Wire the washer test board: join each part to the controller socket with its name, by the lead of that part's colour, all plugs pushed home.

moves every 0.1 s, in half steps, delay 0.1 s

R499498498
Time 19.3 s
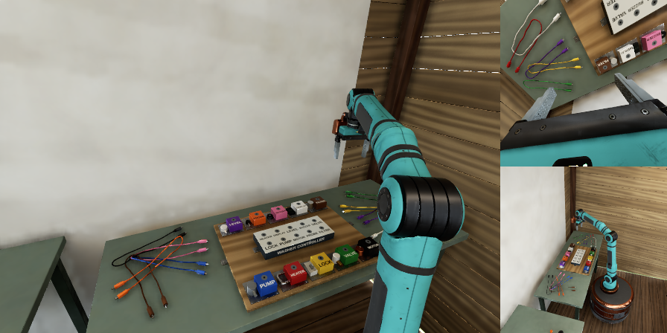C526 R604600477500600500400500490110

R486494489500496500500
R464490475500488500500
R433480452497482499500
R406474434497478499500
R383468421497478499500
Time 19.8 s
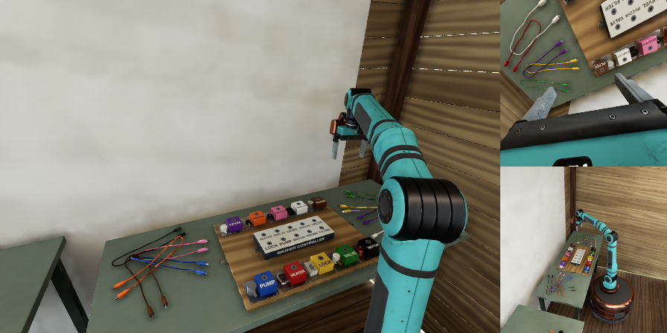C526 R598599473500600499401500484110

R369466412497478499500
R362462406497478499500
R360462405497478499500
R359462403498480501500
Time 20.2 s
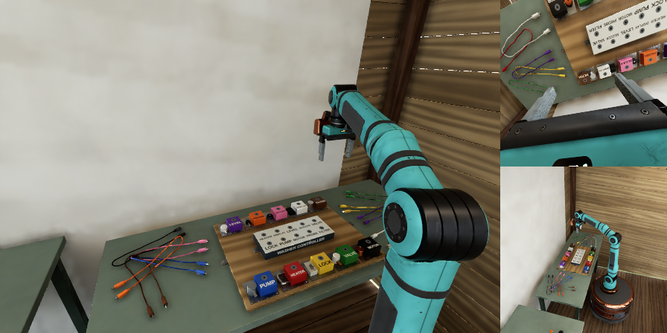C526 R577593460502600498404501472110

R359464403498480501500
R359464403496480502500
R359462403496478500500
R362464406496478500500
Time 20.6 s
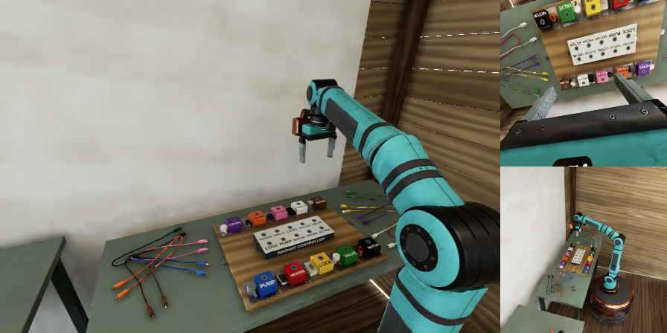C526 R554588444502600497408501461110

R371466411496478500500
R388470423498478501500
R410476436496480502500
R437482457498484501500
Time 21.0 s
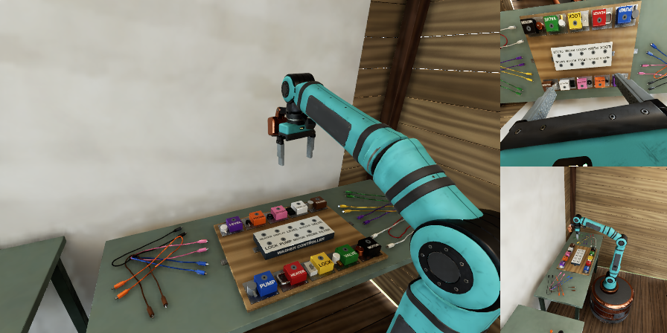C526 R534583430504600496414501449110

R466490476
hold
hold
hold
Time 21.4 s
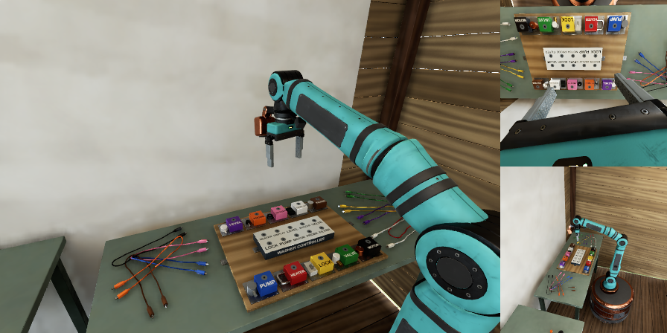C526 R528581426504600495417501445110

hold
hold
R501496497
R503496496
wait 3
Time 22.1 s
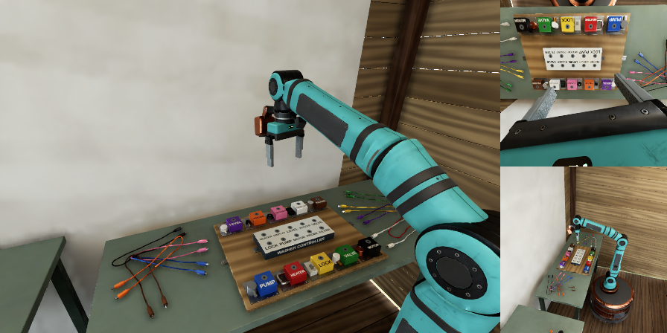C526 R528581426504600495417500445110

R504498498498502501460
R515508508497516504460
R534520521496532506460
R562540541493550508460
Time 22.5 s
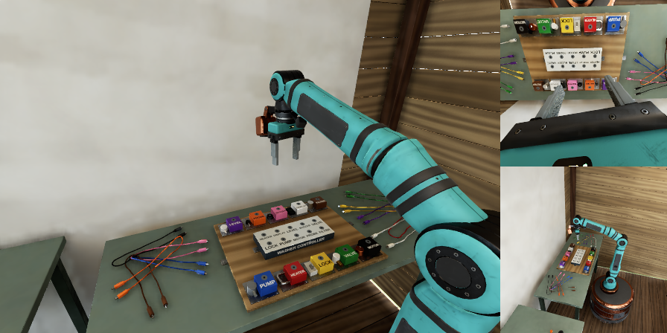C526 R530582428502600494413499450057

R586554559488562508474
R604568575485568505500
R615576583483570506500
R620580585482568504500
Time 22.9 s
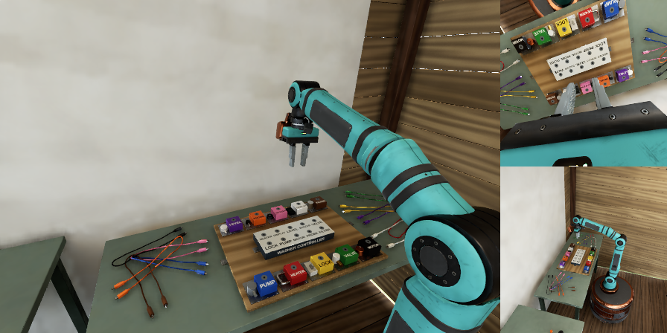C526 R544592439494599486401492485031

R622582584483566506500
R622582584482564504500
R620584585482562504500
R620584585480560505500
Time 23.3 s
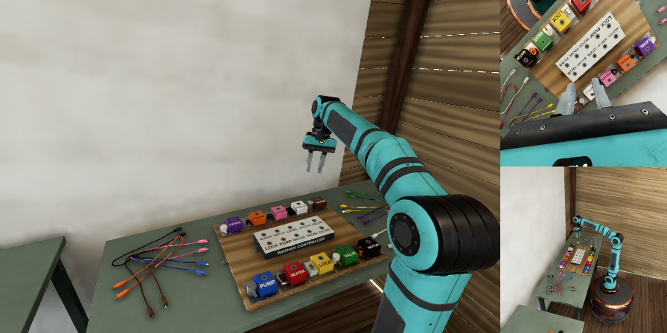C526 R564606453485597480403489523031

R621586586481558507500
R620586585481556507500
R620586585483554506500
R617588584483552506500
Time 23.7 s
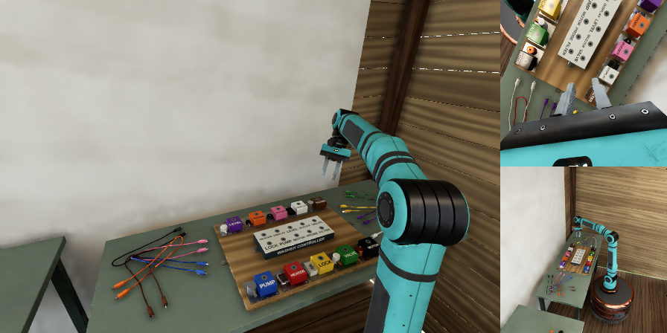C526 R583620467473593476416490554031

R617588584483552506500
R617590584483552506500
R616592580483552506500
R607592575483550506500
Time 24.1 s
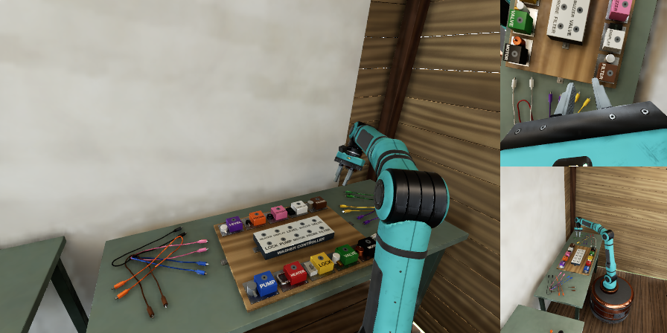C526 R603635481462590476436493577031

R597588569483546506500
R577578554486536504500
R555566540488528503500
R530542521
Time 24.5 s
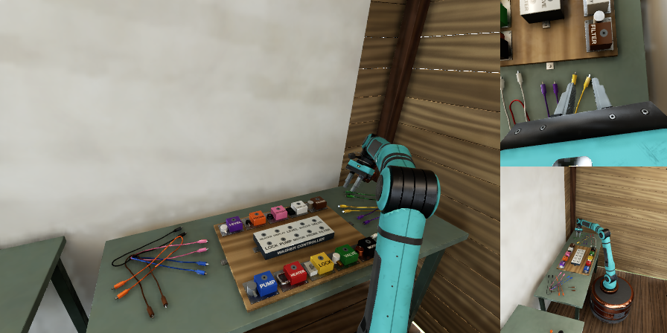C526 R617649491454586478455499589031

hold
R503504501500502500500
hold
hold
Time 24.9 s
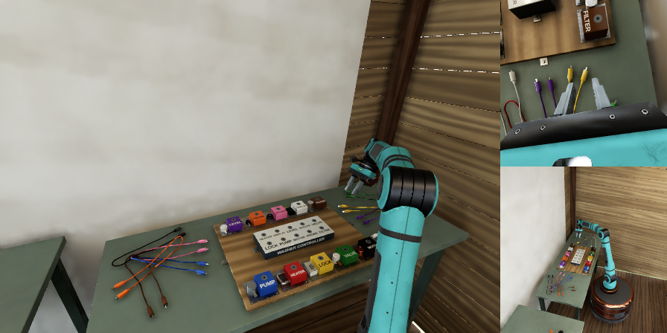C526 R619652492453586478459500591031

R499498498
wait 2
R496496497
R495496498
hold
R496498497
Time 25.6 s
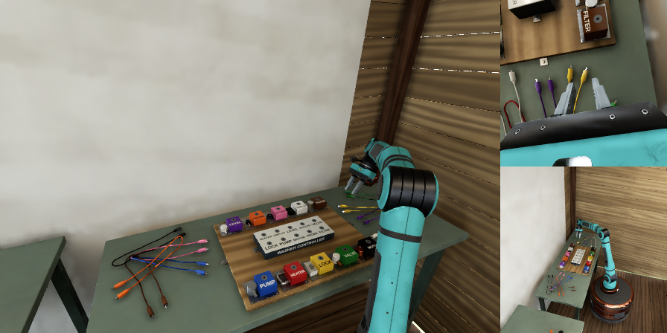C526 R618652492453586478458500591031

hold
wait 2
R502506481500498500500
R507514459500496500500
R514522431500494500500
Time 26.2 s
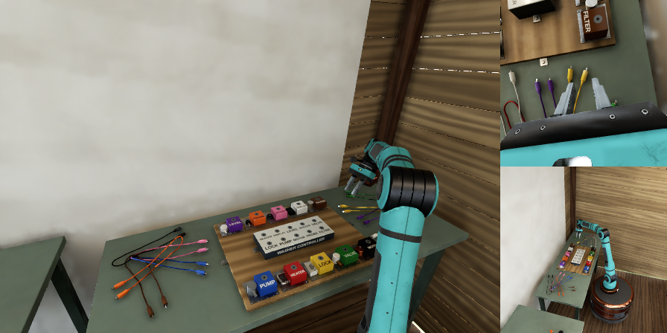C526 R619653491453586478458500591031

R518524412500494500500
R520528402502494499500
R522530401502494499500
R518534416
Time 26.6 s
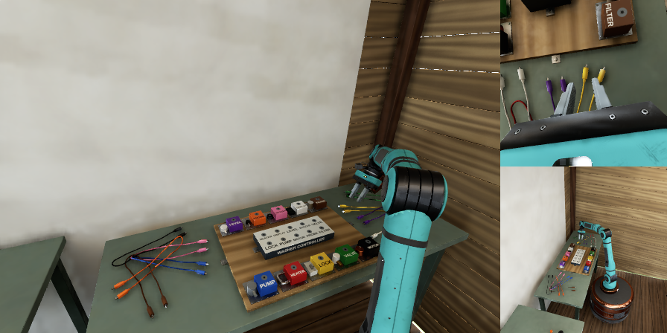C526 R622657478454586477455500589031

R514538436499496498500
R508540461
R504538480
R499532494500498500500
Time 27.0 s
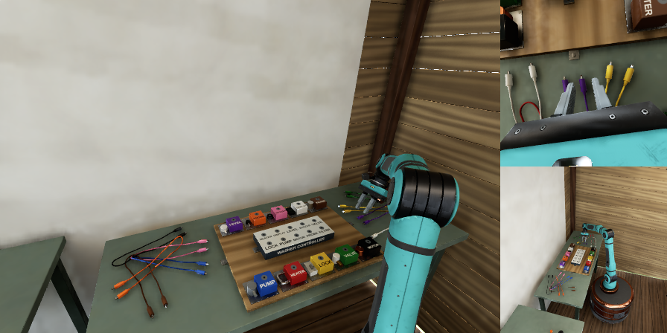C526 R624664468454586476453500588031

R499528498
R499520498
R499514498
hold
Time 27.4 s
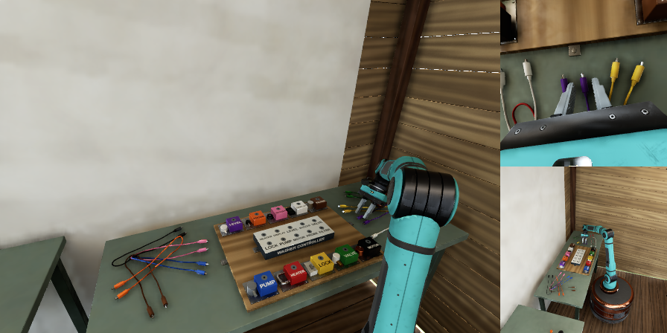C526 R624668468454586476453500588031

hold
hold
R497498499500500500469
hold
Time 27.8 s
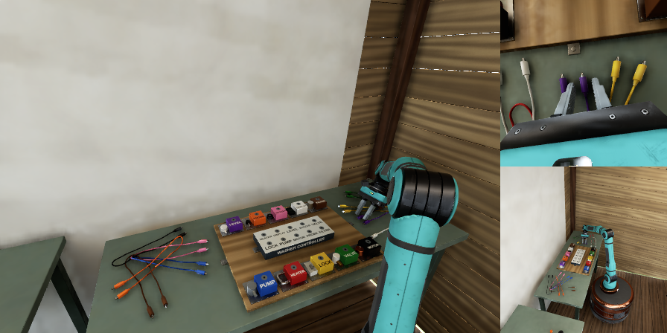C526 R624669468454586476453500588029

hold
hold
hold
hold
R498472496
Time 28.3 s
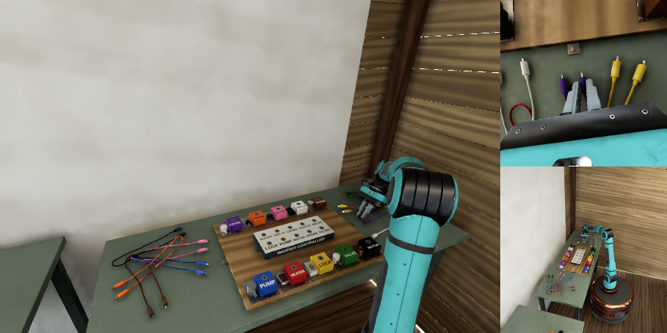C526 R624669468454586476453500588011

R498440496
R498402496505500496500
R498374496509500491500
R498356496516500483500
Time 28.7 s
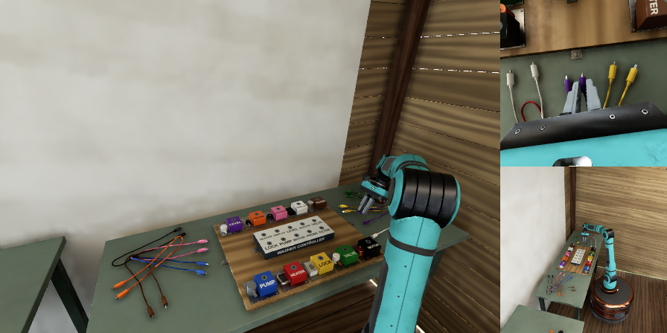C526 R624657468456587477453499588011

R500342496526502475500
R500338496531502468500
R502334495534504464500
R501334493533506462500
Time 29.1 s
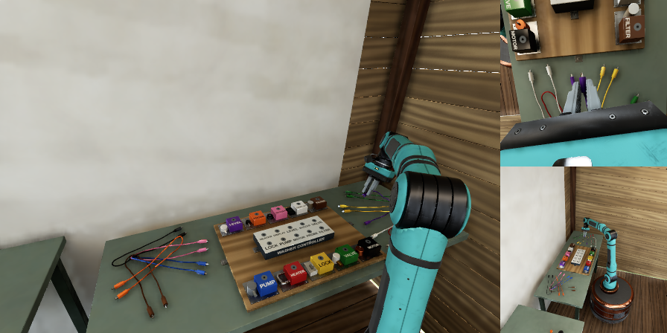C526 R624632467470595491453493588011

R501332493535506461500
R498332492535508461500
R500330491537508462500
R500330491537508462500
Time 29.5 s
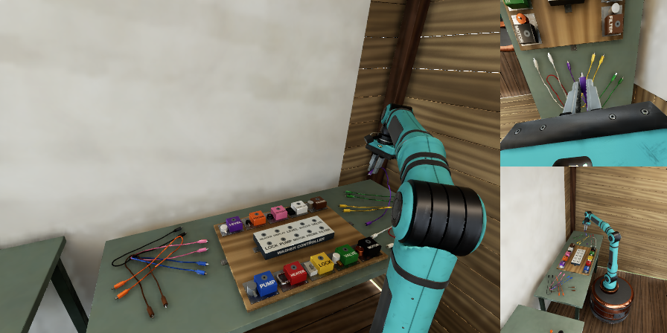C526 R625605466492599511454486588011

R500328491537510462500
R498328490540510463500
R498328490540510463500
R497326488541510465500
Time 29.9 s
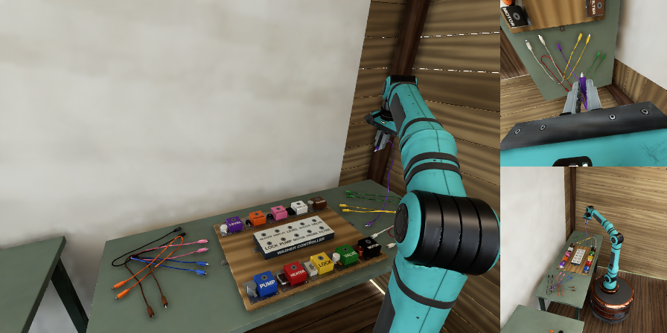C526 R625577465513594532455477586011

R497326488541510465500
R495328489542510467500
R495334489543510469500
R493350490538510473500
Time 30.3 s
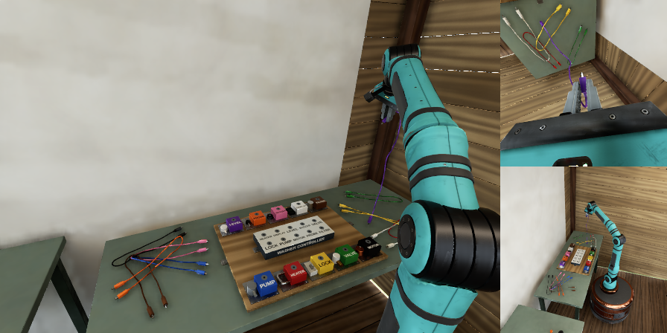C526 R624549464532580551455466582011

R496380491531508476500
R496452495517506481500
R496530500504506485500
R491602500493504486500
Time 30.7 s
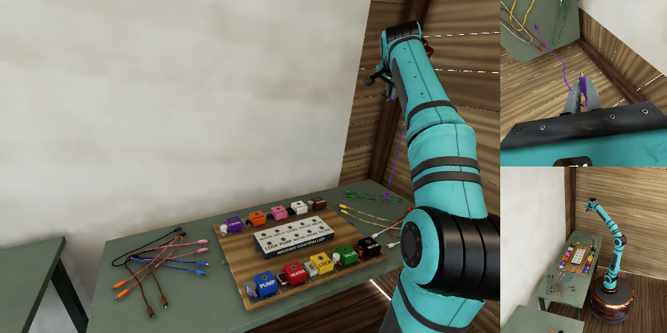C526 R624537463543569559454461579011

R486642498488504484500
R480662494484500481500
R470668492486498480500
R457668489486492480500
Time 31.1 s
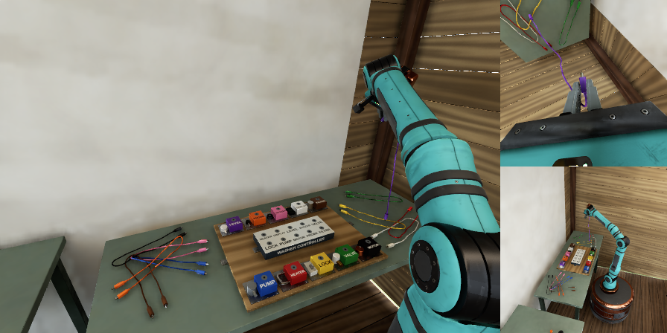C526 R621562463551568553451471582011

R441664484488488479500
R423652477490482478500
R404640470492476479500
R384626466495470480500
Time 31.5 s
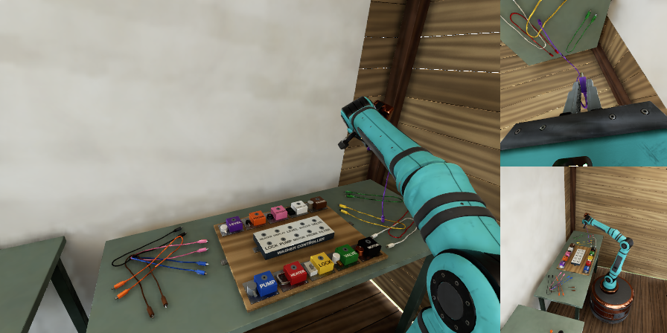C526 R610587460555564554441483579011

R371614462499466483500
R361602460501462484500
R355592456504458485500
R350584454505454487500
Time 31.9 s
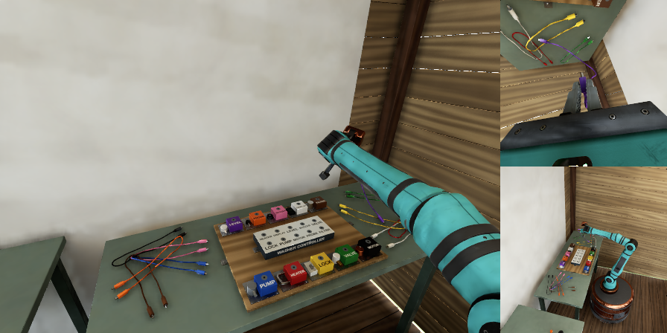C526 R589605454549558564425490566011

R344580452505452487500
R343576453504450489500
R341578454502450490500
R345584454500452491500
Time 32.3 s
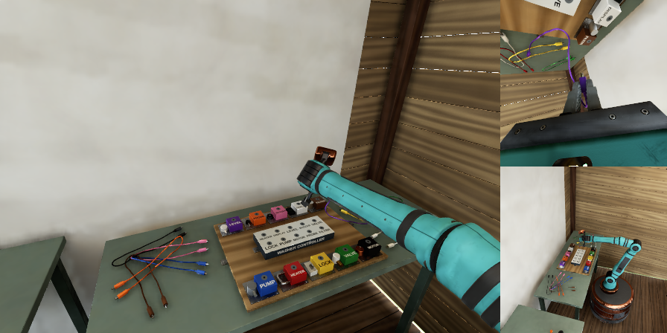C526 R563619447535553577410495544011

R355596456498456490500
R382612465497470493500
R412620473
R447614486498494501500
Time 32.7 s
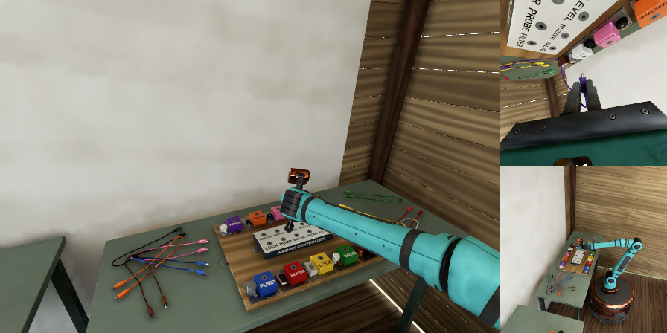C526 R543636440522552582403501526011

R472596491
R489562496
hold
hold
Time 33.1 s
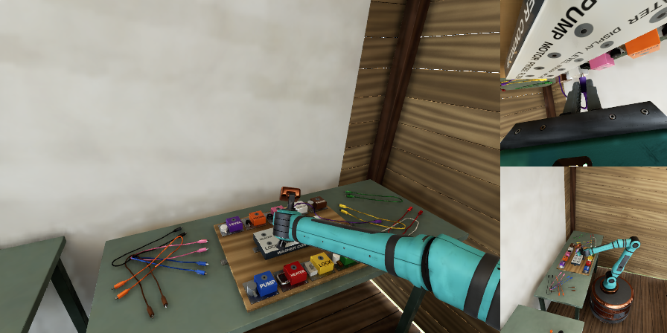C526 R539649439521553582403500525011

hold
hold
hold
hold
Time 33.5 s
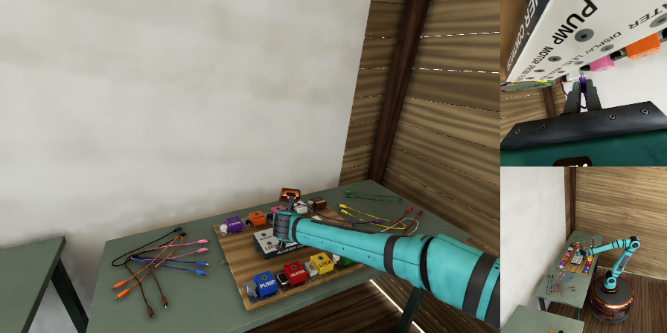C526 R539649440521553582403500525011

hold
R502498499
hold
hold
hold
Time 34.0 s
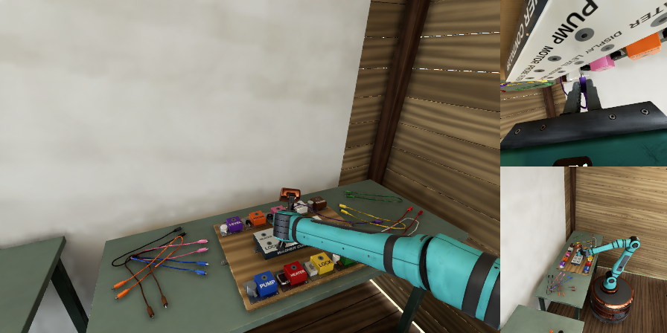C526 R539649440521553582403500525011

R501506497
R501516497
R502522499
R500522500
R500516500
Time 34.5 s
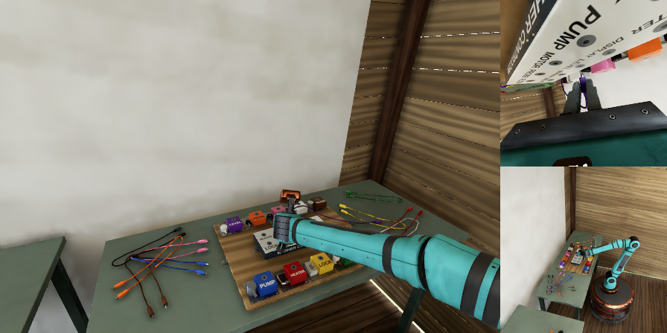C526 R539652440521553582403500525011

R499512498
R501510497
R501508497
R501506497
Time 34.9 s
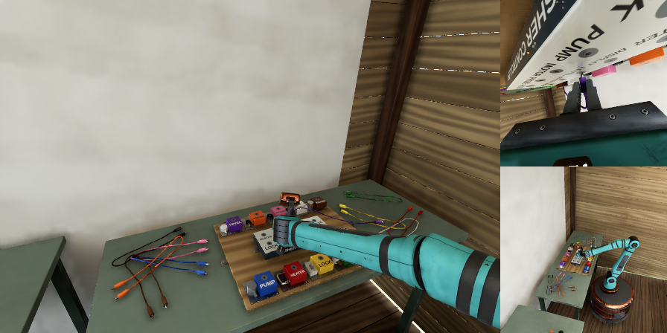C526 R539654440521553582403500525011

hold
hold
hold
hold
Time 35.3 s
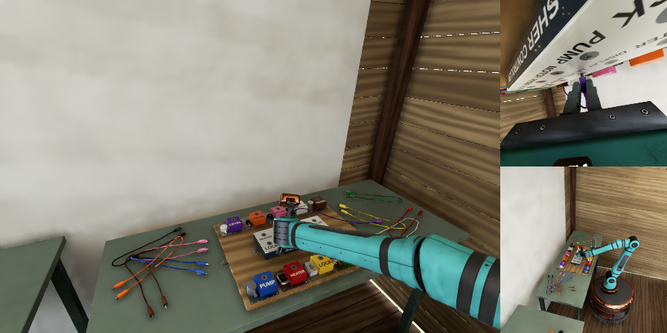C526 R539654440521552583403500525011

R500510500
R501518502
R501522502
R501524502
hold
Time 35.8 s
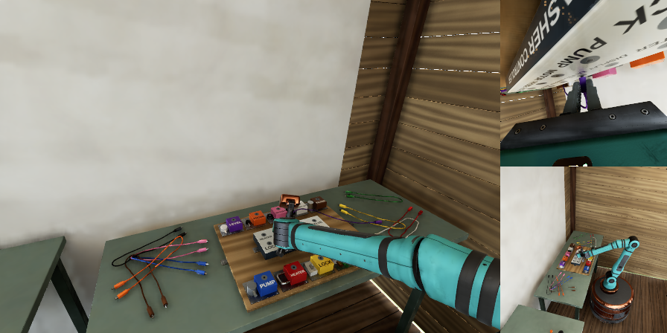C526 R539656440521552583403500525011

hold
R501508502
R501504502
R501502502
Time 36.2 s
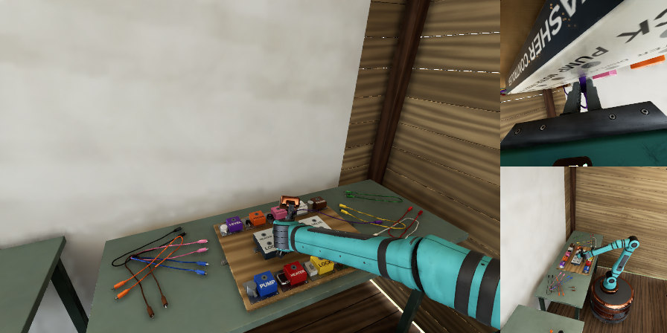C526 R539656440521551583403500525011

hold
hold
hold
R502500499500500500513
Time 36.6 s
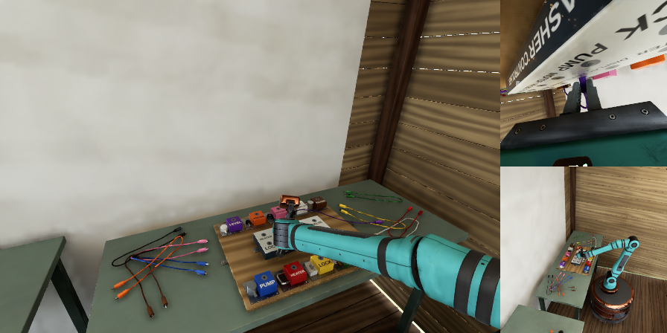C526 R539656440521552583403500525011

R500496496
R496488486494500501500
R493478472488500503500
R490466460477500507500
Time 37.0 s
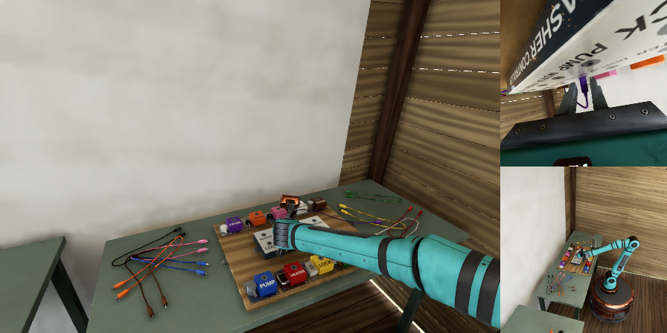C526 R539655438521555581403500525024

R489458450467500509500
R487446444452500512500
R488438442444498513500
R497420446445488506500
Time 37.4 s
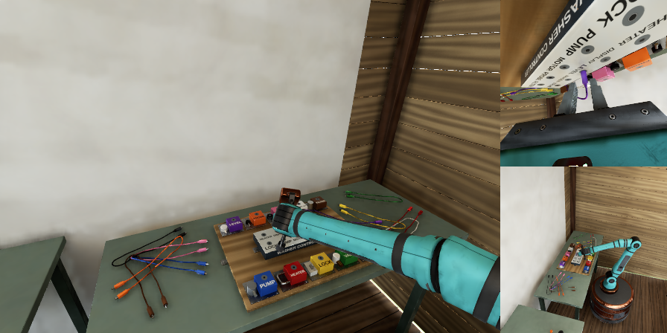C526 R537648430518572567403500525024

R514408456453476498500
R556412478458462482500
R597428498462452472506
R625456516464448466500
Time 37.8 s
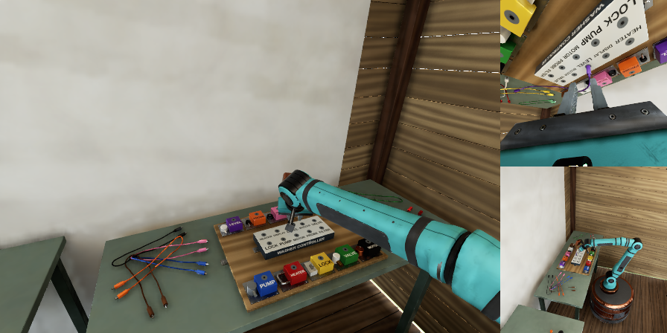C526 R544634425513586549401511507030

R633478523463450469500
R635494529463454473500
R635506533463456478500
R638512534463454482500
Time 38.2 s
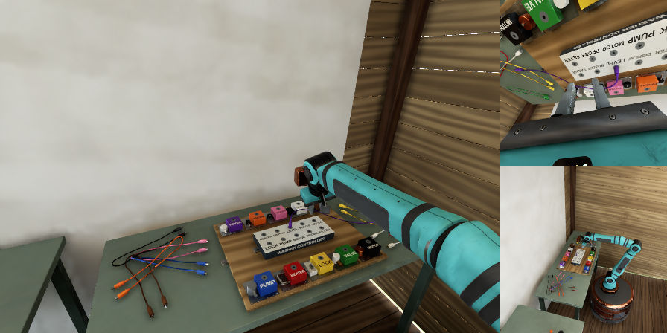C526 R565632430515593534406524476030

R638518534461452488500
R639522536462448494500
R634524536464446499500
R629526534468442507500
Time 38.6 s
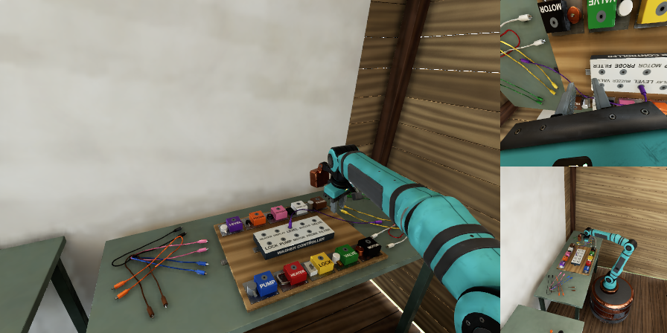C526 R587635436511598517418519446030

R614524530471442509500
R596522525477442513500
R569516520484448512500
R545510512490454511500
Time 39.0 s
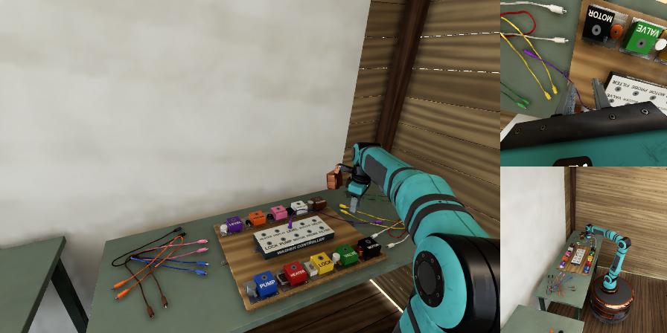C526 R603639440500600505439504421030

R524504504493466508500
hold
R504500498498492501500
hold
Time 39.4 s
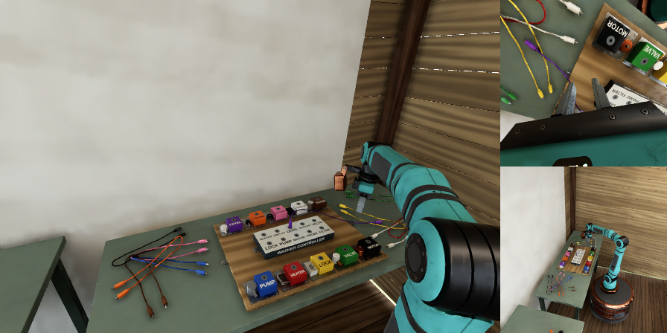C526 R606640441496600502452500412030

hold
R501498502501498497500
R510500511497488488500
R524502526495474476500
R549510556490458460500
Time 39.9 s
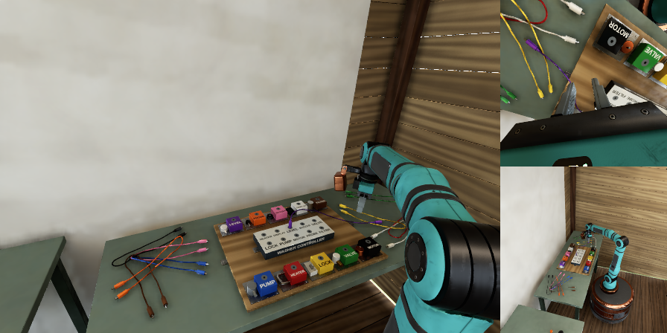C526 R607640442499600501455501411030

R571518584489446448500
R585532604486442442500
R586544605487442444500
R569552585488452452500
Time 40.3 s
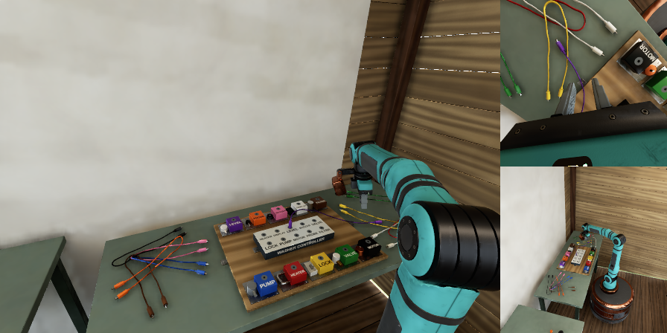C526 R618643456526596498483503402030

R547554557494462463500
R525540530
R510522511499490489500
hold
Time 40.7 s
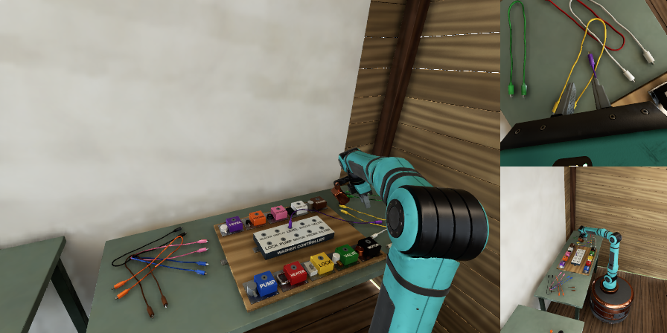C526 R626652465545590501503500400030

hold
hold
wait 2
R515508490500498500500
R533520482
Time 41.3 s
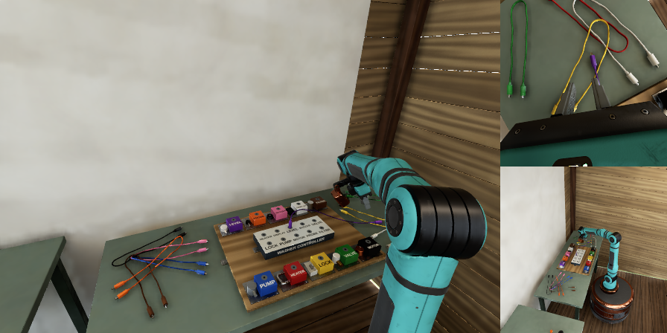C526 R626652466545589501503500400030

R556532469500496500500
R567538464
R563540465502496499500
R551544471
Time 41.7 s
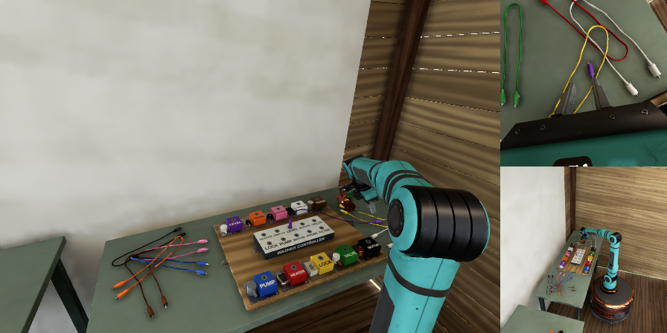C526 R635658461545589502505500400030

R530542484
R514540491
R503534496
R499528498
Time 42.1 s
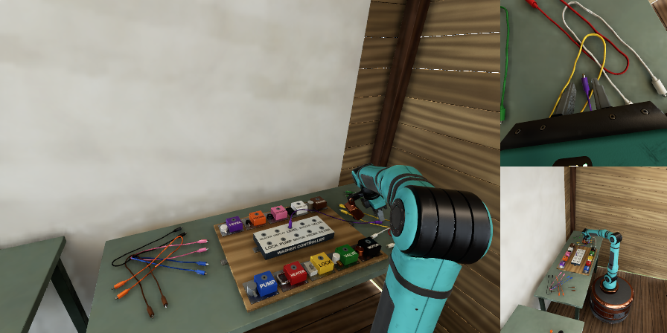C526 R640665459545589503506500400030

R499520498
R499512498
R499506498
hold
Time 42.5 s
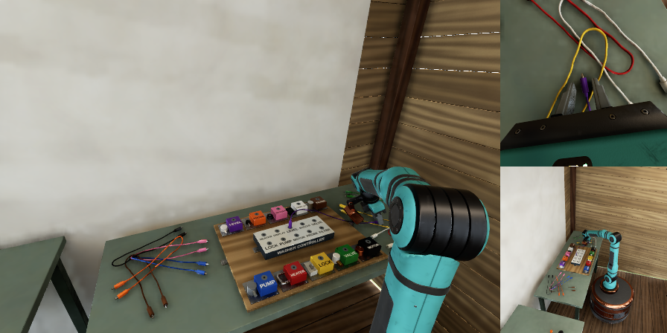C526 R640669459546589503506500400030

hold
R499498498500500500469
hold
R499500498
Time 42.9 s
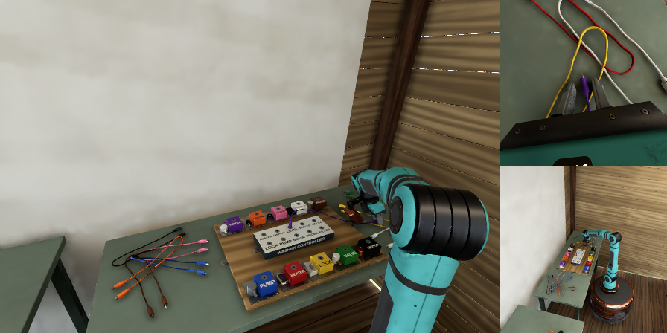C526 R640669459546589503506500400018

hold
hold
hold
R495470498
R490440498
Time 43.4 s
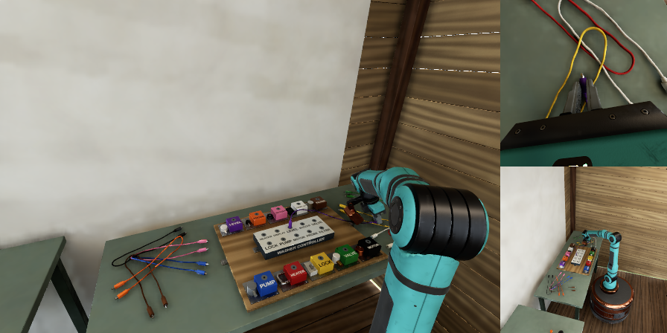C526 R640669459546589503506500400011

R470402497
R446382494503498501500
R412378493507496510500
R386382492509494520500
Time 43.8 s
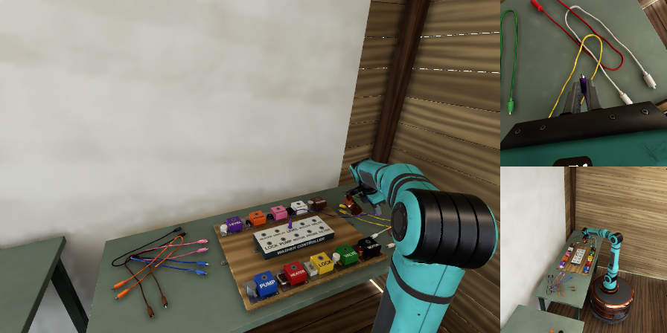C526 R633652458545589504507501400011

R362392490507490530500
R346406489506486535500
R334422490502482541500
R327434489498480543500
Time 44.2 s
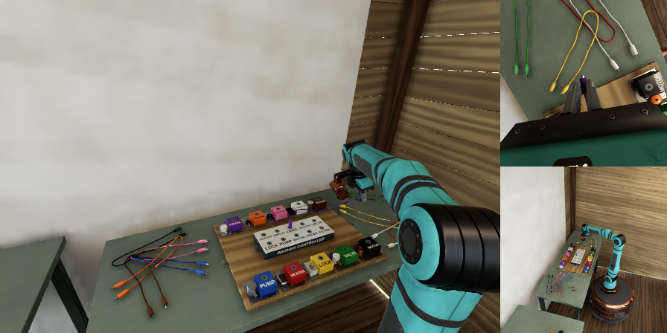C526 R610636457528595510513507401011

R322446489493476545500
R318454489489472547500
R315464488484470550500
R312470487482468551500
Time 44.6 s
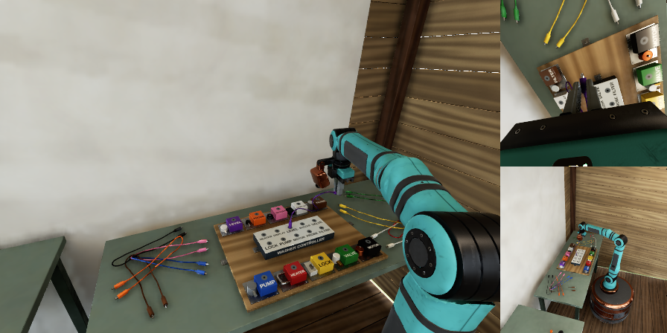C526 R581628455503600508525507403011

R311480488478466552500
R311484490476464551500
R312494492471462551500
R313500494468462553500
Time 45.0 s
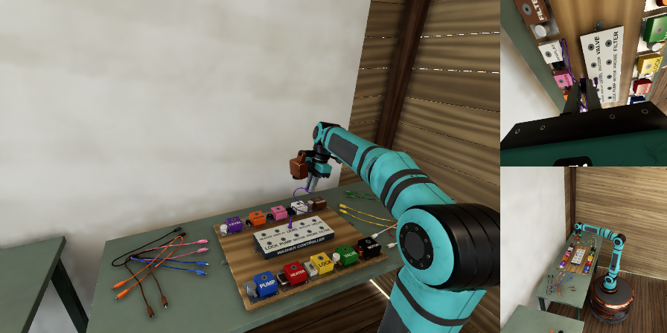C526 R551625454476597493542504409011

R313508494465462552500
R316516495463462553500
R319524497460462552500
R324534497458462551500
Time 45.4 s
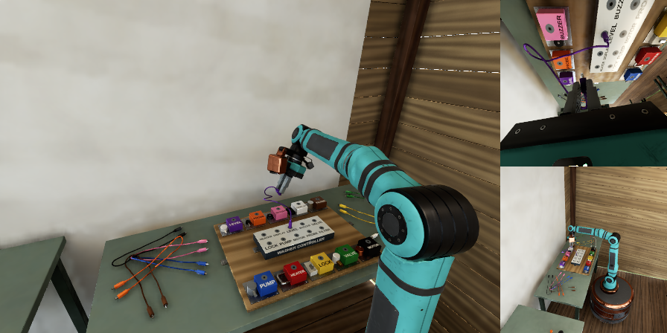C526 R521627453454583467560501420011

R330546501455464550500
R339558501454466548500
R355572502457474540500
R377580501465480530500
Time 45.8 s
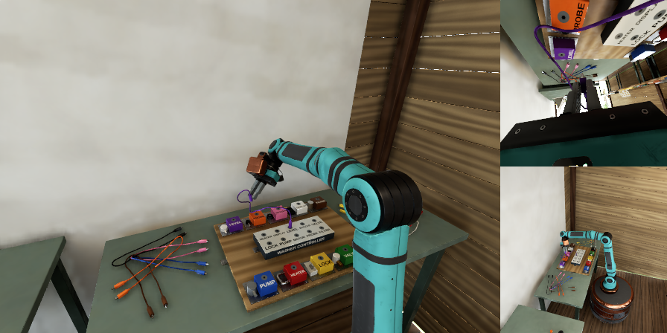C526 R494636453445558440574501433011

R411582498477488517500
R444578498489494510500
R472564498
R490546498
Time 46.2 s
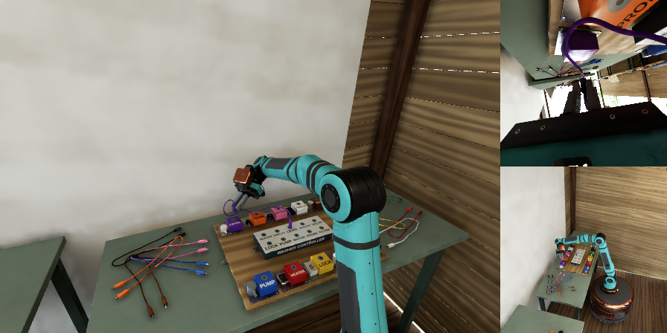C526 R482648453445547431578500437011

R499530498
R501522497
R502516499
R502514499
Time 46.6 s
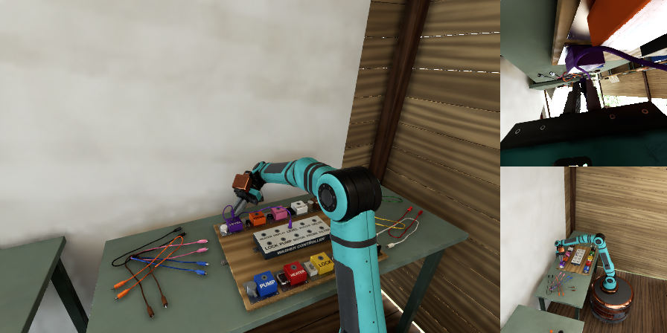C526 R482653453444547432578500437011

R502510499
R502508499
hold
hold
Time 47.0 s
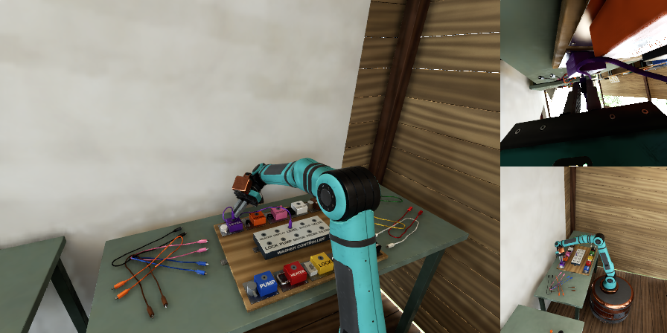C526 R482655453444547432578500437011

hold
R501508497
R500514496
R498520496
R498520496
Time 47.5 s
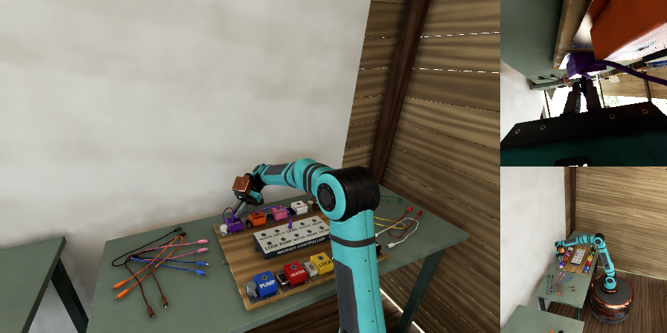C526 R482656453444547432578500437011

R498516496
hold
R498508496
R499502498
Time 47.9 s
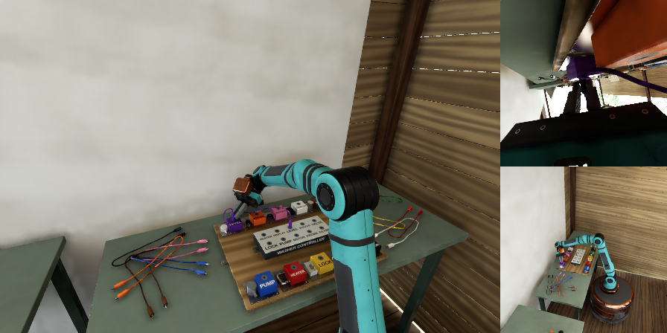C526 R482656453444545431578500437011

hold
hold
hold
R499500498500500500513
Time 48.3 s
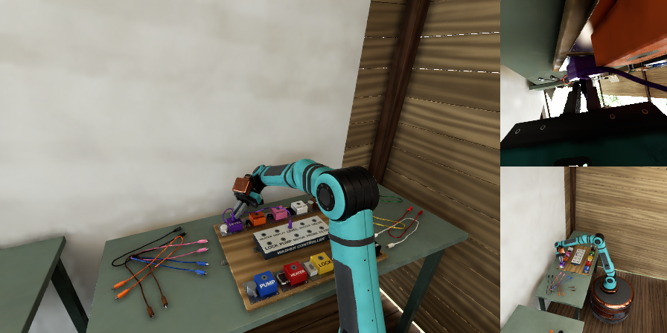C526 R482656453444546431578500437011

R502496499
R508490507505500496500
R518480518510500493500
R527470529520500486500
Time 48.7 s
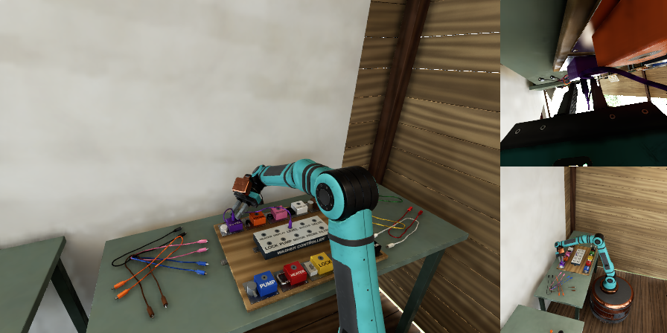C526 R482656454445547431578500437024

R534462539527500478500
R538452544537500471500
R539442546544500466500
R536424538542500467500
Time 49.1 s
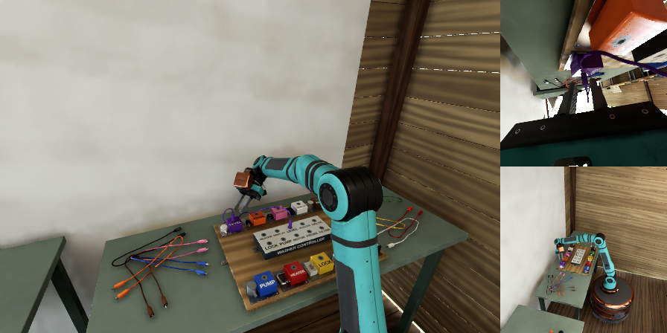C526 R487650460452564440578500437024

R524406528535502470500
R503384505527512472500
R476372478520526473506
R445382444516540468500
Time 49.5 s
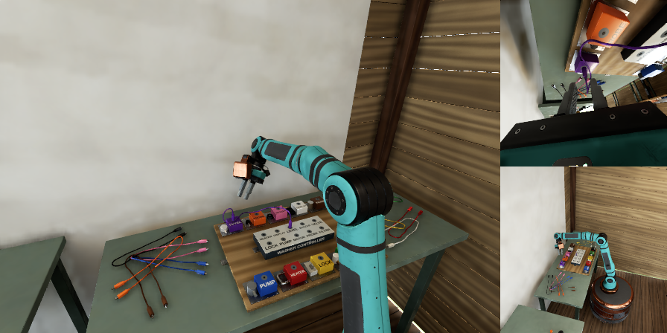C526 R490635465463581455576498435024

R420402416509550463500
R398436398505554460500
R388464390501556460500
R383488385503556463500
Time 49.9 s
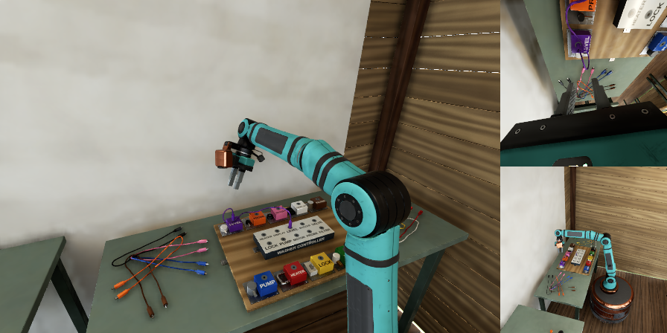C526 R477620452471591469554489417030

R383502380502554466500
R383512380502552468500
R385520380503552470500
R384530382505552473500
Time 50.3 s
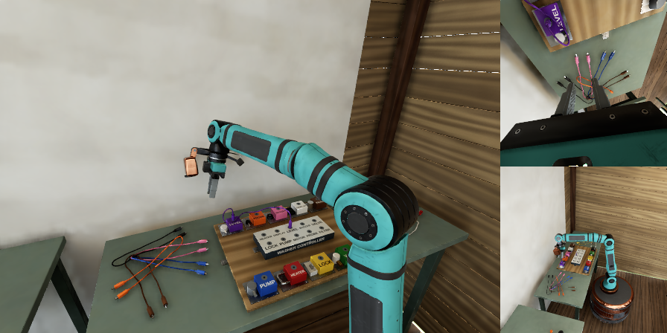C526 R458621433482596477524482405030

R387534383508554474500
R391538388509552478500
R397538394510552480500
R407538402512550483500
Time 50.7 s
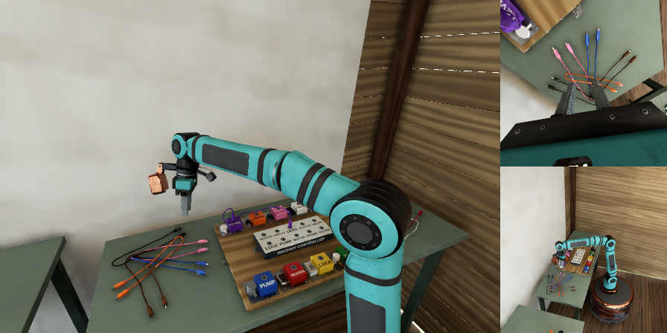C526 R439627415492599486492485401030

R416534412514550487500
R428532423514550491500
R440526435514550493500
R457520452512546497500
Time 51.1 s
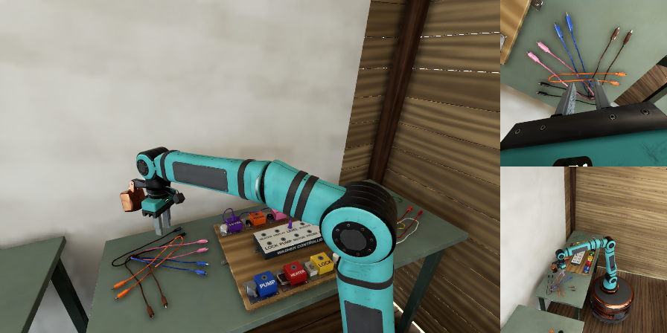C526 R425633401497600495464494407030

R471512467511540499500
R485506483507528501500
hold
hold
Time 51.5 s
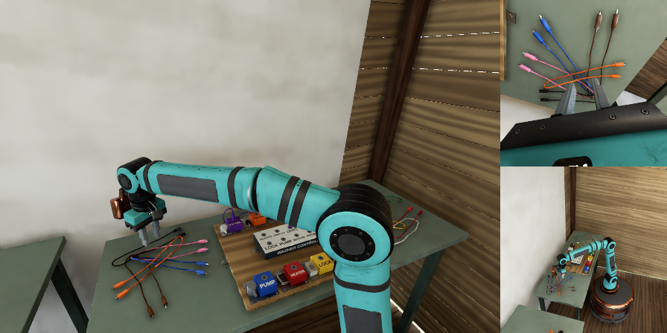C526 R420635396498600501444500417030

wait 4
R504496498
hold
hold
R501498497497514504500
R496500497493532508500
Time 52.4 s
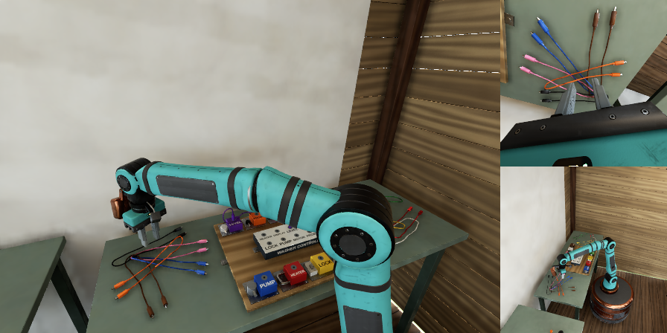C526 R420636396497600501443500418030

R491502495484554512500
R485504496478570515500
R477508493472582516500
R471512494469590515500
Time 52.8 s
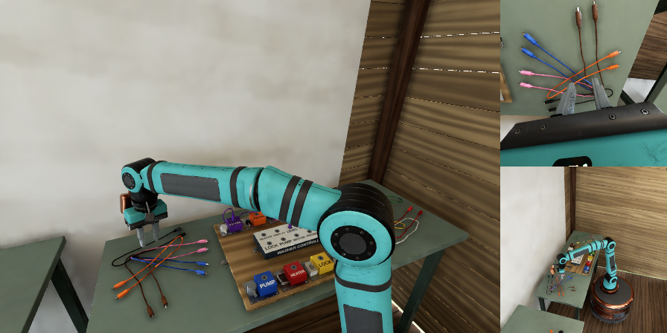C526 R418637395489599493419487443030

R467516491465594510500
R466520494461596507500
R465522492458596505500
R465524492457594503500
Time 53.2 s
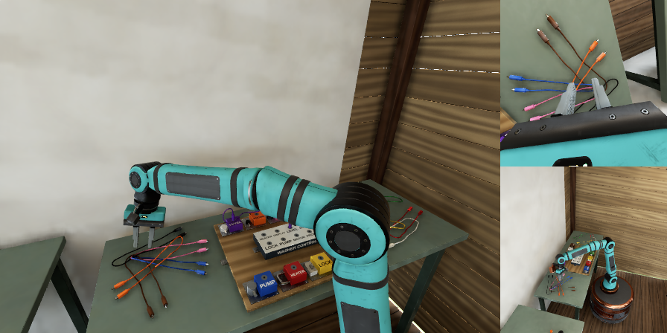C526 R412640394477596482403476497030

R465526492455594499500
R467530491454592495500
R471534494453586494500
R475536494456576492500
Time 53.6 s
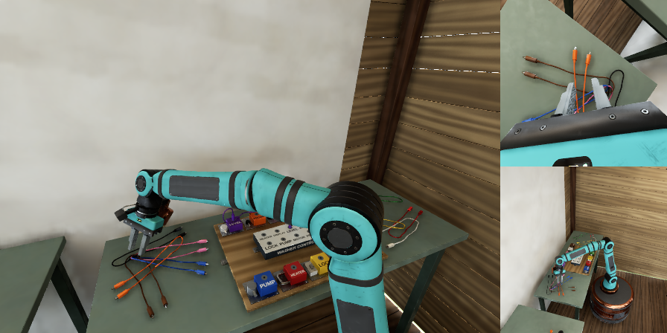C526 R406645393467590472415484551030

R482536495463560493500
R489536496472544493500
R494526496482526495500
R499512498
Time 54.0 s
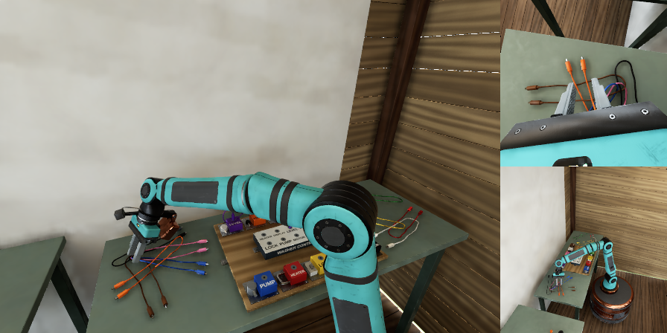C526 R404652393461586467434499575030

hold
hold
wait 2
R490512487
R475528476500498500500
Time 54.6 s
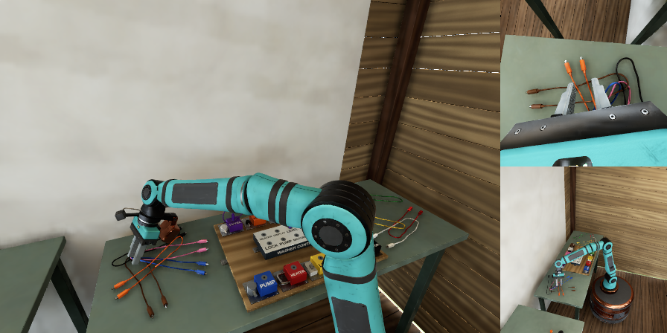C526 R404652393461586466435500576030

R460546462
R450554455500496500500
R453556456
R461552465
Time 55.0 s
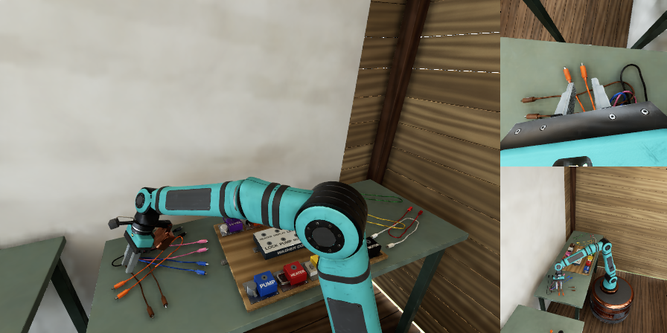C526 R397660387462586466434501575030

R479546479501498502500
R491538491
R500526496
R501516497
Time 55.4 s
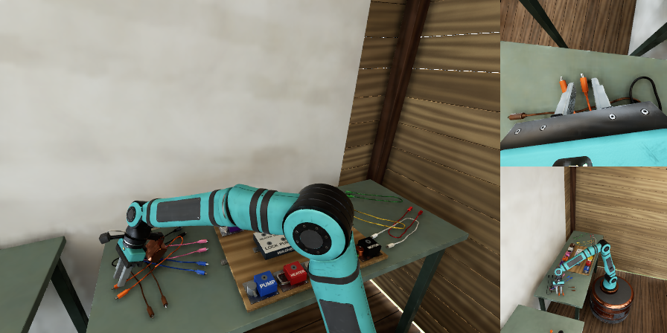C526 R393668384462586465433500574030

hold
R502502499
hold
R502498499500500500469
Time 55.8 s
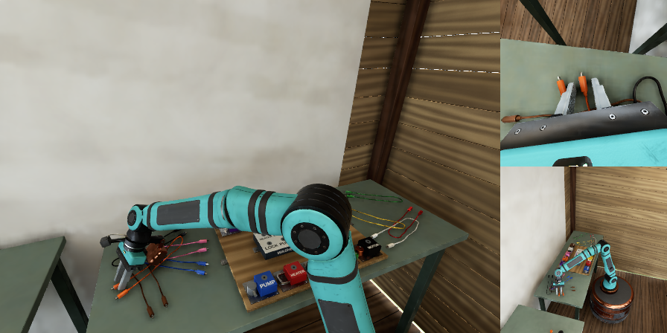C526 R393670384462586465433500574030

hold
R502498499
hold
hold
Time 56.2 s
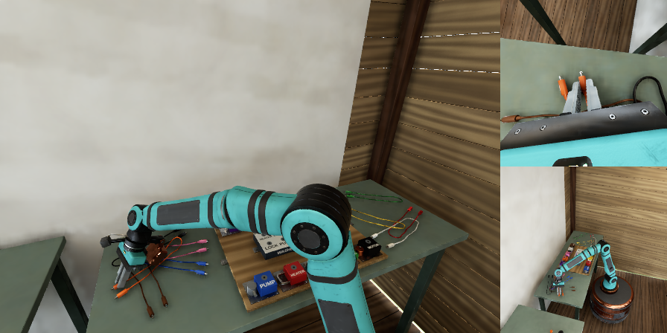C526 R393670384462586465433500574011

hold
hold
R502468499
R504436498
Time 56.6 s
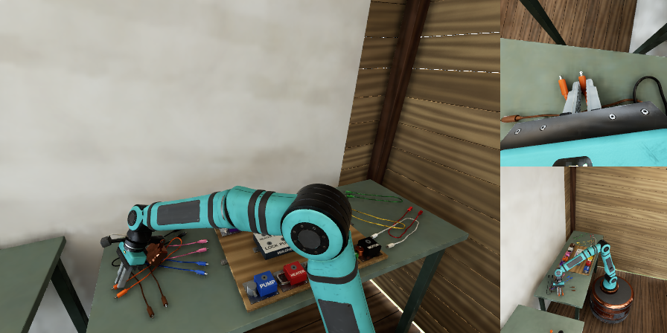C526 R393670384462586465433500574011

R506392499
R513364500
R518342505505500506500
R523332507510500511500
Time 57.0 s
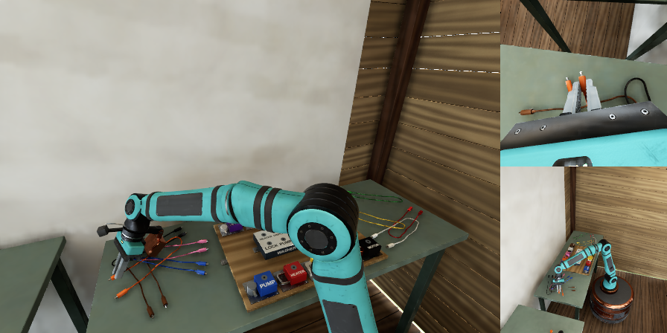C526 R394653384462586466433500574011

R530324508518498518500
R536324510523498520500
R541324512526500523500
R544324514526500523500
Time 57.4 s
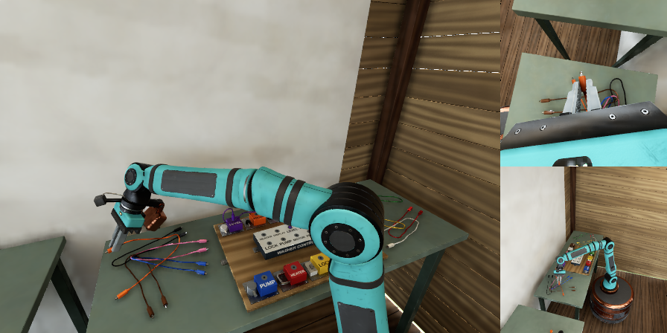C526 R398626386454585473433487573011

R547326515527500525500
R548326517529500524500
R547326515531502523500
R549324514531502523500
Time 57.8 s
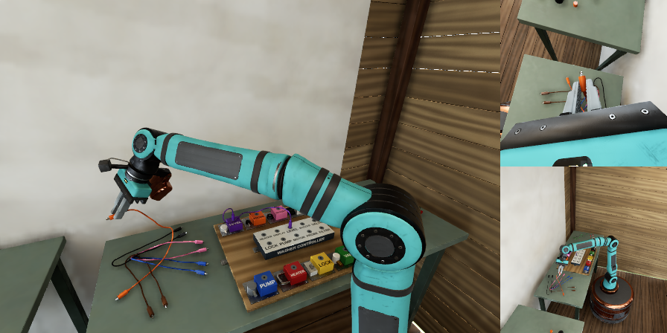C526 R406598389443581486436467570011

R548324513531504523500
R549324514531504523500
R552324515533504522500
R557324517533504522500
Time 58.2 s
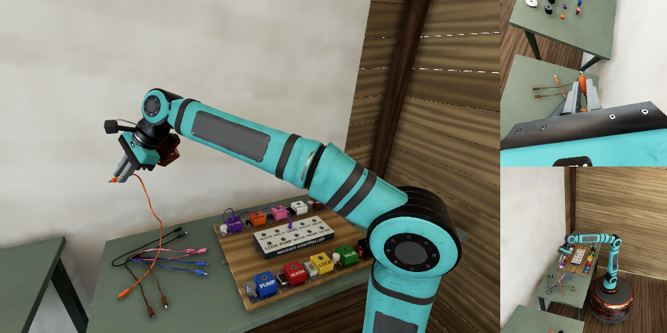C526 R413569391434575501443448563011

R564328518534506519500
R572332521534508519500
R585340524533512518500
R599348531533514518500
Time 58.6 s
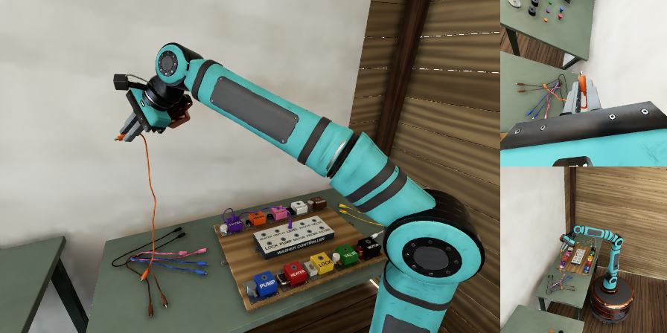C526 R423542395426565516451431554011

R615364536531518514500
R633380543530522512500
R647404548528524507500
R659422551529528504500
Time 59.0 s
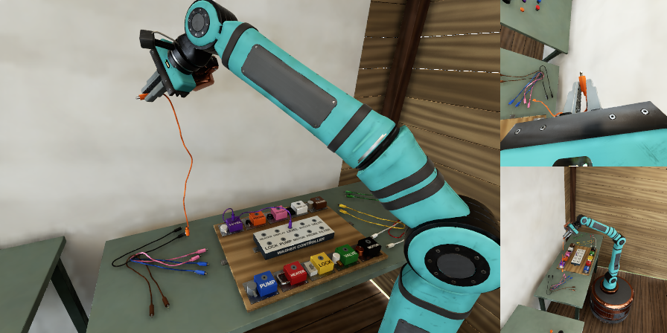C526 R442520401424555534462419545011

R667440553526530499500
R672452554525534497500
R675462556523536493500
R678470557523538492500
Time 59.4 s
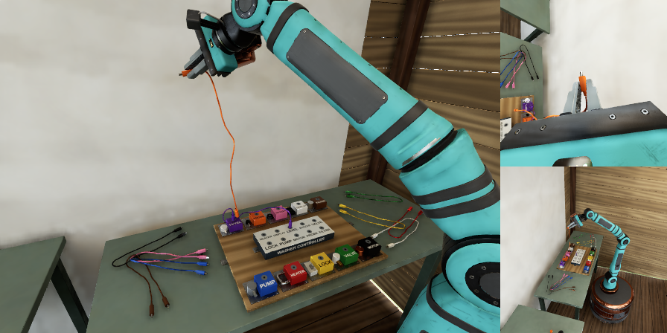C526 R468510410431549553469413538011

R678478557522540490500
R680480558521542488500
R680486558518544487500
R682488557517546485500
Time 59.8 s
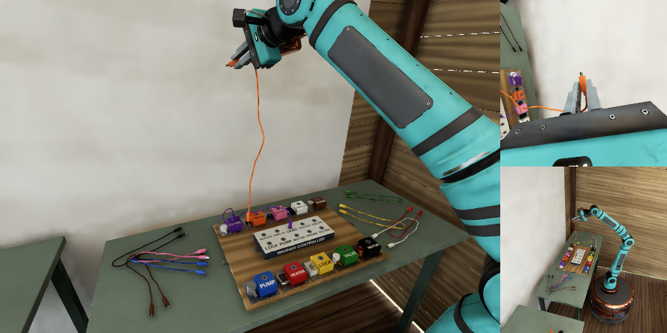C526 R497506420447544572472410534011

R682490557516546483500
R683492559516548482500
R684494561514550478500
R684496561512550479500
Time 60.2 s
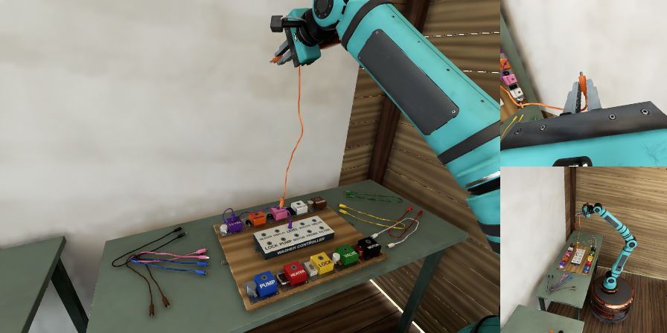C526 R526504429470540586472410533011

R684498561509550476500
R682500562507550477500
R682502562504550476500
R681504564501550475500
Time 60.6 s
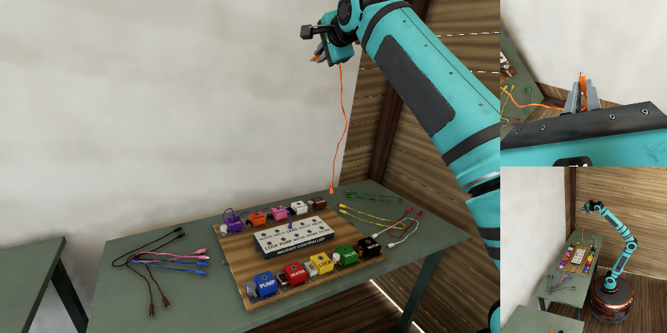C526 R556504439499538593470411536011

R681506564499548474500
R679508565499546474500
R678514566497544475500
R678518566495542476500
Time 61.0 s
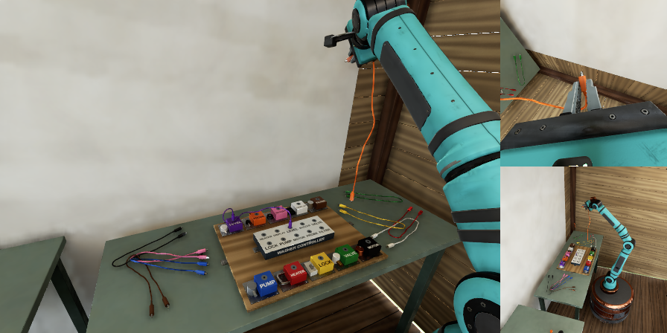C526 R585505450528536589469416544011

R675530565491540476500
R668544564486538476500
R655570561481534478500
R637596555477530480500
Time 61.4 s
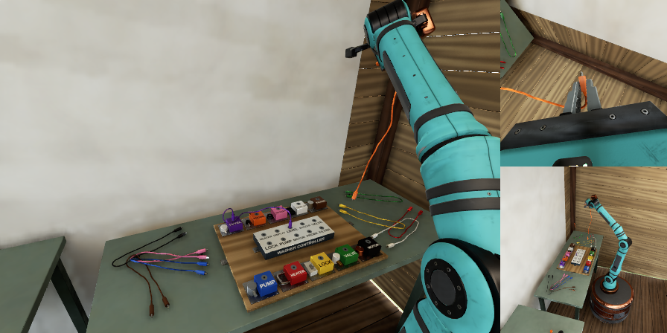C526 R613509461550535579468422555011

R606622545472522482500
R575638533470514483500
R543648521468508484500
R521652512467504487500
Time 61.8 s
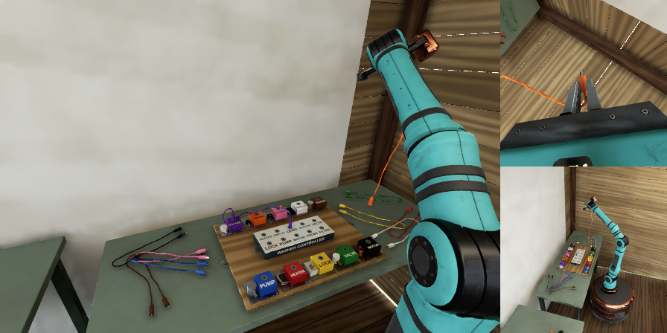C526 R630529468563540567468435569011

R503656505467500487500
R491662500465496488500
R478666495465492488500
R468666489465490488500
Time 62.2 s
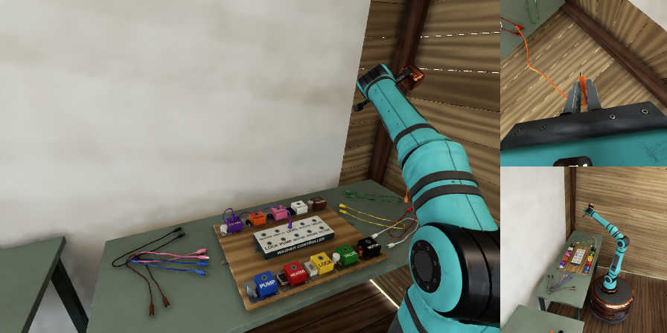C526 R631554470566546559464451579011

R456662481467488487500
R441656475467486487500
R424646465471482485500
R411634456473478486500
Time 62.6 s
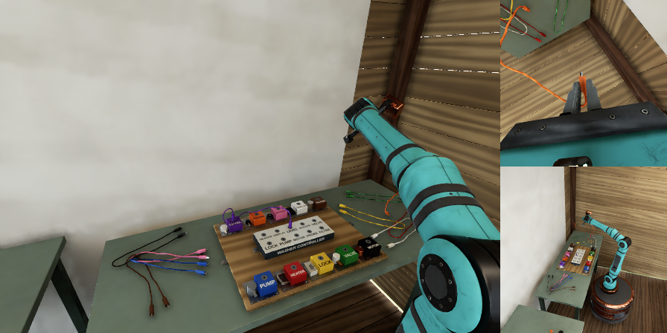C526 R623581467567551554455470584011

R395620448476472487500
R386608441479470488500
R377598437481466487500
R372588435485464487500
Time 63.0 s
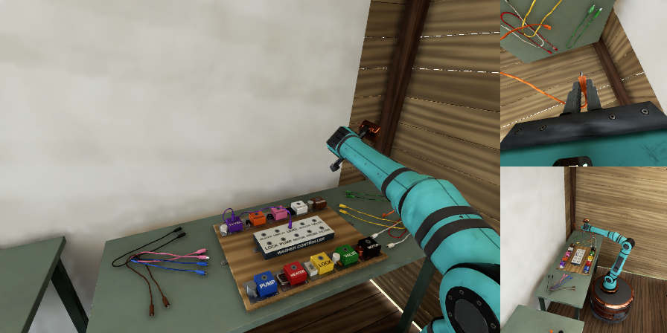C526 R607601459563553557441485579011

R368582432488462488500
R365576431490460487500
R365574429491464491500
R365576429492468493500
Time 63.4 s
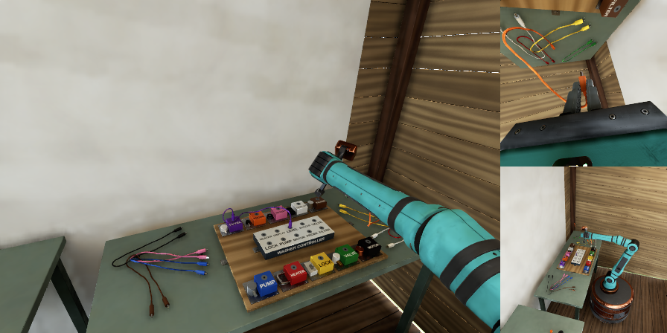C526 R585615448555552565425496566011

R370584431494478496500
R381596437497488499500
R405610450
R432616464
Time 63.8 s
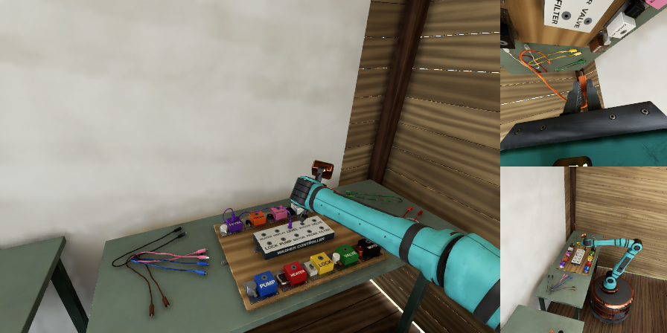C526 R565629437548552570417500556011

R460608477
R479592488
R491566495
R496546497
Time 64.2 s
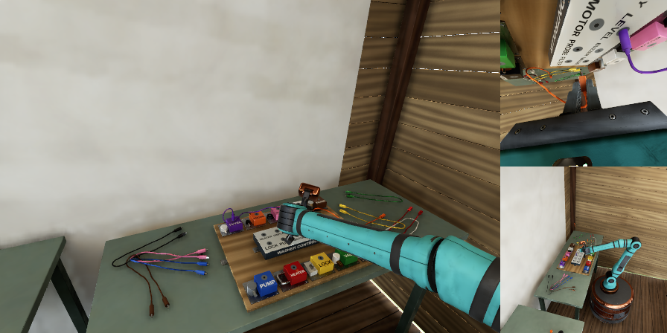C526 R558647433548553570417500556011

R499530498
R501520497
R500512500
hold
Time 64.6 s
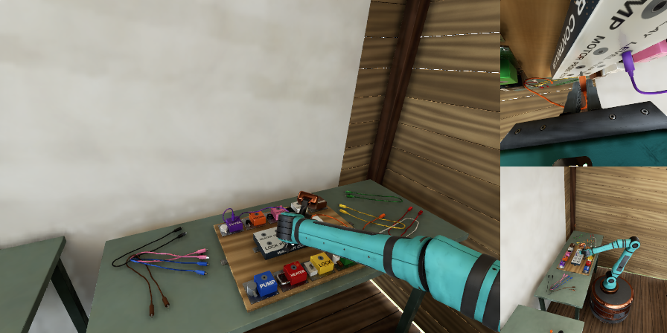C526 R558652433548553570417500556011

R499500498
hold
hold
hold
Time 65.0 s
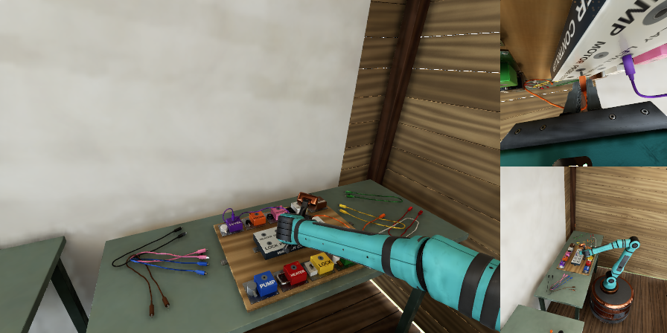C526 R558653433548553570417500556011

hold
R499498498
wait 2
R499502498
R499506498
R499510498
R501508497
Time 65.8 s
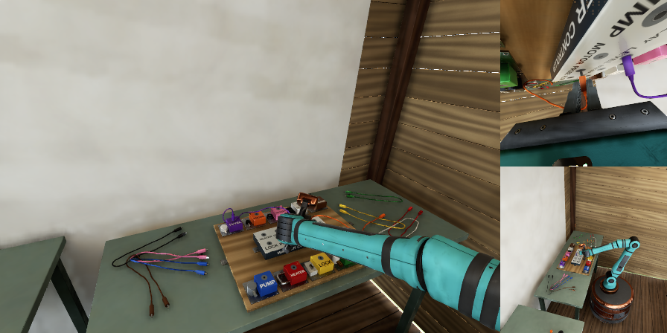C526 R557653434548553570417500556011

R501506497
hold
hold
hold
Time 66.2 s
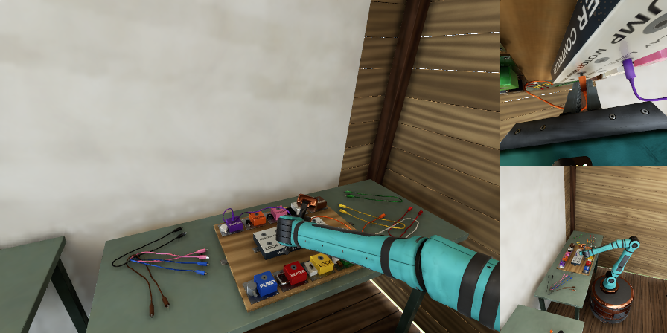C526 R557654433548553570417500556011

R502508499
R503516501
R503520501
R503522501
R503516501
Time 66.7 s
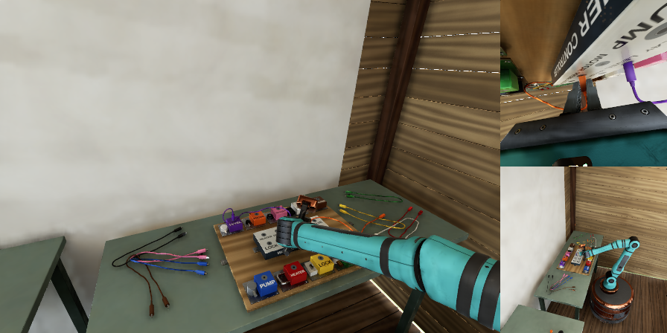C526 R557656433548552571417500556011

hold
R503510501
R503504501
R503502501
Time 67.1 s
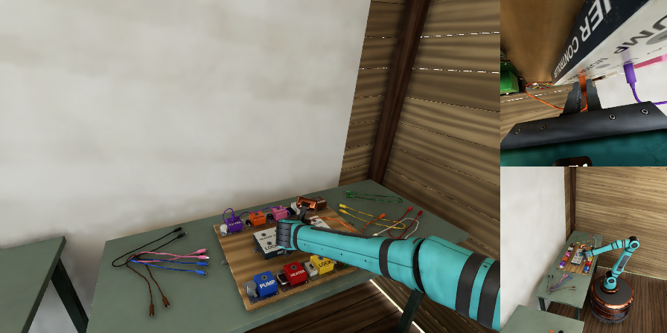C526 R557656433548551571417500556011

hold
hold
R502500499500500500513
R498496496
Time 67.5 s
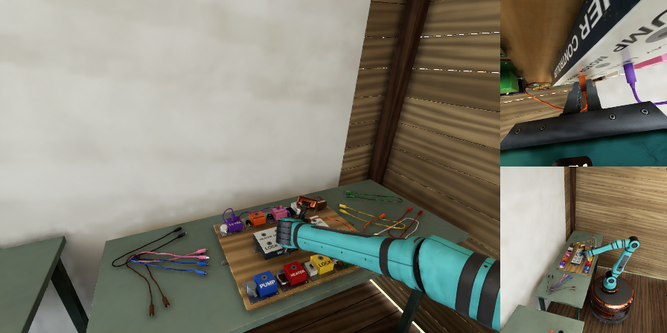C526 R557656433548552570417500556011

R492490488496500502500
R484480476490500507500
R479468466482500513500
R476460458472500520500
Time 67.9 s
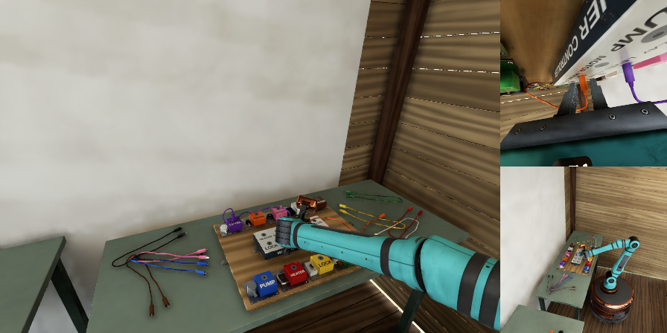C526 R556654431547555569417500556024

R471450454464500526500
R469442453455500530500
R472424456457498531500
R484408466462494527500
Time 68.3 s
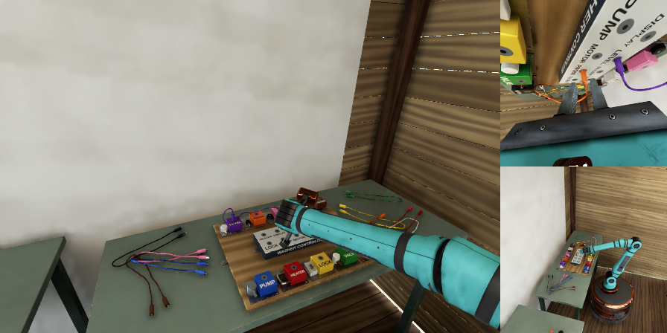C526 R552647424538574556418500557024

R516394488469480515500
R552392511473468504507
R582414532474460497500
R598440544475462494500
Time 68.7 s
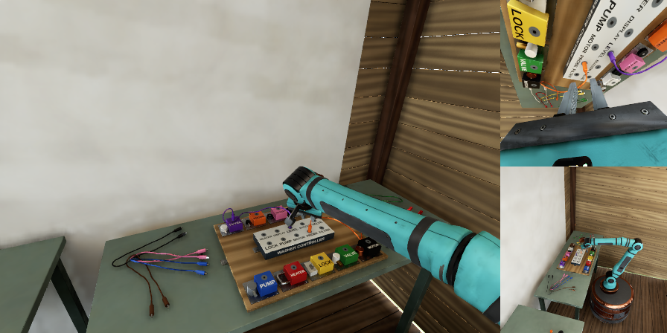C526 R554630423526586544412502547031

R606466551474464492500
R613484557474464492500
R617496560475462494500
R623506563476460496500
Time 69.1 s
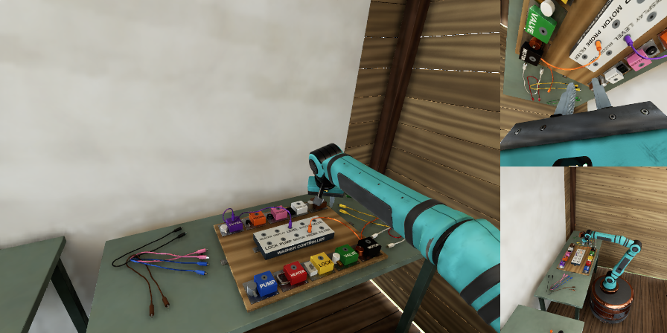C526 R571625431520591536404511526031

R627514566475458499500
R633522570479452501500
R636532572480448505500
R636538572486444507500
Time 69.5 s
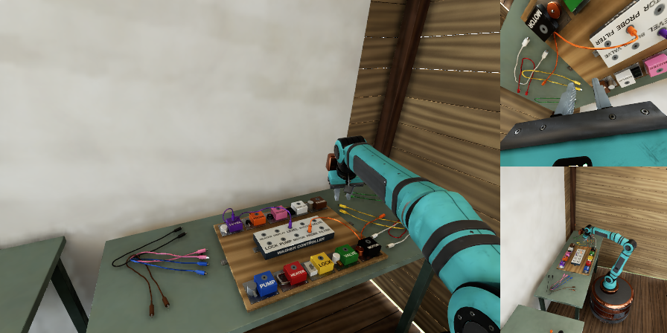C526 R592627442512596527401512500031

R630542569488444508500
R619544563494444510500
R606546556496446511500
R591546547501448511500
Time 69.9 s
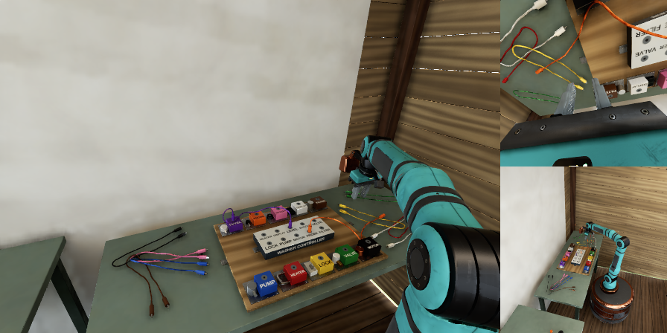C526 R612634454498598522405505469031

R577546541502450510500
R559546532504456509500
R543544521505462506500
R526536512504474505500
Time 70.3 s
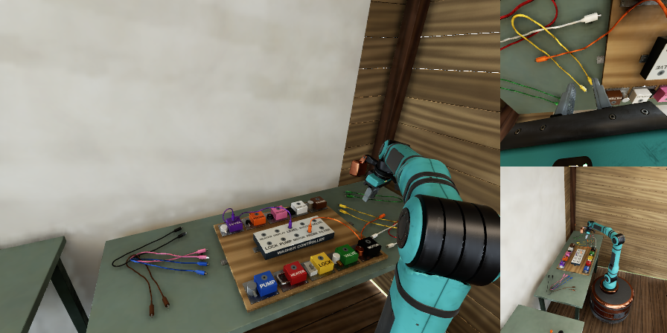C526 R625642461486597521417500444031

hold
R503506501
hold
R499498498
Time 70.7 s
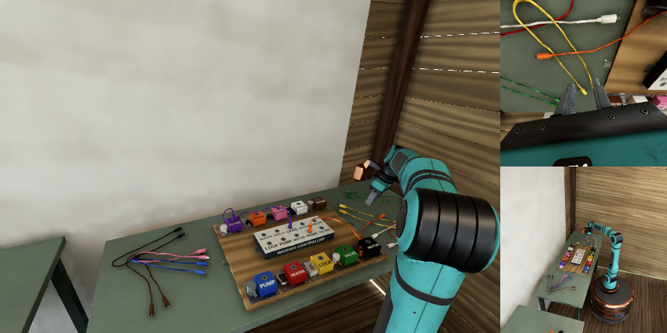C526 R628646462483596521422500437031

hold
hold
hold
R496496497
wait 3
R497498499499498498500
R499496498502488490500
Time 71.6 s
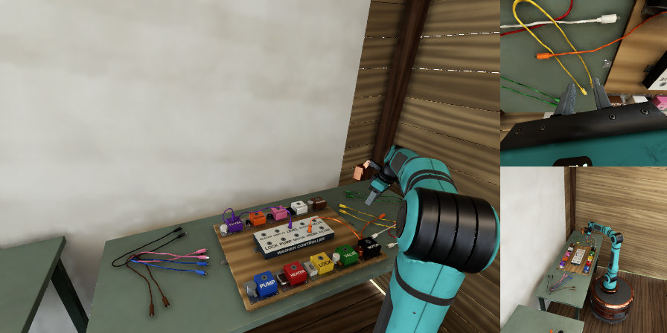C526 R627646462483596521422500437031

R500494500503474479500
R504490503504458467500
R505486506504444456500
R512482512501432446500
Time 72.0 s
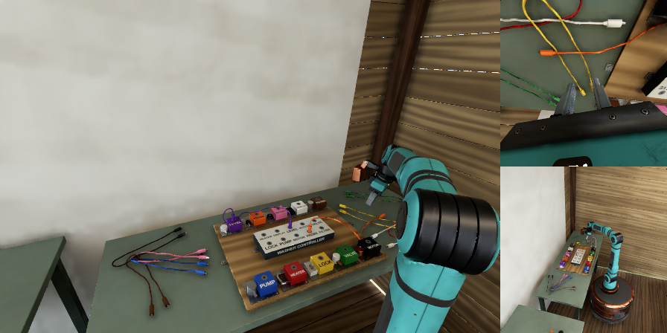C526 R628645462492598520433510426031

R513480514498424441500
R517480516495420438500
R515482517491420440500
R518486518487420440500
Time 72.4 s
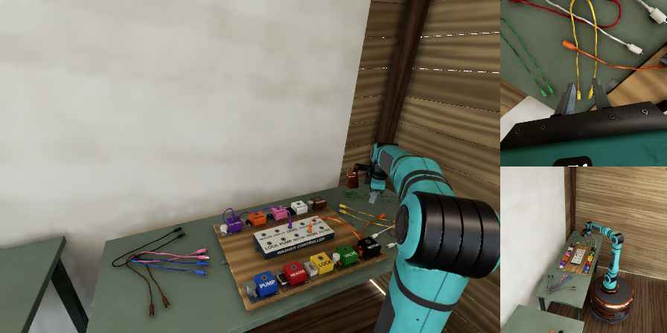C526 R630643465515597521476524406031

R517492516483422442500
R514500515481426445500
R513508514479432450500
R509518509481446460500
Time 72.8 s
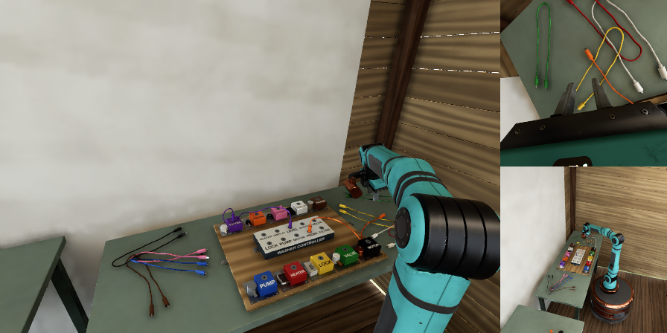C526 R633642468536590523525515404031

R507524506484460470500
R503520501490478483500
hold
hold
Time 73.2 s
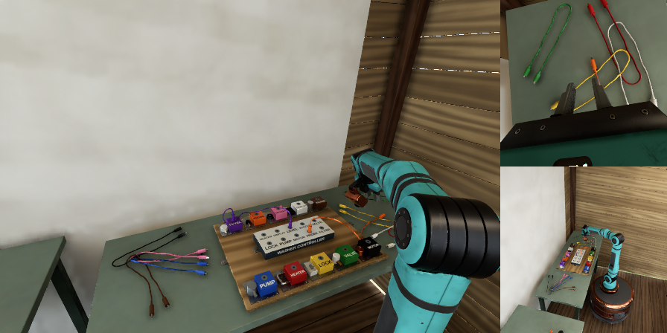C526 R634646469545586524547500412031

R499498498
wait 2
R517516499500498500500
R535536499500496500500
R561560498500494500500
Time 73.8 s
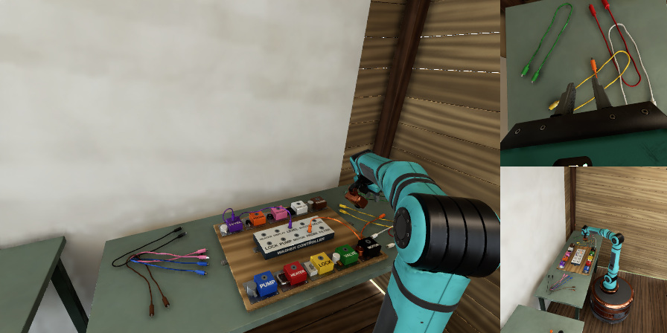C526 R635647469545586524548500412031

R574572498500494500500
R574574498
R559568498502496499500
R535558499
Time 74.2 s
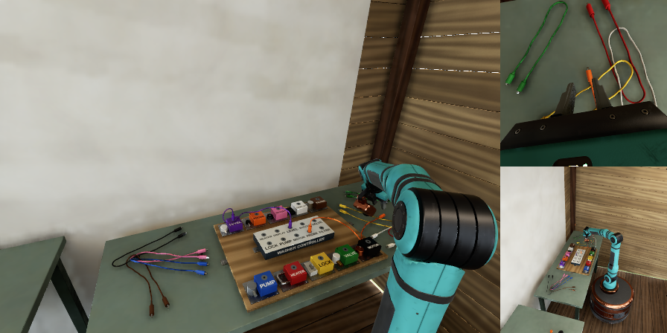C526 R647658470544586526550500414031

R514546498
R503536496
R499528498
R499520498
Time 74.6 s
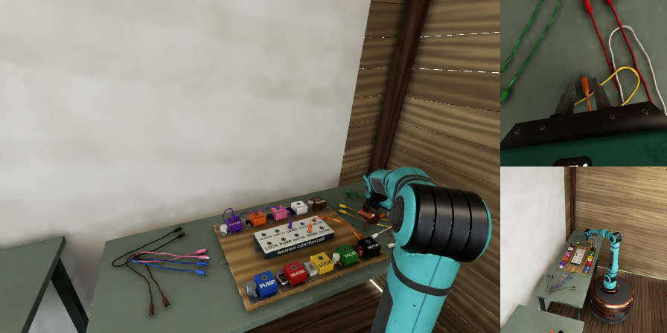C526 R650667469544586527551500414031

R499514498
hold
hold
hold
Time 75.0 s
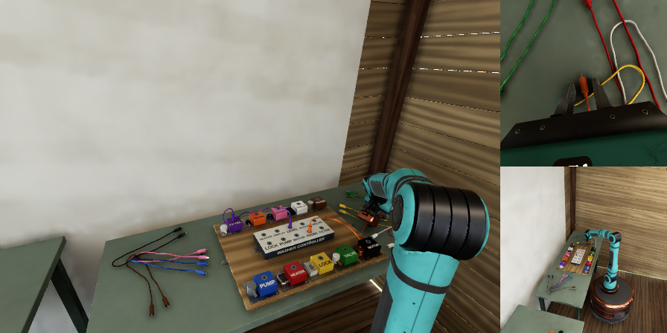C526 R650669469544586527551500414031

R497500499500500500469
hold
hold
hold
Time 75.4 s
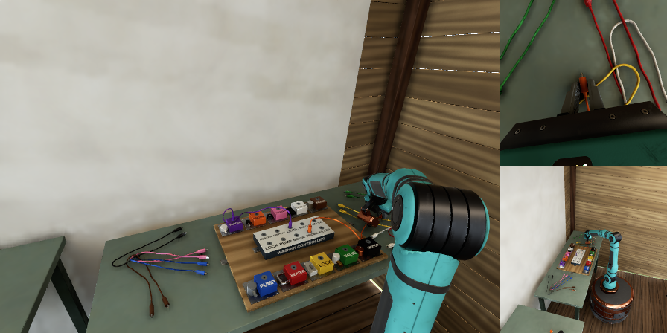C526 R650669469544586527551500414012

hold
hold
R490472498
R479444497501500502500
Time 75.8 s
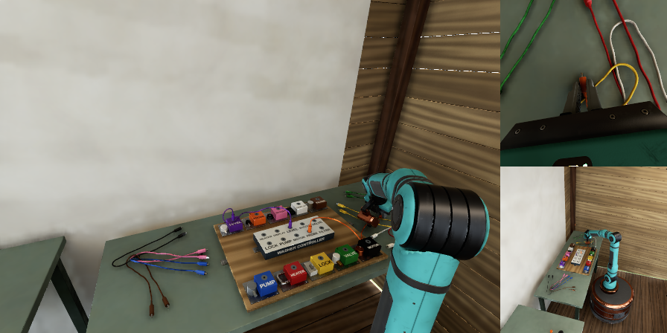C526 R650669469544586526551500414011

R454410495502506508500
R426392493502510519500
R397384493503514530500
R378384494501516539500
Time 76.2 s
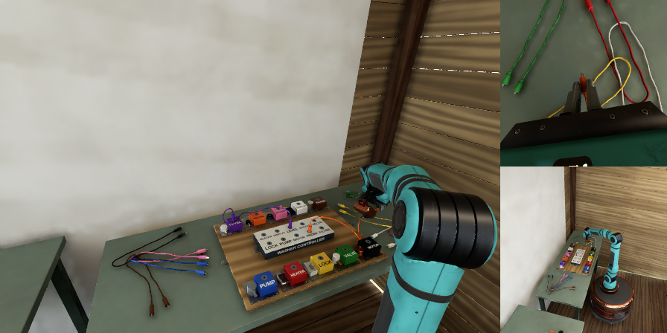C526 R640654469539589526547505412011

R361386493497514546500
R352392491495510549500
R345398490489504552500
R339404488486500555500
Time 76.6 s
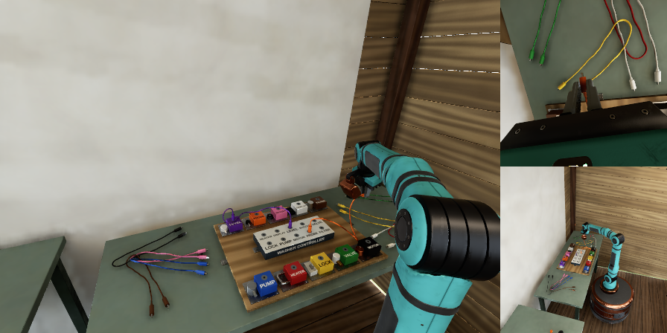C526 R617636468517596522539514409011

R335410488481496558500
R330416488477490559500
R326422488474486561500
R321428488469480561500
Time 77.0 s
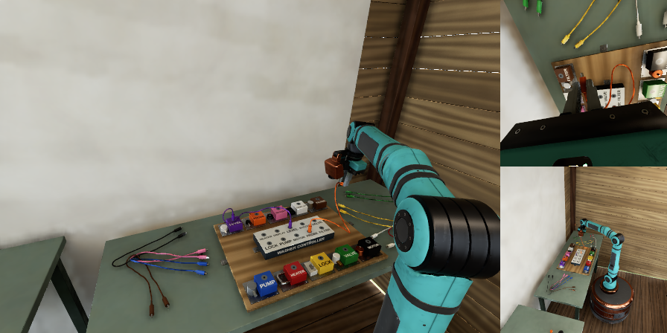C526 R591623466485598510537515408011

R317438487466474563500
R315448488460468561500
R316460490456462561500
R317474492451458559500
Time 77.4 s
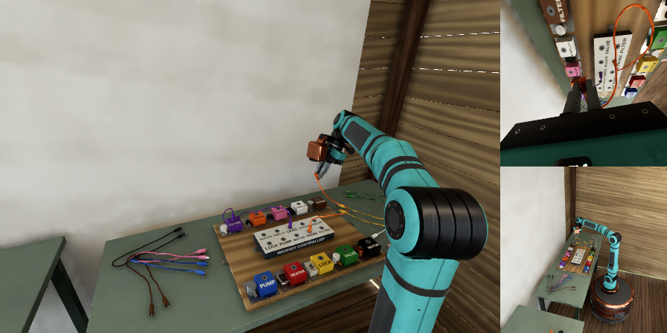C526 R561614464455588486547511412011

R319492493447456556500
R323510496446456550500
R331534494453460540500
R340558494461468530500
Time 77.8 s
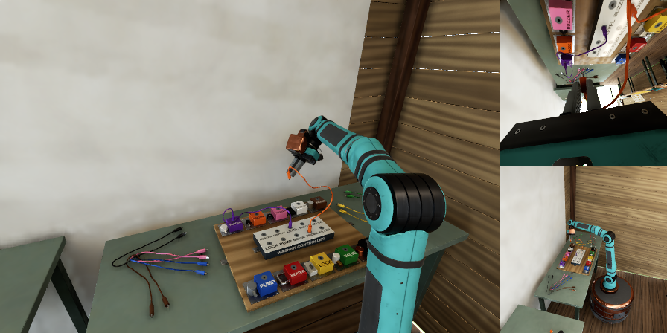C526 R533614464441564451565503424011

R357586493475480518500
R377610492
R408628493495498504500
R436634495
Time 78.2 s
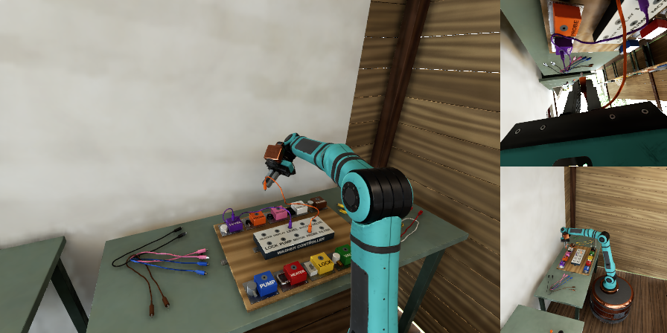C526 R511630463441553439572500430011

R463622497
R481602498
R494572496
R498548496
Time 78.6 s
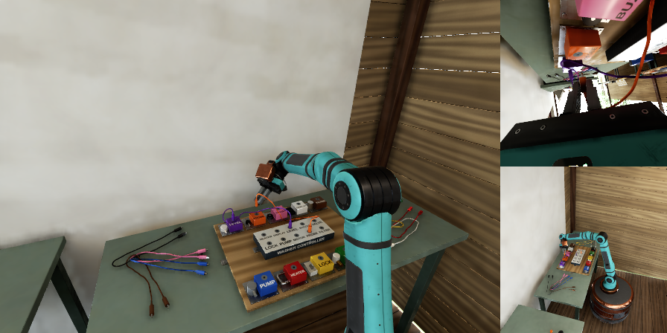C526 R506648463440553439572500430011

R501530497
R501522497
R500516500
R500514500
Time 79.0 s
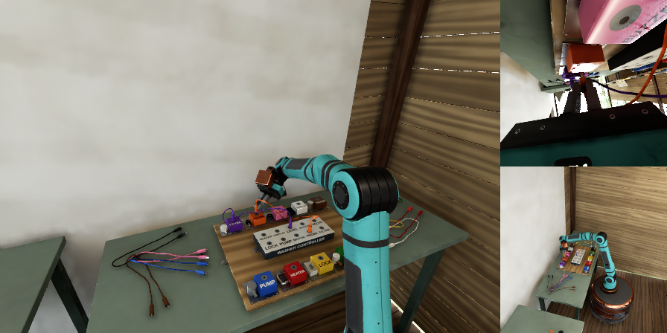C526 R506653462441553440572500430011

R500510500
R501508497
R501504497
R501504497
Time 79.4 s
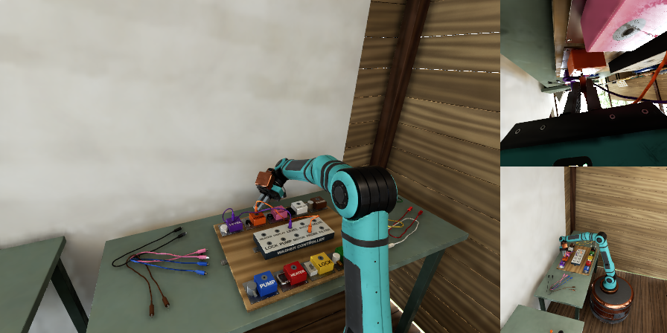C526 R506654462440553440571501430011

hold
hold
R498510496
R498518496
R498524496
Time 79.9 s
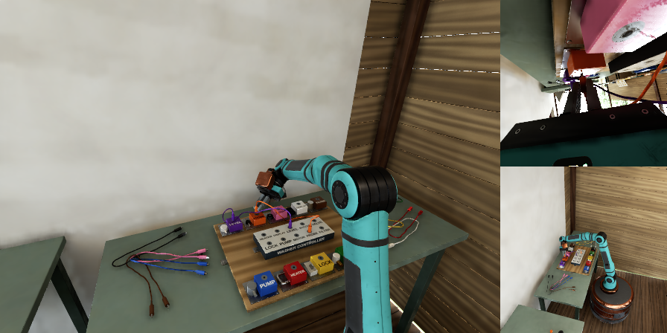C526 R506655462440553439571501430011

R498524496
hold
hold
R498508496
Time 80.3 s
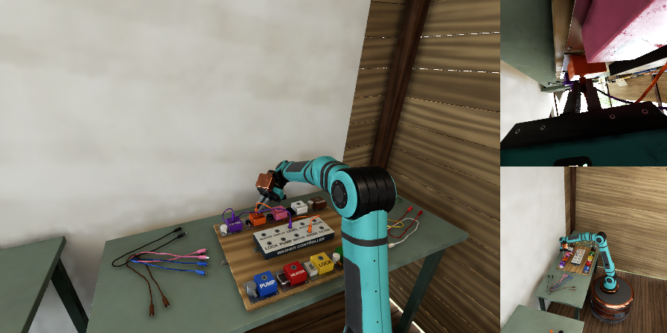C526 R506656462440551439572501430011

R498502496
R496500497
R498500496503500496500
hold
hold
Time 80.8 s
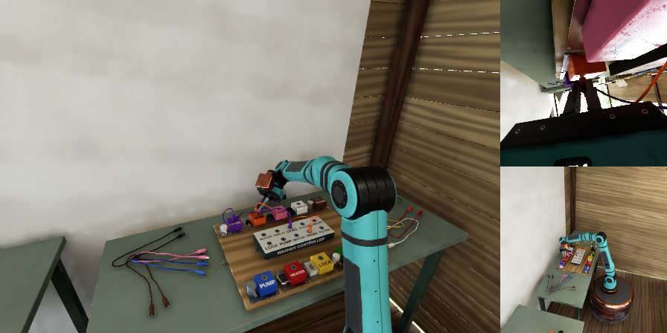C526 R506656462441553439572500430011

R498498496500500500513
R500496500
R508488507505500496500
R518478516509500491500
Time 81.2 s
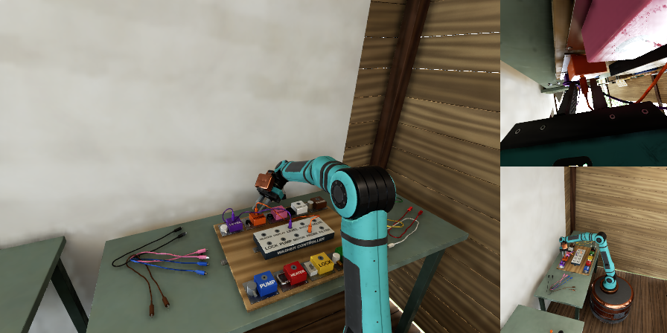C526 R506656462441552439572500430024

R528468527518500482500
R535458532525500477500
R538448537534500468500
R540438538539500461500
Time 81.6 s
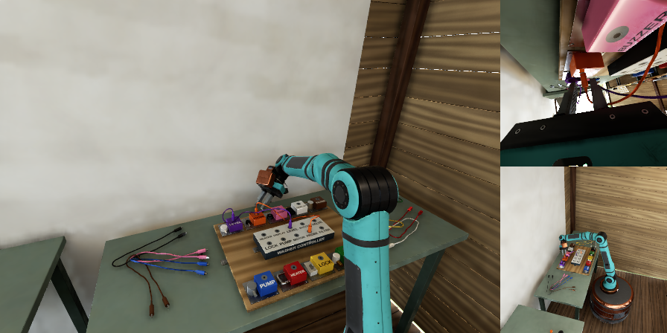C526 R510652467446563445572500430024

R533420533539502461500
R522404523533506462500
R497386499522518458500
R472376473511532453507
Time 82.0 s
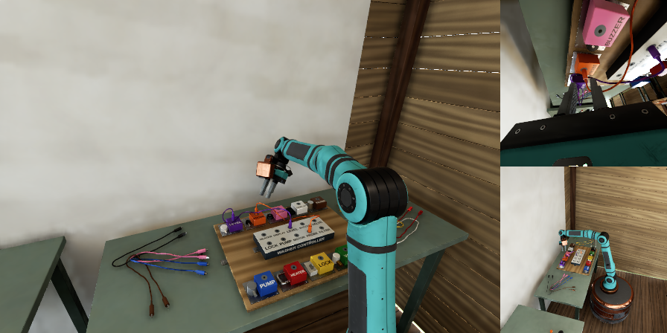C526 R515639472461583460571499429024

R438382443505544445500
R414398421500550440500
R395424406499552438500
R388446398501554437500
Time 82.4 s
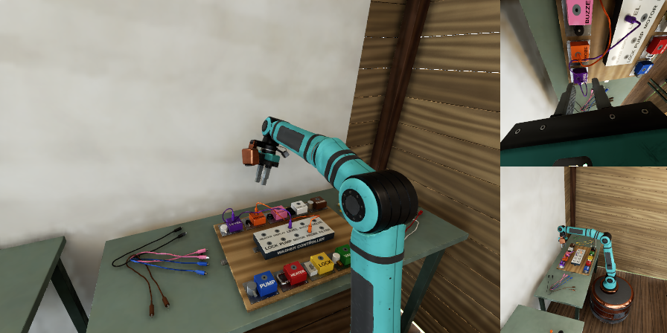C526 R506621464481593470549482415031

R383468394505554440500
R381484390509552440500
R381502388515550442500
R383516389517548443500
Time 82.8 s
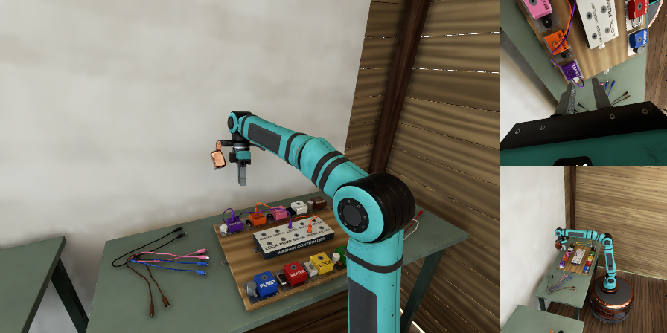C526 R486616447507596475513474404031

R386536395520544444500
R392552399523540445500
R402570409522536449500
R415582419522530454500
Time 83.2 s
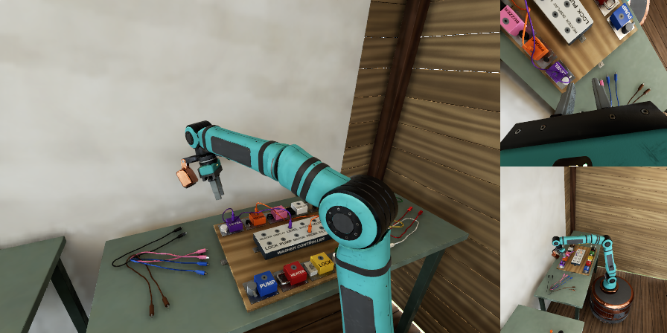C526 R468622430532593481483486403031

R432592435517520465500
R446596448509512476500
R464594462
R476588474500502496500
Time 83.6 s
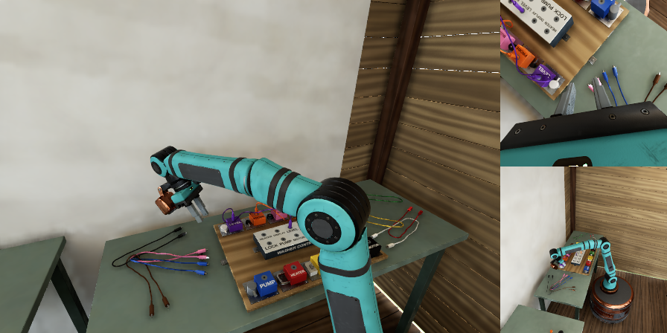C526 R456637419548586485470500405031

R488580484
R494568492
R498544496
R501520497
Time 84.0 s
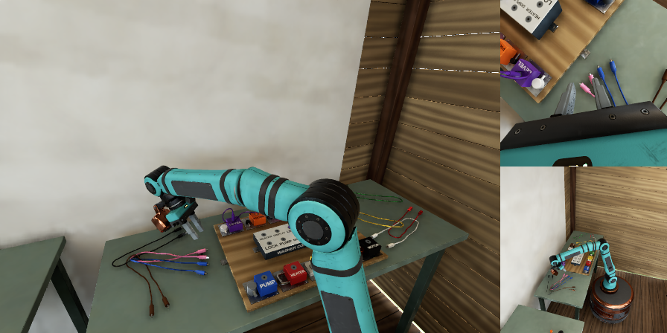C526 R453650417550585484470500405031

hold
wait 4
R504496498
R506496499
hold
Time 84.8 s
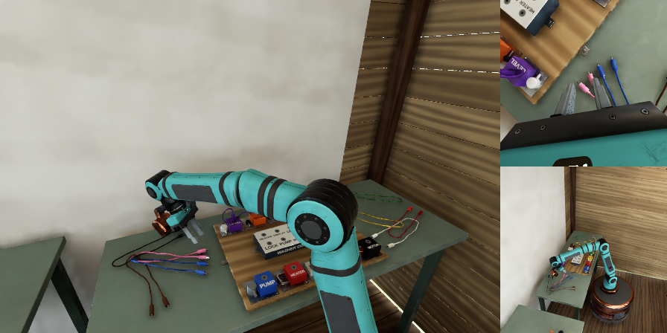C526 R453652417549586484470500405031

hold
hold
hold
R505508473
R508520447500498500500
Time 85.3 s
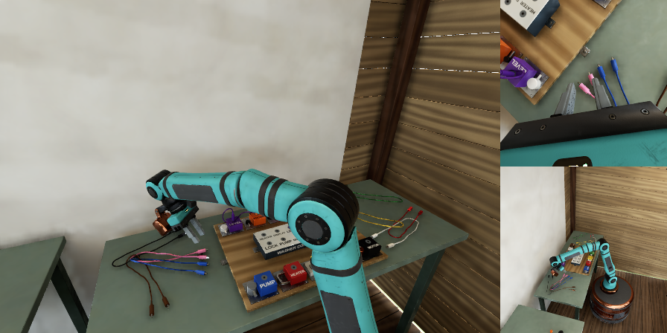C526 R454652417549586484470500405031

R512532413
R514540394500496500500
R513544396
R512546414500498500500
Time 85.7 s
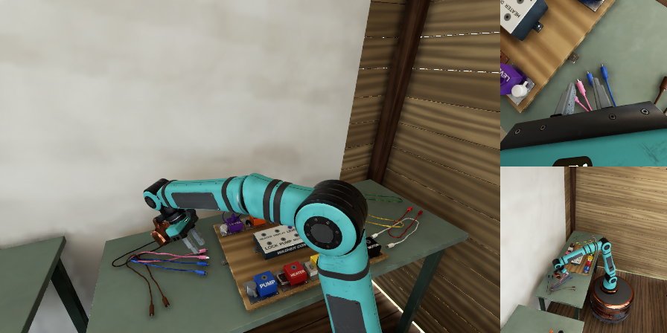C526 R455657404550586485471500404031

R508546447
R505542473500500500500
R503534492
R501528497
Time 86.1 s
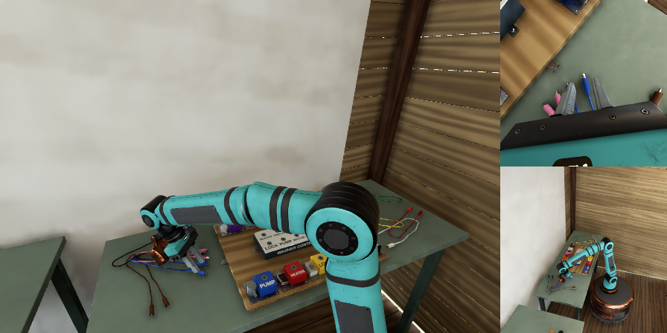C526 R457665395550585486472500404031

R502520499
R501514497
hold
hold
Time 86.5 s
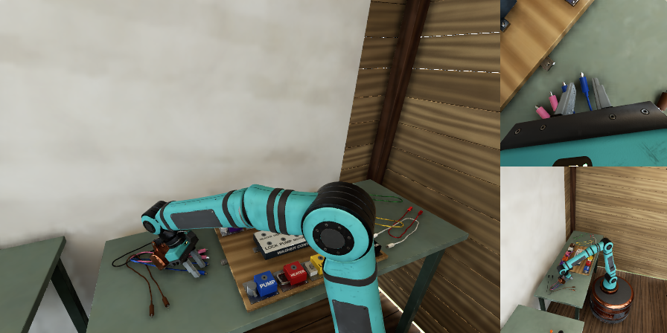C526 R456669395550585486472500404031

R502498499
R502498499500500500468
hold
hold
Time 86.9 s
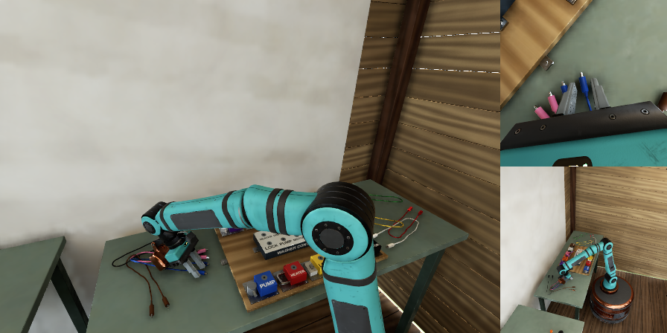C526 R456669395550585486472500404012

hold
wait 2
R501470497
R499438498
R496396495504502505500
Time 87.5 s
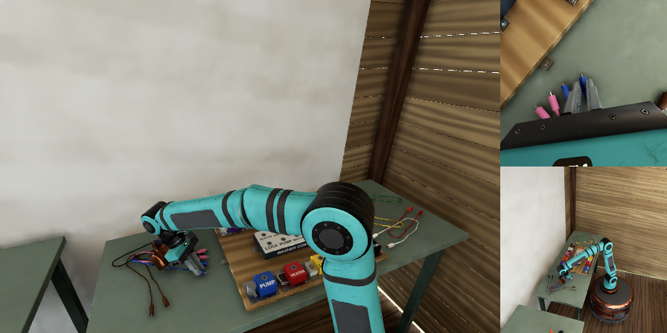C526 R456666395550585485472500404011

R489368492511502508500
R480346485521504517500
R471336481531506523500
R461332474536510529500
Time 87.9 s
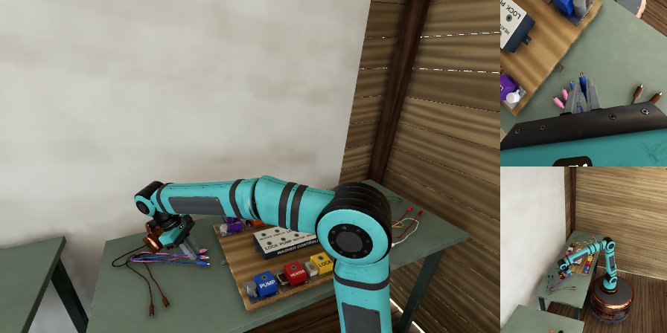C526 R453644393543590493470507405011

R452334470539512530500
R441338464539512530500
R435340460538514533500
R429342458536516534500
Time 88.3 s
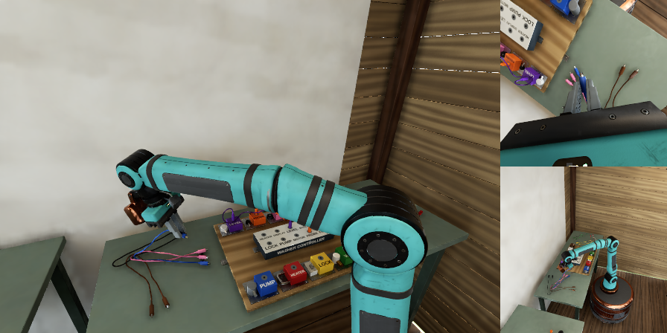C526 R444617388528596511461521410011

R428342457535518536500
R428340457533520537500
R431338457532522540500
R440332462530526545500
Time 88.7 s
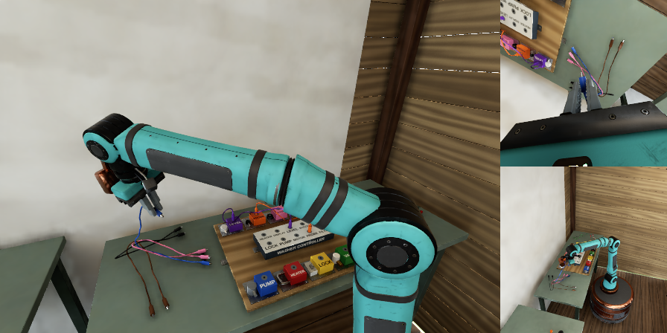C526 R432591382510596527447528420011

R448328465529530548500
R462324472527534552500
R473322475523536553500
R485324483521536554500
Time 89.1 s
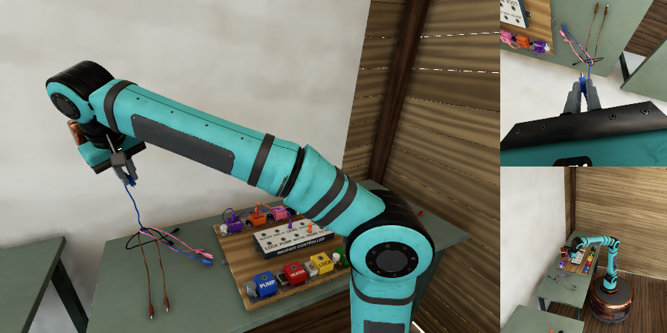C526 R425563377490591541426521436011

R494326487517536554500
R501346493515534550500
R505378496512532543500
R505452497508528525500
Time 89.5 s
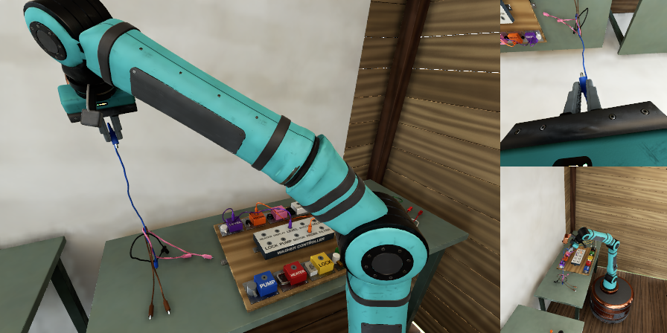C526 R424538375475582552412503453011

R504528500504528509500
R504602500502530495500
R509640500504532489500
R519662498505534487500
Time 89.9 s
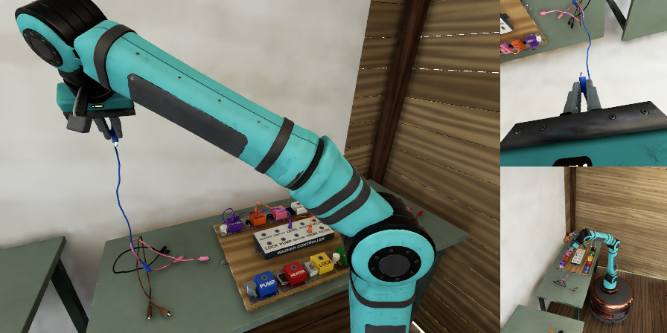C526 R425548375482580558405502468011

R528668498507536488500
R544668499509536487500
R557664499513534490500
R579654502514532491500
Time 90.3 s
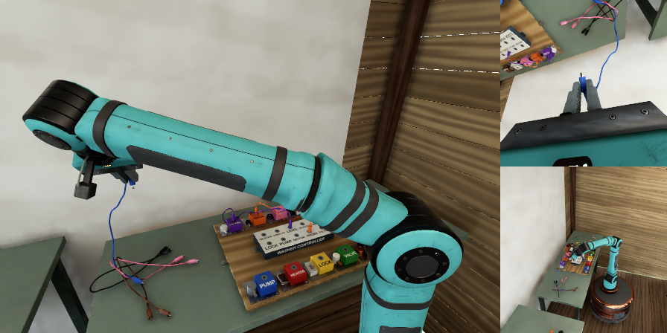C526 R430576376500577564401510488011

R599642504515532495500
R620626505516530497500
R635612504518528500500
R646600504519526502500
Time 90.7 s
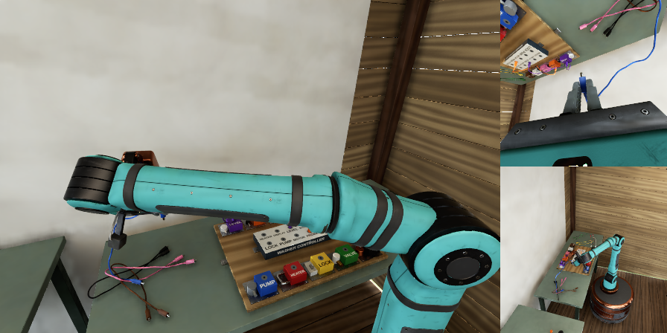C526 R447598377512571570401512506011

R653592505520526504500
R658584507519524507500
R658578507518522509500
R663574507518520509500
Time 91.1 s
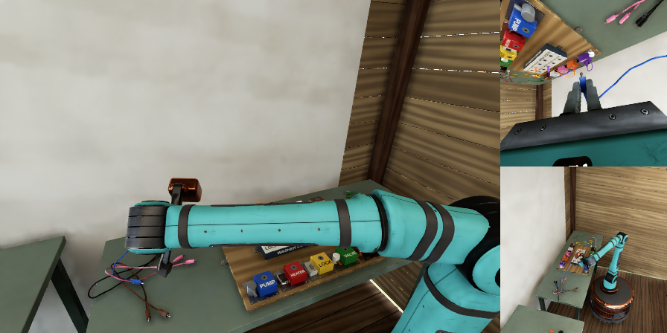C526 R472613378520563575402507520011

R661574508518520509500
R656584506516518506500
R645596506512516503500
R617612504
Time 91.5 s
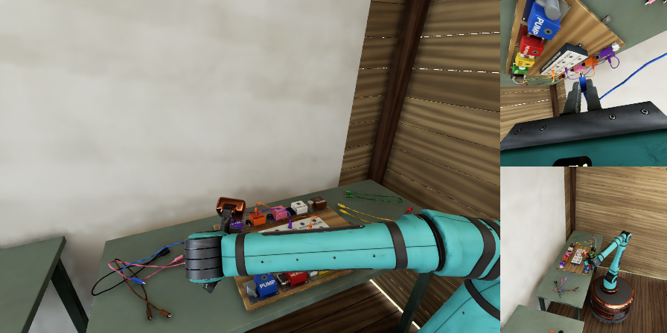C526 R498626380525557578405500530011

R586620503
R551614500
R526596499500502500500
R511570499
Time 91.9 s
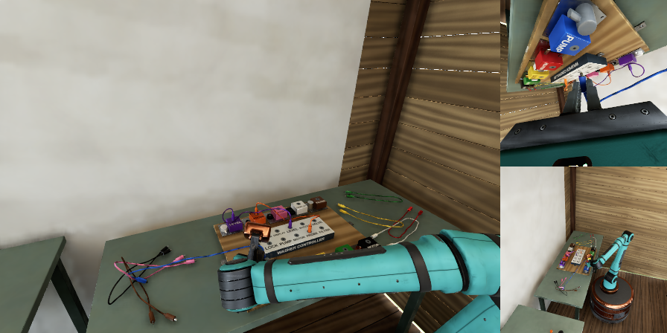C526 R509645381527556579405500532011

R504548500
R502530499
R499522498
R499516498
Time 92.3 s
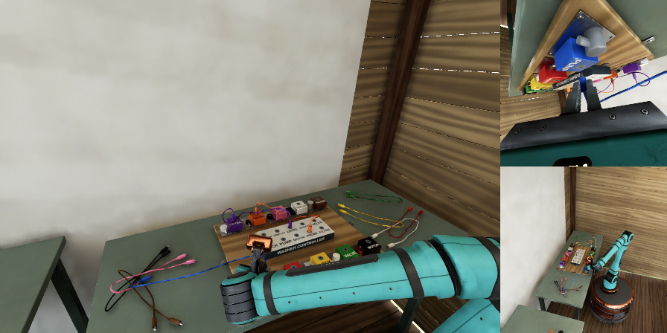C526 R510652381527556578406500533011

R499514498
R501510497
R501508497
hold
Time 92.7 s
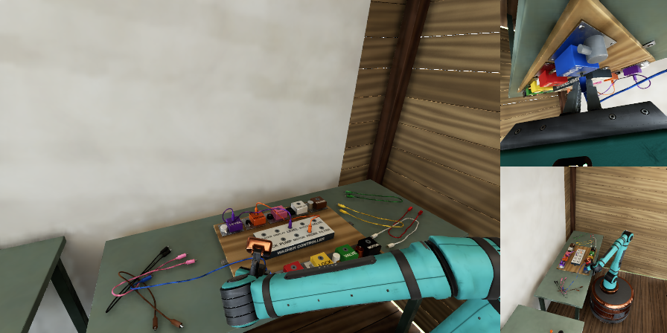C526 R510654381527555579406500533011

hold
R502498499
R502492499
R502488499
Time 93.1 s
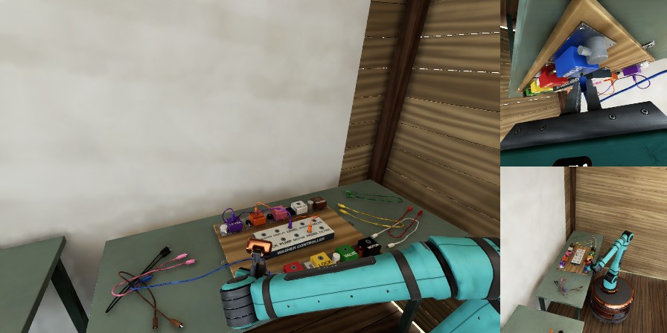C526 R510654381527556578406500533011

R499488498
R499496498
R499504498
R499510498
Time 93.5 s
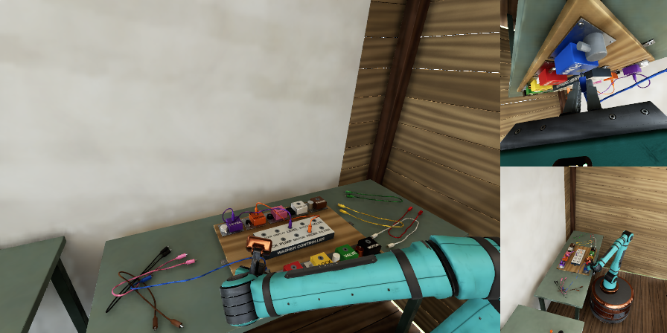C526 R510653381527556578406500533011

R499510498
hold
hold
hold
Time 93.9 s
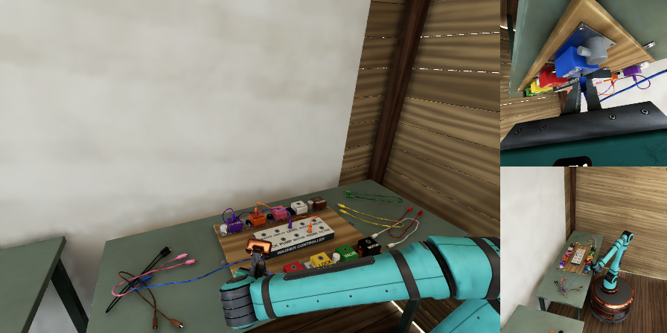C526 R509654381527556579406500533011

hold
R502504499
R502506499
R503510501
R503514501
R503518501
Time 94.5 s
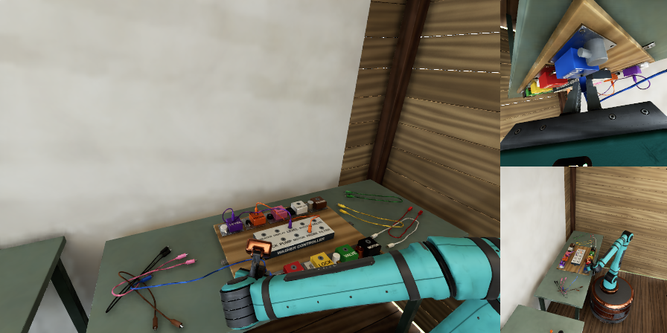C526 R509655381527555579406499533011

R503520501
R503518501
R503514501
R503508501
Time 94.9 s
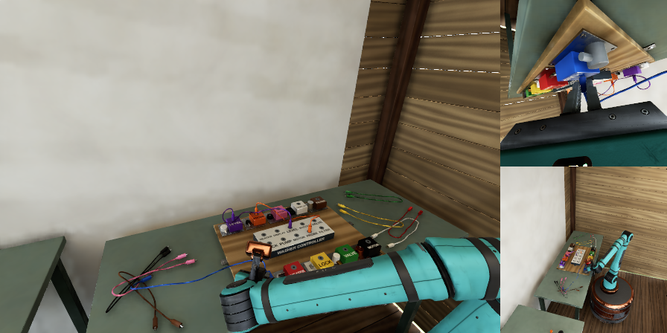C526 R509656380527554580406499533011

R503502501
hold
hold
hold
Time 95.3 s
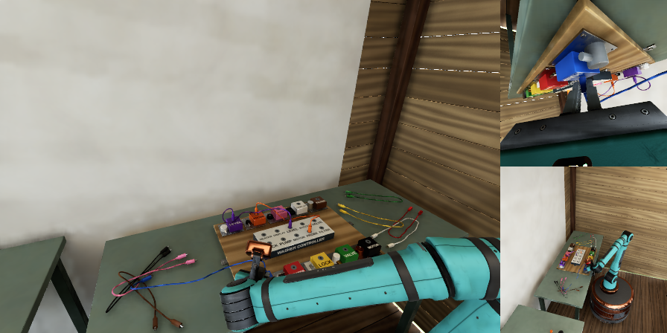C526 R509656381527555579406499533011

R502500499500500500513
R501496497
R498488487496500502500
R492478475489500505500
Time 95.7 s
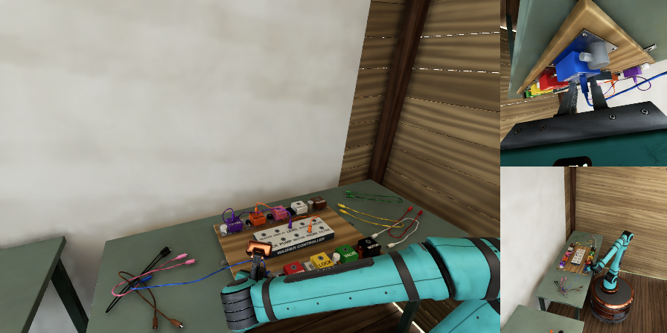C526 R510656380527555579406500533024

R487466459477500508500
R484458452466500512500
R483446446454500515500
R481438447447500519500
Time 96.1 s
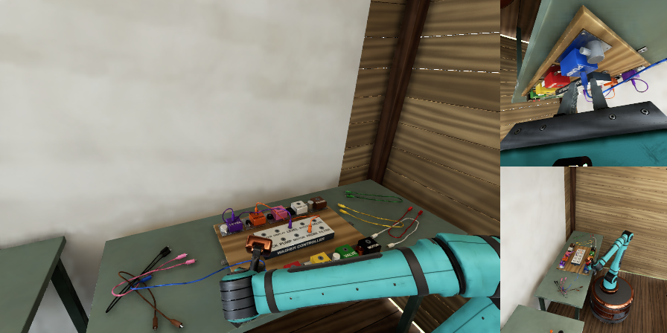C526 R507650374524569569406499533024

R476420449447500519500
R466408456450502520500
R429414467450504520500
R391432481450506521507
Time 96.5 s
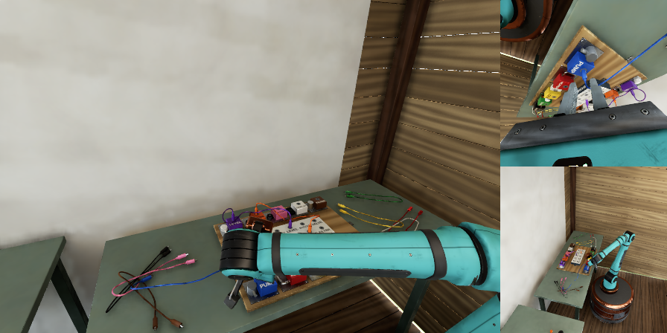C526 R502637366515588545406499534024

R359468496450508520500
R348498506451510519500
R356522513454508520500
R370534515458508518500
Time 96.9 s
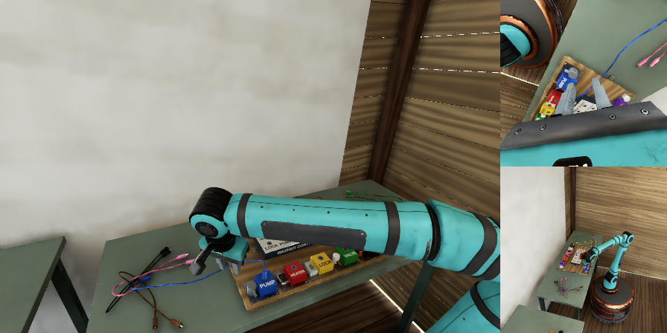C526 R479634366507598518408499539031

R390538515462506518500
R404536512465506515500
R423532510467506515500
R442524508471506514500
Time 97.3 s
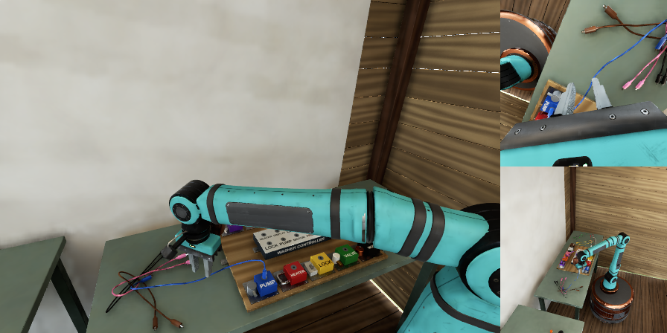C526 R462640369499600497409500542031

R465514506478504510500
hold
R497500499
hold
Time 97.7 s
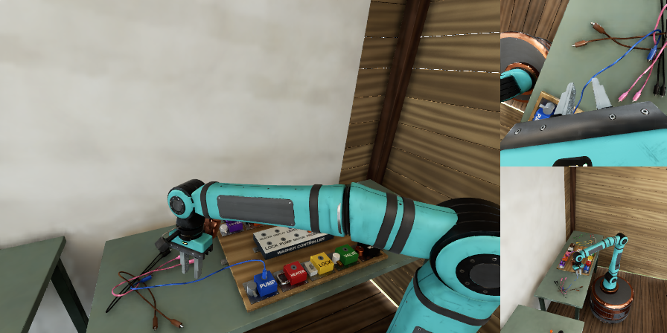C526 R457642370494599487410500544031

hold
R502498499
R502498499502498499500
R500498500504484498500
R496496500505464497500
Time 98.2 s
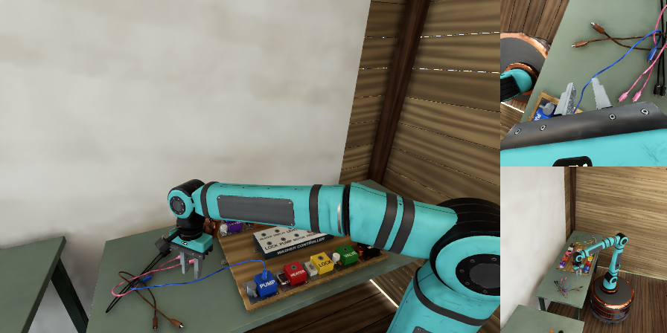C526 R457642370495599488409500542031

R486494502508438494500
R475494508510420493500
R462492514513404490500
R453492518512398488500
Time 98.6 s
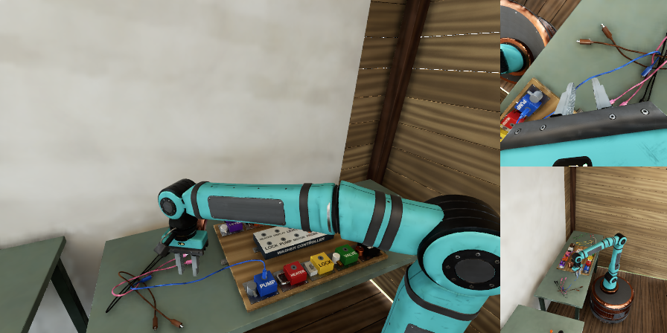C526 R453642371502600492400503504031

R445492519508392485500
R441492521505392482500
R438492523504390480500
R434492525502392477500
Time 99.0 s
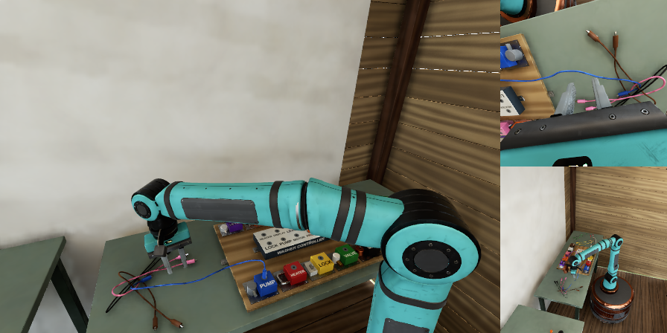C526 R444641375514599502417512446031

R432494524500392476500
R430496525496394473500
R430498525494394469500
R431500526493394466500
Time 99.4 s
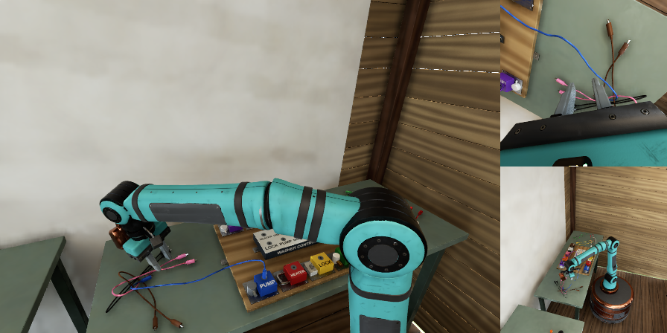C526 R432640379524596512465520409031

R431504526489396463500
R432506525487398459500
R440510522485404459500
R447514519485412459500
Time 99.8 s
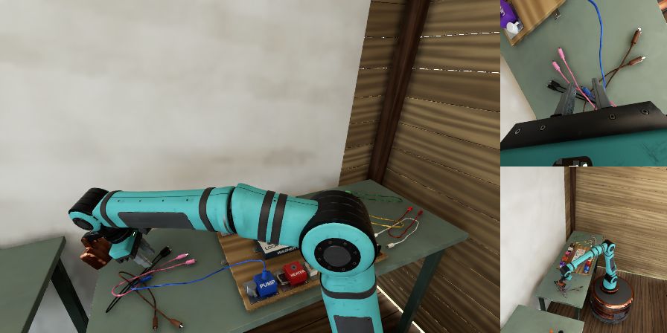C526 R421641383535591523525515404031

R462522514485430465500
R474526510489450472500
R486520504494472483500
hold
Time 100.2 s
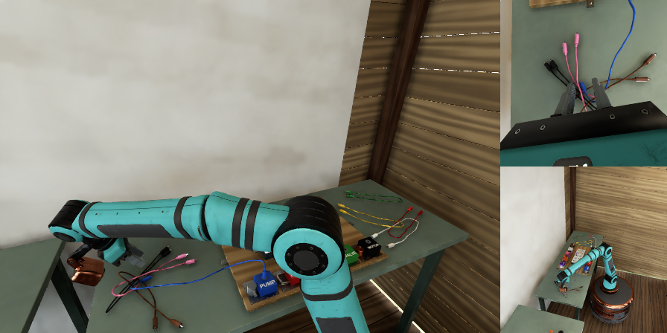C526 R415646386541586530557501418031

R500500500499496498500
hold
hold
hold
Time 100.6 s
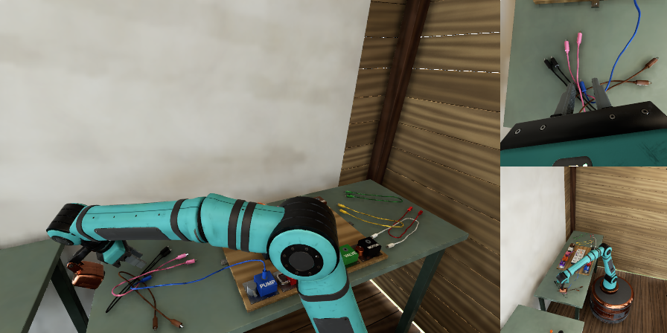C526 R415646386542586530559500419031

R507496523499502503500
R511494557497506504500
R518494598498508505500
R523496627496510506500
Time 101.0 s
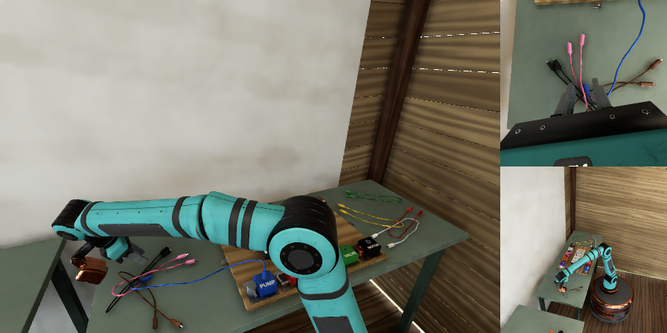C526 R416645393541587528557500418031

R525504641496510506500
R525514641496508506500
R519530615498508505500
R514540582
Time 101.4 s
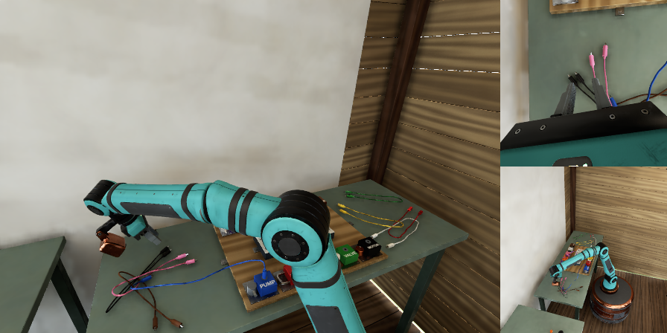C526 R419648416539589524552500415031

R510532544
hold
R504502505500500500500
hold
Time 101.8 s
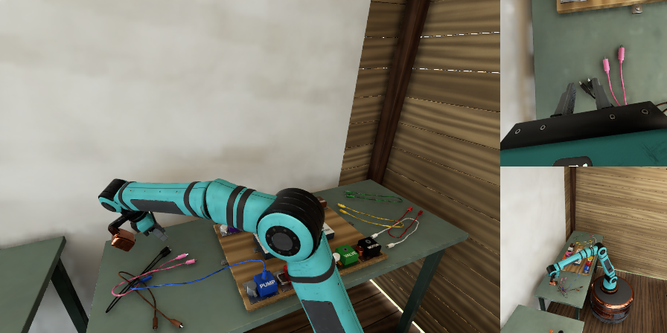C526 R420652421539589524551500414031

hold
hold
R519508489502504499500
R539520479503508496500
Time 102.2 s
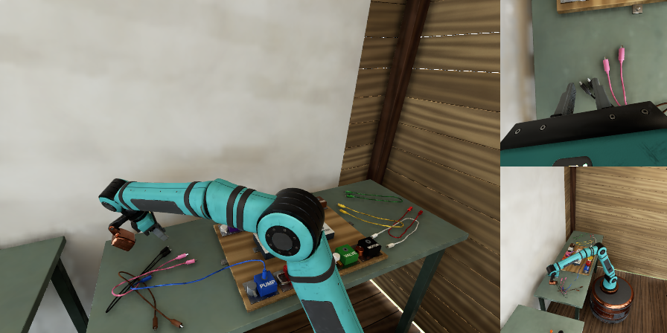C526 R421653421540589523551500414031

R565532465506512493500
R578538459505514491500
R573544459505514491500
R560546467
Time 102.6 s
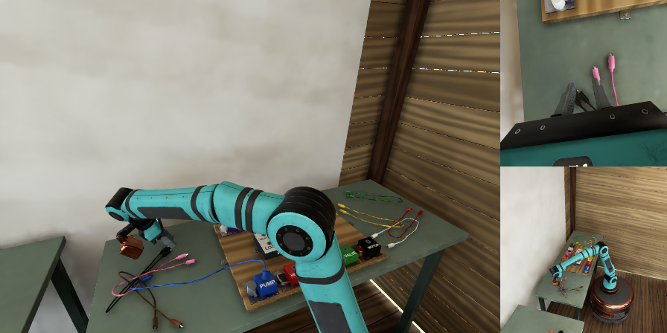C526 R432659416545586523545500411031

R536544478501506497500
R519540489
R506532495
R502528499
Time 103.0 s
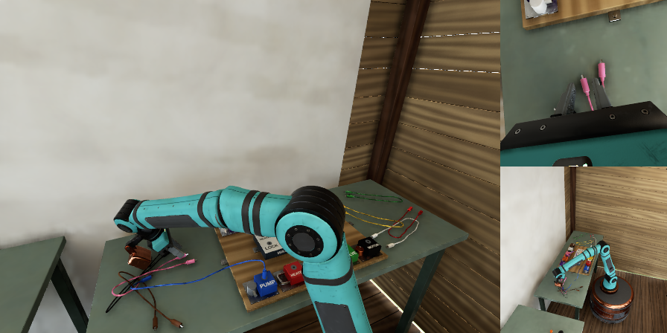C526 R436666413547586522542500409031

R502520499
R504514498
hold
hold
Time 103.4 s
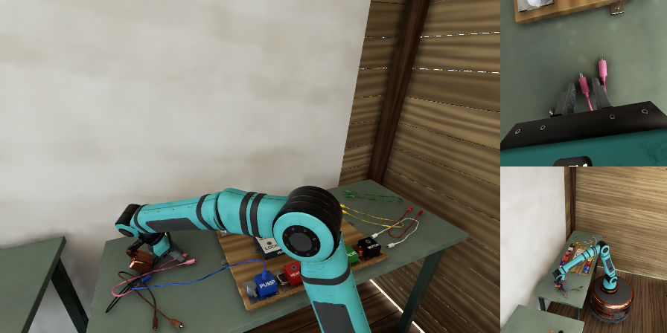C526 R436669413547586522542500409031

hold
R501496497500500500468
R501498497
hold
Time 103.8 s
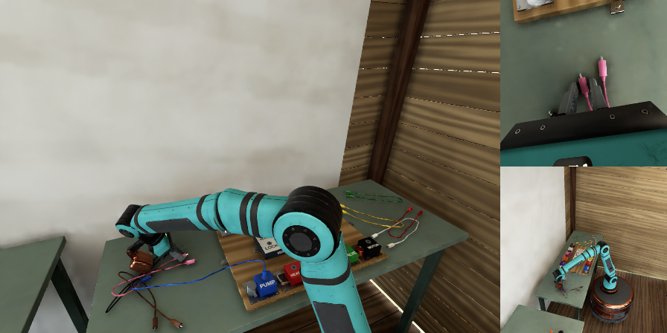C526 R436669413547586522542500409012

hold
hold
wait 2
R501472497
R500440496501500502500
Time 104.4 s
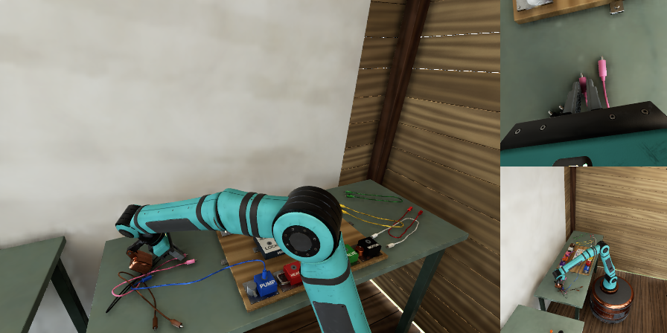C526 R436669413547586522542500409011

R494400492504502509500
R489374485507504519500
R480356476508506531500
R471346467510508540500
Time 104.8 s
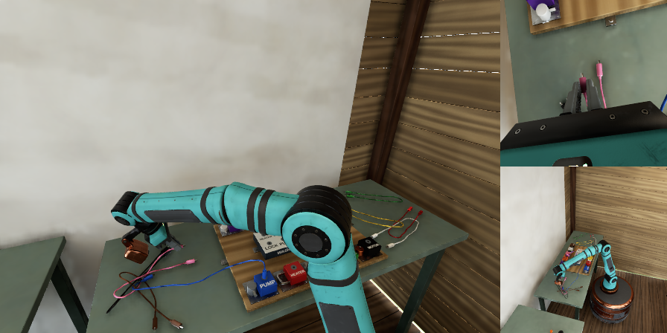C526 R434652411540589523541506409011

R464342457509510547500
R457342452508512549500
R455342448506512550500
R454342445504514551500
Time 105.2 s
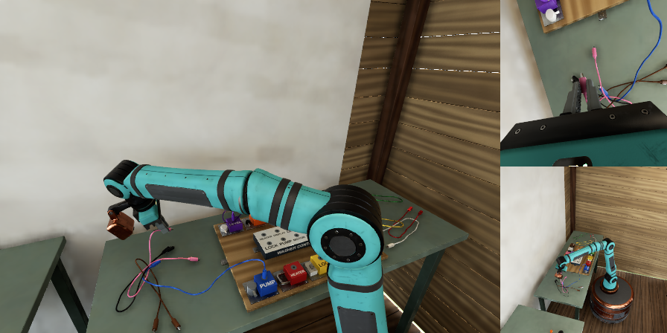C526 R427626404517595526531520407011

R457340443501514553500
R461338446500514555500
R469334448497516555500
R475332452495516555500
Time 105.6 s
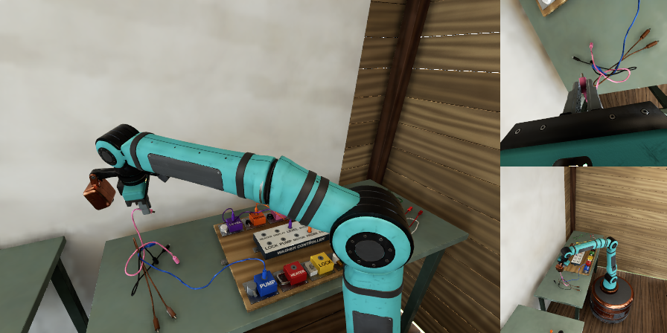C526 R420600396491596526516527405011

R483330455493518554500
R489330459491518555500
R498328463491518555500
R505326469488518554500
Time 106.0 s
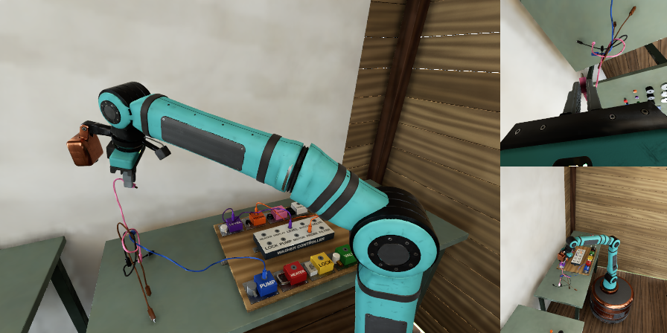C526 R418573389465590524498525403011

R510324475487518553500
R515324480487516553500
R518324482488516550500
R522324485488514550500
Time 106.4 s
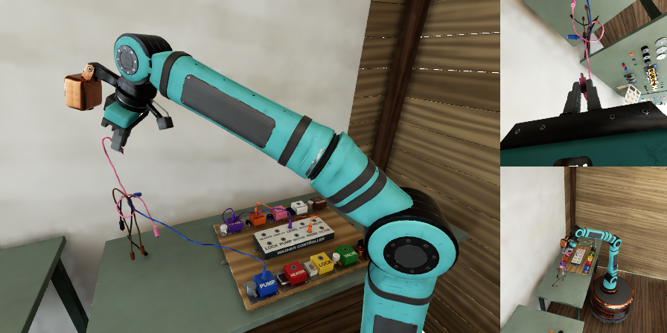C526 R419545385442578522483515403011

R525322488490514549500
R523324489492512548500
R523332492494508543500
R517346494497506535500
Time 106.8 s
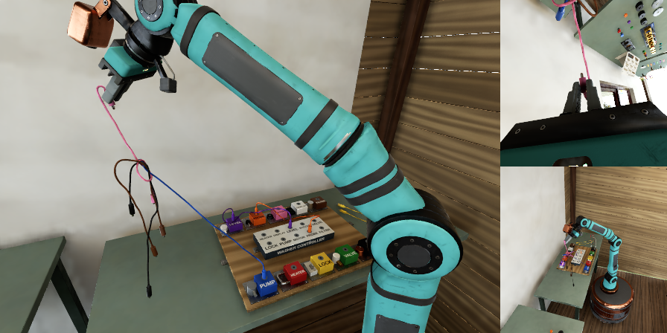C526 R423517384425562523473504404011

R512372497498504523500
R507400497500502513500
R505436496
hold
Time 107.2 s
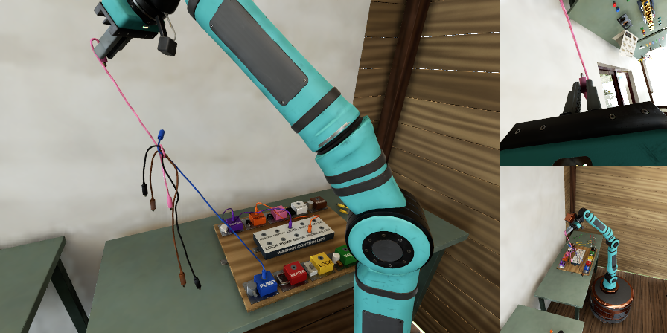C526 R424499384420555524472500404011

hold
hold
hold
hold
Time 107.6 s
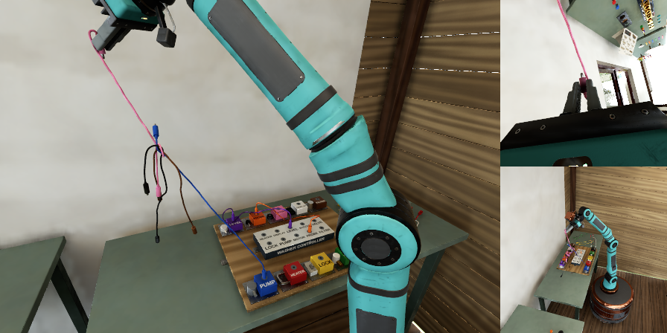C526 R424498384420555524472500404011

hold
hold
hold
hold
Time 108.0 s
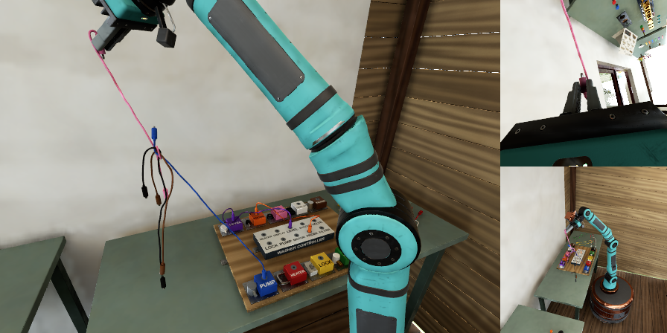C526 R424498384420555524472500404011

hold
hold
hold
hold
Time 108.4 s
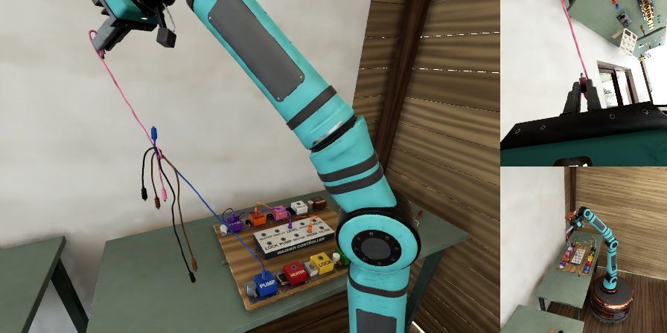C526 R424498384420555524472500404011

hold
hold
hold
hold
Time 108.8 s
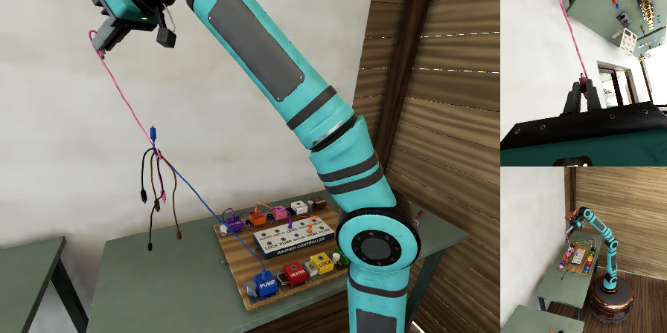C526 R424498384420555524472500404011

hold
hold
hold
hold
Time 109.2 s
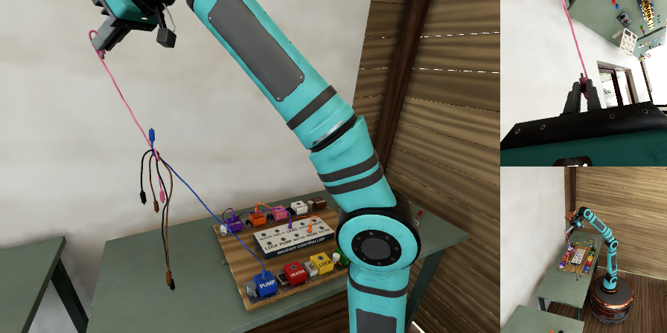C526 R424498384420555524472500404011

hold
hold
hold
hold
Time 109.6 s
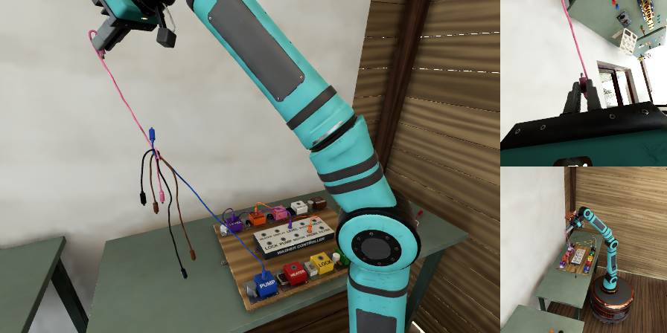C526 R424498384420555524472500404011

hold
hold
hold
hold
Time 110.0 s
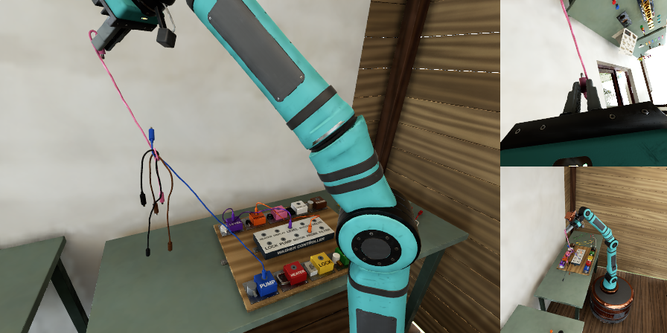C526 R424498384420555524472500404011

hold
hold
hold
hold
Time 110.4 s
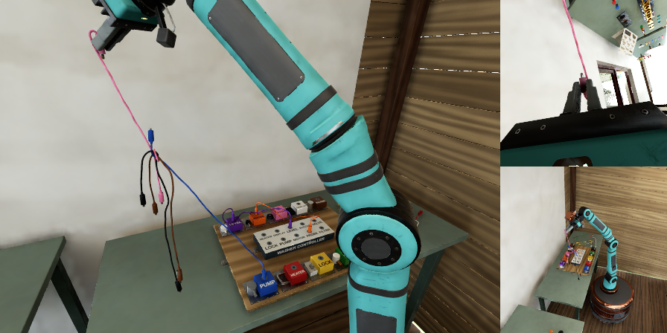C526 R424498384420555524472500404011

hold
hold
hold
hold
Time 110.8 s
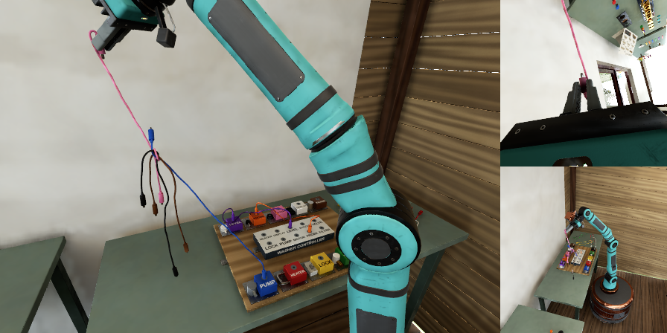C526 R424498384420555524472500404011

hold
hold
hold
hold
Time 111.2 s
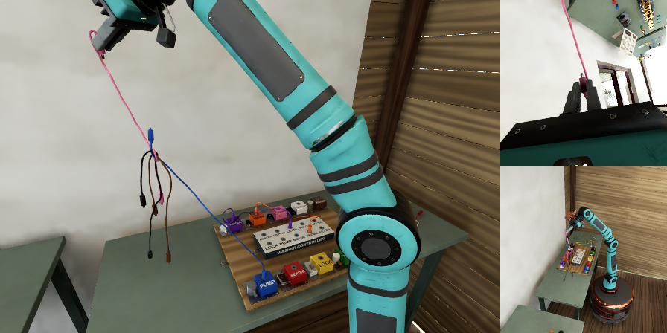C526 R424498384420555524472500404011

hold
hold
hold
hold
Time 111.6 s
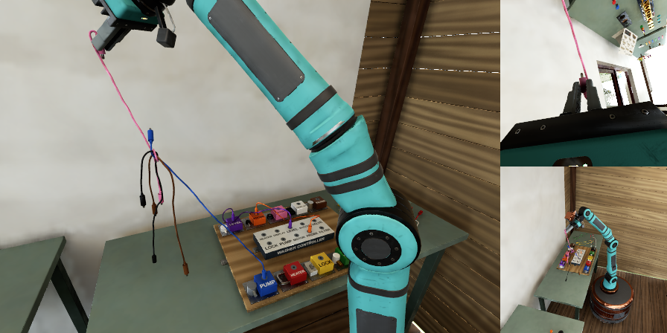C526 R424498384420555524472500404011

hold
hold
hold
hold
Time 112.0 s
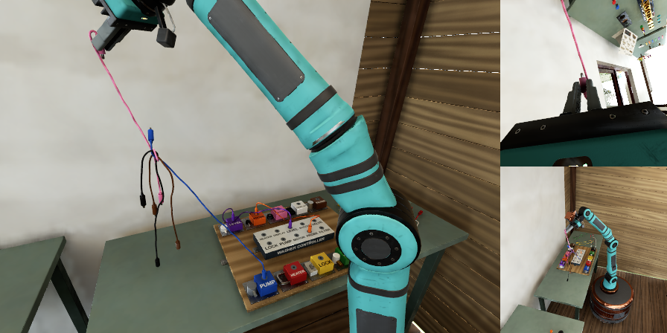C526 R424498384420555524472500404011

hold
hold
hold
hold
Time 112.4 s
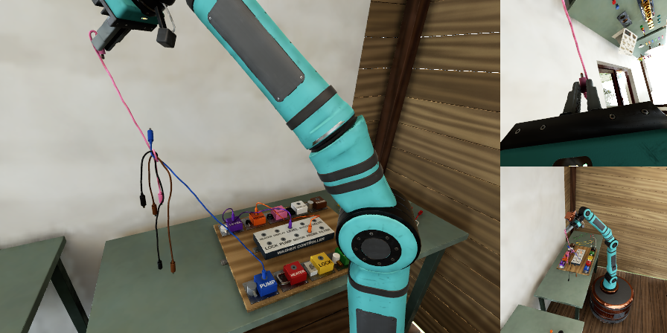C526 R424498384420555524472500404011

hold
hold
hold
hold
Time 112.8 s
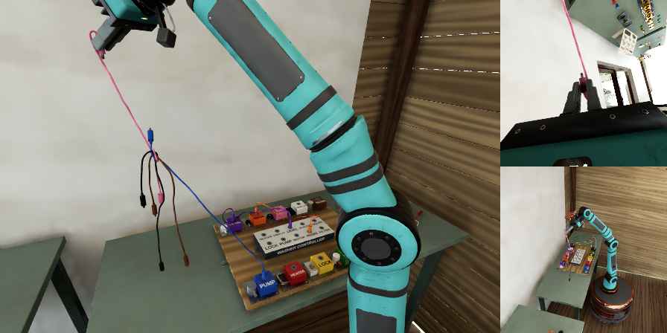C526 R424498384420555524472500404011

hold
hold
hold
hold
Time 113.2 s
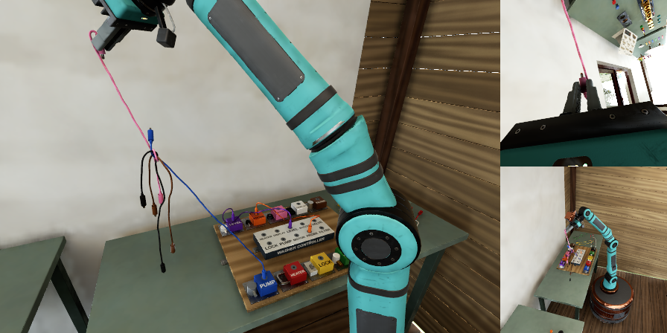C526 R424498384420555524472500404011

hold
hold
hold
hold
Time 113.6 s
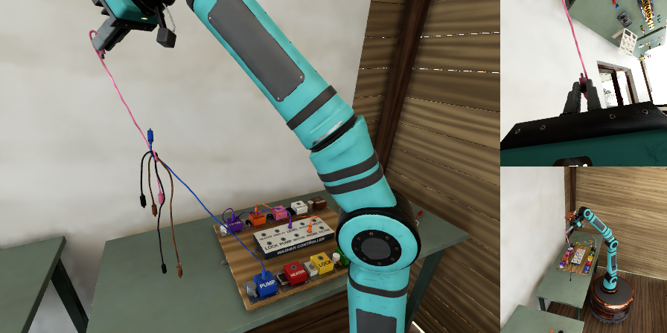C526 R424498384420555524472500404011

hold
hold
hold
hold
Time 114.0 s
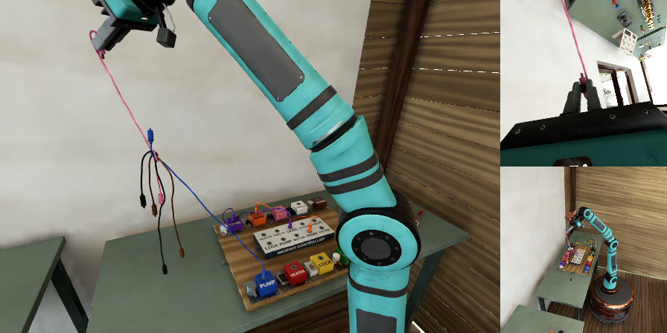C526 R424498384420555524472500404011

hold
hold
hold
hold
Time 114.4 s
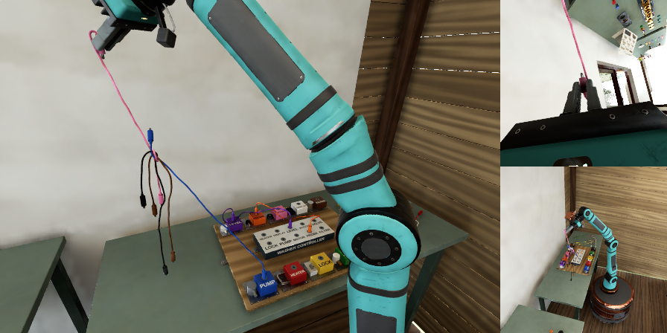C526 R424498384420555524472500404011

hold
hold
R518500496
R535504494
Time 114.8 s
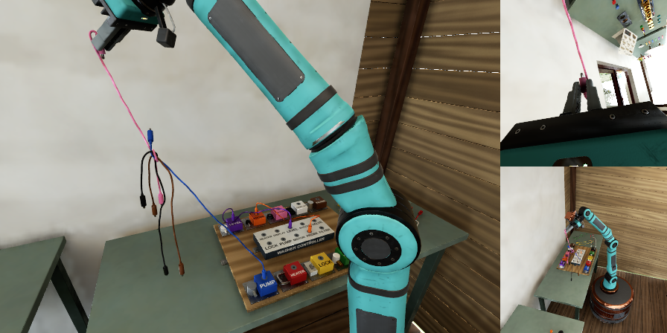C526 R424498384420555524472500404011

R557512490
R571518491
R582530490
R587538492
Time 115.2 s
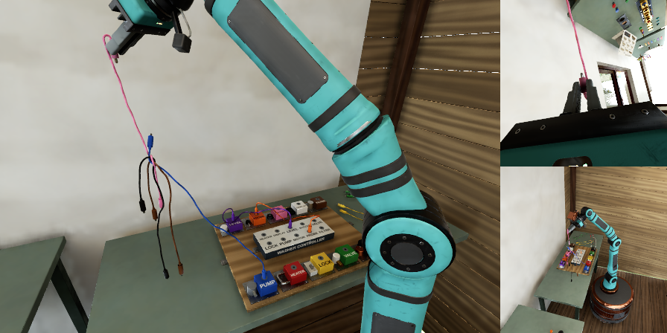C526 R434501383419554524472500404011

R591548490
R589556491501500497500
R581568493500500491500
R568582494501502484500
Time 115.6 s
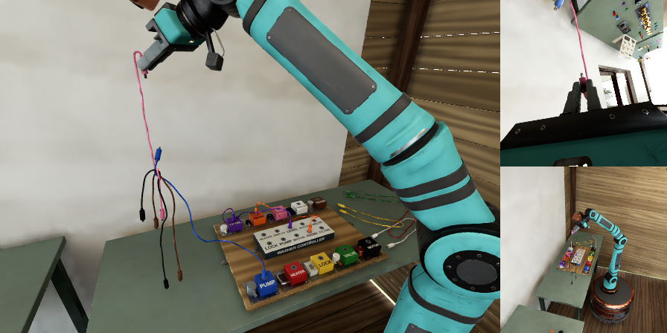C526 R448510382420555524472501404011

R549594497502500477500
R532602498503498474500
R512606503502496472500
R498608505502494472500
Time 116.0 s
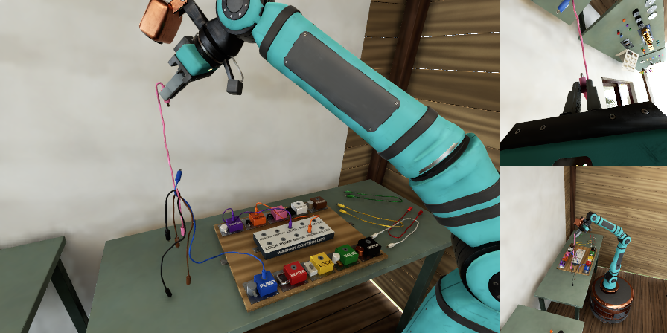C526 R454526382427565524473506404011

R484606508504492471500
R474602506504490471500
R466598507503490470500
R460596508503488470500
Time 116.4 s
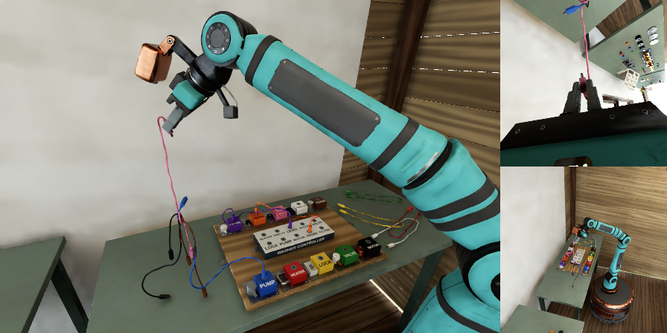C526 R451544383438575522479511403011

R454594511506488471500
R449590509506486471500
R445584511507486472500
R441582510505484473500
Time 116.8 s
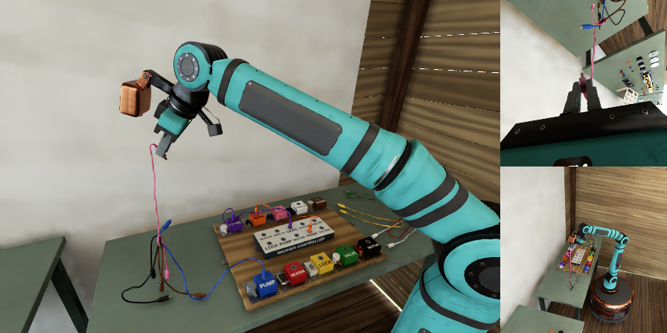C526 R442559385450584521489517402011

R439580511507484472500
R439578511507484472500
R438578514507484472500
R436576515507484472500
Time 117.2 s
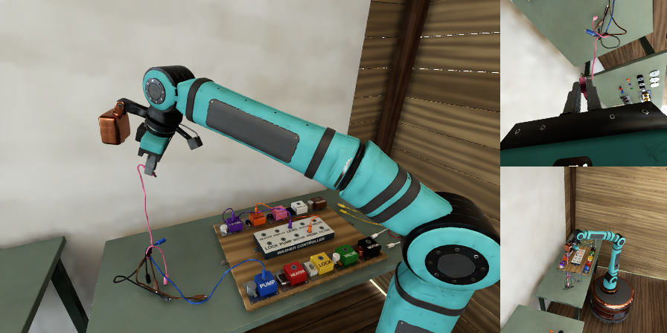C526 R432573388461590520501522402011

R435576518508484474500
R435574518508484474500
R436574519506486475500
R438572523506486475500
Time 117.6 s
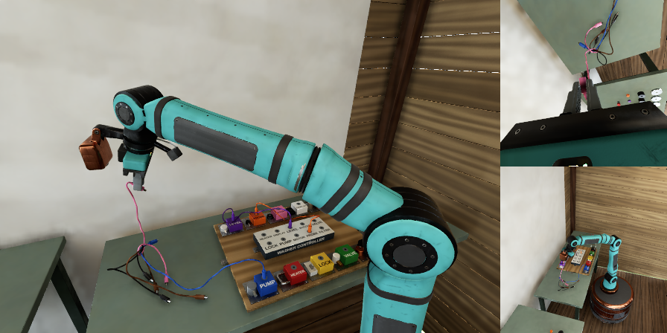C526 R421585391473594521513525404011

R440574528505486473500
R440574533508486474500
R444574536508488474500
R446574539508488474500
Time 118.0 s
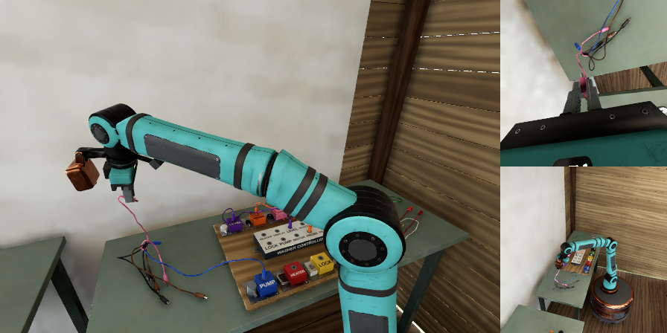C526 R411598396486596522524525406011

R450574544506490475500
R454574548506490475500
R459574553506490475500
R465574557506492475500
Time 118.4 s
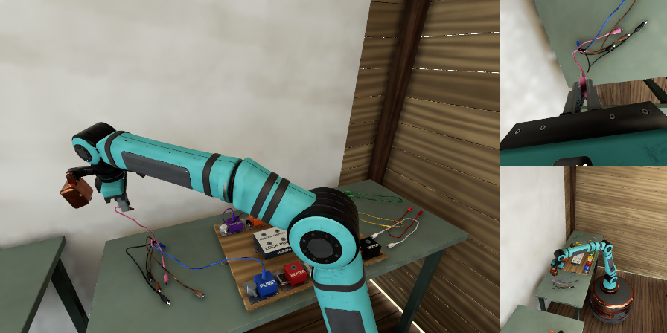C526 R402611404499597525533524409011

R471574560504492476500
R479576563503494474500
R490574567501496475500
R500574569501496475500
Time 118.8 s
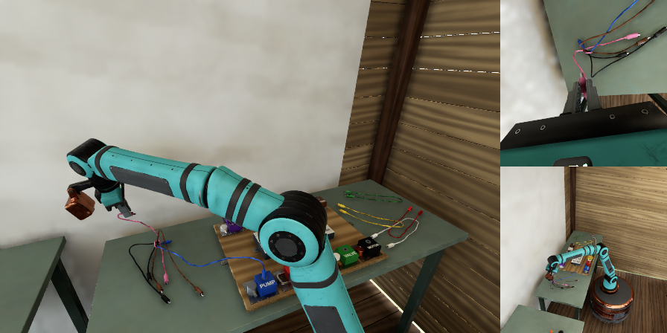C526 R398623414511596527540520411011

R509574571501498475500
R520572570500498476500
R533568569500500476500
R545566567499500474500
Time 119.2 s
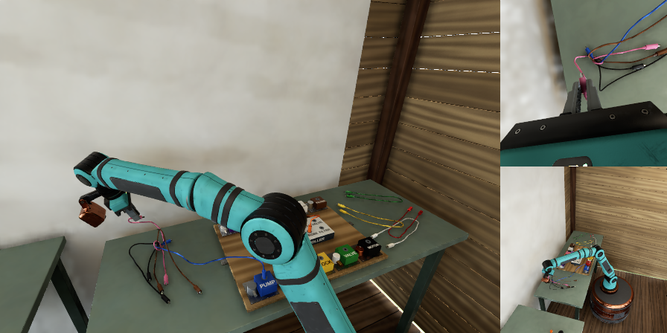C526 R400636426524593527543514411011

R559560563497500475500
R566558559497502475500
R573554556495502476500
R579554549496504478500
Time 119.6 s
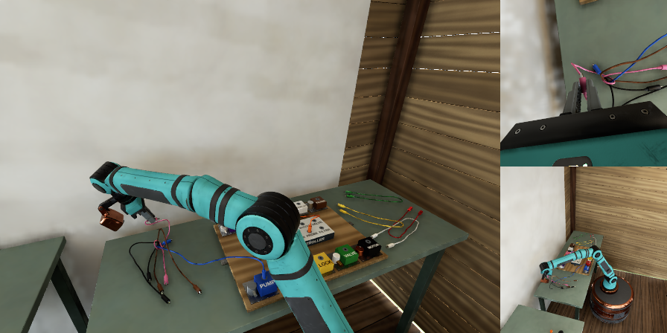C526 R410646436537589525544507411011

R581552545496502482500
R581552541496502486500
R580552537
R573556532
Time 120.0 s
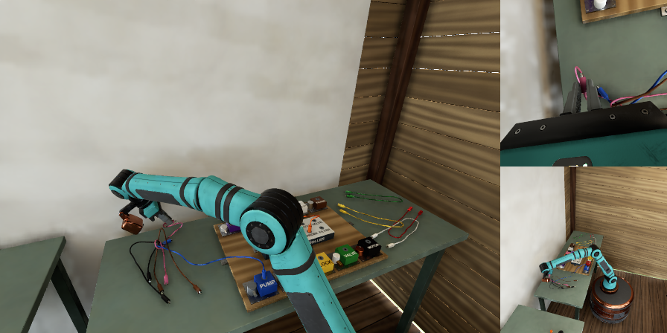C526 R423655444546586522543500410011

R562558524
R548556517
R532550511
R519542507500500500519
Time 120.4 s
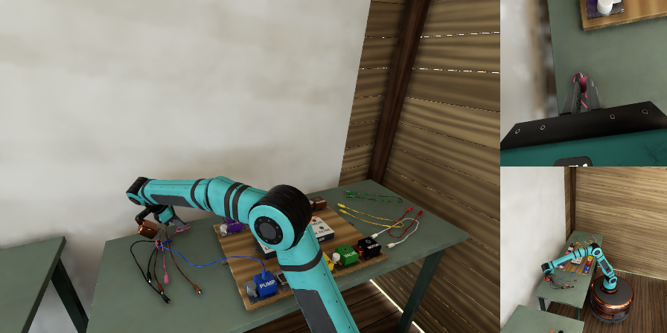C526 R431665447546586522543500410011

R510526502
hold
hold
R502494499
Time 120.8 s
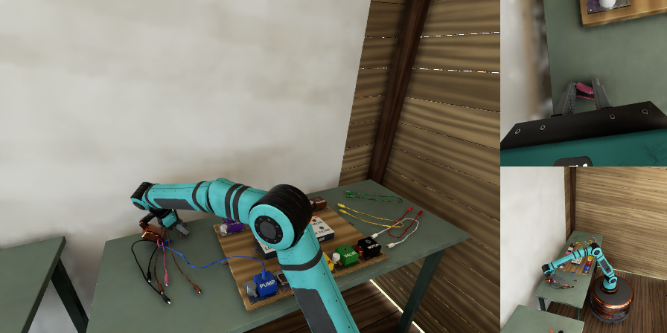C526 R432669448546586522543500410030

R502478499
R502456499
R501422497
R501404497
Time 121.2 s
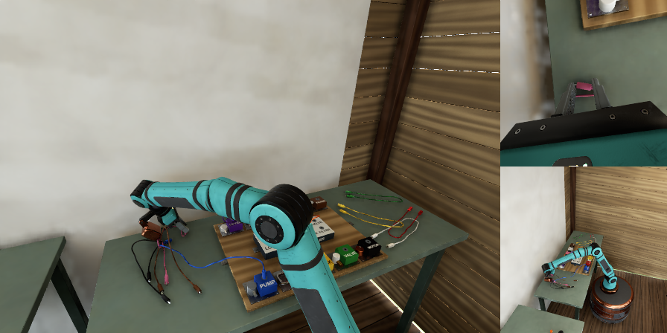C526 R432663448546586522543500410030

R503420496
R504452498
hold
hold
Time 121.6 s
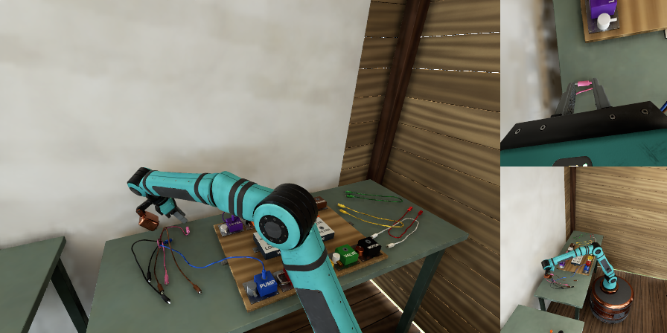C526 R432654448546586522543500410030

hold
hold
hold
hold
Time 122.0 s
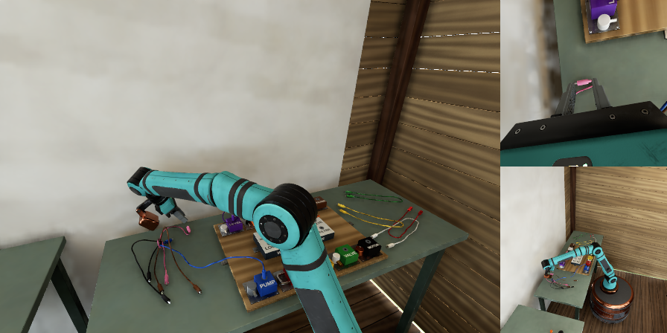C526 R432654448546586522543500410030

hold
hold
hold
R482498482494496512500
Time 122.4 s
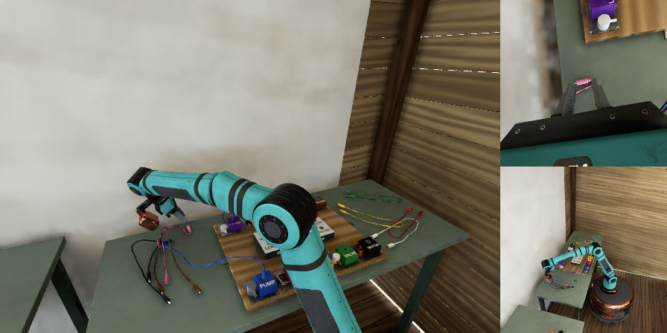C526 R432654448546586522543500410030

R460498462487492524500
R428500432480488536500
R404502410476486542500
R391504397475486545500
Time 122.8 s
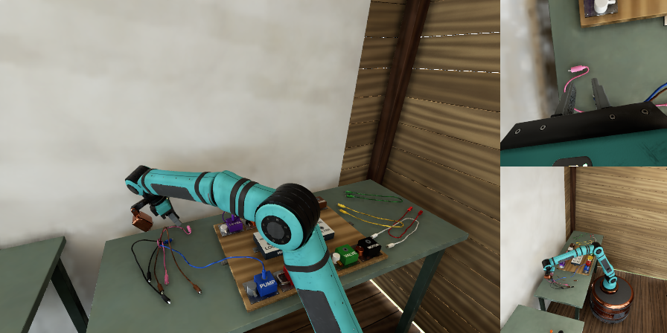C526 R423654440531594516548499412030

R388504396475486545500
R403502409476486542500
R424500430478488537500
R454498455484492527500
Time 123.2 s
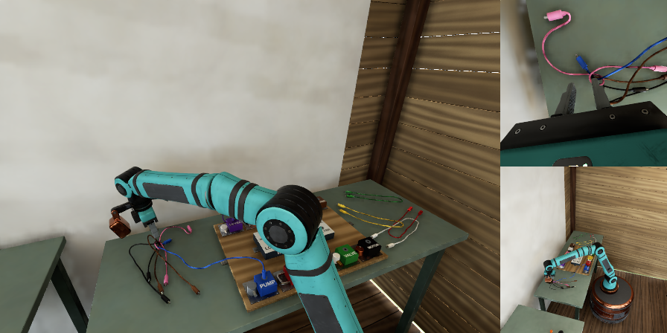C526 R407655425508600505555499417030

hold
hold
hold
hold
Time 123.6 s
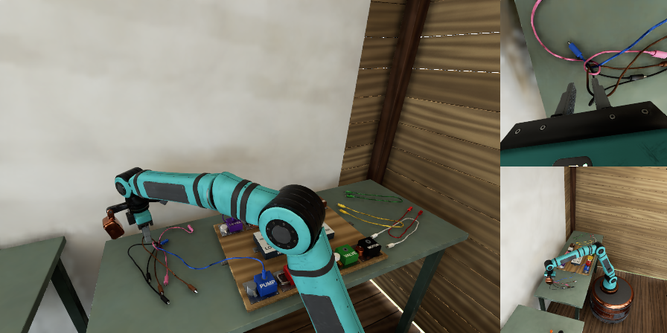C526 R404655422501600501557500418030

hold
hold
hold
R505498496
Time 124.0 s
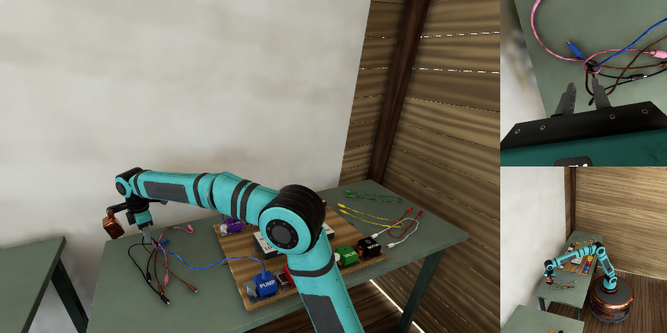C526 R404655422501600501557500418030

R506500493500500500469
R506500493
hold
R503498496
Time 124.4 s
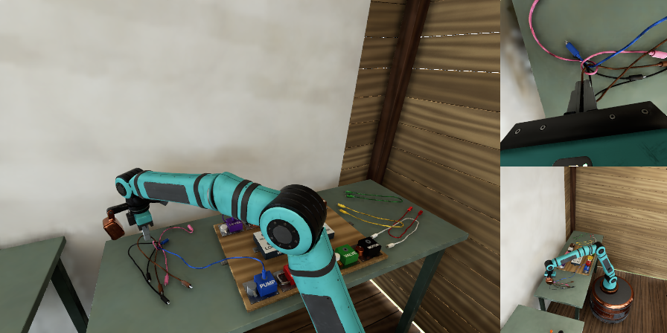C526 R404656421501600501557500418002

R501496497
R491494495501508502500
R478492495499518503500
R463490493498528505500
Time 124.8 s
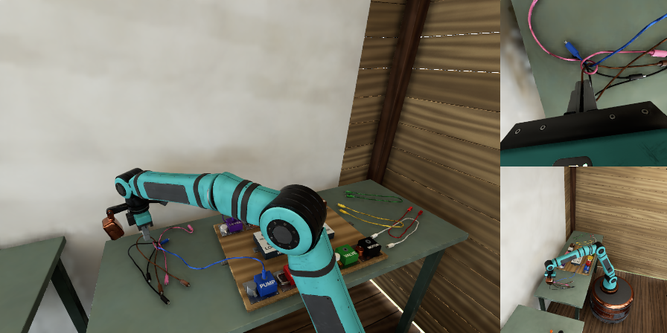C526 R403655421501600501554500416002

R456488492498532505500
R455486493496532506500
R461488492498528505500
R473490495498520505500
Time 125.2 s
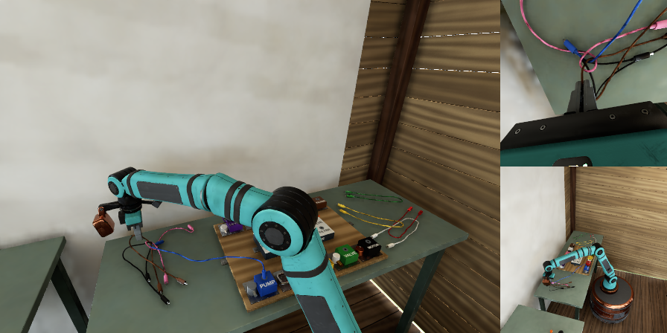C526 R396654420498600499538500407002

hold
hold
hold
hold
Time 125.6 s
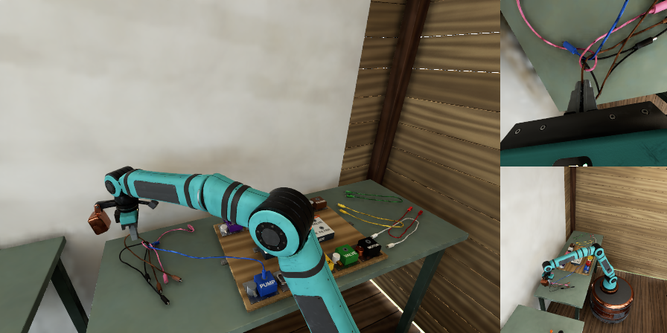C526 R394654420497600499534500406002

R500496500
R496494500500502500500
R489494501500504500500
R487494502
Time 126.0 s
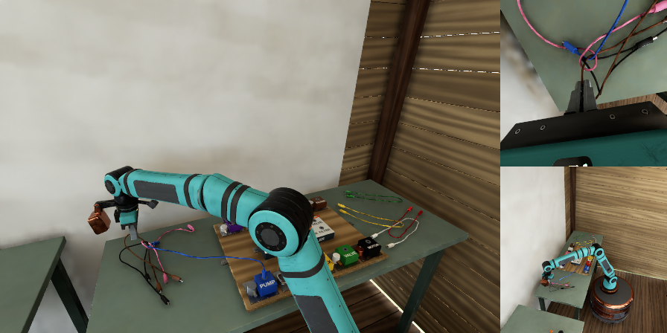C526 R393653420497600499533500406002

R487494500500504500500
R487494502501504502500
R487492500501504502500
R487492502501504502500
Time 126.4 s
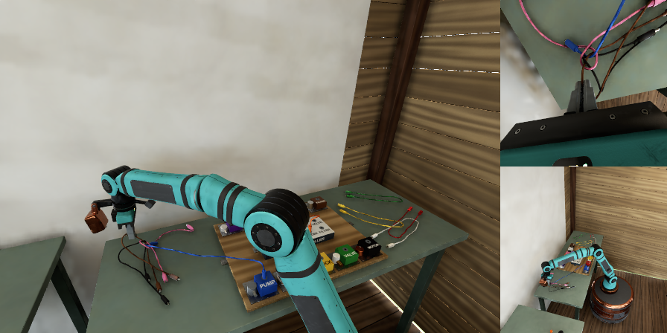C526 R391653420496600499530500405002

R487494502501504502500
R487494502500504500500
R487494502500504500500
R485494501500504500500
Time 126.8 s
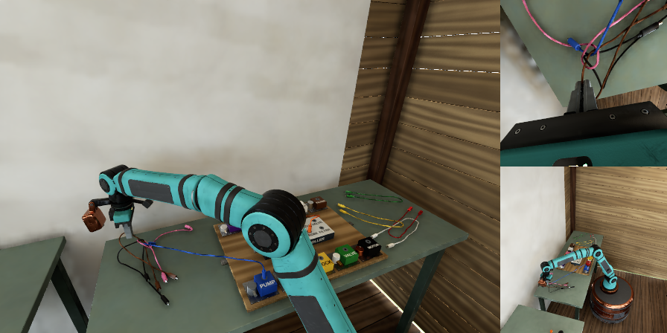C526 R388652421496600499528500404002

R486494502499504503500
R487494502499504503500
R487494502501504502500
R487492502501504502500
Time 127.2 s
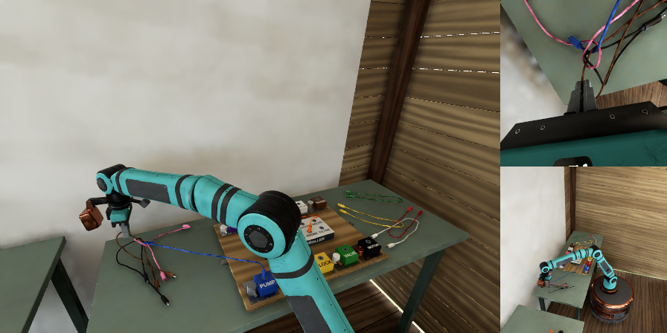C526 R386652421495600499526500403002

R487494500501504502500
R487494502501504502500
R487494502500504500500
R486494502500504500500
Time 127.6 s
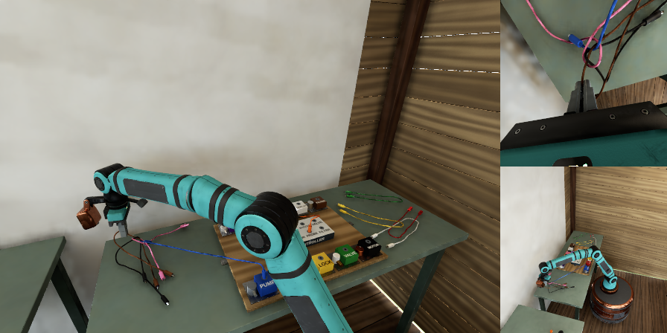C526 R383651422495600499524501403002

R485494501500504500500
R485494501501504502500
R487492500501504502500
R487492502499504503500
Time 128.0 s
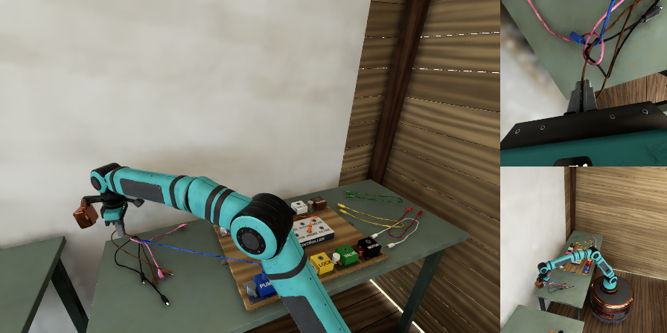C526 R381651422495600499522500402002

R487492502499504503500
R487494502499506503500
R487494502
R487494502500504500500
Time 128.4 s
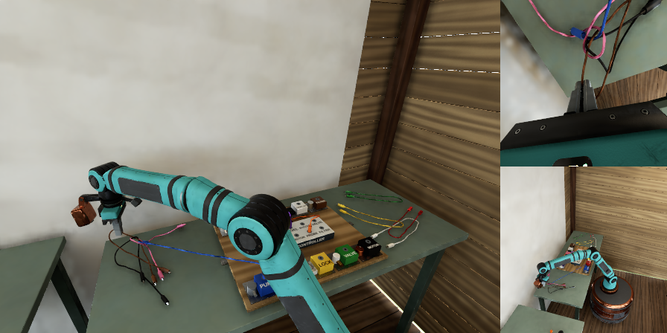C526 R378650423494600499519500402002

R486494502500504500500
R486494502
R487494502501504502500
R487494502501504502500
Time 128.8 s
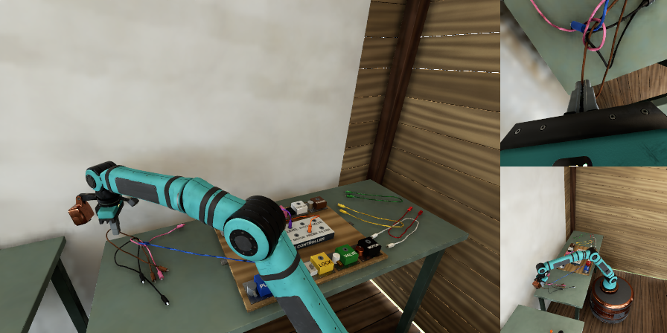C526 R376650423494600499517500401002

R487492500501504502500
R487492500501504502500
R487494500501504502500
R487494502500504500500
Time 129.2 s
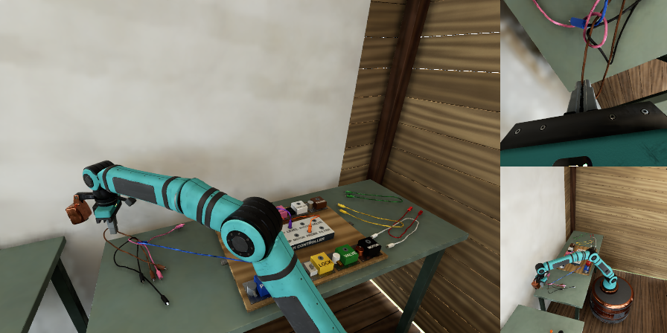C526 R373649424493600499515500401002

R487494502500504500500
R486494502500504500500
R487492500501504502500
R487494500501504502500
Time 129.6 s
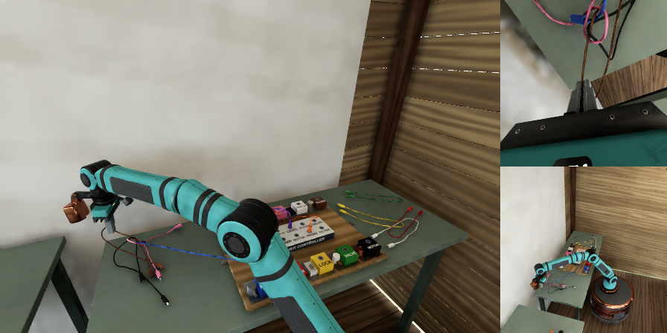C526 R371649424493600500512500401002

R487494500501504502500
R487494502501504502500
R487494502498504501500
R487492502498504501500
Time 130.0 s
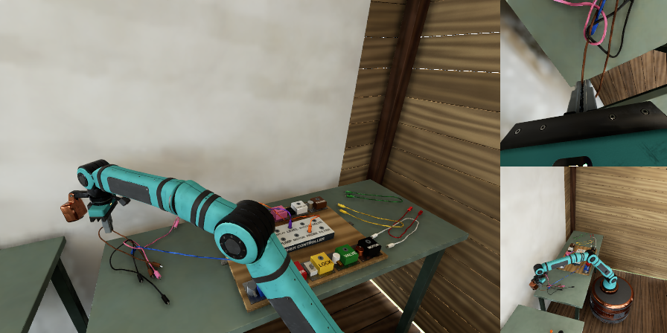C526 R369649424493600500510501401002

R487492502498506501500
R486492502
R487494500501504502500
R487494500501504502500
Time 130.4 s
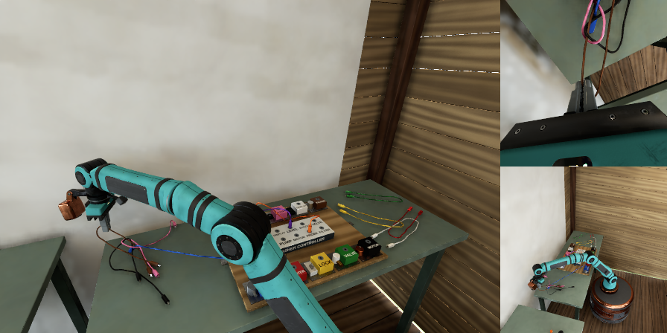C526 R366648425492600499507500400002

R487494500
R487492502501504502500
R487494502500504500500
R487494502500504500500
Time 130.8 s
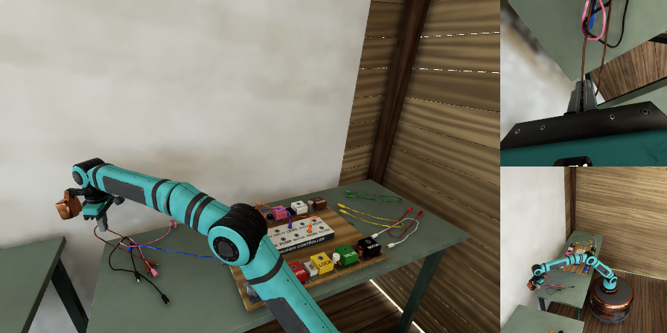C526 R364648425492600500505500400002

R487492502500504500500
R486494502501504502500
R486494502501504502500
R487494502501504502500
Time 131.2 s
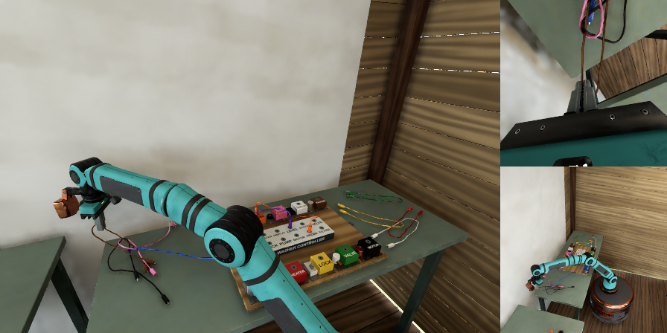C526 R361647426492600500503500400002

R491494500501504502500
hold
R499494498
hold
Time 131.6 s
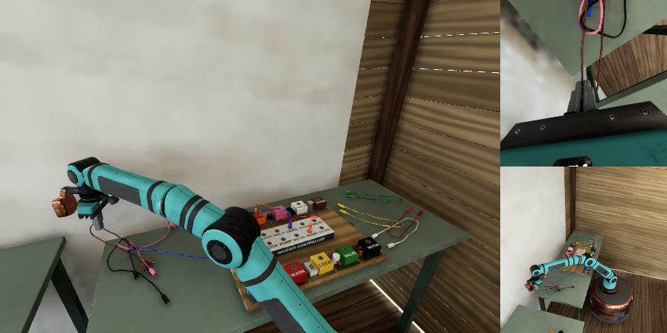C526 R360647426491600500501500400002

R502496499500500500500
hold
R502496499
R499496498
R496494497
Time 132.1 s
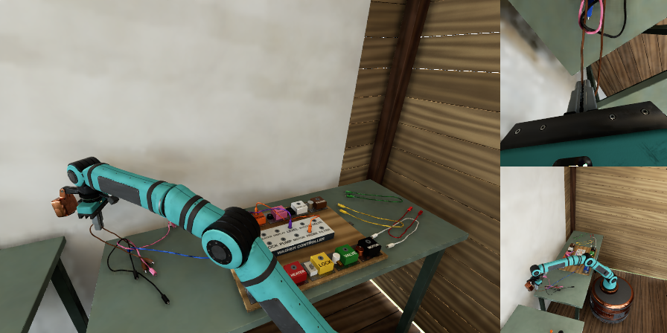C526 R360647426491600500501500400002

R491494495499500503500
R488494497500500504500
R487494495501502506500
R485494496501502506500
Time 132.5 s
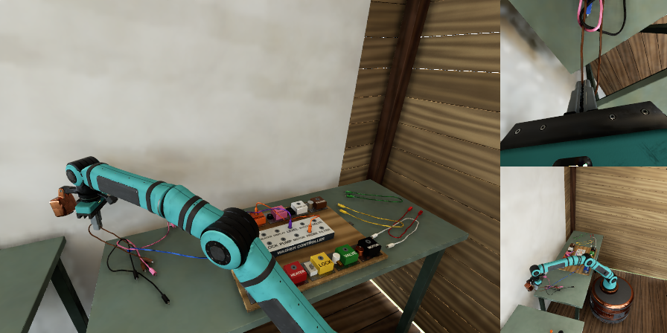C526 R358646426490600500501500400002

R485494496501502506500
R485494496501500506500
R486494498501500506500
R487492495
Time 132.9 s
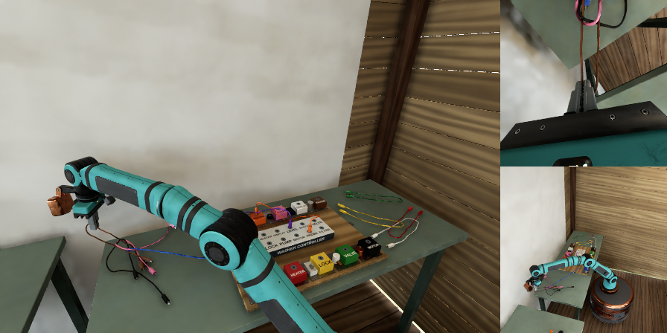C526 R355646426487599500500500400002

R487492495501500506500
R485494496
R485494496499500507500
R485494496
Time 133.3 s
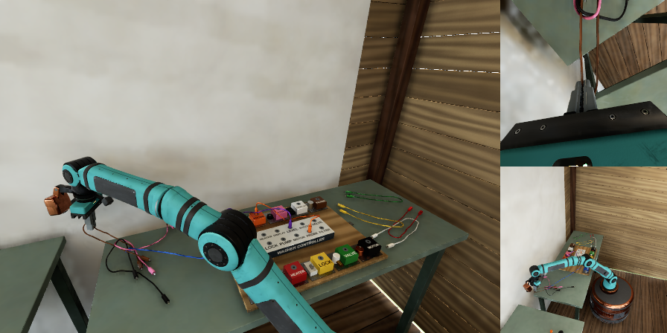C526 R353646425484599501500501400002

R487494495499500507500
R487492495
R487492495501502506500
R485492496501502506500
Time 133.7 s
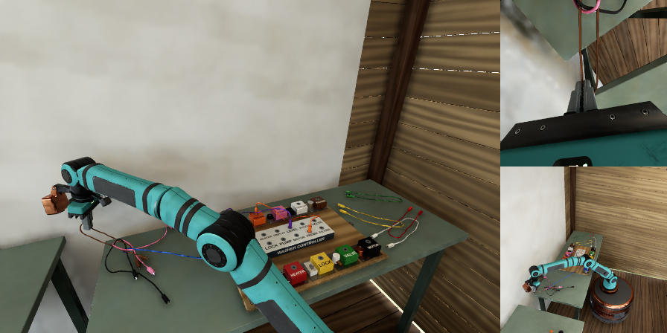C526 R350645425481598500500500400002

R485494496
R485494496501500506500
R487494495501500506500
R487494495
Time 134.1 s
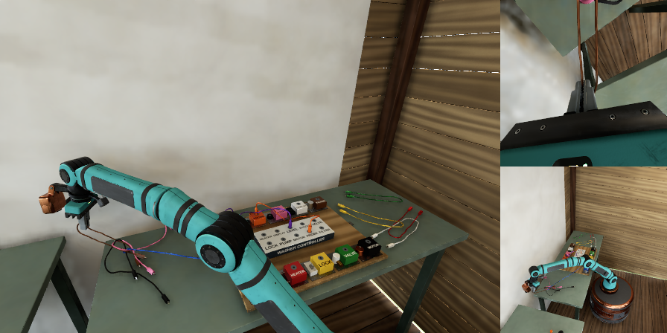C526 R347645424478598500499500400002

R487492495501500506500
R485494496
R485494496501500506500
R485494496
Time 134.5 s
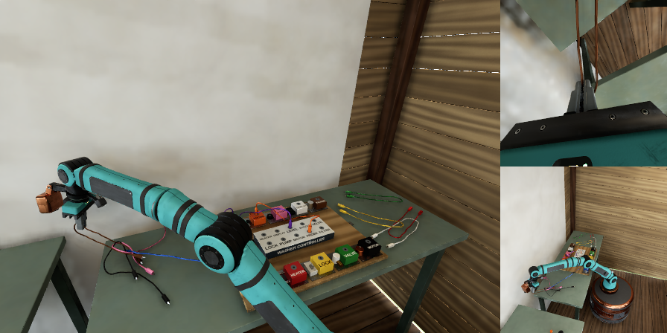C526 R345644424476597501499501400002

R487492495501502506500
R487492495
R487492495499502507500
R485492496
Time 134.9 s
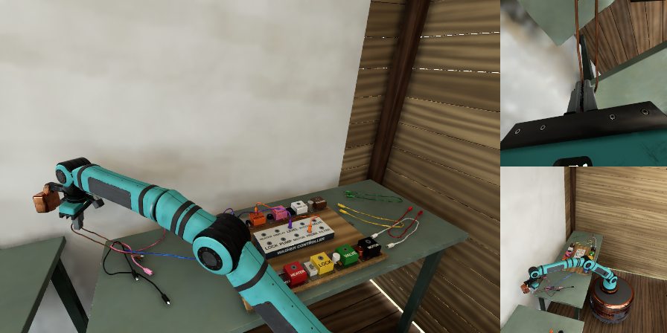C526 R342644424473596501499501400002

R485494496499500507500
R485494496501500506500
R487494495501500506500
R487492495501500506500
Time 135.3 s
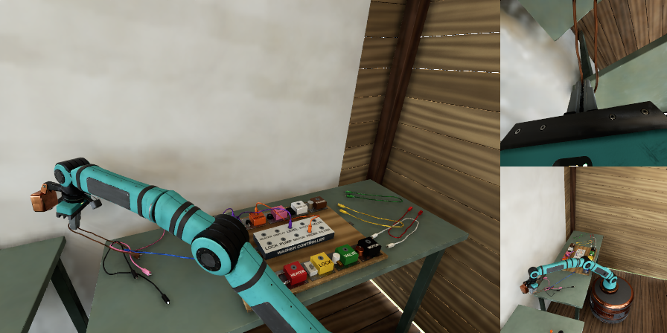C526 R339643423470595501498500400002

R487492495
R485492496501500506500
R485494496
R485494496501502506500
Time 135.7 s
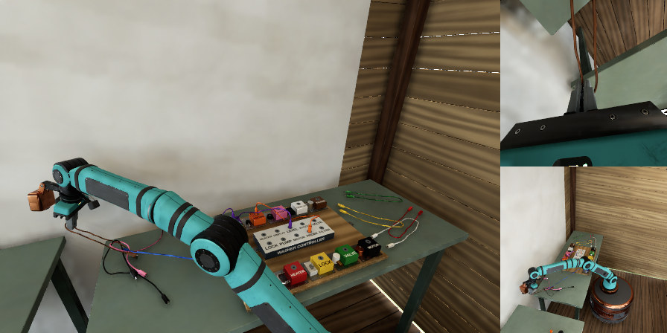C526 R337643423467594501499500400002

R487494495
R487494495501502506500
R487494495501500506500
R485494496499500507500
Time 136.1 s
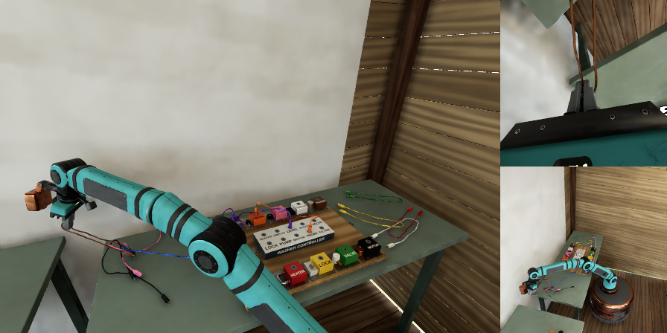C526 R334642422465594501498501400002

R485492496
R486494498500502504500
R485492496501502506500
R487492495
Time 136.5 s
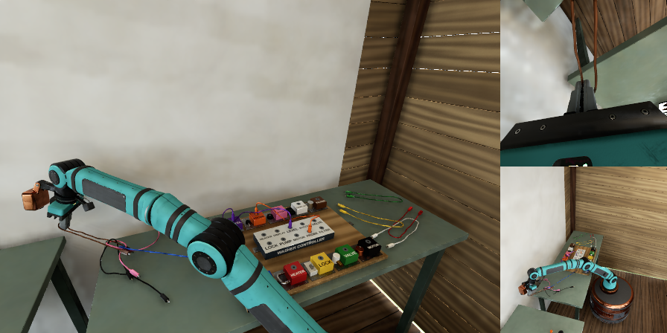C526 R332642422462593501497500400002

R487492495501500506500
R487492495501500506500
R485494496501500506500
R487492495501500506500
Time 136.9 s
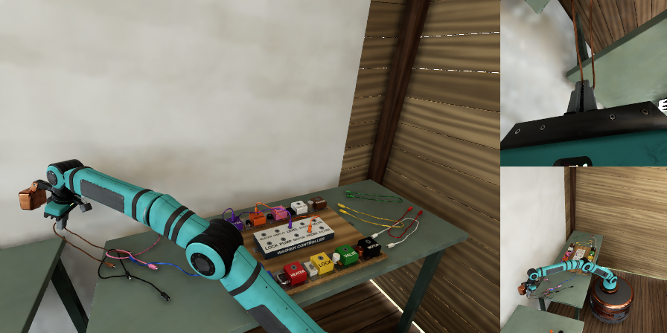C526 R329641422459591502497501400002

R487494495500500504500
R487494495500500504500
R485494496500500504500
R485494496501500506500
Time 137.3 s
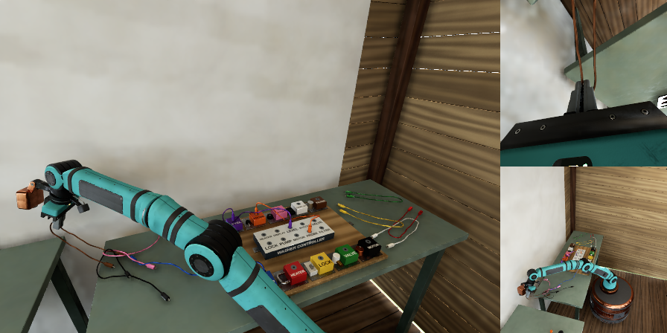C526 R326641421457590502497500400002

R485492496501500506500
R487492495501502506500
R487492495501502506500
R487494495
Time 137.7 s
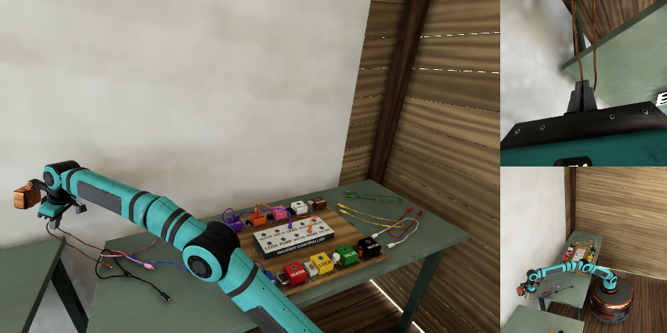C526 R324640421454589502497501400002

R487492495501500506500
R487494495
R487492495499500507500
R487492495
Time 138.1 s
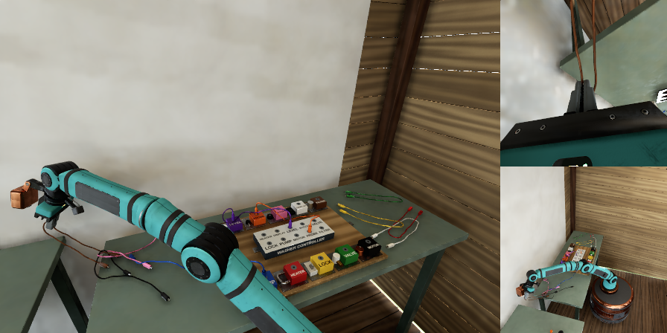C526 R321640420452587502496501400002

R487492495499500507500
R487492495
R487494495501500506500
R487494495
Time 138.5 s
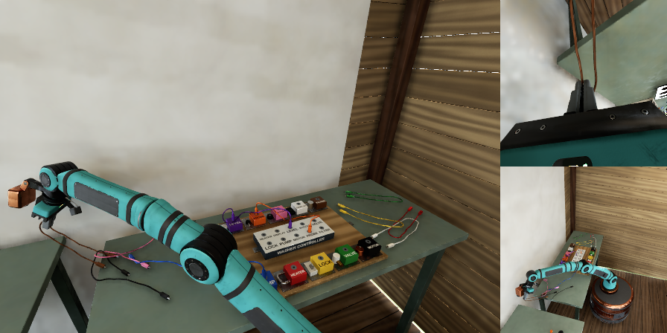C526 R319639420449586502496500400002

R490496498500502504500
hold
hold
hold
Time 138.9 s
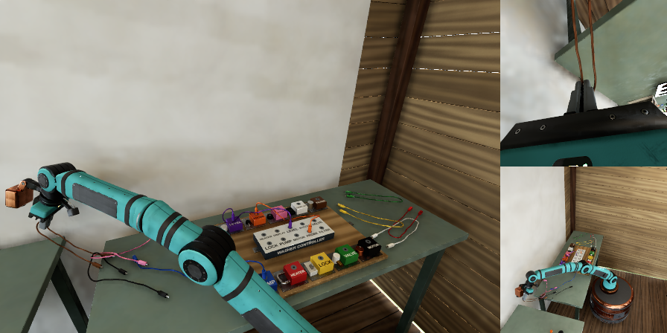C526 R317639420447585502495500400002

hold
hold
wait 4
R512480497
R522462496
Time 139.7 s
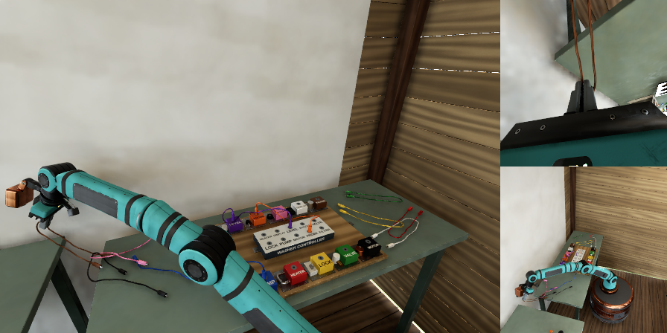C526 R317639420447585502495500400002

R538440495501502502500
R548426495
R559414494501504502500
R565406493501504502500
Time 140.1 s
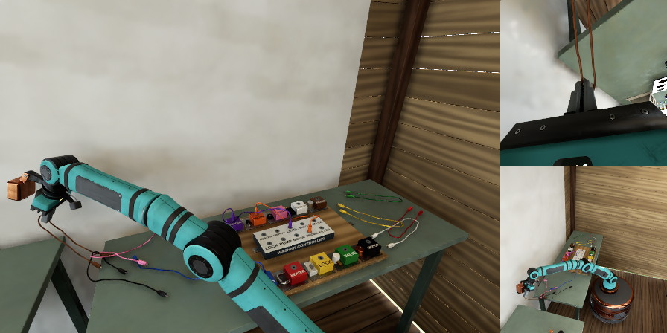C526 R323629419447584503494500400002

R574398492502506504500
R580396491502506504500
R585396488500506504500
R588398489500506504500
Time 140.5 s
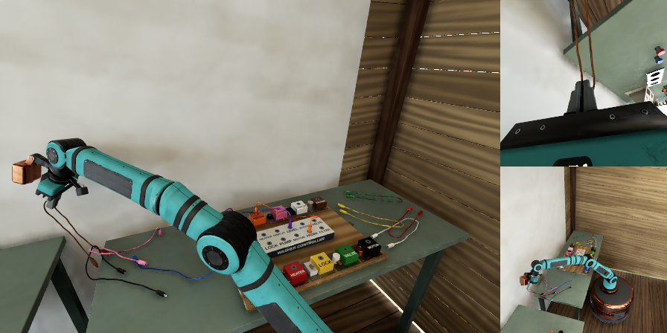C526 R335613418445583505491501400002

R591404488500506504500
R593406487502506504500
R597410485501506502500
R600412486501506502500
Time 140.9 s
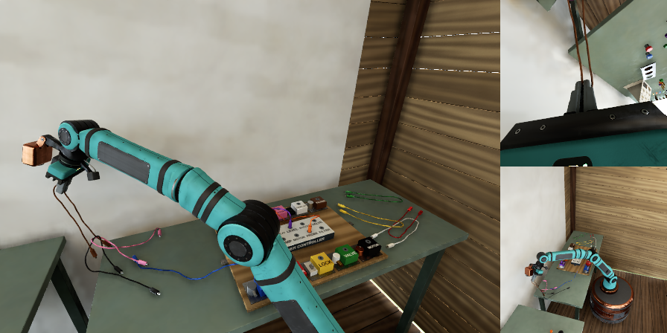C526 R350598416443582507488500401002

R604416486499506503500
R607418487500506504500
R609420486500506504500
R609424486502506504500
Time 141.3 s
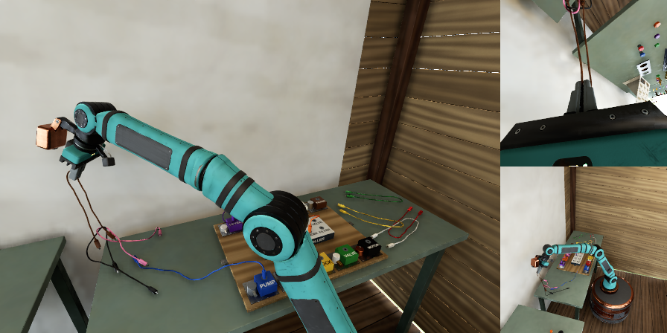C526 R367585415442581509484500401002

R610428485502506504500
R610430485502506504500
R609430486501506502500
R603432489501506502500
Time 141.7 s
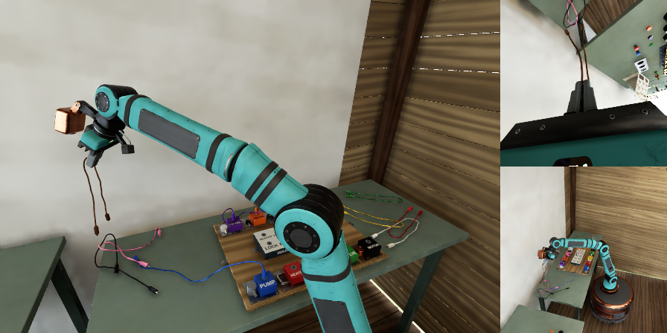C526 R384573413441580512481500402002

R591438490
R579444489501504502500
R565450491
R550458494
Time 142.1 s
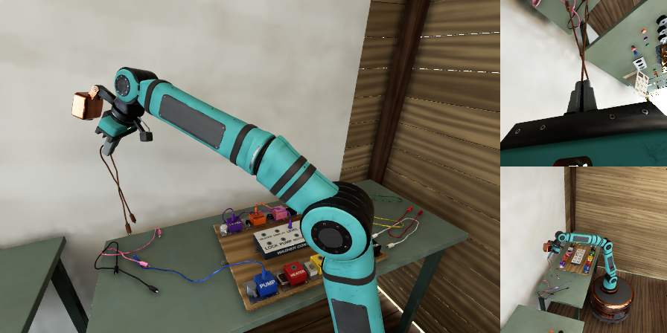C526 R398564411440579513479500402002

R531472496
R516484497
hold
hold
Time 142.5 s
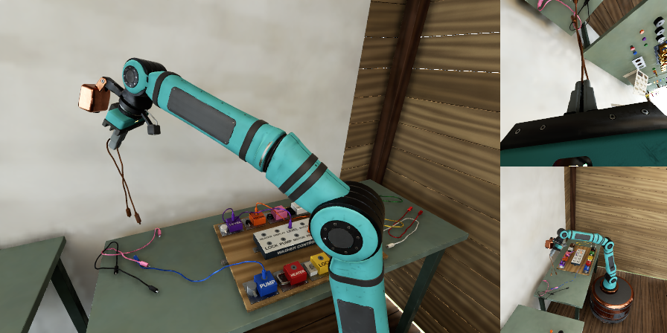C526 R401561411440579513478500402002

hold
hold
hold
hold
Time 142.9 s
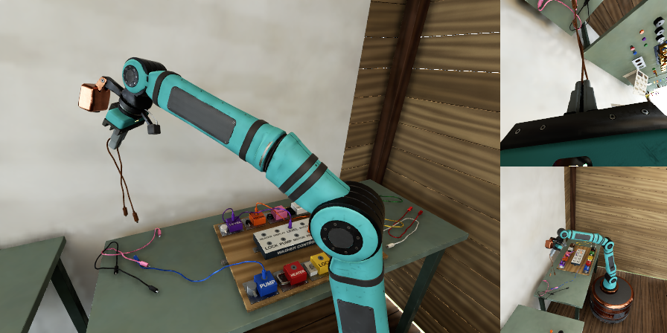C526 R401561411440579513478500402002

hold
hold
hold
hold
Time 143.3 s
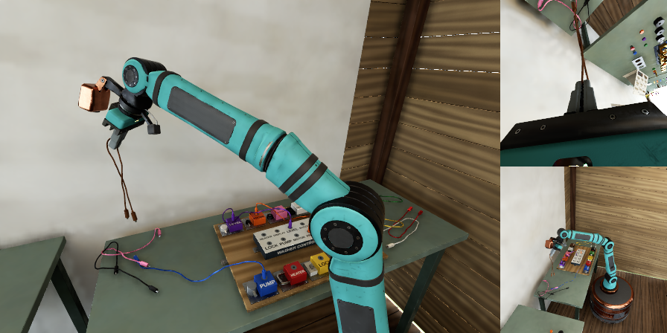C526 R401561411440579513478500402002

hold
hold
hold
hold
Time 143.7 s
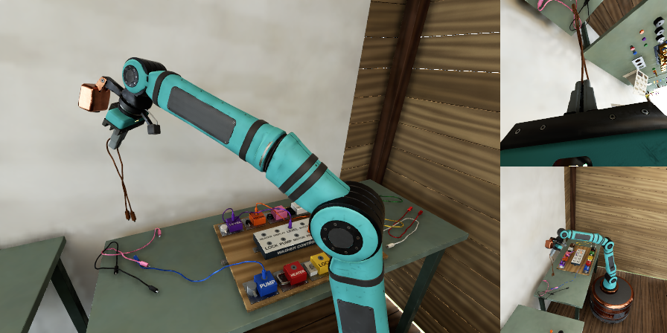C526 R401561411440579513478500402002

hold
hold
hold
hold
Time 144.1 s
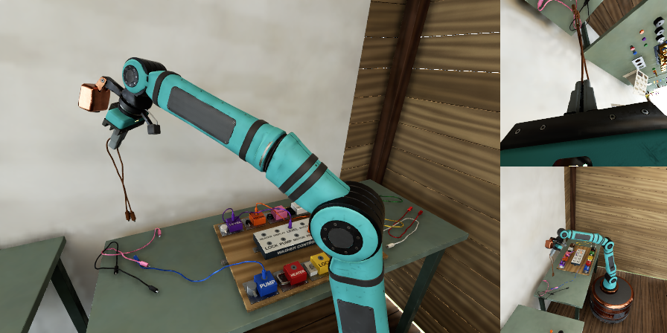C526 R401561411440579513478500402002

hold
R514498491
R528500484
R544502477
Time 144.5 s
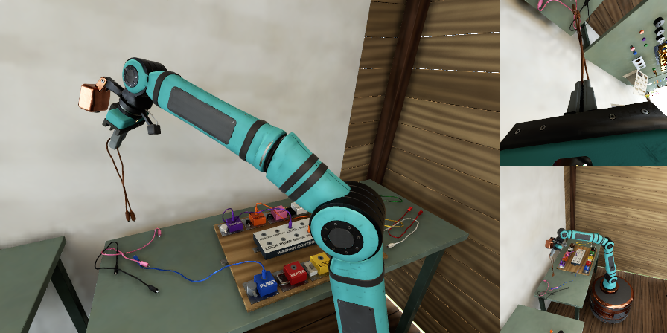C526 R402561410440579513478500402002

R557502471
R566506466
R577506461
R588510456
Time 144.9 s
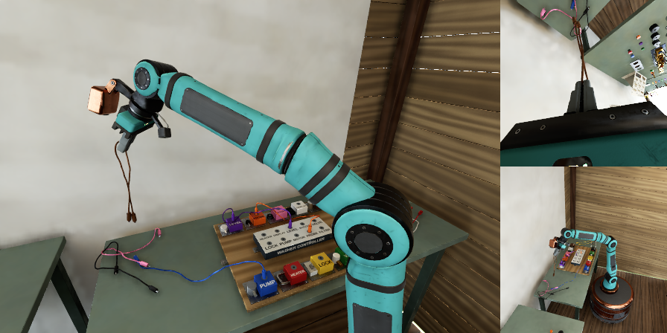C526 R412563406440579514479500402002

R597510452
R602514449
R604514448
R603516447
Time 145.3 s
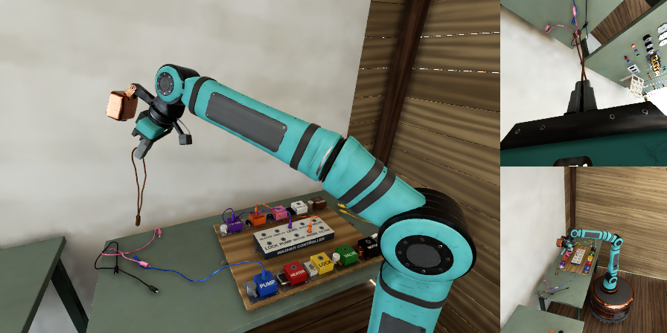C526 R428565398440579514478500402002

R603518447
R603522447
R603524447
R603528447501498497500
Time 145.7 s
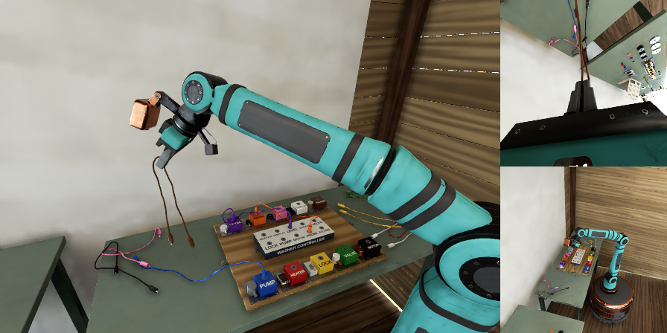C526 R444569390440579514478500402002

R600530446500498496500
R599538446500496491500
R596544446499494489500
R590556448498492487500
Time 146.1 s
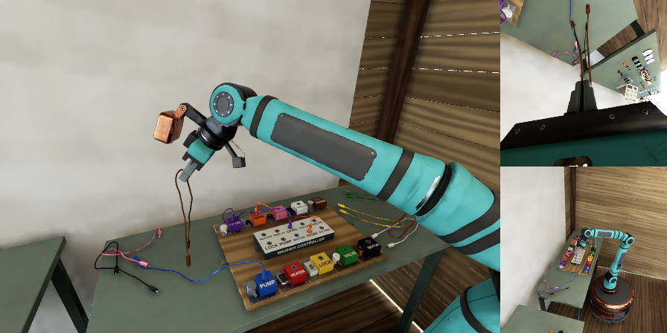C526 R460575381442581513480501402002

R584566449498490487500
R569580454498490487500
R554592459499490485500
R528602467499490485500
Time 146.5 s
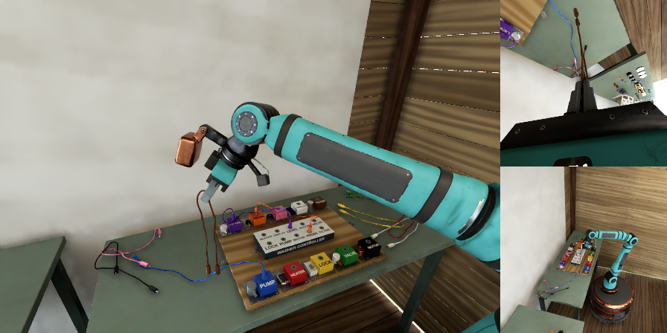C526 R472587374447584509486502401002

R507608472500488482500
R484610476499488483500
R470608479499488483500
R457602479499488485500
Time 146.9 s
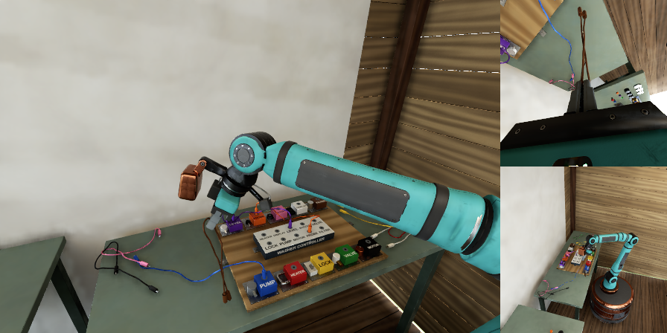C526 R472605370455589506492503400002

R447598477499488485500
R440592476499486485500
R435590475499486483500
R430586474499488483500
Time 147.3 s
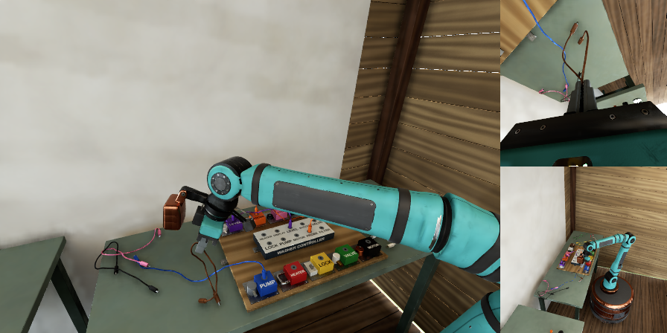C526 R463621366463593503500503400002

R428584474499488485500
R425580473499488485500
R425578472500488487500
R425576472499488485500
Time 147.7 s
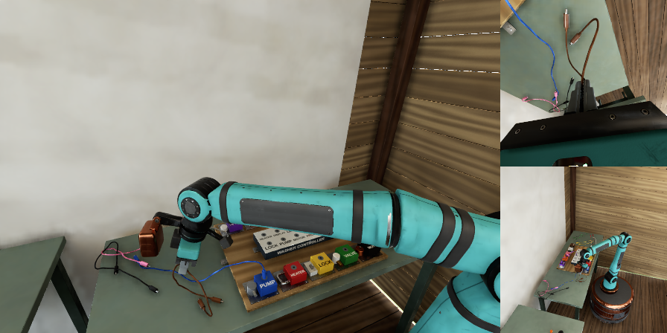C526 R450635362472596500507502400002

R422574471500490487500
R422572471500490487500
R420570472498490487500
R420570472499490489500
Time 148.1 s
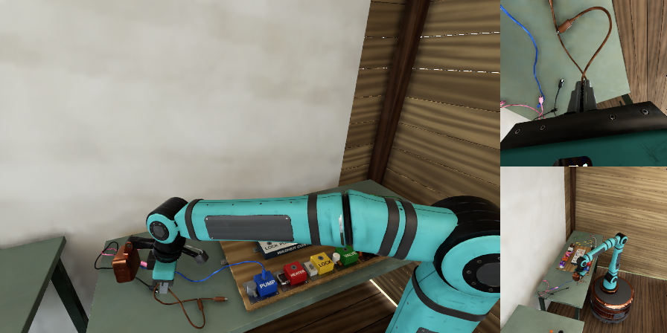C526 R437647358480598499513502401002

R420568472499492489500
R423562473500494491500
R428554474499494494500
R436546477
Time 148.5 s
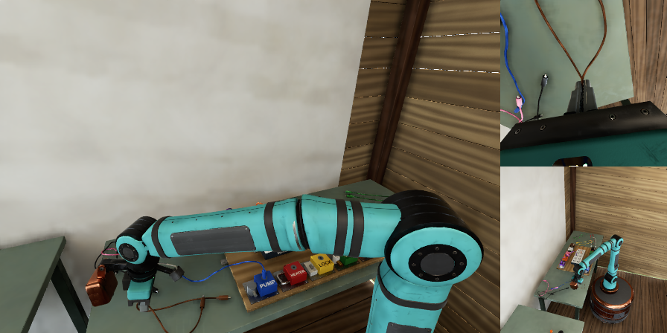C526 R424658354486599498517500402002

R442538481
R452530483500500500500
R461524488500500500528
R476516491
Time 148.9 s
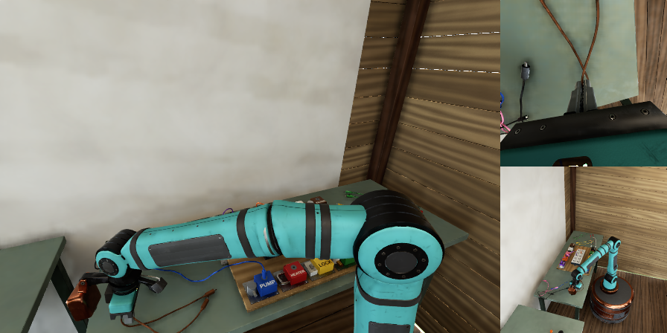C526 R415664351487599497518500402011

hold
hold
R502494499
R502482499
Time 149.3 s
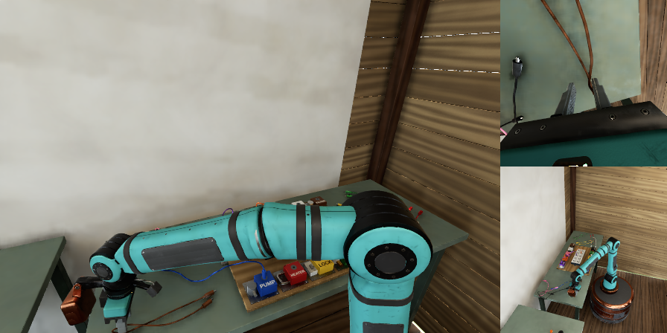C526 R414665350487599497518500402030

R502466499
R502438499
R504414498
R503392496
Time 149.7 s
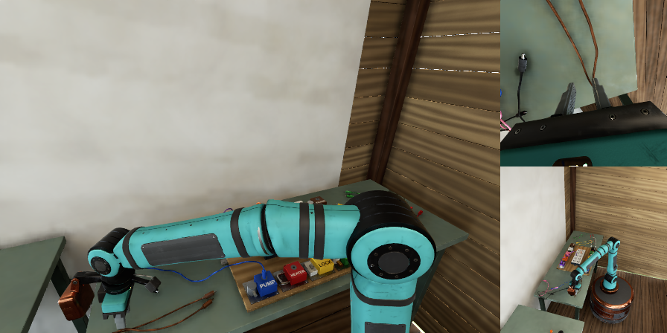C526 R414658351487599497518500402030

R503384496
R501394497
R502416499
R502450499
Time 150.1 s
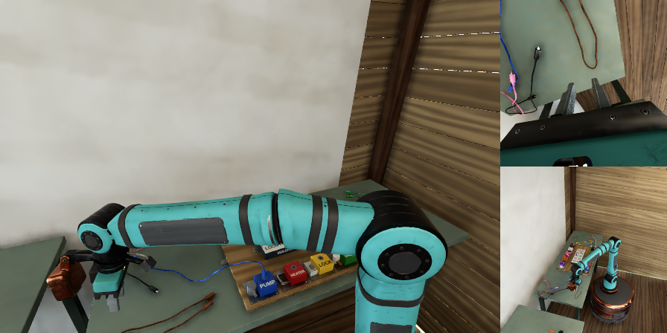C526 R414641350486599497518500402030

hold
hold
R502496499
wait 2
R508500516498512487500
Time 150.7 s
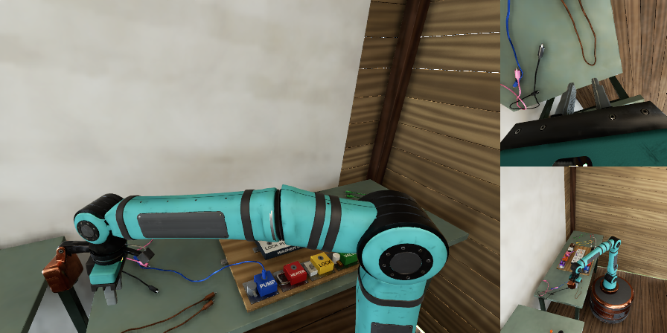C526 R414638351486599497518500402030

R516504539494524474500
R528510577492540460500
R541516609489552450500
R551522635490560443500
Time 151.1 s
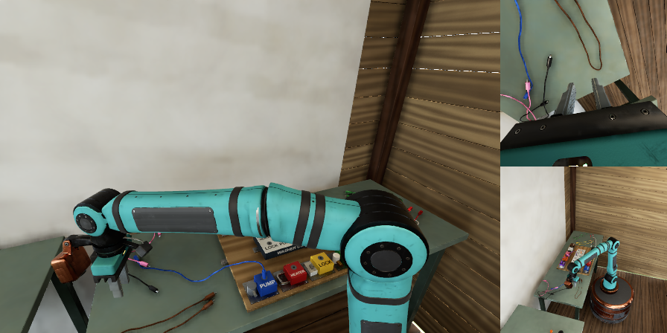C526 R417639360504600494500494400030

R556528646490562438500
R553536643490560436500
R548544630490554438500
R539550601492542446500
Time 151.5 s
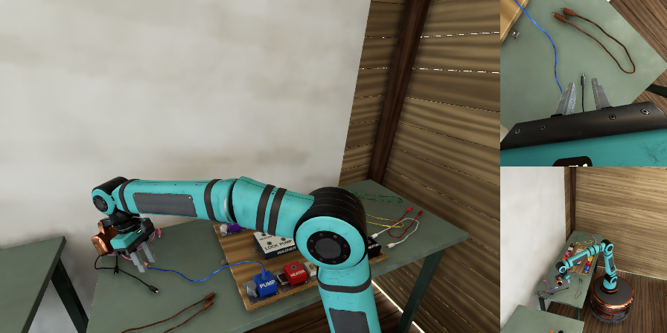C526 R425645383533593482465494407030

R529550570495530456500
R517534536496516473500
R510516515498508486500
R504502503500502496500
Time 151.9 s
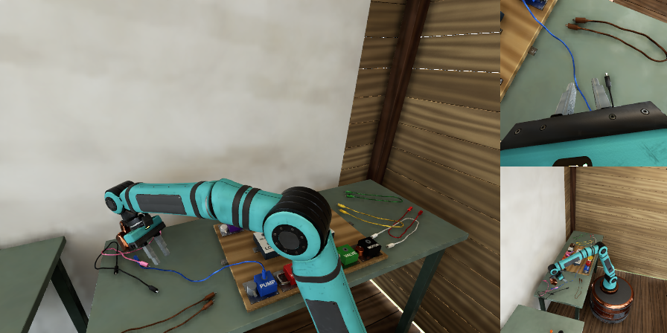C526 R428652393547584473452500412030

hold
hold
hold
hold
R495510485
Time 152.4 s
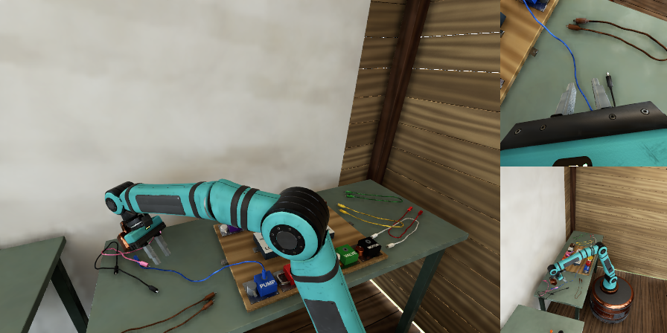C526 R428652393548584474451500413030

R486522467
R473534444
R466540434
R468544438
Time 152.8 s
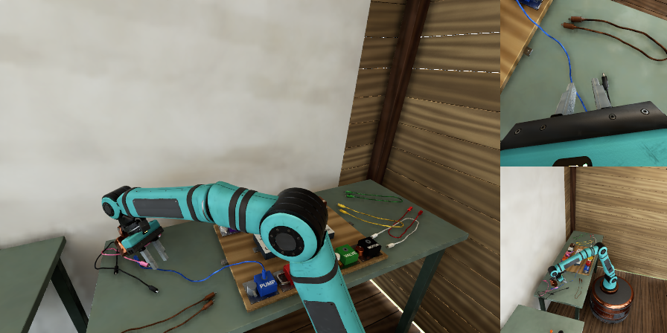C526 R426656388548584474452500413030

R476546449
R487544468
R495540485
R500534496
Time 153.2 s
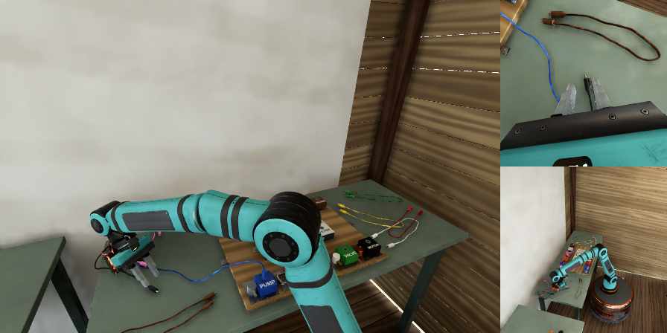C526 R422664380548584474452500412030

R501528497
R501520497
R501514497
hold
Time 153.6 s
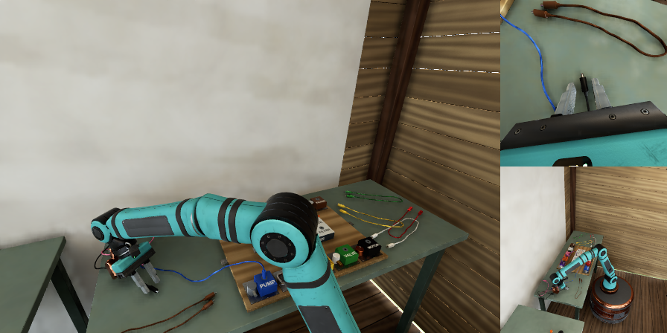C526 R421669380548584474452500413030

hold
hold
R502498499500500500469
hold
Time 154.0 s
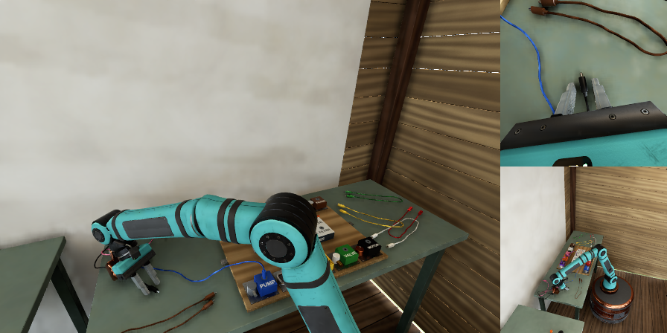C526 R421669380548584474452500413030

hold
hold
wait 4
R510472502
R518442505499500503500
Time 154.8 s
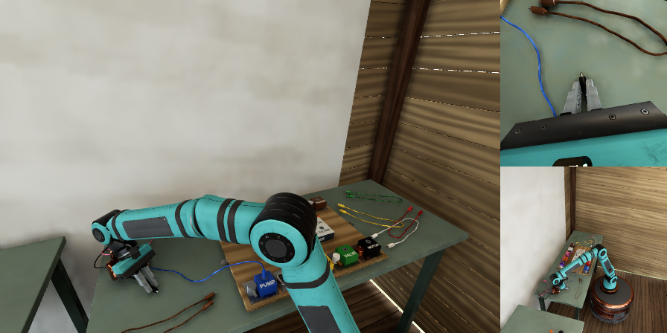C526 R421669380548584474452500413011

R537410513498500519500
R557392522496498537500
R579384531494498556500
R596382539495500564500
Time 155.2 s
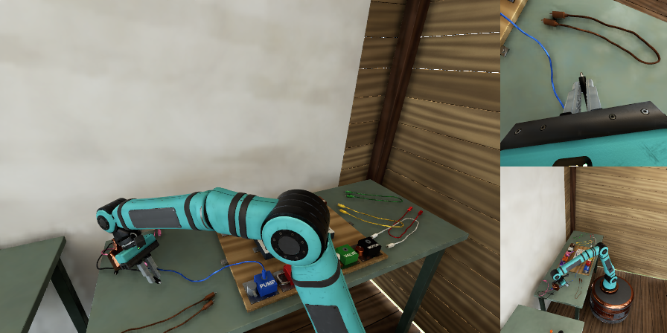C526 R427656382538588472452493412011

R607388542498502570500
R615394545504504569500
R622402546508506569500
R627406548514508566500
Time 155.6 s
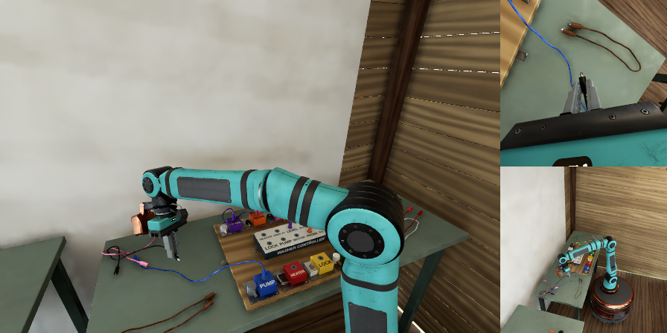C526 R444639389502596471458474413011

R632414550519510564500
R638418552527514560500
R642426552532518558500
R647430552537522555500
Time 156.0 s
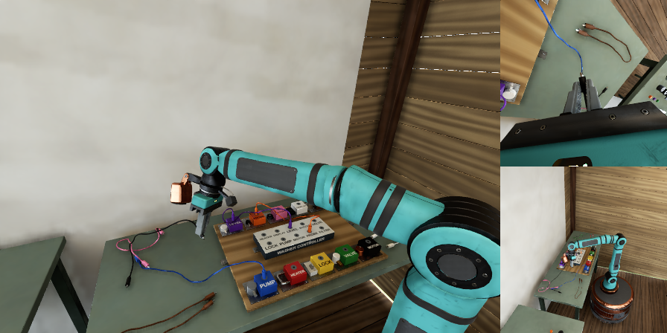C526 R465625398466592482463469412011

R651438552542526551500
R655446555546530545500
R657458556549534539500
R658468558550538531500
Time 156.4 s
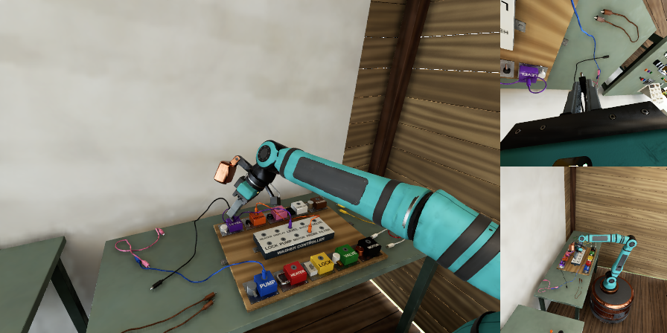C526 R490615407439579508459477412011

R663484558550542525500
R665500559549544519500
R662528562541544512500
R655554561529540506500
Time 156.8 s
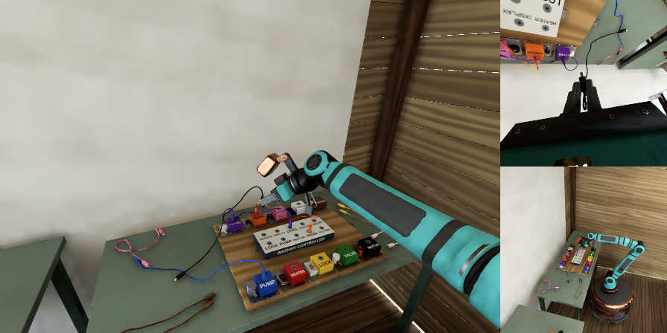C526 R516612416434562542442493419011

R638588556516528501500
R617616551
R585636539
R558642528
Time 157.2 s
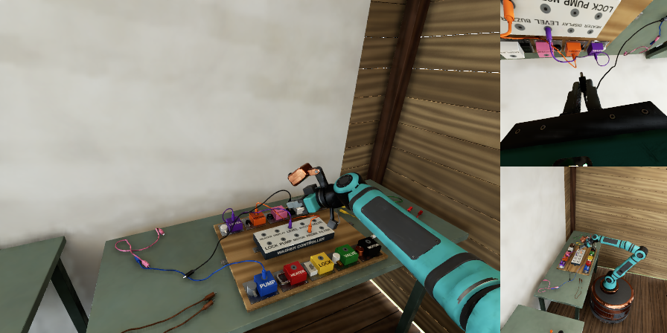C526 R538626425440555558431500428011

R532628516499502498500
R517606507
R508576503
R503552501
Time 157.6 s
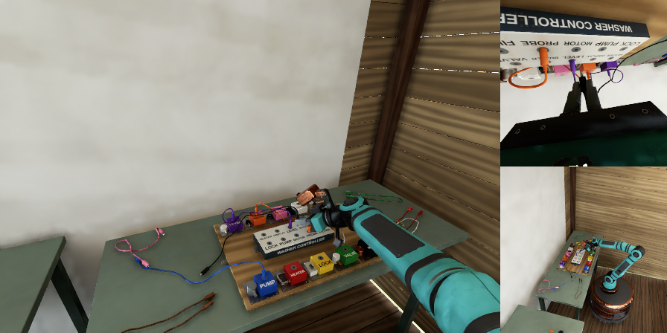C526 R544646428441556558430500428011

R500534500
R499522498
R499516498
R501514497
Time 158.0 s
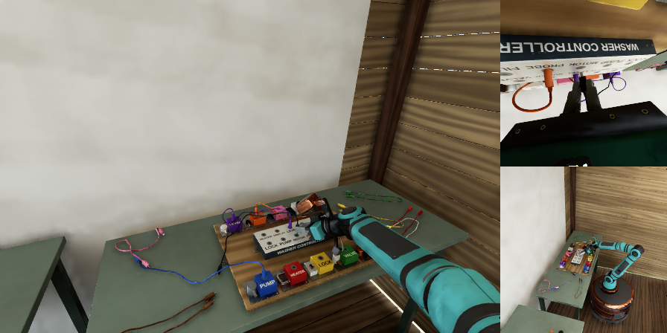C526 R544652428441556558430500429011

R502512499
R502510499
hold
hold
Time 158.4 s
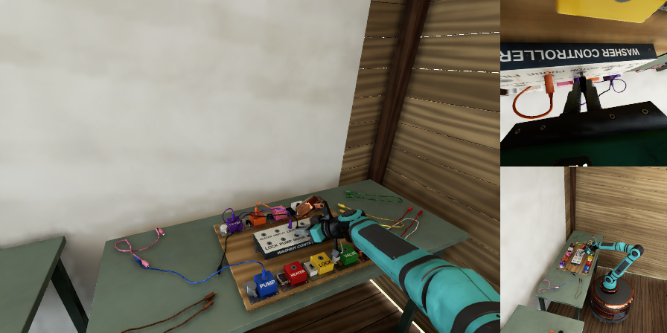C526 R544654428440555558430500428011

hold
R500498500
R500492500
R501490497
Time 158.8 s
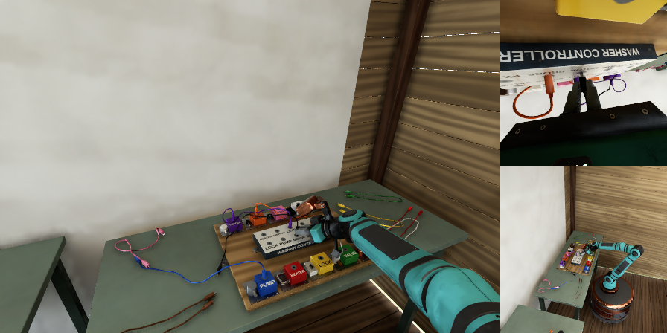C526 R544654428441556558430500429011

R503490496
R503498496
R501504497
R499510498
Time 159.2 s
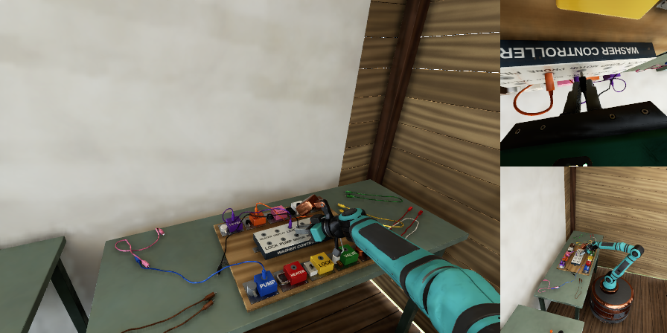C526 R544653428441556558430500429011

R499508498
R502506499
hold
hold
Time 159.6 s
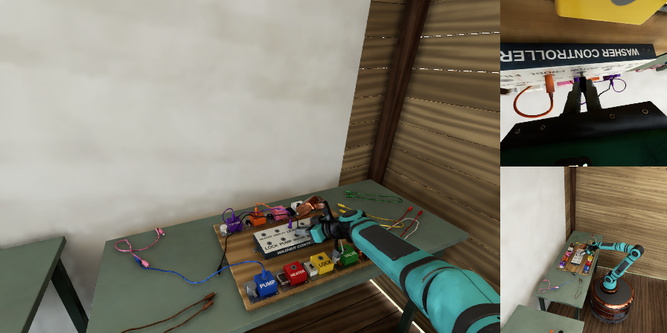C526 R544654428440555559430500429011

hold
R500498500
R500492500
R498490501
R495492503
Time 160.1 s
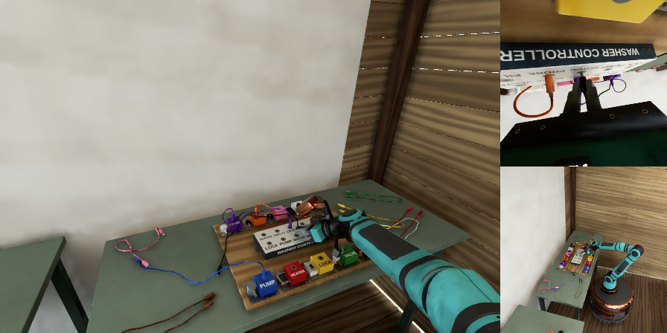C526 R544653428441556558430500429011

R495500503
R496506502
R500510500
R501508497
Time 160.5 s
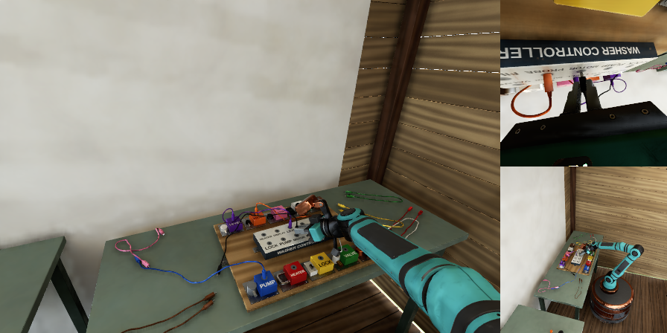C526 R543654429441556558430500429011

R501506497
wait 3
R500504500
R502506499
R502512499
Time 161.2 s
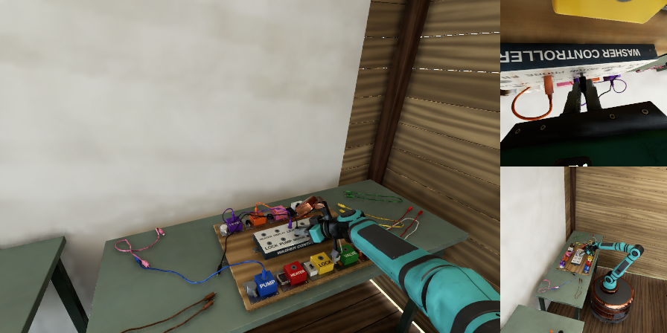C526 R543654428441555558430500429011

R502516499
R502520499
R500524500
hold
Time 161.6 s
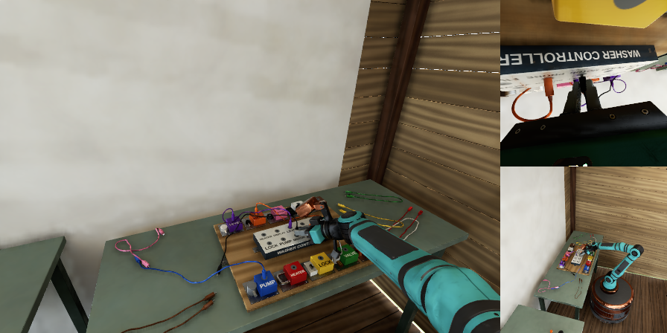C526 R543655428440554559430500428011

hold
R500508500
R502502499
hold
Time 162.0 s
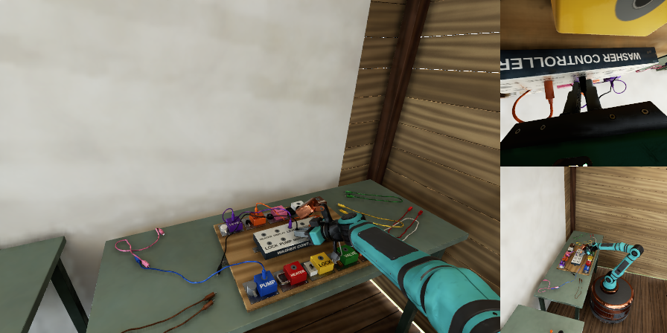C526 R543656428440554559430500429011

hold
hold
R502498499500500500513
R503496496
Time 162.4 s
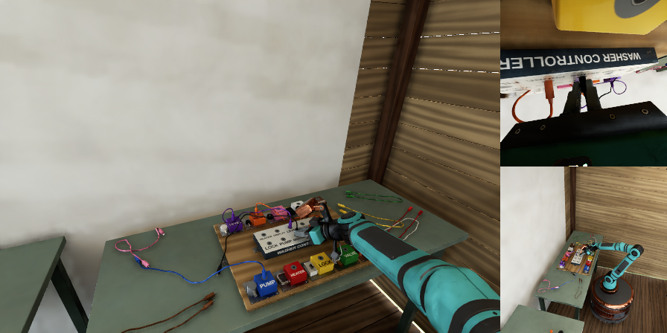C526 R543656428440555558430500428011

R511488490496500495500
R517478481491500491500
R528466471482500482500
R534456464475500474500
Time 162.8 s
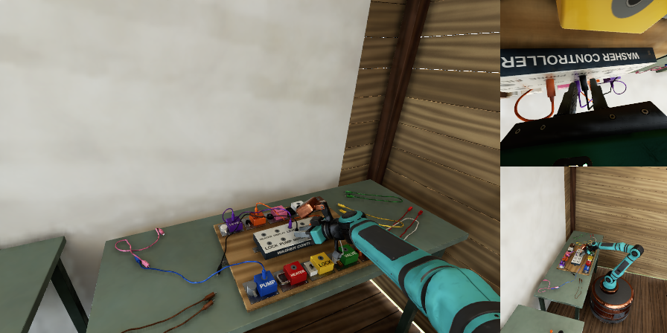C526 R545654427442558557430500428024

R539446461466500465500
R539436461461500459500
R532416465464504462500
R518400467469508473500
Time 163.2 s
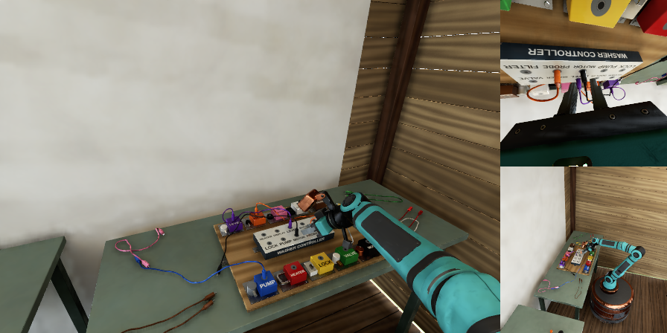C526 R551646421454577544430500428024

R476386469474520488500
R436386468475528503507
R400410470473532508500
R383438474469532510500
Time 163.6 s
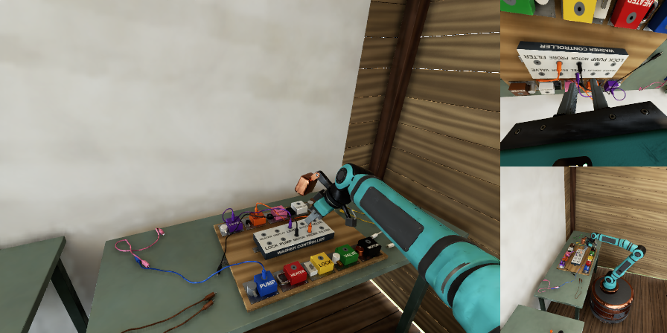C526 R547628416465586536423494437031

R374466478469528508500
R369484480467528505500
R364496480465528501500
R360506480465530497500
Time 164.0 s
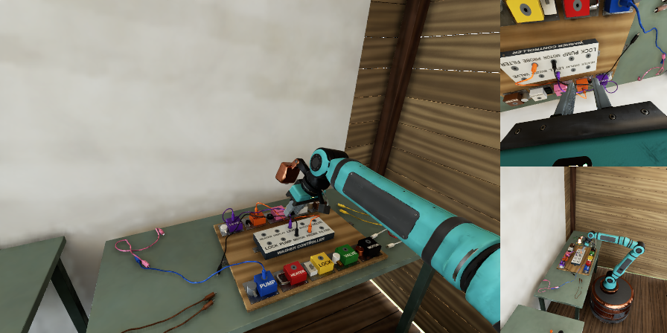C526 R527622412467591526414482453031

R354516481466534494500
R351524480466538489500
R349532481469542486500
R356538482472544482500
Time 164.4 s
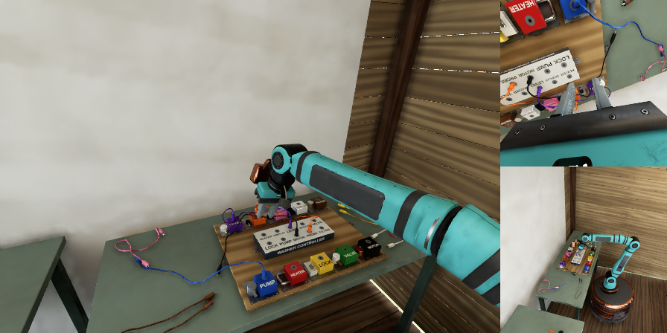C526 R504624409476596514405480475031

R368544483477546480500
R384546484482546480500
R400548485488546479500
R422548489491542482500
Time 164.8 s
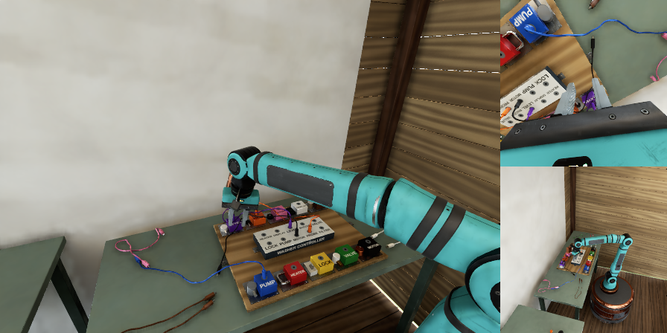C526 R483631407490599506401490502031

R443548492494538483500
R464538495497528488500
R483524497498516492500
hold
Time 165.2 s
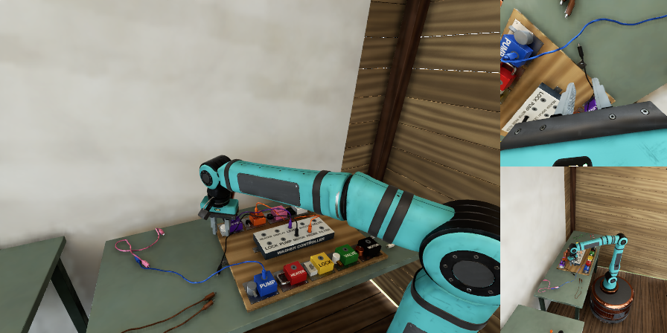C526 R473639406500600504403499523031

hold
hold
R517490490488500503500
R536480478474498506500
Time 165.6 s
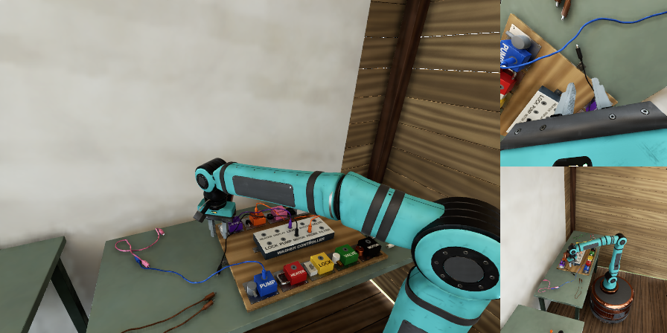C526 R473640406501600503403500524031

R564470463460496510500
R583464452454494511500
R597468443451494512500
R599478442450496511500
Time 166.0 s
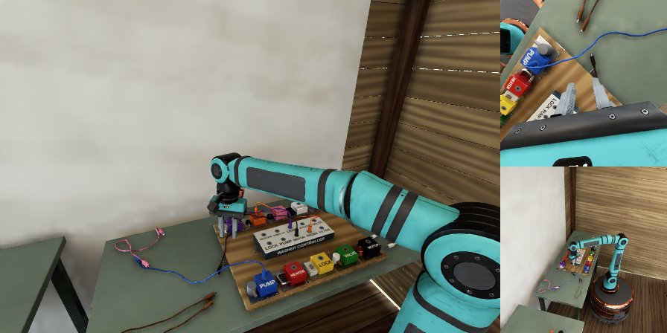C526 R485635399496598480402500521031

R581500451456496510500
R559520465468496507500
R533522480480498505500
hold
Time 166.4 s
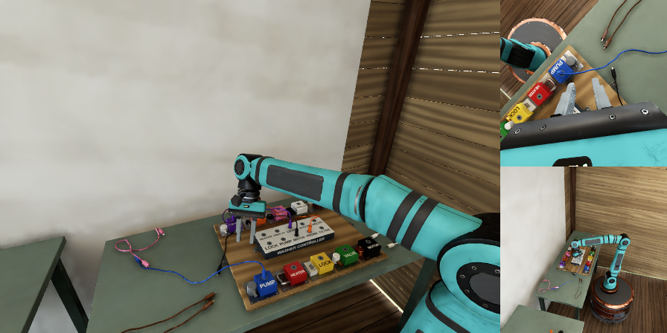C526 R496637393492591460402500519031

R506502495
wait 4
R501500497
hold
hold
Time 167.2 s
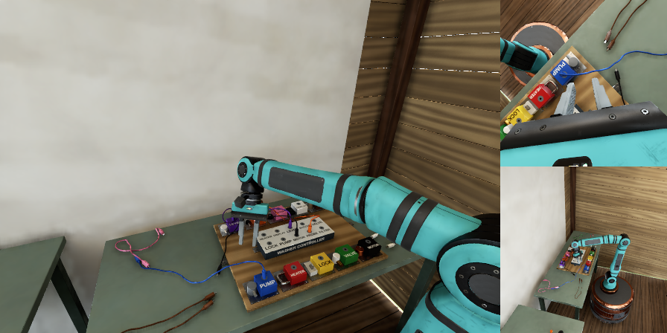C526 R497637392491591459402500520031

hold
R483516501
R465538506498498501500
R436564510
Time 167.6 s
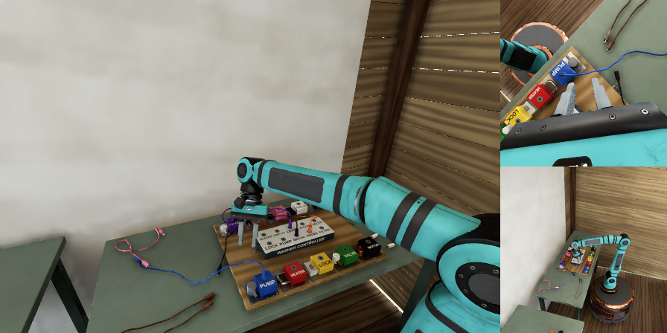C526 R495639392491591458402499520031

R416578515496498500500
R404586517496498500500
R402588518
R418584514498498501500
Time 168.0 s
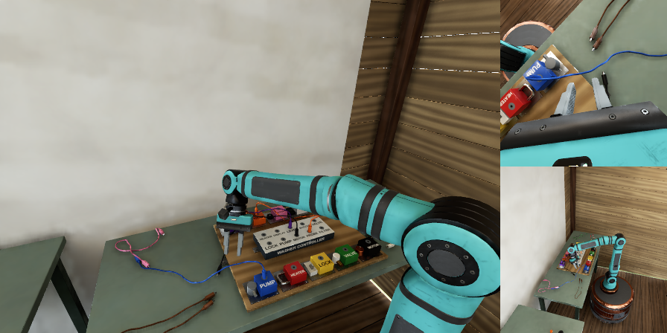C526 R480653395492589456402500518031

R439574511
R465558506
R486546502
R497536499
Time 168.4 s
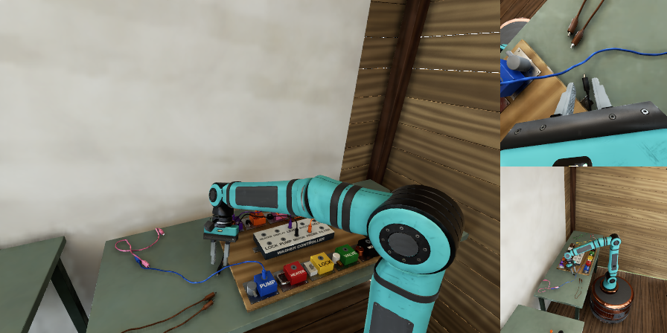C526 R472664397493589456401500517031

R502528499
R502520499
R502514499
hold
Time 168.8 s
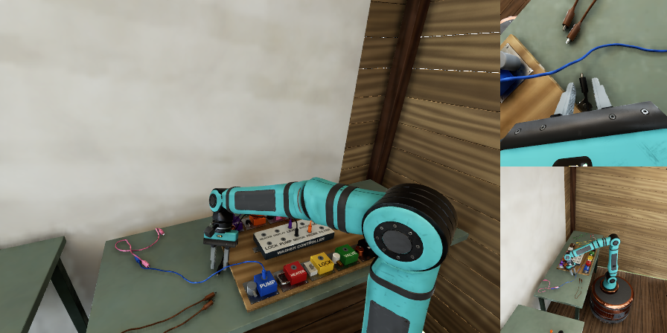C526 R472669397492589456402500517031

hold
hold
R502498499500500500468
hold
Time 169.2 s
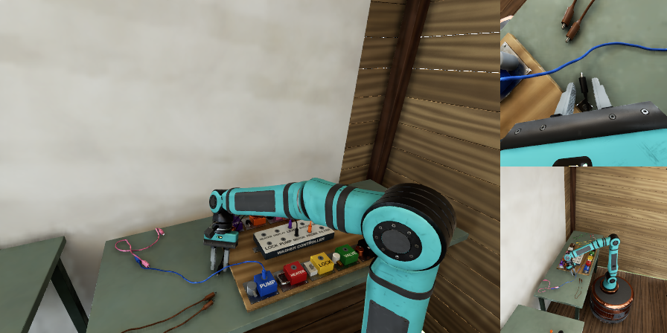C526 R472669397492589456402500517030

hold
hold
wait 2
R502472499
R504442500
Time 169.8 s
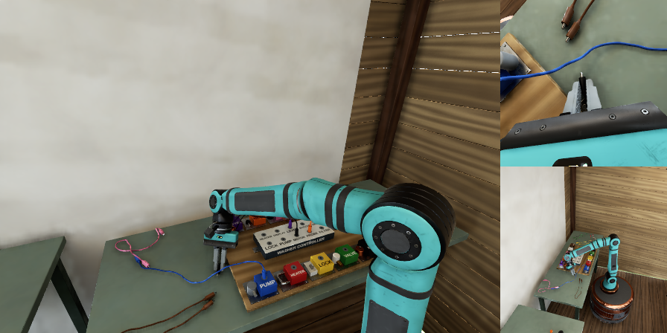C526 R472669397492589455402500517011

R512402501
R522376500
R540358505
R559352507501498502500
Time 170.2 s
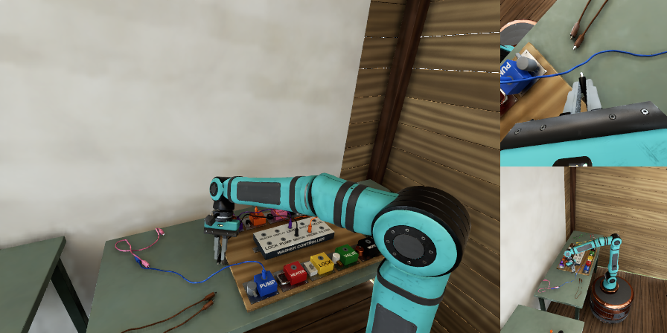C526 R474652398492589456402500518011

R579356513503492512500
R596366516509484524500
R614382521514474540500
R628398521521466550500
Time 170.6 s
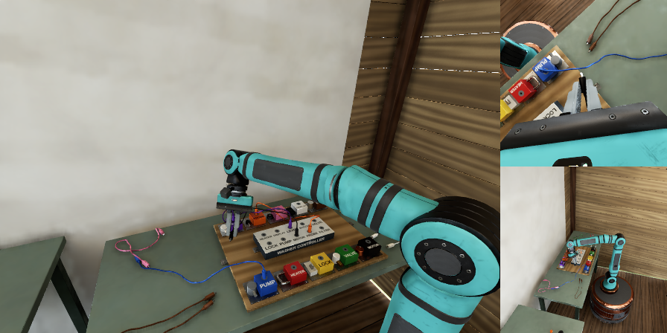C526 R488629401485590459401489511011

R635418524526462554500
R641436526528460555500
R643454525531460552500
R640466524534462548500
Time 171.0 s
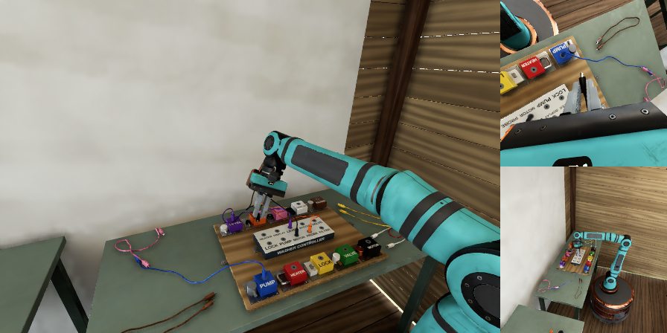C526 R511618405465587466410459486011

R636476521538464544500
R634486521540468538500
R631494520541470536500
R629500520542472533500
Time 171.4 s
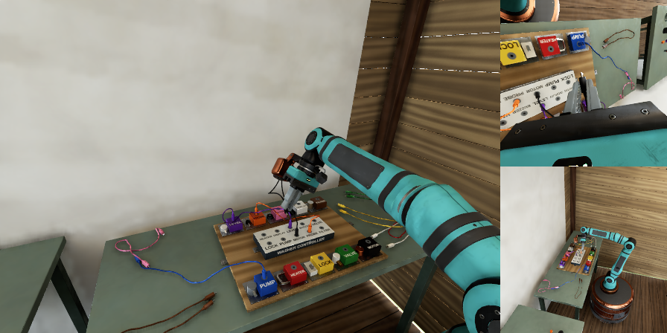C526 R533614409450583477427445459011

R628506519544474532500
R630512518547474529500
R632518517549476528500
R634524516551476524500
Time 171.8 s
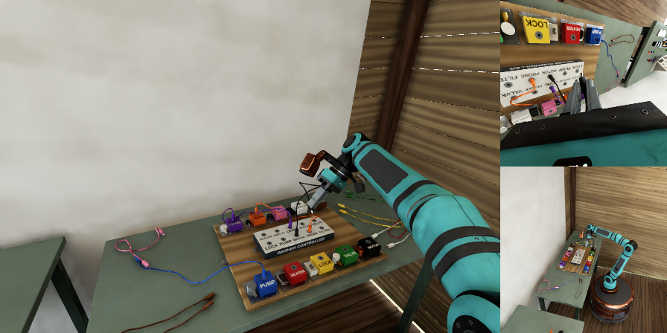C526 R554616412437577489445447436011

R636532515553478523500
R636540515554478521500
R640550515559478521500
R645560515562478519500
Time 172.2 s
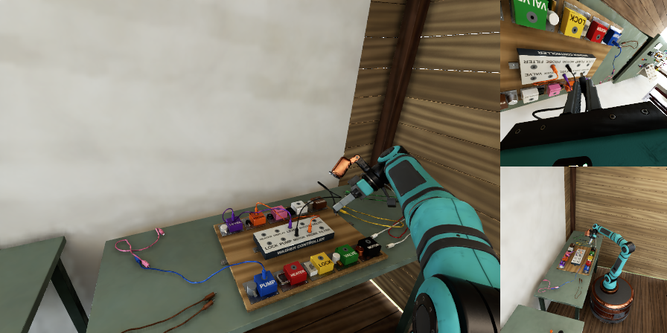C526 R575621415428569504461463416011

R645574515564480518500
R639584514564482518500
R623594512552486515500
R604600510537490513500
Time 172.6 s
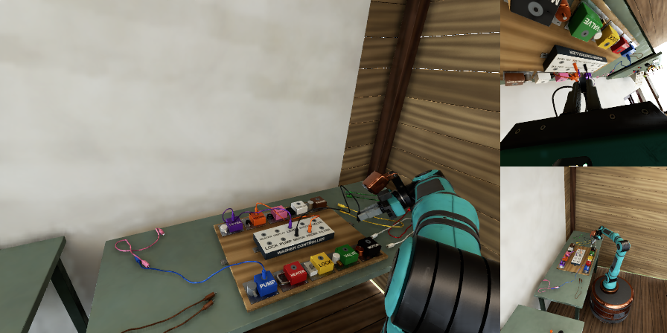C526 R598633417420557519473493404011

R574596507520494508500
R546588505
R521568503
R507548501
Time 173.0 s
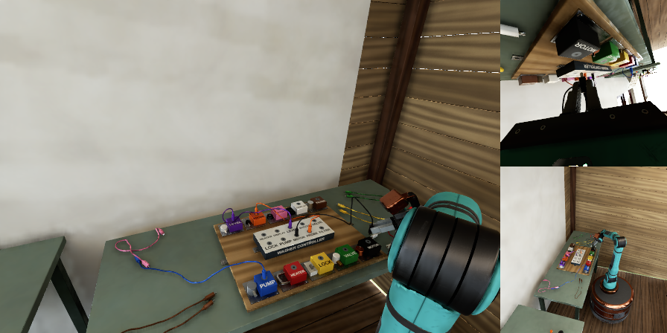C526 R608648418417551521475500403011

R500532500
R497522499
R497516499
R497512499
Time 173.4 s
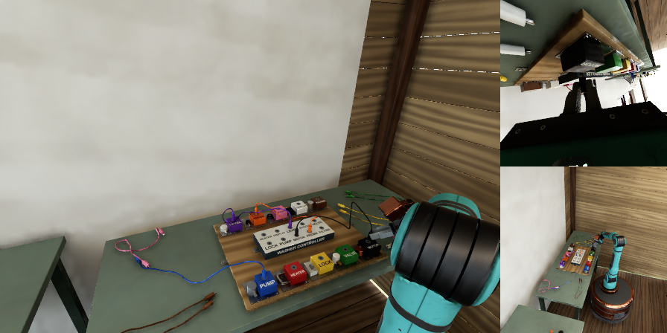C526 R608653419417552521475500403011

R499510498
R499508498
R499506498
hold
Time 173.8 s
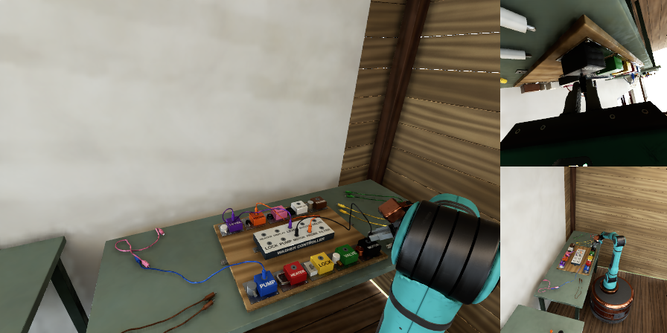C526 R608654419417551521475500403011

hold
R499498498
R499492498
R499488498
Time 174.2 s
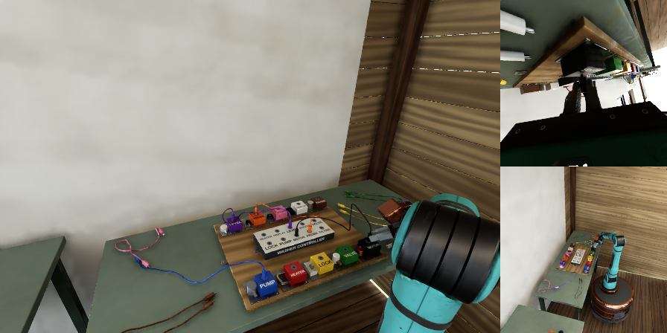C526 R608655418417552520476499403011

hold
R499494498502500499500
R499502498
R499508498
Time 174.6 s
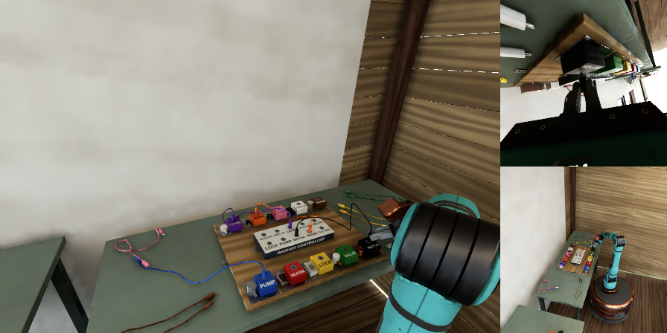C526 R608654419417552521475500403011

R499508498
R499506498
hold
hold
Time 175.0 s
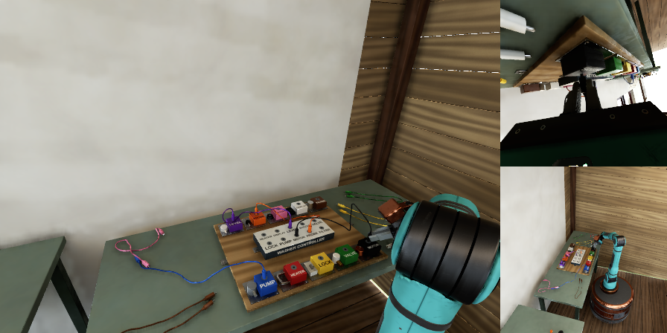C526 R608655418417551521476500403011

hold
R499502498
R499506498
R499510498
R499514498
R497518499
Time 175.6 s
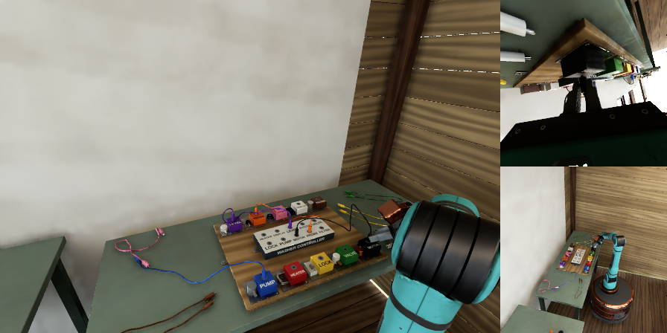C526 R608656418417551521476500403011

R497520499
R497516499
hold
R499510498
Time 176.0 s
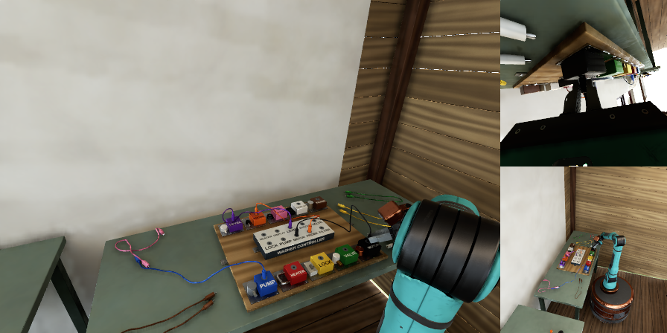C526 R608656418416550521476500403011

R499504498
R499502498
hold
hold
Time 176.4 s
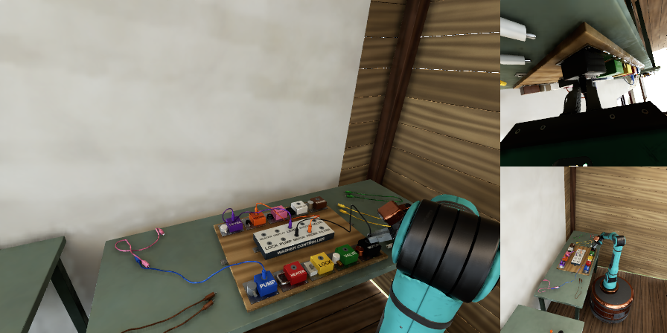C526 R608656418417551521476500403011

R499500498499500498513
R504498498
R514490496500500496500
R524480491498500487500
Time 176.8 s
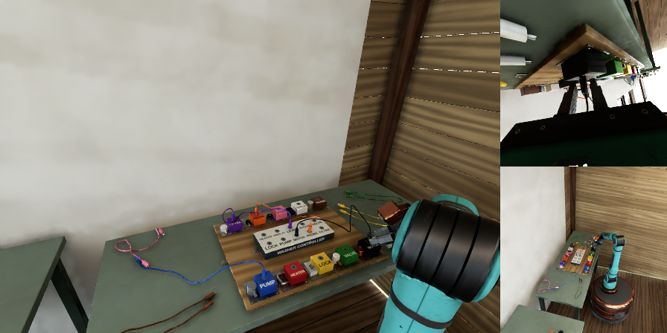C526 R609656418417552521476500403024

R536468487496500478500
R546460485491500467500
R550450485487500455500
R552442484486500447500
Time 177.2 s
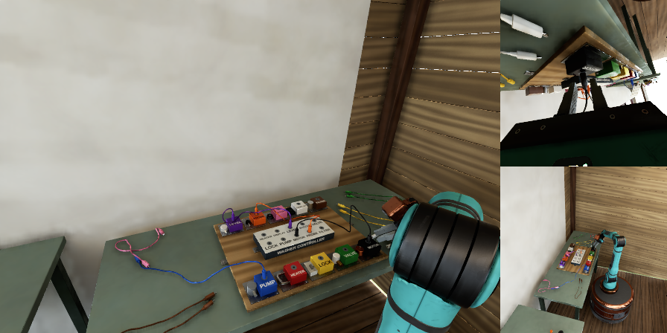C526 R616651417426565519476500403024

R544422486487500449500
R530402488490500456500
R498382492494500469500
R462370494496500482506
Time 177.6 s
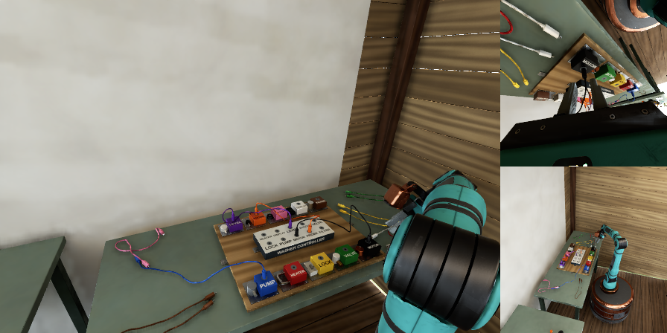C526 R622637415445582514476500403024

R418376495494502487500
R385392495490500489500
R359418496485498487500
R348440497483494488500
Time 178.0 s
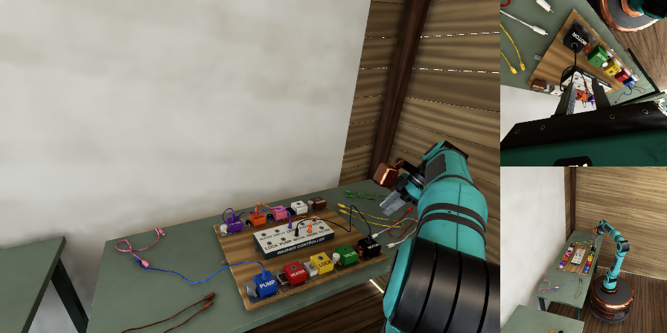C526 R606619414452587510475497403030

R344460499480492490500
R347474500479488492500
R350484501479488492500
R353494499479486492500
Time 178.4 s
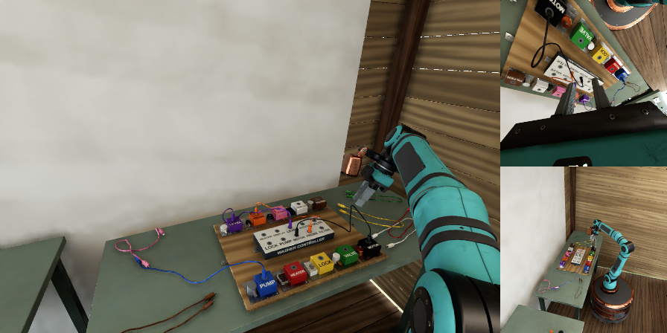C526 R581613415458591497480487403030

R355500498479486492500
R355504498478484491500
R354508501479484488500
R350512501478486486500
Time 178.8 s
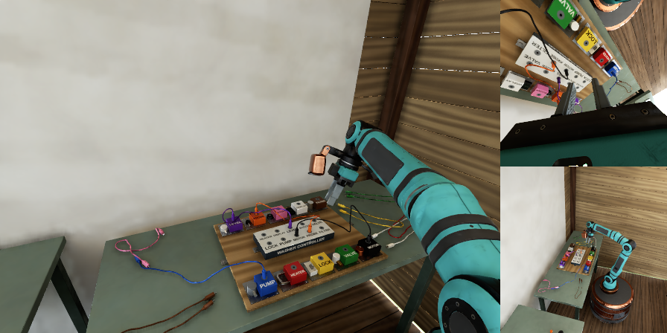C526 R558613415465592482487476404030

R348516501479486483500
R345518501478488482500
R343522501479488479500
R341524500480490476500
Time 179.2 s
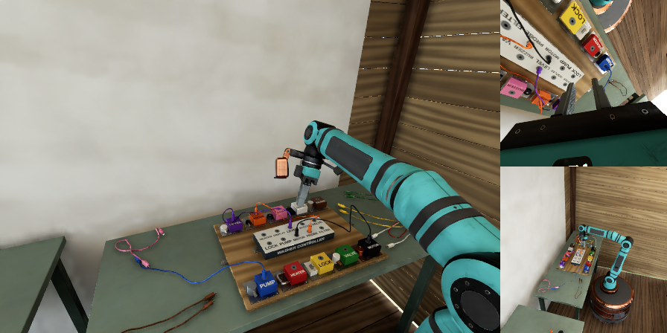C526 R534616415477592469490467406030

R336530500483492473500
R336532500486496471500
R334534499488498470500
R334536501491500471500
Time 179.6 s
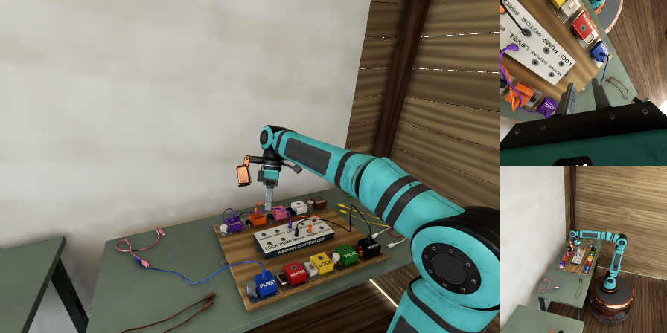C526 R507621415494592461487461409030

R334538499493502470500
R336542500496504469500
R336544500498508468500
R336546500502510468500
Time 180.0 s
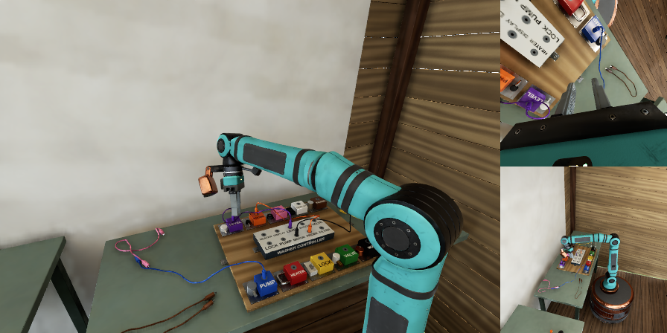C526 R481627416510591459479461410030

R336546500505512469500
R338548499510514469500
R341548500512516470500
R347550500513518472500
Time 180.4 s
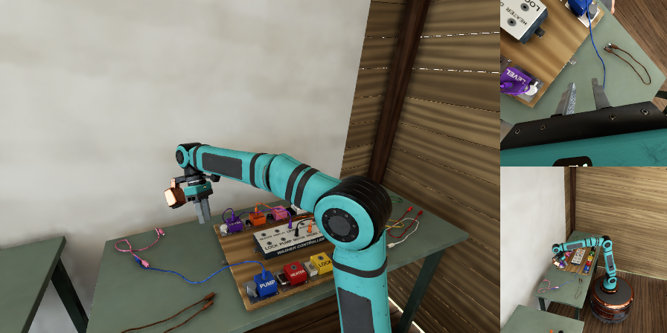C526 R454635416523589461466470411030

R354548501517518474500
R367548499517520476500
R378546500518520478500
R394544500517520481500
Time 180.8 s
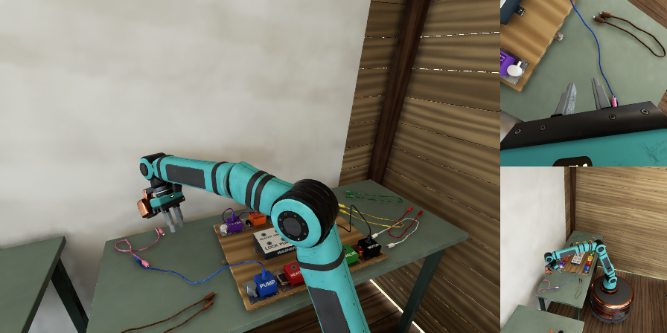C526 R431643416533588467453485413030

R405540501517520481500
R422538499515518484500
R437536499512516488500
R460530499507510492500
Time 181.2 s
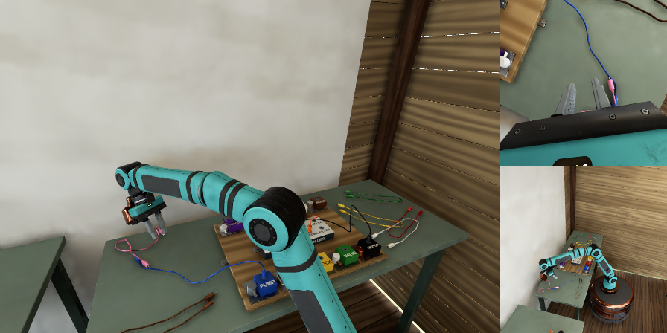C526 R416650417538588471443497418030

R479516499
hold
hold
hold
hold
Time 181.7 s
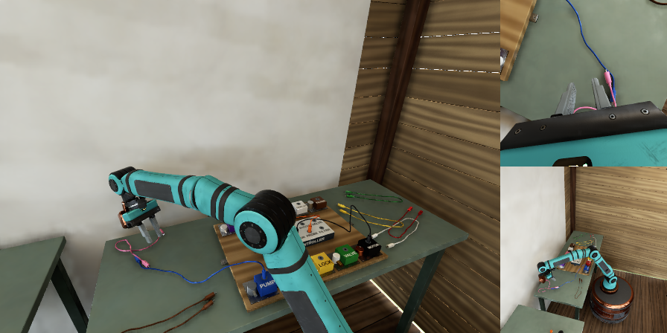C526 R414652417539587471441500419030

hold
R504496498
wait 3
R495486476499498498500
R488476451499496498500
R479470419498494496500
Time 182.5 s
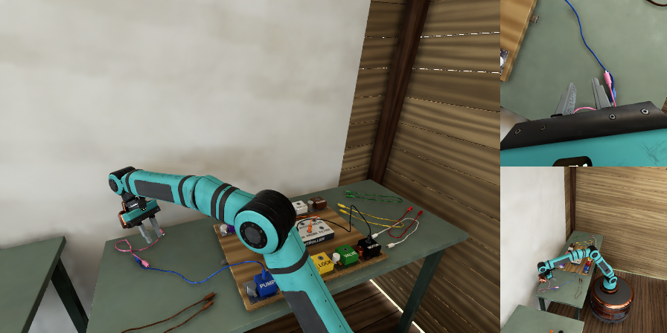C526 R413651414540587471442500419030

R476474403498492496500
R480498412
R483520433498494496500
R494526463
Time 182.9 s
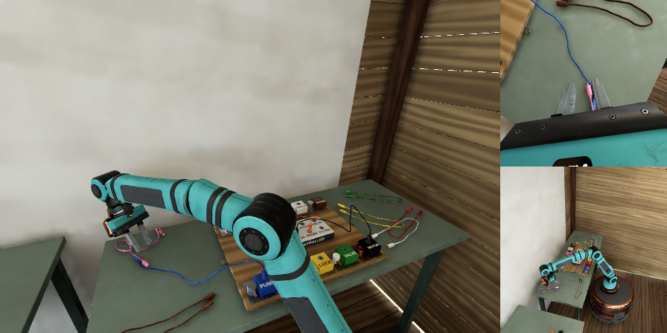C526 R409650400543586472445501417030

R496516482
hold
hold
hold
R497520512502502504500
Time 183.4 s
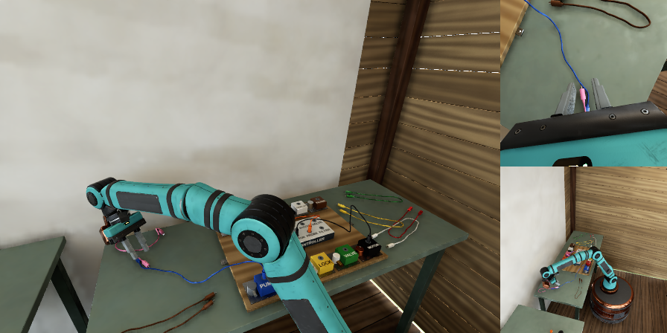C526 R409652398544586472446501416030

R494544525503504505500
R489566534503506507500
R490572531503506507500
R494560520
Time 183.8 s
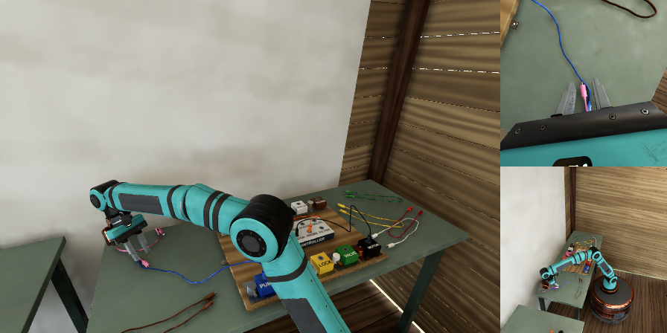C526 R407660402541587472444500417030

R498544510
R501528502
R502518499
hold
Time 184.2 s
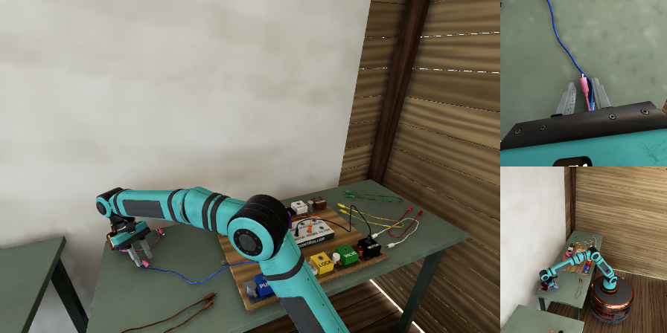C526 R407667404539588472443500418030

hold
hold
R502496499500500500469
R501498497
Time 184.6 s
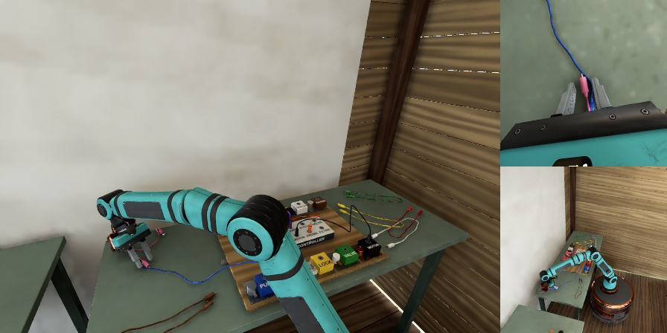C526 R407668404539588473443500418030

hold
hold
hold
hold
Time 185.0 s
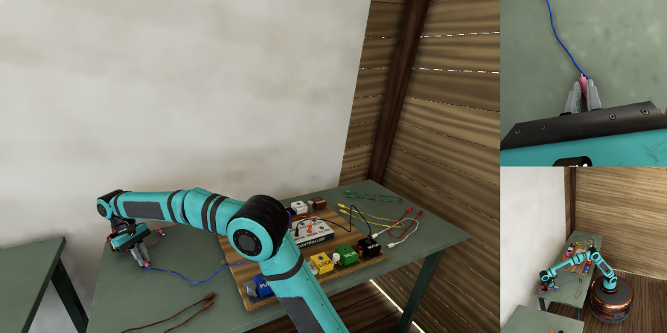C526 R407668404539588473443500418011

R504470498
R505438497
R514394496
R521366492
R534346488501498506500
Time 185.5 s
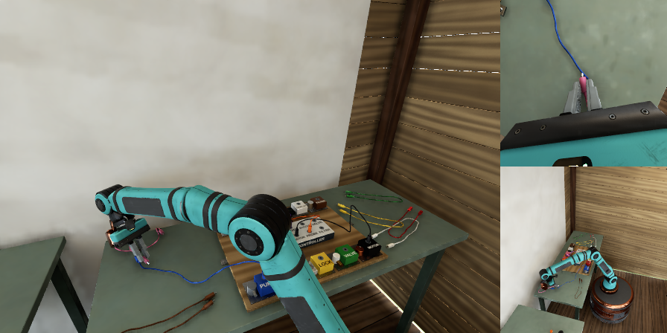C526 R407659404539588473443500418011

R546338485502496513500
R559336479503492521500
R568338476503490525500
R574342474504486527500
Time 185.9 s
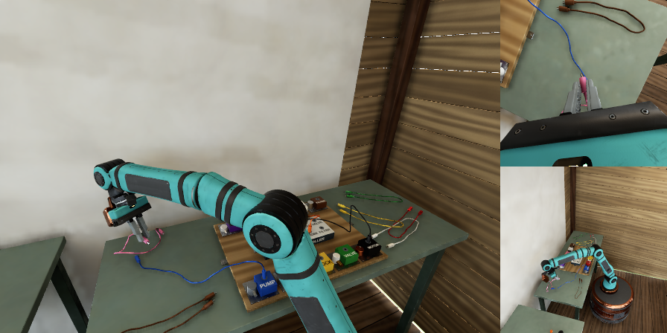C526 R414633402533591474445496416011

R580346473502486528500
R584350471502486528500
R587352470503486530500
R588354467505484529500
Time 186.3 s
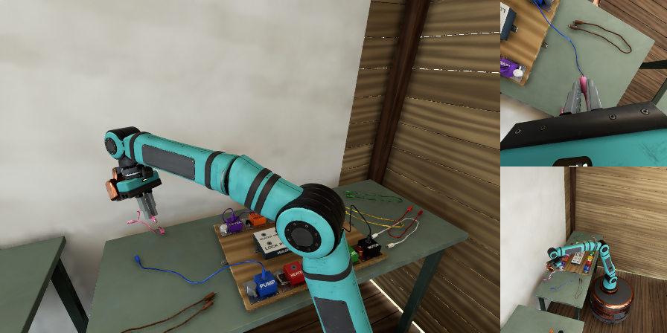C526 R427608398520595478453490412011

R591354468507482530500
R589352469507482530500
R587352470508482531500
R585350469511480532500
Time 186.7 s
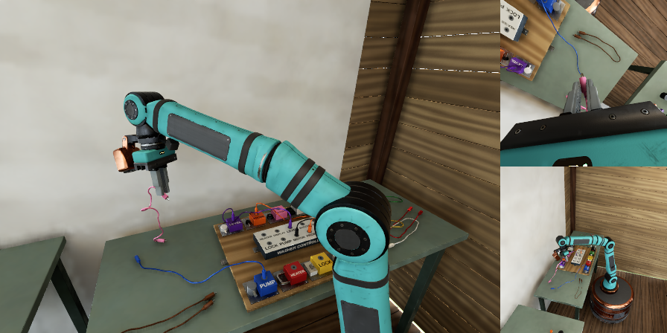C526 R441585393506598483464486408011

R585350469513480532500
R586348470514480533500
R586348472515480533500
R588350476517480532500
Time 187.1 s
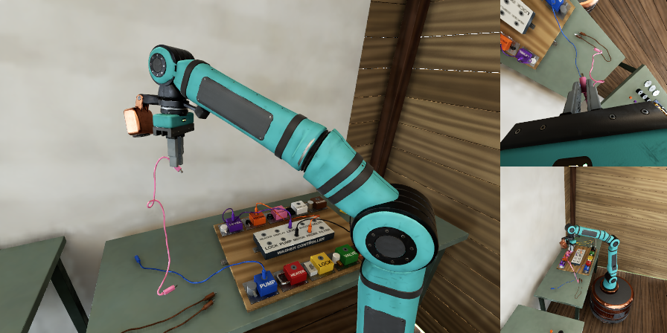C526 R455560388489599489477487404011

R591350477519480531500
R594352480522482532500
R599356484524484531500
R608360491525486530500
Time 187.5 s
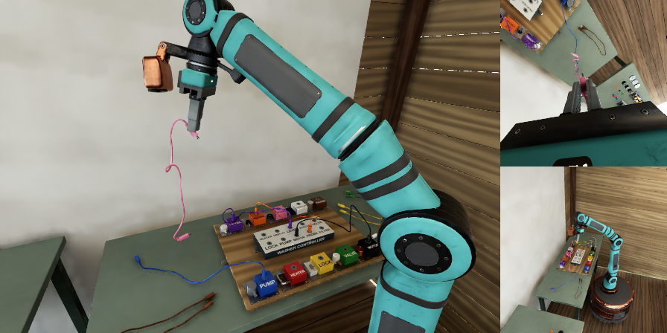C526 R469536385472596497490494401011

R616368498526490527500
R629382505526494523500
R639398514526500518500
R648420523526506512500
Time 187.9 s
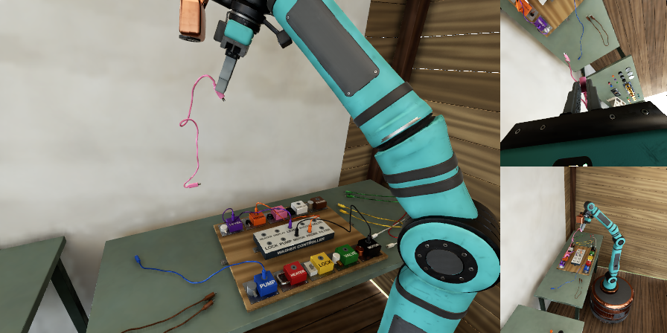C526 R488515385458590509495508400011

R651436528524512509500
R647454534521516503500
R642466534518518500500
R636476535517520499500
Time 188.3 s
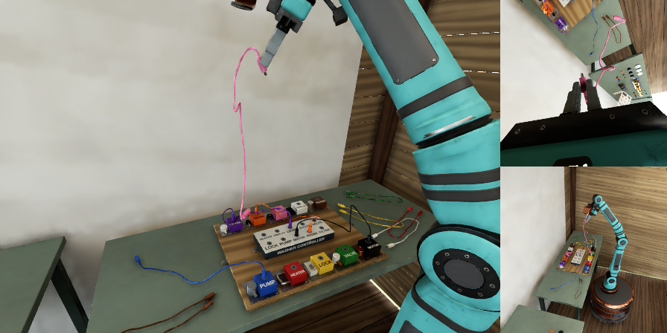C526 R512505390453586523489520403011

R631484533514522498500
R628488532514524496500
R626490533511524495500
R627492535510524493500
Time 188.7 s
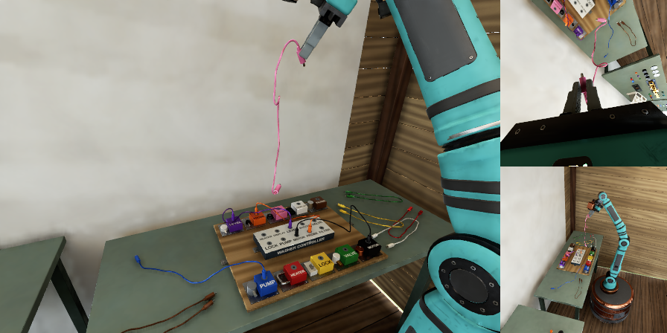C526 R533502396457584535478528406011

R627494535509524491500
R628498537509524491500
R630500536506524490500
R633500537506524490500
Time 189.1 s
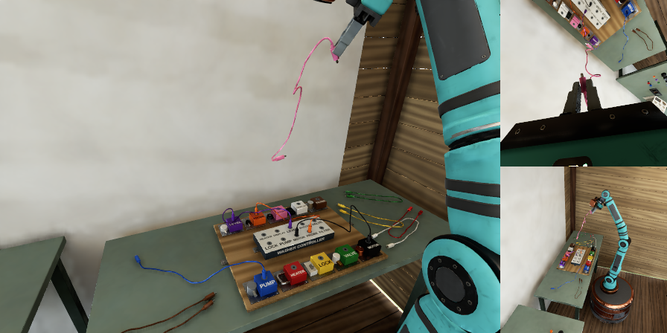C526 R554501401465583544468534412011

R635502538506522490500
R639504540504522489500
R645506540504520489500
R650508541502518490500
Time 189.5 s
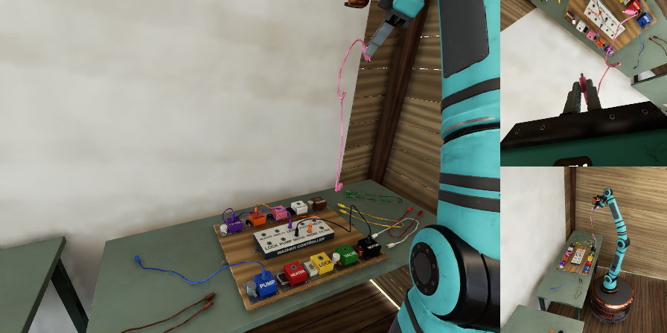C526 R575501408475583550459538417011

R658512544502516490500
R665518545500512491500
R669524548500508491500
R669538548497504493500
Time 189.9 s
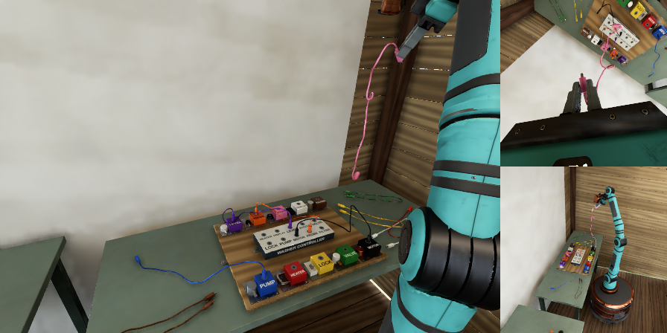C526 R600503415483583553455541421011

R664556546494500496500
R646584541487496502500
R623608535484492508500
R589628524482488513500
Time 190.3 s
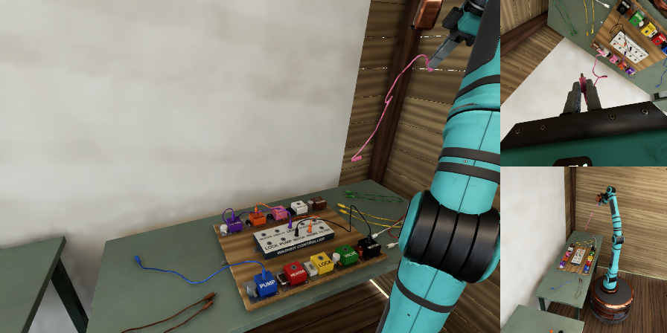C526 R626513422484585550456539419011

R561640516479484517500
R533644509480480518500
R516650506481478520500
R503656505483474524500
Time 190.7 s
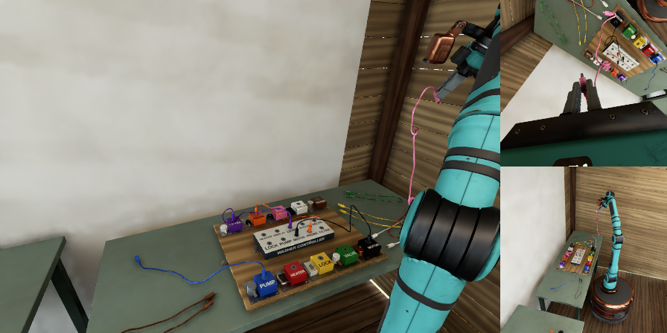C526 R636536426472588538461526412011

R491664504483472526500
R479666503482470528500
R465666506484470527500
R451662508484468527500
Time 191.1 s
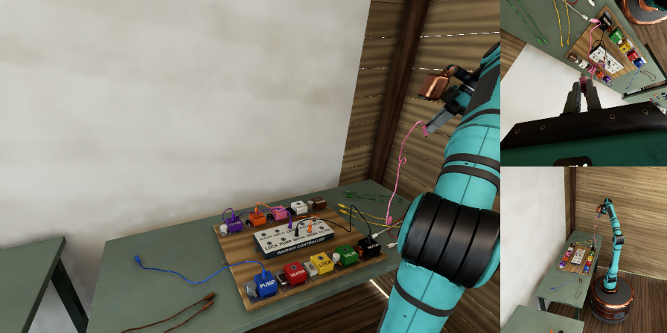C526 R635563427454585524472512405011

R434654514487464528500
R416644518489460528500
R398632522491458527500
R381618524493456523500
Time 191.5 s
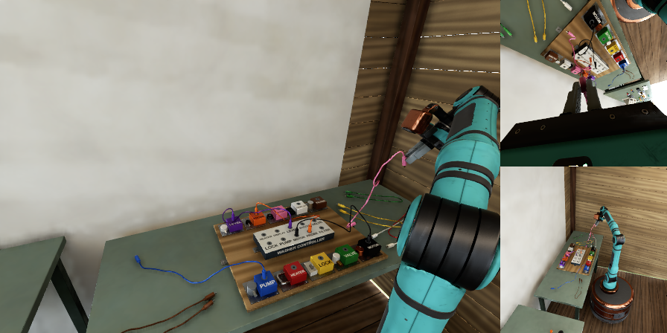C526 R624588430438578507491502400011

R368604525495454522500
R361592529497452521500
R355584531496452520500
R352578533496452520500
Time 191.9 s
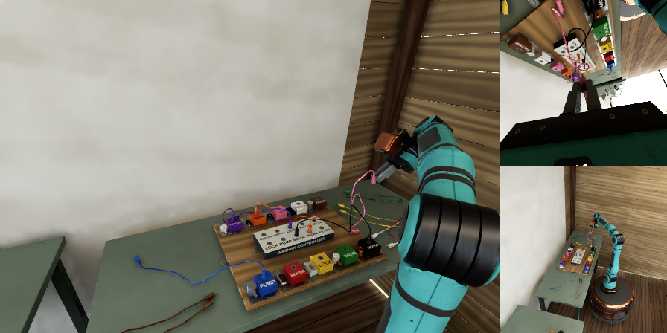C526 R603606434429569487518499402011

R347572533495452518500
R347570533495454518500
R348570535496460515500
R354580532496474511500
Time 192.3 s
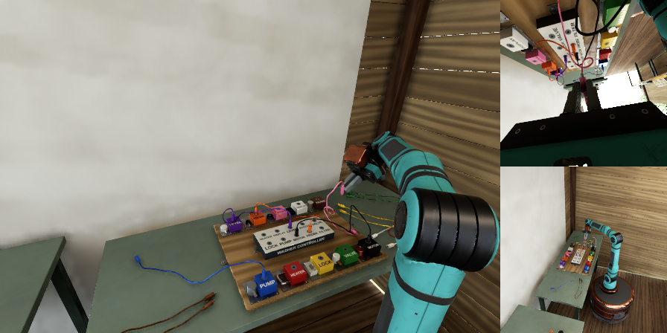C526 R579619440429562466543499410011

R365594529498486505500
R390608521
R421616515
R454608511
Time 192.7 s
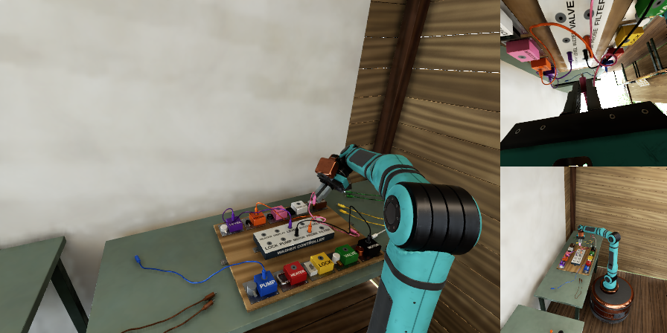C526 R558635444431558458552499415011

R477590507
R492564502
R497542499
R499528498
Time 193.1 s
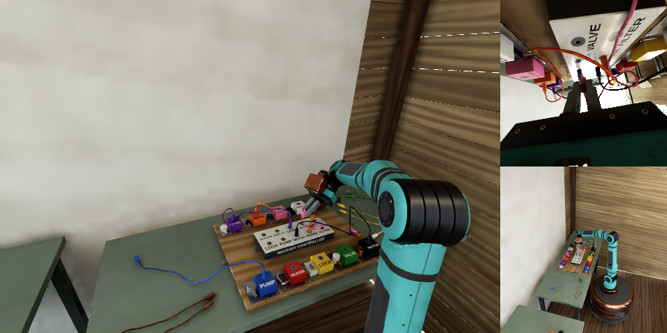C526 R554650445430558458551500414011

R499518498
R499516498
R499512498
hold
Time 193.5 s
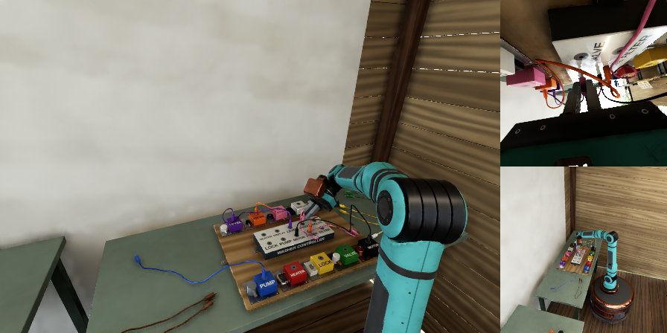C526 R554653445431559458551500414011

hold
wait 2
R499502498
R499504498
hold
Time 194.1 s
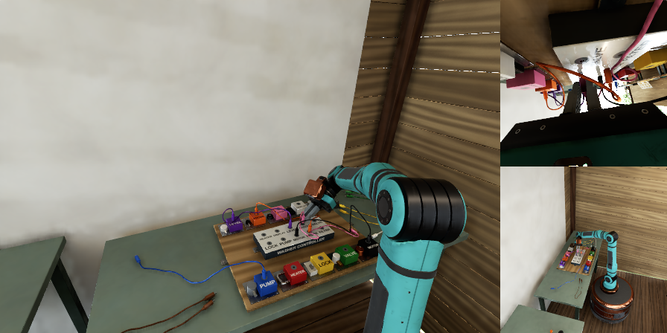C526 R554654445430559458551500414011

hold
hold
R499510498
R498516496
R498522496
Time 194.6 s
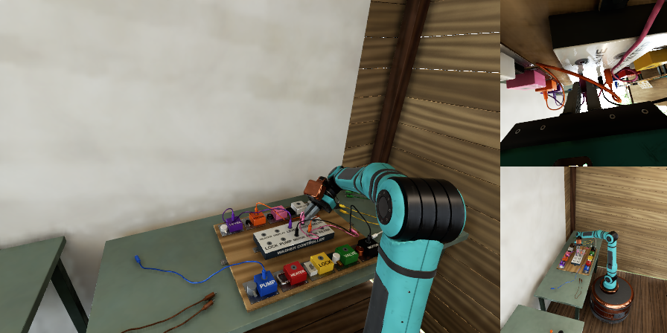C526 R554655445430558458551500414011

R498522496
R498522496
R498514496
R499508498
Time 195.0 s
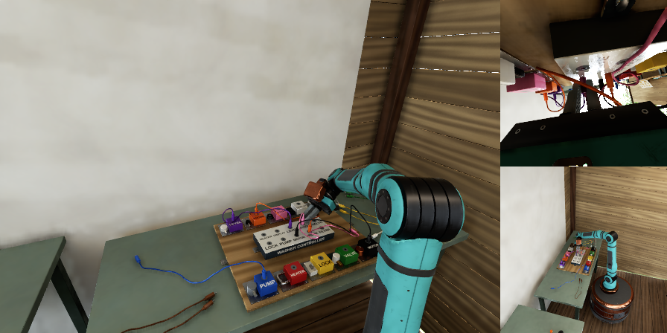C526 R554656445429557458551500414011

R499502498
R499500498
hold
hold
R501498497502500499513
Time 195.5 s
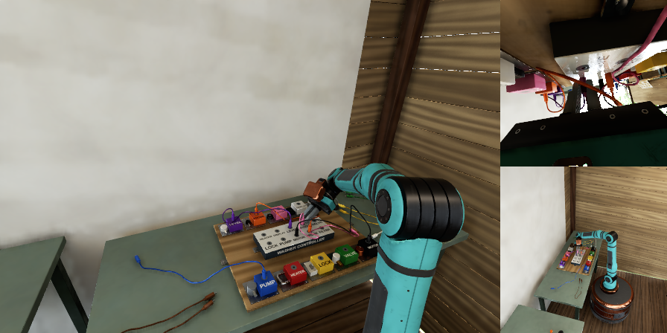C526 R554656445430558458551500414011

R504496498
R511488504503500496500
R520478510505500491500
R530468517511500481500
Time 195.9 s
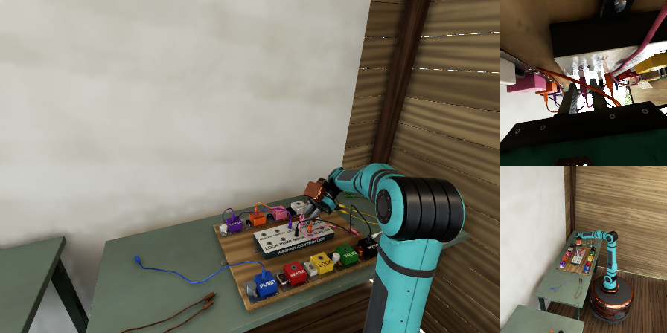C526 R554656446431559459551500414024

R536460520516500473500
R542450522522500463500
R542440524528500456500
R542426524529498453500
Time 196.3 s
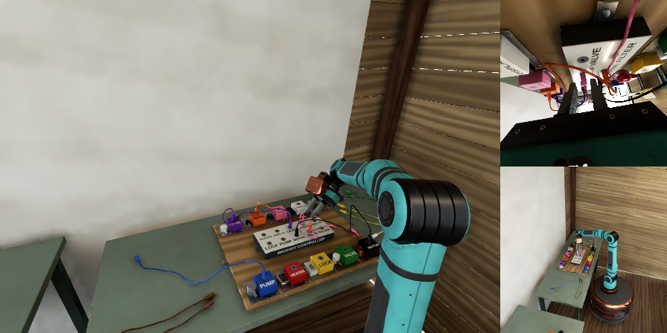C526 R561649449441572465551500414024

R543416526530496455500
R556410538530484461500
R575418555534472464506
R594444573535460466500
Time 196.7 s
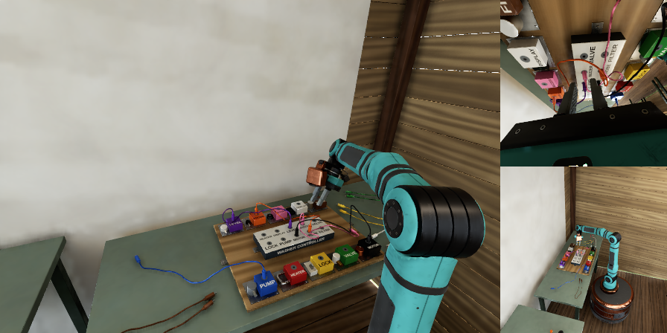C526 R568636454462589476555501417024

R607476584536454465500
R607506584536454468500
R600526581536456468500
R585536568532460469500
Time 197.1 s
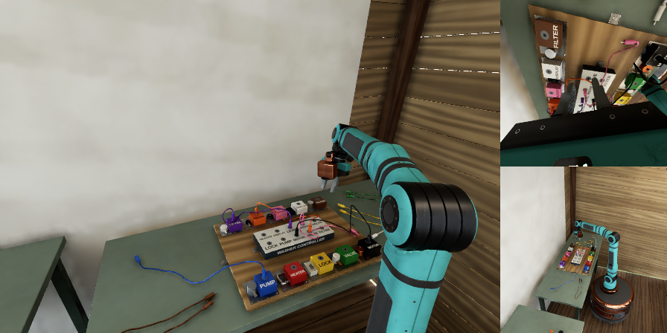C526 R585632468484598489574505433030

R572536559531462472500
R554532543526466475500
R537524531523472478500
R520516515515482486500
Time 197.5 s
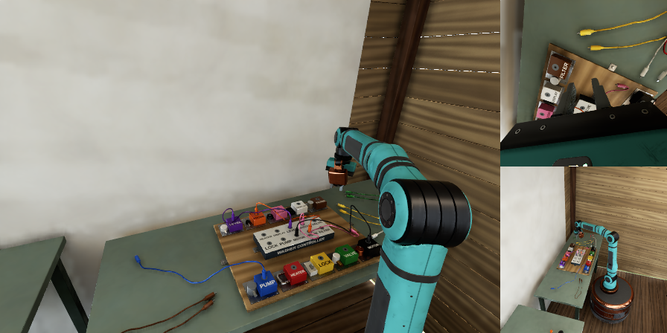C526 R597638477500600503587502451030

hold
R503502501
hold
hold
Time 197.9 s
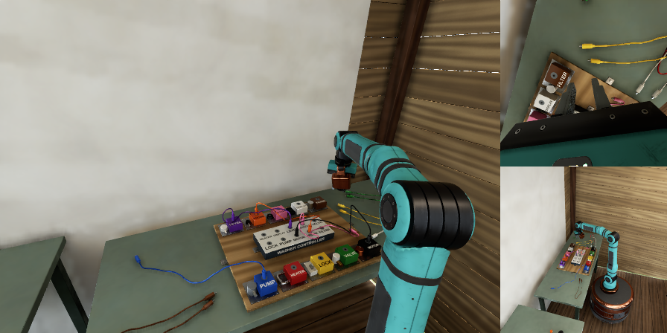C526 R599639479504600508590500456030

hold
hold
R496498497
hold
R496498497
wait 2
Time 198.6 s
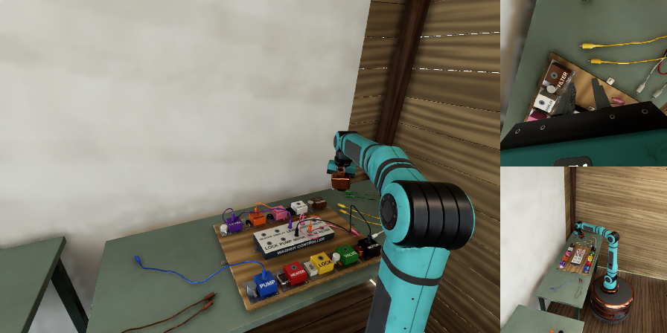C526 R598640479504600508590500456030

R500498496500514500494
R503498492498532501500
R507498483498554501500
R514500473496570500500
R520500462496582497500
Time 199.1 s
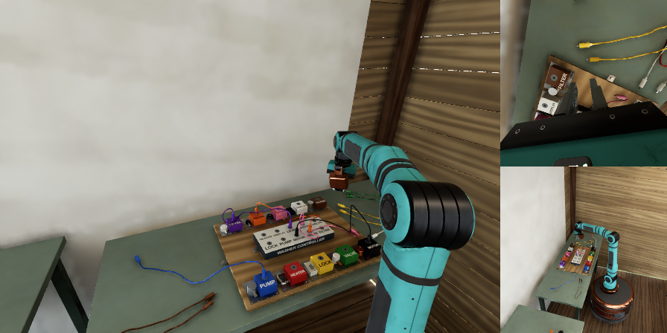C526 R599640478505600507580500440024

R524502453496590497500
R528504447496596497500
R528506442496598495500
R530508442497600493500
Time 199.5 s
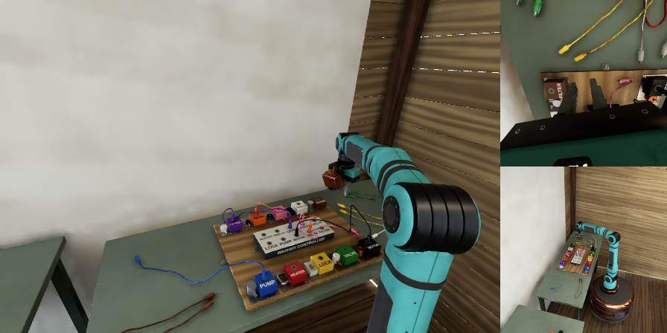C526 R603640470508600501541498409024

R530508442496600491500
R532510441498600490500
R532514441497598488500
R530518442498598486500
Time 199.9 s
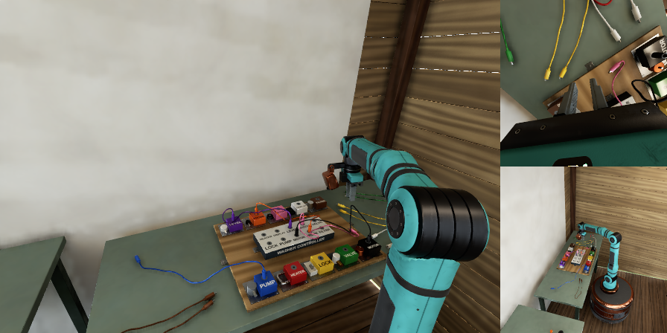C526 R608642461511599493485495401024

R529520444497596484500
R526524448497590484500
R523526456497582484500
R517530465496566486500
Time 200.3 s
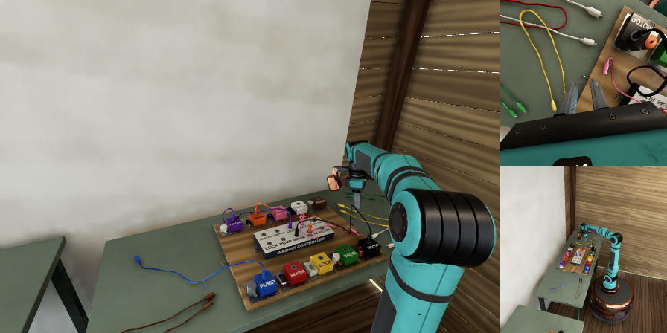C526 R613646453514598485437497423024

R511530477497548488500
R505522487497528495500
hold
hold
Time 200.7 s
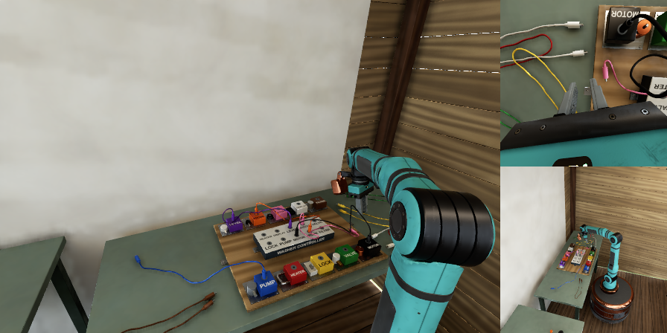C526 R615651449515597479418500442024

hold
R489510490500500500500
R475524481500502500500
R458534467
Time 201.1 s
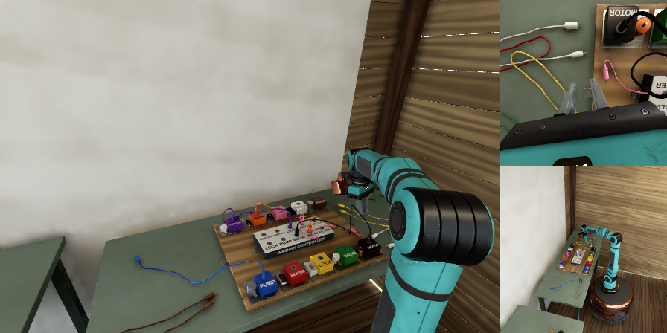C526 R614652448514597479418500443024

R447536459500504500500
R452536461
R460538468
R478538482
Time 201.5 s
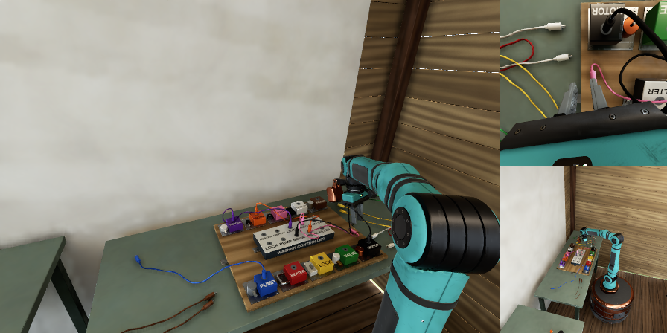C526 R607658443514597478417500445024

R489536490
R496530495
R499526498
R500518500
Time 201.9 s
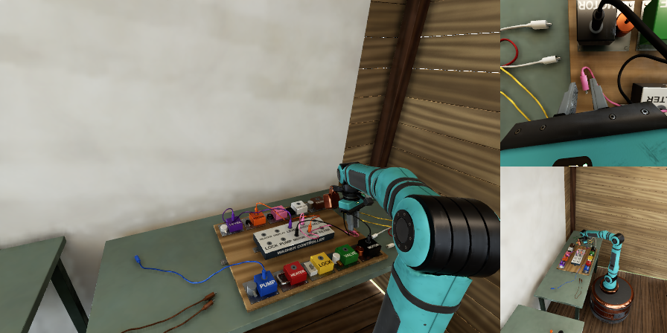C526 R605664441514597478417500445024

R499514498
hold
hold
hold
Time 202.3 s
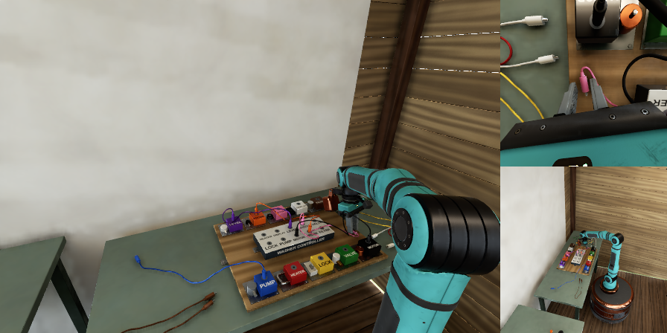C526 R605667441514597478417500445024

R500498500502500499475
hold
hold
R499500498500500500500
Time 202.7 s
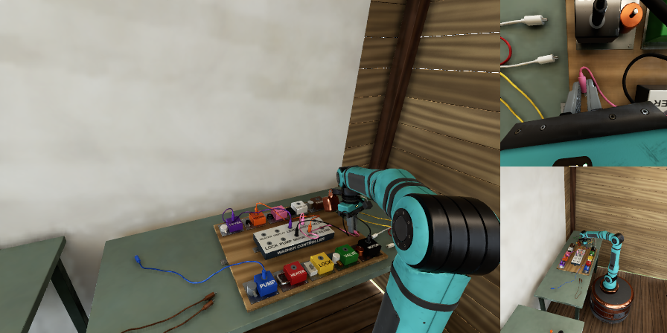C526 R605667441514597479417500445011

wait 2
R499490498
R499482498500498500500
R496476506500482500500
R491476518500464500500
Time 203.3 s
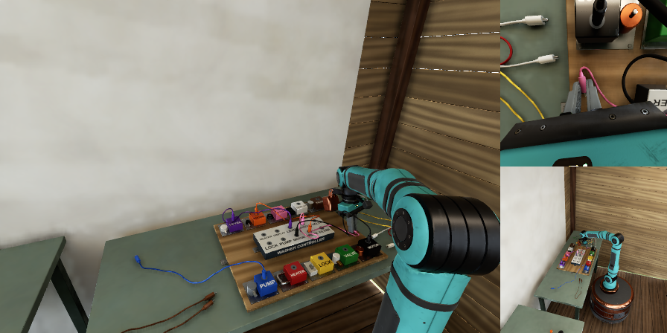C526 R605666441514597479417500444011

R484480532500442500500
R480484543500428500500
R478490548500418500500
R476494551502412499500
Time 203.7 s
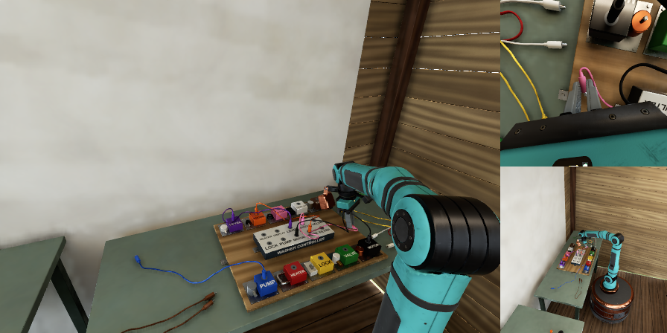C526 R602663446520597484438500421011

R478500551502412499500
R477504549502414499500
R480510543500424500500
R483514535500436500500
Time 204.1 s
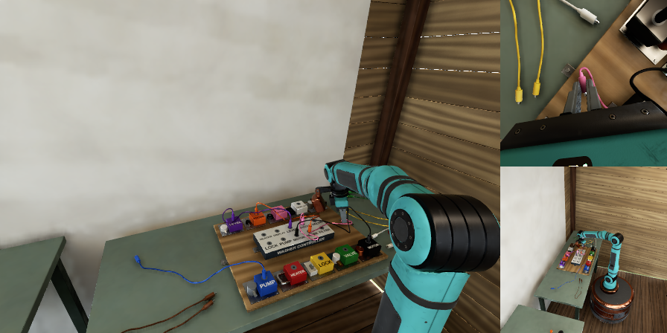C526 R599663455526597496483500401011

R487516524500454500500
R492516515500470500500
R496512506
R499508503500492500512
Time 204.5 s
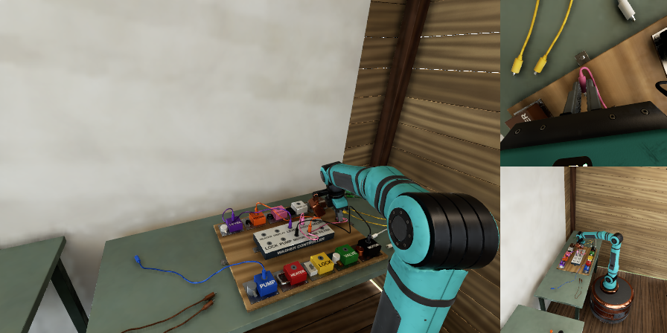C526 R597666459526597502509500400011

hold
R499500498
hold
R499496498
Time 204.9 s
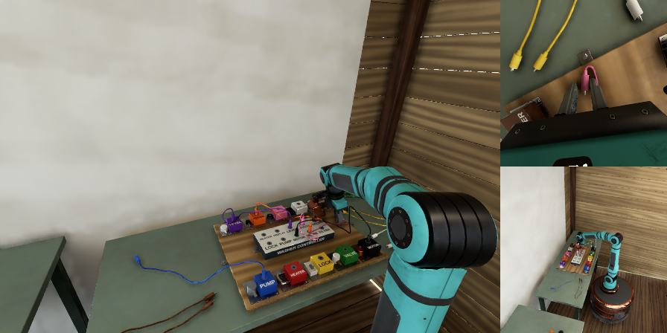C526 R596667459526597503512500401023

R499484498
R499466498
R499442498
R499422498
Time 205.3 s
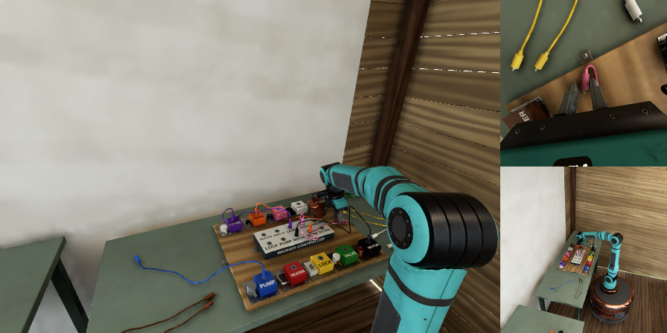C526 R596664459526597503512500401023

R501408497
R501402497
R501426497
hold
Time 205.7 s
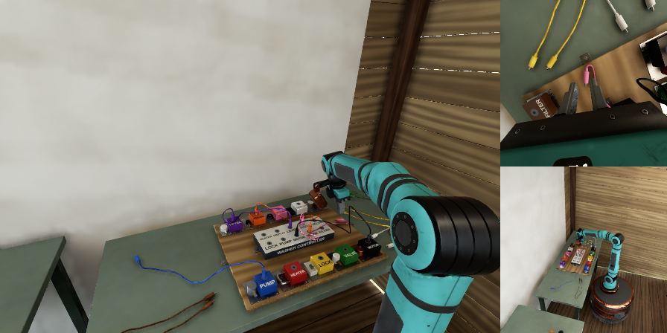C526 R596650459526597503512500401023

hold
hold
hold
R500488500504514505503
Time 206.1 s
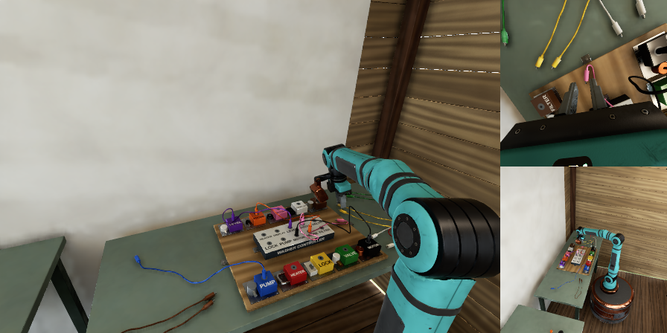C526 R596647459526597503512500401023

R501478502511532508500
R504470505516554515500
R506470508518572518500
R510474513517588523500
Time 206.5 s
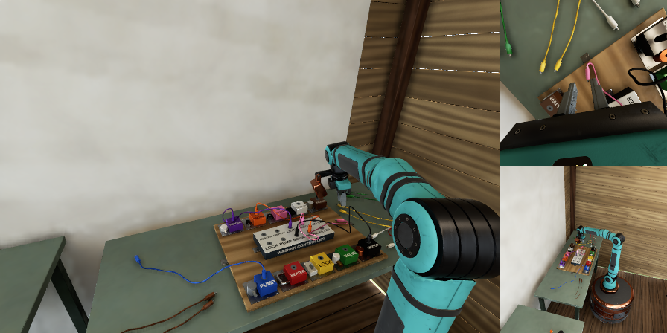C526 R597643460520598504487506401026

R512478516516598525500
R514480520513602527500
R514484520511604528500
R516488524507604528500
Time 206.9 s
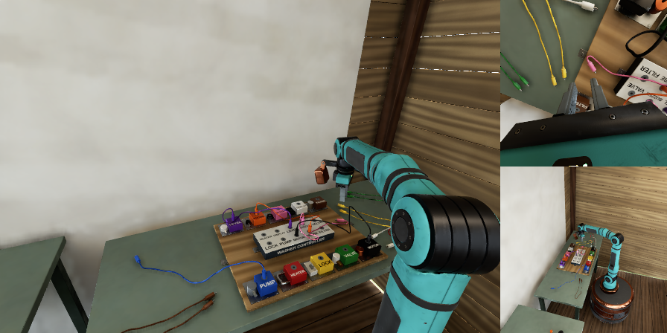C526 R599640463508600504435508424026

R517492523504604527500
R518494525500604529500
R518494525498604528500
R518498525494604529500
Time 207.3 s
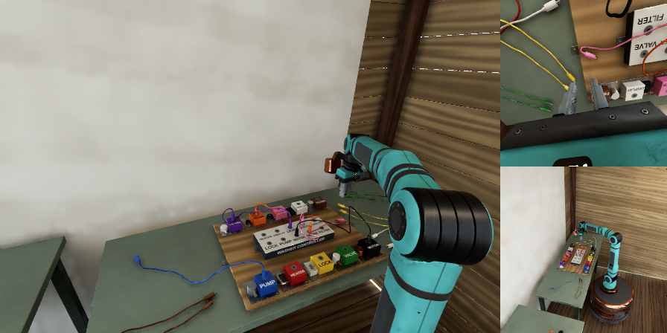C526 R602639468494600504404495473026

R518500525490604529500
R518500525488604530500
R518504525483602530500
R516506525480602532500
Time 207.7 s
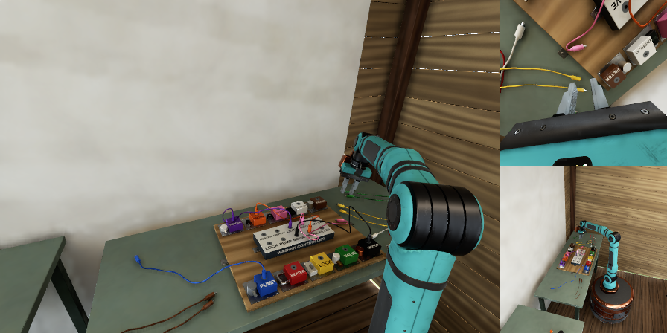C526 R605640472480598505408479532026

R516508525475600532500
R516510525473600533500
R516512525469598532500
R516514524467596533500
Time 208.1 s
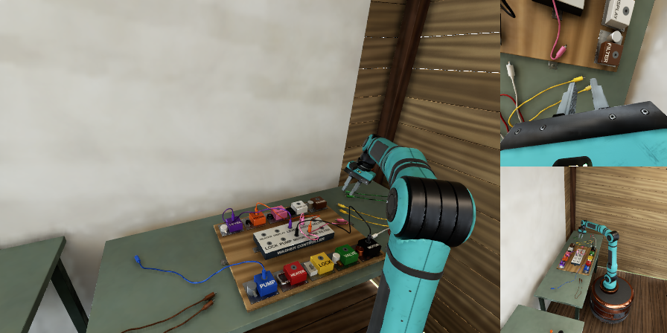C526 R608642476465594507445473579026

R515516522463594533500
R514520520461588534500
R512520516462580531500
R509526514466564527500
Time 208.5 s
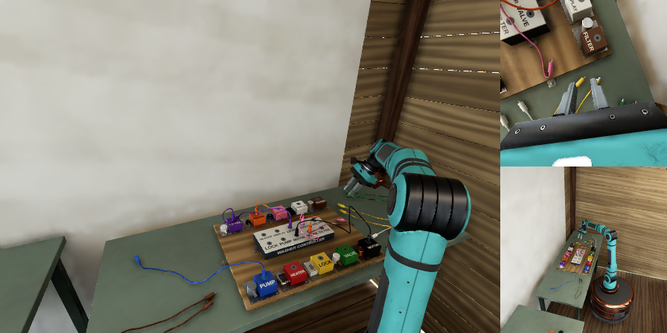C526 R611645480452587509495487599026

R506524508474546519500
R502520504484528512500
R500510500
hold
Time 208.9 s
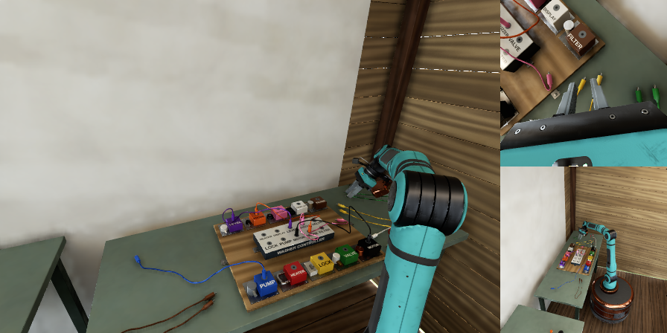C526 R612649482446584510517500598026

hold
hold
R490506483500498500496
R478516464
R463522440
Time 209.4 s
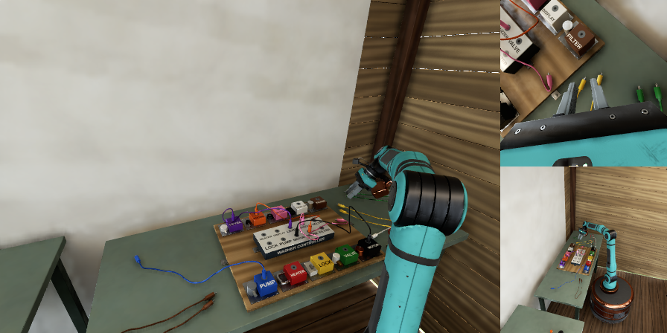C526 R611650481446584509517500598022

R452524423
R445526413
R445530411
R453534425499498498500
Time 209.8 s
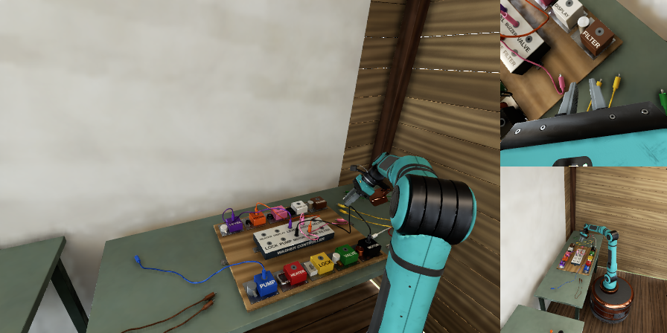C526 R604654469446583509517500599022

R465536441
R481538465
R489536481
R497534493
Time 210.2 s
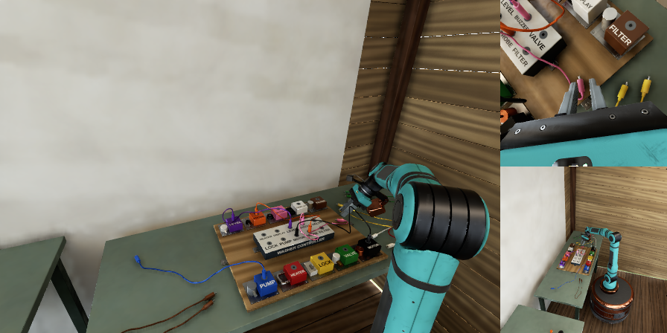C526 R598660460446584509516500599022

R498528496
R499520498
R499514498
hold
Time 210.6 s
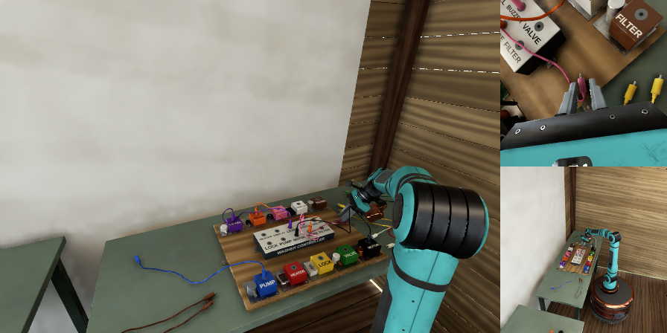C526 R598665459446584508516500599022

hold
hold
R499498498502500499478
hold
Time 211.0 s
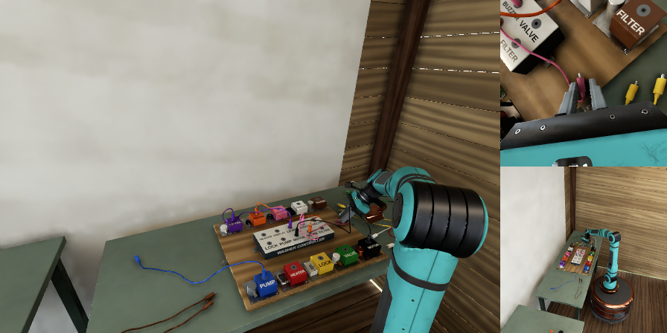C526 R598666459446584508516500599018

hold
hold
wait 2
R496470497
R493440499
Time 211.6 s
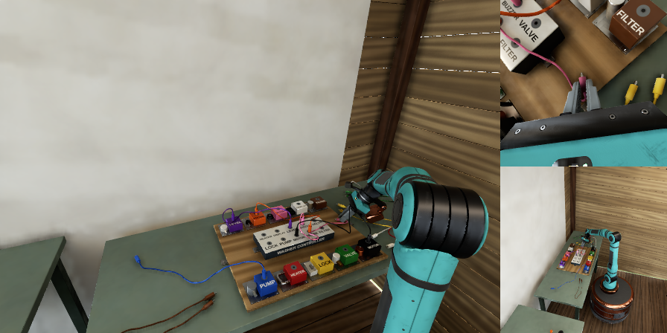C526 R598666459446584509516500599011

R481402502502496490500
R466380507501490479500
R443366511500482462500
R425366516497476448500
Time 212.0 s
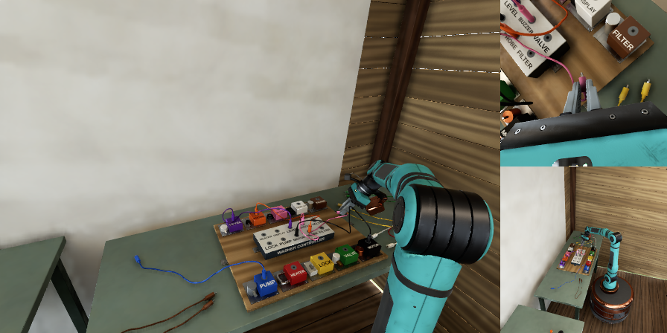C526 R595651460452587508513498599011

R412378520494474436500
R404394521492476433500
R399412521493480430500
R394430519495484429500
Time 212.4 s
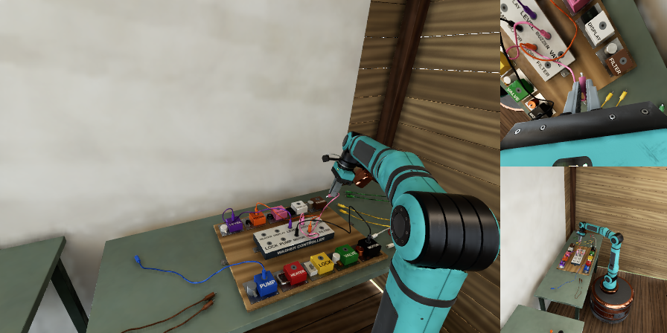C526 R581632463484599500499500600011

R391444518500486429500
R389460517503488428500
R389472517505488427500
R386490517509490425500
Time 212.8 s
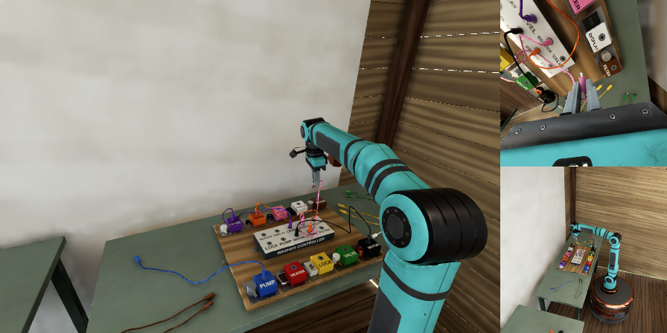C526 R564623467525597500491502600011

R382504516513490421500
R379532515517490419500
R381558515518488416500
R398586513514488431500
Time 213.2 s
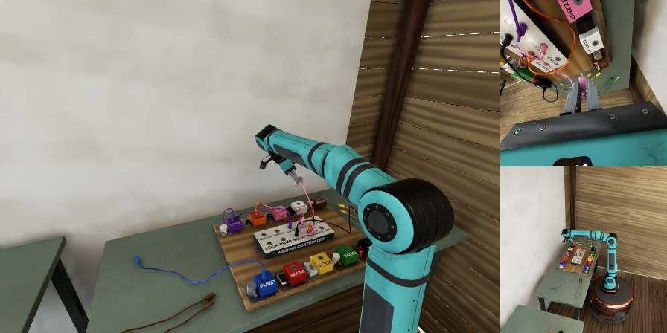C526 R545625470564576509486500599011

R420608509507490455500
R450610506502494477500
R475600503
R491578500
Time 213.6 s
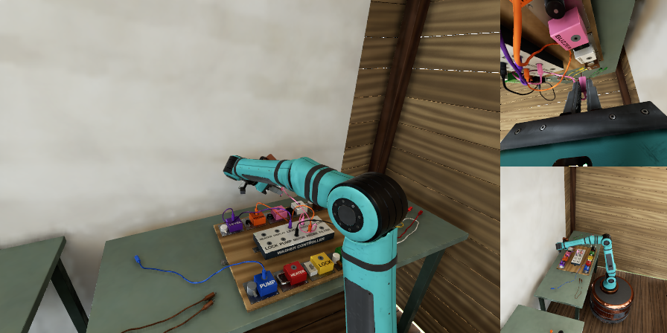C526 R531642472582556516481500598011

R499554498
R504534498
R504524498
R504518498
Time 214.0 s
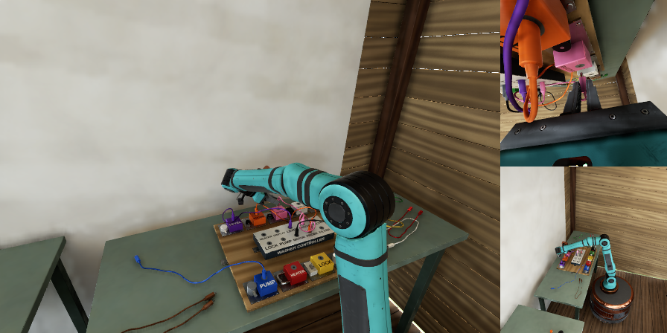C526 R531651472582556516481500598011

R502514499
R502510499
R502508499
hold
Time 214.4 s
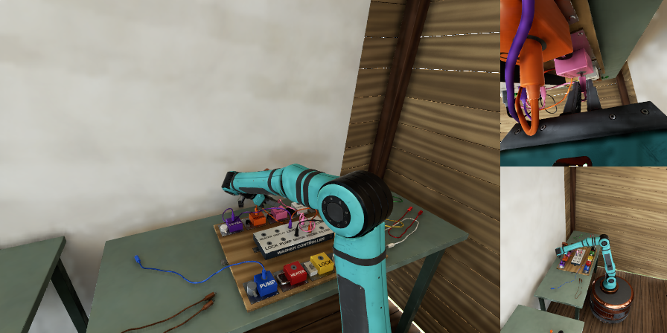C526 R531654472582556516481500598011

hold
hold
R502510499
R504518498
R504524498
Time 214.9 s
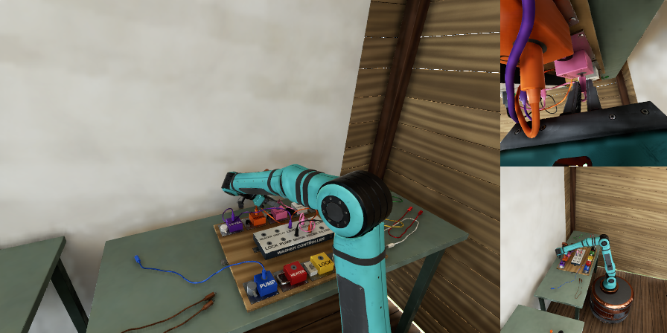C526 R531654472582555516481500598011

R504524498
R504524498
R504518498
R504508498
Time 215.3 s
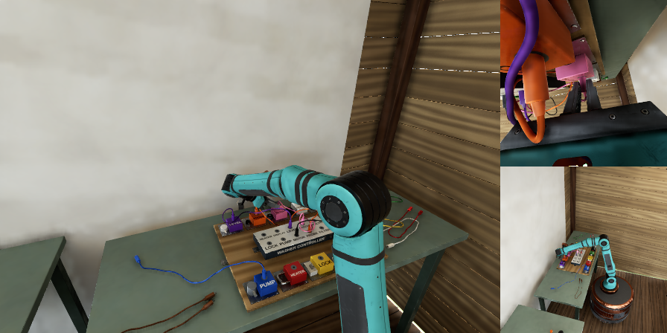C526 R531656472582555516481500598011

R502502499
hold
hold
hold
R501500497500500500514
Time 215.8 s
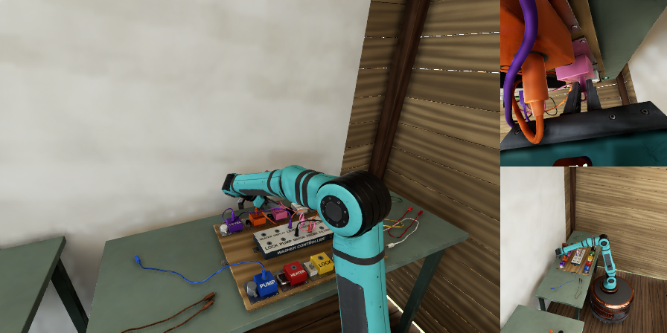C526 R531656472582556516481500598011

R496496497
R487490495498500505500
R477478493499500512500
R464466490496500524500
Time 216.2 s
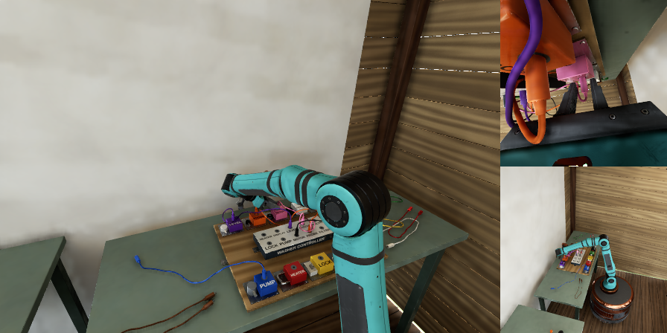C526 R529656471581557515481501598025

R455454488495500536500
R448444489492500548500
R447434487489500556500
R452418487489500552500
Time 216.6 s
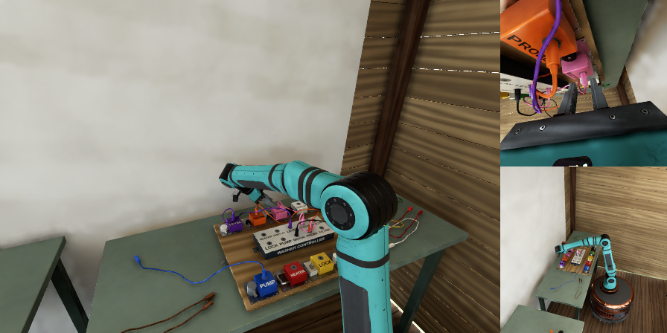C526 R522649470568572513481500598025

R454398487489496543500
R443386478487476533500
R427384468482448528506
R408400455476422525500
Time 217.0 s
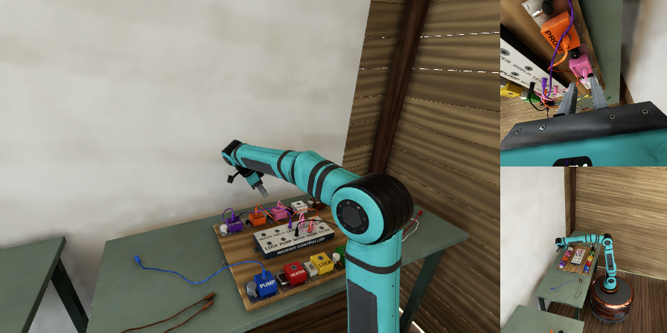C526 R513633468548587511475502597025

R397422447473406522500
R387450443471398518500
R383470440469396515500
R380484438470394512500
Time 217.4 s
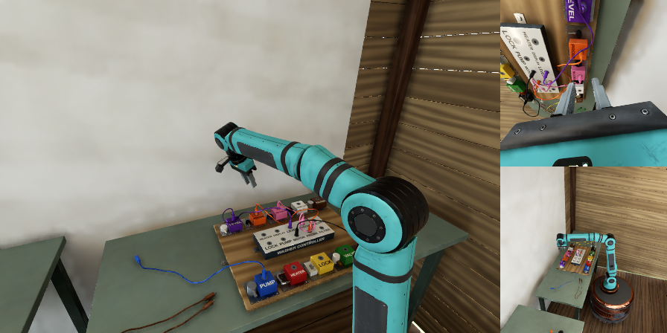C526 R496621460530594517430510571031

R380496438472394511500
R377504437474392510500
R377510437475392512500
R376518435477392511500
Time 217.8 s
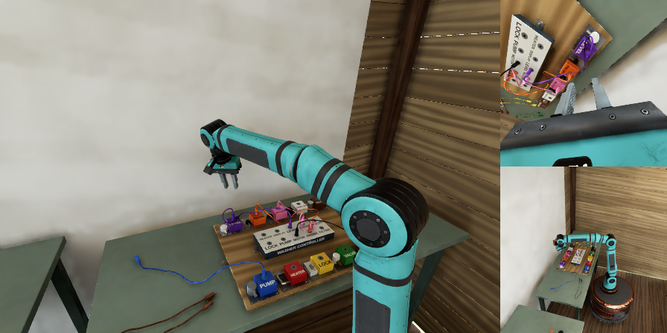C526 R476620450515598515402512517031

R376524435479392512500
R376528435481392511500
R376530435482390513500
R376534435483390515500
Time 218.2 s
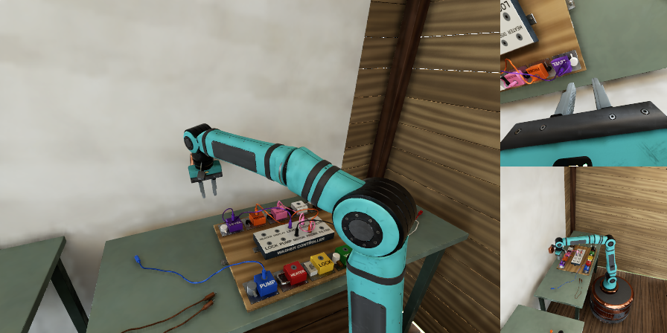C526 R456624439502600508410505456031

R376538435484390517500
R378538434487392519500
R379542436488392521500
R381544437490392525500
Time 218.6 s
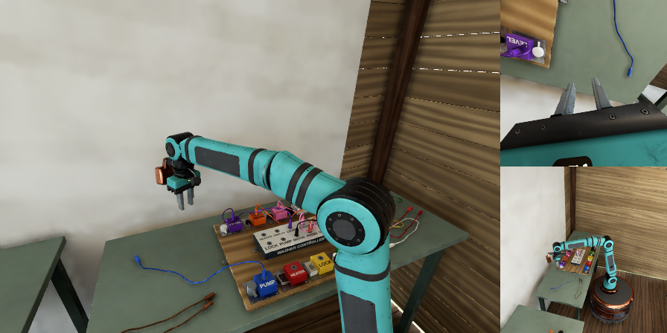C526 R436629429491600497452494412031

R385544440492394526500
R393544442494398529500
R402540447497404530500
R416538454497412530500
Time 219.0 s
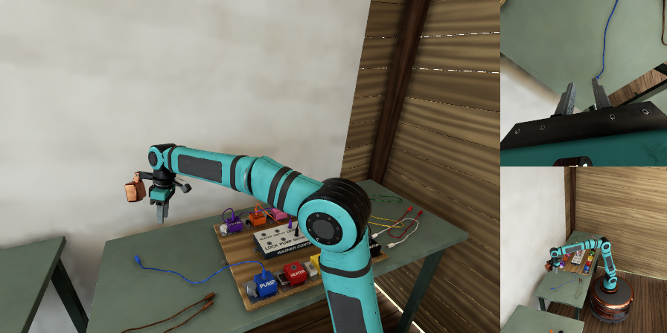C526 R417636420483597485511487401031

R427532459499420529500
R443528469499430527500
R458520476501440526500
R470514483502450523500
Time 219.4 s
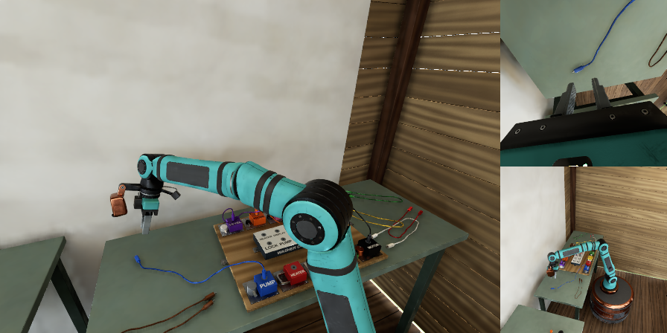C526 R405642413476594475554492417031

R481506489503460521500
R492502493502474514500
hold
hold
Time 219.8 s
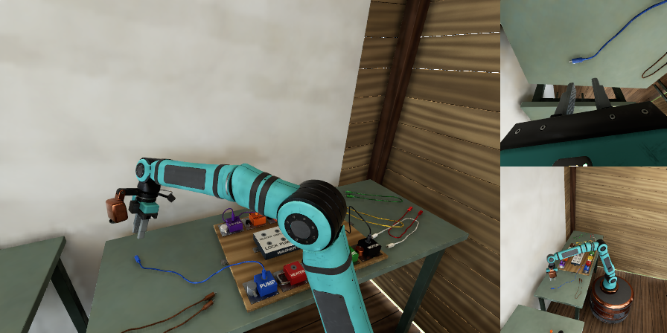C526 R401643412472591471572500430031

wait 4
R504496500
hold
hold
R504496498
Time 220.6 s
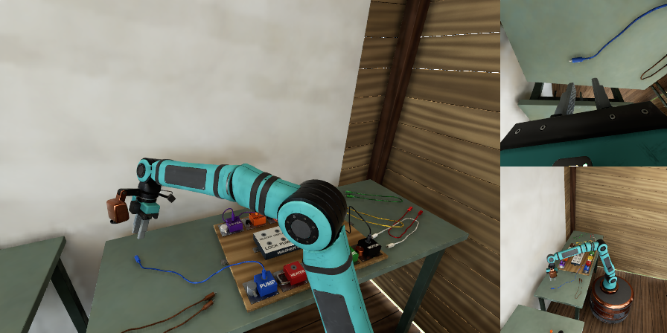C526 R402643412472591471572500431031

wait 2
R502496499512488503500
R502494499527476505500
R499492498544458508500
R497488499556446511500
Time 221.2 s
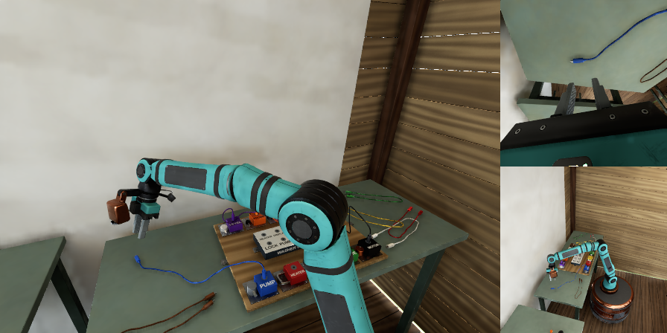C526 R402643412472593476577506437031

R496486502566434508500
R496486502571426506500
R496486502574422502500
R496488500572420499500
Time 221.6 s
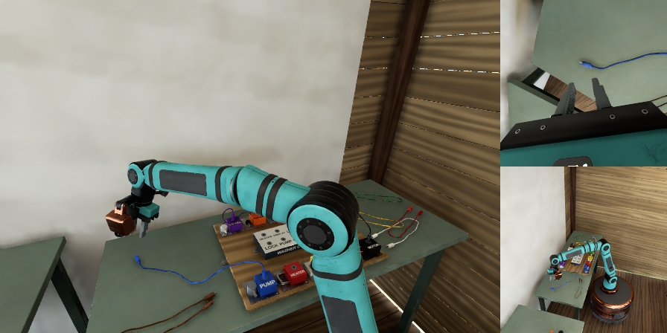C526 R401642412472596500593527475031

R496492502570418493500
R496496500570418489500
R496504502566422484500
R496510500561428484500
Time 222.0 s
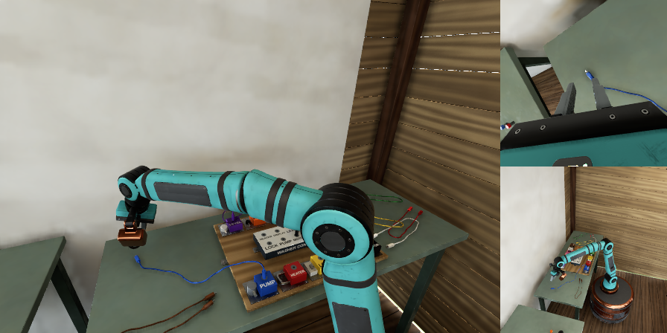C526 R400641413470592525593522530031

R498520501548442484500
R499528498535458485500
R502520499520476491500
hold
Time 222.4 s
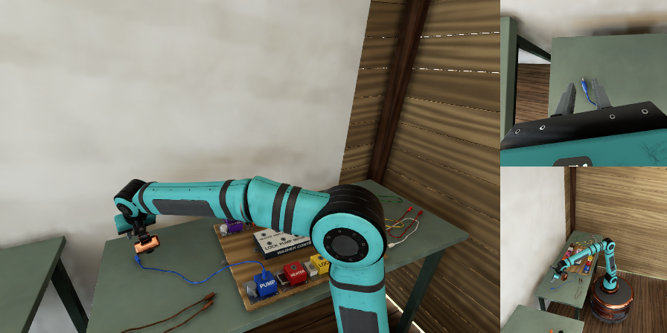C526 R399645413467586538579502562031

R502500499
hold
R501498497500500500500
hold
R500508496
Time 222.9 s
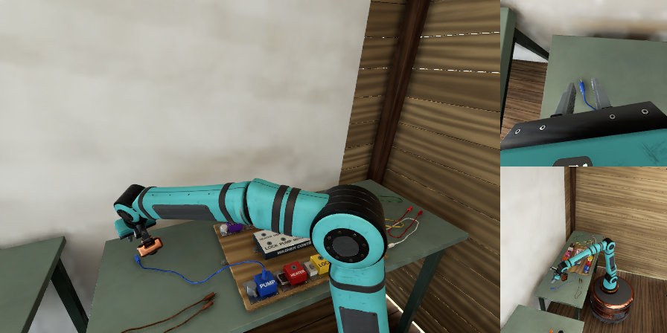C526 R399646413467586539577500564031

R497528495
R494556492
R490580487
R487586486
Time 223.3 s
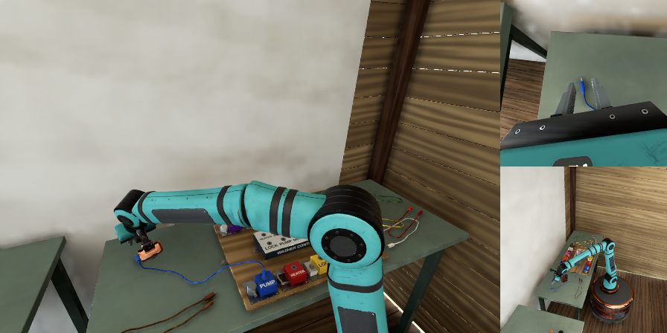C526 R398653412467586539577500564031

R489584485
R493568490
R499552494
R501534497
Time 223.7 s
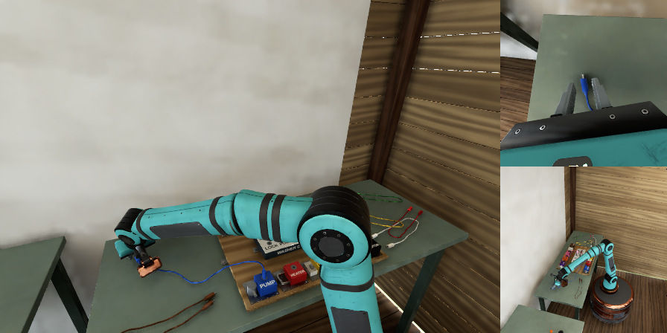C526 R396666411467586540577500564031

R502522499
R502512499
hold
hold
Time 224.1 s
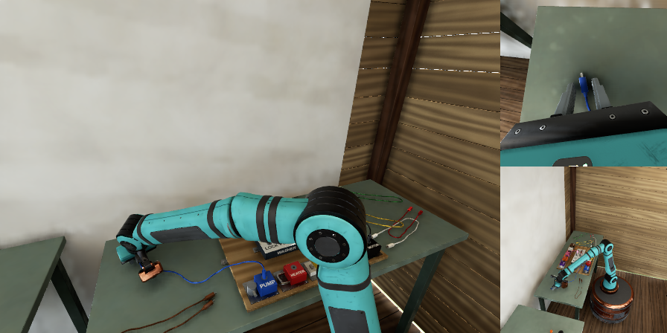C526 R396669411467586539577500564031

hold
R502498499500500500469
hold
hold
hold
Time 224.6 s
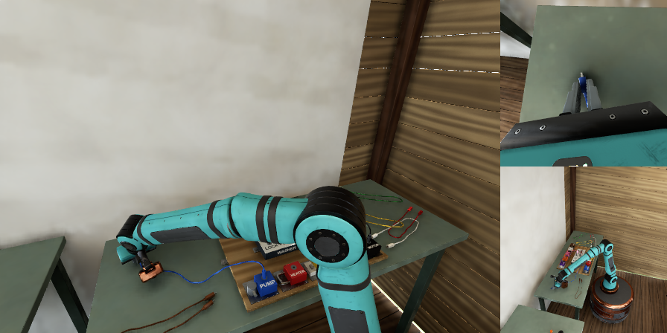C526 R396670411467586539577500564011

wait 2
R511470499
R520444499499504503500
R534422497495522509500
R544418495490544516500
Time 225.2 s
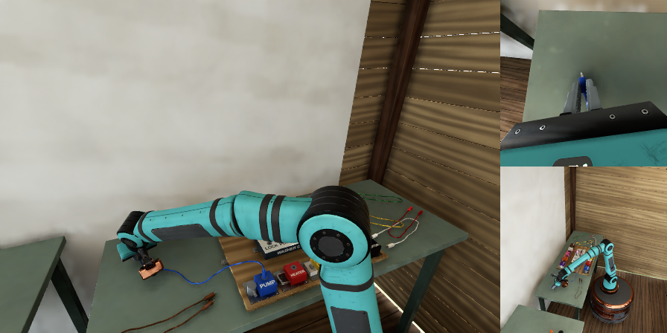C526 R399663411467586540578501562011

R553424495486566522500
R557430495483578526500
R563434497485584529500
R564438500486586531500
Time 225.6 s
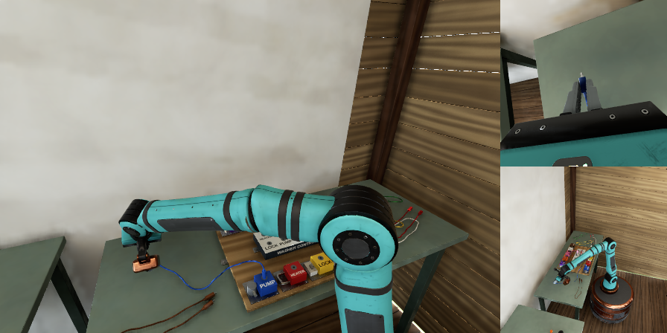C526 R407652410472585544595517526011

R568440503487586533500
R569444505489586532500
R570448507491586533500
R571452506491586533500
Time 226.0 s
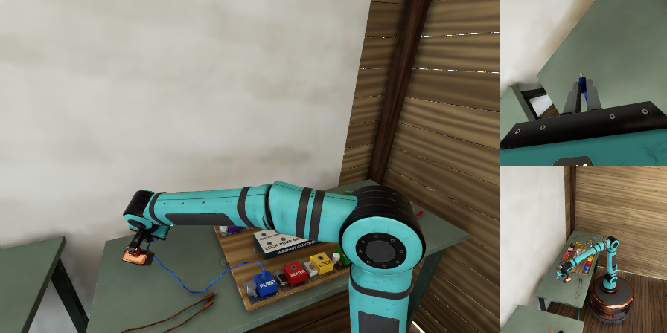C526 R418643411480584550591535478011

R573454510494586534500
R576454510497586535500
R577458512499586536500
R578460514501586535500
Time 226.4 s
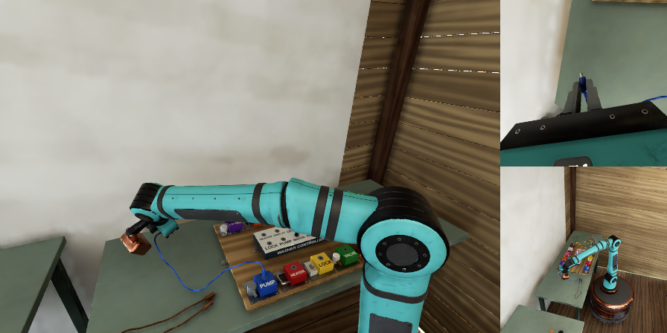C526 R430636413490583555562549439011

R578462516504584536500
R581462517506584537500
R583464516509584538500
R586464517511584537500
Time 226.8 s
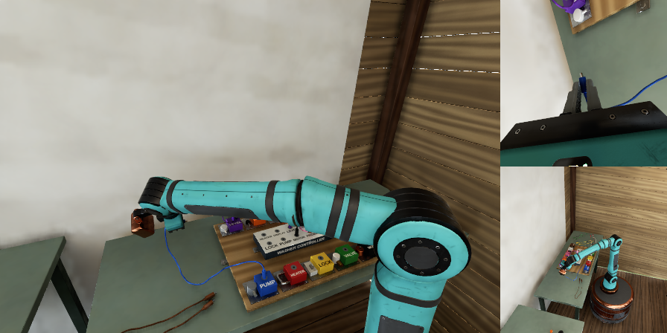C526 R443630416500580560516559421011

R587468516512584539500
R590468517514584538500
R594470515518582538500
R594474515520582537500
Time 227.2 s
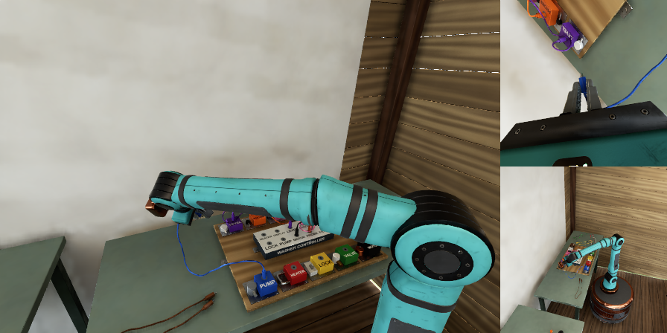C526 R457625419512577562466562429011

R595476514523582538500
R596478512524582537500
R598480511528580535500
R601482507530580535500
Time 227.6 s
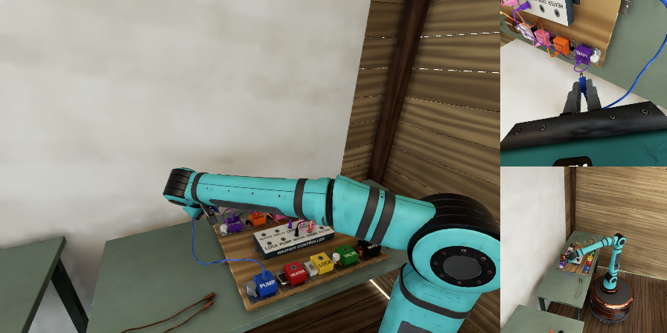C526 R472622421525573563428558462011

R601484507532580536500
R602488505534578535500
R604492504538578533500
R605496501540578532500
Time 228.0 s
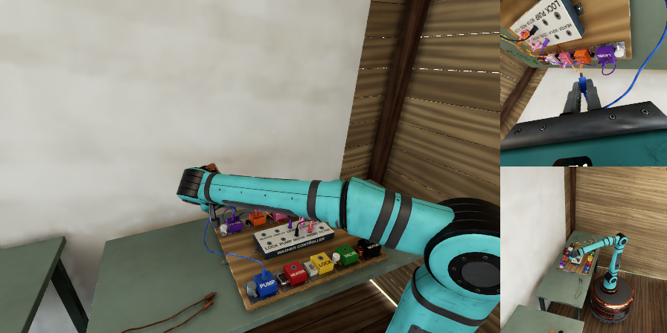C526 R488620423539568562410544509011

R604502499542576529500
R606508499544576528500
R607516496547576524500
R608526495548574522500
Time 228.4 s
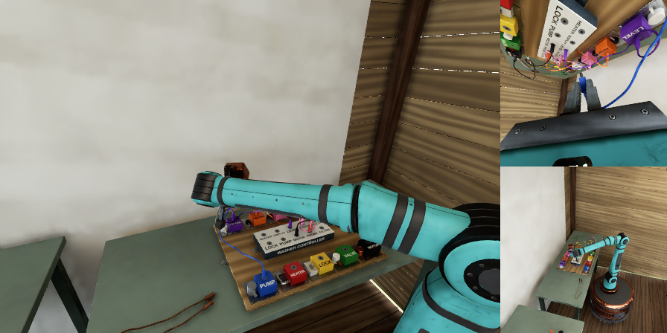C526 R505621423554561558419521554011

R611546496543564515500
R612568498536552510500
R604594499521532503500
R584612500
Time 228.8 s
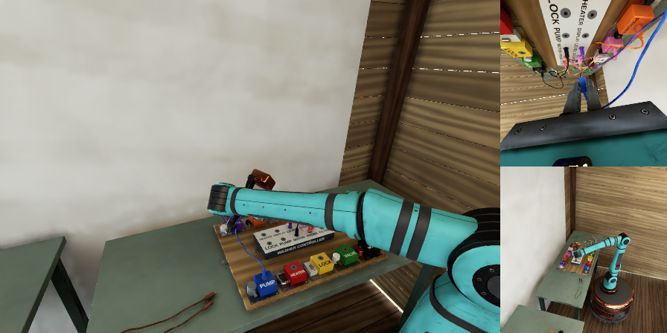C526 R523631423568554550440501580011

R555612500
R530600499
R514574498
R506550499
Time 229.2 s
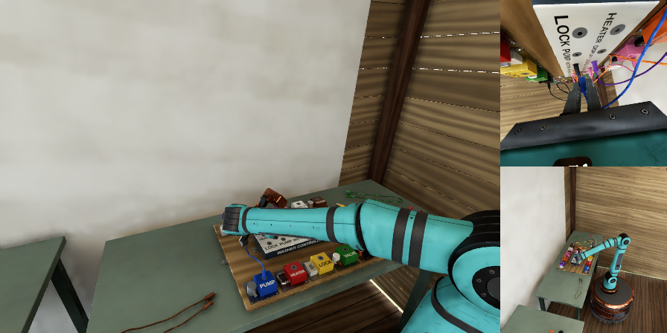C526 R530648423569552550441500581011

R504530498501500502500
R502520499
R501516497
R501514497
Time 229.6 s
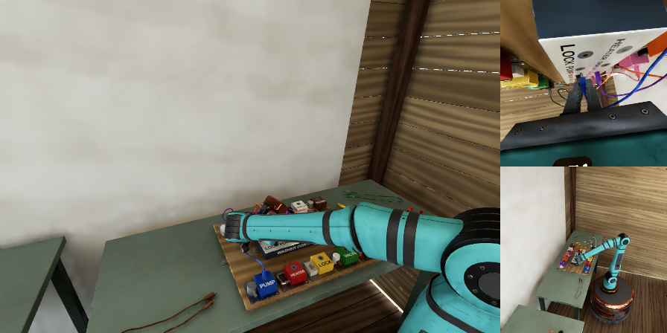C526 R530653423569553550441500581011

R502512499
R502508499
R502506499
hold
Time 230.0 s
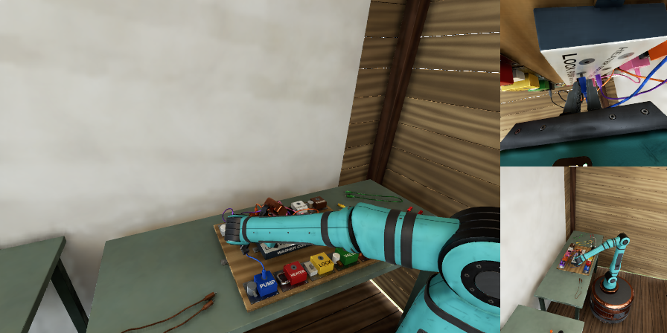C526 R530654423569552550441500581011

hold
R502496499
R502490499
R502488499
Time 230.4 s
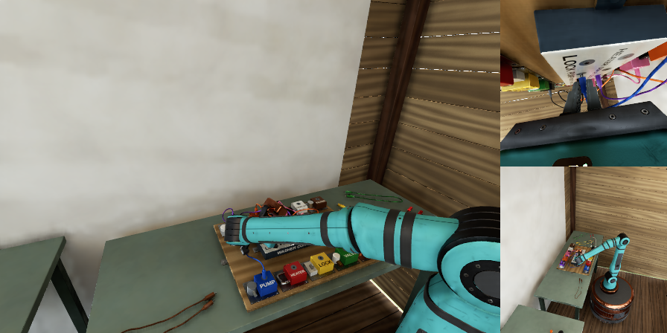C526 R530654423569553550441500581011

hold
R499496498
R499504498
R499508498
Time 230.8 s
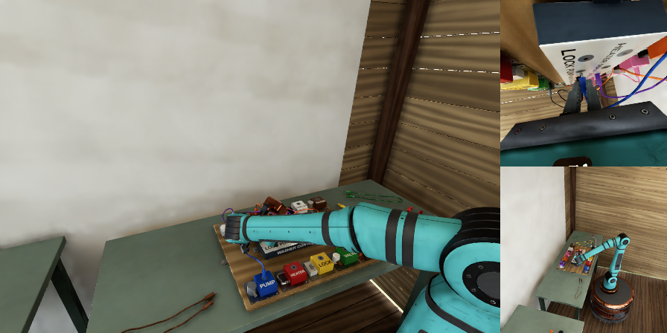C526 R530653423569553550441500581011

R501510497
hold
hold
hold
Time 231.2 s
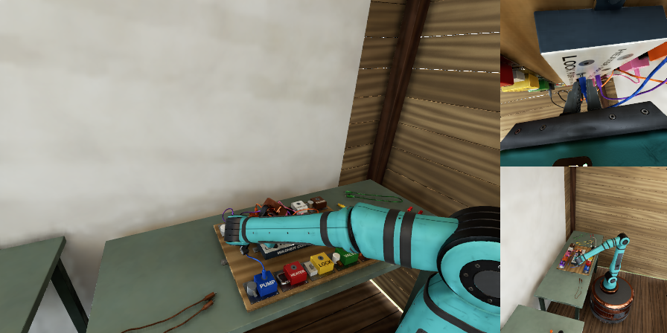C526 R530654423569552550441500581011

R502504499
R504506500
R504512500
R503516501
R503520501
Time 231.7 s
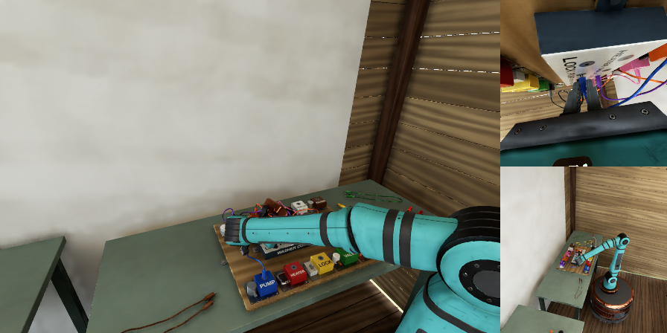C526 R530655423569552550441500581011

R503524501
hold
hold
R504506500
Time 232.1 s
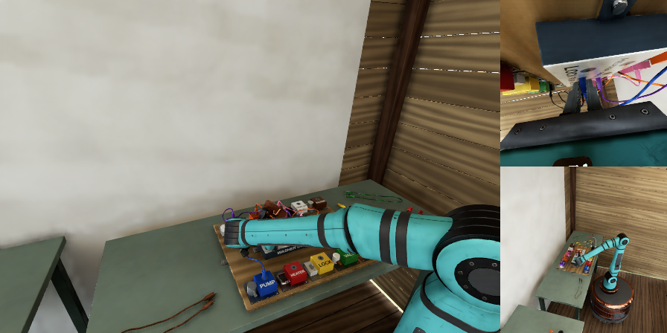C526 R530656423570551550442500581011

R503500501
hold
hold
hold
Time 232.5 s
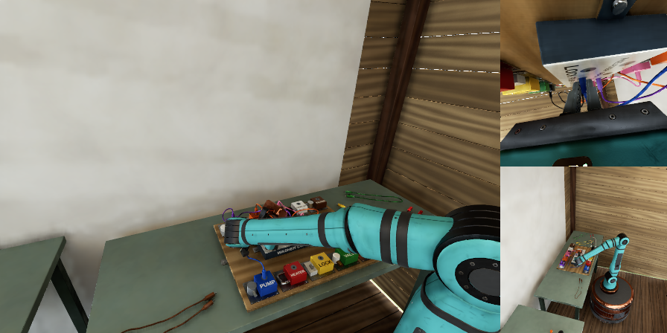C526 R530656423569552550442500581011

R502498499500500500513
R501496497
R491488491497500504500
R481478483494500510500
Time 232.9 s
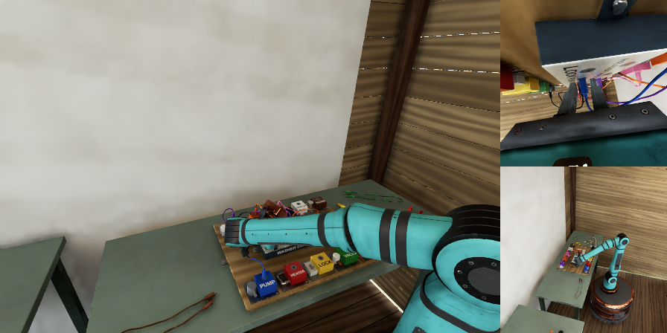C526 R530656423569552549442501581024

R470468474487500519500
R463460469481500529500
R458450467474500539500
R455440466468500544500
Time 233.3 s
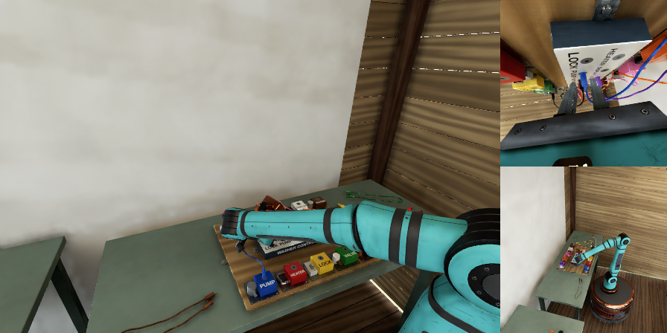C526 R524651419561566544442500581024

R462422472470500543500
R474404479474500539500
R502386495488508539500
R530378512497516541506
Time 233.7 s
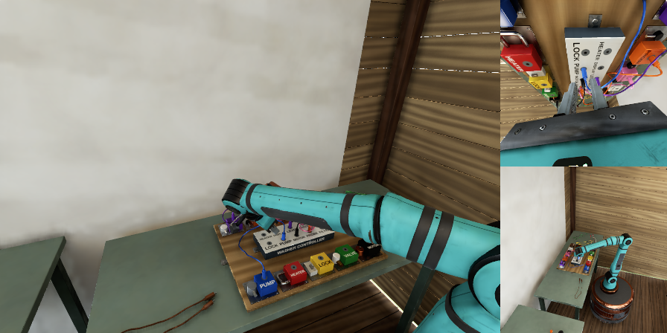C526 R519637415544584532442499582024

R564390532502528546500
R588408545503536547500
R601434554502540546500
R606456556501542539500
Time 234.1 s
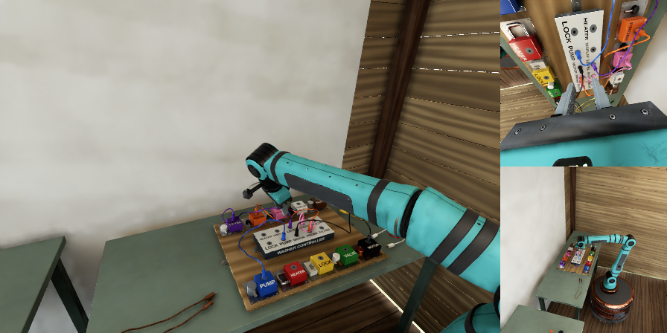C526 R531621421526593526460486590030

R608472559500542538500
R611486560500544533500
R614494563500544533500
R619502563499544531500
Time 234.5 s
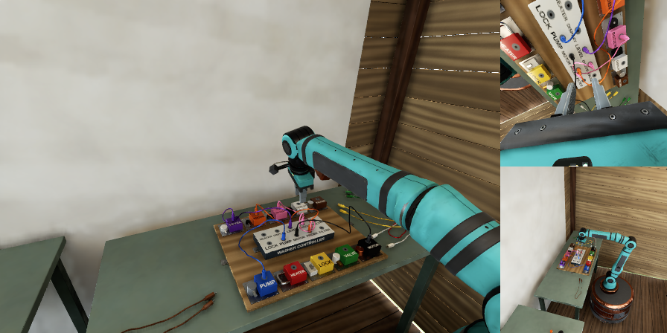C526 R549618431511597521486480597030

R622510566500544533500
R627516571500544533500
R630524573500544533500
R635532575503544534500
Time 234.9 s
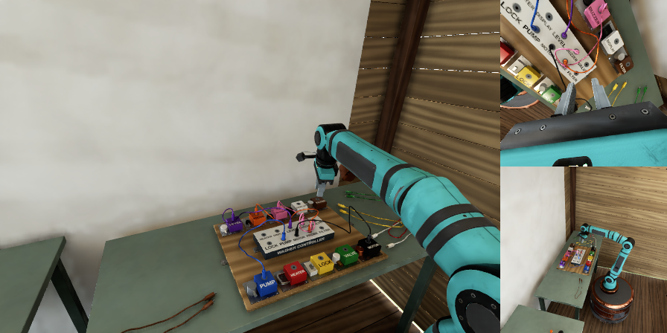C526 R568619443497598520514481597030

R638540576503544534500
R641546577504544536500
R641552577504544536500
R638558576504542536500
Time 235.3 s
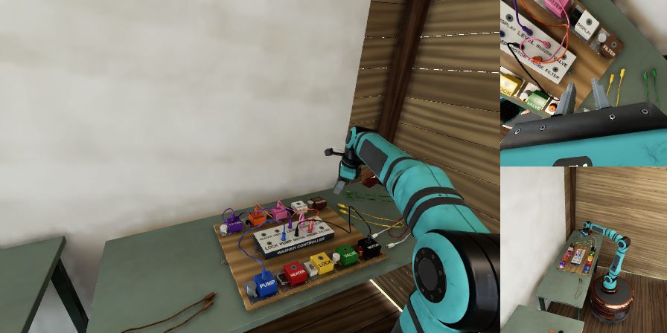C526 R591626456482595524541485590030

R629562571505540533500
R619564565504536531500
R605566558505532529500
R593564551504528527500
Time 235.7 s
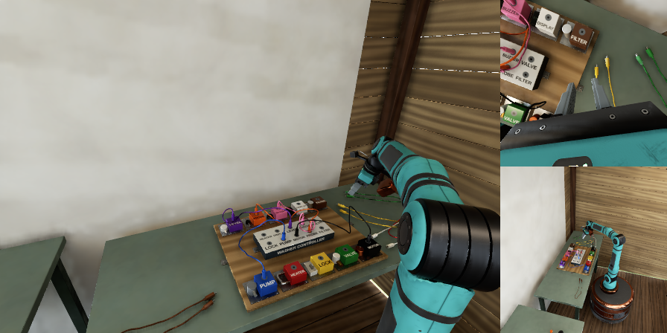C526 R611636467470590531561493579030

R575564542504524522500
R560562533502518519500
R542560524
R527554516500506504500
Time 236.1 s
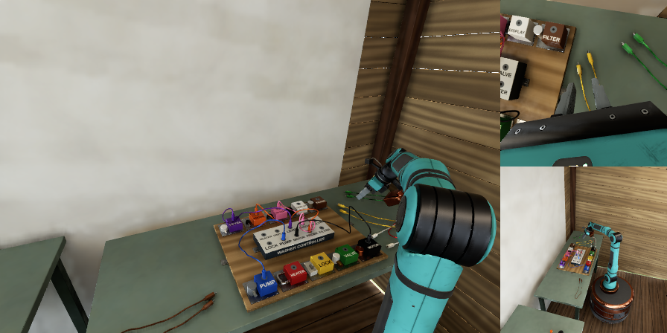C526 R622647473463586536570500572030

R514536507
hold
hold
hold
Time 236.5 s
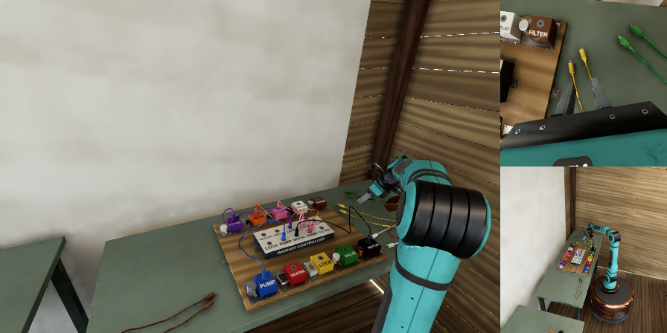C526 R624652475464586536571500571030

hold
hold
hold
R495498498
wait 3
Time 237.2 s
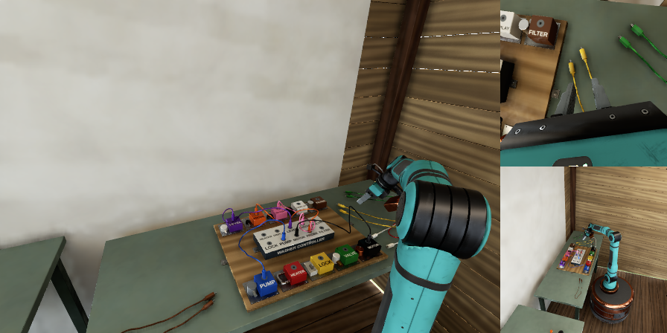C526 R624652475464586536571500571030

R500494500
R513486514500498500500
R528476531
R550474554500496500500
R561478564500496500500
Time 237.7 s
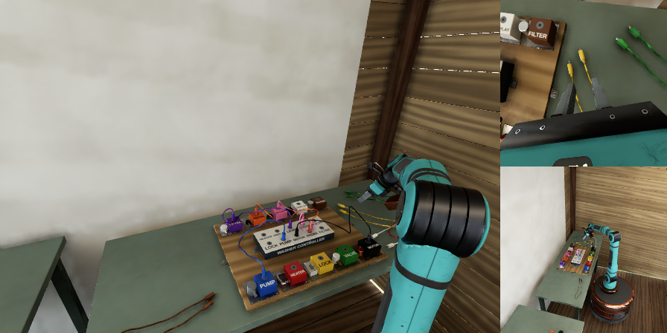C526 R627650477463586536570500571030

R557500559
R540520543
R520524524502498499500
hold
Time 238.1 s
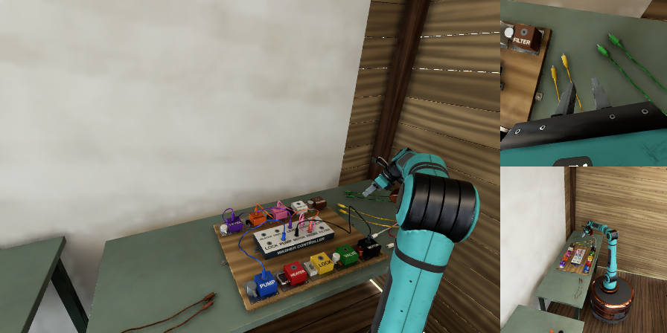C526 R635651487463586535569500573030

hold
hold
hold
R480506492
R457514485
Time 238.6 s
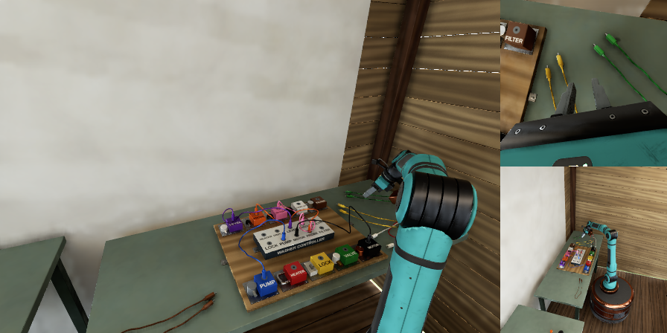C526 R636652488463586535568500573030

R426522475500502500500
R406526470
R392528465
R393530462500502500500
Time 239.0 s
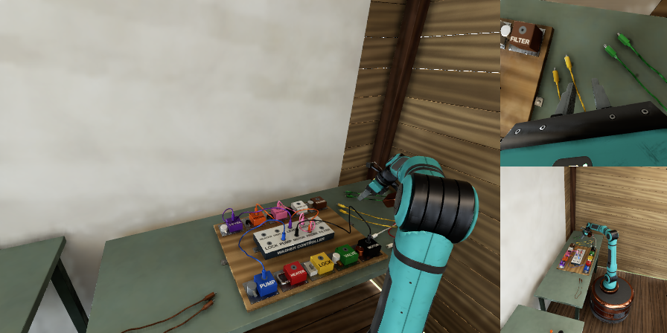C526 R625656484463586536569500572030

R409534468
R428536474
R457538485
R479538492
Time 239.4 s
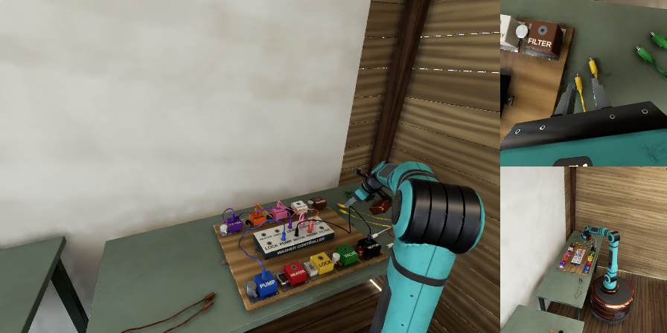C526 R610662479463586536570500572030

R493534494
R498528496
R498520496
R499512498
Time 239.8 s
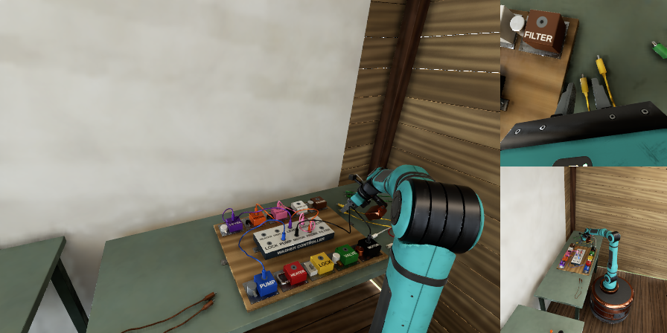C526 R609668479463586536570500572030

hold
hold
hold
R499498498500500500469
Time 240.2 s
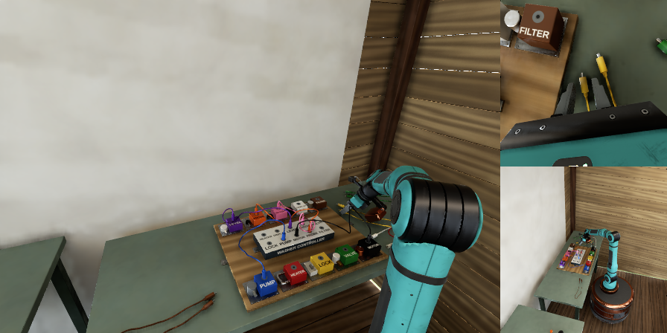C526 R609669479463586536570500572030

R499500498
hold
hold
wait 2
R497470499
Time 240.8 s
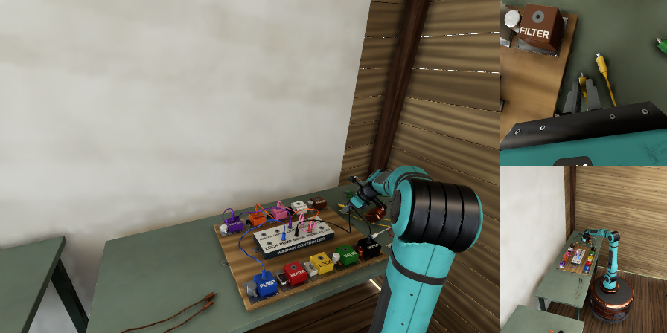C526 R609669479463586536570500572011

R496438497
R494396496
R490368494
R485346492505498497500
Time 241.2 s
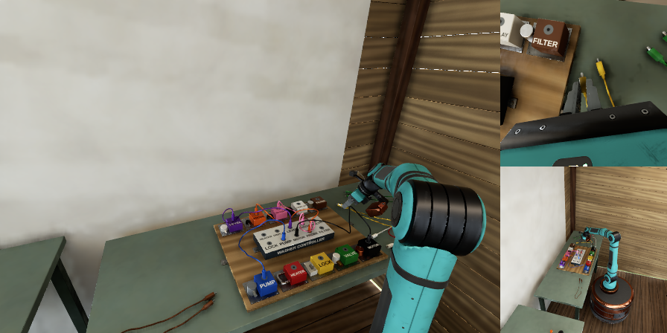C526 R608657479463586536570500572011

R481334489510496493500
R476328487517494490500
R473326484522492485500
R468326484523490483500
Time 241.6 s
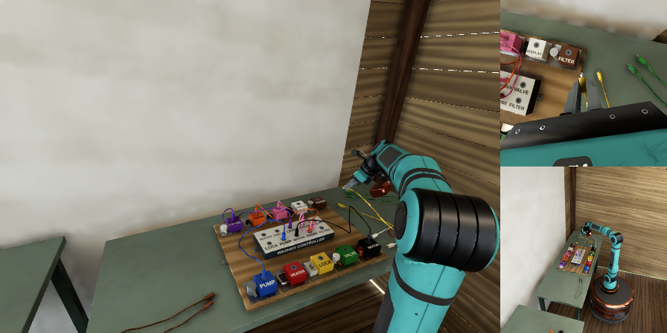C526 R605630477467585541567491573011

R465328483522490481500
R465328481522490481500
R463330482523490483500
R464328480523490483500
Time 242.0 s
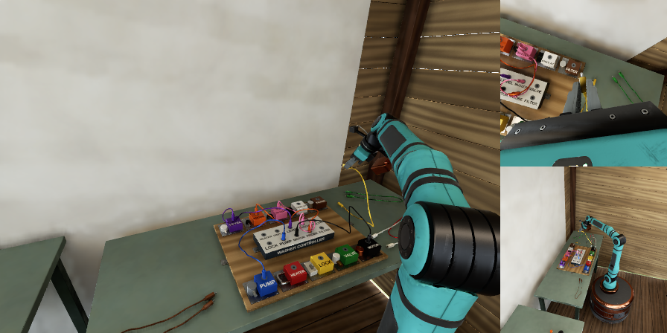C526 R600602474473583550561475575011

R462328480522490481500
R462326480522492481500
R462328480522492481500
R461328479523492483500
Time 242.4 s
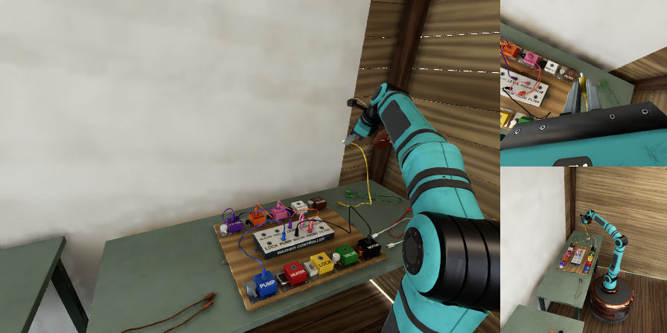C526 R594574472479579558554460574011

R458330478523492483500
R453330476523492483500
R447332472523490483500
R436338468523490483500
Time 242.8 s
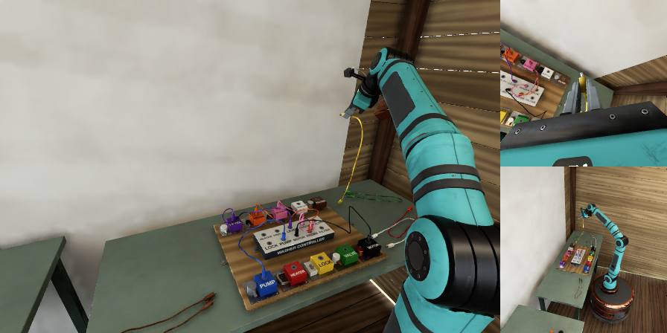C526 R587547468484573566546446571011

R427346462521488483500
R410358454519486484500
R393372447517482485500
R376394439514478487500
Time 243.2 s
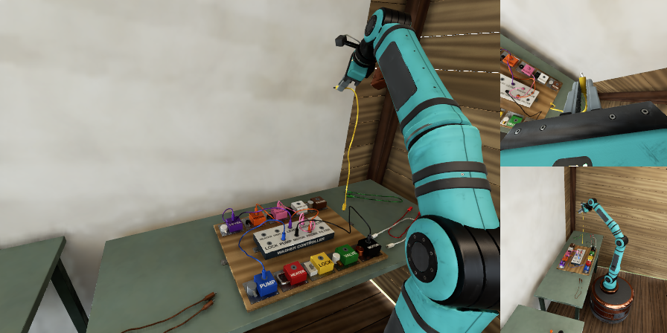C526 R573523462486567573535435567011

R362414433512474488500
R353436428508470489500
R345450425506468488500
R342462424502468490500
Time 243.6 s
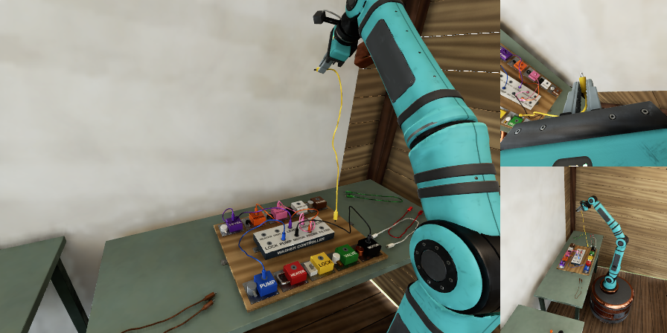C526 R550511451480564574520429567011

R340470423501466488500
R338478424499466489500
R337482423501464488500
R337486423499466489500
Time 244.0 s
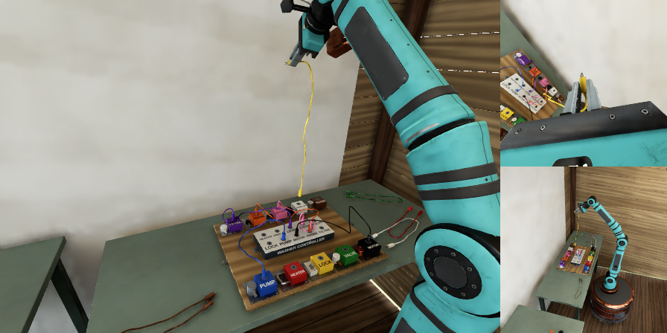C526 R524506439472566570503428569011

R337490423499466489500
R338494424499466489500
R336496425501468488500
R337498423501468488500
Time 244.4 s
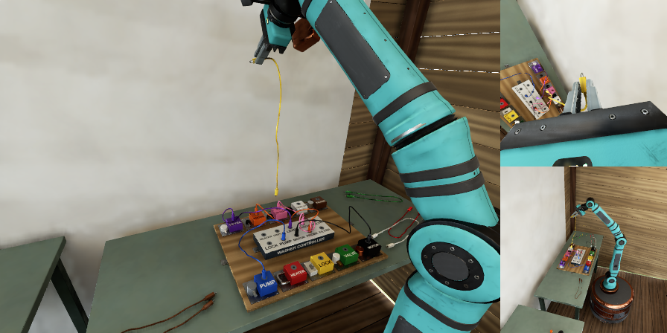C526 R498505427464567564485428567011

R337500423501470488500
R337502423501472488500
R338504424501476488500
R340506423504478489500
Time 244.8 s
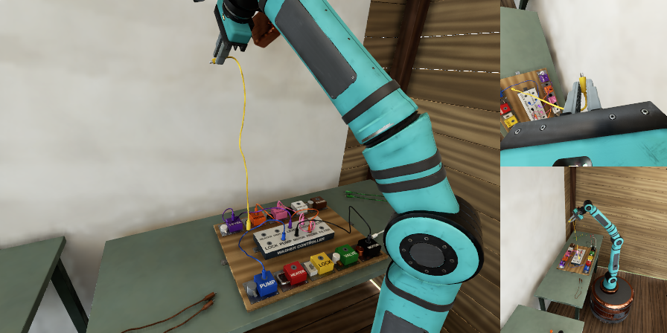C526 R472505414459569559470428563011

R340510423504480489500
R341514423504480489500
R343520422504482489500
R346530423503486488500
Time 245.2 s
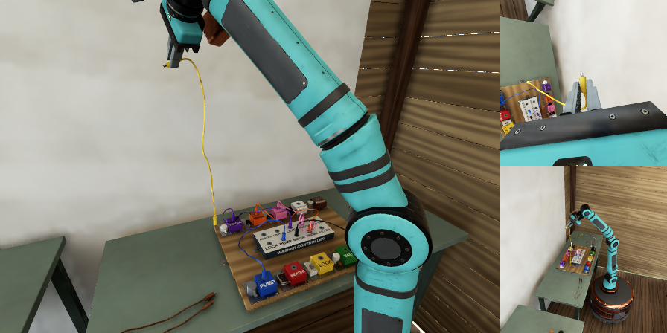C526 R446507402458571557459429558011

R351542425502488486500
R363566430502492481500
R379590440500494476500
R406614452499498470500
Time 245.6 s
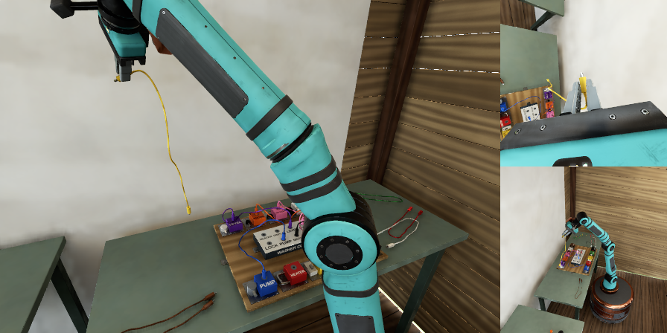C526 R422517391462574555449433555011

R435626465499502465500
R460638477499504461500
R482640484500506458500
R497648493499508456500
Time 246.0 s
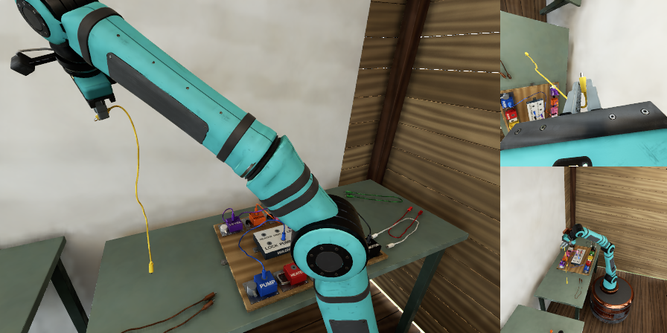C526 R413538387479580556437445556011

R508654498500510453500
R521660503502512453500
R534660506504512452500
R553654513504514452500
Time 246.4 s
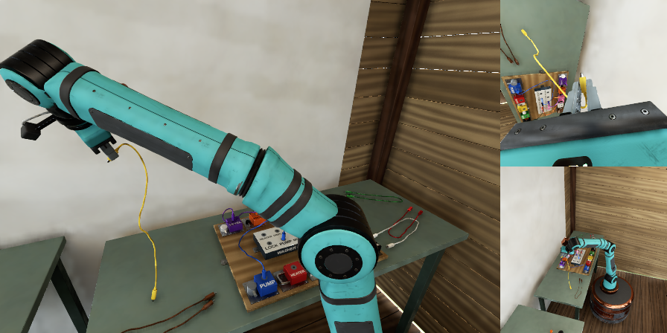C526 R415564387504582557429462559011

R570644517505514454500
R594630526504516456500
R614614530504516458500
R633594537504518463500
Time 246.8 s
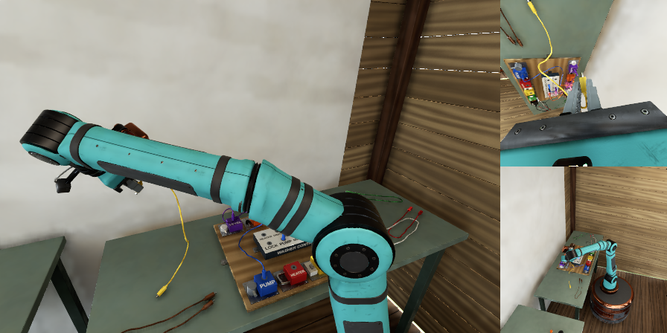C526 R428587391529576558426479564011

R645578540506520466500
R653562542505522469500
R658552542506522471500
R658542544505522473500
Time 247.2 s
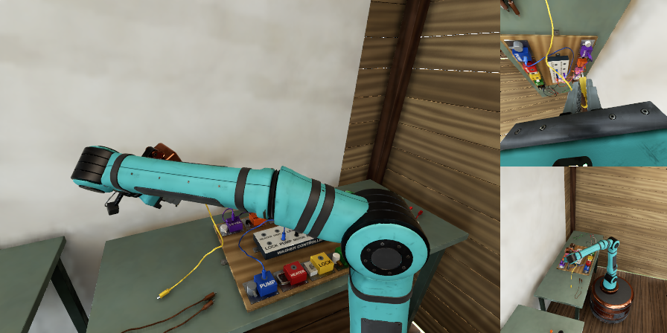C526 R452600398549568555431490572011

R658538544506524475500
R661536545505526478500
R661536545506526480500
R659538546504524480500
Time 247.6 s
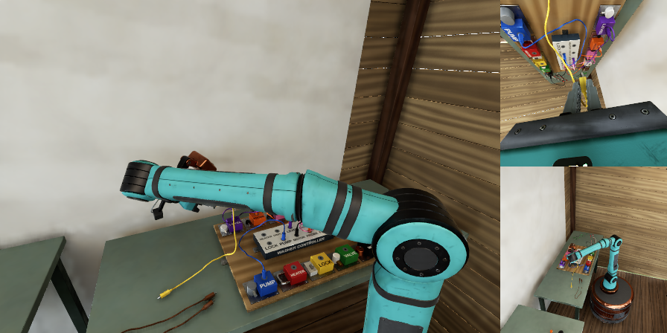C526 R478607406564558549441497581011

R655544546503520483500
R647560543502514490500
R636578539500508496500
R617602531
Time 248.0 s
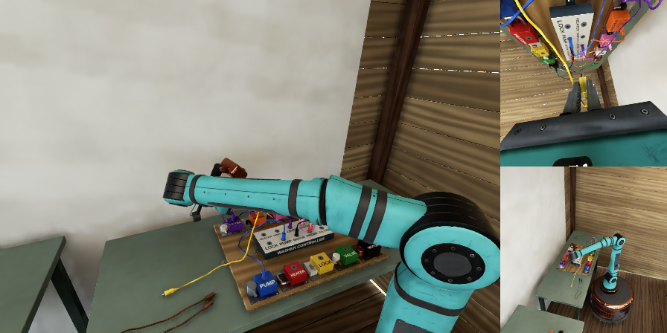C526 R502616413573553544449500586011

R594620526
R564632518
R541630512
R522614505
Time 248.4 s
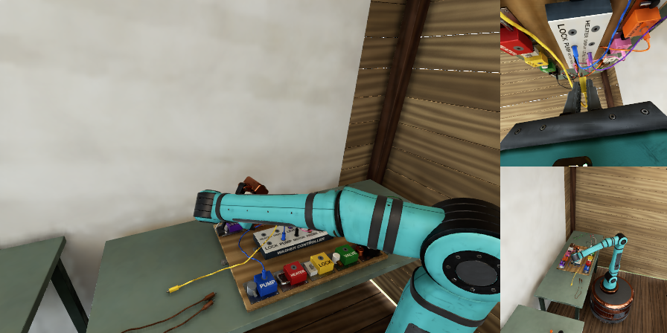C526 R515637417573553543449500586011

R512592501
R506566499
R504544500
R502524499
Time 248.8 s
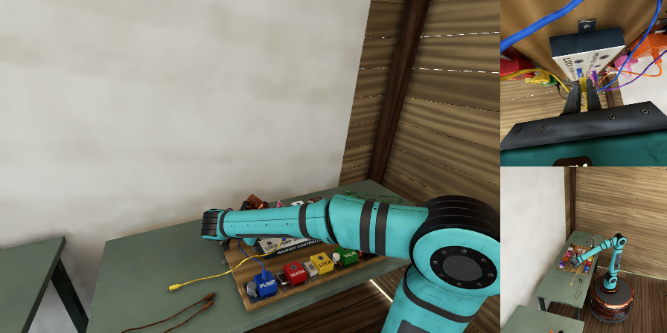C526 R516650418573553543449500586011

R502510499
hold
hold
hold
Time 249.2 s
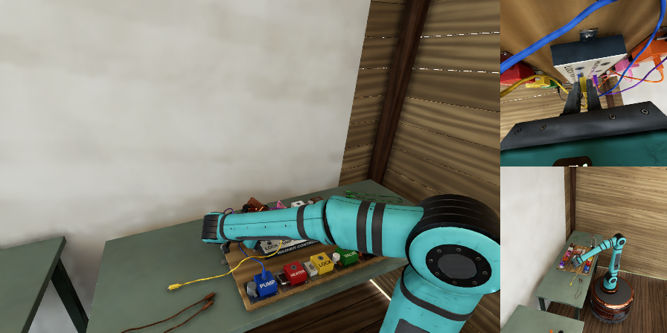C526 R516652418573553543449500586011

hold
hold
R505498497
hold
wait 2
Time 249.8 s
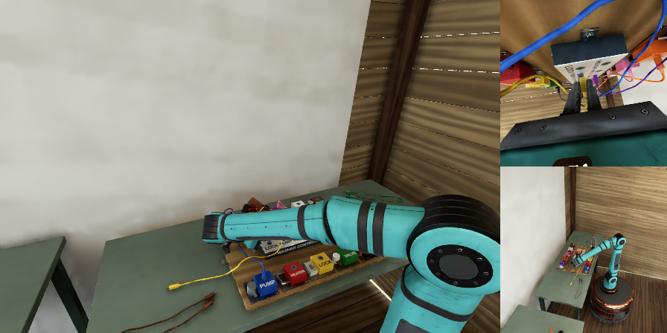C526 R516652418573553543449500586011

hold
R502502499
R502508499
R502512499
R502514499
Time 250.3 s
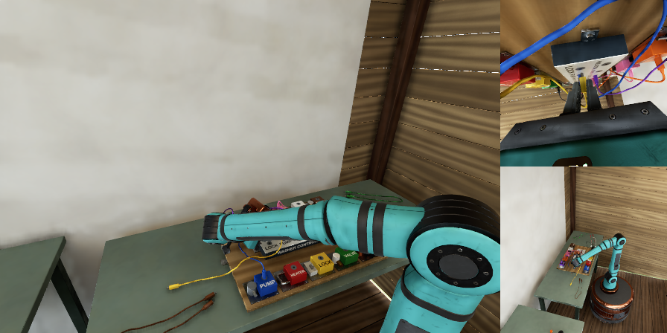C526 R516653418573553543449500586011

R502510499
R502508499
hold
hold
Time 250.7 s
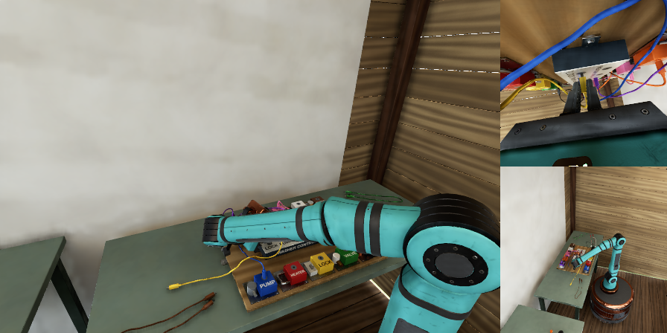C526 R516654418573553543449500586011

hold
R504510498
R504518500
R504524500
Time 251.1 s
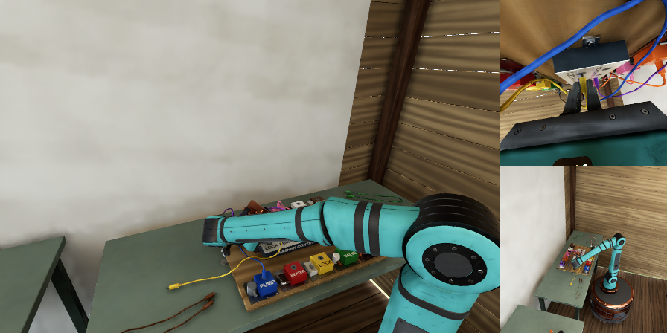C526 R516655418573552543449500586011

R504524500
R504522500
R504514500
R504508500
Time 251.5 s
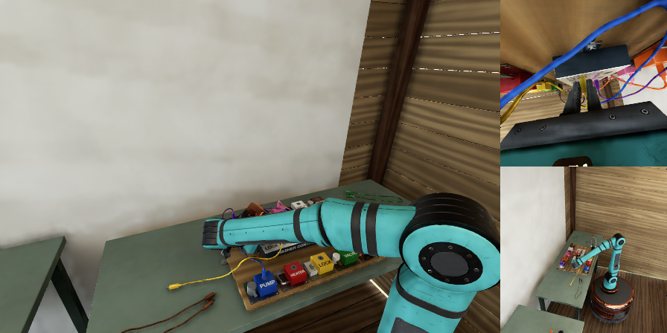C526 R516656418574551544449500586011

R504502500
hold
R504500500
hold
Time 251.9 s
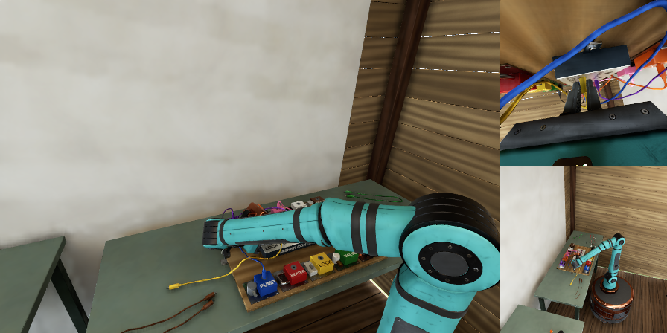C526 R516656418573552543449500586011

hold
R502500499500500500513
R501496497
R492490493497500504500
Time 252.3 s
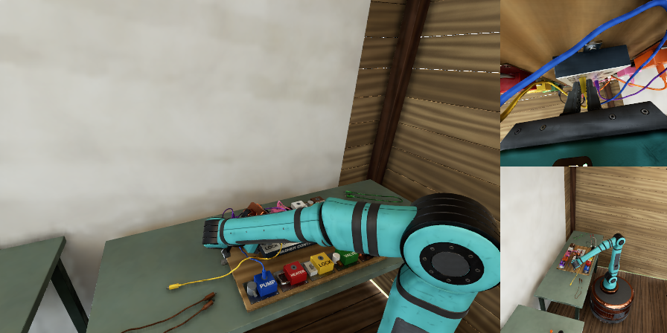C526 R516656418573553543449500586024

R480480485494500512500
R467468478488500521500
R458458473483500530500
R455448470477500540500
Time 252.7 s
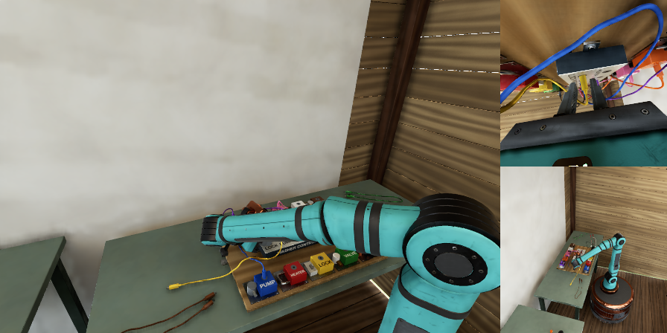C526 R513653416570559541449500586024

R452438470474500548500
R456422472473500546500
R457406474478504542500
R443392478485518534500
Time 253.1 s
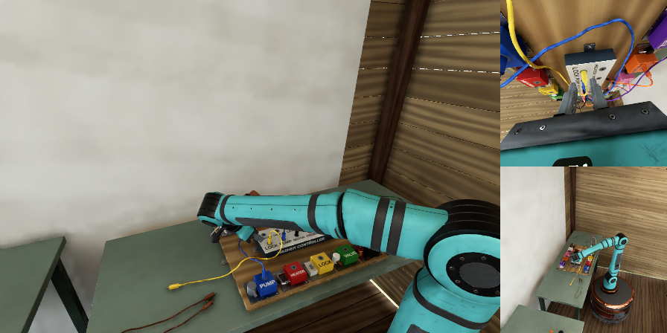C526 R505643411553579531449500586024

R423390481491534528507
R393420484495550527500
R373464489495560527500
R368510492496564529500
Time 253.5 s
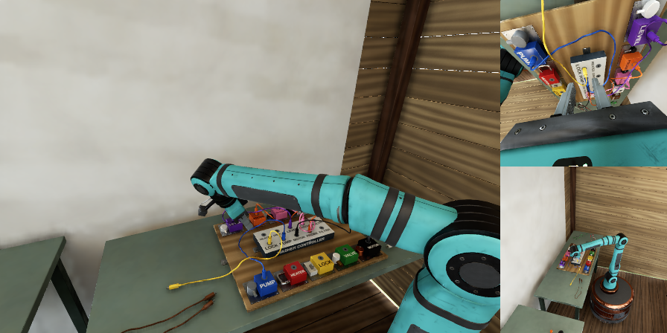C526 R492628408542589518466497594031

R377540497495562527500
R394554497497558526500
R413556499496552524500
R436548500497546521500
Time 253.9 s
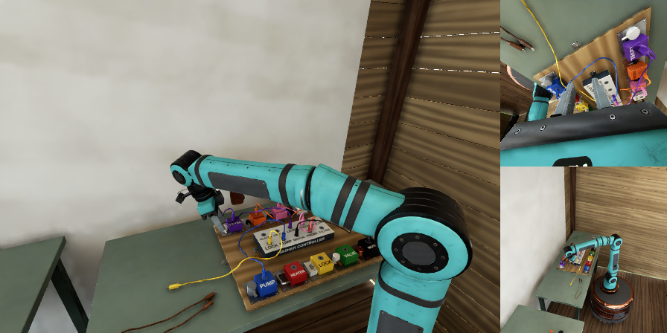C526 R472633408532595503500497600031

R455538499495540518500
R475522499497528512500
hold
hold
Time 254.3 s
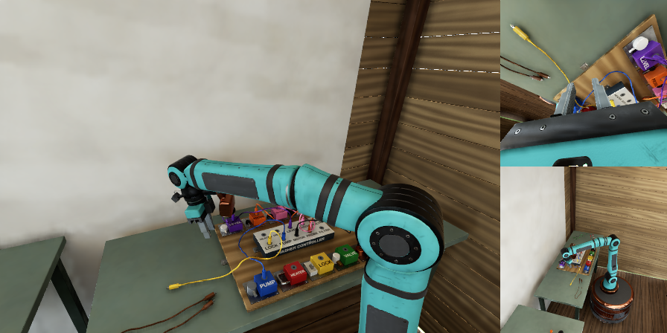C526 R464639408523597495521500598031

hold
hold
R495498494497494512500
R486496485495486527500
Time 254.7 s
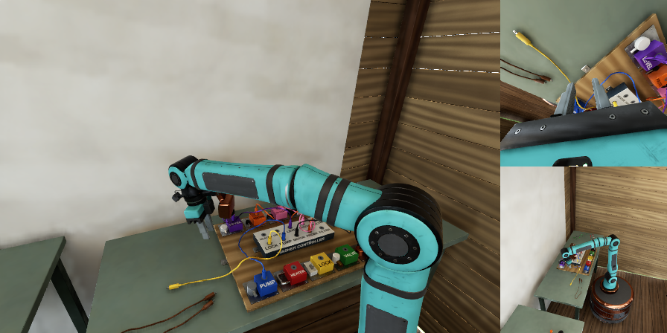C526 R464640408522597495522501598031

R468494469495476545500
R446492452494466558500
R422496433498458570500
R404498419499454578500
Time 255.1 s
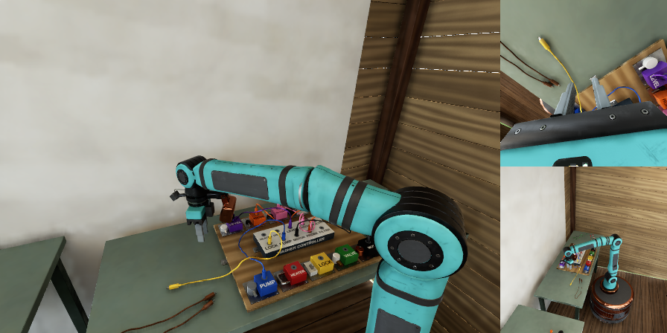C526 R456639402495600492504508600031

R396508412502456579500
R402516416503462572500
R423530435504474556500
R447536454503484539500
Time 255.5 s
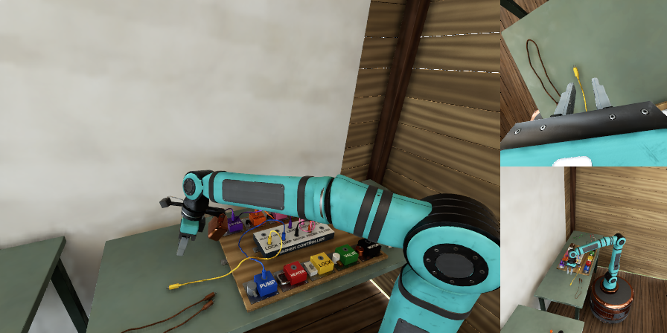C526 R440642388458590488479503598031

R472530473502492523500
hold
hold
hold
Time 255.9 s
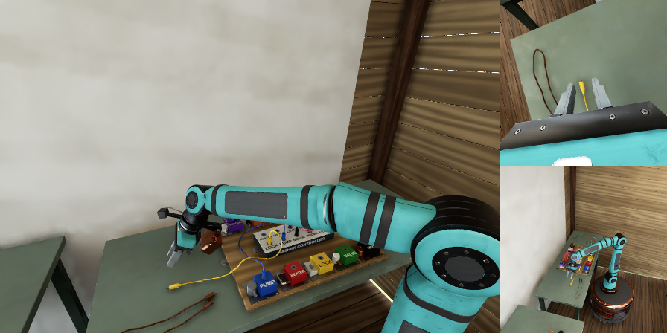C526 R437646385450586487476500597031

hold
R502520495500498500500
R504542489
R505572482500496500500
R506586480
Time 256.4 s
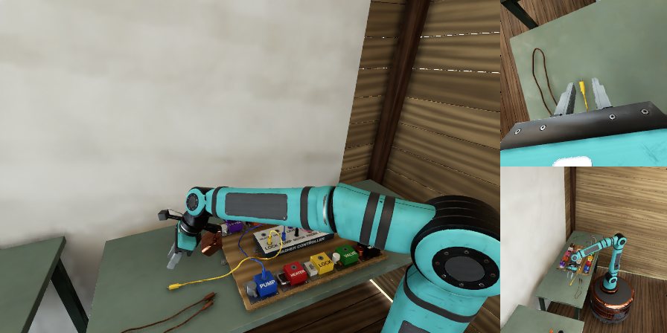C526 R437650385450586487475500597031

R507586481500496500500
R507578486
R506560490
R504544494
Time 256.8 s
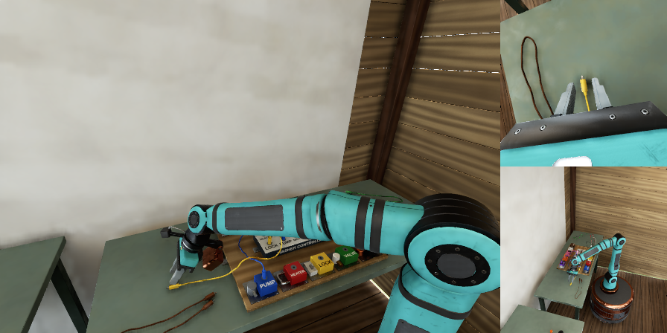C526 R437664382450586486473500596031

R503528496
R501516497
R501508497
hold
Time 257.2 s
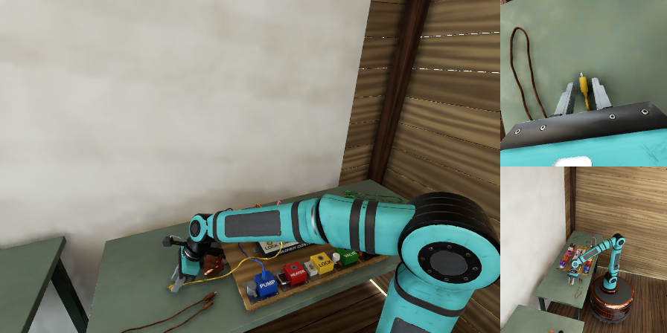C526 R438669382450586486473500596031

hold
R502498499500500500468
hold
hold
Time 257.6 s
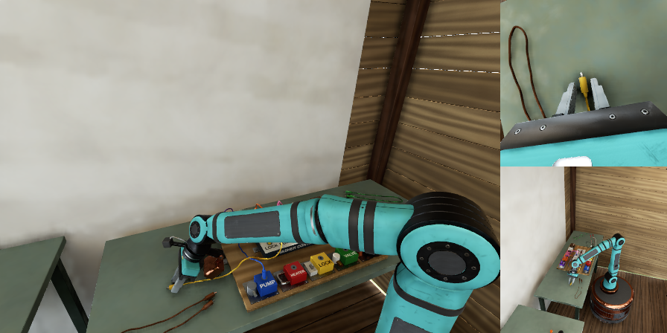C526 R437670381451586486473500596012

R502498499
hold
hold
R504472498
R506442499
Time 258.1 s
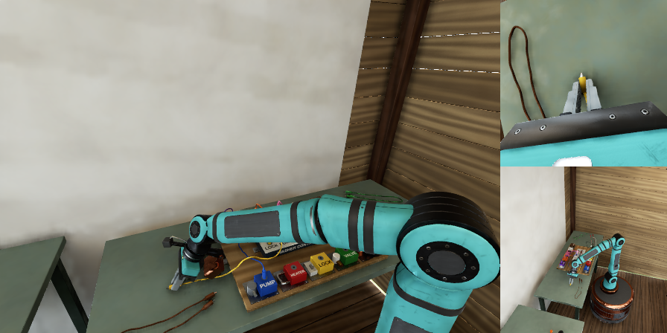C526 R437669382451586486473500596011

R516402501
R528376502
R549360505504500500500
R568354508511498499500
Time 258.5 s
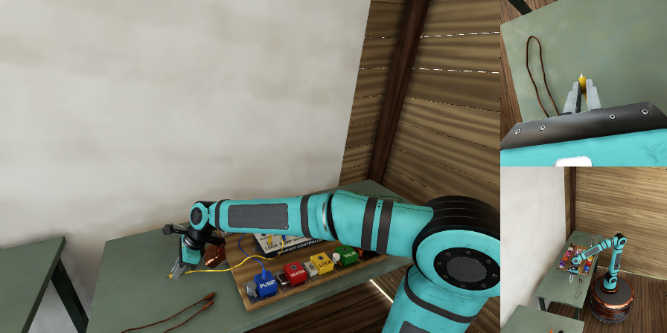C526 R441652382451586486473500596011

R588358513518494496500
R604366515525492488500
R621378518530492479500
R636390520535492470500
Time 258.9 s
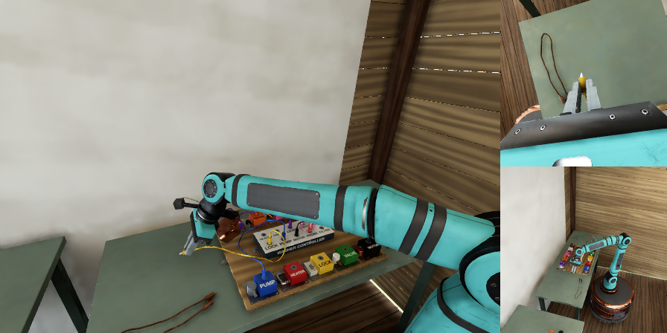C526 R456630385455589495469490595011

R647404521536494463500
R656416521536498454500
R665430521534502446500
R675440523533506440500
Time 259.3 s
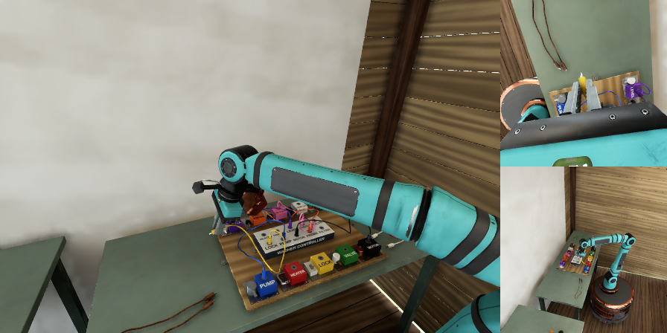C526 R481615388476596512464479591011

R682456524530512433500
R686470522528516425500
R683488522524522420500
R676502520520526415500
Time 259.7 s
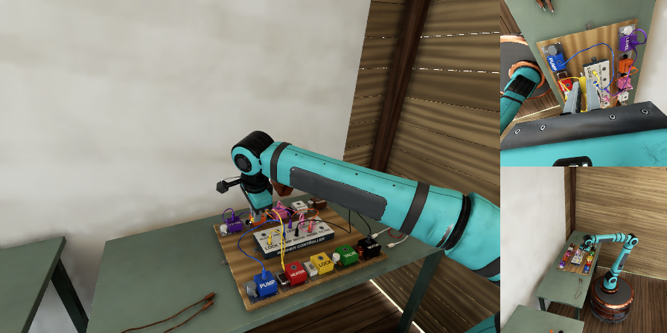C526 R510610392515595528462479590011

R665520521515530415500
R653536520510532413500
R640556520503532414500
R627572520498532417500
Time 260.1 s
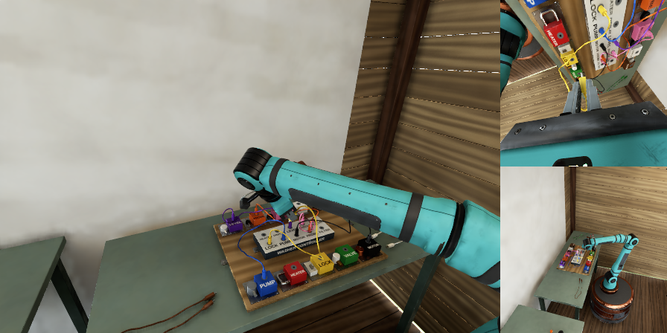C526 R536614396560575527471489595011

R615594518495526434500
R603612517494518454500
R586626512495510476500
R565628507
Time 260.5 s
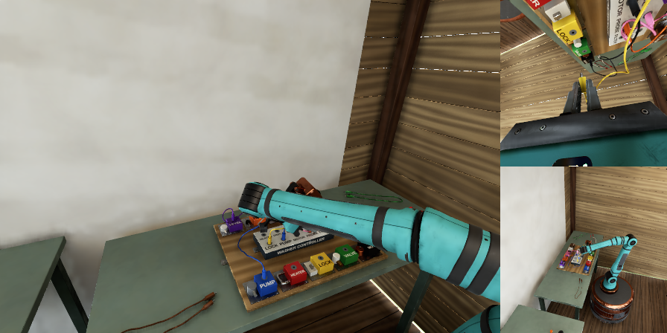C526 R554631399583554517481499598011

R539618503
R521598501
R509570500
R504548500
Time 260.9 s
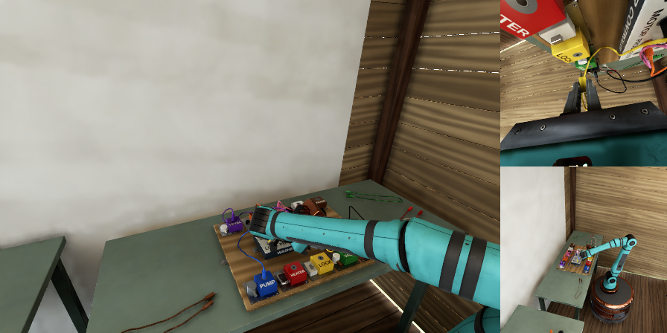C526 R559648400584553516481500598011

R502532499
R501522497
R501518497
R501514497
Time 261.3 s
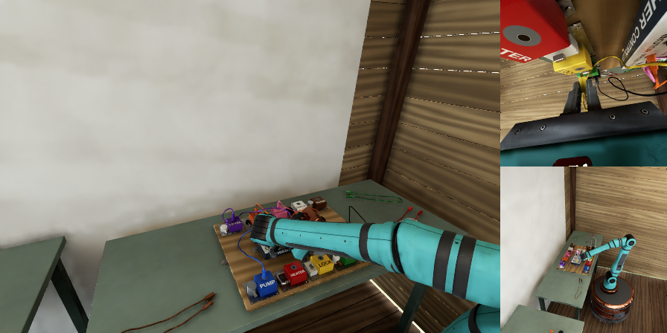C526 R559653400583553516481500598011

R499512498
R499508498
R499506498
R502504499
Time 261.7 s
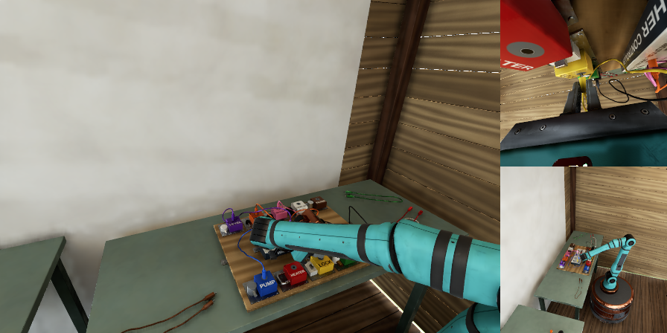C526 R559655399584553516481500598011

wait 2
R504508498
R504514498
R504520498
R504522500
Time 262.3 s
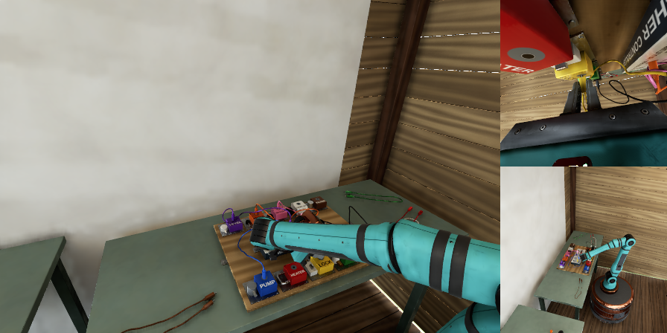C526 R559656399584552516481500598011

hold
hold
R506508499
R506502499
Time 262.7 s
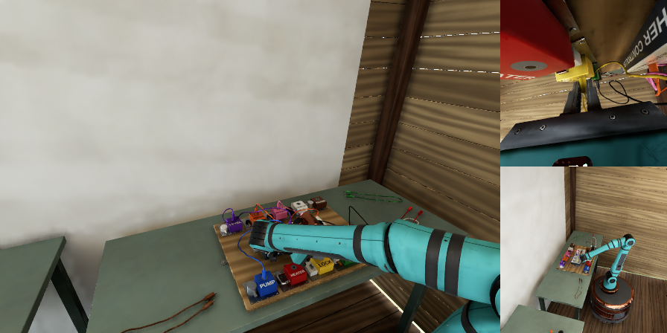C526 R559656399584551516481500598011

hold
hold
hold
R504500498500500500514
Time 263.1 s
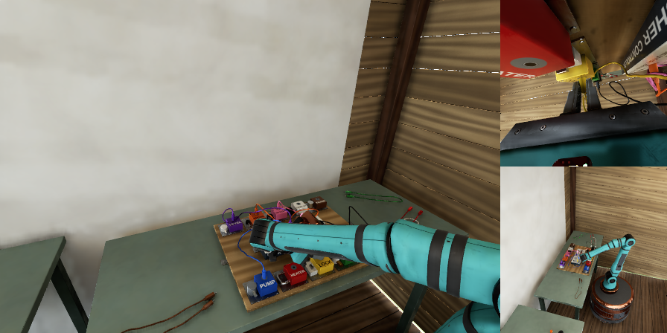C526 R559656399583553516481500598011

R499496498
R489488496500500504500
R474478492499500512500
R460468490496500524500
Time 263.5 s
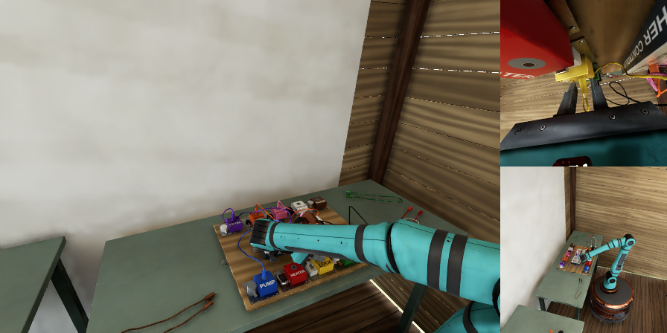C526 R558656399583553516481500598025

R453460489494500534500
R446450488491500546500
R446438488490500553500
R454418491490500553500
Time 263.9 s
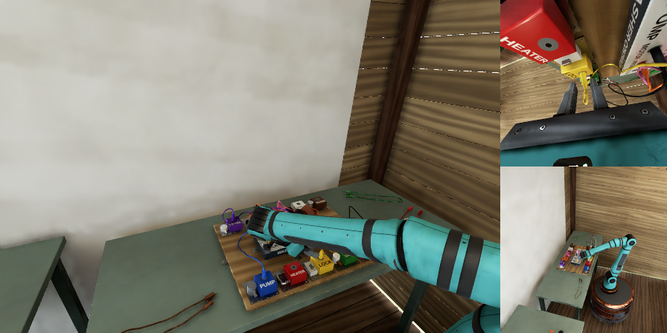C526 R550650398571569513481500598025

R467402500493502545500
R494388525497508539500
R518386551500518538506
R541402573499524536500
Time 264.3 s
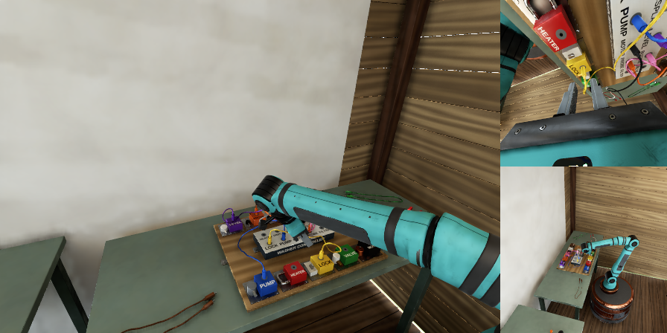C526 R546634399551586509483500599025

R556426584498528532500
R564450593494528529500
R570468602493528528500
R577480607491528528500
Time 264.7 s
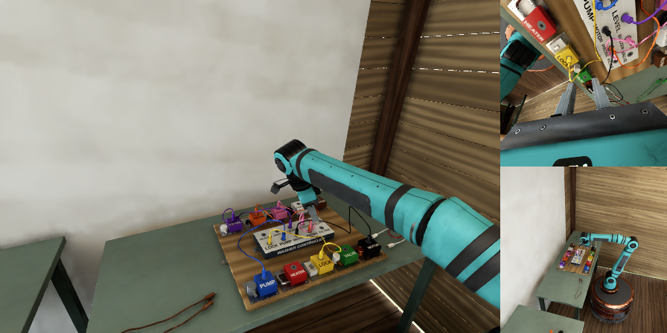C526 R554622413534594500499500600031

R586492616492526530500
R593500626492526530500
R598510633495522531500
R600516636497520530500
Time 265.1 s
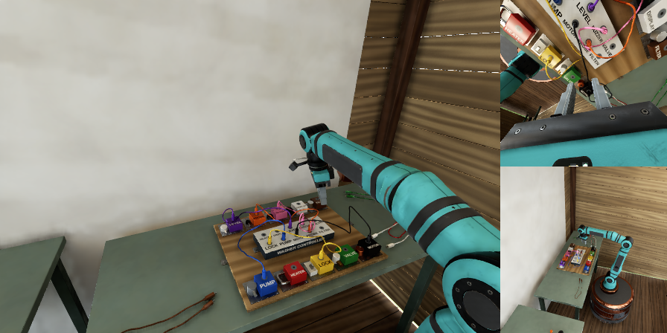C526 R568620432516598492513506599031

R601524634499516531500
R603528633500514533500
R603534633502512532500
R603538633504510531500
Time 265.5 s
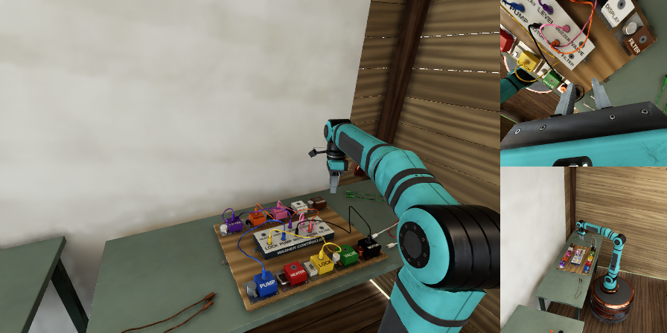C526 R584624454497599490521511597031

R600540632508508531500
R600544632510506531500
R599546630513506532500
R599550630514504529500
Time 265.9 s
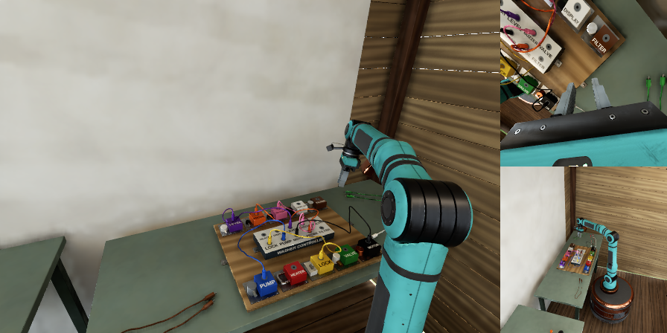C526 R600631476478597494523511597031

R594550624514504529500
R589550617516502528500
R581550605516502525500
R572548596518500525500
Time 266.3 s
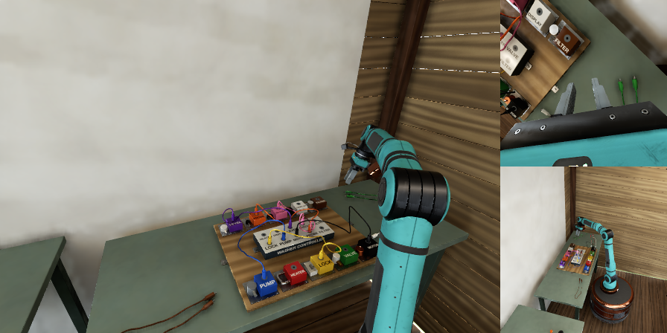C526 R616639497462593501523508597031

R561546582517500521500
R553542570516500519500
R542542555512502516500
R533538542510502513500
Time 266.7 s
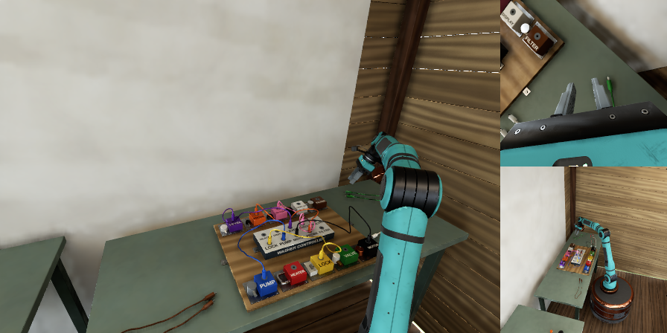C526 R627647511451587509522502597031

R519528526
R510514511504500505500
hold
R499498498
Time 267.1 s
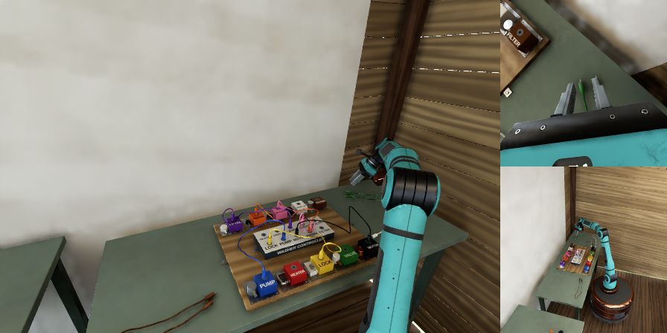C526 R630652515447584512523500597031

hold
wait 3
R495496498
hold
R495496498
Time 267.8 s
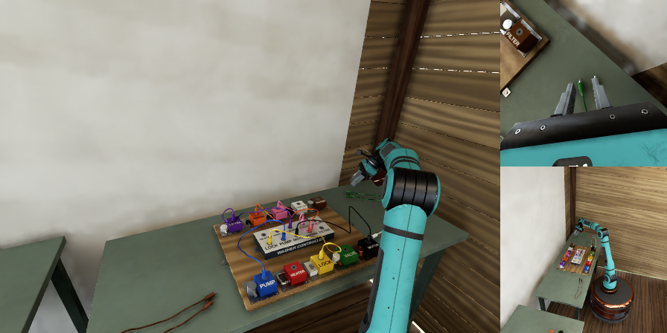C526 R630652515447584513523500597031

hold
hold
R497522488
R496548482500498500500
R495572476
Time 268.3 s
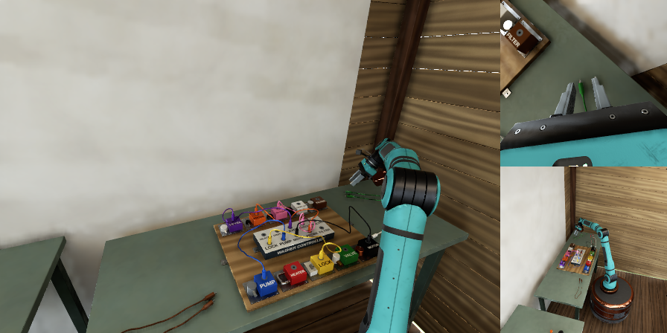C526 R629653515447584513523500597031

R496576478500496500500
R497566484
R498548490
R498530496
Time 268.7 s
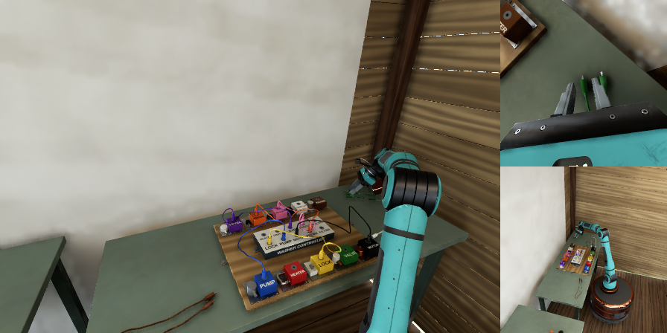C526 R629666512446583512521500598031

R498518496
hold
hold
hold
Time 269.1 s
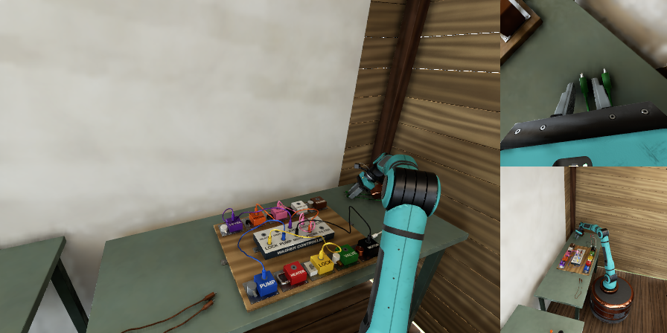C526 R629669512446584511521500598031

R499498498499500498469
hold
hold
hold
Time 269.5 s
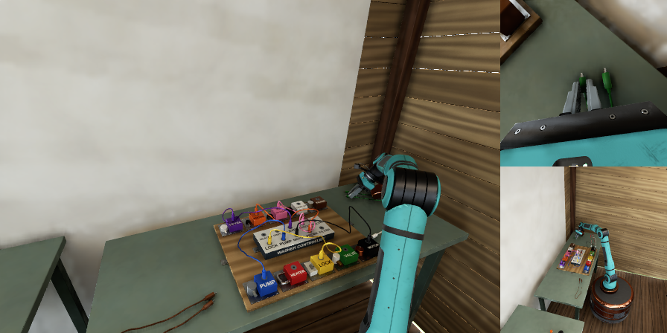C526 R629669511447584511521500598011

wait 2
R497470493
R492440484504498500500
R485410469517484499500
R481398456536466496500
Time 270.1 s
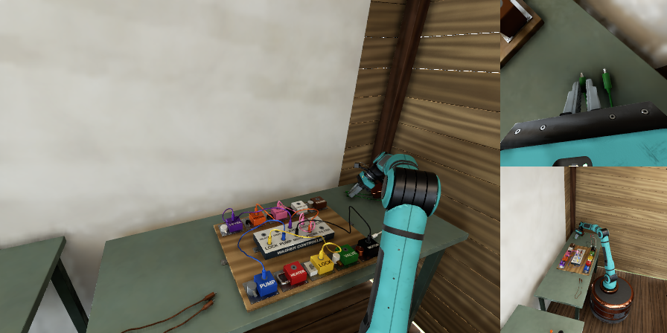C526 R629664510447584511520499598011

R476398445550450494500
R471400434560442491500
R466404428563438488500
R462408421565438487500
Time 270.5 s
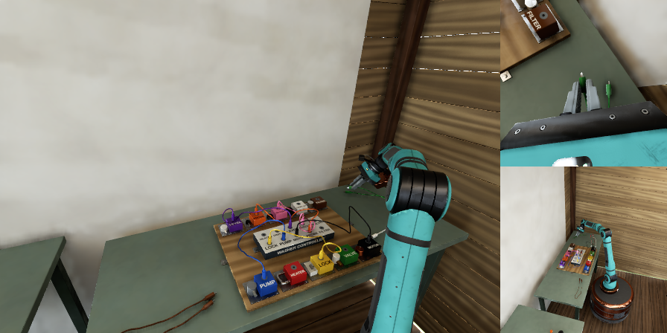C526 R625648502445581520493472596011

R460412417566438484500
R459416413565440482500
R457420410566440480500
R454424407565440478500
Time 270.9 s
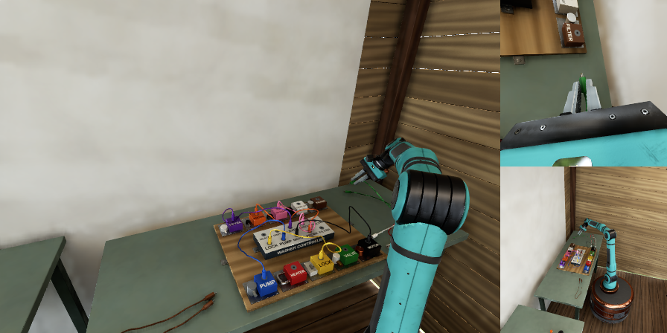C526 R619634489444577530460443572011

R454428402566442475500
R452432399567442473500
R450436395566444471500
R448442392567446468500
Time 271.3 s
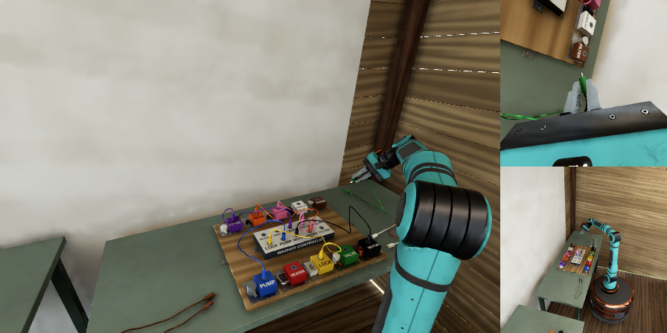C526 R611623473443572539433431529011

R448448390567448468500
R448454385568448466500
R445462380566450462500
R445472375567452459500
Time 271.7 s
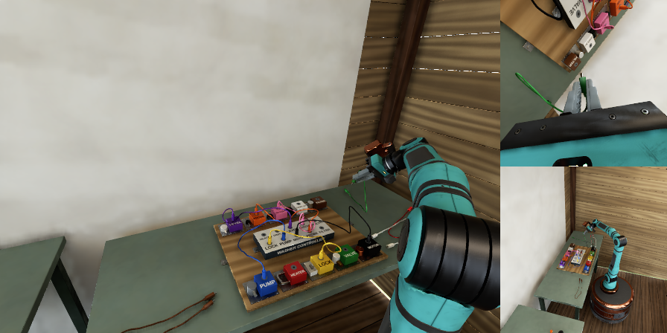C526 R603615455443566549420443482011

R442484368566454457500
R442498364565458456500
R440522360559462456500
R440550360550470461500
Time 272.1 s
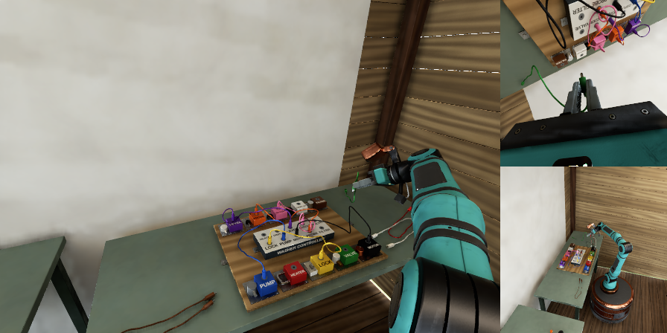C526 R594613434444559558419477446011

R448586372534480473500
R457616392
R471636421
R480640448
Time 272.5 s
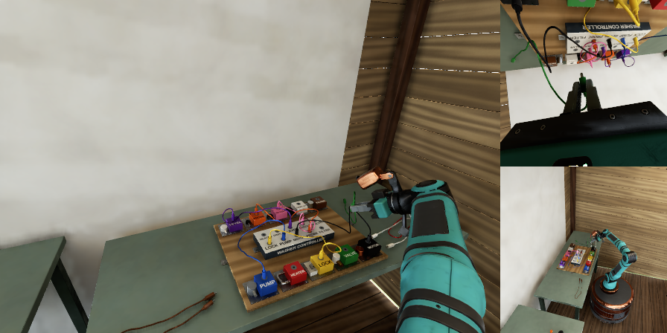C526 R585627414446555563424500435011

R491626471
R495604485
R499574494
R499548498
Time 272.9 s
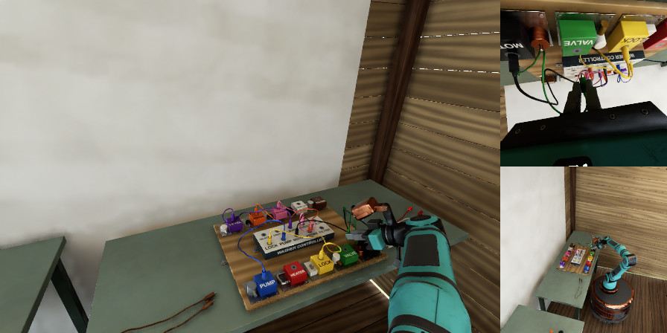C526 R583647409446556563424500435011

R500530500
R502522499
R502518499
R502514499
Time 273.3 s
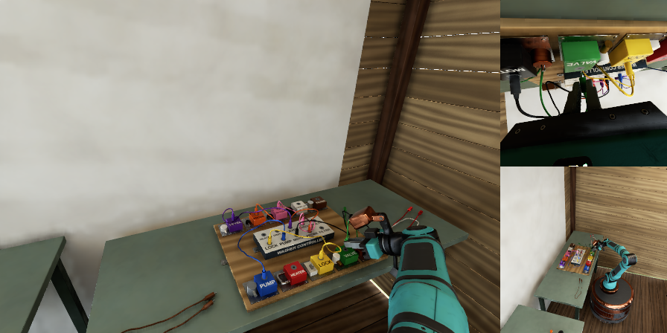C526 R583653409446556563424500435011

R500510500
R500508500
hold
hold
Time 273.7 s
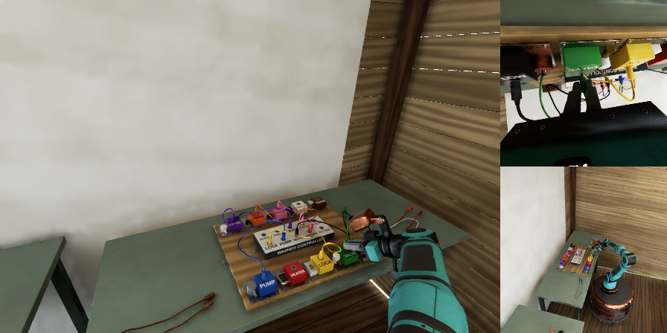C526 R583654409446555563424500435011

R500498500
R500492500
R502490499
R504492498
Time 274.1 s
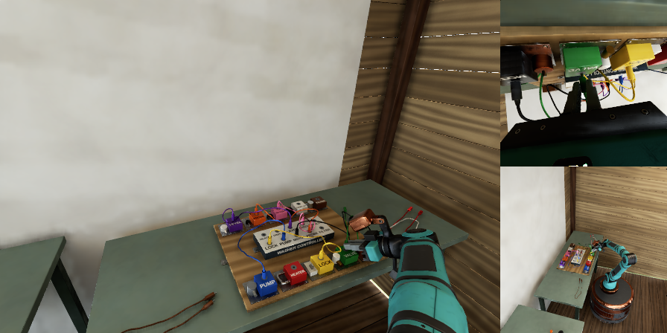C526 R583654409446556563424500435011

R505498497
R504506500
R502508499
R502510499
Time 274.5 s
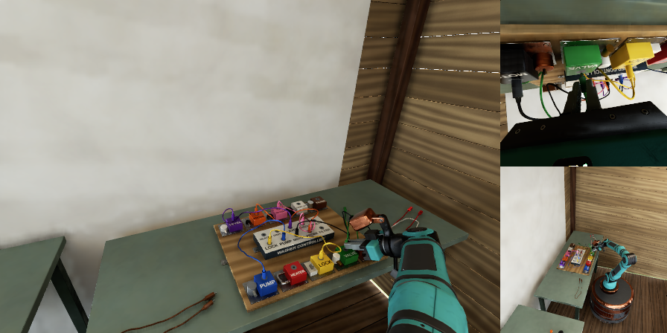C526 R584654409446556563424500435011

hold
hold
hold
R500506500
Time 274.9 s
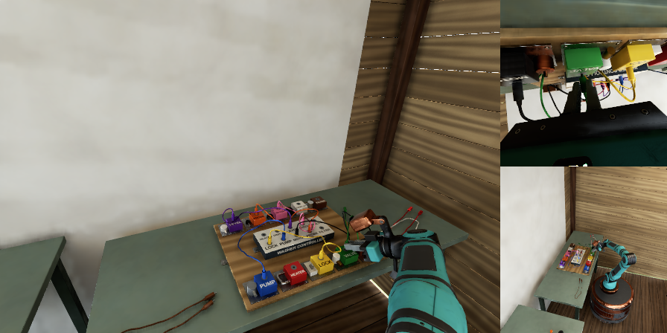C526 R584654409446555563424500435011

R498508501
R498512501
R498516501
R498520501
R498524501
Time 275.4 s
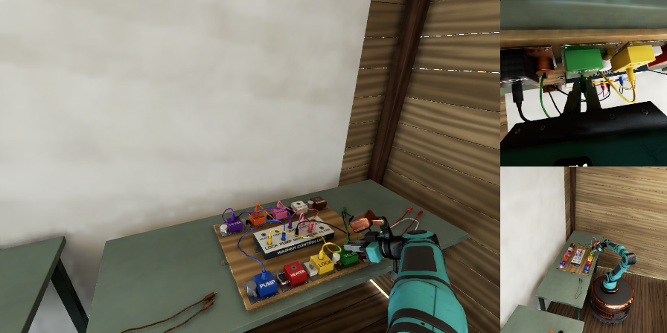C526 R584655409446555564424500435011

hold
hold
R498508501
R498504501
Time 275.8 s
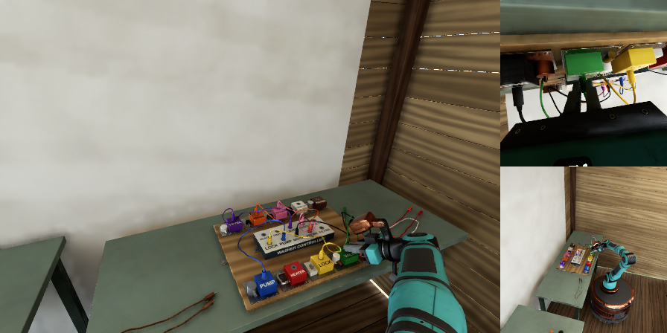C526 R584656409446554564424500435011

R498502501
hold
hold
R498500501500500500514
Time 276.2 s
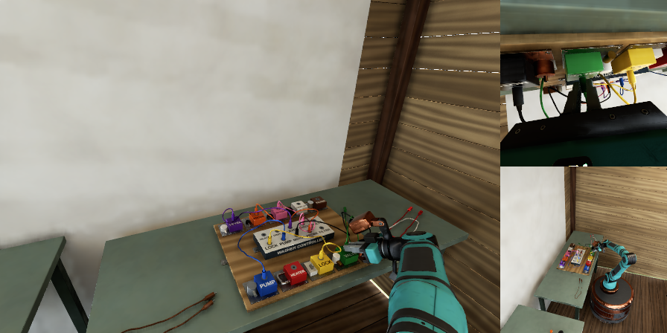C526 R584656409446556563424500435011

R499496498
R506488490496500497500
R515478480492500493500
R525468468484500485500
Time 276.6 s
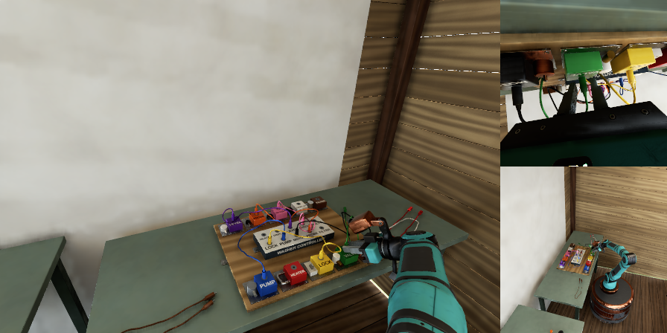C526 R584655408447557562424500435025

R529460464474500479500
R534450460466500470500
R536442459460500466500
R536424463460500463500
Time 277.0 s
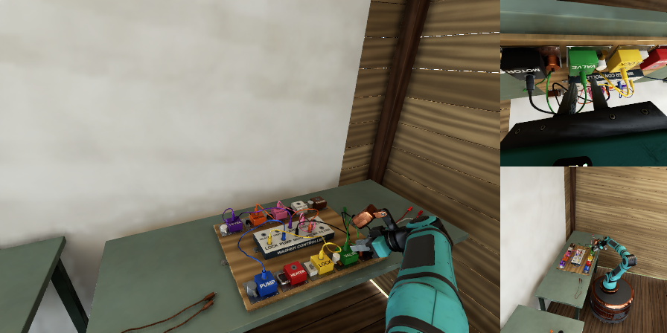C526 R589648402456574551424500435025

R534408473468498466500
R533390500485488465500
R536380529500472462506
R546386569504456463500
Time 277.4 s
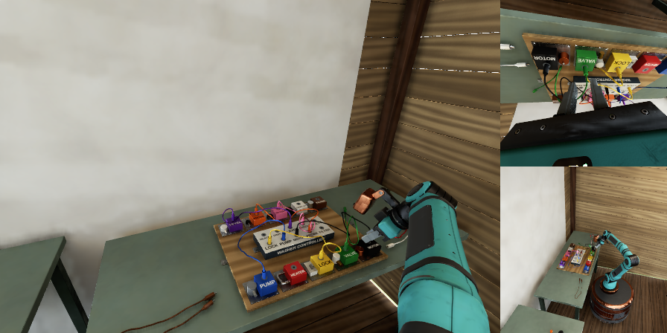C526 R595632400470587540428507431026

R553404601502444462500
R557434630496438464500
R558460645491434467500
R557486652488436470500
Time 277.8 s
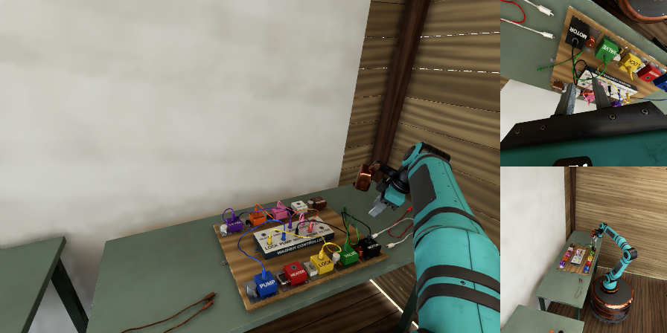C526 R603619418478593530457519412031

R554506651485438474500
R550526642484442476500
R545540632483446479500
R538550613483452484500
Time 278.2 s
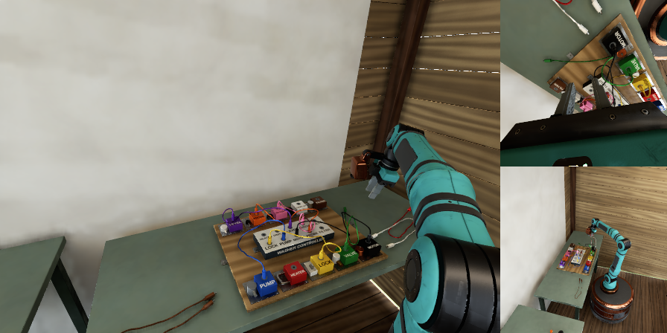C526 R612621442484598515492514401031

R531556598482458486500
R523562576482464491500
R519566558483470493500
R513566536488480497500
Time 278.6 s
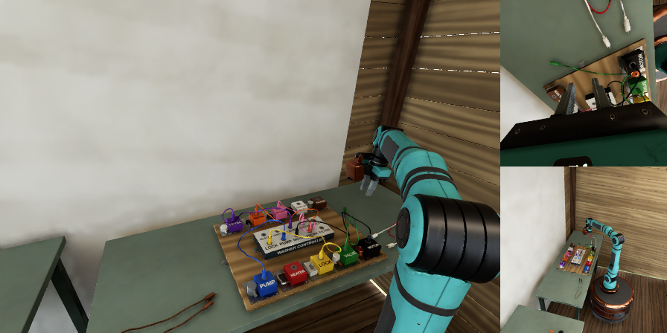C526 R617631457488599502515503401031

R506558522
R502540508497496499500
hold
hold
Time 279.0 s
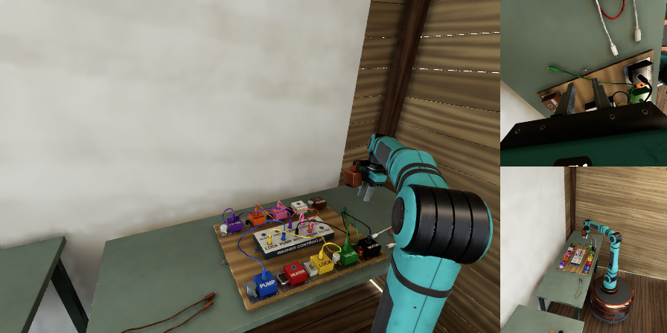C526 R618640460489599498519500402031

hold
hold
R498496505508488494500
R499494516518472487500
R497492537530452475500
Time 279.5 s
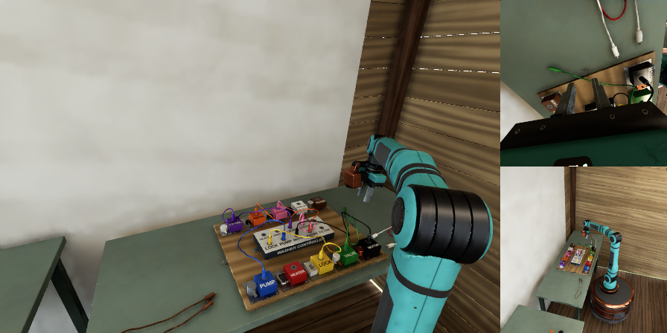C526 R618640461491600501525503403031

R499492558537436467500
R498496580540424459500
R499500596538418453500
R500508598534418451500
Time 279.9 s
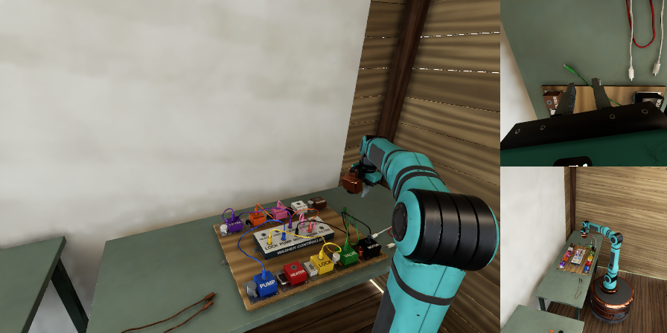C526 R618639472507598521561512422031

R499516591529422453500
R498530570521436461500
R499536549514452469500
R499530527508472480500
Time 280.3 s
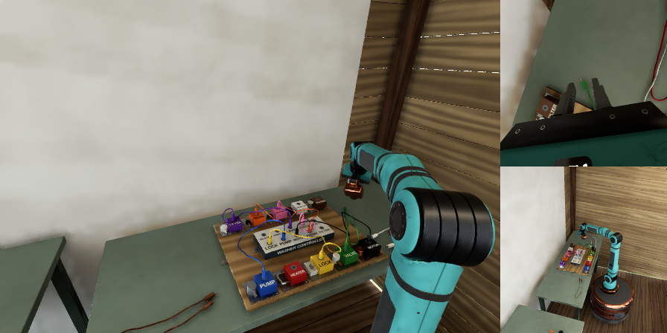C526 R618643485518591539588503452031

hold
hold
hold
hold
hold
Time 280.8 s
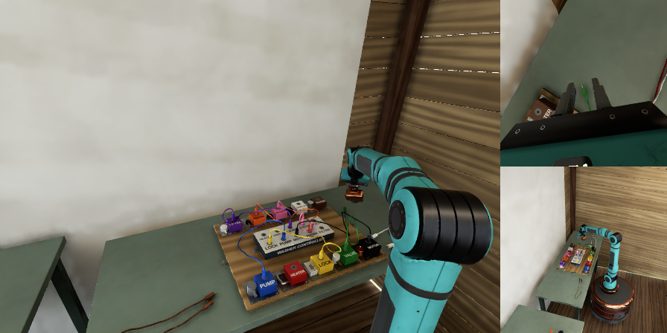C526 R618646487519589541590500457031

hold
R499500498
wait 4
R495518494500496500500
R488542488500492500500
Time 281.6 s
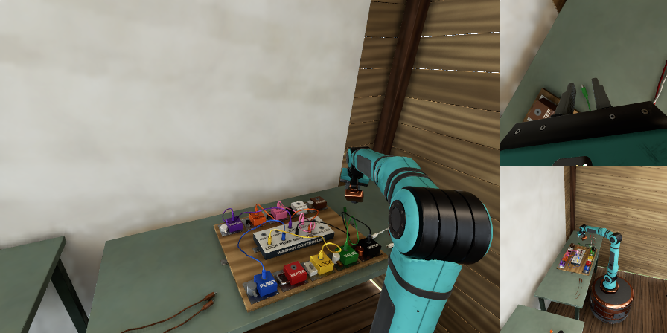C526 R618646487519589541590500457031

R478572482500488500500
R473584480500488500500
R474586479500490500500
R481576483500492500500
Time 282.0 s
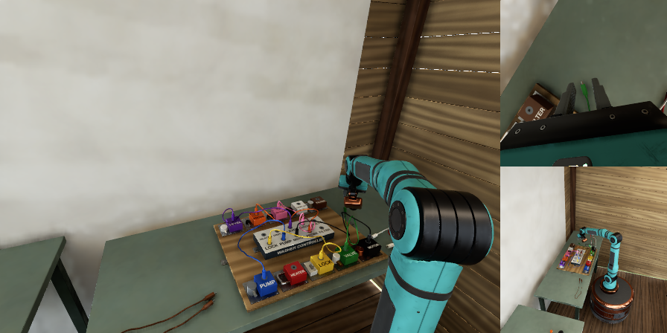C526 R614657484517589542593500463031

R488560488
R495544494
R498530496
R499518498
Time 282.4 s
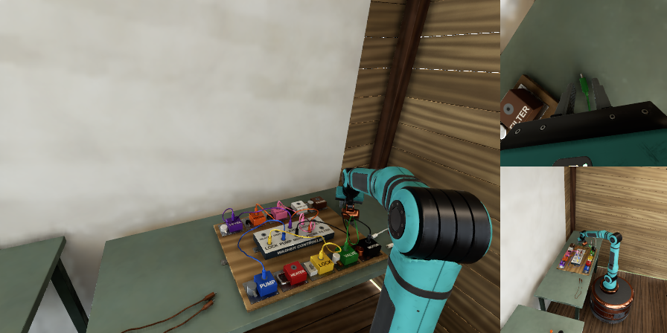C526 R613668483516589543594500466031

R499508498
hold
hold
R499498498500500500469
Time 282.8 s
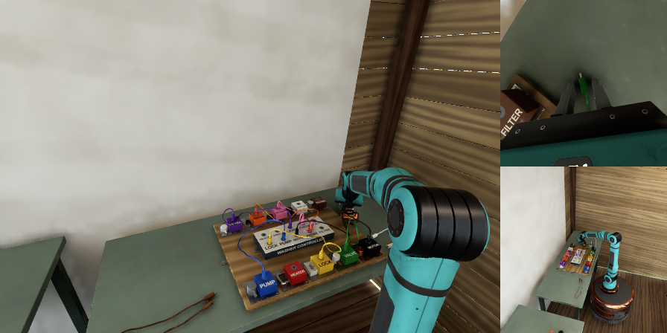C526 R613670483516589543594500466031

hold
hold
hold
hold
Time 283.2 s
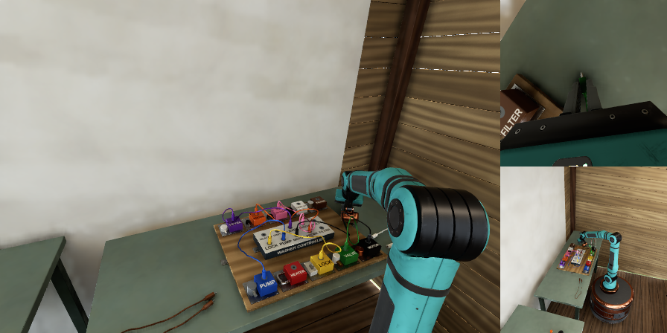C526 R613670483516589543594500466011

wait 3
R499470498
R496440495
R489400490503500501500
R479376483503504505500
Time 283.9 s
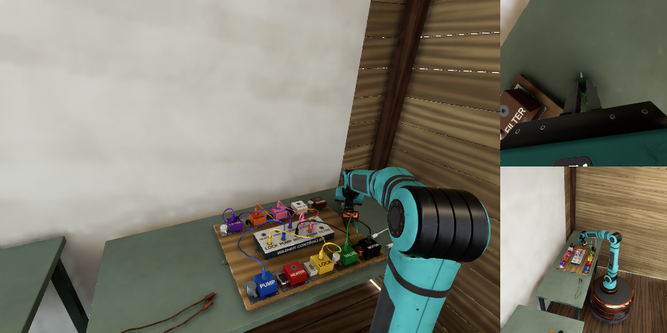C526 R612665482516589543594500466011

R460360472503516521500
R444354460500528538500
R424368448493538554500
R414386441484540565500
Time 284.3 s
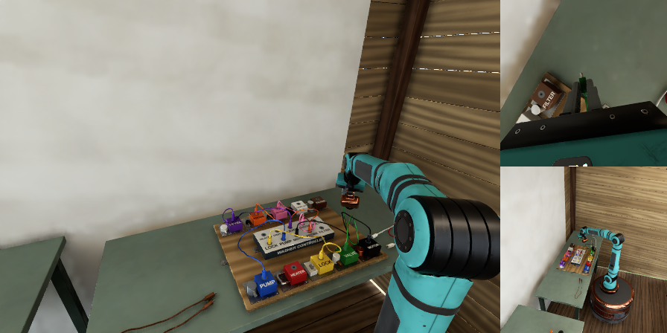C526 R606643478509590542589512457011

R411414438474540572500
R411434438467536575500
R414456439460534574500
R417472442455530572500
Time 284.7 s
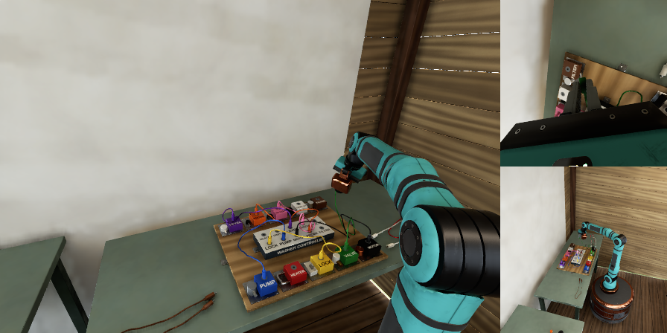C526 R592629468481593531568535435011

R422488444449524571500
R429500448445520570500
R434514449440516569500
R438526454436514566500
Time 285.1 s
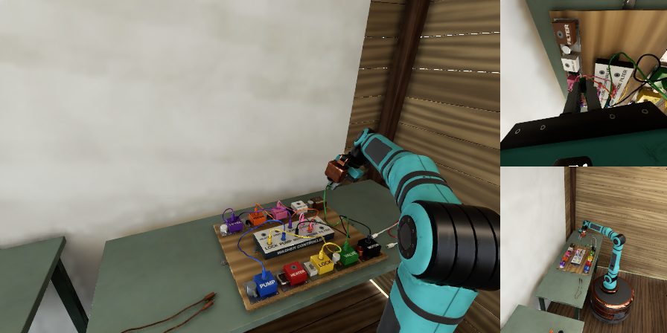C526 R580627459449585511542536417011

R444542460434510562500
R450554464433506559500
R457570470437502550500
R463582473446500541500
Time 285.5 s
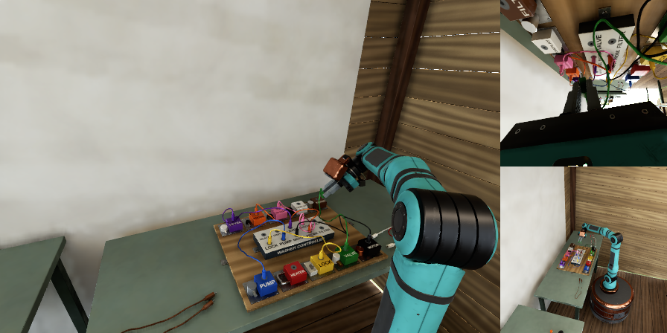C526 R571633453423563487528515405011

R473586480466500525500
R482582486
R489566492
R493548494
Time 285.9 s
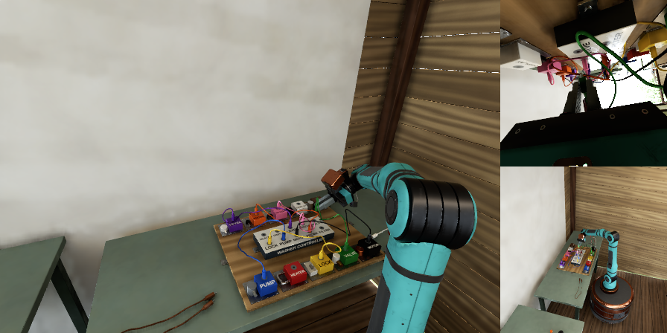C526 R567647450415547476527500404011

R496532497
R499522498
R499516498
R499514498
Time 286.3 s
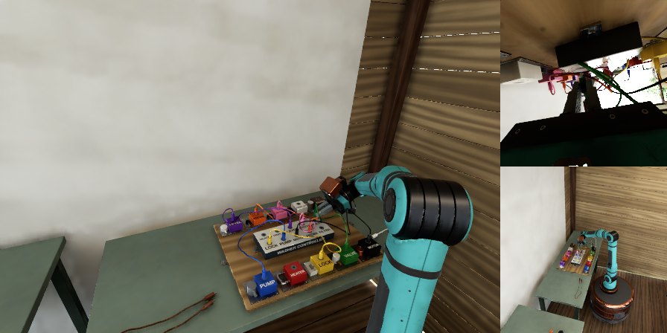C526 R566653450415547476527500404011

R499510498
R499508498
R499506498500500500500
hold
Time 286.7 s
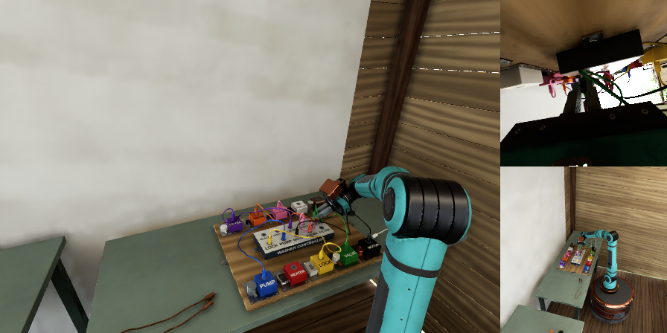C526 R566654450415547476527500404011

hold
hold
R497508499
R497514499
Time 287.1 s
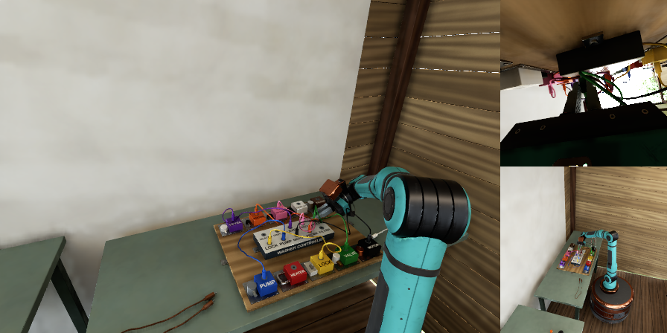C526 R566655450415546476527500404011

R496520497
R496522497
R496522497
R496518497
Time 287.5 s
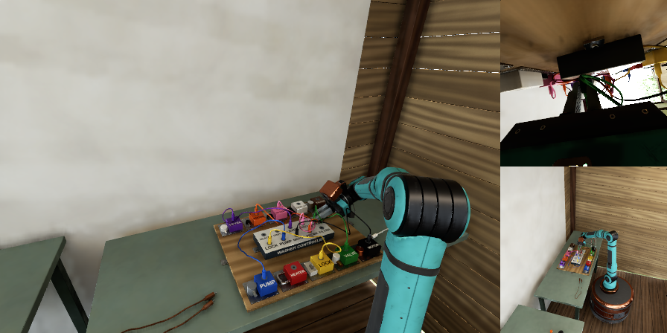C526 R566656450414545476527501404012

R495508498
R495502498
R495500498
hold
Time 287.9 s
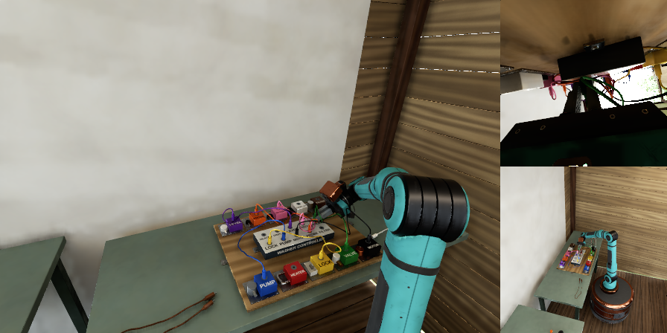C526 R566657450415546476527500404011

hold
R496492497
R499482498
R499474498
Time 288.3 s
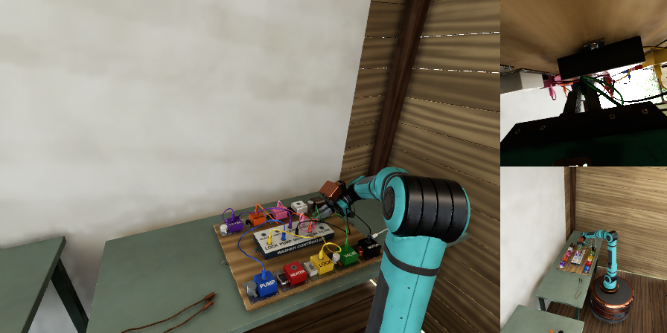C526 R566656450415547476527500404011

R499466498
R500458500
R504458503
R509458509
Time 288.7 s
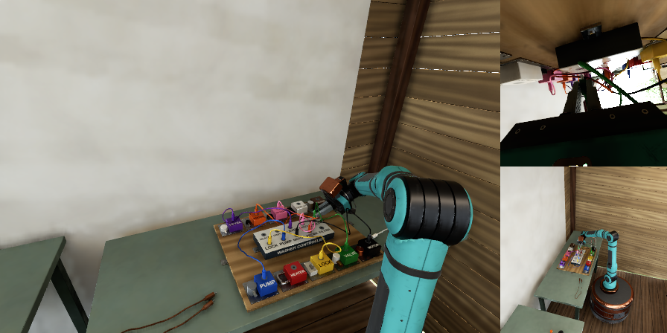C526 R566650450415547476527500404011

R516460515
R520470519
R520480519
R513490514
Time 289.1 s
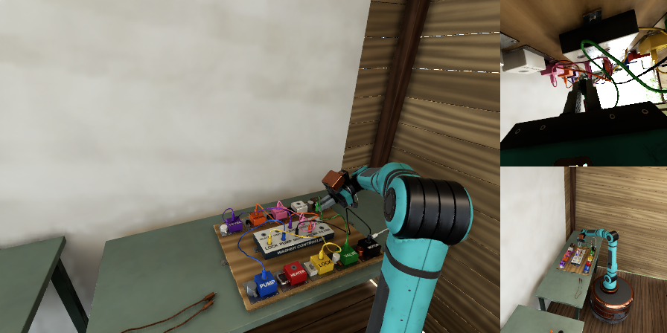C526 R569645453415547476527500404011

hold
hold
R499498498
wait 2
R499514498
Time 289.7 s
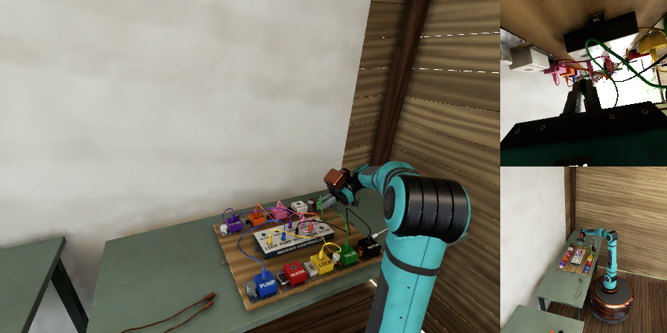C526 R570645454415547476527500404011

R499528498
R499540498
R498542496
R495532494
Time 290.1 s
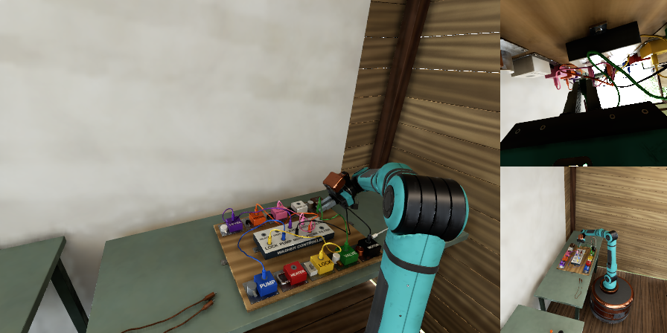C526 R570651454415547476527500404011

R490524489
R486512485
R482504480
R479498479
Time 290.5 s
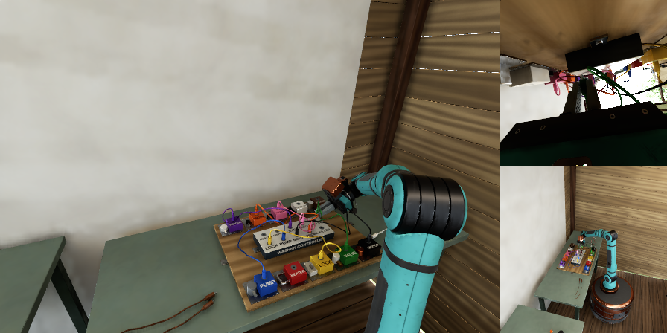C526 R569654452415547476527500404011

R480498481
R486498485
hold
hold
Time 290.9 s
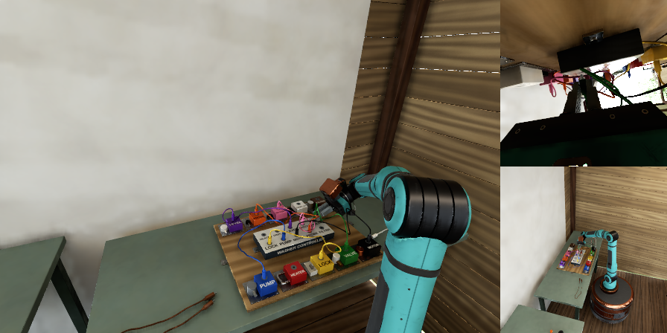C526 R566654450415547476527500404011

hold
R499502498
R499508498
R497510499
R497510499
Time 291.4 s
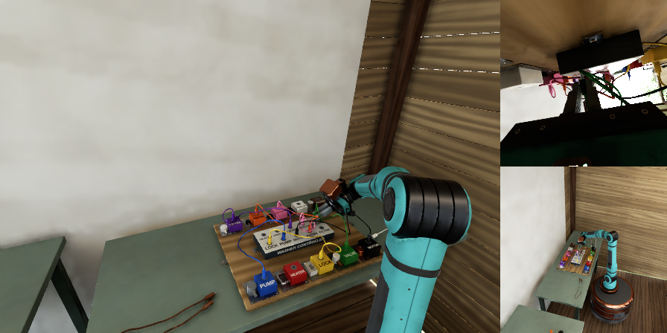C526 R566655450415547476527500404011

hold
hold
hold
R497508499
R496516497
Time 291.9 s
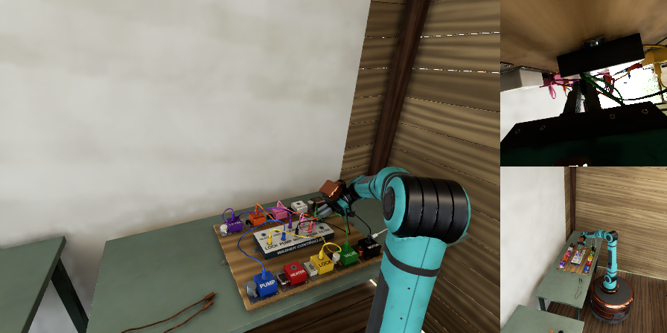C526 R566656450415546476527500404011

R496522497
R496522497
R496518497
hold
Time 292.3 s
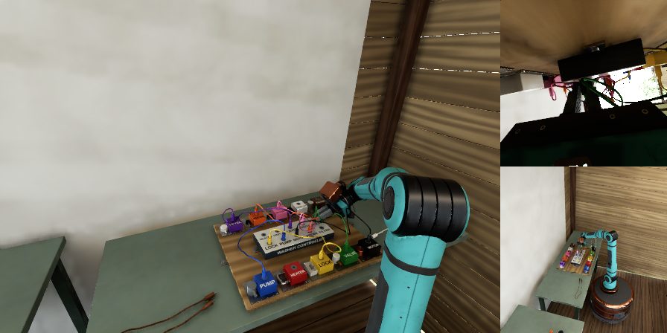C526 R566657450414545476527500404011

R496508497
R496502497
hold
R496500497
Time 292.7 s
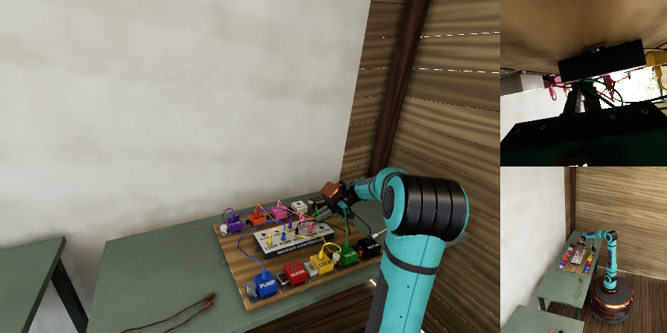C526 R566657450414546476527500404011

hold
hold
R499500498
R499498498500500500510
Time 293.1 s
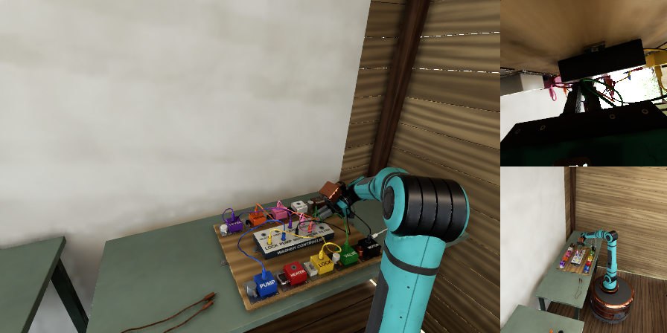C526 R566657450415546476527500404011

R499496498500500500508
R499494498
R499484498
R499474498
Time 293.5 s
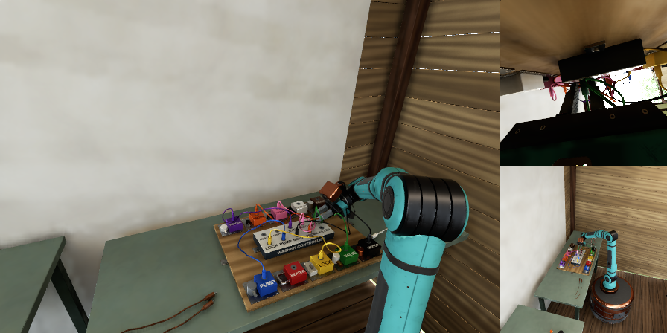C526 R566657450415546476527500404019

R494458496501500497500
R491450495
R489458496
R494476496
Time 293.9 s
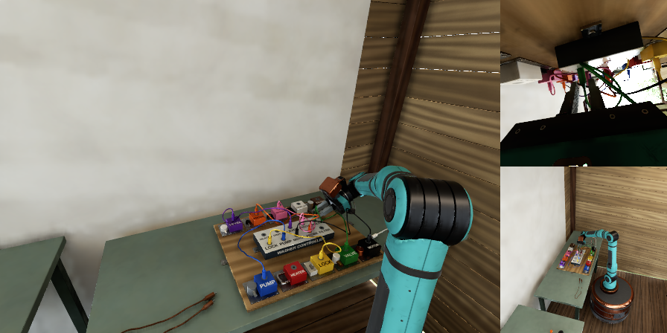C526 R565650450415547476527500404019

hold
hold
R499498498501500502480
hold
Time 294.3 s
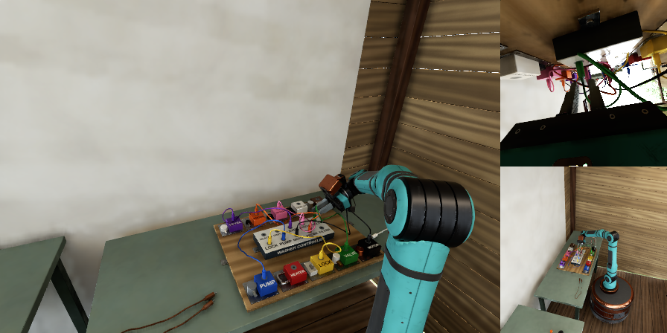C526 R565649450415547476527500404016

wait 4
R498502496
R496506497
R496510497
R496514497499500498500
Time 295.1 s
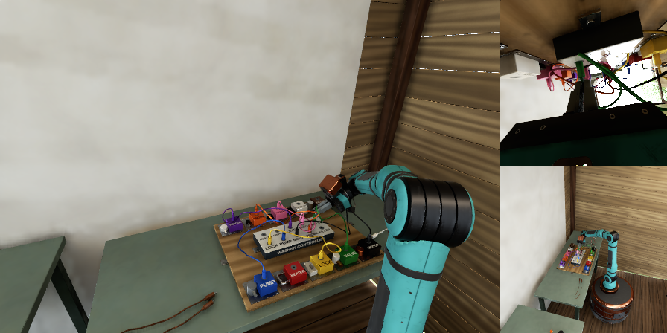C526 R565649450415546476527501404004

R496520497
R496526497
hold
hold
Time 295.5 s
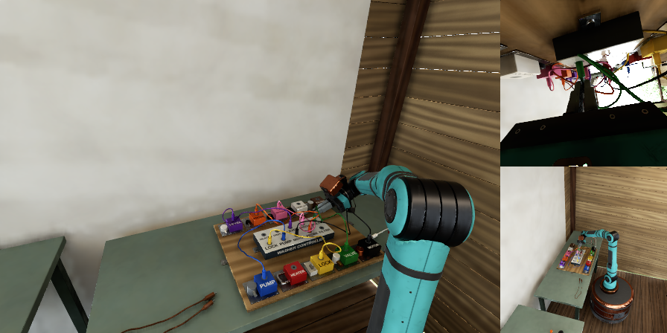C526 R565650450414545476527501404005

R491512495
R489504496
R489502496
hold
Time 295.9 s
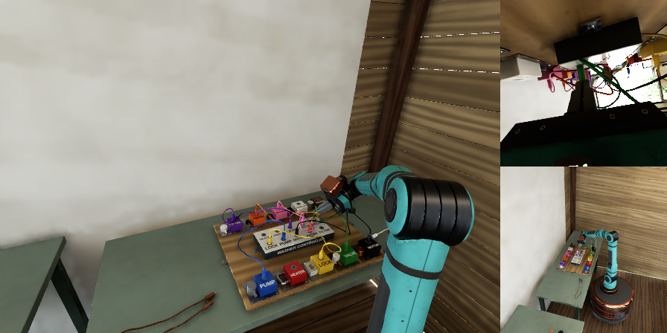C526 R566651450414546476527500404002

hold
R496500497500500500523
R502496499
R512492501502500495500
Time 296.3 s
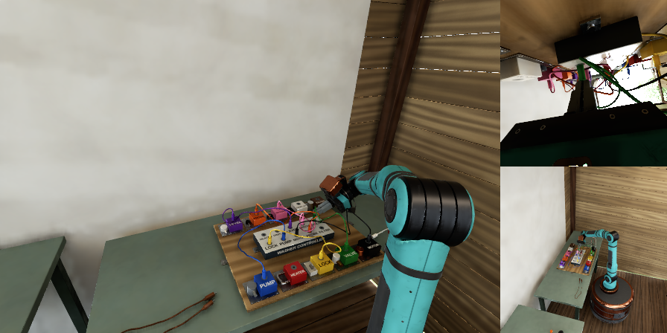C526 R566651450415547476527500404015

R527482505504500489500
R540472510507500477500
R548462513509500467500
R555452514513500454500
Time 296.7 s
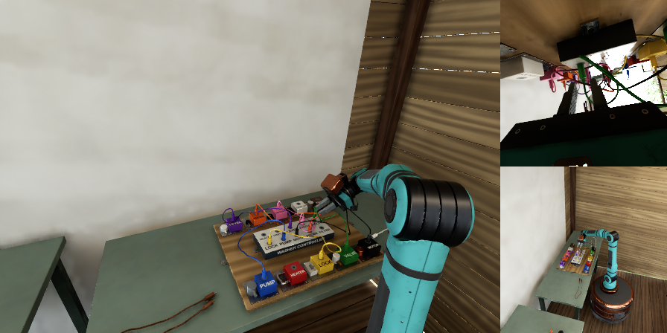C526 R570648451419553477527500404025

R557444513514502447500
R555432514510510447500
R553424513500522449500
R552428511485544459500
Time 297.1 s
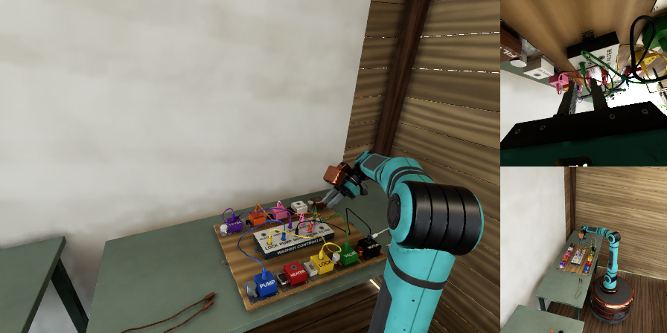C526 R579639454436575483525499403025

R553440508468564466506
R554460506457580474500
R555474505450588479500
R557490504447590481500
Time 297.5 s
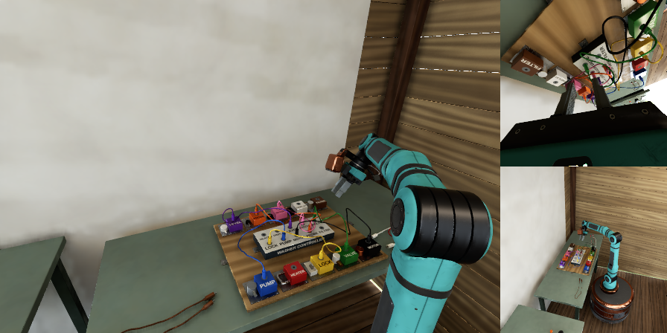C526 R588630456447584489488480403031

R559498503447592481500
R557508504445590482500
R557514504445592482500
R557520504445590482500
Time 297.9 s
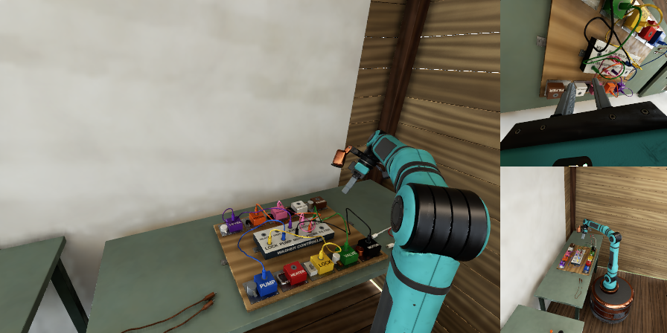C526 R598630456450586489441457431031

R557524504445590482500
R555528503445590482500
R554530501445590482500
R552536502444590480500
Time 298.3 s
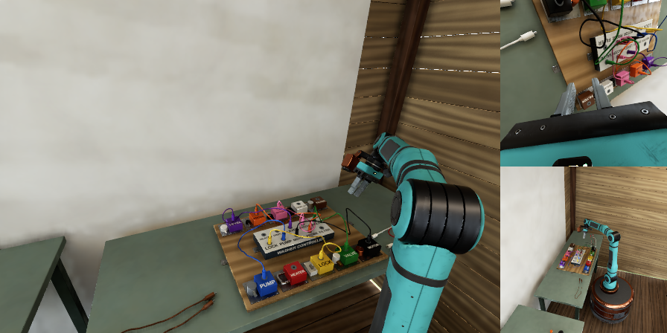C526 R607634457453587487414451485031

R552538502444588480500
R547538502446586479500
R543540502449580480500
R538538500451574481500
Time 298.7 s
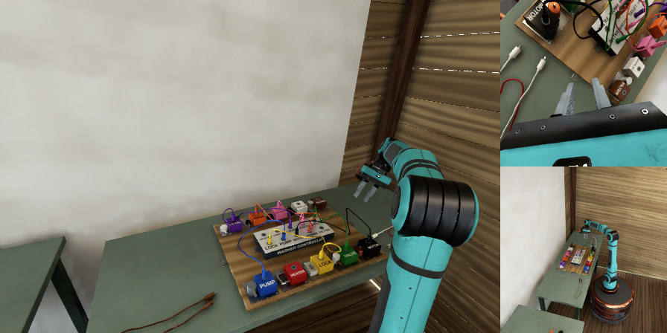C526 R616641458454587482416465542031

R531536501457566483500
R525534501462558485500
R520532499466550485500
R515530499472538489500
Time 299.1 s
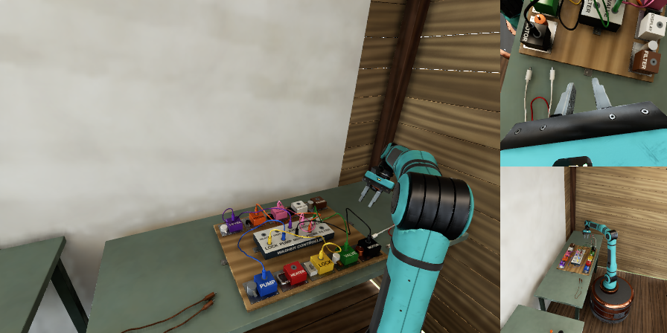C526 R621647459455586478437487576031

R511530499478528491500
R506522499487516495500
hold
hold
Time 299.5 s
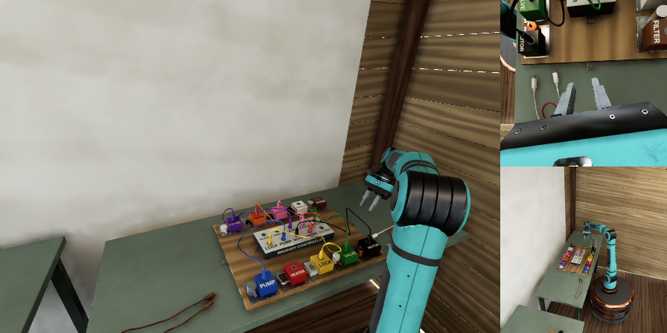C526 R623652459455586474450499586031

hold
hold
R501510475
R504522447
R507534412500498500500
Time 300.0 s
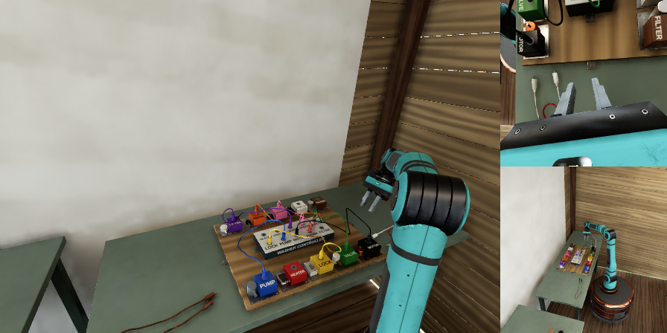C526 R623653457455586474450500586031

R508538392
R508544396
R505546413
R504544447499498498500
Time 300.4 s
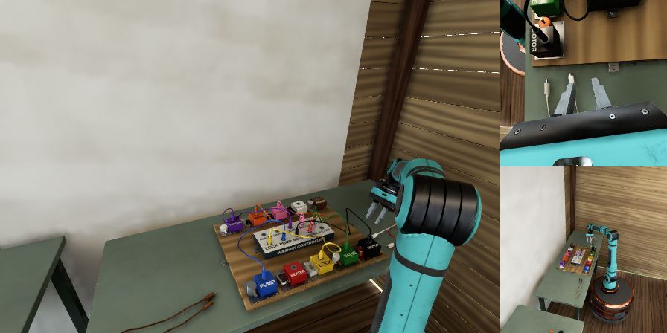C526 R625660441455585474449499586031

R501542473
R500534491
R498528496
R499520498
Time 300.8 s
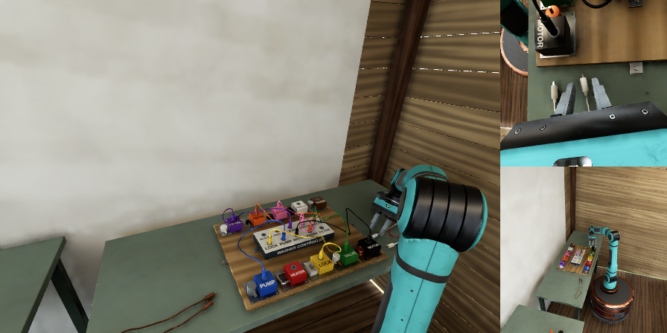C526 R625667437456586473449500586031

R499514498
hold
hold
hold
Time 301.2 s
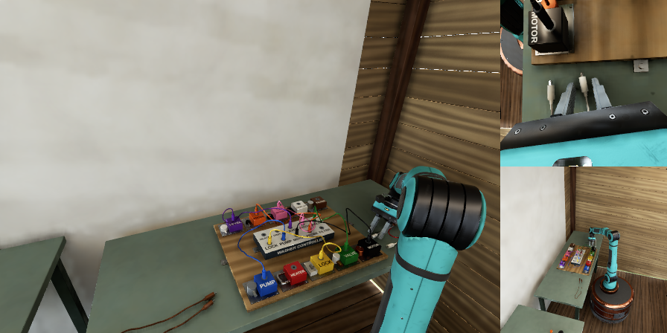C526 R625669437456586473448500586031

R499498498502500499469
hold
hold
R497500499500500500500
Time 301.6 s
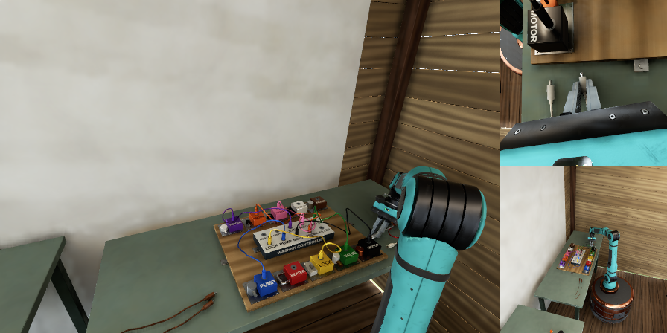C526 R625669437456586474448500586011

hold
hold
R499472498
R503444501
R506404504504500498500
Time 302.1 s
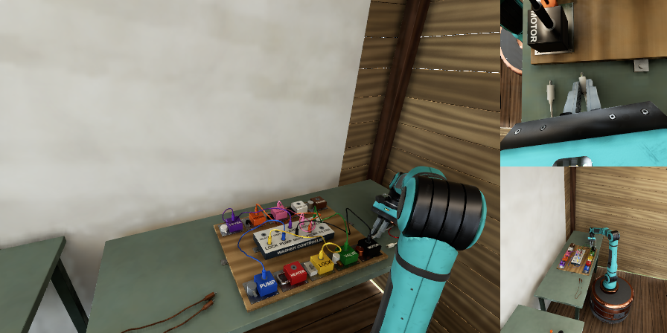C526 R625668437456586473448500586011

R511380510510498498500
R518360520522494496500
R527348529535490494500
R536344538545488492500
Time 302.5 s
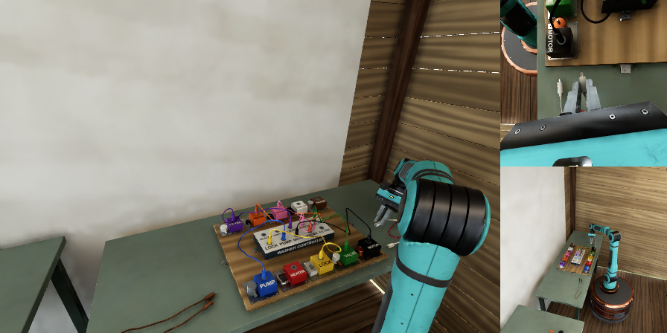C526 R628649439458588479447495585011

R545344547549486490500
R553350557549484490500
R560354565548480488500
R565360571548478488500
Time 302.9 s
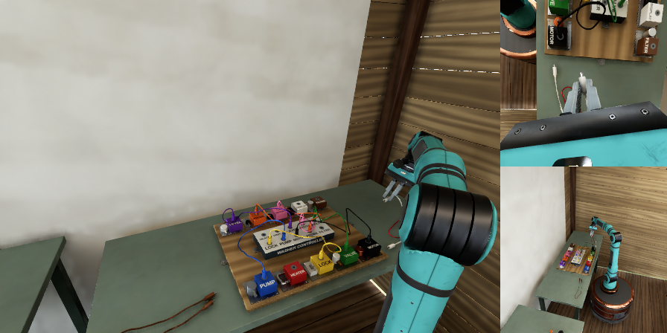C526 R635624447463593500440476576011

R567360572549476488500
R570362573549474486500
R568360574550472483500
R565356571549470481500
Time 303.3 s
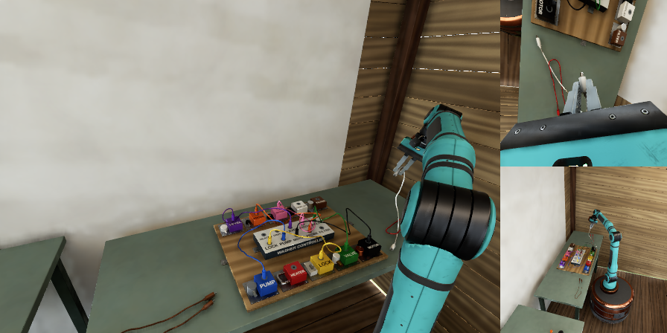C526 R646602459469593520428463559011

R561352568550468479500
R554346558551468476500
R546342551551466471500
R536336538552466469500
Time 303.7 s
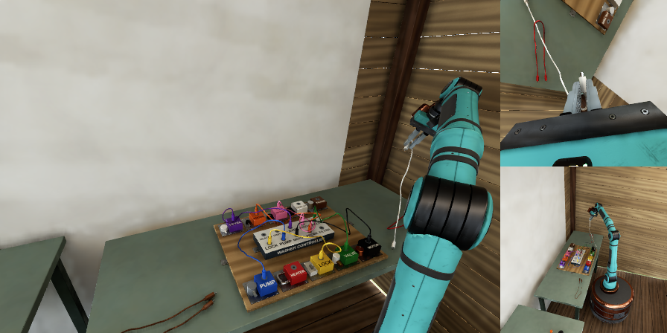C526 R656578470474588539415460534011

R525332530551464467500
R514332520550466465500
R508336512547466464500
R500352504542470467500
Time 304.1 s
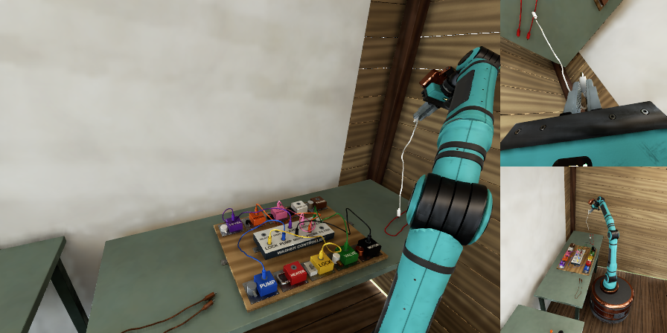C526 R661551475480579558404471506011

R497376499535474470500
R496418497524484480500
R497458499
hold
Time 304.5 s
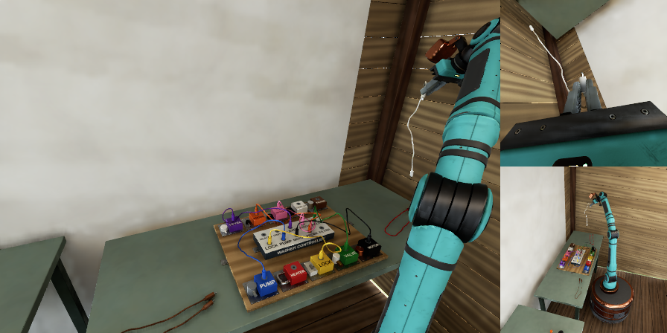C526 R661533475483570569401487489011

hold
hold
hold
hold
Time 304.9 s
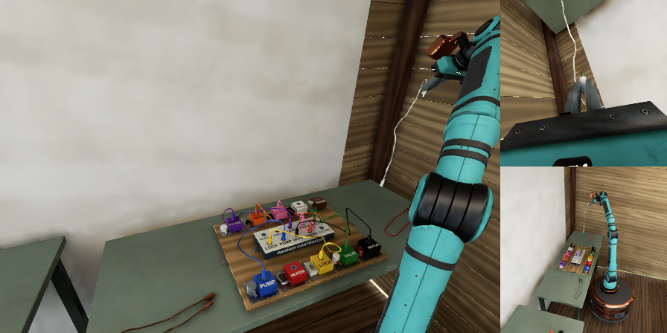C526 R661532476483570570401488489011

hold
R496496497
hold
hold
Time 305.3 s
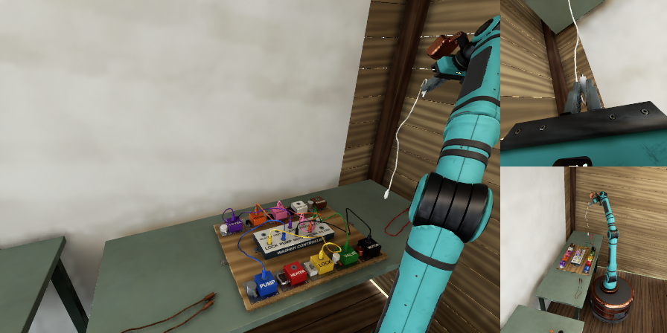C526 R661532476483570570401488489011

hold
hold
hold
hold
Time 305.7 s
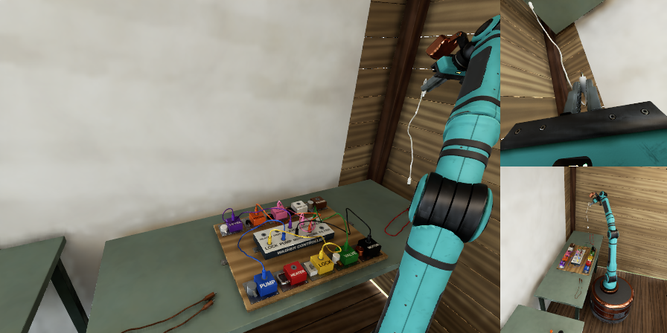C526 R661532476483570570401488489011

hold
hold
hold
hold
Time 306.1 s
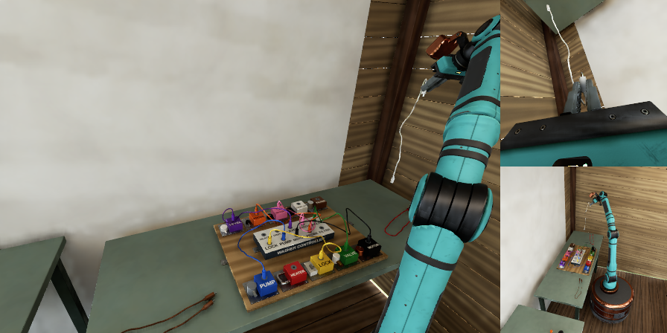C526 R661532476483570570401488489011

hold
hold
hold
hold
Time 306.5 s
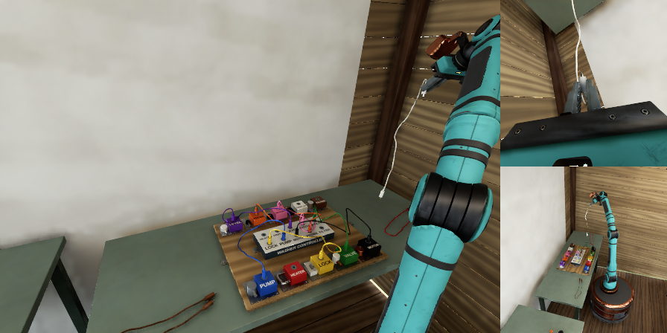C526 R661532476483570570401488489011

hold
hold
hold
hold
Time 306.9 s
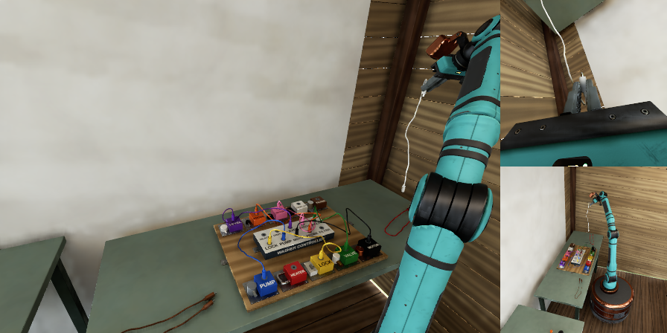C526 R661532476483570570401488489011

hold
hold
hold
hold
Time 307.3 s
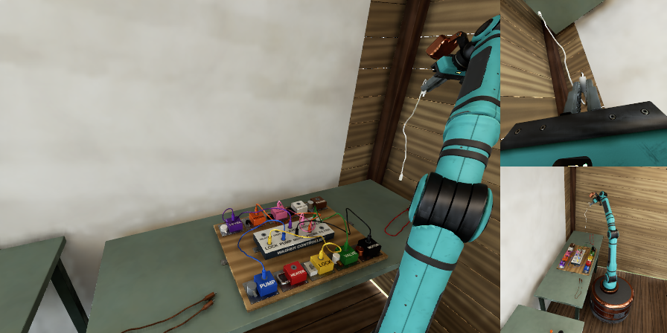C526 R661532476483570570401488489011

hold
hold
R498502496500498500500
R496532497498492501500
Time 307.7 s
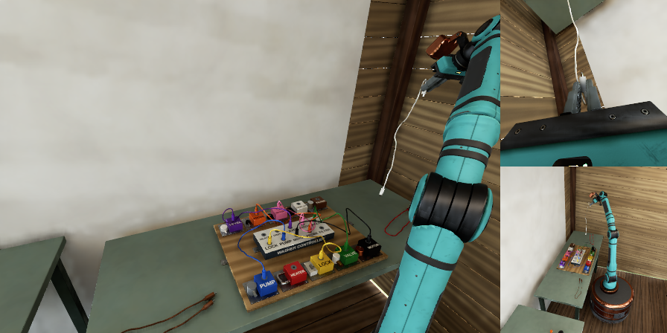C526 R661532476483570570401488489011

R495570498496484502500
R490612498495476503500
R484642499495470503500
R477658498495468504500
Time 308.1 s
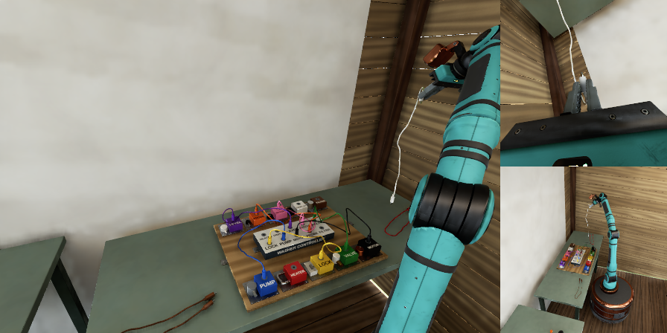C526 R660544476476571567403486480011

R469666499498466505500
R453666500501464506500
R436660500503462505500
R412650502504460505500
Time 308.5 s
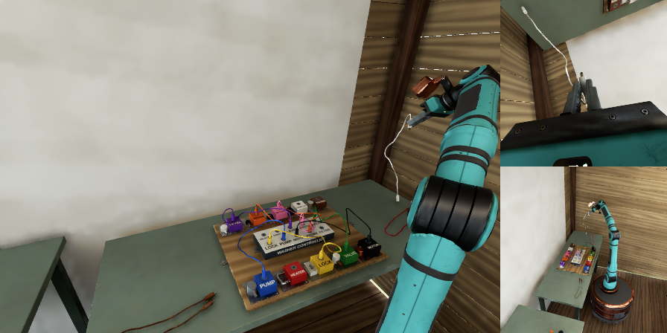C526 R655571476462570560409484462011

R391636503507458506500
R371620504511456504500
R360606504512456503500
R349590503516456501500
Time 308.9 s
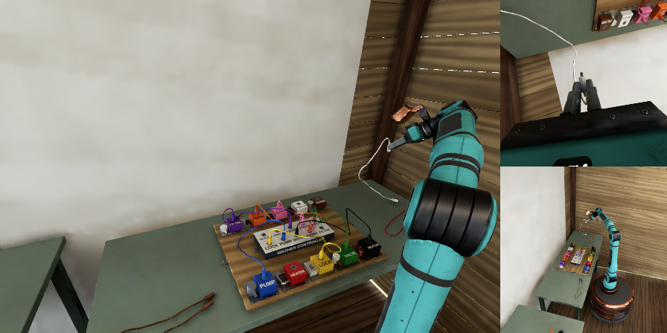C526 R637594477447566552421484441011

R342582504517456503500
R338576504519456502500
R334570504519456502500
R332566505519456502500
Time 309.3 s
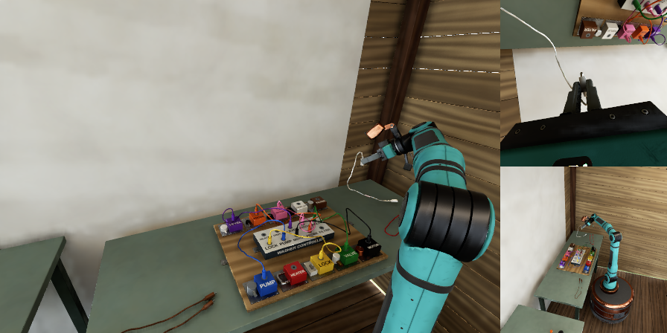C526 R612608478434561544438490422011

R332562505517456503500
R333560507516458506500
R333562507514460507500
R338572508512464506500
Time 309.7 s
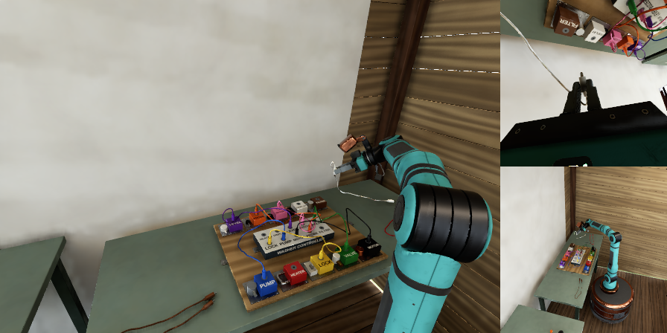C526 R585619479424556533459497409011

R349586508507468506500
R375602506
R405612505501488502500
R442606503
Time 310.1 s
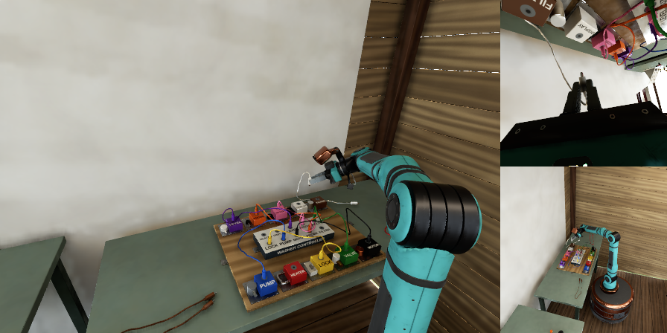C526 R561634481418553522474500403011

R470594501
R487570500
R495546498
R497528499
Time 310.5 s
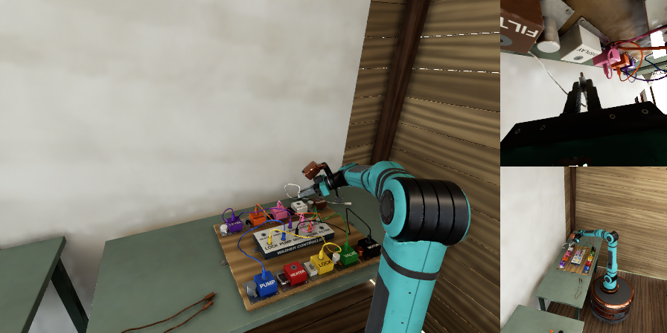C526 R556649481418553521476500403011

R499520498
R499518498
R499514498
R499510498
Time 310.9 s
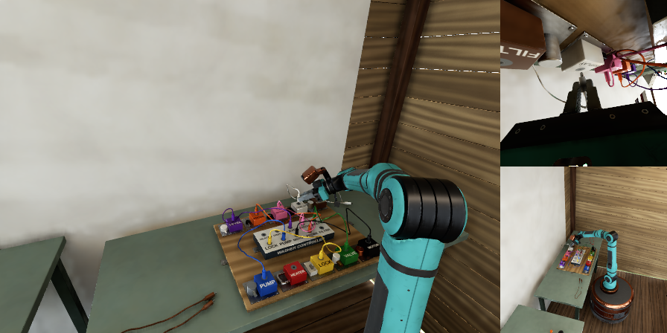C526 R556653481418553521475500403011

R499508498
hold
hold
hold
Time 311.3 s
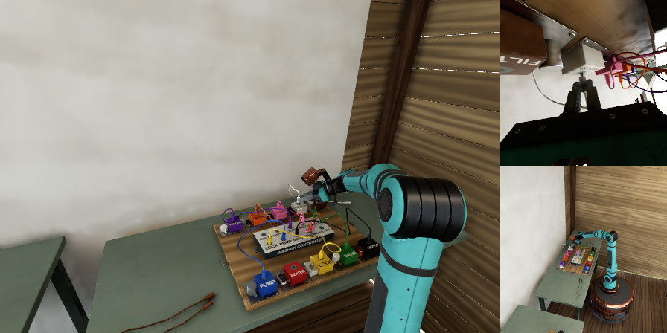C526 R556654481418553521475501403011

hold
hold
hold
R497508499
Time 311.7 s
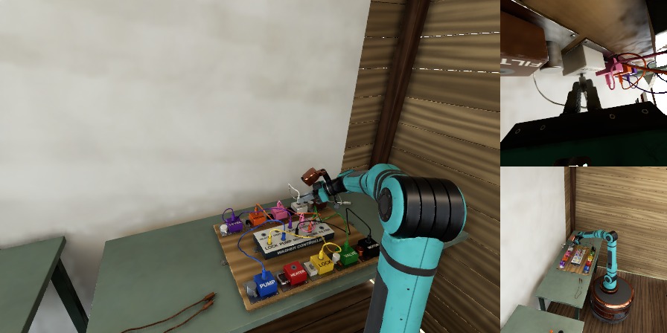C526 R556654481418553521475501403011

R495514498
R495520498
R495522498
R495518498
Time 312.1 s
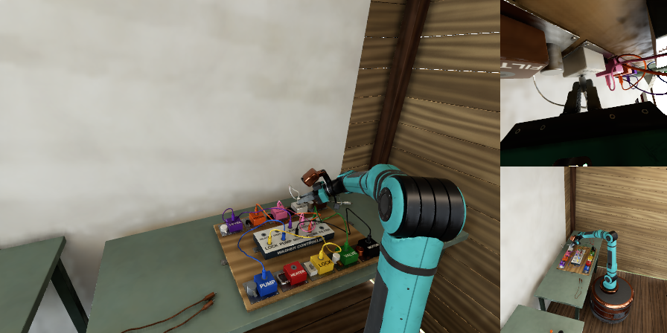C526 R556656481418553521475501403011

hold
R495508498
R495502498
R495502498498500496500
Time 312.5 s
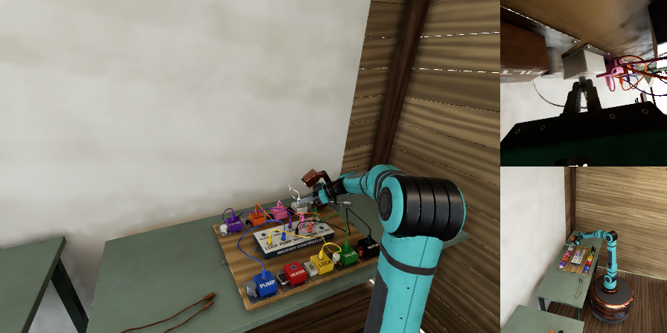C526 R556656481417552521475501403011

hold
hold
R496500497500500500513
R501496497
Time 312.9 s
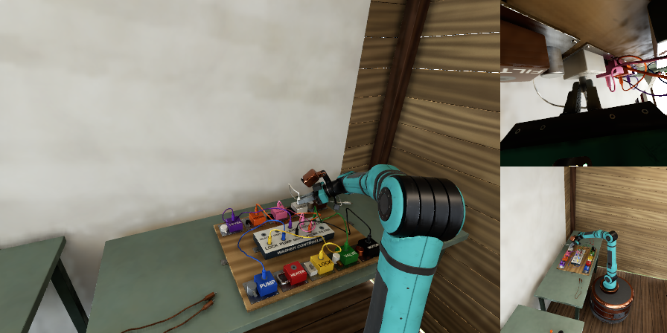C526 R556656481418552521475500403011

R508490494500500496500
R521480492497500488500
R534470488494500478500
R543462488493500470500
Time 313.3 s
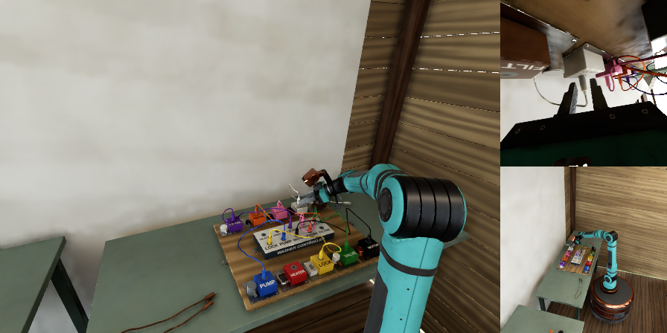C526 R558654480420557520475500403024

R549454486490500460500
R550446485488500452500
R550434483489500448500
R550422485487502449500
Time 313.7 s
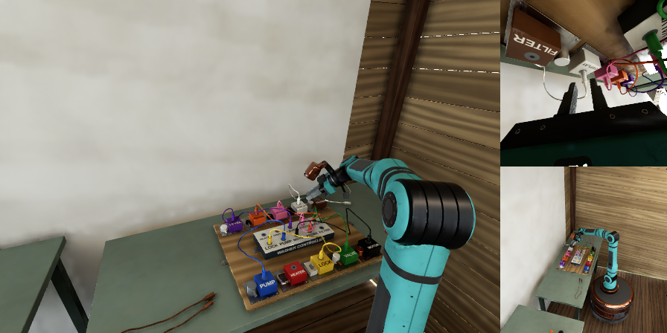C526 R566646478436575516476500403024

R558406486489508459500
R569398487490516469507
R591408488491524476500
R609430488489528477500
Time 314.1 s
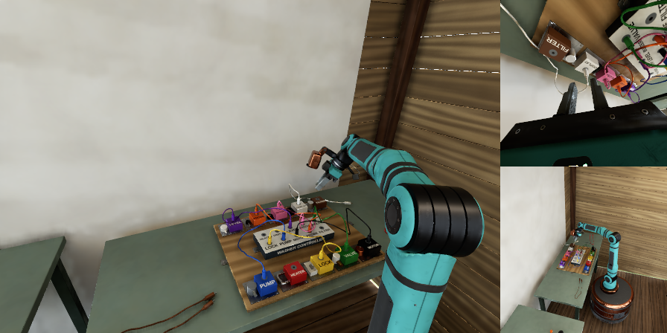C526 R577631476454587515469500405031

R617464489488532475500
R615492490488532475500
R598520491488530475500
R581538493490526478500
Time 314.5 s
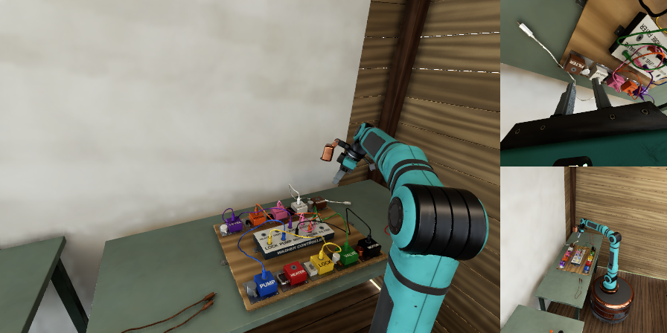C526 R596628475469594515453499412031

R556550496491520482500
R536552496496514486500
R516536497498508492500
R505520497
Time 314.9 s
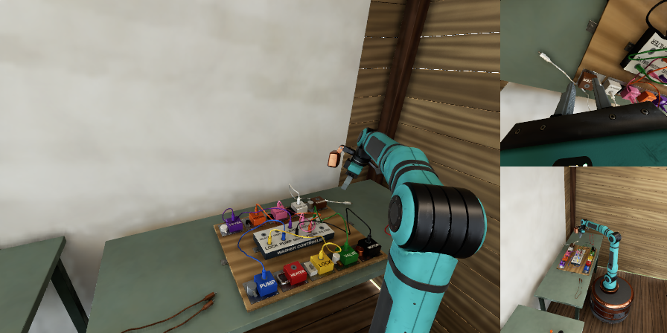C526 R604636475478597514444500417031

hold
hold
hold
hold
R507498506493496486500
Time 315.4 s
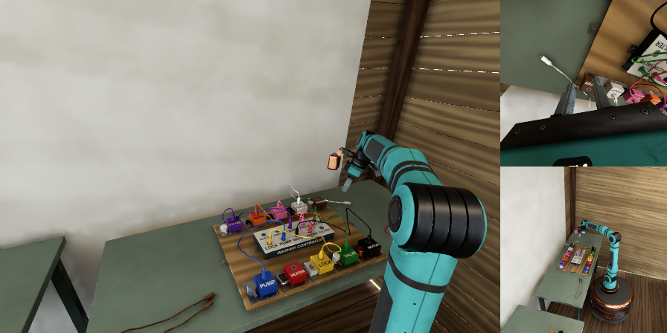C526 R604637475479597515444500417031

R517498516484490470500
R536502538473482448500
R554506558465478437500
R569516571463476427500
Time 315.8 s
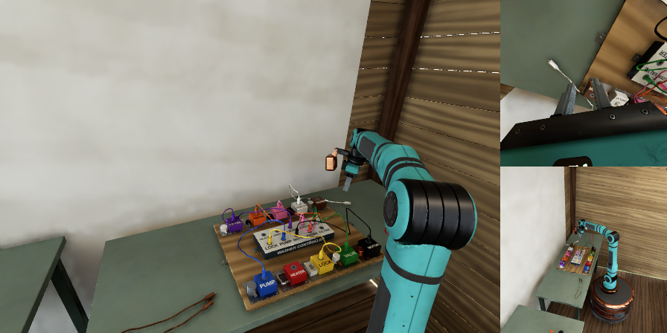C526 R609637479500600502451502413031

R571526575462476425500
R560540560467478436500
R540546543475484452500
R524534522486490471500
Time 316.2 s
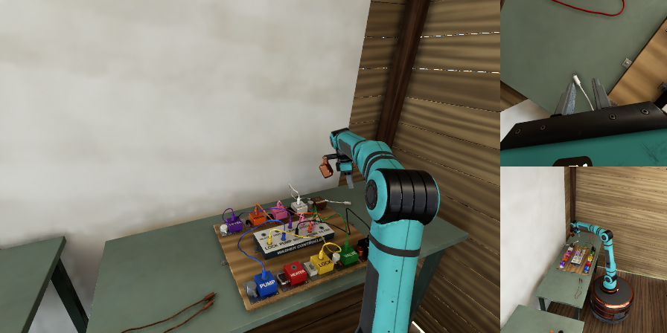C526 R619643490536592486462500407031

hold
R503502501
hold
hold
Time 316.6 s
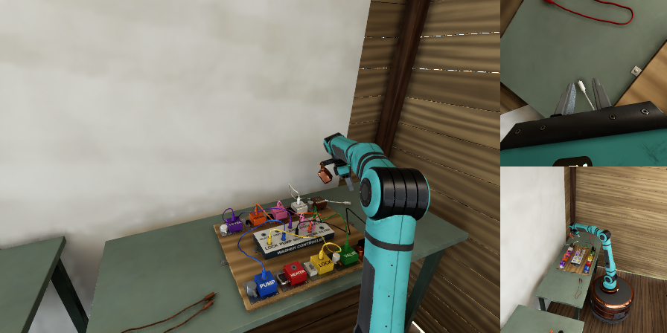C526 R620646492542589484464500407031

hold
R499498498
hold
R501500497
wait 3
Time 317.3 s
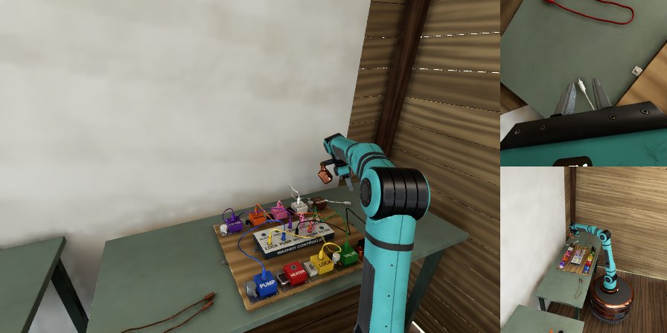C526 R620646492542589484464500407031

R499496498
hold
R500500500
R499520503
R499544507
R500570513
R501586517500502500500
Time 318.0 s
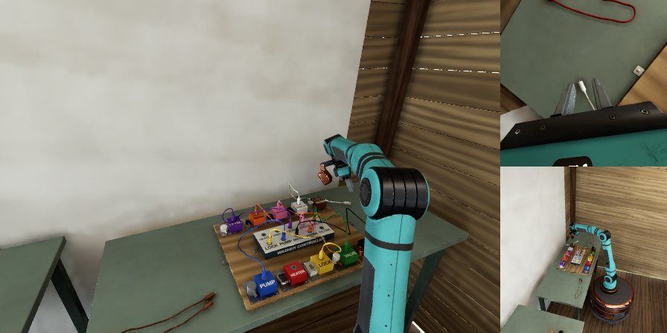C526 R620650492542589484464500407031

R501586515
R501576511
R500558504
R499542503
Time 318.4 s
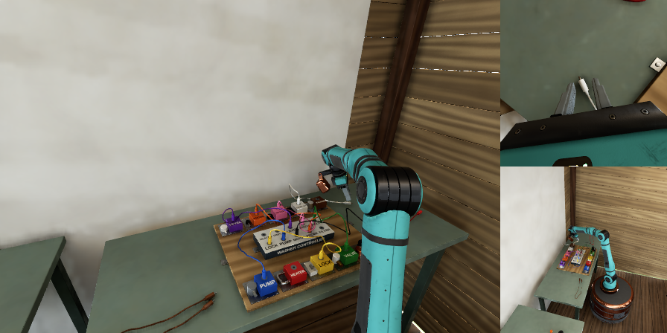C526 R621664495542589484464500407031

R497528499
R497518499
hold
R499502498500500500468
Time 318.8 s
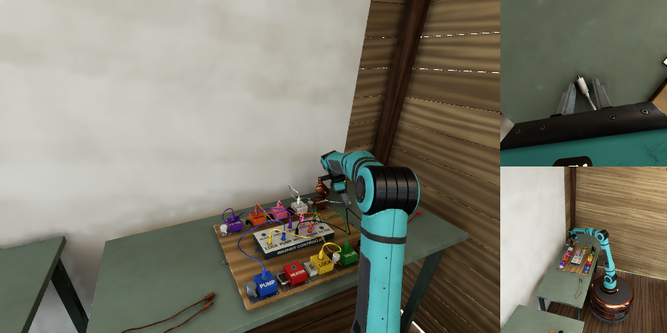C526 R621669495542589484463500407031

R499500498
hold
hold
R499498498
hold
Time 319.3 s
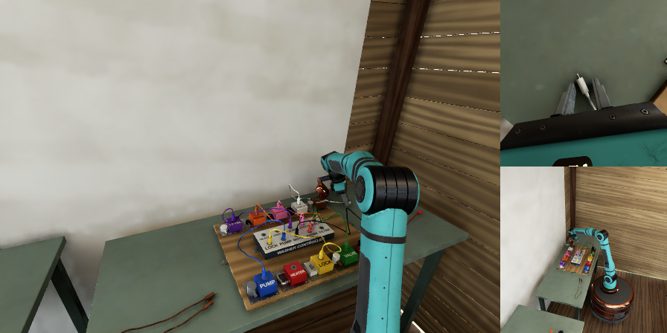C526 R621670496541589483463500407025

hold
hold
hold
hold
R496470495
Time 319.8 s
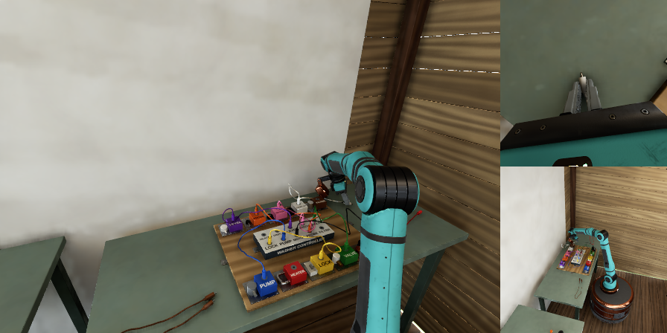C526 R621670496542589483463500407011

R490440494502502499500
R476404487507510497500
R464386480515522490500
R450382473527540483500
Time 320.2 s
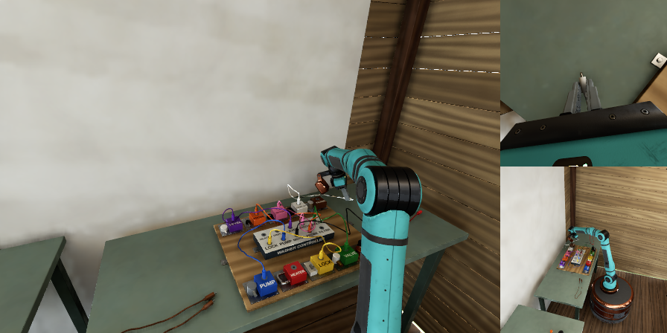C526 R618658494542589484459503409011

R439384469537556476500
R433394466544566472500
R430402465549570472500
R428412461550570474500
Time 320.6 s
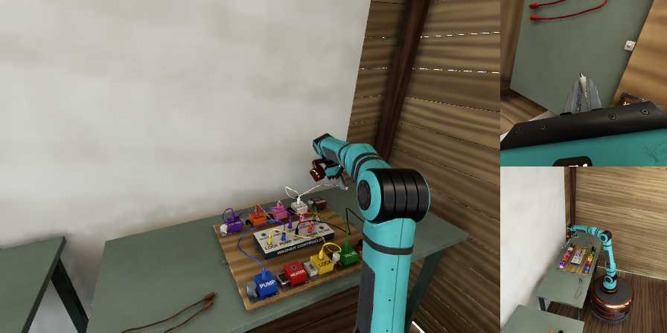C526 R608640489550586489434529431011

R427418459552570473500
R426424456552568475500
R424428452555568476500
R423432450558566477500
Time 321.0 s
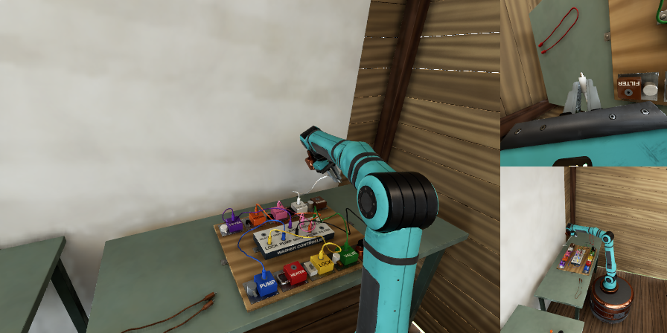C526 R596628483559581492421555472011

R423434446560566476500
R421440445562564477500
R416444440565562478500
R414448437568558479500
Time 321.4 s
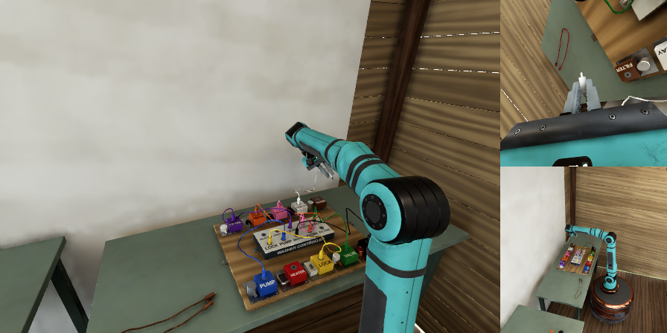C526 R583618474567574496428566522011

R411452434568556479500
R409460430570554480500
R405466430571552482500
R400476426575550484500
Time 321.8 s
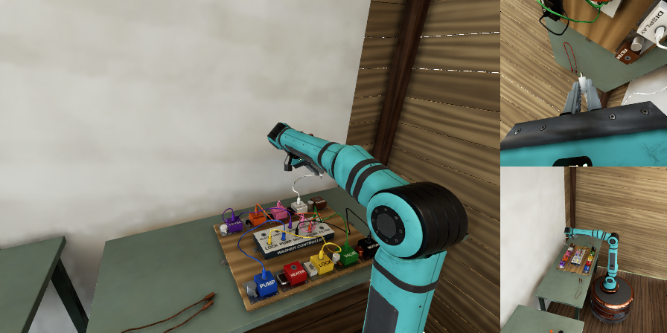C526 R568611463575566503449555566011

R396484421576546484500
R389500415579542485500
R384516414578536483500
R379542414568528485500
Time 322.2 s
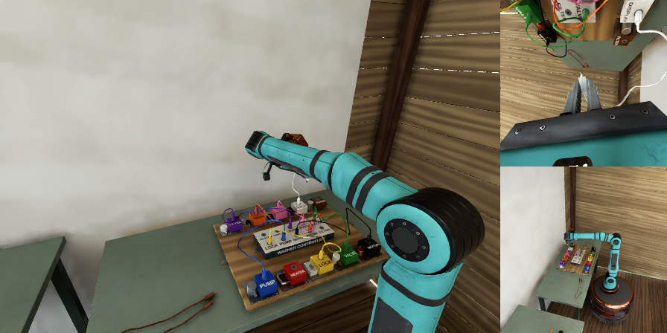C526 R550610450582556511472523593011

R382566419556520487500
R393600429533512491500
R411626443
R434642458
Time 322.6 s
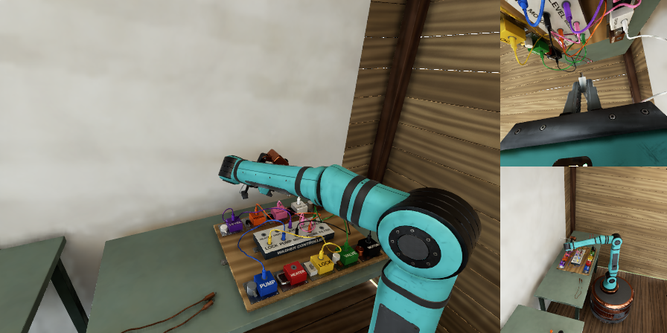C526 R532624438587546517481500598011

R456642472
R476626483499500503500
R490602489
R497574495
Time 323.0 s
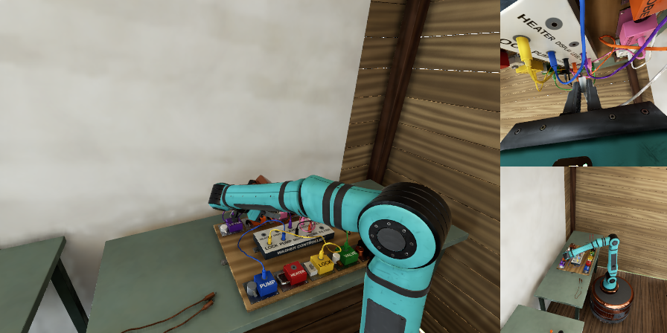C526 R526645435587546517481500598011

R501550497
R502530499
R504522498
R504516498
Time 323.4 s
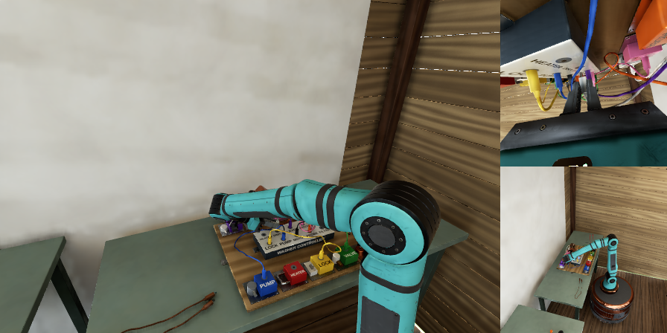C526 R526652435587547516481500598011

R502514499
R502510499
R502508499
hold
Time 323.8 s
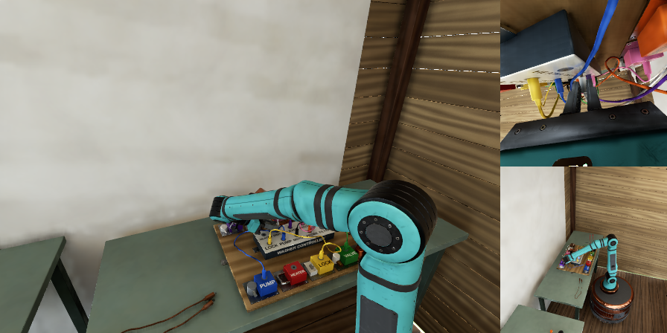C526 R526654435587547516481500598011

hold
hold
R502508499
R504516498
R504522498
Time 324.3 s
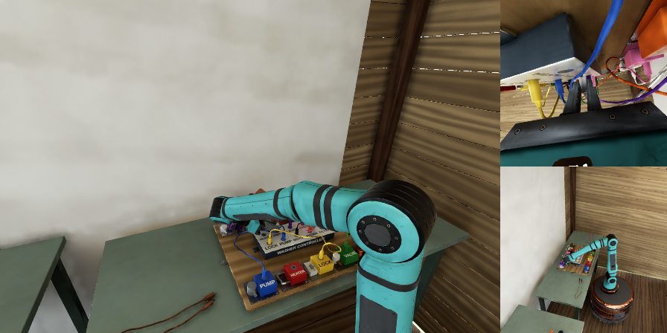C526 R526655435587546516481500598011

R504522498
hold
hold
R504508500
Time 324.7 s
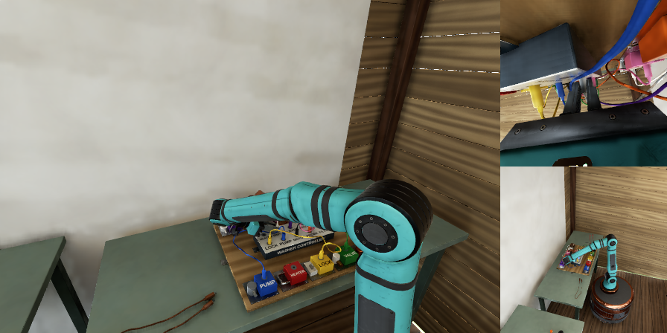C526 R526656435588545517481500598011

R504502500
hold
hold
hold
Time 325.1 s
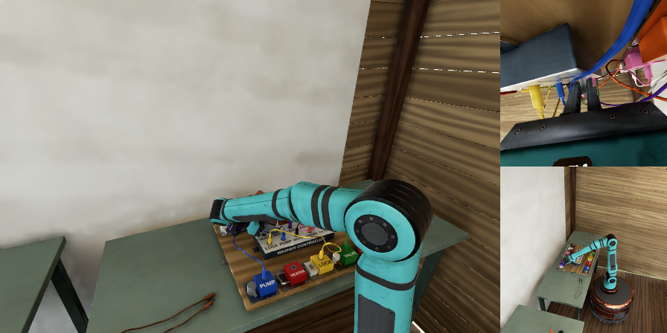C526 R526656435587546516482500598011

R502500499501500502513
R497498499
R487488495500500504500
R474480492499500512500
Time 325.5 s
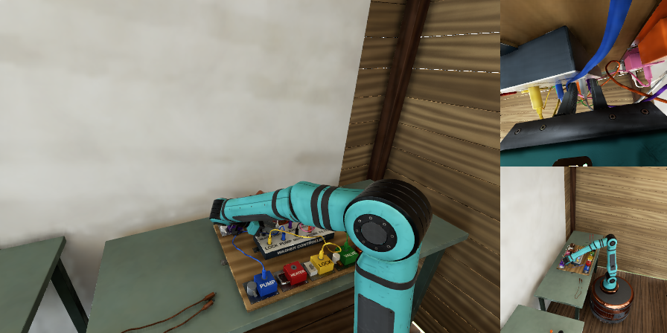C526 R525656435587547516482500598024

R462470489495500522500
R452462487494500534500
R445454486491500546500
R443444487491500555500
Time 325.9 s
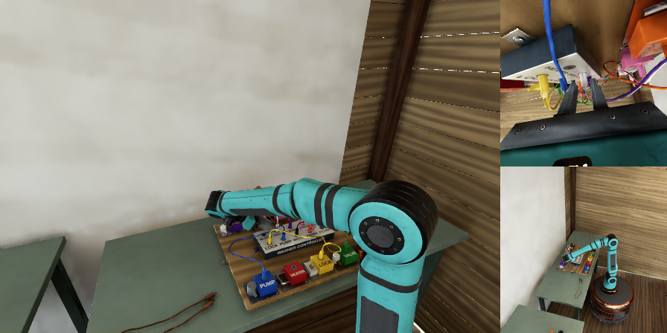C526 R518651433579560514482500598024

R447426487492500553500
R454406487490496545500
R458388476486476531500
R460378463481452520506
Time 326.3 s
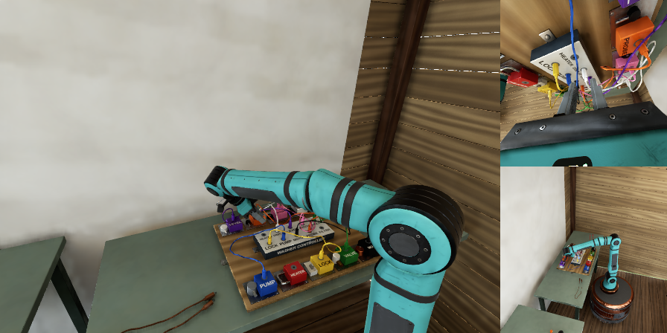C526 R509638431560579512479501598024

R460388448473428508500
R459408437468412502500
R459436433462404494500
R460456430460400490500
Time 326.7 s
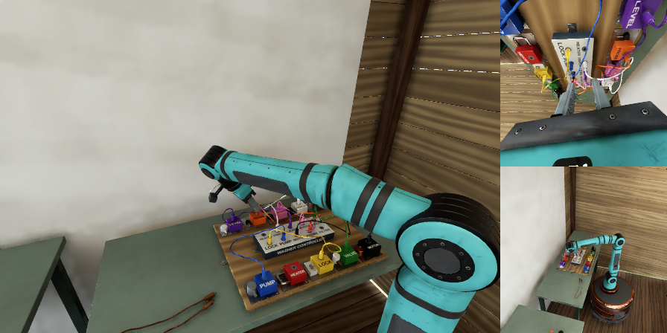C526 R502622422549584522439515578030

R461472428457400485500
R461484428458402482500
R461494428459402480500
R463500427461402479500
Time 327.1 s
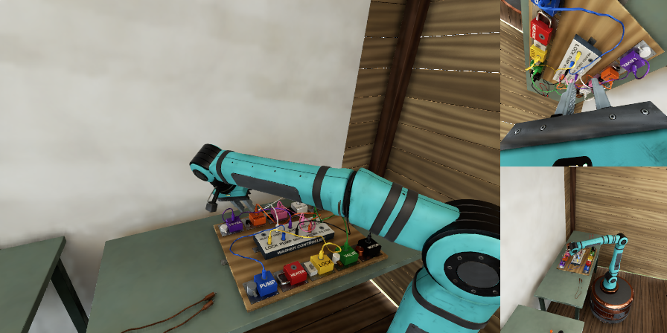C526 R496619411543586528411536528030

R463508427460402477500
R465512426461402474500
R465518426460404472500
R465522426461404470500
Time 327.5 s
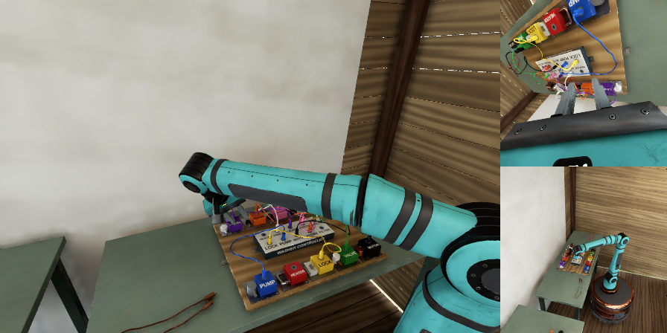C526 R489621399539586532418548469030

R466528428461404470500
R467532430462404467500
R467536430462406467500
R467540431461406465500
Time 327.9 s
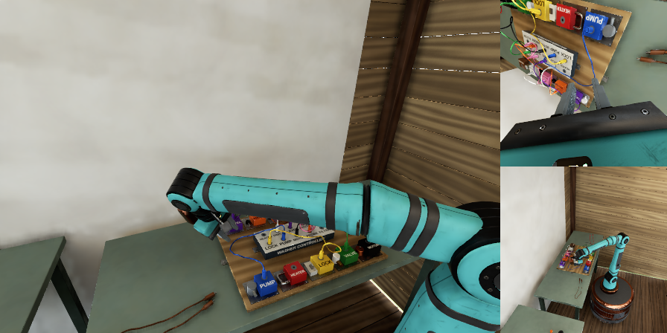C526 R483626388537586535458549424030

R467544431460406463500
R470550432462408463500
R472552436464412462500
R474554441465418464500
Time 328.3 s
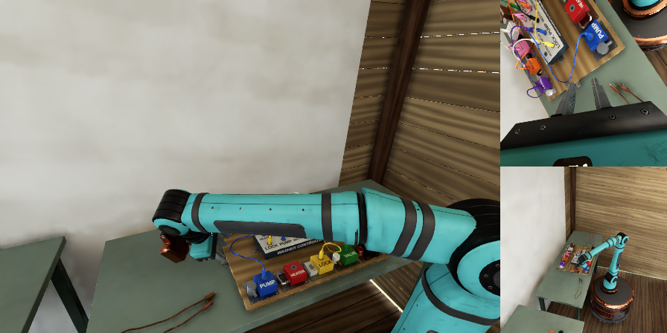C526 R478634377537586536513533407030

R478552449467426463500
R481552456468434466500
R486552462472442469500
R489552468476452474500
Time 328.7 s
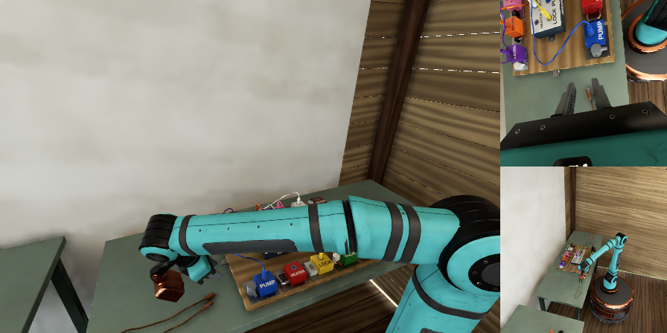C526 R474643369540584536554510416030

R491552476485470483500
R494552483491484491500
R498538490
hold
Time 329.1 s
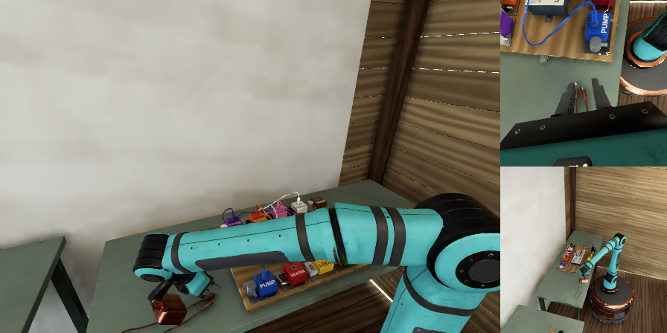C526 R473651366542584536565500424030

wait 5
R504498498
hold
hold
R488522499500496500500
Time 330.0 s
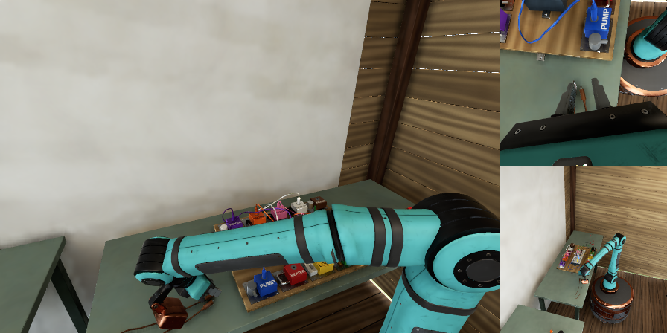C526 R473652366541584535565500424030

R475548499499490503500
R466572498499488503500
R468576498499488503500
R479564497
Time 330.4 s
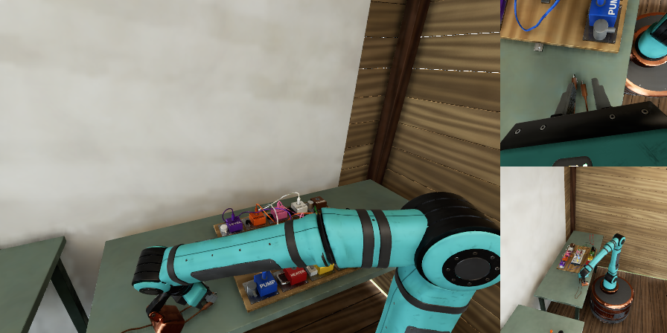C526 R468661366539584537569500428030

R490550498
R497530499
R502518499
R502508499
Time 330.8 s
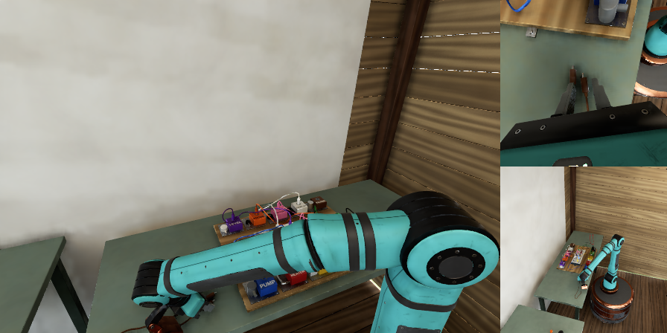C526 R467669366538584538570500429030

hold
R502500499
R502500499500500500469
R502502499
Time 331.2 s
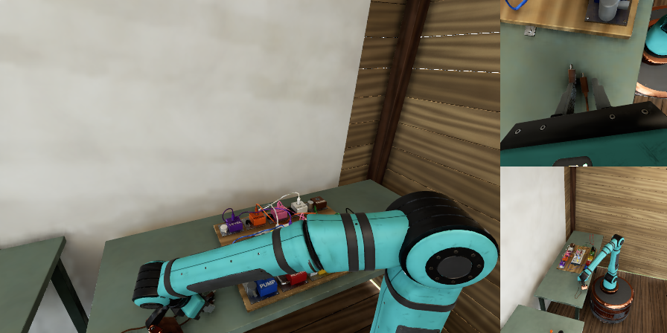C526 R467669366538584538570500429024

hold
hold
hold
hold
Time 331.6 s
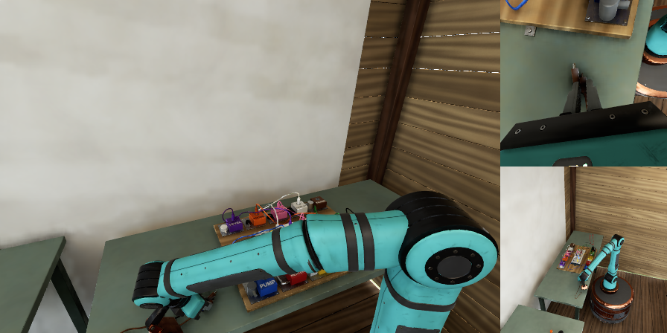C526 R467669366538584538570500429011

R504472498
R504438498
R508394498
R513366500501500502500
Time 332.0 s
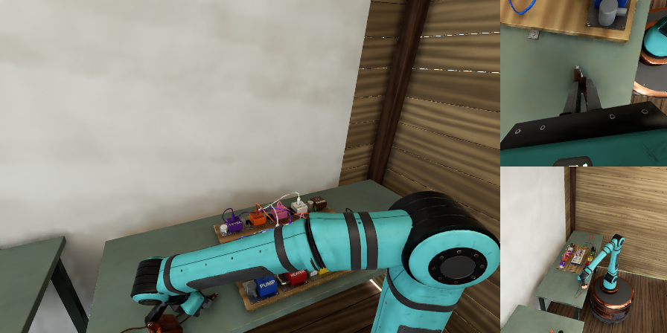C526 R467662366538585538571500429011

R521346501500500509500
R527336501501502520500
R534330502500502529500
R542330500500502533500
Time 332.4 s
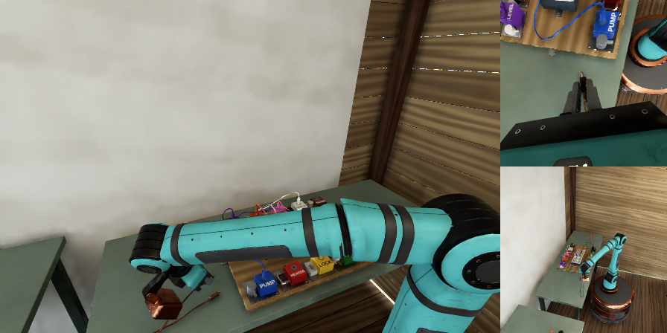C526 R470636366531588537570506429011

R547332502499502536500
R552334502497502537500
R555334503497502537500
R556336502498500534500
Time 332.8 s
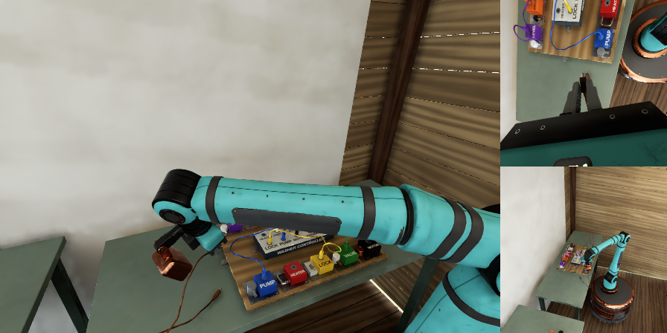C526 R478609367513593536566519428011

R556336502500500533500
R556336502500500533500
R556334502500500533500
R556334502500500533500
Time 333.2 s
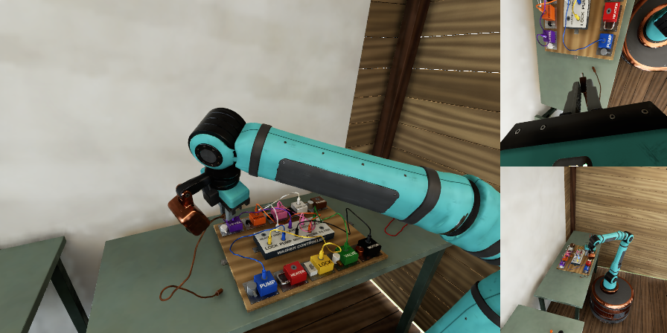C526 R487583367495594535562530427011

R557332504502500532500
R555334505504500531500
R557334508506502531500
R561336511506504531500
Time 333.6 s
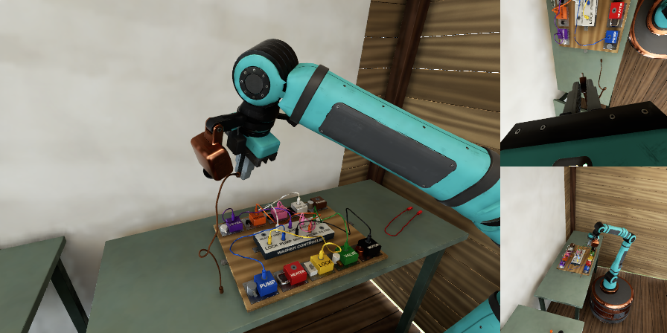C526 R496556368478591536555542428011

R566338517507506530500
R571342524509508529500
R580352533510514526500
R587364543511520523500
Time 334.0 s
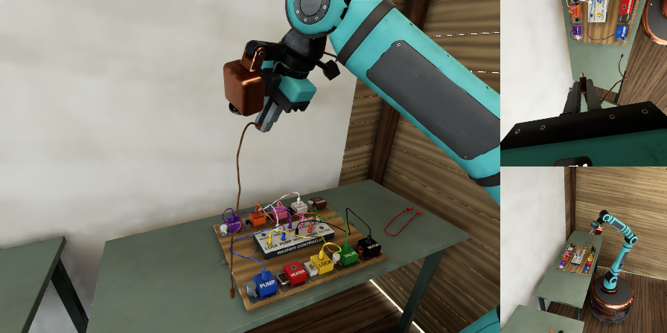C526 R508530372465585540545553428011

R591388552510524517500
R592412558510528513500
R591432561508530507500
R592448563507532506500
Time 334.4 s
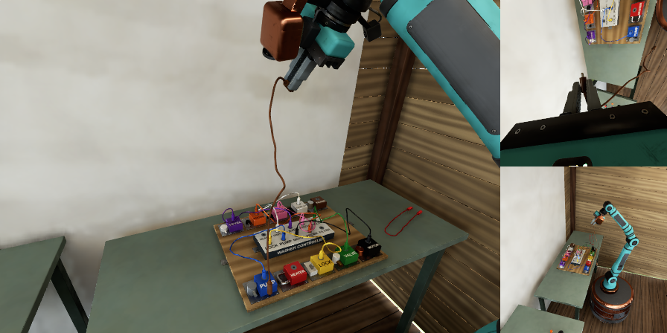C526 R523513381463579549529560425011

R593458564505534502500
R592468567504534500500
R593474569502534499500
R593480569502534499500
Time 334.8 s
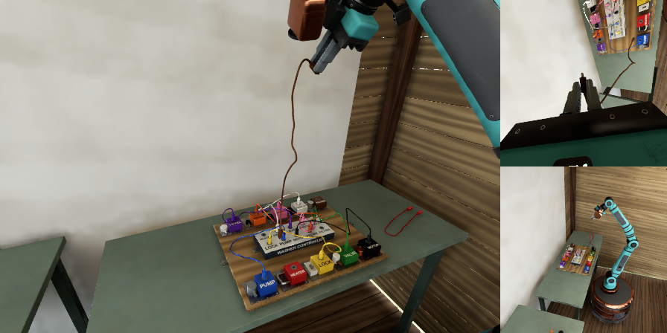C526 R538507391471577557515562423011

R594482568500532500500
R595486570499532498500
R599488573499530498500
R601492574497530499500
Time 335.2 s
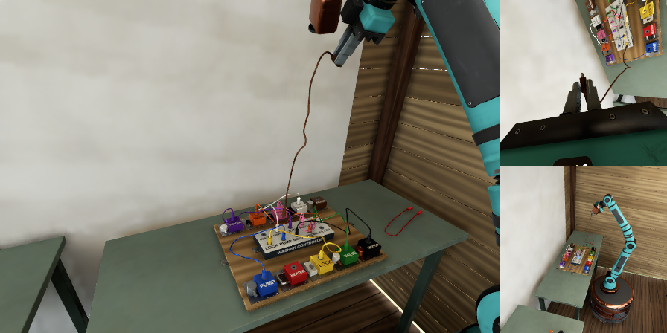C526 R553504402481577560501562421011

R608492577497528499500
R614494581497526499500
R621496586497526499500
R630498591497524499500
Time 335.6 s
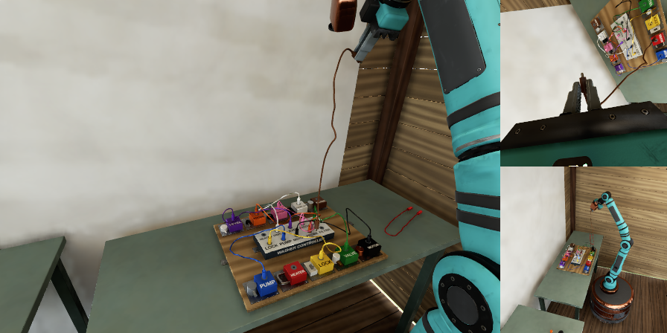C526 R571503414490578561490561421011

R638498594496522500500
R646500597496518500500
R651502599496516500500
R654506600498512501500
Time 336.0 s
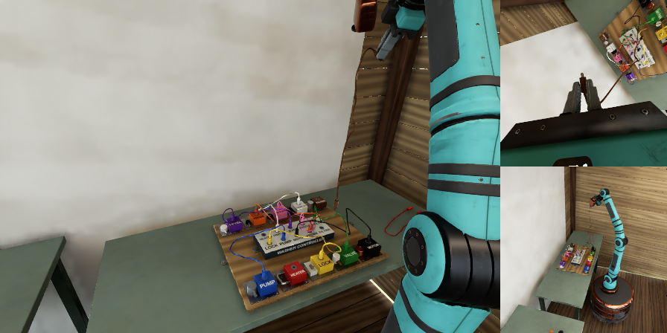C526 R593503429496580560481559421011

R653508598
R652510596
R651512594502502499500
R648516593
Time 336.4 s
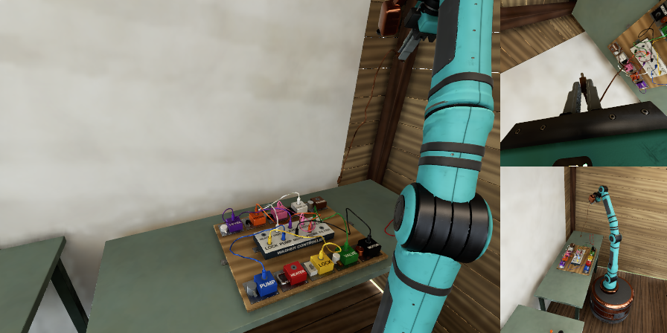C526 R617504445498580560478558422011

R648524591504498498500
R642536590503496501500
R635554584499494503500
R622580575493492508500
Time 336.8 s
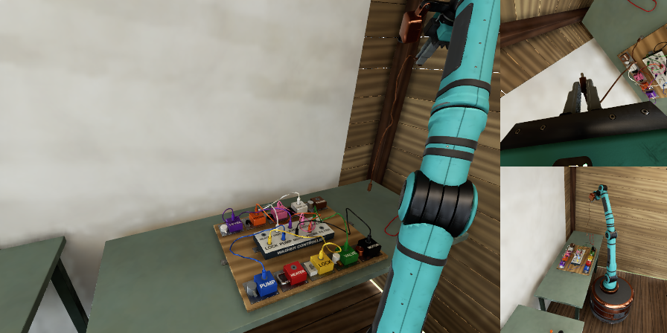C526 R641510461496579561480559422011

R601604563486488513500
R575624546480486518500
R550634530475486523500
R528640518474486525500
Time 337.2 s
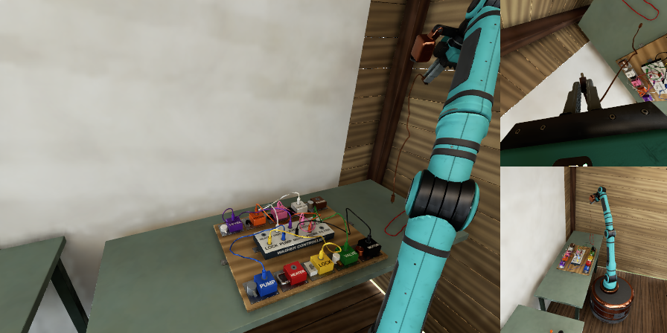C526 R656529470485584553480550415011

R512644507473484528500
R502652499474482530500
R490658494473482533500
R481660489474482534500
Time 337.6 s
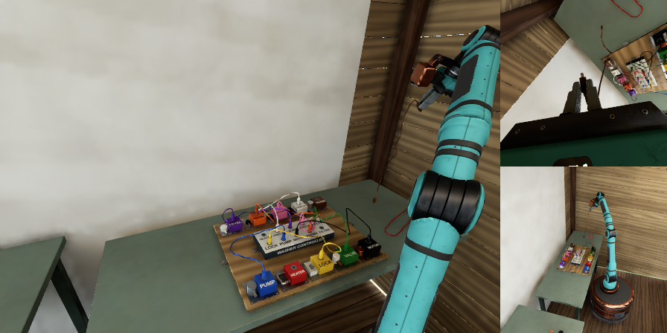C526 R658553471466586538482534408011

R468658484476482534500
R454656478477482535500
R435648471479482534500
R415636461481480534500
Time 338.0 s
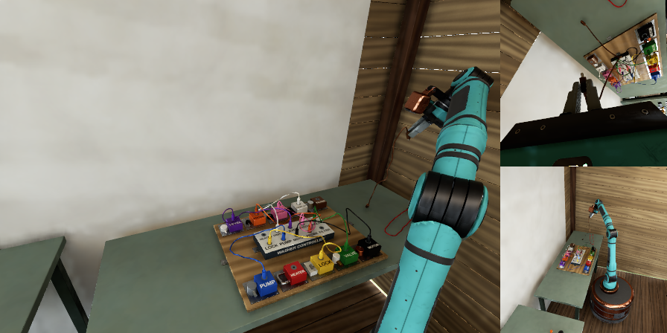C526 R651580469446581522486518403011

R397622456481478531500
R380606448485478529500
R370590445487478528500
R361576440489476528500
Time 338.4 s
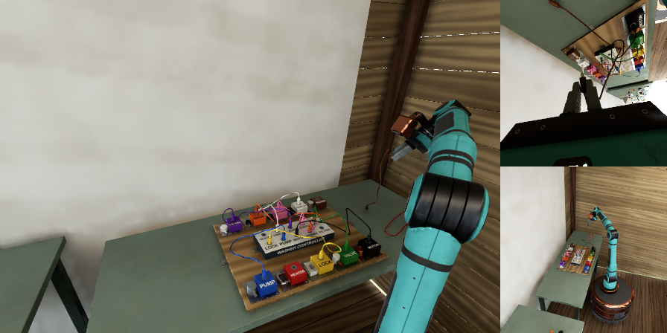C526 R634599461431572508496508400011

R355568438490476525500
R353562437491474522500
R350558436492476521500
R351558438492476520500
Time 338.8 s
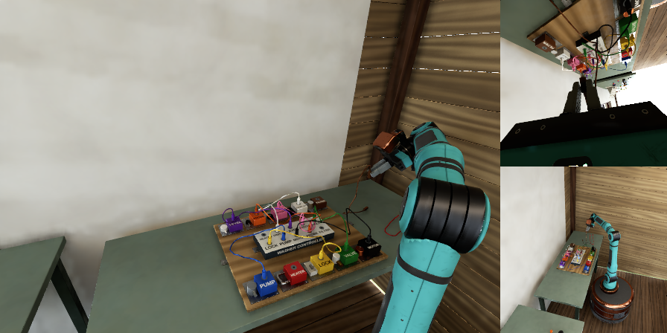C526 R610610451422562494509502400011

R354562441493480517500
R362574444
R378588449498492505500
R402604458
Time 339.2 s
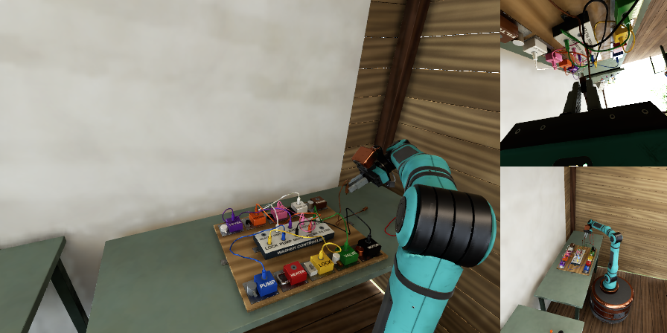C526 R587622442418556485518500402011

R431610471
R459604484
R480582492
R493550494
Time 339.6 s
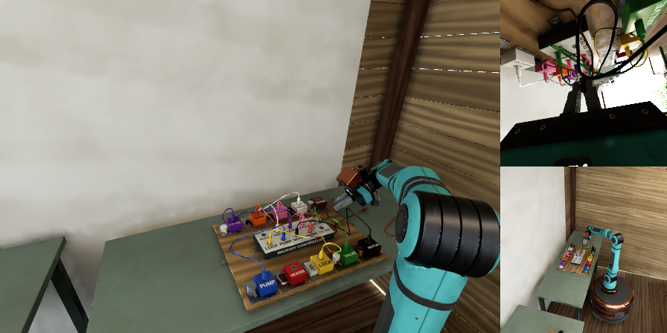C526 R578639439418555484519500402011

R498522496
hold
hold
hold
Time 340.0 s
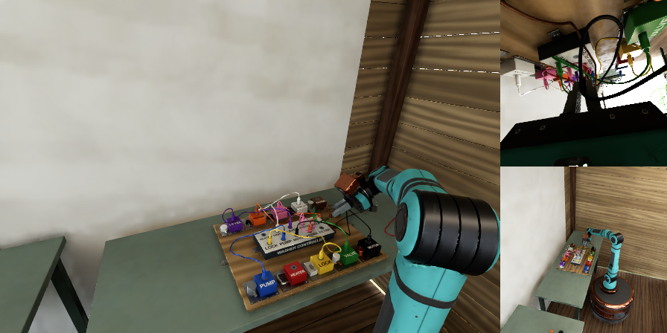C526 R578642438418556484519500402011

hold
R497498499
hold
hold
R497498499
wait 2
R496514497
R495530498
R494544496
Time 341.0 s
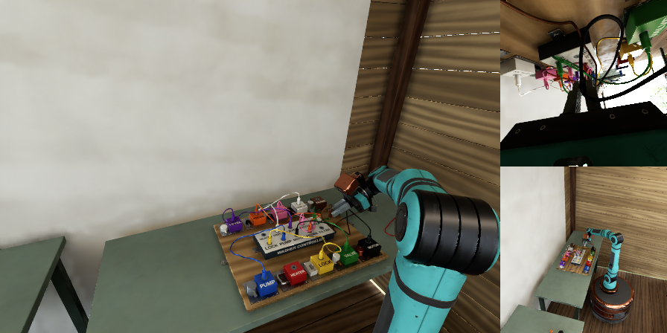C526 R578643439418556484519500402011

R492546497
R492538497
R488530499
R481518498
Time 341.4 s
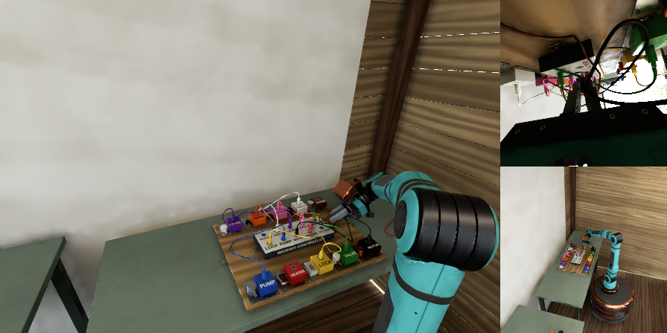C526 R577651439418556484519500402011

R475510499
R471504499
R473500499
R479498499
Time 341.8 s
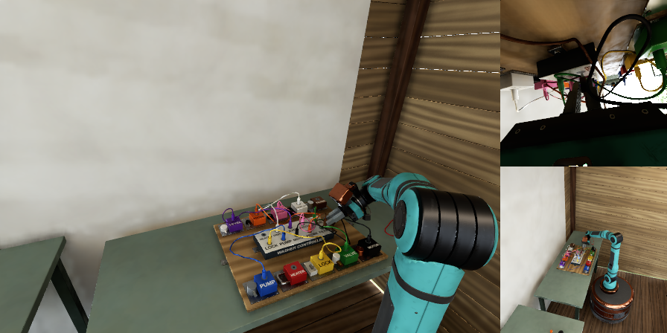C526 R573653439418556484519500402011

hold
hold
hold
hold
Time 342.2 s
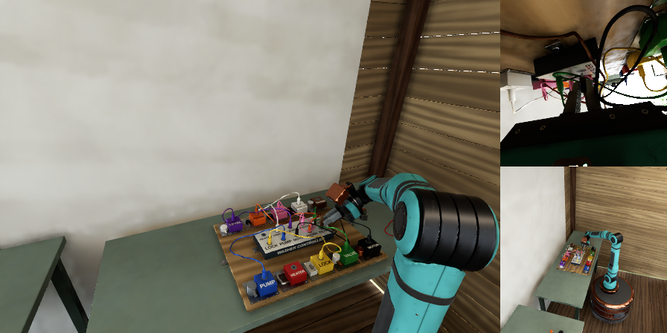C526 R571653439418556484519500402011

R513496498
R527492501
R543492502
R549494501
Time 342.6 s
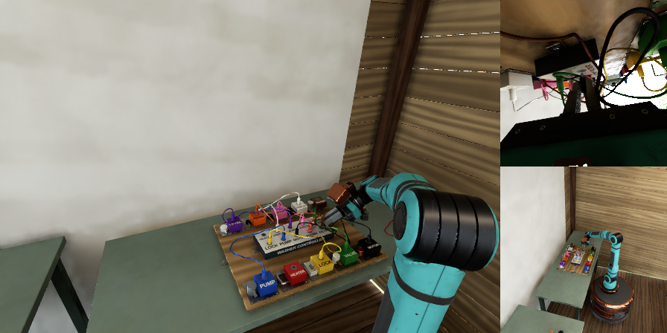C526 R573652439418556485519500402011

R549498501
R543502502
R529504501
R513506500
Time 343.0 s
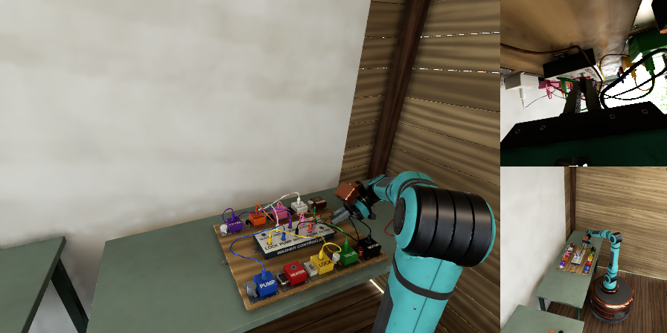C526 R581652439418555485519500402011

R492504497
R473502495
R460500495
R455498495
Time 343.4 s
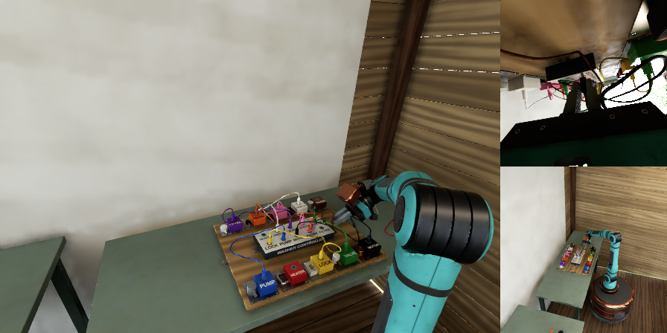C526 R580653439418556484519500402011

R455498495
R460498495
R467496496
R476496496
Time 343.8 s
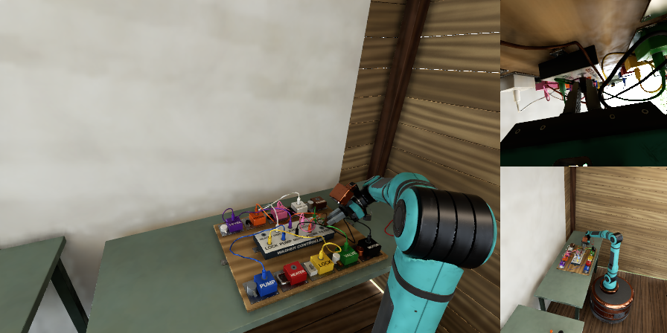C526 R573654439418556484519500402011

R485496496
hold
hold
hold
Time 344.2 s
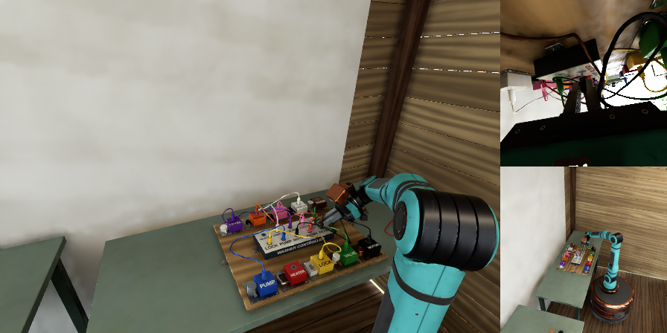C526 R571653439418556484519500402011

R499502498
R499506498
R497508499
R497508499
hold
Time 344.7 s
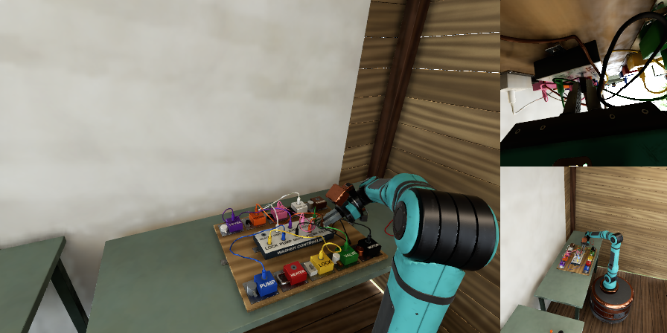C526 R571654439418555484519500402011

R499504498
hold
hold
R497510499
R496518497
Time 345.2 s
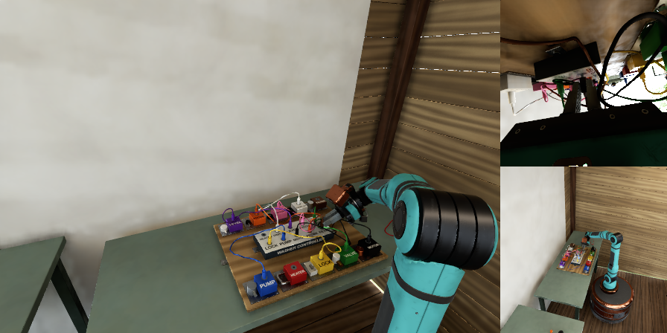C526 R571654439418555484519500402011

R496522497
R496524497
hold
hold
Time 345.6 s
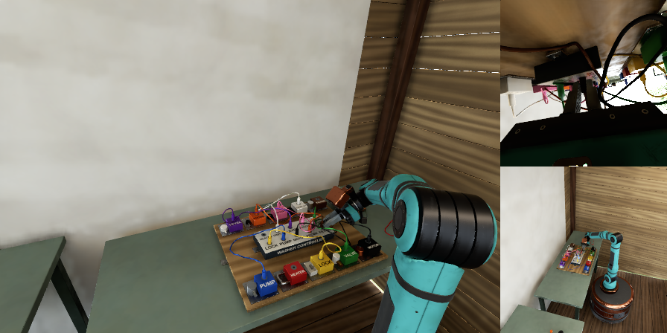C526 R571656438417554484519500402011

R496508500
R495502498
hold
hold
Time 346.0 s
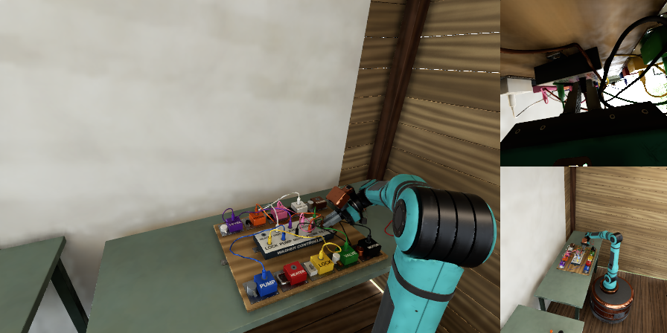C526 R571656438418555484519500402011

hold
hold
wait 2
R497500499500500500513
R502496499
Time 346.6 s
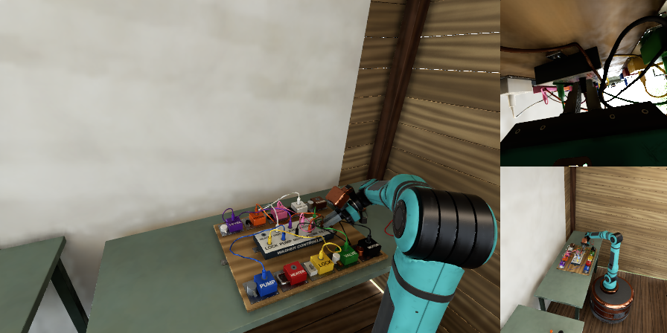C526 R571656438418555484519500402019

R512488501500500496500
R523478502503500488500
R536468505505500478500
R543460506507500468500
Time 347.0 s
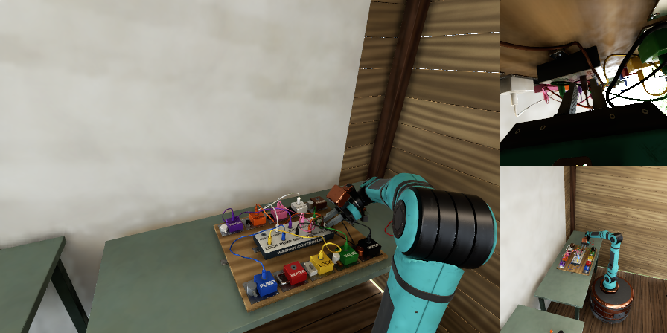C526 R574654439421559485519500402024

R550448507508500456500
R553440508511500448500
R548424508510500447500
R546408509511500453500
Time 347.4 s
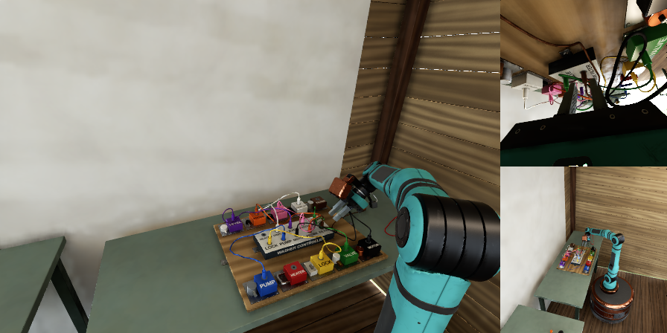C526 R582645441439578488519500402024

R553392510507500463500
R571384515506500471507
R602398523506498471500
R629424529507498468500
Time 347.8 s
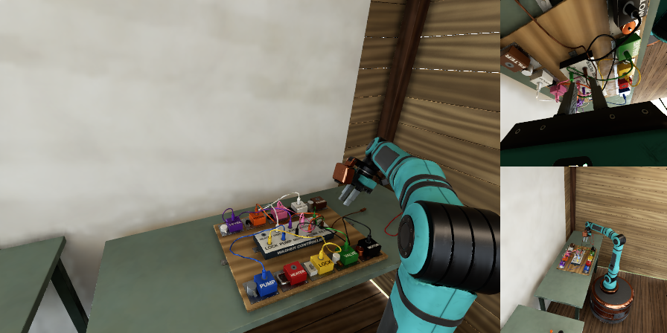C526 R593628443455589491519500402031

R644466533507496468500
R645502535507496468500
R634532531505498469500
R618550528506498471500
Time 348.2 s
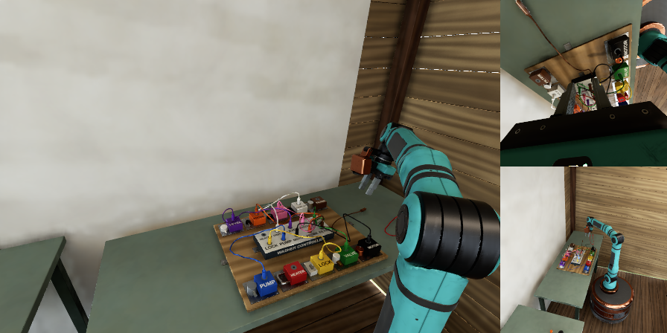C526 R616625449472596494521500402031

R596560521505498473500
R577564517504498476500
R554564512504498480500
R535560508504498485500
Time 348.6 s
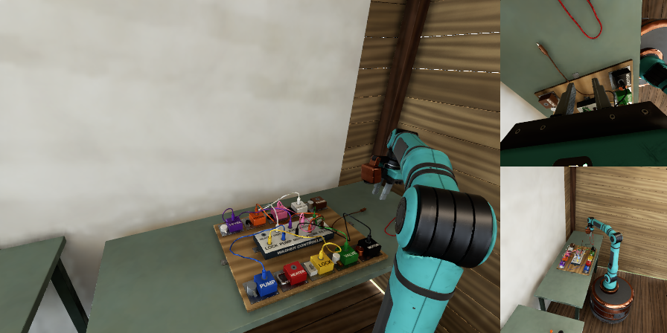C526 R631635453485599496522500402031

R517540503
R506520499
hold
hold
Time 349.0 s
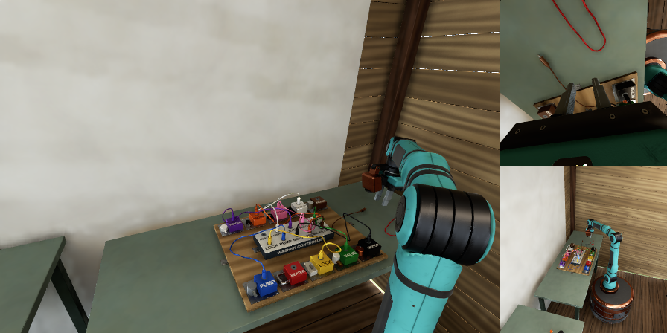C526 R633640453489599498523500403031

hold
R499496512505494487500
R502492528510486475500
R504490560517478457500
R507492585523472445500
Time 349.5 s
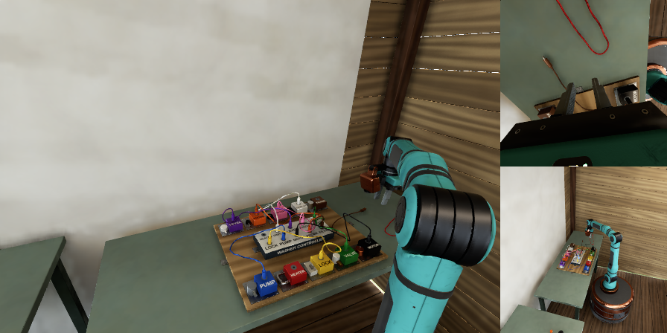C526 R633640457500600501528501404031

R509502607525468437500
R509512608525468437500
R507528590522472448500
R503536563517480461500
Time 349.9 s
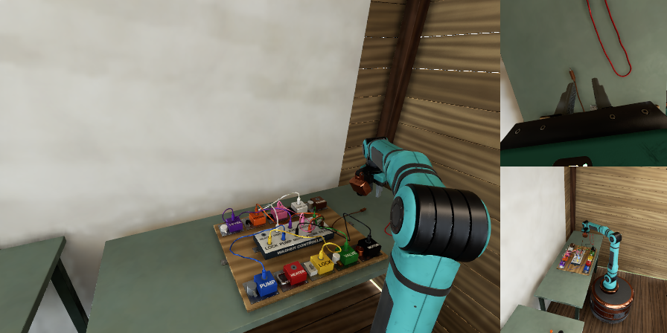C526 R635642474531594517545501411031

R500530533509488478500
R500518513506494488500
hold
R499500498
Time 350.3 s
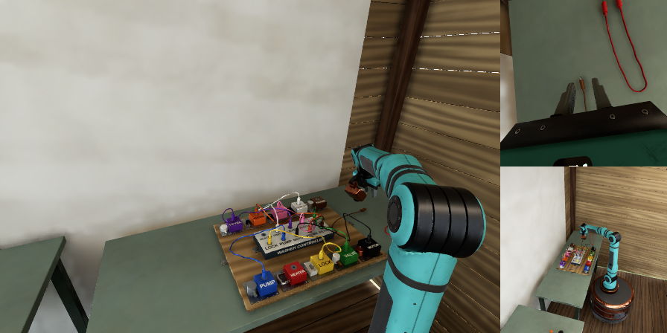C526 R636646478539589523550500413031

hold
hold
R496518502
R494542507
R493572512
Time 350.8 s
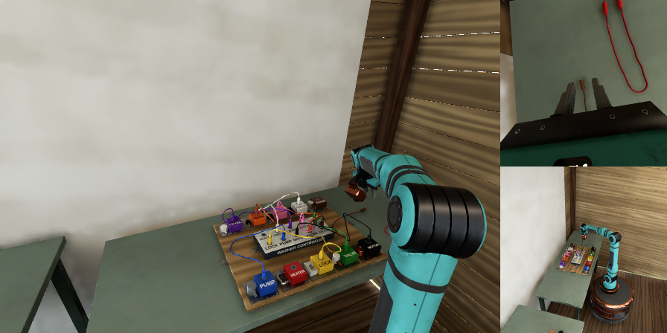C526 R635647479539589523550500413031

R490586516
R490586511
R493576508
R495560504
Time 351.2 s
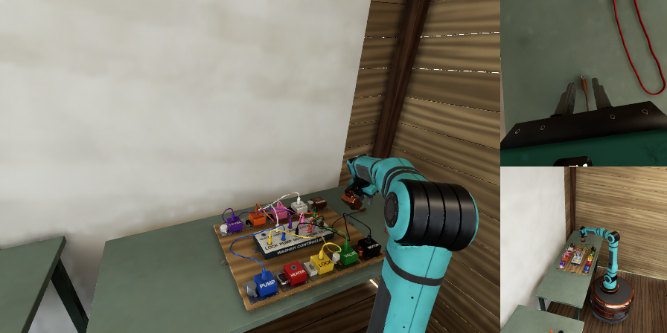C526 R634661481540589523550500413031

R498544501
R497528499
R498518496
hold
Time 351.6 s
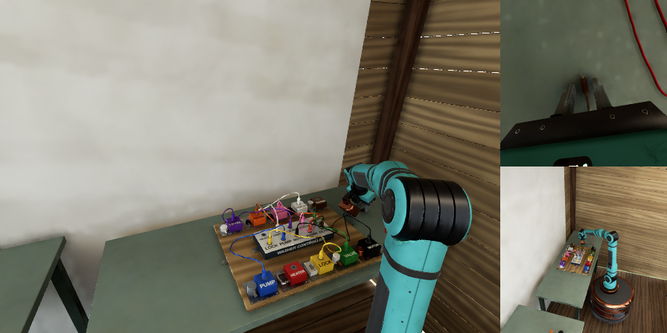C526 R634668482539589523550500413031

hold
hold
R499498498500500500468
hold
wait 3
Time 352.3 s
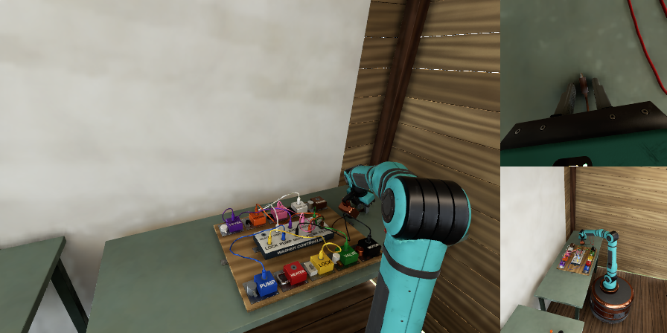C526 R634670482539589523550500413031

hold
hold
hold
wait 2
R495472498
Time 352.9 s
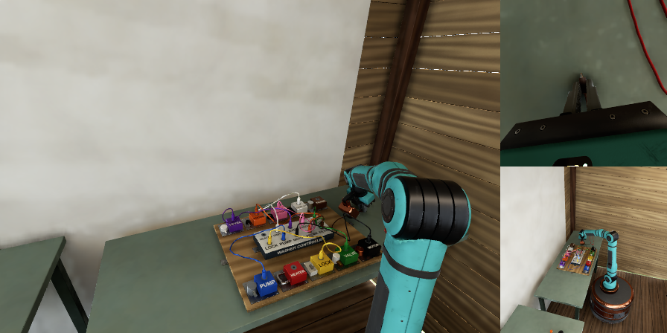C526 R634670482539589523550500413011

R487442500499502503500
R469408504503510516500
R446392508503520534500
R419388512501526553500
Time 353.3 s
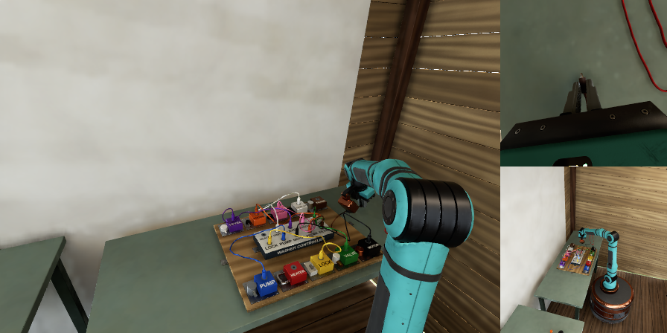C526 R630658482534591522546504411011

R397396516495528569500
R384412517490524578500
R382430518485520585500
R386446517481514586500
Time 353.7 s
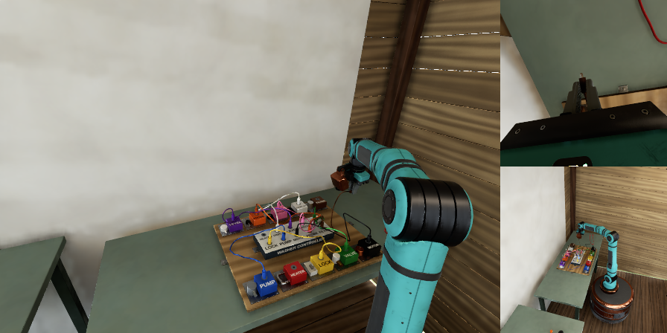C526 R613643485499599515528515405011

R391460517477508586500
R397474516474502585500
R403486515474498585500
R411500513471496584500
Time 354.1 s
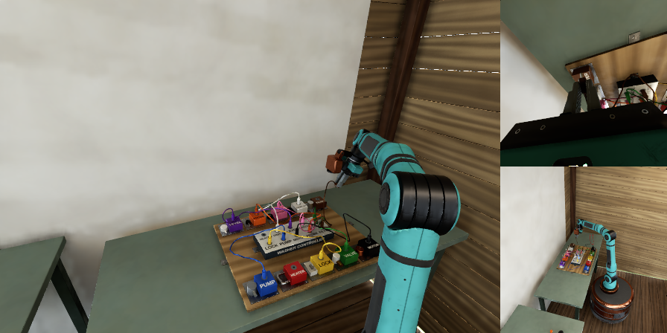C526 R596638488455589503518512402011

R417512513470494585500
R431526513469494579500
R443538511472494571500
R460548508478494552500
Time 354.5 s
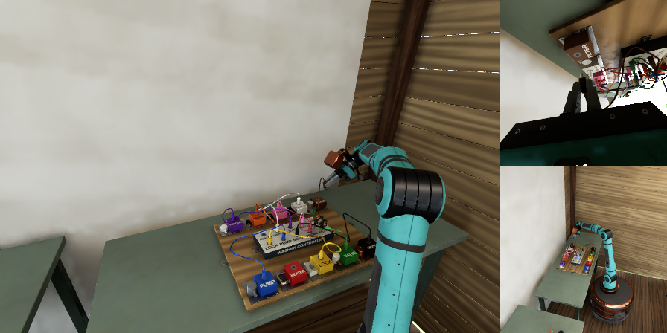C526 R584642490421560488517504402011

R470554503485496534500
R482550500
R488542499
R495530498
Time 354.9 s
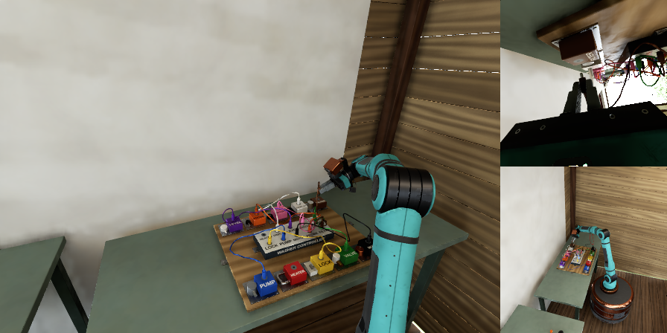C526 R581650491413547483519500402011

R497520499
R499516498
R499514498
R499512498
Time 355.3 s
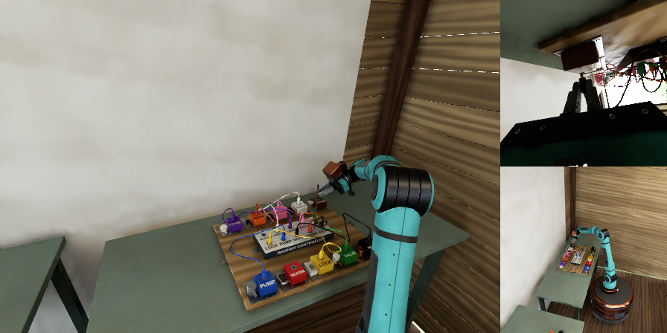C526 R580654491413547483519500402011

R499508498
R499504498
hold
hold
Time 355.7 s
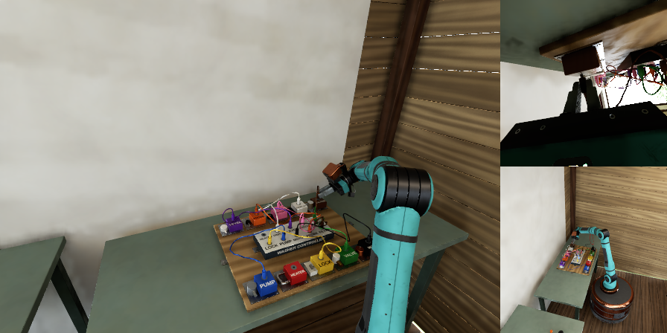C526 R581655491413547483519500402011

hold
R497506499
R496514497
R495520498
R495520498
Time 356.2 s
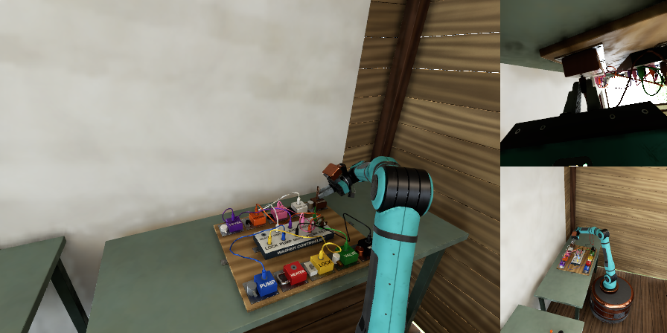C526 R581656491413547484519500402011

R495516498
R495512498
R495508498
R495502498
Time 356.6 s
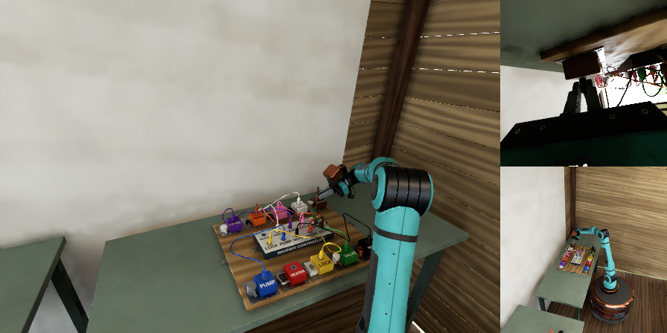C526 R581656491412545484519500402011

R495500498
hold
hold
R497498499500500500514
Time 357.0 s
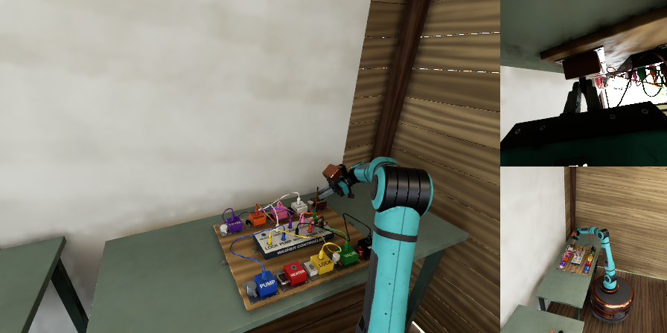C526 R581656491413547483519500402011

R502496499
R512490501500500496500
R523480502503500488500
R537470504505500478500
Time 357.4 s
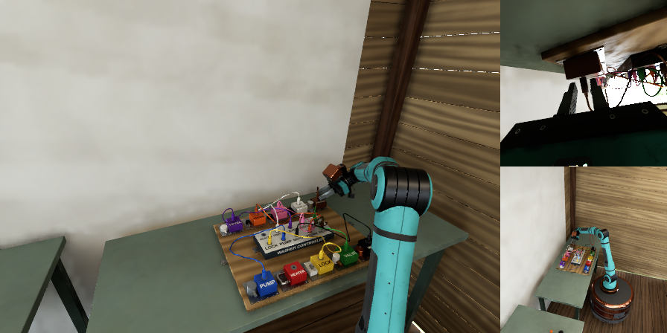C526 R582655491414548483519499402025

R547464506507500468500
R553456508508500456500
R555446509511500448500
R554430507513500447500
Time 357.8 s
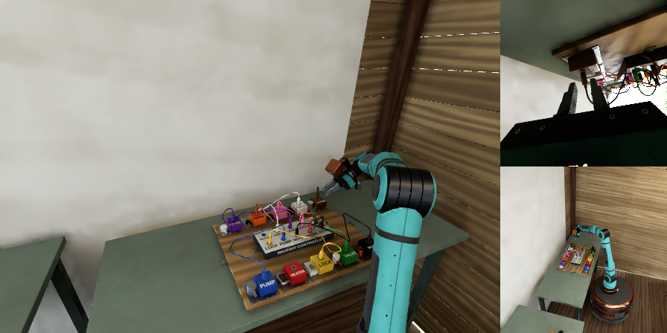C526 R590649493426566485519499402025

R556416506516500450500
R572406501526502452500
R592402494540502450506
R624418485549502446500
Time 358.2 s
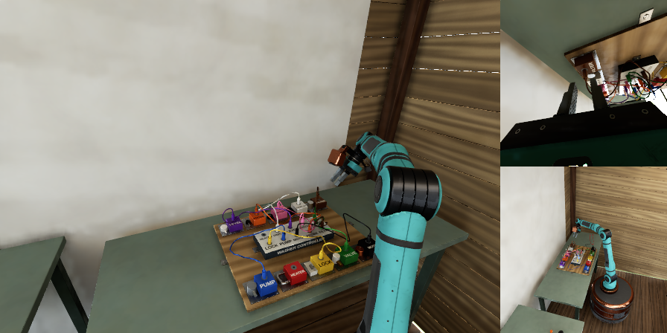C526 R602636494447585496519507402025

R647438479552502442500
R668468476545500441500
R675492472538498440500
R679510470531494439500
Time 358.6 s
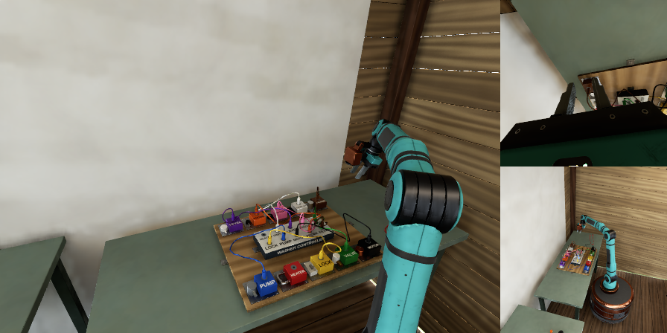C526 R627628490476595520524526406031

R676524470524492438500
R674534470517488439500
R670542470512488441500
R662548472506484444500
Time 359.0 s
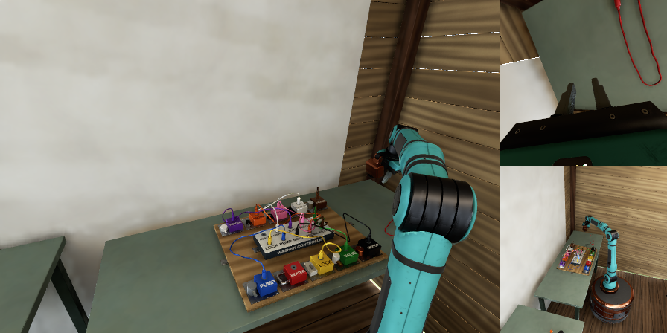C526 R655633486506595531539526412031

R651550473504484447500
R634552474499482452500
R619552476497482457500
R599552480495482461500
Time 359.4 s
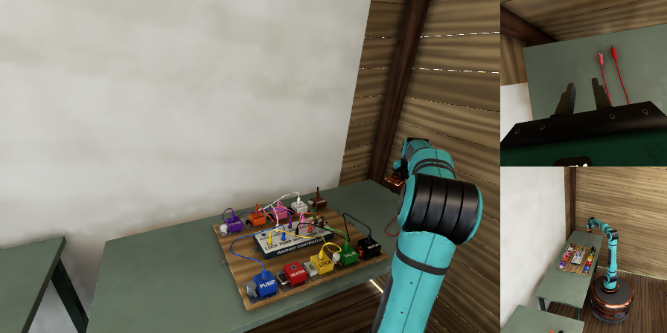C526 R679641482528590534553515416031

R584552482494482465500
R564550485495484471500
R548546488496486478500
R527534492
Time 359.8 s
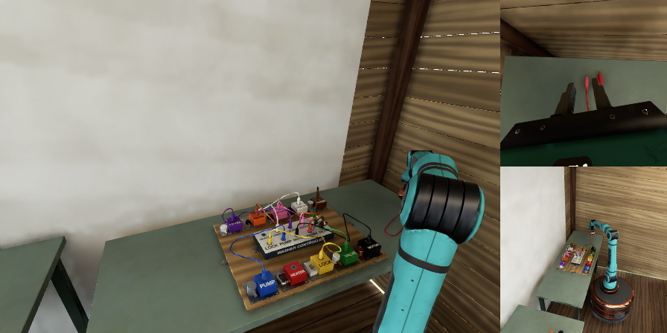C526 R691649480540585535562503422031

hold
R503504496499498498500
hold
R499498498
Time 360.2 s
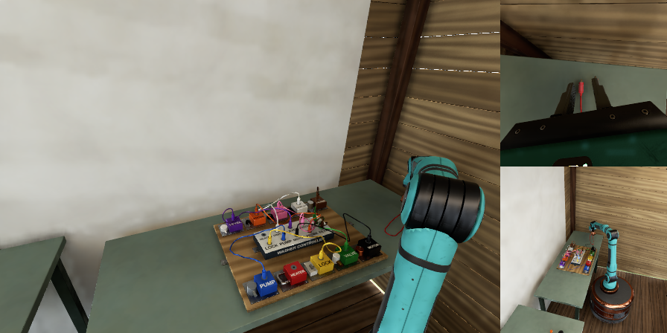C526 R693652480542584535564500423031

hold
R495512503499506503500
R491534509494516507500
R485558516492524511500
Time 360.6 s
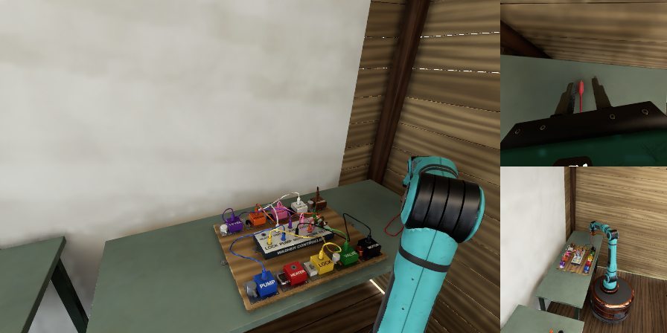C526 R692654480542585533562500421031

R484574517492524511500
R486570513494518507500
R490556507497510504500
R496536502
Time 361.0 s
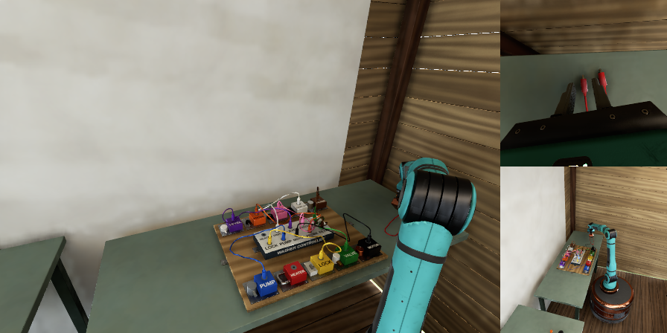C526 R690665483541588525552500415031

R497522499
R498512496
hold
hold
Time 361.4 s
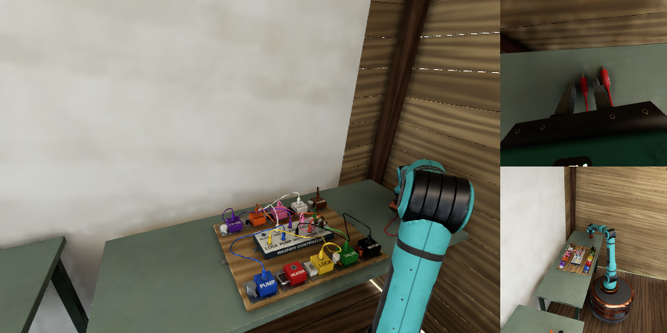C526 R690669483541588525552500415031

hold
R499498498500500500469
hold
hold
hold
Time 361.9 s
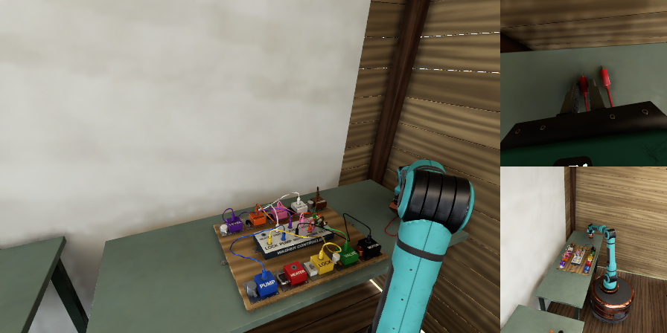C526 R690669483541588525552500415011

hold
hold
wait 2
R497466499
R496430497
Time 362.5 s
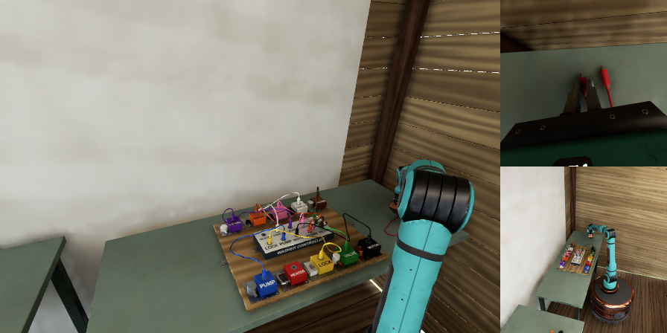C526 R690669483541588525552500415011

R491384495
R486356493502502499500
R479336492506504499500
R471322490512506497500
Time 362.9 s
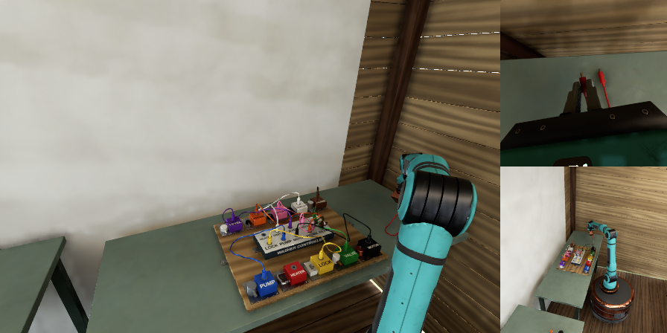C526 R688648482541588525551500414011

R463318487520510495500
R455316484525516492500
R449318482532518493500
R445318482535520494500
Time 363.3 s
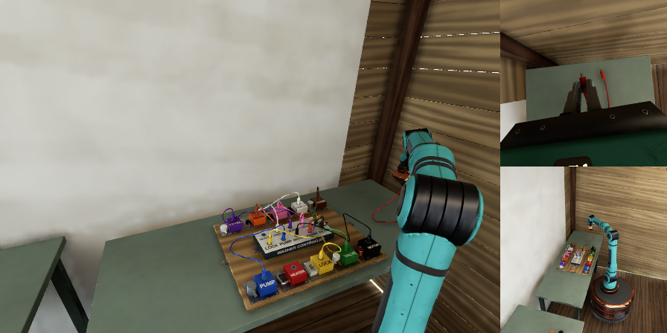C526 R682619480546583532545510411011

R444318480536522496500
R442318481536522496500
R442320481537522498500
R442318481539522499500
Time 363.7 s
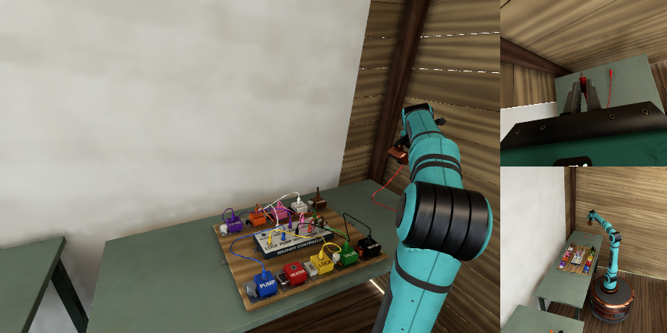C526 R673590478552574542534527410011

R442318481541522503500
R440318482542522504500
R437322479543522506500
R430322478545520507500
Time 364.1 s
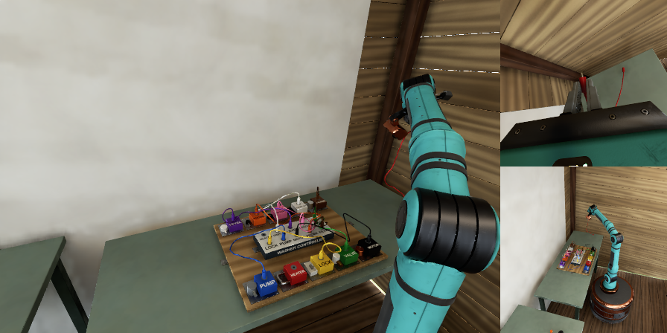C526 R664561475556565551522548415011

R420328472546520509500
R409336466545516512500
R394350459544514514500
R380362453541510516500
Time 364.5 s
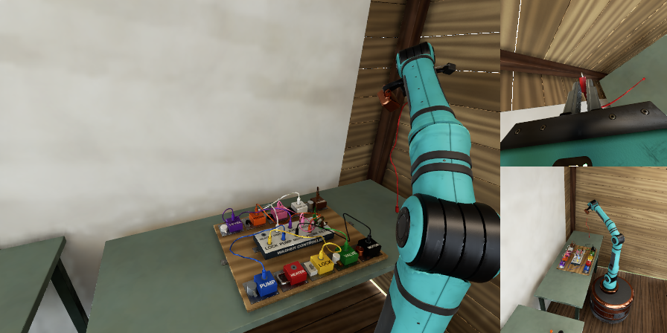C526 R650534470559555560510569428011

R364382447541508520500
R353400442537504522500
R343420435534500526500
R337432431533496528500
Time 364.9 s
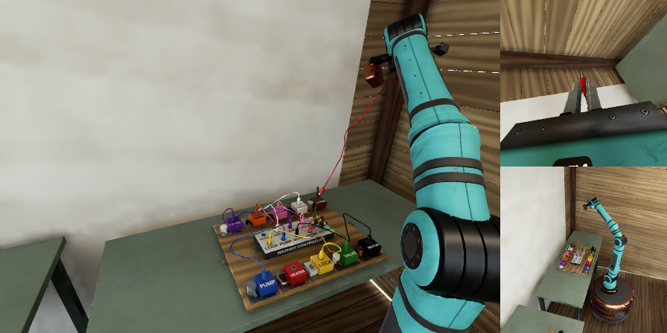C526 R627517461555547569498583444011

R332446431531494532500
R329456429527492534500
R328466427524490537500
R328474427523488538500
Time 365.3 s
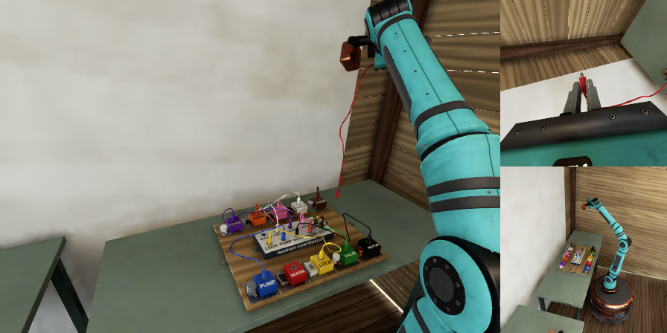C526 R600509450545544578484590458011

R330478426522484541500
R331480428519482540500
R335482428515482541500
R339484431513482541500
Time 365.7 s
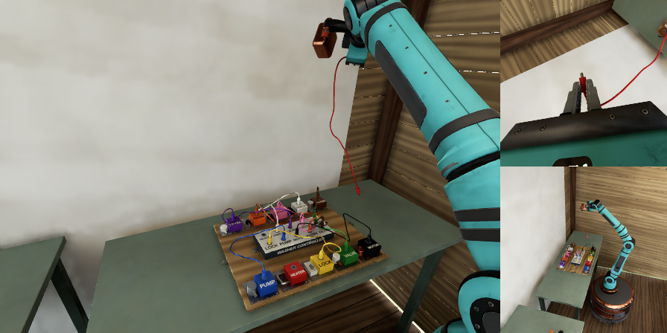C526 R572505438528543586467588467011

R341488432508480540500
R344490432506480541500
R343490431504480540500
R344492432502480541500
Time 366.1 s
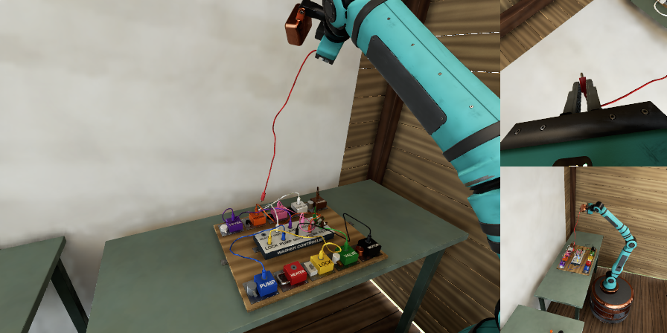C526 R547503427510543590451581467011

R342494433499480540500
R339496432496482542500
R335496432493482541500
R330498430490484540500
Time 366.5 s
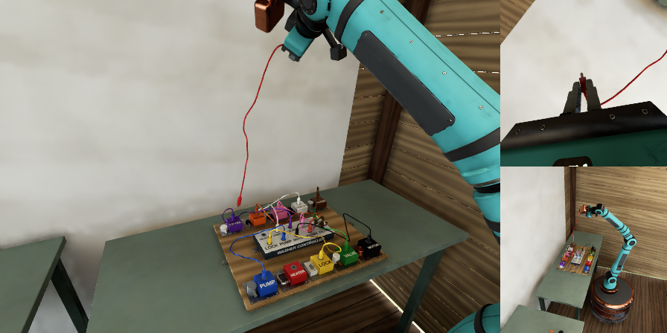C526 R522502417491544589437567461011

R324500429490486540500
R320502428488490539500
R317504427486494540500
R315506428483496539500
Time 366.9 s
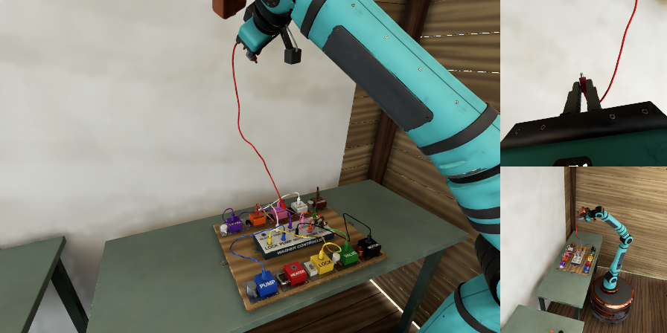C526 R494502405476546586426549454011

R317510427482500537500
R320516428483502535500
R321522430482506533500
R324534433483508530500
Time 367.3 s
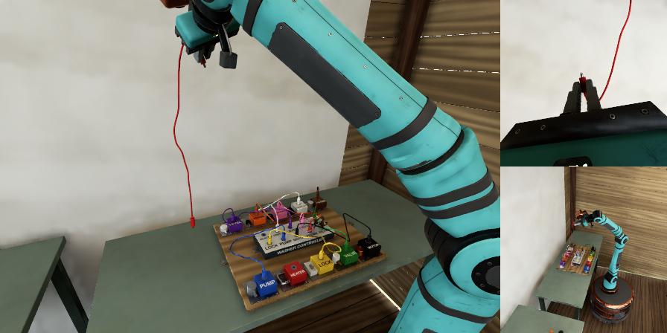C526 R465504394468548582418528451011

R329546433482512526500
R342568438482514522500
R358592444483518515500
R388616456484520508500
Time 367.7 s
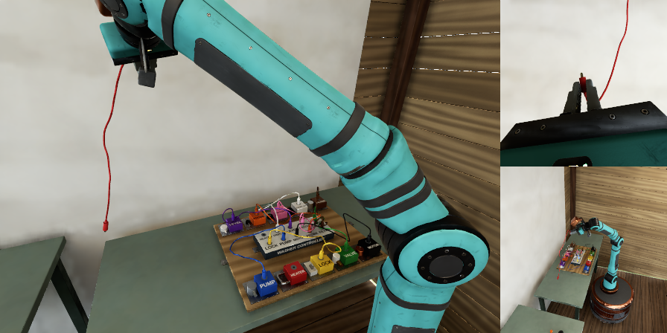C526 R438514384467552579411512456011

R418634468486524502500
R453646480488526497500
R477652489491526495500
R497660495492528493500
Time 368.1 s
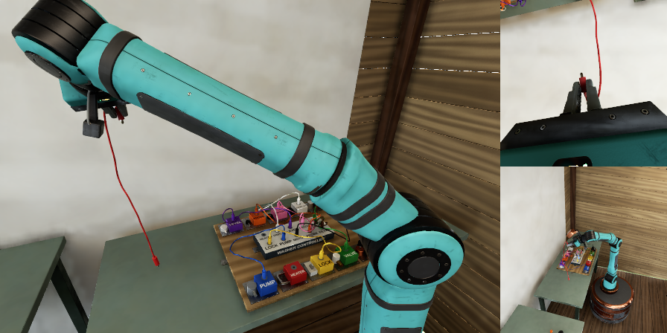C526 R426537380478557579406509468011

R514666496494530492500
R530672499496532491500
R546670503498534490500
R569662505500534491500
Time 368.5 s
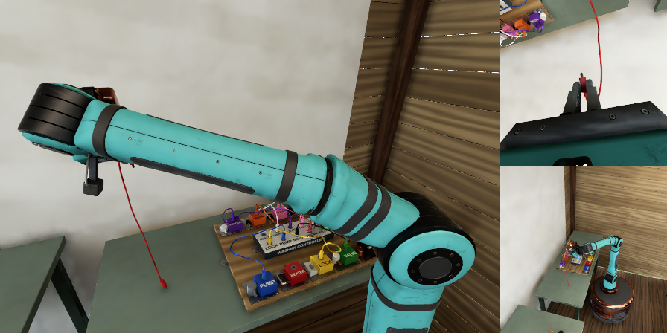C526 R429565380495560580402513484011

R589650506501534493500
R614634508505534496500
R635616509506534499500
R653596509508532503500
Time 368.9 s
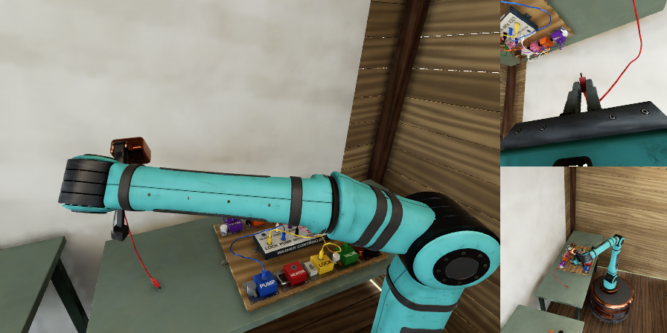C526 R446588382512558581401516503011

R663578511507532506500
R672562511509532509500
R674552512510532511500
R678544511510532513500
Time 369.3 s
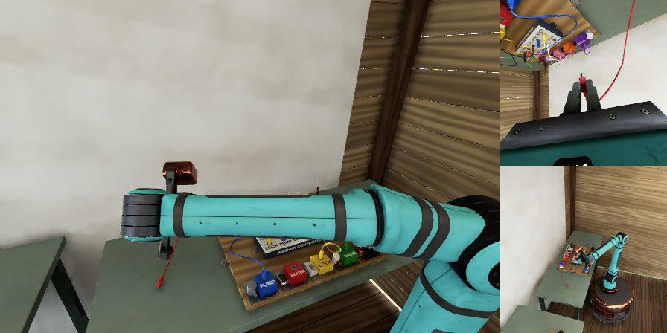C526 R472601385524554581403511521011

R678542511511532515500
R678542511510528513500
R676544512509524509500
R670556512505516506500
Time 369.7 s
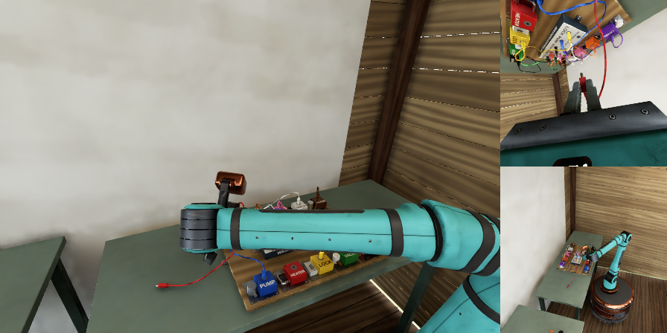C526 R501608387533551579407502537011

R661570512504510503500
R642594510
R619616508
R587634505
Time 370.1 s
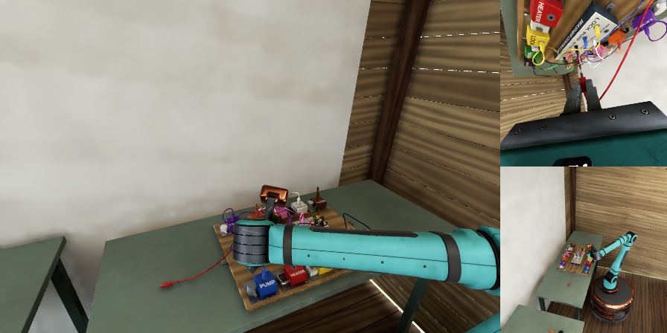C526 R526622389535551579409500541011

R559642503
R533630500
R517610499
R505572497
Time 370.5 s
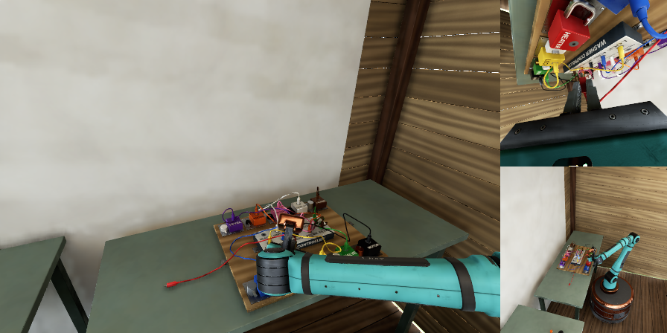C526 R534644390536550579409500541011

R501538497
R499512498
hold
hold
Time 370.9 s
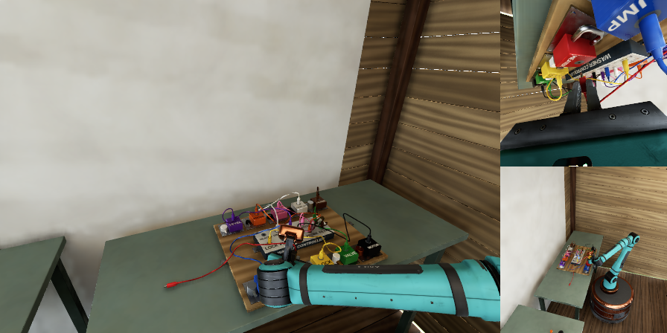C526 R534649390535551579409500541011

R500508500
R500516500
R500522500
R497520499
R499516498
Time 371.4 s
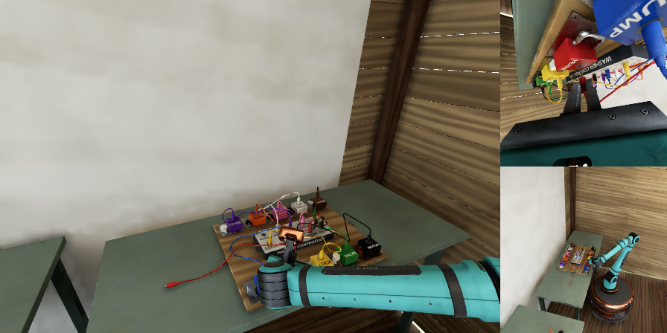C526 R534652390535551579409500541011

R499514498
R499512498
R499510498
hold
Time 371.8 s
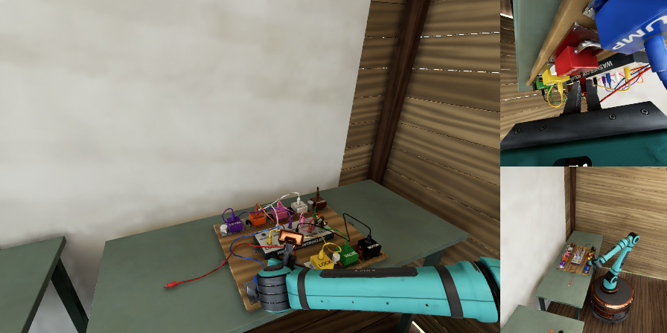C526 R534654390535551579409500541011

hold
hold
R500510500
R501516502
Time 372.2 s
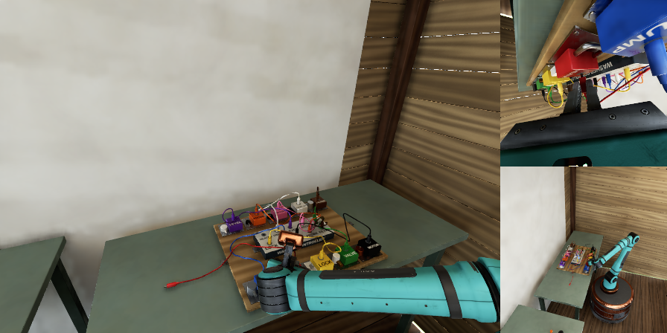C526 R534654390536550579409500541011

R501522502
R501524502
hold
hold
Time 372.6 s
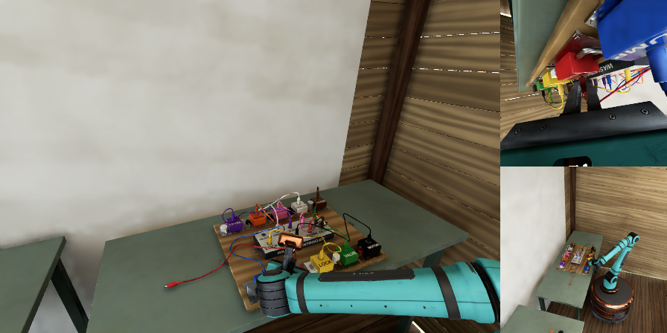C526 R534656390536549580409500541011

R500508500
R500502500
hold
hold
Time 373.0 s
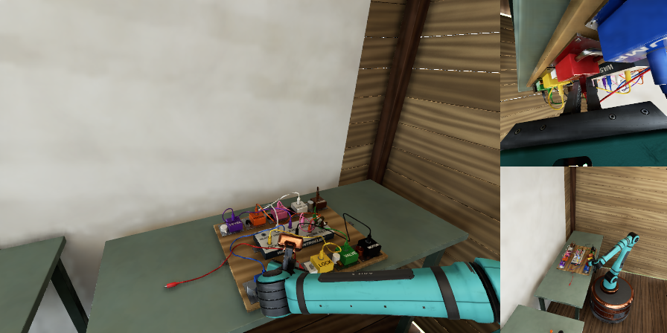C526 R534656390536550579409500541011

hold
R500500500500500500514
R498496496
R494490487496500502500
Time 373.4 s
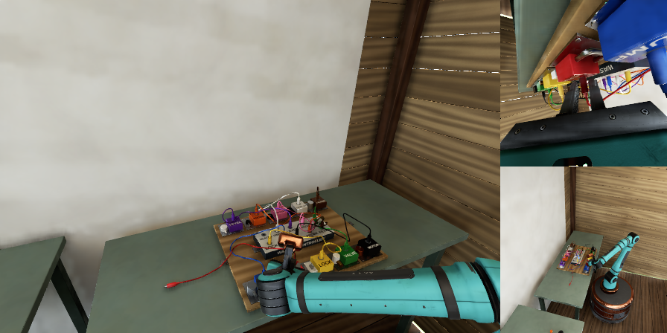C526 R534656390536550579409500541025

R488480475489500505500
R483472464480500509500
R479464457471500514500
R478454449460500519500
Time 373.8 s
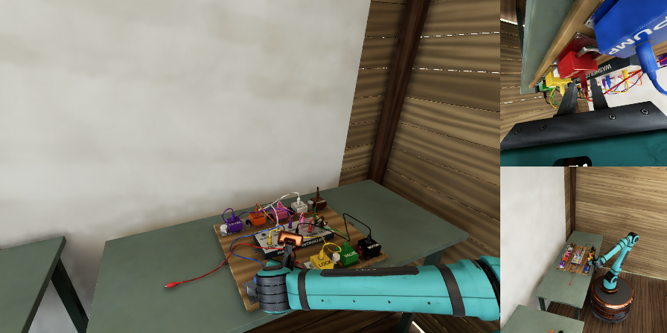C526 R532653385533558574409500541025

R475444448453500522500
R476430449452500521500
R474416455456500519500
R460398463461500516500
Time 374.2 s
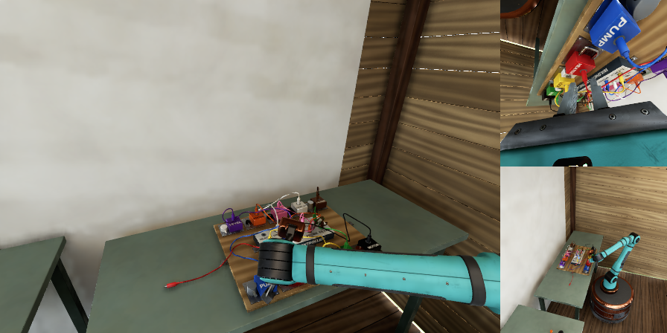C526 R528642377526578556409500541025

R442386470467498515506
R407392478467498514500
R376408481463498515500
R350440487459498517500
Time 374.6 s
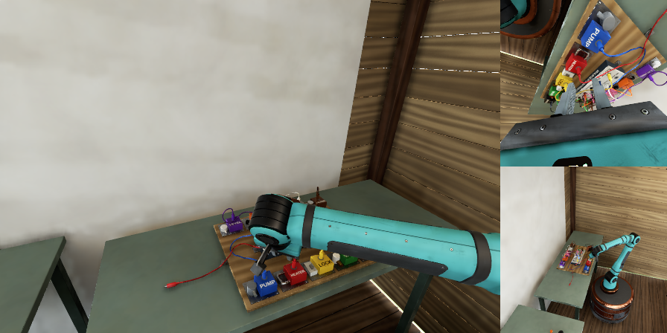C526 R516625373518590540409500540031

R339466492458498518500
R341494496458496518500
R349512499459496517500
R362528499461498516500
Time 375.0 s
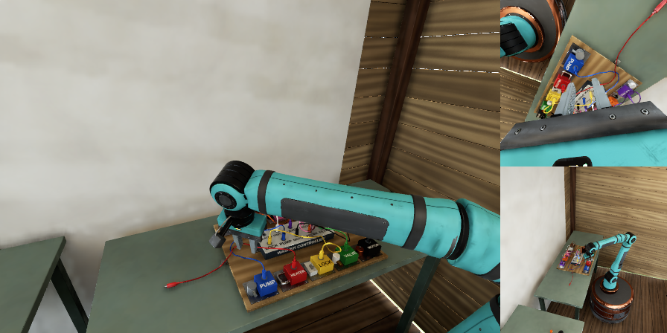C526 R490622372508598518408501539031

R378536500466498516500
R396544501469498515500
R416548500473498513500
R438550501477500511500
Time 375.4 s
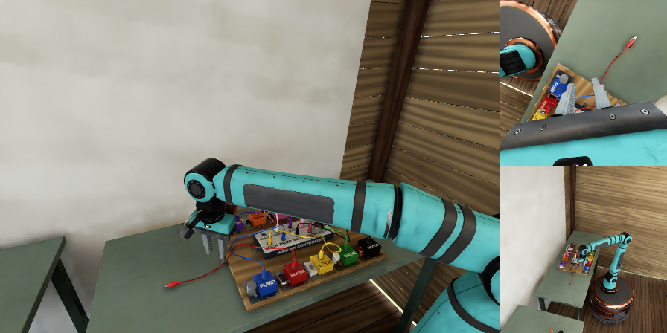C526 R472628372500600499407501537031

R460548499482500509500
R479534499487500506500
hold
hold
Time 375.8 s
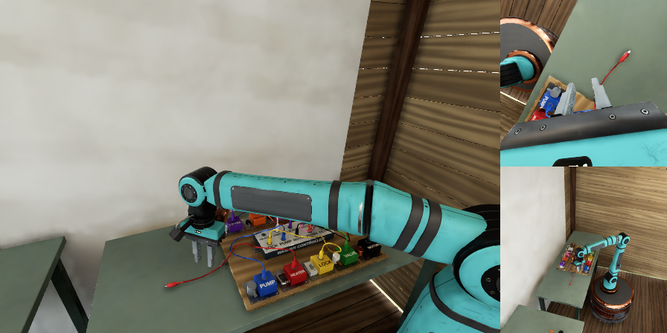C526 R466635372497599490407501537031

hold
hold
R502498499
hold
R504498498
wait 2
R493500503497512508500
R477504508494526516500
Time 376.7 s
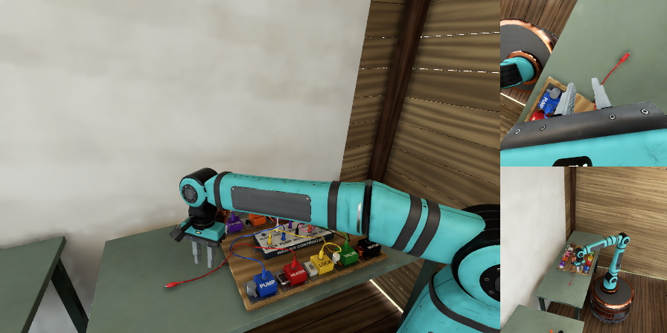C526 R466635372496599490407500537031

R452510521488546526500
R428518530481558531500
R401530543474572534500
R382542550471578536500
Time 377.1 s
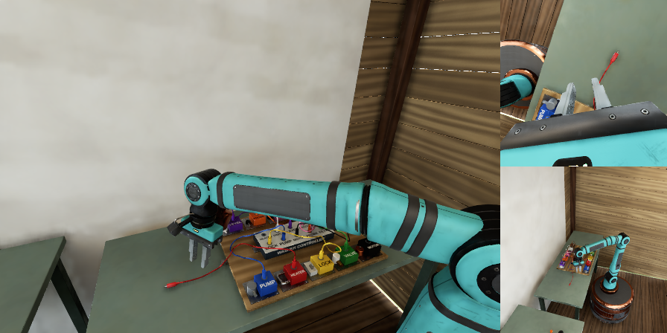C526 R458637376480597486420492559031

R380552550469578532500
R392556547468572526500
R420558536471558518500
R445556524477544513500
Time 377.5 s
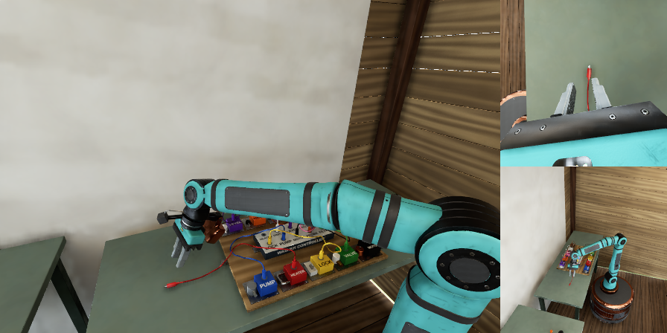C526 R439646384458589483453495588031

R472538511
R490520502495512504500
hold
R502498499
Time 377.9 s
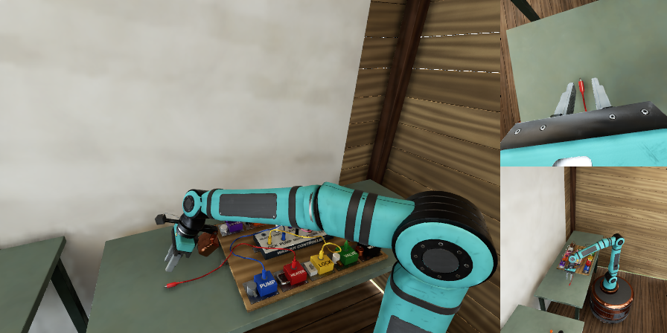C526 R434652386451586483467500594031

R502498499500500500500
hold
R504512494500502500500
R507536486500504500500
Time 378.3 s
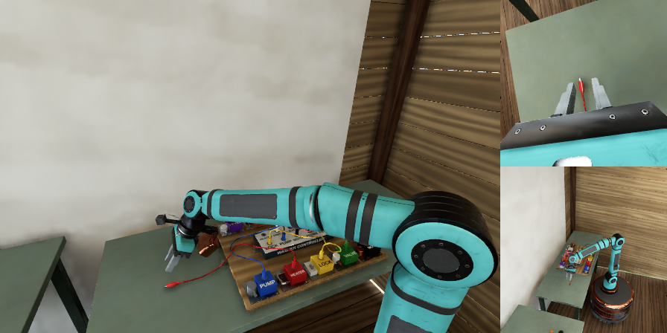C526 R434652386451586483467500594031

R508560480500506500500
R508576479
R506570484500504500500
R506558490
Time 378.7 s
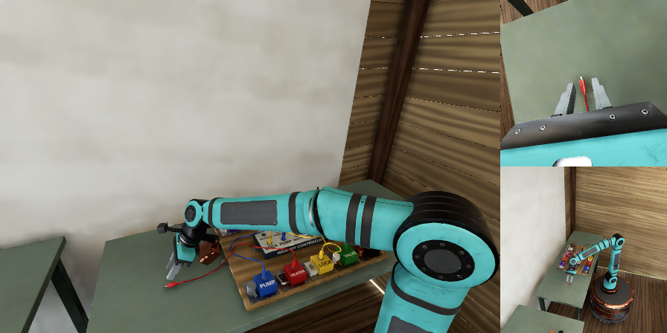C526 R435662384451586484469500595031

R505538496
R504524498
hold
R501506497
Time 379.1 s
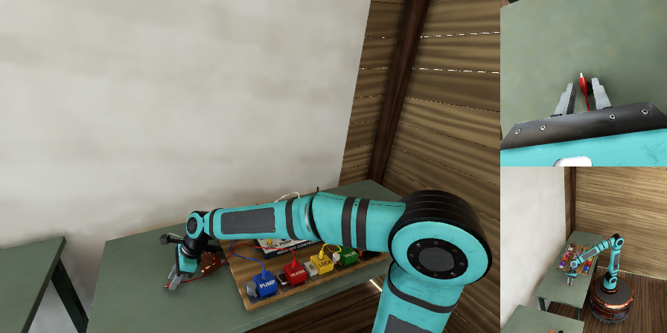C526 R435669383451586484470500595031

hold
R501498497500500500469
R502498499
hold
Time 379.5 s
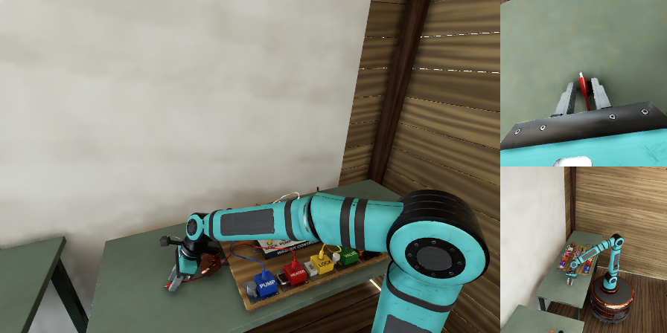C526 R435670383451586484470500595012

hold
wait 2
R507472501
R513444505502498499500
R529406515508494494500
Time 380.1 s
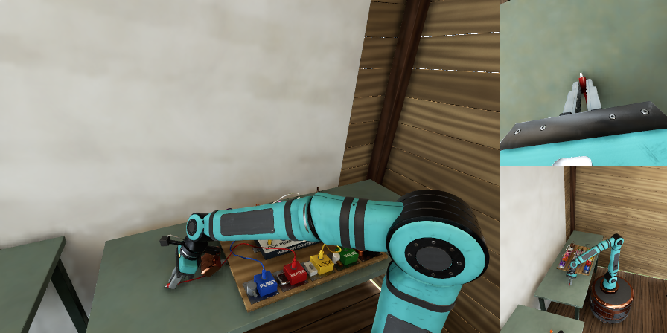C526 R435668383451586484470500595011

R547384524515486486500
R566370537524482475500
R583366545530480466500
R597366551534482455500
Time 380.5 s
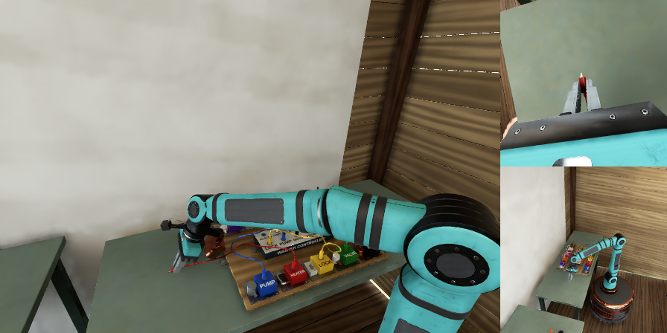C526 R443650388459591489463495593011

R609368557539484446500
R618374561539492437500
R626380564540498430500
R630392564539508424500
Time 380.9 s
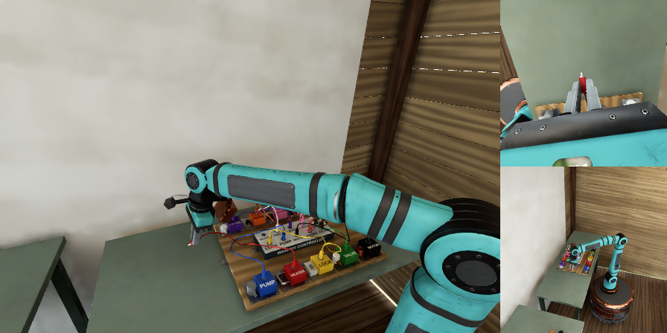C526 R460630397488599506453489588011

R630406564537514420500
R628426563534522417500
R622444561531526417500
R616468558527530416500
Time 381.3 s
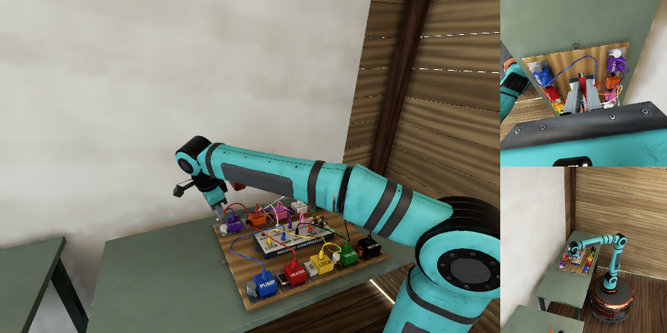C526 R481615408531592524456491589011

R610490554522532416500
R605520554516534422500
R601550554511530430500
R592588549506522453500
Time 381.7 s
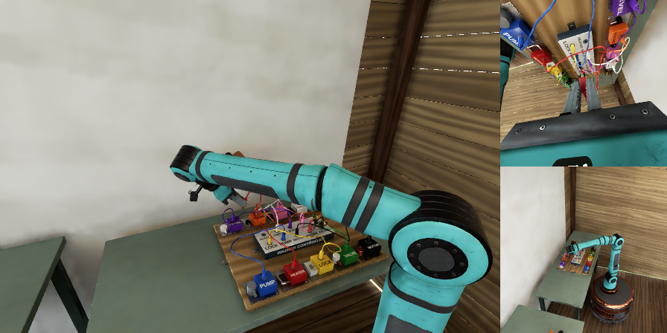C526 R498614417571566525470497595011

R581618541
R563636530
R544638519499500498500
R524622509
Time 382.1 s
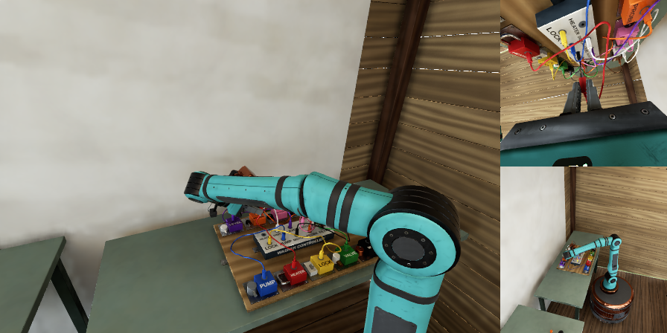C526 R511633424582553520476500597011

R512598503
R504562500500500500500
hold
hold
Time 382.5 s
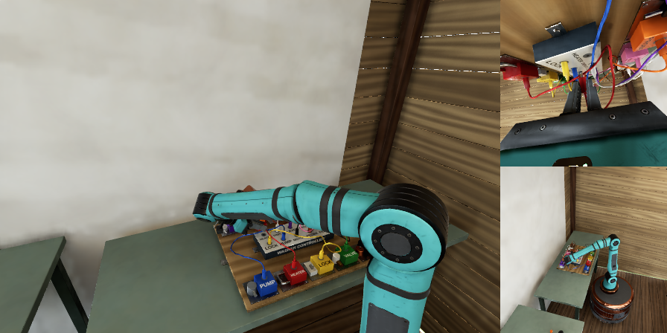C526 R513648425583553520476500597011

hold
hold
hold
hold
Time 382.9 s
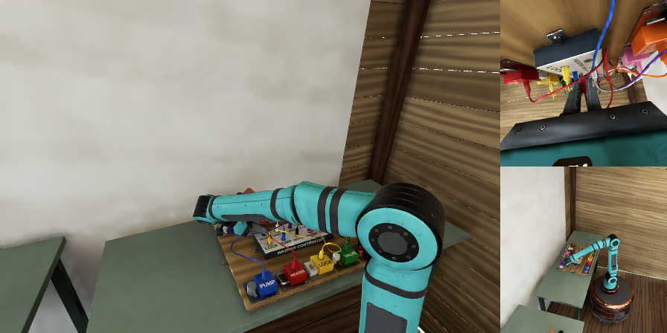C526 R513649425582553520476500597011

hold
hold
R488498493
R472500489
R462508485
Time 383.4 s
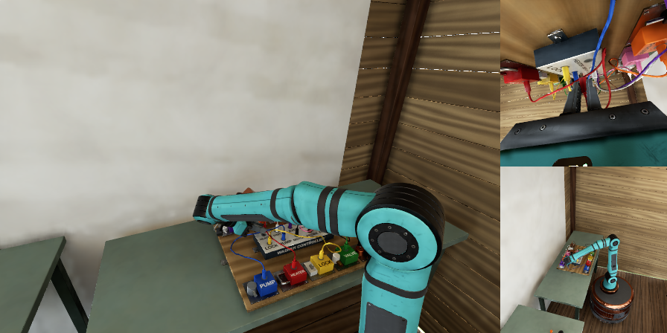C526 R511649424582553520476500597011

R463514487
R476520491
R488522497
R507518506
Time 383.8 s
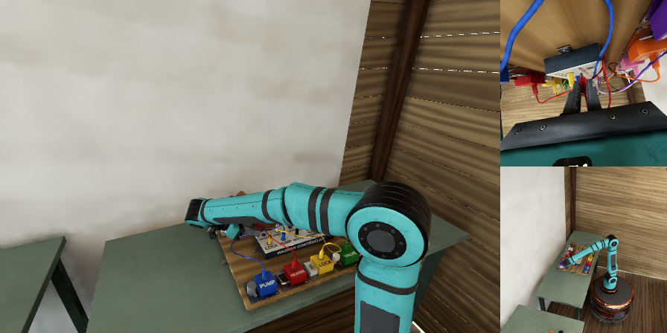C526 R506652423583553520476500597011

R523510511
R534502519
R536498525
R529496528
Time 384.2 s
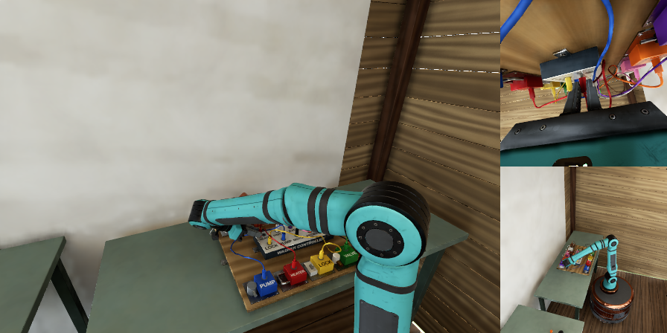C526 R510654426582553520476500597011

R522496527
R513496518
hold
hold
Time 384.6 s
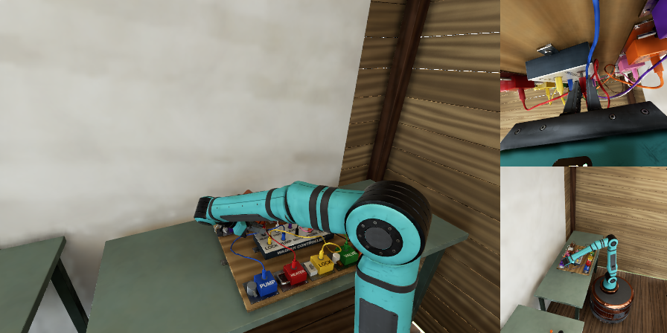C526 R512653429582553520476500597011

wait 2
R502502499
R502506499
R502510499
R502508499
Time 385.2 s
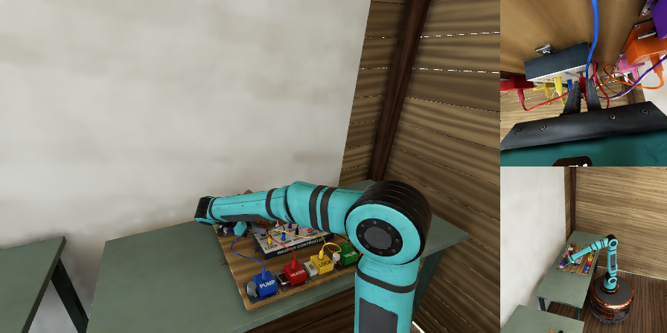C526 R512654429583553520476500597011

hold
hold
R504502498
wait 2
R504508498
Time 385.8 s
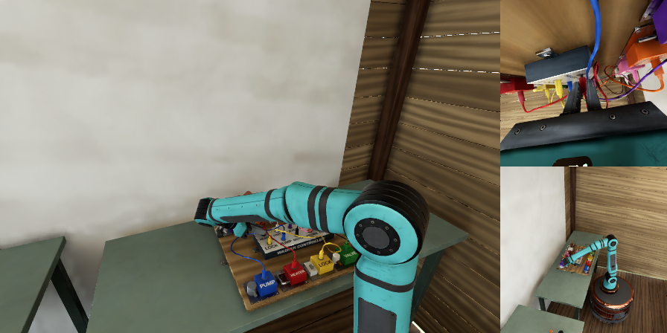C526 R512655429583552520476500597011

R504516500
R504520500
R506522499
R506518499
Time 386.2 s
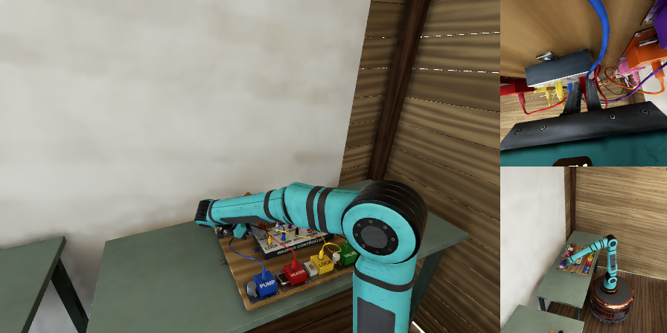C526 R512656429583552520476500597011

R506516499
R504510500
R504502500
hold
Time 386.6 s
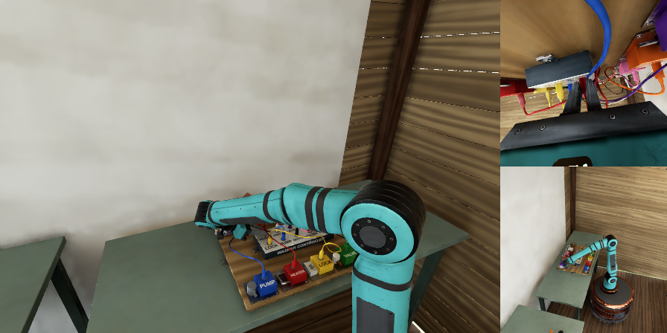C526 R512656429583551520476500597011

hold
hold
R504500498500500500513
R499498498
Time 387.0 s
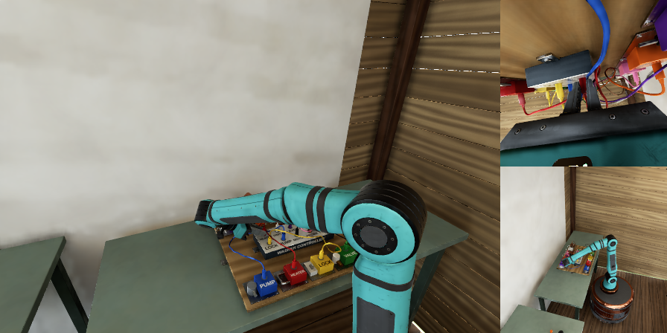C526 R512657429583552520476500597023

R489490496500500504500
R479482492498500510500
R466470489495500522500
R458462487492500530500
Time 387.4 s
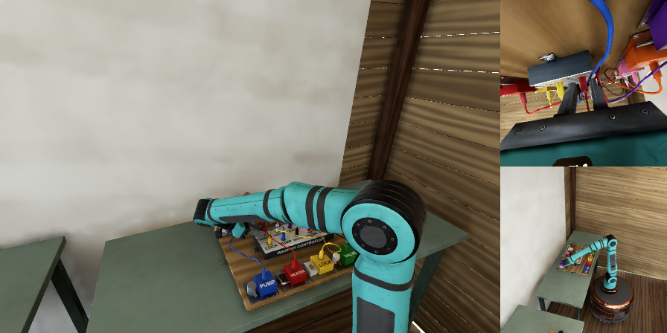C526 R509655429581556519476500597024

R453454485489500543500
R449446486488500550500
R452432487492504557500
R463420491495510560500
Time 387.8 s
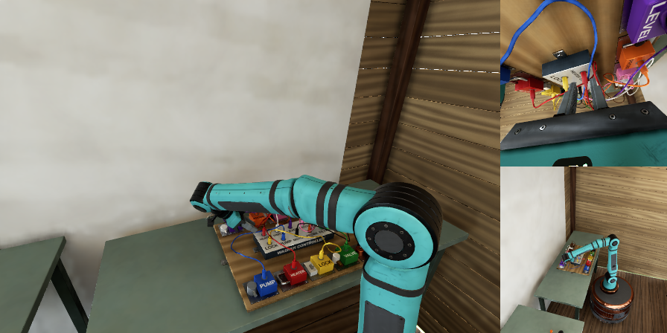C526 R501647427564575515477500597024

R494402501502526556500
R527392514509540551540
R561384526513554547540
R583384534514560544540
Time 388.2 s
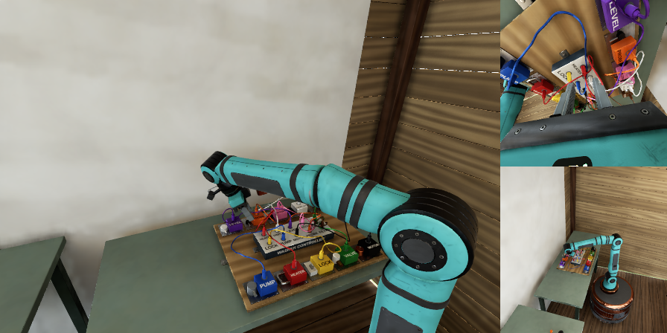C526 R502631428541591508496492600054

R596386539513564541540
R600390539512564539537
R600400539512560534500
R599406535511558532500
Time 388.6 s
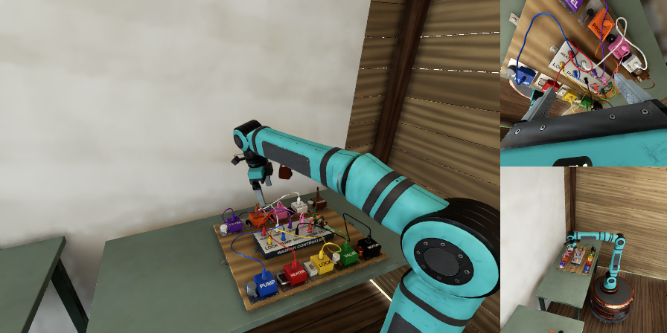C526 R518613435521598504534489594110

R591416534509552529500
R583424531508550525500
R575436527507544523500
R565444525505542520500
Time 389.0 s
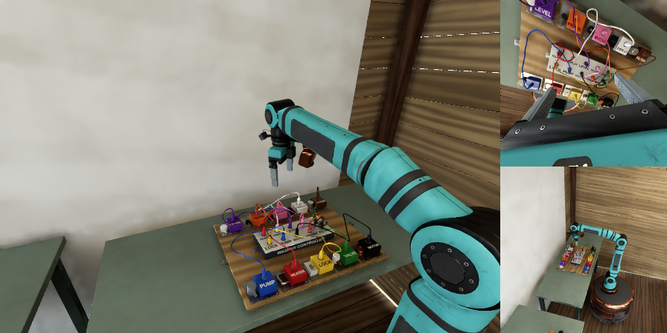C526 R532600440506600504561493579110

R553456519503536521500
R540464514501532517500
R525480506500522513500
R512488501
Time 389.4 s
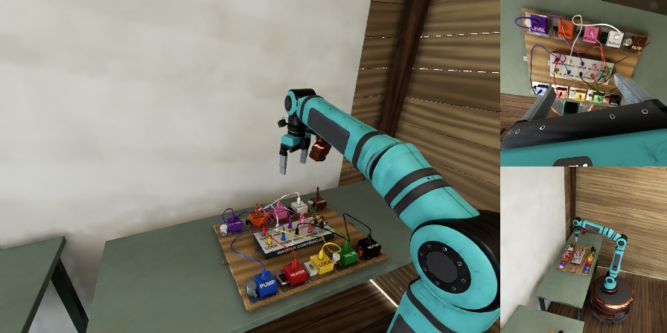C526 R539594443496600505575499566110

hold
hold
hold
hold
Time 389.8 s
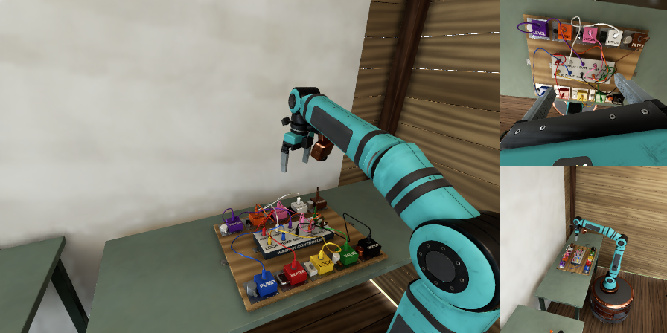C526 R540594443495600505576500565110

hold
hold
hold
hold
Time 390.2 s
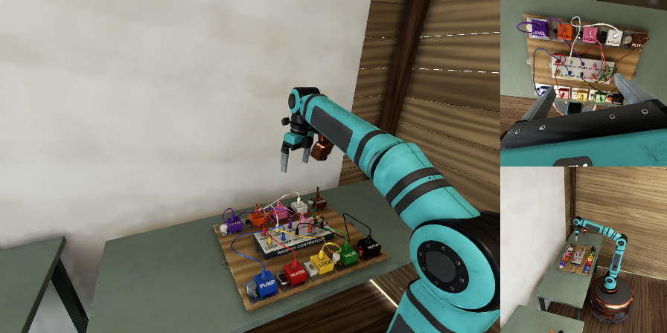C526 R540594443495600505576500565110

hold
hold
hold
hold
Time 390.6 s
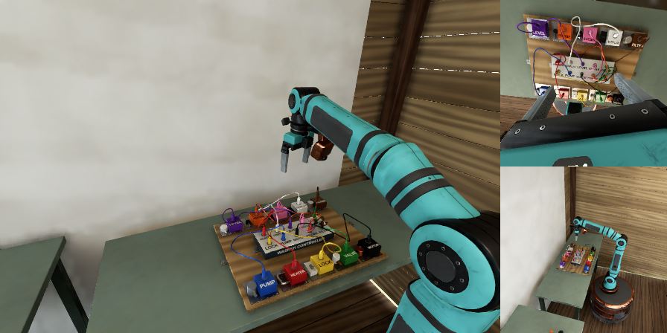C526 R540594443495600505576500565110

done
